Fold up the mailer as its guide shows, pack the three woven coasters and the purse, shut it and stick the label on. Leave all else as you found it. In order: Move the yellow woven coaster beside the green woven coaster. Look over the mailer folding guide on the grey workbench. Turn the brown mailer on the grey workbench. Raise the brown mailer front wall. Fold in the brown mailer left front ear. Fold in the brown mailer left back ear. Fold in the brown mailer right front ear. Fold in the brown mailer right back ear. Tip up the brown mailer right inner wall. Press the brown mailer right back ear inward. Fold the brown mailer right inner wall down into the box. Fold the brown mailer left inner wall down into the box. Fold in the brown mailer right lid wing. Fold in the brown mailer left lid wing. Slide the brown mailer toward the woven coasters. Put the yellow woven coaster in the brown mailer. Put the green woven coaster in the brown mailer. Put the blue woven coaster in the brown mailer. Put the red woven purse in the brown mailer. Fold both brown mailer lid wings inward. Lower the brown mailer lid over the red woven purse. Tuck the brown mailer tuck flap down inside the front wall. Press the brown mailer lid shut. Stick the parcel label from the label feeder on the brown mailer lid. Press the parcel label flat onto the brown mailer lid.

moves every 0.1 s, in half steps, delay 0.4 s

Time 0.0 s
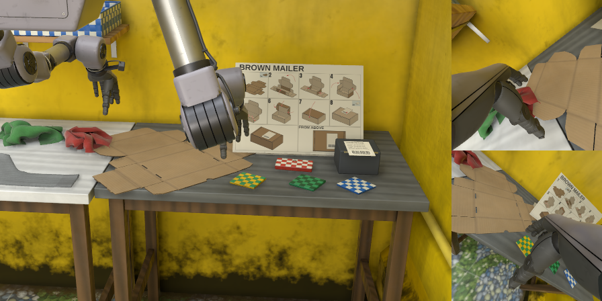C522 R504637604500600500507500600096t515488623i526605624m505606625r484606622l460602603e496584499 L416633679500600500494500400096t515512623i526395624m505394625r484394622l460398603e380580579

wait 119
L498500502
L490502506504496502500
L475504513512492503500
L457506518520488505500
L439506525528484507500
L424502530536482510500
L414494530544484510500
L411486526550488510500
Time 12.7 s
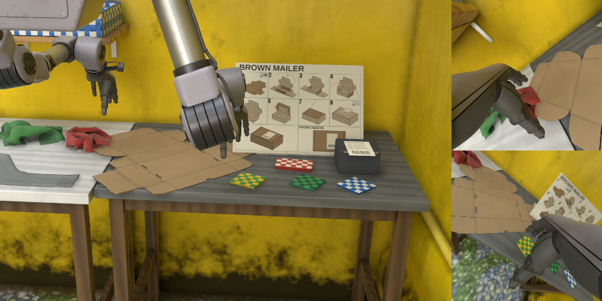C522 R504637604500600500507500600096t515488623i526605624m505606625r484606622l460602603e496584499 L412634681499600506498506400096t515512623i526395624m505394625r484394622l460398603e378581578

L411478518554494511500
L420468508558502511500
L432460497558514511500
L451458478554528511500
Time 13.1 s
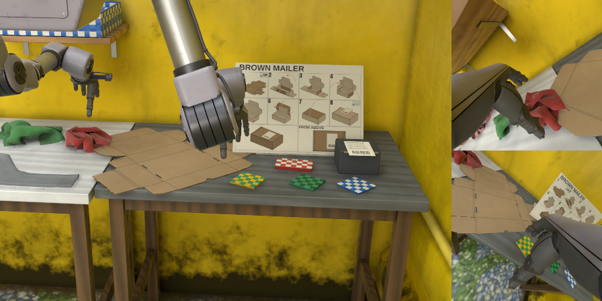C522 R504637604500600500507500600096t515488623i526605624m505606625r484606622l460602603e496584499 L397633688491595529507529405096t515512623i526395624m505394625r484394622l460398603e374585573

L472462461547540512500
L493476440537552514500e451516436
L510494420523562513500e451512434
L519514403505564514500e449506435
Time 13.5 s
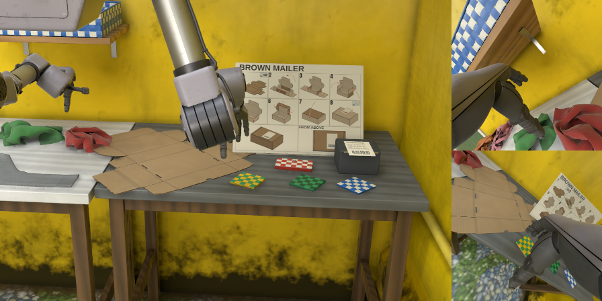C522 R504637604500600500507500600096t515488623i526605624m505606625r484606622l460602603e496584499 L380626691486575565503566425096t515512623i526395624m505394625r484394622l460398603e365590563

L518534387491568520500e447502435
L510552374477566521500
L496564372467558522500
L482568367459550526500
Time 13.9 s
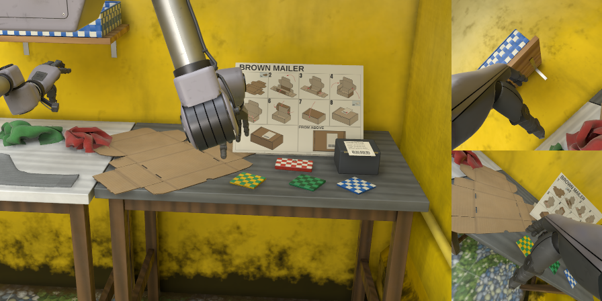C522 R504637604500600500507500600096t515488623i526605624m505606625r484606622l460602603e496584499 L379620677513553584468582453096t515512623i526395624m505394625r484394622l460398603e351594546

L468566370453542528500
L458560380452532530500
L453550392455524528500
L452538408461518526500
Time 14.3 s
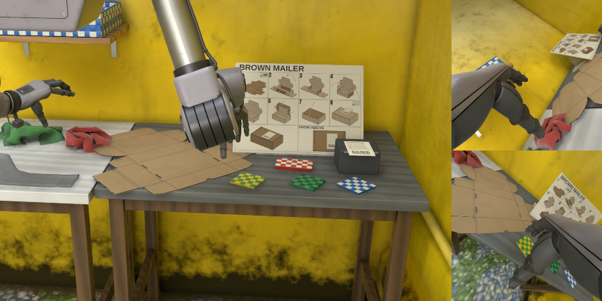C522 R504637604500600500507500600096t515488623i526605624m505606625r484606622l460602603e496584499 L380632649537571560436566462096t515512623i526395624m505394625r484394622l460398603e340593532

L458526426467512522500
L468516448477508517500
L478512467485504511500
L491504488494502504500
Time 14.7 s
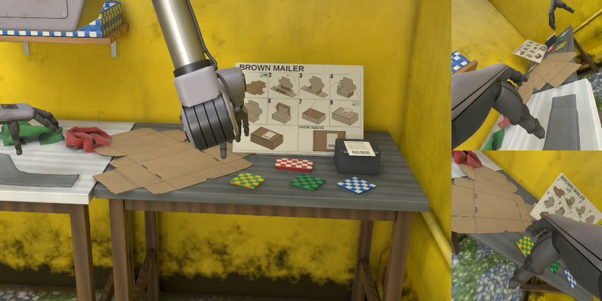C522 R504637604500600500507500600096t515488623i526605624m505606625r484606622l460602603e496584499 L373644625531591529418540460096t515512623i526395624m505394625r484394622l460398603e335592526

hold
L500500500498500500500
hold
hold
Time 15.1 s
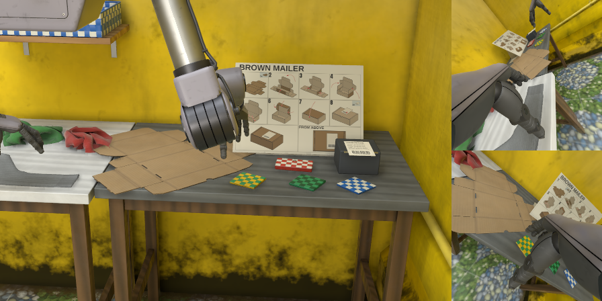C522 R504637604500600500507500600096t515488623i526605624m505606625r484606622l460602603e496584499 L365649612519598510411522460096t515512623i526395624m505394625r484394622l460398603e331590521

hold
R482504497500486500500t500502501i500498501m500498500r500498500l500498501 L505500514502508500500
R466510492500472500500t500503501m500499500r500496500l501497501 L509500528502514500500
R458512494500466500500t500514503i500493502m500496500 L508500534502516500500
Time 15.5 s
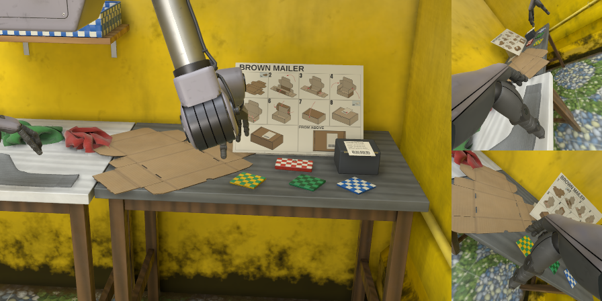C522 R504637604500600500507500600096t515488623i526605624m505606625r484606622l460602603e496584499 L364649611519598508411521460096t515512623i526395624m505394625r484394622l460398603e331590522

R460512494500466502500t500501500i500498500m500497500l500500501 L509500530500518500500
R460512492500464502500t500499500i500499500 L509502530500518500500
R460510492502464500500 L508502532502516500500
R460510492502466500500i500501500 L509502530502516502500
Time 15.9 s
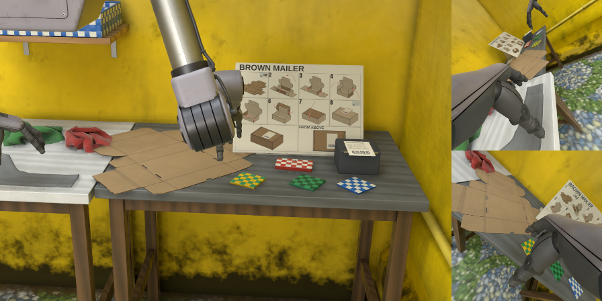C522 R498639603501600500490500600096t515492624i526603625m505605625r484603622l461599604e493585498 L366649616520598508408521468096t515512623i526395624m505394625r484394622l460398603e333591528

R458512490500466502500 L507500530500518502500
R460512492498466502500 L508500532500518500500
R460512494500466502500 L508500532502516500500
R460512492500466502500 L509502530502516500500
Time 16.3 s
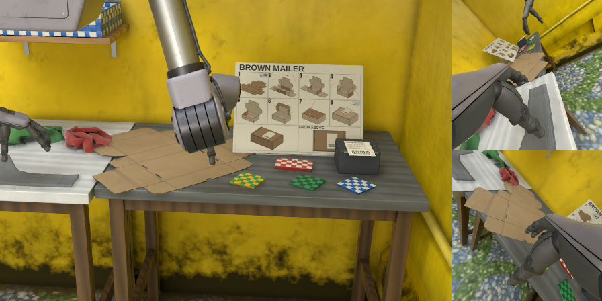C522 R489641601500600501464499593096t515491624i526602625m505602625r484602622l461598605e491586499 L367650622520598506404521480096t515512623i526395624m505394625r484394622l460398603e336593539

R460512490500466500500 L509502530502516500500
R460512492500466500500 L509500530500516500500
R460512492500466502500 L509500530500518500500
R462512492500468502500 L509502530502518500500
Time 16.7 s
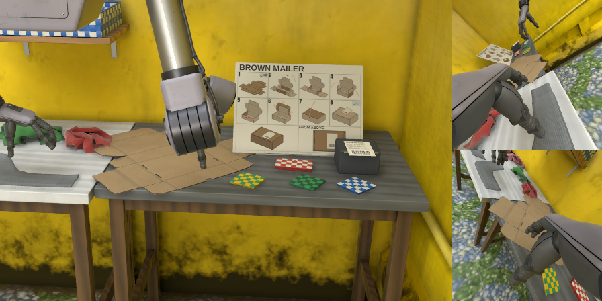C522 R482644599500600501444499583096t515491624i526602625m505602625r484602622l461598605e488587500 L369650629521598504403521492096t515512623i526395624m505394625r484394622l460398603e339593548

R464510494500470500500 L507502528502514502500
R476506495500480500500 L503500516500508502500
L502498506
hold
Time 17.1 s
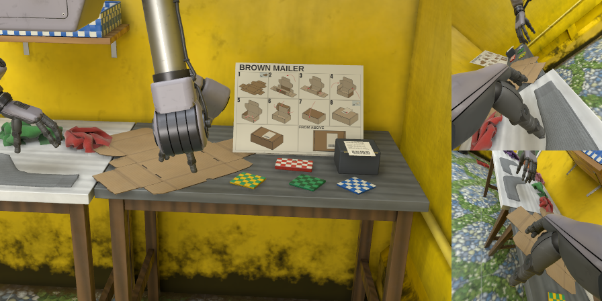C522 R473646597499600501424499565096t515491624i526602625m505602625r484602622l461598605e482590504 L371650635521598502402521505096t515512623i526395624m505394625r484394622l460398603e343591560

hold
hold
hold
B503494501
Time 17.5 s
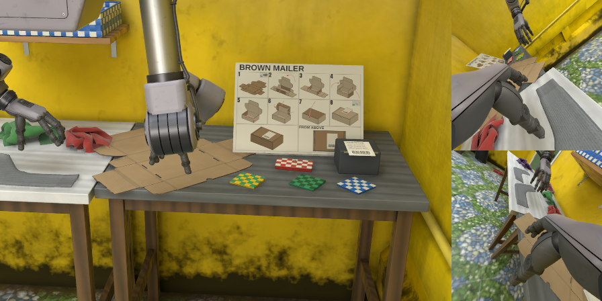C522 R469647597499600501417499556096t515491624i526602625m505602625r484602622l461598605e478591506 L372650638521598501403521510096t515512623i526395624m505394625r484394622l460398603e345589566

B509484503
B516473505
L508500504 B522463507
B526455508
B529449509
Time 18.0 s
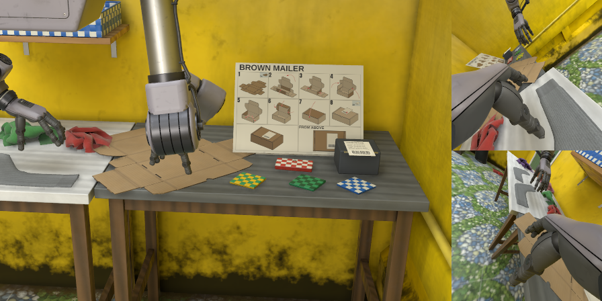C522 R470648597499600501417499556096t515491624i526602625m505602625r484602622l461598605e479591507 L372650638520598501403520510096t515512623i526395624m505394625r484394622l460398603e346589566

B531447510
B532447510
B531448510
B528452509
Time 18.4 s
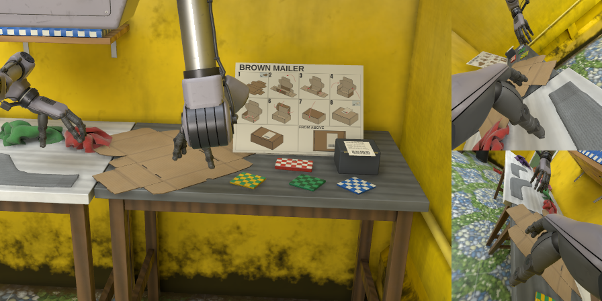C522 R489647609499600501416499554096t515491624i526602625m505602625r484602622l461598605e501591519 L391650648521598502402520507096t515512623i526395624m505394625r484394622l460398603e367589575

B524458507
B519467506
B513478504
B507489502
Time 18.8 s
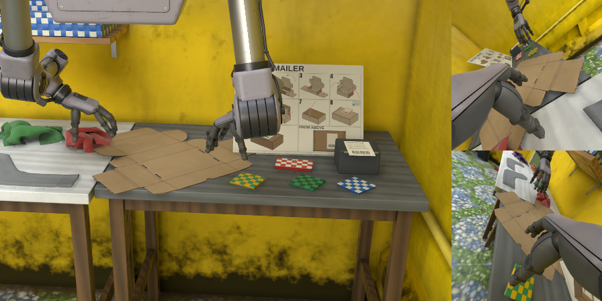C522 R508647622499600501414499552096t515491624i526602625m505602625r484602622l461598605e519591531 L409650658521598503402521505096t515512623i526395624m505394625r484394622l460398603e383589584

hold
hold
hold
hold
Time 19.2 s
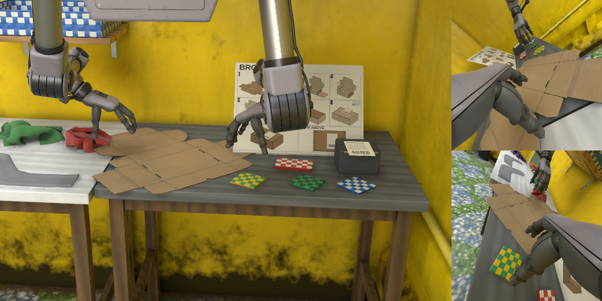C522 R520647631499600501414499550096t515491624i526602625m505602625r484602622l461598605e536591541 L421650665521598503402520503096t515512623i526395624m505394625r484394622l460398603e399589591

hold
hold
hold
hold
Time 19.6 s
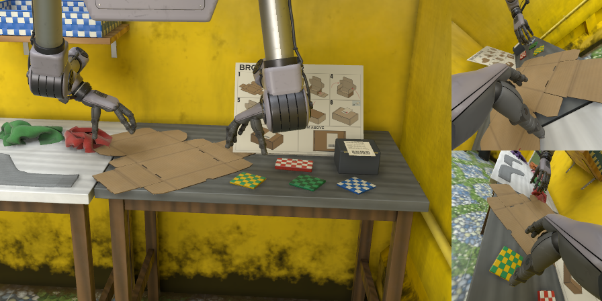C522 R520647630499600501414499550096t515491624i526602625m505602625r484602622l461598605e535591541 L420650665521598503402520503096t515512623i526395624m505394625r484394622l460398603e398589591

R500510500e500510500 L500510500e500510500
R500526500e500526500 L500526500e500526500
R500538500e500538500 L500538500e500538500
R500536500e500540500 L500536500e500540500
R500526500e500530500 L500526500e500530498
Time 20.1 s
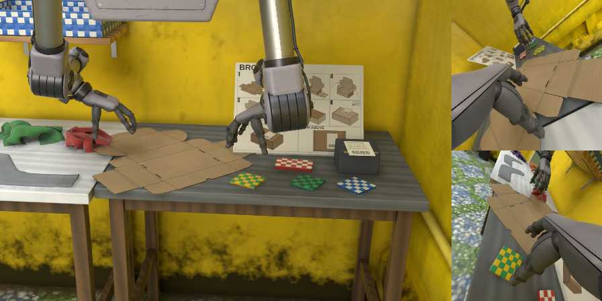C522 R520647630499600501414499550096t515491624i526602625m505602625r484602622l461598605e535591541 L420650665521598503402520503096t515512623i526395624m505394625r484394622l460398603e398589591

hold
hold
hold
hold
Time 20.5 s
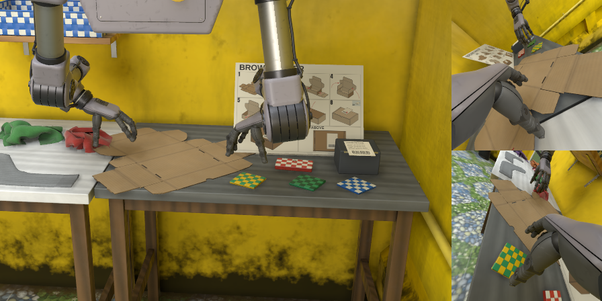C522 R520655630499600501414499550096t515491624i526602625m505602625r484602622l461598605e535598541 L420657665521598503402520503096t515512623i526395624m505394625r484394622l460398603e399596591

hold
hold
hold
Rt500499500i500501500m500501500r501490501l501498501
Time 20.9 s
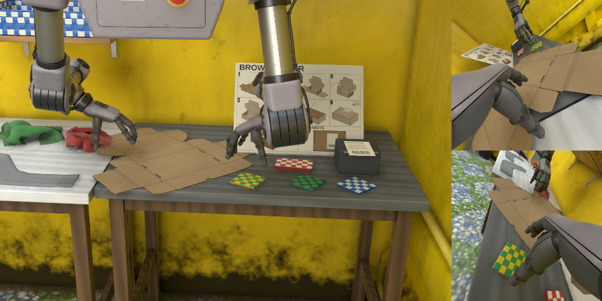C522 R520656630499600501414499550096t515491624i526602625m505602625r484602622l461598605e535600541 L420658665520598503402520503096t515512623i526395624m505394625r484394622l460398603e398598591

Rt500498499i500503499m500502500r503463492l505475505
Rt500497499i500503499m500503500r505441465l511447490
Ri500502499m500503500r503451448l511443462
Rl506466451
Rl501491467
Rr500499493l499501486
Rr500501495l500501496
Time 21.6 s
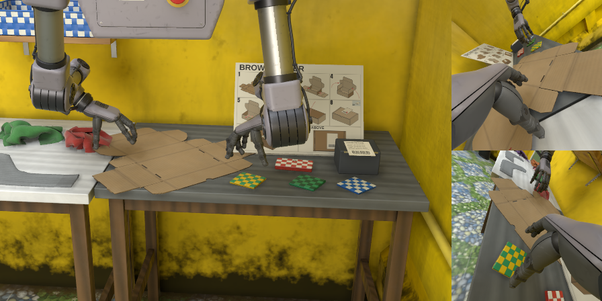C522 R520656630499600501414499550096t515489623i526603625m505604625r488563613l467571610e535600541 L420658665520598503402520503096t515512623i526395624m505394625r484394622l460398603e398598591

hold
hold
hold
hold
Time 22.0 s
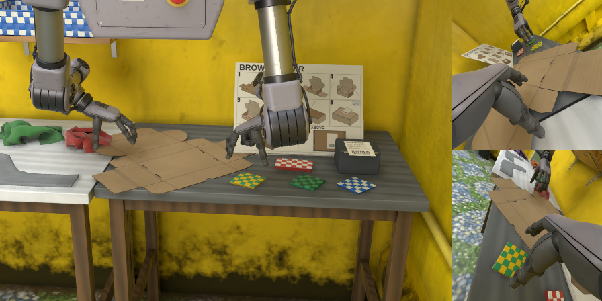C522 R520656630499600501414499550096t515488623i526601626m505606625r489539570l473537562e535600541 L420658665520598503402520503096t515512623i526395624m505394625r484394622l460398603e398598591

hold
hold
hold
hold
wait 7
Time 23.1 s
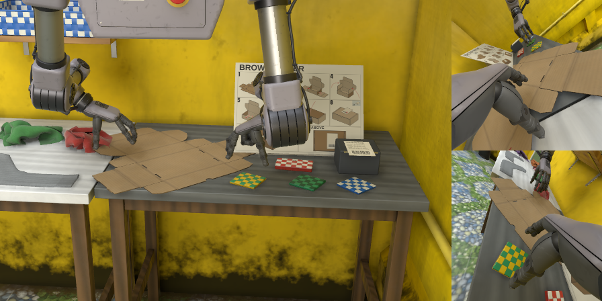C522 R520656630499600501414499550096t515488623i526601626m505606625r489540566l473537560e535600541 L420658665520598503402520503096t515512623i526395624m505394625r484394622l460398603e398598591

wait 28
R502528500t500503501i500501500m500499500
R506552500m500499500
R504554500m500497500
R504544502m500497500
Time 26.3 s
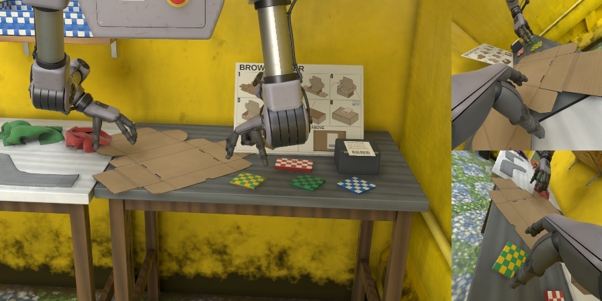C522 R520656630499600501414499550096t515488623i526601626m505606625r489540566l473537560e535600541 L420658665520598503402520503096t515512623i526395624m505394625r484394622l460398603e398598591

R500534502
R500528500
hold
R500504500
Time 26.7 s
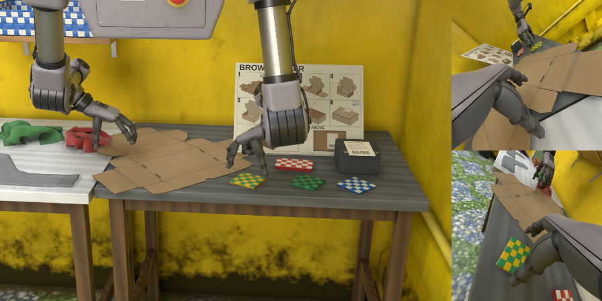C522 R520665630499600501414499550096t515491624i526602626m505604625r489540566l473537560e535600543 L420658665520598503402520503096t515512623i526395624m505394625r484394622l460398603e398598591

hold
hold
hold
Rt500503500i500499500m500498500
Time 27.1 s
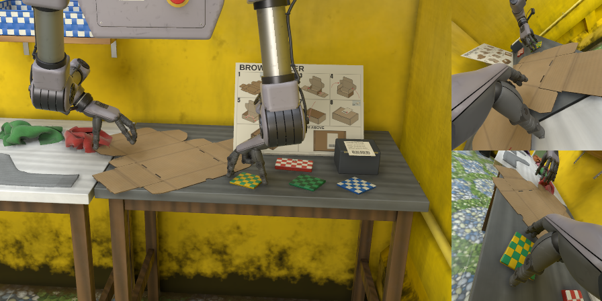C522 R521670630499600501414499550096t515491624i526602625m505603625r489540566l473537560e534601544 L420659665521598503402520503096t515512623i526395624m505394625r484394622l460398603e398598591

Rt500505500i500497500m500495500
Rt500505500i500496500m500495500
Rt500505500i500496500m500495500
Rt500505500i500496500m500495500
Rt500505500i500496500m500495500
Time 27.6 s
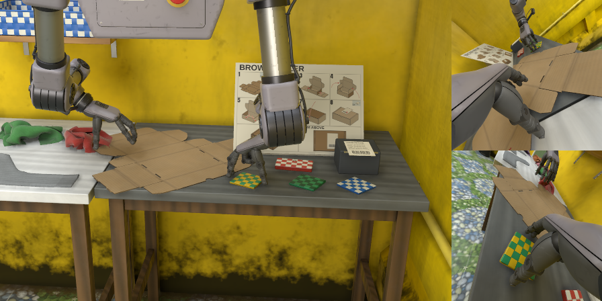C522 R521670630499600501414499550091t515494624i525601626m505601625r489540566l473537560e534601544 L420658665521598503402520503096t515512623i526395624m505394625r484394622l460398603e398598591

Rt500505500i500496500m500495500
Rt500505500i500496500m500495500
Rt500505500i500496500m500495500
Rt500501500i500496500m500499500
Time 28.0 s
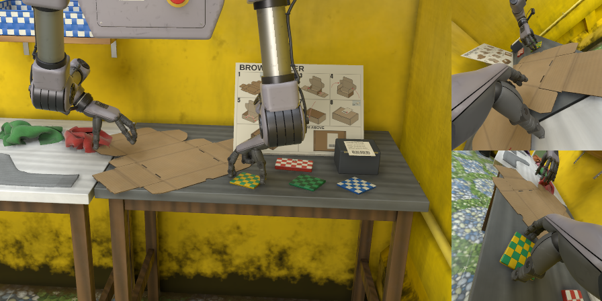C522 R521670630499600501414499550079t515500624i525595626m505594625r489540566l473537560e534601544 L420658665520598503402520503096t515512623i526395624m505394625r484394622l460398603e398598591

Ri500496500m500501500
Rt500502500i500501500m500499500
Rt500507500i500499500m500497500r500500499l500500499
Rt500509500i500498500m500495500r500500497l500500497
Ri500497500
Rt500509500i500496500m500494500r500500497l500500497
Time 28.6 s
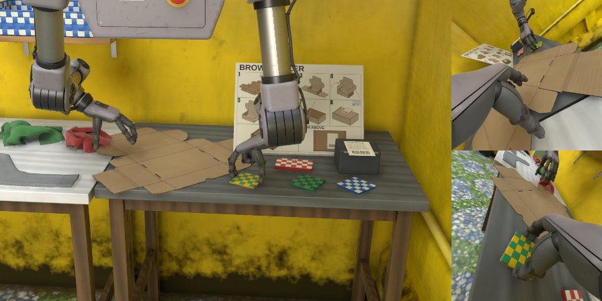C522 R521670630499600501414499550071t515505624i524591626m505590625r489540566l473537560e534601544 L420659665521598503402520503096t515512623i526395624m505394625r484394622l460398603e398598591

Rt500509500i500495500m500494500r500500497l500500498
Rt501509500l500500498
Rt501510500i500497500m500493499r500500497l500500498
Rl500500498
Rr500501497l500501498
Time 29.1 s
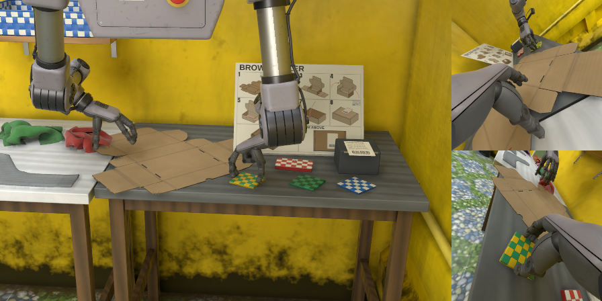C522 R521670630499600501414499550062t515510624i524587625m505588625r489540562l473537556e534601544 L420658665521598503402520503096t515512623i526395624m505394625r484394622l460398603e398598591

hold
hold
Rr500501498l500501498
hold
hold
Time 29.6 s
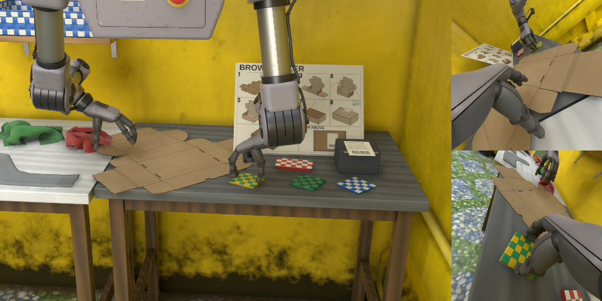C522 R521670630499600501414499550061t515511625i524586625m505588625r488541558l473538554e534601544 L420658665521598503402520503096t515512623i526395624m505394625r484394622l460398603e398598591

hold
Rr500501500l500501499
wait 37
R498500502
R496498504t500503501i500501501m500497500r500499502l500500502
Rt500491501i501507501m500506500r500499505l501498505
R498498502t500485501i501512501m500513500r500497509l500499506
Rt500482499i501514499m500514500l500499505
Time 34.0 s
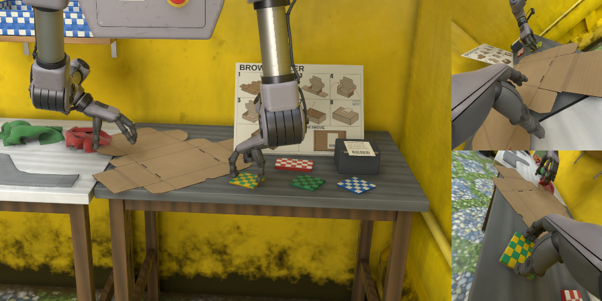C522 R521670630499600501414499550061t515511625i524586625m505588625r488543556l472540551e534601544 L420658665521598503402520503096t515512623i526395624m505394625r484394622l460398603e398598591

Rt500484497r500499505l500499505
Rt500489497r500500502
Rt500497499
Rt500501501
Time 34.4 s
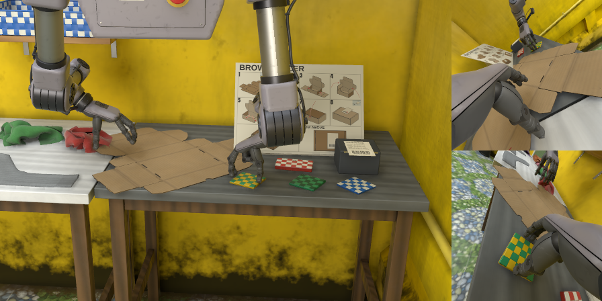C522 R520669631499600501414499550074t515504626i525593627m505593626r488541561l473538555e533601544 L420658665520598503402520503096t515512623i526395624m505394625r484394622l460398603e398598591

Rt500503501
R500506500
R500510500
R500512500
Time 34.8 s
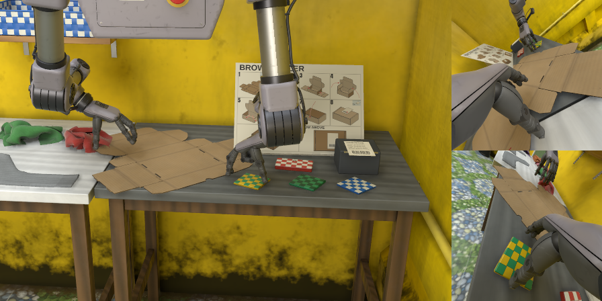C522 R520669631499600501414499550096t515488623i526602625m505602625r489540566l473537560e533601544 L420658665521598503402520503096t515512623i526395624m505394625r484394622l460398603e398598591

R500514498
R500514498t500503501
hold
Rt500505501
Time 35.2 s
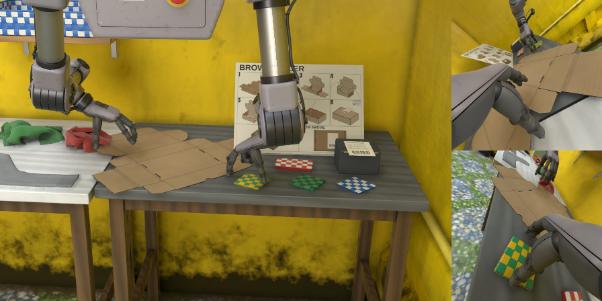C522 R520670631499600501414499550096t515490624i526602625m505602625r489540566l473537560e533601544 L420658665521598503402520503096t515512623i526395624m505394625r484394622l460398603e398598591

Rt499506502
hold
Rt500504500i500498500m500498500
R500504498t500505500i500495500m500495500
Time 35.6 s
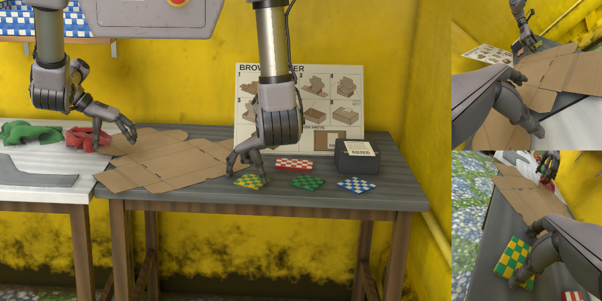C522 R520671631501600500414500551096t515488623i526602625m505602625r489540566l473537560e532601545 L420658665520598503402520503096t515512623i526395624m505394625r484394622l460398603e398598591

hold
Rt500505500i500495500m500494500
Rt500506501i500495500m500494501
Rt500507501i500495500m500494501
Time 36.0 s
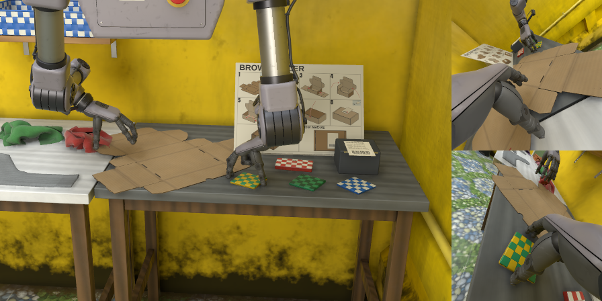C522 R520672631499600501414499550093t515493625i525601625m505602625r489540566l473537560e533601545 L420658665521598503402520503096t515512623i526395624m505394625r484394622l460398603e398598591

Ri500495500m500494501
Rt500505500i500495500
Rt500505500i500495500m500495500
Rt501500500i500501500m500495500
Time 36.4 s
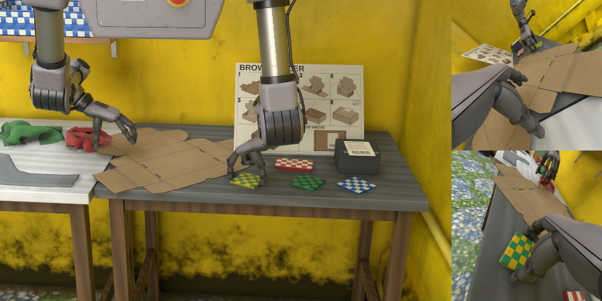C522 R520672631499600501414499550085t515496624i525594625m505598625r489540566l473537560e533601545 L420658665521598503402520503096t515512623i526395624m505394625r484394622l460398603e398598591

Ri500501500m500495500
Rm500495500
Rm500495500
Rm500495500
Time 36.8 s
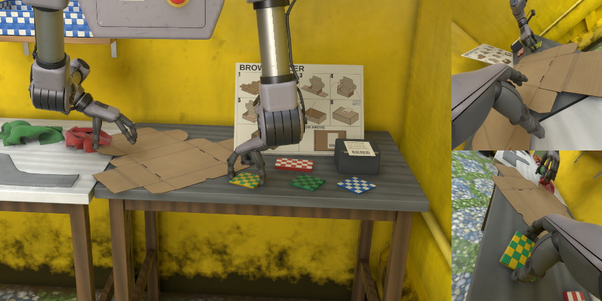C522 R520672631499600501414499550079t515498624i524590625m505594625r489540566l473537560e533601545 L420658665520598503402520503096t515512623i526395624m505394625r484394622l460398603e398598591

Rm500495500
Rt500504500i500498500m500499500
Rt500509501i500496500m500497500r500500499l500500498
Rt500514501i500494500m500495500r500500497
Rm500494500l500500497
Rt501514501i500494501m500493500r500500497
Rt501514501i500494501m500493500r500500497l500500498
Rl500500498
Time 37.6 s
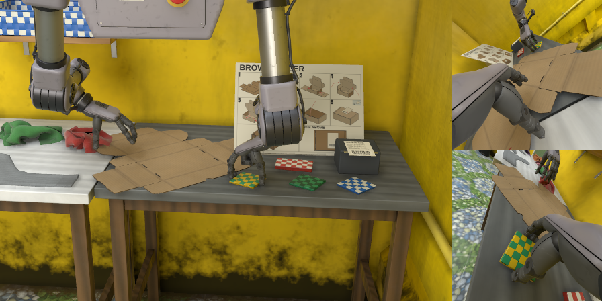C522 R520672631499600501414499550077t515498624i524590625m505591625r489540565l473537559e533601545 L420658665521598503402520503096t515512623i526395624m505394625r484394622l460398603e398598591

Rr500500497l500500498
hold
R502496498r500501497l500501498
R512464499
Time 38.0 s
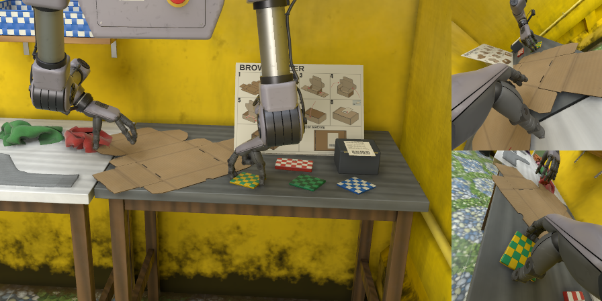C522 R520672631499600501414499550076t514499624i524590626m505590625r489540562l473537557e533601545 L420658665521598503402520503096t515512623i526395624m505394625r484394622l460398603e398598591

R528436499
R558450499500502500500r500501498l500501498
R582478498498504500500
R596492499500504500500
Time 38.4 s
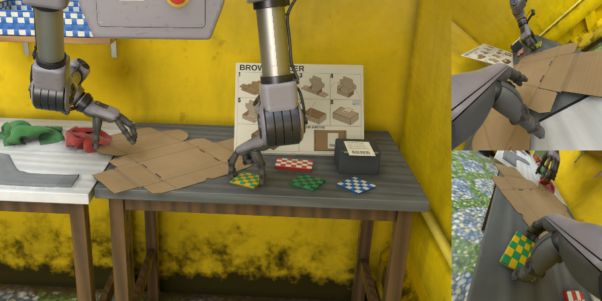C522 R521668631499600501414499550076t514499624i524590626m505590625r488541558l473538554e535601544 L420658665520598503402520503096t515512623i526395624m505394625r484394622l460398603e398598591

R596496499500504500500
R594498497500504500500t502514501r500501500l500501499
R592500498500504500500
R588502498500504500500
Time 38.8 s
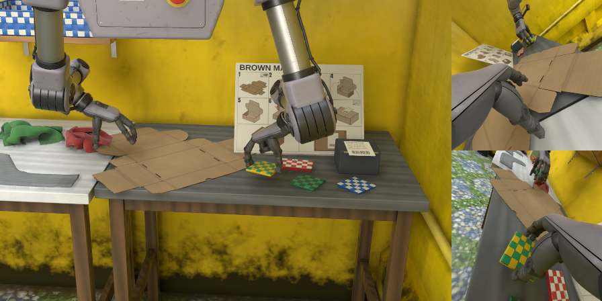C522 R534661631499600500415499552076t514499624i524590626m505590625r488542556l472539552e549597542 L420658665521598503402520503096t515512623i526395624m505394625r484394622l460398603e398598591

R576506500500504500500
R548522498
R522532499
R504522498
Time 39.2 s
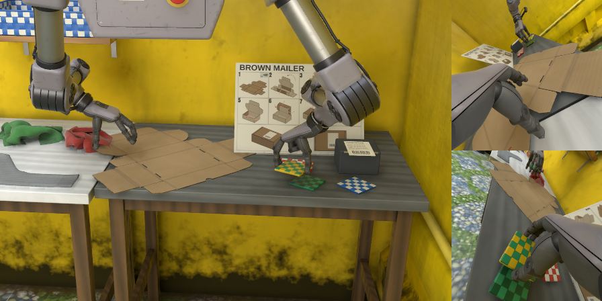C522 R557661630499600500416499555076t515499624i524590626m505590625r488543556l472540551e574584544 L420658665521598503402520503096t515512623i526395624m505394625r484394622l460398603e398598591

hold
R502500500
Rt500514501i500493500
hold
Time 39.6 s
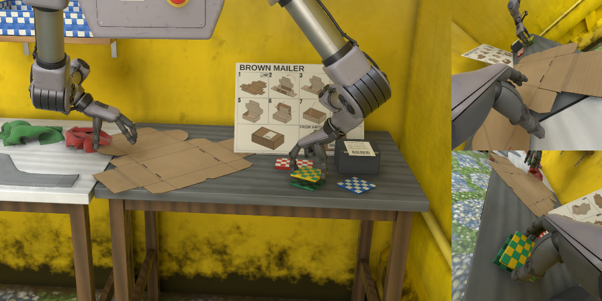C522 R564666630499600501417499556076t515499624i524590626m505590625r488543556l472540551e576583547 L420658665520598503402520503096t515512623i526395624m505394625r484394622l460398603e398598591

hold
hold
hold
hold
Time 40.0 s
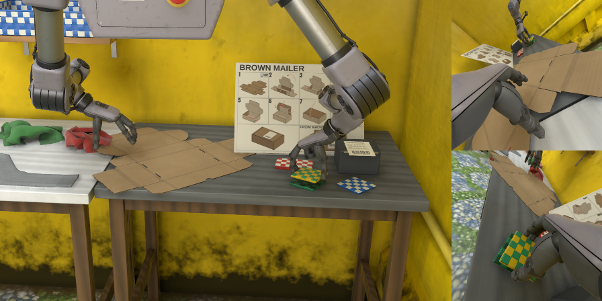C522 R564666630499600501417499556075t515499624i524590626m505590625r488543556l472540551e576583547 L420658665520598503402520503096t515512623i526395624m505394625r484394622l460398603e398598591

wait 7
R498510498500502500500
R494518496
R492518494500502500500
R494512496
R498506498
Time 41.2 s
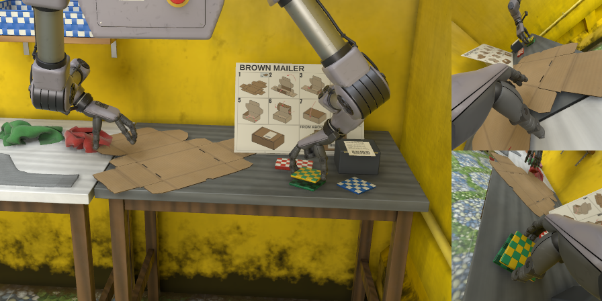C522 R564667630499600501417499556075t515499624i524590626m505590625r488543556l472540551e575584546 L420658665521598503402520503096t515512623i526395624m505394625r484394622l460398603e398598591

R500502500
hold
hold
hold
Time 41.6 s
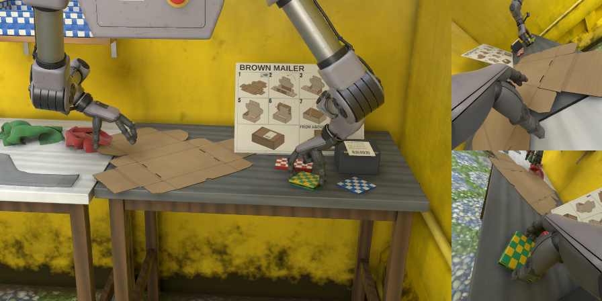C522 R563669629499600501418499557075t515499624i524590626m505590625r488543556l472540551e573585546 L420658665520598503402520503096t515512623i526395624m505394625r484394622l460398603e398598591

Rt500509501i500496500m500496500
R500498500t500502500i500499500m500499500
R500496500t500499500i500501500m500501500
R500488500
R498454502t500499500i500501500m500501500
R492422510502496502500i500501500m500501500
R469438529502488504500t500497500i500504500m500504500
R441470551504480508500t500494500i501509500m500510500r500498504l500499503
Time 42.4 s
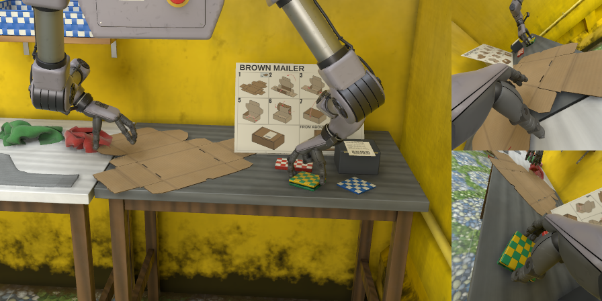C522 R563669629499600500418499557078t514497624i525591625m505591625r488543556l472540551e573585546 L420658665521598503402520503096t515512623i526395624m505394625r484394622l460398603e398598591

R421494564506476510500t501494500i501506501m500510500r500499505l500499504
R423506564506474510500t501497500i500505500r500499505l500499504
R427510563506474510500i500503500r500499505l500499505
R427510565506476508500t500501500r500499505
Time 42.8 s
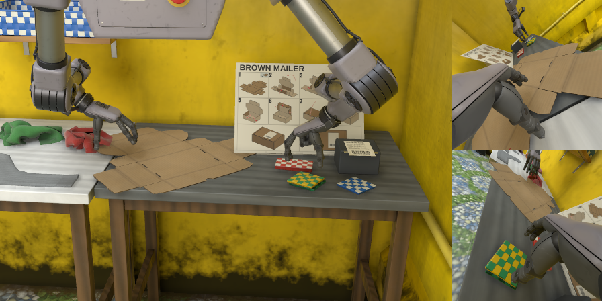C522 R558657633498600502414497552083t514495624i525594626m505593625r488543556l472540551e579580545 L421659665521598503402521503096t515512623i526395624m505394625r484394622l460398603e398598591

R421510566506474508500r500499504l500499504
R423510564506474508500
R425510564506474508500
R431510561504476508500
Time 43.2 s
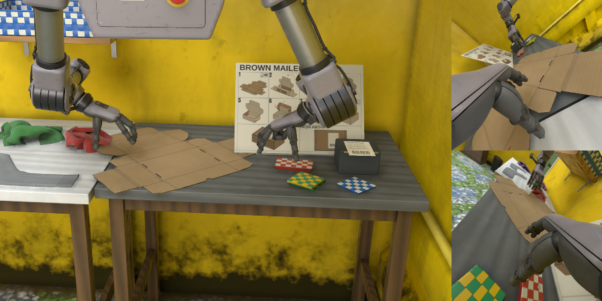C522 R541658647489599505407488534096t515491624i526602626m505602625r489541563l473538557e563593560 L420659665520598503402520503096t515512623i526395624m505394625r484394622l460398603e398598591

R456506538502486506500
hold
hold
hold
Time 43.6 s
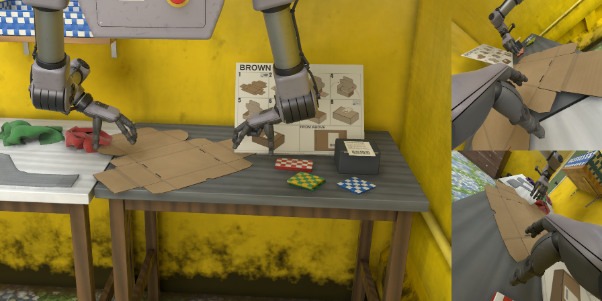C522 R522661663481598506403480512096t515492624i526602626m505602625r489540566l473538559e542598584 L420658665520598503402520503096t515512623i526395624m505394625r484394622l460398603e399598591

hold
Lm500501500
Lm500512501r501507501l500501500
Lm500543488r503533498l504518506
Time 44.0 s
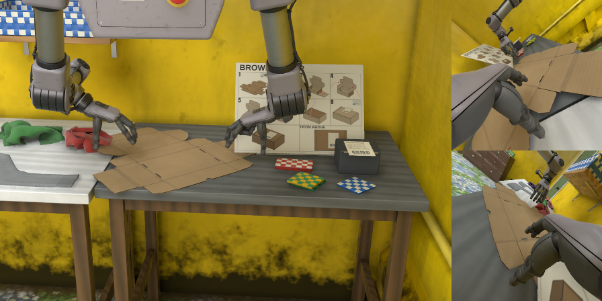C522 R521661664480598505403479510096t515492624i526602626m505602625r489540566l473538559e541598587 L420659665521598503402520503096t515512623i526395624m505394625r484394622l460398603e398598591

Li500501500m500558464r505561474l510548499
Lm500545454r504555453l512561474
Lm500521465r502531450l508543454
Lr500508472l503517459
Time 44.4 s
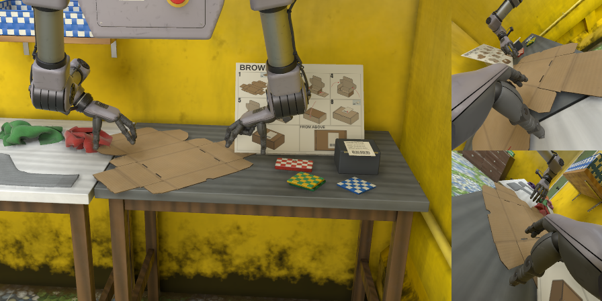C522 R520661664480598505403479511096t515491624i526602626m505602625r489540566l473538559e541598587 L420659665521598503402520503096t515512623i526395624m505401626r484398622l461399604e398598591

Lm500502493
Lm500500495r500500495l500500493
Lt500497501
Lt501489501
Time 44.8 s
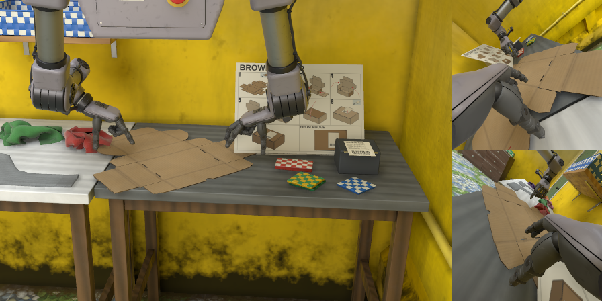C522 R520661664480598505403479511096t515491624i526602626m505602625r489540566l473538559e541598587 L420658665521598503402520503071t515512623i526396624m505456580r489460574l473463572e398598591

Lt503479503
Lt504468503
Lt504467499
Lt505465494
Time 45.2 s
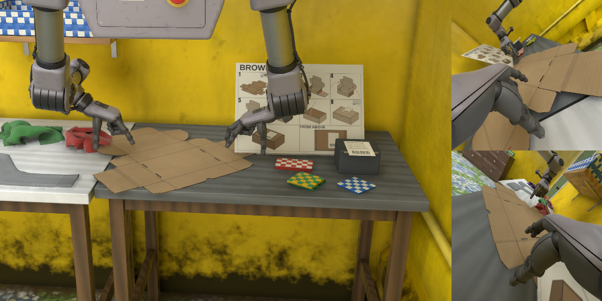C522 R520661664480598505403479511096t515491624i526602626m505602625r489540566l473538559e541598587 L420658665520598503402520503070t515511623i526396624m505456574r489460567l473463560e398598591

Lt505466490
Lt505469486
Lt504472482
Lt504475479
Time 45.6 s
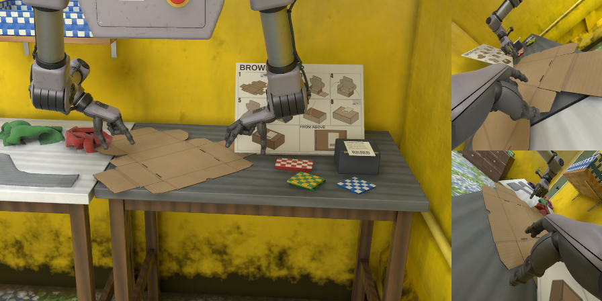C522 R520661664480598505403479511096t515491624i526602626m505602625r489540566l473538559e541598587 L420659665521598503402520503029t520470625i526396624m505456574r489460566l473463560e398598591

Lt503478478
Lt503483482
hold
hold
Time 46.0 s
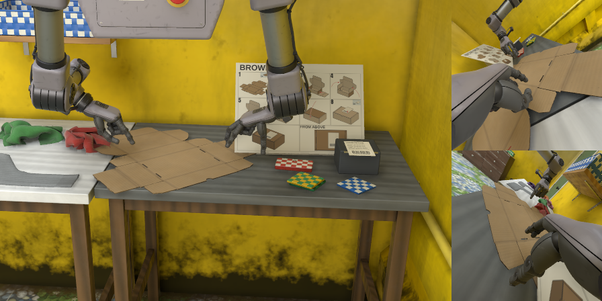C522 R520661664480598505403479511096t515491624i526602626m505602625r489540566l473538559e541598587 L420658665521598503402520503000t525437609i526396624m505456574r489460566l473463560e398598591

Lt500498498
Rt500499500m500488499
Rt500498500i500501500m500466490
Rt500497499i500502499m500448468
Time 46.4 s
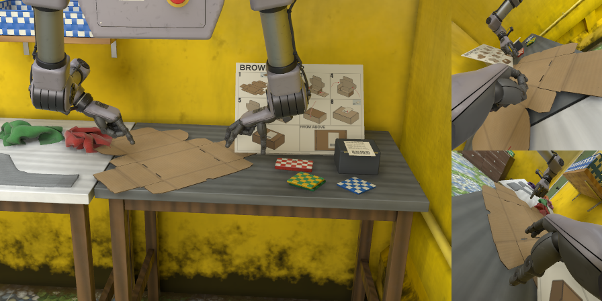C522 R520661664480598505403479511096t515491624i526602626m505602625r489540566l473538559e541598587 L420658665521598503402520503000t529418589i526395624m505456574r489460566l473463560e398598591

Ri500503499m500456454
Rm500476461
Rt500499500
hold
Rm500500498
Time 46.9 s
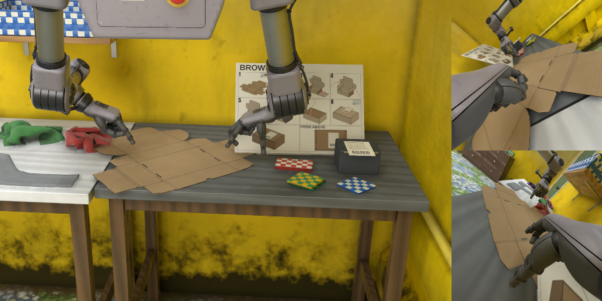C522 R520661664480598505403479511075t515489623i526601626m505557605r489540566l473538559e541598587 L420658665521598503402520503000t528418590i526395624m505456574r489460566l473463560e398598591

Rt501504501
Rt501505501
Rt502513503
Rt501511502
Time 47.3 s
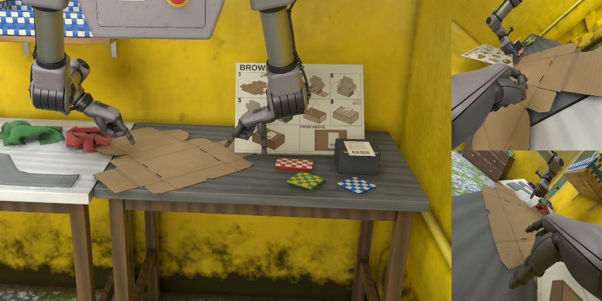C522 R520661664480598505403479511071t515488623i526605625m505543575r489540566l473538559e541598587 L420658665521598503402520503000t528418590i526395624m505456574r489460566l473463560e398598591

Rt502513502
Rt502513501
Rt502513501
Rt502513500
Rt502513499
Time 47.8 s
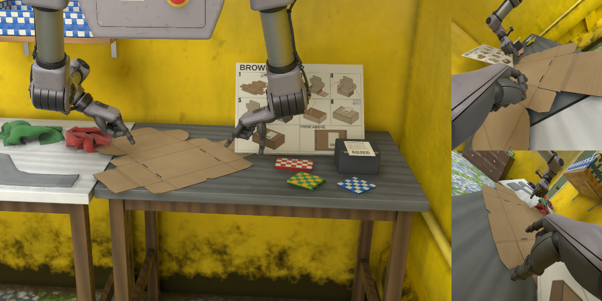C522 R520661664480598505403479511058t517502626i526605625m505544575r489540566l473538559e541598587 L420658665521598503402520503000t528418590i526395624m505456574r489460566l473463560e398598591

Rt501513499
Rt501513498
Rt501513497
Rt502513497
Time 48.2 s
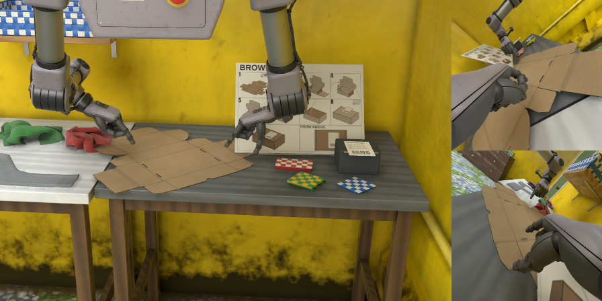C522 R520661664480598505403479511042t519518626i526605625m505544575r489540566l473538559e541598587 L420658665521598503402520503000t528418590i526395624m505456574r489460566l473463560e398598591

Rt502512496
Rt502512496
Rt502512495
Rt502511495
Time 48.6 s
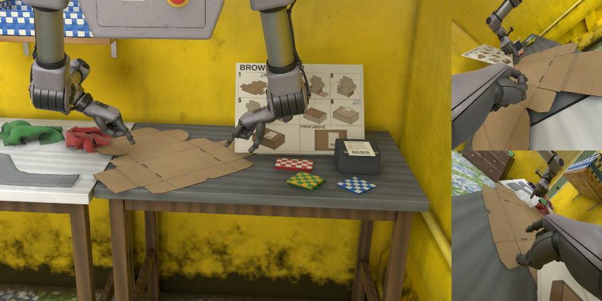C522 R520661664480598505403479511026t521533623i526605625m505544575r489540566l473538559e541598587 L420658665521598503402520503000t528418590i526395624m505456574r489460566l473463560e398598591

Rt502511494
Rt501511494
Rt501510493
Rt501510493
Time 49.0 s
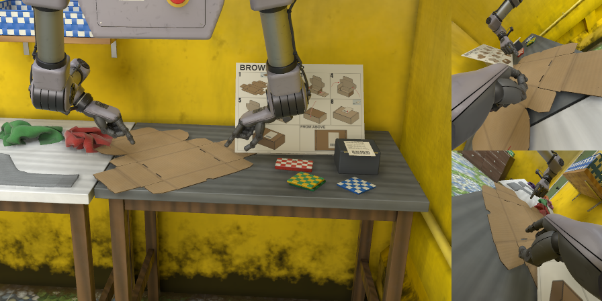C522 R520661664480598505403479511011t523548618i526605625m505544575r489540566l473538559e541598587 L420658665521598503402520503000t528418590i526395624m505456574r489460566l473463560e398598591

Rt502509493
Rt501508495
Rt501508495
Rt501508494
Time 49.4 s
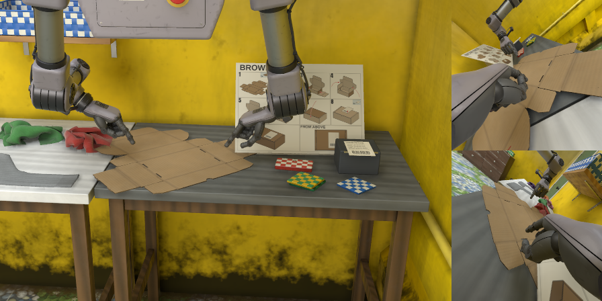C522 R520661664480598505403479511000t525560610i526605625m505544575r489540566l473538559e541598587 L420658665521598503402520503000t528418590i526395624m505456574r489460566l473463560e398598591

Rt501508494
Rt501507494
Rt501507494
hold
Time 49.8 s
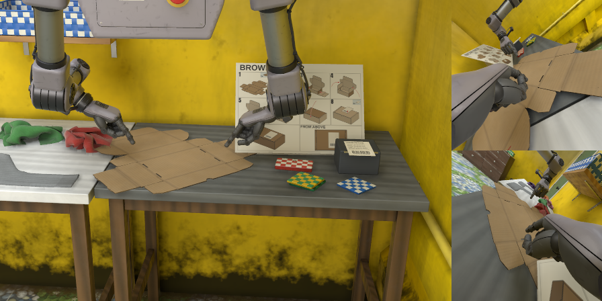C522 R520661664480598505403479511000t526569604i526605625m505544575r489540566l473538559e541598587 L420658665521598503402520503000t528418590i526395624m505456574r489460566l473463560e398598591

Rt501503497
hold
hold
hold
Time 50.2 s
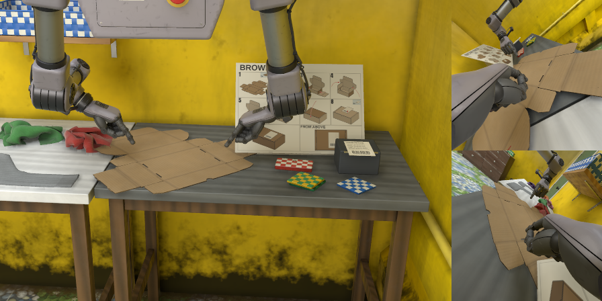C522 R520661664480598505403479511000t527579596i526605625m505544575r489540566l473538559e541598587 L420658665521598503402520503000t528418590i526395624m505456574r489460566l473463560e398598591

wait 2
R502534500 L502544504
R502566500 L504584506
R502564500t500501499 L504576504
R500546500 L500550502
R500532500 L500532500
R500526498 L500526500500500500500
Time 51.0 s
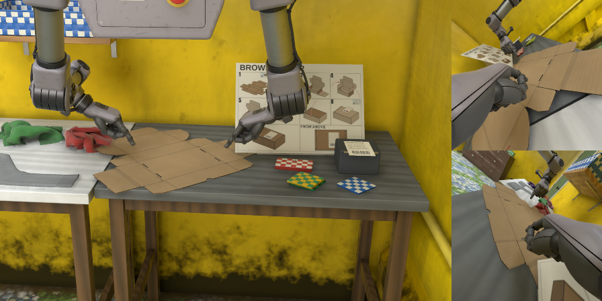C522 R521664664480598505403479511000t528579596i526605624m505544575r489540566l473538559e540598588 L420662665521598503402520503000t528418590i526395624m505456574r489460566l473463560e399597593

R500520498 L502522498
R498520496500500498500 L500520496
R496518490 L500520492
R495516484t500500499 L503518488
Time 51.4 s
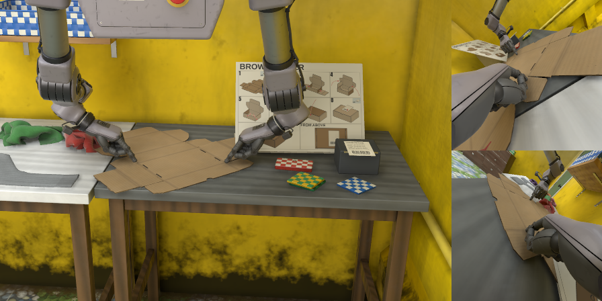C522 R521675664479598505403479511000t528580595i526606624m505544575r489540566l473538559e539596594 L420674666521598503402521503000t528418589i526392623m505456574r489460566l473463560e401594601

R493516476 L503516484
R493516470 L501516482
R494516464t500500499i500498501 L501516478
R496516460 L501516476
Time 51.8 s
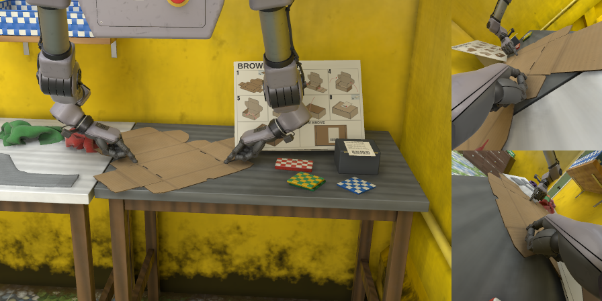C522 R521676665477597506403476510000t528580595i526609623m505544575r489540566l473538559e539595595 L420676666524597502403524504000t528417589i527389622m505456574r489460566l473463560e400592604

R496514462t500501499 L499516474
R498512468t500501499
L501514482
Ri500496502
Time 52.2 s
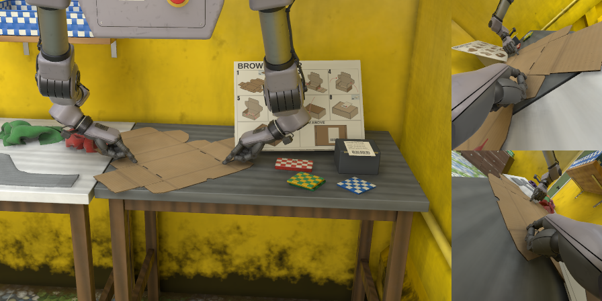C522 R520676662477597507403476511000t528580594i527612622m505544575r489540566l473538559e539598589 L420676666524597503403524503000t528417589i527389622m505456574r489460566l473463560e399594601

hold
hold
hold
hold
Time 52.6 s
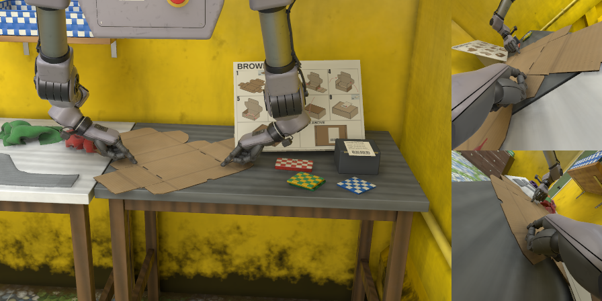C522 R520676659477597506403477511000t528581593i527613621m505544575r489540566l473538559e539598586 L419676664524597503403524503000t528417589i527387621m505456574r489460566l473463560e399594600

Ri500497501 L501514486
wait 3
Ri500498501
hold
R501502486500498494500i500499501 L501504486
R500462490502498492500 L499468482500500506500
R500428496506500492500 L499434476502498502500
R500438510514500493500 L497438472502496496500
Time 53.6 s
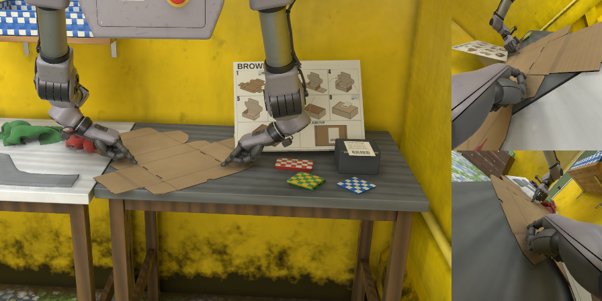C522 R520677659477597506403477511000t528581593i527614621m505544575r489540566l473538559e539598586 L419676664524597503403524503000t528417589i527387621m505456574r489460566l473463560e399594599

R499468520518500495500 L495462472502494492500
R499482520520500495500 L496474468505492488500
R499488516520502493500 L496478464505490486500
R499492516518502493500 L498486464503490486500
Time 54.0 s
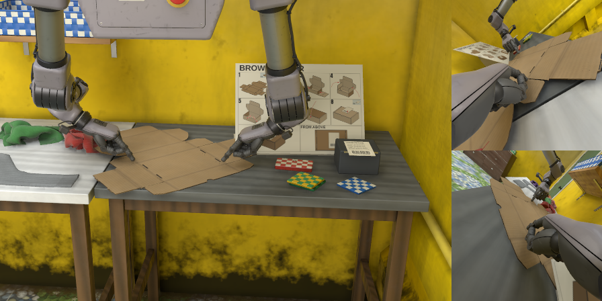C522 R520669658480598509403480510000t528581593i527612622m505544575r489540566l473538559e540600580 L419669661523597503403523502000t528417589i526394624m505456574r489460566l473463560e398598591

R499494520520502495500 L496492466503490484500
R501496522520502495500 L496494466505490484500
R499496520520500495500 L496496464505490484500
R497496518520500493500 L496496464505490486500
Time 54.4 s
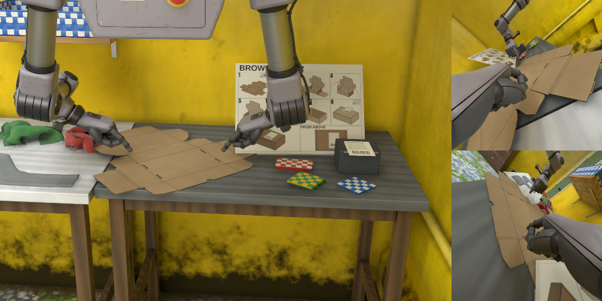C522 R520663663486596525402483508000t528581593i527612622m505544575r489540566l473538559e539601575 L419662653531595508405532496000t528418589i526394624m505456574r489460566l473463560e390600575

R499496518520502493500 L496496466505490486500
R499498518520502495500 L496496464503490484500
R501498518520502495500 L496498466503490484500
R501496522520502493500 L498496466505490484500
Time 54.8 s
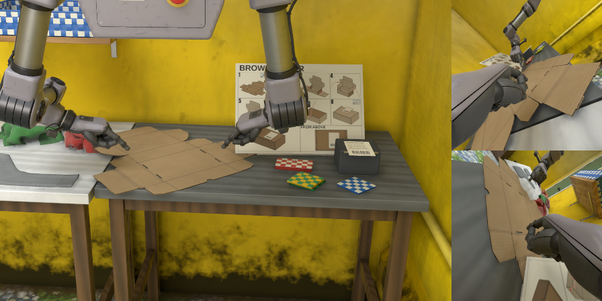C522 R520662667489592537401486507000t528581593i527612622m505544575r489540566l473538559e539601574 L418660647540591513409541491000t528418589i526394624m505456574r489460566l473463560e385599567

R499498520520502493500 L498496466505490486500
R499498518520502495500 L496496466505490486500
R499498518518500495500 L496496464505490486500
R499498520520500495500 L496496464505490484500
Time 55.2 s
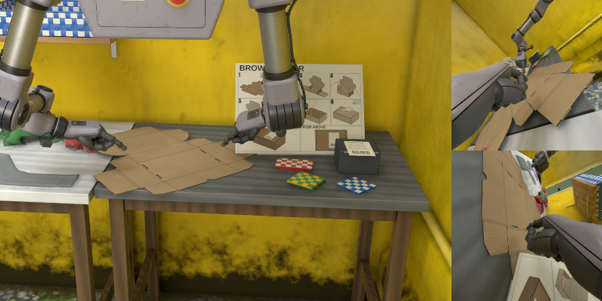C522 R520661673494585553401490506000t528581593i527612622m505544575r489540566l473538559e537602572 L418659639549585520416552485000t528418589i526394624m505456574r489460566l473463560e378596555

R499496520520502495500 L498496466503490484500
R501498518520502493500 L498496466503490486500
R501498518520502493500 L498498466505490486500
R499498520520502495500 L496498466505490484500
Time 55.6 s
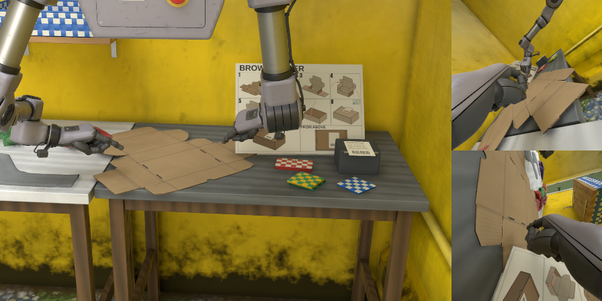C522 R520660677498578563400493505000t528581593i527612622m505544575r489540566l473538559e536602571 L417658632555579526422560481000t528418589i526394624m505456574r489460566l473463560e374594549

R499496520520502495500 L496496464505490484500
R499496520520502493500 L498496464505490486500
R499498518518500495500 L498496460505490484500
R502500510510500496500 L497494448505486478500
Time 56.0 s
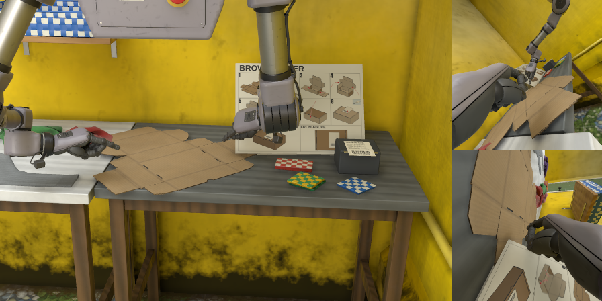C522 R520659681502567574400497506000t528581593i527612622m505544575r489540566l473538559e534602570 L417657625561572533431569477000t528418589i526394624m505456574r489460566l473463560e371591542

R502500504 L497492436507482472500
L496494428507480470500
L495494436507482474500
L498496464505488484500
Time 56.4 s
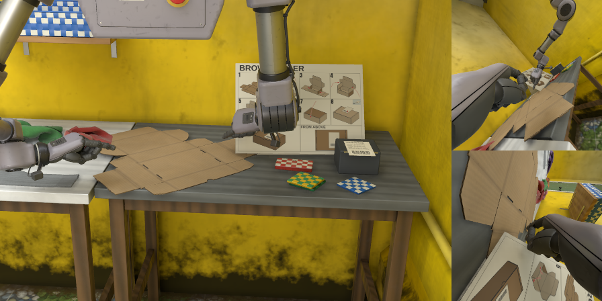C522 R520658686505555584400500506000t528581593i527612622m505544575r489540566l473538559e533602571 L416655616566562541443578474000t528418589i526394624m505456574r489460566l473463560e369587535

L500498492502496494500
L500500502
hold
hold
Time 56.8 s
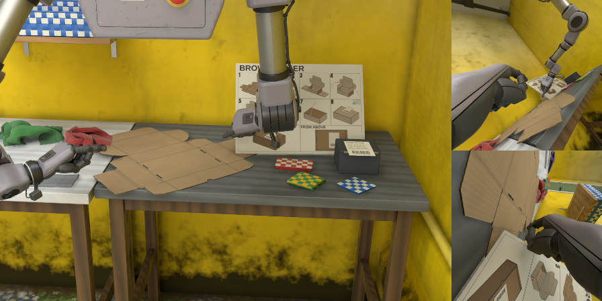C522 R520658686506554584400500507000t528581593i527612622m505544575r489540566l473538559e533602571 L415653602570547554463588472000t528418589i526394624m505456574r489460566l473463560e372586529

hold
Li500502501
Lt499503504m500500503
Lt496522524i500501501m500496520
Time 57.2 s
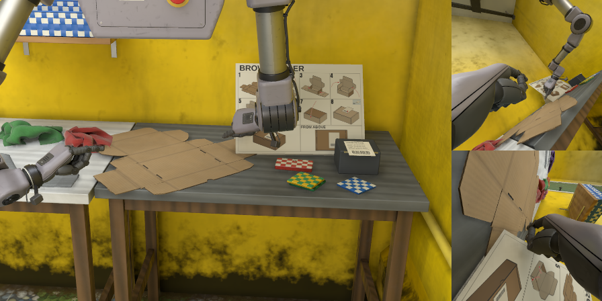C522 R520658687506554584400500507000t528581593i527612622m505544575r489540566l473538559e533602571 L415653602570545555464589472000t528418589i526394624m505456574r489460566l473463560e372586529

Lt492555536m500475542
Lt489580530m500451545
Lt491572512i500499500m500443530
Lm500461510
Lt498521495m500480500
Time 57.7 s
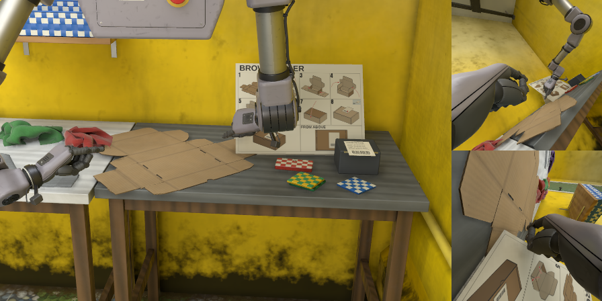C522 R520658687506554584400500507000t528581593i527612622m505544575r489540566l473538559e533602571 L415653602570545554464589472000t526428603i526395624m505456587r489460566l473463560e372586529

Lm500493499
hold
Lt500495501i500504501m500502500
L500508500t500491501i499507501m500506500
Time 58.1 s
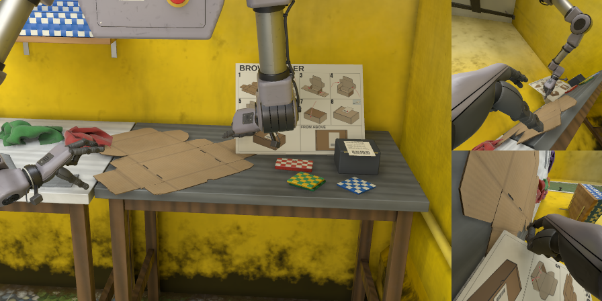C522 R520658687506554584400500507000t528581593i527612622m505544575r489540566l473538559e533602571 L415653602570545554464589472096t516508624i526395624m505397626r489460566l473463560e372586529

L502518500t500488501i499510501m500509500
L502522500t499488500i499510500m500510500
L500522500t499489500i499510500m500511500
L498522500t500489500i499510500m500511500
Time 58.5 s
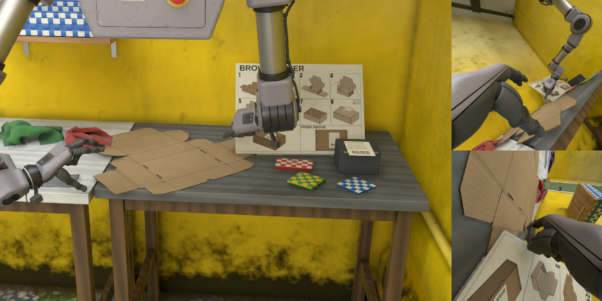C522 R520658687506554584400500507000t528581593i527612622m505544575r489540566l473538559e533602571 L415653602570545554464589472096t515509624i526397625m505395625r489460566l473463560e372586529

L500524500t500489500i499510500m500511500
L502524500t500488500i499511500m500511500
L500522502t500488500i499511500m500511500
L500522500i499511500m500511500
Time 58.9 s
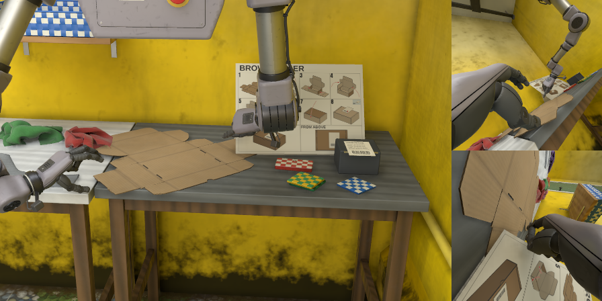C522 R520658687506554584400500507000t528581593i527612622m505544575r489540566l473538559e533602571 L415658602571545555464589472070t515495624i524410626m505408625r489460566l473463560e374589532

L502522502t500498500i500505500m500505500
L506524504t500498500i500504500m500505500
L506522504t500499500m500501500
L506520506t501491499i499506499m500505499r500500498l500500498
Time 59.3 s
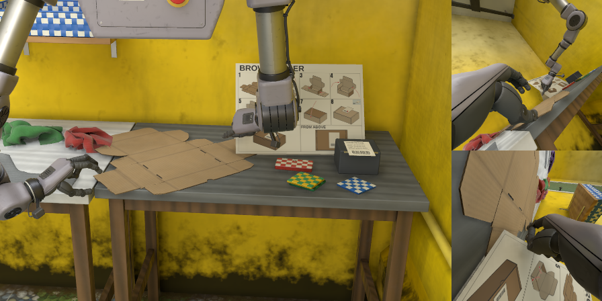C522 R520658687506554584400500507000t528581593i527612622m505544575r489540566l473538559e533602571 L415663602571545555464589472043t515481624i523423626m505421625r489460566l473463560e377592536

L508520506t500499500i500501500m500502500r500500499l500499500
L510518506i500499500r500500501
L512518509r500500501l500500501
L512518509
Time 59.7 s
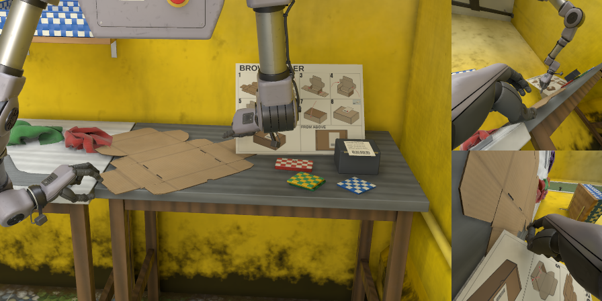C522 R520658687506554584400500507000t528581593i527612622m505544575r489540566l473538559e533602571 L416668603571545555464589472035t515478624i523429626m505427625r489460566l473463560e380595542

L512518509
L508512506
hold
hold
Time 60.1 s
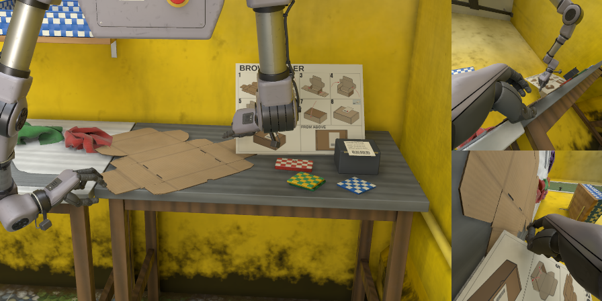C522 R520658687506554584400500507000t528581593i527612622m505544575r489540566l473538559e533602571 L419672605571545555464589472033t515477624i523429625m505429625r489460566l473462560e383598550

hold
hold
hold
hold
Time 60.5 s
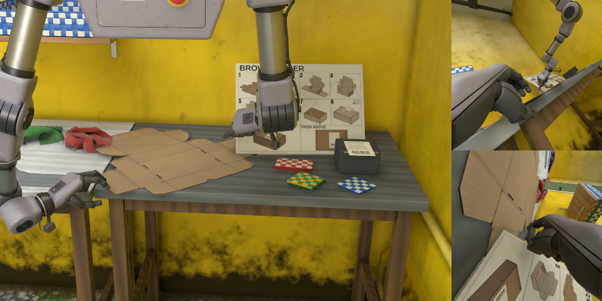C522 R520658687506554584400500507000t528581593i527612622m505544575r489540566l473538559e533602571 L420674606571545555464589472033t515477624i523429625m505429625r489460566l473462560e384599553

hold
hold
hold
hold
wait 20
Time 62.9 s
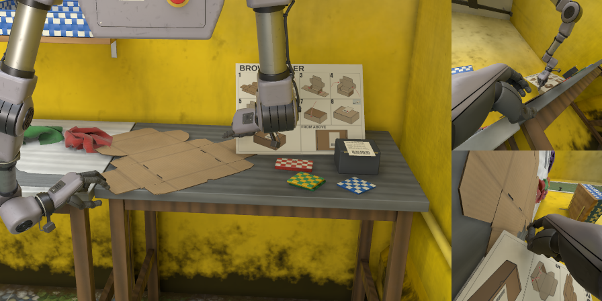C522 R520658687506554584400500507000t528581593i527612622m505544575r489540566l473538559e533602571 L420674606571545554464589472033t515477624i523429625m505429625r489460566l473462560e384599552

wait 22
R503512514500496500500 L515500511t500497500i500503500m500502500
R509522526500492500500 L531500522t500495500i499505500m500505500
R513520531500492500500 L539500528i499505500
R511516523 L537500528t500499500i500501500m500502500
R505514516500498500500 L529500519t500493499i500504499m500503499r500500499l500500499
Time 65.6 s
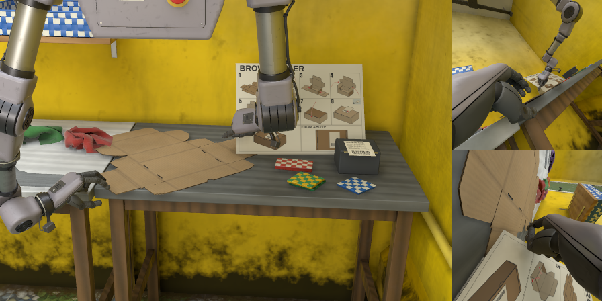C522 R520658687505554584400500506000t528581593i527612622m505544575r489540566l473538559e533602571 L420674606570546554464589472033t515477624i523429625m505429625r489460566l473462560e384599552

R505510512500498500500 L523500515t499500500i500502500m500501500r500499500l500500501
R504504508 L513500511t500498500i500502500r500499500l500500501
Lt501492498i500505499m500505499r500500498l500500499
Rt500498501 Lt500499500i500501500m500501500r500501500l500500499
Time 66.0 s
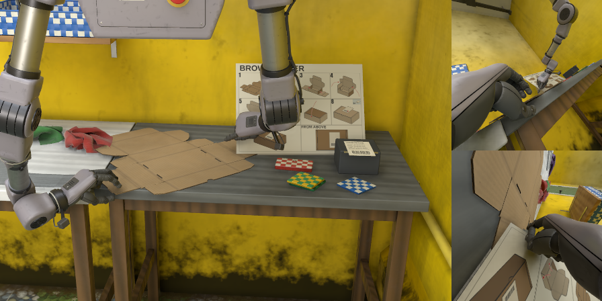C522 R522663693502554584400500502000t528581593i527612622m505544575r489540566l473538559e536600581 L429674612571545554464589472023t515472624i522434625m505434625r489460566l473462559e389600553

Lt500502500i500499500
Lt500505501m500498501l500500501
Lt500503501
Rt500499500
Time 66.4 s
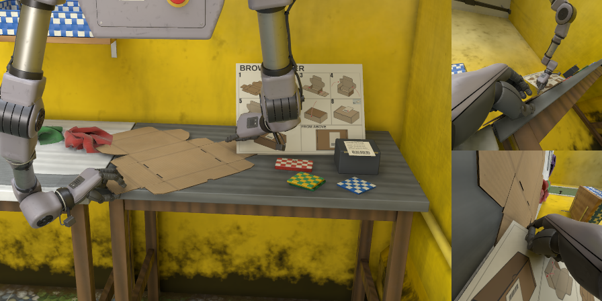C522 R523664694501554584400500501000t528581592i527612622m505544575r489540566l473538559e536600583 L431674613571545554464589472014t515467623i522438625m505437624r489460565l473462559e390600553

Lt500497500i500503500m500503500
Lt500495500i500504500m500505500
Rt500500499 Lt500495500i500504500m500505500
Lt500496500i500505500m500505500
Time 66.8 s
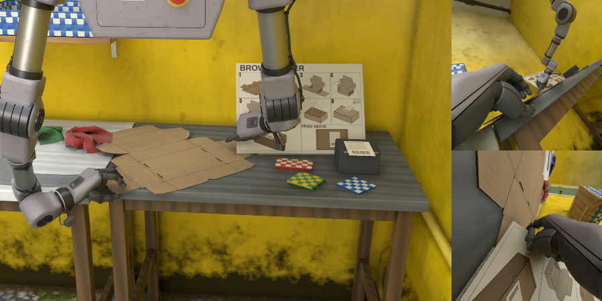C522 R523663694501554584400500501000t528580593i527612622m505544575r489540566l473538559e536600583 L431674613571545554464589472020t515471624i522436625m505435625r489460566l473462560e390600553

Rt500501498 Lt500496500i500504500m500505500
Rt500502497 Lt500496500i500505500m500505500
Lt500496500i500505500m500505500
Rt500502497 Lt500501500i500505500m500500499
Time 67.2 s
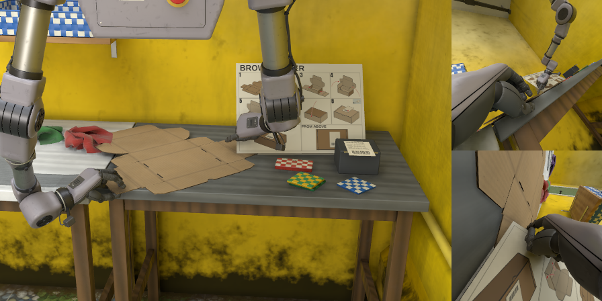C522 R523664694501554584400500501000t528580592i527612622m505544575r489540566l473538559e536600583 L431674613571545554464589472010t515466624i522440625m505441625r489460566l473462560e390600553

Lt500499500i500503500m500502499
Lt501485495i500506497m500508496r500499499l500500498
Rt500501498 Lt503472489i499511495m500513494r500500497
Lt504466483i499516492m500517491l500500497
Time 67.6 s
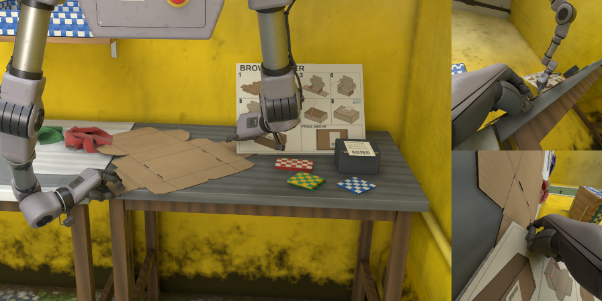C522 R523664694501554584400500501000t528581589i527612622m505544575r489540566l473538559e536600583 L431674613571545554464589472005t515464625i521445626m505444626r489460566l473462560e390600553

Lt504470485m500518490r500500497
Li499517492r500500497l500500498
Ll500500498
Lr500500497l500500498
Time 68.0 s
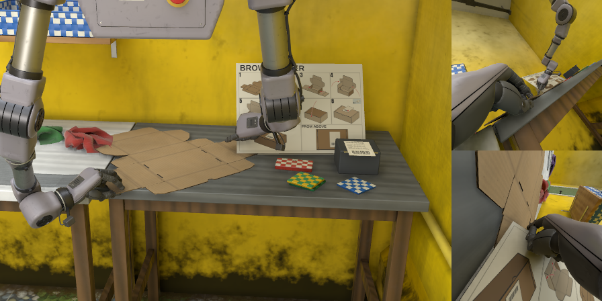C522 R523664694501554584400500501000t528582588i527613621m505544575r489540566l473538559e536600583 L431673613571545555464589473001t515460624i521445625m505444626r489460564l473462558e390600553

hold
Lt505473486m500519490r500499497l500499498
R502500500 L500504500
R502500502 L496504498
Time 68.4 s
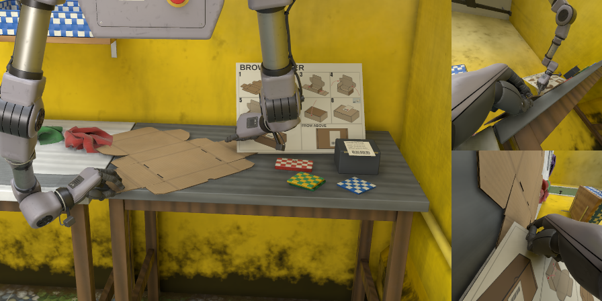C522 R523664694501554584400500501000t528582588i527613621m505544575r489540566l473538559e536600583 L431673613571544555465590473000t515459623i521446625m505444626r489460561l473462555e390600553

R504500502 L494504494r500499499l500499498
R504500504 L490504492
L487504489
R502500504 L483504487r500499499l500499499
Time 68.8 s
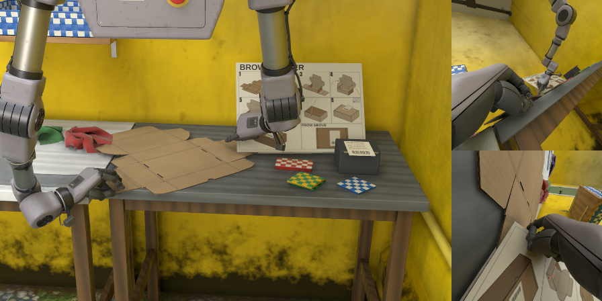C522 R523664694501554584400500501000t528582588i527613621m505544575r489540566l473538559e536600583 L431673613571544555465590474000t515459623i521446625m505444626r488459557l473461553e390600553

R504502504 L485504485
L485504485
R506500502i500498501 L485504485
R506500504 L483504483
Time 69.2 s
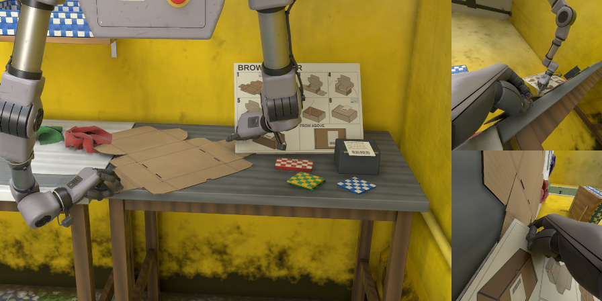C522 R524663694501554584400500501000t528582588i527613621m505544575r489540566l473538559e537600584 L429673612571544555465590474000t515459623i521446625m505444626r488458557l472461551e389600553

L483502483
Rt500500499i499494503
Ri499495503m500500499
Ri499495503
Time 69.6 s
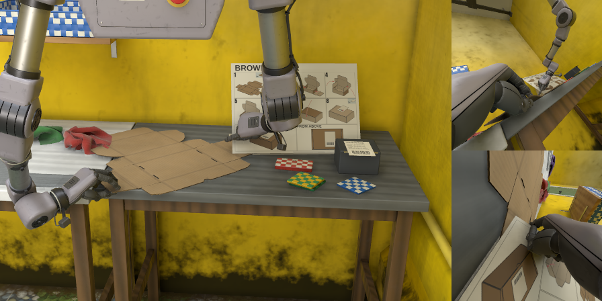C522 R524663694500554584400500500000t528582587i527617619m505544575r489540566l473538559e537600584 L428673612571544555465590473000t515459623i521445625m505444626r488457556l472460551e388600552

Rt500501499
Ri499497502 L489504487
Rt500501499i499494503 L489504487
hold
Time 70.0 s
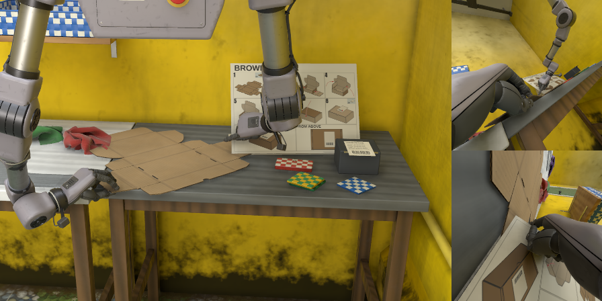C522 R523663694500554584400500500000t528582587i527619618m505544575r489540566l473538559e537600584 L427672611571544555465590473000t515459623i521446625m505445626r488457556l472460551e388600552

Ri499495502m500500499
hold
Ri499497501
Ri499497502
Ri499497502
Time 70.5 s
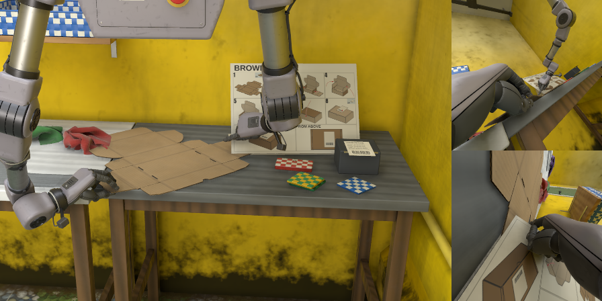C522 R523663694500554584400500500000t528583586i528620617m505545575r489540566l473538559e537600584 L427672611571544555465590473000t515459623i521446625m505445626r488457556l472460551e388600552

Ri499496502
Ri499493503
Ri499494503
Lt505474487i499518491m500518489
Ri499497502
Ri499496502
Ri499495503m500500499
R508502506i499495503 L487504487
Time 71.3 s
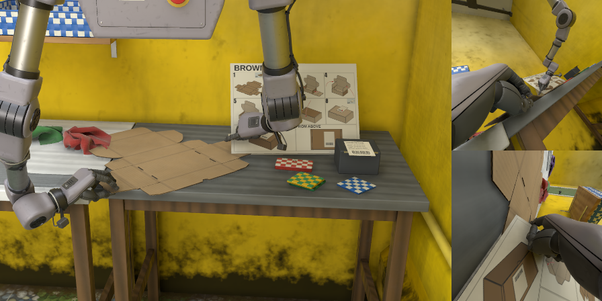C522 R524663694500554584400500500000t528583586i527619618m505546575r489540566l473538559e537600584 L427672611571544555465590473000t515459623i521446625m505445626r488457556l472460551e388600552

Ri499496502 L485504485
Ri499497502 L485504483
R510502508i499497502m500500498 L483504483t504471485i499516493m500516491
Ri499496502 L481504481
Ri498495503 L481502481
R510502510i498494504m500499499 L479502479
Ri498494504
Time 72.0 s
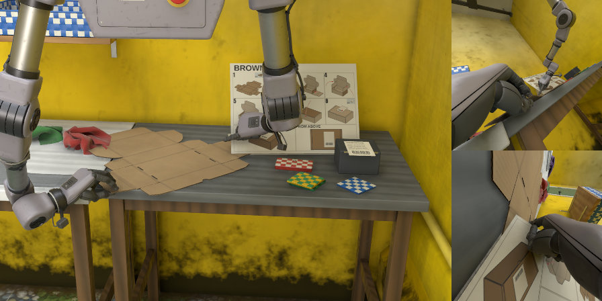C522 R524663694500554584400499500000t528583586i528622616m505546575r489540566l473538559e537600584 L427672611571544555465590474000t515459623i521446625m505445626r488457556l472460551e388600552

Ri499495503m500498500
Rm500499500
hold
Ri500497502 L483504483
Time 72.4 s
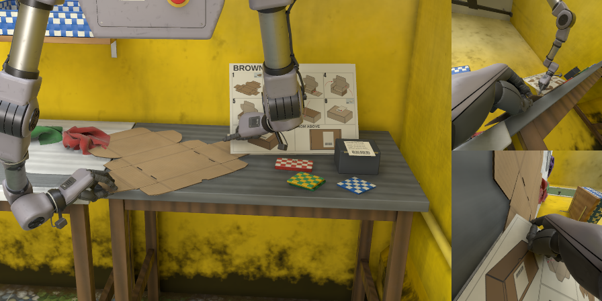C522 R524663694499554584400499500000t528583586i528625614m505547575r489540566l473538559e538599584 L426672610571544555465590473000t515458623i521444626m505444626r488457556l472460551e387599552

hold
hold
L485502483
hold
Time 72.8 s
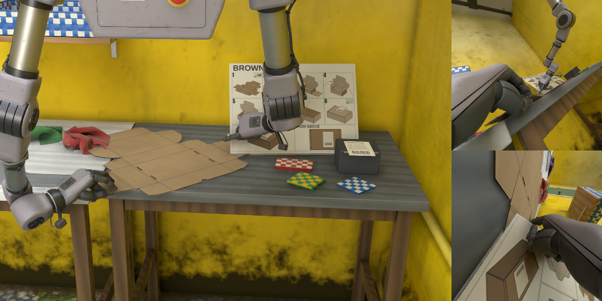C522 R524663694499554584400499500000t528583586i528625614m505548576r489540566l473538559e538599584 L426672610571544555465590473000t515458623i521444626m505444626r488457556l472460551e387599552

Ri499497502
hold
hold
Rm500499500
hold
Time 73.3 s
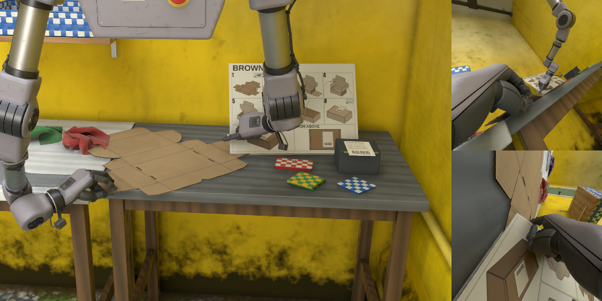C522 R524663694499554584400499500000t528583586i528627613m505548576r489540566l473538559e538599584 L426673610571544555465590473000t515458623i521444626m505444626r488457556l472460551e387599552

hold
hold
hold
Rm500499500
hold
Ri500498502
hold
Rm500499500
hold
hold
Ri500498502
hold
hold
Rm500499500
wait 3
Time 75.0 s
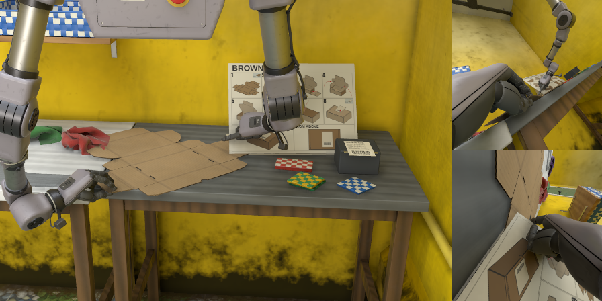C522 R525663695500554584400500500000t528583586i529630610m505549576r489540566l473538559e538599584 L426672610571544555465590473000t515458623i521444626m505444626r488457556l472460551e387599552

Rm500499500
hold
hold
Ri499496503
hold
hold
Ri499497502
Rm500499500
hold
Ri500498502
hold
Rm500499500
Ri499495504
Ri499496503
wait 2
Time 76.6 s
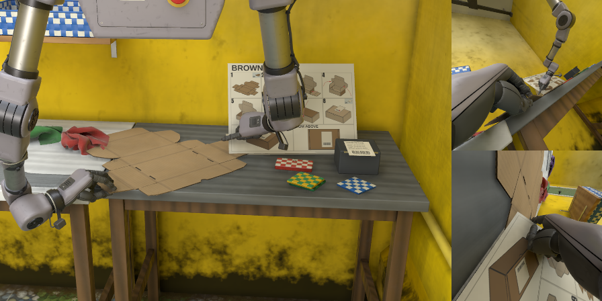C522 R525663695500554584400499500000t528583586i529632609m505549576r489540566l473538559e538599584 L425672610571544555465590473000t515458623i521444626m505444626r488457556l472460551e387599552

Ri499497503
Rm500500501
Ri499498502m500500501
Rm500499500
Rm500499500
Ri499496503
hold
Ri499497502
Ri499498502
hold
Ri499497502
Rm500499500
Ri499497503m500499500
Ri499498502m500499500
Ri499498502
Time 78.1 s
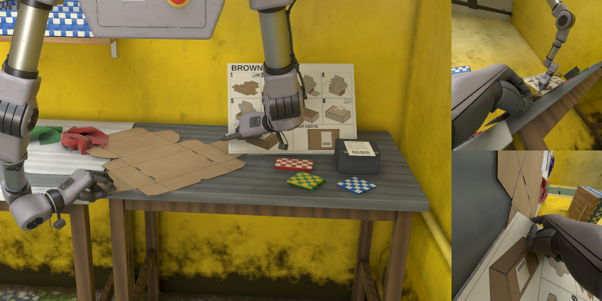C522 R525663695500554584400500500000t528583586i529632609m505550576r489540566l473538559e538599584 L425672609571544555465590473000t515458623i521444626m505444626r488457556l472460551e387599552

Ri499496503
Rm500499500
Ri499496503m500499500
Ri499498502m500499500
Ri499498502m500499500
Ri499497502m500499500
Ri499495504m500499500
Ri499496503m500500499
Ri499498502m500500499
Ri499498502m500499500
Ri499497502m500499500
Ri498496504
Ri499497503
Ri499498502
Ri499497503
Ri498496504
Ri498496503
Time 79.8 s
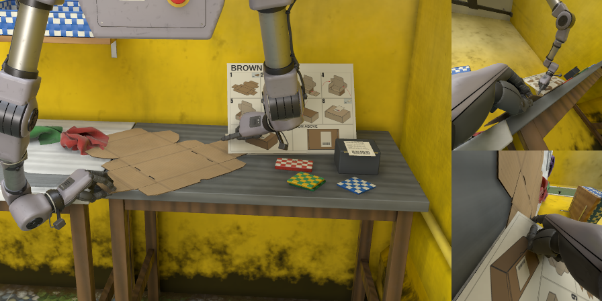C522 R525663695500554584400499500000t528583586i529634607m505551576r489540566l473538559e538599584 L425672609571544555465590473000t515458623i521444626m505444626r488457556l472460551e387599552

Ri498497503
Ri499498502
Ri498497503
Ri498497503
Ri498496503
Ri498497503
Ri498497503
Ri498497503
Ri498497502
Ri498497503
Ri498497503m500500499
Ri498497502
Ri499498502
Ri499498502m500499500
Ri499498502
Ri498497503m500499500
Ri498496503
Ri498497503
Ri498497502
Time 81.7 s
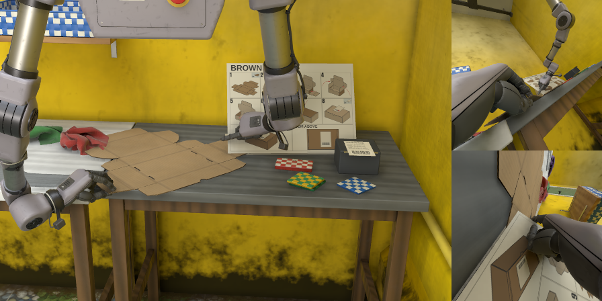C522 R525663695500554584400500500000t528583586i529635606m505551576r489540566l473538559e538599585 L425672609571544555465590473000t515458623i521445626m505444626r488457556l472460551e387599552

Ri499498502
Ri498498502
Ri498498502
Ri498497503
Ri498496503
Ri498497503
Ri498497503
Ri498498502
Ri498496503
Ri498497503m500500499
Ri498497503
Ri498498502
Ri498497502
Ri498497503m500499500
Ri498497503
Ri498498502
Ri498498502
R504504506500500498500i498497502 L495504484
R504504508500498498500i498497503 L505502474498498502500
R504504510500494498500i498498502 L516502465498496502500
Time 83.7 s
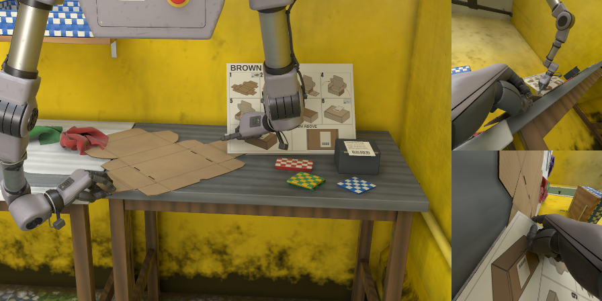C522 R525663695500554584400499500000t528583586i529636606m505552575r489540566l473538559e538599585 L425672609571544555465590473000t515458623i521445626m505444626r488457556l472460551e387599552

R503504512500494498500i498499502 L520504461496496502500
R505504514500494498500i498497503 L520504463498496502500
R505504514500494498500i498496503 L520504463498496502500
R505506514500494498500i498497503 L522504463496496502500
R505506514500494498500i498497503m500499500 L522502463496496502500
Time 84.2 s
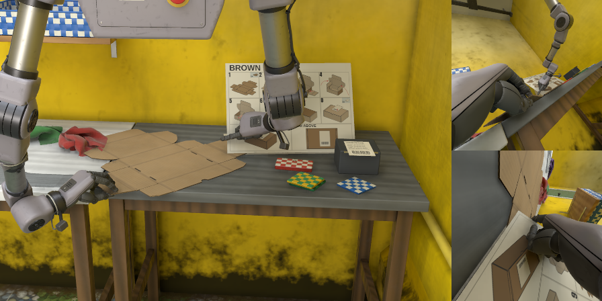C522 R525663696497554584400499497000t528583586i529636606m505552575r489540566l473538559e539598587 L428672606570544557465590473000t515458623i521445626m505444626r488457556l472460551e388599548

R505506512498496498500i498497503 L516502467498496502500
Ri498495504 L505502476
Ri498496504
Ri498497503
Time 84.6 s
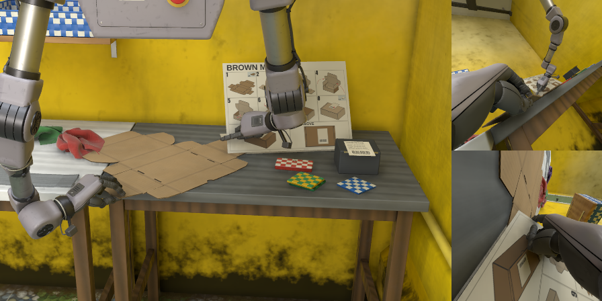C522 R524663697491554584400499490000t528583586i529635606m505552575r489540566l473538559e540597591 L433673601567544559466590471000t515458623i521445626m505444626r488457556l472460551e391599542

Ri498497502
Ri498496504
Ri498496504
R504504506500502498500i498497503m500500499
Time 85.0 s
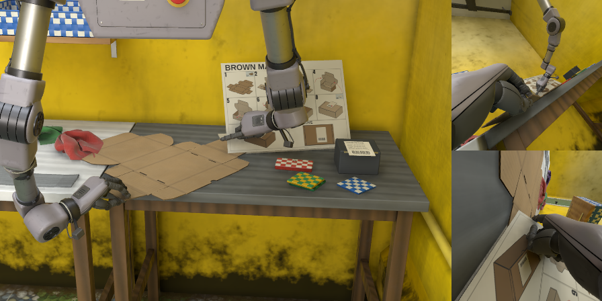C522 R524663698488554583401499487000t528583586i529636605m505552575r489540566l473538559e540596593 L437672599566544561467590471000t515458623i521445626m505444626r488457556l472460551e393598539

Ri498496504
Ri498498502
Ri498499501m500499500
Ri498498502
Ri498497503m500499500
Ri498497503
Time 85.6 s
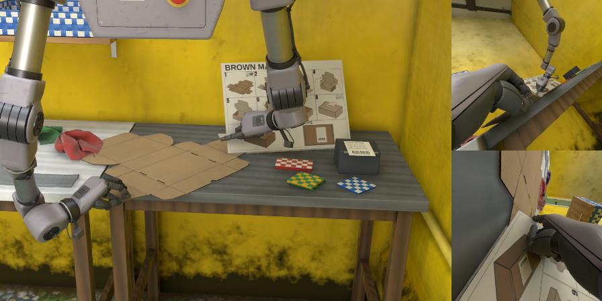C522 R524664698488555583401498487000t528583586i529637604m505553575r489540566l473538559e541596594 L437672599566544561467590471000t515458623i521445626m505444626r488457556l472460551e393598539

Ri498498502
Ri498498502
Ri498498502
Ri498497503
Ri498497503
Ri498498502
Ri498498502 L493504488
R504506508i497498502 L499504484
R504506510i497498502m500500499 L507502480498500502500
R504508510i497498502 L513502479496498502500
R503508512i498500500 L513502481
Ri498501499 L507502484498500500500
R502506510i500499501m500499500
L501504488t504472485m500515492
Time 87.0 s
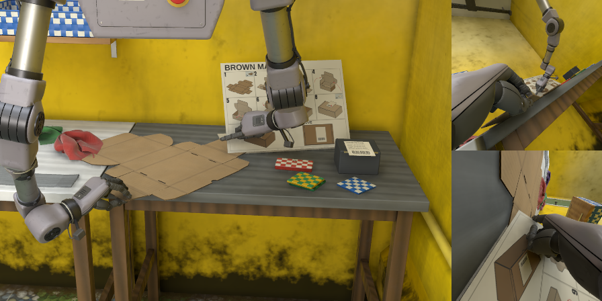C522 R524664698488555583401498486000t528583586i530638603m505553575r489540566l473538559e541595595 L438673598566544561467590470000t515458623i521445626m505444626r488457556l472460551e395598537

hold
hold
hold
hold
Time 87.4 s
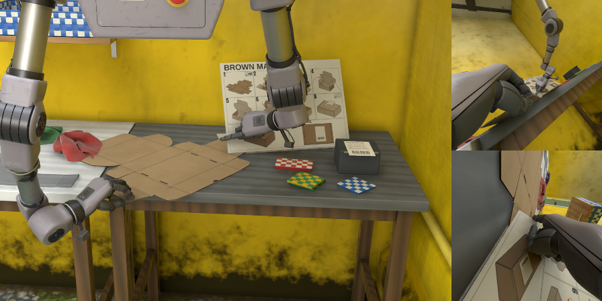C522 R524664698487554583401498486000t528583586i530639603m505554575r489540566l473538559e541595595 L440672597565544562468590470000t514458623i521445625m505445626r488457556l472460551e396598537

hold
R501508512m500499500 L505502488498500502500
R501508514m500499500 L511502485
R501510516i500499501m500499500 L515504483
Rm500499500 L517504485498500500500
R499510518m500500501 L515504487
Rm500500501 Lt508471485
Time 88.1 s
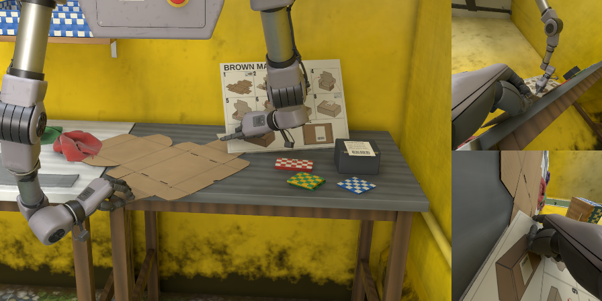C522 R524664698487554583401498486000t528583586i530639603m505553575r489540566l473538559e541595595 L440672597565544562468590470000t514458623i521445625m505445626r488457556l472460551e396598537

Rm500500501
Rm500500501
Rm500500501
R499510520500508492500
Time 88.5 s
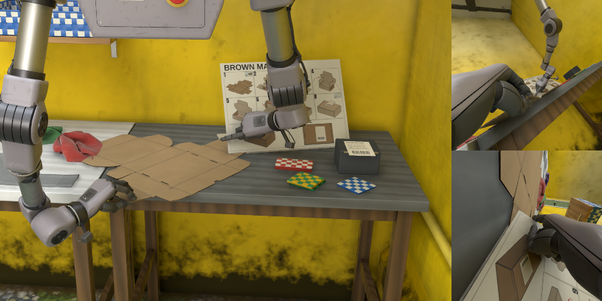C522 R525664698485554583401497485000t528583586i530638603m505553575r489540566l473538559e542594596 L442673595564544563468590469000t512459623i521446625m505445625r488457556l472460551e397598536

Rm500500501
Lt509470484m500514493
L506502494
L506502494498500502500
hold
Rm500500501
Rm500500501
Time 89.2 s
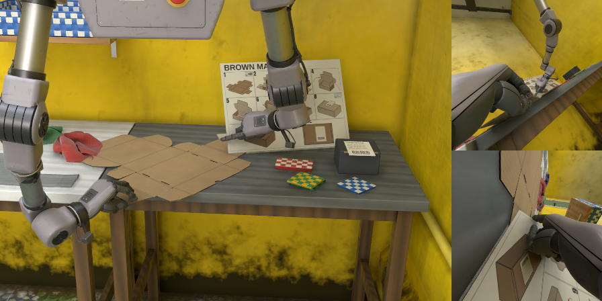C522 R525664698486554583401497485000t528583586i530639603m505554575r489540566l473538559e541594596 L442673595564544563468590470000t512459623i521445625m505445625r488457556l472460551e397598536

Rm500500501
Rm500499500
hold
Rm500500501
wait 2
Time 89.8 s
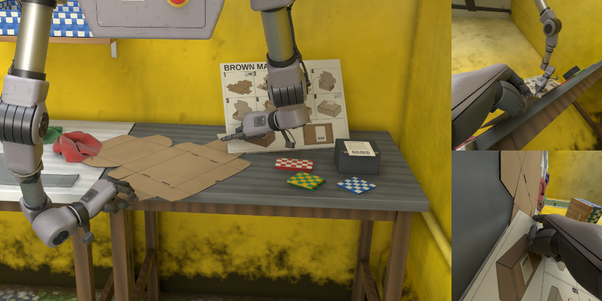C522 R525664698486554583401497485000t528583586i530639603m505554575r489540566l473538559e541594596 L442673595564544563468590469000t513459623i521445625m505445625r488457556l472460551e397598535

Lt509470483
hold
Rm500500501
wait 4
Rm500500501
hold
hold
Lt510470483m500513494
L502502496
hold
Rm500500501
hold
hold
hold
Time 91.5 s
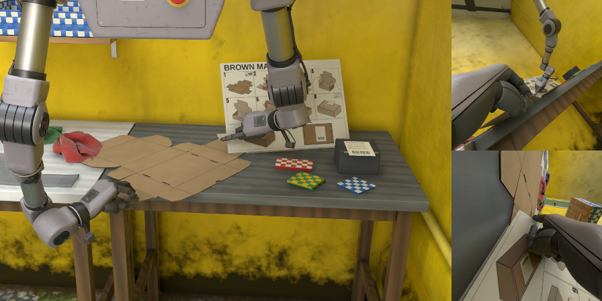C522 R525664698486554583401497485000t528583586i530639602m505555575r489540566l473538559e541594596 L443673594564544563468590469000t514459623i521445625m505445625r488457556l472460551e398598535

Ri500499501
Rm500500501
L502502496
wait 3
Rm500500501
hold
L500502496
hold
hold
Rm500500501 L500502496
hold
L500504496
hold
L500502496
Rm500500501
L500502496
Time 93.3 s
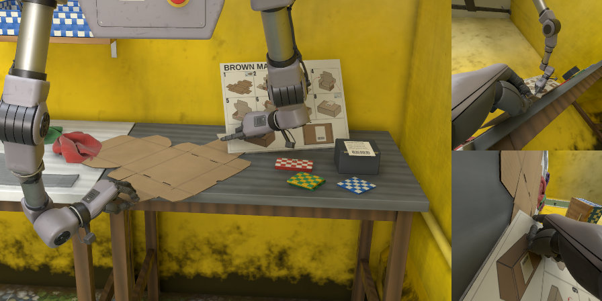C522 R525664698486554583401497485000t528583586i530639602m505555574r489540566l473538559e541594596 L443673594564544563468590469000t514459623i521445625m505445625r488457556l472460551e398598535

hold
L500502496
hold
Rm500500501
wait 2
R497508516
R498506510
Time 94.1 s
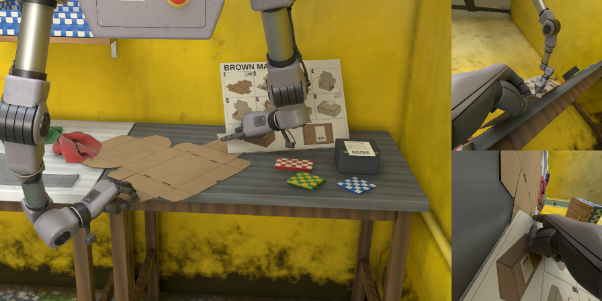C522 R525664698486554583401497485000t528583586i530640602m505556574r489540566l473538559e541594597 L444673594564544563468590469000t514459623i521445625m505445625r488457556l472460551e398598535

R498502502m500500501 L496502498
R500502500500508494500m500500501 L490502502
R500502500500508496500m500500499 L482502507498502502500
R500502498500510498500m500500499 L471502517498504502500
R500504498500512498500 L463502522498506502500
R500504496500514498500 L457502528498508500500
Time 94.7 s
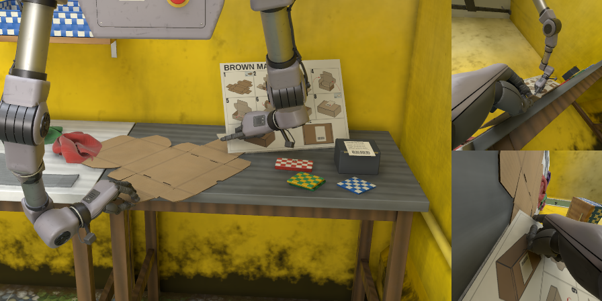C522 R525664698488554583401499487000t528583586i530639602m505556575r489540566l473538559e541595595 L443673594564544563468590469000t515459623i521445625m505445626r488457556l472460551e398598535

R502502494500514498500 L456504530498508500500
R502502494500514498500 L454504532498506502500
R502502494500514498500 L456502534498506502500
R500502494502514498500 L458502534498508502500
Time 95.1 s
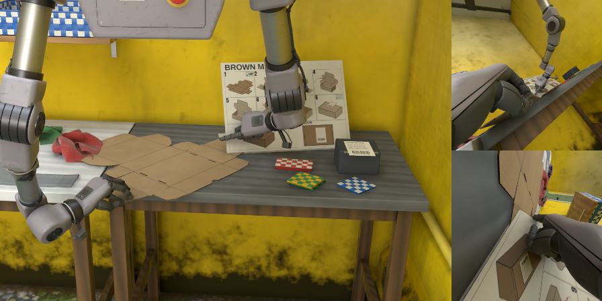C522 R525664697494555583400499493000t528583586i530640601m505556574r489540566l473538559e540597591 L438672598566545560467589470000t515459623i521445625m505445626r488457556l472460551e395598537

R500502494502514498500i500499501 L458504536498508502500
R502502496500512498500 L462504532498506502500
R502502496500510498500 L469502529498504502500
L481502515
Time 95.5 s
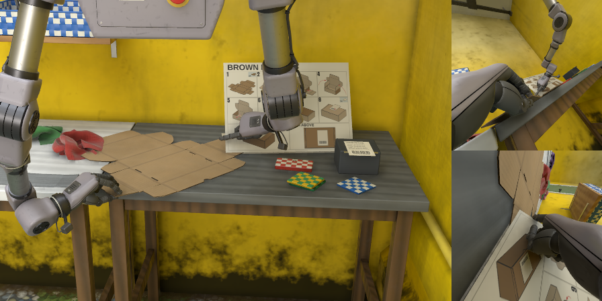C522 R525664696503555584400499505000t528583586i530640601m505556574r489540566l473538559e537599585 L428672606570545556465590472000t515458623i521445625m505444626r488457556l472460551e388599548

R502502498
hold
hold
hold
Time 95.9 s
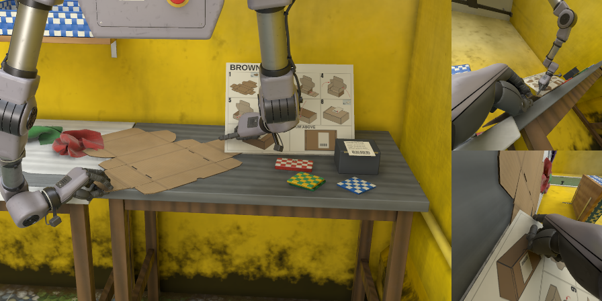C522 R525664695509555583401499511000t528583586i530640601m505556574r489540566l473538559e535600582 L422672612572545553464589474000t515458623i521445625m505444626r488457556l472460551e385599554

R494470510
R487438521500500500500
R490424534
R496420542
R500422544
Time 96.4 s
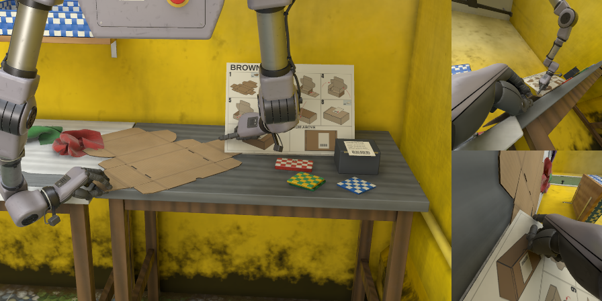C522 R525663695509555583401500511000t528583586i530640601m505556574r489540566l473538559e535600581 L422672612572545553464589474000t515458623i521445625m505444626r488457556l472460551e385599555

R500428542 L498504498498500502500t508469483
R500438536
R501452528
R507472522
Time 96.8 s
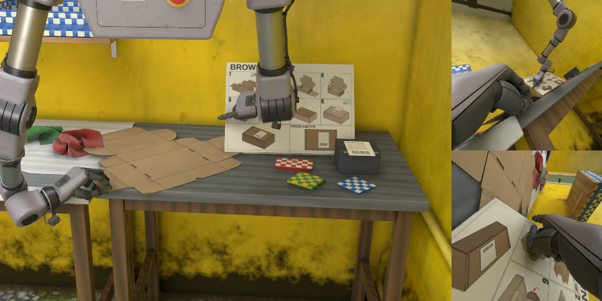C522 R524646703509554583401499511000t528583586i530638603m505556574r489540566l473538559e533600583 L422672612572545553464590474000t515459623i521445625m505444626r488457556l472460551e385599555

R513488521
R509494516496500500500
R503494514492500500500
R501492518490500500500i500499501
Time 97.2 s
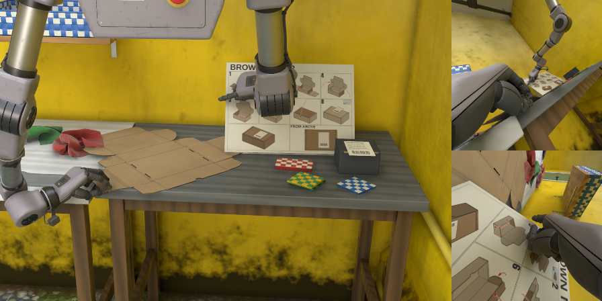C522 R524634710509554583401499511000t528583586i530638603m505556574r489540566l473538559e533599589 L422672612572545553464590474000t515458623i521445625m505444626r488457556l472460551e385599555

R501490520488500501500i500499501
R501488520486502501500
R503490520486502499500 L498504498
R501490522486500499500
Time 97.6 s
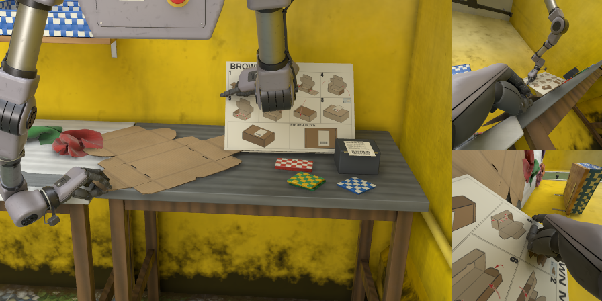C522 R526633714509558581401500511000t528583586i530639602m505556574r489540566l473538559e534597594 L422672612572545553464589474000t515458623i521445625m505444626r488457556l472460551e385599555

R503492522486502499500
R503492520488502499500
R501494514490502500500
R502498510
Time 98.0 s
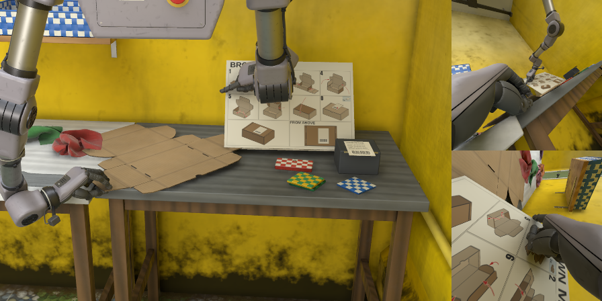C522 R526631717508566575401500510000t528583586i530640601m505556574r489540566l473538559e533594601 L422672612572545553464589474000t515458623i521445625m505444626r488457556l472460551e385599556

R502500506
hold
Ri500499501
hold
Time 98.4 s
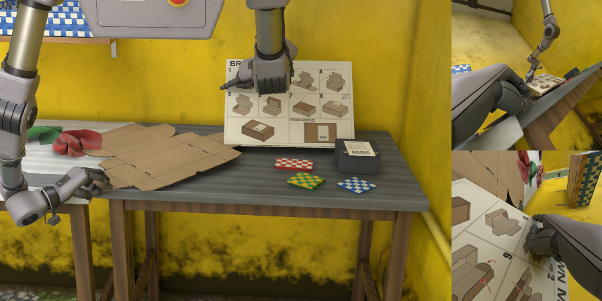C522 R526629721508572569401501510000t528583586i530640601m505556574r489540566l473538559e532590608 L422672613572544553464590474000t515458623i521445625m505444626r488457556l472460551e385599556

hold
hold
hold
hold
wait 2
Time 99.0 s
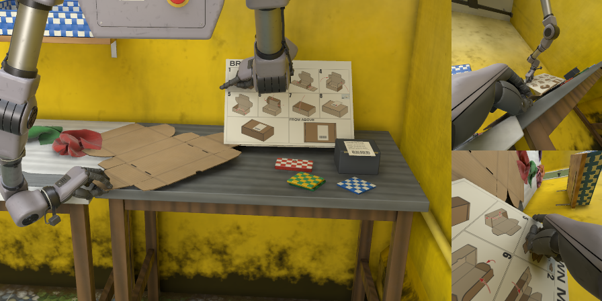C522 R525629721508572569401501510000t528583586i530640601m505556574r489540566l473538559e532590608 L422672613572544553464590474000t515458623i521444625m505444626r488457556l472460551e385599556

hold
hold
hold
hold
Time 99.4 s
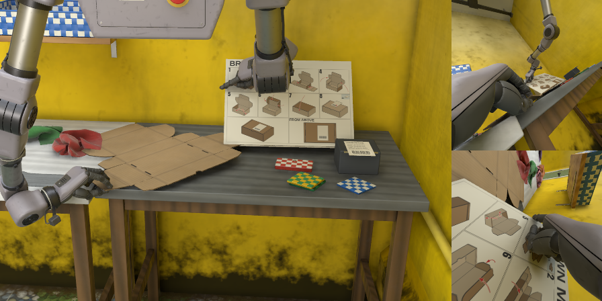C522 R525629721508572569401501510000t528583586i530640601m505556574r489540566l473538559e532590608 L422672613572544553464590474000t515458623i521445625m505444626r488457556l472460551e385599556

hold
hold
hold
hold
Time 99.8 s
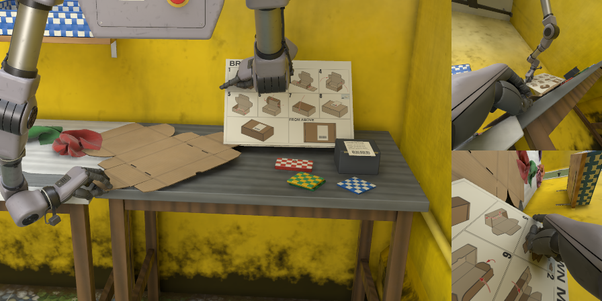C522 R525629721508572569401501510000t528583586i530640601m505556574r489540566l473538559e532590608 L422672613572544553464590474000t515458623i521445625m505444626r488457556l472460551e385599556

hold
hold
hold
hold
hold
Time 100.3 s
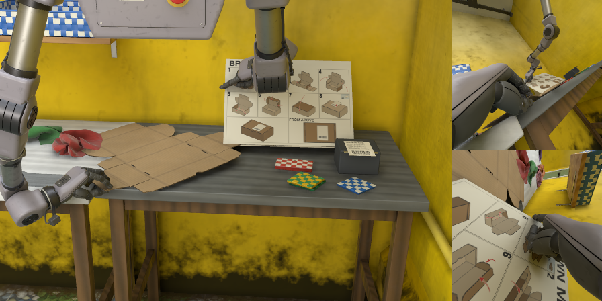C522 R525629721508572569401501510000t528583586i530640601m505556574r489540566l473538559e532590608 L422672613572544553464590474000t515458623i521445625m505444626r488457556l472460551e385599556

hold
hold
hold
hold
hold
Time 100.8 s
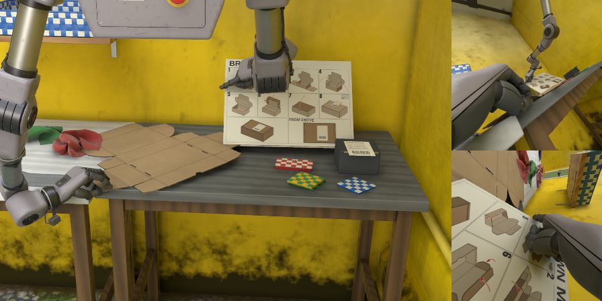C522 R525629721508572569401501510000t528583586i530640601m505556574r489540566l473538559e532590608 L422672613572544553464590474000t515458623i521445625m505444626r488457556l472460551e385599556

hold
Lt507470483
hold
hold
hold
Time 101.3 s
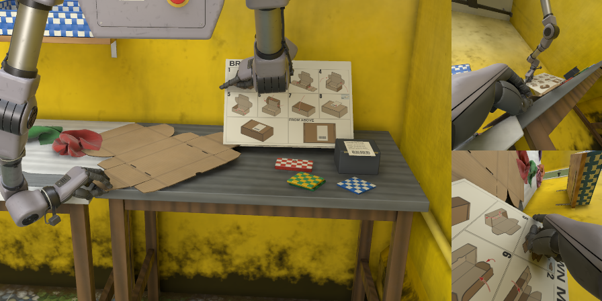C522 R525629721508572569401501510000t528583586i530640601m505556574r489540566l473538559e532590608 L422672613572544553464590474000t515458623i521445625m505444626r488457556l472460551e385599556

hold
hold
hold
hold
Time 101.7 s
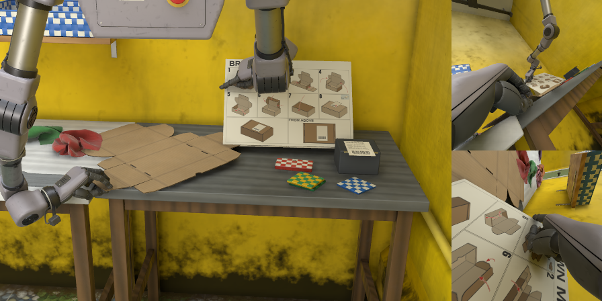C522 R525629721508572569401501510000t528583586i530640601m505556574r489540566l473538559e532590608 L422672613572545553464590474000t515458623i521445625m505444626r488457556l472460551e385599556

hold
hold
hold
hold
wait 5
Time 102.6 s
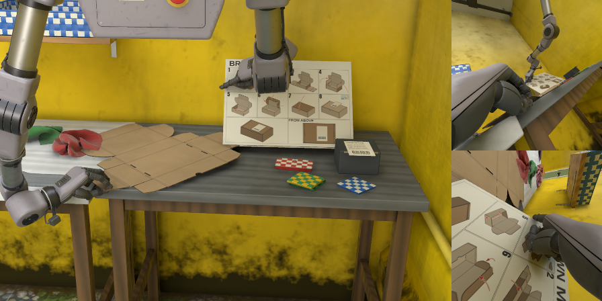C522 R525629721508572569401501510000t528583586i530640601m505556574r489540566l473538559e532590608 L422672613572545553464590474000t515458623i521445625m505444626r488457556l472460551e385599556

hold
hold
hold
hold
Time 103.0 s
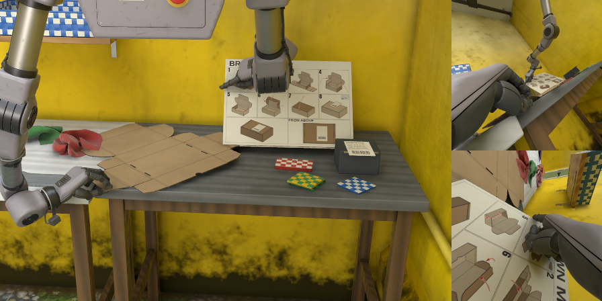C522 R525629721508572569401501510000t528583586i530640601m505556574r489540566l473538559e532590608 L422672613572545553464590474000t515458623i521445625m505444626r488457556l472460551e385599556

hold
hold
hold
hold
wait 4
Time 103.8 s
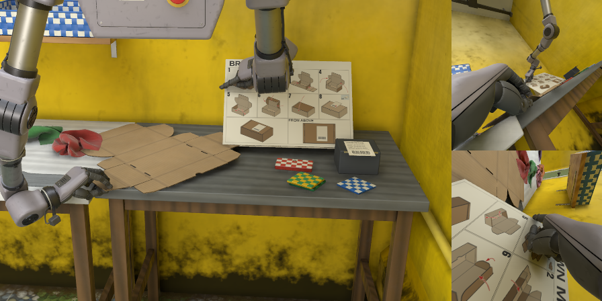C522 R525629721508572569401501510000t528583586i530640601m505556574r489540566l473538559e532590608 L422672613572545553464590474000t515458623i521445625m505444626r488457556l472460551e385599556

hold
hold
hold
hold
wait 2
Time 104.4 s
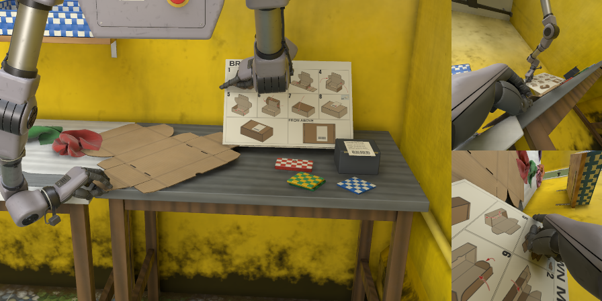C522 R525629721508572569401501510000t528583586i530640601m505556574r489540566l473538559e532590608 L422672613572545553464589474000t515458623i521445625m505444626r488457556l472460551e385599556

hold
hold
hold
hold
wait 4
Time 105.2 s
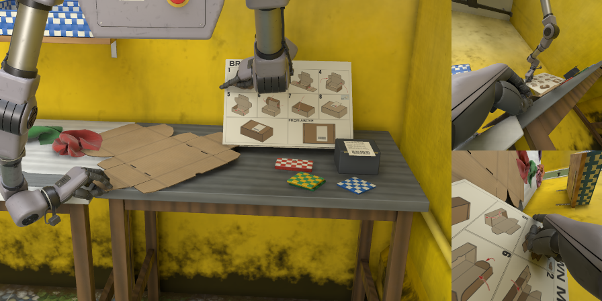C522 R525629721508572569401501510000t528583586i530640601m505556574r489540566l473538559e532590608 L422672613572545553464589474000t515458623i521445625m505444626r488457556l472460551e385599556

hold
hold
hold
hold
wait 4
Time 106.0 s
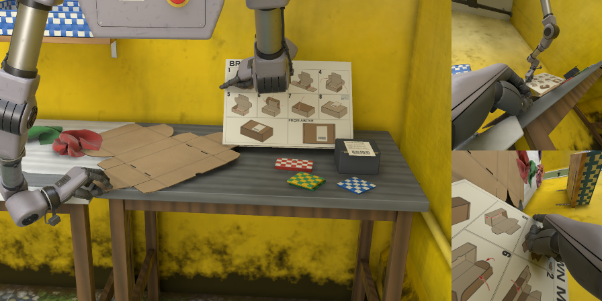C522 R525629721508572569401501510000t528583586i530640601m505556574r489540566l473538559e532590608 L422672613572545553464589474000t515458623i521445625m505444626r488457556l472460551e385599556

hold
hold
hold
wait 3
Lt506470483
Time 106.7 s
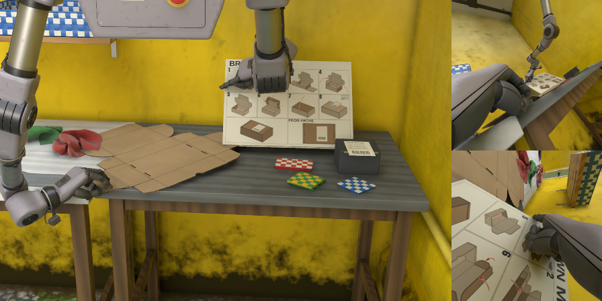C522 R525629721508572569401501510000t528583586i530640601m505556574r489540566l473538559e532590608 L422672613572545553464589474000t515458623i521445625m505444626r488457556l472460551e385599556

hold
hold
hold
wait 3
Ri500498502
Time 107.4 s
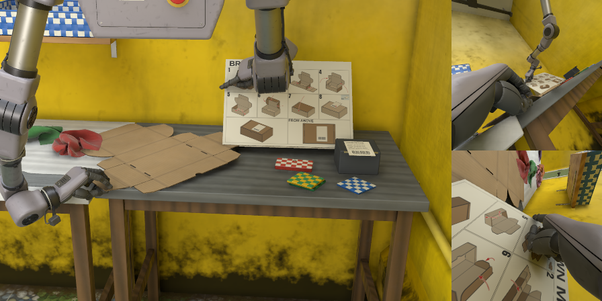C522 R525629721508572569401501510000t528583586i530640601m505556574r489540566l473538559e532590608 L422672613572545553464589474000t515458623i521445625m505444626r488457556l472460551e385599556

hold
hold
hold
Ri500499501
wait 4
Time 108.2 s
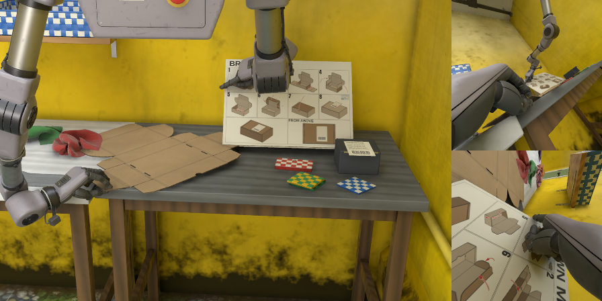C522 R525629721508572569401501510000t528583586i530640601m505556574r489540566l473538559e532590608 L422672613572545553464589474000t515458623i521445625m505444626r488457556l472460551e385599556

hold
hold
hold
hold
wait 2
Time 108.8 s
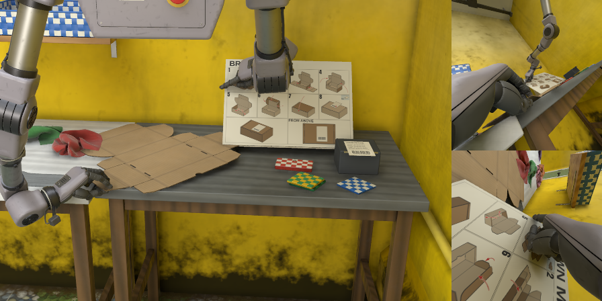C522 R525629721508572569401501510000t528583586i530640601m505556574r489540566l473538559e532590608 L422672613572545553464589474000t515458623i521445625m505444626r488457556l472460551e385599556

hold
hold
hold
hold
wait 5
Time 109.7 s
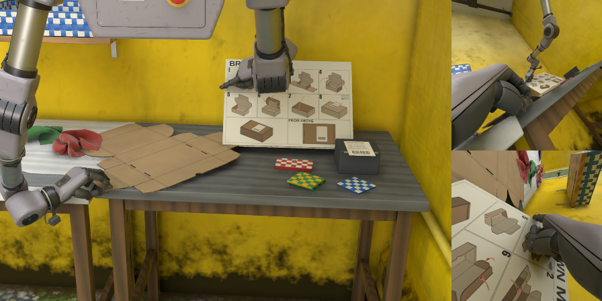C522 R525629721508572569401501510000t528583586i530640601m505556574r489540566l473538559e532590608 L422672613572545553464589474000t515458623i521445625m505444626r488457556l472460551e385599556

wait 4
R504504496504502500500i500498502 L498502494500500502500t505470484
R502508490508502500500 L498502494502500504500
R503510484510502498500 L498500494504500506500
R503512482512500499500i500499501
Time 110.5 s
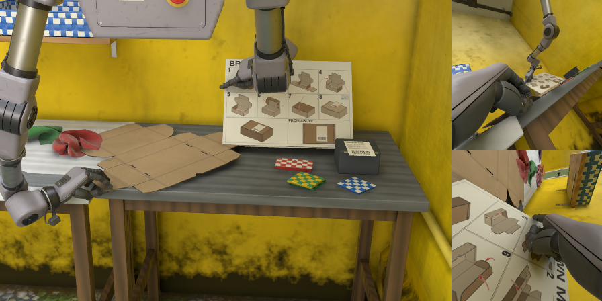C522 R525629721508572569401501510000t528583586i530640601m505556574r489540566l473538559e532590608 L422672613572545553464589474000t515458623i521445625m505444626r488457556l472460551e385599556

R501514480514500499500 L500500496504500504500
R501514480514502499500 L500498496504500504500
R501516480514502497500 L500498496504500504500
R501516480514502497500 L500500498504500504500
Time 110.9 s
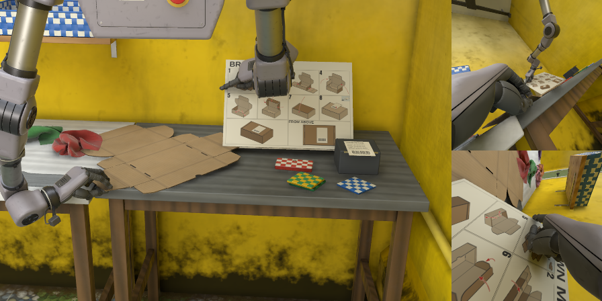C522 R525630719508568573401500511000t528583586i530640601m505556574r489540566l473538559e533593603 L422672613571545554462589476000t515458623i521445625m505444626r488457556l472460551e385599554

R501512480514500499500 L500500498504500504500
R501510484510500498500 L500498498502500504500
R500506492
R500502498 L500500500500500502500
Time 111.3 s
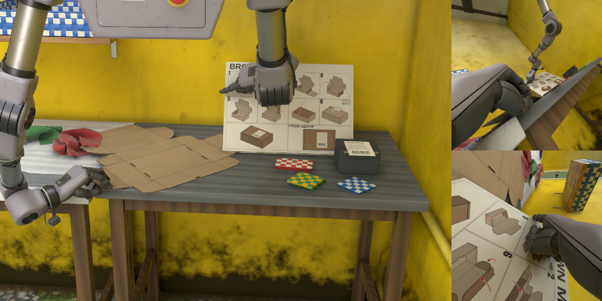C522 R525631715508561579401499511000t528583586i530640601m505556574r489540566l473538559e534595597 L422672612570545556460589478000t515458623i521445625m505444626r488457556l472460551e385599553

Ri500500501
hold
hold
hold
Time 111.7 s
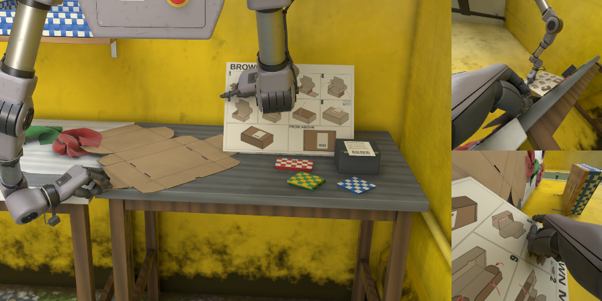C522 R526633712509555583401499511000t528583586i530639603m505556574r489540566l473538559e534597592 L422671612569545556458589480000t515458623i521445625m505444626r488457556l472460551e384599552

Ri500500501
hold
hold
hold
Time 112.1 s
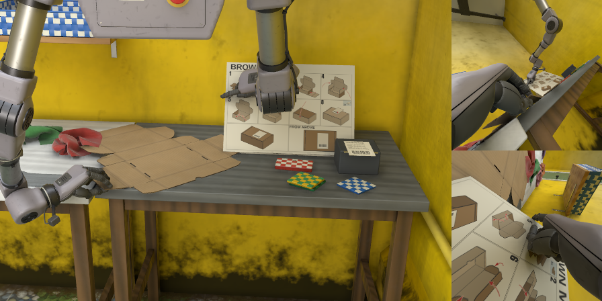C522 R526633712509555583401500511000t528583586i530638603m505556574r489540566l473538559e534597592 L422671612569545557458589480000t515458623i521445625m505445626r488457556l472460551e384598552

hold
hold
hold
hold
Ri500499501
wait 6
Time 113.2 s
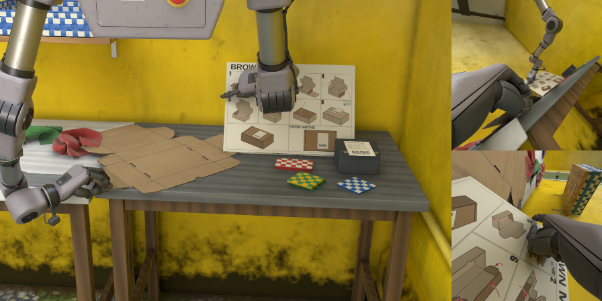C522 R526633712509555583401500511000t528583586i530638603m505556574r489540566l473538559e534597592 L422671612569545557458589480000t515458623i521445625m505445626r488457556l472460551e384599552

hold
hold
hold
hold
hold
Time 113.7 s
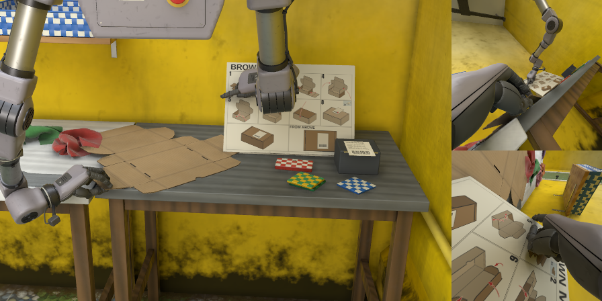C522 R526633712509555583401500511000t528583586i530638603m505556574r489540566l473538559e534597592 L422671612569545557458589480000t515458623i521444625m505445626r488457556l472460551e384599552

hold
hold
hold
hold
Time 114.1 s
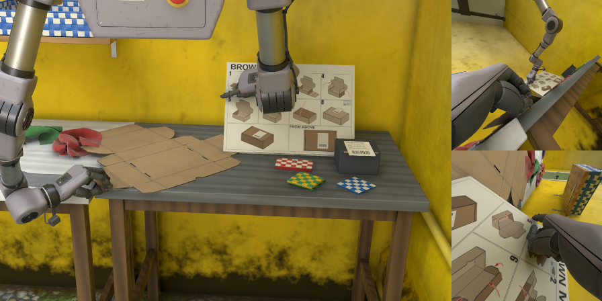C522 R526633712509555583401500511000t528583586i530638603m505556574r489540566l473538559e534597592 L422671612569545557458589480000t515458623i521445625m505445626r488457556l472460551e384599552

hold
hold
hold
hold
hold
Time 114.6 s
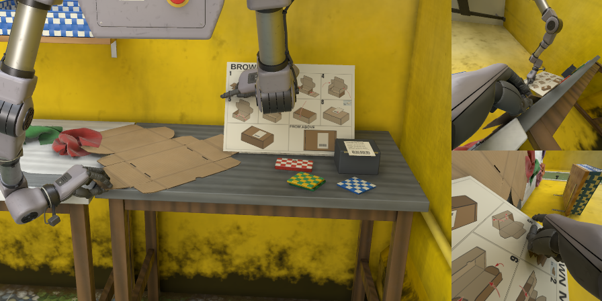C522 R526633712509555583401500511000t528583586i530638603m505556574r489540566l473538559e534597592 L422671612569545557458589480000t515458623i521445625m505445626r488457556l472460551e384599552

hold
hold
hold
hold
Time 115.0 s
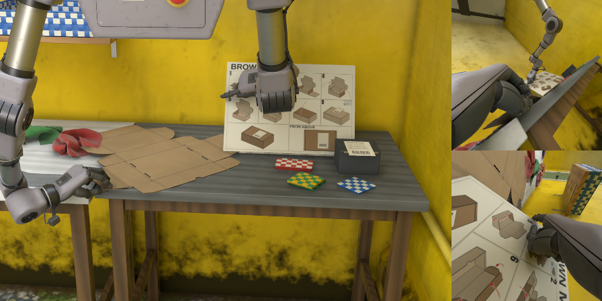C522 R526633712509555583401500511000t528583586i530638603m505556574r489540566l473538559e534597592 L422671612569545557458589480000t515458623i521445625m505445626r488457556l472460551e384599552

Ri500499501
hold
hold
hold
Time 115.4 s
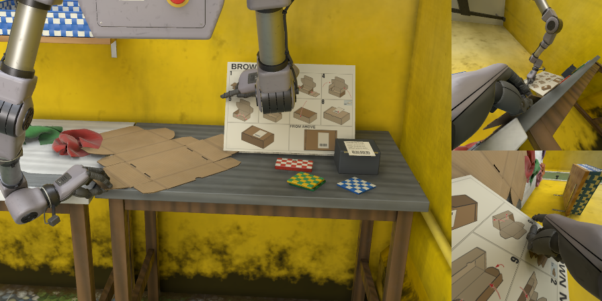C522 R526633712509555583401500511000t528583586i530638604m505556574r489540566l473538559e534597592 L422671612569545557458589480000t515458623i521445625m505445626r488457556l472460551e384598552

hold
hold
hold
Ri500499501
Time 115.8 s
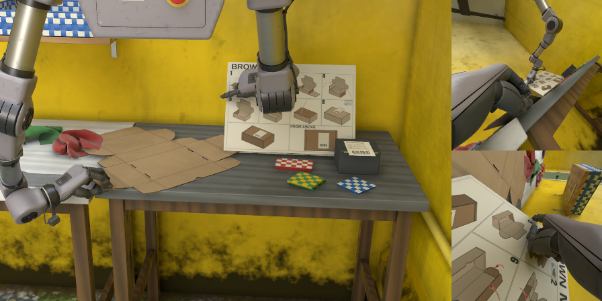C522 R526633712509555583401500511000t528583586i530637604m505556574r489540566l473538559e534597592 L422671612569545557458589480000t515458623i521444625m505445626r488457556l472460551e384599552

hold
hold
hold
hold
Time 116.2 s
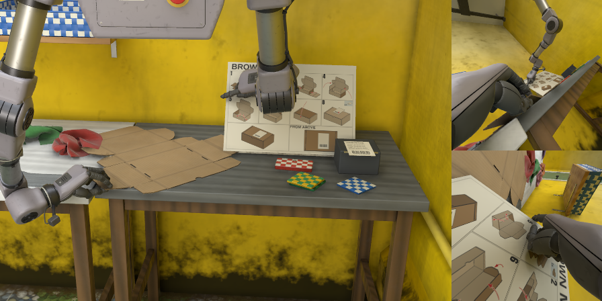C522 R526633712509555583401500511000t528583586i530637604m505556574r489540566l473538559e534597592 L422671612569545557458589480000t515458623i521444625m505445626r488457556l472460551e384599552

hold
hold
hold
hold
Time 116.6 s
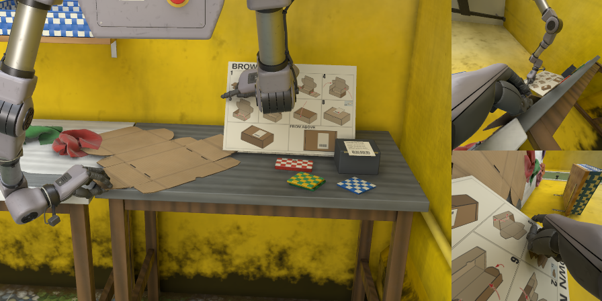C522 R526633712509555583401500511000t528583586i529637605m505556574r489540566l473538559e534597592 L422671612569545557458589480000t515458623i521444625m505445626r488457556l472460551e384599552

hold
hold
hold
hold
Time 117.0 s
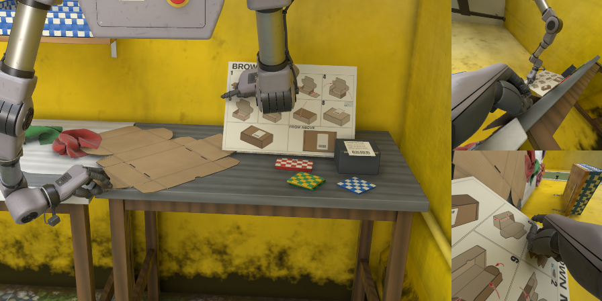C522 R526633712509555583401500511000t528583586i529636605m505556574r489540566l473538559e534597592 L422671612569545557458589480000t515458623i521444625m505445626r488457556l472460551e384599552

hold
hold
Ri500499501
hold
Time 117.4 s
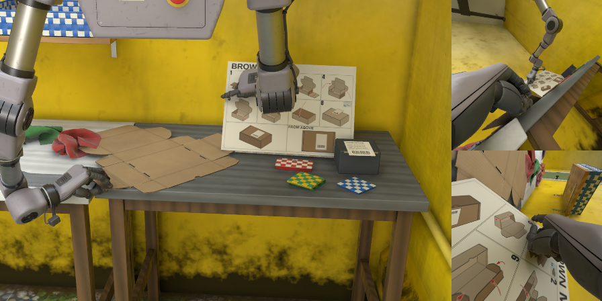C522 R526633712509555583401500511000t528583586i529637605m505556574r489540566l473538559e534597592 L422671612569545557458589480000t515458623i521444625m505445626r488457556l472460551e384599552

hold
hold
Lt504471484i499518492m500511495
hold
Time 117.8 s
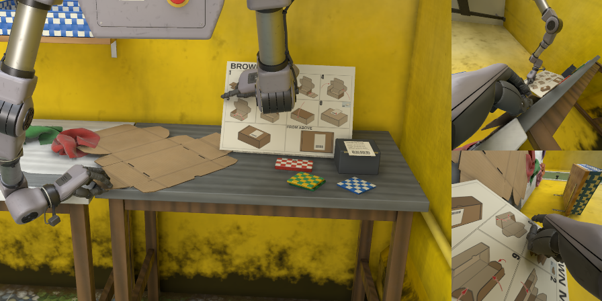C522 R526633712509555583401500511000t528583586i529636605m505556574r489540566l473538559e534597592 L422671612569545557458589480000t515458623i521444625m505445626r488457556l472460551e384599552

hold
hold
hold
hold
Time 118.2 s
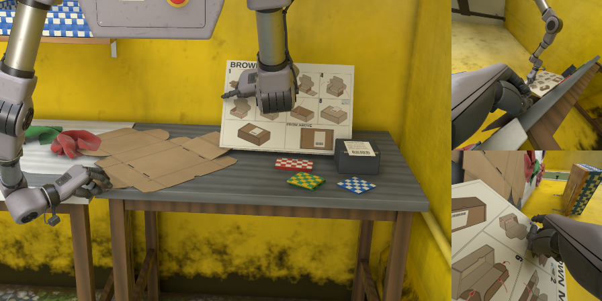C522 R526633712509555583401500511000t528583586i529636606m505556574r489540566l473538559e534597592 L422671612569545557458589480000t515458623i521444626m505445626r488457556l472460551e384599552

hold
hold
hold
hold
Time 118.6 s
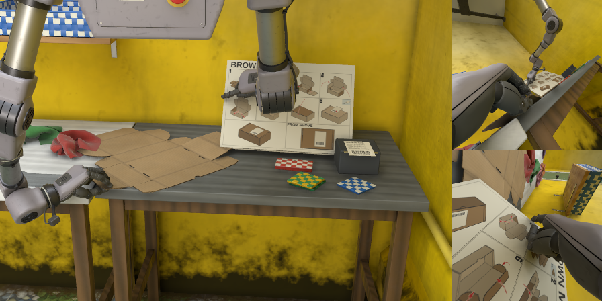C522 R526633712509555583401500511000t528583586i529636606m505556574r489540566l473538559e534597592 L422671612569545557458589480000t515458623i521444626m505445626r488457556l472460551e384599552

hold
hold
hold
hold
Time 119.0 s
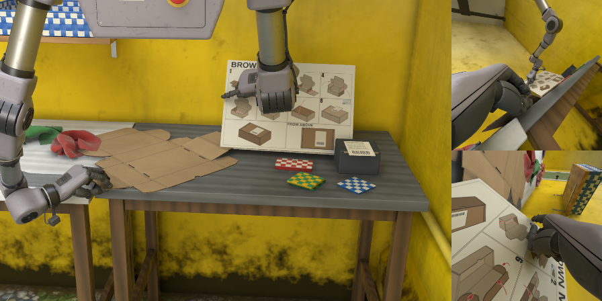C522 R526633712509555583401500511000t528583586i529636606m505556574r489540566l473538559e534597592 L422671612569545557458589480000t515458623i521444626m505445626r488457556l472460551e384599552

hold
hold
hold
hold
hold
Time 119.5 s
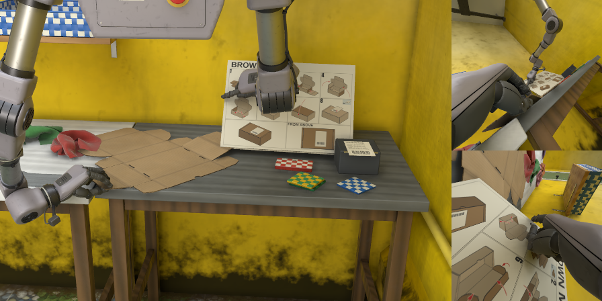C522 R526633712509555583401500511000t528583586i529636606m505556574r489540566l473538559e534597592 L422671612569545557458589480000t515458623i521444626m505445626r488457556l472460551e384599552

hold
hold
hold
hold
hold
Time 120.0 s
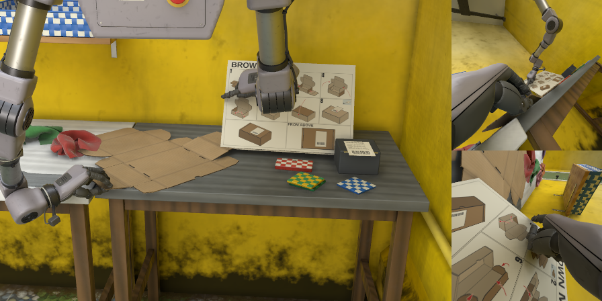C522 R526633712509555583401500511000t528583586i529636606m505556574r489540566l473538559e534597592 L422671612569545557458589480000t515458623i521444626m505445626r488457556l472460551e384599552

hold
hold
hold
hold
hold
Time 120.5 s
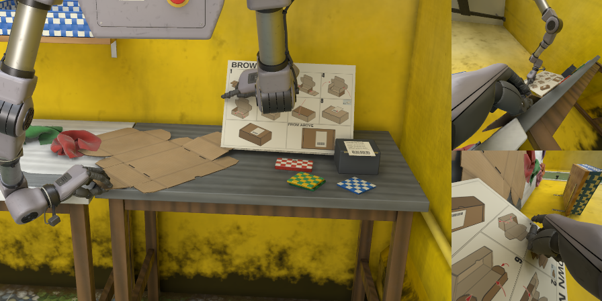C522 R526633712509555583401500511000t528583586i529636606m505556574r489540566l473538559e534597592 L422671612569545557458589480000t515458623i521444626m505445626r488457556l472460551e384599552

hold
hold
hold
hold
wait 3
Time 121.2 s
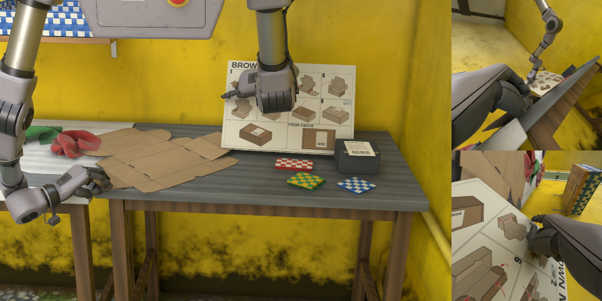C522 R526633712509555583401500511000t528583586i529636606m505556574r489540566l473538559e534597592 L422671612569545557458589480000t515458623i521444626m505445626r488457556l472460551e384599552

hold
hold
hold
hold
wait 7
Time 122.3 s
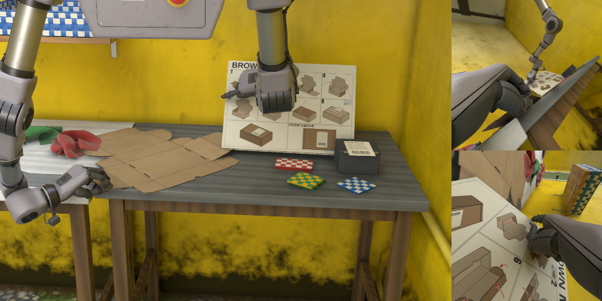C522 R526633712509555583401500511000t528583586i529636606m505556574r489540566l473538559e534597592 L422671612569545557458589480000t515458623i521444626m505445626r488457556l472460551e384599552

hold
Lt503471484m500512494
hold
hold
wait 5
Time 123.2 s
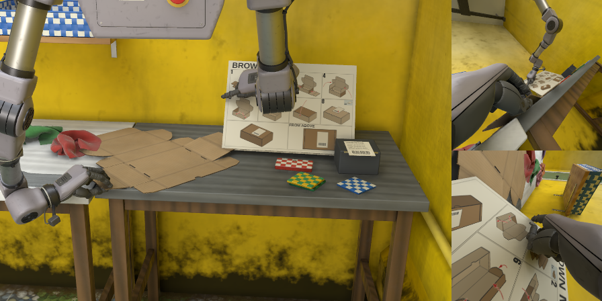C522 R526633712509555583401500511000t528583586i529636606m505556574r489540566l473538559e534597592 L422671612569545557458589480000t514458623i521444626m505445626r488457556l472460551e384599552

hold
hold
hold
hold
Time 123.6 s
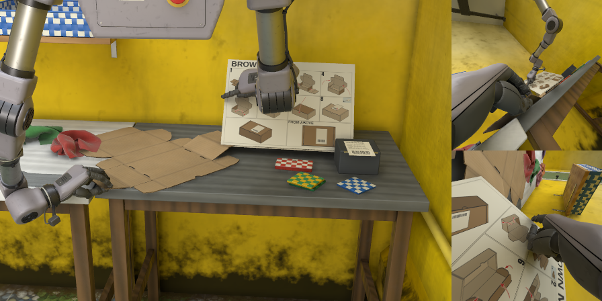C522 R526633712509555583401500511000t528583586i529636605m505556574r489540566l473538559e534597592 L422671612569545557458589480000t514458623i521444626m505445626r488457556l472460551e384599552

hold
hold
hold
hold
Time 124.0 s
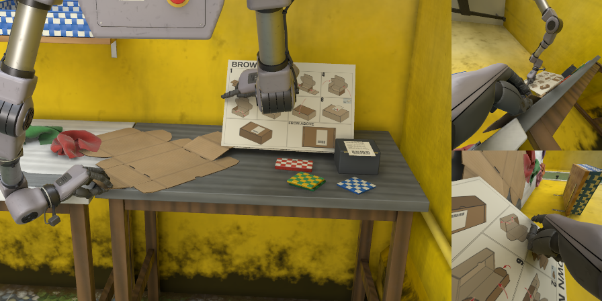C522 R526633712509555583401500511000t528583586i529636605m505556574r489540566l473538559e534597592 L422671612569545557458589480000t514458623i521444626m505445626r488457556l472460551e384599552

hold
hold
hold
hold
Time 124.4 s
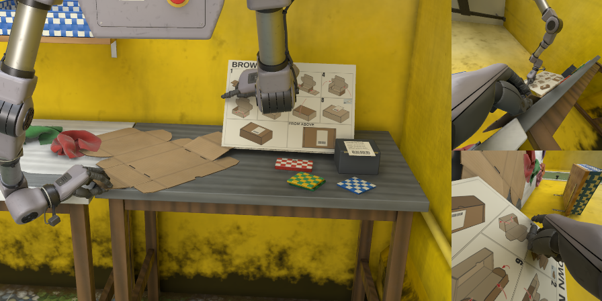C522 R526633712509555583401500511000t528583586i529636605m505556574r489540566l473538559e534597592 L422671612569545557458589480000t514458623i521444626m505445626r488457556l472460551e384599552

hold
hold
hold
hold
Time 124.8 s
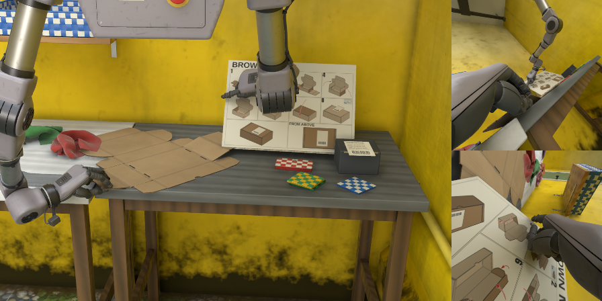C522 R526633712509555583401500511000t528583586i529636605m505556574r489540566l473538559e534597592 L422671612569545557458589480000t514458623i521444626m505445626r488457556l472460551e384599552

hold
hold
hold
hold
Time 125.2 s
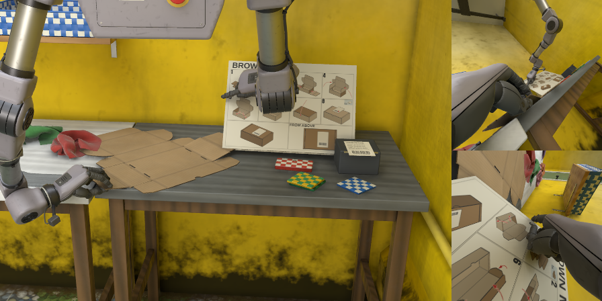C522 R526633712509555583401500511000t528583586i529636606m505556574r489540566l473538559e534597592 L422671612569545557458589480000t514458623i521444626m505445626r488457556l472460551e384599552

hold
hold
hold
hold
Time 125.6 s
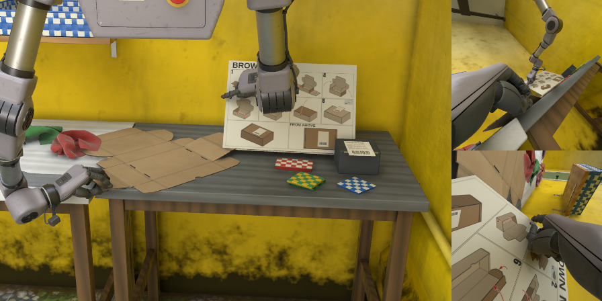C522 R526633712509555583401500511000t528583586i529636606m505556574r489540566l473538559e534597592 L422671612569545557458589480000t514458623i521444626m505445626r488457556l472460551e384599552

hold
hold
hold
hold
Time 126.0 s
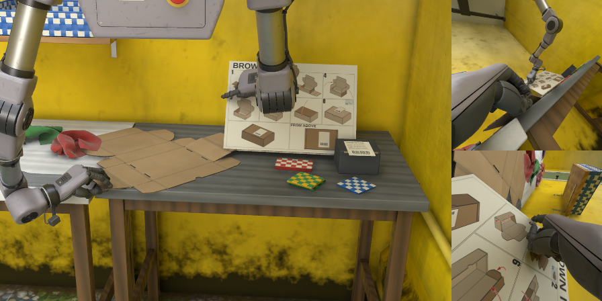C522 R526633712509555583401500511000t528583586i529636606m505556574r489540566l473538559e534597592 L422671612569545557458589480000t514458623i521444626m505445626r488457556l472460551e384599552

hold
hold
hold
hold
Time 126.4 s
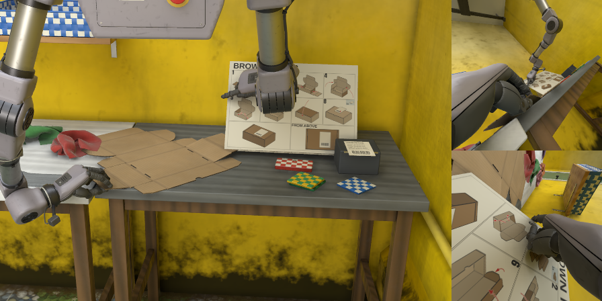C522 R526633712509555583401500511000t528583586i529636606m505556574r489540566l473538559e534597592 L422671612569545557458589480000t514458623i521444626m505445626r488457556l472460551e384599552

hold
hold
hold
Lt505471484i498519491
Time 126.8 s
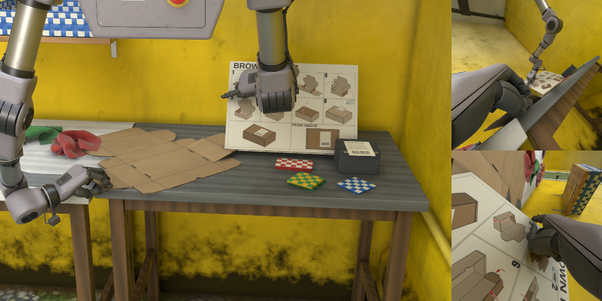C522 R526633712509555583401500511000t528583586i529636606m505556574r489540566l473538559e534597592 L422671612569545557458589480000t514458623i521444626m505445626r488457556l472460551e384599552

hold
hold
hold
hold
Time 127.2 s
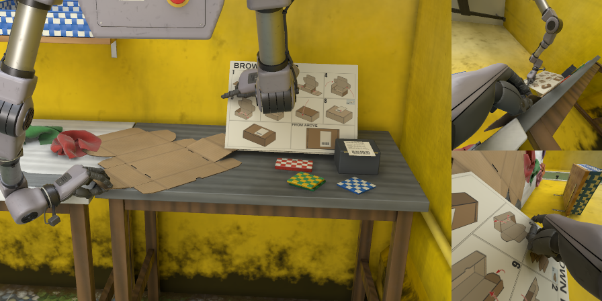C522 R526633712509555583401500511000t528583586i529636606m505556574r489540566l473538559e534597592 L422671612569545557458589480000t514458623i521444626m505445626r488457556l472460551e384599552

hold
hold
hold
hold
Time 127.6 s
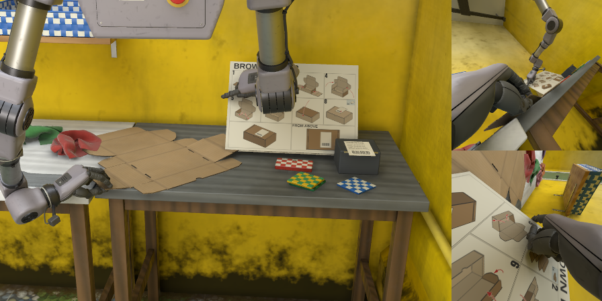C522 R526633712509555583401500511000t528583586i529636605m505556574r489540566l473538559e534597592 L422671612569545557458589480000t514458623i521445625m505445626r488457556l472460551e384599552

hold
hold
hold
hold
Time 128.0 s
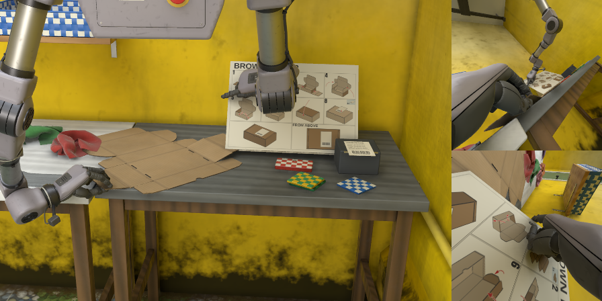C522 R526633712509555583401500511000t528583586i529636606m505556574r489540566l473538559e534597592 L422671612569545557458589480000t514458623i521445625m505445626r488457556l472460551e384599552

hold
hold
hold
hold
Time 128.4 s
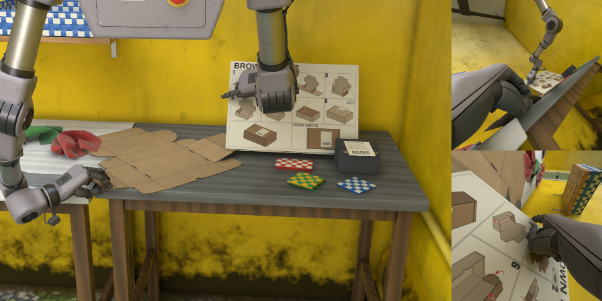C522 R526633712509555583401500511000t528583586i529636606m505556574r489540566l473538559e534597592 L422671612569545557458589480000t514458623i521445625m505445626r488457556l472460551e384599552

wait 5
Rt500499500
hold
hold
hold
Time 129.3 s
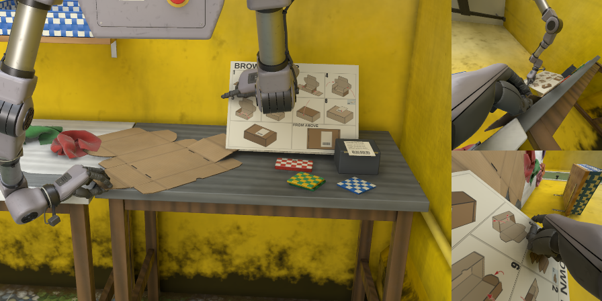C522 R526633712509555583401500511000t528583586i529636606m505556574r489540566l473538559e534597592 L422671612569545556458589480000t514458623i521445625m505445626r488457556l472460551e384599552

Rt500500499
hold
hold
Rt500500498
hold
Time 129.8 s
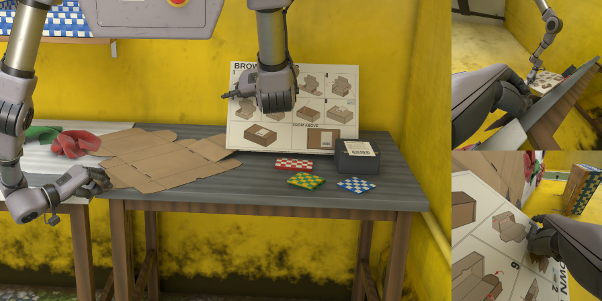C522 R526633712509555583401500511000t528582586i529636606m505556574r489540566l473538559e534597592 L422671612569545557458589480000t514458623i521445625m505445626r488457556l472460551e384599552

hold
hold
hold
hold
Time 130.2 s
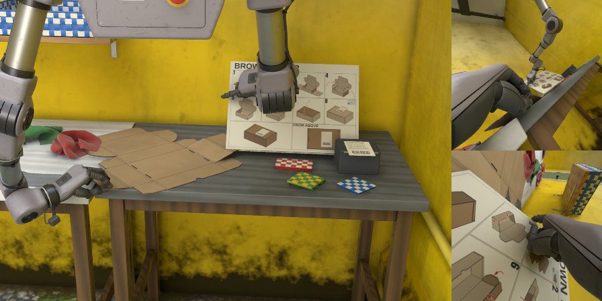C522 R526633712509555583401500511000t528583583i529636606m505556574r489540566l473538559e534597592 L422671612569545557458589480000t514458623i521445625m505445626r488457556l472460551e384599552

hold
hold
hold
hold
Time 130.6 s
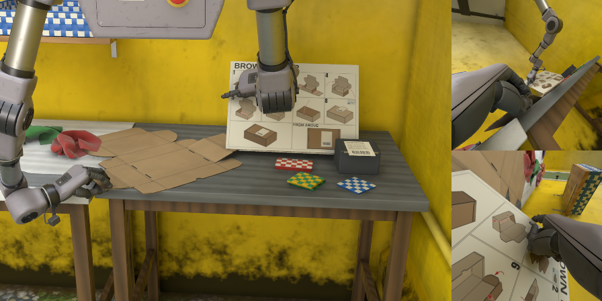C522 R526633712509555583401500511000t528583583i529636606m505556574r489540566l473538559e534597592 L422671612569545557458589480000t514458623i521445625m505445626r488457556l472460551e384599552

hold
hold
hold
hold
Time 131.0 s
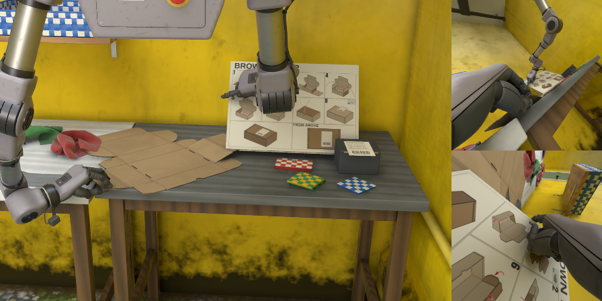C522 R526633712509555583401500511000t528583583i529636606m505556574r489540566l473538559e534597592 L422671612569545556458589480000t514458623i521445625m505445626r488457556l472460551e384599552

hold
hold
hold
hold
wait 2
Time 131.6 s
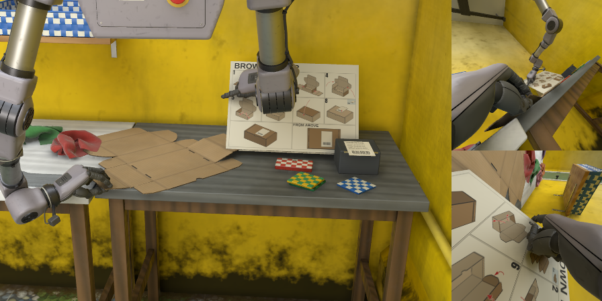C522 R526633712509555583401500511000t528583583i529636606m505556574r489540566l473538559e534597592 L422671612569545556458589480000t514458623i521445625m505445626r488457556l472460551e384599552

hold
hold
hold
hold
hold
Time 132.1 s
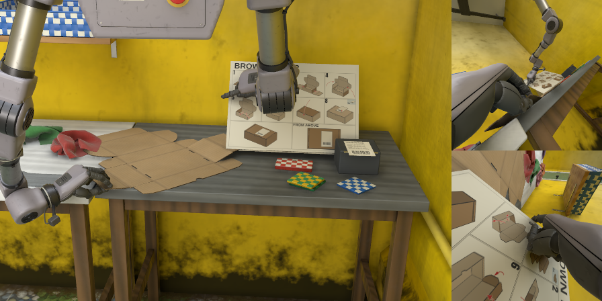C522 R526633712509555583401500511000t528583583i529636606m505556574r489540566l473538559e534597592 L422671612569545556458589480000t514458623i521445625m505445626r488457556l472460551e384599552

hold
hold
hold
hold
hold
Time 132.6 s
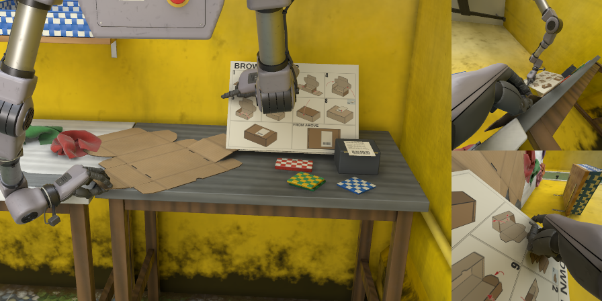C522 R526633712509555583401500511000t528583583i529636606m505556574r489540566l473538559e534597592 L422671612569545557458589480000t514458623i521445625m505445626r488457556l472460551e384599552

hold
hold
hold
hold
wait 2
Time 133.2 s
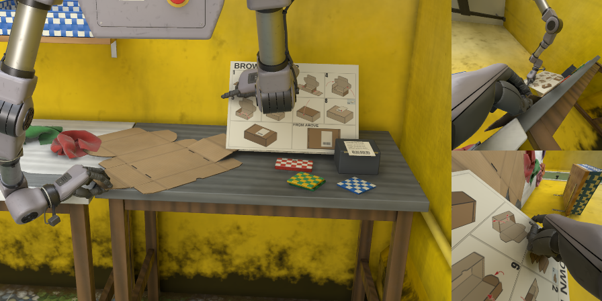C522 R526633712509555583401500511000t528583583i529636606m505556574r489540566l473538559e534597592 L422671612569545557458589480000t514458623i521445625m505445626r488457556l472460551e384599552

hold
hold
hold
hold
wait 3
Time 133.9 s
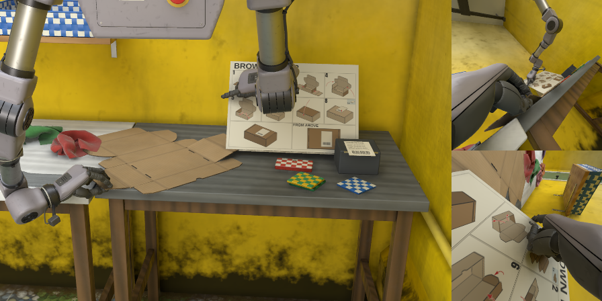C522 R526633712509555583401500511000t528583583i529636606m505556574r489540566l473538559e534597592 L422671612569545557458589480000t514458623i521445625m505445626r488457556l472460551e384599552

Ri500499501
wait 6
L500500500504500504500
L500498500506500506500
L500498498506500506500
L498500498508500506500
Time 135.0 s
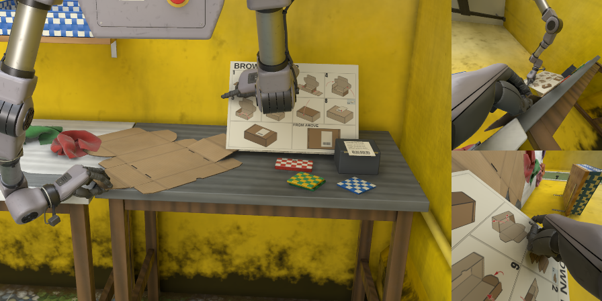C522 R526633712509555583401500511000t528583583i529636606m505556574r489540566l473538559e534597592 L422671612569545557458589480000t514458623i521445625m505445626r488457556l472460551e384599552

L498500498508500506500
L500498500506500506500
L500498500504500504500
hold
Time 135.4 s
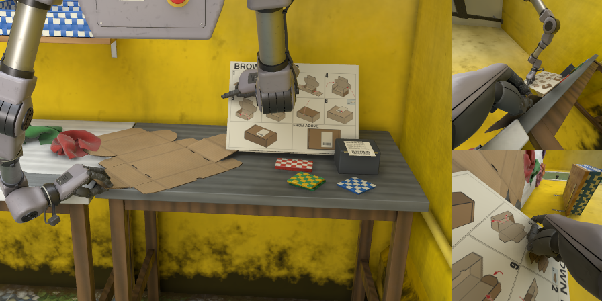C522 R526633712509555583401500511000t528583583i529636606m505556574r489540566l473538559e534597592 L423671612568545558456588483000t515458623i521444625m505445626r488457556l472460551e384598551

hold
L498500498500500502500
hold
hold
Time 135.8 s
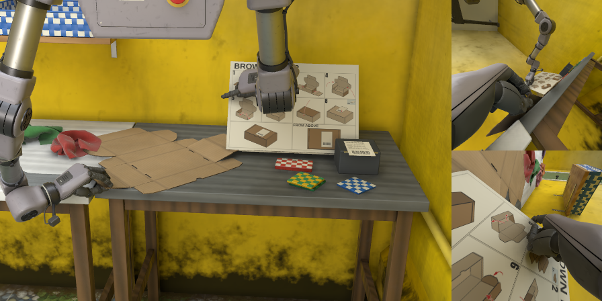C522 R526633712509555583401500511000t528583583i529636606m505556574r489540566l473538559e534597592 L423671612566545560452587487000t515458623i521444625m505446626r488457556l472460551e384598550

hold
hold
hold
hold
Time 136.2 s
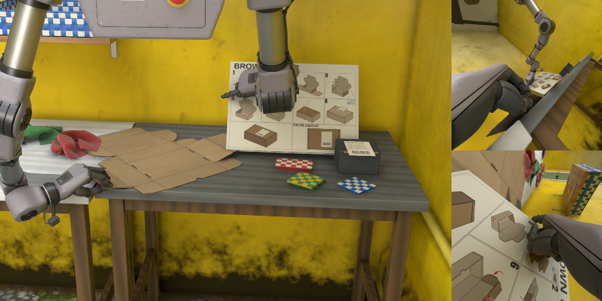C522 R526633712509555583401500511000t528583583i529636606m505556574r489540566l473538559e534597592 L422671612566545560452587488000t515458623i521444626m505446626r488457556l472460551e384598550

hold
hold
hold
hold
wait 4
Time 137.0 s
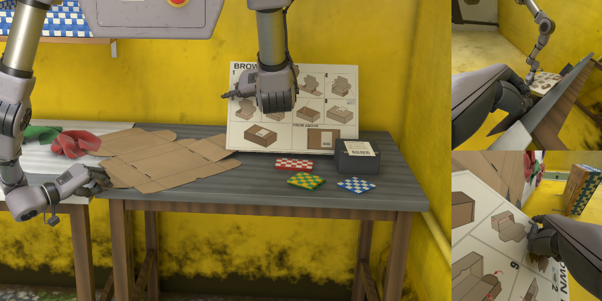C522 R526633712509555583401500511000t528583583i529636606m505556574r489540566l473538559e534597592 L422671612566545560452587488000t515458623i521444626m505446626r488457556l472460551e384598550

hold
hold
hold
hold
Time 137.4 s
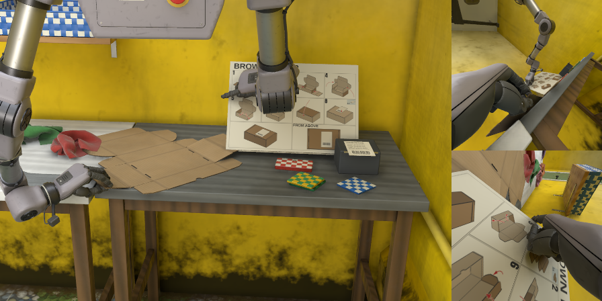C522 R526633712509555583401500511000t528583583i529636606m505556574r489540566l473538559e534597592 L422671612566545560452587488000t515458623i521444626m505446626r488457556l472460551e384598550

hold
hold
hold
hold
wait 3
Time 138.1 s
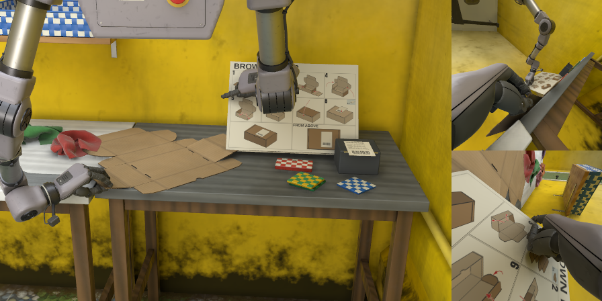C522 R526633712509555583401500511000t528583583i529636606m505556574r489540566l473538559e534597592 L422671612566545560452587488000t515458623i521444626m505446626r488457556l472460551e384598550

hold
hold
hold
hold
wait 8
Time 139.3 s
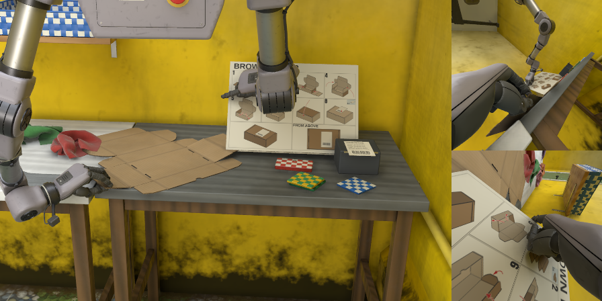C522 R526633712509555583401500511000t528583583i529636606m505556574r489540566l473538559e534597592 L422671612566545560452587488000t515458623i521444626m505446626r488457556l472460551e384598550

hold
hold
hold
hold
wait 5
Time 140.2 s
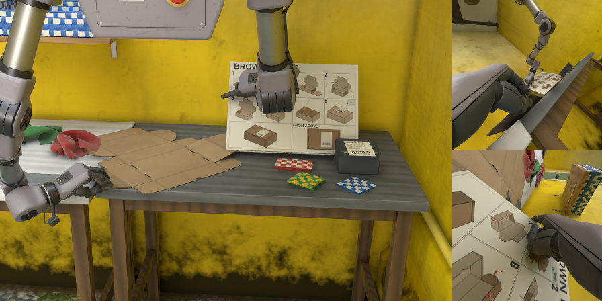C522 R526633712509555583401500511000t528583583i529636605m505556574r489540566l473538559e534597592 L422671612566545560452587488000t515458623i521444626m505446626r488457556l472460551e384598550

hold
hold
hold
hold
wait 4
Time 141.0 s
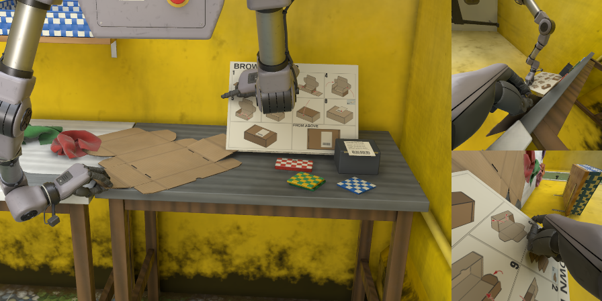C522 R526633712509555583401500511000t528583583i529636605m505556574r489540566l473538559e534597592 L422671612566545560452587488000t515458623i521444626m505446626r488457556l472460551e384598550

hold
hold
hold
hold
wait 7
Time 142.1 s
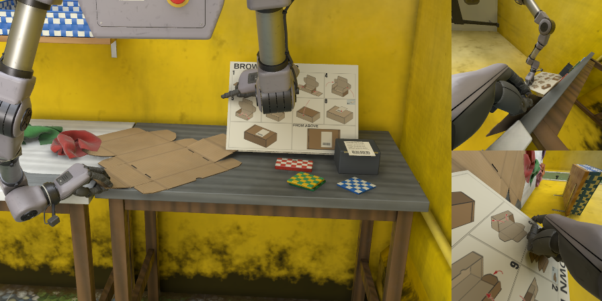C522 R526633712509555583401500511000t528583583i529636605m505556574r489540566l473538559e534597592 L422671612566545560452587488000t515458623i521444626m505446626r488457556l472460551e384598550

hold
hold
hold
hold
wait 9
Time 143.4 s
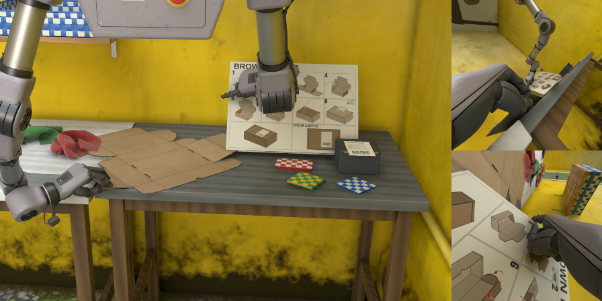C522 R526633712509555583401500511000t528583583i529636605m505556574r489540566l473538559e534597592 L422671612566545560452587488000t515458623i521444626m505446626r488457556l472460551e384598550

Lt503471484m500510495
hold
hold
hold
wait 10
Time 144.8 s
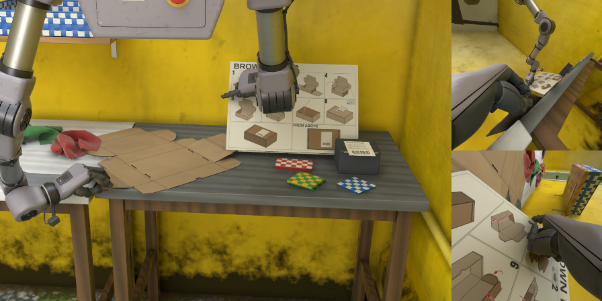C522 R526633712509555583401500511000t528583583i529636605m505556574r489540566l473538559e534597592 L422671612566545560452587488000t515458623i521444626m505446626r488457556l472460551e384598550

hold
hold
hold
hold
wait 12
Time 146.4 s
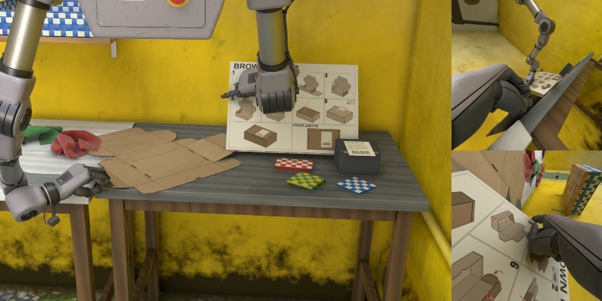C522 R526633712509555583401500511000t528583583i529636605m505556574r489540566l473538559e534597592 L422671612566545560452587488000t515458623i521444626m505446626r488457556l472460551e384598550

hold
hold
hold
hold
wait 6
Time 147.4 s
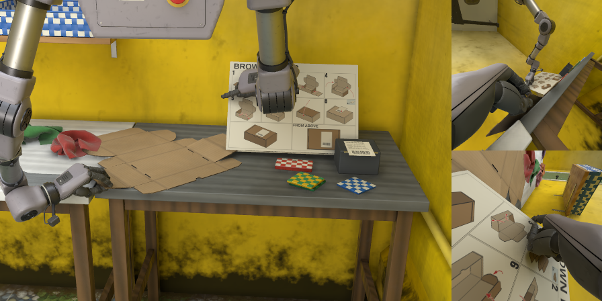C522 R526633712509555583401499511000t528583583i529636605m505556574r489540566l473538559e534597592 L422671612566545560452587488000t515458623i521444626m505446626r488457556l472460551e384598550

hold
hold
hold
hold
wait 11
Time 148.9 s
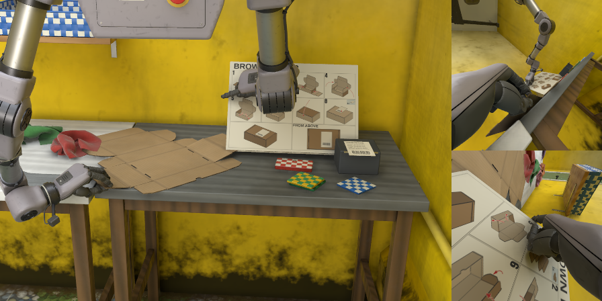C522 R526633712509555583401499511000t528583583i529636605m505556574r489540566l473538559e534597592 L422671612566545560452587488000t515458623i521444626m505446626r488457556l472460551e384598550

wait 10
Li498520490m500509495
hold
hold
hold
hold
hold
hold
hold
hold
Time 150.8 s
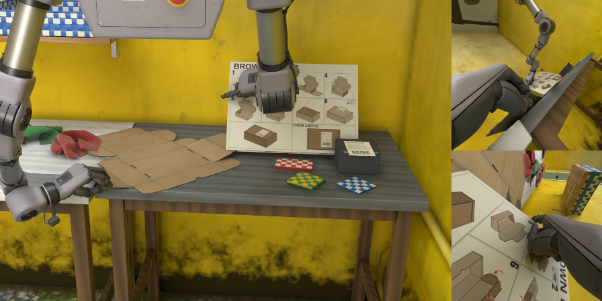C522 R526633712509555583401499511000t528583583i529636605m505556574r489540566l473538559e534597592 L422671612566545560452587488000t515458623i521444625m505446626r488457556l472460551e384598550

hold
hold
hold
hold
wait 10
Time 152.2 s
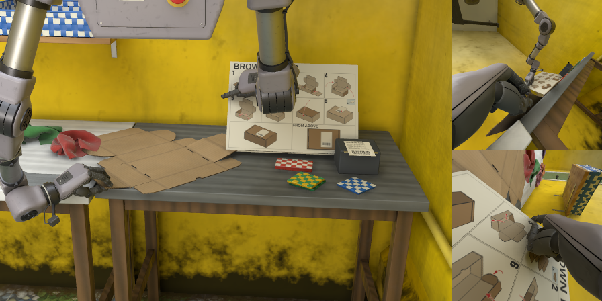C522 R526633712509555583401499511000t528583583i529636605m505556574r489540566l473538559e534597592 L422671612566545560452587488000t515458623i521444625m505446626r488457556l472460551e384598550

hold
hold
hold
hold
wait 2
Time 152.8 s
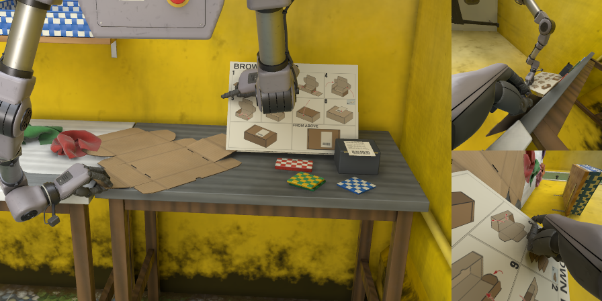C522 R526633712509555583401499511000t528583583i529636605m505556574r489540566l473538559e534597592 L422671612566545560452587488000t515458623i521444625m505446626r488457556l472460551e384598550

hold
hold
hold
hold
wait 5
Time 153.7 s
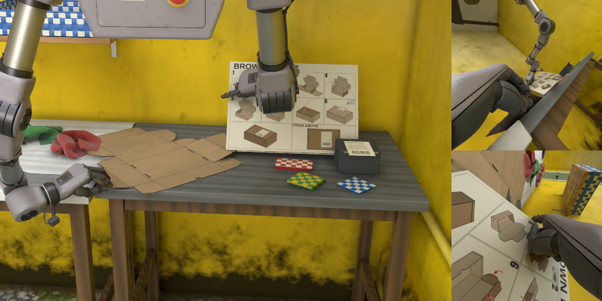C522 R526633712509555583401499511000t528583583i529636605m505556574r489540566l473538559e534597592 L422671612566545560452587488000t515458623i521444625m505446626r488457556l472460551e384598550

hold
hold
hold
hold
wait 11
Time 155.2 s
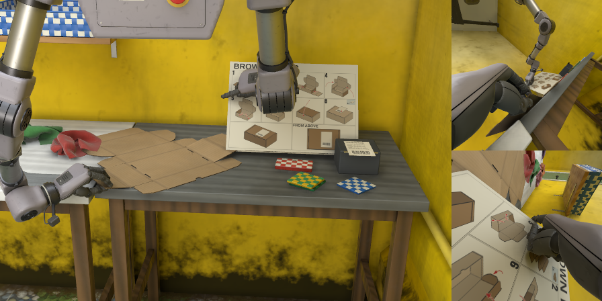C522 R526633712509555583401499511000t528583583i529636605m505556574r489540566l473538559e534597592 L422671612566545560452587488000t515458623i521444625m505446626r488457556l472460551e384598550

hold
hold
hold
hold
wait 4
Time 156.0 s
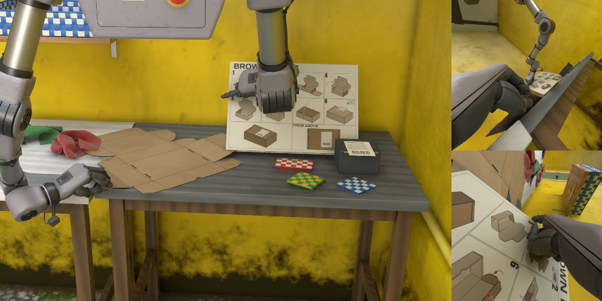C522 R526633712509555583401499511000t528583583i529636605m505556574r489540566l473538559e534597592 L422671612566545560452587488000t515458623i521444625m505446626r488457556l472460551e384598550

hold
hold
hold
hold
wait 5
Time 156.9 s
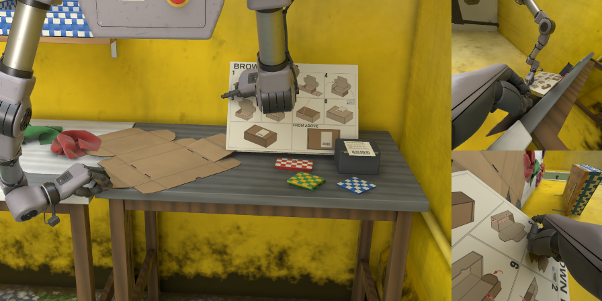C522 R526633712509555583401499511000t528583583i529636605m505556574r489540566l473538559e534597592 L422671612566545560452587488000t515458623i521444625m505446626r488457556l472460551e384598550

hold
hold
hold
hold
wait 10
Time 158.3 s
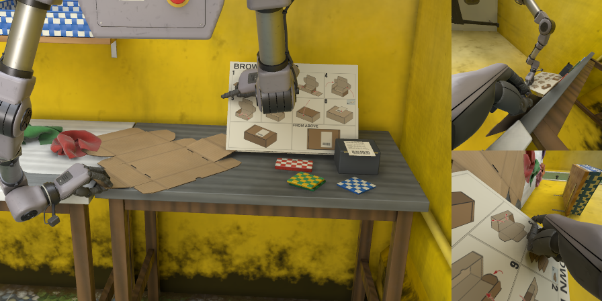C522 R526633712509555583401499511000t528583583i529636605m505556574r489540566l473538559e534597592 L422671612566545560452587488000t515458623i521444625m505446626r488457556l472460551e384598550

hold
hold
hold
hold
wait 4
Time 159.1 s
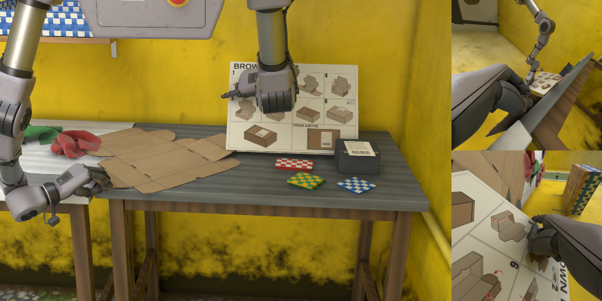C522 R526633712509555583401499511000t528583583i529636605m505556574r489540566l473538559e534597592 L422671612566545560452587488000t515458623i521444625m505446626r488457556l472460551e384598550

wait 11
Lm500508497
hold
hold
hold
Lm500509496
hold
hold
hold
hold
hold
hold
hold
hold
hold
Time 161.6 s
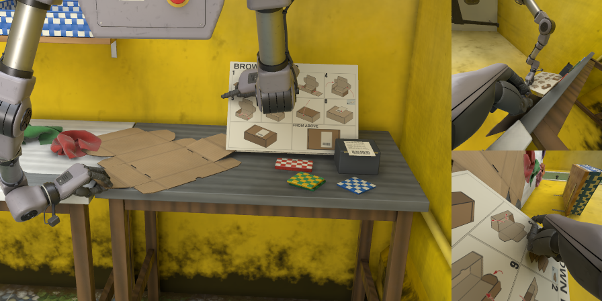C522 R526633712509555583401499511000t528583583i529636605m505556574r489540566l473538559e534597592 L422671612566545560452587488000t515458623i521444625m505446626r488457556l472460551e384598549

hold
hold
hold
hold
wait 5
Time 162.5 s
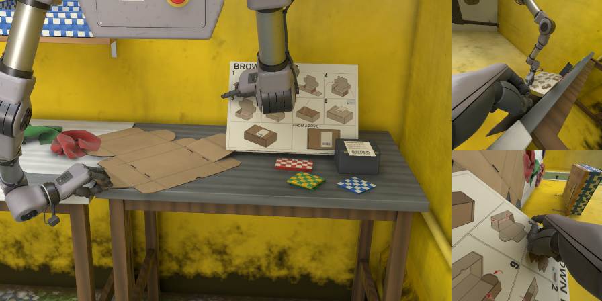C522 R526633712509555583401499511000t528583583i529636605m505556574r489540566l473538559e534597592 L422671612566545560452587488000t515458623i521444625m505446626r488457556l472460551e384598549

hold
hold
hold
hold
hold
Lm500510495
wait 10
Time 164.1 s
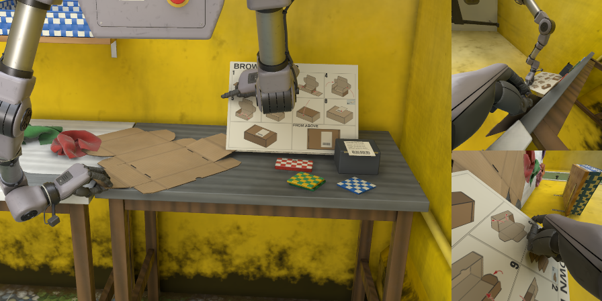C522 R526633712509555583401499511000t528583583i529636605m505556574r489540566l473538559e534597592 L422671612566545560452587488000t515458623i521444625m505446626r488457556l472460551e384598549

hold
hold
hold
hold
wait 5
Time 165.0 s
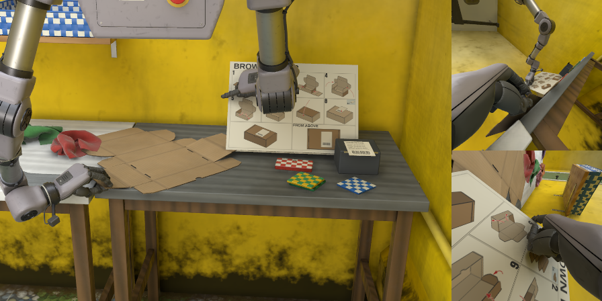C522 R526633712509555583401499511000t528583583i529636605m505556574r489540566l473538559e534597592 L422671612566545560452587488000t515458623i521444625m505446626r488457556l472460551e384598549

hold
hold
hold
hold
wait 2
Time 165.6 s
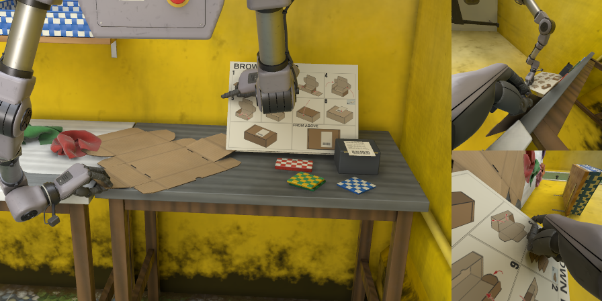C522 R526633712509555583401499511000t528583583i529636605m505556574r489540566l473538559e534597592 L422671612566545560452587488000t515458623i521444625m505446626r488457556l472460551e384598549

hold
hold
hold
hold
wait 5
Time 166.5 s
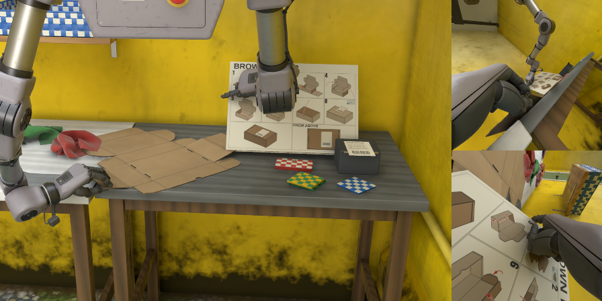C522 R526633712509555583401499511000t528583583i529636605m505556574r489540566l473538559e534597592 L422671612566545560452587488000t515458623i521444625m505446626r488457556l472460551e384598549

hold
hold
hold
hold
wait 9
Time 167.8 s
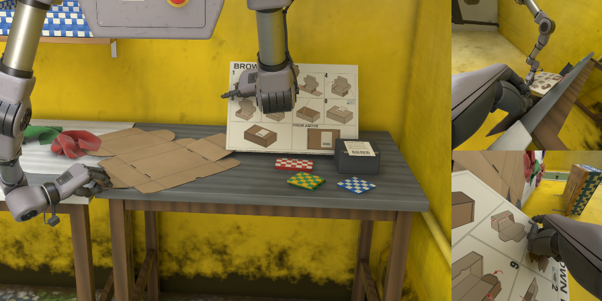C522 R526633712509555583401499511000t528583583i529636605m505556574r489540566l473538559e534597592 L422671612566545560452587488000t515458623i521444625m505446626r488457556l472460551e384598549

hold
hold
hold
hold
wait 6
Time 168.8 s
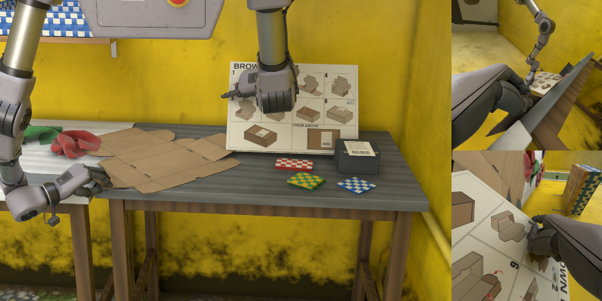C522 R526633712509555583401499511000t528583583i529636605m505556574r489540566l473538559e534597592 L422671612566545560452587488000t515458623i521444625m505446626r488457556l472460551e384598549

hold
hold
hold
hold
Li498519491m500511494
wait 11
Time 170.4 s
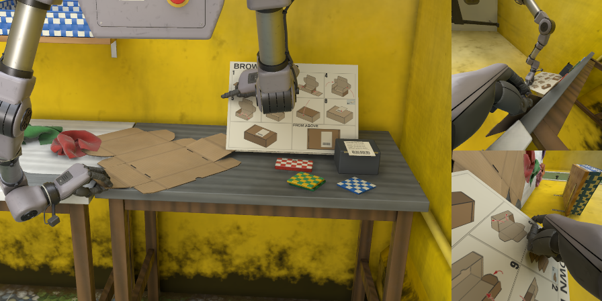C522 R526633712509555583401499511000t528583583i529636605m505556574r489540566l473538559e534597592 L422671612566545560452587488000t515458623i521444625m505446626r488457556l472460551e384598550

hold
hold
hold
hold
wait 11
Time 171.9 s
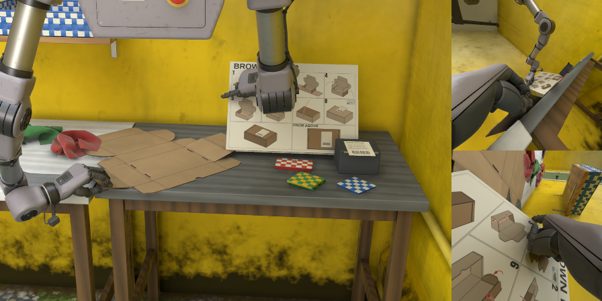C522 R526633712509555583401499511000t528583583i529636605m505556574r489540566l473538559e534597592 L422671612566545560452587488000t515458623i521444625m505446626r488457556l472460551e384598549

hold
hold
hold
hold
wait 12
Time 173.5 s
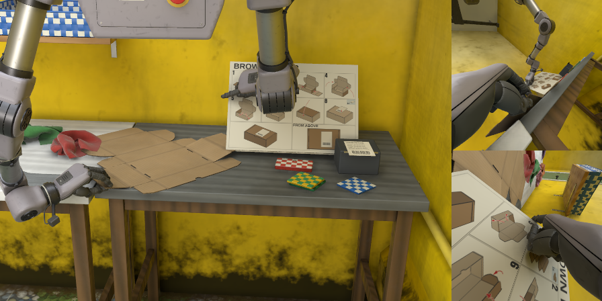C522 R526633712509555583401499511000t528583583i529636605m505556574r489540566l473538559e534597592 L422671612566545560452587488000t515458623i521444625m505446626r488457556l472460551e384598550

hold
hold
hold
hold
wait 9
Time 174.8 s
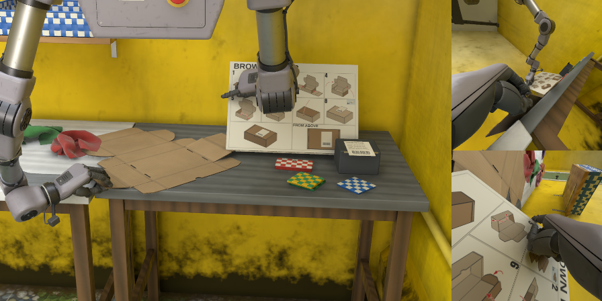C522 R526633712509555583401499511000t528583583i529636605m505556574r489540566l473538559e534597592 L422671612566545560452587488000t515458623i521444625m505446626r488457556l472460551e384598549

hold
hold
hold
hold
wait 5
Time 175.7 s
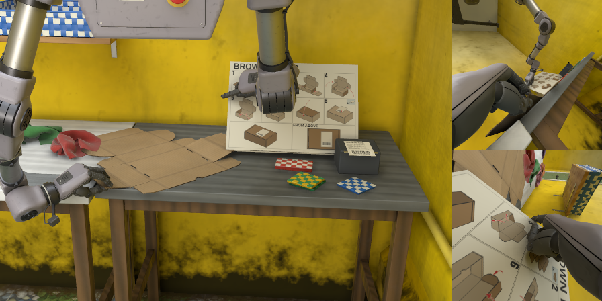C522 R526633712509555583401499511000t528583583i529636605m505556574r489540566l473538559e534597592 L422671612566545560452587488000t515458623i521444625m505446626r488457556l472460551e384598549

hold
hold
hold
hold
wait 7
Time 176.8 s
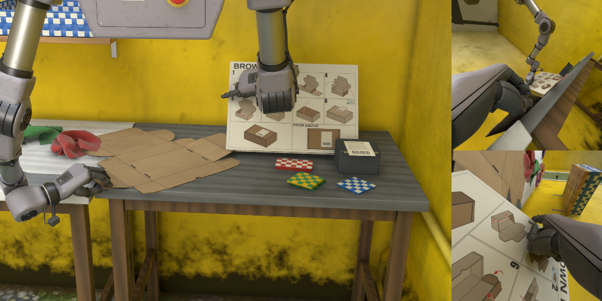C522 R526633712509555583401499511000t528583583i529636605m505556574r489540566l473538559e534597592 L422671612566545560452587488000t515458623i521444625m505446626r488457556l472460551e384598550

hold
hold
hold
hold
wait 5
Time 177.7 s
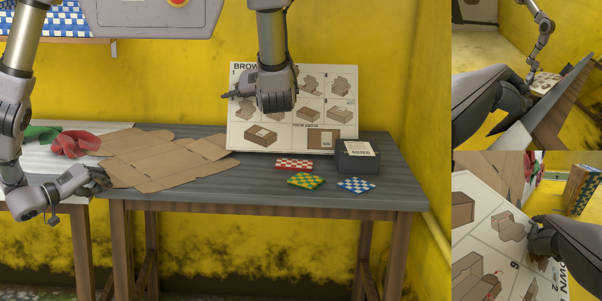C522 R526633712509555583401499511000t528583583i529636605m505556574r489540566l473538559e534597592 L422671612566545560452587488000t515458623i521444625m505446626r488457556l472460551e384598550

hold
hold
hold
hold
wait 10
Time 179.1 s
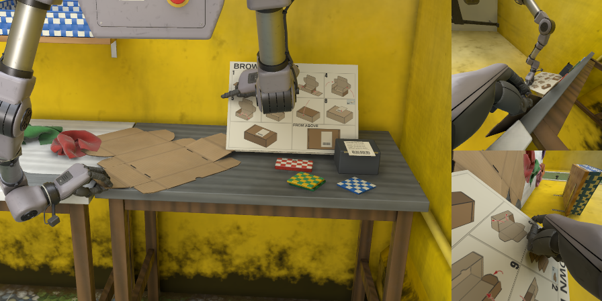C522 R526633712509555583401499511000t528583583i529636605m505556574r489540566l473538559e534597592 L422671612566545560452587488000t515458623i521444625m505446626r488457556l472460551e384598550

hold
hold
hold
hold
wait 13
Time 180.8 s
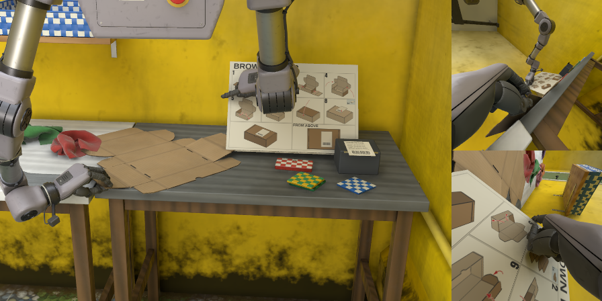C522 R526633712509555583401499511000t528583583i529636605m505556574r489540566l473538559e534597592 L422671612566545560452587488000t515458623i521444625m505446626r488457556l472460551e384598549

hold
hold
hold
hold
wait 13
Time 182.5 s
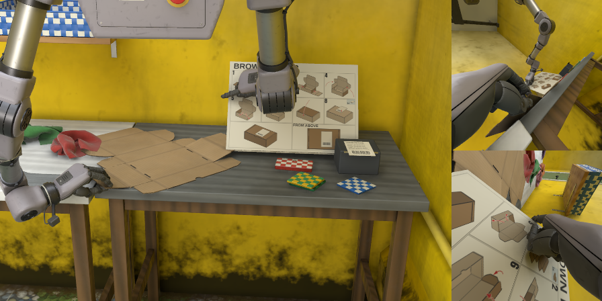C522 R526633712509555583401499511000t528583583i529636605m505556574r489540566l473538559e534597592 L422671612566545560452587488000t515458623i521444625m505446626r488457556l472460551e384598550

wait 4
R494498496
R490496492
R487494487
R489494487
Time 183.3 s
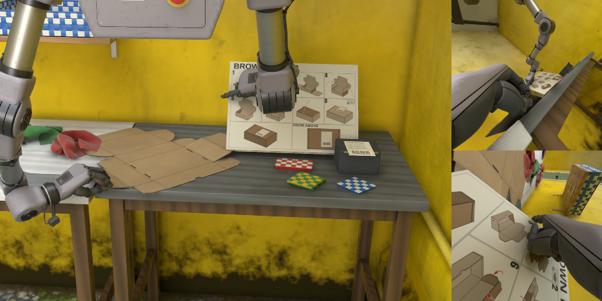C522 R526633712509555583401499511000t528583583i529636605m505556574r489540566l473538559e534597592 L422671612566545560452587488000t515458623i521444625m505446626r488457556l472460551e384598550

R492496494
hold
hold
Li499518492
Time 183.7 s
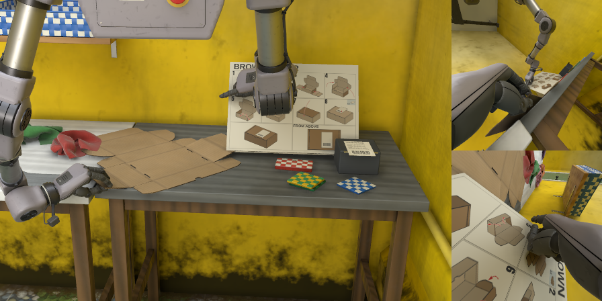C522 R524632710509555583401500511000t528583583i529635606m505556574r489540566l473538559e533598590 L422671612566545560452587488000t515458623i521444625m505446626r488457556l472460551e384598549

hold
hold
hold
hold
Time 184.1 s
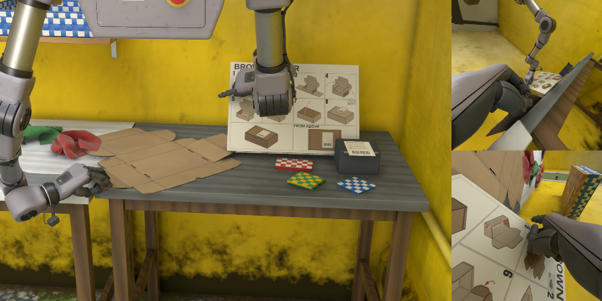C522 R523632710509555583401500511000t528583583i529635606m505556574r489540566l473538559e532599589 L422670612566545560452587488000t515458623i521444625m505446626r488457556l472460551e384598549

hold
hold
hold
hold
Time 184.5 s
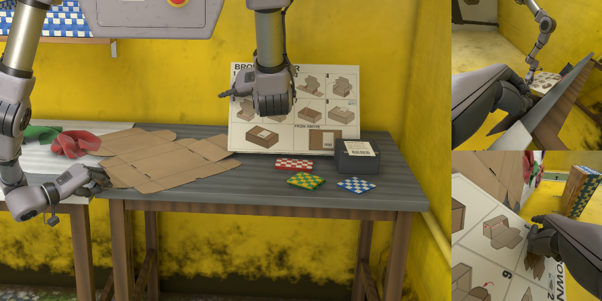C522 R523632710509555583401500511000t528583583i529635606m505556574r489540566l473538559e532599589 L422670612566545560452587488000t514458623i521444625m505446626r488457556l472460551e384598549

hold
hold
hold
hold
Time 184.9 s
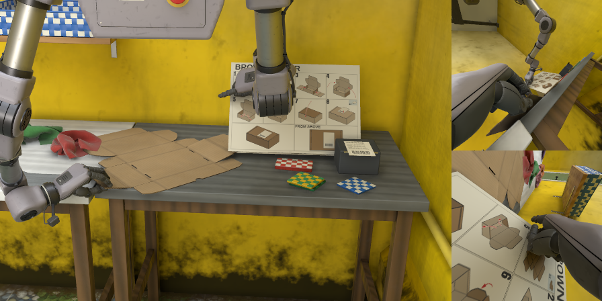C522 R523632710509555583401500511000t528583583i529635606m505556574r489540566l473538559e532599589 L422670612566545560452587488000t514458623i521444625m505446626r488457556l472460551e384598549

hold
hold
hold
hold
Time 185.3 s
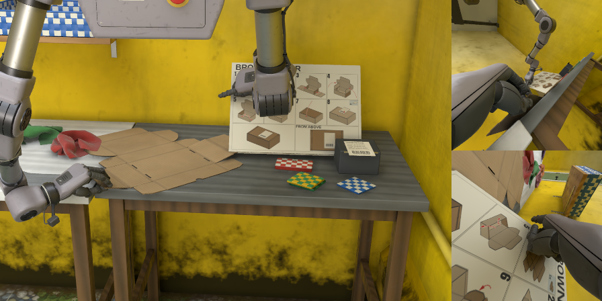C522 R523632710509555583401500511000t528583583i529635606m505556574r489540566l473538559e532599589 L422670612566545560452587488000t514458623i521444625m505446626r488457556l472460551e384598549

hold
hold
hold
hold
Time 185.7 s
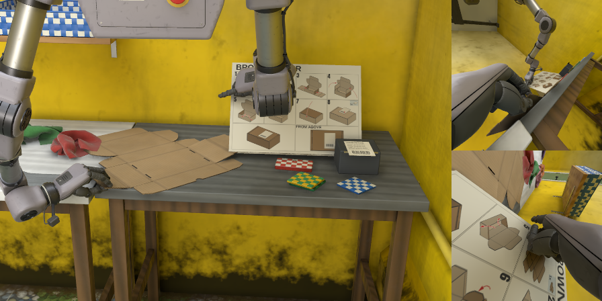C522 R523632710509555583401500511000t528583583i529635606m505556574r489540566l473538559e532599589 L422670612566545560452587488000t514458623i521444625m505446626r488457556l472460551e384598549

hold
hold
hold
hold
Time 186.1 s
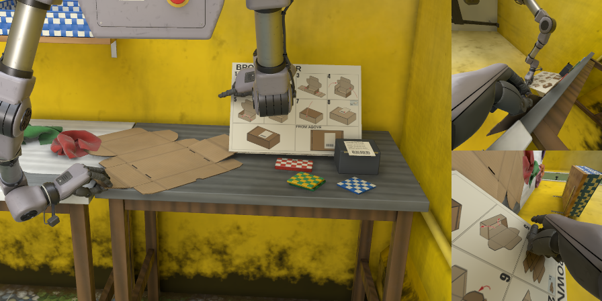C522 R523632710509555583401500511000t528583583i529635606m505556574r489540566l473538559e532599589 L422670612566545560452587488000t514458623i521444625m505446626r488457556l472460551e384598549

hold
hold
hold
hold
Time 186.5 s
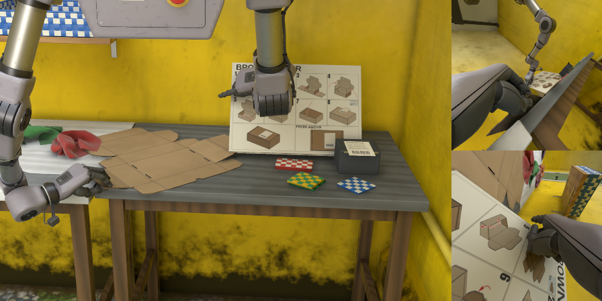C522 R523632710509555583401500511000t528583583i529635606m505556574r489540566l473538559e532599589 L422670612566545560452587488000t514458623i521444625m505446626r488457556l472460551e384598549

hold
hold
hold
hold
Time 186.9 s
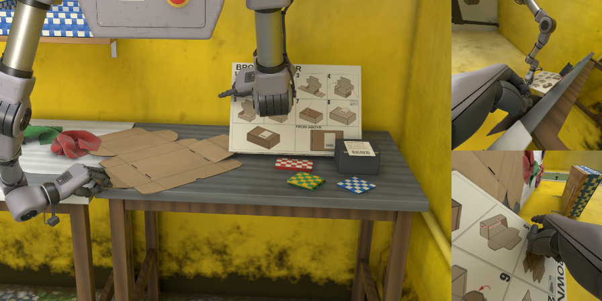C522 R523632710509555583401500511000t528583583i529635606m505556574r489540566l473538559e532599589 L422670612566545560452587488000t514458623i521444625m505446626r488457556l472460551e384598549

hold
hold
hold
Lt504470483
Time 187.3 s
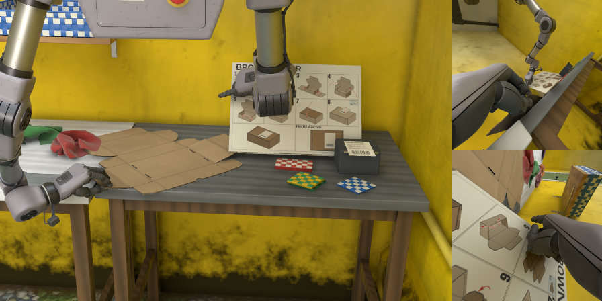C522 R523632710509555583401500511000t528583583i529635606m505556574r489540566l473538559e532599589 L422670612566545560452587488000t514458623i521444625m505446626r488457556l472460551e384598549

hold
hold
hold
hold
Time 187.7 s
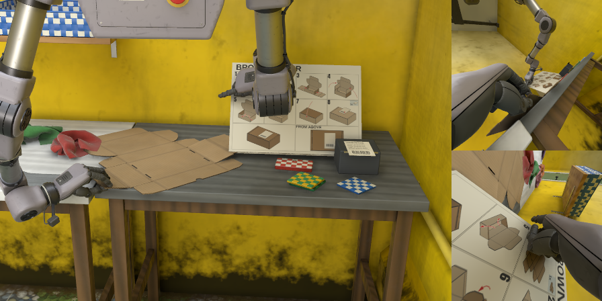C522 R523632710509555583401500511000t528583583i529635606m505556574r489540566l473538559e532599589 L422670612566545560452587488000t514458623i521444625m505446626r488457556l472460551e384598549

hold
hold
hold
hold
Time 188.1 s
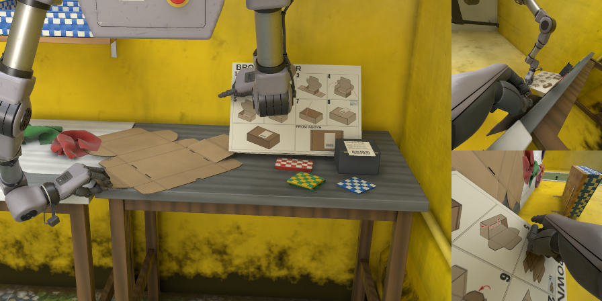C522 R523632710509555583401500511000t528583583i529635606m505556574r489540566l473538559e532599589 L422670612566545560452587488000t514458623i521444625m505446626r488457556l472460551e384598549

hold
hold
hold
hold
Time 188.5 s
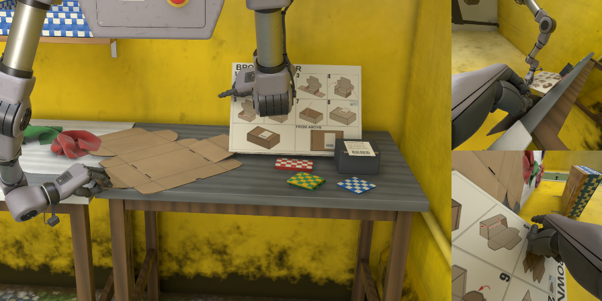C522 R523632710509555583401500511000t528583583i529635606m505556574r489540566l473538559e532599589 L422670612566545560452587488000t514458623i521444625m505446626r488457556l472460551e384598549

hold
hold
hold
hold
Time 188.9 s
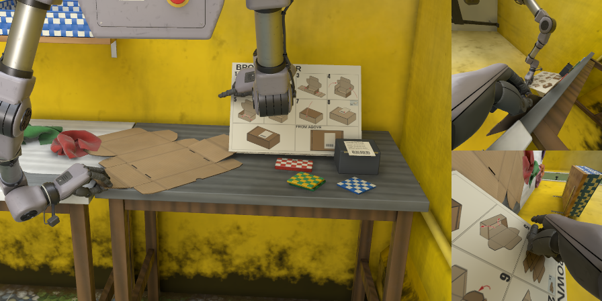C522 R523632710509555583401500511000t528583583i529635606m505556574r489540566l473538559e532599589 L422670612566545560452587488000t514458623i521444625m505446626r488457556l472460551e384598549

hold
hold
hold
hold
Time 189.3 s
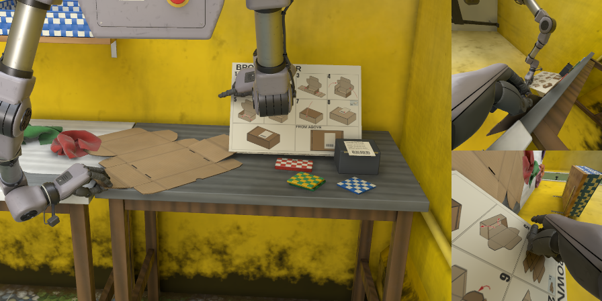C522 R523632710509555583401500511000t528583583i529635606m505556574r489540566l473538559e532599589 L422670612566545560452587488000t514458623i521444625m505446626r488457556l472460551e384598549

hold
hold
hold
hold
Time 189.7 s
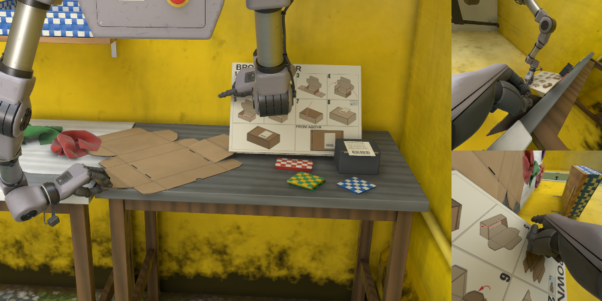C522 R523632710509555583401500511000t528583583i529635606m505556574r489540566l473538559e532599589 L422670612566545560452587488000t514458623i521444625m505446626r488457556l472460551e384598549

hold
hold
hold
hold
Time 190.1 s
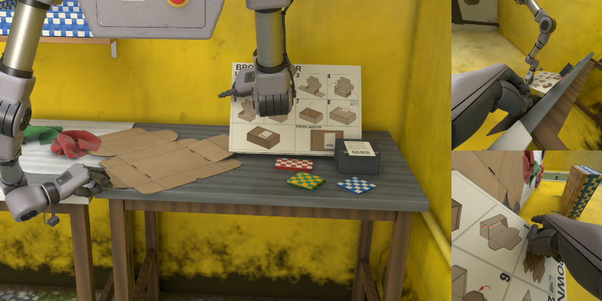C522 R523632710509555583401500511000t528583583i529635606m505556574r489540566l473538559e532599589 L422670612566545560452587488000t514458623i521444625m505446626r488457556l472460551e384598549

hold
hold
hold
hold
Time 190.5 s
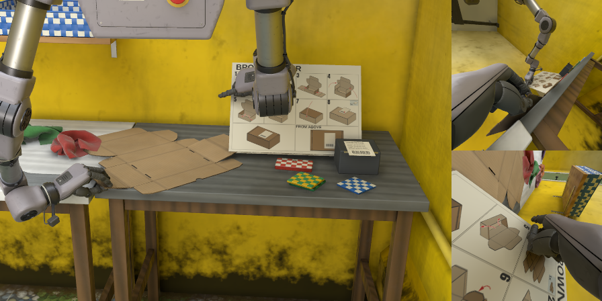C522 R523632710509555583401500511000t528583583i529635606m505556574r489540566l473538559e532599589 L422670612566545560452587488000t514458623i521444625m505446626r488457556l472460551e384598549

hold
hold
hold
hold
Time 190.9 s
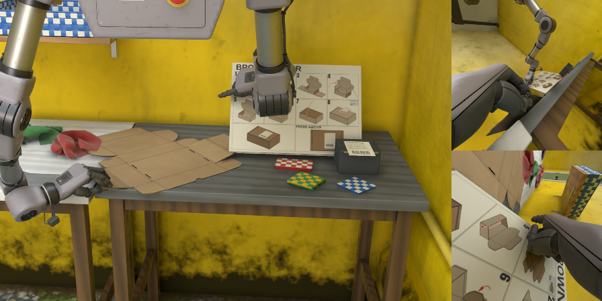C522 R523632710509555583401500511000t528583583i529635606m505556574r489540566l473538559e532599589 L422670612566545560452587488000t514458623i521444625m505446626r488457556l472460551e384598549

hold
hold
hold
hold
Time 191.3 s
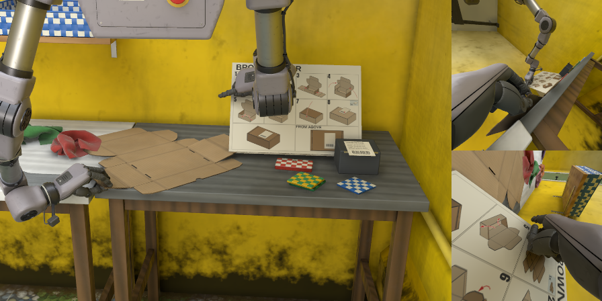C522 R523632710509555583401500511000t528583583i529635606m505556574r489540566l473538559e532599589 L422670612566545560452587488000t514458623i521444625m505446626r488457556l472460551e384598549

hold
hold
hold
hold
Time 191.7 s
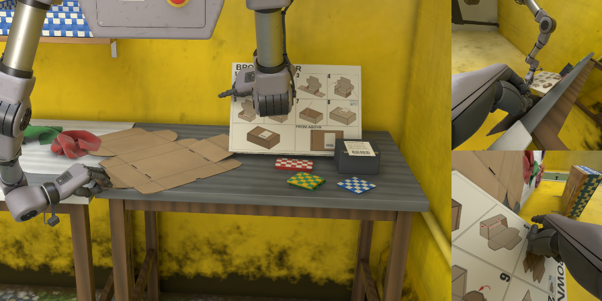C522 R523632710509555583401500511000t528583583i529635606m505556574r489540566l473538559e532599589 L422670612566545560452587488000t514458623i521444625m505446626r488457556l472460551e384598549

hold
hold
hold
hold
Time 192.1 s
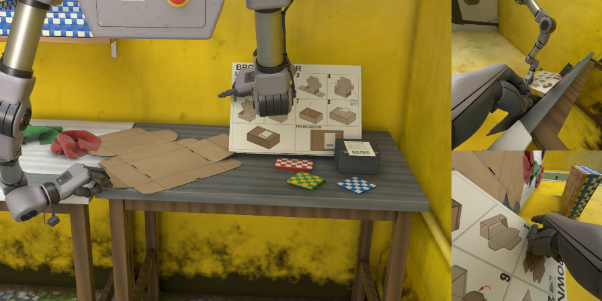C522 R523632710509555583401500511000t528583583i529635606m505556574r489540566l473538559e532599589 L422670612566545560452587488000t514458623i521444625m505446626r488457556l472460551e384598549

hold
hold
hold
hold
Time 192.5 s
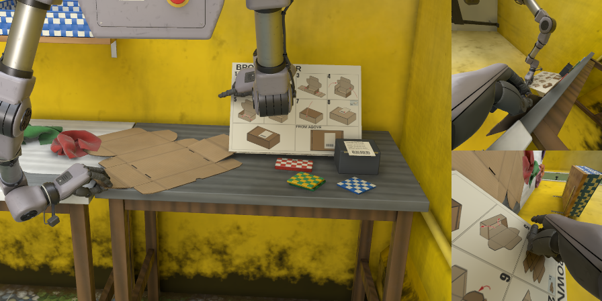C522 R523632710509555583401500511000t528583583i529635606m505556574r489540566l473538559e532599589 L422670612566545560452587488000t514458623i521444625m505446626r488457556l472460551e384598549

hold
hold
hold
hold
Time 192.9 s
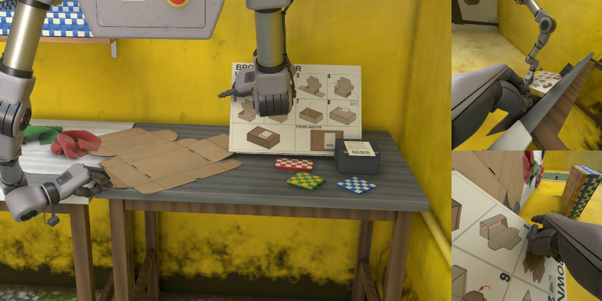C522 R523632710509555583401500511000t528583583i529635606m505556574r489540566l473538559e532599589 L422670612566545560452587488000t514458623i521444625m505446626r488457556l472460551e384598549

hold
hold
hold
hold
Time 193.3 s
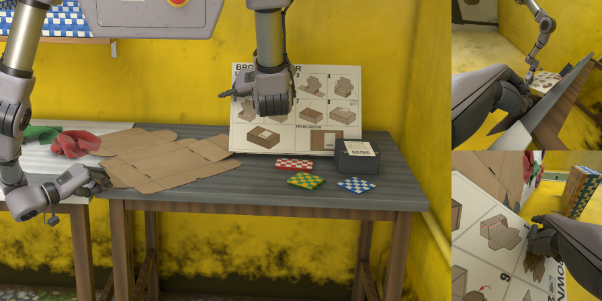C522 R523632710509555583401500511000t528583583i529635606m505556574r489540566l473538559e532599589 L422670612566545560452587488000t514458623i521444625m505446626r488457556l472460551e384598549

hold
hold
hold
hold
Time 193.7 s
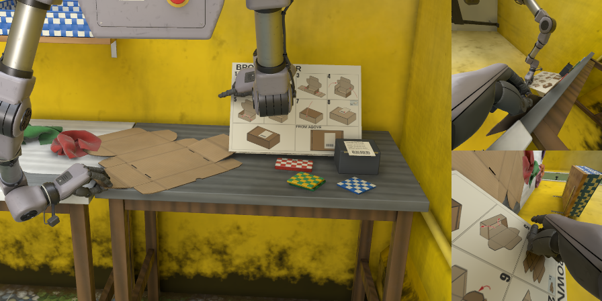C522 R523632710509555583401500511000t528583583i529635606m505556574r489540566l473538559e532599589 L422670612566545560452587488000t514458623i521444625m505446626r488457556l472460551e384598549

hold
hold
hold
hold
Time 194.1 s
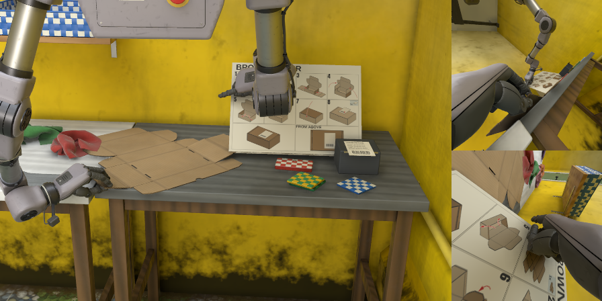C522 R523632710509555583401500511000t528583583i529635606m505556574r489540566l473538559e532599589 L422670612566545560452587488000t514458623i521444625m505446626r488457556l472460551e384598549

hold
hold
hold
hold
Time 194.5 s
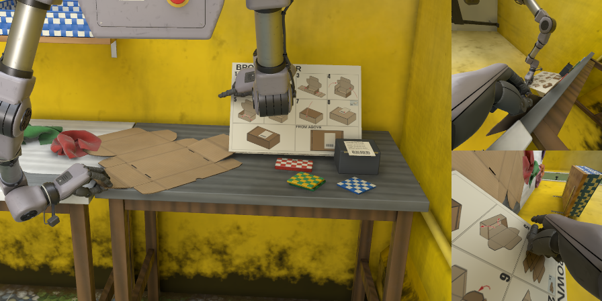C522 R523632710509555583401500511000t528583583i529635606m505556574r489540566l473538559e532599589 L422670612566545560452587488000t514458623i521444625m505446626r488457556l472460551e384598549

hold
hold
hold
hold
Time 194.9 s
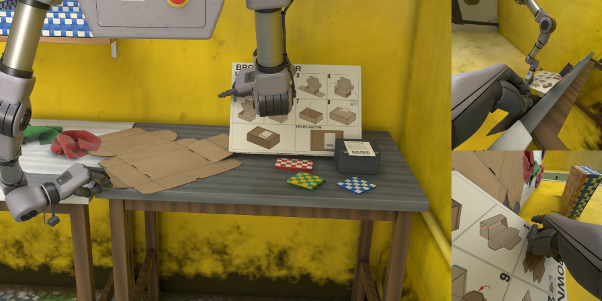C522 R523632710509555583401500511000t528583583i529635606m505556574r489540566l473538559e532599589 L422670612566545560452587488000t514458623i521444625m505446626r488457556l472460551e384598549

hold
hold
hold
hold
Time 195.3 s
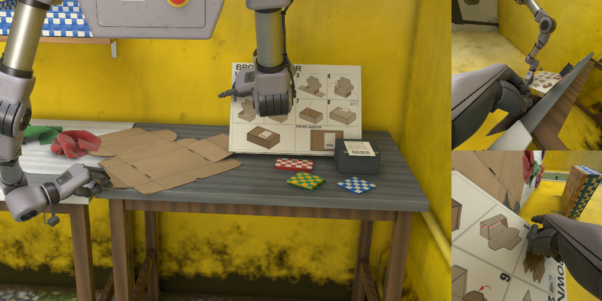C522 R523632710509555583401500511000t528583583i529635606m505556574r489540566l473538559e532599589 L422670612566545560452587488000t514458623i521444625m505446626r488457556l472460551e384598549

hold
hold
hold
hold
hold
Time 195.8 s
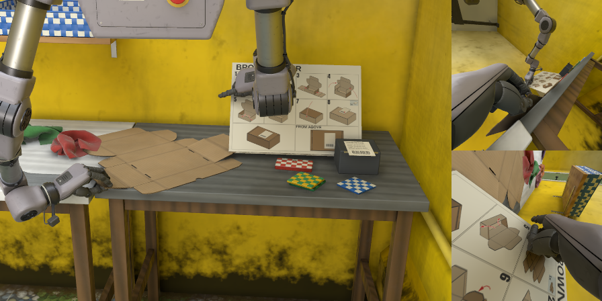C522 R523632710509555583401500511000t528583583i529635606m505556574r489540566l473538559e532599589 L422670612566545560452587488000t514458623i521444625m505446626r488457556l472460551e384598549

hold
hold
hold
hold
hold
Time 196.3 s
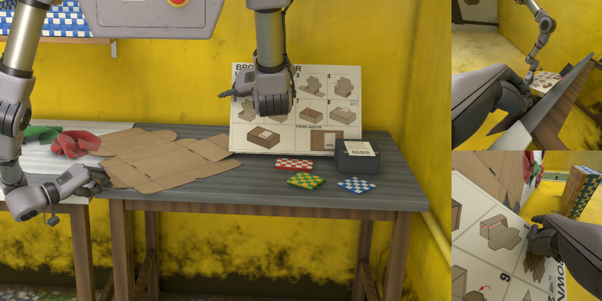C522 R523632710509555583401500511000t528583583i529635606m505556574r489540566l473538559e532599589 L422670612566545560452587488000t514458623i521444625m505446626r488457556l472460551e384598549

hold
hold
hold
hold
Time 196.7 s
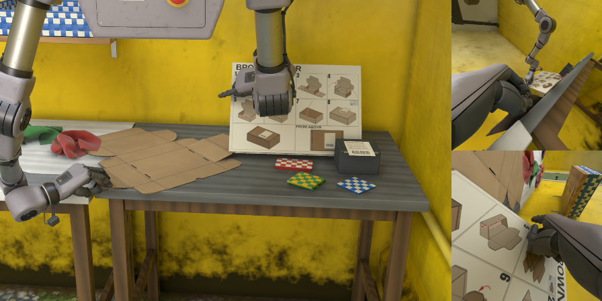C522 R523632710509555583401500511000t528583583i529635606m505556574r489540566l473538559e532599589 L422670612566545560452587488000t514458623i521444625m505446626r488457556l472460551e384598549

hold
hold
hold
hold
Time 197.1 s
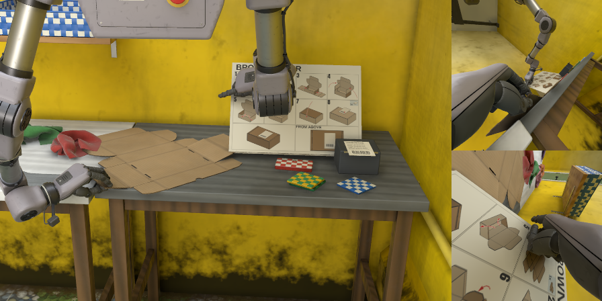C522 R523632710509555583401500511000t528583583i529635606m505556574r489540566l473538559e532599589 L422670612566545560452587488000t514458623i521444625m505446626r488457556l472460551e384598549

hold
hold
hold
hold
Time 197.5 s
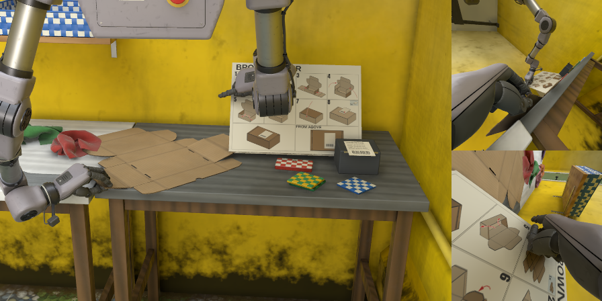C522 R523632710509555583401500511000t528583583i529635606m505556574r489540566l473538559e532599589 L422670612566545560452587488000t514458623i521444625m505446626r488457556l472460551e384598549

hold
hold
hold
hold
hold
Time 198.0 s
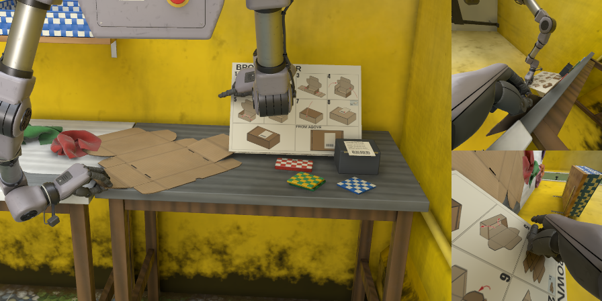C522 R523632710509555583401500511000t528583583i529635606m505556574r489540566l473538559e532599589 L422670612566545560452587488000t514458623i521444625m505446626r488457556l472460551e384598549

hold
hold
hold
hold
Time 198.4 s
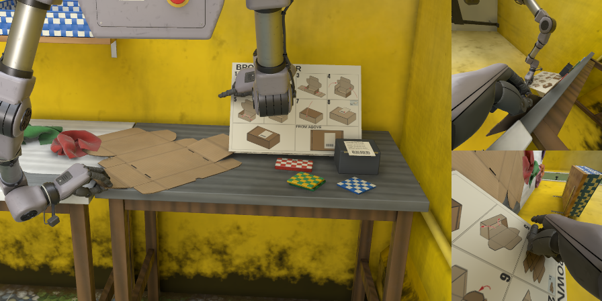C522 R523632710509555583401500511000t528583583i529635606m505556574r489540566l473538559e532599589 L422670612566545560452587488000t514458623i521444625m505446626r488457556l472460551e384598549

hold
hold
hold
hold
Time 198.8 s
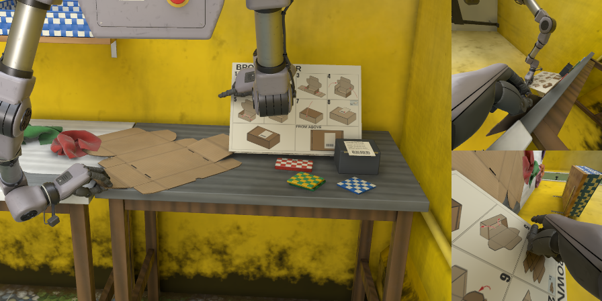C522 R523632710509555583401500511000t528583583i529635606m505556574r489540566l473538559e532599589 L422670612566545560452587488000t515458623i521444625m505446626r488457556l472460551e384598549

hold
hold
hold
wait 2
Lt505470483m500512493
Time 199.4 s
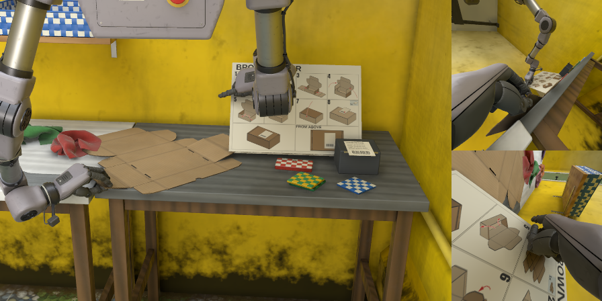C522 R523632710509555583401500511000t528583583i529635606m505556574r489540566l473538559e532599589 L422670612566545560452587488000t514458623i521444625m505446626r488457556l472460551e384598549

hold
hold
hold
hold
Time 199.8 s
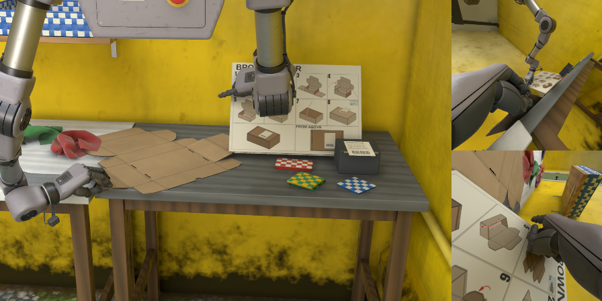C522 R523632710509555583401500511000t528583583i529635606m505556574r489540566l473538559e532599589 L422670612566545560452587488000t515458623i521444625m505446626r488457556l472460551e384598549

hold
hold
hold
hold
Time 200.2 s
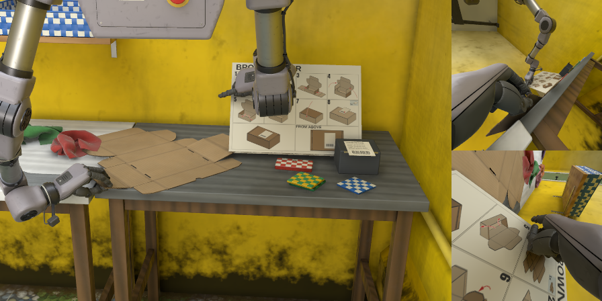C522 R523632710509555583401500511000t528583583i529635606m505556574r489540566l473538559e532599589 L422670612566545560452587488000t515458623i521444625m505446626r488457556l472460551e384598549

hold
hold
hold
hold
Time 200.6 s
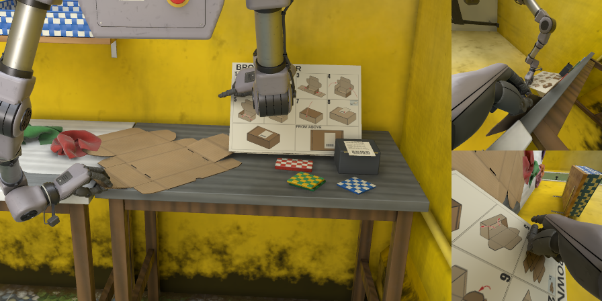C522 R523632710509555583401500511000t528583583i529635606m505556574r489540566l473538559e532599589 L422670612566545560452587488000t515458623i521444625m505446626r488457556l472460551e384598549

hold
hold
hold
hold
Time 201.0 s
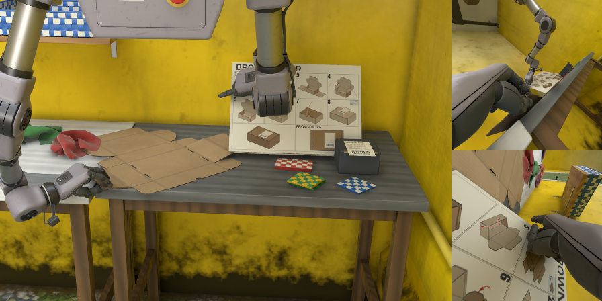C522 R523632710509555583401500511000t528583583i529635606m505556574r489540566l473538559e532599589 L422670612566545560452587488000t515458623i521444625m505446626r488457556l472460551e384598549

hold
hold
hold
hold
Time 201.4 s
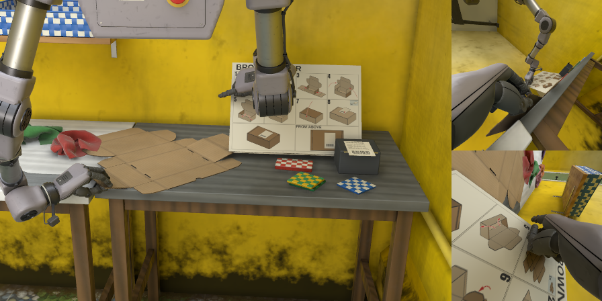C522 R523632710509555583401500511000t528583583i529635606m505556574r489540566l473538559e532599589 L422670612566545560452587488000t515458623i521444625m505446626r488457556l472460551e384598549

hold
Lm500511494
hold
hold
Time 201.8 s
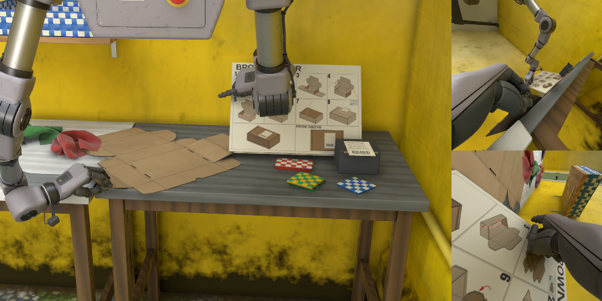C522 R523632710509555583401500511000t528583583i529635606m505556574r489540566l473538559e532599589 L422670612566545560452587488000t515458623i521444625m505446626r488457556l472460551e384598549

hold
hold
hold
hold
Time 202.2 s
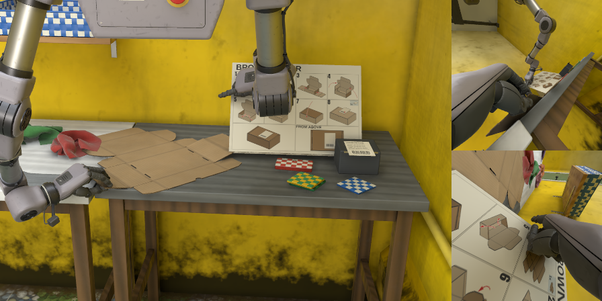C522 R523632710509555583401500511000t528583583i529635606m505556574r489540566l473538559e532599589 L422670612566545560452587488000t515458623i521444625m505446626r488457556l472460551e384598549

hold
hold
hold
hold
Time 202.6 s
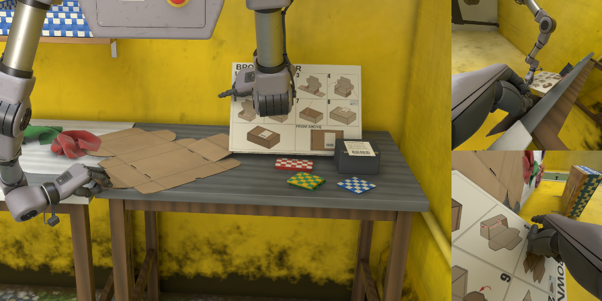C522 R523632710509555583401500511000t528583583i529635606m505556574r489540566l473538559e532599589 L422670612566545560452587488000t515458623i521444625m505446626r488457556l472460551e384598549

hold
hold
hold
hold
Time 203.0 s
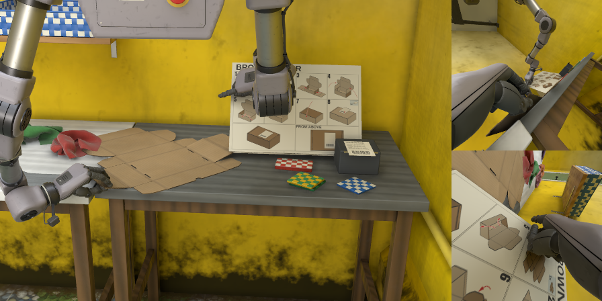C522 R523632710509555583401500511000t528583583i529635606m505556574r489540566l473538559e532599589 L422670612566545560452587488000t515458623i521444625m505446626r488457556l472460551e384598549

hold
hold
hold
hold
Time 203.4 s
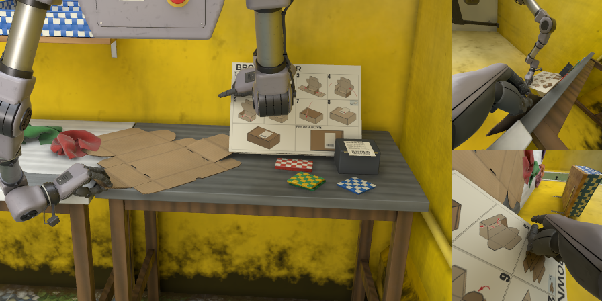C522 R523632710509555583401500511000t528583583i529635606m505556574r489540566l473538559e532599589 L422670612566545560452587488000t515458623i521444625m505446626r488457556l472460551e384598549

hold
hold
hold
hold
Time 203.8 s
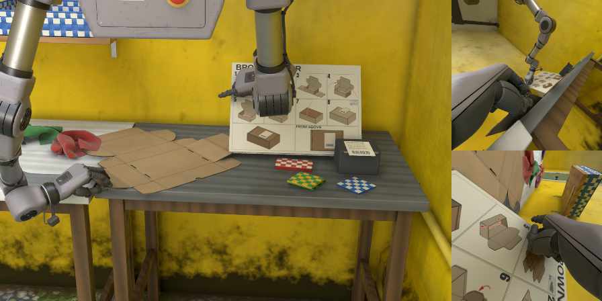C522 R523632710509555583401500511000t528583583i529635606m505556574r489540566l473538559e532599589 L422670612566545560452587488000t515458623i521444625m505446626r488457556l472460551e384598549

hold
hold
hold
hold
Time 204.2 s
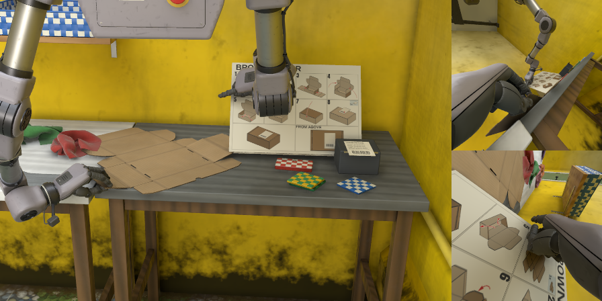C522 R523632710509555583401500511000t528583583i529635606m505556574r489540566l473538559e532599589 L422670612566545560452587488000t515458623i521444625m505446626r488457556l472460551e384598549

hold
hold
hold
hold
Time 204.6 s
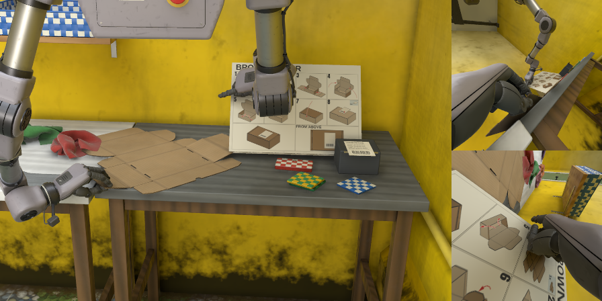C522 R523632710509555583401500511000t528583583i529635606m505556574r489540566l473538559e532599589 L422670612566545560452587488000t515458623i521444625m505446626r488457556l472460551e384598549

hold
hold
hold
hold
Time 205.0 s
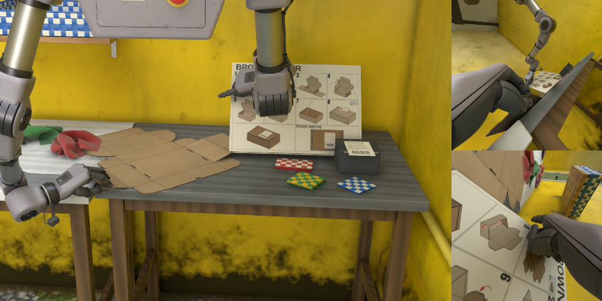C522 R523632710509555583401500511000t528583583i529635606m505556574r489540566l473538559e532599589 L422670612566545560452587488000t515458623i521444625m505446626r488457556l472460551e384598549

hold
hold
hold
hold
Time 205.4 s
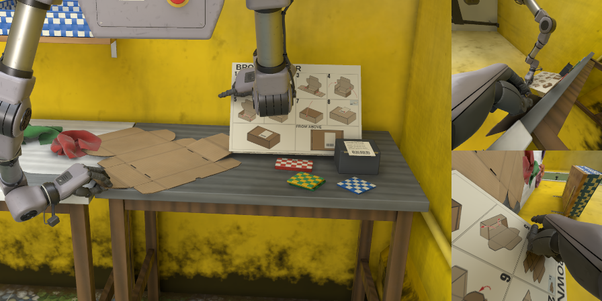C522 R523632710509555583401500511000t528583583i529635606m505556574r489540566l473538559e532599589 L422670612566545560452587488000t515458623i521444625m505446626r488457556l472460551e384598549

hold
hold
hold
hold
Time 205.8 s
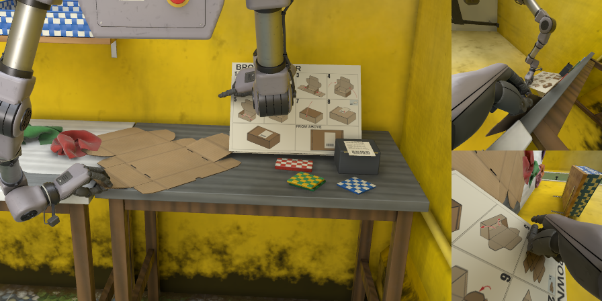C522 R523632710509555583401500511000t528583583i529635606m505556574r489540566l473538559e532599589 L422670612566545560452587488000t515458623i521444625m505446626r488457556l472460551e384598549

Lt504470483m500510495
hold
hold
hold
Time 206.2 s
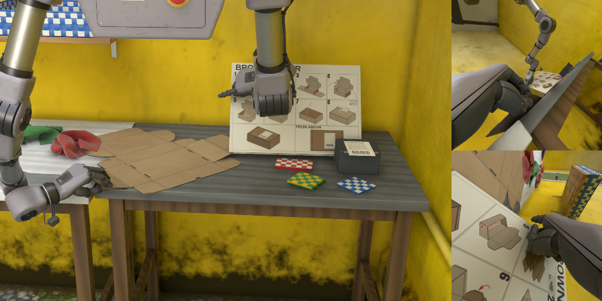C522 R523632710509555583401500511000t528583583i529635606m505556574r489540566l473538559e532599589 L422670612566545560452587488000t515458623i521444625m505446626r488457556l472460551e384598549

hold
hold
hold
hold
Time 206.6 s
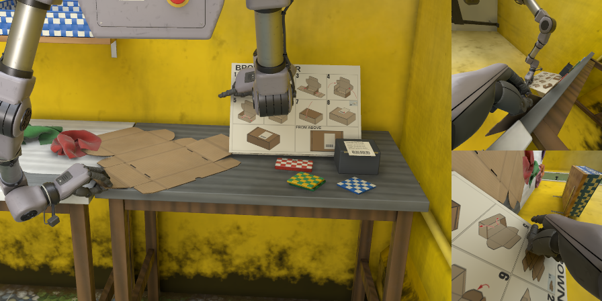C522 R523632710509555583401500511000t528583583i529635606m505556574r489540566l473538559e532599589 L422670612566545560452587488000t515458623i521444625m505446626r488457556l472460551e384598549

hold
hold
hold
hold
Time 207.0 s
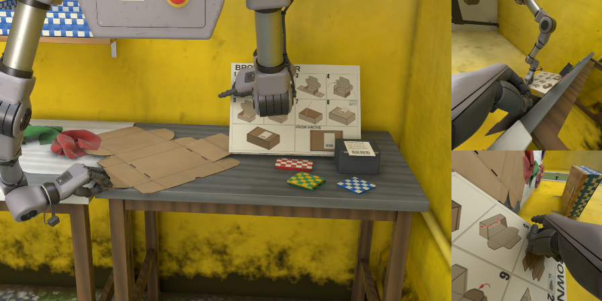C522 R523632710509555583401500511000t528583583i529635606m505556574r489540566l473538559e532599589 L422670612566545560452587488000t515458623i521444625m505446626r488457556l472460551e384598549

hold
hold
hold
hold
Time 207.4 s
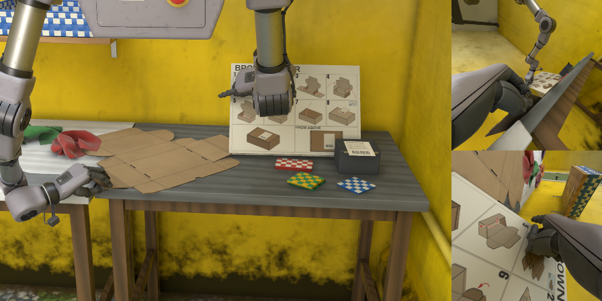C522 R523632710509555583401500511000t528583583i529635606m505556574r489540566l473538559e532599589 L422670612566545560452587488000t515458623i521444625m505446626r488457556l472460551e384598549

hold
hold
hold
hold
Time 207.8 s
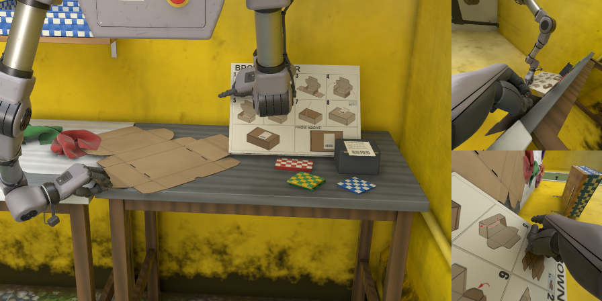C522 R523632710509555583401500511000t528583583i529635606m505556574r489540566l473538559e532599589 L422670612566545560452587488000t515458623i521444625m505446626r488457556l472460551e384598549

hold
hold
hold
hold
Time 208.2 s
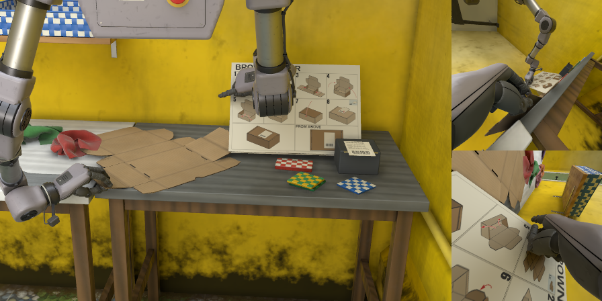C522 R523632710509555583401500511000t528583583i529635606m505556574r489540566l473538559e532599589 L422670612566545560452587488000t515458623i521444625m505446626r488457556l472460551e384598549

hold
hold
hold
hold
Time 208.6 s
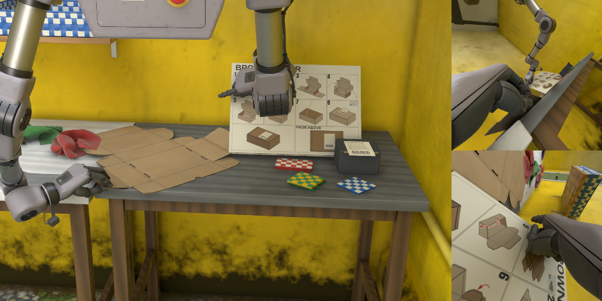C522 R523632710509555583401500511000t528583583i529635606m505556574r489540566l473538559e532599589 L422670612566545560452587488000t515458623i521444625m505446626r488457556l472460551e384598549

hold
hold
hold
hold
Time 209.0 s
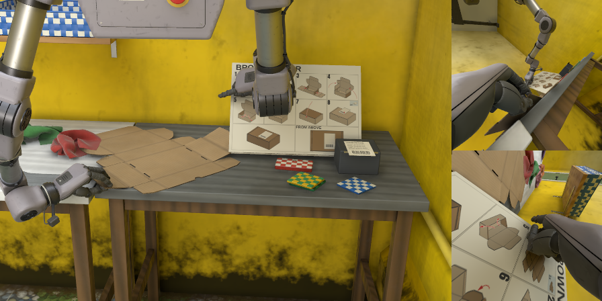C522 R523632710509555583401500511000t528583583i529635606m505556574r489540566l473538559e532599589 L422670612566545560452587488000t515458623i521444625m505446626r488457556l472460551e384598549

hold
hold
hold
hold
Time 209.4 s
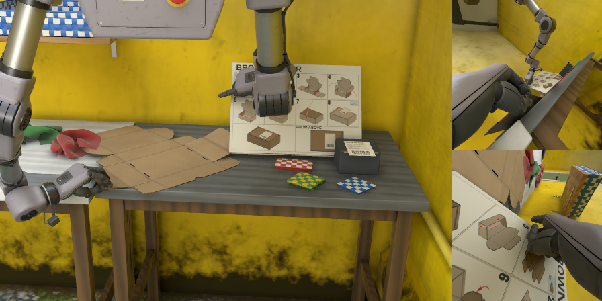C522 R523632710509555583401500511000t528583583i529635606m505556574r489540566l473538559e532599589 L422670612566545560452587488000t515458623i521444625m505446626r488457556l472460551e384598549

hold
hold
hold
hold
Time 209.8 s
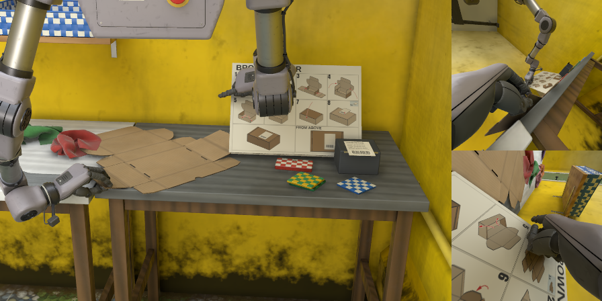C522 R523632710509555583401500511000t528583583i529635606m505556574r489540566l473538559e532599589 L422670612566545560452587488000t515458623i521444625m505446626r488457556l472460551e384598549

hold
hold
hold
hold
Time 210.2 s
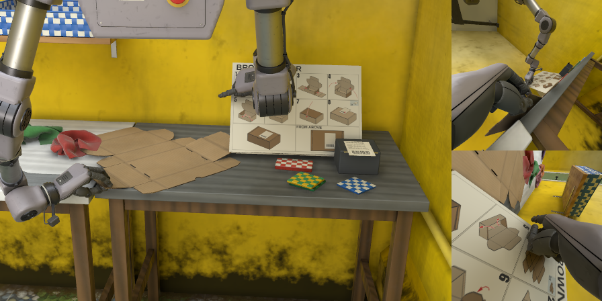C522 R523632710509555583401500511000t528583583i529635606m505556574r489540566l473538559e532599589 L422670612566545560452587488000t515458623i521444625m505446626r488457556l472460551e384598549

hold
hold
hold
hold
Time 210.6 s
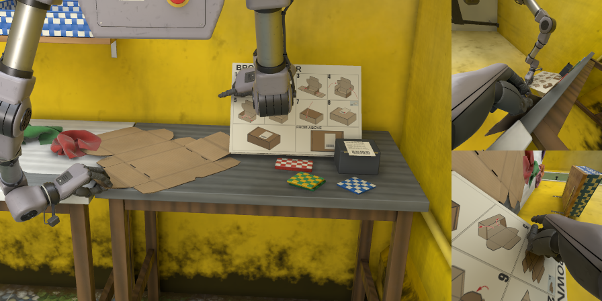C522 R523632710509555583401500511000t528583583i529635606m505556574r489540566l473538559e532599589 L422670612566545560452587488000t515458623i521444625m505446626r488457556l472460551e384598549

R500500500
hold
Lt503470483
hold
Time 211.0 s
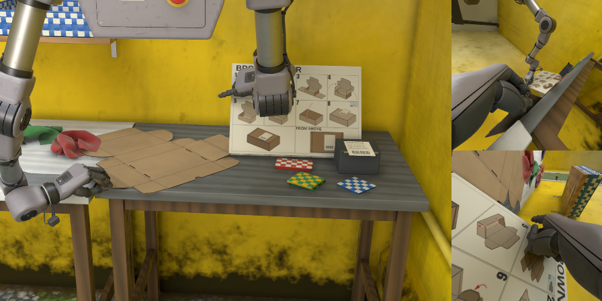C522 R523632710509555583401500511000t528583583i529635606m505556574r489540566l473538559e532599589 L422671612566545560452587488000t515458623i521444625m505446626r488457556l472460551e384598549

hold
hold
hold
hold
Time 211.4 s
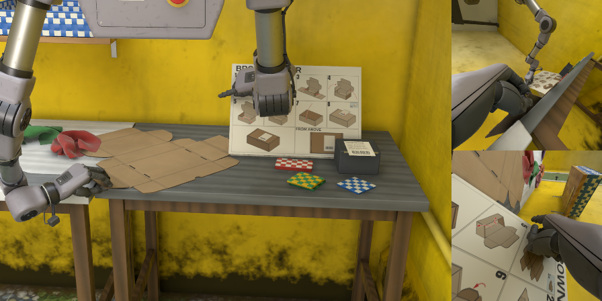C522 R523632709509555583401500511000t528583583i529635606m505556574r489540566l473538559e532599589 L422671612566545560452587487000t515458623i521444625m505446626r488457556l472460551e384598549

hold
hold
hold
hold
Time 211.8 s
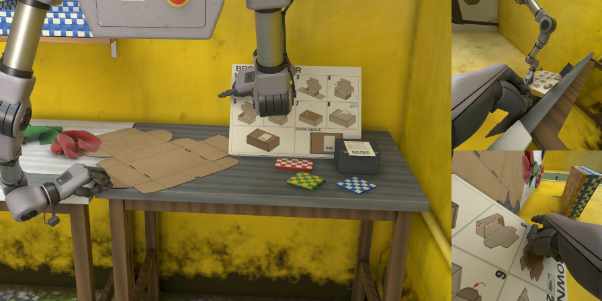C522 R523632709509555583401500511000t528583583i529635606m505556574r489540566l473538559e532599589 L422671612566545560452587487000t515458623i521443625m505446626r488457556l472460551e384598549

hold
hold
hold
hold
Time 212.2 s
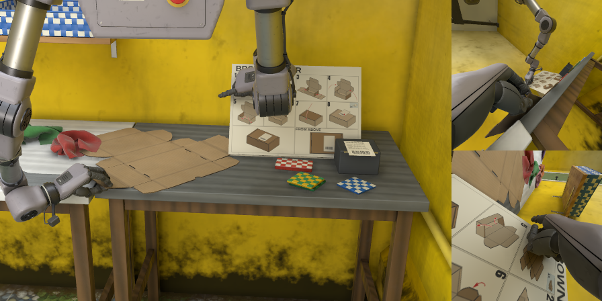C522 R523632710509555583401500511000t528583583i529635606m505556574r489540566l473538559e532599589 L422671612566545560452587487000t515458623i521443625m505446626r488457556l472460551e384598549

hold
hold
hold
Lm500509496
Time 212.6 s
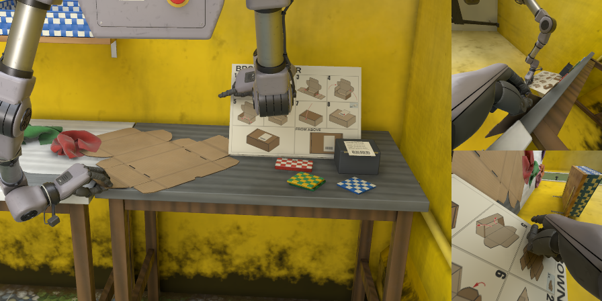C522 R523632710509555583401500511000t528583583i529635606m505556574r489540566l473538559e532599589 L422671612566545560452587487000t515458623i521443625m505446626r488457556l472460551e384598549

hold
hold
hold
hold
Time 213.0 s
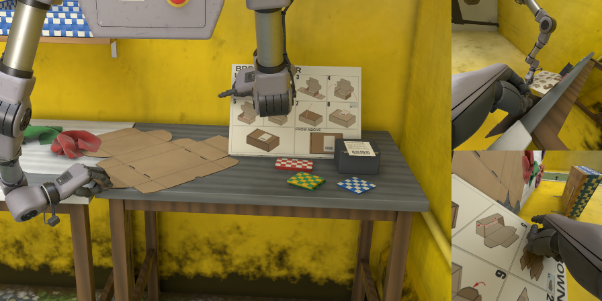C522 R523632709509555583401500511000t528583583i529635606m505556574r489540566l473538559e532599589 L422671612566545560452587487000t515458623i521443625m505446626r488457556l472460551e384598549

hold
hold
hold
hold
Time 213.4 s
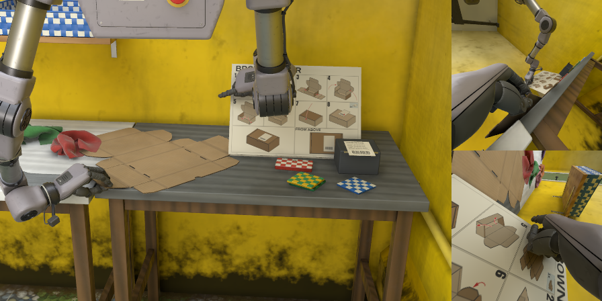C522 R523632709509555583401500511000t528583583i529635606m505556574r489540566l473538559e532599589 L422671612566545560452587487000t515457623i521443625m505446626r488457556l472460551e384598549

hold
hold
hold
hold
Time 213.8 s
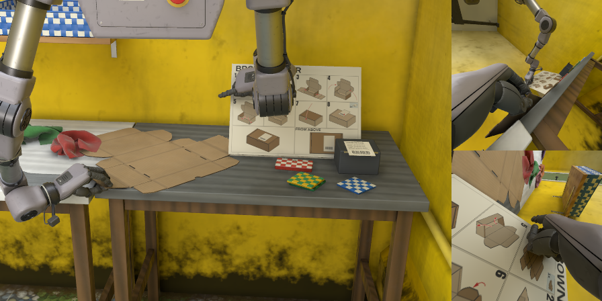C522 R523632709509555583401500511000t528583583i529635606m505556574r489540566l473538559e532599589 L422671612566545560452587487000t515457623i521443625m505446626r488457556l472460551e384598549

hold
hold
hold
hold
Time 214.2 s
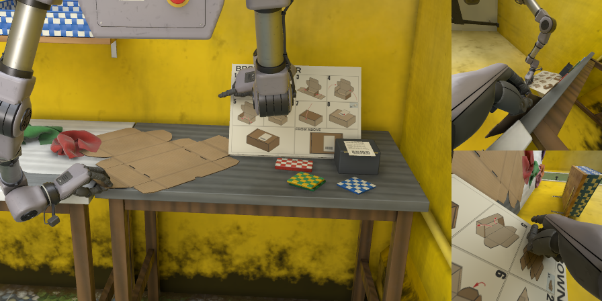C522 R523632709509555583401500511000t528583583i529635606m505556574r489540566l473538559e532599589 L422671612566545560452587487000t515457623i521443625m505446626r488457556l472460551e384598549

hold
hold
hold
hold
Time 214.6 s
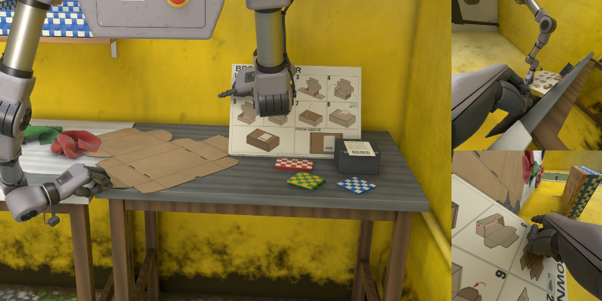C522 R523632709509555583401500511000t528583583i529635606m505556574r489540566l473538559e532599589 L422671612566545560452587487000t515457623i521443625m505446626r488457556l472460551e384598549

hold
hold
hold
hold
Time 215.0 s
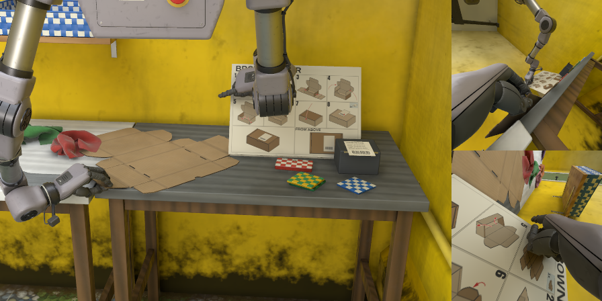C522 R523632709509555583401500511000t528583583i529635606m505556574r489540566l473538559e532599589 L422671612566545560452587488000t515457623i521443625m505446626r488457556l472460551e384598549

hold
hold
hold
hold
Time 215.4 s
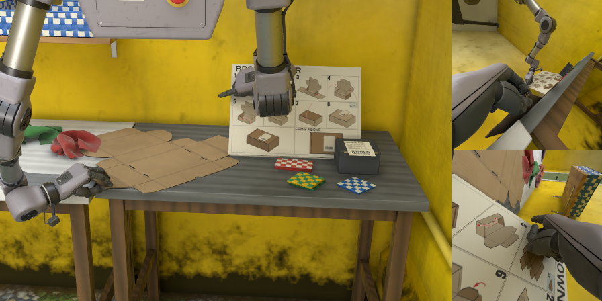C522 R523632709509555583401500511000t528583583i529635606m505556574r489540566l473538559e532599589 L422671612566545560452587488000t515457623i521443625m505446626r488457556l472460551e384598549

hold
hold
hold
hold
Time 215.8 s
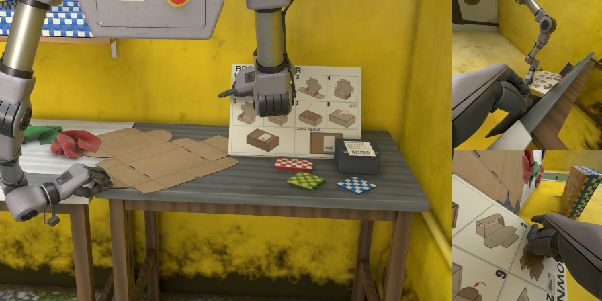C522 R523632709509555583401500511000t528583583i529635606m505556574r489540566l473538559e532599589 L422671612566545560452587487000t515457623i521443625m505446626r488457556l472460551e384598549

hold
hold
hold
hold
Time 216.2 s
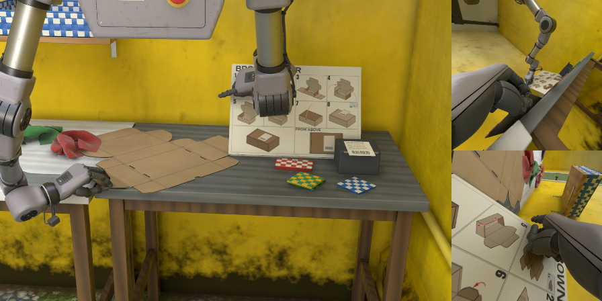C522 R523632709509555583401500511000t528583583i529635606m505556574r489540566l473538559e532599589 L422671612566545560452587488000t515457623i521443625m505446626r488457556l472460551e384598549

hold
hold
hold
hold
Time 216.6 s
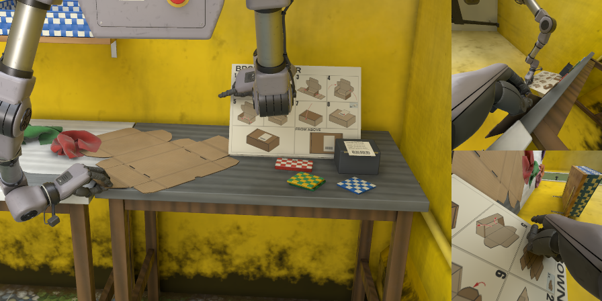C522 R523632709509555583401500511000t528583583i529635606m505556574r489540566l473538559e532599589 L422671612566545560452587488000t515457623i521443625m505446626r488457556l472460551e384598549

hold
hold
hold
hold
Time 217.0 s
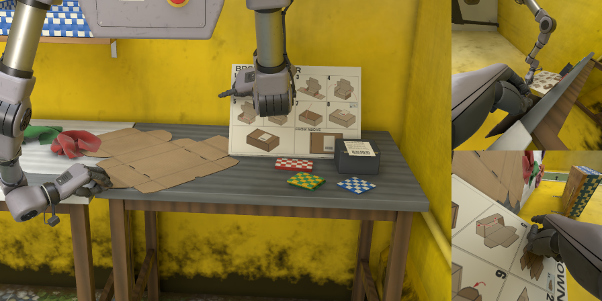C522 R523632709509555583401500511000t528583583i529635606m505556574r489540566l473538559e532599589 L422671612566545560452587488000t515457623i521443625m505446626r488457556l472460551e384598549

hold
hold
hold
hold
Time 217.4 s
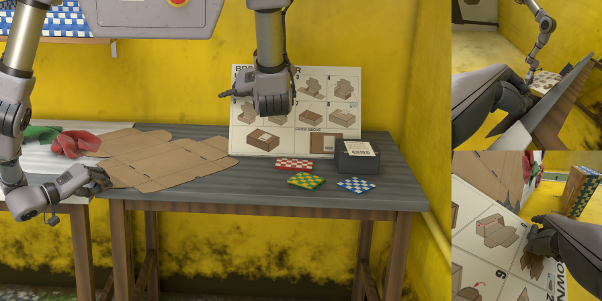C522 R523632709509555583401500511000t528583583i529635606m505556574r489540566l473538559e532599589 L422671612566545560452587488000t515457623i521443625m505446626r488457556l472460551e384598549

hold
hold
hold
hold
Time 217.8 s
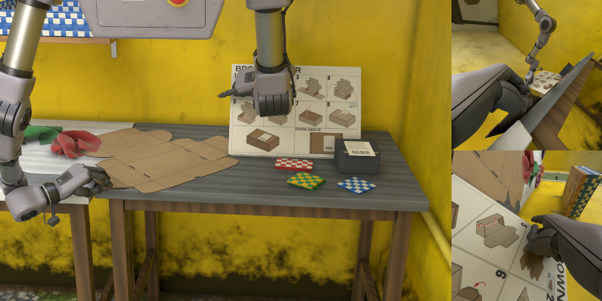C522 R523632709509555583401500511000t528583583i529635606m505556574r489540566l473538559e532599589 L422671612566545560452587488000t515457623i521443625m505446626r488457556l472460551e384598549

hold
hold
hold
hold
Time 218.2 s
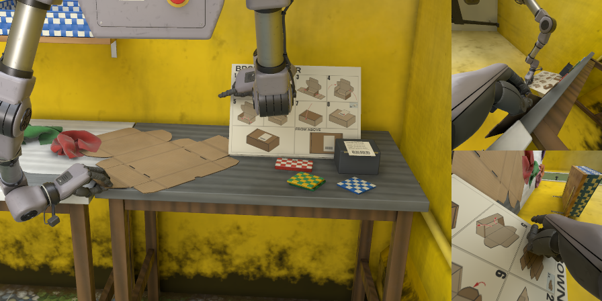C522 R523632709509555583401500511000t528583583i529635606m505556574r489540566l473538559e532599589 L422671612566545560452587488000t515457623i521443625m505446626r488457556l472460551e384598549

hold
hold
hold
hold
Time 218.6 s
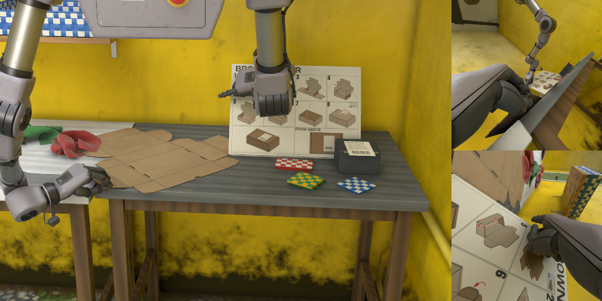C522 R523632709509555583401500511000t528583583i529635606m505556574r489540566l473538559e532599589 L422671612566545560452587488000t515457623i521443625m505446626r488457556l472460551e384598549

hold
hold
hold
hold
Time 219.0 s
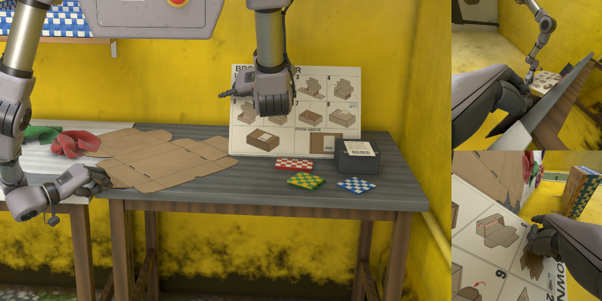C522 R523632709509555583401500511000t528583583i529635606m505556574r489540566l473538559e532599589 L422671612566545560452587488000t515457623i521443625m505446626r488457556l472460551e384598549

hold
hold
hold
hold
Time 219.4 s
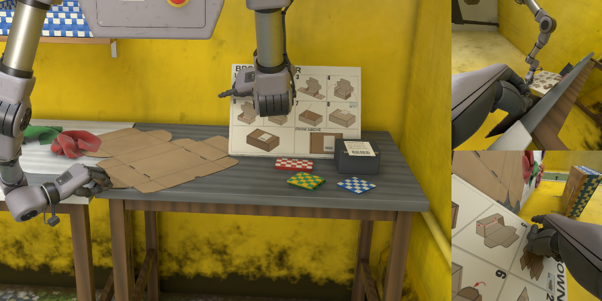C522 R523632709509555583401500511000t528583583i529635606m505556574r489540566l473538559e532599589 L422671612566545560452587488000t515457623i521443625m505446626r488457556l472460551e384598549

Li498520491
hold
hold
hold
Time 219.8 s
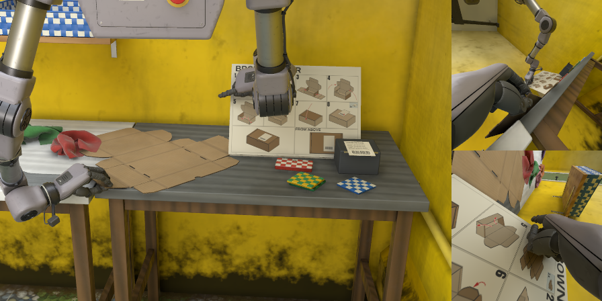C522 R523632709509555583401500511000t528583583i529635606m505556574r489540566l473538559e532599589 L422671612566545560452587488000t515457623i521443625m505446626r488457556l472460551e384598549

hold
hold
hold
hold
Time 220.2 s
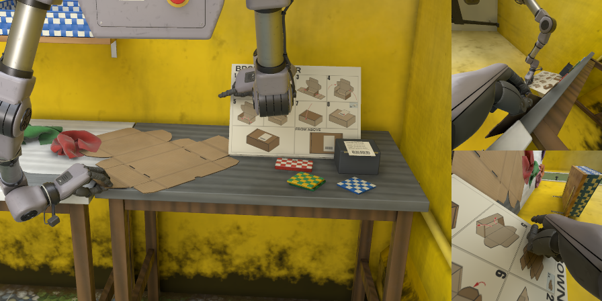C522 R523632709509555583401500511000t528583583i529635606m505556574r489540566l473538559e532599589 L422671612566545560452587488000t515457623i521443625m505446626r488457556l472460551e384598549

hold
hold
hold
hold
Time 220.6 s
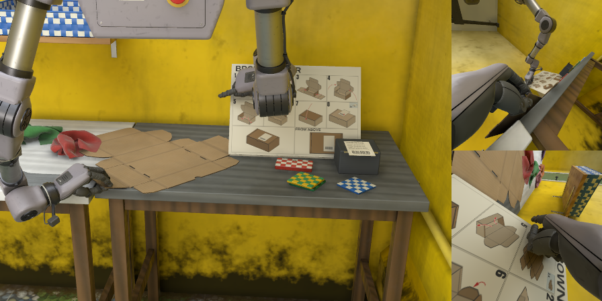C522 R523632709509555583401500511000t528583583i529635606m505556574r489540566l473538559e532599589 L422671612566545560452587488000t515457623i521443625m505446626r488457556l472460551e384598549

hold
hold
hold
hold
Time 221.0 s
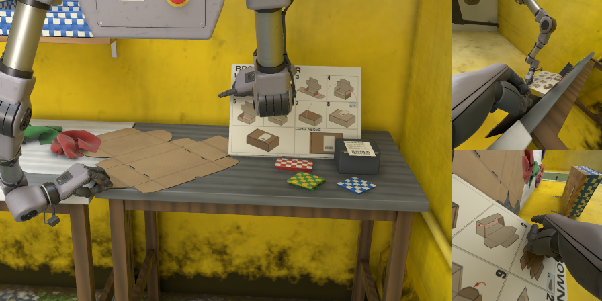C522 R523632709509555583401500511000t528583583i529635606m505556574r489540566l473538559e532599589 L422671612566545560452587488000t515457623i521443625m505446626r488457556l472460551e384598549

hold
hold
hold
hold
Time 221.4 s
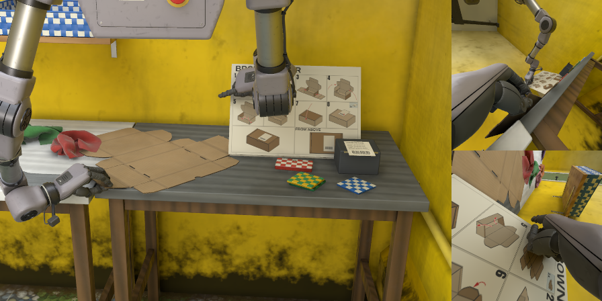C522 R523632709509555583401500511000t528583583i529635606m505556574r489540566l473538559e532599589 L422671612566545560452587488000t515457623i521443625m505446626r488457556l472460551e384598549

hold
hold
hold
hold
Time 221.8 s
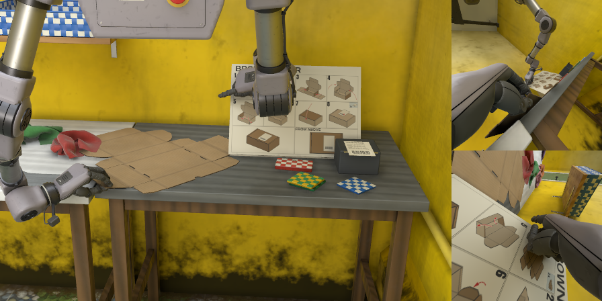C522 R523632709509555583401500511000t528583583i529635606m505556574r489540566l473538559e532599589 L422671612566545560452587488000t515457623i521443625m505446626r488457556l472460551e384598549

hold
hold
hold
hold
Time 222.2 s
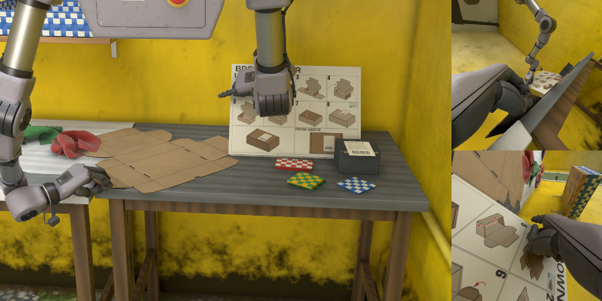C522 R523632709509555583401500511000t528583583i529635606m505556574r489540566l473538559e532599589 L422671612566545560452587488000t515457623i521443625m505446626r488457556l472460551e384598549

hold
hold
hold
hold
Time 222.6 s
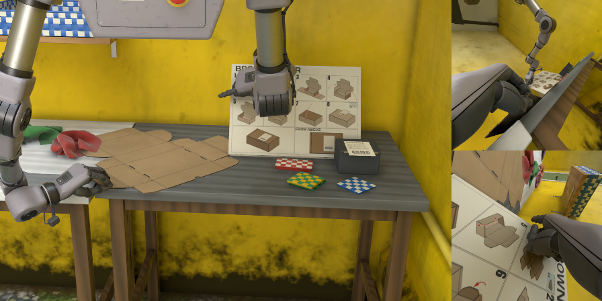C522 R523632709509555583401500511000t528583583i529635606m505556574r489540566l473538559e532599589 L422671612566545560452587488000t515457623i521443625m505446626r488457556l472460551e384598549

hold
hold
hold
hold
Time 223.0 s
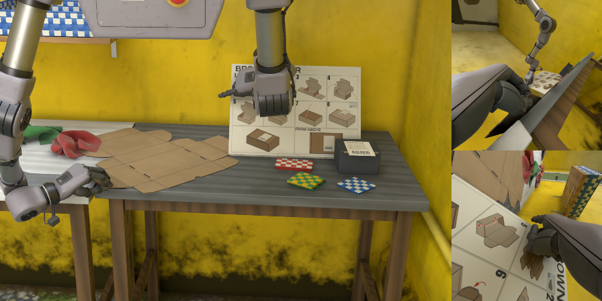C522 R523632709509555583401500511000t528583583i529635606m505556574r489540566l473538559e532599589 L422671612566545560452587488000t515457623i521443625m505446626r488457556l472460551e384598549

hold
hold
hold
hold
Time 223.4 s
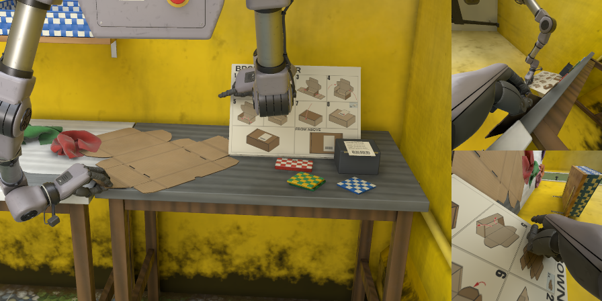C522 R523632709509555583401500511000t528583583i529635606m505556574r489540566l473538559e532599589 L422671612566545560452587488000t515457623i521443625m505446626r488457556l472460551e384598549

hold
hold
hold
hold
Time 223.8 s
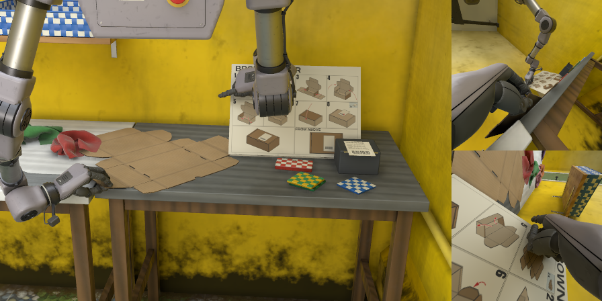C522 R523632709509555583401500511000t528583583i529635606m505556574r489540566l473538559e532599589 L422671612566545560452587488000t515457623i521443625m505446626r488457556l472460551e384598549

hold
hold
hold
hold
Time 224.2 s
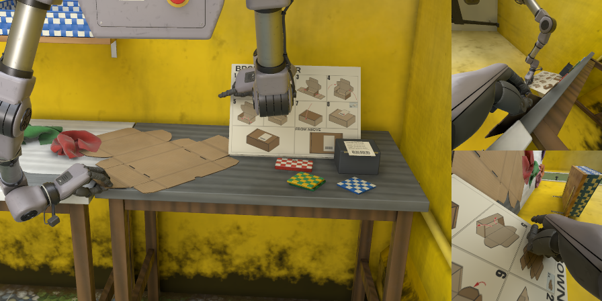C522 R523632709509555583401500511000t528583583i529635606m505556574r489540566l473538559e532599589 L422671612566545560452587488000t515457623i521443625m505446626r488457556l472460551e384598549

hold
hold
hold
hold
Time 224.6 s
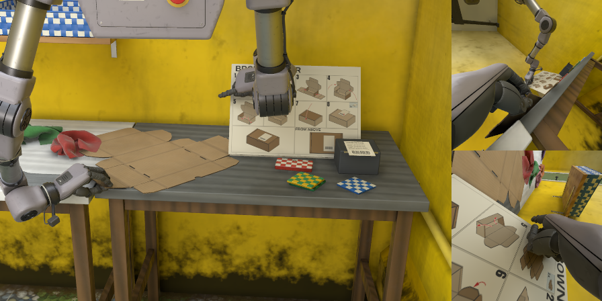C522 R523632709509555583401500511000t528583583i529635606m505556574r489540566l473538559e532599589 L422671612566545560452587488000t515457623i521443625m505446626r488457556l472460551e384598549

hold
hold
hold
hold
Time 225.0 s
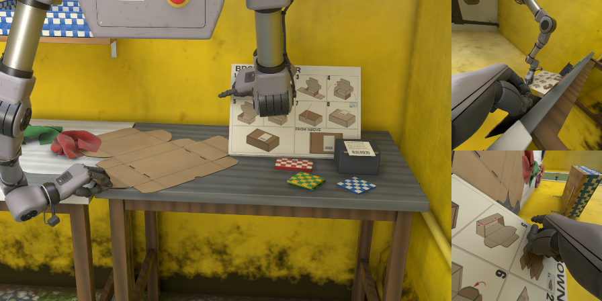C522 R523632709509555583401500511000t528583583i529635606m505556574r489540566l473538559e532599589 L422671612566545560452587488000t515457623i521443625m505446626r488457556l472460551e384598549

hold
hold
hold
hold
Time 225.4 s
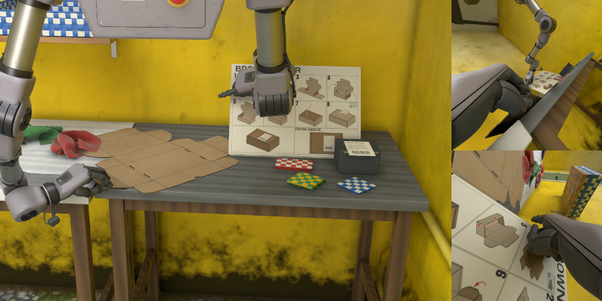C522 R523632709509555583401500511000t528583583i529635606m505556574r489540566l473538559e532599589 L422671612566545560452587488000t515457623i521443625m505446626r488457556l472460551e384598549

hold
hold
hold
hold
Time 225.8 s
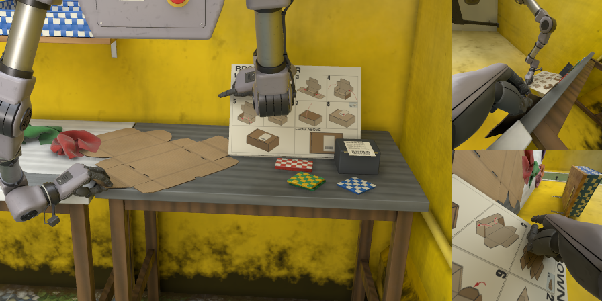C522 R523632709509555583401500511000t528583583i529635606m505556574r489540566l473538559e532599589 L422671612566545560452587488000t515457623i521443625m505446626r488457556l472460551e384598549

hold
hold
hold
hold
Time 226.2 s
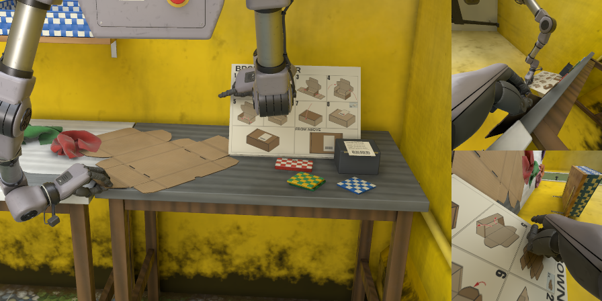C522 R523632709509555583401500511000t528583583i529635606m505556574r489540566l473538559e532599589 L422671612566545560452587488000t515457623i521443625m505446626r488457556l472460551e384598549

hold
hold
hold
Lm500508497
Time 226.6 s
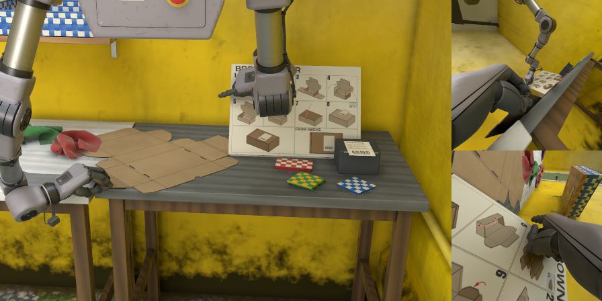C522 R523632709509555583401500511000t528583583i529635606m505556574r489540566l473538559e532599589 L422671612566545560452587488000t515457623i521443625m505446626r488457556l472460551e384598549

hold
hold
hold
hold
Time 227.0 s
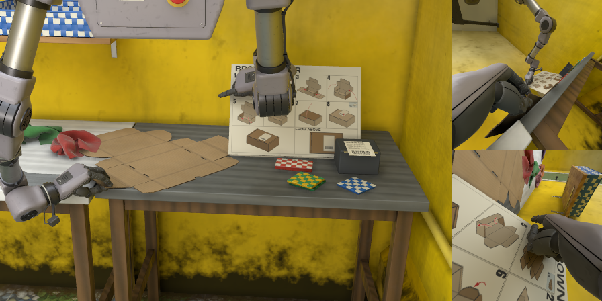C522 R523632709509555583401500511000t528583583i529635606m505556574r489540566l473538559e532599589 L422671612566545560452587488000t515457623i521443625m505446626r488457556l472460551e384598549

hold
hold
hold
hold
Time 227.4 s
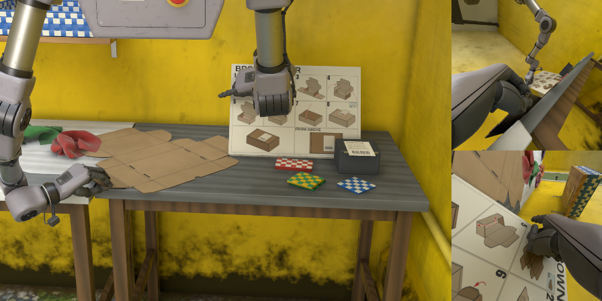C522 R523632709509555583401500511000t528583583i529635606m505556574r489540566l473538559e532599589 L422670612566545560452587488000t515457623i521443625m505446626r488457556l472460551e384598549

hold
hold
hold
hold
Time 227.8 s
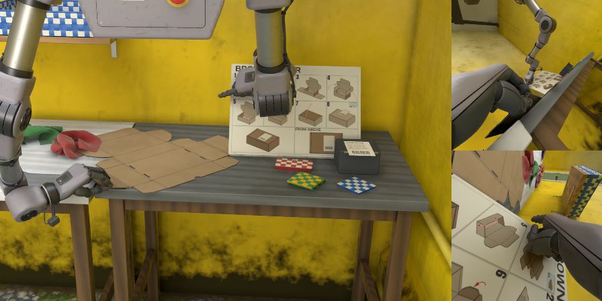C522 R523632709509555583401500511000t528583583i529635606m505556574r489540566l473538559e532599589 L422671612566545560452587488000t515457623i521443625m505446626r488457556l472460551e384598549

hold
hold
hold
hold
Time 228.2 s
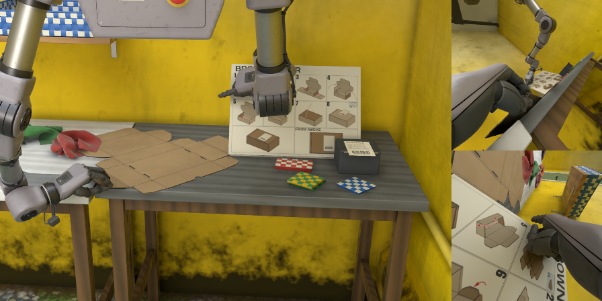C522 R523632709509555583401500511000t528583583i529635606m505556574r489540566l473538559e532599589 L422671612566545560452587488000t515457623i521443625m505446626r488457556l472460551e384598549

hold
hold
hold
hold
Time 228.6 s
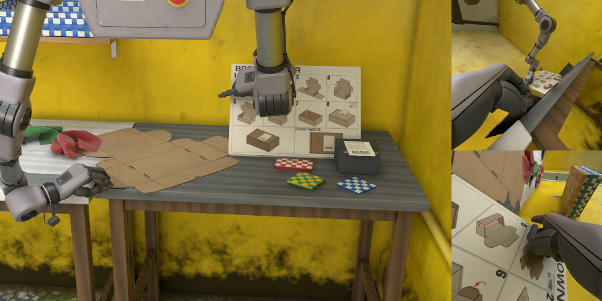C522 R523632709509555583401500511000t528583583i529635606m505556574r489540566l473538559e532599589 L422671612566545560452587488000t515457623i521443625m505446626r488457556l472460551e384598549

hold
hold
hold
hold
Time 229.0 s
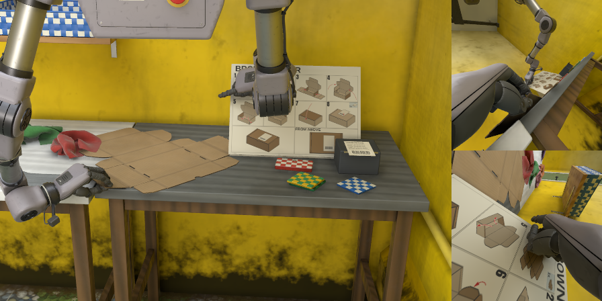C522 R523632709509555583401500511000t528583583i529635606m505556574r489540566l473538559e532599589 L422671612566545560452587488000t515457623i521443625m505446626r488457556l472460551e384598549

hold
hold
hold
hold
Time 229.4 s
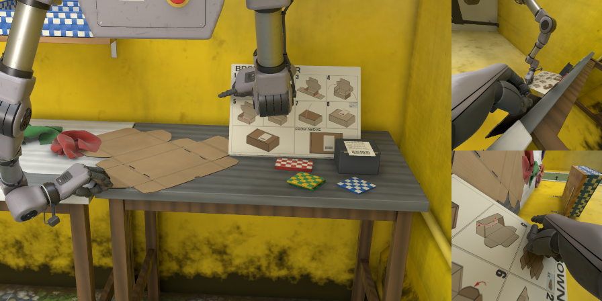C522 R523632709509555583401500511000t528583583i529635606m505556574r489540566l473538559e532599589 L422671612566545560452587488000t515457623i521443625m505446626r488457556l472460551e384598549

hold
hold
hold
hold
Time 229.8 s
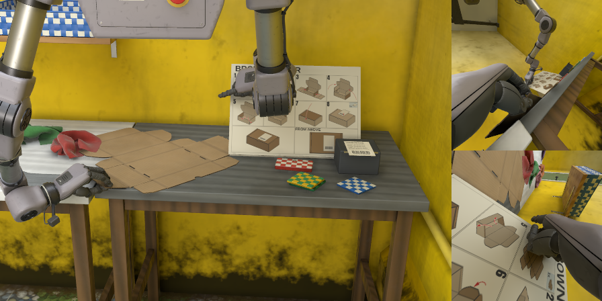C522 R523632709509555583401500511000t528583583i529635606m505556574r489540566l473538559e532599589 L422671612566545560452587488000t515457623i521443625m505446626r488457556l472460551e384598549

hold
Li498521491m500509496
hold
hold
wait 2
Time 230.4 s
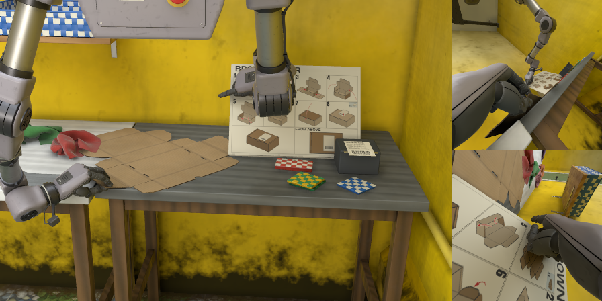C522 R523632710509555583401500511000t528583583i529635606m505556574r489540566l473538559e532599589 L422670612566545560452587488000t515458623i521443626m505446626r488457556l472460551e384598549

hold
hold
hold
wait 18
Lt503471484i498521490
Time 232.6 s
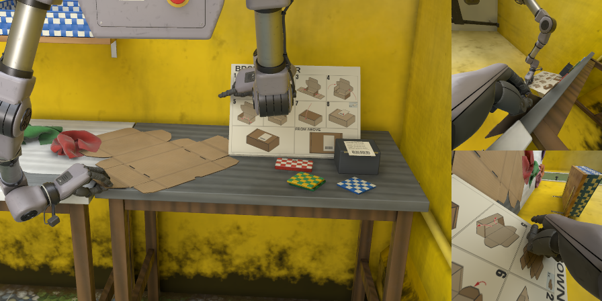C522 R523632710509555583401500511000t528583583i529635606m505556574r489540566l473538559e532599589 L422670612566545560452587488000t515458623i521444626m505446626r488457556l472460551e384598549

hold
hold
hold
hold
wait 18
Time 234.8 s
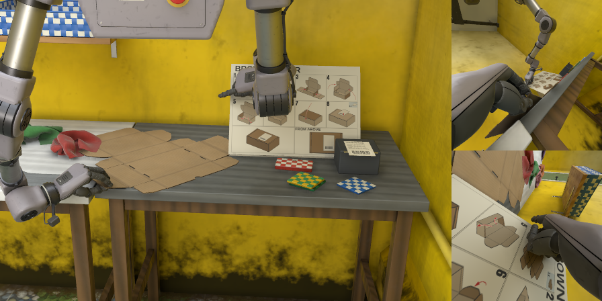C522 R523632710509555583401500511000t528583583i529635606m505556574r489540566l473538559e532599589 L422670612566545560452587488000t515458623i521444626m505446626r488457556l472460551e384598549

hold
hold
hold
hold
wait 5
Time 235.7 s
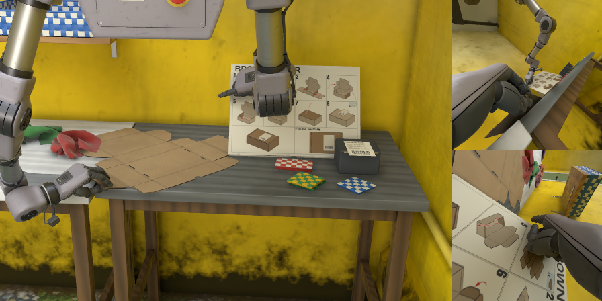C522 R523632710509555583401500511000t528583583i529635606m505556574r489540566l473538559e532599589 L422670612566545560452587488000t515458623i521444626m505446626r488457556l472460551e384598549

hold
hold
hold
hold
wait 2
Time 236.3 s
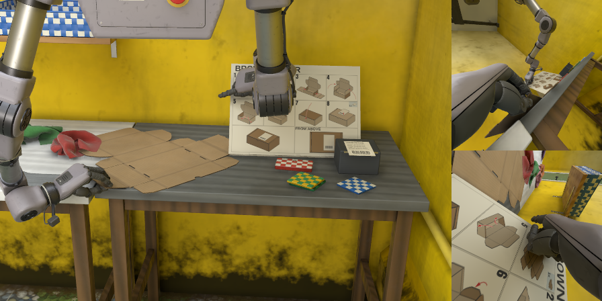C522 R523632710509555583401500511000t528583583i529635606m505556574r489540566l473538559e532599589 L422670612566545560452587488000t515458623i521444626m505446626r488457556l472460551e384598549

hold
hold
hold
hold
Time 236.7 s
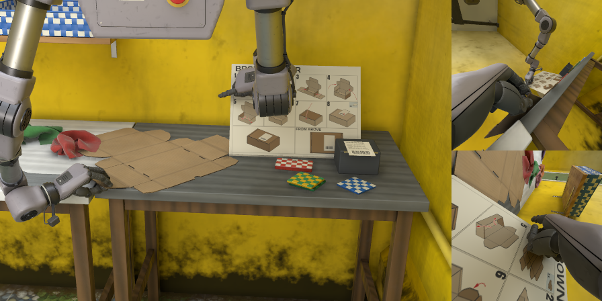C522 R523632710509555583401500511000t528583583i529635606m505556574r489540566l473538559e532599589 L422670612566545560452587488000t515458623i521444626m505446626r488457556l472460551e384598549

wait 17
Ri499496504
hold
Ri500497502
Ri500498502
Ri500498502
hold
hold
Ri499497503
Ri499496503
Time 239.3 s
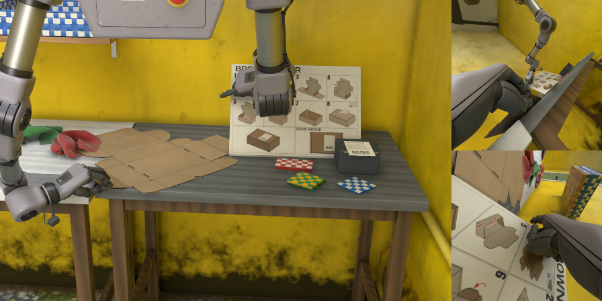C522 R523632710509555583401500511000t528583583i529631610m505556574r489540566l473538559e532599589 L422670612566545560452587488000t515458623i521444626m505446626r488457556l472460551e384598549

Ri500497502
Ri500498501
Ri499496502
R502500500i499495503
R508500502i499495503
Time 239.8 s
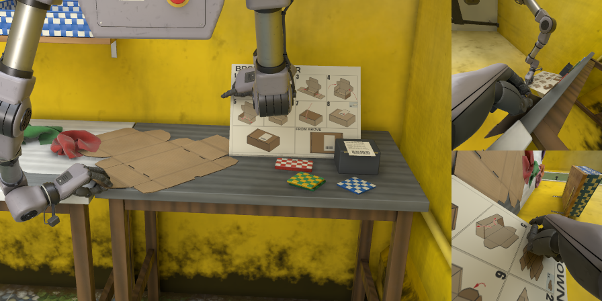C522 R523632710509555583401500511000t528583583i528626613m505556574r489540566l473538559e532599589 L422670612566545560452587488000t515458623i521444626m505446626r488457556l472460551e384598549

R518500505i499495503
R526500509i499495503
R529500515
R527500519i499495502
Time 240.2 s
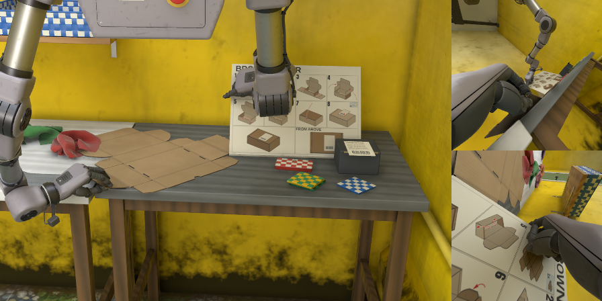C522 R523632710509555583401500511000t528582583i527620618m505556574r489540566l473538559e532599589 L422670612566545560452587488000t515458623i521444626m505446626r488457556l472460551e384598549

R523500519i500497502
R513500513
Ri500498501
hold
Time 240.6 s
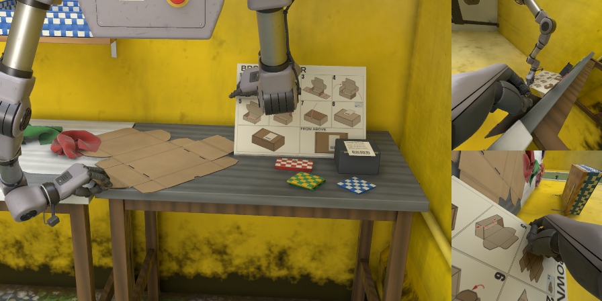C522 R528632712509555583401500511000t528582584i527616620m505556574r489540566l473538559e536597591 L422670612566545560452587488000t515458623i521444626m505446626r488457556l472460551e384598549

hold
Ri500497501
hold
Ri500498501
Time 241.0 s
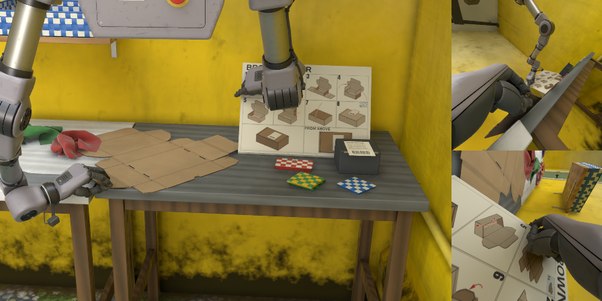C522 R531632714509555583401500511000t528582584i527614621m505556574r489540566l473538559e538596594 L422670612566545560452587488000t515458623i521444626m505446626r488457556l472460551e384598549

hold
R498500500
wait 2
R486480461
R468462426
R454472416492498504500 L500502498
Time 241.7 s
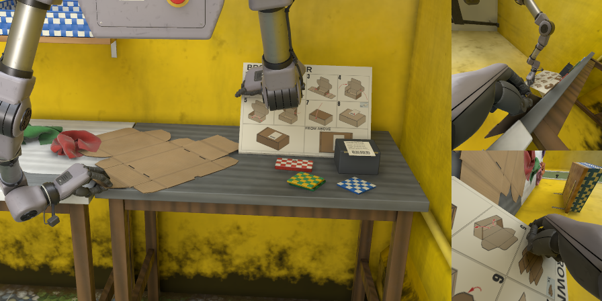C522 R531632714509555583401500511000t528582584i527612622m505556574r489540566l473538559e538596594 L422670612566545560452587488000t515458623i521444626m505446626r488457556l472460551e384598549

R447488429482498507500
R444506449472498509500 L500498504494500502500
R440524461465496510500 L500494502486498503500
R437532469465496512500 L500492502482498505500
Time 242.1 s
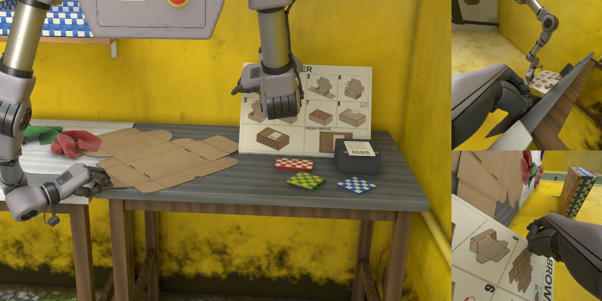C522 R526627704509556583401500511000t528582584i527612622m505556574r489540566l473538559e536599586 L422671612566545560452587487000t515458623i521444626m505446626r488457556l472460551e384598550

R439532471465496512500 L500492502482500505500
R439532473463496510500 L500492502484500503500
R439532473463494510500 L502490500484498503500
R439532471463494512500 L502490500482498503500t504472485m500510495
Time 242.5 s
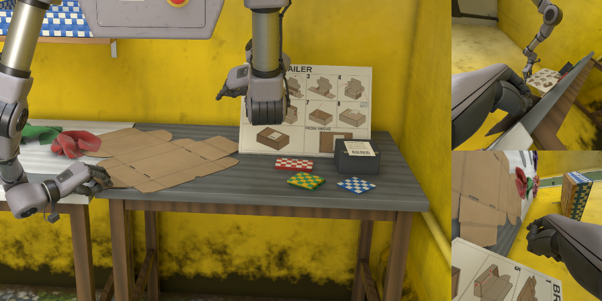C522 R511631692501575567401494509000t528582584i527612622m505556574r489540566l473538559e525601581 L422670612565551556451585480000t514458623i521444625m505446626r488457556l472460551e383596544

R443534469465496510500 L502492500482498503500
R441534473465496510500 L500494502484500503500
R437534471463496512500 L500492502484500503500
R439536473463496510500
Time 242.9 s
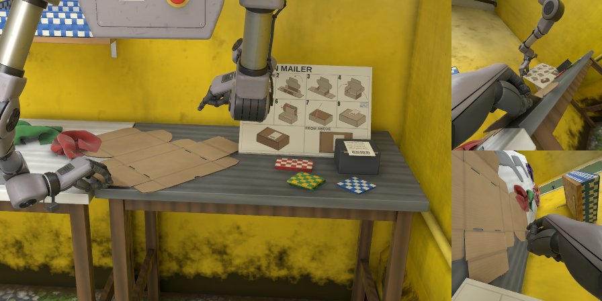C522 R498639685492589544401488508000t528582584i527612622m505556574r489540566l473538559e516600585 L423668613563559550450580469000t514458623i521444625m505445626r488457556l472460551e381594538

R443544473465496510500 L500498500
R459564480476498509500
R475580487486498505500
R490576494
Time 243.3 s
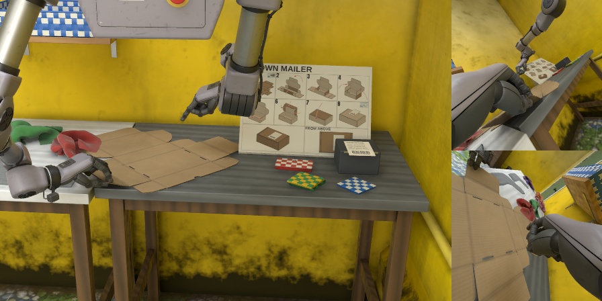C522 R486646678485596522402483509000t528582584i527612622m505556574r489540566l473538559e511599589 L423667613562565544449576460000t514458623i521445625m505445626r488457556l472460551e380592534

R498562500
R500536500
R500510500500500500500
hold
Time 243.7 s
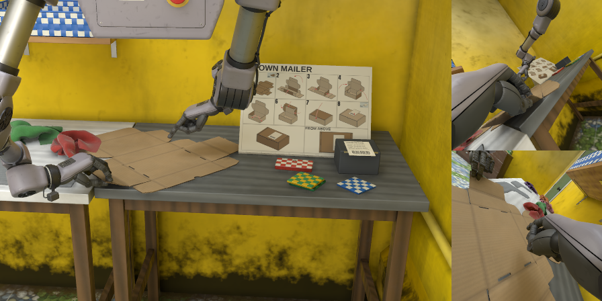C522 R478661674480598506403479510000t528582584i527612622m505556574r489540566l473538559e508596595 L423667613562565544449576460000t514458623i521445625m505445626r488457556l472460551e379592534

hold
Lt505471484
hold
R502508498
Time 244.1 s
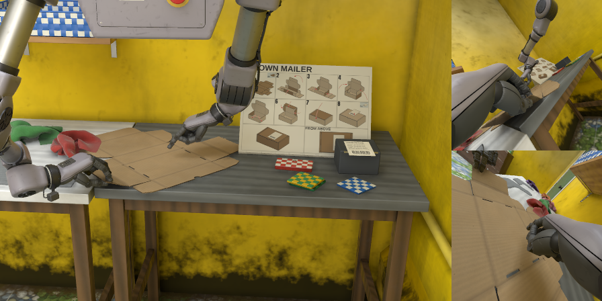C522 R478667674480598505403479510000t528582584i527612622m505556574r489540566l473538559e510595598 L423667613562565544449576460000t514458623i521445625m505445626r488457556l472460551e379592534

R506526496
R506536496
R504536496
R502530500
R500528500
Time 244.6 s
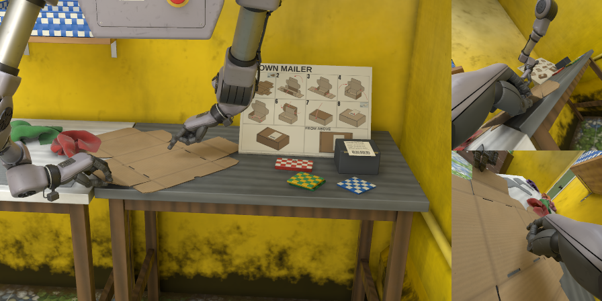C522 R478669674480598506403479510000t528582584i527612622m505556574r489540566l473538559e510595598 L423667613562565544449576460000t514458623i521445625m505445626r488457556l472460551e379592534

R490520494 L492500496
R475514479i500498501 L479500489
R462512468 L467502480
R462510466 L463502478498502502500
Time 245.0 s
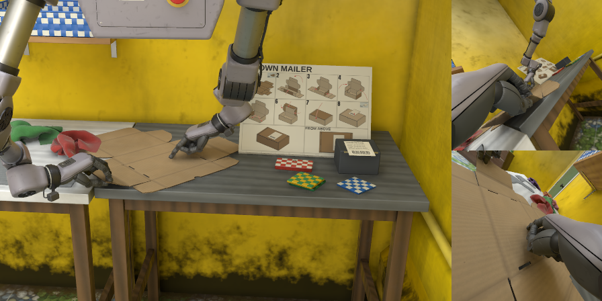C522 R479676673479598506403479510000t528582584i527614621m505556574r489540566l473538559e512592604 L423667613562565544449576460000t514458623i521445625m505445626r488457556l472460551e379592534

R486510461 L467500486498508500500
R519508449 L468500496498516500500
R537508442i500497502 L472500503500520502500
R537508448 L474500509500522502500
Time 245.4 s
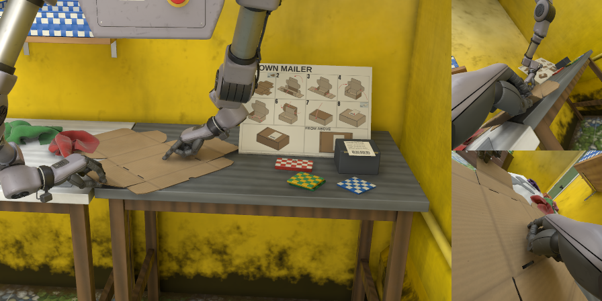C522 R474677670478597506403477510000t528582584i527617619m505556574r489540566l473538559e509593601 L418667610562565544448576460000t514458623i521445625m505445626r488457556l472460551e377591534

R528506457 L477502513498520500500
R526506463 L479502519498520500500
R526506463 L483502519498520500500
R526506467 L487500521500518502500
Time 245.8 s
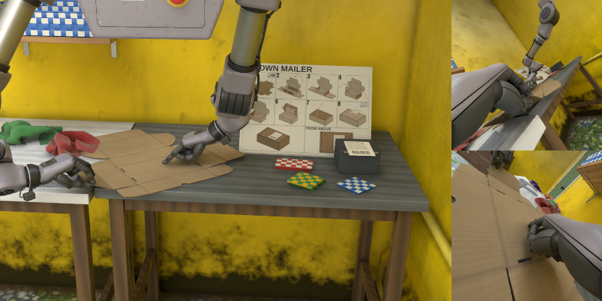C522 R477677661478597506403478511000t528582584i527620618m505556574r489540566l473538559e509598589 L411667609566565536444576467000t514458623i521446625m505445626r488457556l472460551e372590538

R526506469i500497502 L489500525500518502500
R525506471 L489500527498518500500
R525506477 L492500532498518500500t506470484i499518492
R523504481 L496502532500516502500
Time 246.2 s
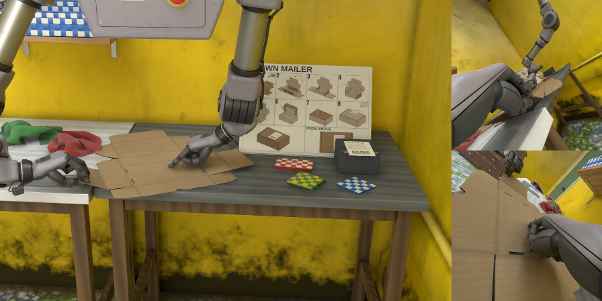C522 R482677654478597506403478511000t528582584i527620618m505556574r489540566l473538559e512601581 L407667613571565526440576475000t514458623i521446625m505445626r488457556l472460551e370592548

R523504485 L498502536500516502500
R523504489i499496502 L500502536500516502500m500512494
R524504495 L500502540500514502500
R522502499 L502502542500514502500
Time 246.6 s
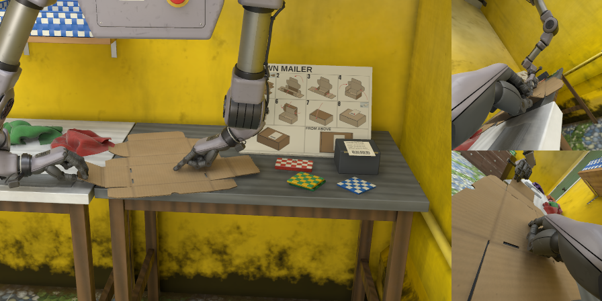C522 R487678649479597506403478510000t528582583i528622616m505556574r489540566l473538559e515602576 L405667619574565516437576483000t514458623i521446625m505445626r488457556l472460551e371594560

R518502501 L502500534498512500500
L503500518
L502502502500500502500
hold
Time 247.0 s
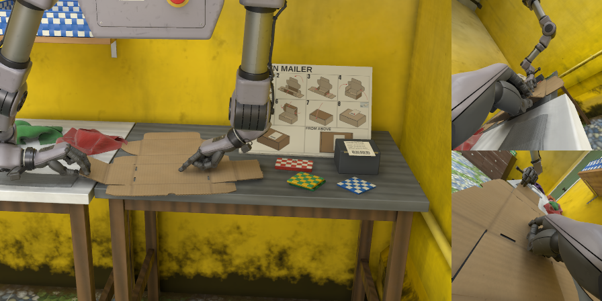C522 R491678648479598506403478510000t528582583i528623616m505556574r489540566l473538559e518603574 L405667627575565508435576491000t514458623i521446625m505445626r488457556l472460551e374594575

Lt507470483
Ri499496502
hold
hold
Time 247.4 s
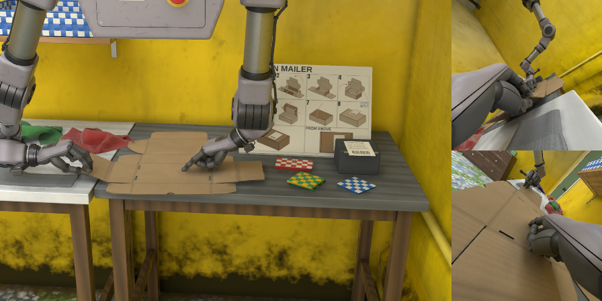C522 R492678648479598506403478510000t528582583i528622616m505556574r489540566l473538559e519603574 L405667630576565505435576493000t513458623i521446625m505445626r488457556l472460551e377593584

L498502498
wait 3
Rt500501503 Lt504484493i499509496m500506497
Lt500501500i500501500m500501500
Li500499500m500499500
Rt500500502
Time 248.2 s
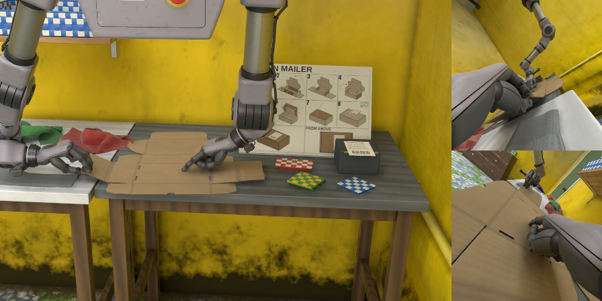C522 R493678648479598506403478510000t528582583i528623615m505556574r489540566l473538559e519603574 L405667630576565505435576493000t514458623i521446625m505445626r488457556l472460551e376593584

Lt500499499i500498500m500498500
hold
Lt500503500i501495500m500494500
Lt501509500i501491500m500491499r500502505l500501504
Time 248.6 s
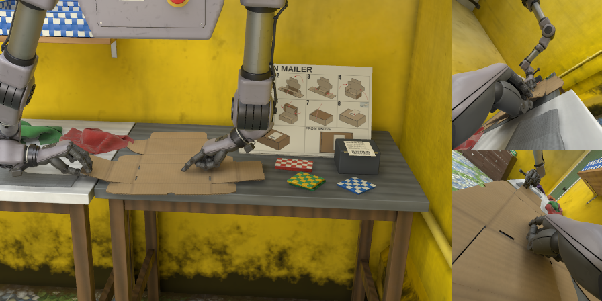C522 R492678648479598506403478510000t528583586i528623616m505556574r489540566l473538559e519603574 L405667630576565505435576493002t513462624i521445625m505444626r488457556l472460551e376593584

L500500500t502512501i501491500r500503506
Lt502511500r500502508l500501504
Lt501507501m500499500l500501504
Lt500500501r500500504l500501504
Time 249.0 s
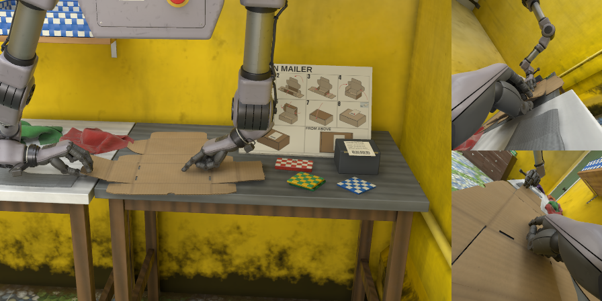C522 R493678648479598506403478510000t528583587i528623616m505556574r489540566l473538559e519603574 L405667630575565505435576493008t513464623i521442625m505440626r488458556l472460551e376593584

L498500500500498500500
L496500500500494500500t500496500l500501502
L488498497500488500500
L476496495500480500500t500497499
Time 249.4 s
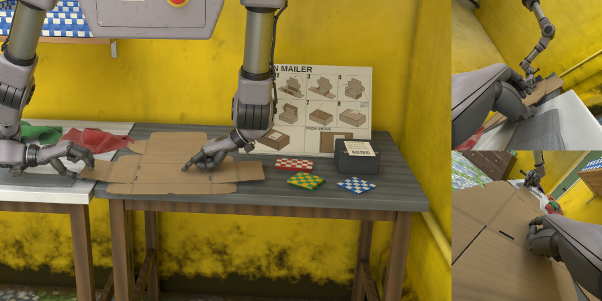C522 R493678648479598506403478510000t528583587i528623616m505556574r489540566l473538559e519603574 L405667630575565505435576493027t515476624i522434625m505434625r489460565l473462558e376593584

L464494490500472500500
L459488484500468500500t500499500
L461470476500466500500
L472442465502470500500
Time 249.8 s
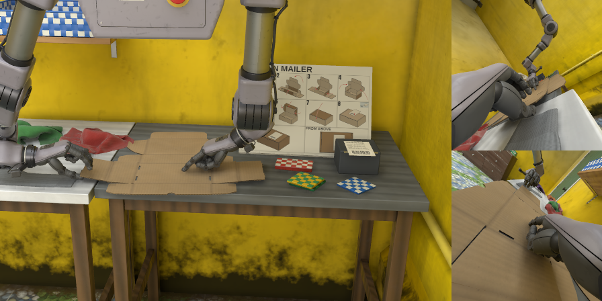C522 R493678648479598506403478510000t528583587i528623616m505556574r489540566l473538559e519603574 L403667630575566510435576489024t515473625i522434625m505434625r489460566l473463559e375593581

R500496496 L492428458502478504500
R500482498 L514434459503486512500
R500472498 L534452466507494518500
R502468500i500499501 L547476472509502524500
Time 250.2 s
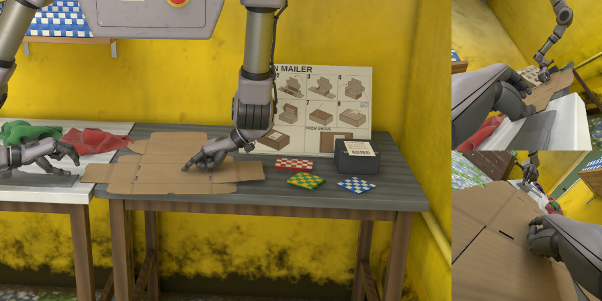C522 R493678648479598506403478510000t528583587i528622616m505556574r489540566l473538559e519603574 L395662627570566527439575474023t515472624i522434625m505434625r489460566l473463559e367591564

R502468500 L553492479509506530500
R500466502 L555498481508508532500
R500472500 L555498481508510532500
L553498483508510532500
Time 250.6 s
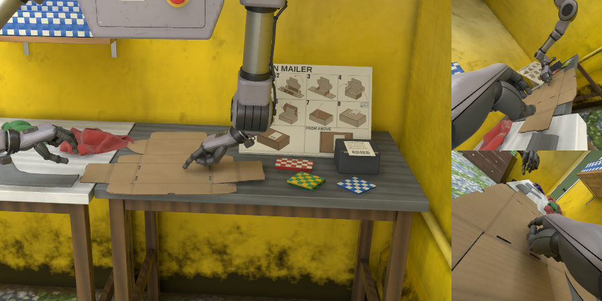C522 R493673648480598506403479510000t528583587i527619618m505556574r489540566l473538559e519603572 L400650618558574534431567472023t515472624i522434625m505434625r489460566l473463559e354577538

L553496483510508533500
R500500500 L555496483510508533500
L553498481508508532500
L551500482508508534500
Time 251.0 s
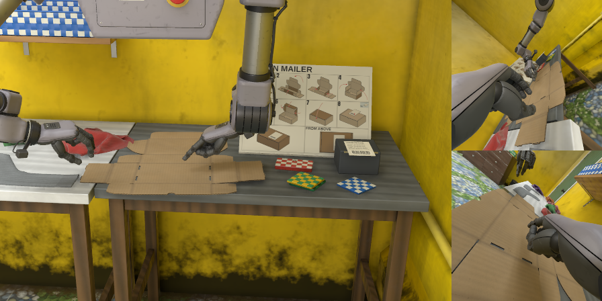C522 R493667648480598506403479510000t528583587i527618618m505556574r489540566l473538559e518603570 L411650614541584536415549481023t515472624i522434625m505434625r489460566l473463559e358576528

L551506482508508532500
L557518483507508530500
L559538487505506526500
L556562495
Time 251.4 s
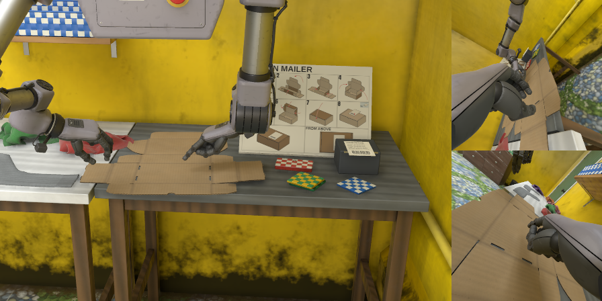C522 R493667648480598506403479510000t528583587i527618618m505556574r489540566l473538559e518603570 L421649610524588540406531488023t515472624i522434625m505434625r489460566l473463559e374581519

L544564500
L520536501
hold
hold
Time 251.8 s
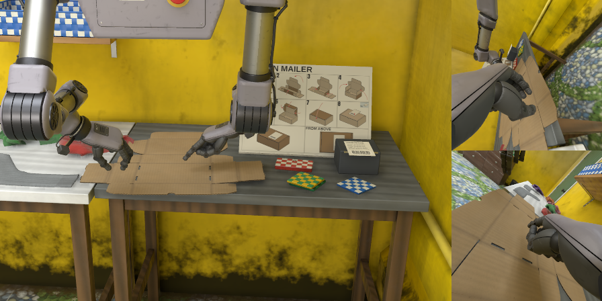C522 R493667648480598506403479510000t528583587i527618618m505556574r489540566l473538559e518603570 L432655608508590543401512494023t515472624i522434625m505434625r489460566l473463559e409587512

hold
hold
hold
hold
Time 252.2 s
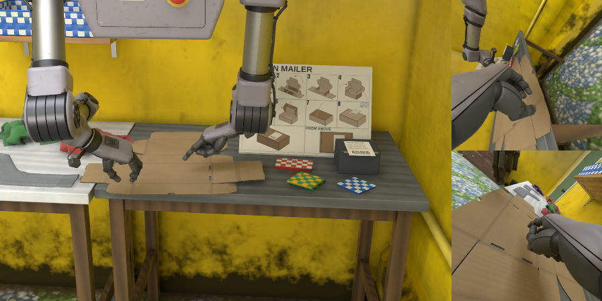C522 R493667648480598506403479510000t528583587i527618618m505556574r489540566l473538559e518603570 L436662608508590543401512494023t515472624i522434625m505434625r489460566l473463559e419589515

R502500502 L500498502
hold
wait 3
Lt500504501i501495502m500503498
Lt499515502i501483503m500514487
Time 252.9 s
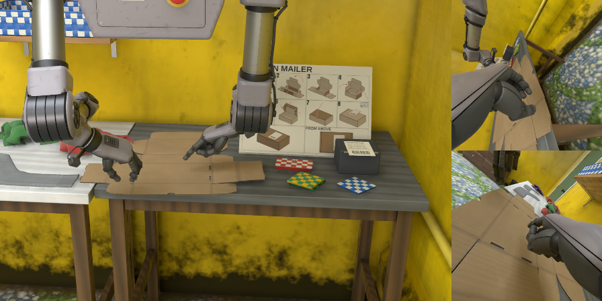C522 R493667648480598506403479510000t528583587i527618618m505556574r489540566l473538559e519603570 L436661608508590543401512494023t515472624i522434625m505434625r489460566l473463559e419589515

Lt500529501i503472501m500521470
Lt501532499i503471499m500518458
Lt500526496i502477496m500508465
Lt500515497m500502482
Lm500501494
Li500499500m500500496
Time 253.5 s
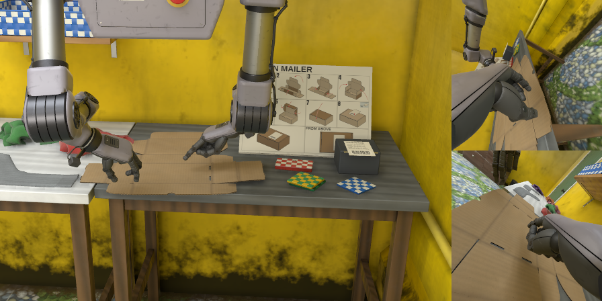C522 R493667648480598506403479510000t528583587i527618618m505556574r489540566l473538559e519603570 L436661608508590543401512494037t515486627i524418628m505448611r489460566l473463559e419589515

hold
Rt495469528i497470508m500489500
Rt487423537i497473507
Rt488423532i498482505
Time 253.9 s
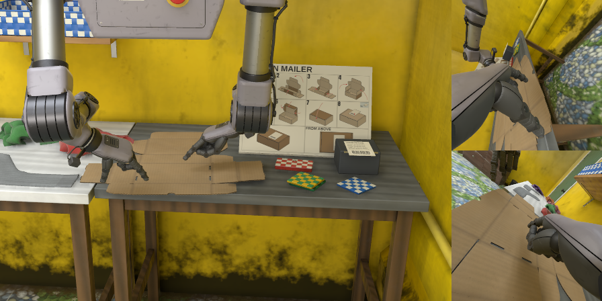C522 R493667648480598506403479510000t528583587i527618618m505556574r489540566l473538559e519603570 L436661608508590543401512494070t515512623i526395624m505457577r489460566l473463559e419589515

Rt492441512i500500501m500496499
Rt497469500i501507500
Rt499484498m500499500
Rt500488498i501505500
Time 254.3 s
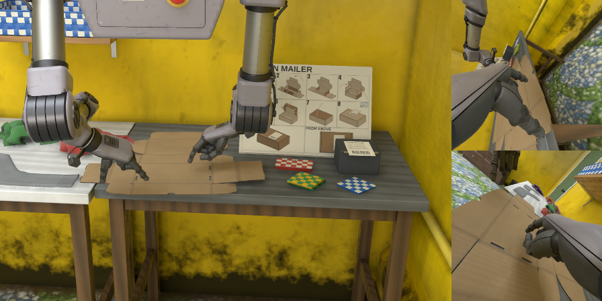C522 R493667648480598506403479510000t523557613i525596625m505547575r489540566l473538559e519603570 L436661608508590543401512494071t515512623i526395625m505457574r489460566l473463559e419589515

Rt500491498i500505499
Rt500495499i500505499
Rt501505501
Rt502514502
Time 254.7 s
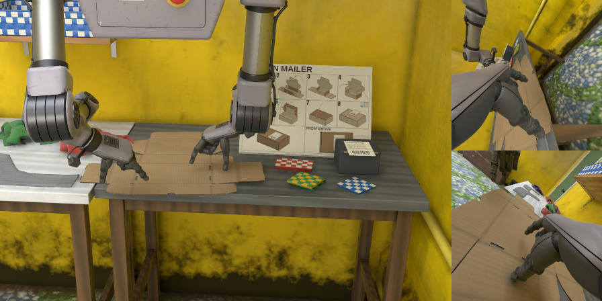C522 R493667648480598506403479510061t515495625i525599626m505544574r489540566l473538559e519603570 L436661608508590543401512494071t515512623i526395625m505457574r489460566l473463559e419589515

Rt503522504
Rt504533504
Rt504534503
Rt505536498
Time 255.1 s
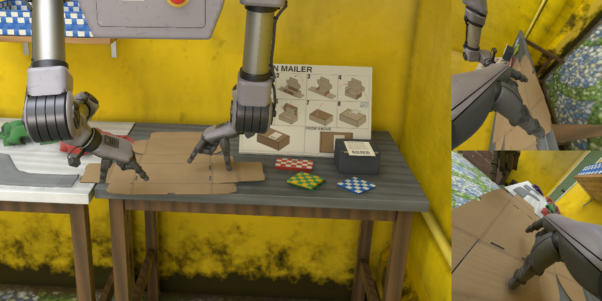C522 R493667648480598506403479510070t515490623i526605624m505544574r489540566l473538559e519603570 L436661608508590543401512494071t515512623i526395625m505457574r489460566l473463559e419589515

Rt505536493
Rt504529491
Rt503524488
Rt502517489
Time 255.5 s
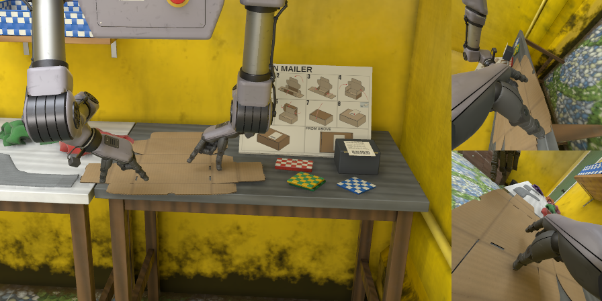C522 R493667648480598506403479510034t520526628i526605624m505544574r489540566l473538559e519603570 L436661608508590543401512494071t515512623i526395625m505457574r489460566l473463559e419589515

Rt502514488
Rt502512487
Rt502510486
Rt502508487
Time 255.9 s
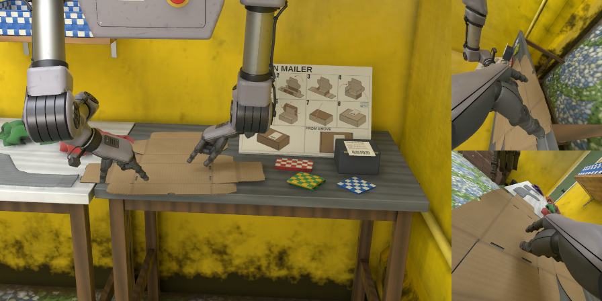C522 R493667648480598506403479510000t525559619i526605624m505544574r489540566l473538559e519603570 L436661608508590543401512494071t515512623i526395625m505457574r489460566l473463559e419589515

Rt501506488
Rt501505491
Rt500503493
Rt500503493
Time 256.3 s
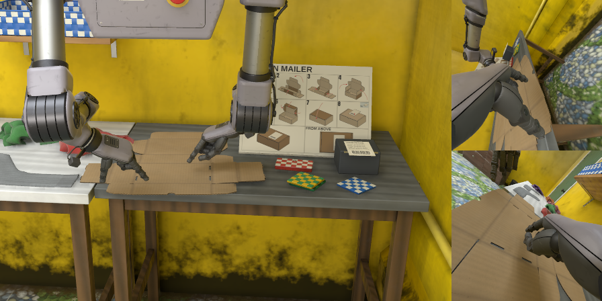C522 R493667648480598506403479510000t527576604i526605624m505544574r489540566l473538559e519603570 L436661608508590543401512494071t515512623i526395625m505457574r489460566l473463559e419589515

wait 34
R484508507500494500500 L498476496
R467518516500488500500 L498460492
R463530518500486500500 L498498498
R475536513500490500500 L500554504
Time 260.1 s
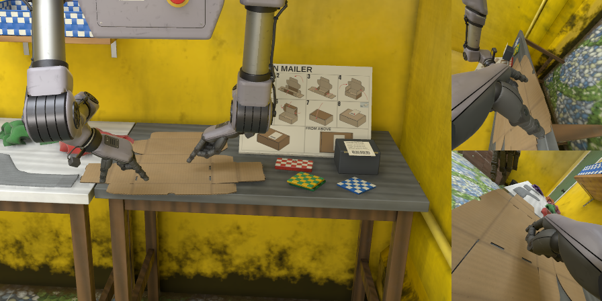C522 R493667648480598506403479510000t528581592i526606624m505544574r489540566l473538559e519603570 L436661608508590543401512494071t515512623i526395625m505457574r489460566l473463559e419589515

R490532508 L502588490504498502500
R496524502 L501594472506496506500
R500520498 L501568484
R500524496 L499534512504500502500
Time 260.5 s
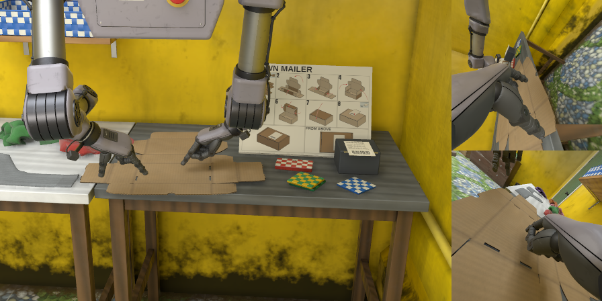C522 R487671651479598504402479503000t528581592i526606624m505544574r489540566l473538559e515602577 L436658607508590543401512494071t515512623i526395625m505457574r489460566l473463559e420588514

Rt501502497 L497510526502500502500
L497496522
L497482512
L496470506
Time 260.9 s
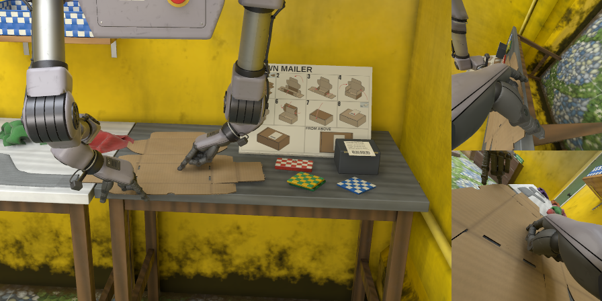C522 R486676652477597504403477501000t528582590i527611622m505544574r489540566l473538559e515601582 L437676605505589546401509493071t515512623i526395625m505457574r489460566l473463559e418591518

R498514494500500492500 L498462508500500498500i500499500
L497456516500500496500
L496454532498502492500
L498454546494504490500i500497499
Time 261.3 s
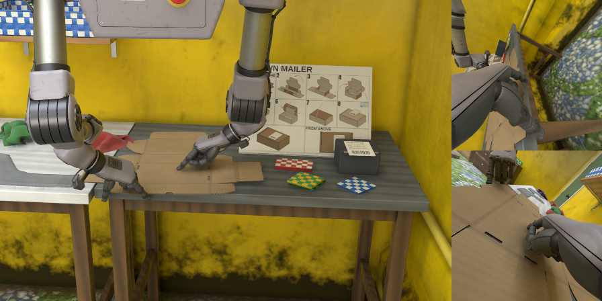C522 R486677652476597504403476501000t528582590i527613621m505544574r489540566l473538559e516601582 L436675609504589546401509493071t515512623i526396625m505457574r489460566l473463559e419591519

L497454562486502491500
L498464572480500495500i500496498
L500480580474498499500i500497499
L498496578470496503500
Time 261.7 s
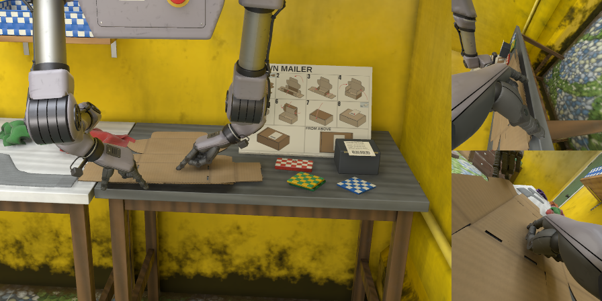C522 R486677653476597504403476502000t528582590i527613621m505544574r489540566l473538559e516601582 L436666613508589545401512495070t515512623i526398625m505457574r489460566l473463559e417593522

L499506570472494509500
L499514554477496511500
L501512530488496507500
Ri499491504
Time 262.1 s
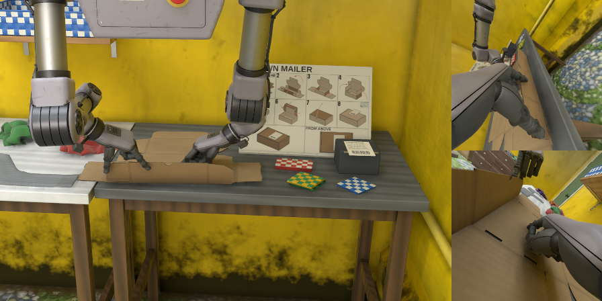C522 R486677653476597504403476502000t528582590i527614621m505544574r489540566l473538559e516601582 L436661625512594533401514495071t515512623i526395625m505457574r489460566l473463559e416599535

Lt498499500i500501500
L500500500500500502500
Li500502500
Lt497499500i500502501
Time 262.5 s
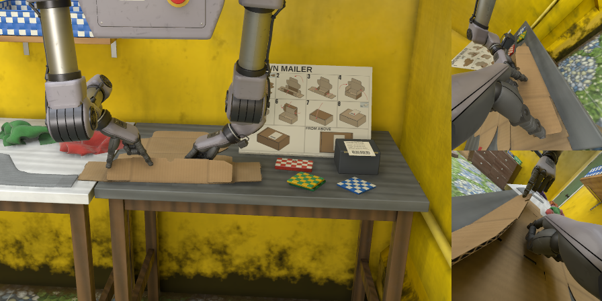C522 R486677653476597504403476502000t528582589i527614621m505544574r489540566l473538559e516601582 L435663636506598517401508491073t517513623i526393624m505457574r489460566l473463559e419602551

hold
L500498496t497498500i500503501
L499490480506498500500t497498500
L496482462512500501500t497498500
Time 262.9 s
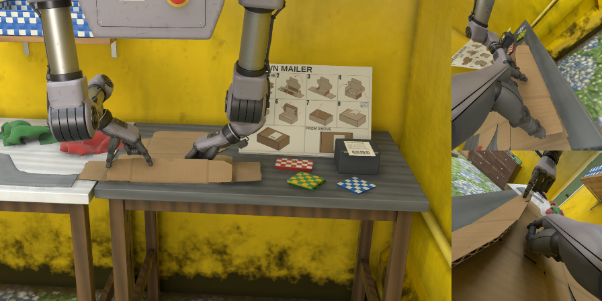C522 R486677653476597504403476502000t528582589i527614621m505544574r489540566l473538559e516601582 L436663636505598517401507491073t517513623i526393624m505457574r489460566l473463559e420602552

R501514488 L491484443514500501500i500502501
L487492435514498503500t501501501
L481506431512498507500
L471518435508496508500i500502500
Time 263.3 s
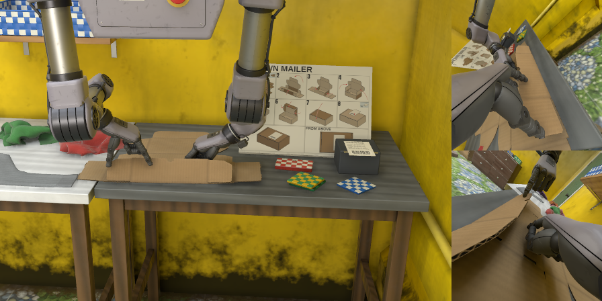C522 R486677653476597504403476502000t528582589i527614621m505544574r489540566l473538559e516601582 L436662635505598519401507490071t515512623i526395624m505457574r489460566l473463559e420602549

L444528453504494506500i500499500
L419532470502490500500
L407532479502490496500
L417530480500490496500
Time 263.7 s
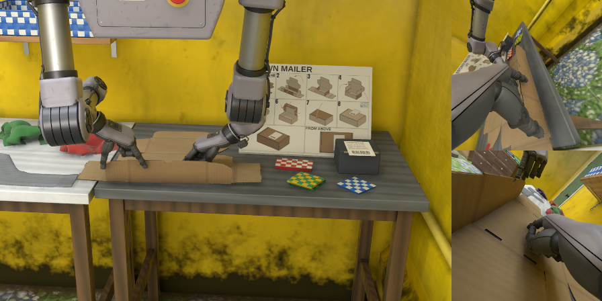C522 R486677653476597504403476502000t528582589i527614621m505544574r489540566l473538559e516601582 L433660623503596528401506490070t514512623i526396625m505457574r489460566l473463559e420598533

L449518487
L484506493500498500500
hold
hold
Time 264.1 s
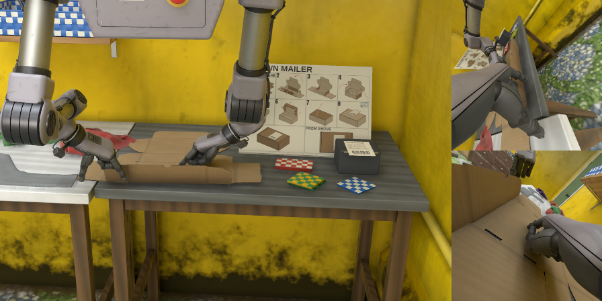C522 R486677653476597504403476502000t528582589i527614621m505544574r489540566l473538559e516601582 L418666616500595531401505484071t515512623i526395625m505457574r489460566l473463559e401594525

hold
hold
L500500494
hold
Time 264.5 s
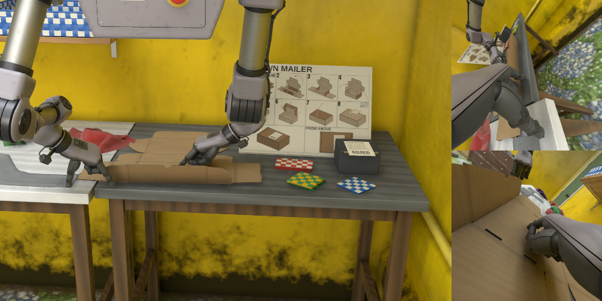C522 R486677653476597504403476502000t528582589i527614621m505544574r489540566l473538559e516601582 L412668615500595531402506481071t515512623i526395625m505457574r489460566l473463559e392592524

hold
hold
hold
hold
hold
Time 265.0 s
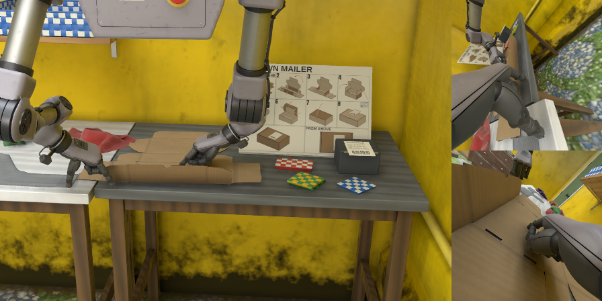C522 R486677653476597504403476502000t528582589i527614621m505544574r489540566l473538559e516601582 L412668614499595531402505481071t515512623i526395625m505457574r489460566l473463559e392592524

hold
L478494535496506500500
L460486572494510500500
L468484583490508502500
L493490568484502501500
L517494561482500499500
L529496561480500499500
L544500552478504495500
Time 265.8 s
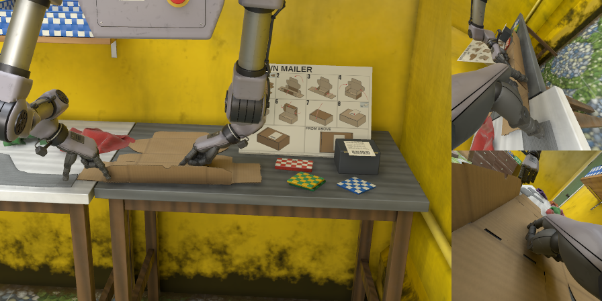C522 R486677653476597504403476502000t528582589i527614621m505544574r489540566l473538559e516601582 L407666624501596528401505486071t515512623i526395625m505457574r489460566l473463559e387594532

L556502541478506491500
L563502523478508491500
L566504505480508491500i500498499
L563506487484508493500
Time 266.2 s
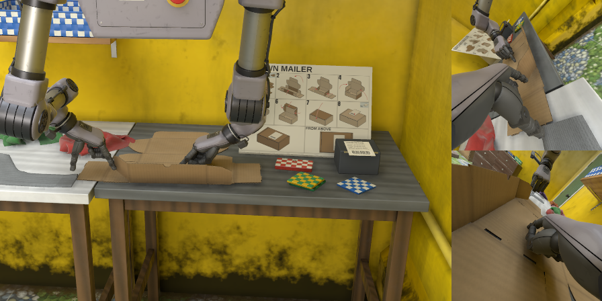C522 R486677653476597504403476501000t528582589i527614621m505544574r489540566l473538559e516601582 L412666639503599512401504487070t515512623i526396625m505457574r489460566l473463559e395602555

L555506475486506495500
L544508464490504498500
L534512458494502500500i500498499
L522514457496500500500
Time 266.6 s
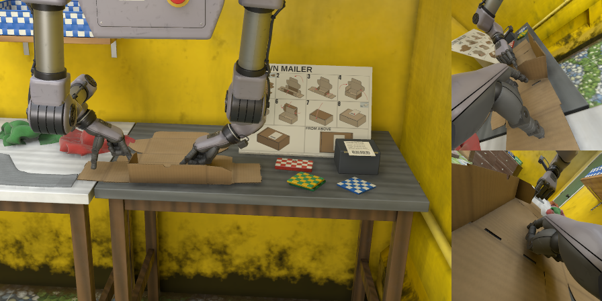C522 R486677653476597504403476501000t528582589i527614621m505544574r489540566l473538559e516601582 L427666641510600498401509492070t515512623i526396625m505457574r489460566l473463559e407603565

L512512469498498502500
L488502509502494506500i500500499
L465492556506490510500i500502501
L450484580509488512500i500504501
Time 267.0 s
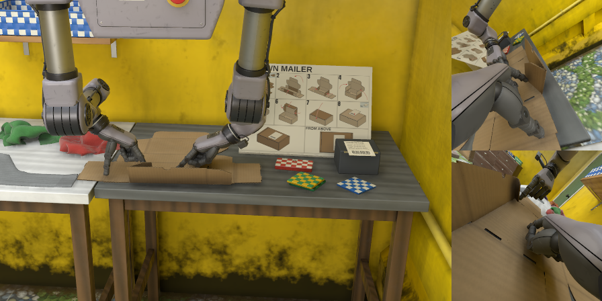C522 R486677653476597504403476501000t528582589i527614621m505544574r489540566l473538559e516601582 L434668634511599492401510493071t515512623i526395624m505457574r489460566l473463559e414603563

L450484580509488512500i500501501
L446488573509488514500
L440490573509486516500i500498500
L435496567509486518500
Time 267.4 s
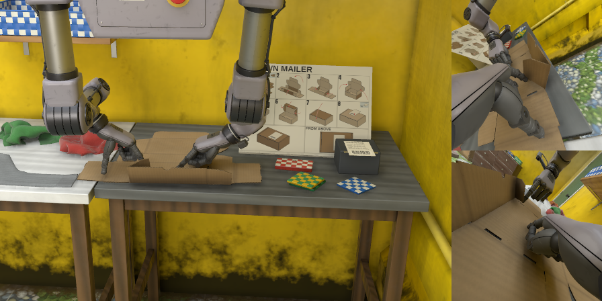C522 R486677653476597504403476502000t528582589i527614621m505544574r489540566l473538559e516601582 L430668640506600495401505488071t515512623i526395624m505457574r489460566l473463559e413603564

L431498565511488521500
L431498563511488523500
L437498559509488518500
L460498536505492512500
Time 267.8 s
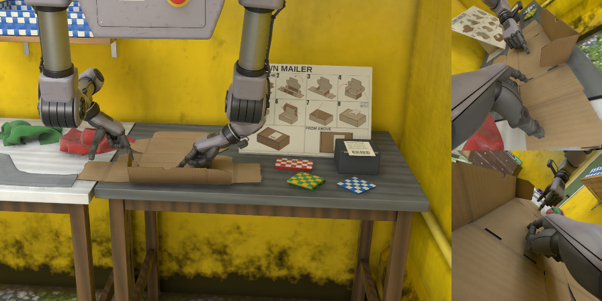C522 R486677653476597504403476501000t528582589i527614621m505544574r489540566l473538559e516601582 L418665657495600502403495478071t515512623i526395624m505457574r489460566l473463559e408603574

L486500509
L500502496
hold
hold
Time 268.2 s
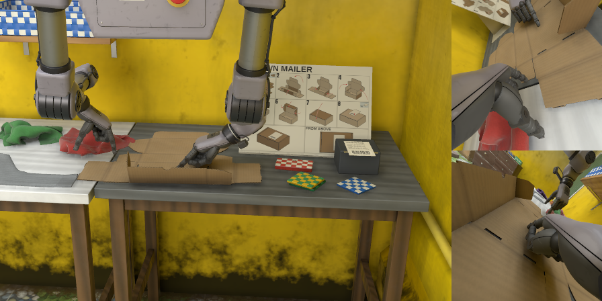C522 R486677653476597504403476501000t528582589i527615621m505544574r489540566l473538559e516601582 L403665671480598507406484469071t515512623i526395625m505457574r489460566l473463559e403600584

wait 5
L500510496
L498520494
L498524492
L498522492
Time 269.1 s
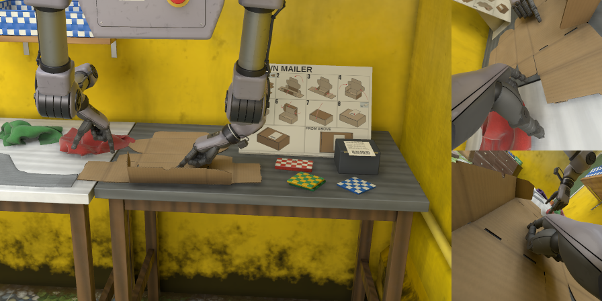C522 R486677653476597504403476501000t528582589i527614621m505544574r489540566l473538559e516601582 L403665671479598508407483469071t515512623i526395625m505457574r489460566l473463559e403600585

L506514494
L514506497
L516506495
L514504495i500498499
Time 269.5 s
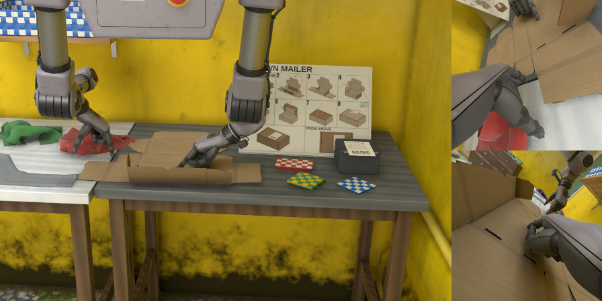C522 R486677653476597504403476501000t528582589i527614621m505544574r489540566l473538559e516601582 L402668670479598508407483469071t515512623i526395625m505457574r489460566l473463559e403600585

L510498494498502498500i500497499
L506492496498504494500
L502486498497504488500
L502486500495504480500i501494498
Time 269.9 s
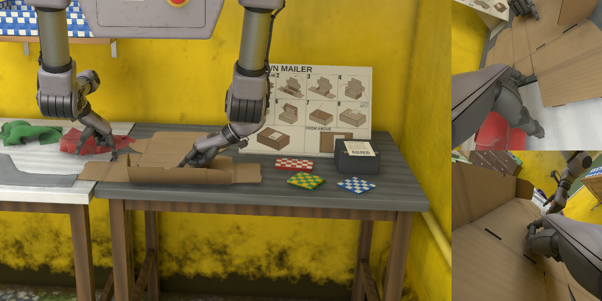C522 R486677653476597504403476501000t528582589i527614621m505544574r489540566l473538559e516601582 L405669670480598508407483469070t515512623i526397625m505457574r489460566l473463559e405600585

L504492500495504472500i501492497
L506496500496504466500
L510494498496504464500
L518492499496506466500
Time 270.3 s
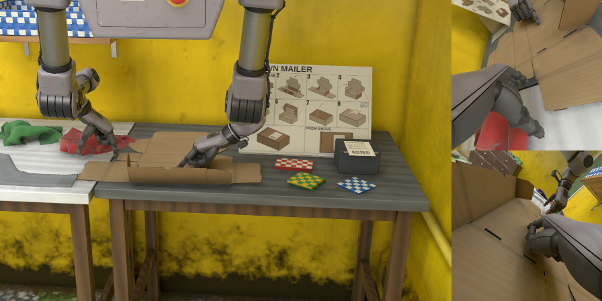C522 R486677653476597504403476501000t528582589i527614621m505544574r489540566l473538559e516601582 L406667670485599507405487471069t515512623i525400626m505457574r489460566l473463559e403600585

L526494499496506466500i501490497
L536494498494506466500i501490497
L552492495495504476500
L568496493496502490500i501490498
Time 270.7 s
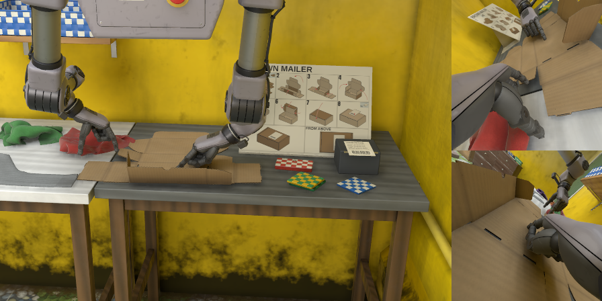C522 R486677653476597504403476501000t528582589i527614621m505544574r489540566l473538559e516601582 L407666671508600504404508473067t515512623i525403626m505457574r489460566l473463559e395598590

L583508490498500502500i501493499
L582522492497498512500
L564528493499498524500i499512504
L550530494498496534500i498515505
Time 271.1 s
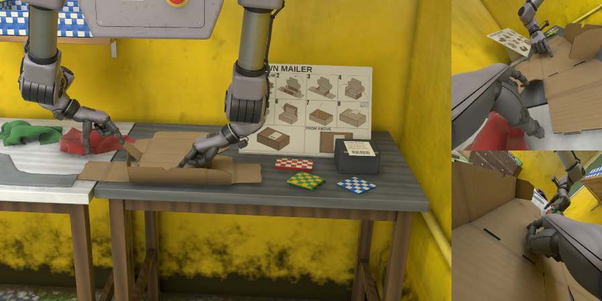C522 R485677653476597504403475501000t528582589i527613621m505544574r489540566l473538559e516601582 L415661671531595500408531477068t515512623i525400625m505457574r489460566l473463559e393595595

L540534496500496536500i498518506
L524532497500498532500i498521506
L506520496501500522500i498521506
hold
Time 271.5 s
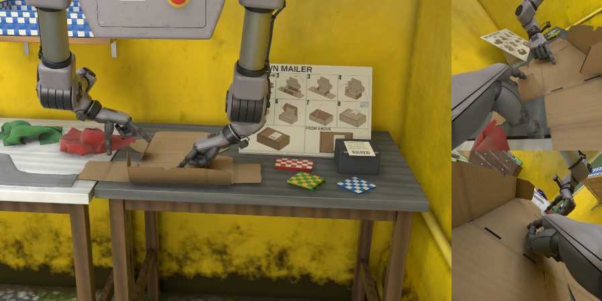C522 R486677652476597504403476501000t528582589i527615620m505544574r489540566l473538559e516601582 L430664670526596500406526477075t515512623i527386621m505457574r489460566l473463559e404598593

hold
hold
Li500501500
L498500500i500499500
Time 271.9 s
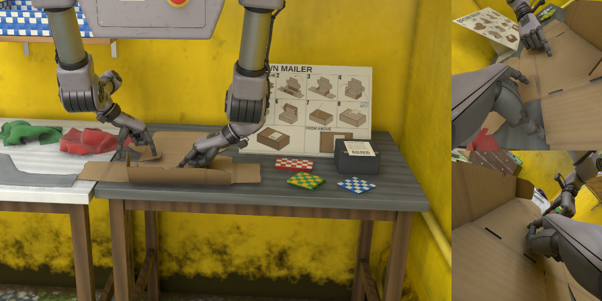C522 R486677652476597504403476501000t529583589i527615620m505544574r489540566l473538559e515601582 L436669670507600500403507475066t515512623i525405627m505457574r489460566l473463559e416598591

L488486501500506494500
L474470505501512488500
L456464508500514490500i500499499
L444466507500516492500i500498499
L434472507500516494500i501491498
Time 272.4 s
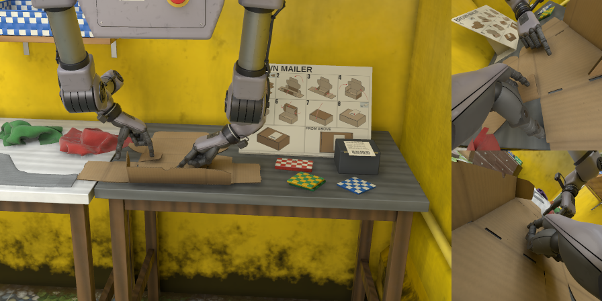C522 R486677652476597504403476501000t529583589i527615620m505544574r489540566l473538559e515601582 L436669670507600500403506476064t515512623i525408627m505457574r489460566l473463559e415598592

L426480504500512500500i501489498
L425486486500502508500
L419490468497492514500i500496499
L420494454497488518500
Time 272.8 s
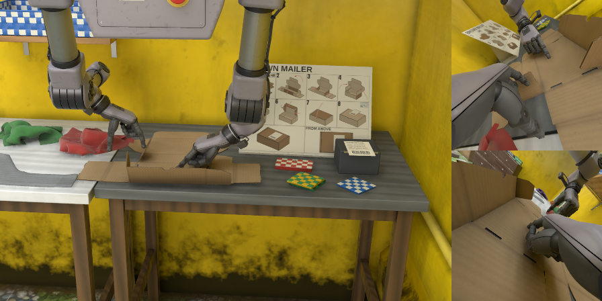C522 R486677652476597504403476501000t529583589i527615620m505544574r489540566l473538559e516601582 L428662672513599500402513486065t515512623i525407627m505457574r489460566l473463559e408597595

L424494452499488518500
L431502445503488516500
L435512439507488516500
L437518431507488514500
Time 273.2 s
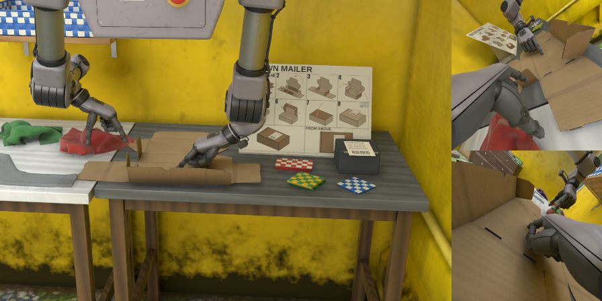C522 R486677652476597504403476501000t529583589i527615620m505544574r489540566l473538559e516601582 L409658668507600499401506486070t515512623i526396625m505457574r489460566l473463559e394597590

L441520429509488514500
L441520427509488514500
L447520433509490514500
L466512458
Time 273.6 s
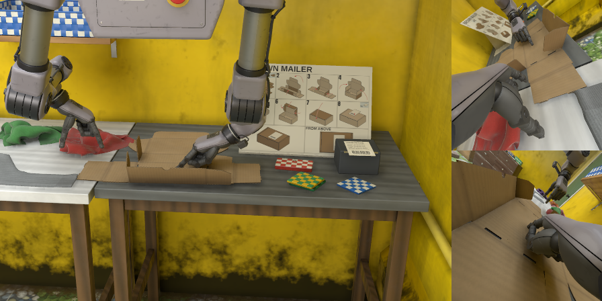C522 R486677652476597504403476501000t529583589i527615620m505544574r489540566l473538559e516601582 L393659656494600503403495477070t515512623i526396625m505457574r489460566l473463559e383598572

hold
hold
hold
hold
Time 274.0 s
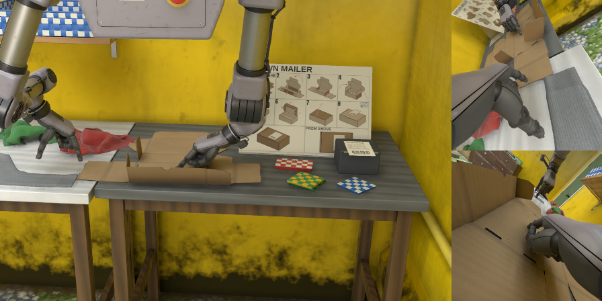C522 R486677652476597504403476501000t529583589i527615620m505544574r489540566l473538559e516601582 L382662644484598508406487470070t515512623i526396625m505457574r489460566l473463559e376596557

Lm500500501
Lm500499512r500501505l500500501
Li500499500m500489532r500498526l501503514
Lm500460547r498471551l499489539
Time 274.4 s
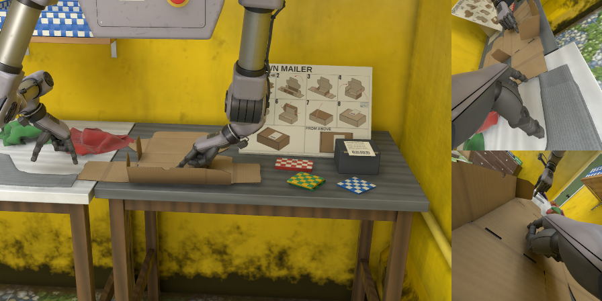C522 R486677652476597504403476501000t529583589i527615620m505544574r489540566l473538559e516601582 L380663642483598509406486469070t515512623i526396625m505457574r489460566l473463559e374595555

Lm500441537r496443549l492457547
Lm500448518r495442529l487436529
Lm500476502r496459506l490449507
Lm500490499r499484498l495476495
Lr499492498l498491496
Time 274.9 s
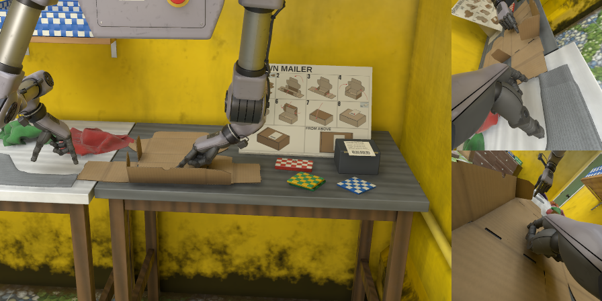C522 R486677652476597504403476501000t529583589i527615620m505544574r489540566l473538559e516601582 L380663642483598509406486469082t515512623i526394624m505435617r489449607l473462588e374595555

Lm500497500l499494497
Lr500497500
hold
hold
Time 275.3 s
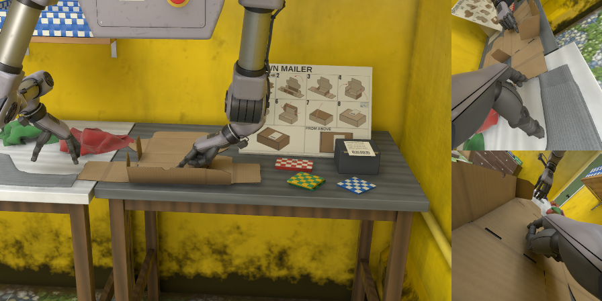C522 R486677652476597504403476501000t529583589i527615620m505544574r489540566l473538559e516601582 L381663642483598509406486469096t515512623i526395624m505396625r484397622l462404606e374595555

L498516498
L498530498
L498534498
L498532498
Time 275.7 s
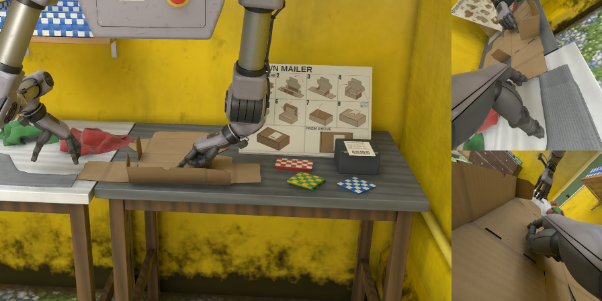C522 R486677652476597504403476501000t529583589i527615620m505544574r489540566l473538559e516601582 L381663642483598509406486469096t515512623i526395624m505394625r484393622l460398603e374595555

L506520498
L514508497
L518504495500500502500m500497501
L518504495
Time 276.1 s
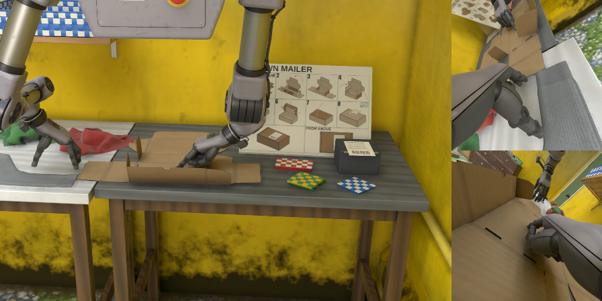C522 R486677652476597504403476501000t529583589i527615620m505544574r489540566l473538559e516601582 L380669642483598508406486469096t515512623i526395624m505394625r484393622l460398603e377596557

L512498495500500500500m500495500
L506492494500502496500i500497499
L504486496502504490500i501494498
L504484498505506484500m500501500
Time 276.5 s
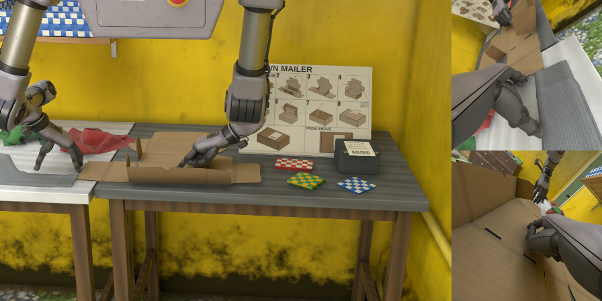C522 R486677652476597504403476501000t529583589i527615620m505544574r489540566l473538559e516601582 L382670643483598510406487469096t515512623i526395625m505397625r484393622l460398603e379597557

L508486498505508476500i501492497
L510490500506512468500i501490497
L514490503506514464500i501488496
L518490503506514464500i502486495
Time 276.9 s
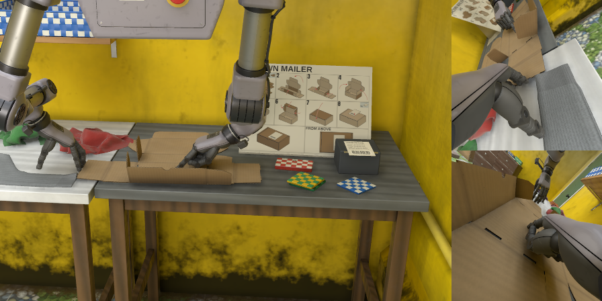C522 R486677652476597504403476501000t529583589i527615620m505544574r489540566l473538559e516601582 L384668643488599512405492470096t515512623i525400626m505393625r484393622l460398603e376596556

L522488505506516464500i502484494
L524488505506518466500i502483493
L526488507506520468500i501487494
L524486509507522470500i501494497
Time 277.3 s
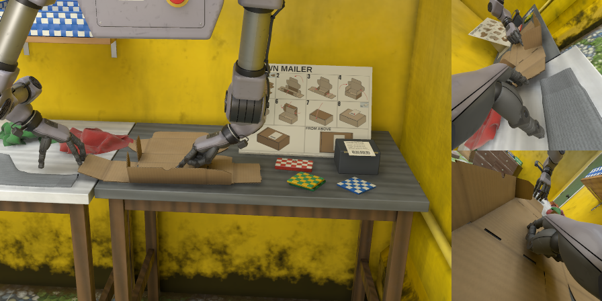C522 R485677652476597504403476501000t529583589i527614621m505544574r489540566l473538559e516601582 L385666643507598516403511478096t515512623i525402627m505395626r484393622l460398603e370593559

L530484509511522475500i500497499
L538480510513522479500i500499500
L546478508515516485500i500503501
L552480507516510491500i499505502
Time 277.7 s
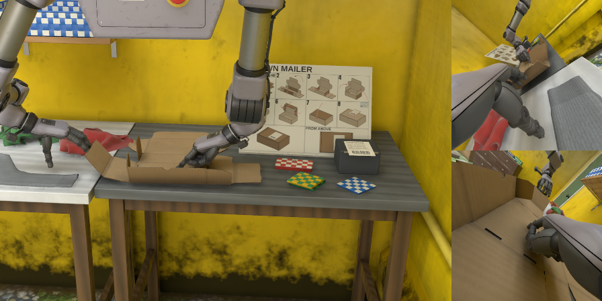C522 R486677652476597504403476501000t529583589i527615620m505544574r489540566l473538559e516601582 L391662645537591517408538494096t515512623i527387621m505394625r484393622l460398603e368592570

L554482503516508497500i499507502
L552484505514506499500i499510504
L532490504508502500500i499507503
Li500502501
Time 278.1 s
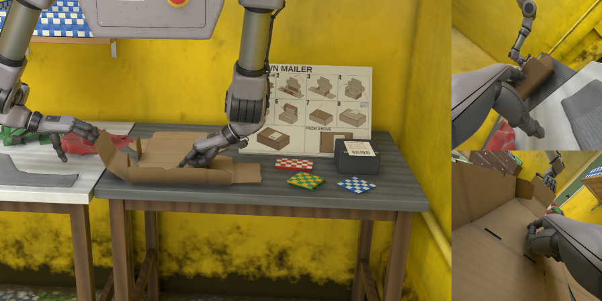C522 R486677652476597504403476501000t529583589i527615620m505544574r489540566l473538559e516601582 L399658648551584520414550509096t515512623i527388621m505394625r484393622l460398603e371593575

Li500497499
hold
hold
hold
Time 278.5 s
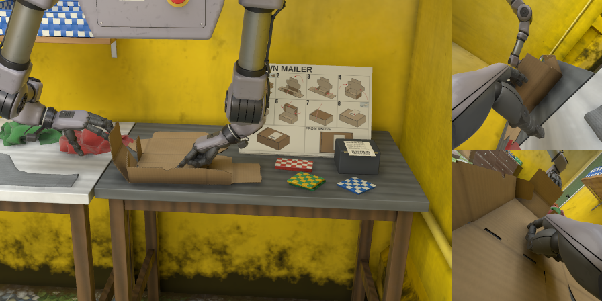C522 R486677652476597504403476501000t529583589i527615620m505544574r489540566l473538559e516601582 L410654649554580526416550518096t515512623i526398625m505394625r484393622l460398603e375595572

hold
L500502500m500498499
hold
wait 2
Lm500499500
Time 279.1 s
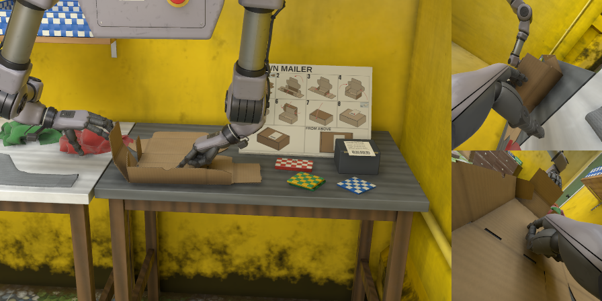C522 R486677652476597504403476501000t529583589i527615620m505544574r489540566l473538559e516601582 L409654649554580526416550518096t515512623i526395624m505394625r484393622l460398603e375595572

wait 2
L498500498
Rt496481519i497474506 L490496498
Rt489434536i497468504 L460478496498498508500
Rt488427533 L440458495495496516500m500499500
Rt490434519i497473504 L462446492495496524500
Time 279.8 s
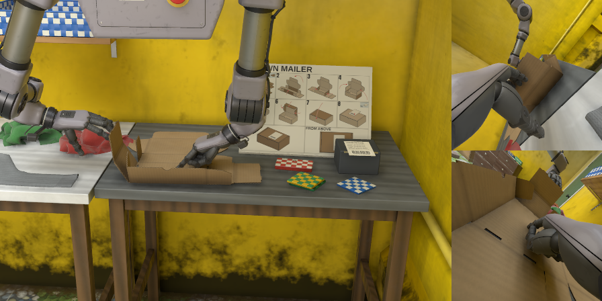C522 R486677652476597504403476501000t529583589i527615620m505544574r489540566l473538559e516601582 L409654650554580526416550518096t515512623i526395624m505394625r484393622l460398603e375595572

Rt489425511i499486504 L510448492495498530500
Rt487416503i499495504 L564468493495502530500
Rt487410498i500498503 L598488497495506530500m500501500
Rt486411497i500501501 L610496499495506528500
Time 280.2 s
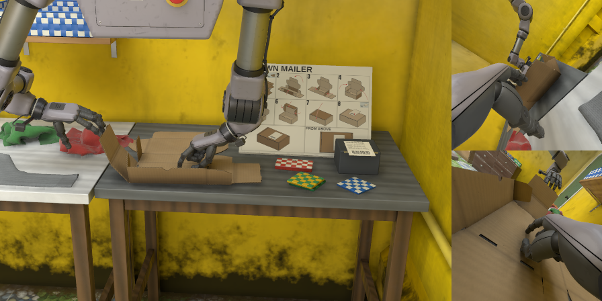C522 R483675652475597503403475501000t525557611i525597624m505544574r489540566l473538559e515601582 L399648649546585525411543515096t515512623i526395624m505393625r484393622l460398603e369592570

Rt486411495i500503500 L610498499495506528500
Ri500506499 L602508497495506528500
Rt486414493i501509498 L594524495495506526500
Rt487416492i501508498 L568556493497506518500
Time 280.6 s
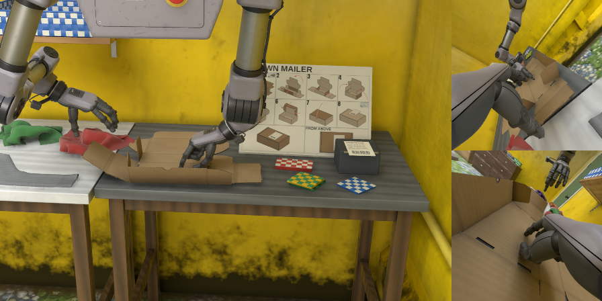C522 R484674653476597503403475501003t524550615i525593627m505544574r489540566l473538559e514601581 L413642648526594521404523516096t515512623i526395624m505393625r484393622l460398603e376596565

L532582494498504510500
L510592494
R511536481t489418491 L504588494
R515496481 L500574492
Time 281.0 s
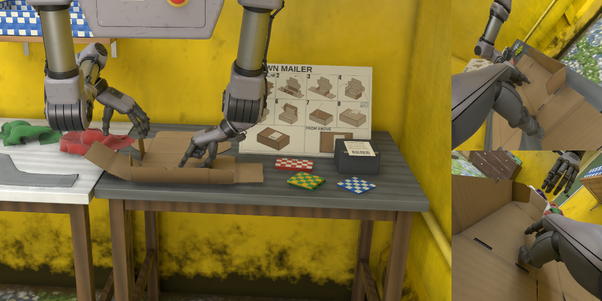C522 R485673654477597503403477502014t522543616i525600626m505544574r489540566l473538559e514601582 L433646649509598517402505520096t515512623i526395624m505394625r484393622l460398603e413603569

R519452481t490420491 L502558492
R529426481502500496500t494435487 L506544494
R523412479504502498500t501491495 L504528496t501500500
R532428456508506494500t503512506 L498520498
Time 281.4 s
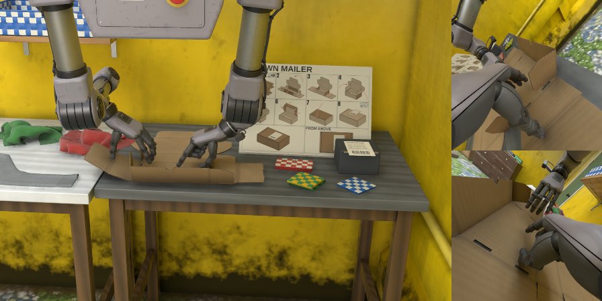C522 R484672654478597503403478502023t519536618i526604625m505544574r489540566l473538559e514601581 L435665648506599516402502521096t515512623i526395624m505394625r484393622l460398603e419603571

R552460424512510493500t503516508 Lt501498501m500500501
R563476409514512491500t503515507 Lt501498501
R565484407514514491500t501508504
R563488409514514491500 Lm500501501
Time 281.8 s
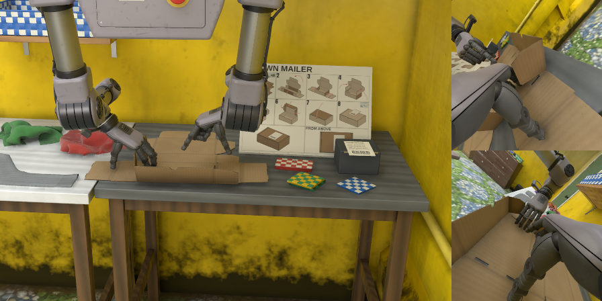C522 R489655649481598506402481502089t512470614i526604625m505544574r489540566l473538559e513603572 L435671647506598516402502521096t515514622i526394624m505393625r484393622l460398603e419603572

R565488405515512489500 Lt501497500i500502500
R563490407515512489500
R558502417515512489500 Li500503501
R540540450510508492500 Lt502495502i499505502m500501502
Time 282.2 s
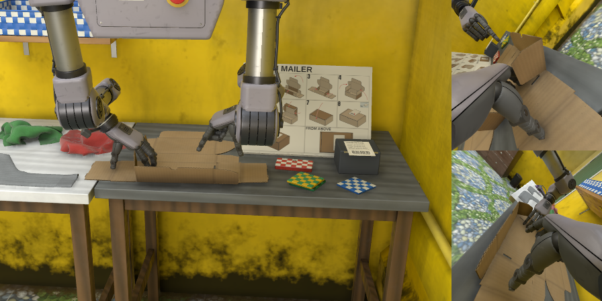C522 R504650628490598520401488511072t515487623i526604625m505544574r489540566l473538559e524601540 L435671647506598517402502521096t515513623i526393624m505393625r484393622l460398603e419603572

R525576483506504496500 Lt502494502i499507503
R512592507 Lt502492503i499509503m500502502
R503580514 Lt502492502i499510503
R500546510 Lt502493501i499510502
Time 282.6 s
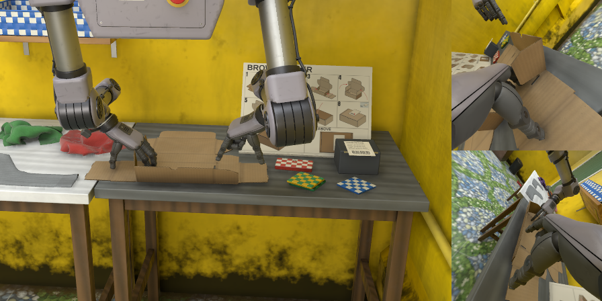C522 R516652612500596530402494518072t515487623i526604625m505544574r489540566l473538559e537590519 L435671647506598517402502521096t514514622i526394624m505393625r484393622l460398603e419603572

hold
Lt502494501i499510502
Li499512503
Lt502494502i499514504
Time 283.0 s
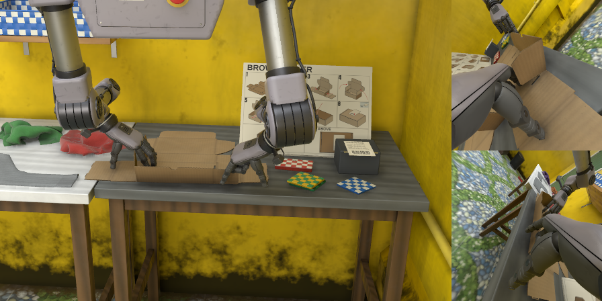C522 R517668614500595531402494519071t515487623i526604625m505543574r489540566l473538559e535593524 L435671648506598517402503521096t515514622i526396625m505393626r484393622l460398603e419603572

hold
R504500498 Li499513503m500502500
Lt502493502
Li499511502
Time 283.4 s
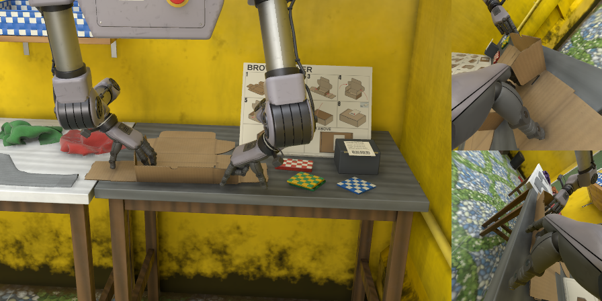C522 R517668614500595531402494519071t515487623i526604625m505543574r489540566l473538559e535593524 L435671648506598517402503521096t515514622i526396624m505393626r484393622l460398603e418603572

hold
Lt502494501
Lm500501500
hold
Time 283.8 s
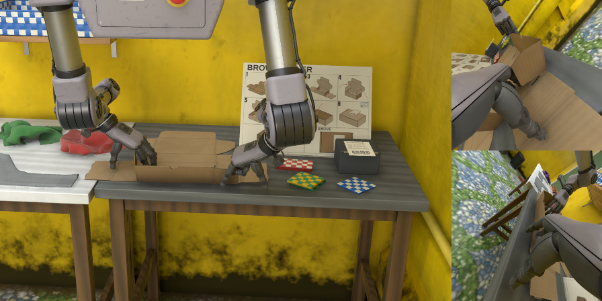C522 R518668614500595531402494519072t515487623i526604625m505544574r489540566l473538559e536593524 L436671648507598516402503521096t515514622i526397625m505394626r484393622l460398603e418603572

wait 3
R533492526498502500500
R559486553494502500500
R549484566488500499500 Lm500502500
R513490563486500499500
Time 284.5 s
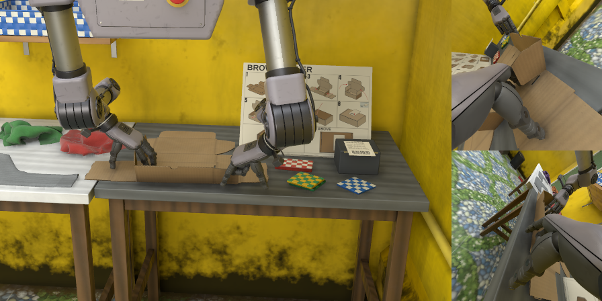C522 R518668614500595531402494519072t515487623i526604625m505544574r489540566l473538559e535593524 L435671648506598516402503521096t515514622i526396625m505394625r484393622l460398603e419603572

R487492565484500501500 Lm500500499
R471494567480500503500 Lt499494501m500499500
R457500556478498507500
R446504543477496511500i500502499
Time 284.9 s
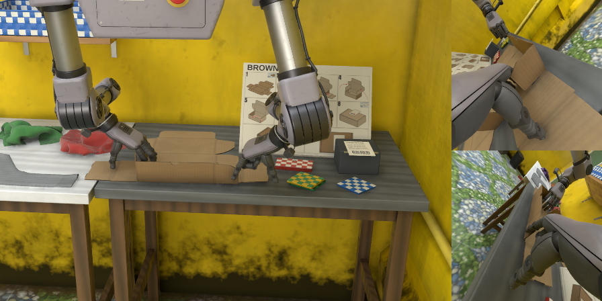C522 R526666623501597526402495519072t515487623i526605625m505544574r489540566l473538559e545595533 L436671648506598516402503521096t516514622i526396625m505394625r484393622l460398603e418603572

R439504525479492511500 Lt499494501
R435504509482490509500 Lt498494501
R436504491484492507500i500503499
R445506477488494503500i500504499
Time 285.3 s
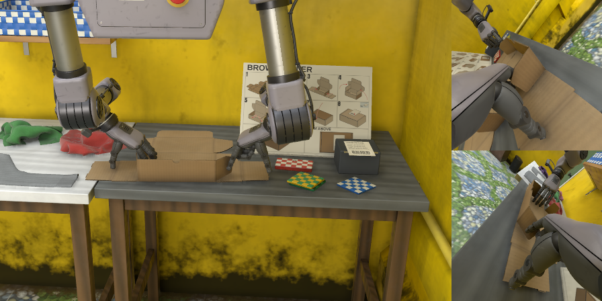C522 R520665636498599512402495519071t515487623i526603625m505544574r489540566l473538559e537601551 L436671648506598517402502520096t517513622i526396625m505394625r484393622l460398603e419603572

R454510466492496502500
R464512460494498502500i500502499 Lt498494501
R474514459494500500500
R487512469i500500499 Lt498494501
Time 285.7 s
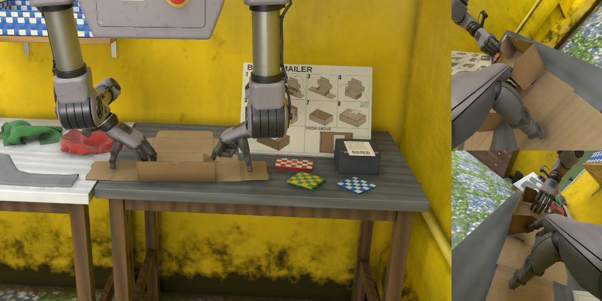C522 R506666639490599498401491514071t515487623i526604625m505544574r489540566l473538559e526603563 L435671648506598516402502520096t516513622i526396625m505394625r484393622l460398603e419603572

R514502509502506496500i500499500 Lt497494501
R540492552506510490500i500498501
R552486577509512486500i499495502
R554486577509514486500i500498501
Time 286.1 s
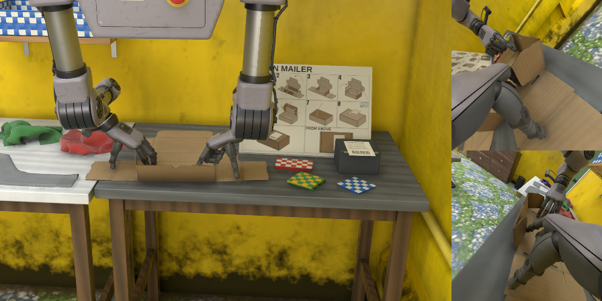C522 R498668632490599492401491513072t515487623i526606624m505544574r489540566l473538559e518603559 L435671648506598516402503519096t516513622i526396625m505394625r484393622l460398603e419603572

R559488573509514484500i500501500
R563490567509512482500
R569494561509512480500
R571498560509512478500
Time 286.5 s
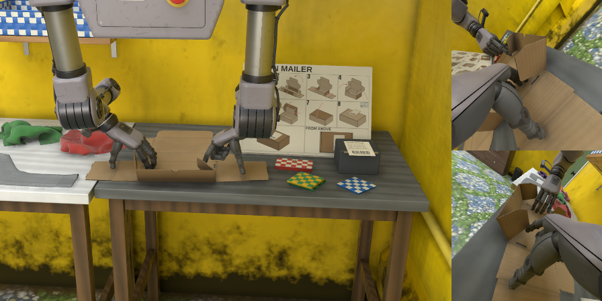C522 R504667641495600496402496519071t515487623i526604625m505544574r489540566l473538559e521603564 L435671648506598516402503519096t515513622i526396625m505394625r484393622l460398603e419603572

R571500558507512478500
R567498555507512480500
R544498534507508486500
R516500509
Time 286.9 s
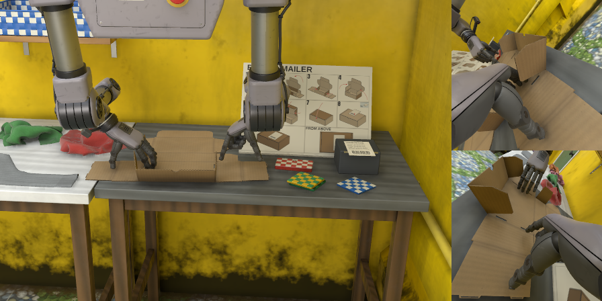C522 R519665657507600503404506528072t515487623i526605624m505544574r489540566l473538559e527603573 L435671648506598516402503519096t515513622i526396625m505394625r484393622l460398603e419603572

hold
R500500496500500500500
hold
hold
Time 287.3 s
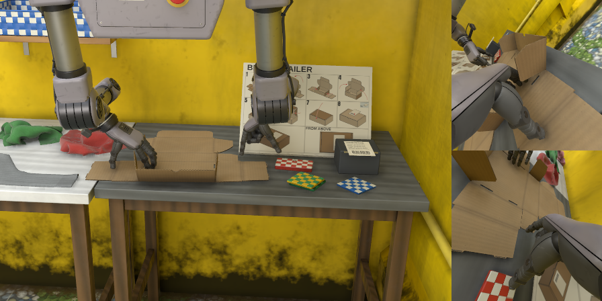C522 R532664668521597507409517537072t515487623i526605624m505544574r489540566l473538559e531601581 L435671648506598516402503519096t515513622i526396625m505394625r484393622l460398603e419603572

hold
Lt499495501
R500504498
R500508502
R500512506500498500500
R500516508500496500500
R500516508500496500500 Lt500495501
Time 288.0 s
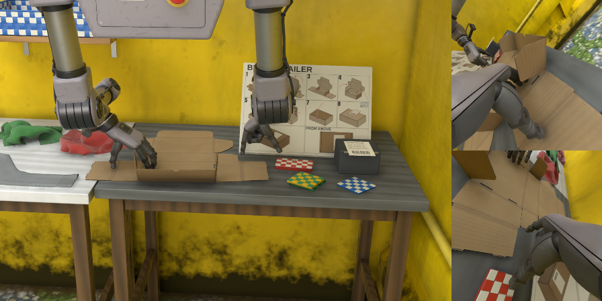C522 R532665668521597507409517537072t515487623i526605624m505544574r489540566l473538559e531601581 L435671648506598516402503519096t514513622i526396625m505394625r484393622l460398603e419603572

R500514508
R500514506500498500500
R494510504
R486504499
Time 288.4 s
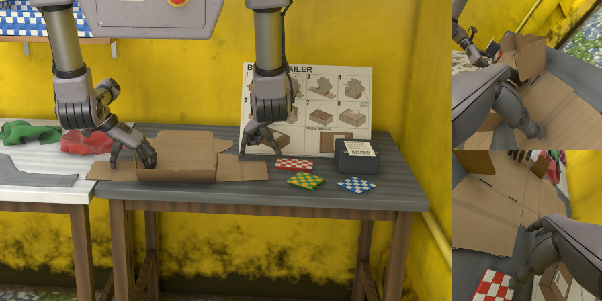C522 R532668670521598507408517535072t515487623i526605624m505544574r489540566l473538559e531600584 L436671648506598516402503519096t514513622i526396625m505394625r484393622l460398603e419603572

R484502497
R486500495
R490494496498498504500
R494490496498496508500i500506498
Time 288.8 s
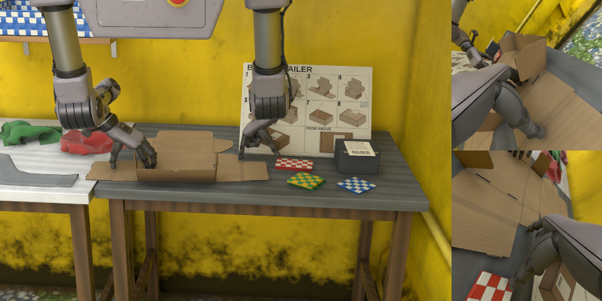C522 R531669672521598508407517534072t515487623i526605625m505544574r489540566l473538559e530600586 L436671648506598516402503520096t515513622i526396625m505394625r484393622l460398603e419603572

R496486498497496514500i501508497 Lt500495501
R496488498497496522500i501510497
R494492498497496530500i501512496
R490496500494494536500i501513495
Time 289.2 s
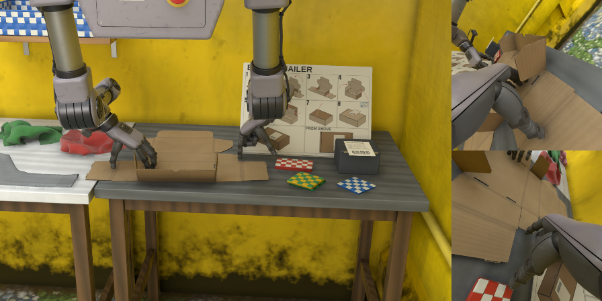C522 R529668672518598507407515533068t515487623i525598626m505544574r489540566l473538559e529600586 L436671648506598516402503520096t515513622i526397625m505394625r484393622l460398603e419603572

R484496499494494538500i501515494
R478494499496494538500i502518493
R468494496496494536500i502521492
R456494496496494534500i502523491
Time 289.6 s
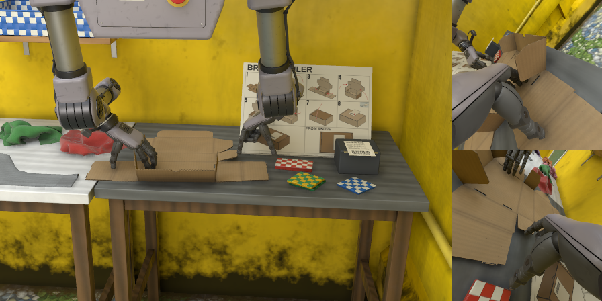C522 R528666672503600506405501531067t515488623i525596627m505544574r489540566l473538559e535599588 L436671648506598516402503520096t515513622i526397625m505394625r484393622l460398603e418603572

R440496495495496524500i502524490
R428500494
R428502496498500496500
R430508495499502488500i500502499
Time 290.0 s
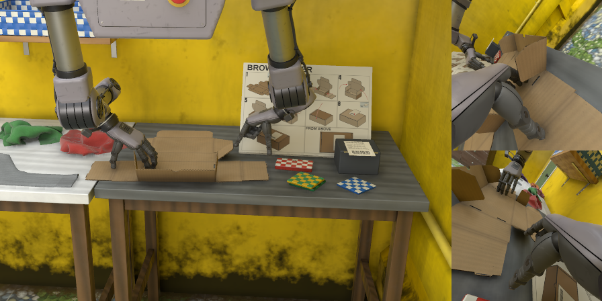C522 R523662673473596502407473526072t515487623i526605625m505544574r489540566l473538559e542594596 L436671648507598516402503520096t515514622i526399625m505394625r484393622l460398603e418603572

R438518495499502480500i500500499
R446524495499502472500i500498501
R458528496499502470500i499497501
R470526497499500472500i499497501
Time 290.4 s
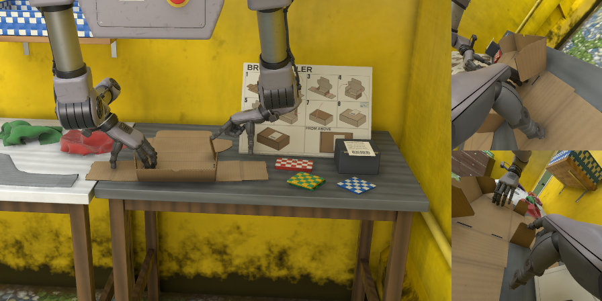C522 R508663673473596500407473527077t515487623i527615620m505544574r489540566l473538559e533597594 L436671648506598516402503520096t515512622i526397625m505394625r484393622l460398603e419603572

R486516497i499496501
R496506498500500494500i500498501
hold
Ri500501500
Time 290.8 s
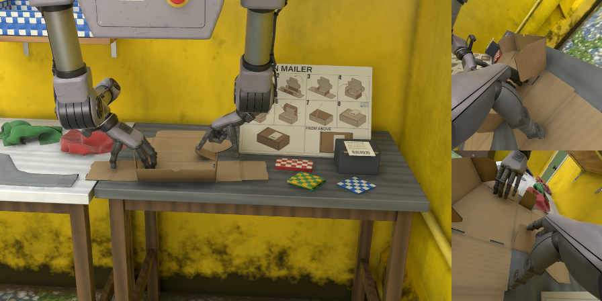C522 R499668672490599500404490528075t515487623i526610622m505544574r489540566l473538559e521598593 L436671648506598516402503520096t515512622i526397625m505394625r484393622l460398603e419603572

hold
Ri500499500
R500502496
Lt501496501
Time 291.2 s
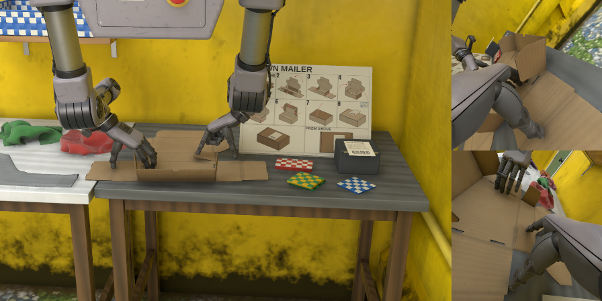C522 R498669672495600500404495528072t515487623i526606624m505544574r489540566l473538559e517598593 L436671648506598516402503520096t515512622i526397625m505394625r484393622l460398603e419603572

R500502496
Ri500499500
hold
Ri500498500
Ri500497501
R506494498500498502500i499496501
R516480501500492508500i499494502
R534468506501486512500i499494502
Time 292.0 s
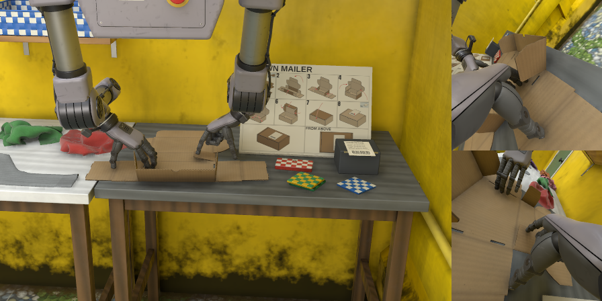C522 R498669672495600500404495528072t515487623i526605624m505544574r489540566l473538559e517598593 L436671648506598516402503520096t515512622i526397625m505394625r484393622l460398603e419603572

R552462507501484512500i499494502
R564466505502482508500i500500501
R570476505502484504500i500506499
R574484496500492498500i501507498
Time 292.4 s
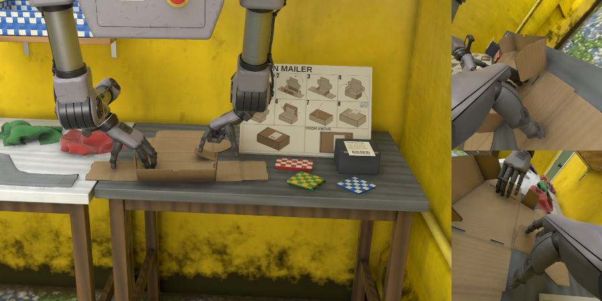C522 R500666673491600500403491524070t515487623i525600625m505544574r489540566l473538559e519598593 L436671648506598517402503520096t515512622i526397625m505394625r484393622l460398603e419603572

R577488476499502488500
R580492458497510484500i500502499
R578494452497514482500
R575498448499514482500
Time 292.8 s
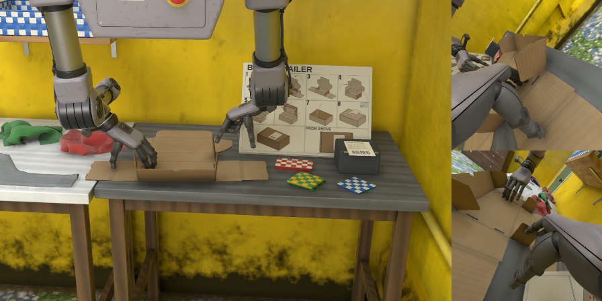C522 R514660675486599501402486512070t515488623i526602626m505544574r489540566l473538559e531595598 L436671648506598516402503520096t515512622i526397625m505394625r484393622l460398603e419603572

R569506439503512482500
R563516431507512484500
R558520429509512484500
R556520429509512484500
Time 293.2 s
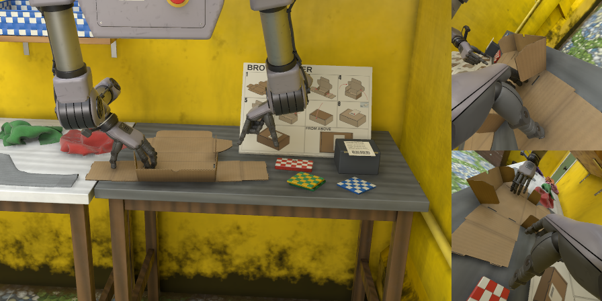C522 R531657666498600500402498519069t515487623i525600626m505544574r489540566l473538559e541597589 L436671648506598516402503520096t515512622i526397625m505394625r484393622l460398603e419603572

R558520427509512484500
R547518438509508488500 Lt501496501
R522510469504504494500
R504502492
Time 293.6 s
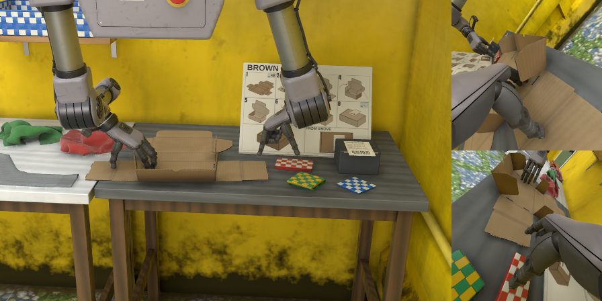C522 R545660652510599505405509529069t515487623i525600626m505544574r489540566l473538559e551598570 L436671648506598516402503520096t515512622i526397625m505394625r484393622l460398603e419603572

hold
hold
hold
hold
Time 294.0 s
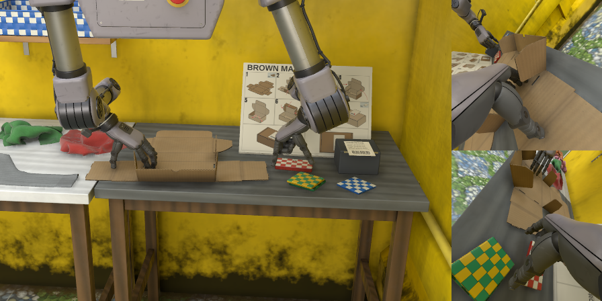C522 R553663643518598509407514534069t515487623i525600626m505544574r489540566l473538559e558595555 L436671648506598516402503520096t515512622i526397625m505394625r484393622l460398603e419603572

hold
hold
hold
hold
hold
hold
hold
Lt502496501
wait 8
R500514498498500496500
R498528500498498494500
R496530502498498494500
R498528502496500492500 Lt501496501
R492518502
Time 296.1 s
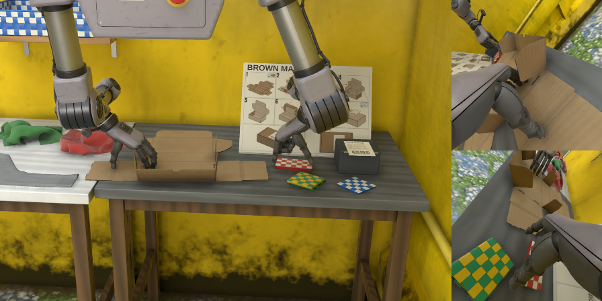C522 R553663643518598508407514534069t515487623i525600626m505544574r489540566l473538559e557596556 L436671648506598516402503520096t515512622i526398625m505394625r484393622l460398603e419603572

R484506499
R482506495i501507498
R484504495500500500500i501509497
R490502494502498502500i501510497
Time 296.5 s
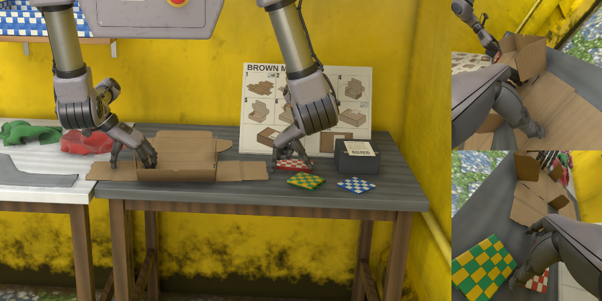C522 R553669644523597507408519533069t515487623i525600626m505544574r489540566l473538559e552598558 L436671648506598516402503520096t515512622i526398625m505394625r484393622l460398603e419603572

R492498494504498506500i501510496
R492492494504498510500i501512496
R494488496505496514500i501515495
R492488496507492524500i501516495
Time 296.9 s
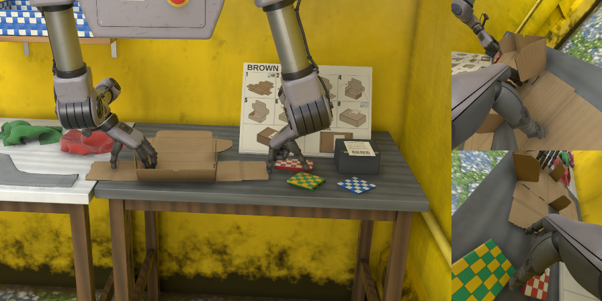C522 R550669644522597507407519533069t515487623i525599627m505544574r489540566l473538559e550599558 L436671648506598516402503521096t515513622i526398625m505394625r484393622l460398603e418603572

R490492498506492532500i502517494 Lt501495501
R486494499506490534500i502519493
R482492499506488534500i502521492
R478492501504486534500i502523491
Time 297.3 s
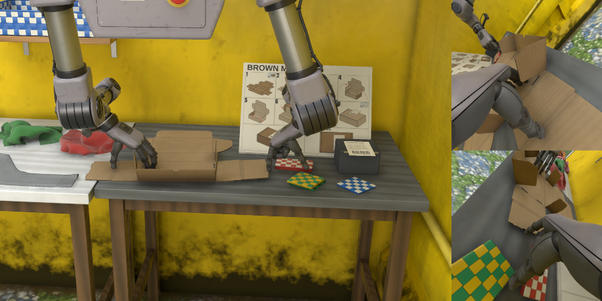C522 R550667644517598511406512532068t515488623i525598627m505544574r489540566l473538559e554598557 L436671648507598516402503521096t515513622i526398625m505394625r484393622l460398603e418603572

R474492503504484534500i502525490
R482490507507484530500i501511494 Lt501494502
R486486507509482528500i500505497
R482486507507480526500i500502499
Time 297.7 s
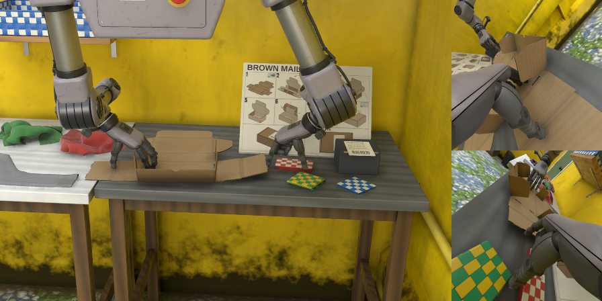C522 R548665645490598516404487524070t515487623i525601626m505544574r489540566l473538559e564593561 L436671648507598516402503521096t515513622i526399625m505394625r484393622l460398603e418603572

R478486509507478526500i500499500 Lt501495501
R472482509511480523500i500499500
R464480508515484519500i500497501
R456480506515486515500i500499500
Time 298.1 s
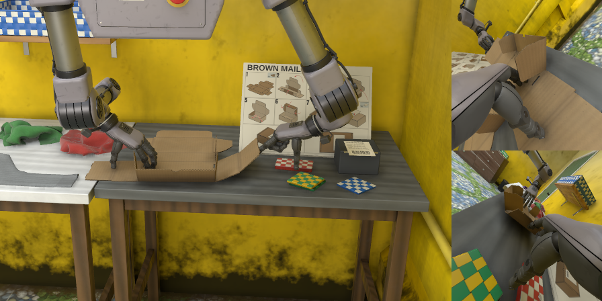C522 R542663647466592518407464510077t515487623i527615620m505544574r489540566l473538559e565592570 L436671648507598516402503520096t515513622i526398625m505394625r484393622l460398603e418603572

R452482506514490507500i500501500
R448482505514494503500i500502499
R454486504514496501500 Lt502496501
R472492503i500501500
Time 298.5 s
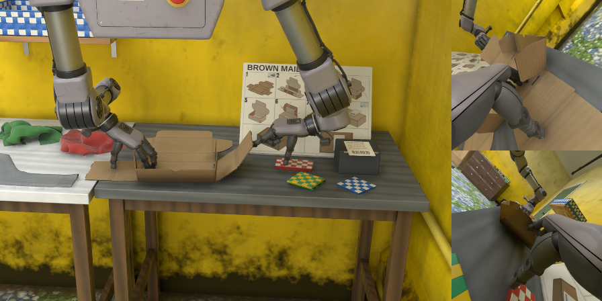C522 R535658649450584521414450493073t515487623i526608624m505544574r489540566l473538559e562593576 L436671648506598516402503520096t515512622i526398625m505394625r484393622l460398603e419603572

hold
Ri500499500 Lt502495501
Ri500499500
Ri500499500
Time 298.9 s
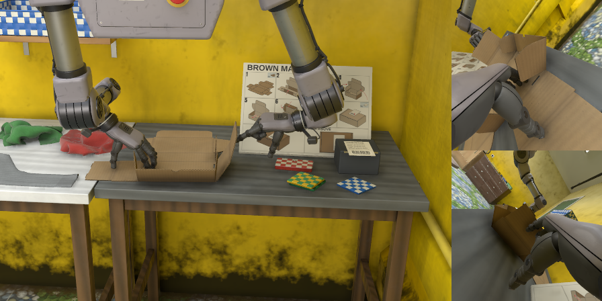C522 R525655651447581526415449484073t515487623i526607624m505544574r489540566l473538559e558595574 L436671648506598516402503520096t515512622i526398625m505394625r484393622l460398603e419603572

hold
hold
Ri500498500
R502500496t500502501i499493503
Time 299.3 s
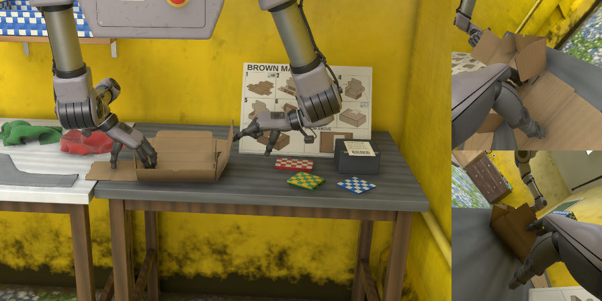C522 R524654651447580527415449484072t515487623i526606624m505544574r489540566l473538559e558595573 L436671648506598516402503521096t515512622i526397625m505394625r484393622l460398603e419603572

R510494494500502498500t500505501i499490502
R522486493500502496500t500508501i499489501
R528480493498502494500t500509501
R528478493496502492500t500510500
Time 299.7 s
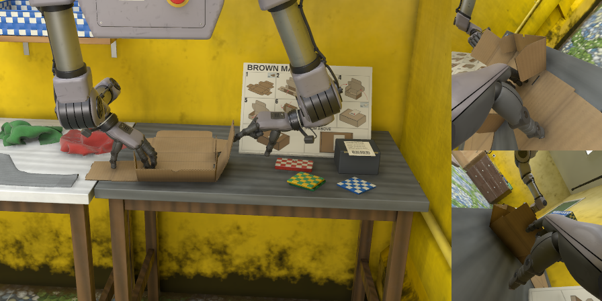C522 R524654651447580527415449484071t515487623i526603624m505544574r489540566l473538559e558595573 L436671648506598516402503521096t515512622i526397625m505394625r484393622l460398603e419603572

R522472493496502490500t500511500i500498498
R514468493497504488500t500511500i499494499
R506464492497504486500t500511500i499491500
R500464494497502484500t500511500i499490500
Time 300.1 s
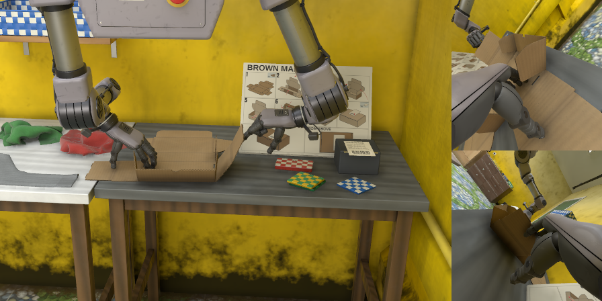C522 R528651651449582527414452485056t515495624i524590627m505544574r489540566l473538559e562594571 L436671648506598516402503521096t515512622i526397625m505394625r484393622l460398603e419603572

R486476505497502486500t500511500i499490500
R471494519494502490500t500502500i500496500
R461500526494502492500t501511498i499488498m500500498r500500498l500500498
R461502526496502494500t500497500i500499500m500500501r500500501l500499500
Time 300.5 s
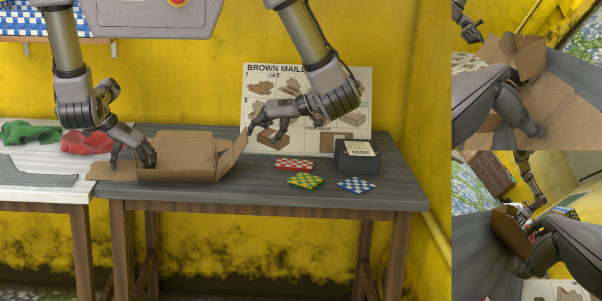C522 R531645650458587526409460488040t515509624i524584625m505544574r489540566l473538559e567591566 L436671648506598516402503521096t515512622i526397625m505394625r484393622l460398603e419603572

R463504524496502494500t500500501i500499500m500500501r500500501
R465504524496502492500t500501500i500499500m500500501r500500501l500500501
R463502524494502492500t501515497i499486497m500500497r500500498l500501498
R463502526494502492500t500502500i500501501m500500499r500499500l500501500 Lt502495502
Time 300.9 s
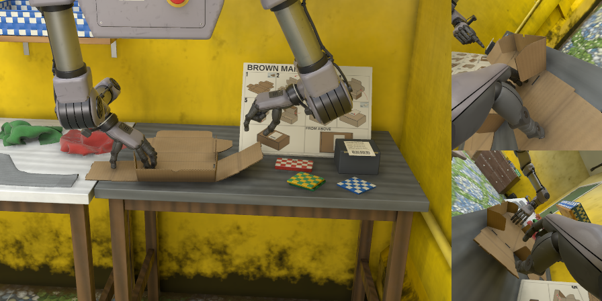C522 R526642653466591524406467491027t515518624i523575625m505544574r489540565l473538559e561594568 L436671648506598516402503521096t515512622i526397625m505394625r484393622l460398603e419603572

R463502526496502492500r500500501
R463502524496500492500m500500502r500500501
R463502524496500492500i500503500m500500501 Lt502495501
R463504524494502492500 Lt502496501
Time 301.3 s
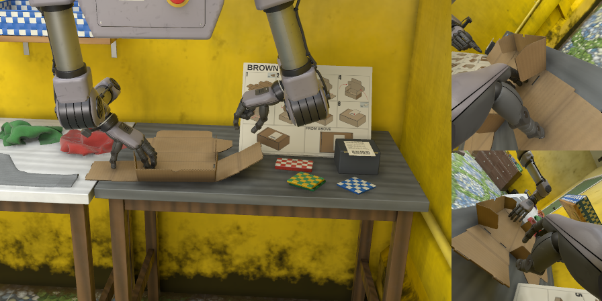C522 R518642659471593521404472493019t516522624i522569624m505544574r489540566l473537559e549598574 L436671648506598516402503521096t515512622i526397625m505394625r484393622l460398603e419603572

R463504526494502492500
R463502526496502492500
R465504524496502492500
R465508524496502494500
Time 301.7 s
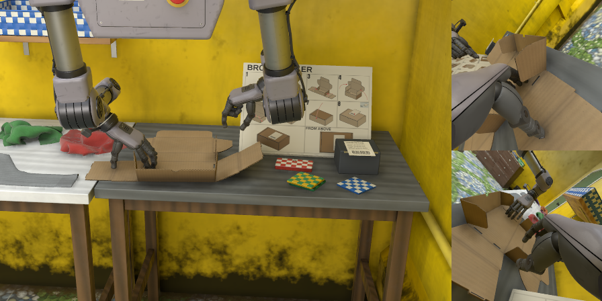C522 R510643665477596519403478494023t515520625i523573626m505543574r489540566l473538559e537600581 L436671648507598516402503521096t515512623i526398625m505394625r484393622l460398603e419603572

R471514527496502494500
R479522527
R487532525
R493534522
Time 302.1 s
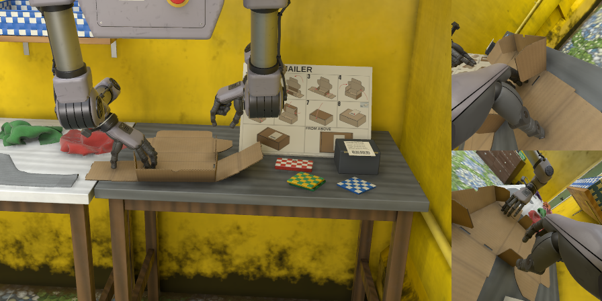C522 R502644671483597515401483497024t515520625i523574626m505543574r489540566l473538559e525599589 L436671648507598516402503521096t515512622i526398625m505394625r484393622l460398603e419603572

R495524512
R500508502 Lt503496501
hold
hold
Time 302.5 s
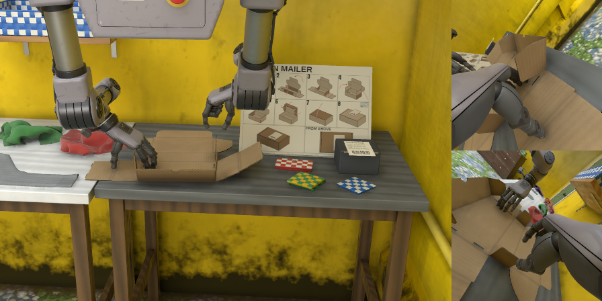C522 R497648678486598514401486498024t515520625i523574626m505543574r489540566l473538559e520597596 L436671648507598516402503521096t515512623i526398625m505394625r484393622l460398603e419603572

hold
hold
hold
hold
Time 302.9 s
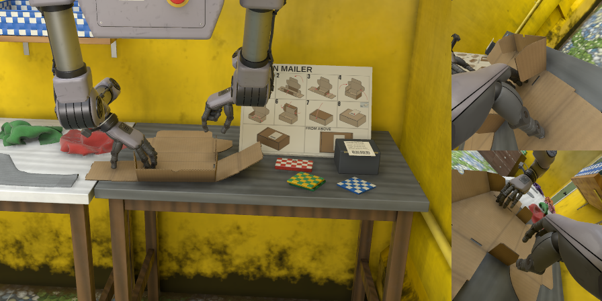C522 R497651680486598514401486498024t515520625i523574626m505543574r489540566l473538559e519596598 L436671648506598516402503521096t515512623i526398625m505394625r484393622l460398603e419603572

R500514498t500504500i500498500
R500528498t500506500i500495500
R500532498t500506500
R500532496t500505500i500495500
R500530496t500504500i500495500 Lt502496501
R500528498t500503499i500496499
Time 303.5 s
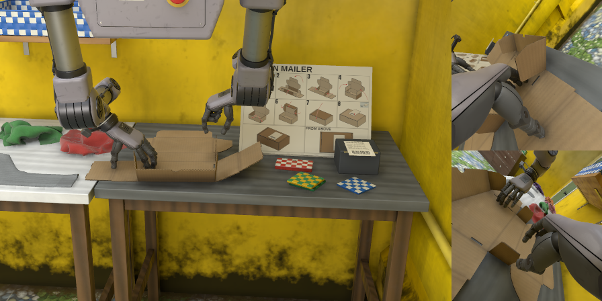C522 R497653680486598514401486498022t515522625i523573626m505543574r489540566l473538559e519596598 L436671648506598516402503521096t515512623i526398625m505394625r484393622l460398603e419603572

R500518498t501513496i499487496m500500498r500500498l500500498
Rt500501500i500499500m500501500r500500499l500499500
Rt500507499i499493499m500500499r500500499l500500499
Rt501510497i499490497m500500497r500500497l500500498
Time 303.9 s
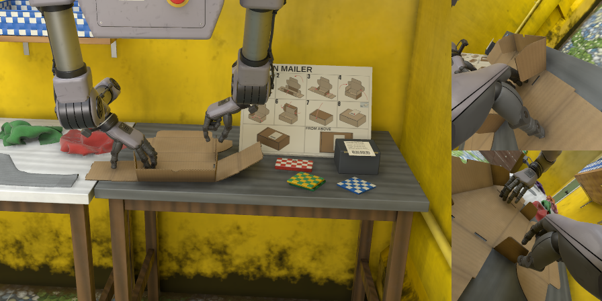C522 R496661680486598514401486498011t515528624i522565625m505543574r489540566l473538559e520595601 L436671648506598516402503521096t515512623i526398625m505394625r484393622l460398603e419603572

Rt499496501i500503501m500500501r500500501l500500501
Rt499495502i500505502
Rt499497501i500503501m500500502
Rt501509497i499491497m500500498r500500499l500501499
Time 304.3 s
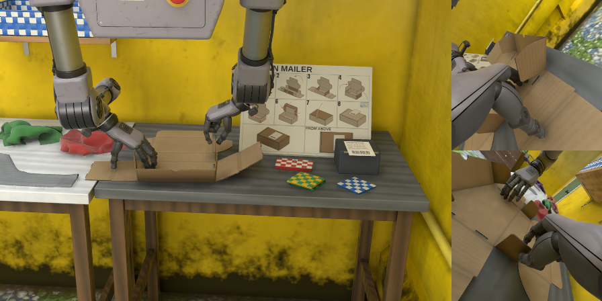C522 R496661680486598514401486498002t515534623i522559624m505544573r489540565l473538558e520594601 L436671648506598516402503521096t515512623i526398625m505394625r484393622l460398603e419603572

Rt500501500i500501500m500499500r500500501l500500501
Rt500502501i500500502m500500501l500500501
Rt500494502r500500501l500500501
Rt500496501i500498501
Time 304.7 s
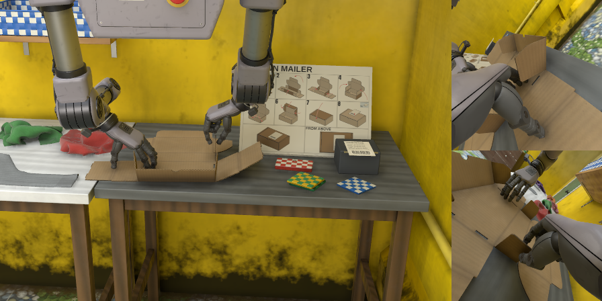C522 R496661680486598514401486498003t515533624i522559625m505544574r489540566l473537559e520595601 L436671648506598516402503521096t515512623i526398625m505394625r484393622l460398603e419603572

Ri499494500
Ri500494500
Ri499493499
Rt501509498i500493497m500500499r500500499l500500499
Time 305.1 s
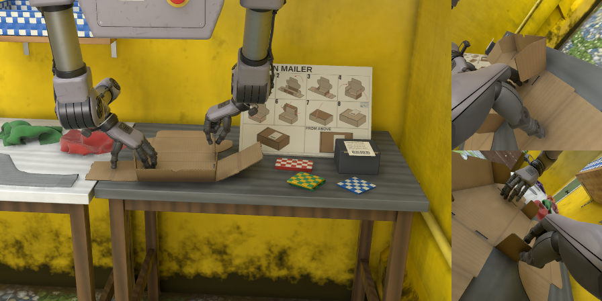C522 R496661680486598514401486498002t515534624i521558626m505544574r489540566l473538560e520595601 L436671648506598516402503521096t515512623i526398625m505394625r484393622l460398603e419603572

Rt500502500i500498500m500499500r500501500l500499500
R500500496t500502500r500500501
R501492486506500498500t500505499i499494498m500500499r500500499l500500499
R501486474514500499500t501513496i499487494m500500497r500500497l500500498
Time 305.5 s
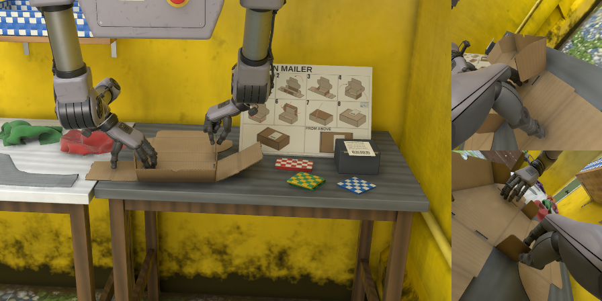C522 R496661680486598514401486498000t515532624i521551626m505544574r489540566l473538560e520595601 L436671648507598516402503521096t515512623i526398625m505394625r484393622l460398603e419603572

R500484464518500501500t502518493i499482491l500500497
R500484460518500501500i499484492m500500497r500500497
R500488454520500501500t503518493i498483492m500500497r500500497l500500498
R500494450520500501500m500500497l500500498
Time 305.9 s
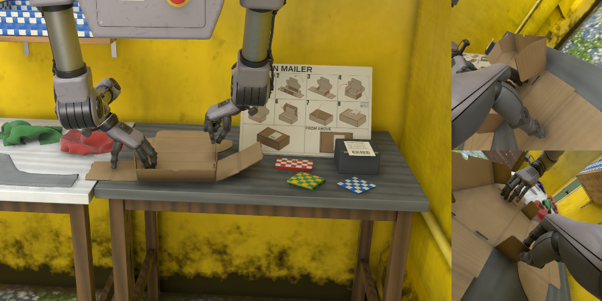C522 R496659678486597519401487497000t514535624i521549625m505543573r489540565l473537559e519597595 L436671648506598516402503521096t515512623i526398625m505394625r484393622l460398603e419603572

R501500446520498501500t504517494m500500497r500500497l500500498
R501506446520498501500m500500497r500501497l500500498
R499514446522500501500
R499520446522502501500m500500497r500501497l500501498 Lt505497501
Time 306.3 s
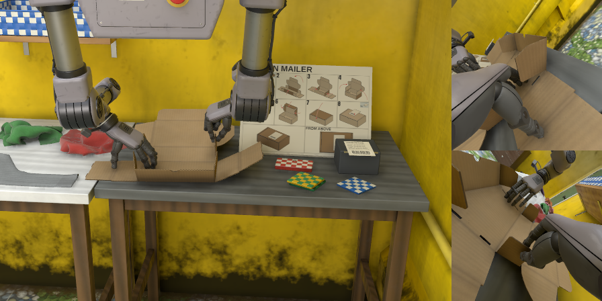C522 R497656671486594532401487496000t514537623i521549625m505543570r489540561l473537556e519601584 L436671648507598516402503522096t514511623i526397625m505394625r484393622l460398603e418603572

R499526448518502503500
R498532454516502505500 Lt506497501
R498536460514502505500m500501498r500501499l500501499
R498534468512502505500
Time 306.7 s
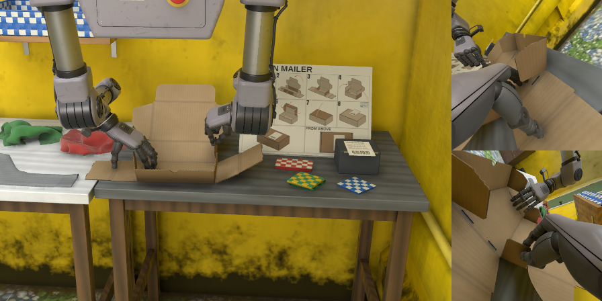C522 R496656663486586548401487494000t513537623i521549625m505543566r488541558l473537554e518603567 L436671648507598516402503522096t513511623i526397625m505394625r484393622l460398603e419603572

R499526480 Lt507497501
Rt506516494m500501499l500501499
hold
Lt507497501
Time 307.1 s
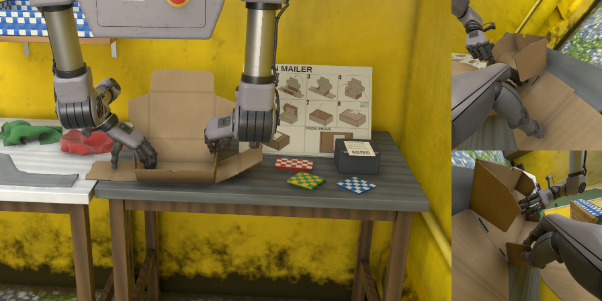C522 R496661654484578560401485494000t513537623i521549625m505544563r488542556l473539552e520603552 L436671648507598516403503522096t514511623i526397625m505394625r484393622l460398603e419603573

Lt508497501
hold
hold
hold
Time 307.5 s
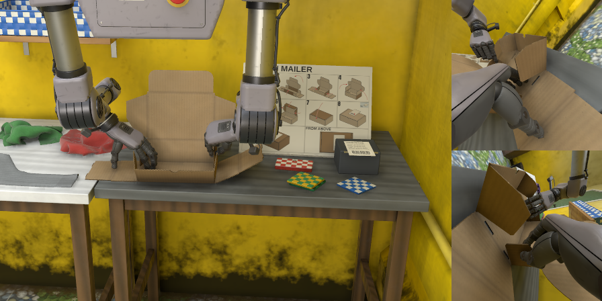C522 R496662653484578561401485494000t514537623i521549625m505545562r488543556l472540551e520603552 L436671648507598516403503522096t514511623i526397625m505394625r484393622l460398603e419603573

hold
Lt508497501
hold
hold
Lt509497501
hold
Ri499481491l500501500
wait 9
Rt506516495
hold
hold
hold
hold
R498512496
R498514492
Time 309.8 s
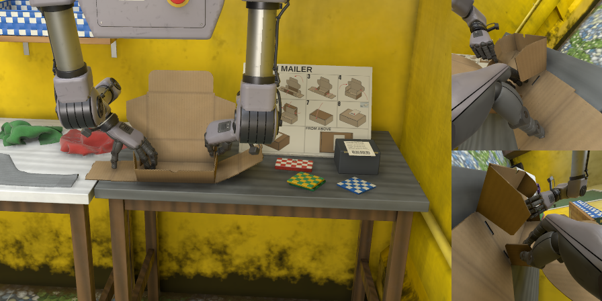C522 R496662653484578561401485494000t515536624i521549625m505545562r488543556l472541551e520603552 L436671648507598516403503523096t515512623i526398625m505394625r484393622l460398603e419603573

R498514490
R498512490
hold
hold
R498508496
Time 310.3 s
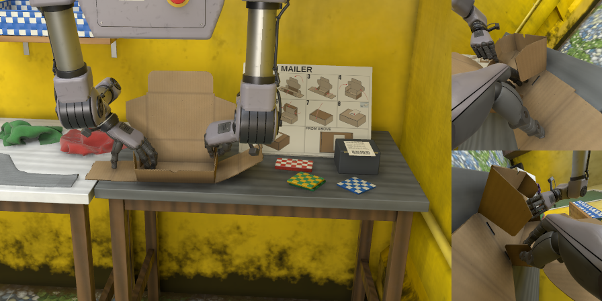C522 R496662653484578561401485494000t515536624i521549625m505545562r488543556l472541551e520603551 L436671648507598516403503523096t515512623i526398625m505394625r484393622l460398603e419603573

hold
hold
hold
hold
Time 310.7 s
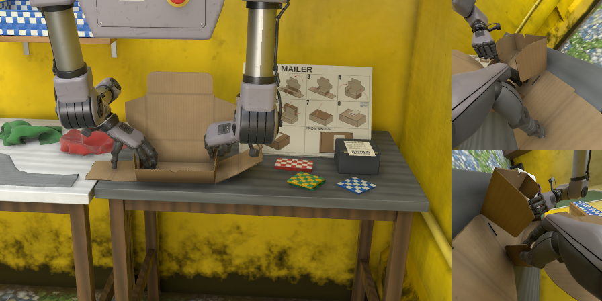C522 R496663652484578561401485494000t515536624i521548625m505545562r488543556l472541551e520603551 L436671648507598516403503523096t515512623i526397625m505394625r484393622l460398603e419603573

L497478486
L495432480
L495402482498496496500t499500500i500497500
L493404486494496492500t494503500i501489498
L485442485489496481500t493503499i501488497
L477482485483496471500
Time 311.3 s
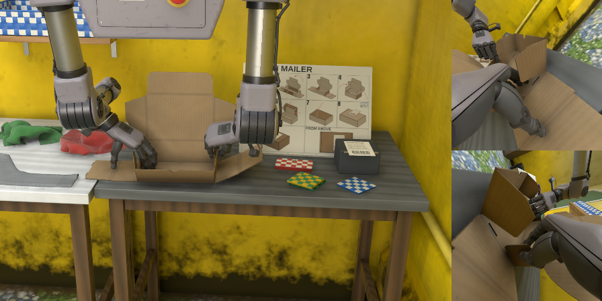C522 R496663652484578561401485494000t515536624i521548625m505545562r488543556l472541551e520603551 L436667646506599516402502522094t522510623i525407627m505394625r484393622l460398603e419603569

L471502485480496467500
L473506487480496467500
L475510485482496467500t499500500
L477510485483496471500
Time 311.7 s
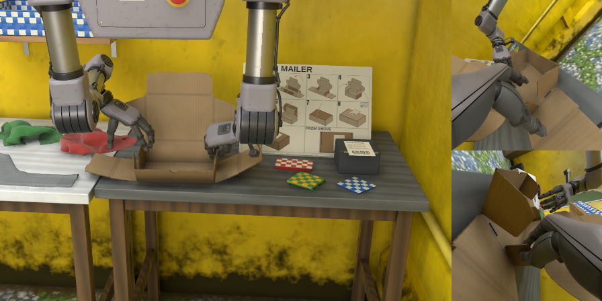C522 R496663652484578561401485494000t515536624i521548625m505545562r488543556l472541551e520603551 L435652643513598513402510519096t518512623i526398626m505394625r484393622l460398603e415603567

L484506491489498481500
L494502498
hold
hold
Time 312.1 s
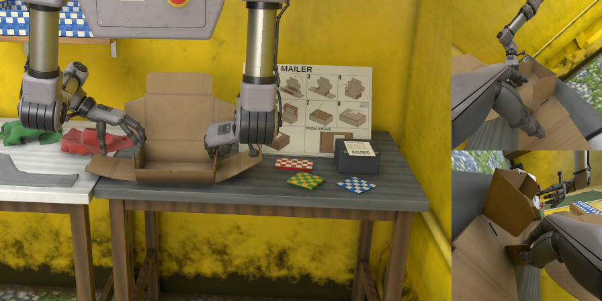C522 R496663652484578561401485494000t515536624i521548625m505545562r488543556l472541551e520603551 L430653640536593499408536513096t516512623i526397625m505394625r484393622l460398603e397602568

hold
Lt505498501i500495498m500499500
Lt534476502i501488495m500492499r500497499
Lt557445489i503472484m500478495r499488496l499496497
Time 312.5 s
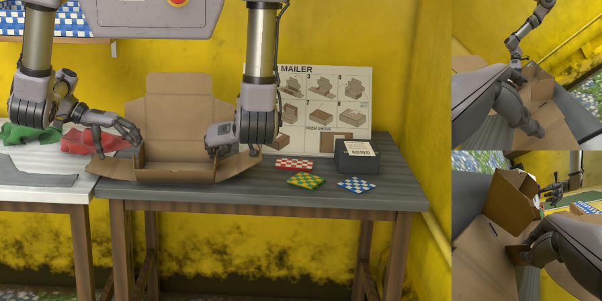C522 R496663652484578561401485494000t515536624i521548625m505545562r488543556l472541551e520603551 L428653639543590495411544511096t515512623i526397625m505394625r484393622l460398603e392601570

Lt553419469i504465476m500464485r498475488l498490492
Lt516411453i503472477m500467483r497472484l496482484
Lt488435462m500479487r498480486l496483484
Lm500488490r499489491
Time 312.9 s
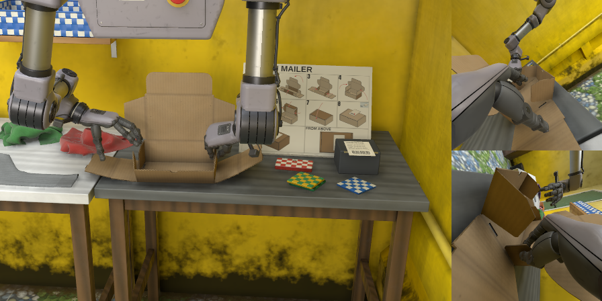C522 R496663652484578561401485494000t515536624i521548625m505545562r488543556l472541551e520603551 L428653639543590495411544511096t535501625i526390623m505389625r484392621l460398603e392601570

Lt489489494m500494493r499493493
Lt493495498r499494493
L505520488502502496500t494496498
L515554471507504488500m500499499
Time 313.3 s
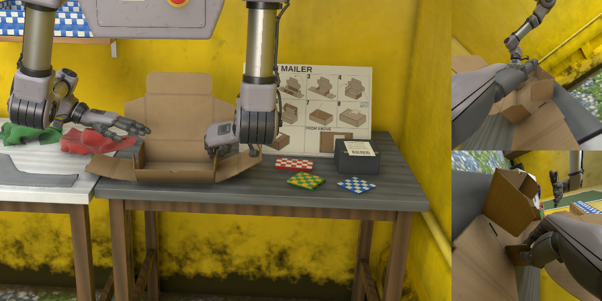C522 R496663652484578561401485494000t515536624i521548625m505545562r488543556l472541551e520603551 L428653638543590495411544511032t565402577i530360601m505350606r481361604l457382590e392601569

L522570461509506484500
L520568463509506486500
L511556475506504490500
L505544486502502494500
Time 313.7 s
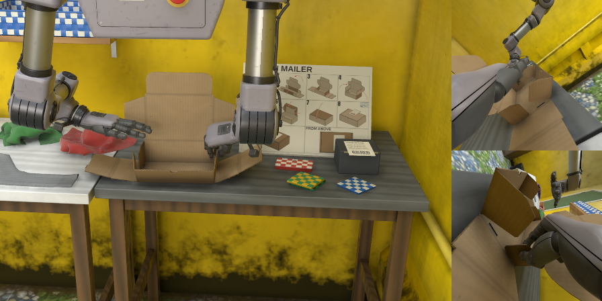C522 R496663652484578561401485494000t515536624i521548625m505545562r488543556l472541551e520603551 L429656637545589496412546512028t558397575i530360601m505347602r480356598l456381589e393601569

L500532496
L500522500
L500514508i500498497
L501510524
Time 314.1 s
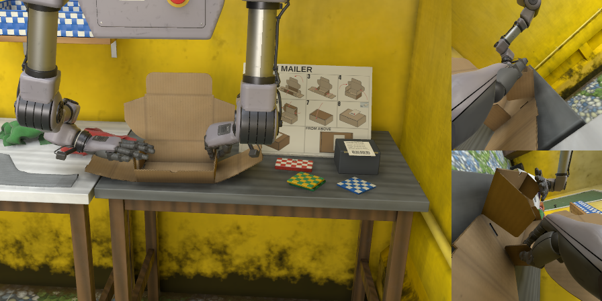C522 R496663652484578561401485494000t515536624i521548625m505545562r488543556l472541551e520603551 L433670630554584499417553518027t556396574i530360601m505347602r480355597l456381589e396602570

L504510536i500500499r500501501
L506512544i500503503m500501502
L504516544i500504503m500500501
L502522542i499504503
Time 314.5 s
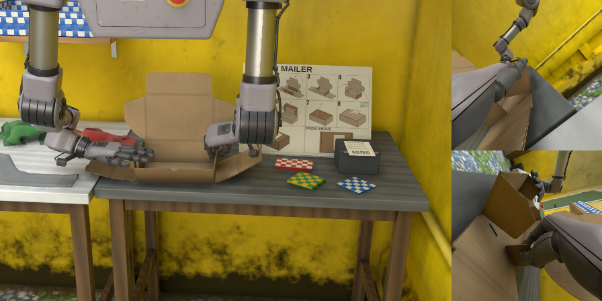C522 R496663652484578561401485494000t515536624i521548625m505545562r488543556l472541551e520603551 L433673631555583498418555518030t556396574i530355596m505346601r480355597l456381589e397601574

L501522530i499504503
L500518510500500504500i499505503
L500520498496500506500i499505503l500499498
L500520496494498506500i500503501l500499498
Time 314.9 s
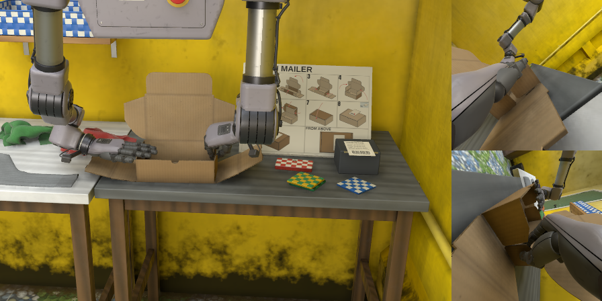C522 R496663652484578561401485494000t515536624i521548625m505545562r488543556l472541551e520603551 L434675643556583498418555518030t556396574i531355595m505346602r480356598l456380588e399598590

L498516496494498506500i500499497
L500514496i500499500l500501501
Li500501502
L500512496l501503502
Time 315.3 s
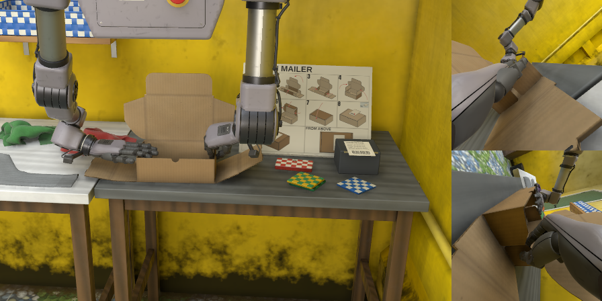C522 R496663652484578561401485494000t515536624i521548625m505545562r488543556l472541551e520603551 L435676644556583498419555518029t556396574i530358596m505346602r480356598l455376583e400597594

Li500503504l501503503
R500502500t502509497i499491496 Ll501503503
R500500500t500499500i500499500 Li500503505l501503503
R500498500i500501500 Ll501503502
R500496498t500499500 Li499504506l501503502
R507480484i500501500 Li499506508l501502501
R516454463t500499500 Ll500502501
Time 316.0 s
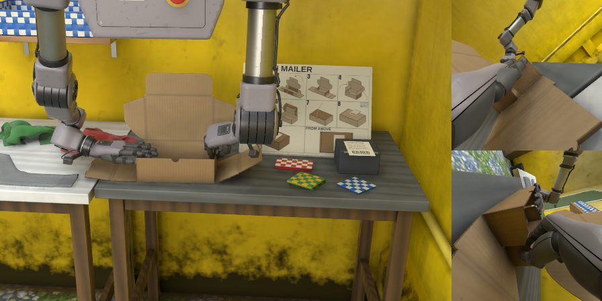C522 R496663652484578561401485494000t515536624i521549625m505545562r488543556l472541551e520603551 L434676644556583498419555518030t556396574i531355593m505346602r480356598l455375581e400597594

R538446456494502504500t500495500i500505500m500500501 Ll500502501
R566458469484504507500t500492500i501512500m500499505r500498505l500498504 Li499505507l500501500
R587472486475504511500t500489500i501515500m500499506r500499505l500499504 Li499506507l500501500
R594482499471504511500t500489500i501515500m500500506r500499505l500499504 Li499507509l500501499
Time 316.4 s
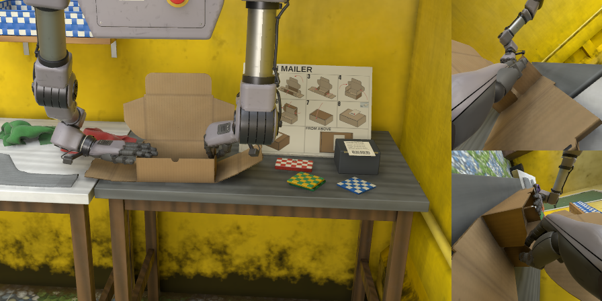C522 R496660649484578560401484494000t515534624i521551625m505545562r488543556l472541551e521602546 L434676644556583498419556518031t556396574i531354593m505346602r480356598l455375582e400597594

R596488503471506511500t500488500i501513500m500500506r500499506l500499504 Li499508510l500501499
R600490503469506513500t500488500i501512500m500499505l500499504 Li499508509l500500498
R600490501469506513500t500488500i501512500m500499504l500499503 Ll500500498
R598488503471506511500t500488500i501511500l500499502 Li499509511l500500498
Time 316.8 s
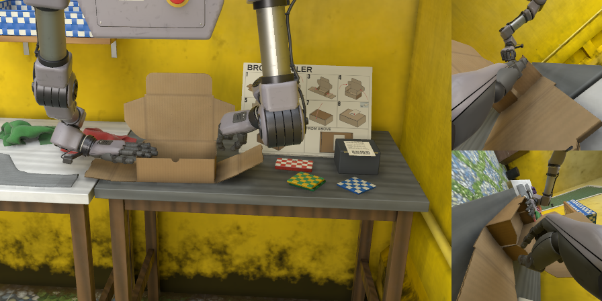C522 R508652643482583552402479498011t515527624i522561625m505544567r488541559l473539554e537600543 L434676644556583497419556518031t556396574i531353592m505346602r480356598l455375582e400596595

R592500502476504509500t500492500i501508500r500500501 Li499509510l500500497
R590516500480502509500t500497500 Ll500499497
R578538500486502505500 Li499510511
R554564499t500502500 Li499511512l500501499
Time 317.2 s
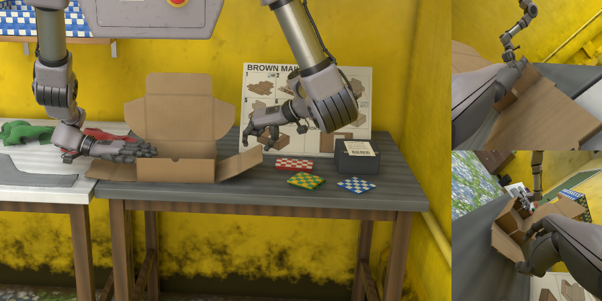C522 R532649643475592531405471509035t515511624i523578625m505543573r489540565l473538559e569589552 L435676644556583497419556517030t556396574i530356595m505346602r480356598l455374580e400596595

R528562497498500500500t500503500 Ll501503503
R510530496
R504506498 Li498511512l500502503
Ll500502503
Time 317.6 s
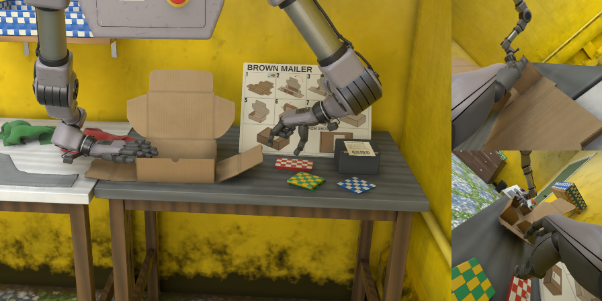C522 R549653643471594519407468515043t515505624i524584625m505543574r489540566l473537560e575585560 L435676644556583496419556517030t556396574i530356596m505346602r480356598l455373577e400596595

Li498512512l501502504
hold
Ll501502504
R502500500 Li498511511l501503505
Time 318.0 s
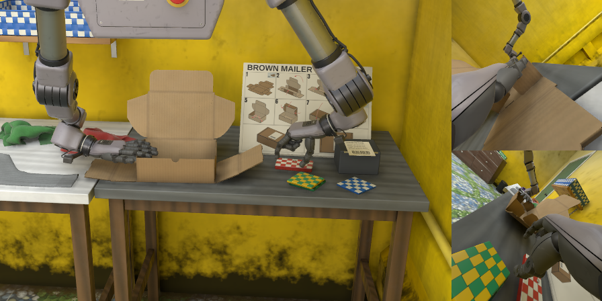C522 R552661643470594519407468515041t515508624i524584625m505543574r489540566l473537560e572588564 L434676644556583496419556517030t556396574i530356596m505346602r480356598l455375579e400596595

hold
Ll501503505
Ll501503505
Li499510510
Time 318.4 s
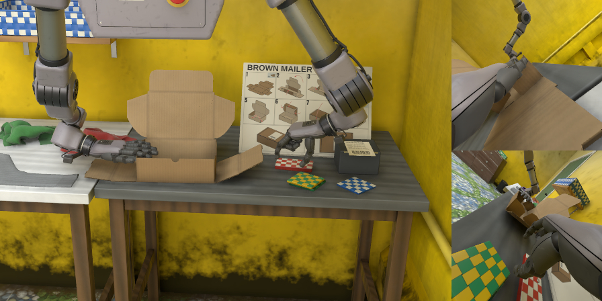C522 R552661643471594519407468515041t515508624i524584625m505543574r489540566l473537560e572588564 L435676644556583496419556517028t556396574i530359598m505346602r480356598l455375580e400596595

Li499509510
Ri500501500m500500501 Li499509509l501504506
Rt500496501i501506501m500501510r500499504l500500501 Li499508509l501505506
Rt500489501i501510501m500508530r500501523l501498512 Ll501506508
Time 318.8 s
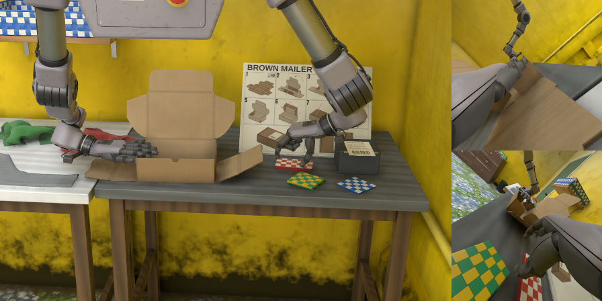C522 R552661643471594519407468515041t515508624i524584625m505543574r489540566l473537560e572588564 L435676644556583497419556517028t556396574i530359599m505346602r480356598l455375581e400596595

Rt500483499i502517499m500535546r499525549l499508536 Ll502508509
Rt500484498i501515498m500554539r496552551l493539547 Li499508509l502507509
Rm500549521r495563531l488560532 Ll501506507
Rm500532505r497540508l488556508 Ll501506507
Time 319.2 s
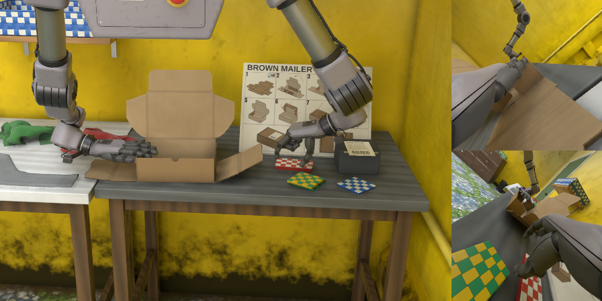C522 R552661643471594519407468515042t515507624i524586626m505543576r489540567l473537560e572588564 L434676644557582497419556518029t556396574i530358598m505346602r480356598l455375582e400597594

Rm500515500r498517498 Ll502509510
Rr499508498l498511495 Li499509509l502507508
Rl499504498 Ll502510510
Ll501506505
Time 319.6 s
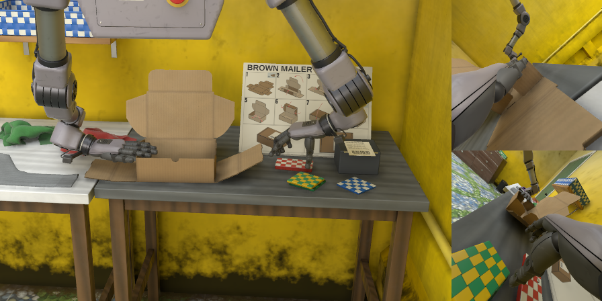C522 R552661643471594519407468515094t515489623i526604625m505591625r486585624l467570609e572588564 L434675644557582498419556518030t556396574i530356596m505346602r480356598l455376583e399597594

Li499507507l501505505
Li499506506l501504503
Li499505505l501504503
Rm500498500 Ll501504502
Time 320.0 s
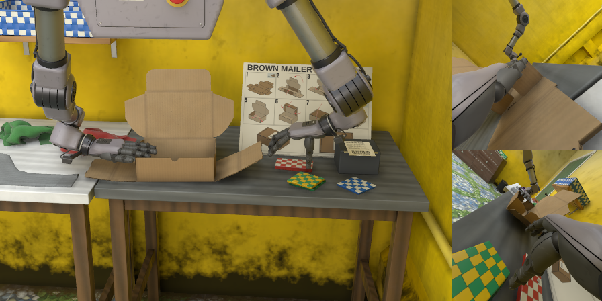C522 R552661643471594519407468515096t515488623i526605624m505606625r484605622l460601603e572588564 L434675644557582500420556519028t556396574i530359599m505346602r480356598l456379587e399597593

Rm500481499r501490502l501497501
Rm500456485r503463496l505476507 Li499505505l501504502
Rm500444462r505438470l511447495 Ll501504503
Rm500458456r504448450l512440468 Li499507508l501502502
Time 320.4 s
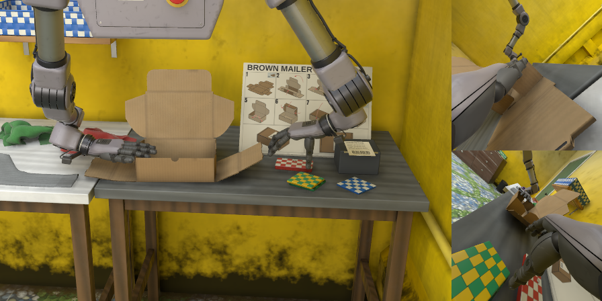C522 R552661643471594519407468515096t515488623i526605624m505606625r484606621l460602603e572588564 L434675644557582500420556519028t556396574i530360600m505346602r480356598l456379588e399597593

Rm500481468r501473451l507461451
Rr500495472
Rm500499494 Li499507508l500501502
Ri500498501m500500495r500500497l500501496
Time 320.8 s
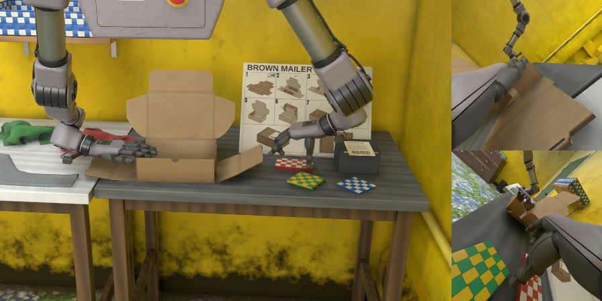C522 R552661643471594519407468515081t515488623i526605624m505562610r487567616l466576609e572588564 L434676644557582498419556518029t556396574i530358597m505346602r480356598l456381587e399597594

R502482500t500504501i499492501
R500456498t500507501i499489501 Ll501503504
R490444498504500498500t500510501i499488500 Li499508509l501503504
R470448501510498494500t500510501i499489500
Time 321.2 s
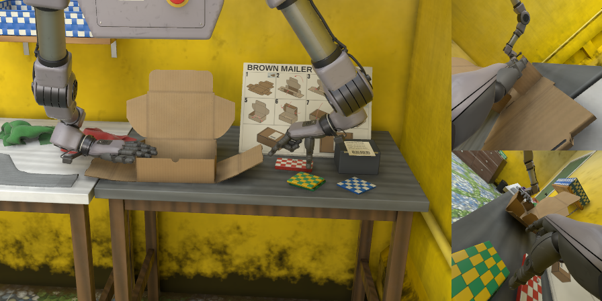C522 R552661643471594519407468515072t515488623i526605624m505543578r489540567l473537561e572588564 L434676644556583497419556518029t556396574i530356596m505346602r480356598l456380586e399596595

R452466502514496493500t500510500i499489500 Ll501503504
R440478503516494493500t500511500i499489500
R438486503518494491500t500511500i499489500 Ll501504505
R434490505519496489500t500511500i499490500 Ll501504505
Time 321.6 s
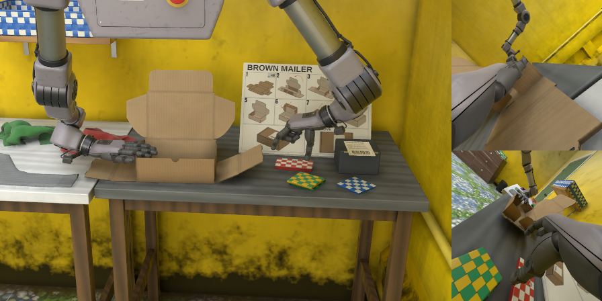C522 R550652643472594521406469515056t515496624i525592625m505543574r489540566l473538560e577584558 L434676644556582497419556518029t556396574i530357597m505346602r480356598l456379585e399596595

R436490503518496491500t500511500i499495500
R434490503520494491500t500499500i500499500 Li499508509l501503504
R436490503521494489500t500502500i499494499m500500499r500500499l500500499 Ll501503504
R436490505519494489500t500498500i500498500m500500501r500499500 Ll501503504
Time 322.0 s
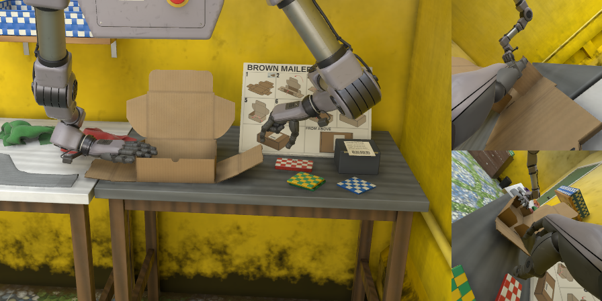C522 R537647644478592532404474507037t515509625i523578626m505543574r489540566l473538560e570589552 L434676644557582498419556518029t556396574i530357597m505346602r480356598l456378585e399597594

R436492505516494491500t500504500i500499500m500500501r500499500
R436494503516496491500t500505500m500500501r500500501
R436502503514496493500i500496499m500500499r500501500
R436514505508498494500t501511498i499489498m500500497r500501498l500500498 Ll501504505
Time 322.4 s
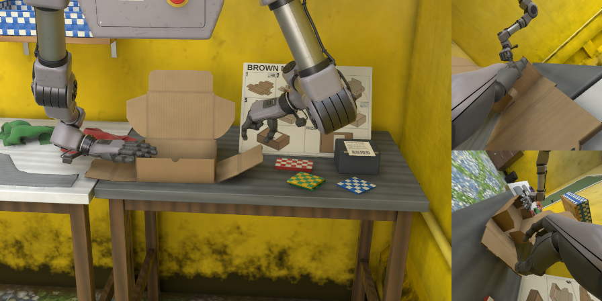C522 R523645646483588544402481500029t515514625i523572625m505543574r489540566l473538559e554596548 L434676644557582498419556518029t556396574i530356596m505346602r480356598l456378585e399597594

R440520507t500501500i500501500m500500499r500500499l500500501
R442526505m500500501l500500501
R460520504500498500500r500500501 Ll501505506
R482508501r500500501
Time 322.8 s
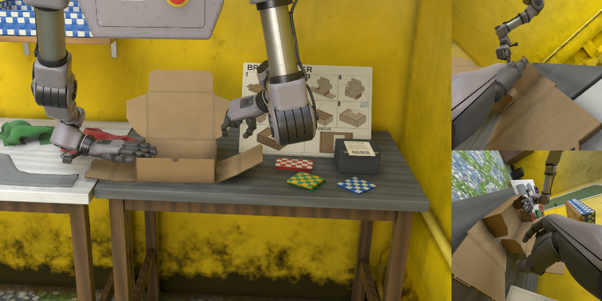C522 R510644647486584553401487495025t515518625i523572625m505543575r489540566l473538559e537601546 L434676644557582498419556518029t556396574i530356596m505346602r480356598l456377585e399597594

R500502500
hold
hold
hold
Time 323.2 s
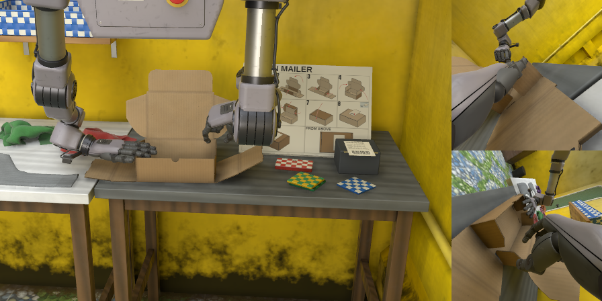C522 R497649649487583554401488494024t515519625i523573625m505543574r489540566l473538559e518602548 L434676644557582498419556518029t556396574i530357597m505346602r480356598l456377585e399597594

hold
R504500498
hold
R504500500 Ll501505505
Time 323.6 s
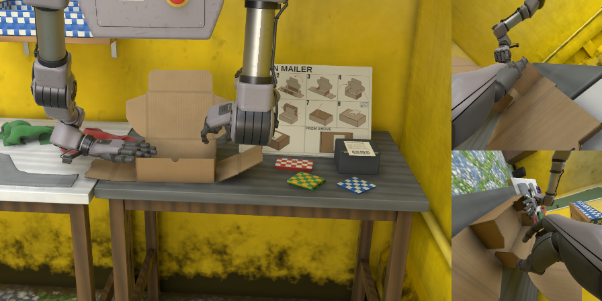C522 R497649649487583554401488494024t515519625i523573625m505543574r489540566l473538559e518602548 L434675644557582498419556518029t556396574i530357597m505346602r480356598l456377585e399597594

hold
Ll501504504
hold
Rt500503500 Li499509509l501503503
R502512506t500506500i500496501
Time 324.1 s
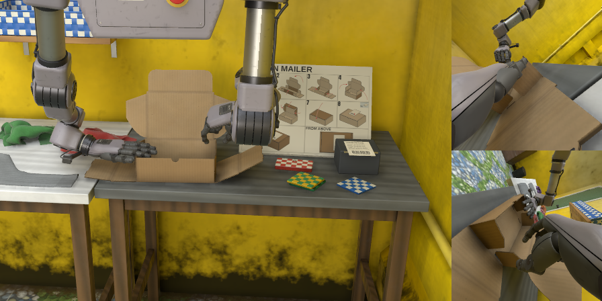C522 R498649649487583554401488494024t515519625i523573625m505543574r489540566l473538559e519602548 L434676644557582498419556518029t556396574i530357597m505346602r480356598l456379586e399597594

R501524514t500506500i499493501
R501528518t500506500i499495500 Ll501504504
R501528518t500505500i499494500
R501530518t500504499i499494498 Ll501503504
R501528518t500501500i500498500
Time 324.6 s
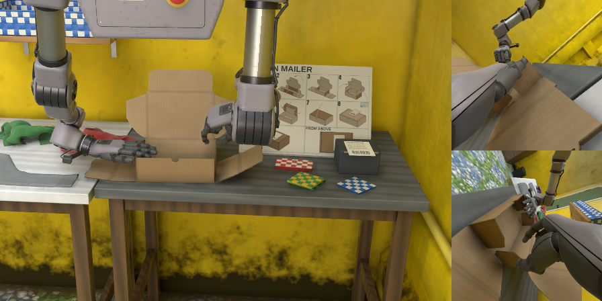C522 R498650649487583554401488494021t515522625i523573626m505543574r489540566l473538559e519602549 L434676644557582497419556518029t556396574i530358598m505346602r480356598l456379586e399597595

R502518510t500501500 Li499507507
Ll501503503
Ll501502503
hold
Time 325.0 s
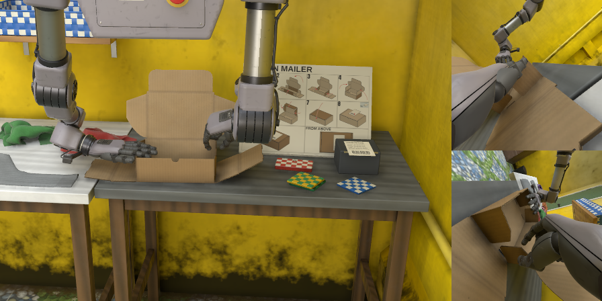C522 R498656654487583554401488494011t515528624i522564626m505543574r489540566l473538559e519603554 L434676644557582498419556518028t556396574i530358598m505346602r480356598l456380587e399597594

Ri500499500 Ll501503504
Ll501504505
hold
R500500500 Li499506507
hold
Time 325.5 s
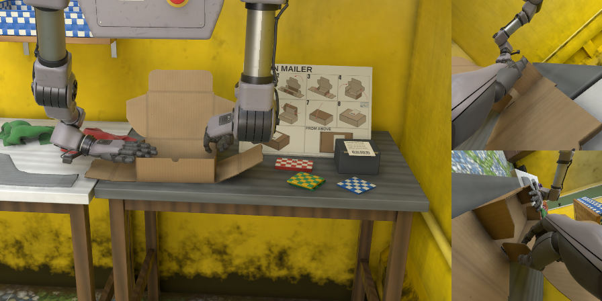C522 R497659655487583554401488494010t515529624i522565626m505543574r489540566l473538559e519603556 L434676644556582498419556518028t556396574i530359599m505346602r480356598l455377584e399597594

Li499505506
Li499505506l501505506
Li499505506
Rt500503500i500496500
Rt500505500i499494500
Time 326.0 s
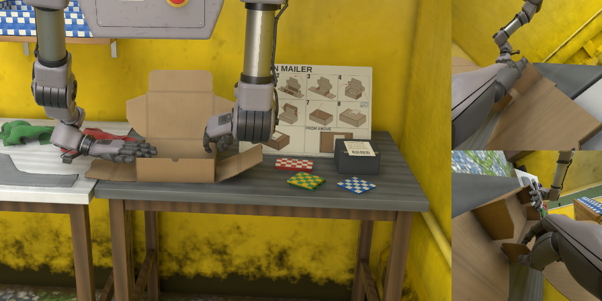C522 R497659655487583554401488494010t515529624i522564626m505543574r489540566l473538559e519603556 L434676644557582498419556518029t556396574i530357597m505346602r480356598l456377584e399597594

Rt500505500i499494500 Li499507508
Rt500505500i499494500
Rt500505500i499494500
Rt500505500i499493500 Li499508509
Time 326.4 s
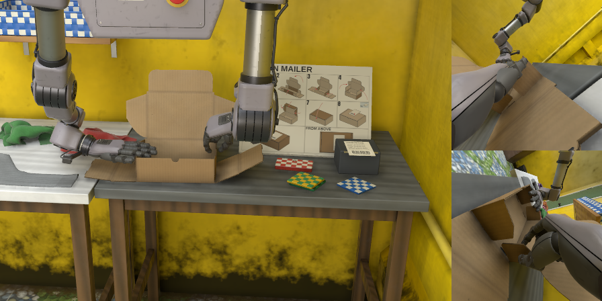C522 R497659655487583554401488494006t515531624i522561626m505543574r489540566l473538559e519603556 L434676644557582498419556518030t556396574i530356596m505346602r480356598l456378585e399597594

Rt500505500
Ri500496499
Rt500507497i499492497m500500499r500500499l500500499
Rt502515494i499487494m500500497r500500497l500500497 Ll501505505
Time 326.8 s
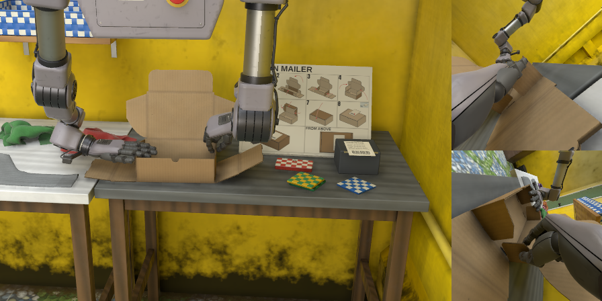C522 R497659655487583554401488494000t515536625i521555626m505543574r489540566l473538559e519603556 L434676644557582498419556518030t556396574i530356596m505346602r480356598l456378585e399597594

Rt503521491i499482491 Li499508509
Ri499485493m500500497r500500497
R500502496502500500500m500500497r500500497l500500498 Ll501504504
R500506490504500500500m500500497l500500498 Ll501503503
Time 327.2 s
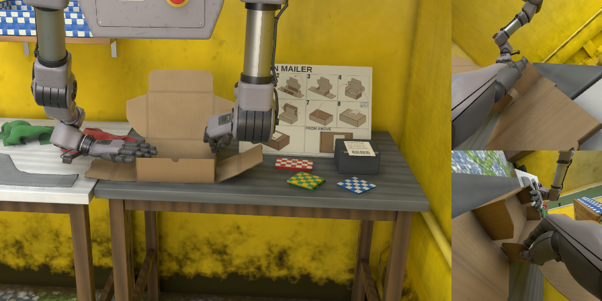C522 R497659655487583554401488494000t515536625i521550625m505543574r489540566l473538559e519603556 L434676644557582498419556518030t556396574i530356596m505346602r480356598l456378585e399597594

R499510484506500498500t503519493i499484492m500500497r500500497l500500498 Ll501502503
R499512480508500498500m500500497r500500497l500500498
R499514478508500500500
R499516478506502502500m500500497r500501497l500501498 Ll501502502
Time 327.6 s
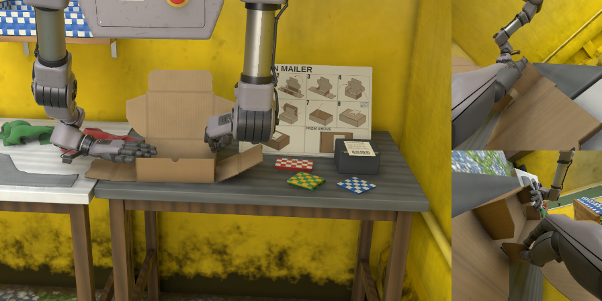C522 R497659655487583555401488494000t514538624i521550625m505543570r489540562l473538556e519603556 L434676644557582498419556518030t556396574i530356596m505346602r480356598l456380587e399597594

R499514482504502502500 L504518496494500508500
L504518496492500508500l500501501
Rm500501498r500501499l500501499 L504518496
R500504494 L502518496494498508500i498510510l500499500
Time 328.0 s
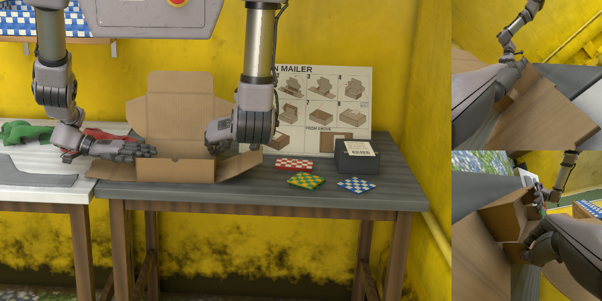C522 R497661653487579560401488494000t514538624i521550625m505544567r489540558l473538554e519603551 L434676644557582497419556517030t556396574i530355596m505346602r480356598l456380588e399596595

L502518496l500499500
Rm500501499r500501499l500501499 Li498510510l500500501
Li499508508l501501501
Ll501502502
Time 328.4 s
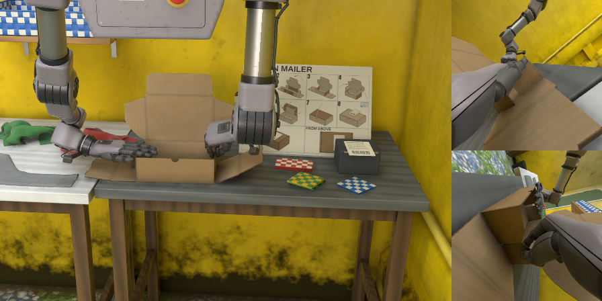C522 R497662651487578562401488495000t514538624i521550625m505544563r488542556l472539552e519602549 L434676644557582494419557516029t556396574i530356597m505346602r480356598l456379586e400595597

hold
L502516494492498508500l501503503
L502516492490496510500i499508508l501503503
L502516492490494510500
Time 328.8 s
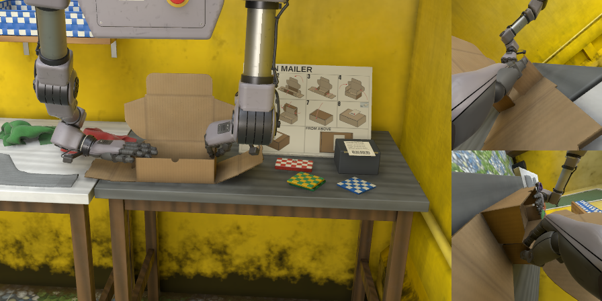C522 R497662651487578562401488495000t514538624i521551625m505545563r488543555l472540551e519602549 L434676644556582494419556516028t556396574i530359598m505346602r480356598l455377584e400595597

L502516490490494508500l501503504
L502516492490496508500l501503505
Li499506506
L502518492492498508500i499505505l501503504
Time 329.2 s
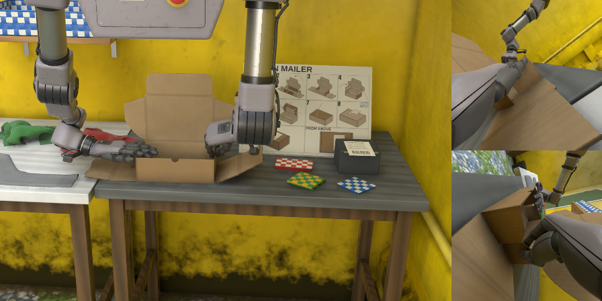C522 R497662651487578562401488495000t514538624i521551625m505545563r488543555l472540551e519602549 L434676643555583492418556512028t556396574i530359599m505346602r480356598l456378584e400596596

Li499503504l501505506
Ll502506507
Rt505519493 L502518492i499503504
Li499502503
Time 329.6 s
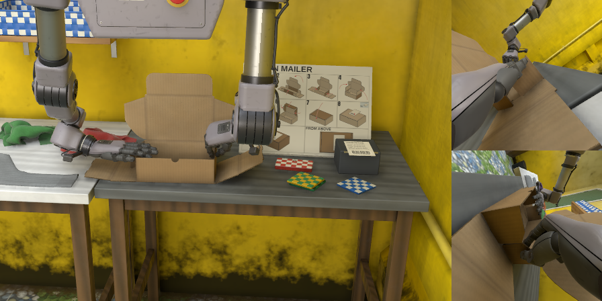C522 R497662651487578562401488495000t514538624i521551625m505545563r488543555l472540551e519602549 L434676643555583493418556511027t556396574i530362601m505346602r480356598l455375582e399596595

Ll501505506
L506518492i499503504
L508518490i499505506
L508518490l502505507
R500504494 L508520490i499506507
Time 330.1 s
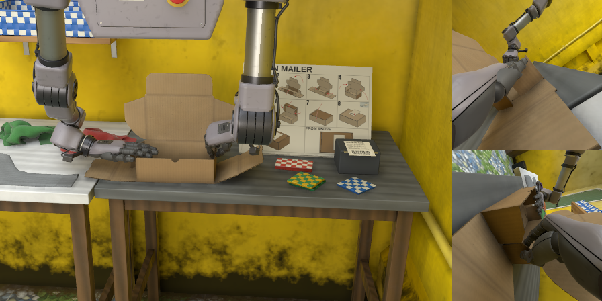C522 R497662651487578562401488495000t515538624i521551625m505545563r488543555l472540551e519602549 L434676643555583492418556510029t556396574i530356597m505346602r480356598l456377584e399596595

L508520490i499505506
Ll502506507
Li499504505
Li499505506l502507508
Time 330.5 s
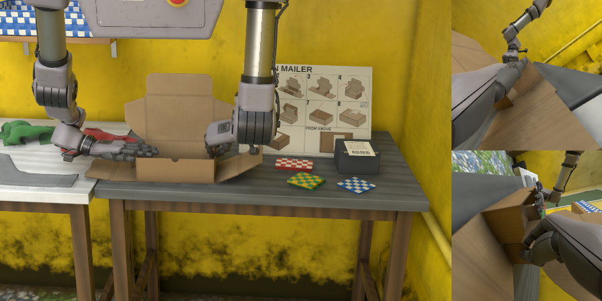C522 R497662651487578562401488495000t515538624i521551625m505545563r488543555l472540551e519602549 L434676643555583492418556510030t556396574i530356596m505346602r480356598l456377584e400597594

Rt502511496i499490496 Li499506506
Rt500501500i500499500 Li499507507
R500502494t500499500i500501500 Ll502507508
Lt499500500i499502502l502506507
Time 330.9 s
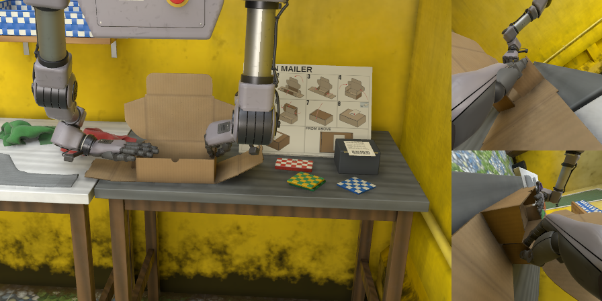C522 R497662652487578562401488495000t515538624i521551625m505545563r488543555l472540551e519602549 L435675644556583494418556511029t556396574i530357598m505346602r480356598l455376583e400597593

R500502496500498500500t501500499i500501499 Li499500500l502508508
Rt501500500 Li500500499l502507507
Rt501497500i500505500 Lt499500501i500499499l502508508
Rt501492500i501510501m500499505r500498505l500498504 Li500498498l502507506
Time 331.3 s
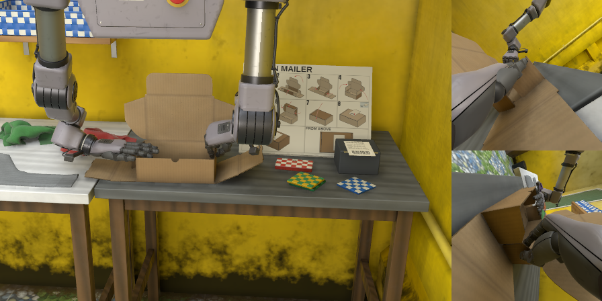C522 R497662651487578561401488495000t514536625i521552626m505545563r488543555l472540551e519602549 L435675644556583494418556512027t556396574i530361602m505346602r480356598l455377584e400597593

R502498496t501488499i501513500m500498507r500499505l500499504 Lt498499500i500499499l502508507
R504492490t500488500i501513500m500498507r500499505l500499504 Lt499499500i500499498l502506505
R507484484t500489500i501512500m500500506r500499506l500499505 Li499500501l502506505
R507476478t500490500i501511500m500500505 Li499500501l501504504
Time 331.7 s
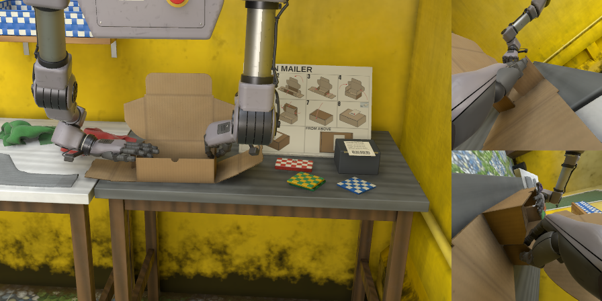C522 R496662651487578561401488494000t515535624i521553625m505545563r488543555l472540551e519602549 L435675644556583495418556512028t556396574i530360600m505346602r480356598l455377584e400597593

R507470476t500493500i501508500r500499504 Lt498499500i499501502
R507468472t500497500r500500502 Lt500500499i499503504
R509474476l500500501 Li499504505l501503504
R507486486 Lt497499500i499504505l501503504
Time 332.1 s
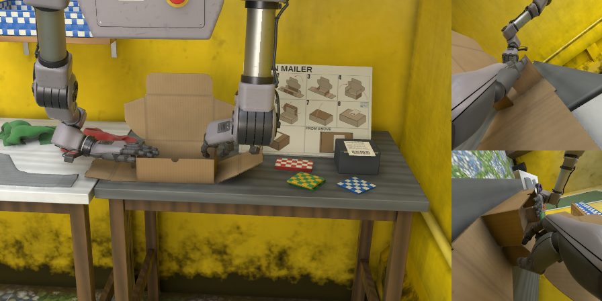C522 R497660649487578561401488494019t515522624i522569625m505543570r489541562l473538556e519602547 L435676643555583493417555510030t555396575i530356595m505346602r480356598l456380586e400597594

Lt494498501i499505506
Lt497499501i499506506
Lt499500500i499506506
R504500498t500499500i500501500 Lt501500500i499505505
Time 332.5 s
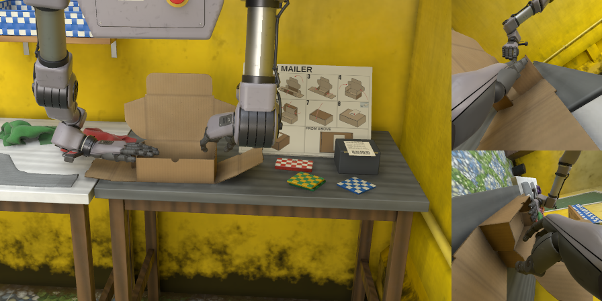C522 R498654644487578561401488494030t515515624i523576625m505543574r489540566l473538559e520601541 L435676643555583492417556510031t557396574i531354593m505346602r480356598l456380586e400597594

R527486489492502504500t500496500i501505500 Li499505505l501504506
R559470479484506507500t500492500i501508500 Li499504505
R587472484476506509500t500490500i501510500 Ll502505507
R598484497471508513500t500489500i501511500 Li499503504l502505507
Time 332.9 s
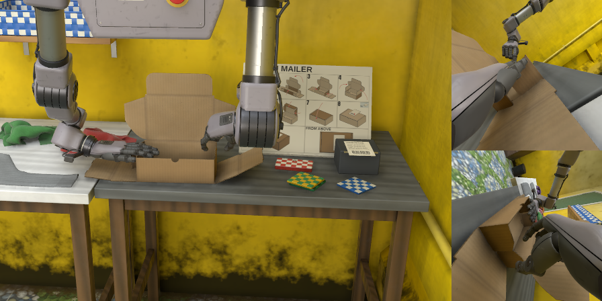C522 R498653644487578561401488494029t515516624i523577625m505543574r489540566l473538560e520601541 L435676643555583492417555510028t555396575i530358597m505346602r480356598l456379585e400597594

R604492505469508513500t500489500i501511500 Li499503503l502506507
R608496503467508512500 Li499502502
R608496505467508512500 Lt499500500i499501502l502508509
R604496505469508513500 Li499501502
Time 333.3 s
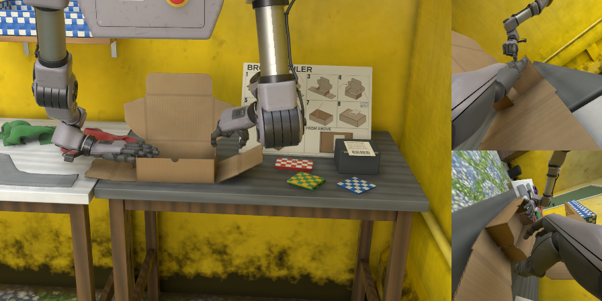C522 R509649641485584553401483499040t515509624i524584625m505543574r489540566l473538560e536599539 L435676643555583493417556510028t556396574i530359599m505346602r480356598l455377584e400597594

R598510503473508511500 Li499501502l502506507
R592528500480506509500 Lt498499500i499501502l502506507
R574556500488504505500 Li499501502l502506507
R552576499 Li499502503l502506507
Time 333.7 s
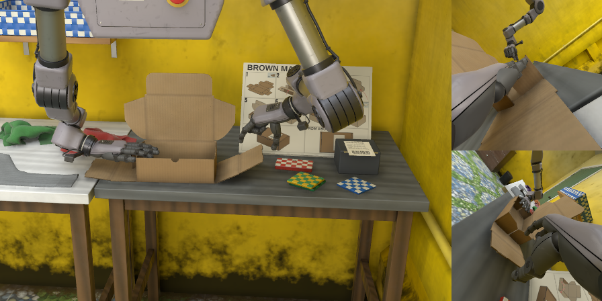C522 R531648641479592532404474510056t515498624i525595626m505543574r489540566l473538560e567590548 L435676643555583493418556511028t556396574i530359599m505346602r480356598l456378585e400597593

R524560497 Li499505506l502506507
R508522496 Li499506507l502506507
Ll502506507
Li499504504
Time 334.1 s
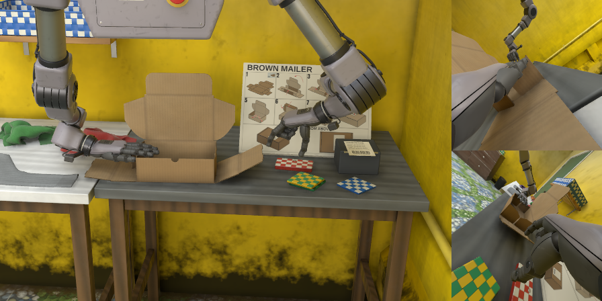C522 R550654642474595519406470519056t515498624i525595626m505543574r489540566l473538560e576584557 L435676643555583493418556510031t556396574i531354594m505346602r480356598l456378585e400597593

Li499503503
Rt500499500i500501500m500500503 Li499502503l502507508
Rt500496500i500504500m500503518r500498510l500499503 Li499502503l502507508
Rt500493500i500505501m500522541r500505533l501497520 Li499502502l502507508
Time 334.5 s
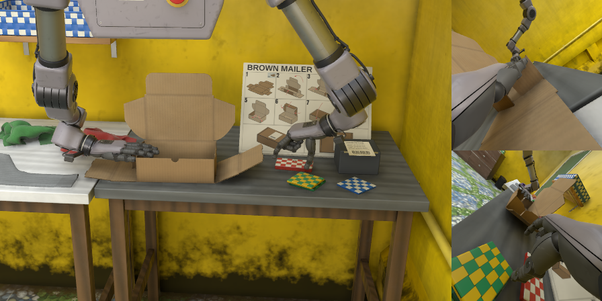C522 R553661641474595519406470519056t515498624i525595626m505543574r489540566l473538560e573587561 L435676643555583493418556511029t556396574i530357597m505346602r480356598l456377585e400597593

Rt500492499i501506500m500544545r498536553l497518544 L504520490i499503503l502507508
Rt500494499i501506499m500554533r495563544l490554543 Li499503503l502507508
Rm500541512r495560522l488561524 Li499502502l502507508
Ri500503499m500523501r497530503l491542502 Li499502502l502507508
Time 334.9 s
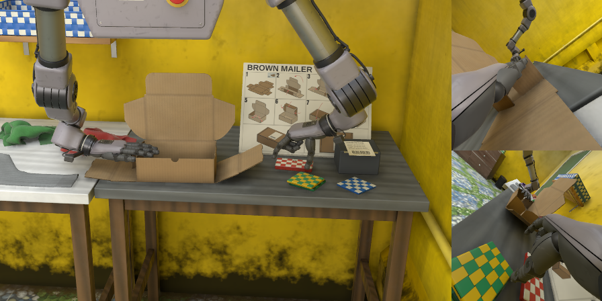C522 R553661642474595519406470519061t515495624i525598626m505544585r489538572l473537561e573587561 L435676643555583493418556511029t556396574i530356596m505346602r480356598l456378585e400597593

Rm500510499r499512498l496516495 Lt498500499i499502502l502507508
Rm500505499r500505499l498508496 Li499500501l502507508
Rl499505498 Li499500501l502507508
R500502500500498500500 Li499500501
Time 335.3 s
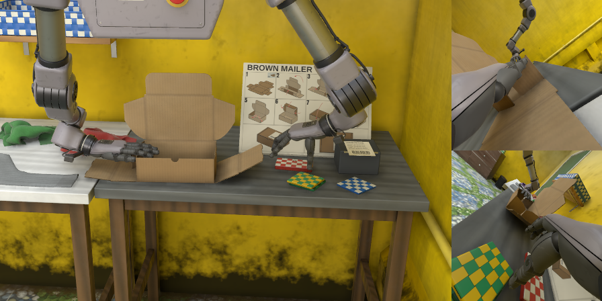C522 R553661641474595519406470519096t515488623i526605625m505601626r484601623l462593607e573587561 L435676643555583494418556511028t556396574i530359598m505346602r480356598l456377584e400597593

R492506500500498502500l500501500 Lt498499500i499502502
R486508501502498504500l500501499 Lt500500501i499502503l502508508
R486508499502496504500 Lt498499501i499502503
R484504499 Li499502503
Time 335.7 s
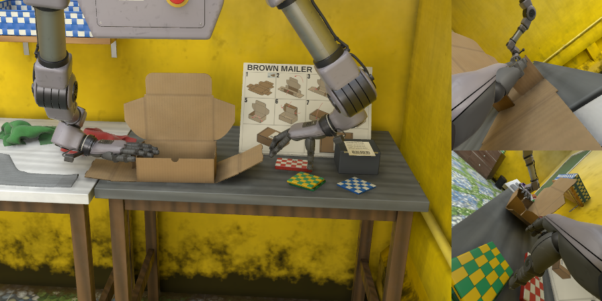C522 R553661642474595519406470519096t515488623i526606624m505606625r484606622l461601604e573587561 L435676643555583494418556511030t555396573i530356596m505346602r480356598l456377585e400597593

R480500499500500502500 Lt499499500i499503504
R478500499 Lt498499500i499504505
R480498499 Lt499500500i499504505l501504505
R478496501500496504500 Lt500500501i499505506
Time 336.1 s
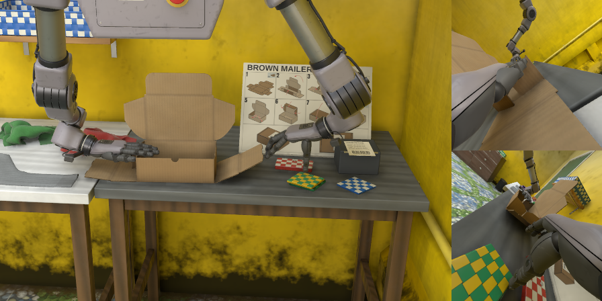C522 R549663642471594519407468516096t515488623i526606624m505606625r484606622l461599605e571589562 L435676643555583493418556511031t554396574i531354593m505346602r480356598l456380587e400597593

R476496503502492510500m500504500 Li499505506l501504505
R474498505505486514500m500505500 Li499506507
R476496507507482518500m500505500 Lt500499500i498506507l502505505
R472492507509482518500m500504499 Li499506507
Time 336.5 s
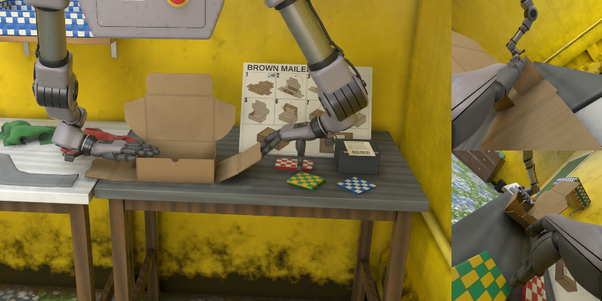C522 R545662642470593520407467517096t515488623i526606624m505603626r484606622l461599605e569590561 L435676643556583493418556511031t555396574i531354593m505346602r480356598l456379587e400597594

R464486506513482515500 Lt500500499i498506506
R468488504512488509500 Li498507506l501504504
R486492503 Lt499499500i498507506
R498498498502498500500m500499500 Lt499499500i498507506l501503504
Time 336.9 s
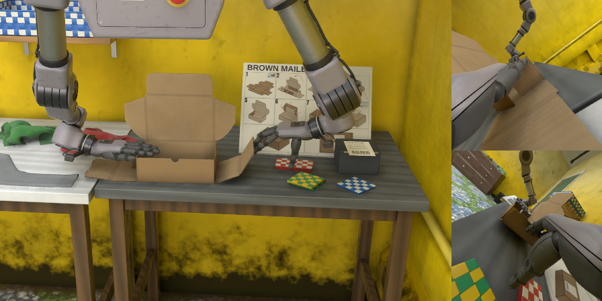C522 R539660645454586521412452503096t515488623i526606624m505608625r484606622l461599605e566592569 L435675643556583492418556510031t556397575i531355595m505346602r480356598l456380588e400597594

Li499506505
Li499505505l501502503
R500498500t500506501i500499500m500498500r500499500l501497501 Lt499500500i499504503l501502503
R480490503508496502500t500509501i500496501m500495500r500495500l501495502 Li499502500
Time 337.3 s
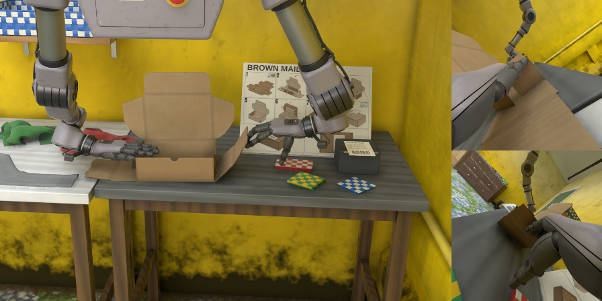C522 R534658646449583523414449496096t515488623i526606624m505608625r484606622l461599605e564593570 L435675643556583492418556510031t557397574i531355595m505346602r480356598l456381588e400597594

R456480508518494505500t500512501i499492501m500492500r501492500l502493503 Lt498500500i499503501l502505506
R443478509520494501500t500511500i499490500m500490500r501490500l501494502 Lt497499500i499502501l502505507
R439478509518496497500t500511500i499490500m500489500r501489500l501495501 Li499499499l502506507
R438484507516498497500t500511500i499490500m500489500r501489500l501496500 Li499498499l502507508
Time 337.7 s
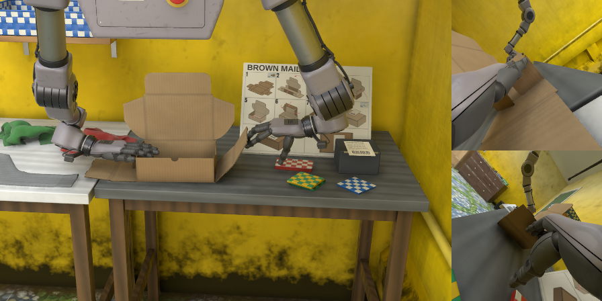C522 R533657646449583523414449494096t515491624i526605625m505606625r484606622l462596606e564593570 L435676643555583493418556511028t557396574i530359598m505346602r480356598l455376583e400597594

R440492505514500497500i499490500m500490500r501489500l500498499 Li499498499l502507509
R440496503512502497500t500507500i499489500m500490500r501489500 Lt498499500i499499500l502507508
R442498503510502496500t500506500i500499500m500500501r500495500 Li499500501
R448500503510500498500t501513499i500497500m500499500r500497500l500499499 Li499501501l503509510
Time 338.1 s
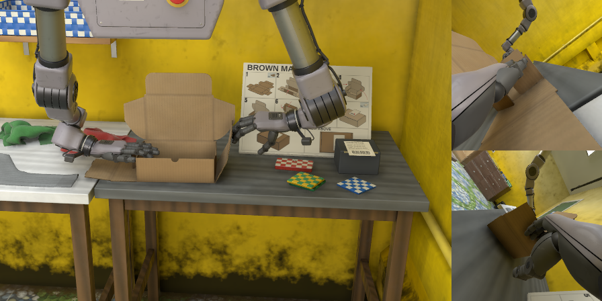C522 R520652649448579533415450484072t515505624i525593625m505592625r485593622l464584610e559595567 L435676643555583494417555511028t556396574i530360598m505346602r480356598l455375582e400597593

R450502504510500498500t501518498i500494500m500497500r500499500 Lt499500501i499500501l502507509
R450510502508502498500t500497500i500501500 Li499500501l502508509
R452516502508502500500i501507501m500497500r500499500l500499500 Li499500501l502508509
R460522500504502496500i501513502 Li499501502l502508509
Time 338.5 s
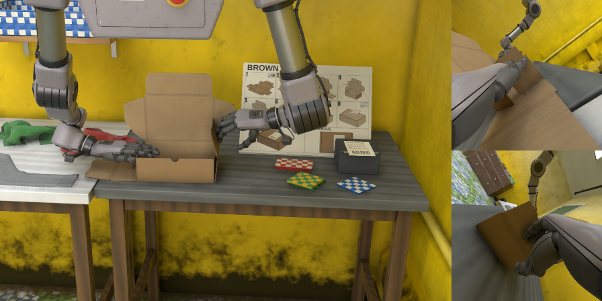C522 R507651650450577540414454480053t515514624i524580625m505584626r486582622l464583609e550599563 L435676643555583493417555511028t555396574i530358597m505346602r480356598l456378584e400597593

R470522497500506490500i501513502 Li499501502l502507508
R486516495i501509501 Lt500500499i499501502l502507508
Li499501502
R502504496i500502500 Li499502503l503508509
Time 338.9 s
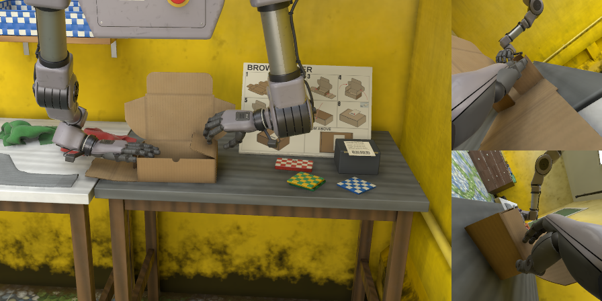C522 R498653651450574545413456477047t515516624i523575625m505580625r486581622l465581609e540602562 L436676644555583494418555511029t555396575i530357597m505346602r480356598l456378586e400597593

Ri500499500 Li499503504
Ri500498500 Li499504505l502508508
R502504496i500501500l500499500 Li499505506
R500508490502500494500t500504500i500498500m500496500r500496500l501495500 Li499505505l502507507
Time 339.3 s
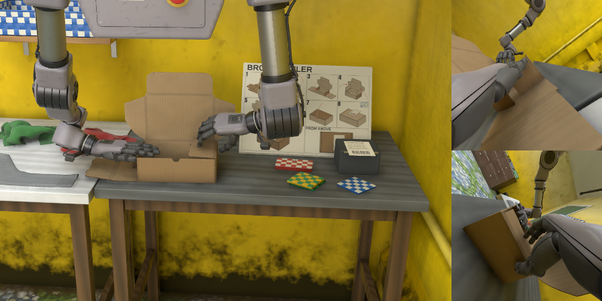C522 R495655651454576546411459480055t515513624i524586626m505580625r486581622l465581609e535603560 L435676644555583494418555511031t555396574i531354594m505346602r480356598l456378585e400597593

R497516480505502488500t500507500i499494500m500493500r501493500l502492500 Li499504504l502506507
R495520478507506484500t500510500i499490500m500490500r501490500l501494500 Li499503503l502507507
R499518488509508482500t500510500i499490500m500495500r500495500l501494500 Li499502503l502506507
R502518494509510480500t500498500i500502499m500495500r500495500l501495500 Li499502503l502506507
R502520498509512480500t501502500i500499500m500500499r500500499l500499500 Li499502503l502506507
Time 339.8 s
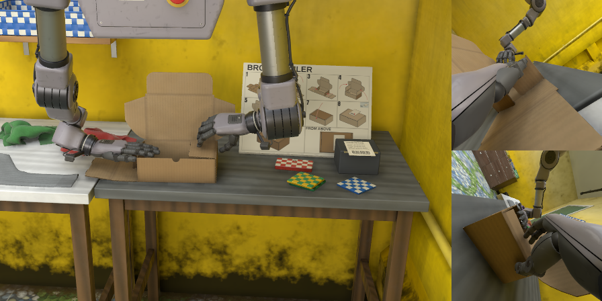C522 R495656650456577547410461479052t515515624i524586626m505578625r486579622l465578609e533603558 L435676644555583493417555511029t555396574i530357597m505346602r480356598l456380587e400597593

R502520498509514480500t501504499i500497499m500499499 Li499502503l502506507
R502520500509514480500i500496500r500501500 Li499503503l502507508
R502520500509512480500t501506499i500495500m500497500r500499501l500500501 Li499502503l502507508
R504518500507512482500l500499500 Li499503503l502507508
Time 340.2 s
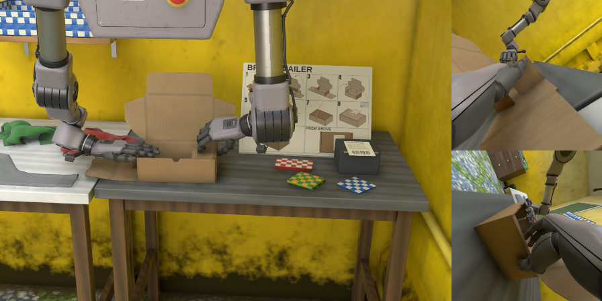C522 R495659649469578554405474484042t514520624i524582625m505571625r487571622l467570609e526603552 L435676644555583494417555511029t555396574i530357597m505346602r480356598l456378585e400597593

R504514498505512486500i500496500m500497500r500498500l500498500 Li499503503l502507508
R502512498503510488500t500504500i500496500m500496500r500498500l500498500 Li499504504l502507508
R502508498502508490500t500505499i500496499r500498500l500498500 Li499503503l502507508
Rt500507499i500495500m500495500r500497500l500498500 Li499502502l502508508
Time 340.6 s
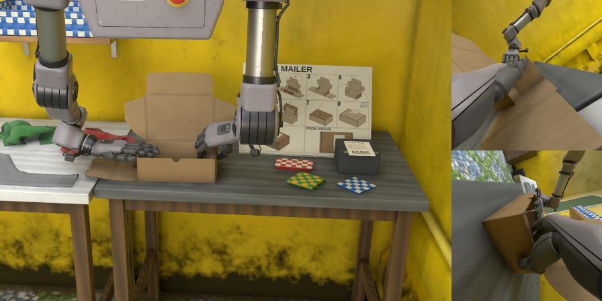C522 R495663649485577562401488492035t515525624i523579625m505570625r487571622l467572610e518602548 L435676644555583493417555511030t555396574i530355596m505346602r480356598l456377585e400597593

Rt501508498i500495499m500495499l501497500 Li499502502
R502502498t501508498m500494499r500498500 Li499501501l502508508
Rt501510498i500495499m500494499r500498500l501498500 Li499501501l502507508
Rt501508498i500497500r500498500 Li499500501l502508508
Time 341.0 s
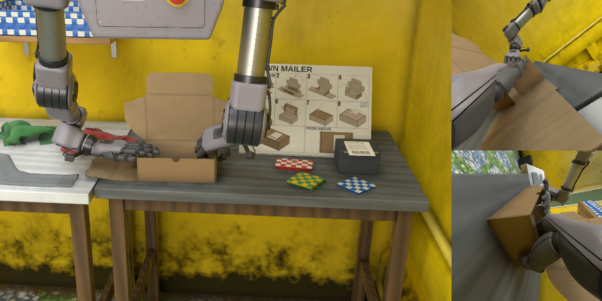C522 R496665649495576564400496498029t515528623i523575625m505568625r487569622l467569609e513601546 L435676644555583494417555511028t555396574i530359598m505346602r480356598l456377585e400597593

Rm500495499r500498500l500498500 Li499500501l502507508
R500502498500498502500t502513497i500496500m500494498 Li499501501l502507508
R502502498500494506500t502514496i500496499 Li499502503l502507508
R506500498500492510500t503517495i500495499m500493498r500498500l500499500 Li499502502l502506507
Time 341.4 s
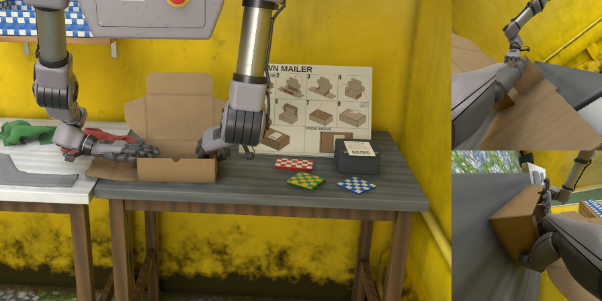C522 R496665649496576564400496498023t515530623i523571624m505566625r488566622l468567610e513601546 L435676644555583494417555511028t555396574i530359598m505346602r480356598l456378586e400597593

R506500496499492512500t503517495i500495499m500492498l500498500 Li499501502l502507508
R508500496499492512500t503516495i500495499m500491497r500498500 Lt502501500i499502503l502507508
R508500496499490512500t503516494i500495499m500491496r500498500l500498500 Li499502502l502507508
R508502496499490512500t503516495i500494499m500491497r500497500l500498500 Lt500500501i499503504l502507508
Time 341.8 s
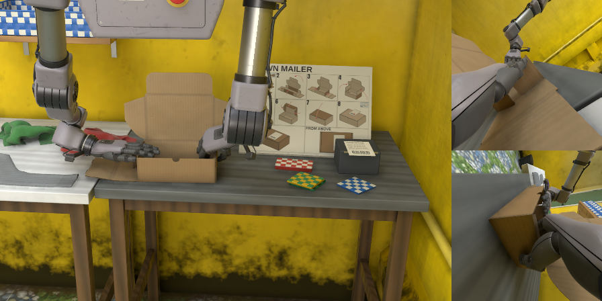C522 R496665649493576564400494496019t515532623i522569625m505564625r488565622l468565609e515602546 L435676644555583494417555511029t555396574i530357597m505346602r480356598l456378585e400597593

R508502494499490512500t503515495i500494499m500491497l500498500 Lt499499500i499503504l502506507
R508502494500492510500t504515495i500495499m500490497r500496499l500497499 Li499502503l502506507
R506500496500494506500t504517493i500494498m500488495r500495498l500496499 Li499502503l502507508
R504500496500496504500t504518493i499492498m500487495l500496499 Li499503504l502507508
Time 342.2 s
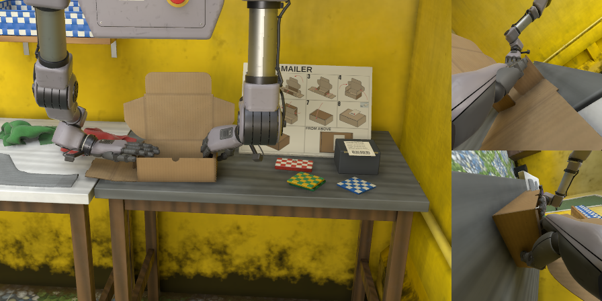C522 R498664650483575564401486490008t515539621i522563623m505561625r488562622l469563609e523602549 L435676644555583494418556511031t557397574i530355596m505346602r480356598l456378585e400597593

Rt504520491i499492497l500498500 Li499504504l502508508
Rt505521490i499492497m500487494 Li499504504
Rt505522490i499491497l500498500 Li499503503l502507507
Rt505523489l500497499 Li499504504l502507507
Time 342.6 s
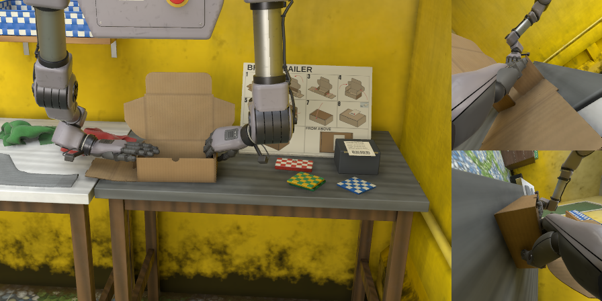C522 R499665649475574562403480484004t515541622i522561623m505559625r488561622l469563609e529602551 L435675644555583493418556511031t556396574i531354594m505346602r480356598l456377585e400597593

R504500496500502498500 Li499504504l502507508
R502500496500510490500 Li499504504l502507508
R500500496501516484500 Li499504504l502507508
R498502498499518482500t505524489i499489496m500485493l499499500 Li499503503l502506507
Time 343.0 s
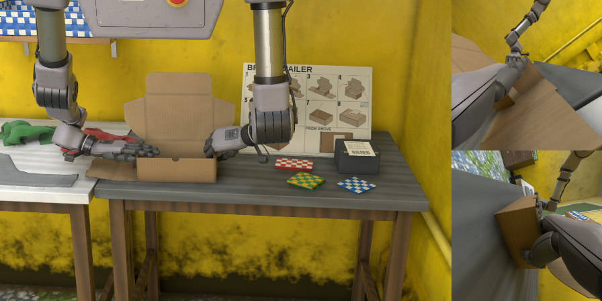C522 R498665649474574562403480484004t515541622i522560623m505559626r488560622l469562610e529603551 L435676644555583493417555511029t556396574i530357597m505346602r480356598l456379586e400597593

R500502498499512486500 Li499502502l502506507
R504500498500498502500 Li499501502l502506507
R508498498501488516500 Li499500501l502507508
R510500498501484522500 Li499500501l502507508
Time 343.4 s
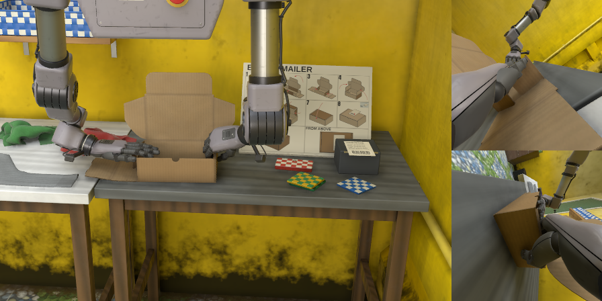C522 R498665649483575564401487490004t515541622i522560624m505559626r488560622l469561609e524602549 L435676644555583494417555511028t556396574i530360599m505346602r480356598l456378585e400597593

R508500496501484520500 Li499500501l502507508
R508498496501486518500 Li499500501l502507508
R508498496499490516500m500484492l500498500 Li499500501l502507508
Li499501502l502508508
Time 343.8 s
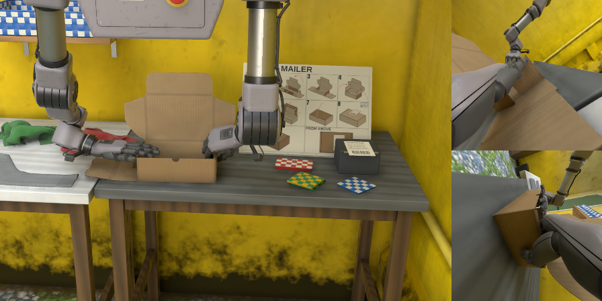C522 R498665649484576563401487490003t515540622i522559624m505559626r488560621l469561609e524602548 L435676644555583494417555511028t556396574i530359599m505346602r480356598l456377585e400597593

Li499503504l503508508
Li498505505l502507508
Li498505506l502505506
R506498494502496502500t505522490i499492497m500486492r500497499l500498500 Li498505505l502505506
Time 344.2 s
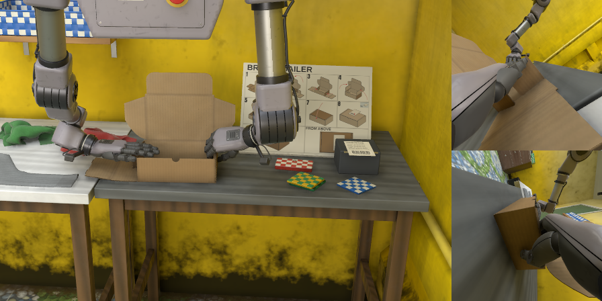C522 R498665650469573561405475481004t515540623i522559623m505558626r488560622l469562609e532602553 L435676644555583493417555511030t556396574i531354594m505346602r480356598l456378585e400597593

R504502494502502494500t505517493i500495498m500487493 Li499502503l502507508
R500504494502508490500t504514495i500496499m500488494r500498499 Li499502502l502507508
R498506494503512488500t504512496i500497499m500488494l500498499 Li499502502l502507508
R496510496503514484500t504511497 Li499502503l502507508
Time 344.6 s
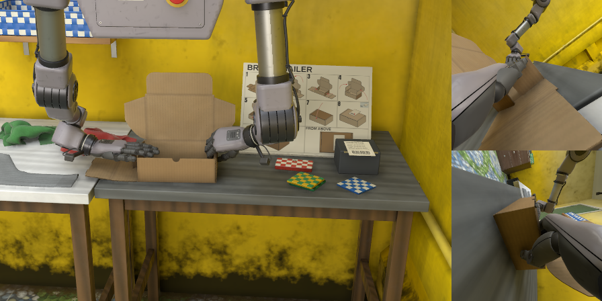C522 R498665650470573561405476482004t515540623i522559623m505558626r488560622l469562609e532602553 L435676644555583493417555511029t556396574i530357597m505346602r480356598l456378585e400597593

R496516496503516484500t504510497i500498500r500499500 Li499502502l503508509
R496522496503514484500t504509497m500489494l500501500 Li499501502l503508509
R496528496501510488500i500499500m500490495r500501500 Li499502503l503508509
R496528496498506494500r500499500 Li499501502l503507508
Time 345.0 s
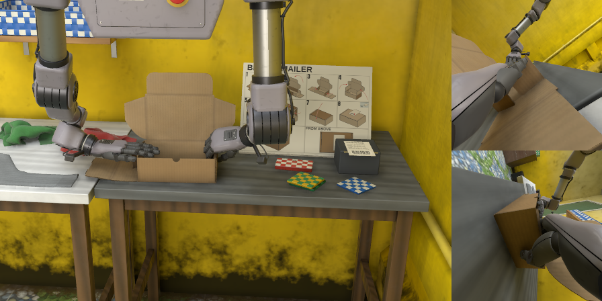C522 R498665650479574564402484487004t516539623i522560624m505558626r488560621l469561609e526602549 L435676644555583494417555511029t556396574i530358598m505346602r480356598l456377585e400597593

R498526496498504496500t503511496i500501500m500491496 Li499504504l502507508
R498530494t500512496i500500499m500495499 Li498505505l502507508
R498530494r500499500 Li499504504l502507508
R498532494r500499500 Li499502502l503508509
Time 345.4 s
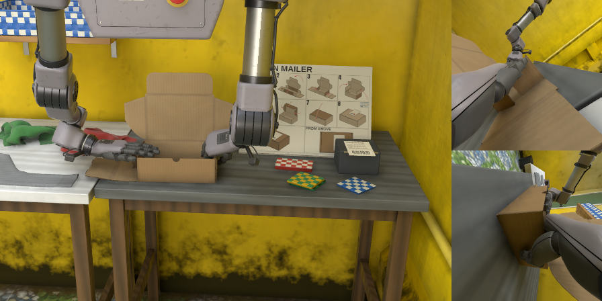C522 R498668650493574567400495496005t516538624i522559624m505557625r488560621l469561609e518602546 L435676644555583494417555511030t556396574i530355595m505346602r480356598l456378585e400597593

Ri500500501 Li499501501l503509510
Rr500499500 Li499501501l503509509
Li499501501l502507508
Rr500498499 Li499501501l502507507
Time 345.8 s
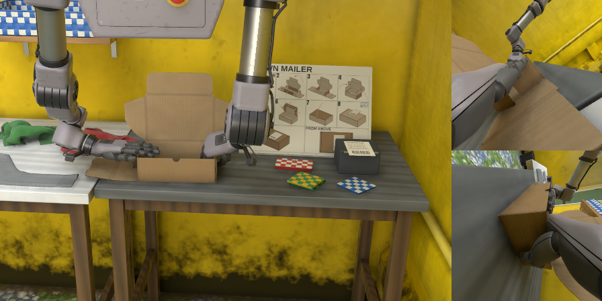C522 R498669650497576565400497499006t514537624i522558623m505557625r488559621l469561609e515602547 L435676644555583494418555511028t556396574i530359599m505346602r480356598l455376584e400597593

R496530496 Li499501502l502507507
R496532496 Li499501502l503508509
R496534496r500499500 Li499501502l503507508
Li499501501l503507508
R496534496 Li499501501l502507508
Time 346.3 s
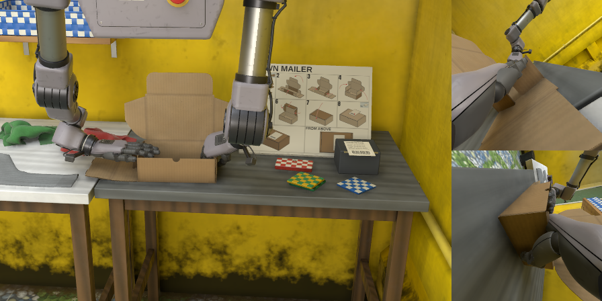C522 R498669650497577564400497500006t513537623i522559624m505557625r488558621l469561609e515602547 L435676644555583494417555511028t556396574i530359598m505346602r480356598l456378585e400597593

Li499501501l502507507
Li499501502l502507508
Rt504518494i500498499m500494498r500498499 Li499501502l502507508
R500532494512494497500t505523491i500495498m500493497 Li499502502l502507508
R502530494512494495500t505523490 Li499502503l503507508
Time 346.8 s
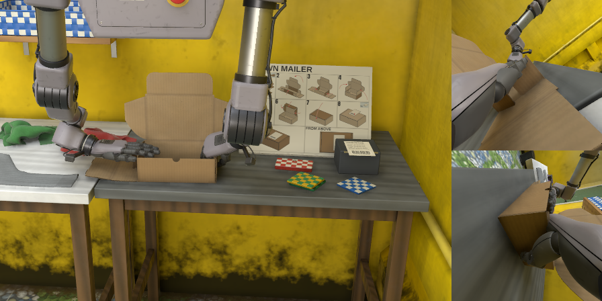C522 R498670650498577563400497500006t513537624i522559624m505556625r488557621l469561609e514602547 L435676644555583494418555511029t556396574i530357597m505346602r480356598l456378585e400597593

R504530494510494492500t505524490i500495498m500491496 Li499502503l503507508
R506530494510494492500 Li499502503l503507508
R508530494512494491500 Li499503503l502507508
R508530494510496492500 Li499503504l502507508
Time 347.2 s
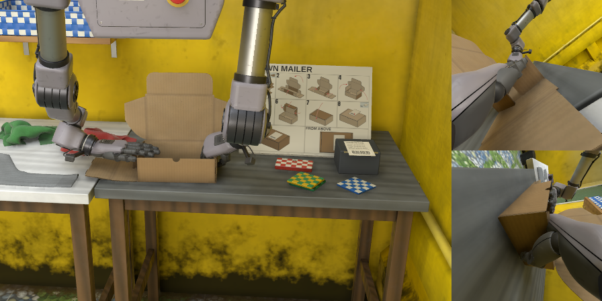C522 R498670650500577563400499500004t513537624i521557623m505556625r488557621l469561609e513602547 L435676644555583494418555511029t556396574i530357597m505346602r480356598l456378585e400597593

R508530494 Li499502503l503507508
R508530494510496498500 Li499503504l503508508
Li498505506l503507508
Li498506506l502507507
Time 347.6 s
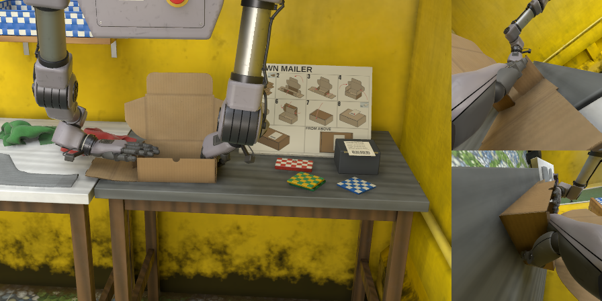C522 R498670650503577563400505499004t513539623i522558623m505557626r488557621l469561609e511601547 L435676644555583493417555511030t556396574i531355595m505346602r480356598l456378585e400597593

Li498505505l502506506
Li499504503l502506507
Rt504520491 Li499503503l502505506
R508534494t504519492i500495498 Li499503503l502506507
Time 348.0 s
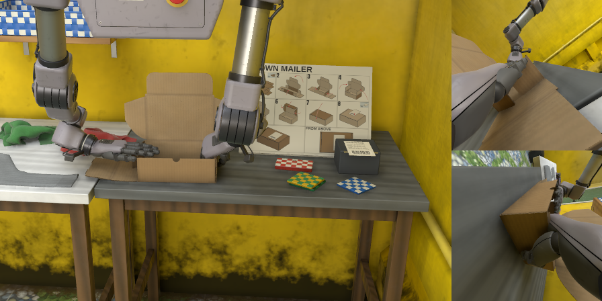C522 R498670650505577563400506500004t513539623i522559623m505557626r488557621l469561609e510601547 L435676644555583493417555511030t556396574i531355595m505346602r480356598l456379587e400597593

Rt504518493i500495499m500491497r500499500 Li499502503l503507508
R510536494i500496499 Li499502502l503507508
R510538494 Li499501502l502507508
Rt504517494 Li499501502l502507508
R508538492 Li499501501l502507508
Li499500501l503507508
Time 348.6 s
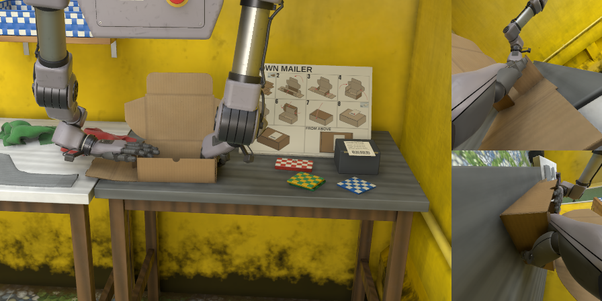C522 R498670650505577563400506500004t513539623i522559623m505557626r488557621l469561609e510601547 L435676644555583494417555511028t556396574i530360599m505346602r480356598l456378585e400597593

Li499500501l503507508
Li499500501l503507508
Li499501501l502507508
R508534492t502510496i500498499m500495498 Li499502502l502506507
R508524492510494502500t500502500i500499500m500499500r500499500 Li499502502l502507508
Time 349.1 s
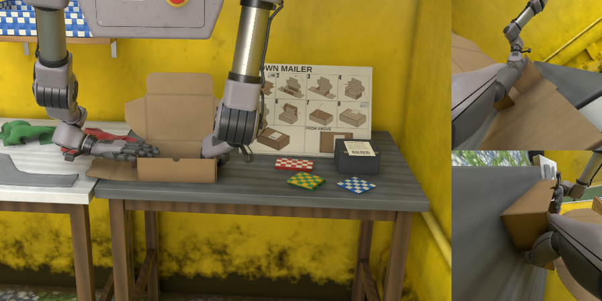C522 R498670650505577563400506501004t513539623i522559623m505558626r488558621l469561609e510601547 L435676644555583493417555511028t556396574i530358598m505346602r480356598l456378585e400597593

R506514494510496506500t500499500i500501500m500501500r500501500 Li498503504l503507508
R506502494510496508500l500501500 Li499503504l503508509
R504494496510498508500t500500499i500501500m500501500r500502500l500502500 Li499503504l503508509
R502486496508498508500t500500499i500501500 Li498503503l503508508
R502482496506498508500t500497500i500504500m500503499r500504500l499504500 Li499503503l503507508
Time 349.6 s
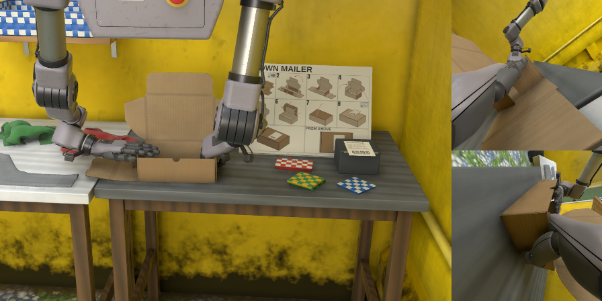C522 R498670650504578563400505500006t513538624i522559624m505558626r488558622l469561609e511601547 L435676644555583494417555511029t556396574i530356596m505346602r480356598l455377584e400597593

R502486498502498506500t501490501i501511501m500509499r499508500l498507500 Li499503503l502507507
R500492498500496504500t502489501m500511498r499508500 Li499502502l502506507
R500498498t502492501i501508501m500508498r500505500l499503500 Li499502502l502506507
R498502498t501497500i500505501m500502499 Li499502502l502506507
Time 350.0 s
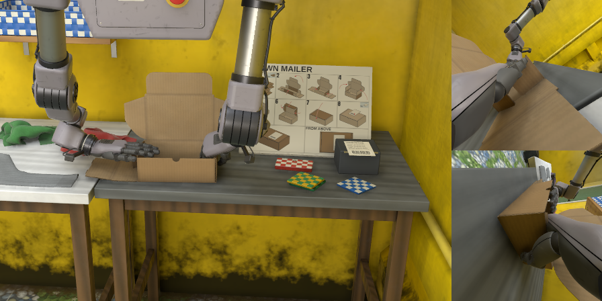C522 R498668650501577564400500501010t513536623i522561624m505560627r488560622l469563609e512601546 L435676644555583493417555511029t556396574i530357597m505346602r480356598l456379586e400597593

R496502498m500498500 Li499502502l502506508
R496502498m500497501 Li499501502l503507508
R496502496 Li499501502l503508509
Ri500498500m500497500 Li499500501l503510511
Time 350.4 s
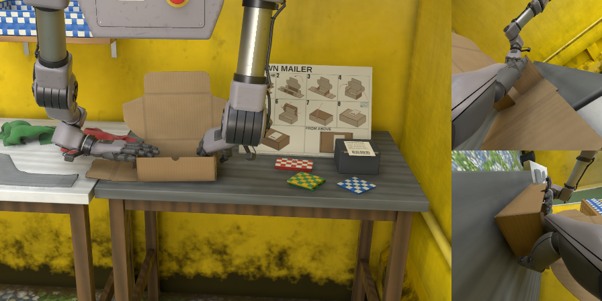C522 R497666650497576564400498499031t515526624i523573625m505571625r487568622l467569609e514601546 L435676644555583493417555511028t556396574i530359599m505346602r480356598l456378585e400597593

Ri500497500 Li499499499l504511512
Ri500496500 Lt499500501i499498498l503508508
Rm500498500 Li499499499l503507507
R500502498m500498500 Li499499499l502507506
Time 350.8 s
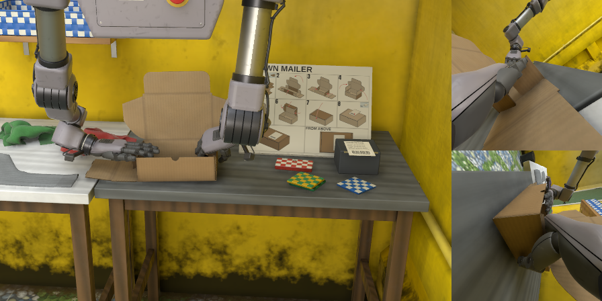C522 R496666650497576565400497499031t515526624i523575626m505569626r487568622l467569609e512601546 L435675644555583495418555512028t556396574i530359599m505346602r480356598l456377585e400597593

Lt501500500i499500500l503507507
L503524486486498507500i499500500l503511510
L502520490490498508500t499500500i499500500l503507506
L502516492494498506500t498499500i499500500l502507506
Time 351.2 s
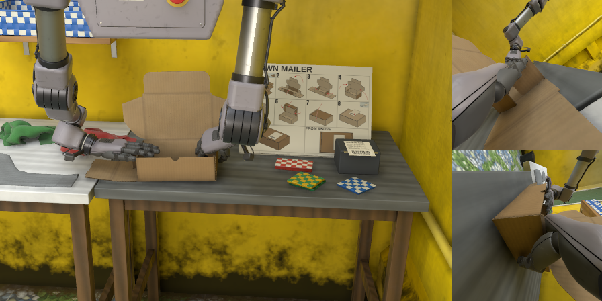C522 R496666650497576565400497499029t515526624i523572626m505568625r487568622l467569609e512601546 L435675644555583495418555512029t556396575i530357597m505346602r480356598l456378586e400597593

L502514494496498506500i499500500l502505503
L502512494496500506500i499501501l502504502
Rm500500499 L502508496496500504500t499500500i499501501l501502500
R502502498 L502504498498500502500t501500500i499502503l501499498
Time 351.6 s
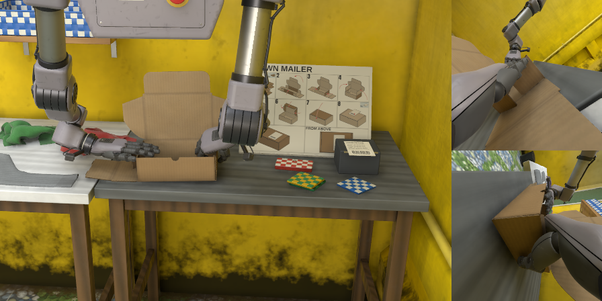C522 R496666650497576565400497499028t515526624i523572626m505567626r487568622l467569609e512601546 L435675644554584497417554513030t557397575i530356596m505346602r480356598l456380588e400598590

Ri500498499m500501500 Lt499500500i499502503l500497498
Rt500502500i500497499m500499500r500498500l500498500 Li499502503l500498498
Rt501506499i500495499m500498500r500495500l501495500 Li498503503l501498499
Rt501505499 L500506496i498502503l501499499
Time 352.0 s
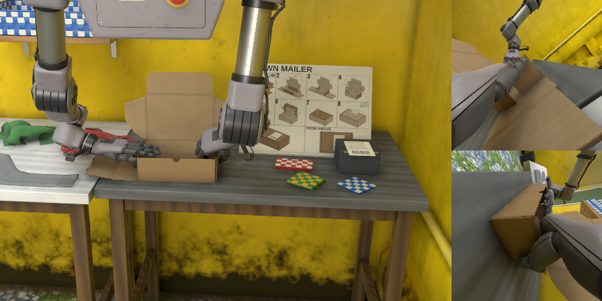C522 R496666650497576565400497499029t515526624i523572626m505567625r487568622l467569609e512601546 L435675644553585498416553514030t556396575i530356595m505346602r480356598l457384590e400598590

Lt498499500i498503503l501499499
Rt500502500r500498500 Li499502503l501499500
Rl500499500 Li498503503l501499500
Li499502502l501499500
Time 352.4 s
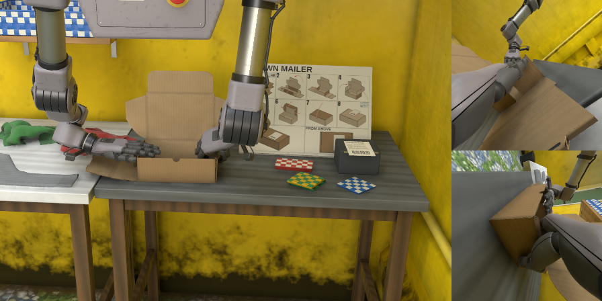C522 R496666650497576565400497499026t515527624i523571625m505566625r488565622l468566609e512601546 L435675644553585498416553514030t556396574i530357597m505346602r480356598l456380587e400598590

R498502498t500503499m500499500r500499500l500499500 Lt499499499i499502502l501501502
Li499501502l501502502
Rt500502499 Li499501502l501502503
Rt500501500i500499500 Lt499500500i499502502l501502502
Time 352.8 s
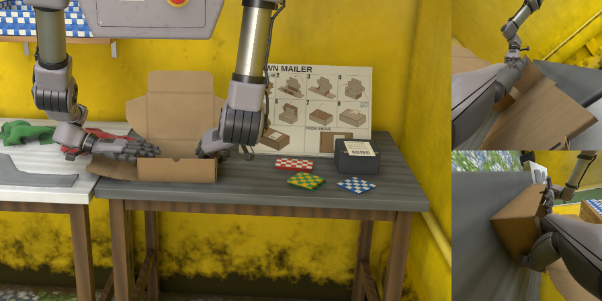C522 R496666650497576565400497499025t515528624i522569625m505566625r488563622l468564609e512601546 L435675645554584498416553514030t555396575i530356596m505346602r480356598l456378585e400598591

Li498503503l501501502
Li499502501l501501501
Rt501501500 Lt499500501i499501501l501501501
Rm500501500 Lt498499501i499501501l501501501
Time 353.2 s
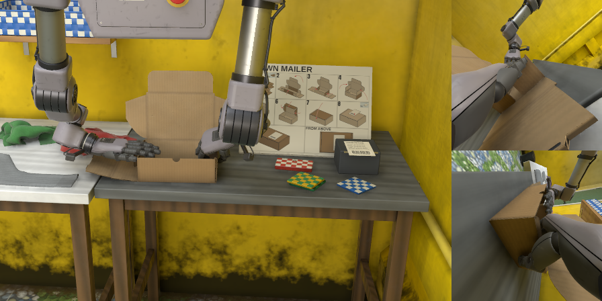C522 R496666650497576565400497499025t515527624i522569625m505565625r488562622l469563609e512601546 L435675645554584498417553514029t556396574i530356596m505346602r480356598l456379586e400598590

L500506494496500502500i499500501l501501502
Rt500501500 L500506492494500502500t499500500i499500501l501501502
L500506490492500504500t498499500i499500501l501501502
L500506490492500504500t500501500i499501502l501501502
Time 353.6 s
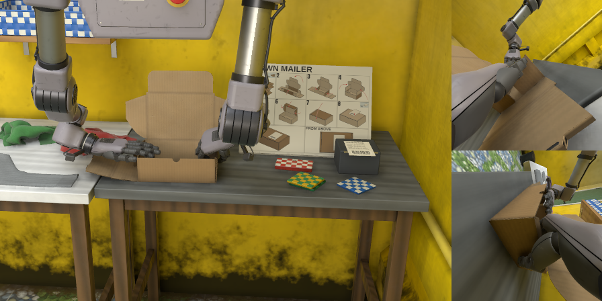C522 R496666649497576565400497499026t515526624i522569625m505565625r488562622l469563609e512601546 L435675644554584498416553514028t555396574i530358598m505346602r480356598l456379586e400598590

L502506490t500501500i499502502l501501502
Li499501501l502502502
Lt499500500i498503503l502503504
Lt500499500i498503503l502505505
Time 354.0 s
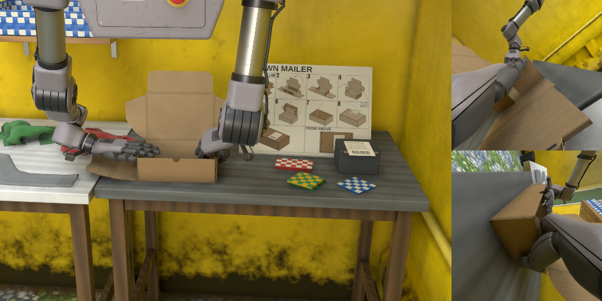C522 R496666649497576565400497499026t515526624i522569625m505566625r488562622l469563609e512601546 L435675644553584496416553513029t554396574i530356596m505346602r480356598l456378585e400598590

Li499501501l501501500
L500512492i498503502l501499498
Li499501501l500497496
Lt501500500i498503502l500497495
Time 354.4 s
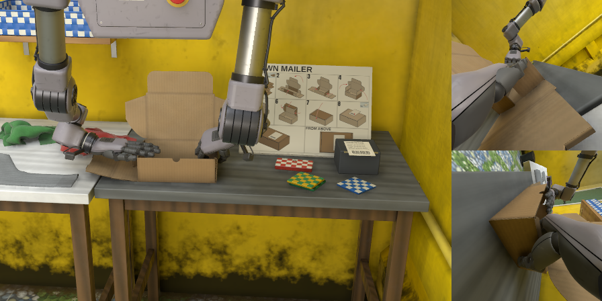C522 R496666650497576565400497499026t515526624i522569625m505566625r488562622l469563609e512601546 L435674643554584495417554512030t555397574i530356597m505346602r480356598l456378586e400598590

L500508494i499502501l500497495
L500504494502500504500t501500500i498503502l500497495
L500504494504500502500t499499500i499501500l500497495
L500502496504500502500t499500500i499500498l500497494
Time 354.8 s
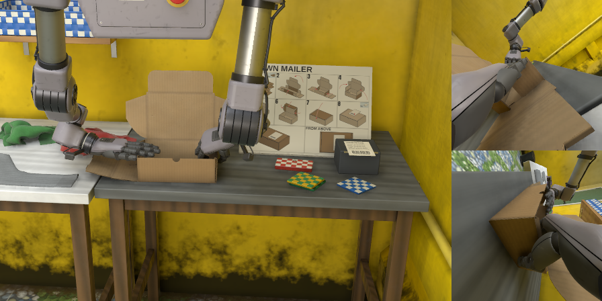C522 R496666650497576565400497499026t515526624i522569625m505566625r488562622l469563609e512601546 L435675643554584494417554511029t555396574i530356597m505346602r480356598l456381589e400598590

Li499499497l500498497
Li499498496
Li499497495l500501500
Li499497494
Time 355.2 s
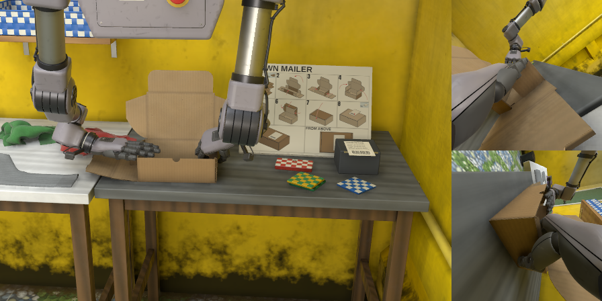C522 R496666650497576565400497499026t515526624i522569625m505566625r488562622l469563609e512601546 L435674643554584496417554512029t556396574i530358598m505346602r480356598l456379587e400599589

Li499497494l499497496
Lt499499500i499497493
Li499497493l499496494
R502498498500498504500t501510498i500496500m500498500 Li499497493l499497495
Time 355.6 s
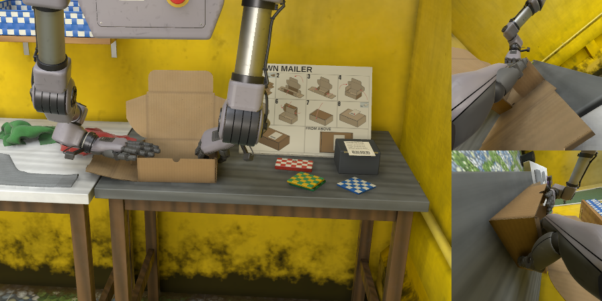C522 R496666649497576565400497499026t515526624i522569625m505566625r488562622l469563609e512601546 L435674643553585496416553512030t556396574i530356596m505346602r480356598l456381589e400599588

R506494496500492510500t502521494i499490498m500495499 Li499497493l500498497
R510492498499490512500t504532487i499484495m500492497 Lt501500500i499497493l500501501
R510496500499490512500t504530487i499484495m500492497 Li499497493l500499498
R508500498499490512500t504526489i499485495m500490497r500499500l500498500 Lt499500500i499497493
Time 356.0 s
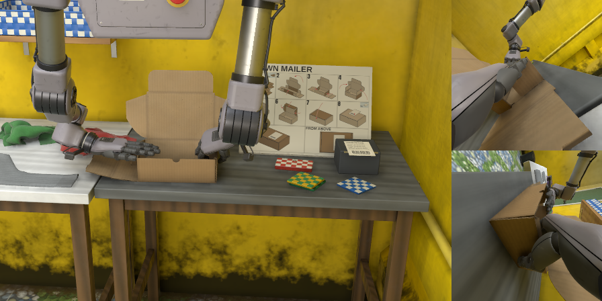C522 R496666649496576564400496498026t515527624i522569625m505566625r488562622l469563609e513601546 L435674643553585496416553512031t556396574i531353592m505346602r480356598l456379587e400599588

R510500498502490510500t504522491m500490497r500494498l501497500 Lt497499500i499500498
R510500500500492510500i499485495m500489496 Lt498500500i499503504l499497496
R510500500499492512500t505522490i499484494m500488495r501493498l500499500 Li499503505l499497495
R508498500502492510500l500499500 Li500503503
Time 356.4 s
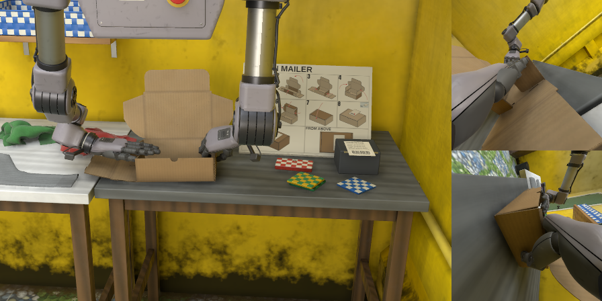C522 R497665649485576564401487491009t514539621i522564624m505563624r488563622l469563609e522602548 L435674643553585496416553513032t557396574i531351589m505346602r480356598l456381589e400599588

R504498500502494506500 Lt501500500i500502503l499498497
hold
R500500498500498504500 Li500503503
R500500498 Ll500498498
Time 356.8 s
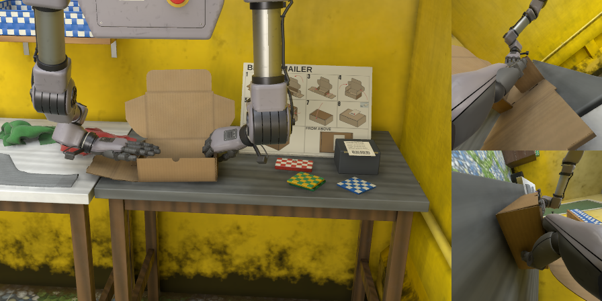C522 R499665649476574563403481486009t514538622i522562624m505561625r488561622l469562609e527602550 L435674643553585496416553513031t555396574i531354594m505346602r480356598l456380588e400599588

Ri499486495l500498500 Li500502501
Li500502501l500498497
Li500502501l500498497
Rr500494498l499497499 Li500501501
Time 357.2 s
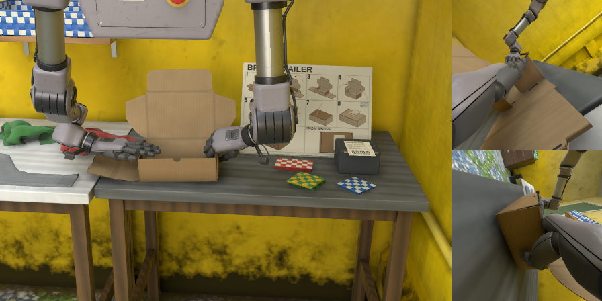C522 R499665649474574562403480484009t514538622i522562624m505561625r488561622l469562609e529602551 L435674643553585496416553513029t556396574i530357597m505346602r480356598l456380588e400599588

Li500499500
Rt505523490l499497499 Li500498499
Rl499499500 Ll500498496
R500498500500500502500t504518494i499490497m500492497r500495498l499499500 Ll500498496
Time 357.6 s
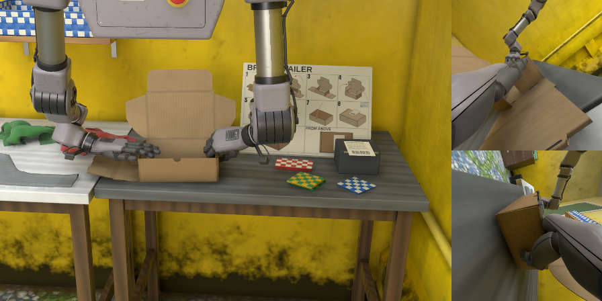C522 R499665649474574562403480484009t514538622i522562624m505561625r488560622l469562610e529602551 L435674643553585496416553513028t556396574i530359598m505346602r480356598l456379587e400599588

R498498500500502500500t501506498i500497499m500497499r500498499 Ll499498495
R496500498500504498500t500500499i500501500m500500499r500501500l500500499 Ll499497494
R492500498500506494500t500500499m500501500l500501500 Ll499496493
R490500500500508490500t500500499r500501500 L500494500l499497496
R488500499501510488500t500501500i500500499m500501500r500501500l500502500 L500460498502500504500l500498498
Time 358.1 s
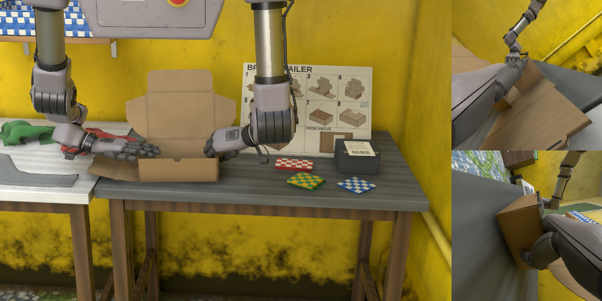C522 R499665649475574562403481484009t514537622i522562625m505561625r488560622l469562609e529602551 L435675643553585496416553513029t556396574i530357597m505346602r480356598l456379586e400599588

R488500497501510488500t500499500i500502499m500502499r500503500l499503500 L500426496504500508500
R490502496499510486500t500499500i500503500m500504499r500504500l499504500 L504424498507500516500
R492500500499512486500m500503500 L512438507511500525500l500501501
R496498502t500500499i500501500 L515450513513500531500
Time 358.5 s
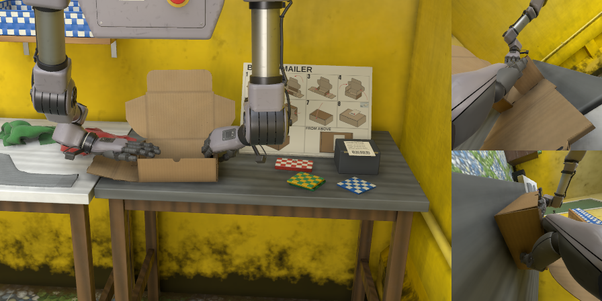C522 R498665649483575564402486489015t514534622i522564625m505563626r488562622l469563609e522602548 L435673643552585496416552512029t556396574i530357597m505346602r480356598l455376583e400600584

L515454513513500531500l500502502
L515456513513500531500
Rt500502499i500498499 L513456515513502531500
Rt501496502i500501500r500501499l500501500 L513454515513500531500
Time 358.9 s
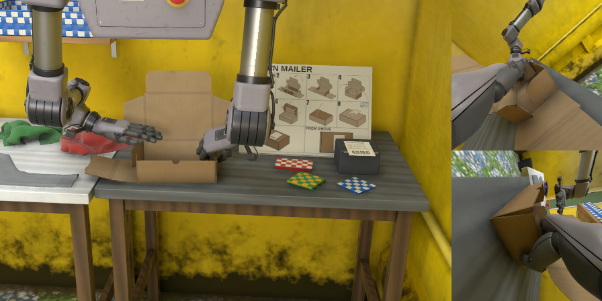C522 R496665649494577564400495496021t514531623i522568625m505566625r488565622l468566609e515602546 L436660643542591501410541515029t556396574i530357597m505346602r480356598l455376583e402602574

Rt502500501i500499500m500499499r500498499l500498500 L511458513513500529500
Rt502506500i500497500m500497499 L508474506507500518500
Rt501511497i500494499r500498500
R498502500t501509498 L498500500500500502500
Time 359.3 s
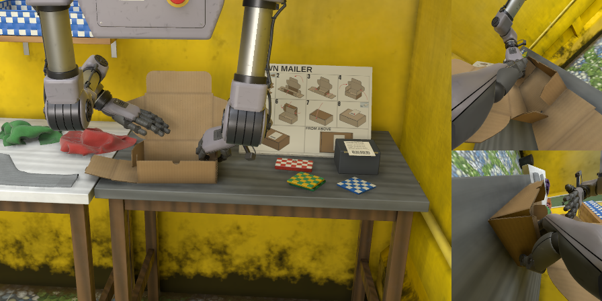C522 R496665648495577564400496497023t514530622i522569625m505567625r488566622l468567609e514601546 L438650647519598510403517518029t556396574i530357597m505346602r480356598l456378585e415603571

Rt500505499m500497500r500498500l500498500
Rt500500501i500498500m500498500
Lt503502501i500502502m500501500
Rr500499500l500499500 Lt518518511i499510510m500504503r500502502l500500501
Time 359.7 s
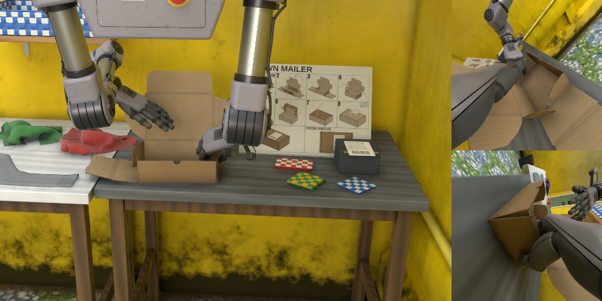C522 R496665648495577564400496497020t515532623i522568625m505565625r488564621l468565609e514601546 L439644649506599516402503519029t556396574i530357597m505346602r480356598l456378585e426602571

Rt501503500i500497500m500498500r500499500l500499500 Lt521547529i498518517m500518514r501510510l501503504
Rt501503499r500498500l500499500 Lt501575544i497527521m500533520r502521518l502509510
Rt501504499m500497500l500499500 Lt458591541i497527518m500535516r503531520l504516515
Ri500497499m500497499l500498500 Lt441573523i498518510m500528509r502521512l504516514
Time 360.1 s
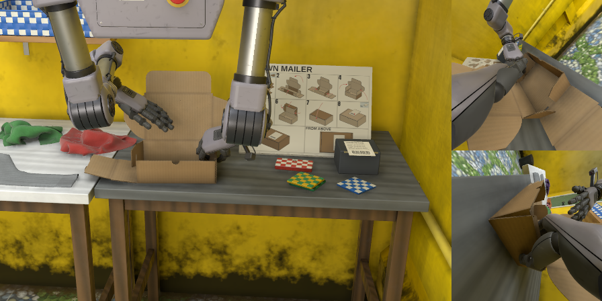C522 R496665649495577564400496497020t515531624i522568625m505565625r488562621l469563609e514601546 L439644649505599516402502519029t556396574i530357597m505347603r480356598l456378585e426602571

Lt457541506i499511505m500515503r502515507
Rm500497499r500499500 Lt481520497m500507502r501508503l501506504
Lt491508497
Ri500498500
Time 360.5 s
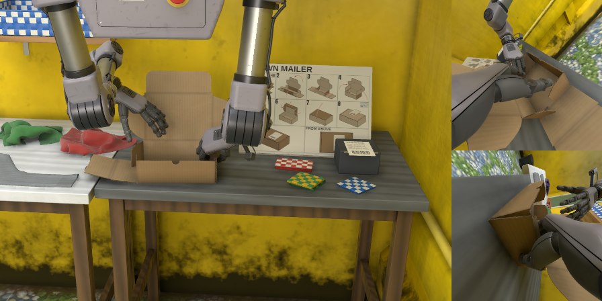C522 R496665648495577564400496497019t515531624i522567625m505564625r488561621l469562609e514601546 L439644649505599516402502519071t564467618i527383619m505378622r482376615l458386594e426602571

Rt500502499i500499500
Rt500501500m500498499 Lr500501500
hold
Rt500500501i500500501m500499500
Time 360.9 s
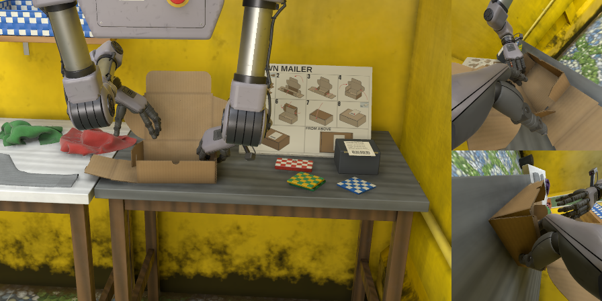C522 R496665648495577564400496497018t515531624i522566625m505563625r488560621l469560609e514601546 L439644649505599516402502519096t520511624i526394624m505393625r484392622l460397603e426602571

hold
Rt500501500 Lm500511500r500503500
Ri500499499 Lm500540491r502524499l503512505
Li500501500m500558467r505557480l509542503
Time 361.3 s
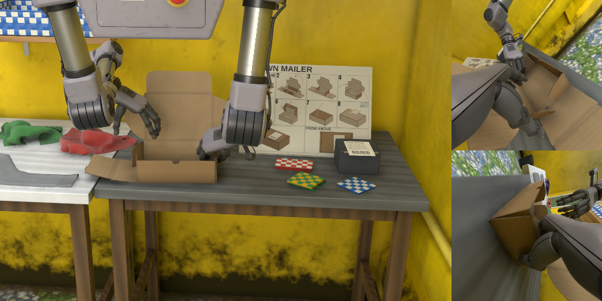C522 R496665648495577564400496497019t515531624i522566625m505563625r488560621l469560609e514601546 L439644649505599516402502519096t515512623i526394624m505393626r484394622l460398603e426602571

Lm500548452r504560455l513562480
Lm500524460r502538448l509549456
Lr500511464l504522455
Lm500501494r500499487
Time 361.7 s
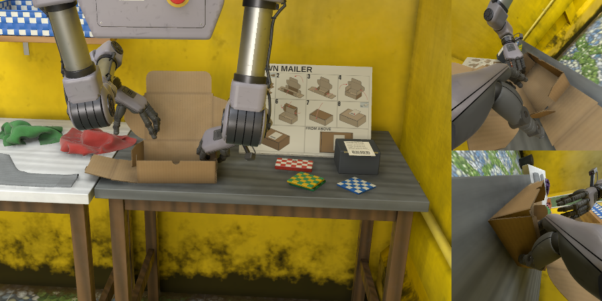C522 R496665648495577564400496497020t515530624i522567626m505563625r488560621l469560609e514601546 L439644649505599516402502519089t515512623i526394624m505420622r485409622l462405607e426602571

Lm500500497r500500495
Ll500500497
Rt501500499 L498500498504502500500t499491502i499507502m500500499
Rt501500500 L494500494518506499500t500487502i499511502
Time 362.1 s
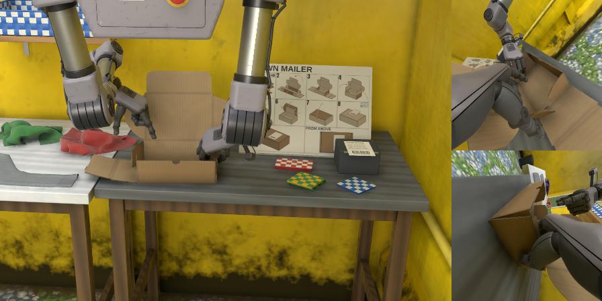C522 R496665648495577564400496497020t515530624i522567625m505563625r488560621l469560609e514601546 L439644649505599516402502519071t515512623i526395624m505457577r489460571l473463569e426602571

L488502491528508495500t500485501i499513501
Rt500501500 L487502489534510496500t500487500i499511500
L484504491534510496500t500489500i499509500
L486510493530508495500t500489500i499509500
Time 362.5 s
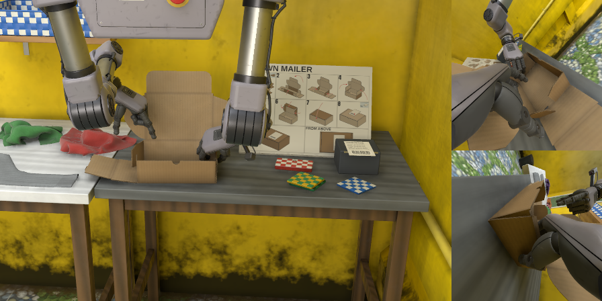C522 R496665649495577564400496497020t515530624i522567625m505563625r488560621l469560609e514601546 L439644649506598517402502519069t515510623i526397625m505457574r489460566l473462560e426602570

L488516497524506497500i499510500
L494524504516504499500i499510500
R500500500 L500526506t500498500i500504500
L500516504i500504500
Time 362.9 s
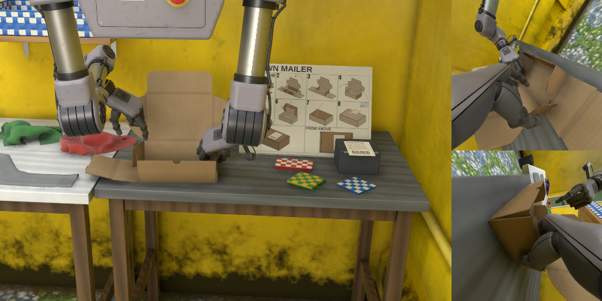C522 R496665648495577564400496497021t515529624i522567625m505563625r488560621l469560609e514601546 L436645647511590542404499527041t515491624i524413626m505457574r489460566l473462559e420603558

Lt500498500
Lt500497500
Lt500497500i500505499
Lt500501500i500501500
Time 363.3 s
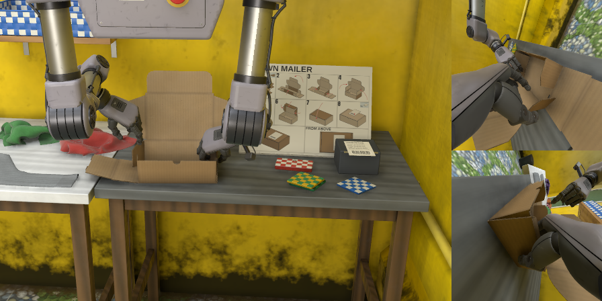C522 R496665648495577564400496497022t515528625i522567625m505563625r488560621l469560609e514601546 L435649648513586550404498529030t515485624i523423626m505457574r489460566l473462559e418603556

Lt500499500
R500500502 Li500498500
hold
hold
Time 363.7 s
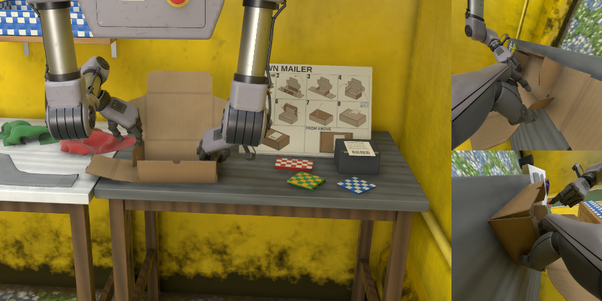C522 R496665648495577564400496497022t515528624i522567625m505563625r488560621l469560609e514601546 L435649648513586550404498529026t515483624i523426626m505457574r489460566l473462559e417603556

hold
L502510506t500498500i500502500
L506520510t500495500i500505500
L505524514
L505524512t500496500i500505500
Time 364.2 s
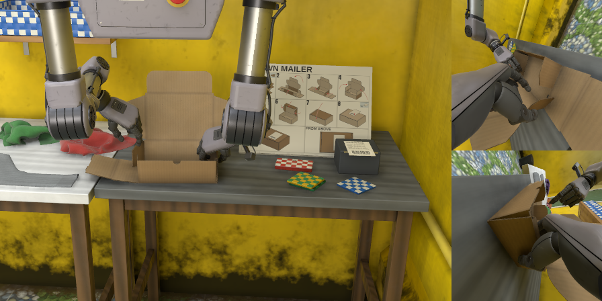C522 R496665649495577564400496497022t515528625i522567625m505563625r488560621l469560609e514601546 L435649648513586550404498529025t515482624i523426626m505457574r489460566l473462559e417603556

L503524512t500496500i500504500
L505522512t500496500
L505522512i500503499
L505522512500498498500t500491498i499509498m500500498r500500498l500500498
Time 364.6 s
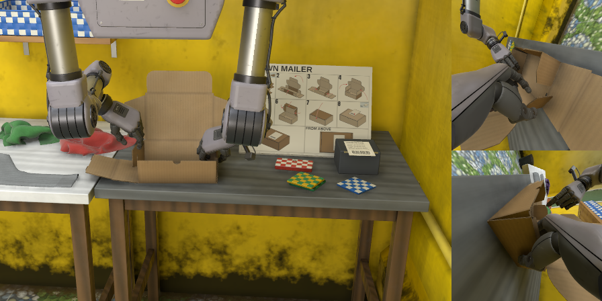C522 R496665649495577564400496497022t515528625i522567625m505563625r488560621l469560609e513601546 L436653651513586550404498529019t516478624i523430626m505457574r489460566l473462559e418603558

Lt499500500i500499500m500500501r500500501l500500501
L500504502t500495499i500503499m500500499r500500499l500500499
Lt500503501i501496501m500500501r500500501l500500501
hold
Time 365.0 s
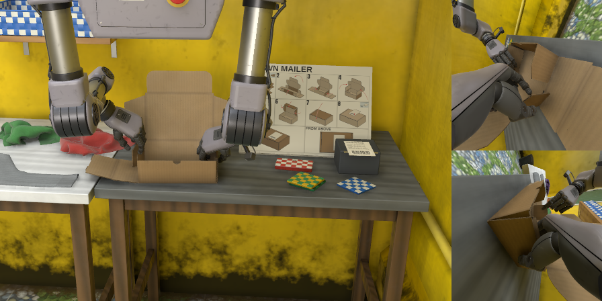C522 R496665649495577564400496497022t515528625i522567625m505563625r488560621l469560609e513601546 L437659653513586550404498529013t516474624i522434625m505457574r489460566l473462559e418603561

Lt500501500
Lt500496500i500503500
Lt500495500
Li500504500
Lt500496500i500503500
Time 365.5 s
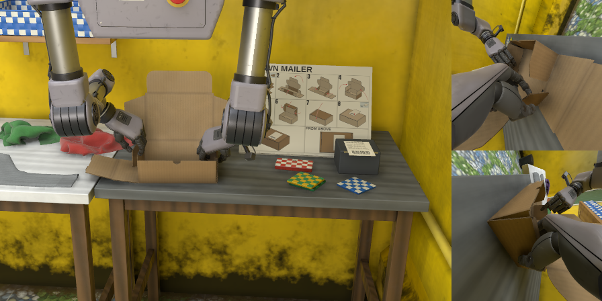C522 R496665649495577564400496497022t515528625i522567625m505563625r488560621l469560609e514601546 L437660654513586550404498528011t515472624i522435625m505457574r489460566l473462559e418603562

Lt500496500i500503500
Li500504500
Lt500496500
Lt500496500i500504500
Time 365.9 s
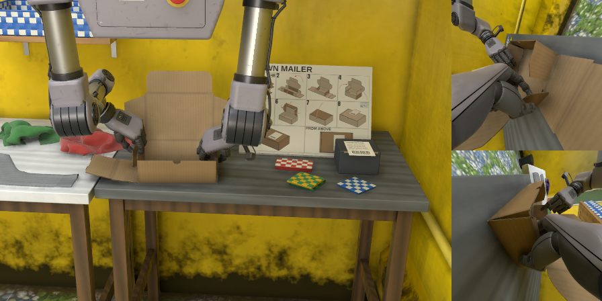C522 R496665649495577564400496497022t515528625i522567625m505563625r488560621l469560609e514601546 L437660654513586550404498528004t515467624i522439625m505457574r489460566l473462559e418603562

Lt500496500i500504500
Lt500496500i500504500
Lt500496500i500504500
Lt500496498i500504498
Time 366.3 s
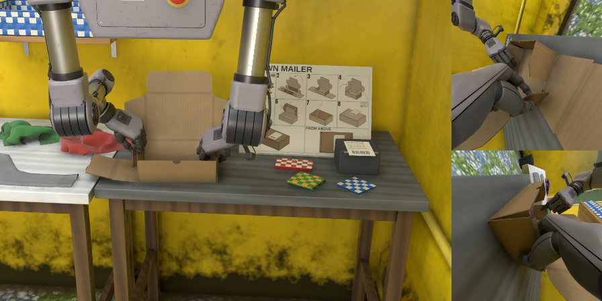C522 R496665649495577564400496497022t515528625i522567625m505563625r488560621l469560609e514601546 L437660654513586550404498528000t515463624i521442625m505457574r489460566l473462559e418603562

Lt501488495i499512494m500500497r500500498l500500498
Lt502480491i498519490r500500497
Lt503479491i499520490m500500497l500500497
Lm500500497r500500497
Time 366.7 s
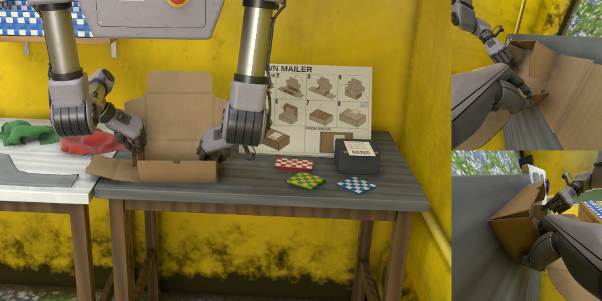C522 R496665649495577564400496497022t515528625i522567625m505563625r488560621l469560609e514601546 L437660654513586550404498528000t515460625i521445626m505457574r489460566l473462559e418603562

L506500498498492496500m500500497r500500497l500500498
L512500497498486492500m500500497l500500498
L516498495496482490500m500500497r500500497l500500498
L516498495497478488500
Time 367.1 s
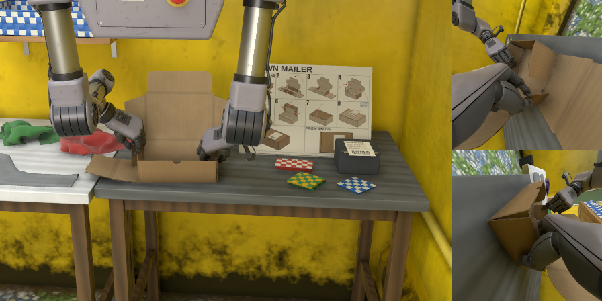C522 R496665649495577564400496497022t515528625i522567625m505563625r488560621l469560609e514601546 L437660654513586550404499528000t515459624i521447624m505456571r489460563l473462557e418603562

L516500497497478488500m500500497r500499497l500499498
R500500500 L516502499499480488500
L510504496502488492500
L504506492506496498500m500499498r500499499l500499498
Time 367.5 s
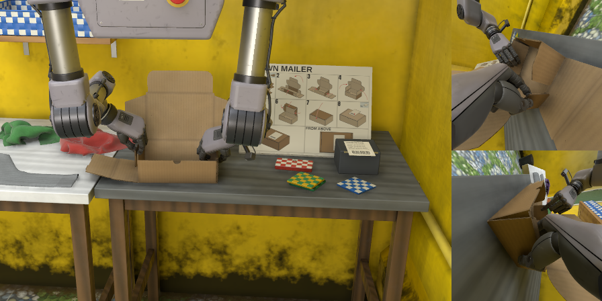C522 R496665649495577564400496497022t515528625i522567625m505563625r488560621l469560609e514601546 L440659653513586549401506515000t515459624i521447624m505456567r489460559l473462554e420603558

L500508492506500500500
L500510492506502500500
L500508494r500499499l500499499
hold
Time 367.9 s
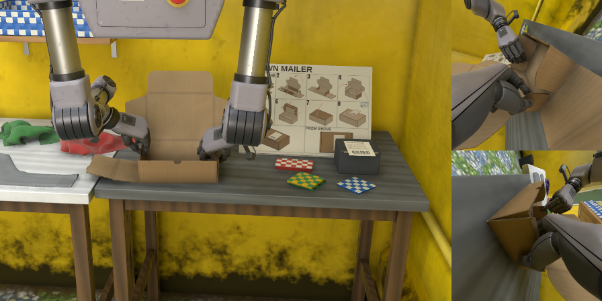C522 R496665649495577564400496497022t515527625i522567625m505563625r488560621l469560609e514601546 L442660653513585551401512505000t515459624i521447624m505456565r488459557l473462553e421603555

hold
R502498498500494504500t500506499
R506498498500488508500t501517495i500495499m500498499
R510500500502488510500t503529490i499489497m500495498
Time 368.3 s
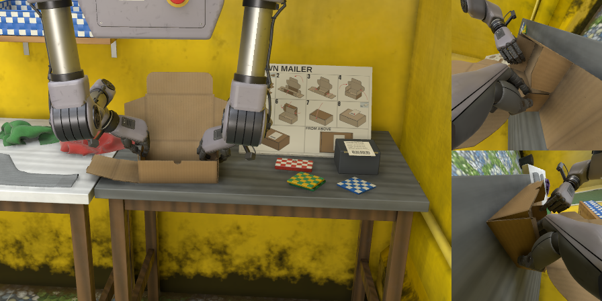C522 R496665649495577564400496497023t515527625i522567625m505563625r488560621l469560609e514601546 L442661652513583554401512506000t515458623i521447625m505455563r488458556l472460551e421602553

R510500500502490510500t504535485i499484495m500491496
R508498500499490512500t503528487i499485495m500491496r500496499
R508498500499490512500t504524489i499485495m500489496r500494498l500499500
R510500500500492510500r501493497
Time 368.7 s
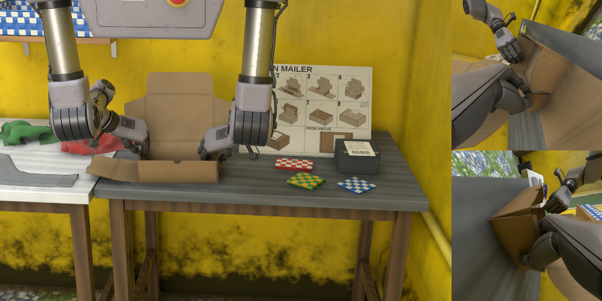C522 R497665649489576564401492492018t515531624i522566625m505563625r488560621l469560609e517602547 L442661652513583554401512506000t514458623i521447625m505455563r488457556l472460551e421602553

R508500500500492510500
R506498502500494508500l500498500
R504498502500496506500m500490495
R500500498500498504500
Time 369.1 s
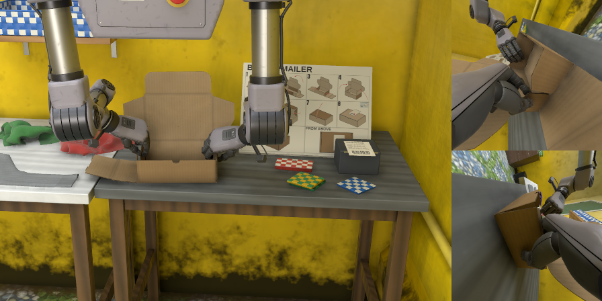C522 R499665648477575562403483484008t514539622i522562624m505561625r488560622l469561609e527602550 L442661652513583554401512506000t515458623i521447625m505455563r488457556l472460551e421602553

Rl500496499
hold
R500498500
R498498500
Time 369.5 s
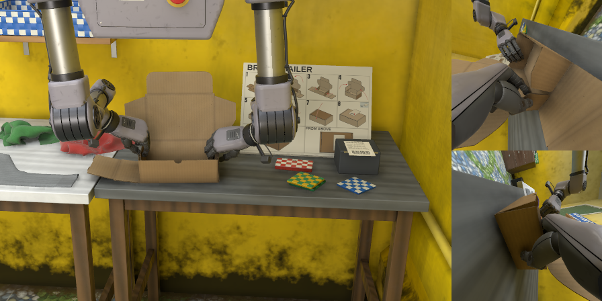C522 R499665649473574561404480481008t514538622i522562624m505561625r488560621l469561610e530602552 L442661652513583554401512506000t514458623i521447625m505455563r488457556l472460551e421602553

R496500500500506494500
R494500500501514486500 Lt505480491
R492500500501518482500t504523490m500490495l500498500
R494500502501516482500
R500500502500504498500
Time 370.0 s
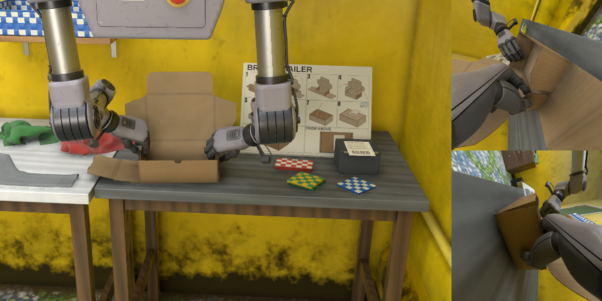C522 R499665649474574561404481481008t515538622i522562624m505561625r488560621l469560609e528602551 L442661652513583554401512506000t514458623i521447625m505455563r488457556l472460551e421602553

R504498500499492512500i499489496m500491496r500496499l500499500
R508498500499484520500
R506498500501482522500
R506498500501484520500
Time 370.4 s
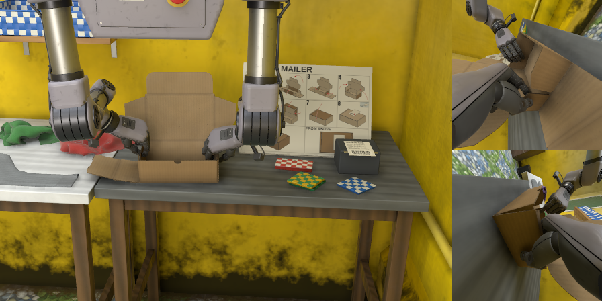C522 R499665649489576564401493491008t514538622i522561624m505560624r488559621l469559609e520602547 L442661652513583554401512506000t515458623i521447625m505455563r488457556l472460551e421602553

R504498498499488516500r500494498l500497499
R502498498500494510500
R500498498500496506500
hold
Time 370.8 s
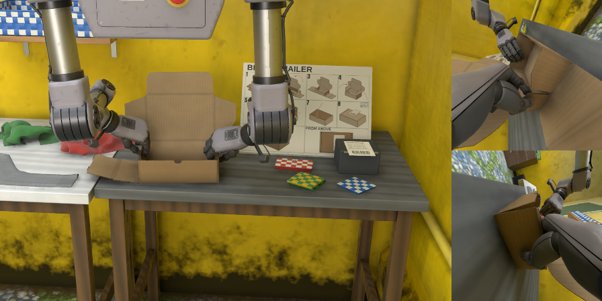C522 R499665649474574562403481482008t514538622i522561624m505560625r488560621l469560610e529603551 L442661652513583554401512506000t515458623i521446625m505455563r488457556l472460551e421602553

hold
R496498498500506494500
R496500496501516484500
R494502496501520480500
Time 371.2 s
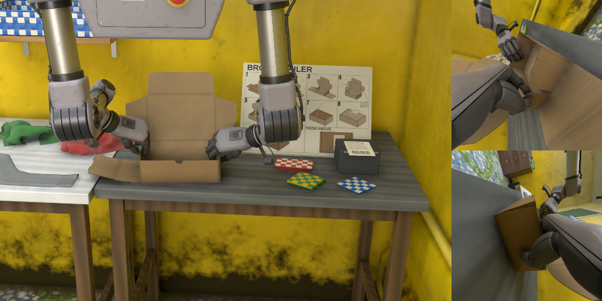C522 R500665648467573560406476477008t515537623i522561624m505560625r488559622l469560609e533602554 L442661651513583554401512506000t515458623i521447625m505455563r488457556l472460551e421602553

R494500500501520478500i500492497r500494498
R496500504501518480500t505525489i499491497m500491496
R496502504501518482500
R496504502501516484500l500498500 L500502500
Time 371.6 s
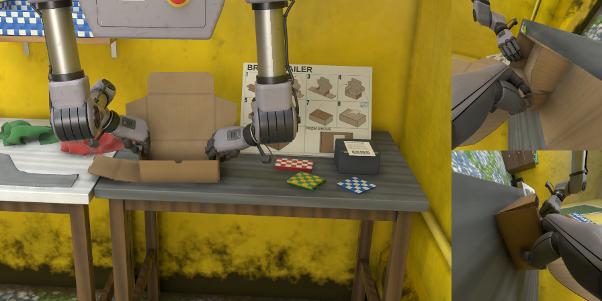C522 R500665648478575562403484485005t515538622i522558623m505558624r488558621l469560609e526602549 L442661652513583554401512506000t515458623i521447625m505455563r488457556l472460551e421602553

R496504500501514486500t505526488l500499500
R498502500500508490500
Rm500492497l500499500
hold
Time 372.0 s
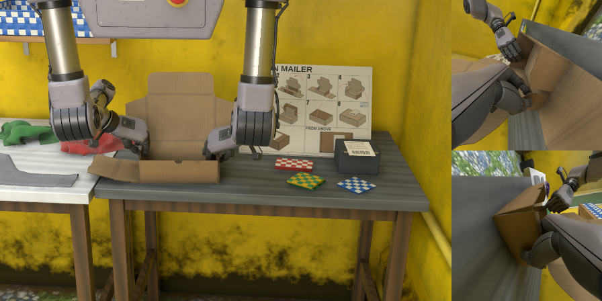C522 R499665648497577564400499497004t515538623i521557623m505557624r488557621l470558609e514601545 L442661652513583554401512506000t515458623i521447625m505455563r488457556l472460551e421602553

hold
R502506500502498504500t504522491i500495499m500493498
R502510500504494510500t503518493i500498500m500494498r500497499
R502514498504494510500t503516494i500499500m500495498
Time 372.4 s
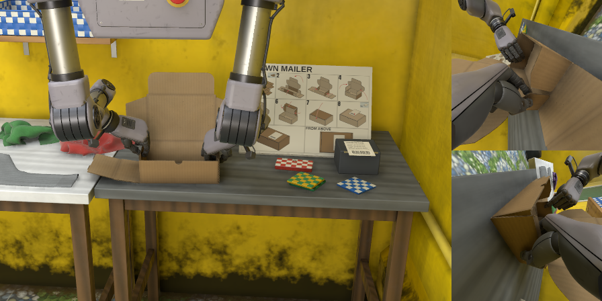C522 R499665648504576564400504501004t515538623i521557623m505557624r488557621l470557609e510601544 L442661652513583554401512506000t515458623i521447625m505455563r488457556l472460551e421602553

R502518498504494508500t503514495i501500500m500496498
R500524498502496506500t504512496r500497499
R498528498500498504500t504511496
R496526498t504511497i501500500m500496499
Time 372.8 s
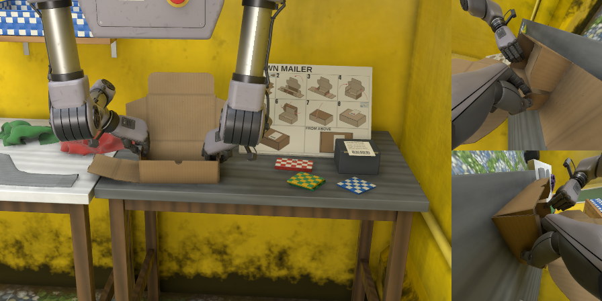C522 R499666648500575566400501499004t514538623i521557624m505557624r488557621l470557609e513601545 L442661652513583554401512506000t515458623i521447625m505455563r488457556l472460551e421602553

R496528496t503512496i500497499m500498500r500499500
R496530496
R496530496 Lt505481492
Rt503512496
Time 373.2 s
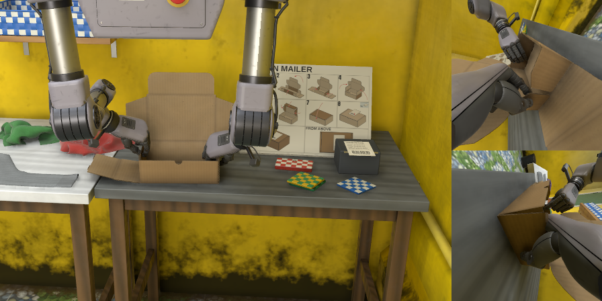C522 R499668649495574567400497496005t514537623i521558624m505557624r488557621l470557609e518602546 L442661652513583554401512506000t515458623i521447625m505455563r488457556l472460551e421602553

hold
hold
hold
R496516498t502506499i500499500m500499500
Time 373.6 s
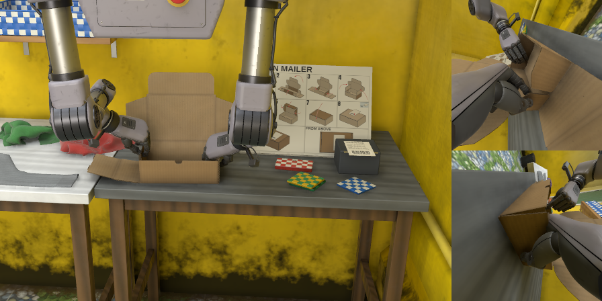C522 R499669649496576565400497497006t513536623i521557623m505557624r488557621l470557609e517602546 L442661652513583554401512506000t515458623i521447625m505455563r488457556l472460551e421602553

R496504498t501500500i500500501m500500501r500501500l500501500
R498494498508496502500t500499500i500501500m500501500
R498486498
R498486498500498500500t500501499i500502499m500502499r500502500l500502500
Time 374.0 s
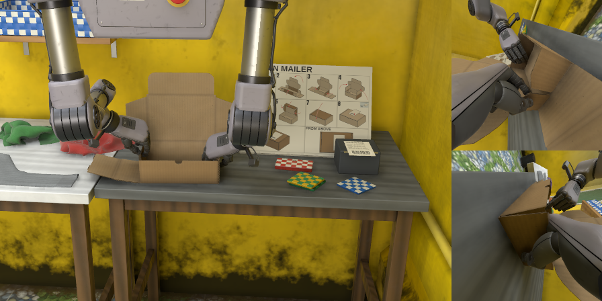C522 R499670648496576564400497498006t512536623i521556623m505557624r488557621l470557609e516602547 L442661652513583554401512506000t515458623i521447625m505455563r488457556l472460551e421602553

R498494498494498500500t500500499i500502500m500502500
R498498498488498499500t500496499i501505500m500506500r500506500l499505500
R500500496484498499500t501491500i501511502m500510501r499509500l498508500
R498498494482498499500t502486501i501514502m500513501r499513500l497513500
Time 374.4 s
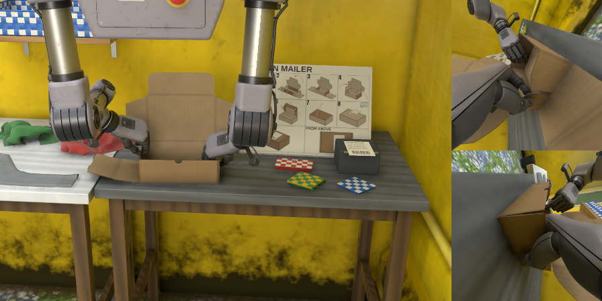C522 R499668648495575566400496496009t512533624i521557624m505557624r488558621l470558609e517602546 L442661652513583554401512506000t515458623i521447625m505455563r488457556l472460551e421603553

R498498494480498497500t502487501i501515502m500513501r499514500l498511501
R498500496480498497500t501489500i501514500m500513500r499512501l497512500
R498500496480498499500t501490500i501513500m500512500r499512500l497512500
R500500494480498499500t501489500i501512500m500512500r499511500l497513500
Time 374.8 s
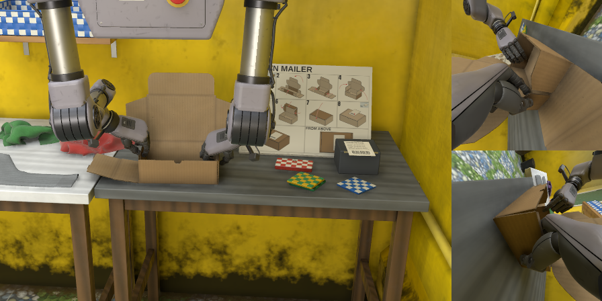C522 R498667647494581558400496495023t513527623i522565624m505565625r488565621l468565609e516602548 L442661652513583554401512506000t515458623i521447625m505455563r488457556l472460551e421602553

R500500494480498499500t500491500i501508500r499509500l498510500
R498500494480498499500i500504500m500505500
R498500496484498499500t500498500i500500499
R500508496490498500500i500499500
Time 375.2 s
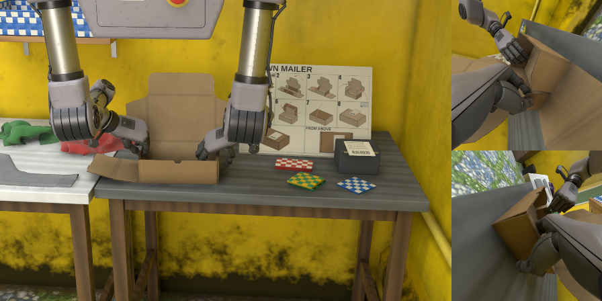C522 R498667645494589545400497494055t515513624i524583625m505581625r486581622l465581610e514602553 L442661652513583554401512506000t515458623i521447625m505455563r488457556l472460551e421602553

R500514500
R500516500
R500514500
R500514498
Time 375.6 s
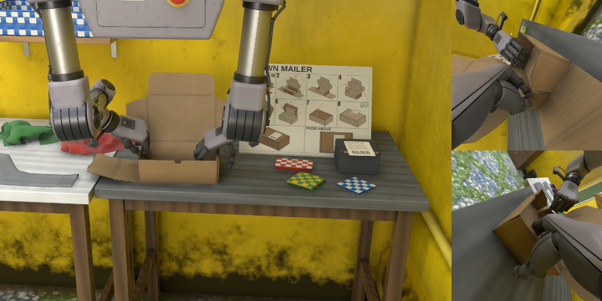C522 R497668644494594533400497493067t515506624i524588625m505588625r486588622l464587610e514603557 L442661652513583554401512506000t515458623i521447625m505455563r488457556l472460551e421602553

R500514498
R500516498
R500518496
hold
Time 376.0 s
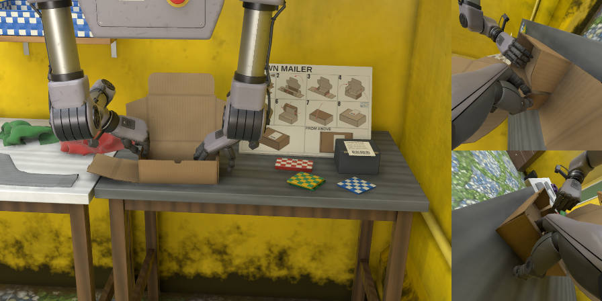C522 R497670644494594532400496492067t515506624i524588625m505588625r486588622l464587610e514603557 L442661652513583554401512506000t515458623i521447625m505455563r488457556l472460551e421602553

Ri500501501
hold
hold
Lt502490497i499510496
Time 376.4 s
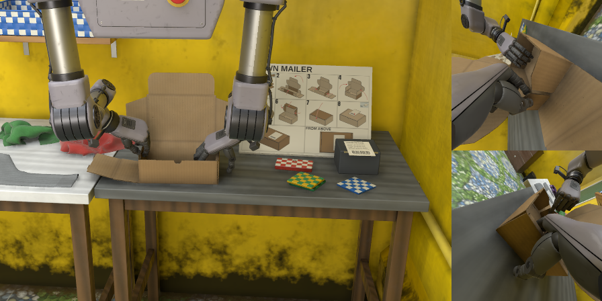C522 R497671644492594532400494492067t515506624i524587625m505588625r486588622l464587610e515603558 L442661652513583554401512506000t515458623i521447625m505455563r488457556l472460551e421602553

Lt500499500i500501500
Ri500502500 Lt500501500i500499500
hold
Lt500501499i500499499
Ri500502501
Lt500505500i500495500m500500501
Lt501512501i501491501m500501505r500502505l500501504
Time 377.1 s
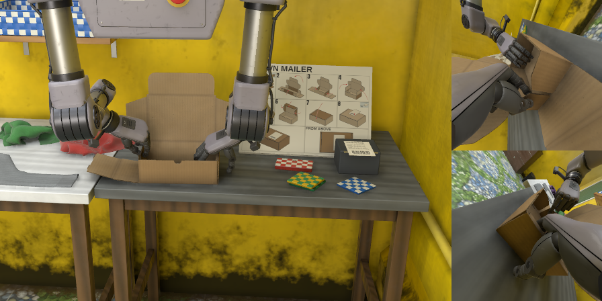C522 R497671644491594532401494492067t515506624i524587625m505588625r486588622l464587610e516603558 L442661652513583554401512506000t515460624i521445625m505455563r488457556l472460551e421602553

Lt500514501i501488501m500502507r500501505l501503505
Lt500514501i501487501m500501507r500500506l501502506
Lt500512500i501488500m500500506r500501506l500501505
Lt500512500i501488500
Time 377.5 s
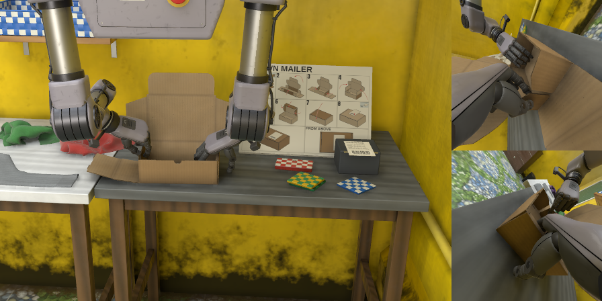C522 R498671644492594532401494492067t515506624i524588626m505588625r486588622l464587610e516603558 L442661652513583554401512506000t515463623i521442625m505455564r488457556l472460551e421602553

Lt500509500l500500502
Lm500500501r500500501l500500501
Ri500502500 Li500499500m500500501r500500501
hold
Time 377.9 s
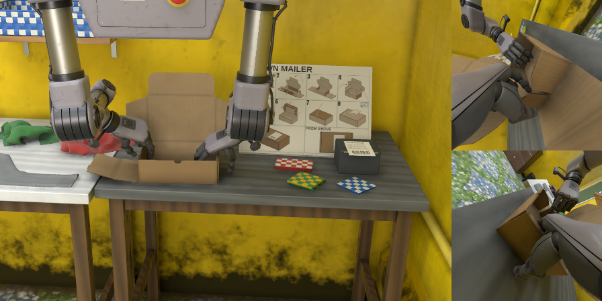C522 R498671644491594532401494492067t515506624i524588626m505588625r486588622l464587610e516603558 L442661652513583554401512506022t515479624i523426625m505457572r489459564l473462558e421602553

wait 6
L495482486
L490450465
L480438455494498504500
L468448462486498507500
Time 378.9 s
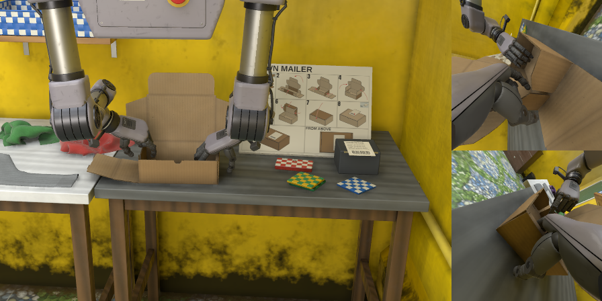C522 R498671644492594532400494492067t515506624i524588625m505588625r486588622l464587610e516603558 L442661652513583554401512506033t515487624i523420625m505457574r489460566l473462559e421602553

L459464478479498511500
L454482490473496515500
L454492496471496519500
L454494496471496519500
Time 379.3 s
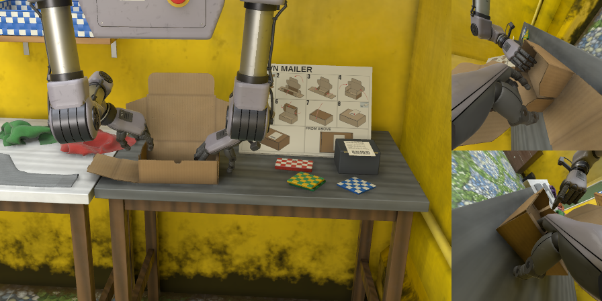C522 R498671644492594532401494492067t515506624i524588625m505588625r486588622l464587610e516603558 L440653646512584553401511505033t515487624i523420625m505457574r489460566l473462559e421601546

L454494496471496517500
L454496496469496517500
L454496496471496517500
L454496496471496517500
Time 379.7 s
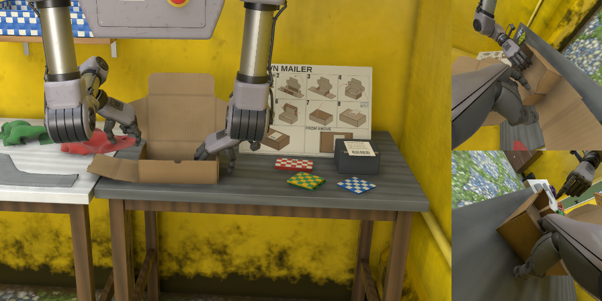C522 R498671644492594532400494492067t515506624i524588625m505588625r486588622l464587610e516603558 L431648642501593537400501502033t515487624i523420625m505457574r489460566l473462559e419602550

L462496494477496513500
L482498497490498508500
hold
hold
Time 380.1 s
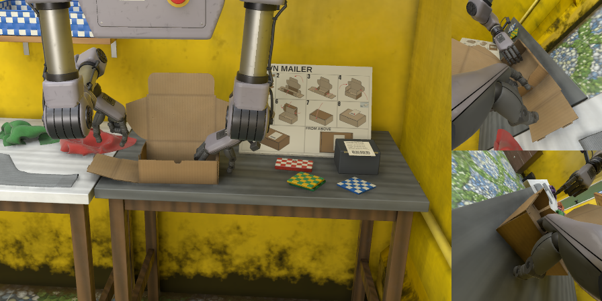C522 R498671644492594532400494492067t515506624i524588625m505588625r486588622l464587610e516603558 L421647641489598516401489500033t515487624i523420625m505457574r489460566l473462559e415603558

hold
Lt500501500i500499501m500500501
Lt500506501i501492502m500499512r500501505l500500501
Lt500515501i502483501m500489532r500499524l501503514
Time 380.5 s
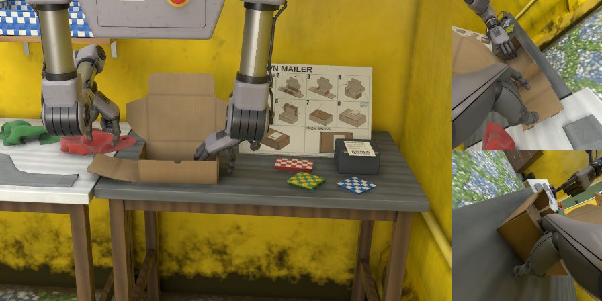C522 R498671644492594532400494492067t515506624i524588625m505588625r486588622l464587610e516603558 L416647640483598506402483500033t515487624i523420625m505457574r489460566l473462559e413603563

Ri500502501 Lt500521499i502481499m500460546r499473550l499490539
Lt500519497i502483497m500441537r496446550l492457547
Lm500448518r495437529l487436529
Lt500506499m500476503l490450507
Lm500490500r498484498l494473494
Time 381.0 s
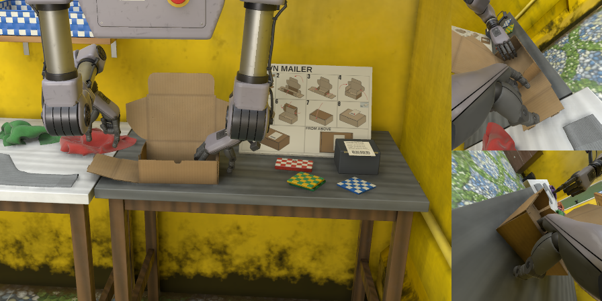C522 R498671644492594532400494492067t515506624i524588625m505588625r486588622l464587610e516603558 L416647640483598506402483500051t515497626i525408627m505453597r489462581l474465567e413603563

Ri500502500 Li500499500r499493499l498491496
Ll499495498
Lr500497500
hold
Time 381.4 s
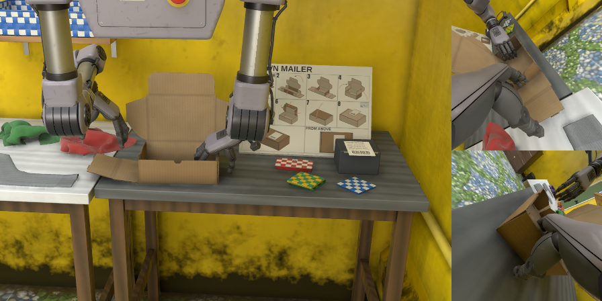C522 R498671644491594532401494492067t515506624i524588626m505588625r486588622l464587610e516603558 L416647640483598506402483500096t515512623i526395625m505397625r485400623l462408607e413603563

Ri500502500 L492500500
L462508500502490498500
L426518500506478496500
L406522499508472494500
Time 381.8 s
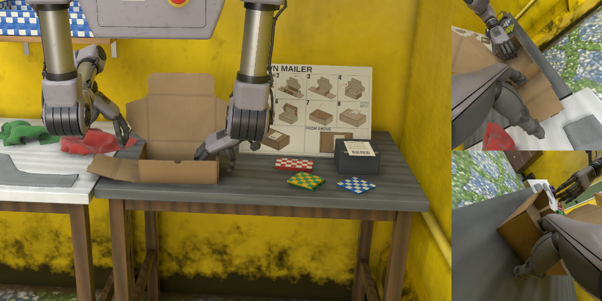C522 R498671644492594532401494492067t515506624i524588626m505588625r486588622l464587610e516603558 L416647640483598506402483500096t515512623i526394624m505394626r484393622l460398603e413603563

L404524499510472494500
L408530502510474494500
L416540502510474496500
L442552501506482498500
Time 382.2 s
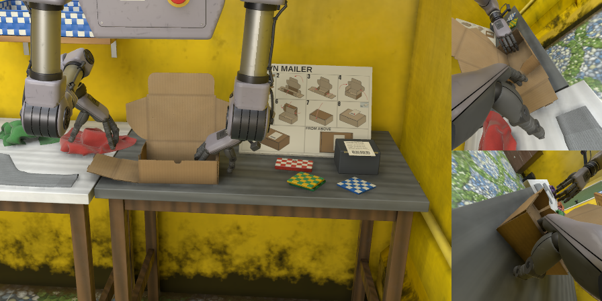C522 R498671644492594532401494492067t515506624i524588625m505588625r486588622l464587610e516603558 L406649640484598507402484489096t515512623i526394624m505393626r484393622l460398603e402603560

L472560497504492498500
L494556500
L504544498
L516524499
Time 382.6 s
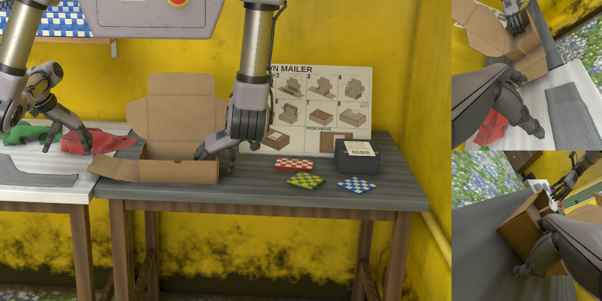C522 R497671644491594532401494492067t515506624i524587625m505588625r486588622l464587610e516603558 L387658641485598510406489469096t515512623i526394624m505393626r484393622l460398603e377596552

L522508497
L522498499500502500500
L520494497500502496500
L516494497503506484500m500494498
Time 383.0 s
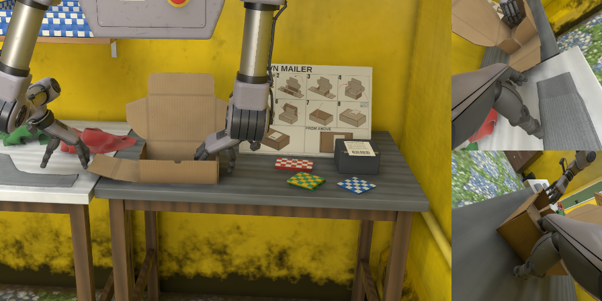C522 R498671644492594532400494492067t515506624i524588625m505588625r486588622l464587610e516603558 L389668641486598511406490468096t515512623i526394624m505393626r484393622l460398603e381598554

L508494498505510472500m500492498
L504494500506512468500m500490498
Ri500504500 L506492500506514468500m500490498
L510492502506516468500m500491498
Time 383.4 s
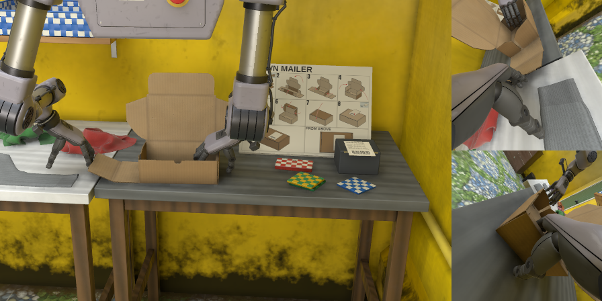C522 R497671644492594532401494492067t515506624i524587625m505588625r486588622l464587610e516603558 L392666641491599513405495469096t515512623i526395625m505401627r484393622l460398603e382598553

L512490505505516470500m500493498
Ri500503501 L512488509505518472500
R498516496 L516488509507520472500m500501500
L519486511507520472500
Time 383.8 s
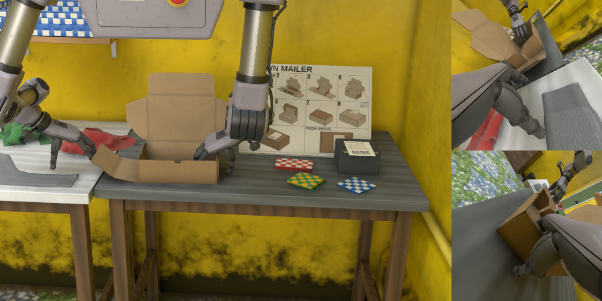C522 R497671644492594532401494492067t515506624i524588625m505588625r486588622l464587610e516603558 L394665642512598516404516477096t515512623i526394624m505392625r484393622l460398603e374595556

L522484509507520474500m500503501
L528480509511520479500m500502501
L536480508515516483500
L526486505510510490500m500501500
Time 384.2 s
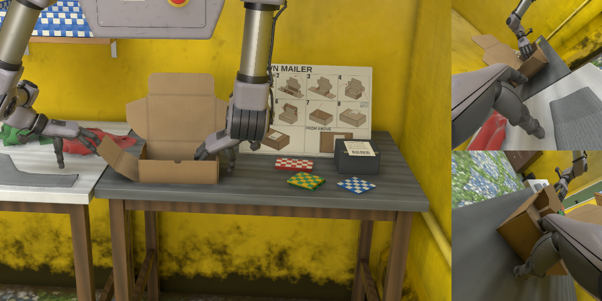C522 R498671644492594532400494492067t515506624i524588626m505588625r486588622l464587610e516603558 L399662644536592518408537492096t515512623i526394624m505390624r484393622l460398603e371594564

hold
Ri500502500
hold
hold
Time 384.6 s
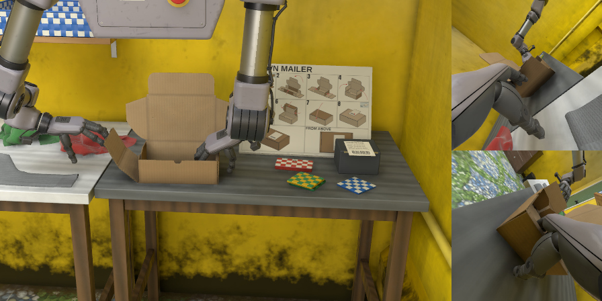C522 R498671644492594532401494492067t515506624i524588626m505588625r486588622l464587610e516603558 L406658646551583520414551507096t515512623i526394624m505393625r484393622l460398603e374594571

hold
Ri500502500
L496500498
hold
Lm500499500
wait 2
Ri500501500 L520488503510504496500t500492502i500503501m500503500r500503500l500502501
L546478508518508495500t500489502i499506501m500507500r501507500l501505502
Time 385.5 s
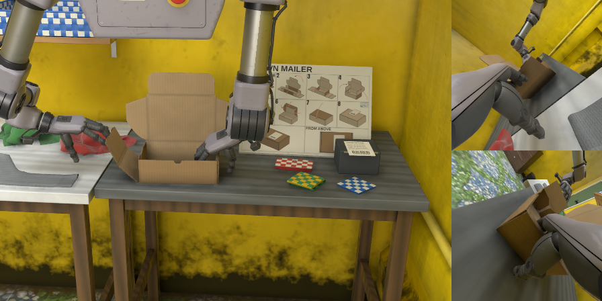C522 R498671644492594532400494492068t515506624i524588625m505588625r486588622l464587610e516603558 L407658646552583520414551508096t515512623i526394624m505394625r484393622l460398603e374595571

L558476509520506499500t500487501i499509501m500509500r501510500l502507503
L562480507518504503500t500488500i499510500m500510500r501510500l501506503
L562486503516502503500t500491500i499510500m500510500r501510500l501505503
Ri500502501 L564492503514500503500t500491500i499510500m500511500r501511500l501506503
L560496501512498503500i499510500m500511500r501511500l502508502
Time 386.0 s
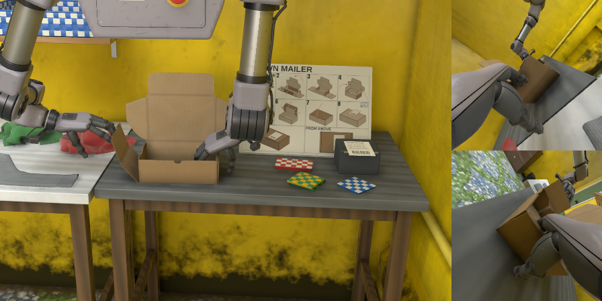C522 R497671644492594532400494492067t515506624i524588625m505588625r486588622l464587610e516603558 L413655648554580525416552516089t515504625i525399626m505399625r484398622l461402605e376596571

L558496501512498503500t500495500i499509500m500505500r500505500l502509501
L552500501512498501500t500497500i500504500m500505500r500505500l501504500
L550504502510500500500t500497500i500502500r500504500l500501499
L546510500508500500500t500495500i500503500l500502499
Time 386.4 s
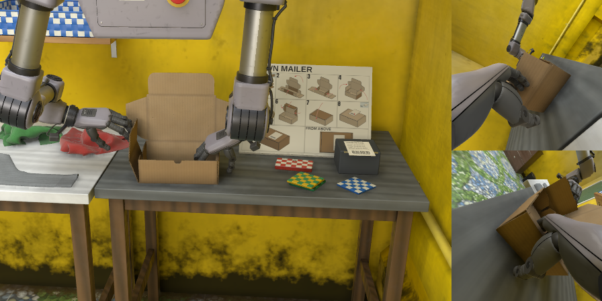C522 R498671644492594532400494492067t515506624i524588625m505588625r486588622l464587610e516603558 L429652650552578535415547523061t515491625i524414626m505415625r486414622l463411609e387600565

L542514500506500500500t501485498i500505499m500505499
L536520498504496504500t500500499i501493501m500501500
L526520495502494510500t500504500i501491501m500499500
L512514495i501489501
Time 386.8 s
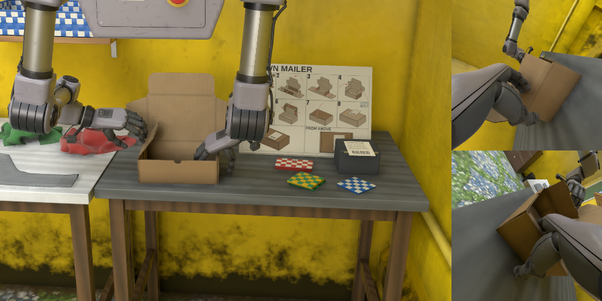C522 R497671644491594532401494492067t515506624i524586626m505588625r486588622l464587610e516603558 L439652650552575541415545526049t515487625i523426625m505419625r486419622l464417609e397602563

L502506498
Lt500501500i500497500
hold
L498504496500498502500t500497500m500502500r500502500l501504500
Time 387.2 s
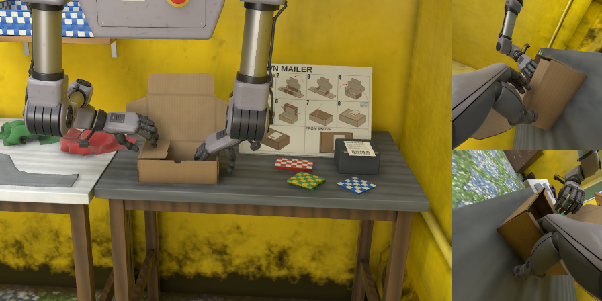C522 R498671644492594532400494492068t515506624i524589625m505588625r486588622l464587610e516603558 L445655650548576544412541525051t515486624i524418625m505420625r486420622l465419609e404603561

L505510484504496508500t500494500i500505500m500505500r500505500l501507500
L513516473507494514500t500491500i499509500m500508500r501508500
L511516477509490516500t500490500i499512500m500510500r501510500l501506500
L502514490509490516500t500496500i500498500m500505500r500505500l501506500
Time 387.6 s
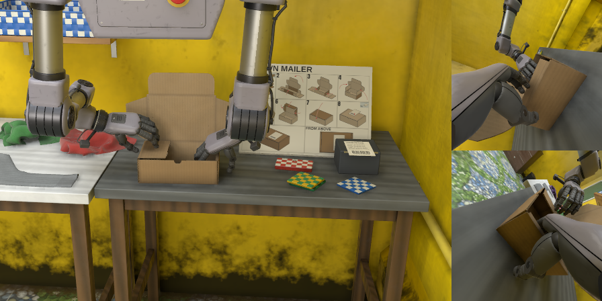C522 R498671644492594532401494492067t515506624i524588625m505588625r486588622l464587610e516603558 L445655650548576544412541525054t515487624i524416625m505420625r486420622l465419609e404603561

L496516498509490516500t500502500m500505500r500504500
L498518500509488518500t501495498i500505499m500500499r500501500l500502500
L498518500509486518500t501495499
L498518502509486518500
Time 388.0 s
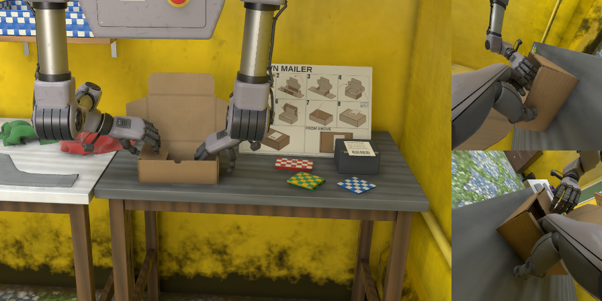C522 R498671644492594532400494492068t515506624i524589625m505588625r486588622l464587610e516603558 L447658646537578551407531521038t514479625i523423626m505429625r487429622l466427609e410603554

L496516502509486518500t500496500r500501500l500501500
L496516502507488516500i500505500m500501501
L496512500505492512500t500496499i500505500m500502500r500502500l500502500
Ri500501500 L494510500t500495499i500506500m500503500r500502500
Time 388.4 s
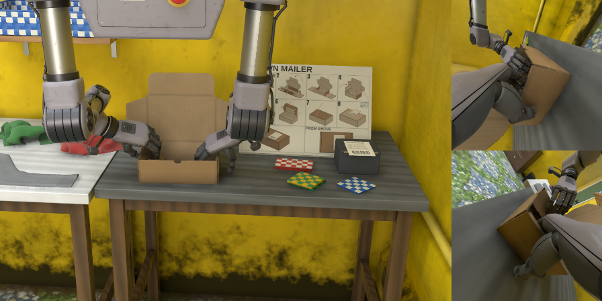C522 R498671644492594532400494492068t515506624i524589625m505588625r486588622l464587610e516603558 L446661647523578558403518514034t515475623i523423625m505430624r487431622l467430609e417602549

L496506498502498502500t501494499i500506500m500503500r500502500l500502500
L496504500t501494499i500506499m500503500r500502500l500502500
Ri500501501 Lt501493499i499507499m500504500r500502500l501503500
Lt501491498i499507499m500504499r500503500
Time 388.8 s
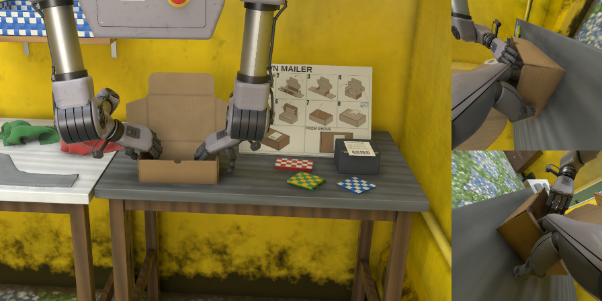C522 R498671644492594532400494492068t515506624i524589625m505588625r486588622l464587610e516603558 L446664647510577563401507507028t515472623i523426625m505431625r487432622l467432609e425601546

Lt501490498m500504499
Lt502489497i500507499m500505499r500503500l500502500
Ri500501500 L498500500t502488497i499507499m500505499l500502500
L496500500500502496500t502486496i499508498m500505499r500502500l501502500
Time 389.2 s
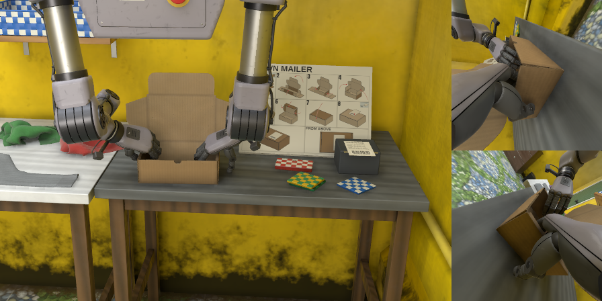C522 R498671644492594532400494492067t515506624i524588626m505588625r486588622l464587610e516603558 L445665647510576564400507507021t515469623i522431625m505435625r488435622l468435609e425601546

L492500500500506492500t502485495i499509498m500506498r500502500l500502500
L488500499500508490500t502483495i499510498m500507498l500502500
L488500499500510490500t502483494i499511497
L486500499498510490500t502483494i499512497m500509497r500504499l500501500
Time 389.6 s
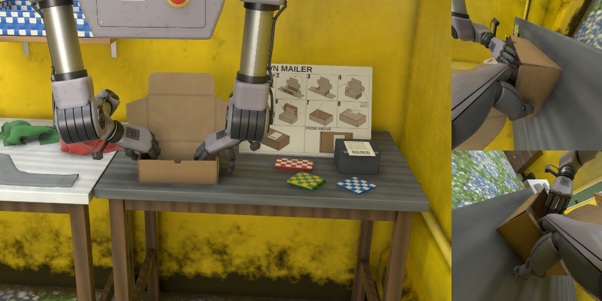C522 R498671644492594532401494492067t515506624i524588625m505588625r486588622l464587610e516603558 L445665648510576564401507507018t515467623i522433625m505436625r488438622l468437609e425601546

L486500499498510490500t502483494i499514496m500511496l500501500
L484500499500508490500t503482494i499515496r500505498
Ri500499501 L486500497500506492500t503482493i499516495
Ri500497501 Lt503481493m500512495
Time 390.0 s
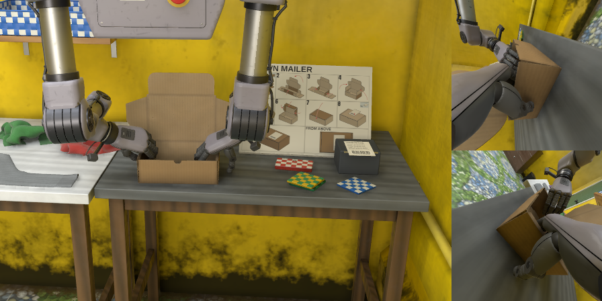C522 R498671644492594532400494492068t515506624i524589625m505588625r486588622l464587610e516603558 L444665648520575563402515513016t515465623i522432626m505435626r488438622l469439609e418602548

Lt503480492i499517495m500513495
Ri500495501 Li499517494
Ri499494501 Lt503478491i499518494m500513494
hold
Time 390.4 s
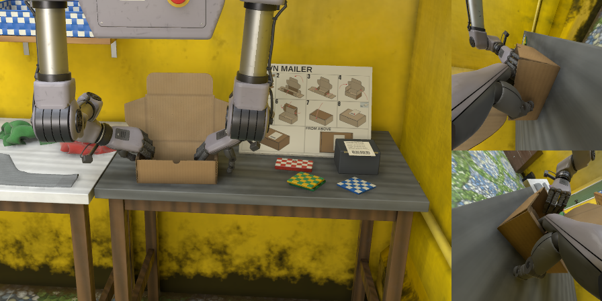C522 R497671644492594532400494493069t515506624i525592625m505588625r486588622l464587610e516603558 L443665647528574562404521518015t515464623i522432626m505435626r488438622l469439609e411603550

Ri499493500 Lt503476490i499518494m500514494r500506498
hold
Ri499492500 L496500498500498502500
Ri499492501 L496502498500492508500
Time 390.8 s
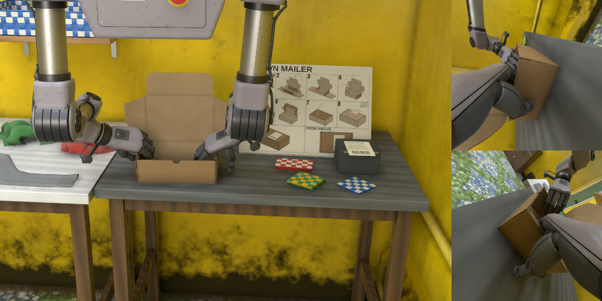C522 R497671644492594532400494493069t515506624i525591626m505588625r486588622l464587610e516603558 L443665647528574562404521518014t515464623i522432626m505436626r488438622l469439609e411603550

Ri499492501 L498502498499488514500
Ri499491501 L498504498501484518500
L498506500501484518500
Ri499490501 L496508500499486518500
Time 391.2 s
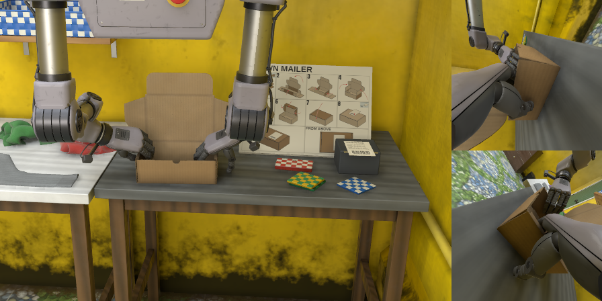C522 R497671644492594532400494493069t515505624i524590625m505588625r486588622l464587610e515603558 L443665647526574562403519517014t515463623i522432626m505435626r488438622l469439609e411603550

L494508500499488516500
Ri499489501 Lt504474488m500513494r500504499
L492510502
Ri499488500
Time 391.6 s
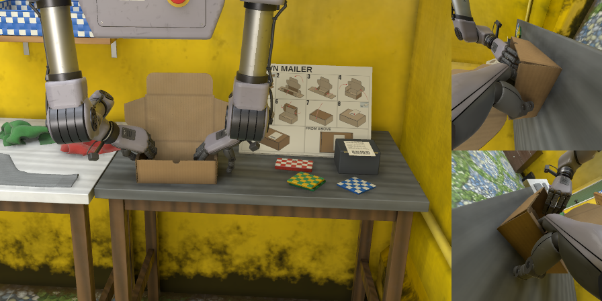C522 R497671644492594532400494493069t515506624i524590625m505588625r486588622l464587610e515603558 L443665647509576564400507506014t515464623i522433625m505436625r488439622l469439609e423601545

Ri499488500
L490508502500500502500
Ri499488500 L490506502500504496500
L488502499498508492500
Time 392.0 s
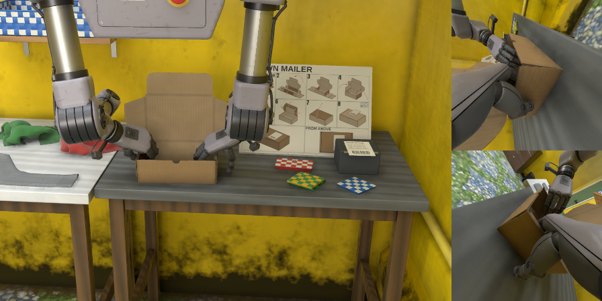C522 R497671644491594532400493493068t515506624i524590626m505588625r486588622l464587610e515603558 L443665647506576564400504504014t515465623i522434625m505436625r488440621l469439609e425600545

Ri499487500 L488500499499512488500
L488498499501514484500
Rt500500501 L488496499501514484500
Ri499487500 L490496500499514484500
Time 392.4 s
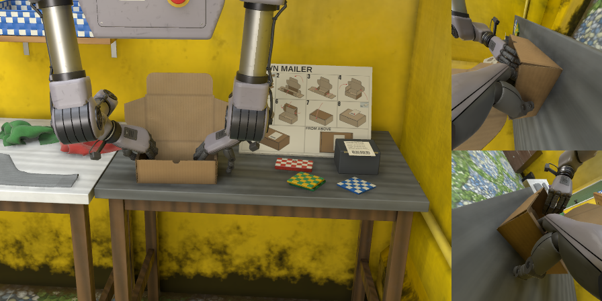C522 R497671644491594532400493493068t515505624i524589625m505588625r486588622l464587610e515603558 L443665647510576564400507506014t515464623i522433625m505436625r488440622l469439609e423601545

L494494500501510488500i499518494m500515494r500506498l500502500
Rt501500500i499487500 L494494498500506492500
hold
Ri499487500
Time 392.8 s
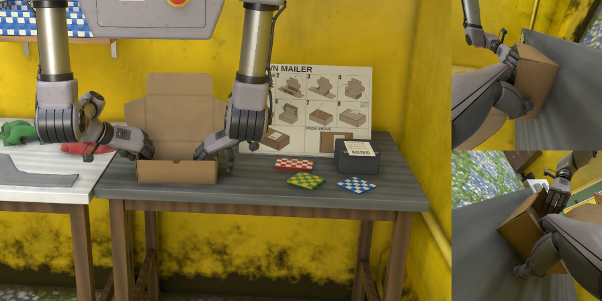C522 R497671644491594532400493493068t515505624i524589625m505588625r486588622l464587610e515603558 L442664647525574562403519517011t516462622i522435625m505437625r488439622l469439609e414602548

L498496500t502476490i499512496r500506498
Rt501501500i499486500
L498496500500498500500
L502496498500492506500
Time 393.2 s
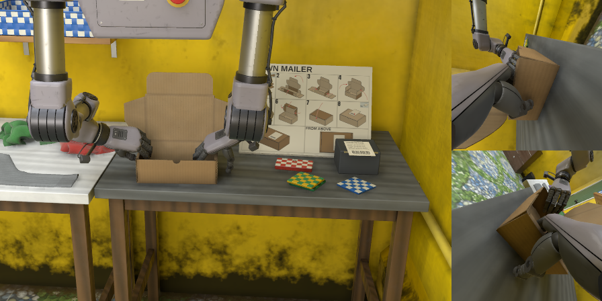C522 R497671644491594532400493493068t515505625i524589625m505588625r486588622l464587610e515603558 L442664647531573561405523520006t516461622i522439624m505440625r488440622l469440609e409603551

L504496496499486512500m500512494
L506498498501484516500t502476488i499511496m500513494r500506498l500502500
L504500500501484516500
L504500500499486516500
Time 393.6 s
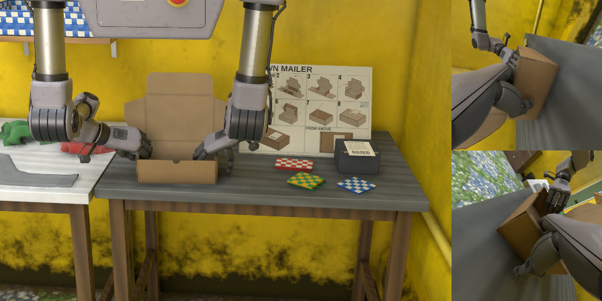C522 R496671644491594532400493493068t515505625i524588625m505588625r486588622l464587610e515603558 L442664647527574562404520518004t516460623i522441624m505441624r488440622l469440609e411602550

Ri499486501 L502498500499488512500t503475488l499502500
hold
L500500500t503474488i500509497m500512495l499502500
Rt501501499 Ll499502499
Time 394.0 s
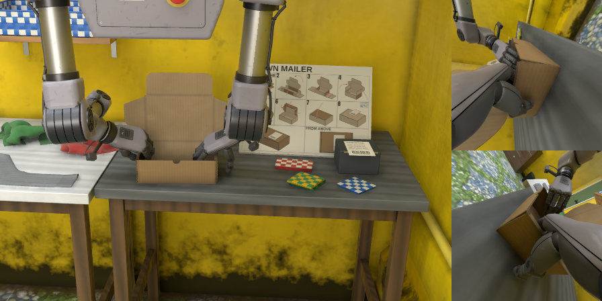C522 R497671644492594532400494493068t515505625i524588625m505588625r486588622l464587610e515603558 L442664647513576564401510508004t515461623i521442624m505442624r488441621l469441609e419602546

L500500500500498500500l499502499
Ll499502499
Rt500499500i499487499 Ll498500500
Rt499499501 Lt502477490i500507498l498500500
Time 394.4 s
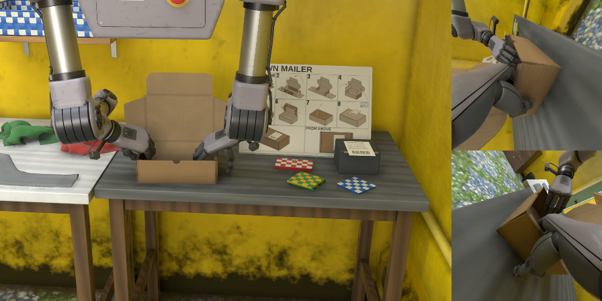C522 R496671644491594532401493493067t515506624i524588626m505588625r486588622l464587610e515603558 L442664647507576564400506505004t515461623i521442624m505442625r488441621l470442609e424601545

L500508500502498502500t502481492i500505499m500510495r500504499l498500500
L500514500504498502500t501485494i500503499m500509496r500503499l498500500
Ri499488500 L500520498504498502500t501487495i500502499l498500500
L498524498504498500500t502489496i501502500l498500500
Rt500499500 L500530498t502490497i501502500m500509497l498500500
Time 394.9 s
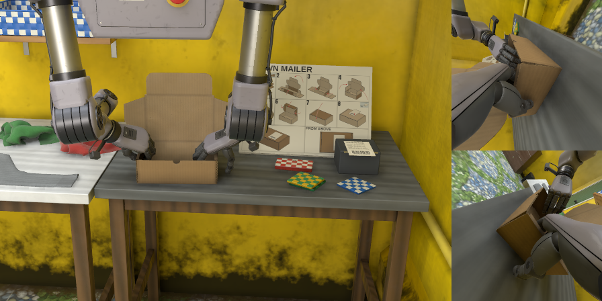C522 R496671644491594532401493493067t516506624i524587626m505588625r486588622l464587610e515603558 L442664647507576564400505504004t515461623i521442624m505442625r488441621l470442609e424601545

Ri499488500 L500532498t503490497r500503499l498500500
L502530496t504491497i501502499m500508497l498500500
L502528496t503489496i500505498m500505499r500501500
L502530496
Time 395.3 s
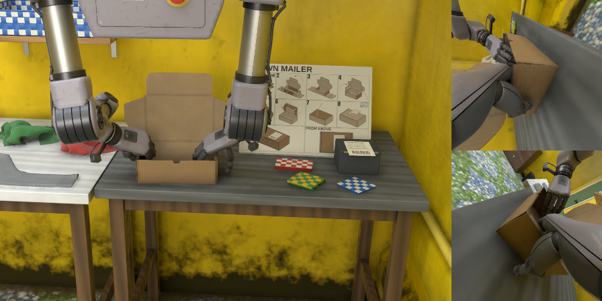C522 R496671644492594532400494493067t515506625i524588625m505588625r486588622l464587610e515603558 L442667647505574568400504503004t513461623i522441625m505442624r488441621l469440609e424600544

L502530494
Ri499489500 L502530494r500502499
hold
Rt500498499 Li500503499
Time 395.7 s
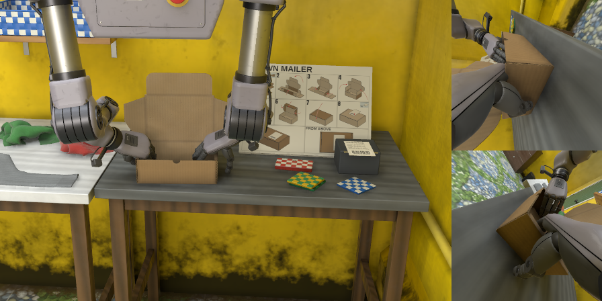C522 R496671644491594532400494493067t515506625i524587625m505588625r486588622l464587610e515603558 L442669648505575567400504502005t513462623i521442624m505442625r488441621l469440609e424601545

hold
Rt500501500i499493500m500498500r500498500l500499500 L502524496t503493498i500502500m500503499r500501500
Rt500506500m500495500r500495500l501497500 L502514496t501498500i500501500m500501500r500501500
Ri499494500l501497500 L502504496t500501500i500499500m500499500r500499500
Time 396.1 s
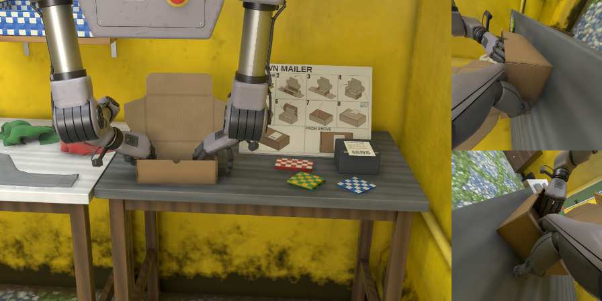C522 R496671644491594532400494493067t515506625i524587625m505588625r486588622l464587610e515603558 L442669647504576565400504501005t512462623i521442624m505442625r488441621l469440609e425601545

Rt500506500m500495500r500495500l500500499 L500494496l500499500
R506504494t500505501m500496500r500496500l499502498 L500488496504502500500i500499500m500499500r500498500l500498500
R506464492 L500490496498502500500t500500499i500498500m500499500r500498500
R506422492t500502500r500499500l499507498 L500496494492502500500t500503500i500496500m500496500r500496500l499496500
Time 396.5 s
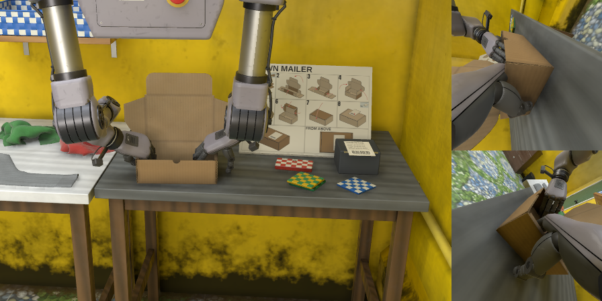C522 R497671644491594532400494493065t515507624i524589625m505585625r486585622l465582611e515603558 L443669647504576565400504502006t512463624i521442624m505442626r488441621l469440609e425601545

R504402496i500499500l499503499 L496498496488502501500t501509500i501491500m500491499r499492500l498493500
R512410497500500504500t501506499i500497500m500498499 L496498496484502501500t502513501i501488501m500489500r499490500l498490500
R532436500495498518500t500501500i500498500m500500499l501497500 L496500496482502501500t502514501i501486501m500488500r499490500l498489500
R552464505491494528500t500499500m500501500l501496500 L498500494480502501500t502513501i501487501m500489500r499489500l498488500
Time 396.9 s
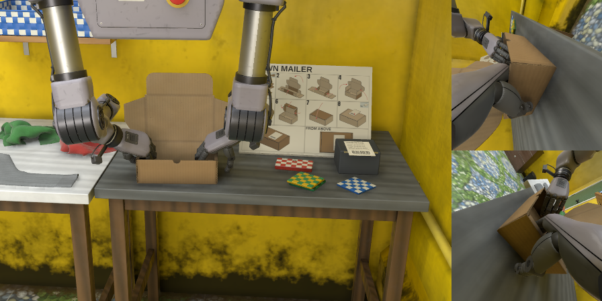C522 R498665643493595532400496492054t515513625i524582625m505581625r486581622l465582610e514603555 L443667647505577564400504503009t512464623i522440624m505440626r488439621l469438609e425601545

R562480507488494533500 L498500494480502501500t501512501i501488501m500489500r499488500l498489500
R560488507488494535500m500500501 L496500496480502501500t501512500i501488500m500489500r499488500l498492501
R558492507488494533500 L494502496480502501500t500511500i501490500m500490500r499489500l499493501
R556494511486498533500 L494502496480502501500i501494500m500493500
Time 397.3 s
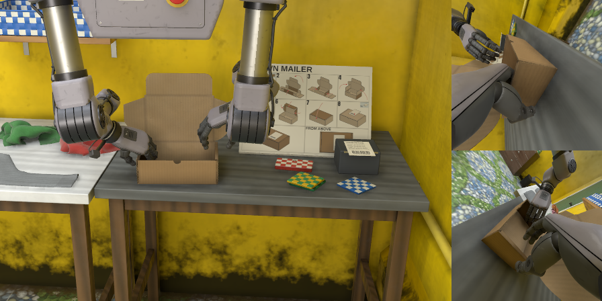C522 R500649642488594531401490492049t515516624i524580625m505579625r486581622l464585609e520603554 L441667645505583556400503504032t514476624i523428625m505429626r487429621l467428609e425601547

R545496518483504529500 L496500496482502501500i500499500
R531498524479510523500 L496502494484502501500r500499500l500498499
R519500527475514517500 L496510498
R513500529473518513500 L498514500
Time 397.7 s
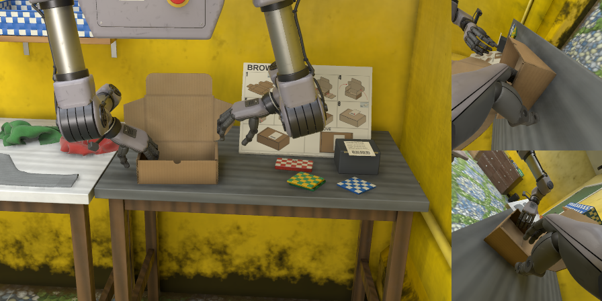C522 R514646643462590520408463490052t515513624i523580625m505580626r486581622l465581609e554597561 L441667643505591541400503505064t515492625i524411626m505414625r486413622l464414610e425602553

R511502529471518511500 L500516500
R511504529471518513500 L500516498l500501501
R511502531473516513500 L500514500
R513502531471516511500 L500516500l500501500
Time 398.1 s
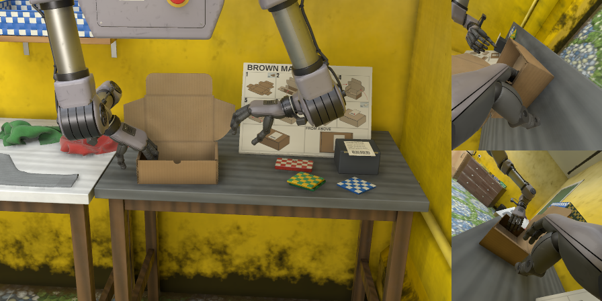C522 R519645648448585510415448505052t515513624i523580625m505580626r486581622l465581609e559595570 L440669642505594533400503506068t515495625i524412626m505412625r485412621l463412609e424602555

R513502529471518511500 L500518500i500501500l500499500
R513502529471518513500 L500520498
R515502529473518511500 Ll500499500
R506502532473516511500
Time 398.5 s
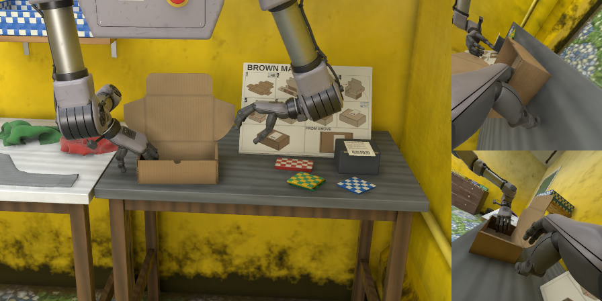C522 R521645654441581499422444528052t515513624i523580625m505580626r486581622l465581609e558594578 L440670642506594533400504506068t515495625i524411625m505412625r485412621l463412610e423602556

R486502539478514509500
R472502541484512507500 Li500501501
R479500525
hold
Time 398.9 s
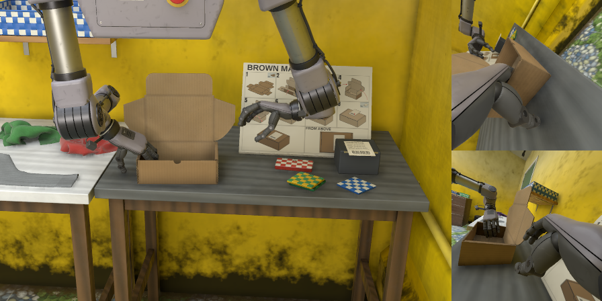C522 R523645660434575491431445547052t515513624i523580625m505580626r486581622l465581609e558593583 L440671642508594532400506506068t515495625i524411625m505412625r485412621l463411609e422602556

R504500498500500498500 Li500502501
Lt501500500
R498500496
R484502491500498500500
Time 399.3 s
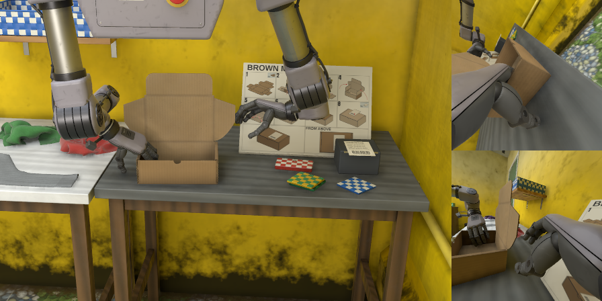C522 R519645667429569487439448559052t515513624i523580625m505580626r486581622l465581609e554593590 L440671642508594532400506506068t515494625i524411625m505412625r485412621l463412609e422602556

R475504483 Li500502502
R481504473500498500500
R496506464
R502506462
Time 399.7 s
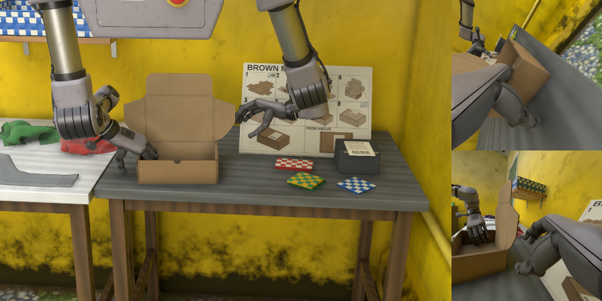C522 R519645667430570487438448559052t515513624i523580625m505580626r486581622l465581609e554593589 L440671642508594532400506507068t515495624i524412625m505412625r485412621l463412609e422603556

R500506460 Li500502500
R494506460
R488506461
R480508461
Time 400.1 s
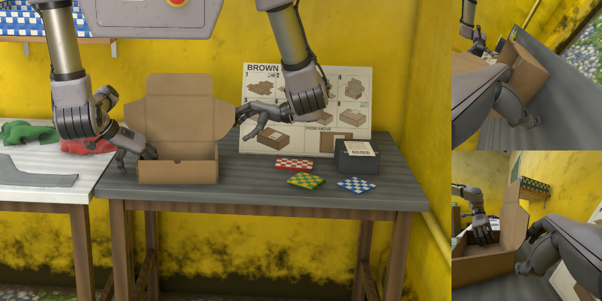C522 R515646662430570486437449559052t515513624i524580625m505580626r486581622l465581609e553595584 L440670642508594532400507507068t515495625i524412626m505412625r485412621l463412609e422603556

R472508463 Lt499500500i500502500
R468506468
R463502476
R459500484
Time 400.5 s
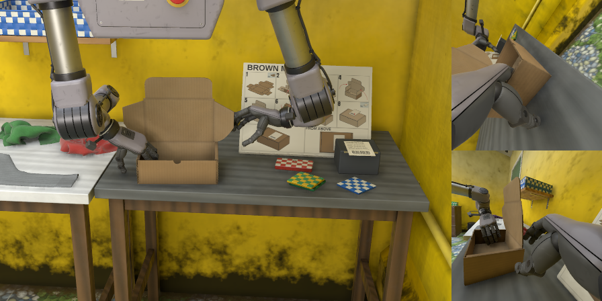C522 R513648653430570487438449559052t515513624i524580625m505580626r486581622l465581609e554597573 L440670642509594532400507507067t515495624i524412626m505412625r485412621l463412609e422603556

R468500490 Li500501500
R502498496
R534496506i500501501
R551496517 Lt501500500
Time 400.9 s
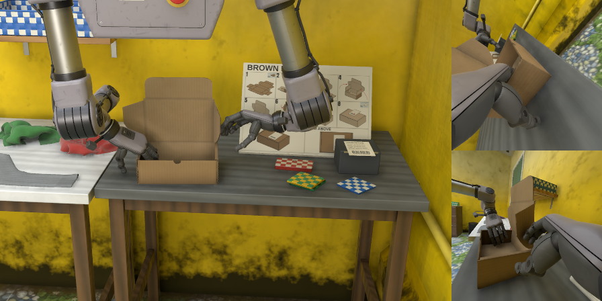C522 R507648647430570487438448559052t515513624i523580625m505580626r486581622l465581609e551599568 L440670642508594532400507507067t515495624i524412625m505412625r485412621l463412609e422603556

R559494527i500501501 Li500502501
R562488535i500501500
R556486535 Li500502502
R533492520
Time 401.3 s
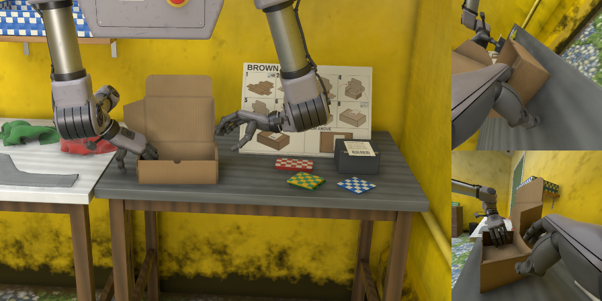C522 R507648647430570486438448559051t515513624i523579625m505580626r486581622l465581609e551599567 L440671642508594532400506506068t514495624i524412625m505412625r485412621l463412609e422602556

Li500502502
hold
hold
Li500502500
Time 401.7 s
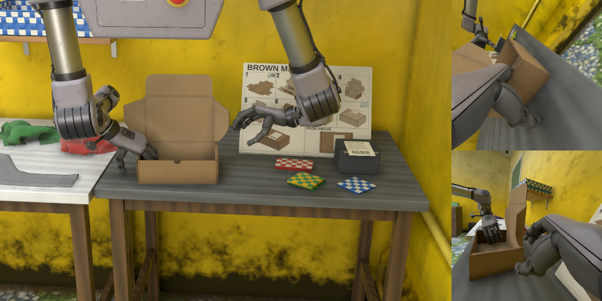C522 R520645654430570486438448559052t515513624i523580626m505580626r486581622l465581609e558594576 L440670642508594532400506507067t515495624i524412625m505412625r485412621l463412609e422602556

Li500502500
hold
R504500498
Li500502500
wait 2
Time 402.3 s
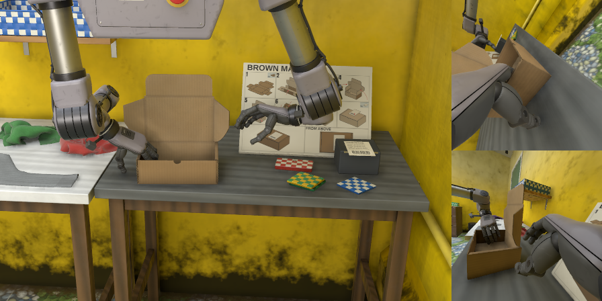C522 R520645654430570486437448559052t515513624i523580626m505580626r486581622l465581609e558595576 L440670642508594532400507507067t515495624i524412626m505412625r485412621l463412609e422603556

R516500457m500501500 L500480496i500503501m500501500r500501500
R530500415t500496500i500504500m500504500r500504500l499503500 L498440494t500496500i499505500m500504500r500504500l501504500
R535502394502498498500t500493500i501507500m500508500r499507500l499507500 L496412490t500495500i500504500m500505500r500505500l501505500
R525500407506496494500t500493500i501507500r499507500l499504501 L486412493500500500500i500503500m500505500r500505500
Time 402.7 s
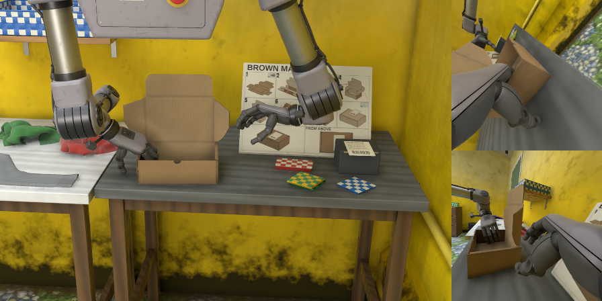C522 R521645654430570486437448559052t515513624i523580626m505580626r486581622l465581609e559594576 L440671642508594532400506506067t515495624i524412625m505412625r485412621l463412609e422603556

R501500442513492489500 L474426503496502490500t500496500i500503500m500505500r500505500l501503500
R479500479519488483500l500501500 L468452502493504480500t500499500i500501500m500501500
R468502498523484479500 L458470504491504474500t500494500i500504500m500501500
R468502502525484477500 L454482504492504468500t500498500i500501500m500501500
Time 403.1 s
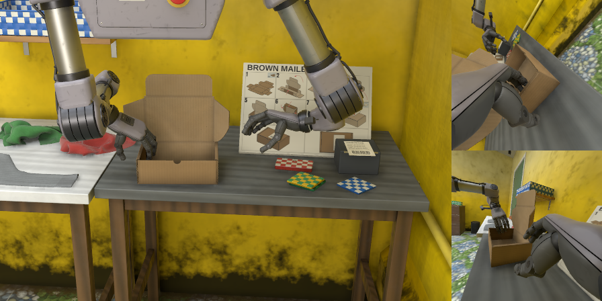C522 R527645637431571487436449557062t515509624i524585626m505585626r486586622l464587609e567592563 L439657641506594533400504506059t515491624i524417625m505416625r486415621l464416610e425602553

R468502502525486477500 L454490504492504468500t500497500i500502500m500502500
R468500502525486477500 L452492506490504467500t500501500i500499500m500501500
R468500502525484477500 L455494510487500469500
R470502503525484477500 L463496514485496473500
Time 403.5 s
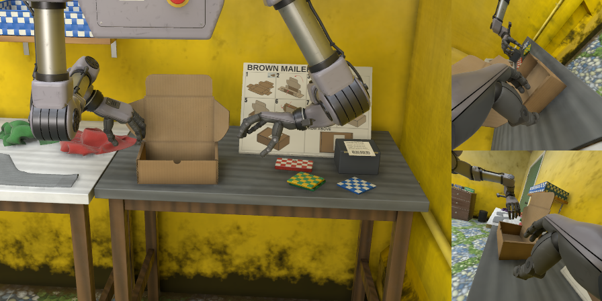C522 R523646633443581492424451543067t515506624i524588626m505588626r486588622l463588609e568590554 L433647641521594527402520508053t515487624i524420626m505418626r486419621l465419610e409603553

R470502501525486477500 L473498519481492477500
R470502501523486477500 L479498523477488483500
R470502501525486477500 L485500525475484487500
R468502504525486477500 L489502525475484489500
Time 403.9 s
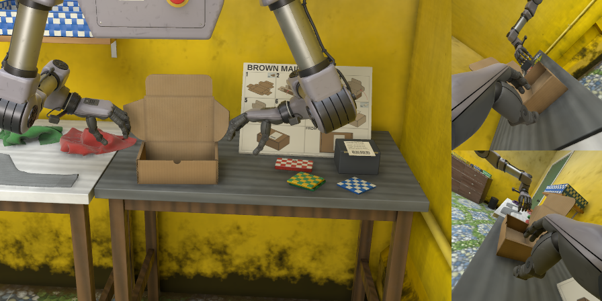C522 R516646634460591505411460523067t515505624i524588626m505588626r486588622l463588609e558595550 L423645643545588518411544505052t515487624i524419626m505420626r486419621l465419610e382598560

R459504512523486475500 L489502525475484489500
R451508524519486473500 L489502527475484489500
R442516533517486471500 L487500527475484489500
R442530535515486473500 L489502525475484489500
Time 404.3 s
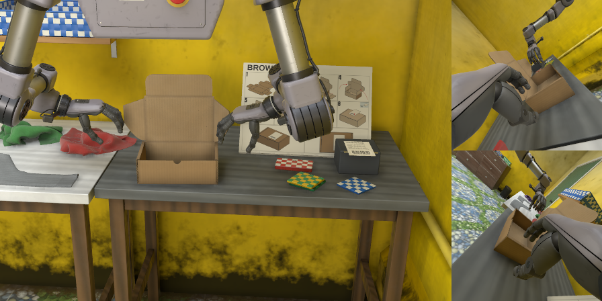C522 R511647634473595517405471509067t515505624i524588626m505588626r486588622l463588609e548598548 L420645647552585509416553489052t515487624i524419626m505420626r486420621l465419610e378597565

R459560524509492482500 L489502525475484489500
R484586509504496492500 L489502525475484489500
R500590500 L493504526475484489500
R502576498 L497502528477484489500
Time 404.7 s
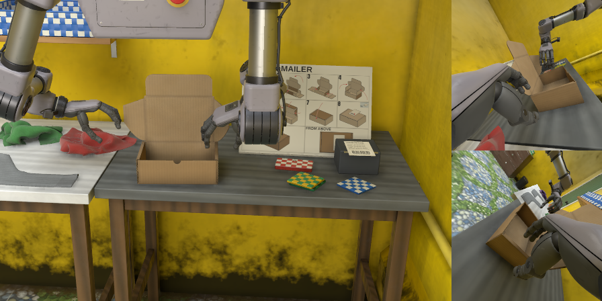C522 R500650640490595530401491495067t515505624i524588626m505588626r486588622l463588609e523603551 L418645652559581499423556469052t515487624i524419626m505420626r486420621l465419610e378596572

R500554498 L512500539481486489500
R502528500 L528502541484490493500
R504518498i500501500 L525502529490494496500
hold
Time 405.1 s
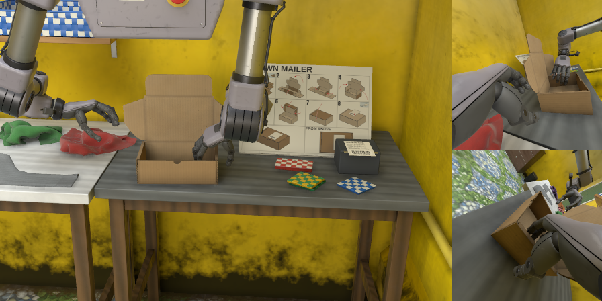C522 R497667642494594532400496492067t515505624i524588626m505588626r486588622l463588609e513603555 L416645658567574491433554449052t515487624i524419626m505420626r486420621l465419610e378595577

R496516496
R498516496500502494500i500498500
hold
hold
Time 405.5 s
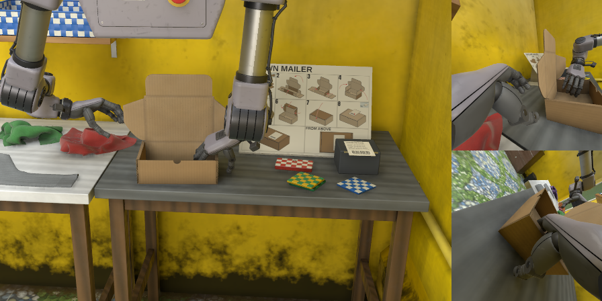C522 R497671643492594532401494491069t515505624i524590625m505588626r486588622l463588609e515603557 L420645665571569489440552440052t515487624i524419626m505420626r486420621l465419610e382595584

Ri500498501 L516502493
L531504485
L525504475500498500500
L510504468
Ri500497502 L500506462
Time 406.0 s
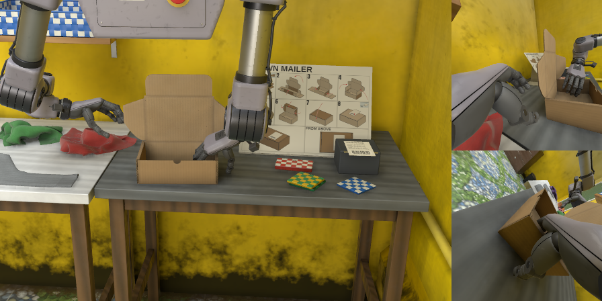C522 R497671643492594532401494491068t515505624i524589624m505588626r486588622l463588609e515603557 L420645665571569489440552440052t515487624i524419626m505420626r486420621l465419610e382595584

L502506462i500501500
L508508460
L512508461
Ri500498500 L520508461
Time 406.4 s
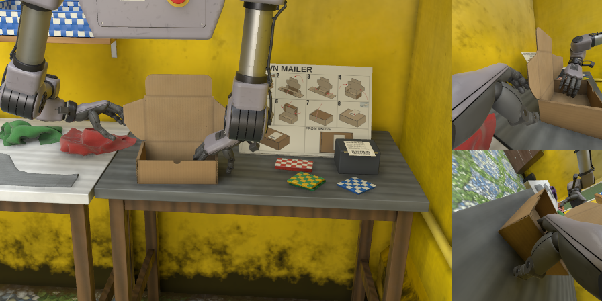C522 R497671643491594532401494491068t515505624i524589625m505588626r486588622l463588609e515603557 L425646660571570489440552439052t515487624i524419626m505420626r486420621l465419610e384598578

L526508463
L532506469i500503500
L539504474
L541502484
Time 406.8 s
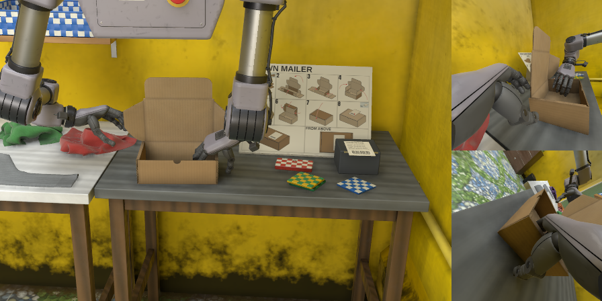C522 R497671643491594532401494491068t515505624i524588626m505588626r486588622l463588609e515603557 L427648651571570490440552439052t515487624i524418626m505420626r486420621l465419610e384599568

L534498492
Ri500499500 L504498498
L472496503i500498500
L449494512
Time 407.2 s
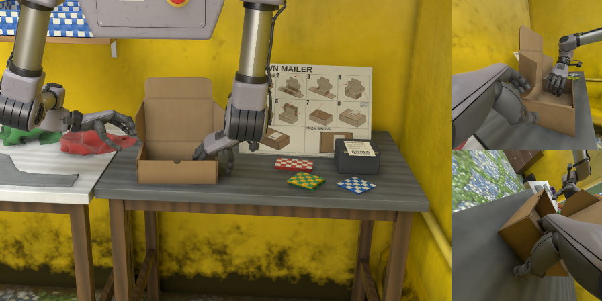C522 R496671643491594532401494491067t515505624i524587626m505588626r486588622l463588609e515603557 L433649646571570490440552439051t515487624i523421626m505420626r486420621l465419610e387600563

L443494521i500497500
Ri500498501 L436490531
L438484535
L459488522
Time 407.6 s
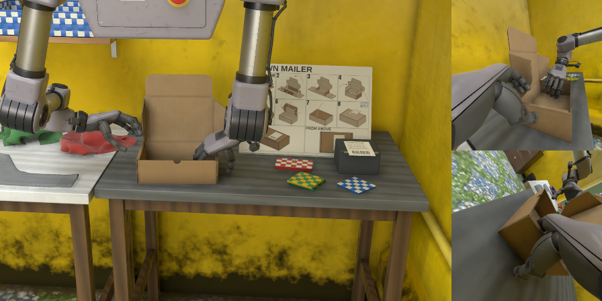C522 R497671643491594532401494492068t515505624i524589625m505588626r486588622l463588609e515603557 L435648645571570489440552439051t515487624i523422625m505420626r486420621l465419610e388600562

hold
L500502498
hold
Ri500498501 L496494500t500498500i500502500m500502500r500502500
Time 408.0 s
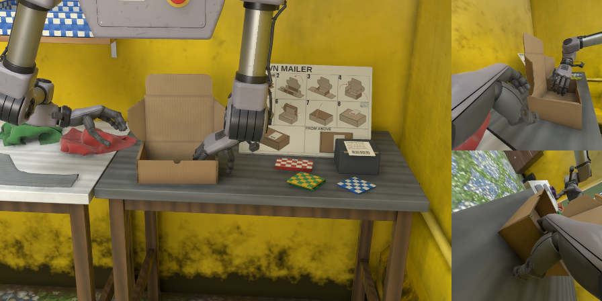C522 R497671643491594532401494492068t515505624i524588625m505588626r486588622l463588609e515603557 L422646651571569489440552439052t515487624i524420625m505420626r486420621l465419610e379597569

L484460499496498500500t500495500i500505500m500506500r500505500l501504500
L476426501492494498500t500491500i499508500m500509500r501508500l501507500
L490424506484486495500t500489500i499510500m500511500r501510500l502510500
Ri500497501 L514440509478478493500t500494500i499505500m500506500r500505500l502509500
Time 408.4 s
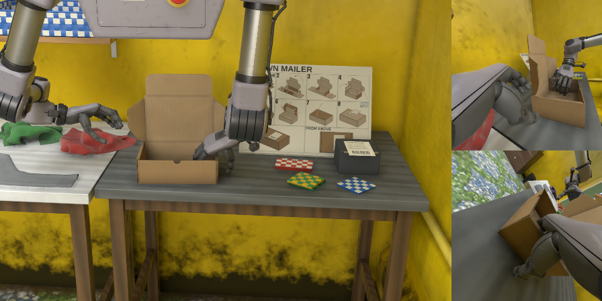C522 R497671643491594532401494491068t515505624i524588625m505588626r486588622l463588609e515603557 L420645652571569489440552439052t515487624i524420625m505420626r486420621l465419610e378596570

L527454511476474491500t500497500i499505500m500504500r500505500l501503500
L527456511475474489500i500501500l501503500
L527458511475476489500t500495499i500504499m500502499
Ri500498500 L529456511474476491500t500499500i500502500m500501500
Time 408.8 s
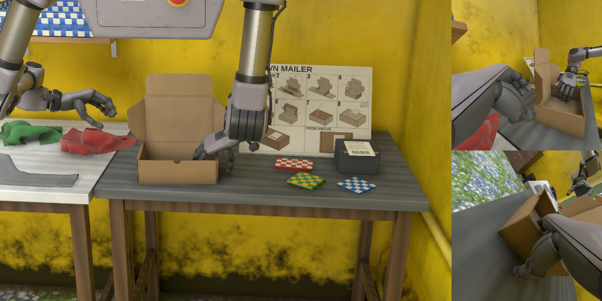C522 R496671643491594532401494491067t515505624i524587626m505588626r486588622l463588609e515603557 L418632653573567489446547430033t515477625i523429626m505430626r487429622l467427610e371593564

L529456511474476491500t500498500m500501500
L528458509476476491500t500495499i500503500m500502500
L530456509474474491500t500499500i500499500m500499500
L529456511474474491500i500499500m500499500
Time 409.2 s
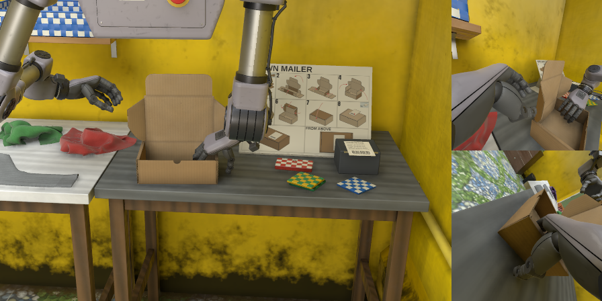C522 R496671643491594532401494491068t515505624i524588626m505588626r486588622l463588609e515603557 L424623656579560491462537416028t515475624i522432625m505432625r487432621l467431610e372594560

L529458511474474491500
L534462510476476491500
L552482509480480493500t500501500
L570504507486486495500
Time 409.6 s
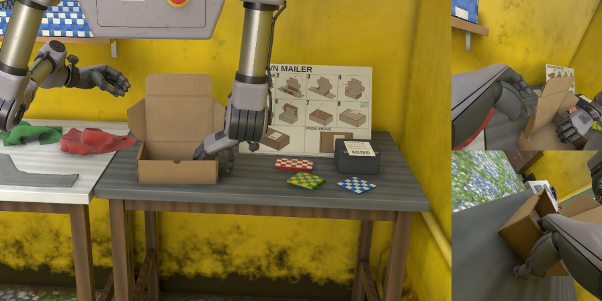C522 R496671643491594532401494491068t515505624i524588625m505588626r486588622l463588609e515603557 L430613658584554495481522404022t515471624i522434625m505434625r487432621l467431610e380597556

L568520505492494498500
L554524503
L528516499
Ri500497501 L508506498
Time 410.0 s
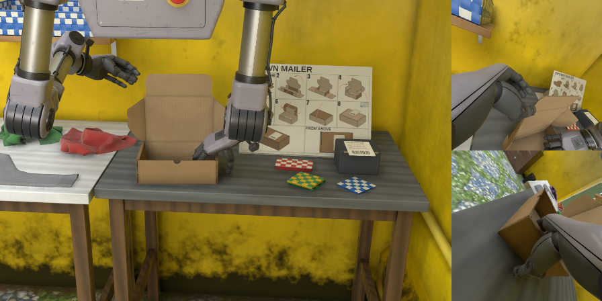C522 R496671643491594532401494491067t515505624i524587625m505588626r486588622l463588609e515603557 L439606661588548502499505400025t515473624i522433625m505433625r487432621l467431610e399602555

hold
hold
Lt500499500i500502500m500502500r500501500l501503500
Lt500495500i500505500m500505500r500505500l501506500
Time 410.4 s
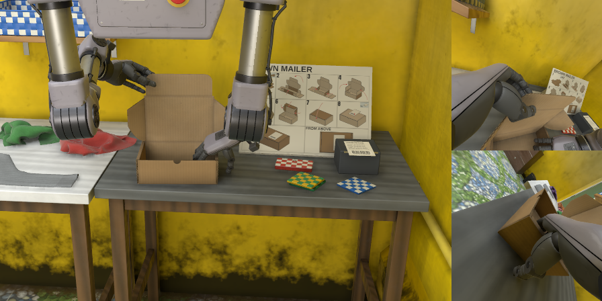C522 R497671643491594532401494492068t515505624i524589625m505588626r486588622l463588609e515603557 L451609662588547502502502400026t515474624i522433625m505433625r487432621l467431610e420603556

Lm500505500l501506500
Lt500496500i499505500m500505500r500505500l501506500
Lt500496500i499505500m500505500r500505500l501507500
Lt500496500i499505500m500505500r500505500l501507500
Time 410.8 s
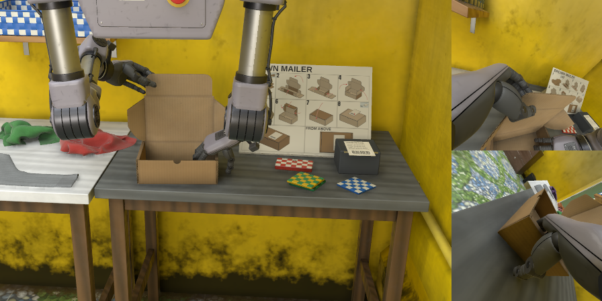C522 R497671643491594532401494491068t515505624i524588626m505588626r486588622l463588609e515603557 L451609662588547502502502400024t515473624i522434625m505434625r487433621l468433610e420603556

Lt500496500i499506500m500505500r500505500l501507499
Lt500496500i499506500m500505500r500505500l501505499
Lt500496500i499506500m500505500r500505500
Lt500496500i500505500m500506500r500505500
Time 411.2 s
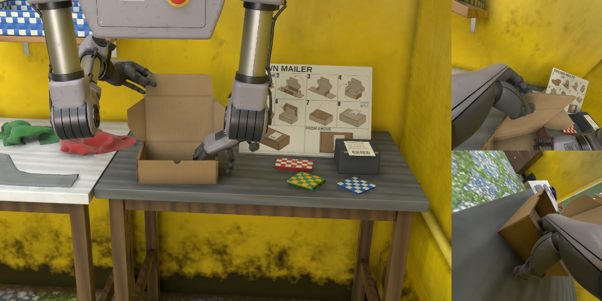C522 R497671643491594532401494491068t515505624i524588626m505588626r486588622l463588609e515603557 L451609662588547502502502400011t515467624i522441626m505441626r488440622l470442610e420603556

L500500498502500500500t500496500r500505500
L498500492514500501500t500495498i500504498m500501499r500505500l501503500
L499502486528500499500t502484494i499509496m500503497r501506500l501504500
L501502484534500500500t503474488i499514493m500506496r500504498
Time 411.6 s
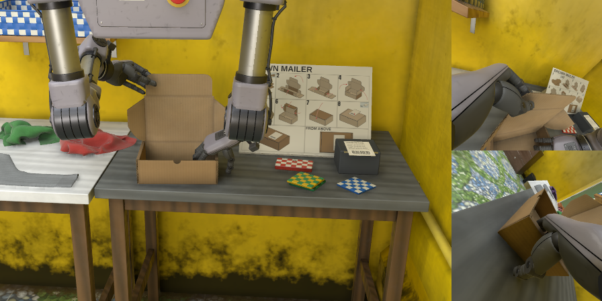C522 R497671643491594532401494491068t515505624i524588626m505588626r486588622l463588609e515603557 L451609662588547502502502400002t515463624i521447626m505446626r489445622l471447609e420603556

L499502484534498500500t503473487i499516493m500507496r500505498
L499504484534500500500i499517493
Ri500497500 L499504486534500502500t503475488i499518492m500506497r500503499
L499504486534500502500i498519491
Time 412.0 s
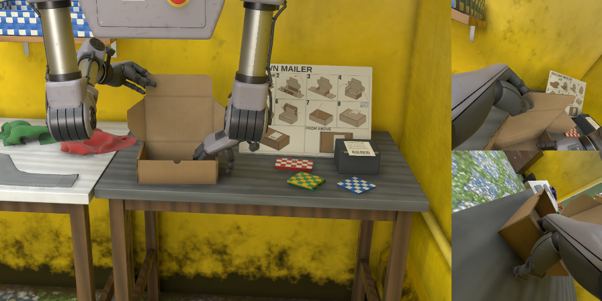C522 R497671643491594532401494491068t515505624i524588626m505588626r486588622l463588609e515603557 L451610660588546510501519402000t515461624i521448626m505448625r489450622l471451609e418602550

L499506486532500500500i498520491
L499508486534502500500
L501508486534502502500
L501510488534500502500t501477490m500505498r500502499
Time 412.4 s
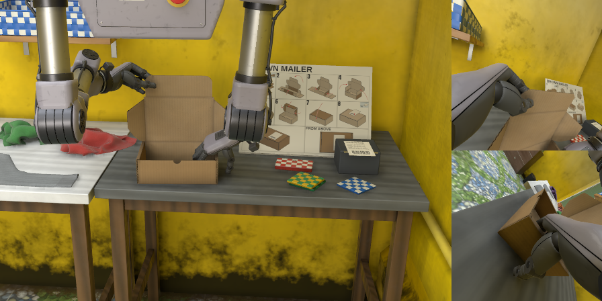C522 R497671643491594532401494491068t515505624i524588625m505588626r486588622l463588609e515603557 L451610657588543522502544410000t516460623i521446626m505449624r489452621l472451609e413601544

L501512488534500500500
Ri500498501 L501512488534502502500
L500514490534502502500i498522490m500504498
L500516492534500502500
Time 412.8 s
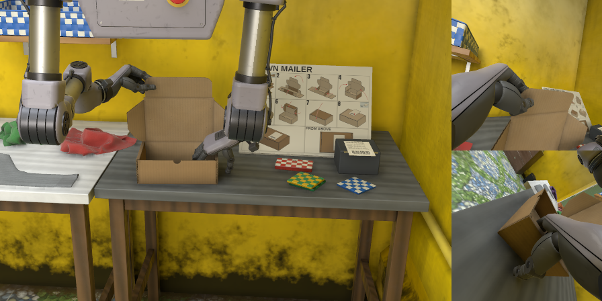C522 R496671643491594532401494492068t515505624i524588625m505588626r486588622l463588609e515603557 L451610655588537531501562422000t517459623i521445627m505450624r489453621l472451609e407601542

Ri500498501 L500518498536500502500
L499520512534500502500t498479490i498524489
L499522528534500502500
L500526538530500501500
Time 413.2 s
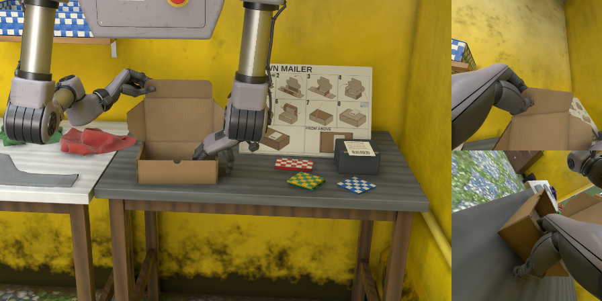C522 R496671643491594532401494492068t515505624i524588625m505588626r486588622l463588609e515603557 L451612653588528539501580440000t518458623i521444627m505450625r489454620l472451609e399600543

L500530544528502501500t498480491m500506497r500504498
L498532544524502503500
L498534544518500503500
L498536538510500502500
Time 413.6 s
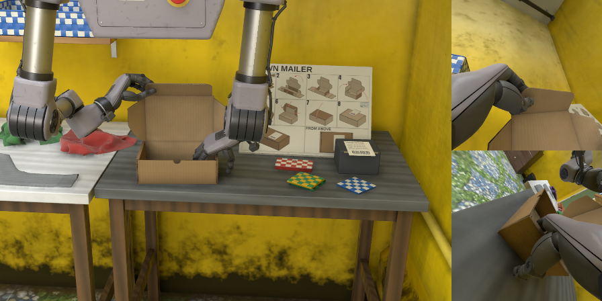C522 R497671643491594532401494492068t515505624i524588625m505588626r486588622l463588609e515603557 L451614659587516546502593465000t517457623i521444627m505448625r489452621l472451609e398602556

L498534532504502502500
L499524520i498521490r501509496
hold
hold
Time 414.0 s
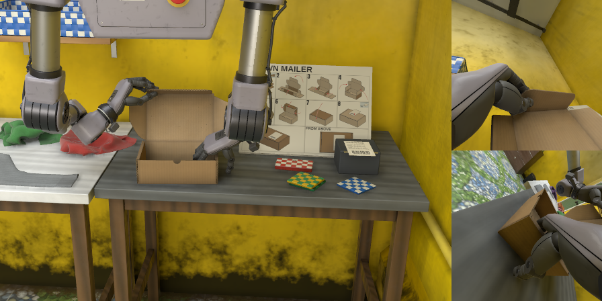C522 R497671643491594532401494491068t515505624i524588625m505588626r486588622l463588609e515603557 L451620668587509548501598479000t516458623i521446626m505447626r489449622l472451609e400602573

Ri500497501
L498506494496502500500t500484493i499515494m500505497r501508496
L499498488484502499500t500494498i500505498m500502499r500503499
L499490480472502501500t500501500i500499500m500499500r500499500
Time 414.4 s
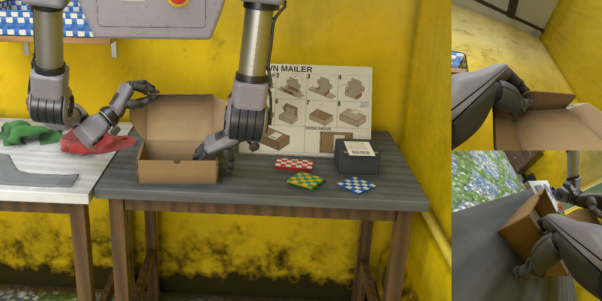C522 R497671643491594532401494491068t515505624i524588625m505588626r486588622l463588609e515603557 L451622671587509548501598480000t515459624i521447626m505447626r489449623l472451609e400601578

Ri500496501 L499486476468502500500l500499500
L501484476466502500500t500501500r500500499l500498500
L501482478466500498500t500501500i500500499m500500499r500501499
L501482476468500498500t500503499i500498499m500498499r500499499l499496500
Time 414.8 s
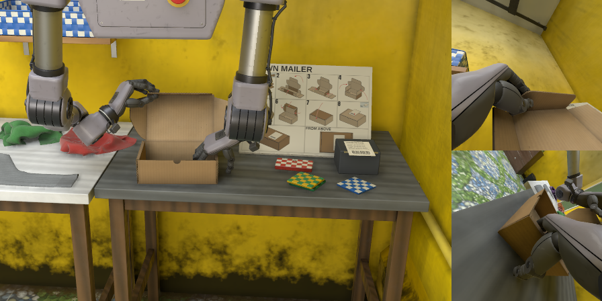C522 R497671643491594532401494491068t515505624i524588626m505588626r486588622l463588609e515603557 L451620670587514547501596471000t516460624i521445626m505446626r489447623l472451609e400602571

L501482474468500498500t500507500i501492499m500493499r500495500l498491501
Ri500497500 L501480472468500498500t500510501i501489500m500490500r499491499l497488501
L501480472468500498500t500512501i501489500m500489500r499487500l497486500
L493480472470500501500t500512500i501490500m500490500r499487499
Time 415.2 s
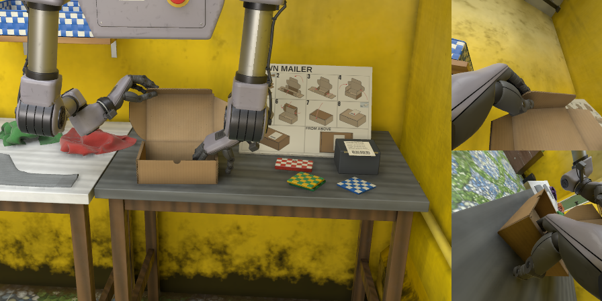C522 R496671643491594532401494491068t515505624i524588626m505588626r486588622l463588609e515603557 L451617666587523543501587451002t516461624i521444626m505444626r489445623l471450609e399603561

Ri500498500 L461476470482500501500t500512500i501491500m500490500r499488500l498488500
L431476471492502502500t500512500i501490500m500489500r499490500l497488500
L419494480490508506500t499510500i501491500m500490500r499490500l498489500
Ri500496501 L428520492484516509500t500505500m500494500l498492500
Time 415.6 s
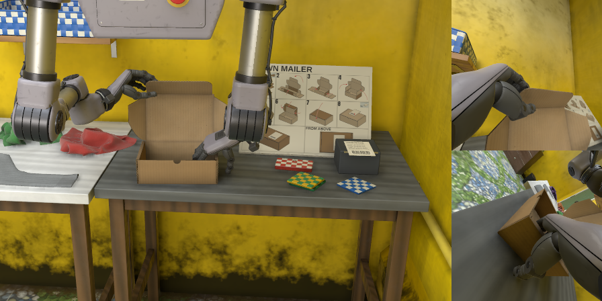C522 R496671643491594532401494492068t515505624i524588625m505588626r486588622l463588609e515603557 L451613660588532536501573432024t515472624i522433625m505434625r488435622l468436609e401602550

Ri500498501 L446538505479520511500t500502500
L457548512477520513500r500499500
L463552514477520515500
L463552512477520515500
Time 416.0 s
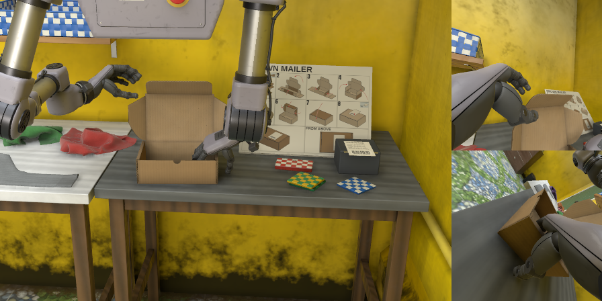C522 R496671643491594532401494492067t515505624i524587625m505588626r486588622l463588609e515603557 L435612654588540526494564424051t515486624i523420625m505420625r486420622l465421609e380596545

L463552512477520515500
L465548512479520513500
L478530509488514509500
hold
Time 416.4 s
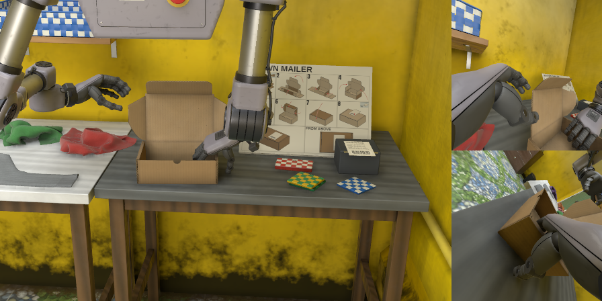C522 R496671643491594532401494492068t515505624i524588625m505588626r486588622l463588609e515603557 L428622656586550508478551417052t515487624i524420625m505420625r486419622l465419610e375595553

hold
hold
hold
hold
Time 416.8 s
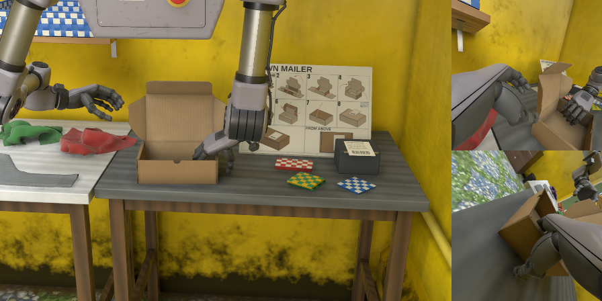C522 R496671643491594532401494491068t515505624i524588625m505588626r486588622l463588609e515603557 L422630658582556491464539415052t515487624i524420625m505420625r486419622l465419610e374595563

L500500500
L502502500
hold
hold
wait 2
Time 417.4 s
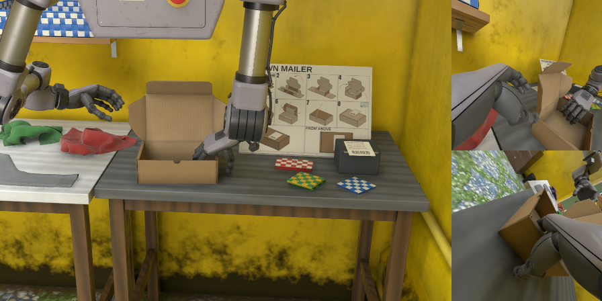C522 R496671643491594532401494492068t515505624i524588625m505588626r486588622l463588609e515603557 L422630658582557492464539415052t515487624i524420625m505420625r486419622l465419610e374595563

R504514496
R512512497
R524512495
R544512492
R561512489498502494500i499491501
R567512489i499489501
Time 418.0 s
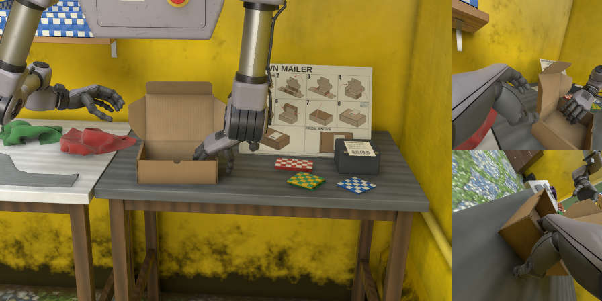C522 R497671643492594532401494492069t515505624i524590625m505588626r486588622l463588609e515603557 L422630658582557492464539415052t515487624i524420625m505420625r486419622l465419610e375595563

R565512489500502494500t501499500i499487501
R561512489i499485501
R555512489i499484501
R544512492t501499500i498483501
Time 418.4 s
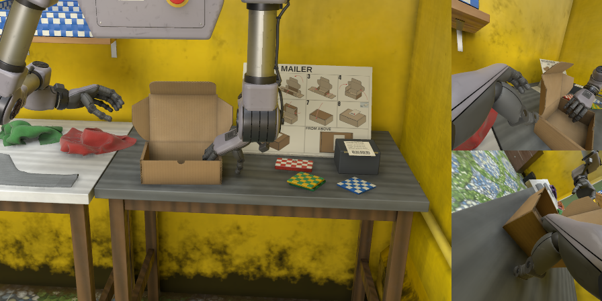C522 R505671642492594532400494493070t514506624i525595625m505588626r486588622l463588609e522603556 L422630658582557492464539415052t515487624i524420625m505420625r486419622l465419610e375595563

R532506492i498483501
R519480489i498482500
R509448486i498483500
R501426488i500501500
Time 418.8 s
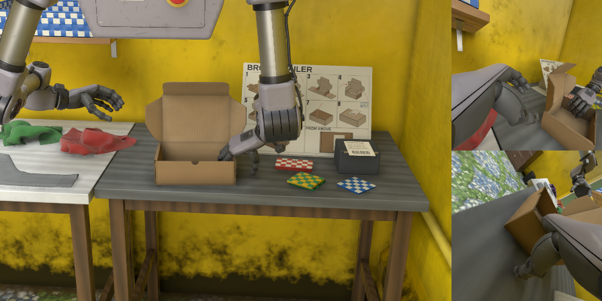C522 R516671641492594533400494494070t515506624i525594625m505588626r486588622l463588609e533602554 L422630658582557492464539415052t515487624i524420625m505420625r486419622l465419610e375595563

R500424490500502498500i501510500
R500424490i501511500
R499430488i501507499 L500500500
R498456494
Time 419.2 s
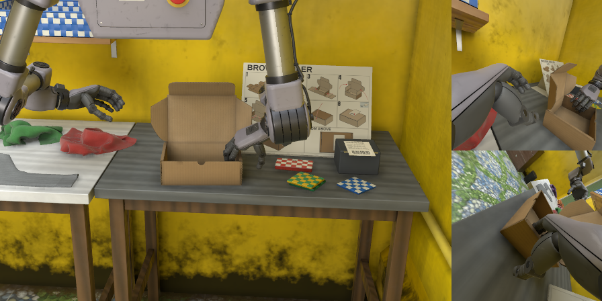C522 R519663639494594532400496494061t515505624i523576626m505588626r486588622l463588609e537602551 L422630658582557491464539415052t515487624i524420625m505420625r486419622l465419610e375595563

R498486498
Ri500501500
hold
hold
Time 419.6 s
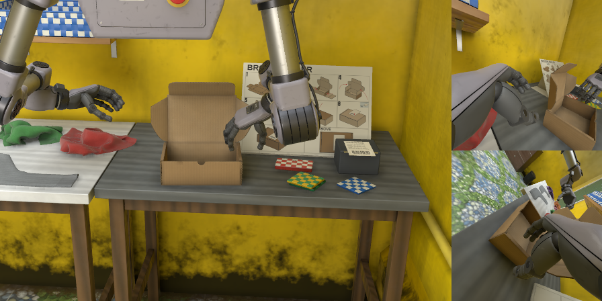C522 R519647637495594533400497494067t515505624i524587625m505588626r486588622l463588609e542600546 L422630658582557491464539415052t515487624i524420625m505420625r486419622l465419610e375595564

hold
R500500502
hold
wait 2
Ri500501500
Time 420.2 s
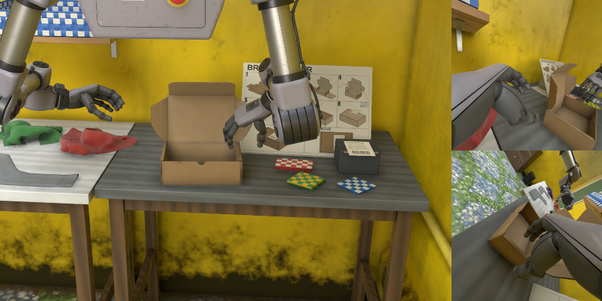C522 R519647637495594533400497494068t515505624i524588625m505588626r486588622l463588609e542600546 L422630658582557492464539415052t515487624i524420625m505420625r486419622l465419610e375595564

Rt500496501i500505501m500503500r501493499l500498500
Rt500490500i501510501m500509500r502472490l504481502
Rt500485499i501514499m500515500r503454466l509458489
Rt500487498i501509499m500515500r503461452l509453466
Ri501507498r501480460l505469451
Rl501491462
Rr500499493l499502483
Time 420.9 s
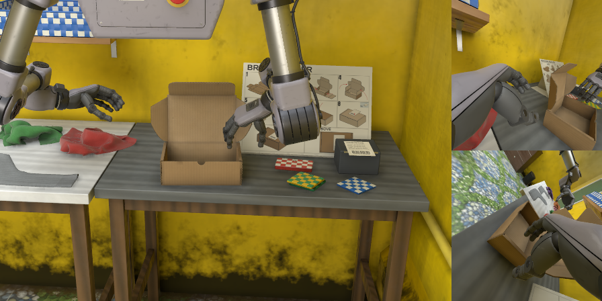C522 R519647637495594533400497494077t515501625i525594626m505591626r486578620l464583610e542600546 L422630658582557492464539415052t515487624i524420625m505420625r486419622l465419610e375595564

Ri500501500r500501495l500501495
Rl500500498
hold
hold
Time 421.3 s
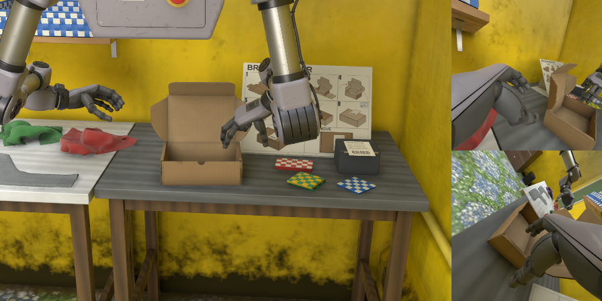C522 R519647637495594533400497494096t515489623i526605624m505606626r489539571l473536565e542600546 L422630658582557492464539415052t515487624i524420625m505420625r486419622l465419610e375595564

R518498495488510499500t500503501i500496501m500496499
R538496492476520501500
R549494490472526501500t500503501m500497500
R549494488472526501500
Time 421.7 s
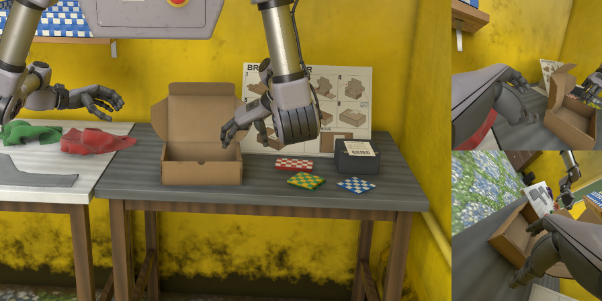C522 R519647637495594533400497494096t515488623i526606624m505606626r489540567l473537560e542600546 L422630658582557492464539415052t515487624i524420625m505420625r486419622l465419610e375595564

R551496486474526501500
R563498489476530501500
R577502490484532501500
R589504488490536502500
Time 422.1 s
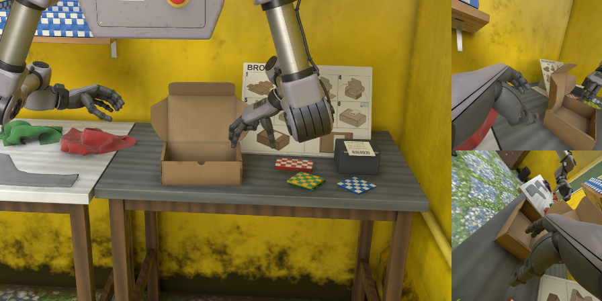C522 R527646635499599517401497510096t515491624i526602625m505602625r489540566l473537559e553597547 L422630658582557492464539415052t515487624i524420625m505420625r486419622l465419610e375595564

R599510487496536502500
R599522489498536500500
R580548492500530500500
R554568495502520500500
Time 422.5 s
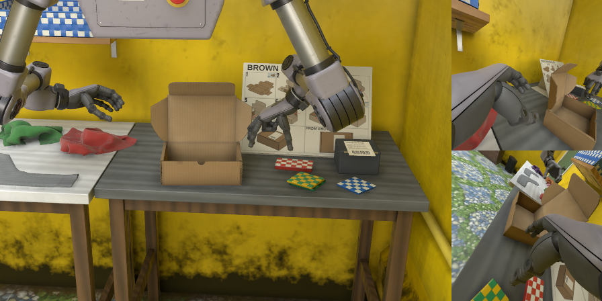C522 R539646632500600502405499530096t515491624i526602625m505602625r489540566l473537559e567589547 L422630658582557492464539415052t515487624i524420625m505420625r486419622l465419610e375595564

R524550495502510500500
R506518498
hold
hold
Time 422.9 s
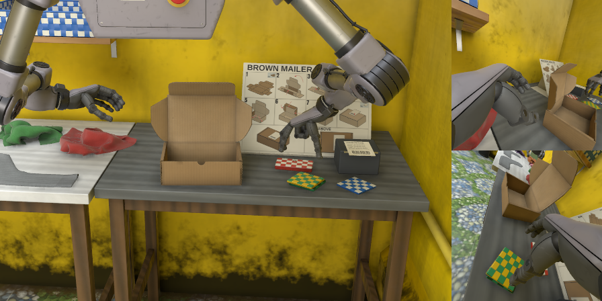C522 R561654629499600500416499555096t515491624i526602625m505602625r489540566l473537559e582576543 L422630658582557492464539415052t515487624i524420625m505420625r486419622l465419610e375595564

hold
hold
R500522500500502500500
R498542498500504500500
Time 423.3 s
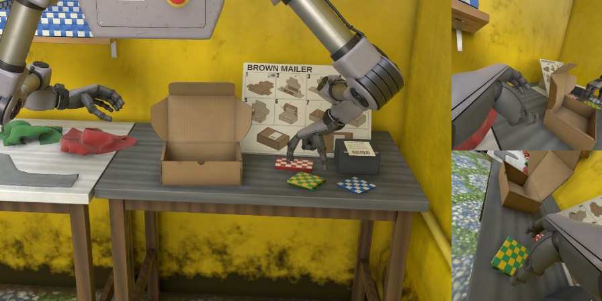C522 R563658629499600501418499557096t515491624i526602625m505602625r489540566l473537559e581577543 L422630658582557492464539415052t515487624i524420625m505420625r486419622l465419610e375595564

R496544498500504500500
R498536498
R502530500
R500524500
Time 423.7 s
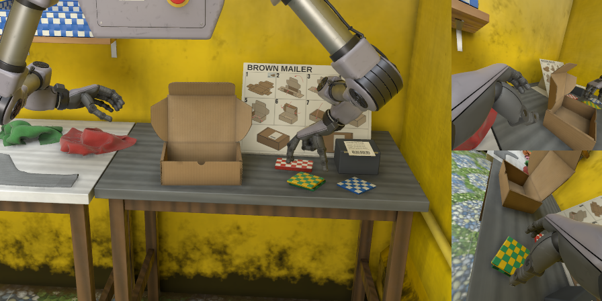C522 R563660629499600501418499558096t515491624i526602625m505602625r489540566l473537559e580579543 L422630658582557492464539415052t515487624i524420625m505420625r486419622l465419610e375595564

R500514500
R500504500
hold
hold
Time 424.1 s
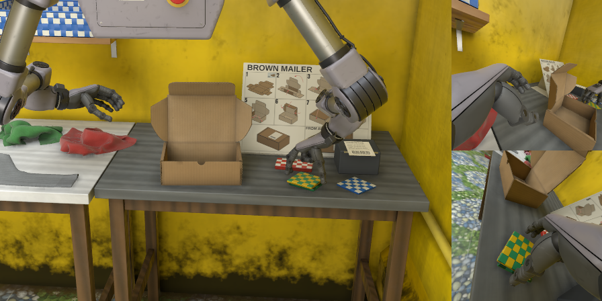C522 R562668629499600501419499559096t515491624i526602625m505602625r489540566l473537559e574584545 L422630658582557492464539415052t515487624i524420625m505420625r486419622l465419610e375595563

Rt500503500i500497500m500499500
Rt500506500i499494500m500496500
Rt500506500
Rt500506500i500495500m500495500
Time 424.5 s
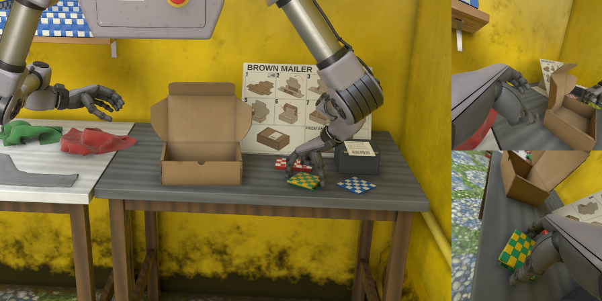C522 R562670628499600501419499559096t515492624i526602625m505602625r489540566l473537559e573585545 L422630658582557492464539415052t515487624i524420625m505420625r486419622l465419610e375595564

Rt500506500i499495500m500495500
Rt500506500i499494500m500495500
Rt500506500i499495500m500495500
Rt500501500i500500501m500495500
Rm500500499
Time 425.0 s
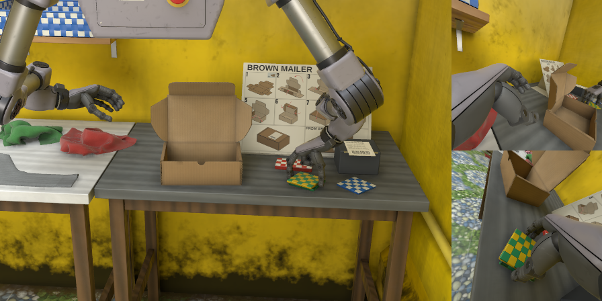C522 R562670628499600501419499559080t515500624i525594625m505596625r489540566l473537559e573585545 L422630658582557492464539415052t515487624i524420625m505420625r486419622l465419610e375595564

Rt500507501i500496501m500499500r500500499
Rt500513501i499493500m500497500r500500497l500501498
Rt500515501i499492500m500494500l500500497
Rr500500497
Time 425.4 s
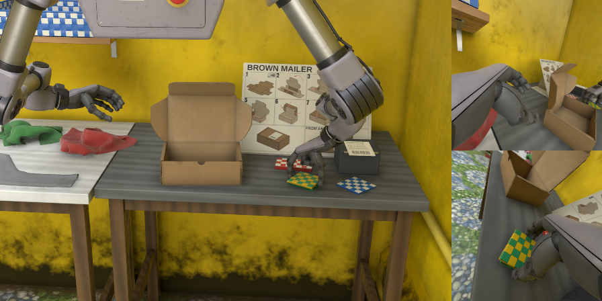C522 R562670628499600501419499559078t515500624i525594626m505593625r489540566l473537559e573585545 L422630658582557492464539415052t515487624i524420625m505420625r486419622l465419610e375595564

Rm500494500r500500497l500500498
Rt501513500r500500497l500500498
Rr500500497l500500498
hold
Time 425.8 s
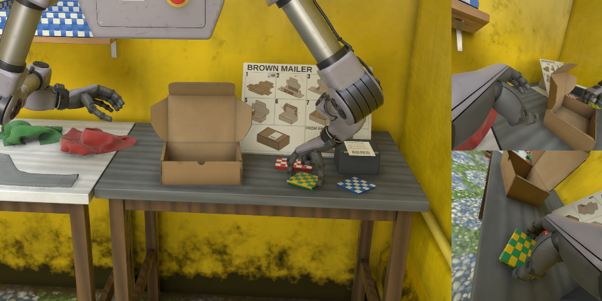C522 R562670628499600501419499559076t515502624i525593626m505593625r489540564l473538557e573585545 L422630658582557492464539415052t515487624i524420625m505420625r486419622l465419610e375595564

R500494500t502513500i499492500r500501497l500501498
R500456500
R498418500
R484406501500494500500r500501498l500501498
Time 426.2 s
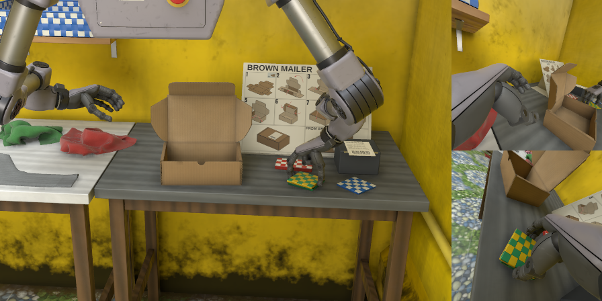C522 R562670628499600501419499559075t514502624i525593626m505593625r489540560l473537555e573585545 L422630658582557492464539415052t515487624i524420625m505420625r486419622l465419610e375595564

R464412504500486500500
R438438507500476500500
R419466510498468502500
R407482513498466502500r500501499l500501499
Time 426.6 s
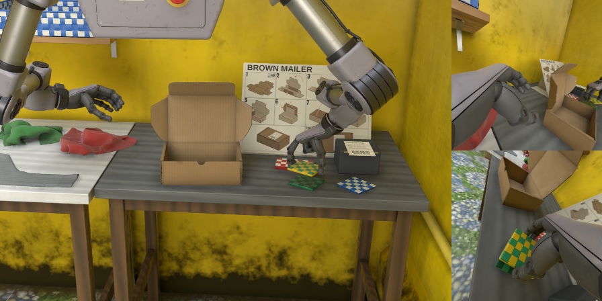C522 R561656629499600501418499558075t515502624i525592625m505593625r488541557l473539553e582577542 L422630658582557491464539415052t515487624i524420625m505420625r486419622l465419610e375595564

R403490513500468500500
R401494513500476500500
R399496513500484500500
R397498515500490500500
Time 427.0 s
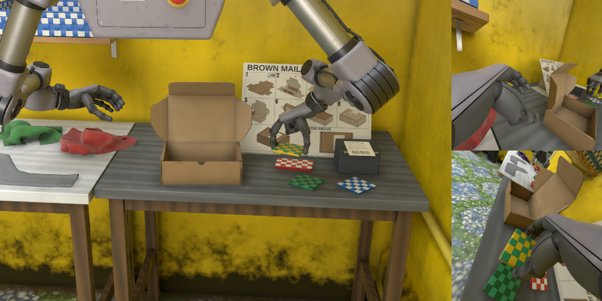C522 R547647630499600500409499542075t515502624i525592625m505593625r488542556l472539552e579579543 L422630658582557492464539415052t515487624i524420625m505420625r486419622l465419610e375595564

R399500515
R397500517
R399502517
R413518516
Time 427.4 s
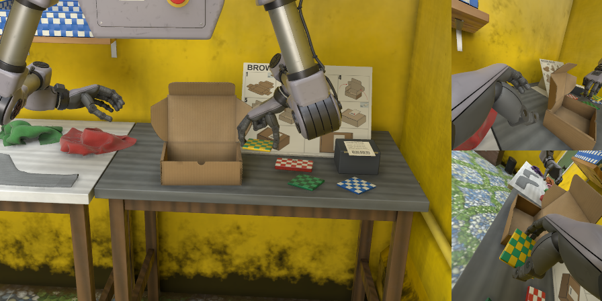C522 R526645633499600501404499526075t515502624i525592625m505593625r488543555l472540551e553597549 L422630658582557492464539415052t515487624i524420625m505420625r486419622l465419610e375595563

R431538513
R455564510
R480582507
R496578504
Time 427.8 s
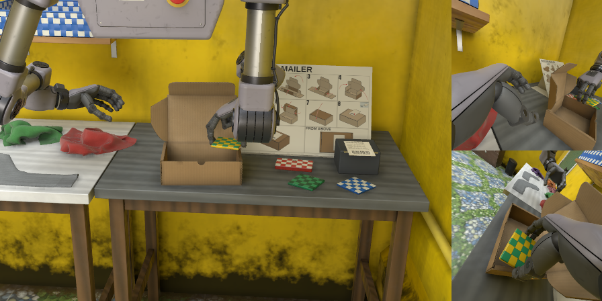C522 R504646637499600500403499526075t515502624i525592625m505593625r488543555l472540551e519603555 L422630658582557492464539415052t515487624i524420625m505420625r486419622l465419610e375595563

R502564504
R502548504
R500534502
R500520500
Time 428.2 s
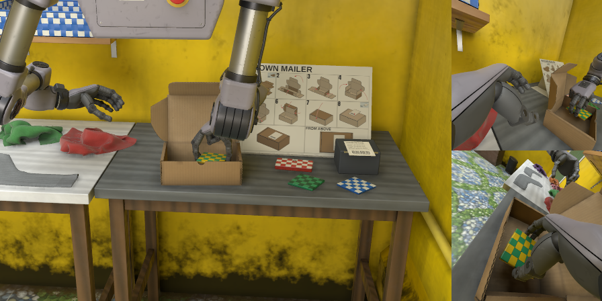C522 R496661639499600500403499525075t515502624i525592625m505593625r488543555l472540551e508602558 L422630658582557492464539415052t515487624i524420625m505420625r486419622l465419610e375595563

hold
hold
R502500500t500510501i500494501m500496500
R502498500t500503500i500498500m500499500
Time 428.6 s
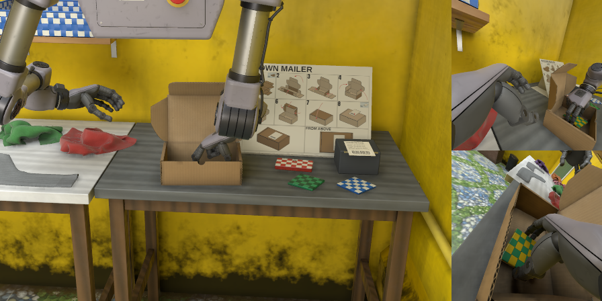C522 R496671639499600500403499526075t515502624i525592625m505593625r488543555l472540551e510602560 L422630658582557492464539415052t515487624i524420625m505420625r486419622l465419610e375595563

R500496500t500499500i500501500m500501500
R500488500
R498454498i500501500m500501500
R500420494t500499500i500501500m500501500
R506406492t500497500i500503500m500503500
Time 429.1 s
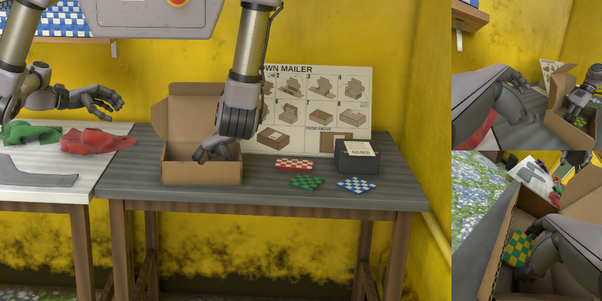C522 R496671639499600500403499526077t515501624i525593625m505593625r488543555l472540551e510603560 L422630658582557492464539415052t515487624i524420625m505420625r486419622l465419610e375595564

R516408493t500493500i501506500m500506500r500499503l500499502
R543430490t500492500i501507500m500508500r500497506l501498505
R567460487m500505500r500498508l501497506
R587484484t500498500r500498506l500499505
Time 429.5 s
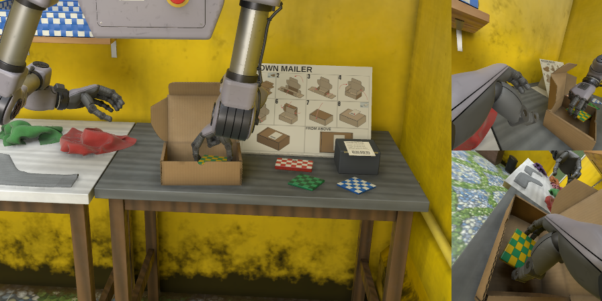C522 R496656638499600501403499526081t515499624i525595625m505595625r488543555l472540551e507602557 L422630658582557491464539415052t515487624i524420625m505420625r486419622l465419610e375595564

R595496485r500500505l500500504
R599500485
R599500487
R597502487500506502500l500500501
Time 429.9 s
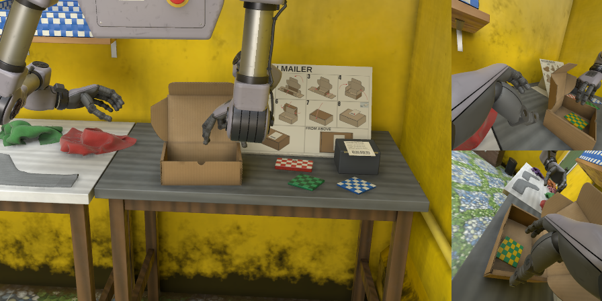C522 R509646636500600501403499526096t515491624i526602625m505602625r489540563l473537557e523603554 L422630658582557492464539415052t515487624i524420625m505420625r486419622l465419610e375595564

R595504489500514500500
R597506489500522500500
R597508489500528500500
R595514491500530500500
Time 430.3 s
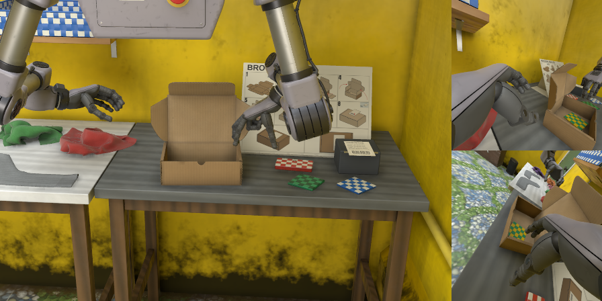C522 R528645633499600500403499526096t515491624i526602625m505602625r489540566l473538559e548599550 L422630658582557492464539415052t515487624i524420625m505420625r486419622l465419610e375595564

R590524492502532500500
R570548495502526500500
R546566496500516500500
R518546499500508500500
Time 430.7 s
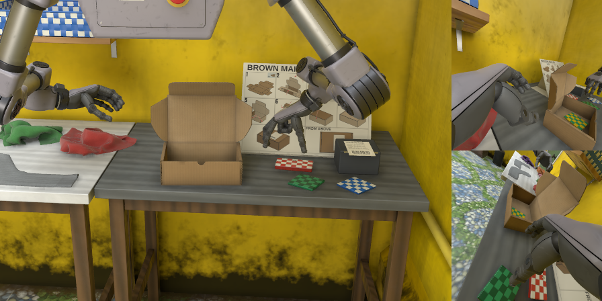C522 R549647630499600500410499543096t515491624i526602625m505602625r489540566l473538560e576583545 L422630658582557492464539415052t515487624i524420625m505420625r486419622l465419610e375595564

R506516498
hold
hold
R498526502
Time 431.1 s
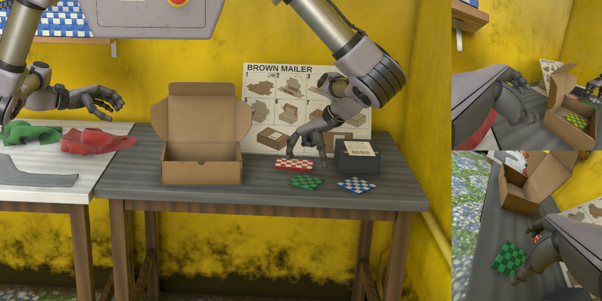C522 R563658629498600500418499557096t515491624i526602625m505602625r489540566l473538560e582576544 L422630658582557492464539415052t515487624i524420625m505420625r486419622l465419610e375595564

R500550502
R498552502500498500500
R500542502
R502532500
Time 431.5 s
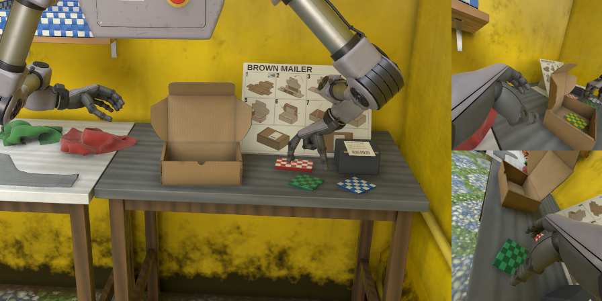C522 R563659629499600500418499557096t515491624i526602625m505602625r489540566l473538560e582577544 L422630658582557492464539415052t515487624i524420625m505420625r486419622l465419610e375595564

R500526500
R500514500
R500504500
Rm500501500
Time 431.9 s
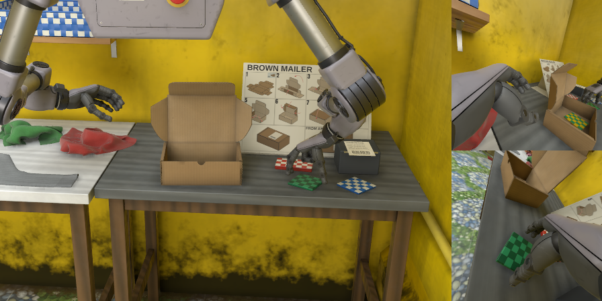C522 R563669630499600500418499557096t515491624i526602625m505602625r489540566l473538560e574585547 L422630658582557492464539415052t515487624i524420625m505420625r486419622l465419610e375595563

hold
Rt500502500i500497500m500498500
Rt500505500i499494500m500494500
Rt500506500
Rt500506500i499495500
Rt500507500i499494500m500494501
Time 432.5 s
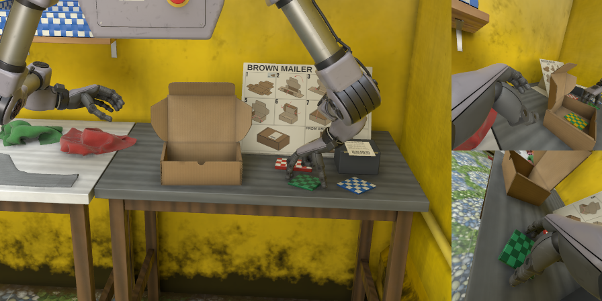C522 R563672630499600501418498557096t515491624i526602625m505602625r489540566l473538560e572586548 L422630658582557492464539415052t515487624i524420625m505420625r486419622l465419610e375595564

Rt500507500i499494500m500494500
Rt500508500i499494500
Rt500503500i500499500m500494500
Rm500494501
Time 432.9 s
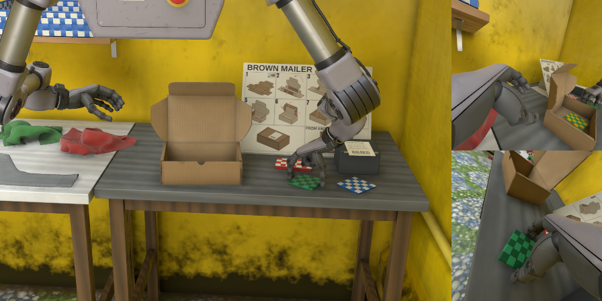C522 R563672630499600501418499557086t515496624i525595625m505598625r489540566l473538560e572587548 L422630658582557492464539415052t515487624i524420625m505420625r486419622l465419610e375595564

Rm500494501
hold
Rt500507501i500497500m500499500
Rt500511501i500494501m500497500r500500498l500500498
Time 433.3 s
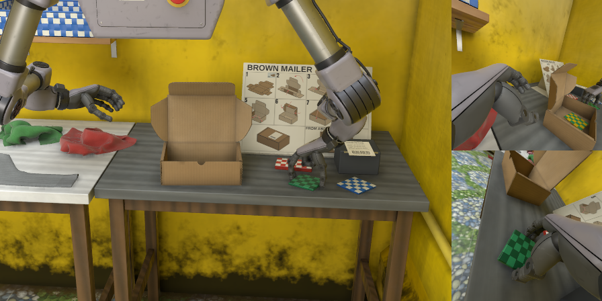C522 R563672630499600500418499557078t515499624i525591625m505594624r489540566l473538560e572587548 L422630658582557492464539415052t515487624i524420625m505420625r486419622l465419610e375595564

Rt501516501i499492501m500494500r500500497
Rl500500497
Rr500500497
Rr500500497l500500498
hold
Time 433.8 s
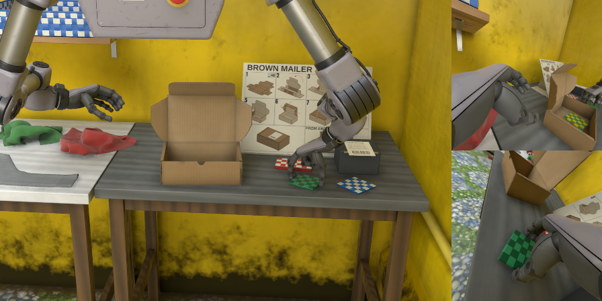C522 R563672630499600501418499557077t515500624i525591625m505592625r489540565l473538559e572586548 L422630658582557492464539415052t515487624i524420625m505420625r486419622l465419610e375595564

Rr500500497l500500498
R500496498
R500460498r500501497l500501498
R498420500
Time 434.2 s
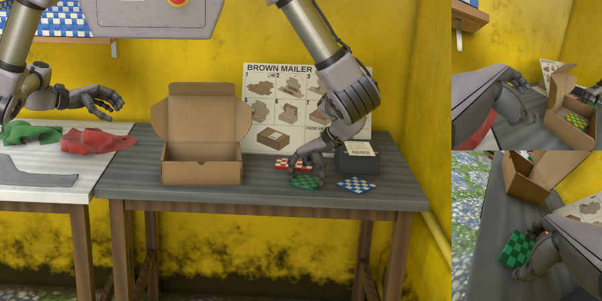C522 R563672630499600500418499557076t515501624i525591626m505592625r489540561l473538556e572586548 L422630658582557492464539415052t515487624i524420625m505420625r486419622l465419610e375595564

R490404502500496500500r500501498l500501498
R472408503500490500500
R442432503500480500500
R418456506500472502500r500501499l500501498
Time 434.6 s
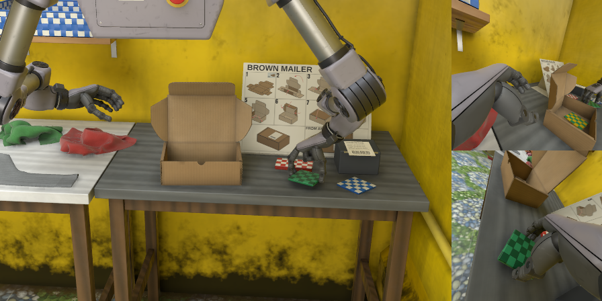C522 R563663630499600500418499557075t515501624i525591626m505592625r488541557l473538554e578581545 L422630658582557492464539415052t515487624i524420625m505420625r486419622l465419610e374595564

R405476509500470502500
R399486511500468500500
R399494511500474500500
R399496511500482500500
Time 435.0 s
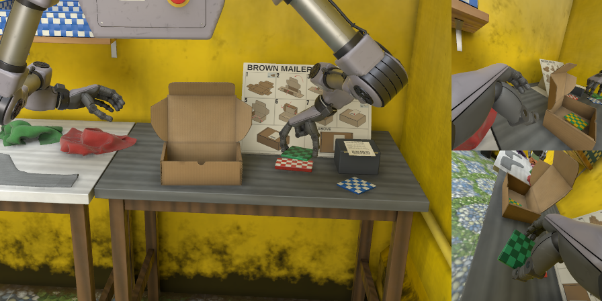C522 R552648630499600500411499545075t515501624i525591626m505592625r488542556l473539552e580579544 L422630658582557492464539415052t515487624i524420625m505420625r486419622l465419610e375595564

R397496513498490500500
R399498515498496500500
R401500515
R403502515
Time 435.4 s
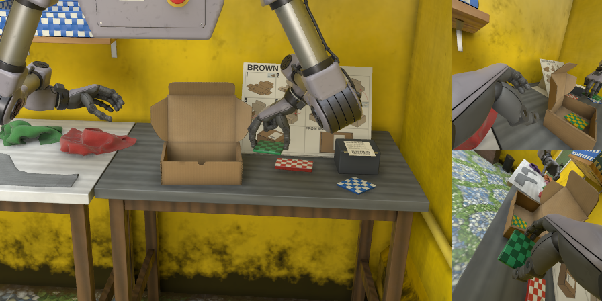C522 R533646632499600501404499528075t515501624i525591626m505592625r488543556l472540551e563592547 L422630658582557492464539415052t515487624i524420625m505420625r486419622l465419610e375595563

R409512516
R421526514
R447554511
R474576509
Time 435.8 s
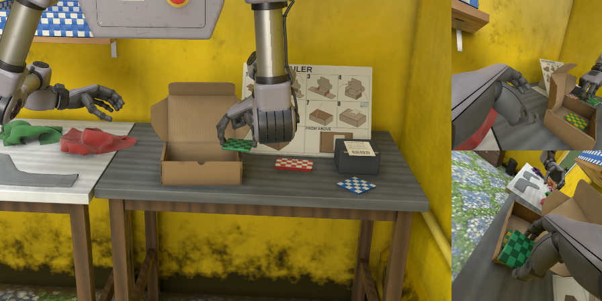C522 R511646636499600500403499525075t515501624i525591626m505592625r488543556l472540551e530603553 L422630658582557492464539415052t515487624i524420625m505420625r486419622l465419610e375595563

R494576506
R500562504
R502550502
R500536502
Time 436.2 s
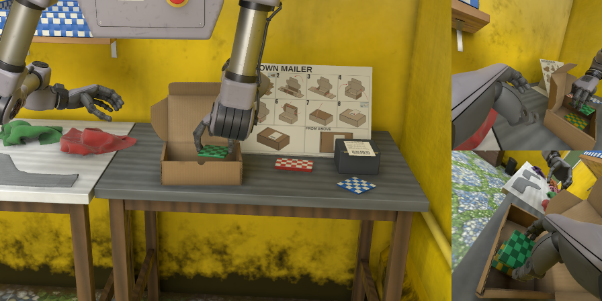C522 R496657639499600499403500525075t515501624i525591626m505592625r488543556l472540551e507602558 L422630658582557492464539415052t515487624i524420625m505420625r486419622l465419610e375595563

R500518500
hold
R502500500
hold
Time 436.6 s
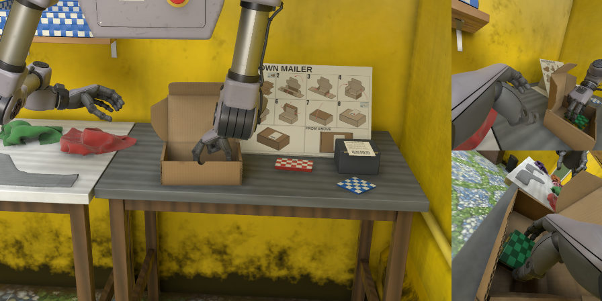C522 R496667639499600500403499525075t515501624i525591626m505592625r488543556l472540551e509602559 L422630658582557492464539415052t515487624i524420625m505420625r486419622l465419610e375595563

Rt500511501i500494500m500496500
Rt500504500i500498500m500498500
R500498500t500499500i500501500m500501500
R500496500
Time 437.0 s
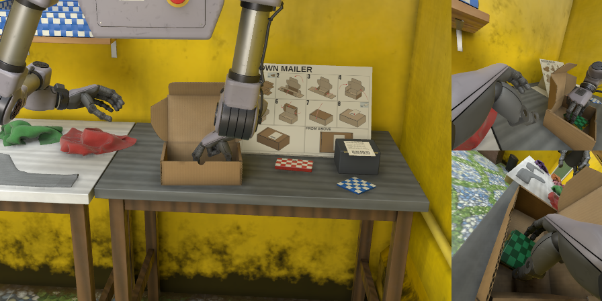C522 R496669639499600500403499526075t515501624i525591626m505592625r488543556l472540551e510602560 L422630658582557492464539415052t515487624i524420625m505420625r486419622l465419610e375595564

R498486498t500499500i500501500m500501500
R498452496i500501500m500501500
R500416494t500497500i500503500m500503500
R510402492t500494500i501507500m500507500r500499503l500499502
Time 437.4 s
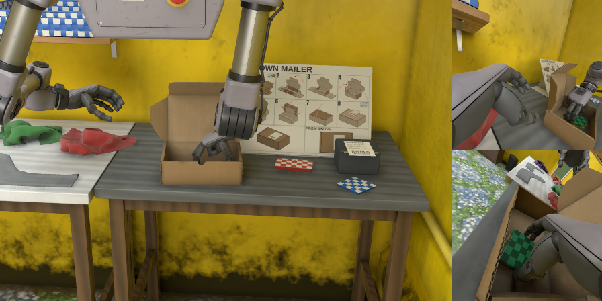C522 R496668639499600500403499526079t515499624i525593625m505593625r488543556l472540551e510602560 L422630658582557492464539415052t515487624i524420625m505420625r486419622l465419610e375595564

R529410489t500493500i501508500m500508500r500498506l501498505
R563446487r500497507l501498505
R593478485r500499506l500499505
R607494483t501500500r500500504l500500504
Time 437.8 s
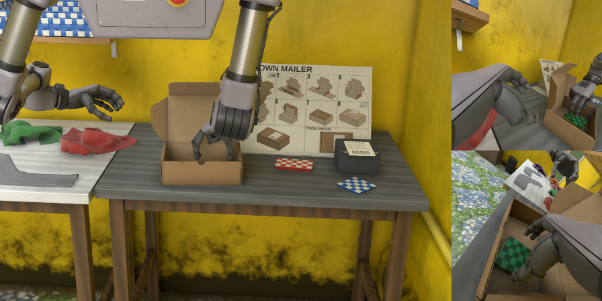C522 R496655638499600500403499526083t514497624i525595625m505595625r488543556l472540551e508602558 L422630658582557492464539415052t515487624i524420625m505420625r486419622l465419610e375595564

R605500483r500500503l500500503
R603502485500504502500l500500502
R601502485500510502500
R587500484500522500500
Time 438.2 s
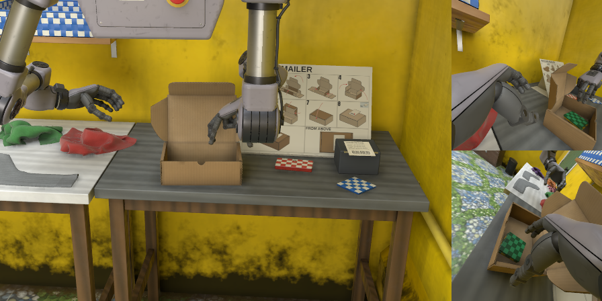C522 R511645635500600500403500526096t514491624i526602625m505602625r489540563l473538557e522603554 L422630658582557492464539415052t515487624i524420625m505420625r486419622l465419610e375595564

R569502487500532500500
R551504490500536500500
R540502492500536500500
R536502492502536500500
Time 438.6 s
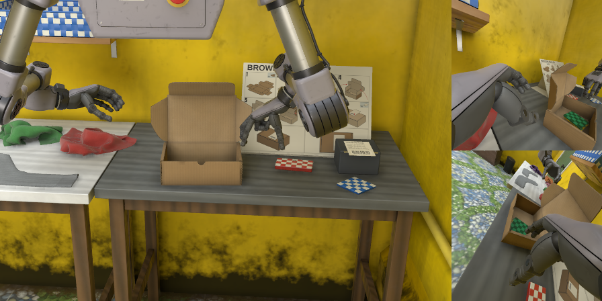C522 R536645632499600500406499534095t515492624i526602625m505602625r489540566l473538559e563592546 L422630658582557492464539415052t515487624i524420625m505420625r486419622l465419610e375595564

R536502492502536498500
R536502492500536498500
R534502492500536500500
R536502492500538500500
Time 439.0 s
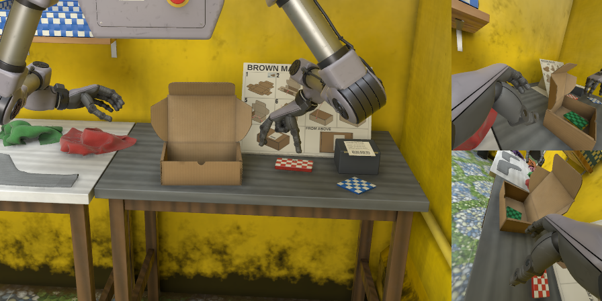C522 R544646630499600500417499555095t515492624i526602625m505602625r489540566l473538559e573584541 L422630658582557492464539415052t515487624i524420625m505420625r486419622l465419610e375595564

R536502492500536500500
R536502494502536500500
R536502494502538498500
R536502492500538498500
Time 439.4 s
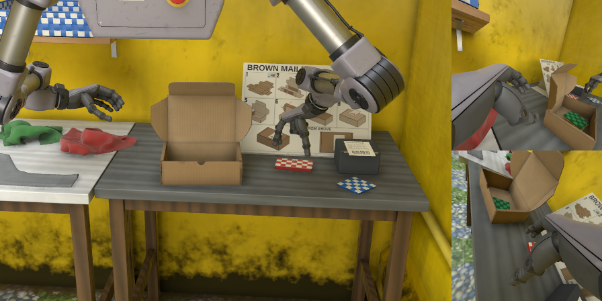C522 R552646628499600500435499576095t515492624i526602625m505602625r489540566l473538559e579576535 L422630658582557492464539415052t515487624i524420625m505420625r486419622l465419610e375595564

R535504490500536500500
R536502492500536500500
R536502494500536500500
R534502492500536500500
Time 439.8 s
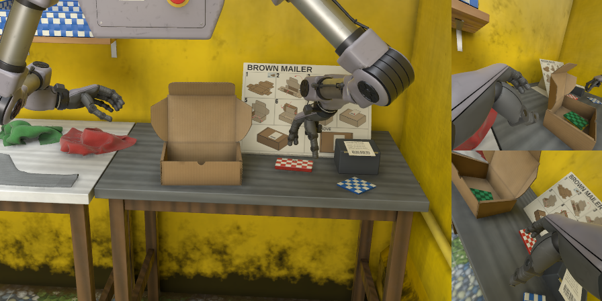C522 R560646627499600501458499591095t515492624i526602625m505602625r489540566l473538559e582571530 L422630658582557492464539415052t515487624i524420625m505420625r486419622l465419610e375595564

R534502492500538498500
R536502492500538498500
R536502494500536500500
R536502494500536500500
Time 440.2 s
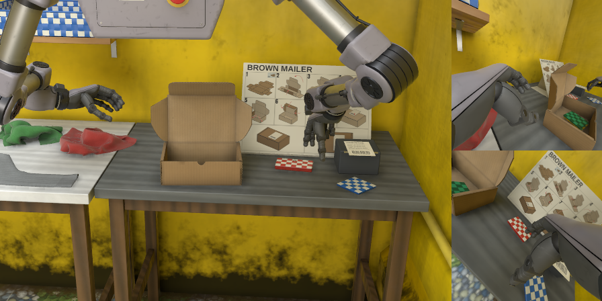C522 R569647625499600501488499599095t515492624i526602625m505602625r489540566l473538559e582568526 L422630658582557492464539415052t515487624i524420625m505420625r486419622l465419610e375595564

R534502492500536500500
R534502492500538500500
R536502492500538498500
R536502494500538498500
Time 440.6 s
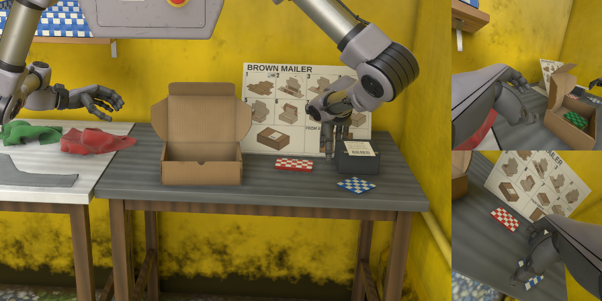C522 R576647623500600501512499599095t515492624i526602625m505602625r489540566l473538559e582567524 L422630658582557492464539415052t515487624i524420625m505420625r486419622l465419610e375595564

R534502492500536500500
R534502492500536500500
R536502492500536500500
R536504494500536500500
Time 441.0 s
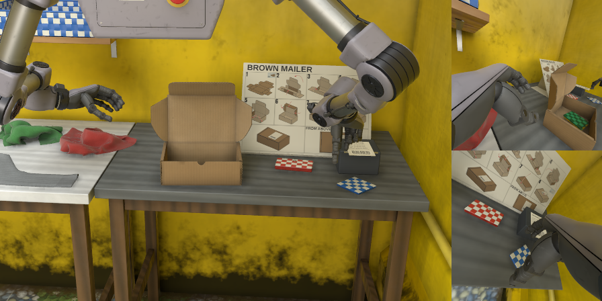C522 R585648621500600501543499590095t515492624i526602625m505602625r489540566l473538559e582567524 L422630658582557492464539415052t515487624i524420625m505420625r486419622l465419610e375595564

R536510494500534498500
R530540495500530498500
R520566495500524500500
R506550498
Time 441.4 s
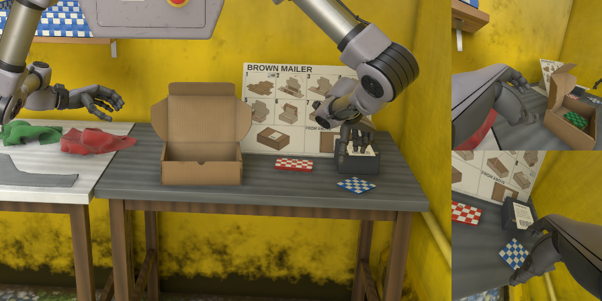C522 R593648620500600501566500575095t515492624i526602625m505602625r489540566l473538559e582568525 L422630658582557492464539415052t515487624i524420625m505420625r486419622l465419610e375595564

hold
R504500500
hold
R498504500
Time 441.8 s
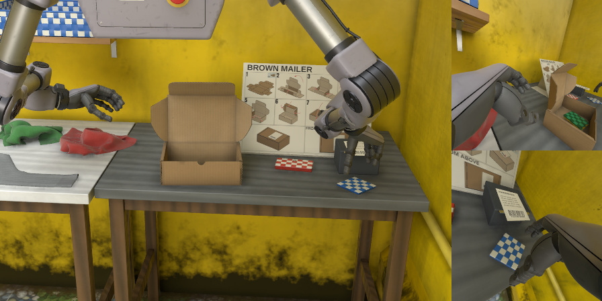C522 R597657619500600501578500563095t515492624i526602625m505602625r489540566l473538559e575576527 L422630658582557492464539415052t515487624i524420625m505420625r486419622l465419610e375595563

R500514500
R502526504
R501532512
R499532520
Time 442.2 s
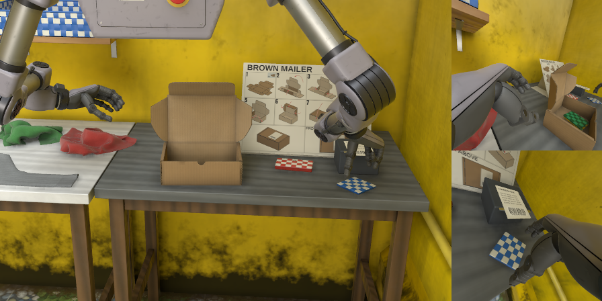C522 R598658619501600501578499563095t515492624i526602625m505602625r489540566l473538559e573578527 L422630658582557492464539415052t515487624i524420625m505420625r486419622l465419610e375595564

R501532522
R501532520
R501530512
R500526506
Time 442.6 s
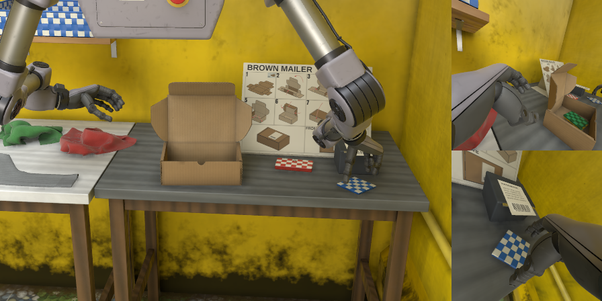C522 R598665621500600501577499563095t515492624i526602625m505602625r489540566l473538559e567584531 L422630658582557492464539415052t515487624i524420625m505420625r486419622l465419610e375595563

R500516502
hold
hold
Rt500503500i500498500m500498500
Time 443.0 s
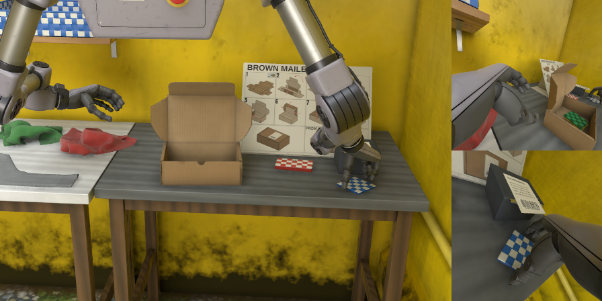C522 R598671624500600501578499563095t515492624i526602625m505602625r489540566l473538559e564588535 L422630658582557492464539415052t515487624i524420625m505420625r486419622l465419610e375595563

Rt500506500i500495500m500494500
Rt500506500
Rt500506501i500496500m500494501
Rt500507501i500496500m500494501
Ri500495500
Rt500505500i500496500m500495500
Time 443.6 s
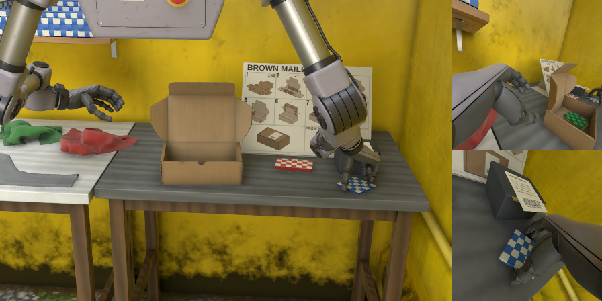C522 R598672624501600501577499563089t515495624i525598626m505599625r489540566l473538559e562589536 L422630658582557492464539415052t515487624i524420625m505420625r486419622l465419610e375595564

Ri500496500m500495500
Rt500499500i500501500m500495500
Ri500501500m500495500
Rm500495500
Rm500495500
Rt500504500i500498500m500499500
Rt500509501i500496500m500497500r500501498l500500499
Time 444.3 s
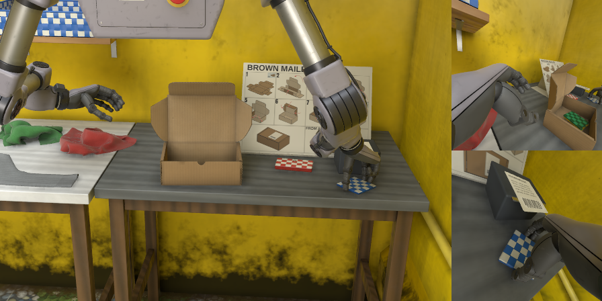C522 R598671625501600501577499563079t515499624i525593625m505593625r489540566l473538559e562589536 L422630658582557492464539415052t515487624i524420625m505420625r486419622l465419610e375595564

Rt500514501i500494500m500495500r500500497l500500497
hold
R500504498t501514501i500495501m500493500r500500497
Rr500500497l500500498
Rl500500498
Rr500500497l500500498
Rl500501498
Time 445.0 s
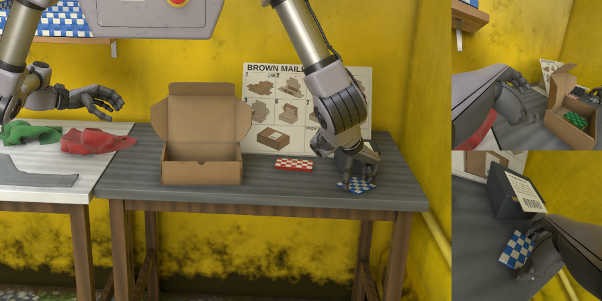C522 R598671624501600501577499563076t515500624i525591625m505591625r489540563l473538557e562589536 L422630658582557492464539415052t515487624i524420625m505420625r486419622l465419610e375595564

R500498494
R499464476r500501498l500501498
R500424462
R500402466500498500500
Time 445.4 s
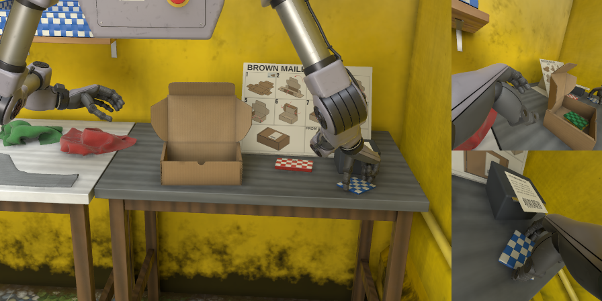C522 R598671624501600501577499563076t515500625i524591626m505591625r489540559l473538554e563589536 L422630658582557492464539415052t515487624i524420625m505420625r486419622l465419610e375595564

R493402486500492500500i500494500r500501499l500501499
R478428501500480500500
R468466506500468500500
R460486508500462502500
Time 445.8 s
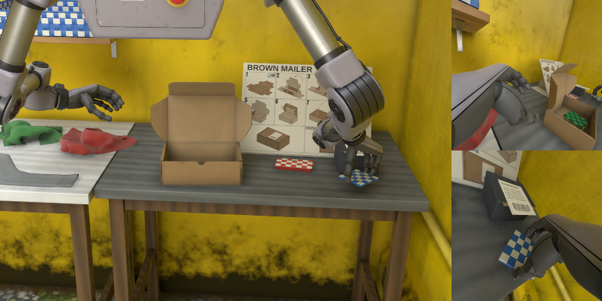C522 R598658618501600501577499563076t515500625i525591626m505591625r488541557l473539552e573578527 L422630657582557491464539415052t515487624i524420625m505420625r486419622l465419610e375595564

R462494508500462502500
R464498508500464500500
R464500508500462500500
R462500508500462500500
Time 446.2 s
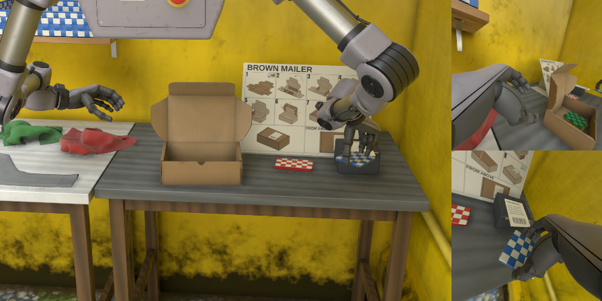C522 R592648619501600501562499578076t515500625i525591626m505591625r488542556l472540551e582566524 L422630658582557491464539415052t515487624i524420625m505420625r486419622l465419610e375595564

R464498508500464500500
R463498510500464500500
R463498510500462502500
R464498508500464502500
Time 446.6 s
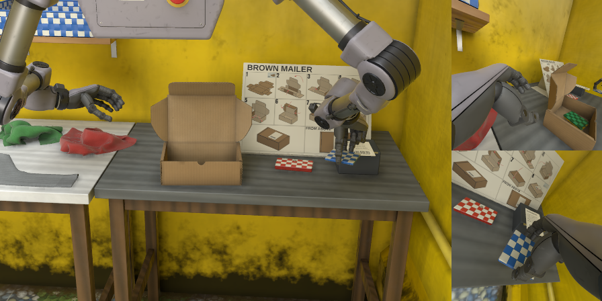C522 R584648621501600501538499593076t515500625i525591626m505591625r488542556l472540551e582566523 L422630658582557492464539415052t515487624i524420625m505420625r486419622l465419610e375595564

R464498508500464500500
R462498508500462500500
R464498508500462500500
R466498508500462500500
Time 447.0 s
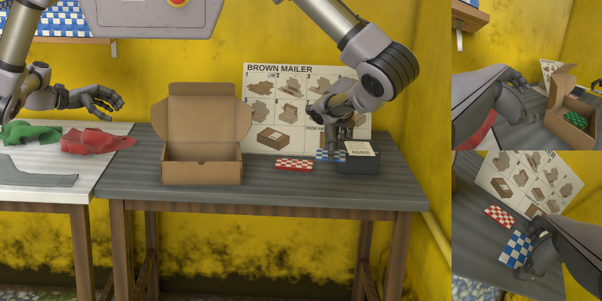C522 R577647623500600501514499599076t515500625i525591626m505591625r488542556l472540551e582566524 L422630658582557492464539415052t515487624i524420625m505420625r486419622l465419610e375595564

R464498508500462500500
R462498508498462500500
R462498508498462500500
R464496508500464502500
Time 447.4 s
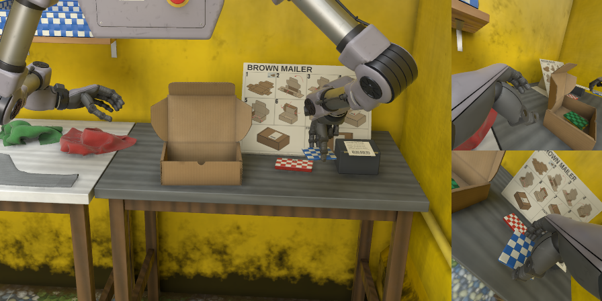C522 R569647624500600501486499599076t515500625i525591626m505591625r488542556l472540551e581568525 L422630658582557492464539415052t515487624i524420625m505420625r486419622l465419610e375595564

R464498508500464502500
R464498508500462500500
R463498510500462500500
R463498510500462500500
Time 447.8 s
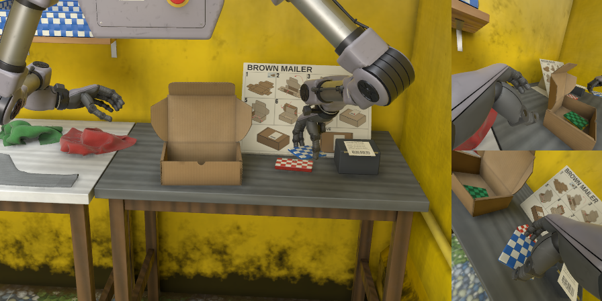C522 R560647626500600501459499591076t515500625i525591626m505591625r488542556l472540551e581570528 L422630658582557492464539415052t515487624i524420625m505420625r486419622l465419610e375595564

R464498508500462500500
R464498508500462500500
R464498508498462502500
R464498508498464502500
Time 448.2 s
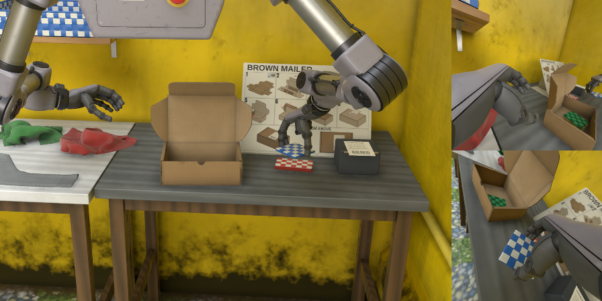C522 R552646628500600501435499576076t515500625i525591626m505591625r488542556l472540551e580574533 L422630658582557492464539415052t515487624i524420625m505420625r486419622l465419610e375595563

R464498508500464500500
R455498510500464500500
R443498511500466500500
R421498514500472500500
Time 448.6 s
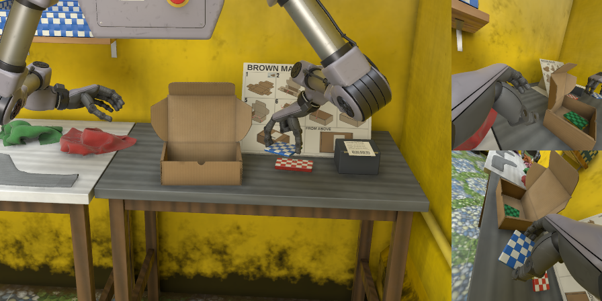C522 R544646630499600500416499554076t515500625i525591626m505591625r488542556l472540551e574582539 L422630658582557492464539415052t515487624i524420625m505420625r486419622l465419610e375595563

R403498517498482500500
R393498519
R393500517
R395502515500500500500
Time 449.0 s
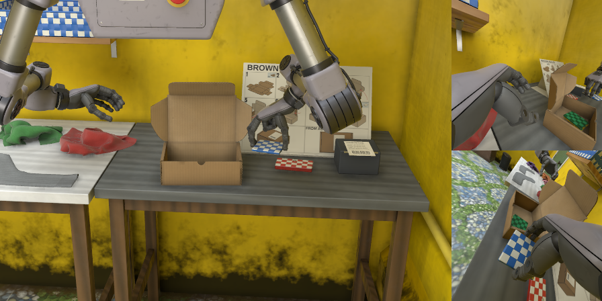C522 R533645632499600501405499531076t515500625i525591626m505591625r488542556l472540551e562592546 L422630658582557492464539415052t515487624i524420625m505420625r486419622l465419610e375595563

R399508515
R423538514
R453570514
R484576509
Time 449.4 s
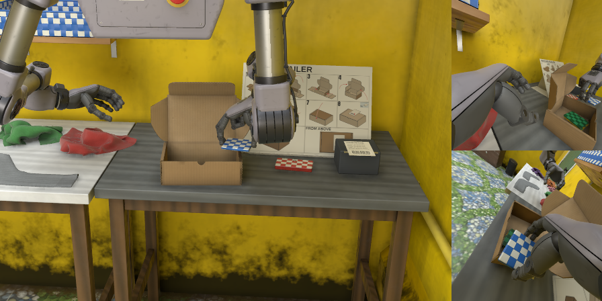C522 R510646636499600500403499525076t515500625i525591626m505591625r488542556l472540551e530603553 L422630658582557492464539415052t515487624i524420625m505420625r486419622l465419610e375595563

R498566506
R502554502
R502538502
R502520502
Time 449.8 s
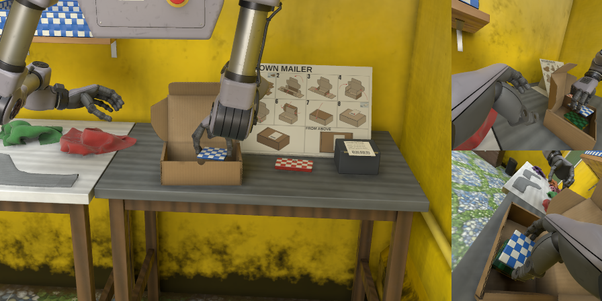C522 R496658639499600500403499525076t515500625i525591626m505591625r488542556l472540551e507602558 L422630658582557492464539415052t515487624i524420625m505420625r486419622l465419610e375595563

hold
hold
hold
hold
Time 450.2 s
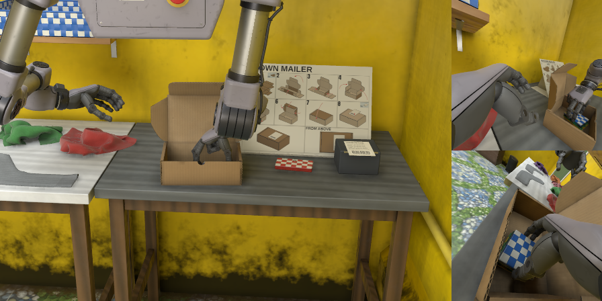C522 R496667639499600500403499525076t515500625i525591626m505591625r488542556l472540551e510602559 L422630658582557492464539415052t515487624i524420625m505420625r486419622l465419610e375595563

Rt501509500i500496500m500495500r500501499
R500498500t500503500i500499500m500498500r500501500
R500496500t500499500i500501500m500501500r500499500
R500486498r500499501
R498452496i500501500m500501500
R500418494t500499500i500501500m500501500
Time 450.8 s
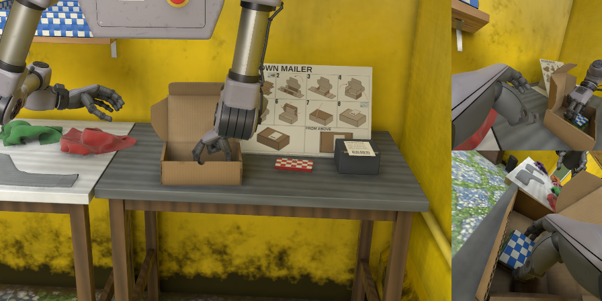C522 R496667639499600500403499525076t515500625i525591626m505591625r488542556l472540551e510602559 L422630658582557492464539415052t515487624i524420625m505420625r486419622l465419610e375595564

R516408491t500497500i500503500m500503500
R541420488t500493500i501507500m500508500r500499502l500499502
R571454485i501508500m500509500r500499505l500499504
R595484485r500498506l500499505
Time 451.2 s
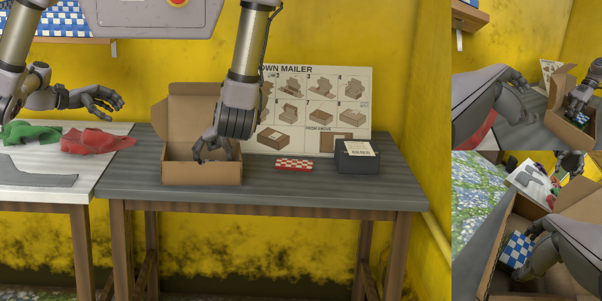C522 R496662639499600500403499525079t515498624i525592625m505592625r488542557l472540551e508602558 L422630658582557492464539415052t515487624i524420625m505420625r486419622l465419610e375595564

R605498483r500499506l500499505
R605500485i500501500r500500504l500499504
R603502491500508500500r500500503
R596502497500516498500
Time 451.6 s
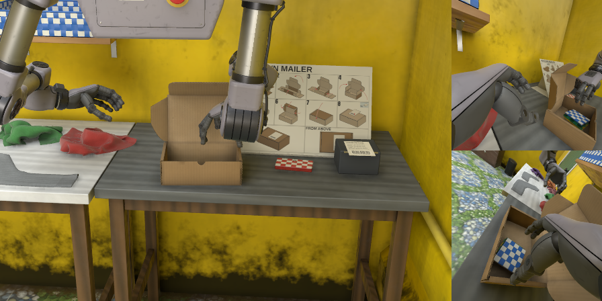C522 R507645636499600501403499525094t515492624i525601625m505601625r489541560l473539554e524603554 L422630658582557492464539415052t515487624i524420625m505420625r486419622l465419610e375595564

R572502506502524498500r500500501l500500501
R541502516502532498500
R523504521502536498500
R519502523502536496500
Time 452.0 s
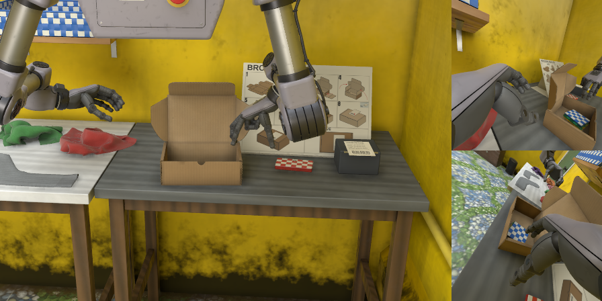C522 R530645634500600500404500529096t515491624i526602625m505602625r489540565l473538559e557595549 L422630658582557492464539415052t515487624i524420625m505420625r486419622l465419610e375595564

R519502523502536496500
R517502523504536496500
R515504523504536496500
R517502523502536496500
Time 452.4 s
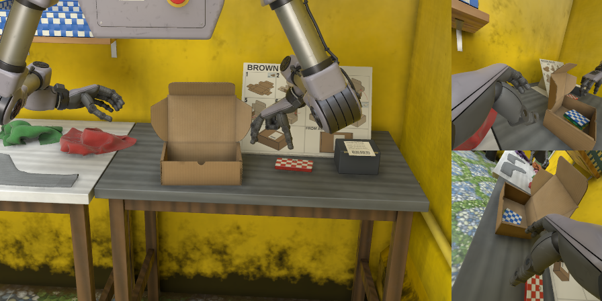C522 R539646637501600501414500551096t515491624i526602625m505602625r489540566l473538560e562592546 L422630658582557492464539415052t515487624i524420625m505420625r486419622l465419610e375595564

R517502525502534496500
R519502525502536496500
R517502523502536496500
R517502523502536496500
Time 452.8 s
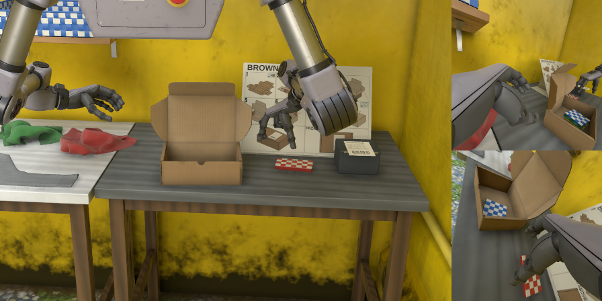C522 R542646641504600502429501570096t515491624i526602625m505602625r489540566l473538560e559593545 L422630658582557492464539415052t515487624i524420625m505420625r486419622l465419610e375595564

R517502523502536496500
R517502523502536494500
R517502525502536494500
R517502525502534496500
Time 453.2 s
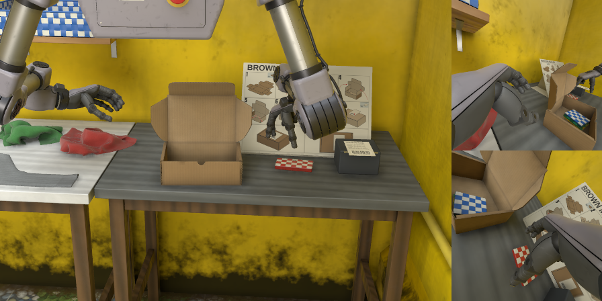C522 R547647647507600502453502588096t515491624i526602625m505602625r489540566l473538560e552597546 L422630658582557492464539415052t515487624i524420625m505420625r486419622l465419610e375595564

R519502525502534496500
R519504523502536496500
R515506523502536496500
R515514523502536496500
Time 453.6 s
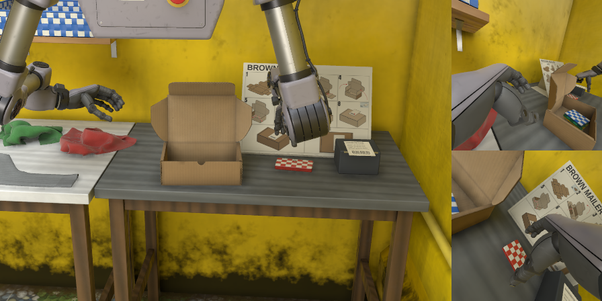C522 R551647652510600501479501598096t515491624i526602625m505602625r489540566l473538560e544600549 L422630658582557492464539415052t515487624i524420625m505420625r486419622l465419610e375595563

R515542521502530496500
R511564515500522496500
R506546506500510498500
R502518502
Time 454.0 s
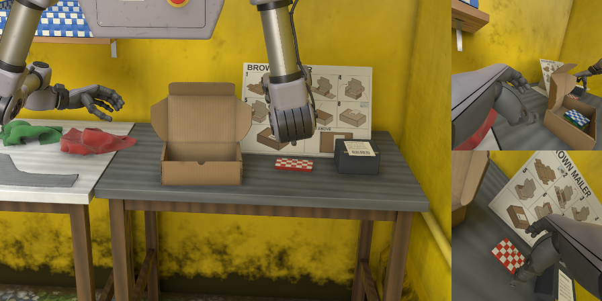C522 R554648657512599500503500600096t515491624i526602625m505602625r489540566l473538560e539601553 L422630658582557492464539415052t515487624i524420625m505420625r486419622l465419610e375595563

hold
hold
R502524496t500502500i500499500m500498500
R506548494500502500500t500506500i500495500m500495500
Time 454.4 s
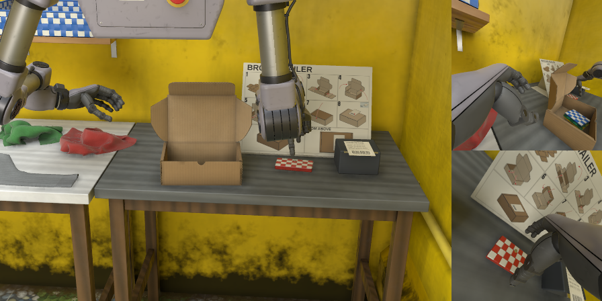C522 R557658660513599498519499598096t515491624i526602625m505602625r489540566l473538560e534603558 L422630658582557492464539415052t515487624i524420625m505420625r486419622l465419610e375595563

R504552494m500495500
R502542498t500505500i500496500m500495500
R500534500t500502500i500500499m500499500
R500526500t500507501i500497500m500496500r500500499l500500499
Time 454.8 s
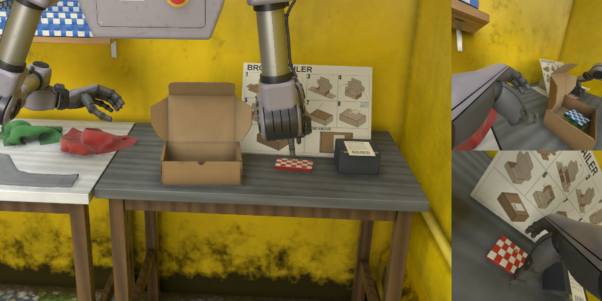C522 R557662660513599498519499598093t515493624i525601626m505601625r489540566l473538560e534603558 L422630658582557492464539415052t515487624i524420625m505420625r486419622l465419610e375595564

R500514498t500501500i500499500m500498500r500500501l500499500
Ri500498500r500500501l500499500
R500502498i500498500l500500501
Rl500501500
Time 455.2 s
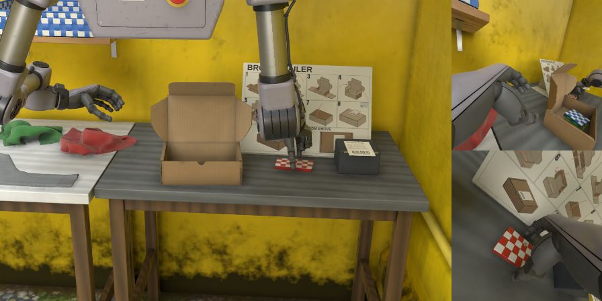C522 R558670659513599498520499598083t515498624i525597625m505596625r489540566l473538560e533603559 L422630658582557492464539415052t515487624i524420625m505420625r486419622l465419610e375595564

Rt500502500i500497500m500498500r500500499
Rt500505500i499494500m500495500
Ri499493500m500495500
Rt500505500i499493500m500495500
Rt500505500i499493500m500495500
Rt500505500i499493500m500495500
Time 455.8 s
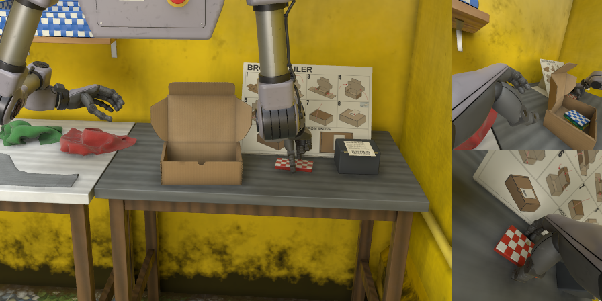C522 R558671659514599498520499598080t515500624i525595625m505594625r489540567l473538560e533603560 L422630658582557492464539415052t515487624i524420625m505420625r486419622l465419610e375595564

Rt500505500i499493501m500495500
Rt500505500i499493501m500495500
Rt500501500m500499500
hold
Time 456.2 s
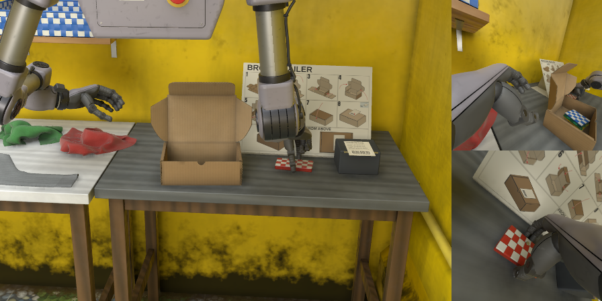C522 R558671659513599498520499598067t515505624i524588625m505587625r489540566l473538559e533603560 L422630658582557492464539415052t515487624i524420625m505420625r486419622l465419610e375595564

Rt500503500i500500499m500499500
Rt501508500i500498500m500496500r500500499l500500499
Rt501513500i500496500m500494499r500500497l500500497
Ri500494500
Rt500512500i499493500m500492499r500500497
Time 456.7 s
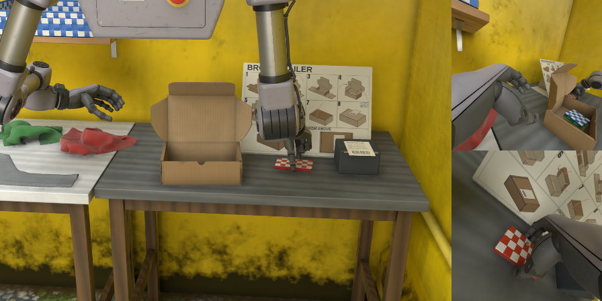C522 R558671660514599499520498598062t515507624i524584626m505584625r489540566l473538559e533603560 L422630658582557492464539415052t515487624i524420625m505420625r486419622l465419610e375595564

Rr500500497l500500498
Rl500500498
Rr500500497l500500498
Rr500501497l500500498
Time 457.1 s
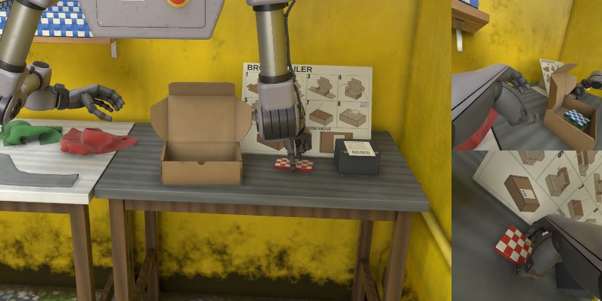C522 R558671660513599499520499598060t515509625i524585625m505584625r489540563l473538557e533603560 L422630658582557492464539415052t515487624i524420625m505420625r486419622l465419610e375595564

R500496498
R500458498r500501498l500501498
R500416500500498500500
R496398498500492500500
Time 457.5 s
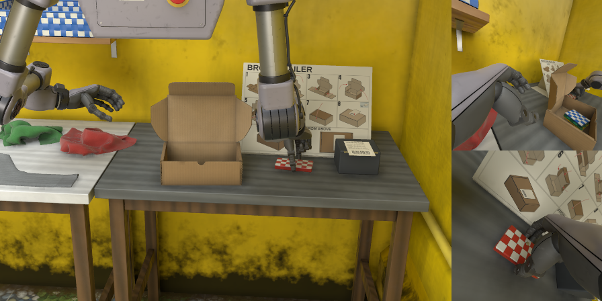C522 R558671660513599499520499598060t515509625i524584625m505584625r489540560l473538555e533603560 L422630658582557492464539415052t515487624i524420625m505420625r486419622l465419610e375595564

R492404492500482500500t501513499r500501499l500501498
R487438483500472500500
R483470479500466500500
R481488479498464500500
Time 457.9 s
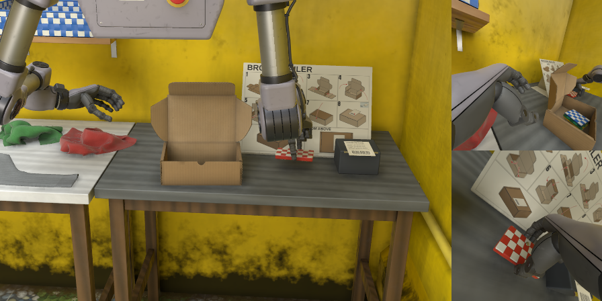C522 R558659659513599499519499598060t514509625i524583625m505583626r488541557l473539552e534603557 L422630658582557492464539415052t515487624i524420625m505420625r486419622l465419610e375595564

R481496479498462500500
R483496481500462500500
R483498479500464502500
R481498479500462502500
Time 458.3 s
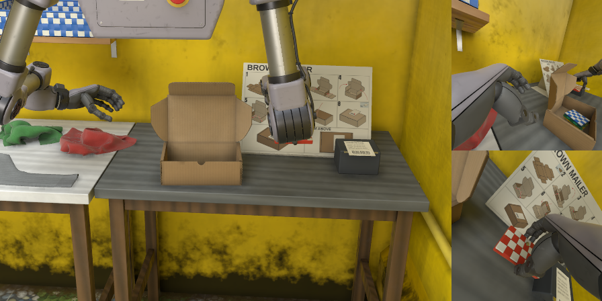C522 R554648655514599502494499600059t514509625i524584625m505583626r488542556l472540551e540601550 L422630658582557491464539415052t515487624i524420625m505420625r486419622l465419610e375595564

R481498479500462500500
R481498479500462500500
R483498477500464502500
R483498477500464502500
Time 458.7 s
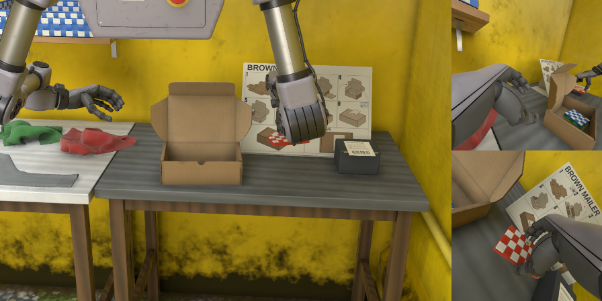C522 R550647651513599505470499595059t514509625i524584625m505583626r488542556l472540551e545599547 L422630658582557491464539415052t515487624i524420625m505420625r486419622l465419610e375595564

R483496479500464500500
R483498481500462500500
R481498479500462502500
R483498479498464502500
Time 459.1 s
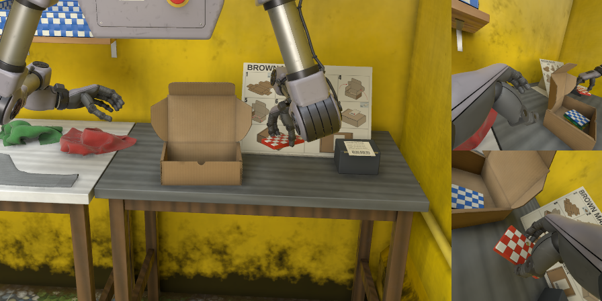C522 R546647646511599509441499581059t514509625i524584625m505583626r488542556l472540551e553595543 L422630658582557492464539415052t515487624i524420625m505420625r486419622l465419610e375595564

R483498479498462500500
R481498481500462500500
R481498479500464502500
R481498479498464502500
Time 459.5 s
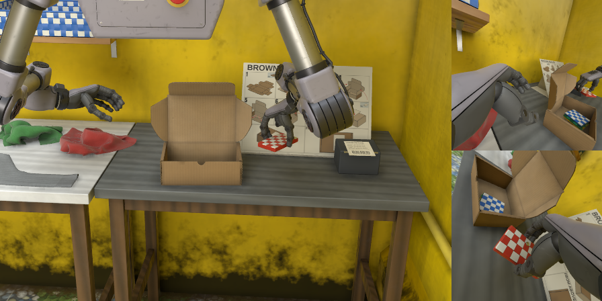C522 R542646642508599512423499564059t514509625i524584625m505583626r488542556l472540551e558593543 L422630658582557492464539415052t515487624i524420625m505420625r486419622l465419610e375595564

R473496483498464500500
R444498489500468500500
R416498498500476500500
R400500507500486500500
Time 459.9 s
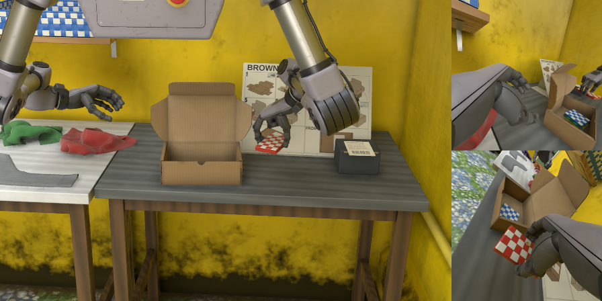C522 R538646637505599513408499540059t514509625i524584625m505583626r488542556l472540551e561592544 L422630658582557492464539415052t515487624i524420625m505420625r486419622l465419610e375595564

R393498515
R395500517
R399504515
R425528516
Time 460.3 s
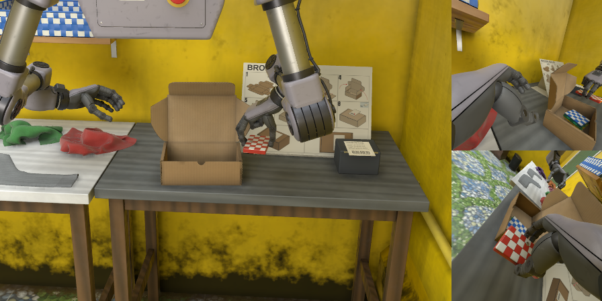C522 R524645636502599514402499520059t514509625i524584625m505583626r488542556l472540551e549598547 L422630658582557492464539415052t515487624i524420625m505420625r486419622l465419610e375595563

R455556514
R479568511
R490564506
R490552504
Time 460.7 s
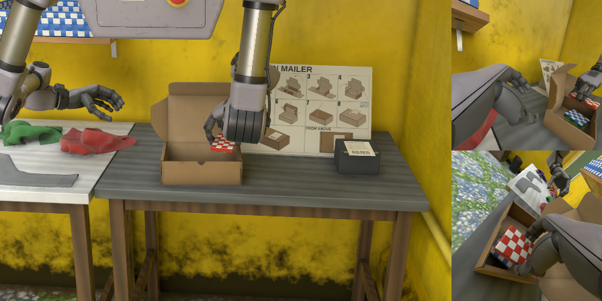C522 R500648640502599514402499519059t514509625i524584625m505583626r488542556l472540551e509602554 L422630658582557492464539415052t515487624i524420625m505420625r486419622l465419610e375595563

R492536504
R494520502
hold
hold
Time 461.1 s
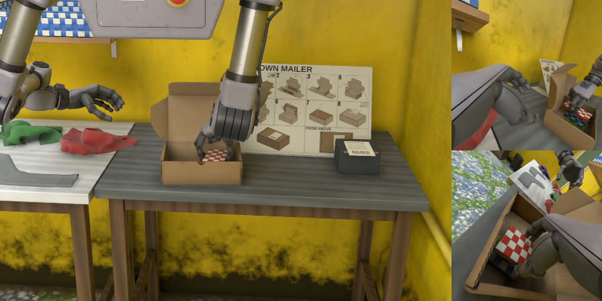C522 R497661641502599514402499518059t514509625i524584625m505583626r488542556l472540551e508602556 L422630658582557492464539415052t515487624i524420625m505420625r486419622l465419610e375595563

R500500500
Rt501509499i500496500m500495499r500501499l500501500
Rt500503500i500499500m500498500r500501500l500501500 L506500502498500500500
R500498500t500499500i500501500m500501500r500499500l500499500 L510502504496500500500
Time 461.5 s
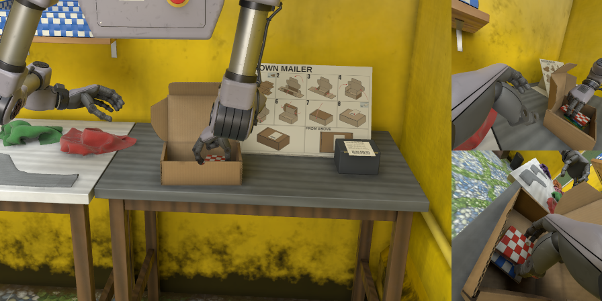C522 R496664642502599514402499519059t514509625i524584625m505583626r488542556l472540551e507602557 L422630658582557492464539415052t515487624i524420625m505420625r486419622l465419610e375595564

R502494500r500499501l500499500 L512502505
R502486500i500501500m500501500 L512502505498500500500
R508454496t500499500i500501500m500501500 L512500505496500500500
R516418493t500497500i500503500m500503500 L512500507496500500500
R525412487t500494500i501507500m500508500r500499502l500499502 L512502507496500500500
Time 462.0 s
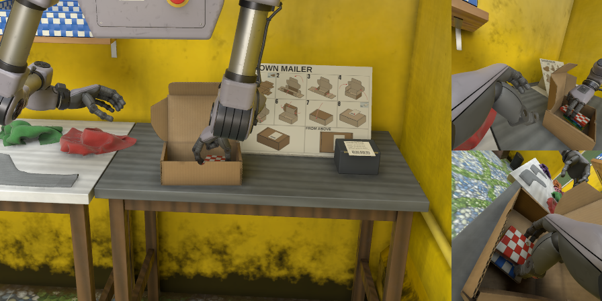C522 R496664642502599514402499519061t514507624i524584626m505584626r488543556l472540551e507602557 L423631658582556491464538414052t515487624i524420625m505420625r486419622l465419610e376596564

R533426482t500491500i501510500m500510500r500499505l500499504 L512502505
R561456477t501493500r500499505l500499506 L512502505496500500500
R589480474r500499506l500500506 L514500505
R603494473r500499505l500499505 L516502505496498500500
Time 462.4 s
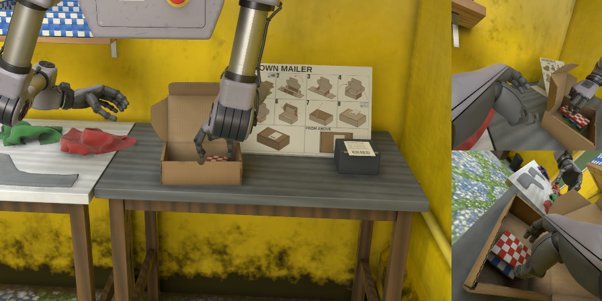C522 R498654641502599514402499519064t514506624i524586626m505586626r488542557l472539551e507602555 L426631659582556489465536414052t515487624i524420625m505420625r486419622l465419610e379597565

R601494475498500502500 L514502505
R599494479496504506500 L510502504498500500500
R593492488492508510500 L512500507496500500500
R564492507487512513500 L514500507496500500500
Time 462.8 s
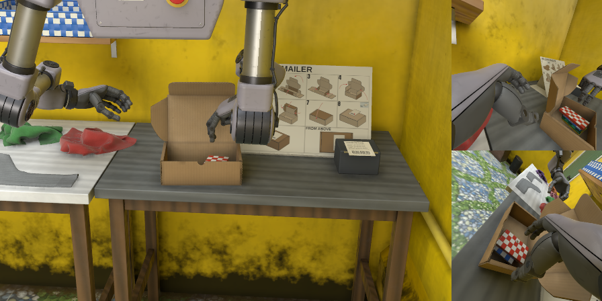C522 R510643636502599514402500519083t515498624i525595626m505595626r489541562l473538557e523603550 L428631660582556488465533413052t515487624i524420625m505420625r486419622l465419610e382598566

R535492524483516519500 L512500507
R515492531481518523500 L508502506496500502500
R509492530479520523500 L510502504
R508492532479520521500 L512502505496500500500
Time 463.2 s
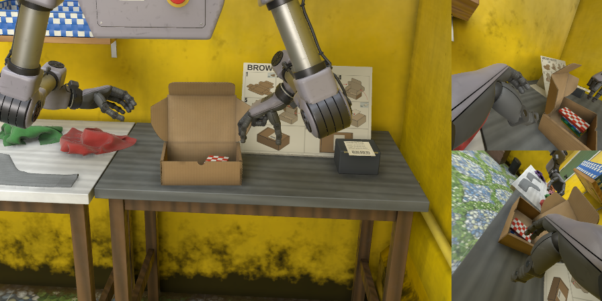C522 R532642632499599511402497521083t515497624i525596626m505595626r489540566l473537559e561592545 L431631661582555487465531411052t515487624i524420625m505420625r486419622l465419610e385599567

R509492530479518521500 L512502505
R509492530479518521500 L510500504498500500500
R509492530479520523500 L512500505496500500500
R509494530479520521500 L512500507496500500500
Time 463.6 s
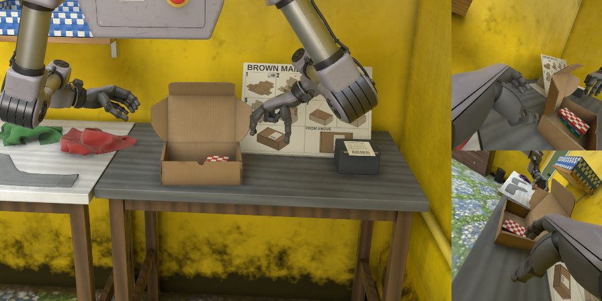C522 R536640637484599497408486536083t515497624i525596626m505595626r489540566l473537559e572587553 L434632662582555485465529411052t515487624i524420625m505420625r486419622l465419610e388600569

R509494530479520521500 L512502505
R509494530481520521500 L512502505496500500500
R509494530481520521500 L512502505
R509494530479518521500 L512502507496500500500
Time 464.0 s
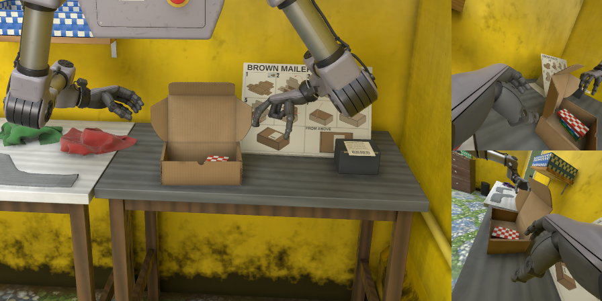C522 R537638643467593485417478551083t515497624i525596626m505595626r489540566l473537559e574587561 L436632663582554484465526410052t515487624i524420625m505420625r486419622l465419610e390601570

R509494528479518523500 L512502505
R509494528479520523500 L512500505498500500500
R509496526479520521500 L512500505496500500500
R507496528479520521500 L512502507
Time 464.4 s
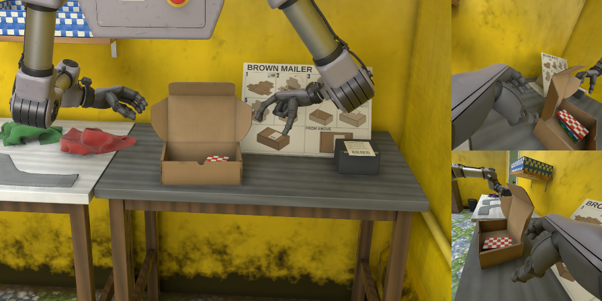C522 R539636651447582477431475568083t515497624i525596626m505595626r489540566l473537559e573587570 L439632665582554482465524409052t515487624i524420625m505420625r486419622l465419610e394601572

R505494530481520521500 L510502506496500502500
R494494534481518519500 L512502505
R478496537483516517500 L512500505496500500500
R446498543489510511500 L510502504
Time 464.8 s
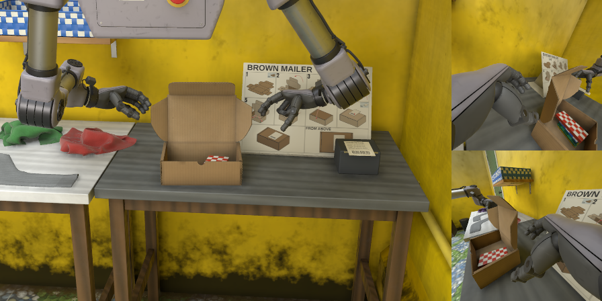C522 R540634657431567474447477581083t515497624i525596626m505595626r489540566l473537559e572586576 L442633666583553481465522409052t515487624i524420625m505420625r486419622l465419610e397602573

R428500543 L510500504498500500500
R447500527 L506500502
hold
R502500500
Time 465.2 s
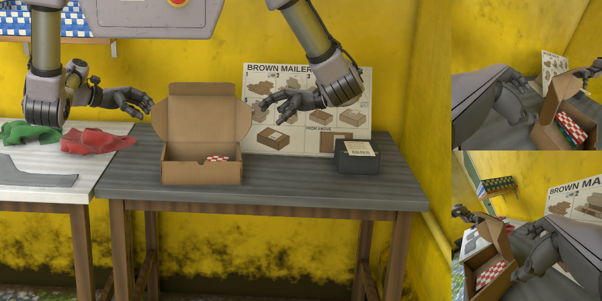C522 R538633663420554475459481590083t515497624i525596626m505595626r489540566l473537559e569587580 L444633667582553480465519408052t515487624i524420625m505420625r486419622l465419610e399602575

hold
R496500502t500501500i500499500m500499500 L500500502
R484498509t500505500i500495500m500495500 L510500500
R473496517t500508500i499492500m500492500 L520500497
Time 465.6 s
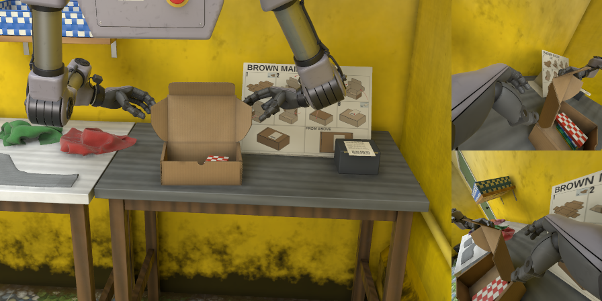C522 R527633669419552475461482590083t515497624i525596626m505595626r489540566l473537559e562591584 L445633667582553479465518408052t515487624i524420625m505420625r486419622l465419610e401602575

R471496511t500510500i499490500m500490500 L524500497
R476498495502500500500t500511500i499490500m500489500 L524500495
R481498475504500500500t500502500i500499500m500499500 L525496483502500500500
R482496461504500500500t500507500i500497500m500497499r500500498l500501498 L524494469504500500500
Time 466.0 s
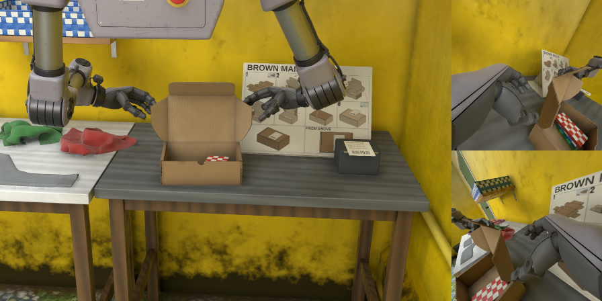C522 R526633670419553475461482590080t515499625i525594626m505594626r489540566l473537559e561591585 L446633667582553479465518408052t515487624i524420625m505420625r486419622l465419610e402602575

R480496459506500500500t499500500m500498500r500500501l500501500 L526496465506500500500
R476496463508500500500t500504500i500496500m500496500r500500501l500500501 L530494469510500500500
R472498467510500500500t500503500i500498500m500498500r500500501l500500501 L533494476510500498500
R468500468512500501500t501508499i500496499m500496499r500501498l500500498 L535498478512500499500
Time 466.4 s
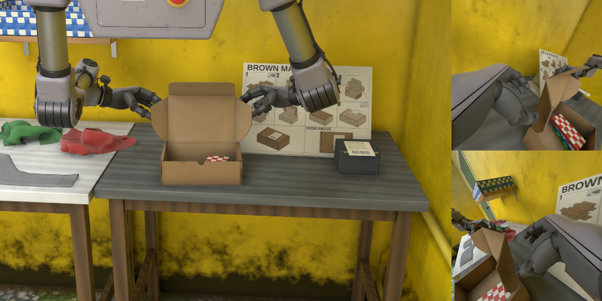C522 R521632670419553476461481590058t515510625i524583626m505583626r489540566l473537559e558593583 L452633666582553480465519408052t515487624i524420625m505420625r486419622l465419610e407603573

R471502473518500501500t501512499i500494500m500494499r500500497 L531502477518500501500
R477504473524500501500t501499500i500501500m500501500r500500501l500500501 L525502475524500501500
R487506469530500501500i500502500r500500502 L515506473530500499500
R496508468532500502500t501493501i500503500r500500502 L505508470532500500500
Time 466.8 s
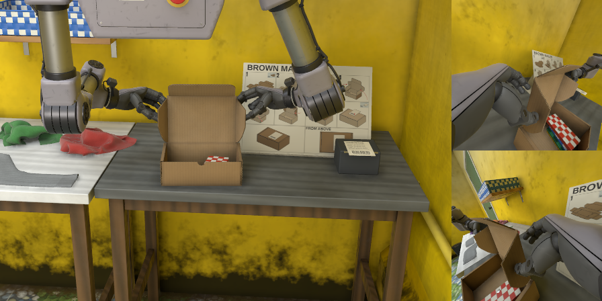C522 R515631661419555480461475588052t514513625i524581626m505580625r489540566l473538559e558595570 L459631658582554484465526410052t515487624i524420625m505420625r486419622l465419610e414603564

R500510468534500502500t501495500m500501500 L502510468534500502500
R499512470534500502500 L502512468534498500500
R499514472534500502500 L501514470532500500500
R501514472534500502500i500499500 L501516472534500500500i500501500
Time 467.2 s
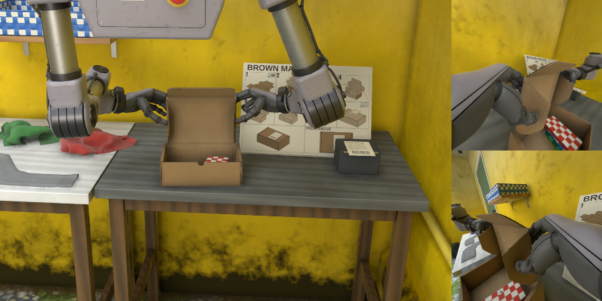C522 R511632656419557489461461583049t515516624i523580625m505579625r489540566l473538559e558596564 L463632654582557493465540415052t515487624i524419625m505420625r486419622l465419610e417603558

R501518472534500502500t500501500 L501518474534500500500
R499520474532500502500i500499500 L501520472532500502500
R499522476534500502500t500507500i500497500m500498500r500500499l500500499 L501522474534500502500i500502500
R499522476534500502500t500511499i500495499m500495499r500500497l500500497 L501524476534502500500i500503500
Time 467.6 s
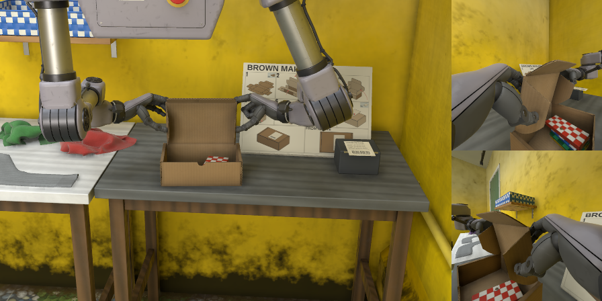C522 R511634650418558503461441570055t515511624i524581625m505581625r489540566l473538560e561594558 L463634648582557507465560428052t515487624i524419625m505420625r486419622l465419610e415603551

R501522478534500502500t501511499 L501526478532502500500t500499501
R501524480534500502500i500495500r500500497 L499526480534500500500
R501526482534498502500t501504500m500499500r500500497l500500498 L499528480534500502500i500503500
R501524484532498502500t500502500l500500498 L499526484532500502500
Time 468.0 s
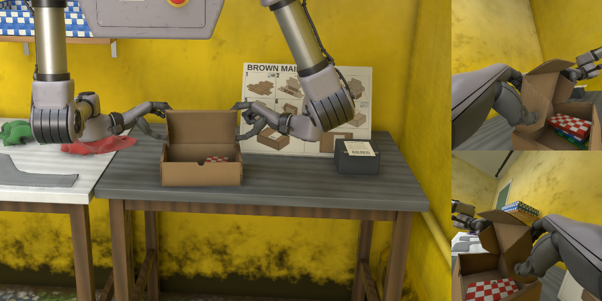C522 R511638644418554518462424553054t515512624i524581625m505580625r489540566l473538560e561594555 L463638643581554523464576446052t515487624i524418625m505420625r486419622l465419610e411602546

R500516490520500501500t500501500m500500501r500501498l500500498 L500516492520502499500
Rl500501499 L500506498
Rt500500501r500500501 L500502500500500500500t500500499i500503499
Ri500498500l500500501
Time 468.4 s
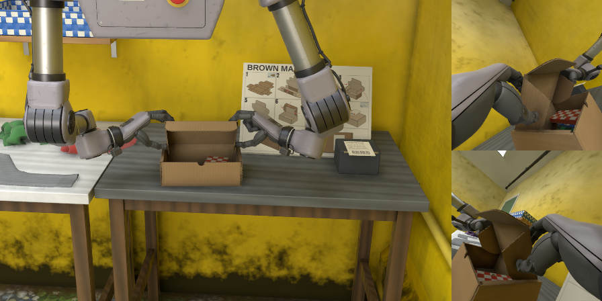C522 R512643640417547531462413532044t515519624i523579625m505576624r489540562l473538557e558596556 L463643639581547535464587466052t515486625i524419626m505420625r486419622l465419610e408602547

Rr500500502l500499502
Rt501500500r500500502l500499502
R500498500r500500502l500500502 Li500502500
R520474499498502500500t500499500 L500498502504504506500
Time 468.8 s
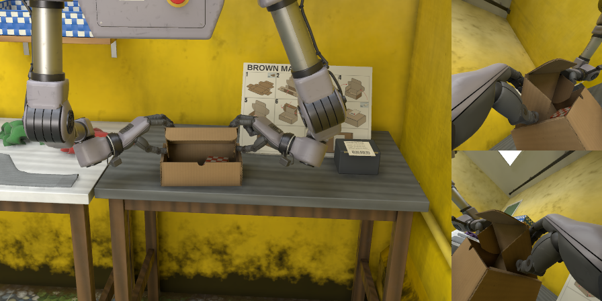C522 R512645639417544535463410524044t515518624i523578625m505576625r489541561l473539555e557596558 L463645638581544539464590474052t515487625i523420625m505420625r486419622l465419610e407602549

R544444498494504498500r500500501 L498496502507506514500i500502501
R540418494488510497500t500498500i500502500m500503500r500500502l500500502 L500496502507506516500t501498500
R519406487480518497500t500497500i500504500m500505500 L500496502507506516500
R499434486484516499500m500504500
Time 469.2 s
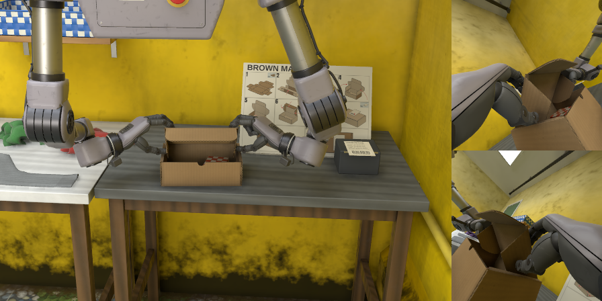C522 R512645639417544535463410524045t515517625i523578626m505576625r489541563l473538557e557596558 L463645638581544539464590474052t515487624i523420625m505420625r486419622l465419610e407602549

R494472494
L498502500500500502500t500501500
hold
R502502500500500500500
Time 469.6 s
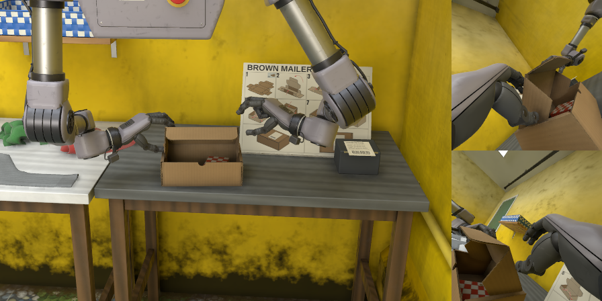C522 R519629638421549537463414535048t515515625i523578626m505578625r489540565l473538559e572586546 L462644639577551538453586481052t515486624i524419626m505420625r486419622l465419610e407602548

Li500504499
R500500500
hold
R496496498498502500500 L500500500
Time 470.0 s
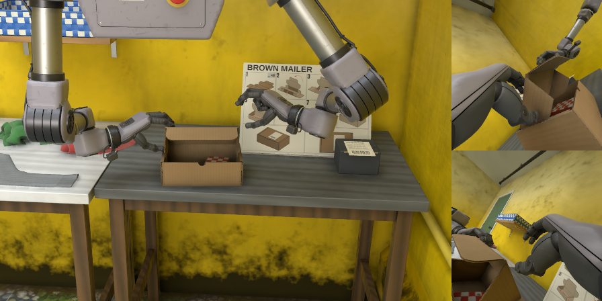C522 R518625638422550538464415539051t515514625i524580626m505580625r489541566l473538559e575583544 L462644639577552538451585481051t516486624i524419626m505420625r486419622l465419610e408602548

R479472487490508498500
R457450474480516497500 L500498498
R436458465478518497500
R418476464480516499500
R415486470482516499500 Li500501500
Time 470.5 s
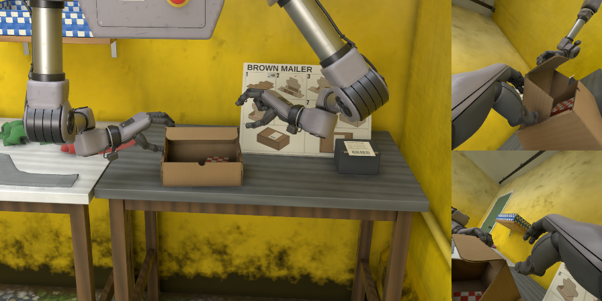C522 R518625638423550538464415540051t515514625i524580626m505580625r489541566l473538559e575583543 L462644639577552538451585481051t515487624i524420625m505420625r486419622l465419610e408602548

R419488474484516499500
R425496476484514499500
R423516476484512499500 Li500501500
R423534476486510497500
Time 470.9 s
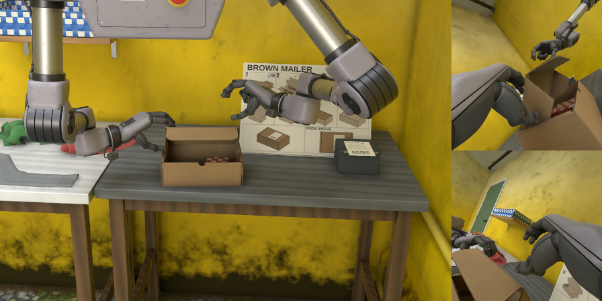C522 R505618631428558538468423556051t515514625i524580626m505580625r489541566l473538559e573580530 L462644639577552538451585481051t515487624i523421625m505420625r486419622l465419610e408602548

R431544479490508498500 Li500500501
R449544485494506500500
R472540495
R490536502504500500500 L500500510500502504500
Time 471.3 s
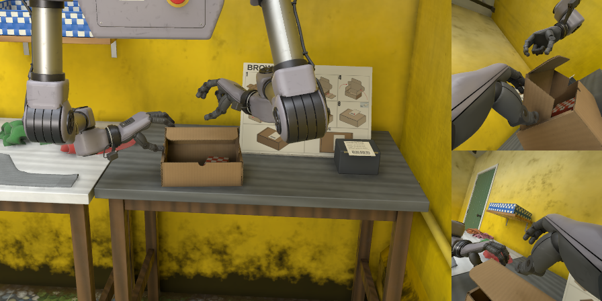C522 R488617626432562539475431567051t515514625i524580626m505580625r489541566l473538559e534587513 L462644639576552538451585481051t515487624i523421625m505420625r486419622l465419610e408602548

R498532502510500498500 L488498539495506512500i500501499
R500526500510502496500 L479498569493510522500i500500499
R498514502506502498500t500498500 L482512583491512528500
Rt500497500 L494528584493516530500
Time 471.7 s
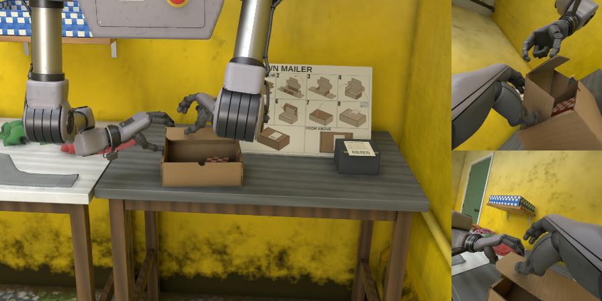C522 R477627622434565539478434572051t515514625i524580626m505580625r489541566l473538559e509586512 L462644638576552538451585481051t515487624i523420626m505420625r486419622l465419610e408602548

L506532572495522528500i500499500
Rt499497500 L513532563499524528500
L517536555499524526500
L524538539499522520500
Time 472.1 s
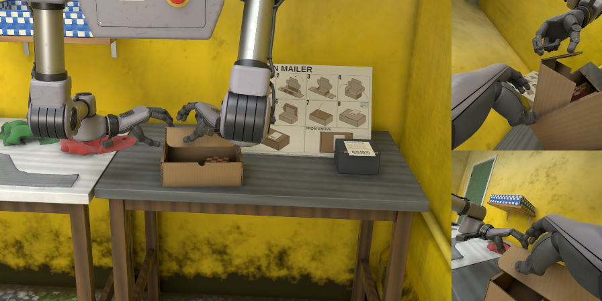C522 R476632623436563543478430568050t515515625i524580626m505580625r489541566l473538559e513587513 L459646651570564530438576481051t515487624i523421625m505420625r486419622l465419610e407603560

Rt499497499 L529536515499514512500
Rt498498499 L530534491500504506500
L521526475
L511514477
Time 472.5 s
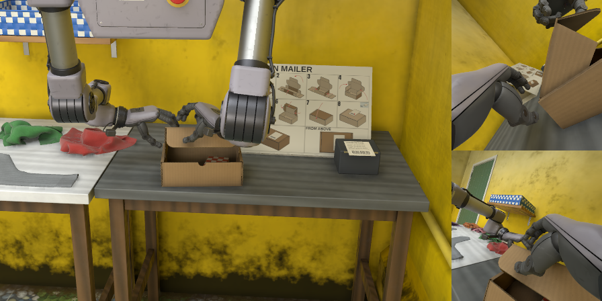C522 R476632623436563543477430568052t516514625i524580626m505580625r489541566l473538559e513587513 L461655666559579516421561493052t515487624i524420625m505420625r486419622l465419610e415600588

L503506488
Rt499499501
hold
hold
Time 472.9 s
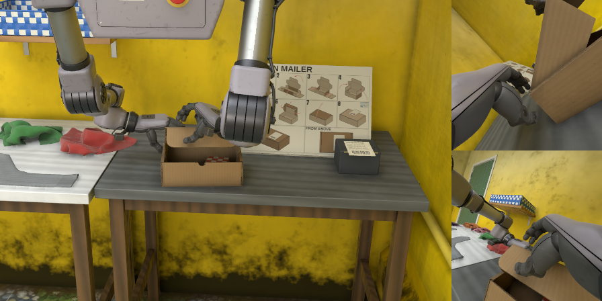C522 R476632623436563543477430568053t515513624i524580626m505580625r489541566l473538559e513587513 L466661664557581513418558497052t515487624i524420625m505420625r486419622l465419610e418599589

hold
hold
hold
L500498502
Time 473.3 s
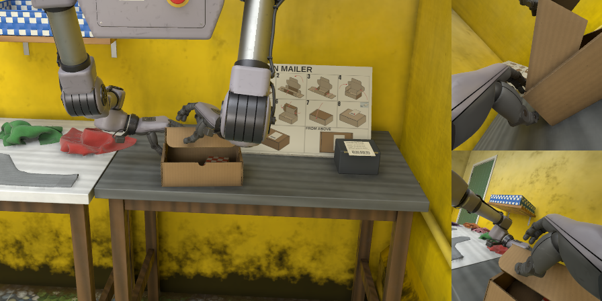C522 R476632623436563543477430568053t515513624i524580626m505580625r489541566l473538559e513587513 L467662663557581513418558496052t515487624i524420625m505420625r486419622l465419610e418599588

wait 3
R500508498510502496500t500499500 L500500496
R502518496520504495500t501500500 L500500492500498500500
R502522494524506493500t500499500
R500522498524508491500t499499500
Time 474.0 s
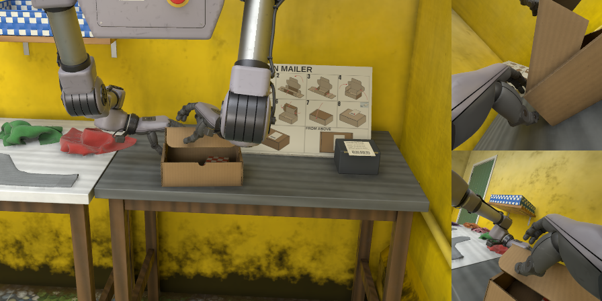C522 R476632623436563543477430568053t515513625i524580626m505580625r489541566l473538559e513587513 L467662663557581513418558496052t515487624i524420625m505420625r486419622l465419610e418599588

R498522504521510489500
R496522506521512489500
R496522508523514487500t498498500
R494524510525516485500t498498500
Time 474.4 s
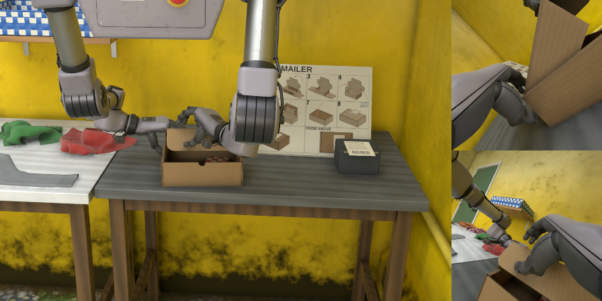C522 R477635622441558556476421557051t516514624i524580626m505580625r489541566l473538559e518588513 L467661662557581514418558496051t515487624i523420625m505420625r486419622l465419610e419600586

R494522510523514483500
R494522510519508481500t498497500
R496522506509496484500t497498500 Li500500501
R496520504501486488500i500498500
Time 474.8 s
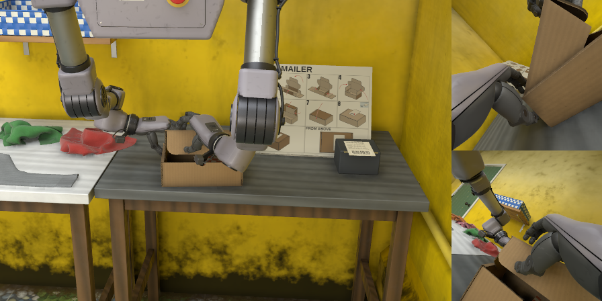C522 R476639624451554568474416548051t516514624i524580626m505580625r489541566l473538559e517589515 L467662662557581514418558495051t515487624i523420625m505420625r486419622l465419610e419600586

R496514506488480491500
R498506508476478493500
R500504506472478495500
R500504504472480497500i500497499
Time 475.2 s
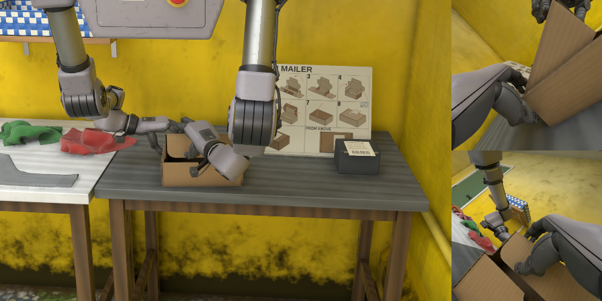C522 R475644626459552575465415540054t515512624i524582626m505580625r489541566l473538559e516591518 L467661662557581514418558495052t515487624i524420626m505420625r486419622l465419610e419600586

R500504504482488497500t499502499r500500502 Li500500499
Li500499499
Rt499504499i500496500l500499501
Rt499504500r500500503
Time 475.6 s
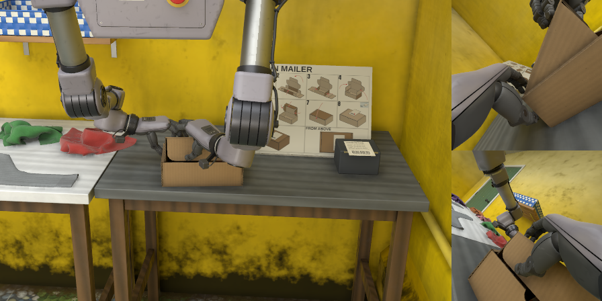C522 R475645626450564558455424546055t514511625i524582626m505580625r489540564l473538559e515591519 L467661662557581514419558495051t515487624i523420626m505420625r486419622l465419610e419600586

R498502504498498500500t499505500 Li500498500
R500504500490492500500t500505500i500496500r500500503
R502506494482488499500t500505500r500500504
R502512490482490499500i500495500 Li500498500
R501518486488496499500t500501500 L498498498500500500500i500498500
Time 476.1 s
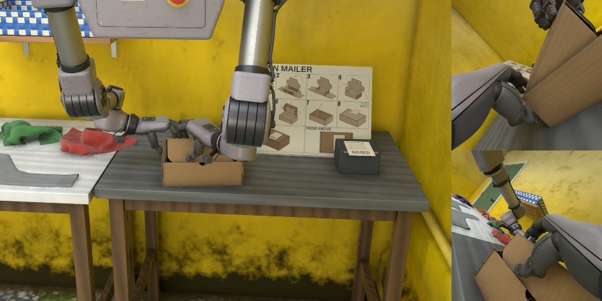C522 R475646626450568553453427549055t514511624i524581625m505580625r489540565l473537560e513591520 L467661662557581514418558495051t515487624i523421625m505420625r486419622l465419610e419600586

R501526488492502500500t501499500 L483486513498494498500
R500532492496506500500t501498500i500495500 L465474528496488494500
R500534498500508500500 L453462524492484492500
R502536500500508500500r500500499 L452456506489482487500i500501500
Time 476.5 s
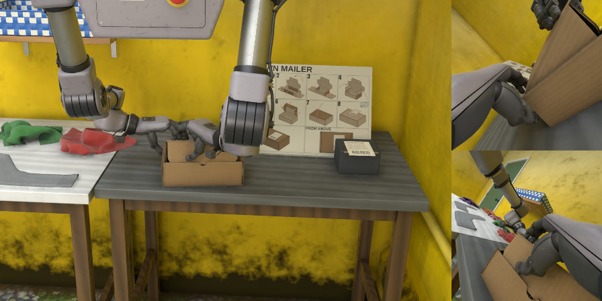C522 R475647624447573543450432554050t514515624i524581625m505580625r489539567l473537560e513592520 L467661662557581514418558495051t515487624i523420625m505420625r486419622l465419610e418600586

R502534498500506500500r500500498 L452456494489480485500
R500528498502504502500 L454460494489480487500
R500520500i500498500 L474474497492488492500
R502514500
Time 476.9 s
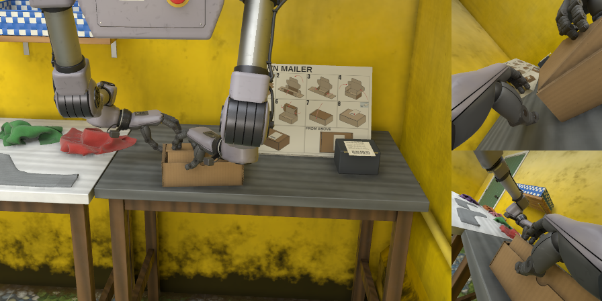C522 R475653623449574544452433557051t515514624i523579625m505580625r489540569l473537560e513592520 L460656666558580515421560487052t515487624i524419625m505420625r486419622l465419610e414600585

R502508500i500500501 L502500500
hold
Ri500501500
Rm500498500
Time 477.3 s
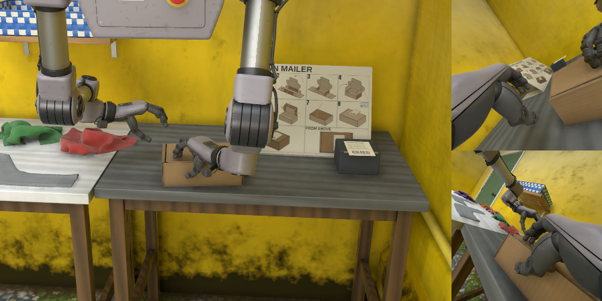C522 R475659622450573547455432558051t515514624i523578625m505581625r489540567l473537560e515593523 L452648665563576517429565472052t515487624i524419625m505420625r486419622l465419610e406602577

R500494500t500502500i500497499m500499500 L498498500
R502456494t500505500i500499499m500500501 L492490494498496498500
R506416490m500501500 L487482485494494496500
R522406499500502500500t500504500 L485480479494494496500
R541416520502506500500t500504500 L485478481494494496500
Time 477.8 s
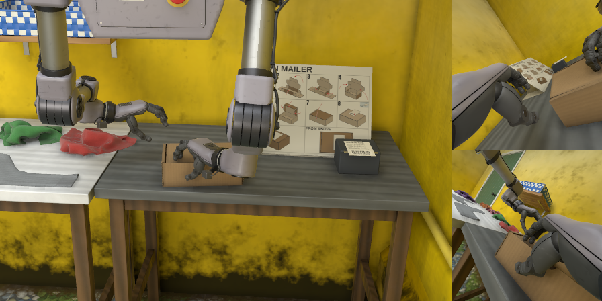C522 R476660622450573547455432558052t515514624i523579626m505582625r489540567l473537560e516594523 L452648665563576517429565472052t515487624i524419625m505420625r486419622l465419610e406602577

R564446545504508500500t500501500i500499500m500498499r500500499 L489478483494492494500
R575476560506510500500t500505499i500497500m500496499r500500498l500501498 L487478483494492494500
R581490568506510500500t500501500m500497500r500500499l500501500 L487480481494494496500
R583494570506510500500i500496501m500496501 L485478481494494496500
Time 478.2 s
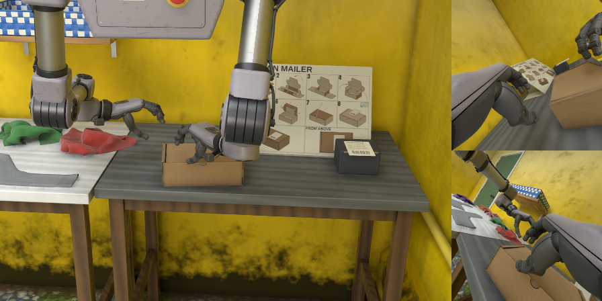C522 R478645621450573547455432558047t515518624i523578625m505582625r489540567l473537560e513589516 L449645662564575517432566468052t515487624i524419625m505420625r486419622l465419610e403603572

R585496570506510500500m500496501r500500501l500500501 L485478483494494496500
R583498568506512498500m500495500 L487480483494494496500
R583498568506512498500t500501500m500499499 L487480481494494494500
R583496568506512500500t500507499i500496499m500498499r500500499l500500498 L485478481494494494500
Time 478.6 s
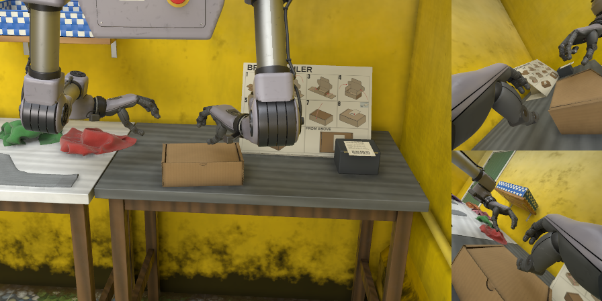C522 R496637635453571553460430559040t515522624i523575625m505578625r489540565l473538559e536593523 L446639658566573517437567461052t515487624i524419625m505420625r486419622l465419610e398603564

R583496568506510500500t500500501i500499499m500499500r500501500l500499500 L485478483494492496500
R581496568506510498500t500503500i500498499m500497500r500500499l500500499 L487478481494492496500
R583496568506512498500t500497501i500502501m500499501r500500501l500500501 L487478481494494494500
R583496568504512500500t500498500 L485478481494494494500
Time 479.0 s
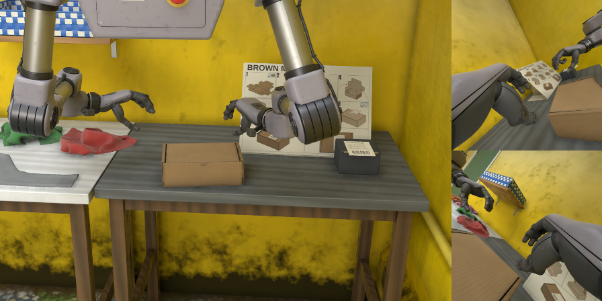C522 R512636649457569558463428559038t515521624i523573626m505574625r489540566l473538560e552593532 L443635655568572517441567456052t515487624i524419625m505420625r486419622l465419610e395602559

R581496570504510500500 L485478483494494496500
R575496564506510500500 L487480483494494496500
R546496538 L492488490
R515498513i500500499
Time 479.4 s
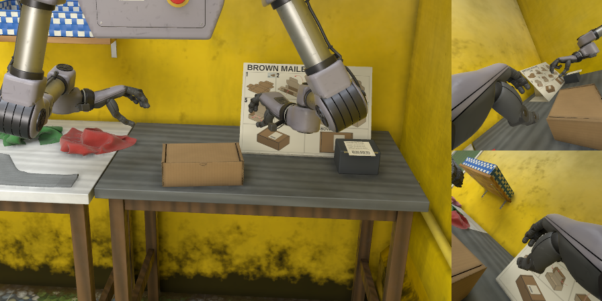C522 R532635666463566565468425558034t515523624i523572625m505572625r489540566l473538559e568589549 L440629650570569518446567449052t515487624i524419625m505420625r486419622l465419610e388600551

R500502500
hold
B500500499
B500499492
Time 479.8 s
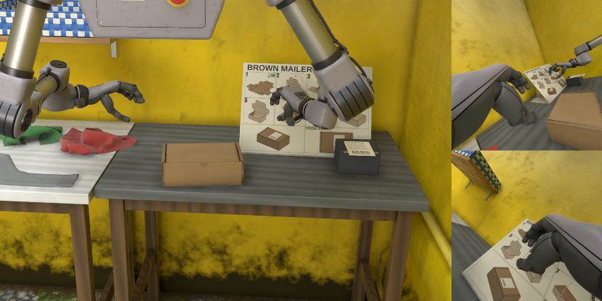C522 R545634677466564569472423558036t515521624i523573626m505573626r489540566l473538560e571588558 L438626648571568518450567445052t515487624i524419625m505420625r486419622l465419610e385598548

B499497479
B499495464
B498494451
B498493440
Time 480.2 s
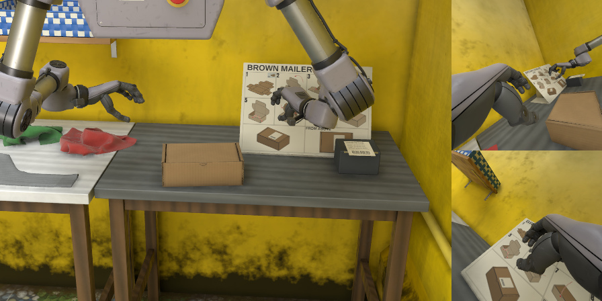C522 R545634677466564569472423558036t515521624i523572625m505573626r489540566l473538560e571588558 L438626647571568518450567445052t515487624i524419625m505420625r486419622l465419610e385598548

B498492432
B498491428
B497491430
B497491433
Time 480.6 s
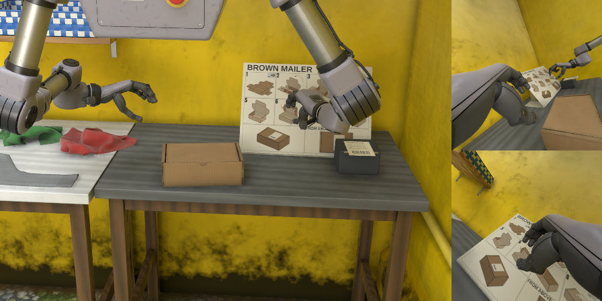C522 R562634665475564572479423561036t515521624i523573625m505573626r489540566l473538560e574588541 L452626650572568509443567452052t515487624i524419625m505420625r486419622l465419610e387598559

B498492439
B499494447
B499495460
B499497473
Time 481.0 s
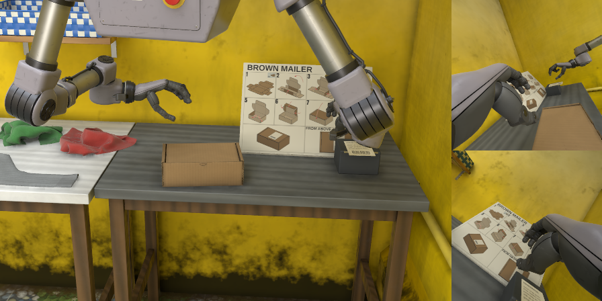C522 R585634644489564576491423564036t515521624i523573625m505573626r489540566l473538560e573588523 L474626650573568495435567463052t515487624i524419625m505420625r486419622l465419610e393598571

B499499489
hold
hold
hold
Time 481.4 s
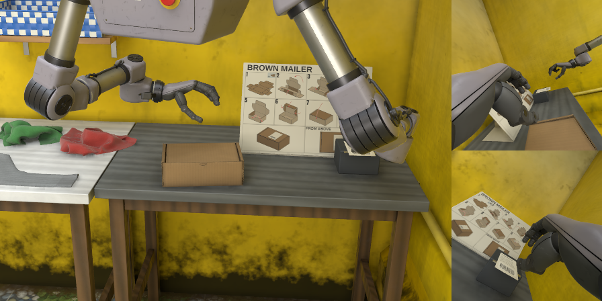C522 R602634622502564577502423564036t515521624i523573625m505573626r489540566l473538560e570588504 L494626646571568483430567475052t515487624i524419625m505420625r486419622l465419610e400598583

hold
hold
R502544510t500501500m500498500
R503586522500502500500t500505500i500496500m500495500
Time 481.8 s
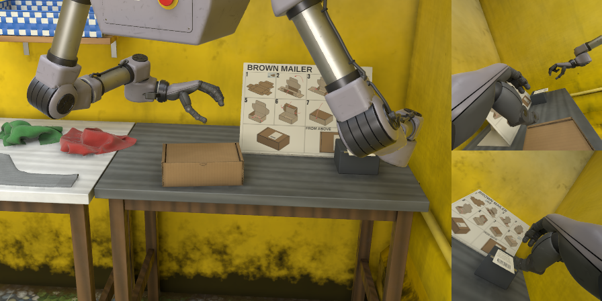C522 R603635620503564577503423564036t515521624i523573625m505573626r489540566l473538560e569588503 L494626646571568482429567476052t515487624i524419625m505420625r486419622l465419610e400598583

R500592540m500494500
R501580552t500504500m500494500
R503550560t500504500i500496500
R503520560
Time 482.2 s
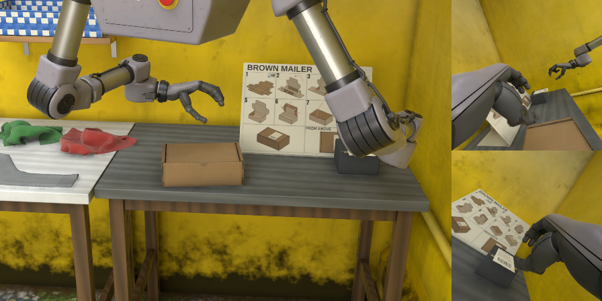C522 R603641621503564576503423564035t515522624i523572625m505572626r489540566l473538560e567592511 L495626646571568482430567476052t515487624i524419625m505420625r486419622l465419610e400598583

R502508550t500501500i500501501
R502504538t500505499i500499500m500497499r500500499l500500499
R501502520t500501500m500500499r500500499l500499500
Rt500501500m500499500l500499500
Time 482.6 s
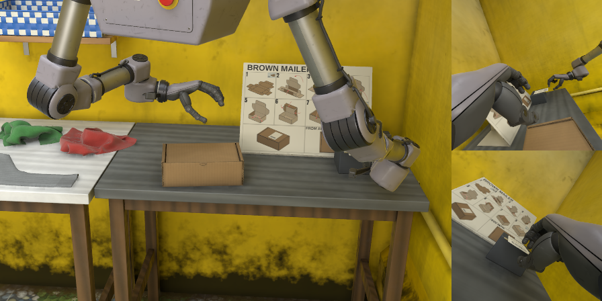C522 R604654632504564577503423564025t515526624i522568625m505565626r489540566l473538560e565595527 L494626646571568482430567476052t515487624i524419625m505420625r486419622l465419610e400598583

Rt500498500i500498500m500502500r500500501l500500501
Rt500499500r500500501
Rt500501500m500499500l500501500
Rt500504500i500497500m500496500
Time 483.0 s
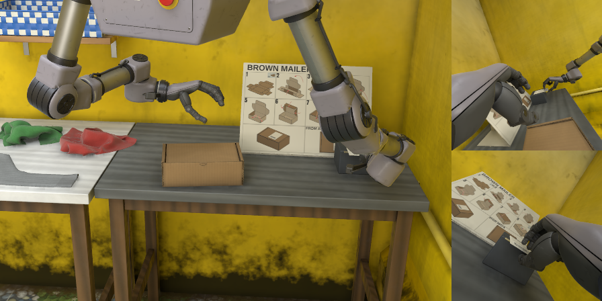C522 R604655640504564577503423564019t515530624i522566625m505563625r489540566l473538559e566595537 L494626646571568482430567476052t515487624i524419625m505420625r486419622l465419610e400598583

Ri500495500
Rt500504500m500495500
Rt500503500i500495500m500496500
Rt500503500i500495500m500496500
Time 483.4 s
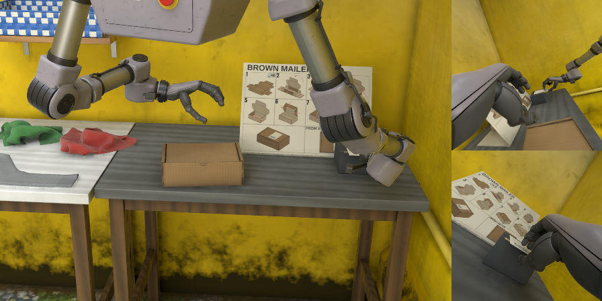C522 R604656640504564577503423564020t515530624i522565625m505564625r489540566l473538560e566595536 L494626646571568482430567476052t515487624i524419625m505420625r486419622l465419610e400598583

Rt500503500i500495500m500495500
Rt500503500i500495500m500495500
Rt500504500i500499500m500501500
Rt500502499i500498499m500498499
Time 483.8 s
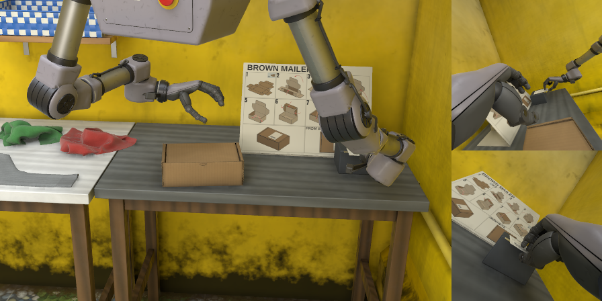C522 R604656640504564576503423564009t515534624i521559625m505558625r489540566l473538560e566595536 L494626646571568482430567476052t515487624i524419625m505420625r486419622l465419610e400598583

Rt500506498i500497498m500496498r500500499l500500499
Rt501506498i500494498m500494498r500500497l500500497
Rt501507498i500496499m500495498
Rr500500497
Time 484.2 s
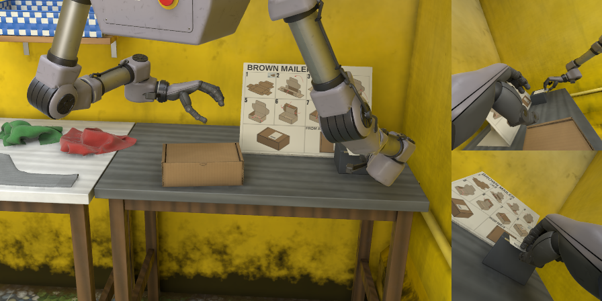C522 R604655640504564577503423564007t515535625i521556626m505558626r489540566l473538560e566595536 L494626646571568482430567476052t515487624i524419625m505420625r486419622l465419610e400598583

Rr500500497l500500498
Ri500496499
Rm500495498r500501498l500501498
Rt500507498i500495498r500501498l500501498
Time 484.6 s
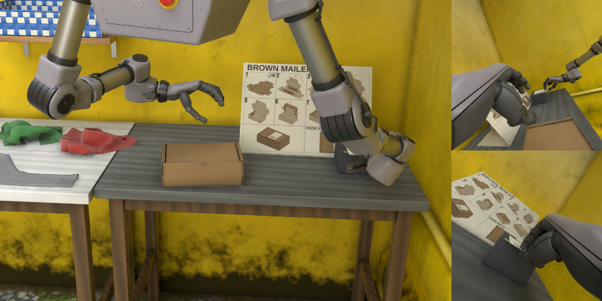C522 R604655640504564577503423564004t515536624i521555625m505557626r489540564l473538557e566595536 L494626646571568482430567476052t515487624i524419625m505420625r486419622l465419610e400598583

R500496498502500500500t501508498m500494498r500501498
R500488494506500500500t501509497i500495498m500493497r500501497l500501498
R501482488508500498500i500494498l500501498
R499476482508500498500i499494498r500501498
R499468476508500500500r500501498l500501498
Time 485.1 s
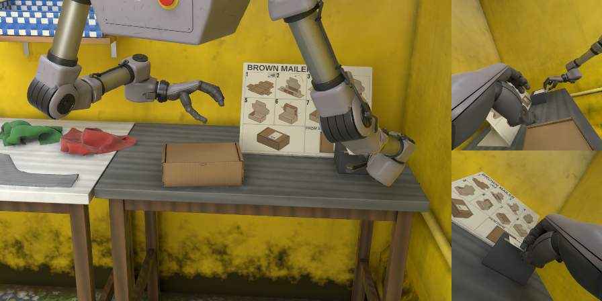C522 R604655640504564577503423564004t515537624i521554625m505557626r489541560l473539554e566595536 L494626646571568482430567476052t515487624i524419625m505420625r486419622l465419610e400598583

R499460478506500500500m500498499
R499454478t500506498
R499452470502500500500
R498448454504500500500
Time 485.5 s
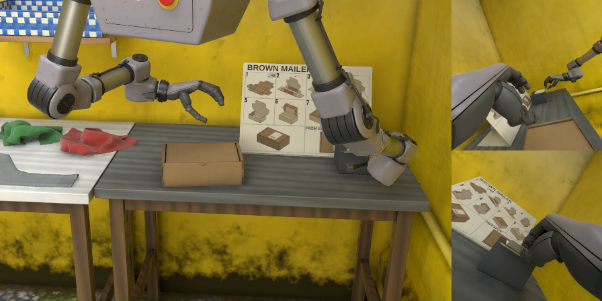C522 R604651638504560580503420560000t515541623i521552625m505552624r488542557l472540552e566595532 L494626646571568482430567476052t515487624i524419625m505420625r486419622l465419610e400598583

R497450444504500500500
R496468460
R499490488502500500500
hold
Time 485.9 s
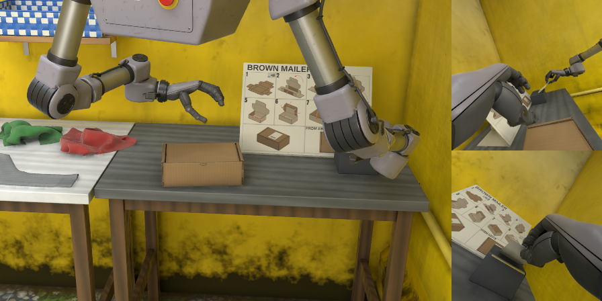C522 R604641633504558582503418558000t515541623i521552624m505552624r488543556l472540551e566594521 L494626646571568482430567476052t515487624i524419625m505420625r486419622l465419610e400598584

hold
R465496518502496500500 L509506514500494496500
R428492539506494500500 L519512531502488492500
R411492550506492500500 L520512541502486492500
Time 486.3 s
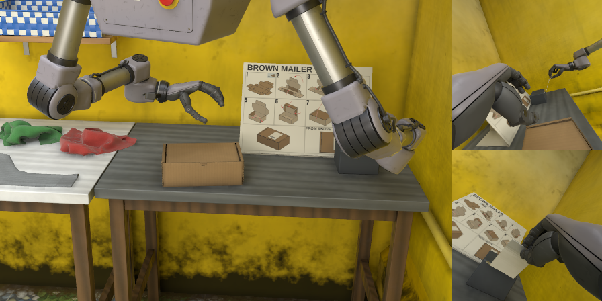C522 R603634625504556582503417556000t515541623i521552624m505552624r488543556l472540551e568591509 L494626646571568482430567476052t515487624i524419625m505420625r486419622l465419610e400598583

R412492548506492500500 L520512539502486492500
R416492546506492500500 L522514535502486492500
R414492546506492500500 L522514537502486492500
R414490548506492500500 L522514539500486490500
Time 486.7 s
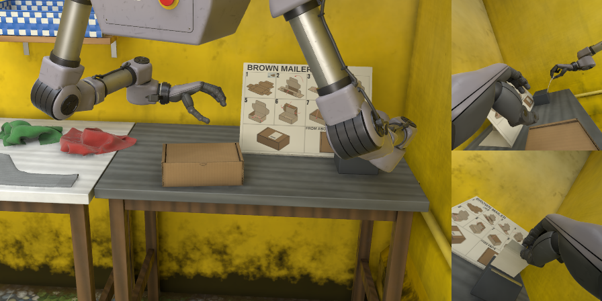C522 R596633629502554584502416554000t515541623i521552624m505552624r488543556l472540551e563594511 L497627649573566486433569473052t515487624i524419625m505420625r486419622l465419610e403599584

R416492546506492500500 L522514537500486490500
R416492546506490500500 L522514537502486492500
R414492548506490500500 L522512537502486492500
R414490548506492500500 L522512537502486492500
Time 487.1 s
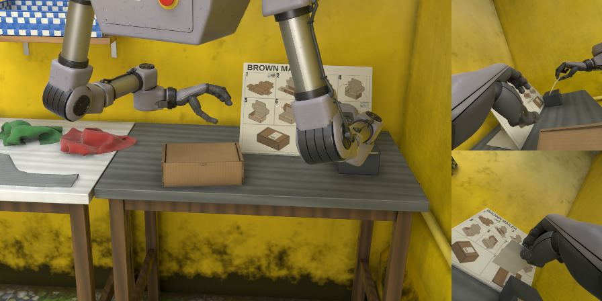C522 R576632640497550586499414550000t515541623i521552624m505552624r488543556l472540551e550600518 L502630658578562495440573468052t515487624i524419625m505420625r486419622l465419610e409601587

R414492548504492500500 L522514537502486492500
R416492544504492500500i500494498m500499500 L520514537502488492500
R422492542506492502500 L520512535502488492500
R451496528 L513506521
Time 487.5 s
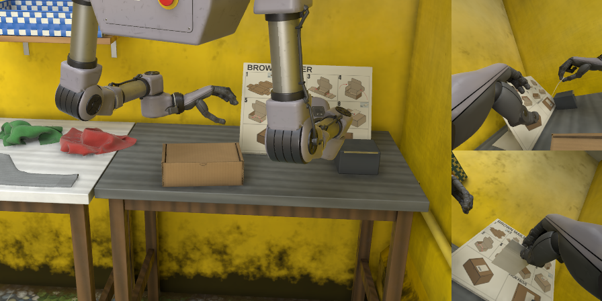C522 R555629652491546589495411545000t515541623i521552624m505552624r488543556l472540551e531603529 L507633668583555505450578462052t515487624i524419625m505420625r486419622l465419610e417602592

R484498509 L504502506
hold
L500502498
B499501500
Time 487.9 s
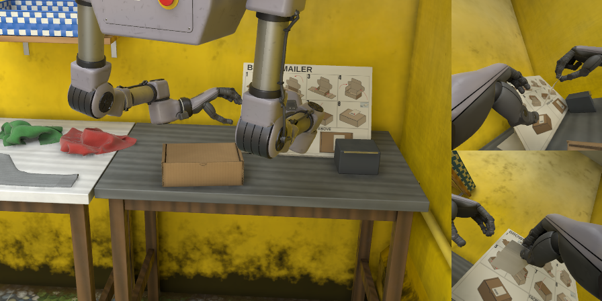C522 R537627661486542590494409542000t515540623i521551624m505553625r488543556l472540551e520603538 L512635675585550513459581459052t515487624i524419625m505420625r486419622l465419610e422602597

B494504499
B485511496
B474520492
B464528489
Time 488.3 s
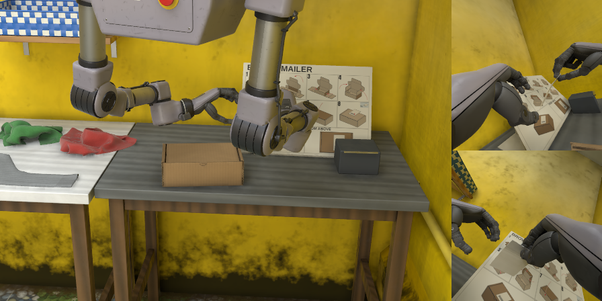C522 R536627661486542590494409542000t515540623i521551624m505553625r488543556l472540551e519603538 L512636676585550513459581459052t515487624i524419625m505420625r486419622l465419610e422602597

R494502498500500500500 B457533488
B453536487
B451538486
B454536487
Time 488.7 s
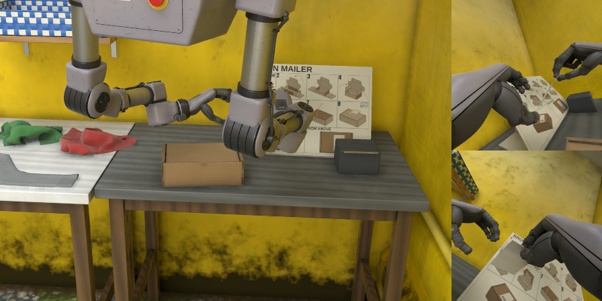C522 R532627658487542590494409542000t515540623i521551624m505553625r488543556l472540551e513603534 L508635672586550512458581460052t515487624i524419625m505420625r486419622l465419610e416602595

B457534488
B463528489
B472522491
B481514495
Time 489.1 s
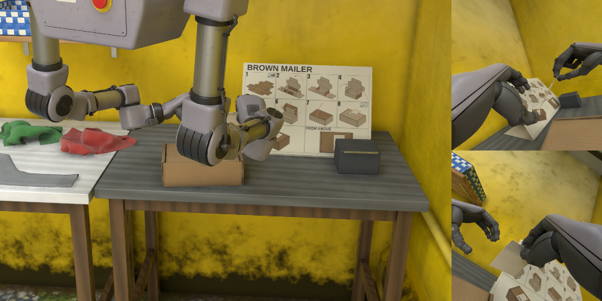C522 R512628645490542590496409542000t515540623i521551624m505553625r488543556l472540551e489603523 L488636660586550509456581461052t515487624i524419625m505420625r486419622l465419610e394602587

B492506498
Rt500506499m500497499
hold
hold
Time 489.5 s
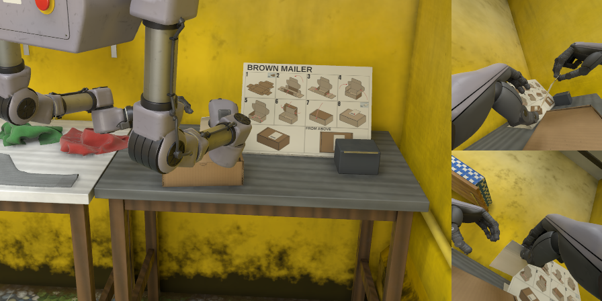C522 R495628635494542590497409542000t515540623i521551624m505553625r488543556l472540551e469603514 L472636651586550506455581463052t515487624i524419625m505420625r486419622l465419610e376602581

Rt500507498i500493498m500497499
hold
hold
Rt500508497m500496498
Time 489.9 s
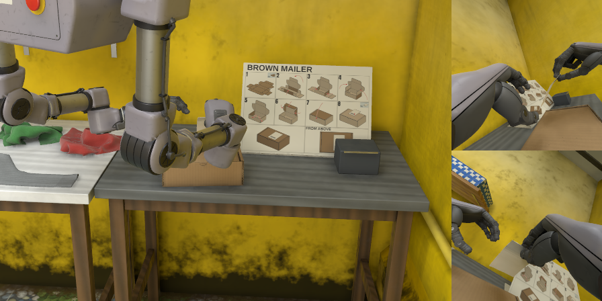C522 R494627634494542591497409542000t515540623i521551625m505553625r488543556l472540551e466603513 L471635651586550506455581463052t515487624i524419625m505420625r486419622l465419610e374602581

hold
hold
R496536504 L512506503
R492570506500498500500 L524512505
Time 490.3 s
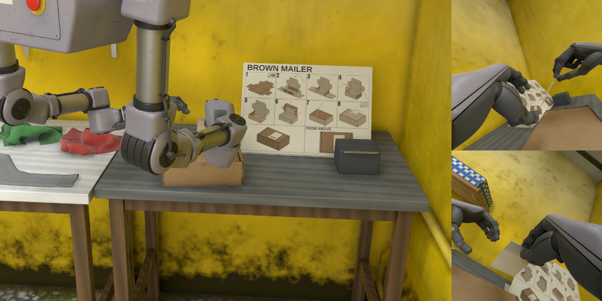C522 R494627634494542590497409542000t515540624i521551625m505553625r488543556l472540551e466603513 L471636651586550506455581463052t515487624i524419625m505420625r486419622l465419610e374602581

R498572498502498500500 L528514507
R503558488504500500500 L528514507500498500500
R501548484504500500500 L526514507
R501538484 L530514507
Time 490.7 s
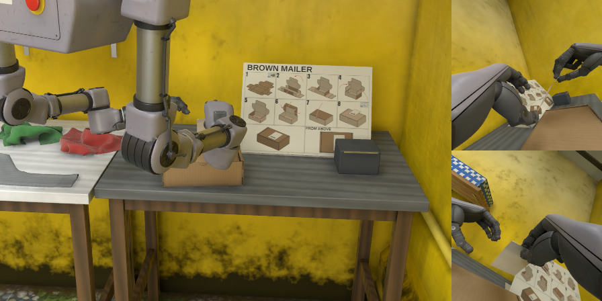C522 R493631635494542590497409542000t514540624i521551625m505552625r488543556l472540551e468603514 L472636651586550506455581463052t515487624i524419625m505420625r486419622l465419610e375602581

R503530488502500500500 L542518506
R502522492 L556520505
R502512494 L548524504
L532526504
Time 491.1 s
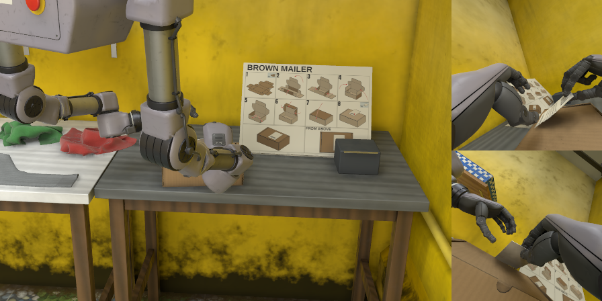C522 R493645632493540591497408540000t514540624i521551625m505552625r488543556l472540551e477602518 L478640653586550506456581462052t515487624i524419625m505420625r486419622l465419610e383601585

R498502500 L514526501
L506522500
L504514500
Rt502508498i499493497m500497499 Lt498504500
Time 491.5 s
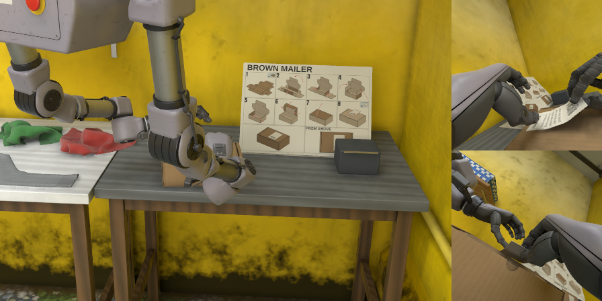C522 R494649631494539592497408539000t514540624i521551625m505552625r488543556l472540551e479602519 L489644654586550506456581462052t515487624i524419625m505420625r486419622l465419610e393599591

Lt497507501
Lt497508501
Lt497510501
L502492498
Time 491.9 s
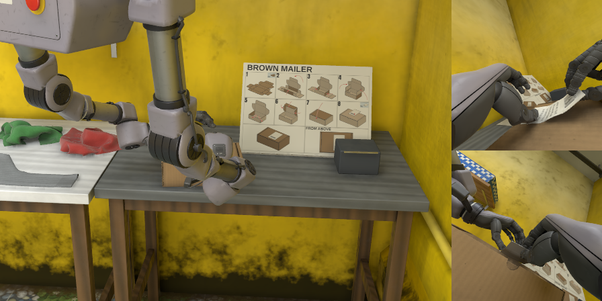C522 R493649631493539592497408539000t514540624i521551625m505552625r488543556l472540551e479602519 L490648654586550506456581463046t517481624i524419625m505420625r486419622l465419610e395598594

L508482496t496511500
L532484500t497510500
L554494503t499503500
L546508504t501500500
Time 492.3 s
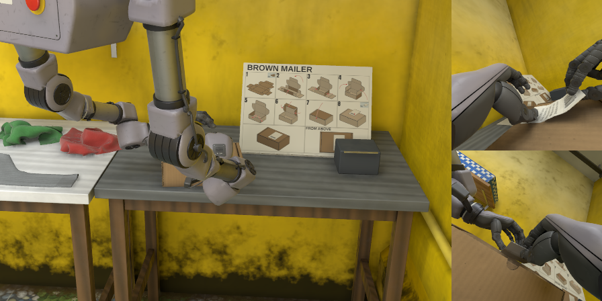C522 R493649631494539592497408539000t515540624i521550625m505552625r488543556l472540551e479602519 L490648654586550506455581462046t517481624i524419625m505420625r486419622l465419610e395598594

L520518501t501498500
L500518500t501498500
hold
L498498498t498505500
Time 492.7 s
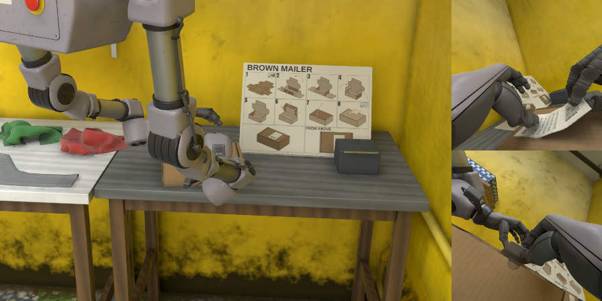C522 R493649631493539592497408539000t515540624i521551625m505552625r488543556l472540551e479602519 L497645654586550506455581462056t513491624i524419625m505420625r486419622l465419610e400597594

R500502500 L496484490t498507500
L486480465t498507500
R500502500 L475484445t500502500
R500504498 L480502453t500499500
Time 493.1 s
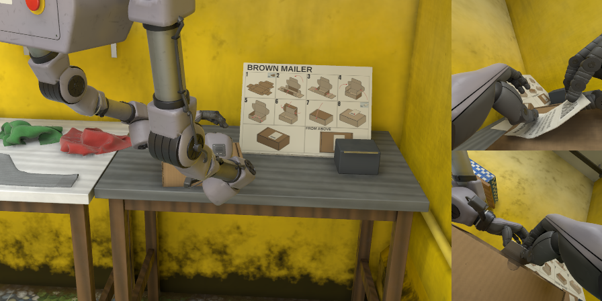C522 R493649631493539592497408539000t515540624i521551625m505552625r488543556l472540551e479602519 L499647654586550506455581462048t516482624i524419625m505420625r486419622l465419610e403595597

L493518478
L500522496t500498500
R500498502 L498520500
L498516498
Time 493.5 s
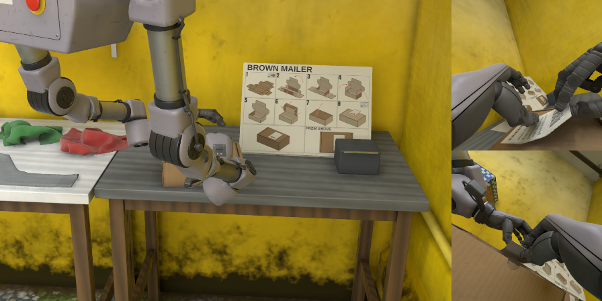C522 R493649631493539592497408539000t515540624i521551625m505552625r488543556l472540551e479602520 L496644648586551506455581462054t514489624i524419625m505420625r486419622l465419610e398600586

Lt498507501
Rt501510496m500498499 Lt498510501
Lt497512501
Rt501508497i500495498m500499499 Lt497513501
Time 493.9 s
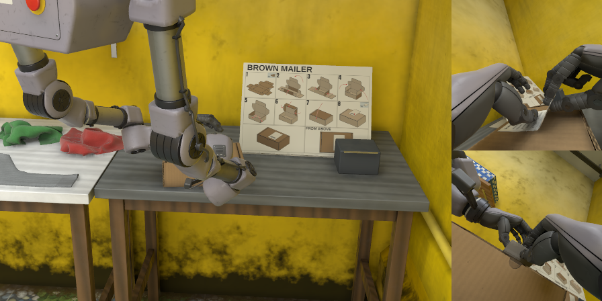C522 R493650631494539592497408539000t515539624i521551625m505552625r488543556l472540551e480602520 L495648645586550506456581462045t517480624i524419625m505420625r486419622l465419610e397600585

R500496498498500500500t501503500i500498500m500499500 Lt496515500
R500494498496500500500t500500501i500501500m500501500 Lt496516500
R500494498496500500500t501500500 Lt496517500
R500494498496500500500t500500499i500501499m500502500 Lt496517500
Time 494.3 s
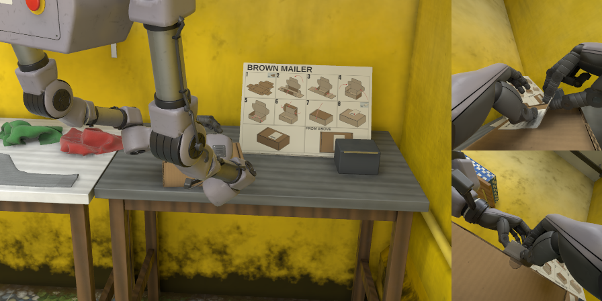C522 R493650631494539592497408539000t514539624i521550625m505552625r488543556l472540551e480602520 L495648645586550506455581462044t517479624i524419625m505420625r486419622l465419610e397600585

R500494498496500500500i500502500m500502500 Lt495518500
R500494496496500500500t500499499i500504500m500504500 Lt495519499
R500494496t501497499i501509501m500508500r500499503l500499502
Rt501494498i501511500m500510500r500498506l501498505 Lt494520499
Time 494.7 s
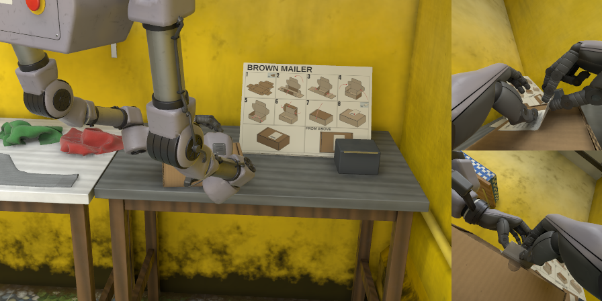C522 R493649631493541591497409541001t514536625i521551625m505552625r488543556l472540551e478602518 L495648645586550506456581462046t517481624i524419625m505420625r486419622l465419610e397600586

Rt501492498i501512500m500511500r500497507l501497506
Rt501494498i501508500m500507500r500499506l500498505 Lt494520499
Rt501496499r500500504l500499504 Lt494521499
R498502496496500500500t501500499
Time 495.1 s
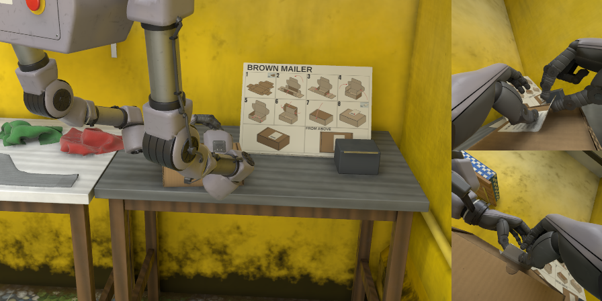C522 R493648631493544590497410543011t514530625i521555625m505557625r488543556l472540551e476603517 L496647645586550506456581462048t516483624i524419625m505420625r486419622l465419610e397600585

R498502492492500500500t501502500 Lt493520499
R497500488488500499500r500500501 L496514496
R497500482484500499500t501504500 Lt493519498
R499500474480500499500t501505500
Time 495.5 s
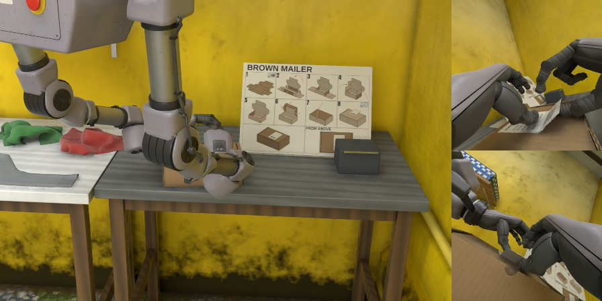C522 R494648631493543590497410543031t515521623i522567625m505567625r489540564l473537558e476603517 L496647645586550506456581462050t516484624i524419625m505420625r486419622l465419610e397600585

R502500466480500499500t501506500
R504498462480500497500t501506499 Lt490516498
R504496454478500497500t501505499 Lt489516498
R502494454482502499500 Lt489515498
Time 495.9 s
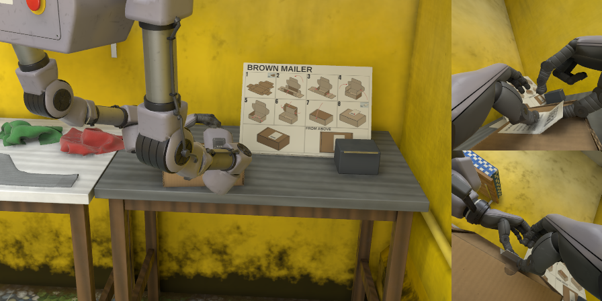C522 R493648630494552585496414552031t515521624i522567625m505567625r489540566l473537559e471603512 L496647645586550506456581462051t518486624i524419625m505420625r486419622l465419610e397600585

R502496468490502500500 Lt487514498
R500500492t499500500 Lt488513497
Rt499499501 Lt489512497
R498500500498500500500 Lt489511497
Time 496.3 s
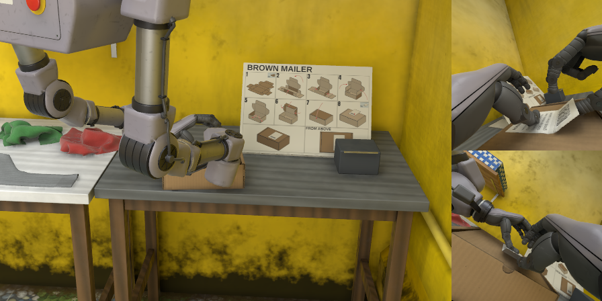C522 R494648624494562578495421562027t516525624i522567625m505567625r489541566l473537559e465603507 L496647645587550506456581461050t520485623i524419625m505420625r486419622l465419610e397600585

R498500500 Lt489511498
hold
Lt488512498
hold
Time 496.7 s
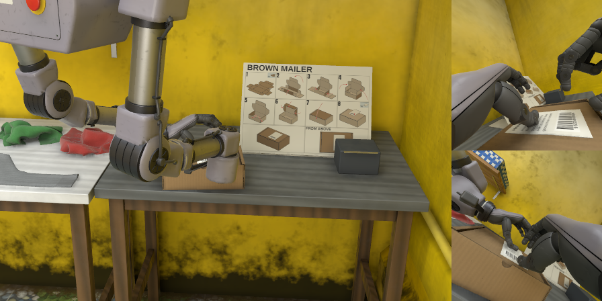C522 R495648619495565576495424565026t515527624i522567625m505567625r489541566l473537559e462603504 L496647644586550506456581461050t517485622i524419625m505420625r486419622l465419610e397600585

hold
Lt488513499
hold
hold
Lt488512498
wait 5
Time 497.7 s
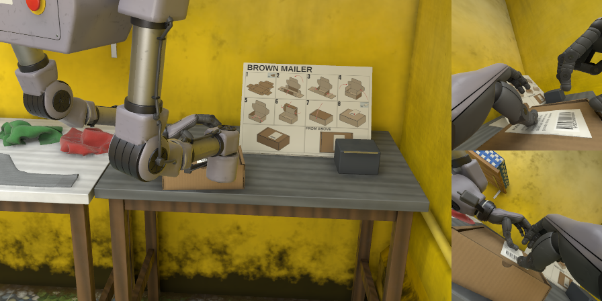C522 R495648619495566575495425566026t515526625i522567625m505567625r489541566l473537559e462603504 L496647644586551506456580460048t515483622i524419625m505420625r486419622l465419610e397600584

hold
hold
hold
hold
hold
hold
hold
hold
Lt489513498
hold
hold
hold
hold
Lt490513499
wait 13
Lt491513498
hold
hold
hold
hold
hold
Lt491513499
hold
hold
hold
hold
R531510481512500501500 L494500500504504498500
R564520463522500501500 L494488498
R582524456526502501500 L501484488502504498500
R574526468524502503500 L503486482t498507499
R546530498516502503500 L501494482t501503500
R517534523506502500500 L501502482t506494502
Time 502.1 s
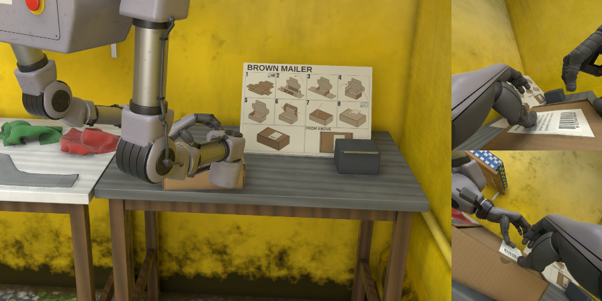C522 R498649617494562579496421561026t515526625i522567625m505567625r489541566l473537559e466603503 L495646645586551506455581462052t511487622i524419625m505420625r486419622l465419610e397600584

R497532526 L501510488t507491503
R495528516 L498516492
R500518506 L500516492
L500512492
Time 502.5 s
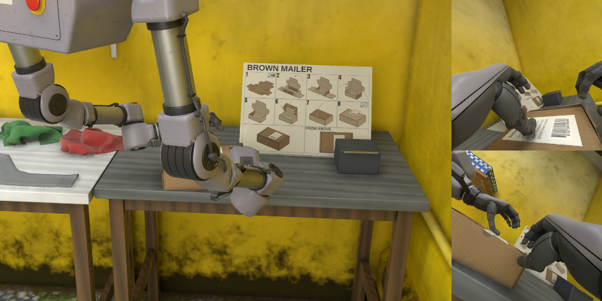C522 R512656615495550587497413550026t515526625i522567625m505567625r489541566l473537559e488602507 L496645641586550505455581463060t509495621i524419625m505420625r486419622l465419610e396601579

L501508476t501501501
L502506456
L503506446t501504501
L507504448
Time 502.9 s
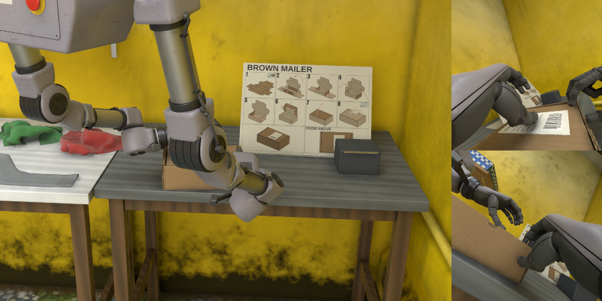C522 R511659617495550587497413550027t515526625i522568625m505568625r489541566l473537559e490602512 L496647639586550505455581463050t514485624i524419625m505420625r486419622l465419610e397601580

Rm500499500 L524502467t500506500
L538502492t500507500
Ri500499500 L531502526t500507500
Rm500498500 L512502551t499508500
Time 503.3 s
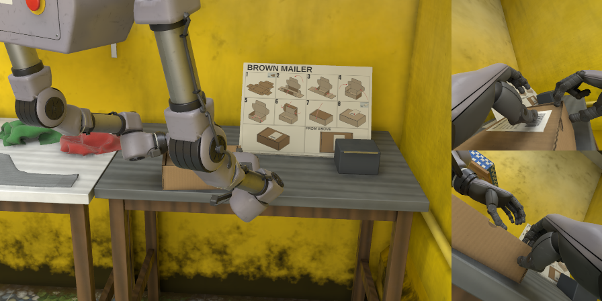C522 R511659617495550586497413550027t515526625i522568625m505568625r489541566l473537559e490602512 L497648630586550505455581463048t515483624i524419625m505420625r486419622l465419610e396602573

Ri500498500 L497502568
L492502576t496508500
L492502578t495508500
R498502500 L489502572
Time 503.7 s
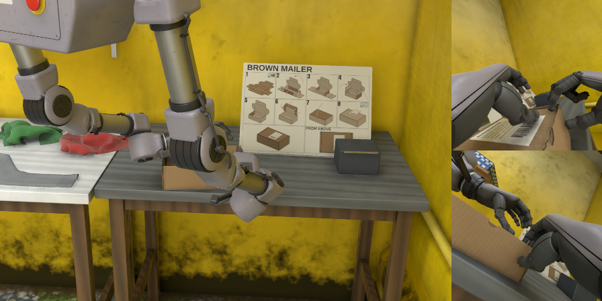C522 R511660616495550586497413550027t515526625i522568625m505568625r489541566l473537559e490602512 L503648631587550505455581463050t518485624i524419625m505420625r486419622l465419610e401601573

Rm500498499 L472504545t494509500
L453504518t494509500
L442506497t494509500
L444506489t495510500
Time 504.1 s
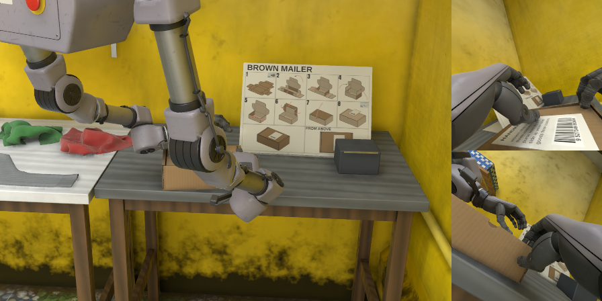C522 R511659617495550586497413550027t515526625i522568625m505568626r489541566l473537559e490602511 L502647647587550505455581462050t518485624i524419625m505420625r486419622l465419610e403598589

Ri500498500 L466506464
L485508437t497511500
L498510420t499512500
L502510420t501513500
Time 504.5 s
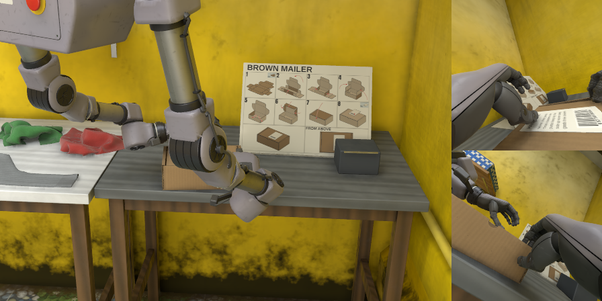C522 R511659617495550587497413550027t515526625i522568626m505568625r489541566l473537559e490602512 L492647650587550505455581463049t514484624i524419625m505420625r486419622l465419610e395599590

L502508424
L503508434t502514500
Ri500499499m500498500 L502508460
L499508484t502514499
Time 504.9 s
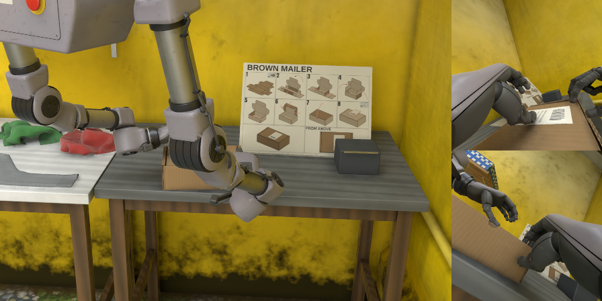C522 R511659617495550587497413550026t515526625i522567626m505567625r489541566l473537559e490602512 L491647636586550505455581463049t511484624i524419625m505420625r486419622l465419610e392602575

Rm500498500 Lt502514499
Lt502514499
L498506492
L497506484t501514500
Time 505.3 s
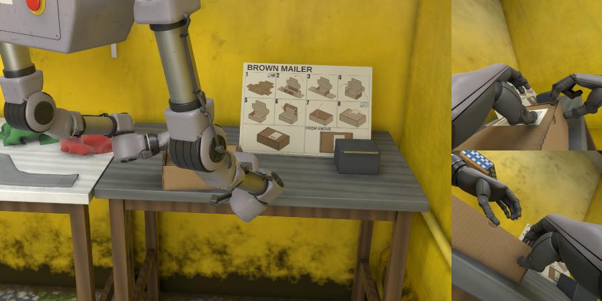C522 R511659617495550587497413550027t515526625i522567625m505567625r489541566l473537559e490602512 L491647628586550505455581463050t513485624i524419625m505420625r486419622l465419610e391603568

L497508476t501514500
L511510483
Ri500499500 L528508493t500513500
L542508500
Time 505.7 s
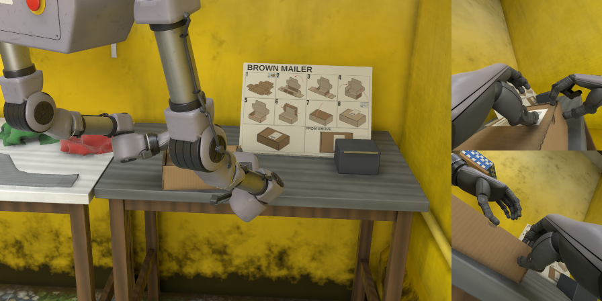C522 R511659617495550587497413550026t515526625i522567625m505567625r489541566l473537559e490602511 L491647627587550505455581463052t516487624i524419625m505420625r486419622l465419610e391603566

L548508502t497512499
L546508504t496511499
Rm500498499 L540508506
L517508513t495511500
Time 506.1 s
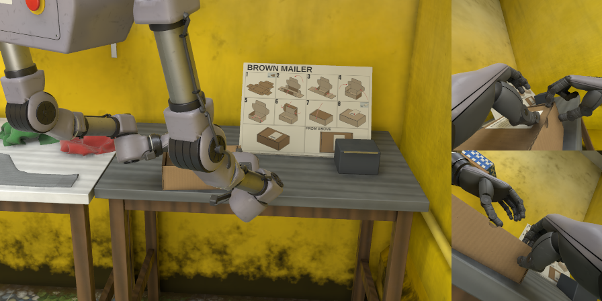C522 R511659617495550587497413550027t515526625i522567625m505567626r489541566l473537559e490602511 L495647625586550505455581463053t518488624i524419625m505420625r486419622l465419610e393603566

L493506526502500500500t495510500
L477506555t493509499
Ri500498500 L474506581t492509499
L484504589t491510499
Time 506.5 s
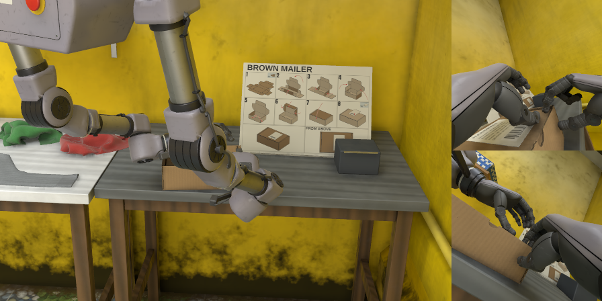C522 R511659617495550587497413550027t515526625i522568625m505568626r489541566l473537559e490602511 L504647627586550504455581462052t518487624i524419625m505420625r486419622l465419610e401601570

L494504584t491510499
L499504564
L496506544t492510500
L483506521t493510500
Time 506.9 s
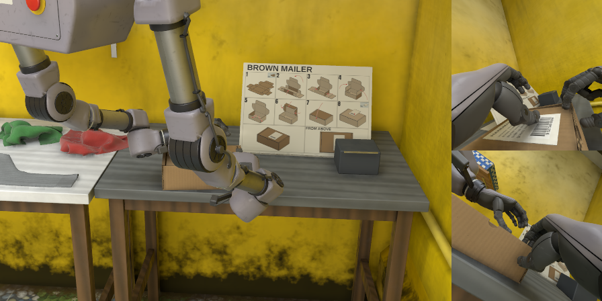C522 R511659617495550586497413550027t515526625i522568625m505568625r489541566l473537559e490602511 L500647639587550504455581463051t518485624i524419625m505420625r486419622l465419610e400600580

L468506506t493510500
L456508498
L452508496
L452508494t497511500
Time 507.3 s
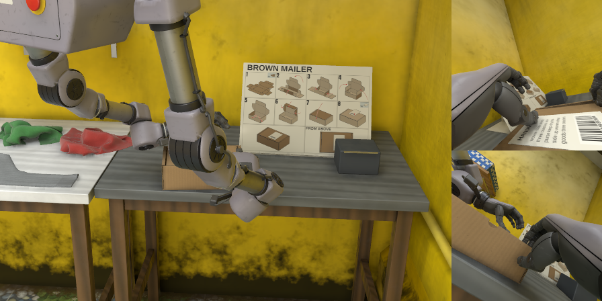C522 R511659617495550587497413550026t515526625i522567626m505568625r489541566l473537559e490602511 L500647651587550504455581463050t515485623i524419625m505420625r486419622l465419610e403596595

L458508494t498511500
L472508495t499512500
Lt500512500
hold
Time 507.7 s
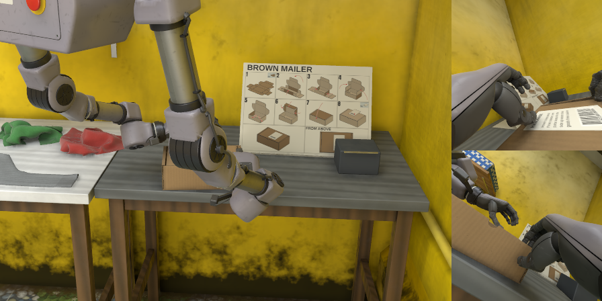C522 R511659617495550587497413550026t515526625i522567626m505567625r489541566l473537559e490602511 L492647651587550505455582463049t512484623i524419625m505420625r486419622l465419610e397598592

Lt500513500
Rm500498500 L492502496t501513500
R496494498 L475476489
R494486496 L455450478
R494482492i500500499 L437444469t501500500
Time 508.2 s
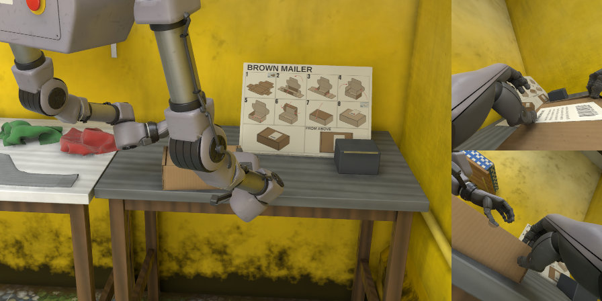C522 R511659617495550587497413550026t515526625i522567625m505567625r489541566l473537559e490602511 L489647651587550505455582463049t513484623i524419625m505420625r486419622l465419610e393599590

R494480494i500501500m500501500 L428454464t501493501
R464486492m500502500 L424462460t501492501
R430496493 L422468460
R418504496 L420468460t500497500
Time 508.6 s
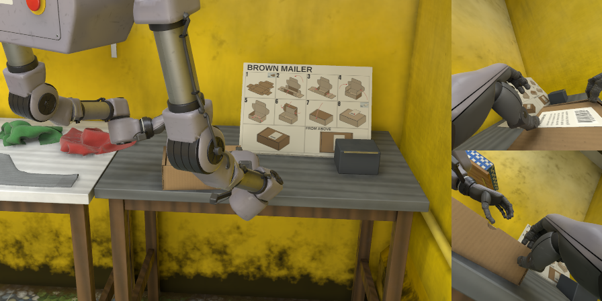C522 R510658616495550586497414550025t515526625i522566625m505566625r489541566l473537559e488602509 L483641649586550505455581463060t514495624i524419625m505420625r486419622l465419610e386602583

R428504500 L420466460t500498500
R456502508 L422466460
R481500515500498500500 L428470462
R495500524 L457482478
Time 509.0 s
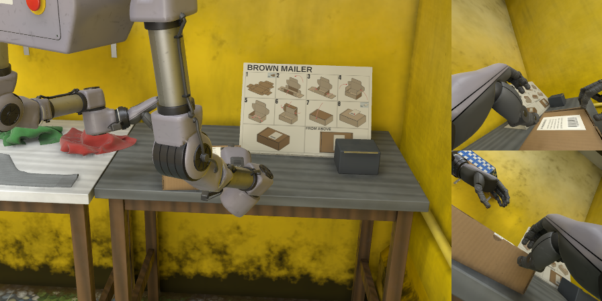C522 R503655614495550586497414550026t515526625i522567625m505567625r489541566l473537559e481603504 L467633640586551505455581463054t515489624i524419625m505420625r486419622l465419610e368602571

R499500526 L488494493
R503498526
R501500526
R497500524
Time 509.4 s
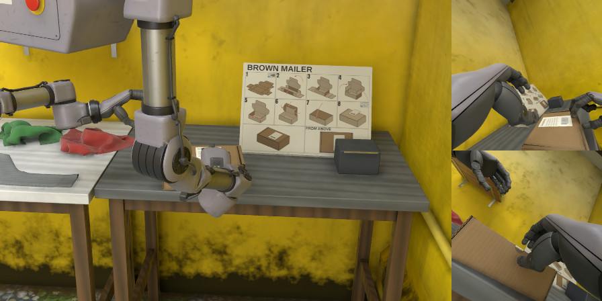C522 R492656616495550586497414550026t515526625i522567625m505567625r489541566l473537559e473603506 L449625631586551505454581463052t515487624i524419625m505420625r486419622l465419610e345595565

R497500518 L500500502
Rt500501499
hold
hold
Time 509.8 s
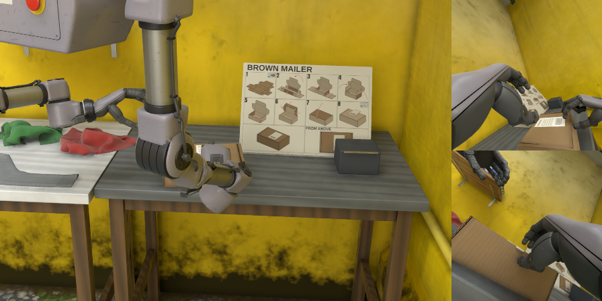C522 R492656621495550586497414550027t515526625i522567625m505567625r489541566l473537559e474603510 L449625631586550505455581463052t515487624i524419625m505420625r486419622l465419610e344595565

hold
R514482469t500497500i500503500m500503500 L496496494t500502500i500498500m500498500r500498500l500498500
R527464437t500494501i501506500m500506500 L493490488t500505500i500495500m500494500r500495500l499497500
R536452426t500491501i501509500m500509500 L493490480t500509500i501492500m500491500r499492500l499495500
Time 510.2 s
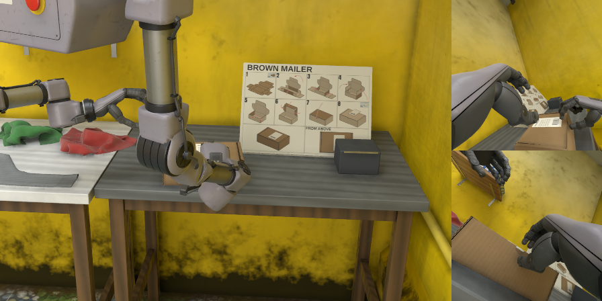C522 R492656624495550586497414550026t515526624i522567625m505567625r489541566l473537559e474603512 L449625631586550505455581463052t515487624i524419625m505420625r486419622l465419610e344595565

R543446438t500489500i501510500m500510500 L495490482t500509500i501492500m500492500r499492500l499495500
R549440446t500488500i501511500m500511500 L495486488m500495500
R544446450t500488500i501511500m500511500 L495490488l500498500
R526466469t500488500i501511500m500511500 L496494490l499498499
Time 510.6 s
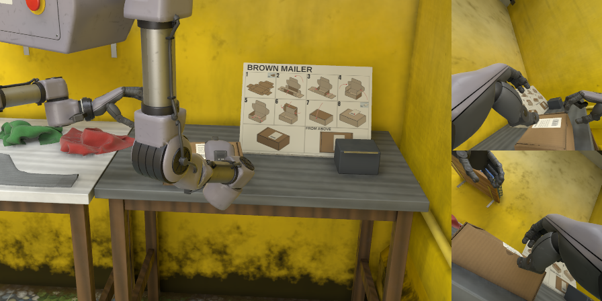C522 R496651615495551586497414551034t515523624i523571625m505571625r489541566l473537559e473603503 L447623629586550505455581463058t515490624i524416625m505416625r486416622l464416610e343594565

R506488490t500492500
hold
hold
hold
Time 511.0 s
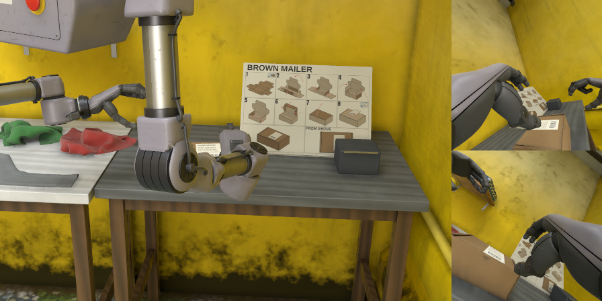C522 R505638603494551586497414551064t515507625i524587625m505587625r489541566l473537559e478601485 L446621626586550505455581463072t515497624i524410625m505410625r485410622l463412609e340592562

hold
hold
hold
hold
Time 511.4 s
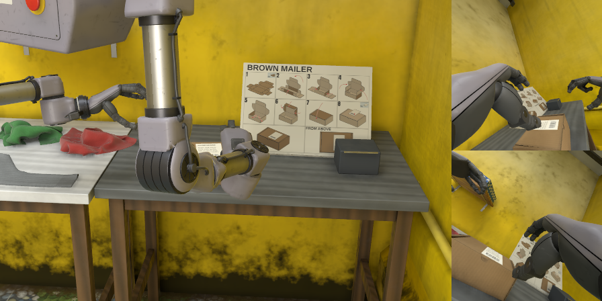C522 R505638603495550586497414550073t515503624i524590625m505590625r489541566l473537559e478601485 L446621626586550505455581463072t515497624i524410625m505410625r485410622l464413610e339592562

hold
hold
hold
hold
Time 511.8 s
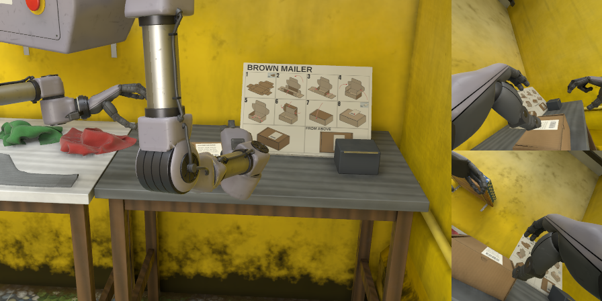C522 R505638603495550586497413550073t515503624i524590625m505590625r489541566l473537559e478601485 L446621626586550505455581463072t515497624i524410625m505410625r485410622l464413610e340592562

hold
hold
hold
hold
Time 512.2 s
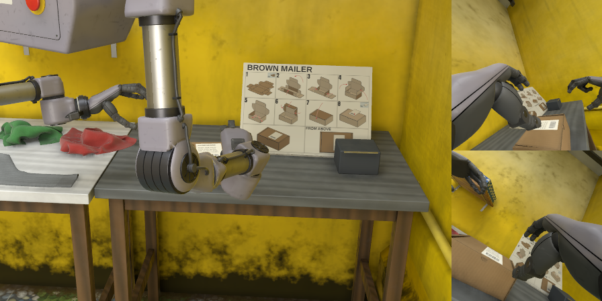C522 R505638603495550586497413550073t515503624i524590625m505590625r489541566l473537559e478601485 L446621626586550505455581463072t515497624i524410625m505410625r485410622l464413610e340592562

done
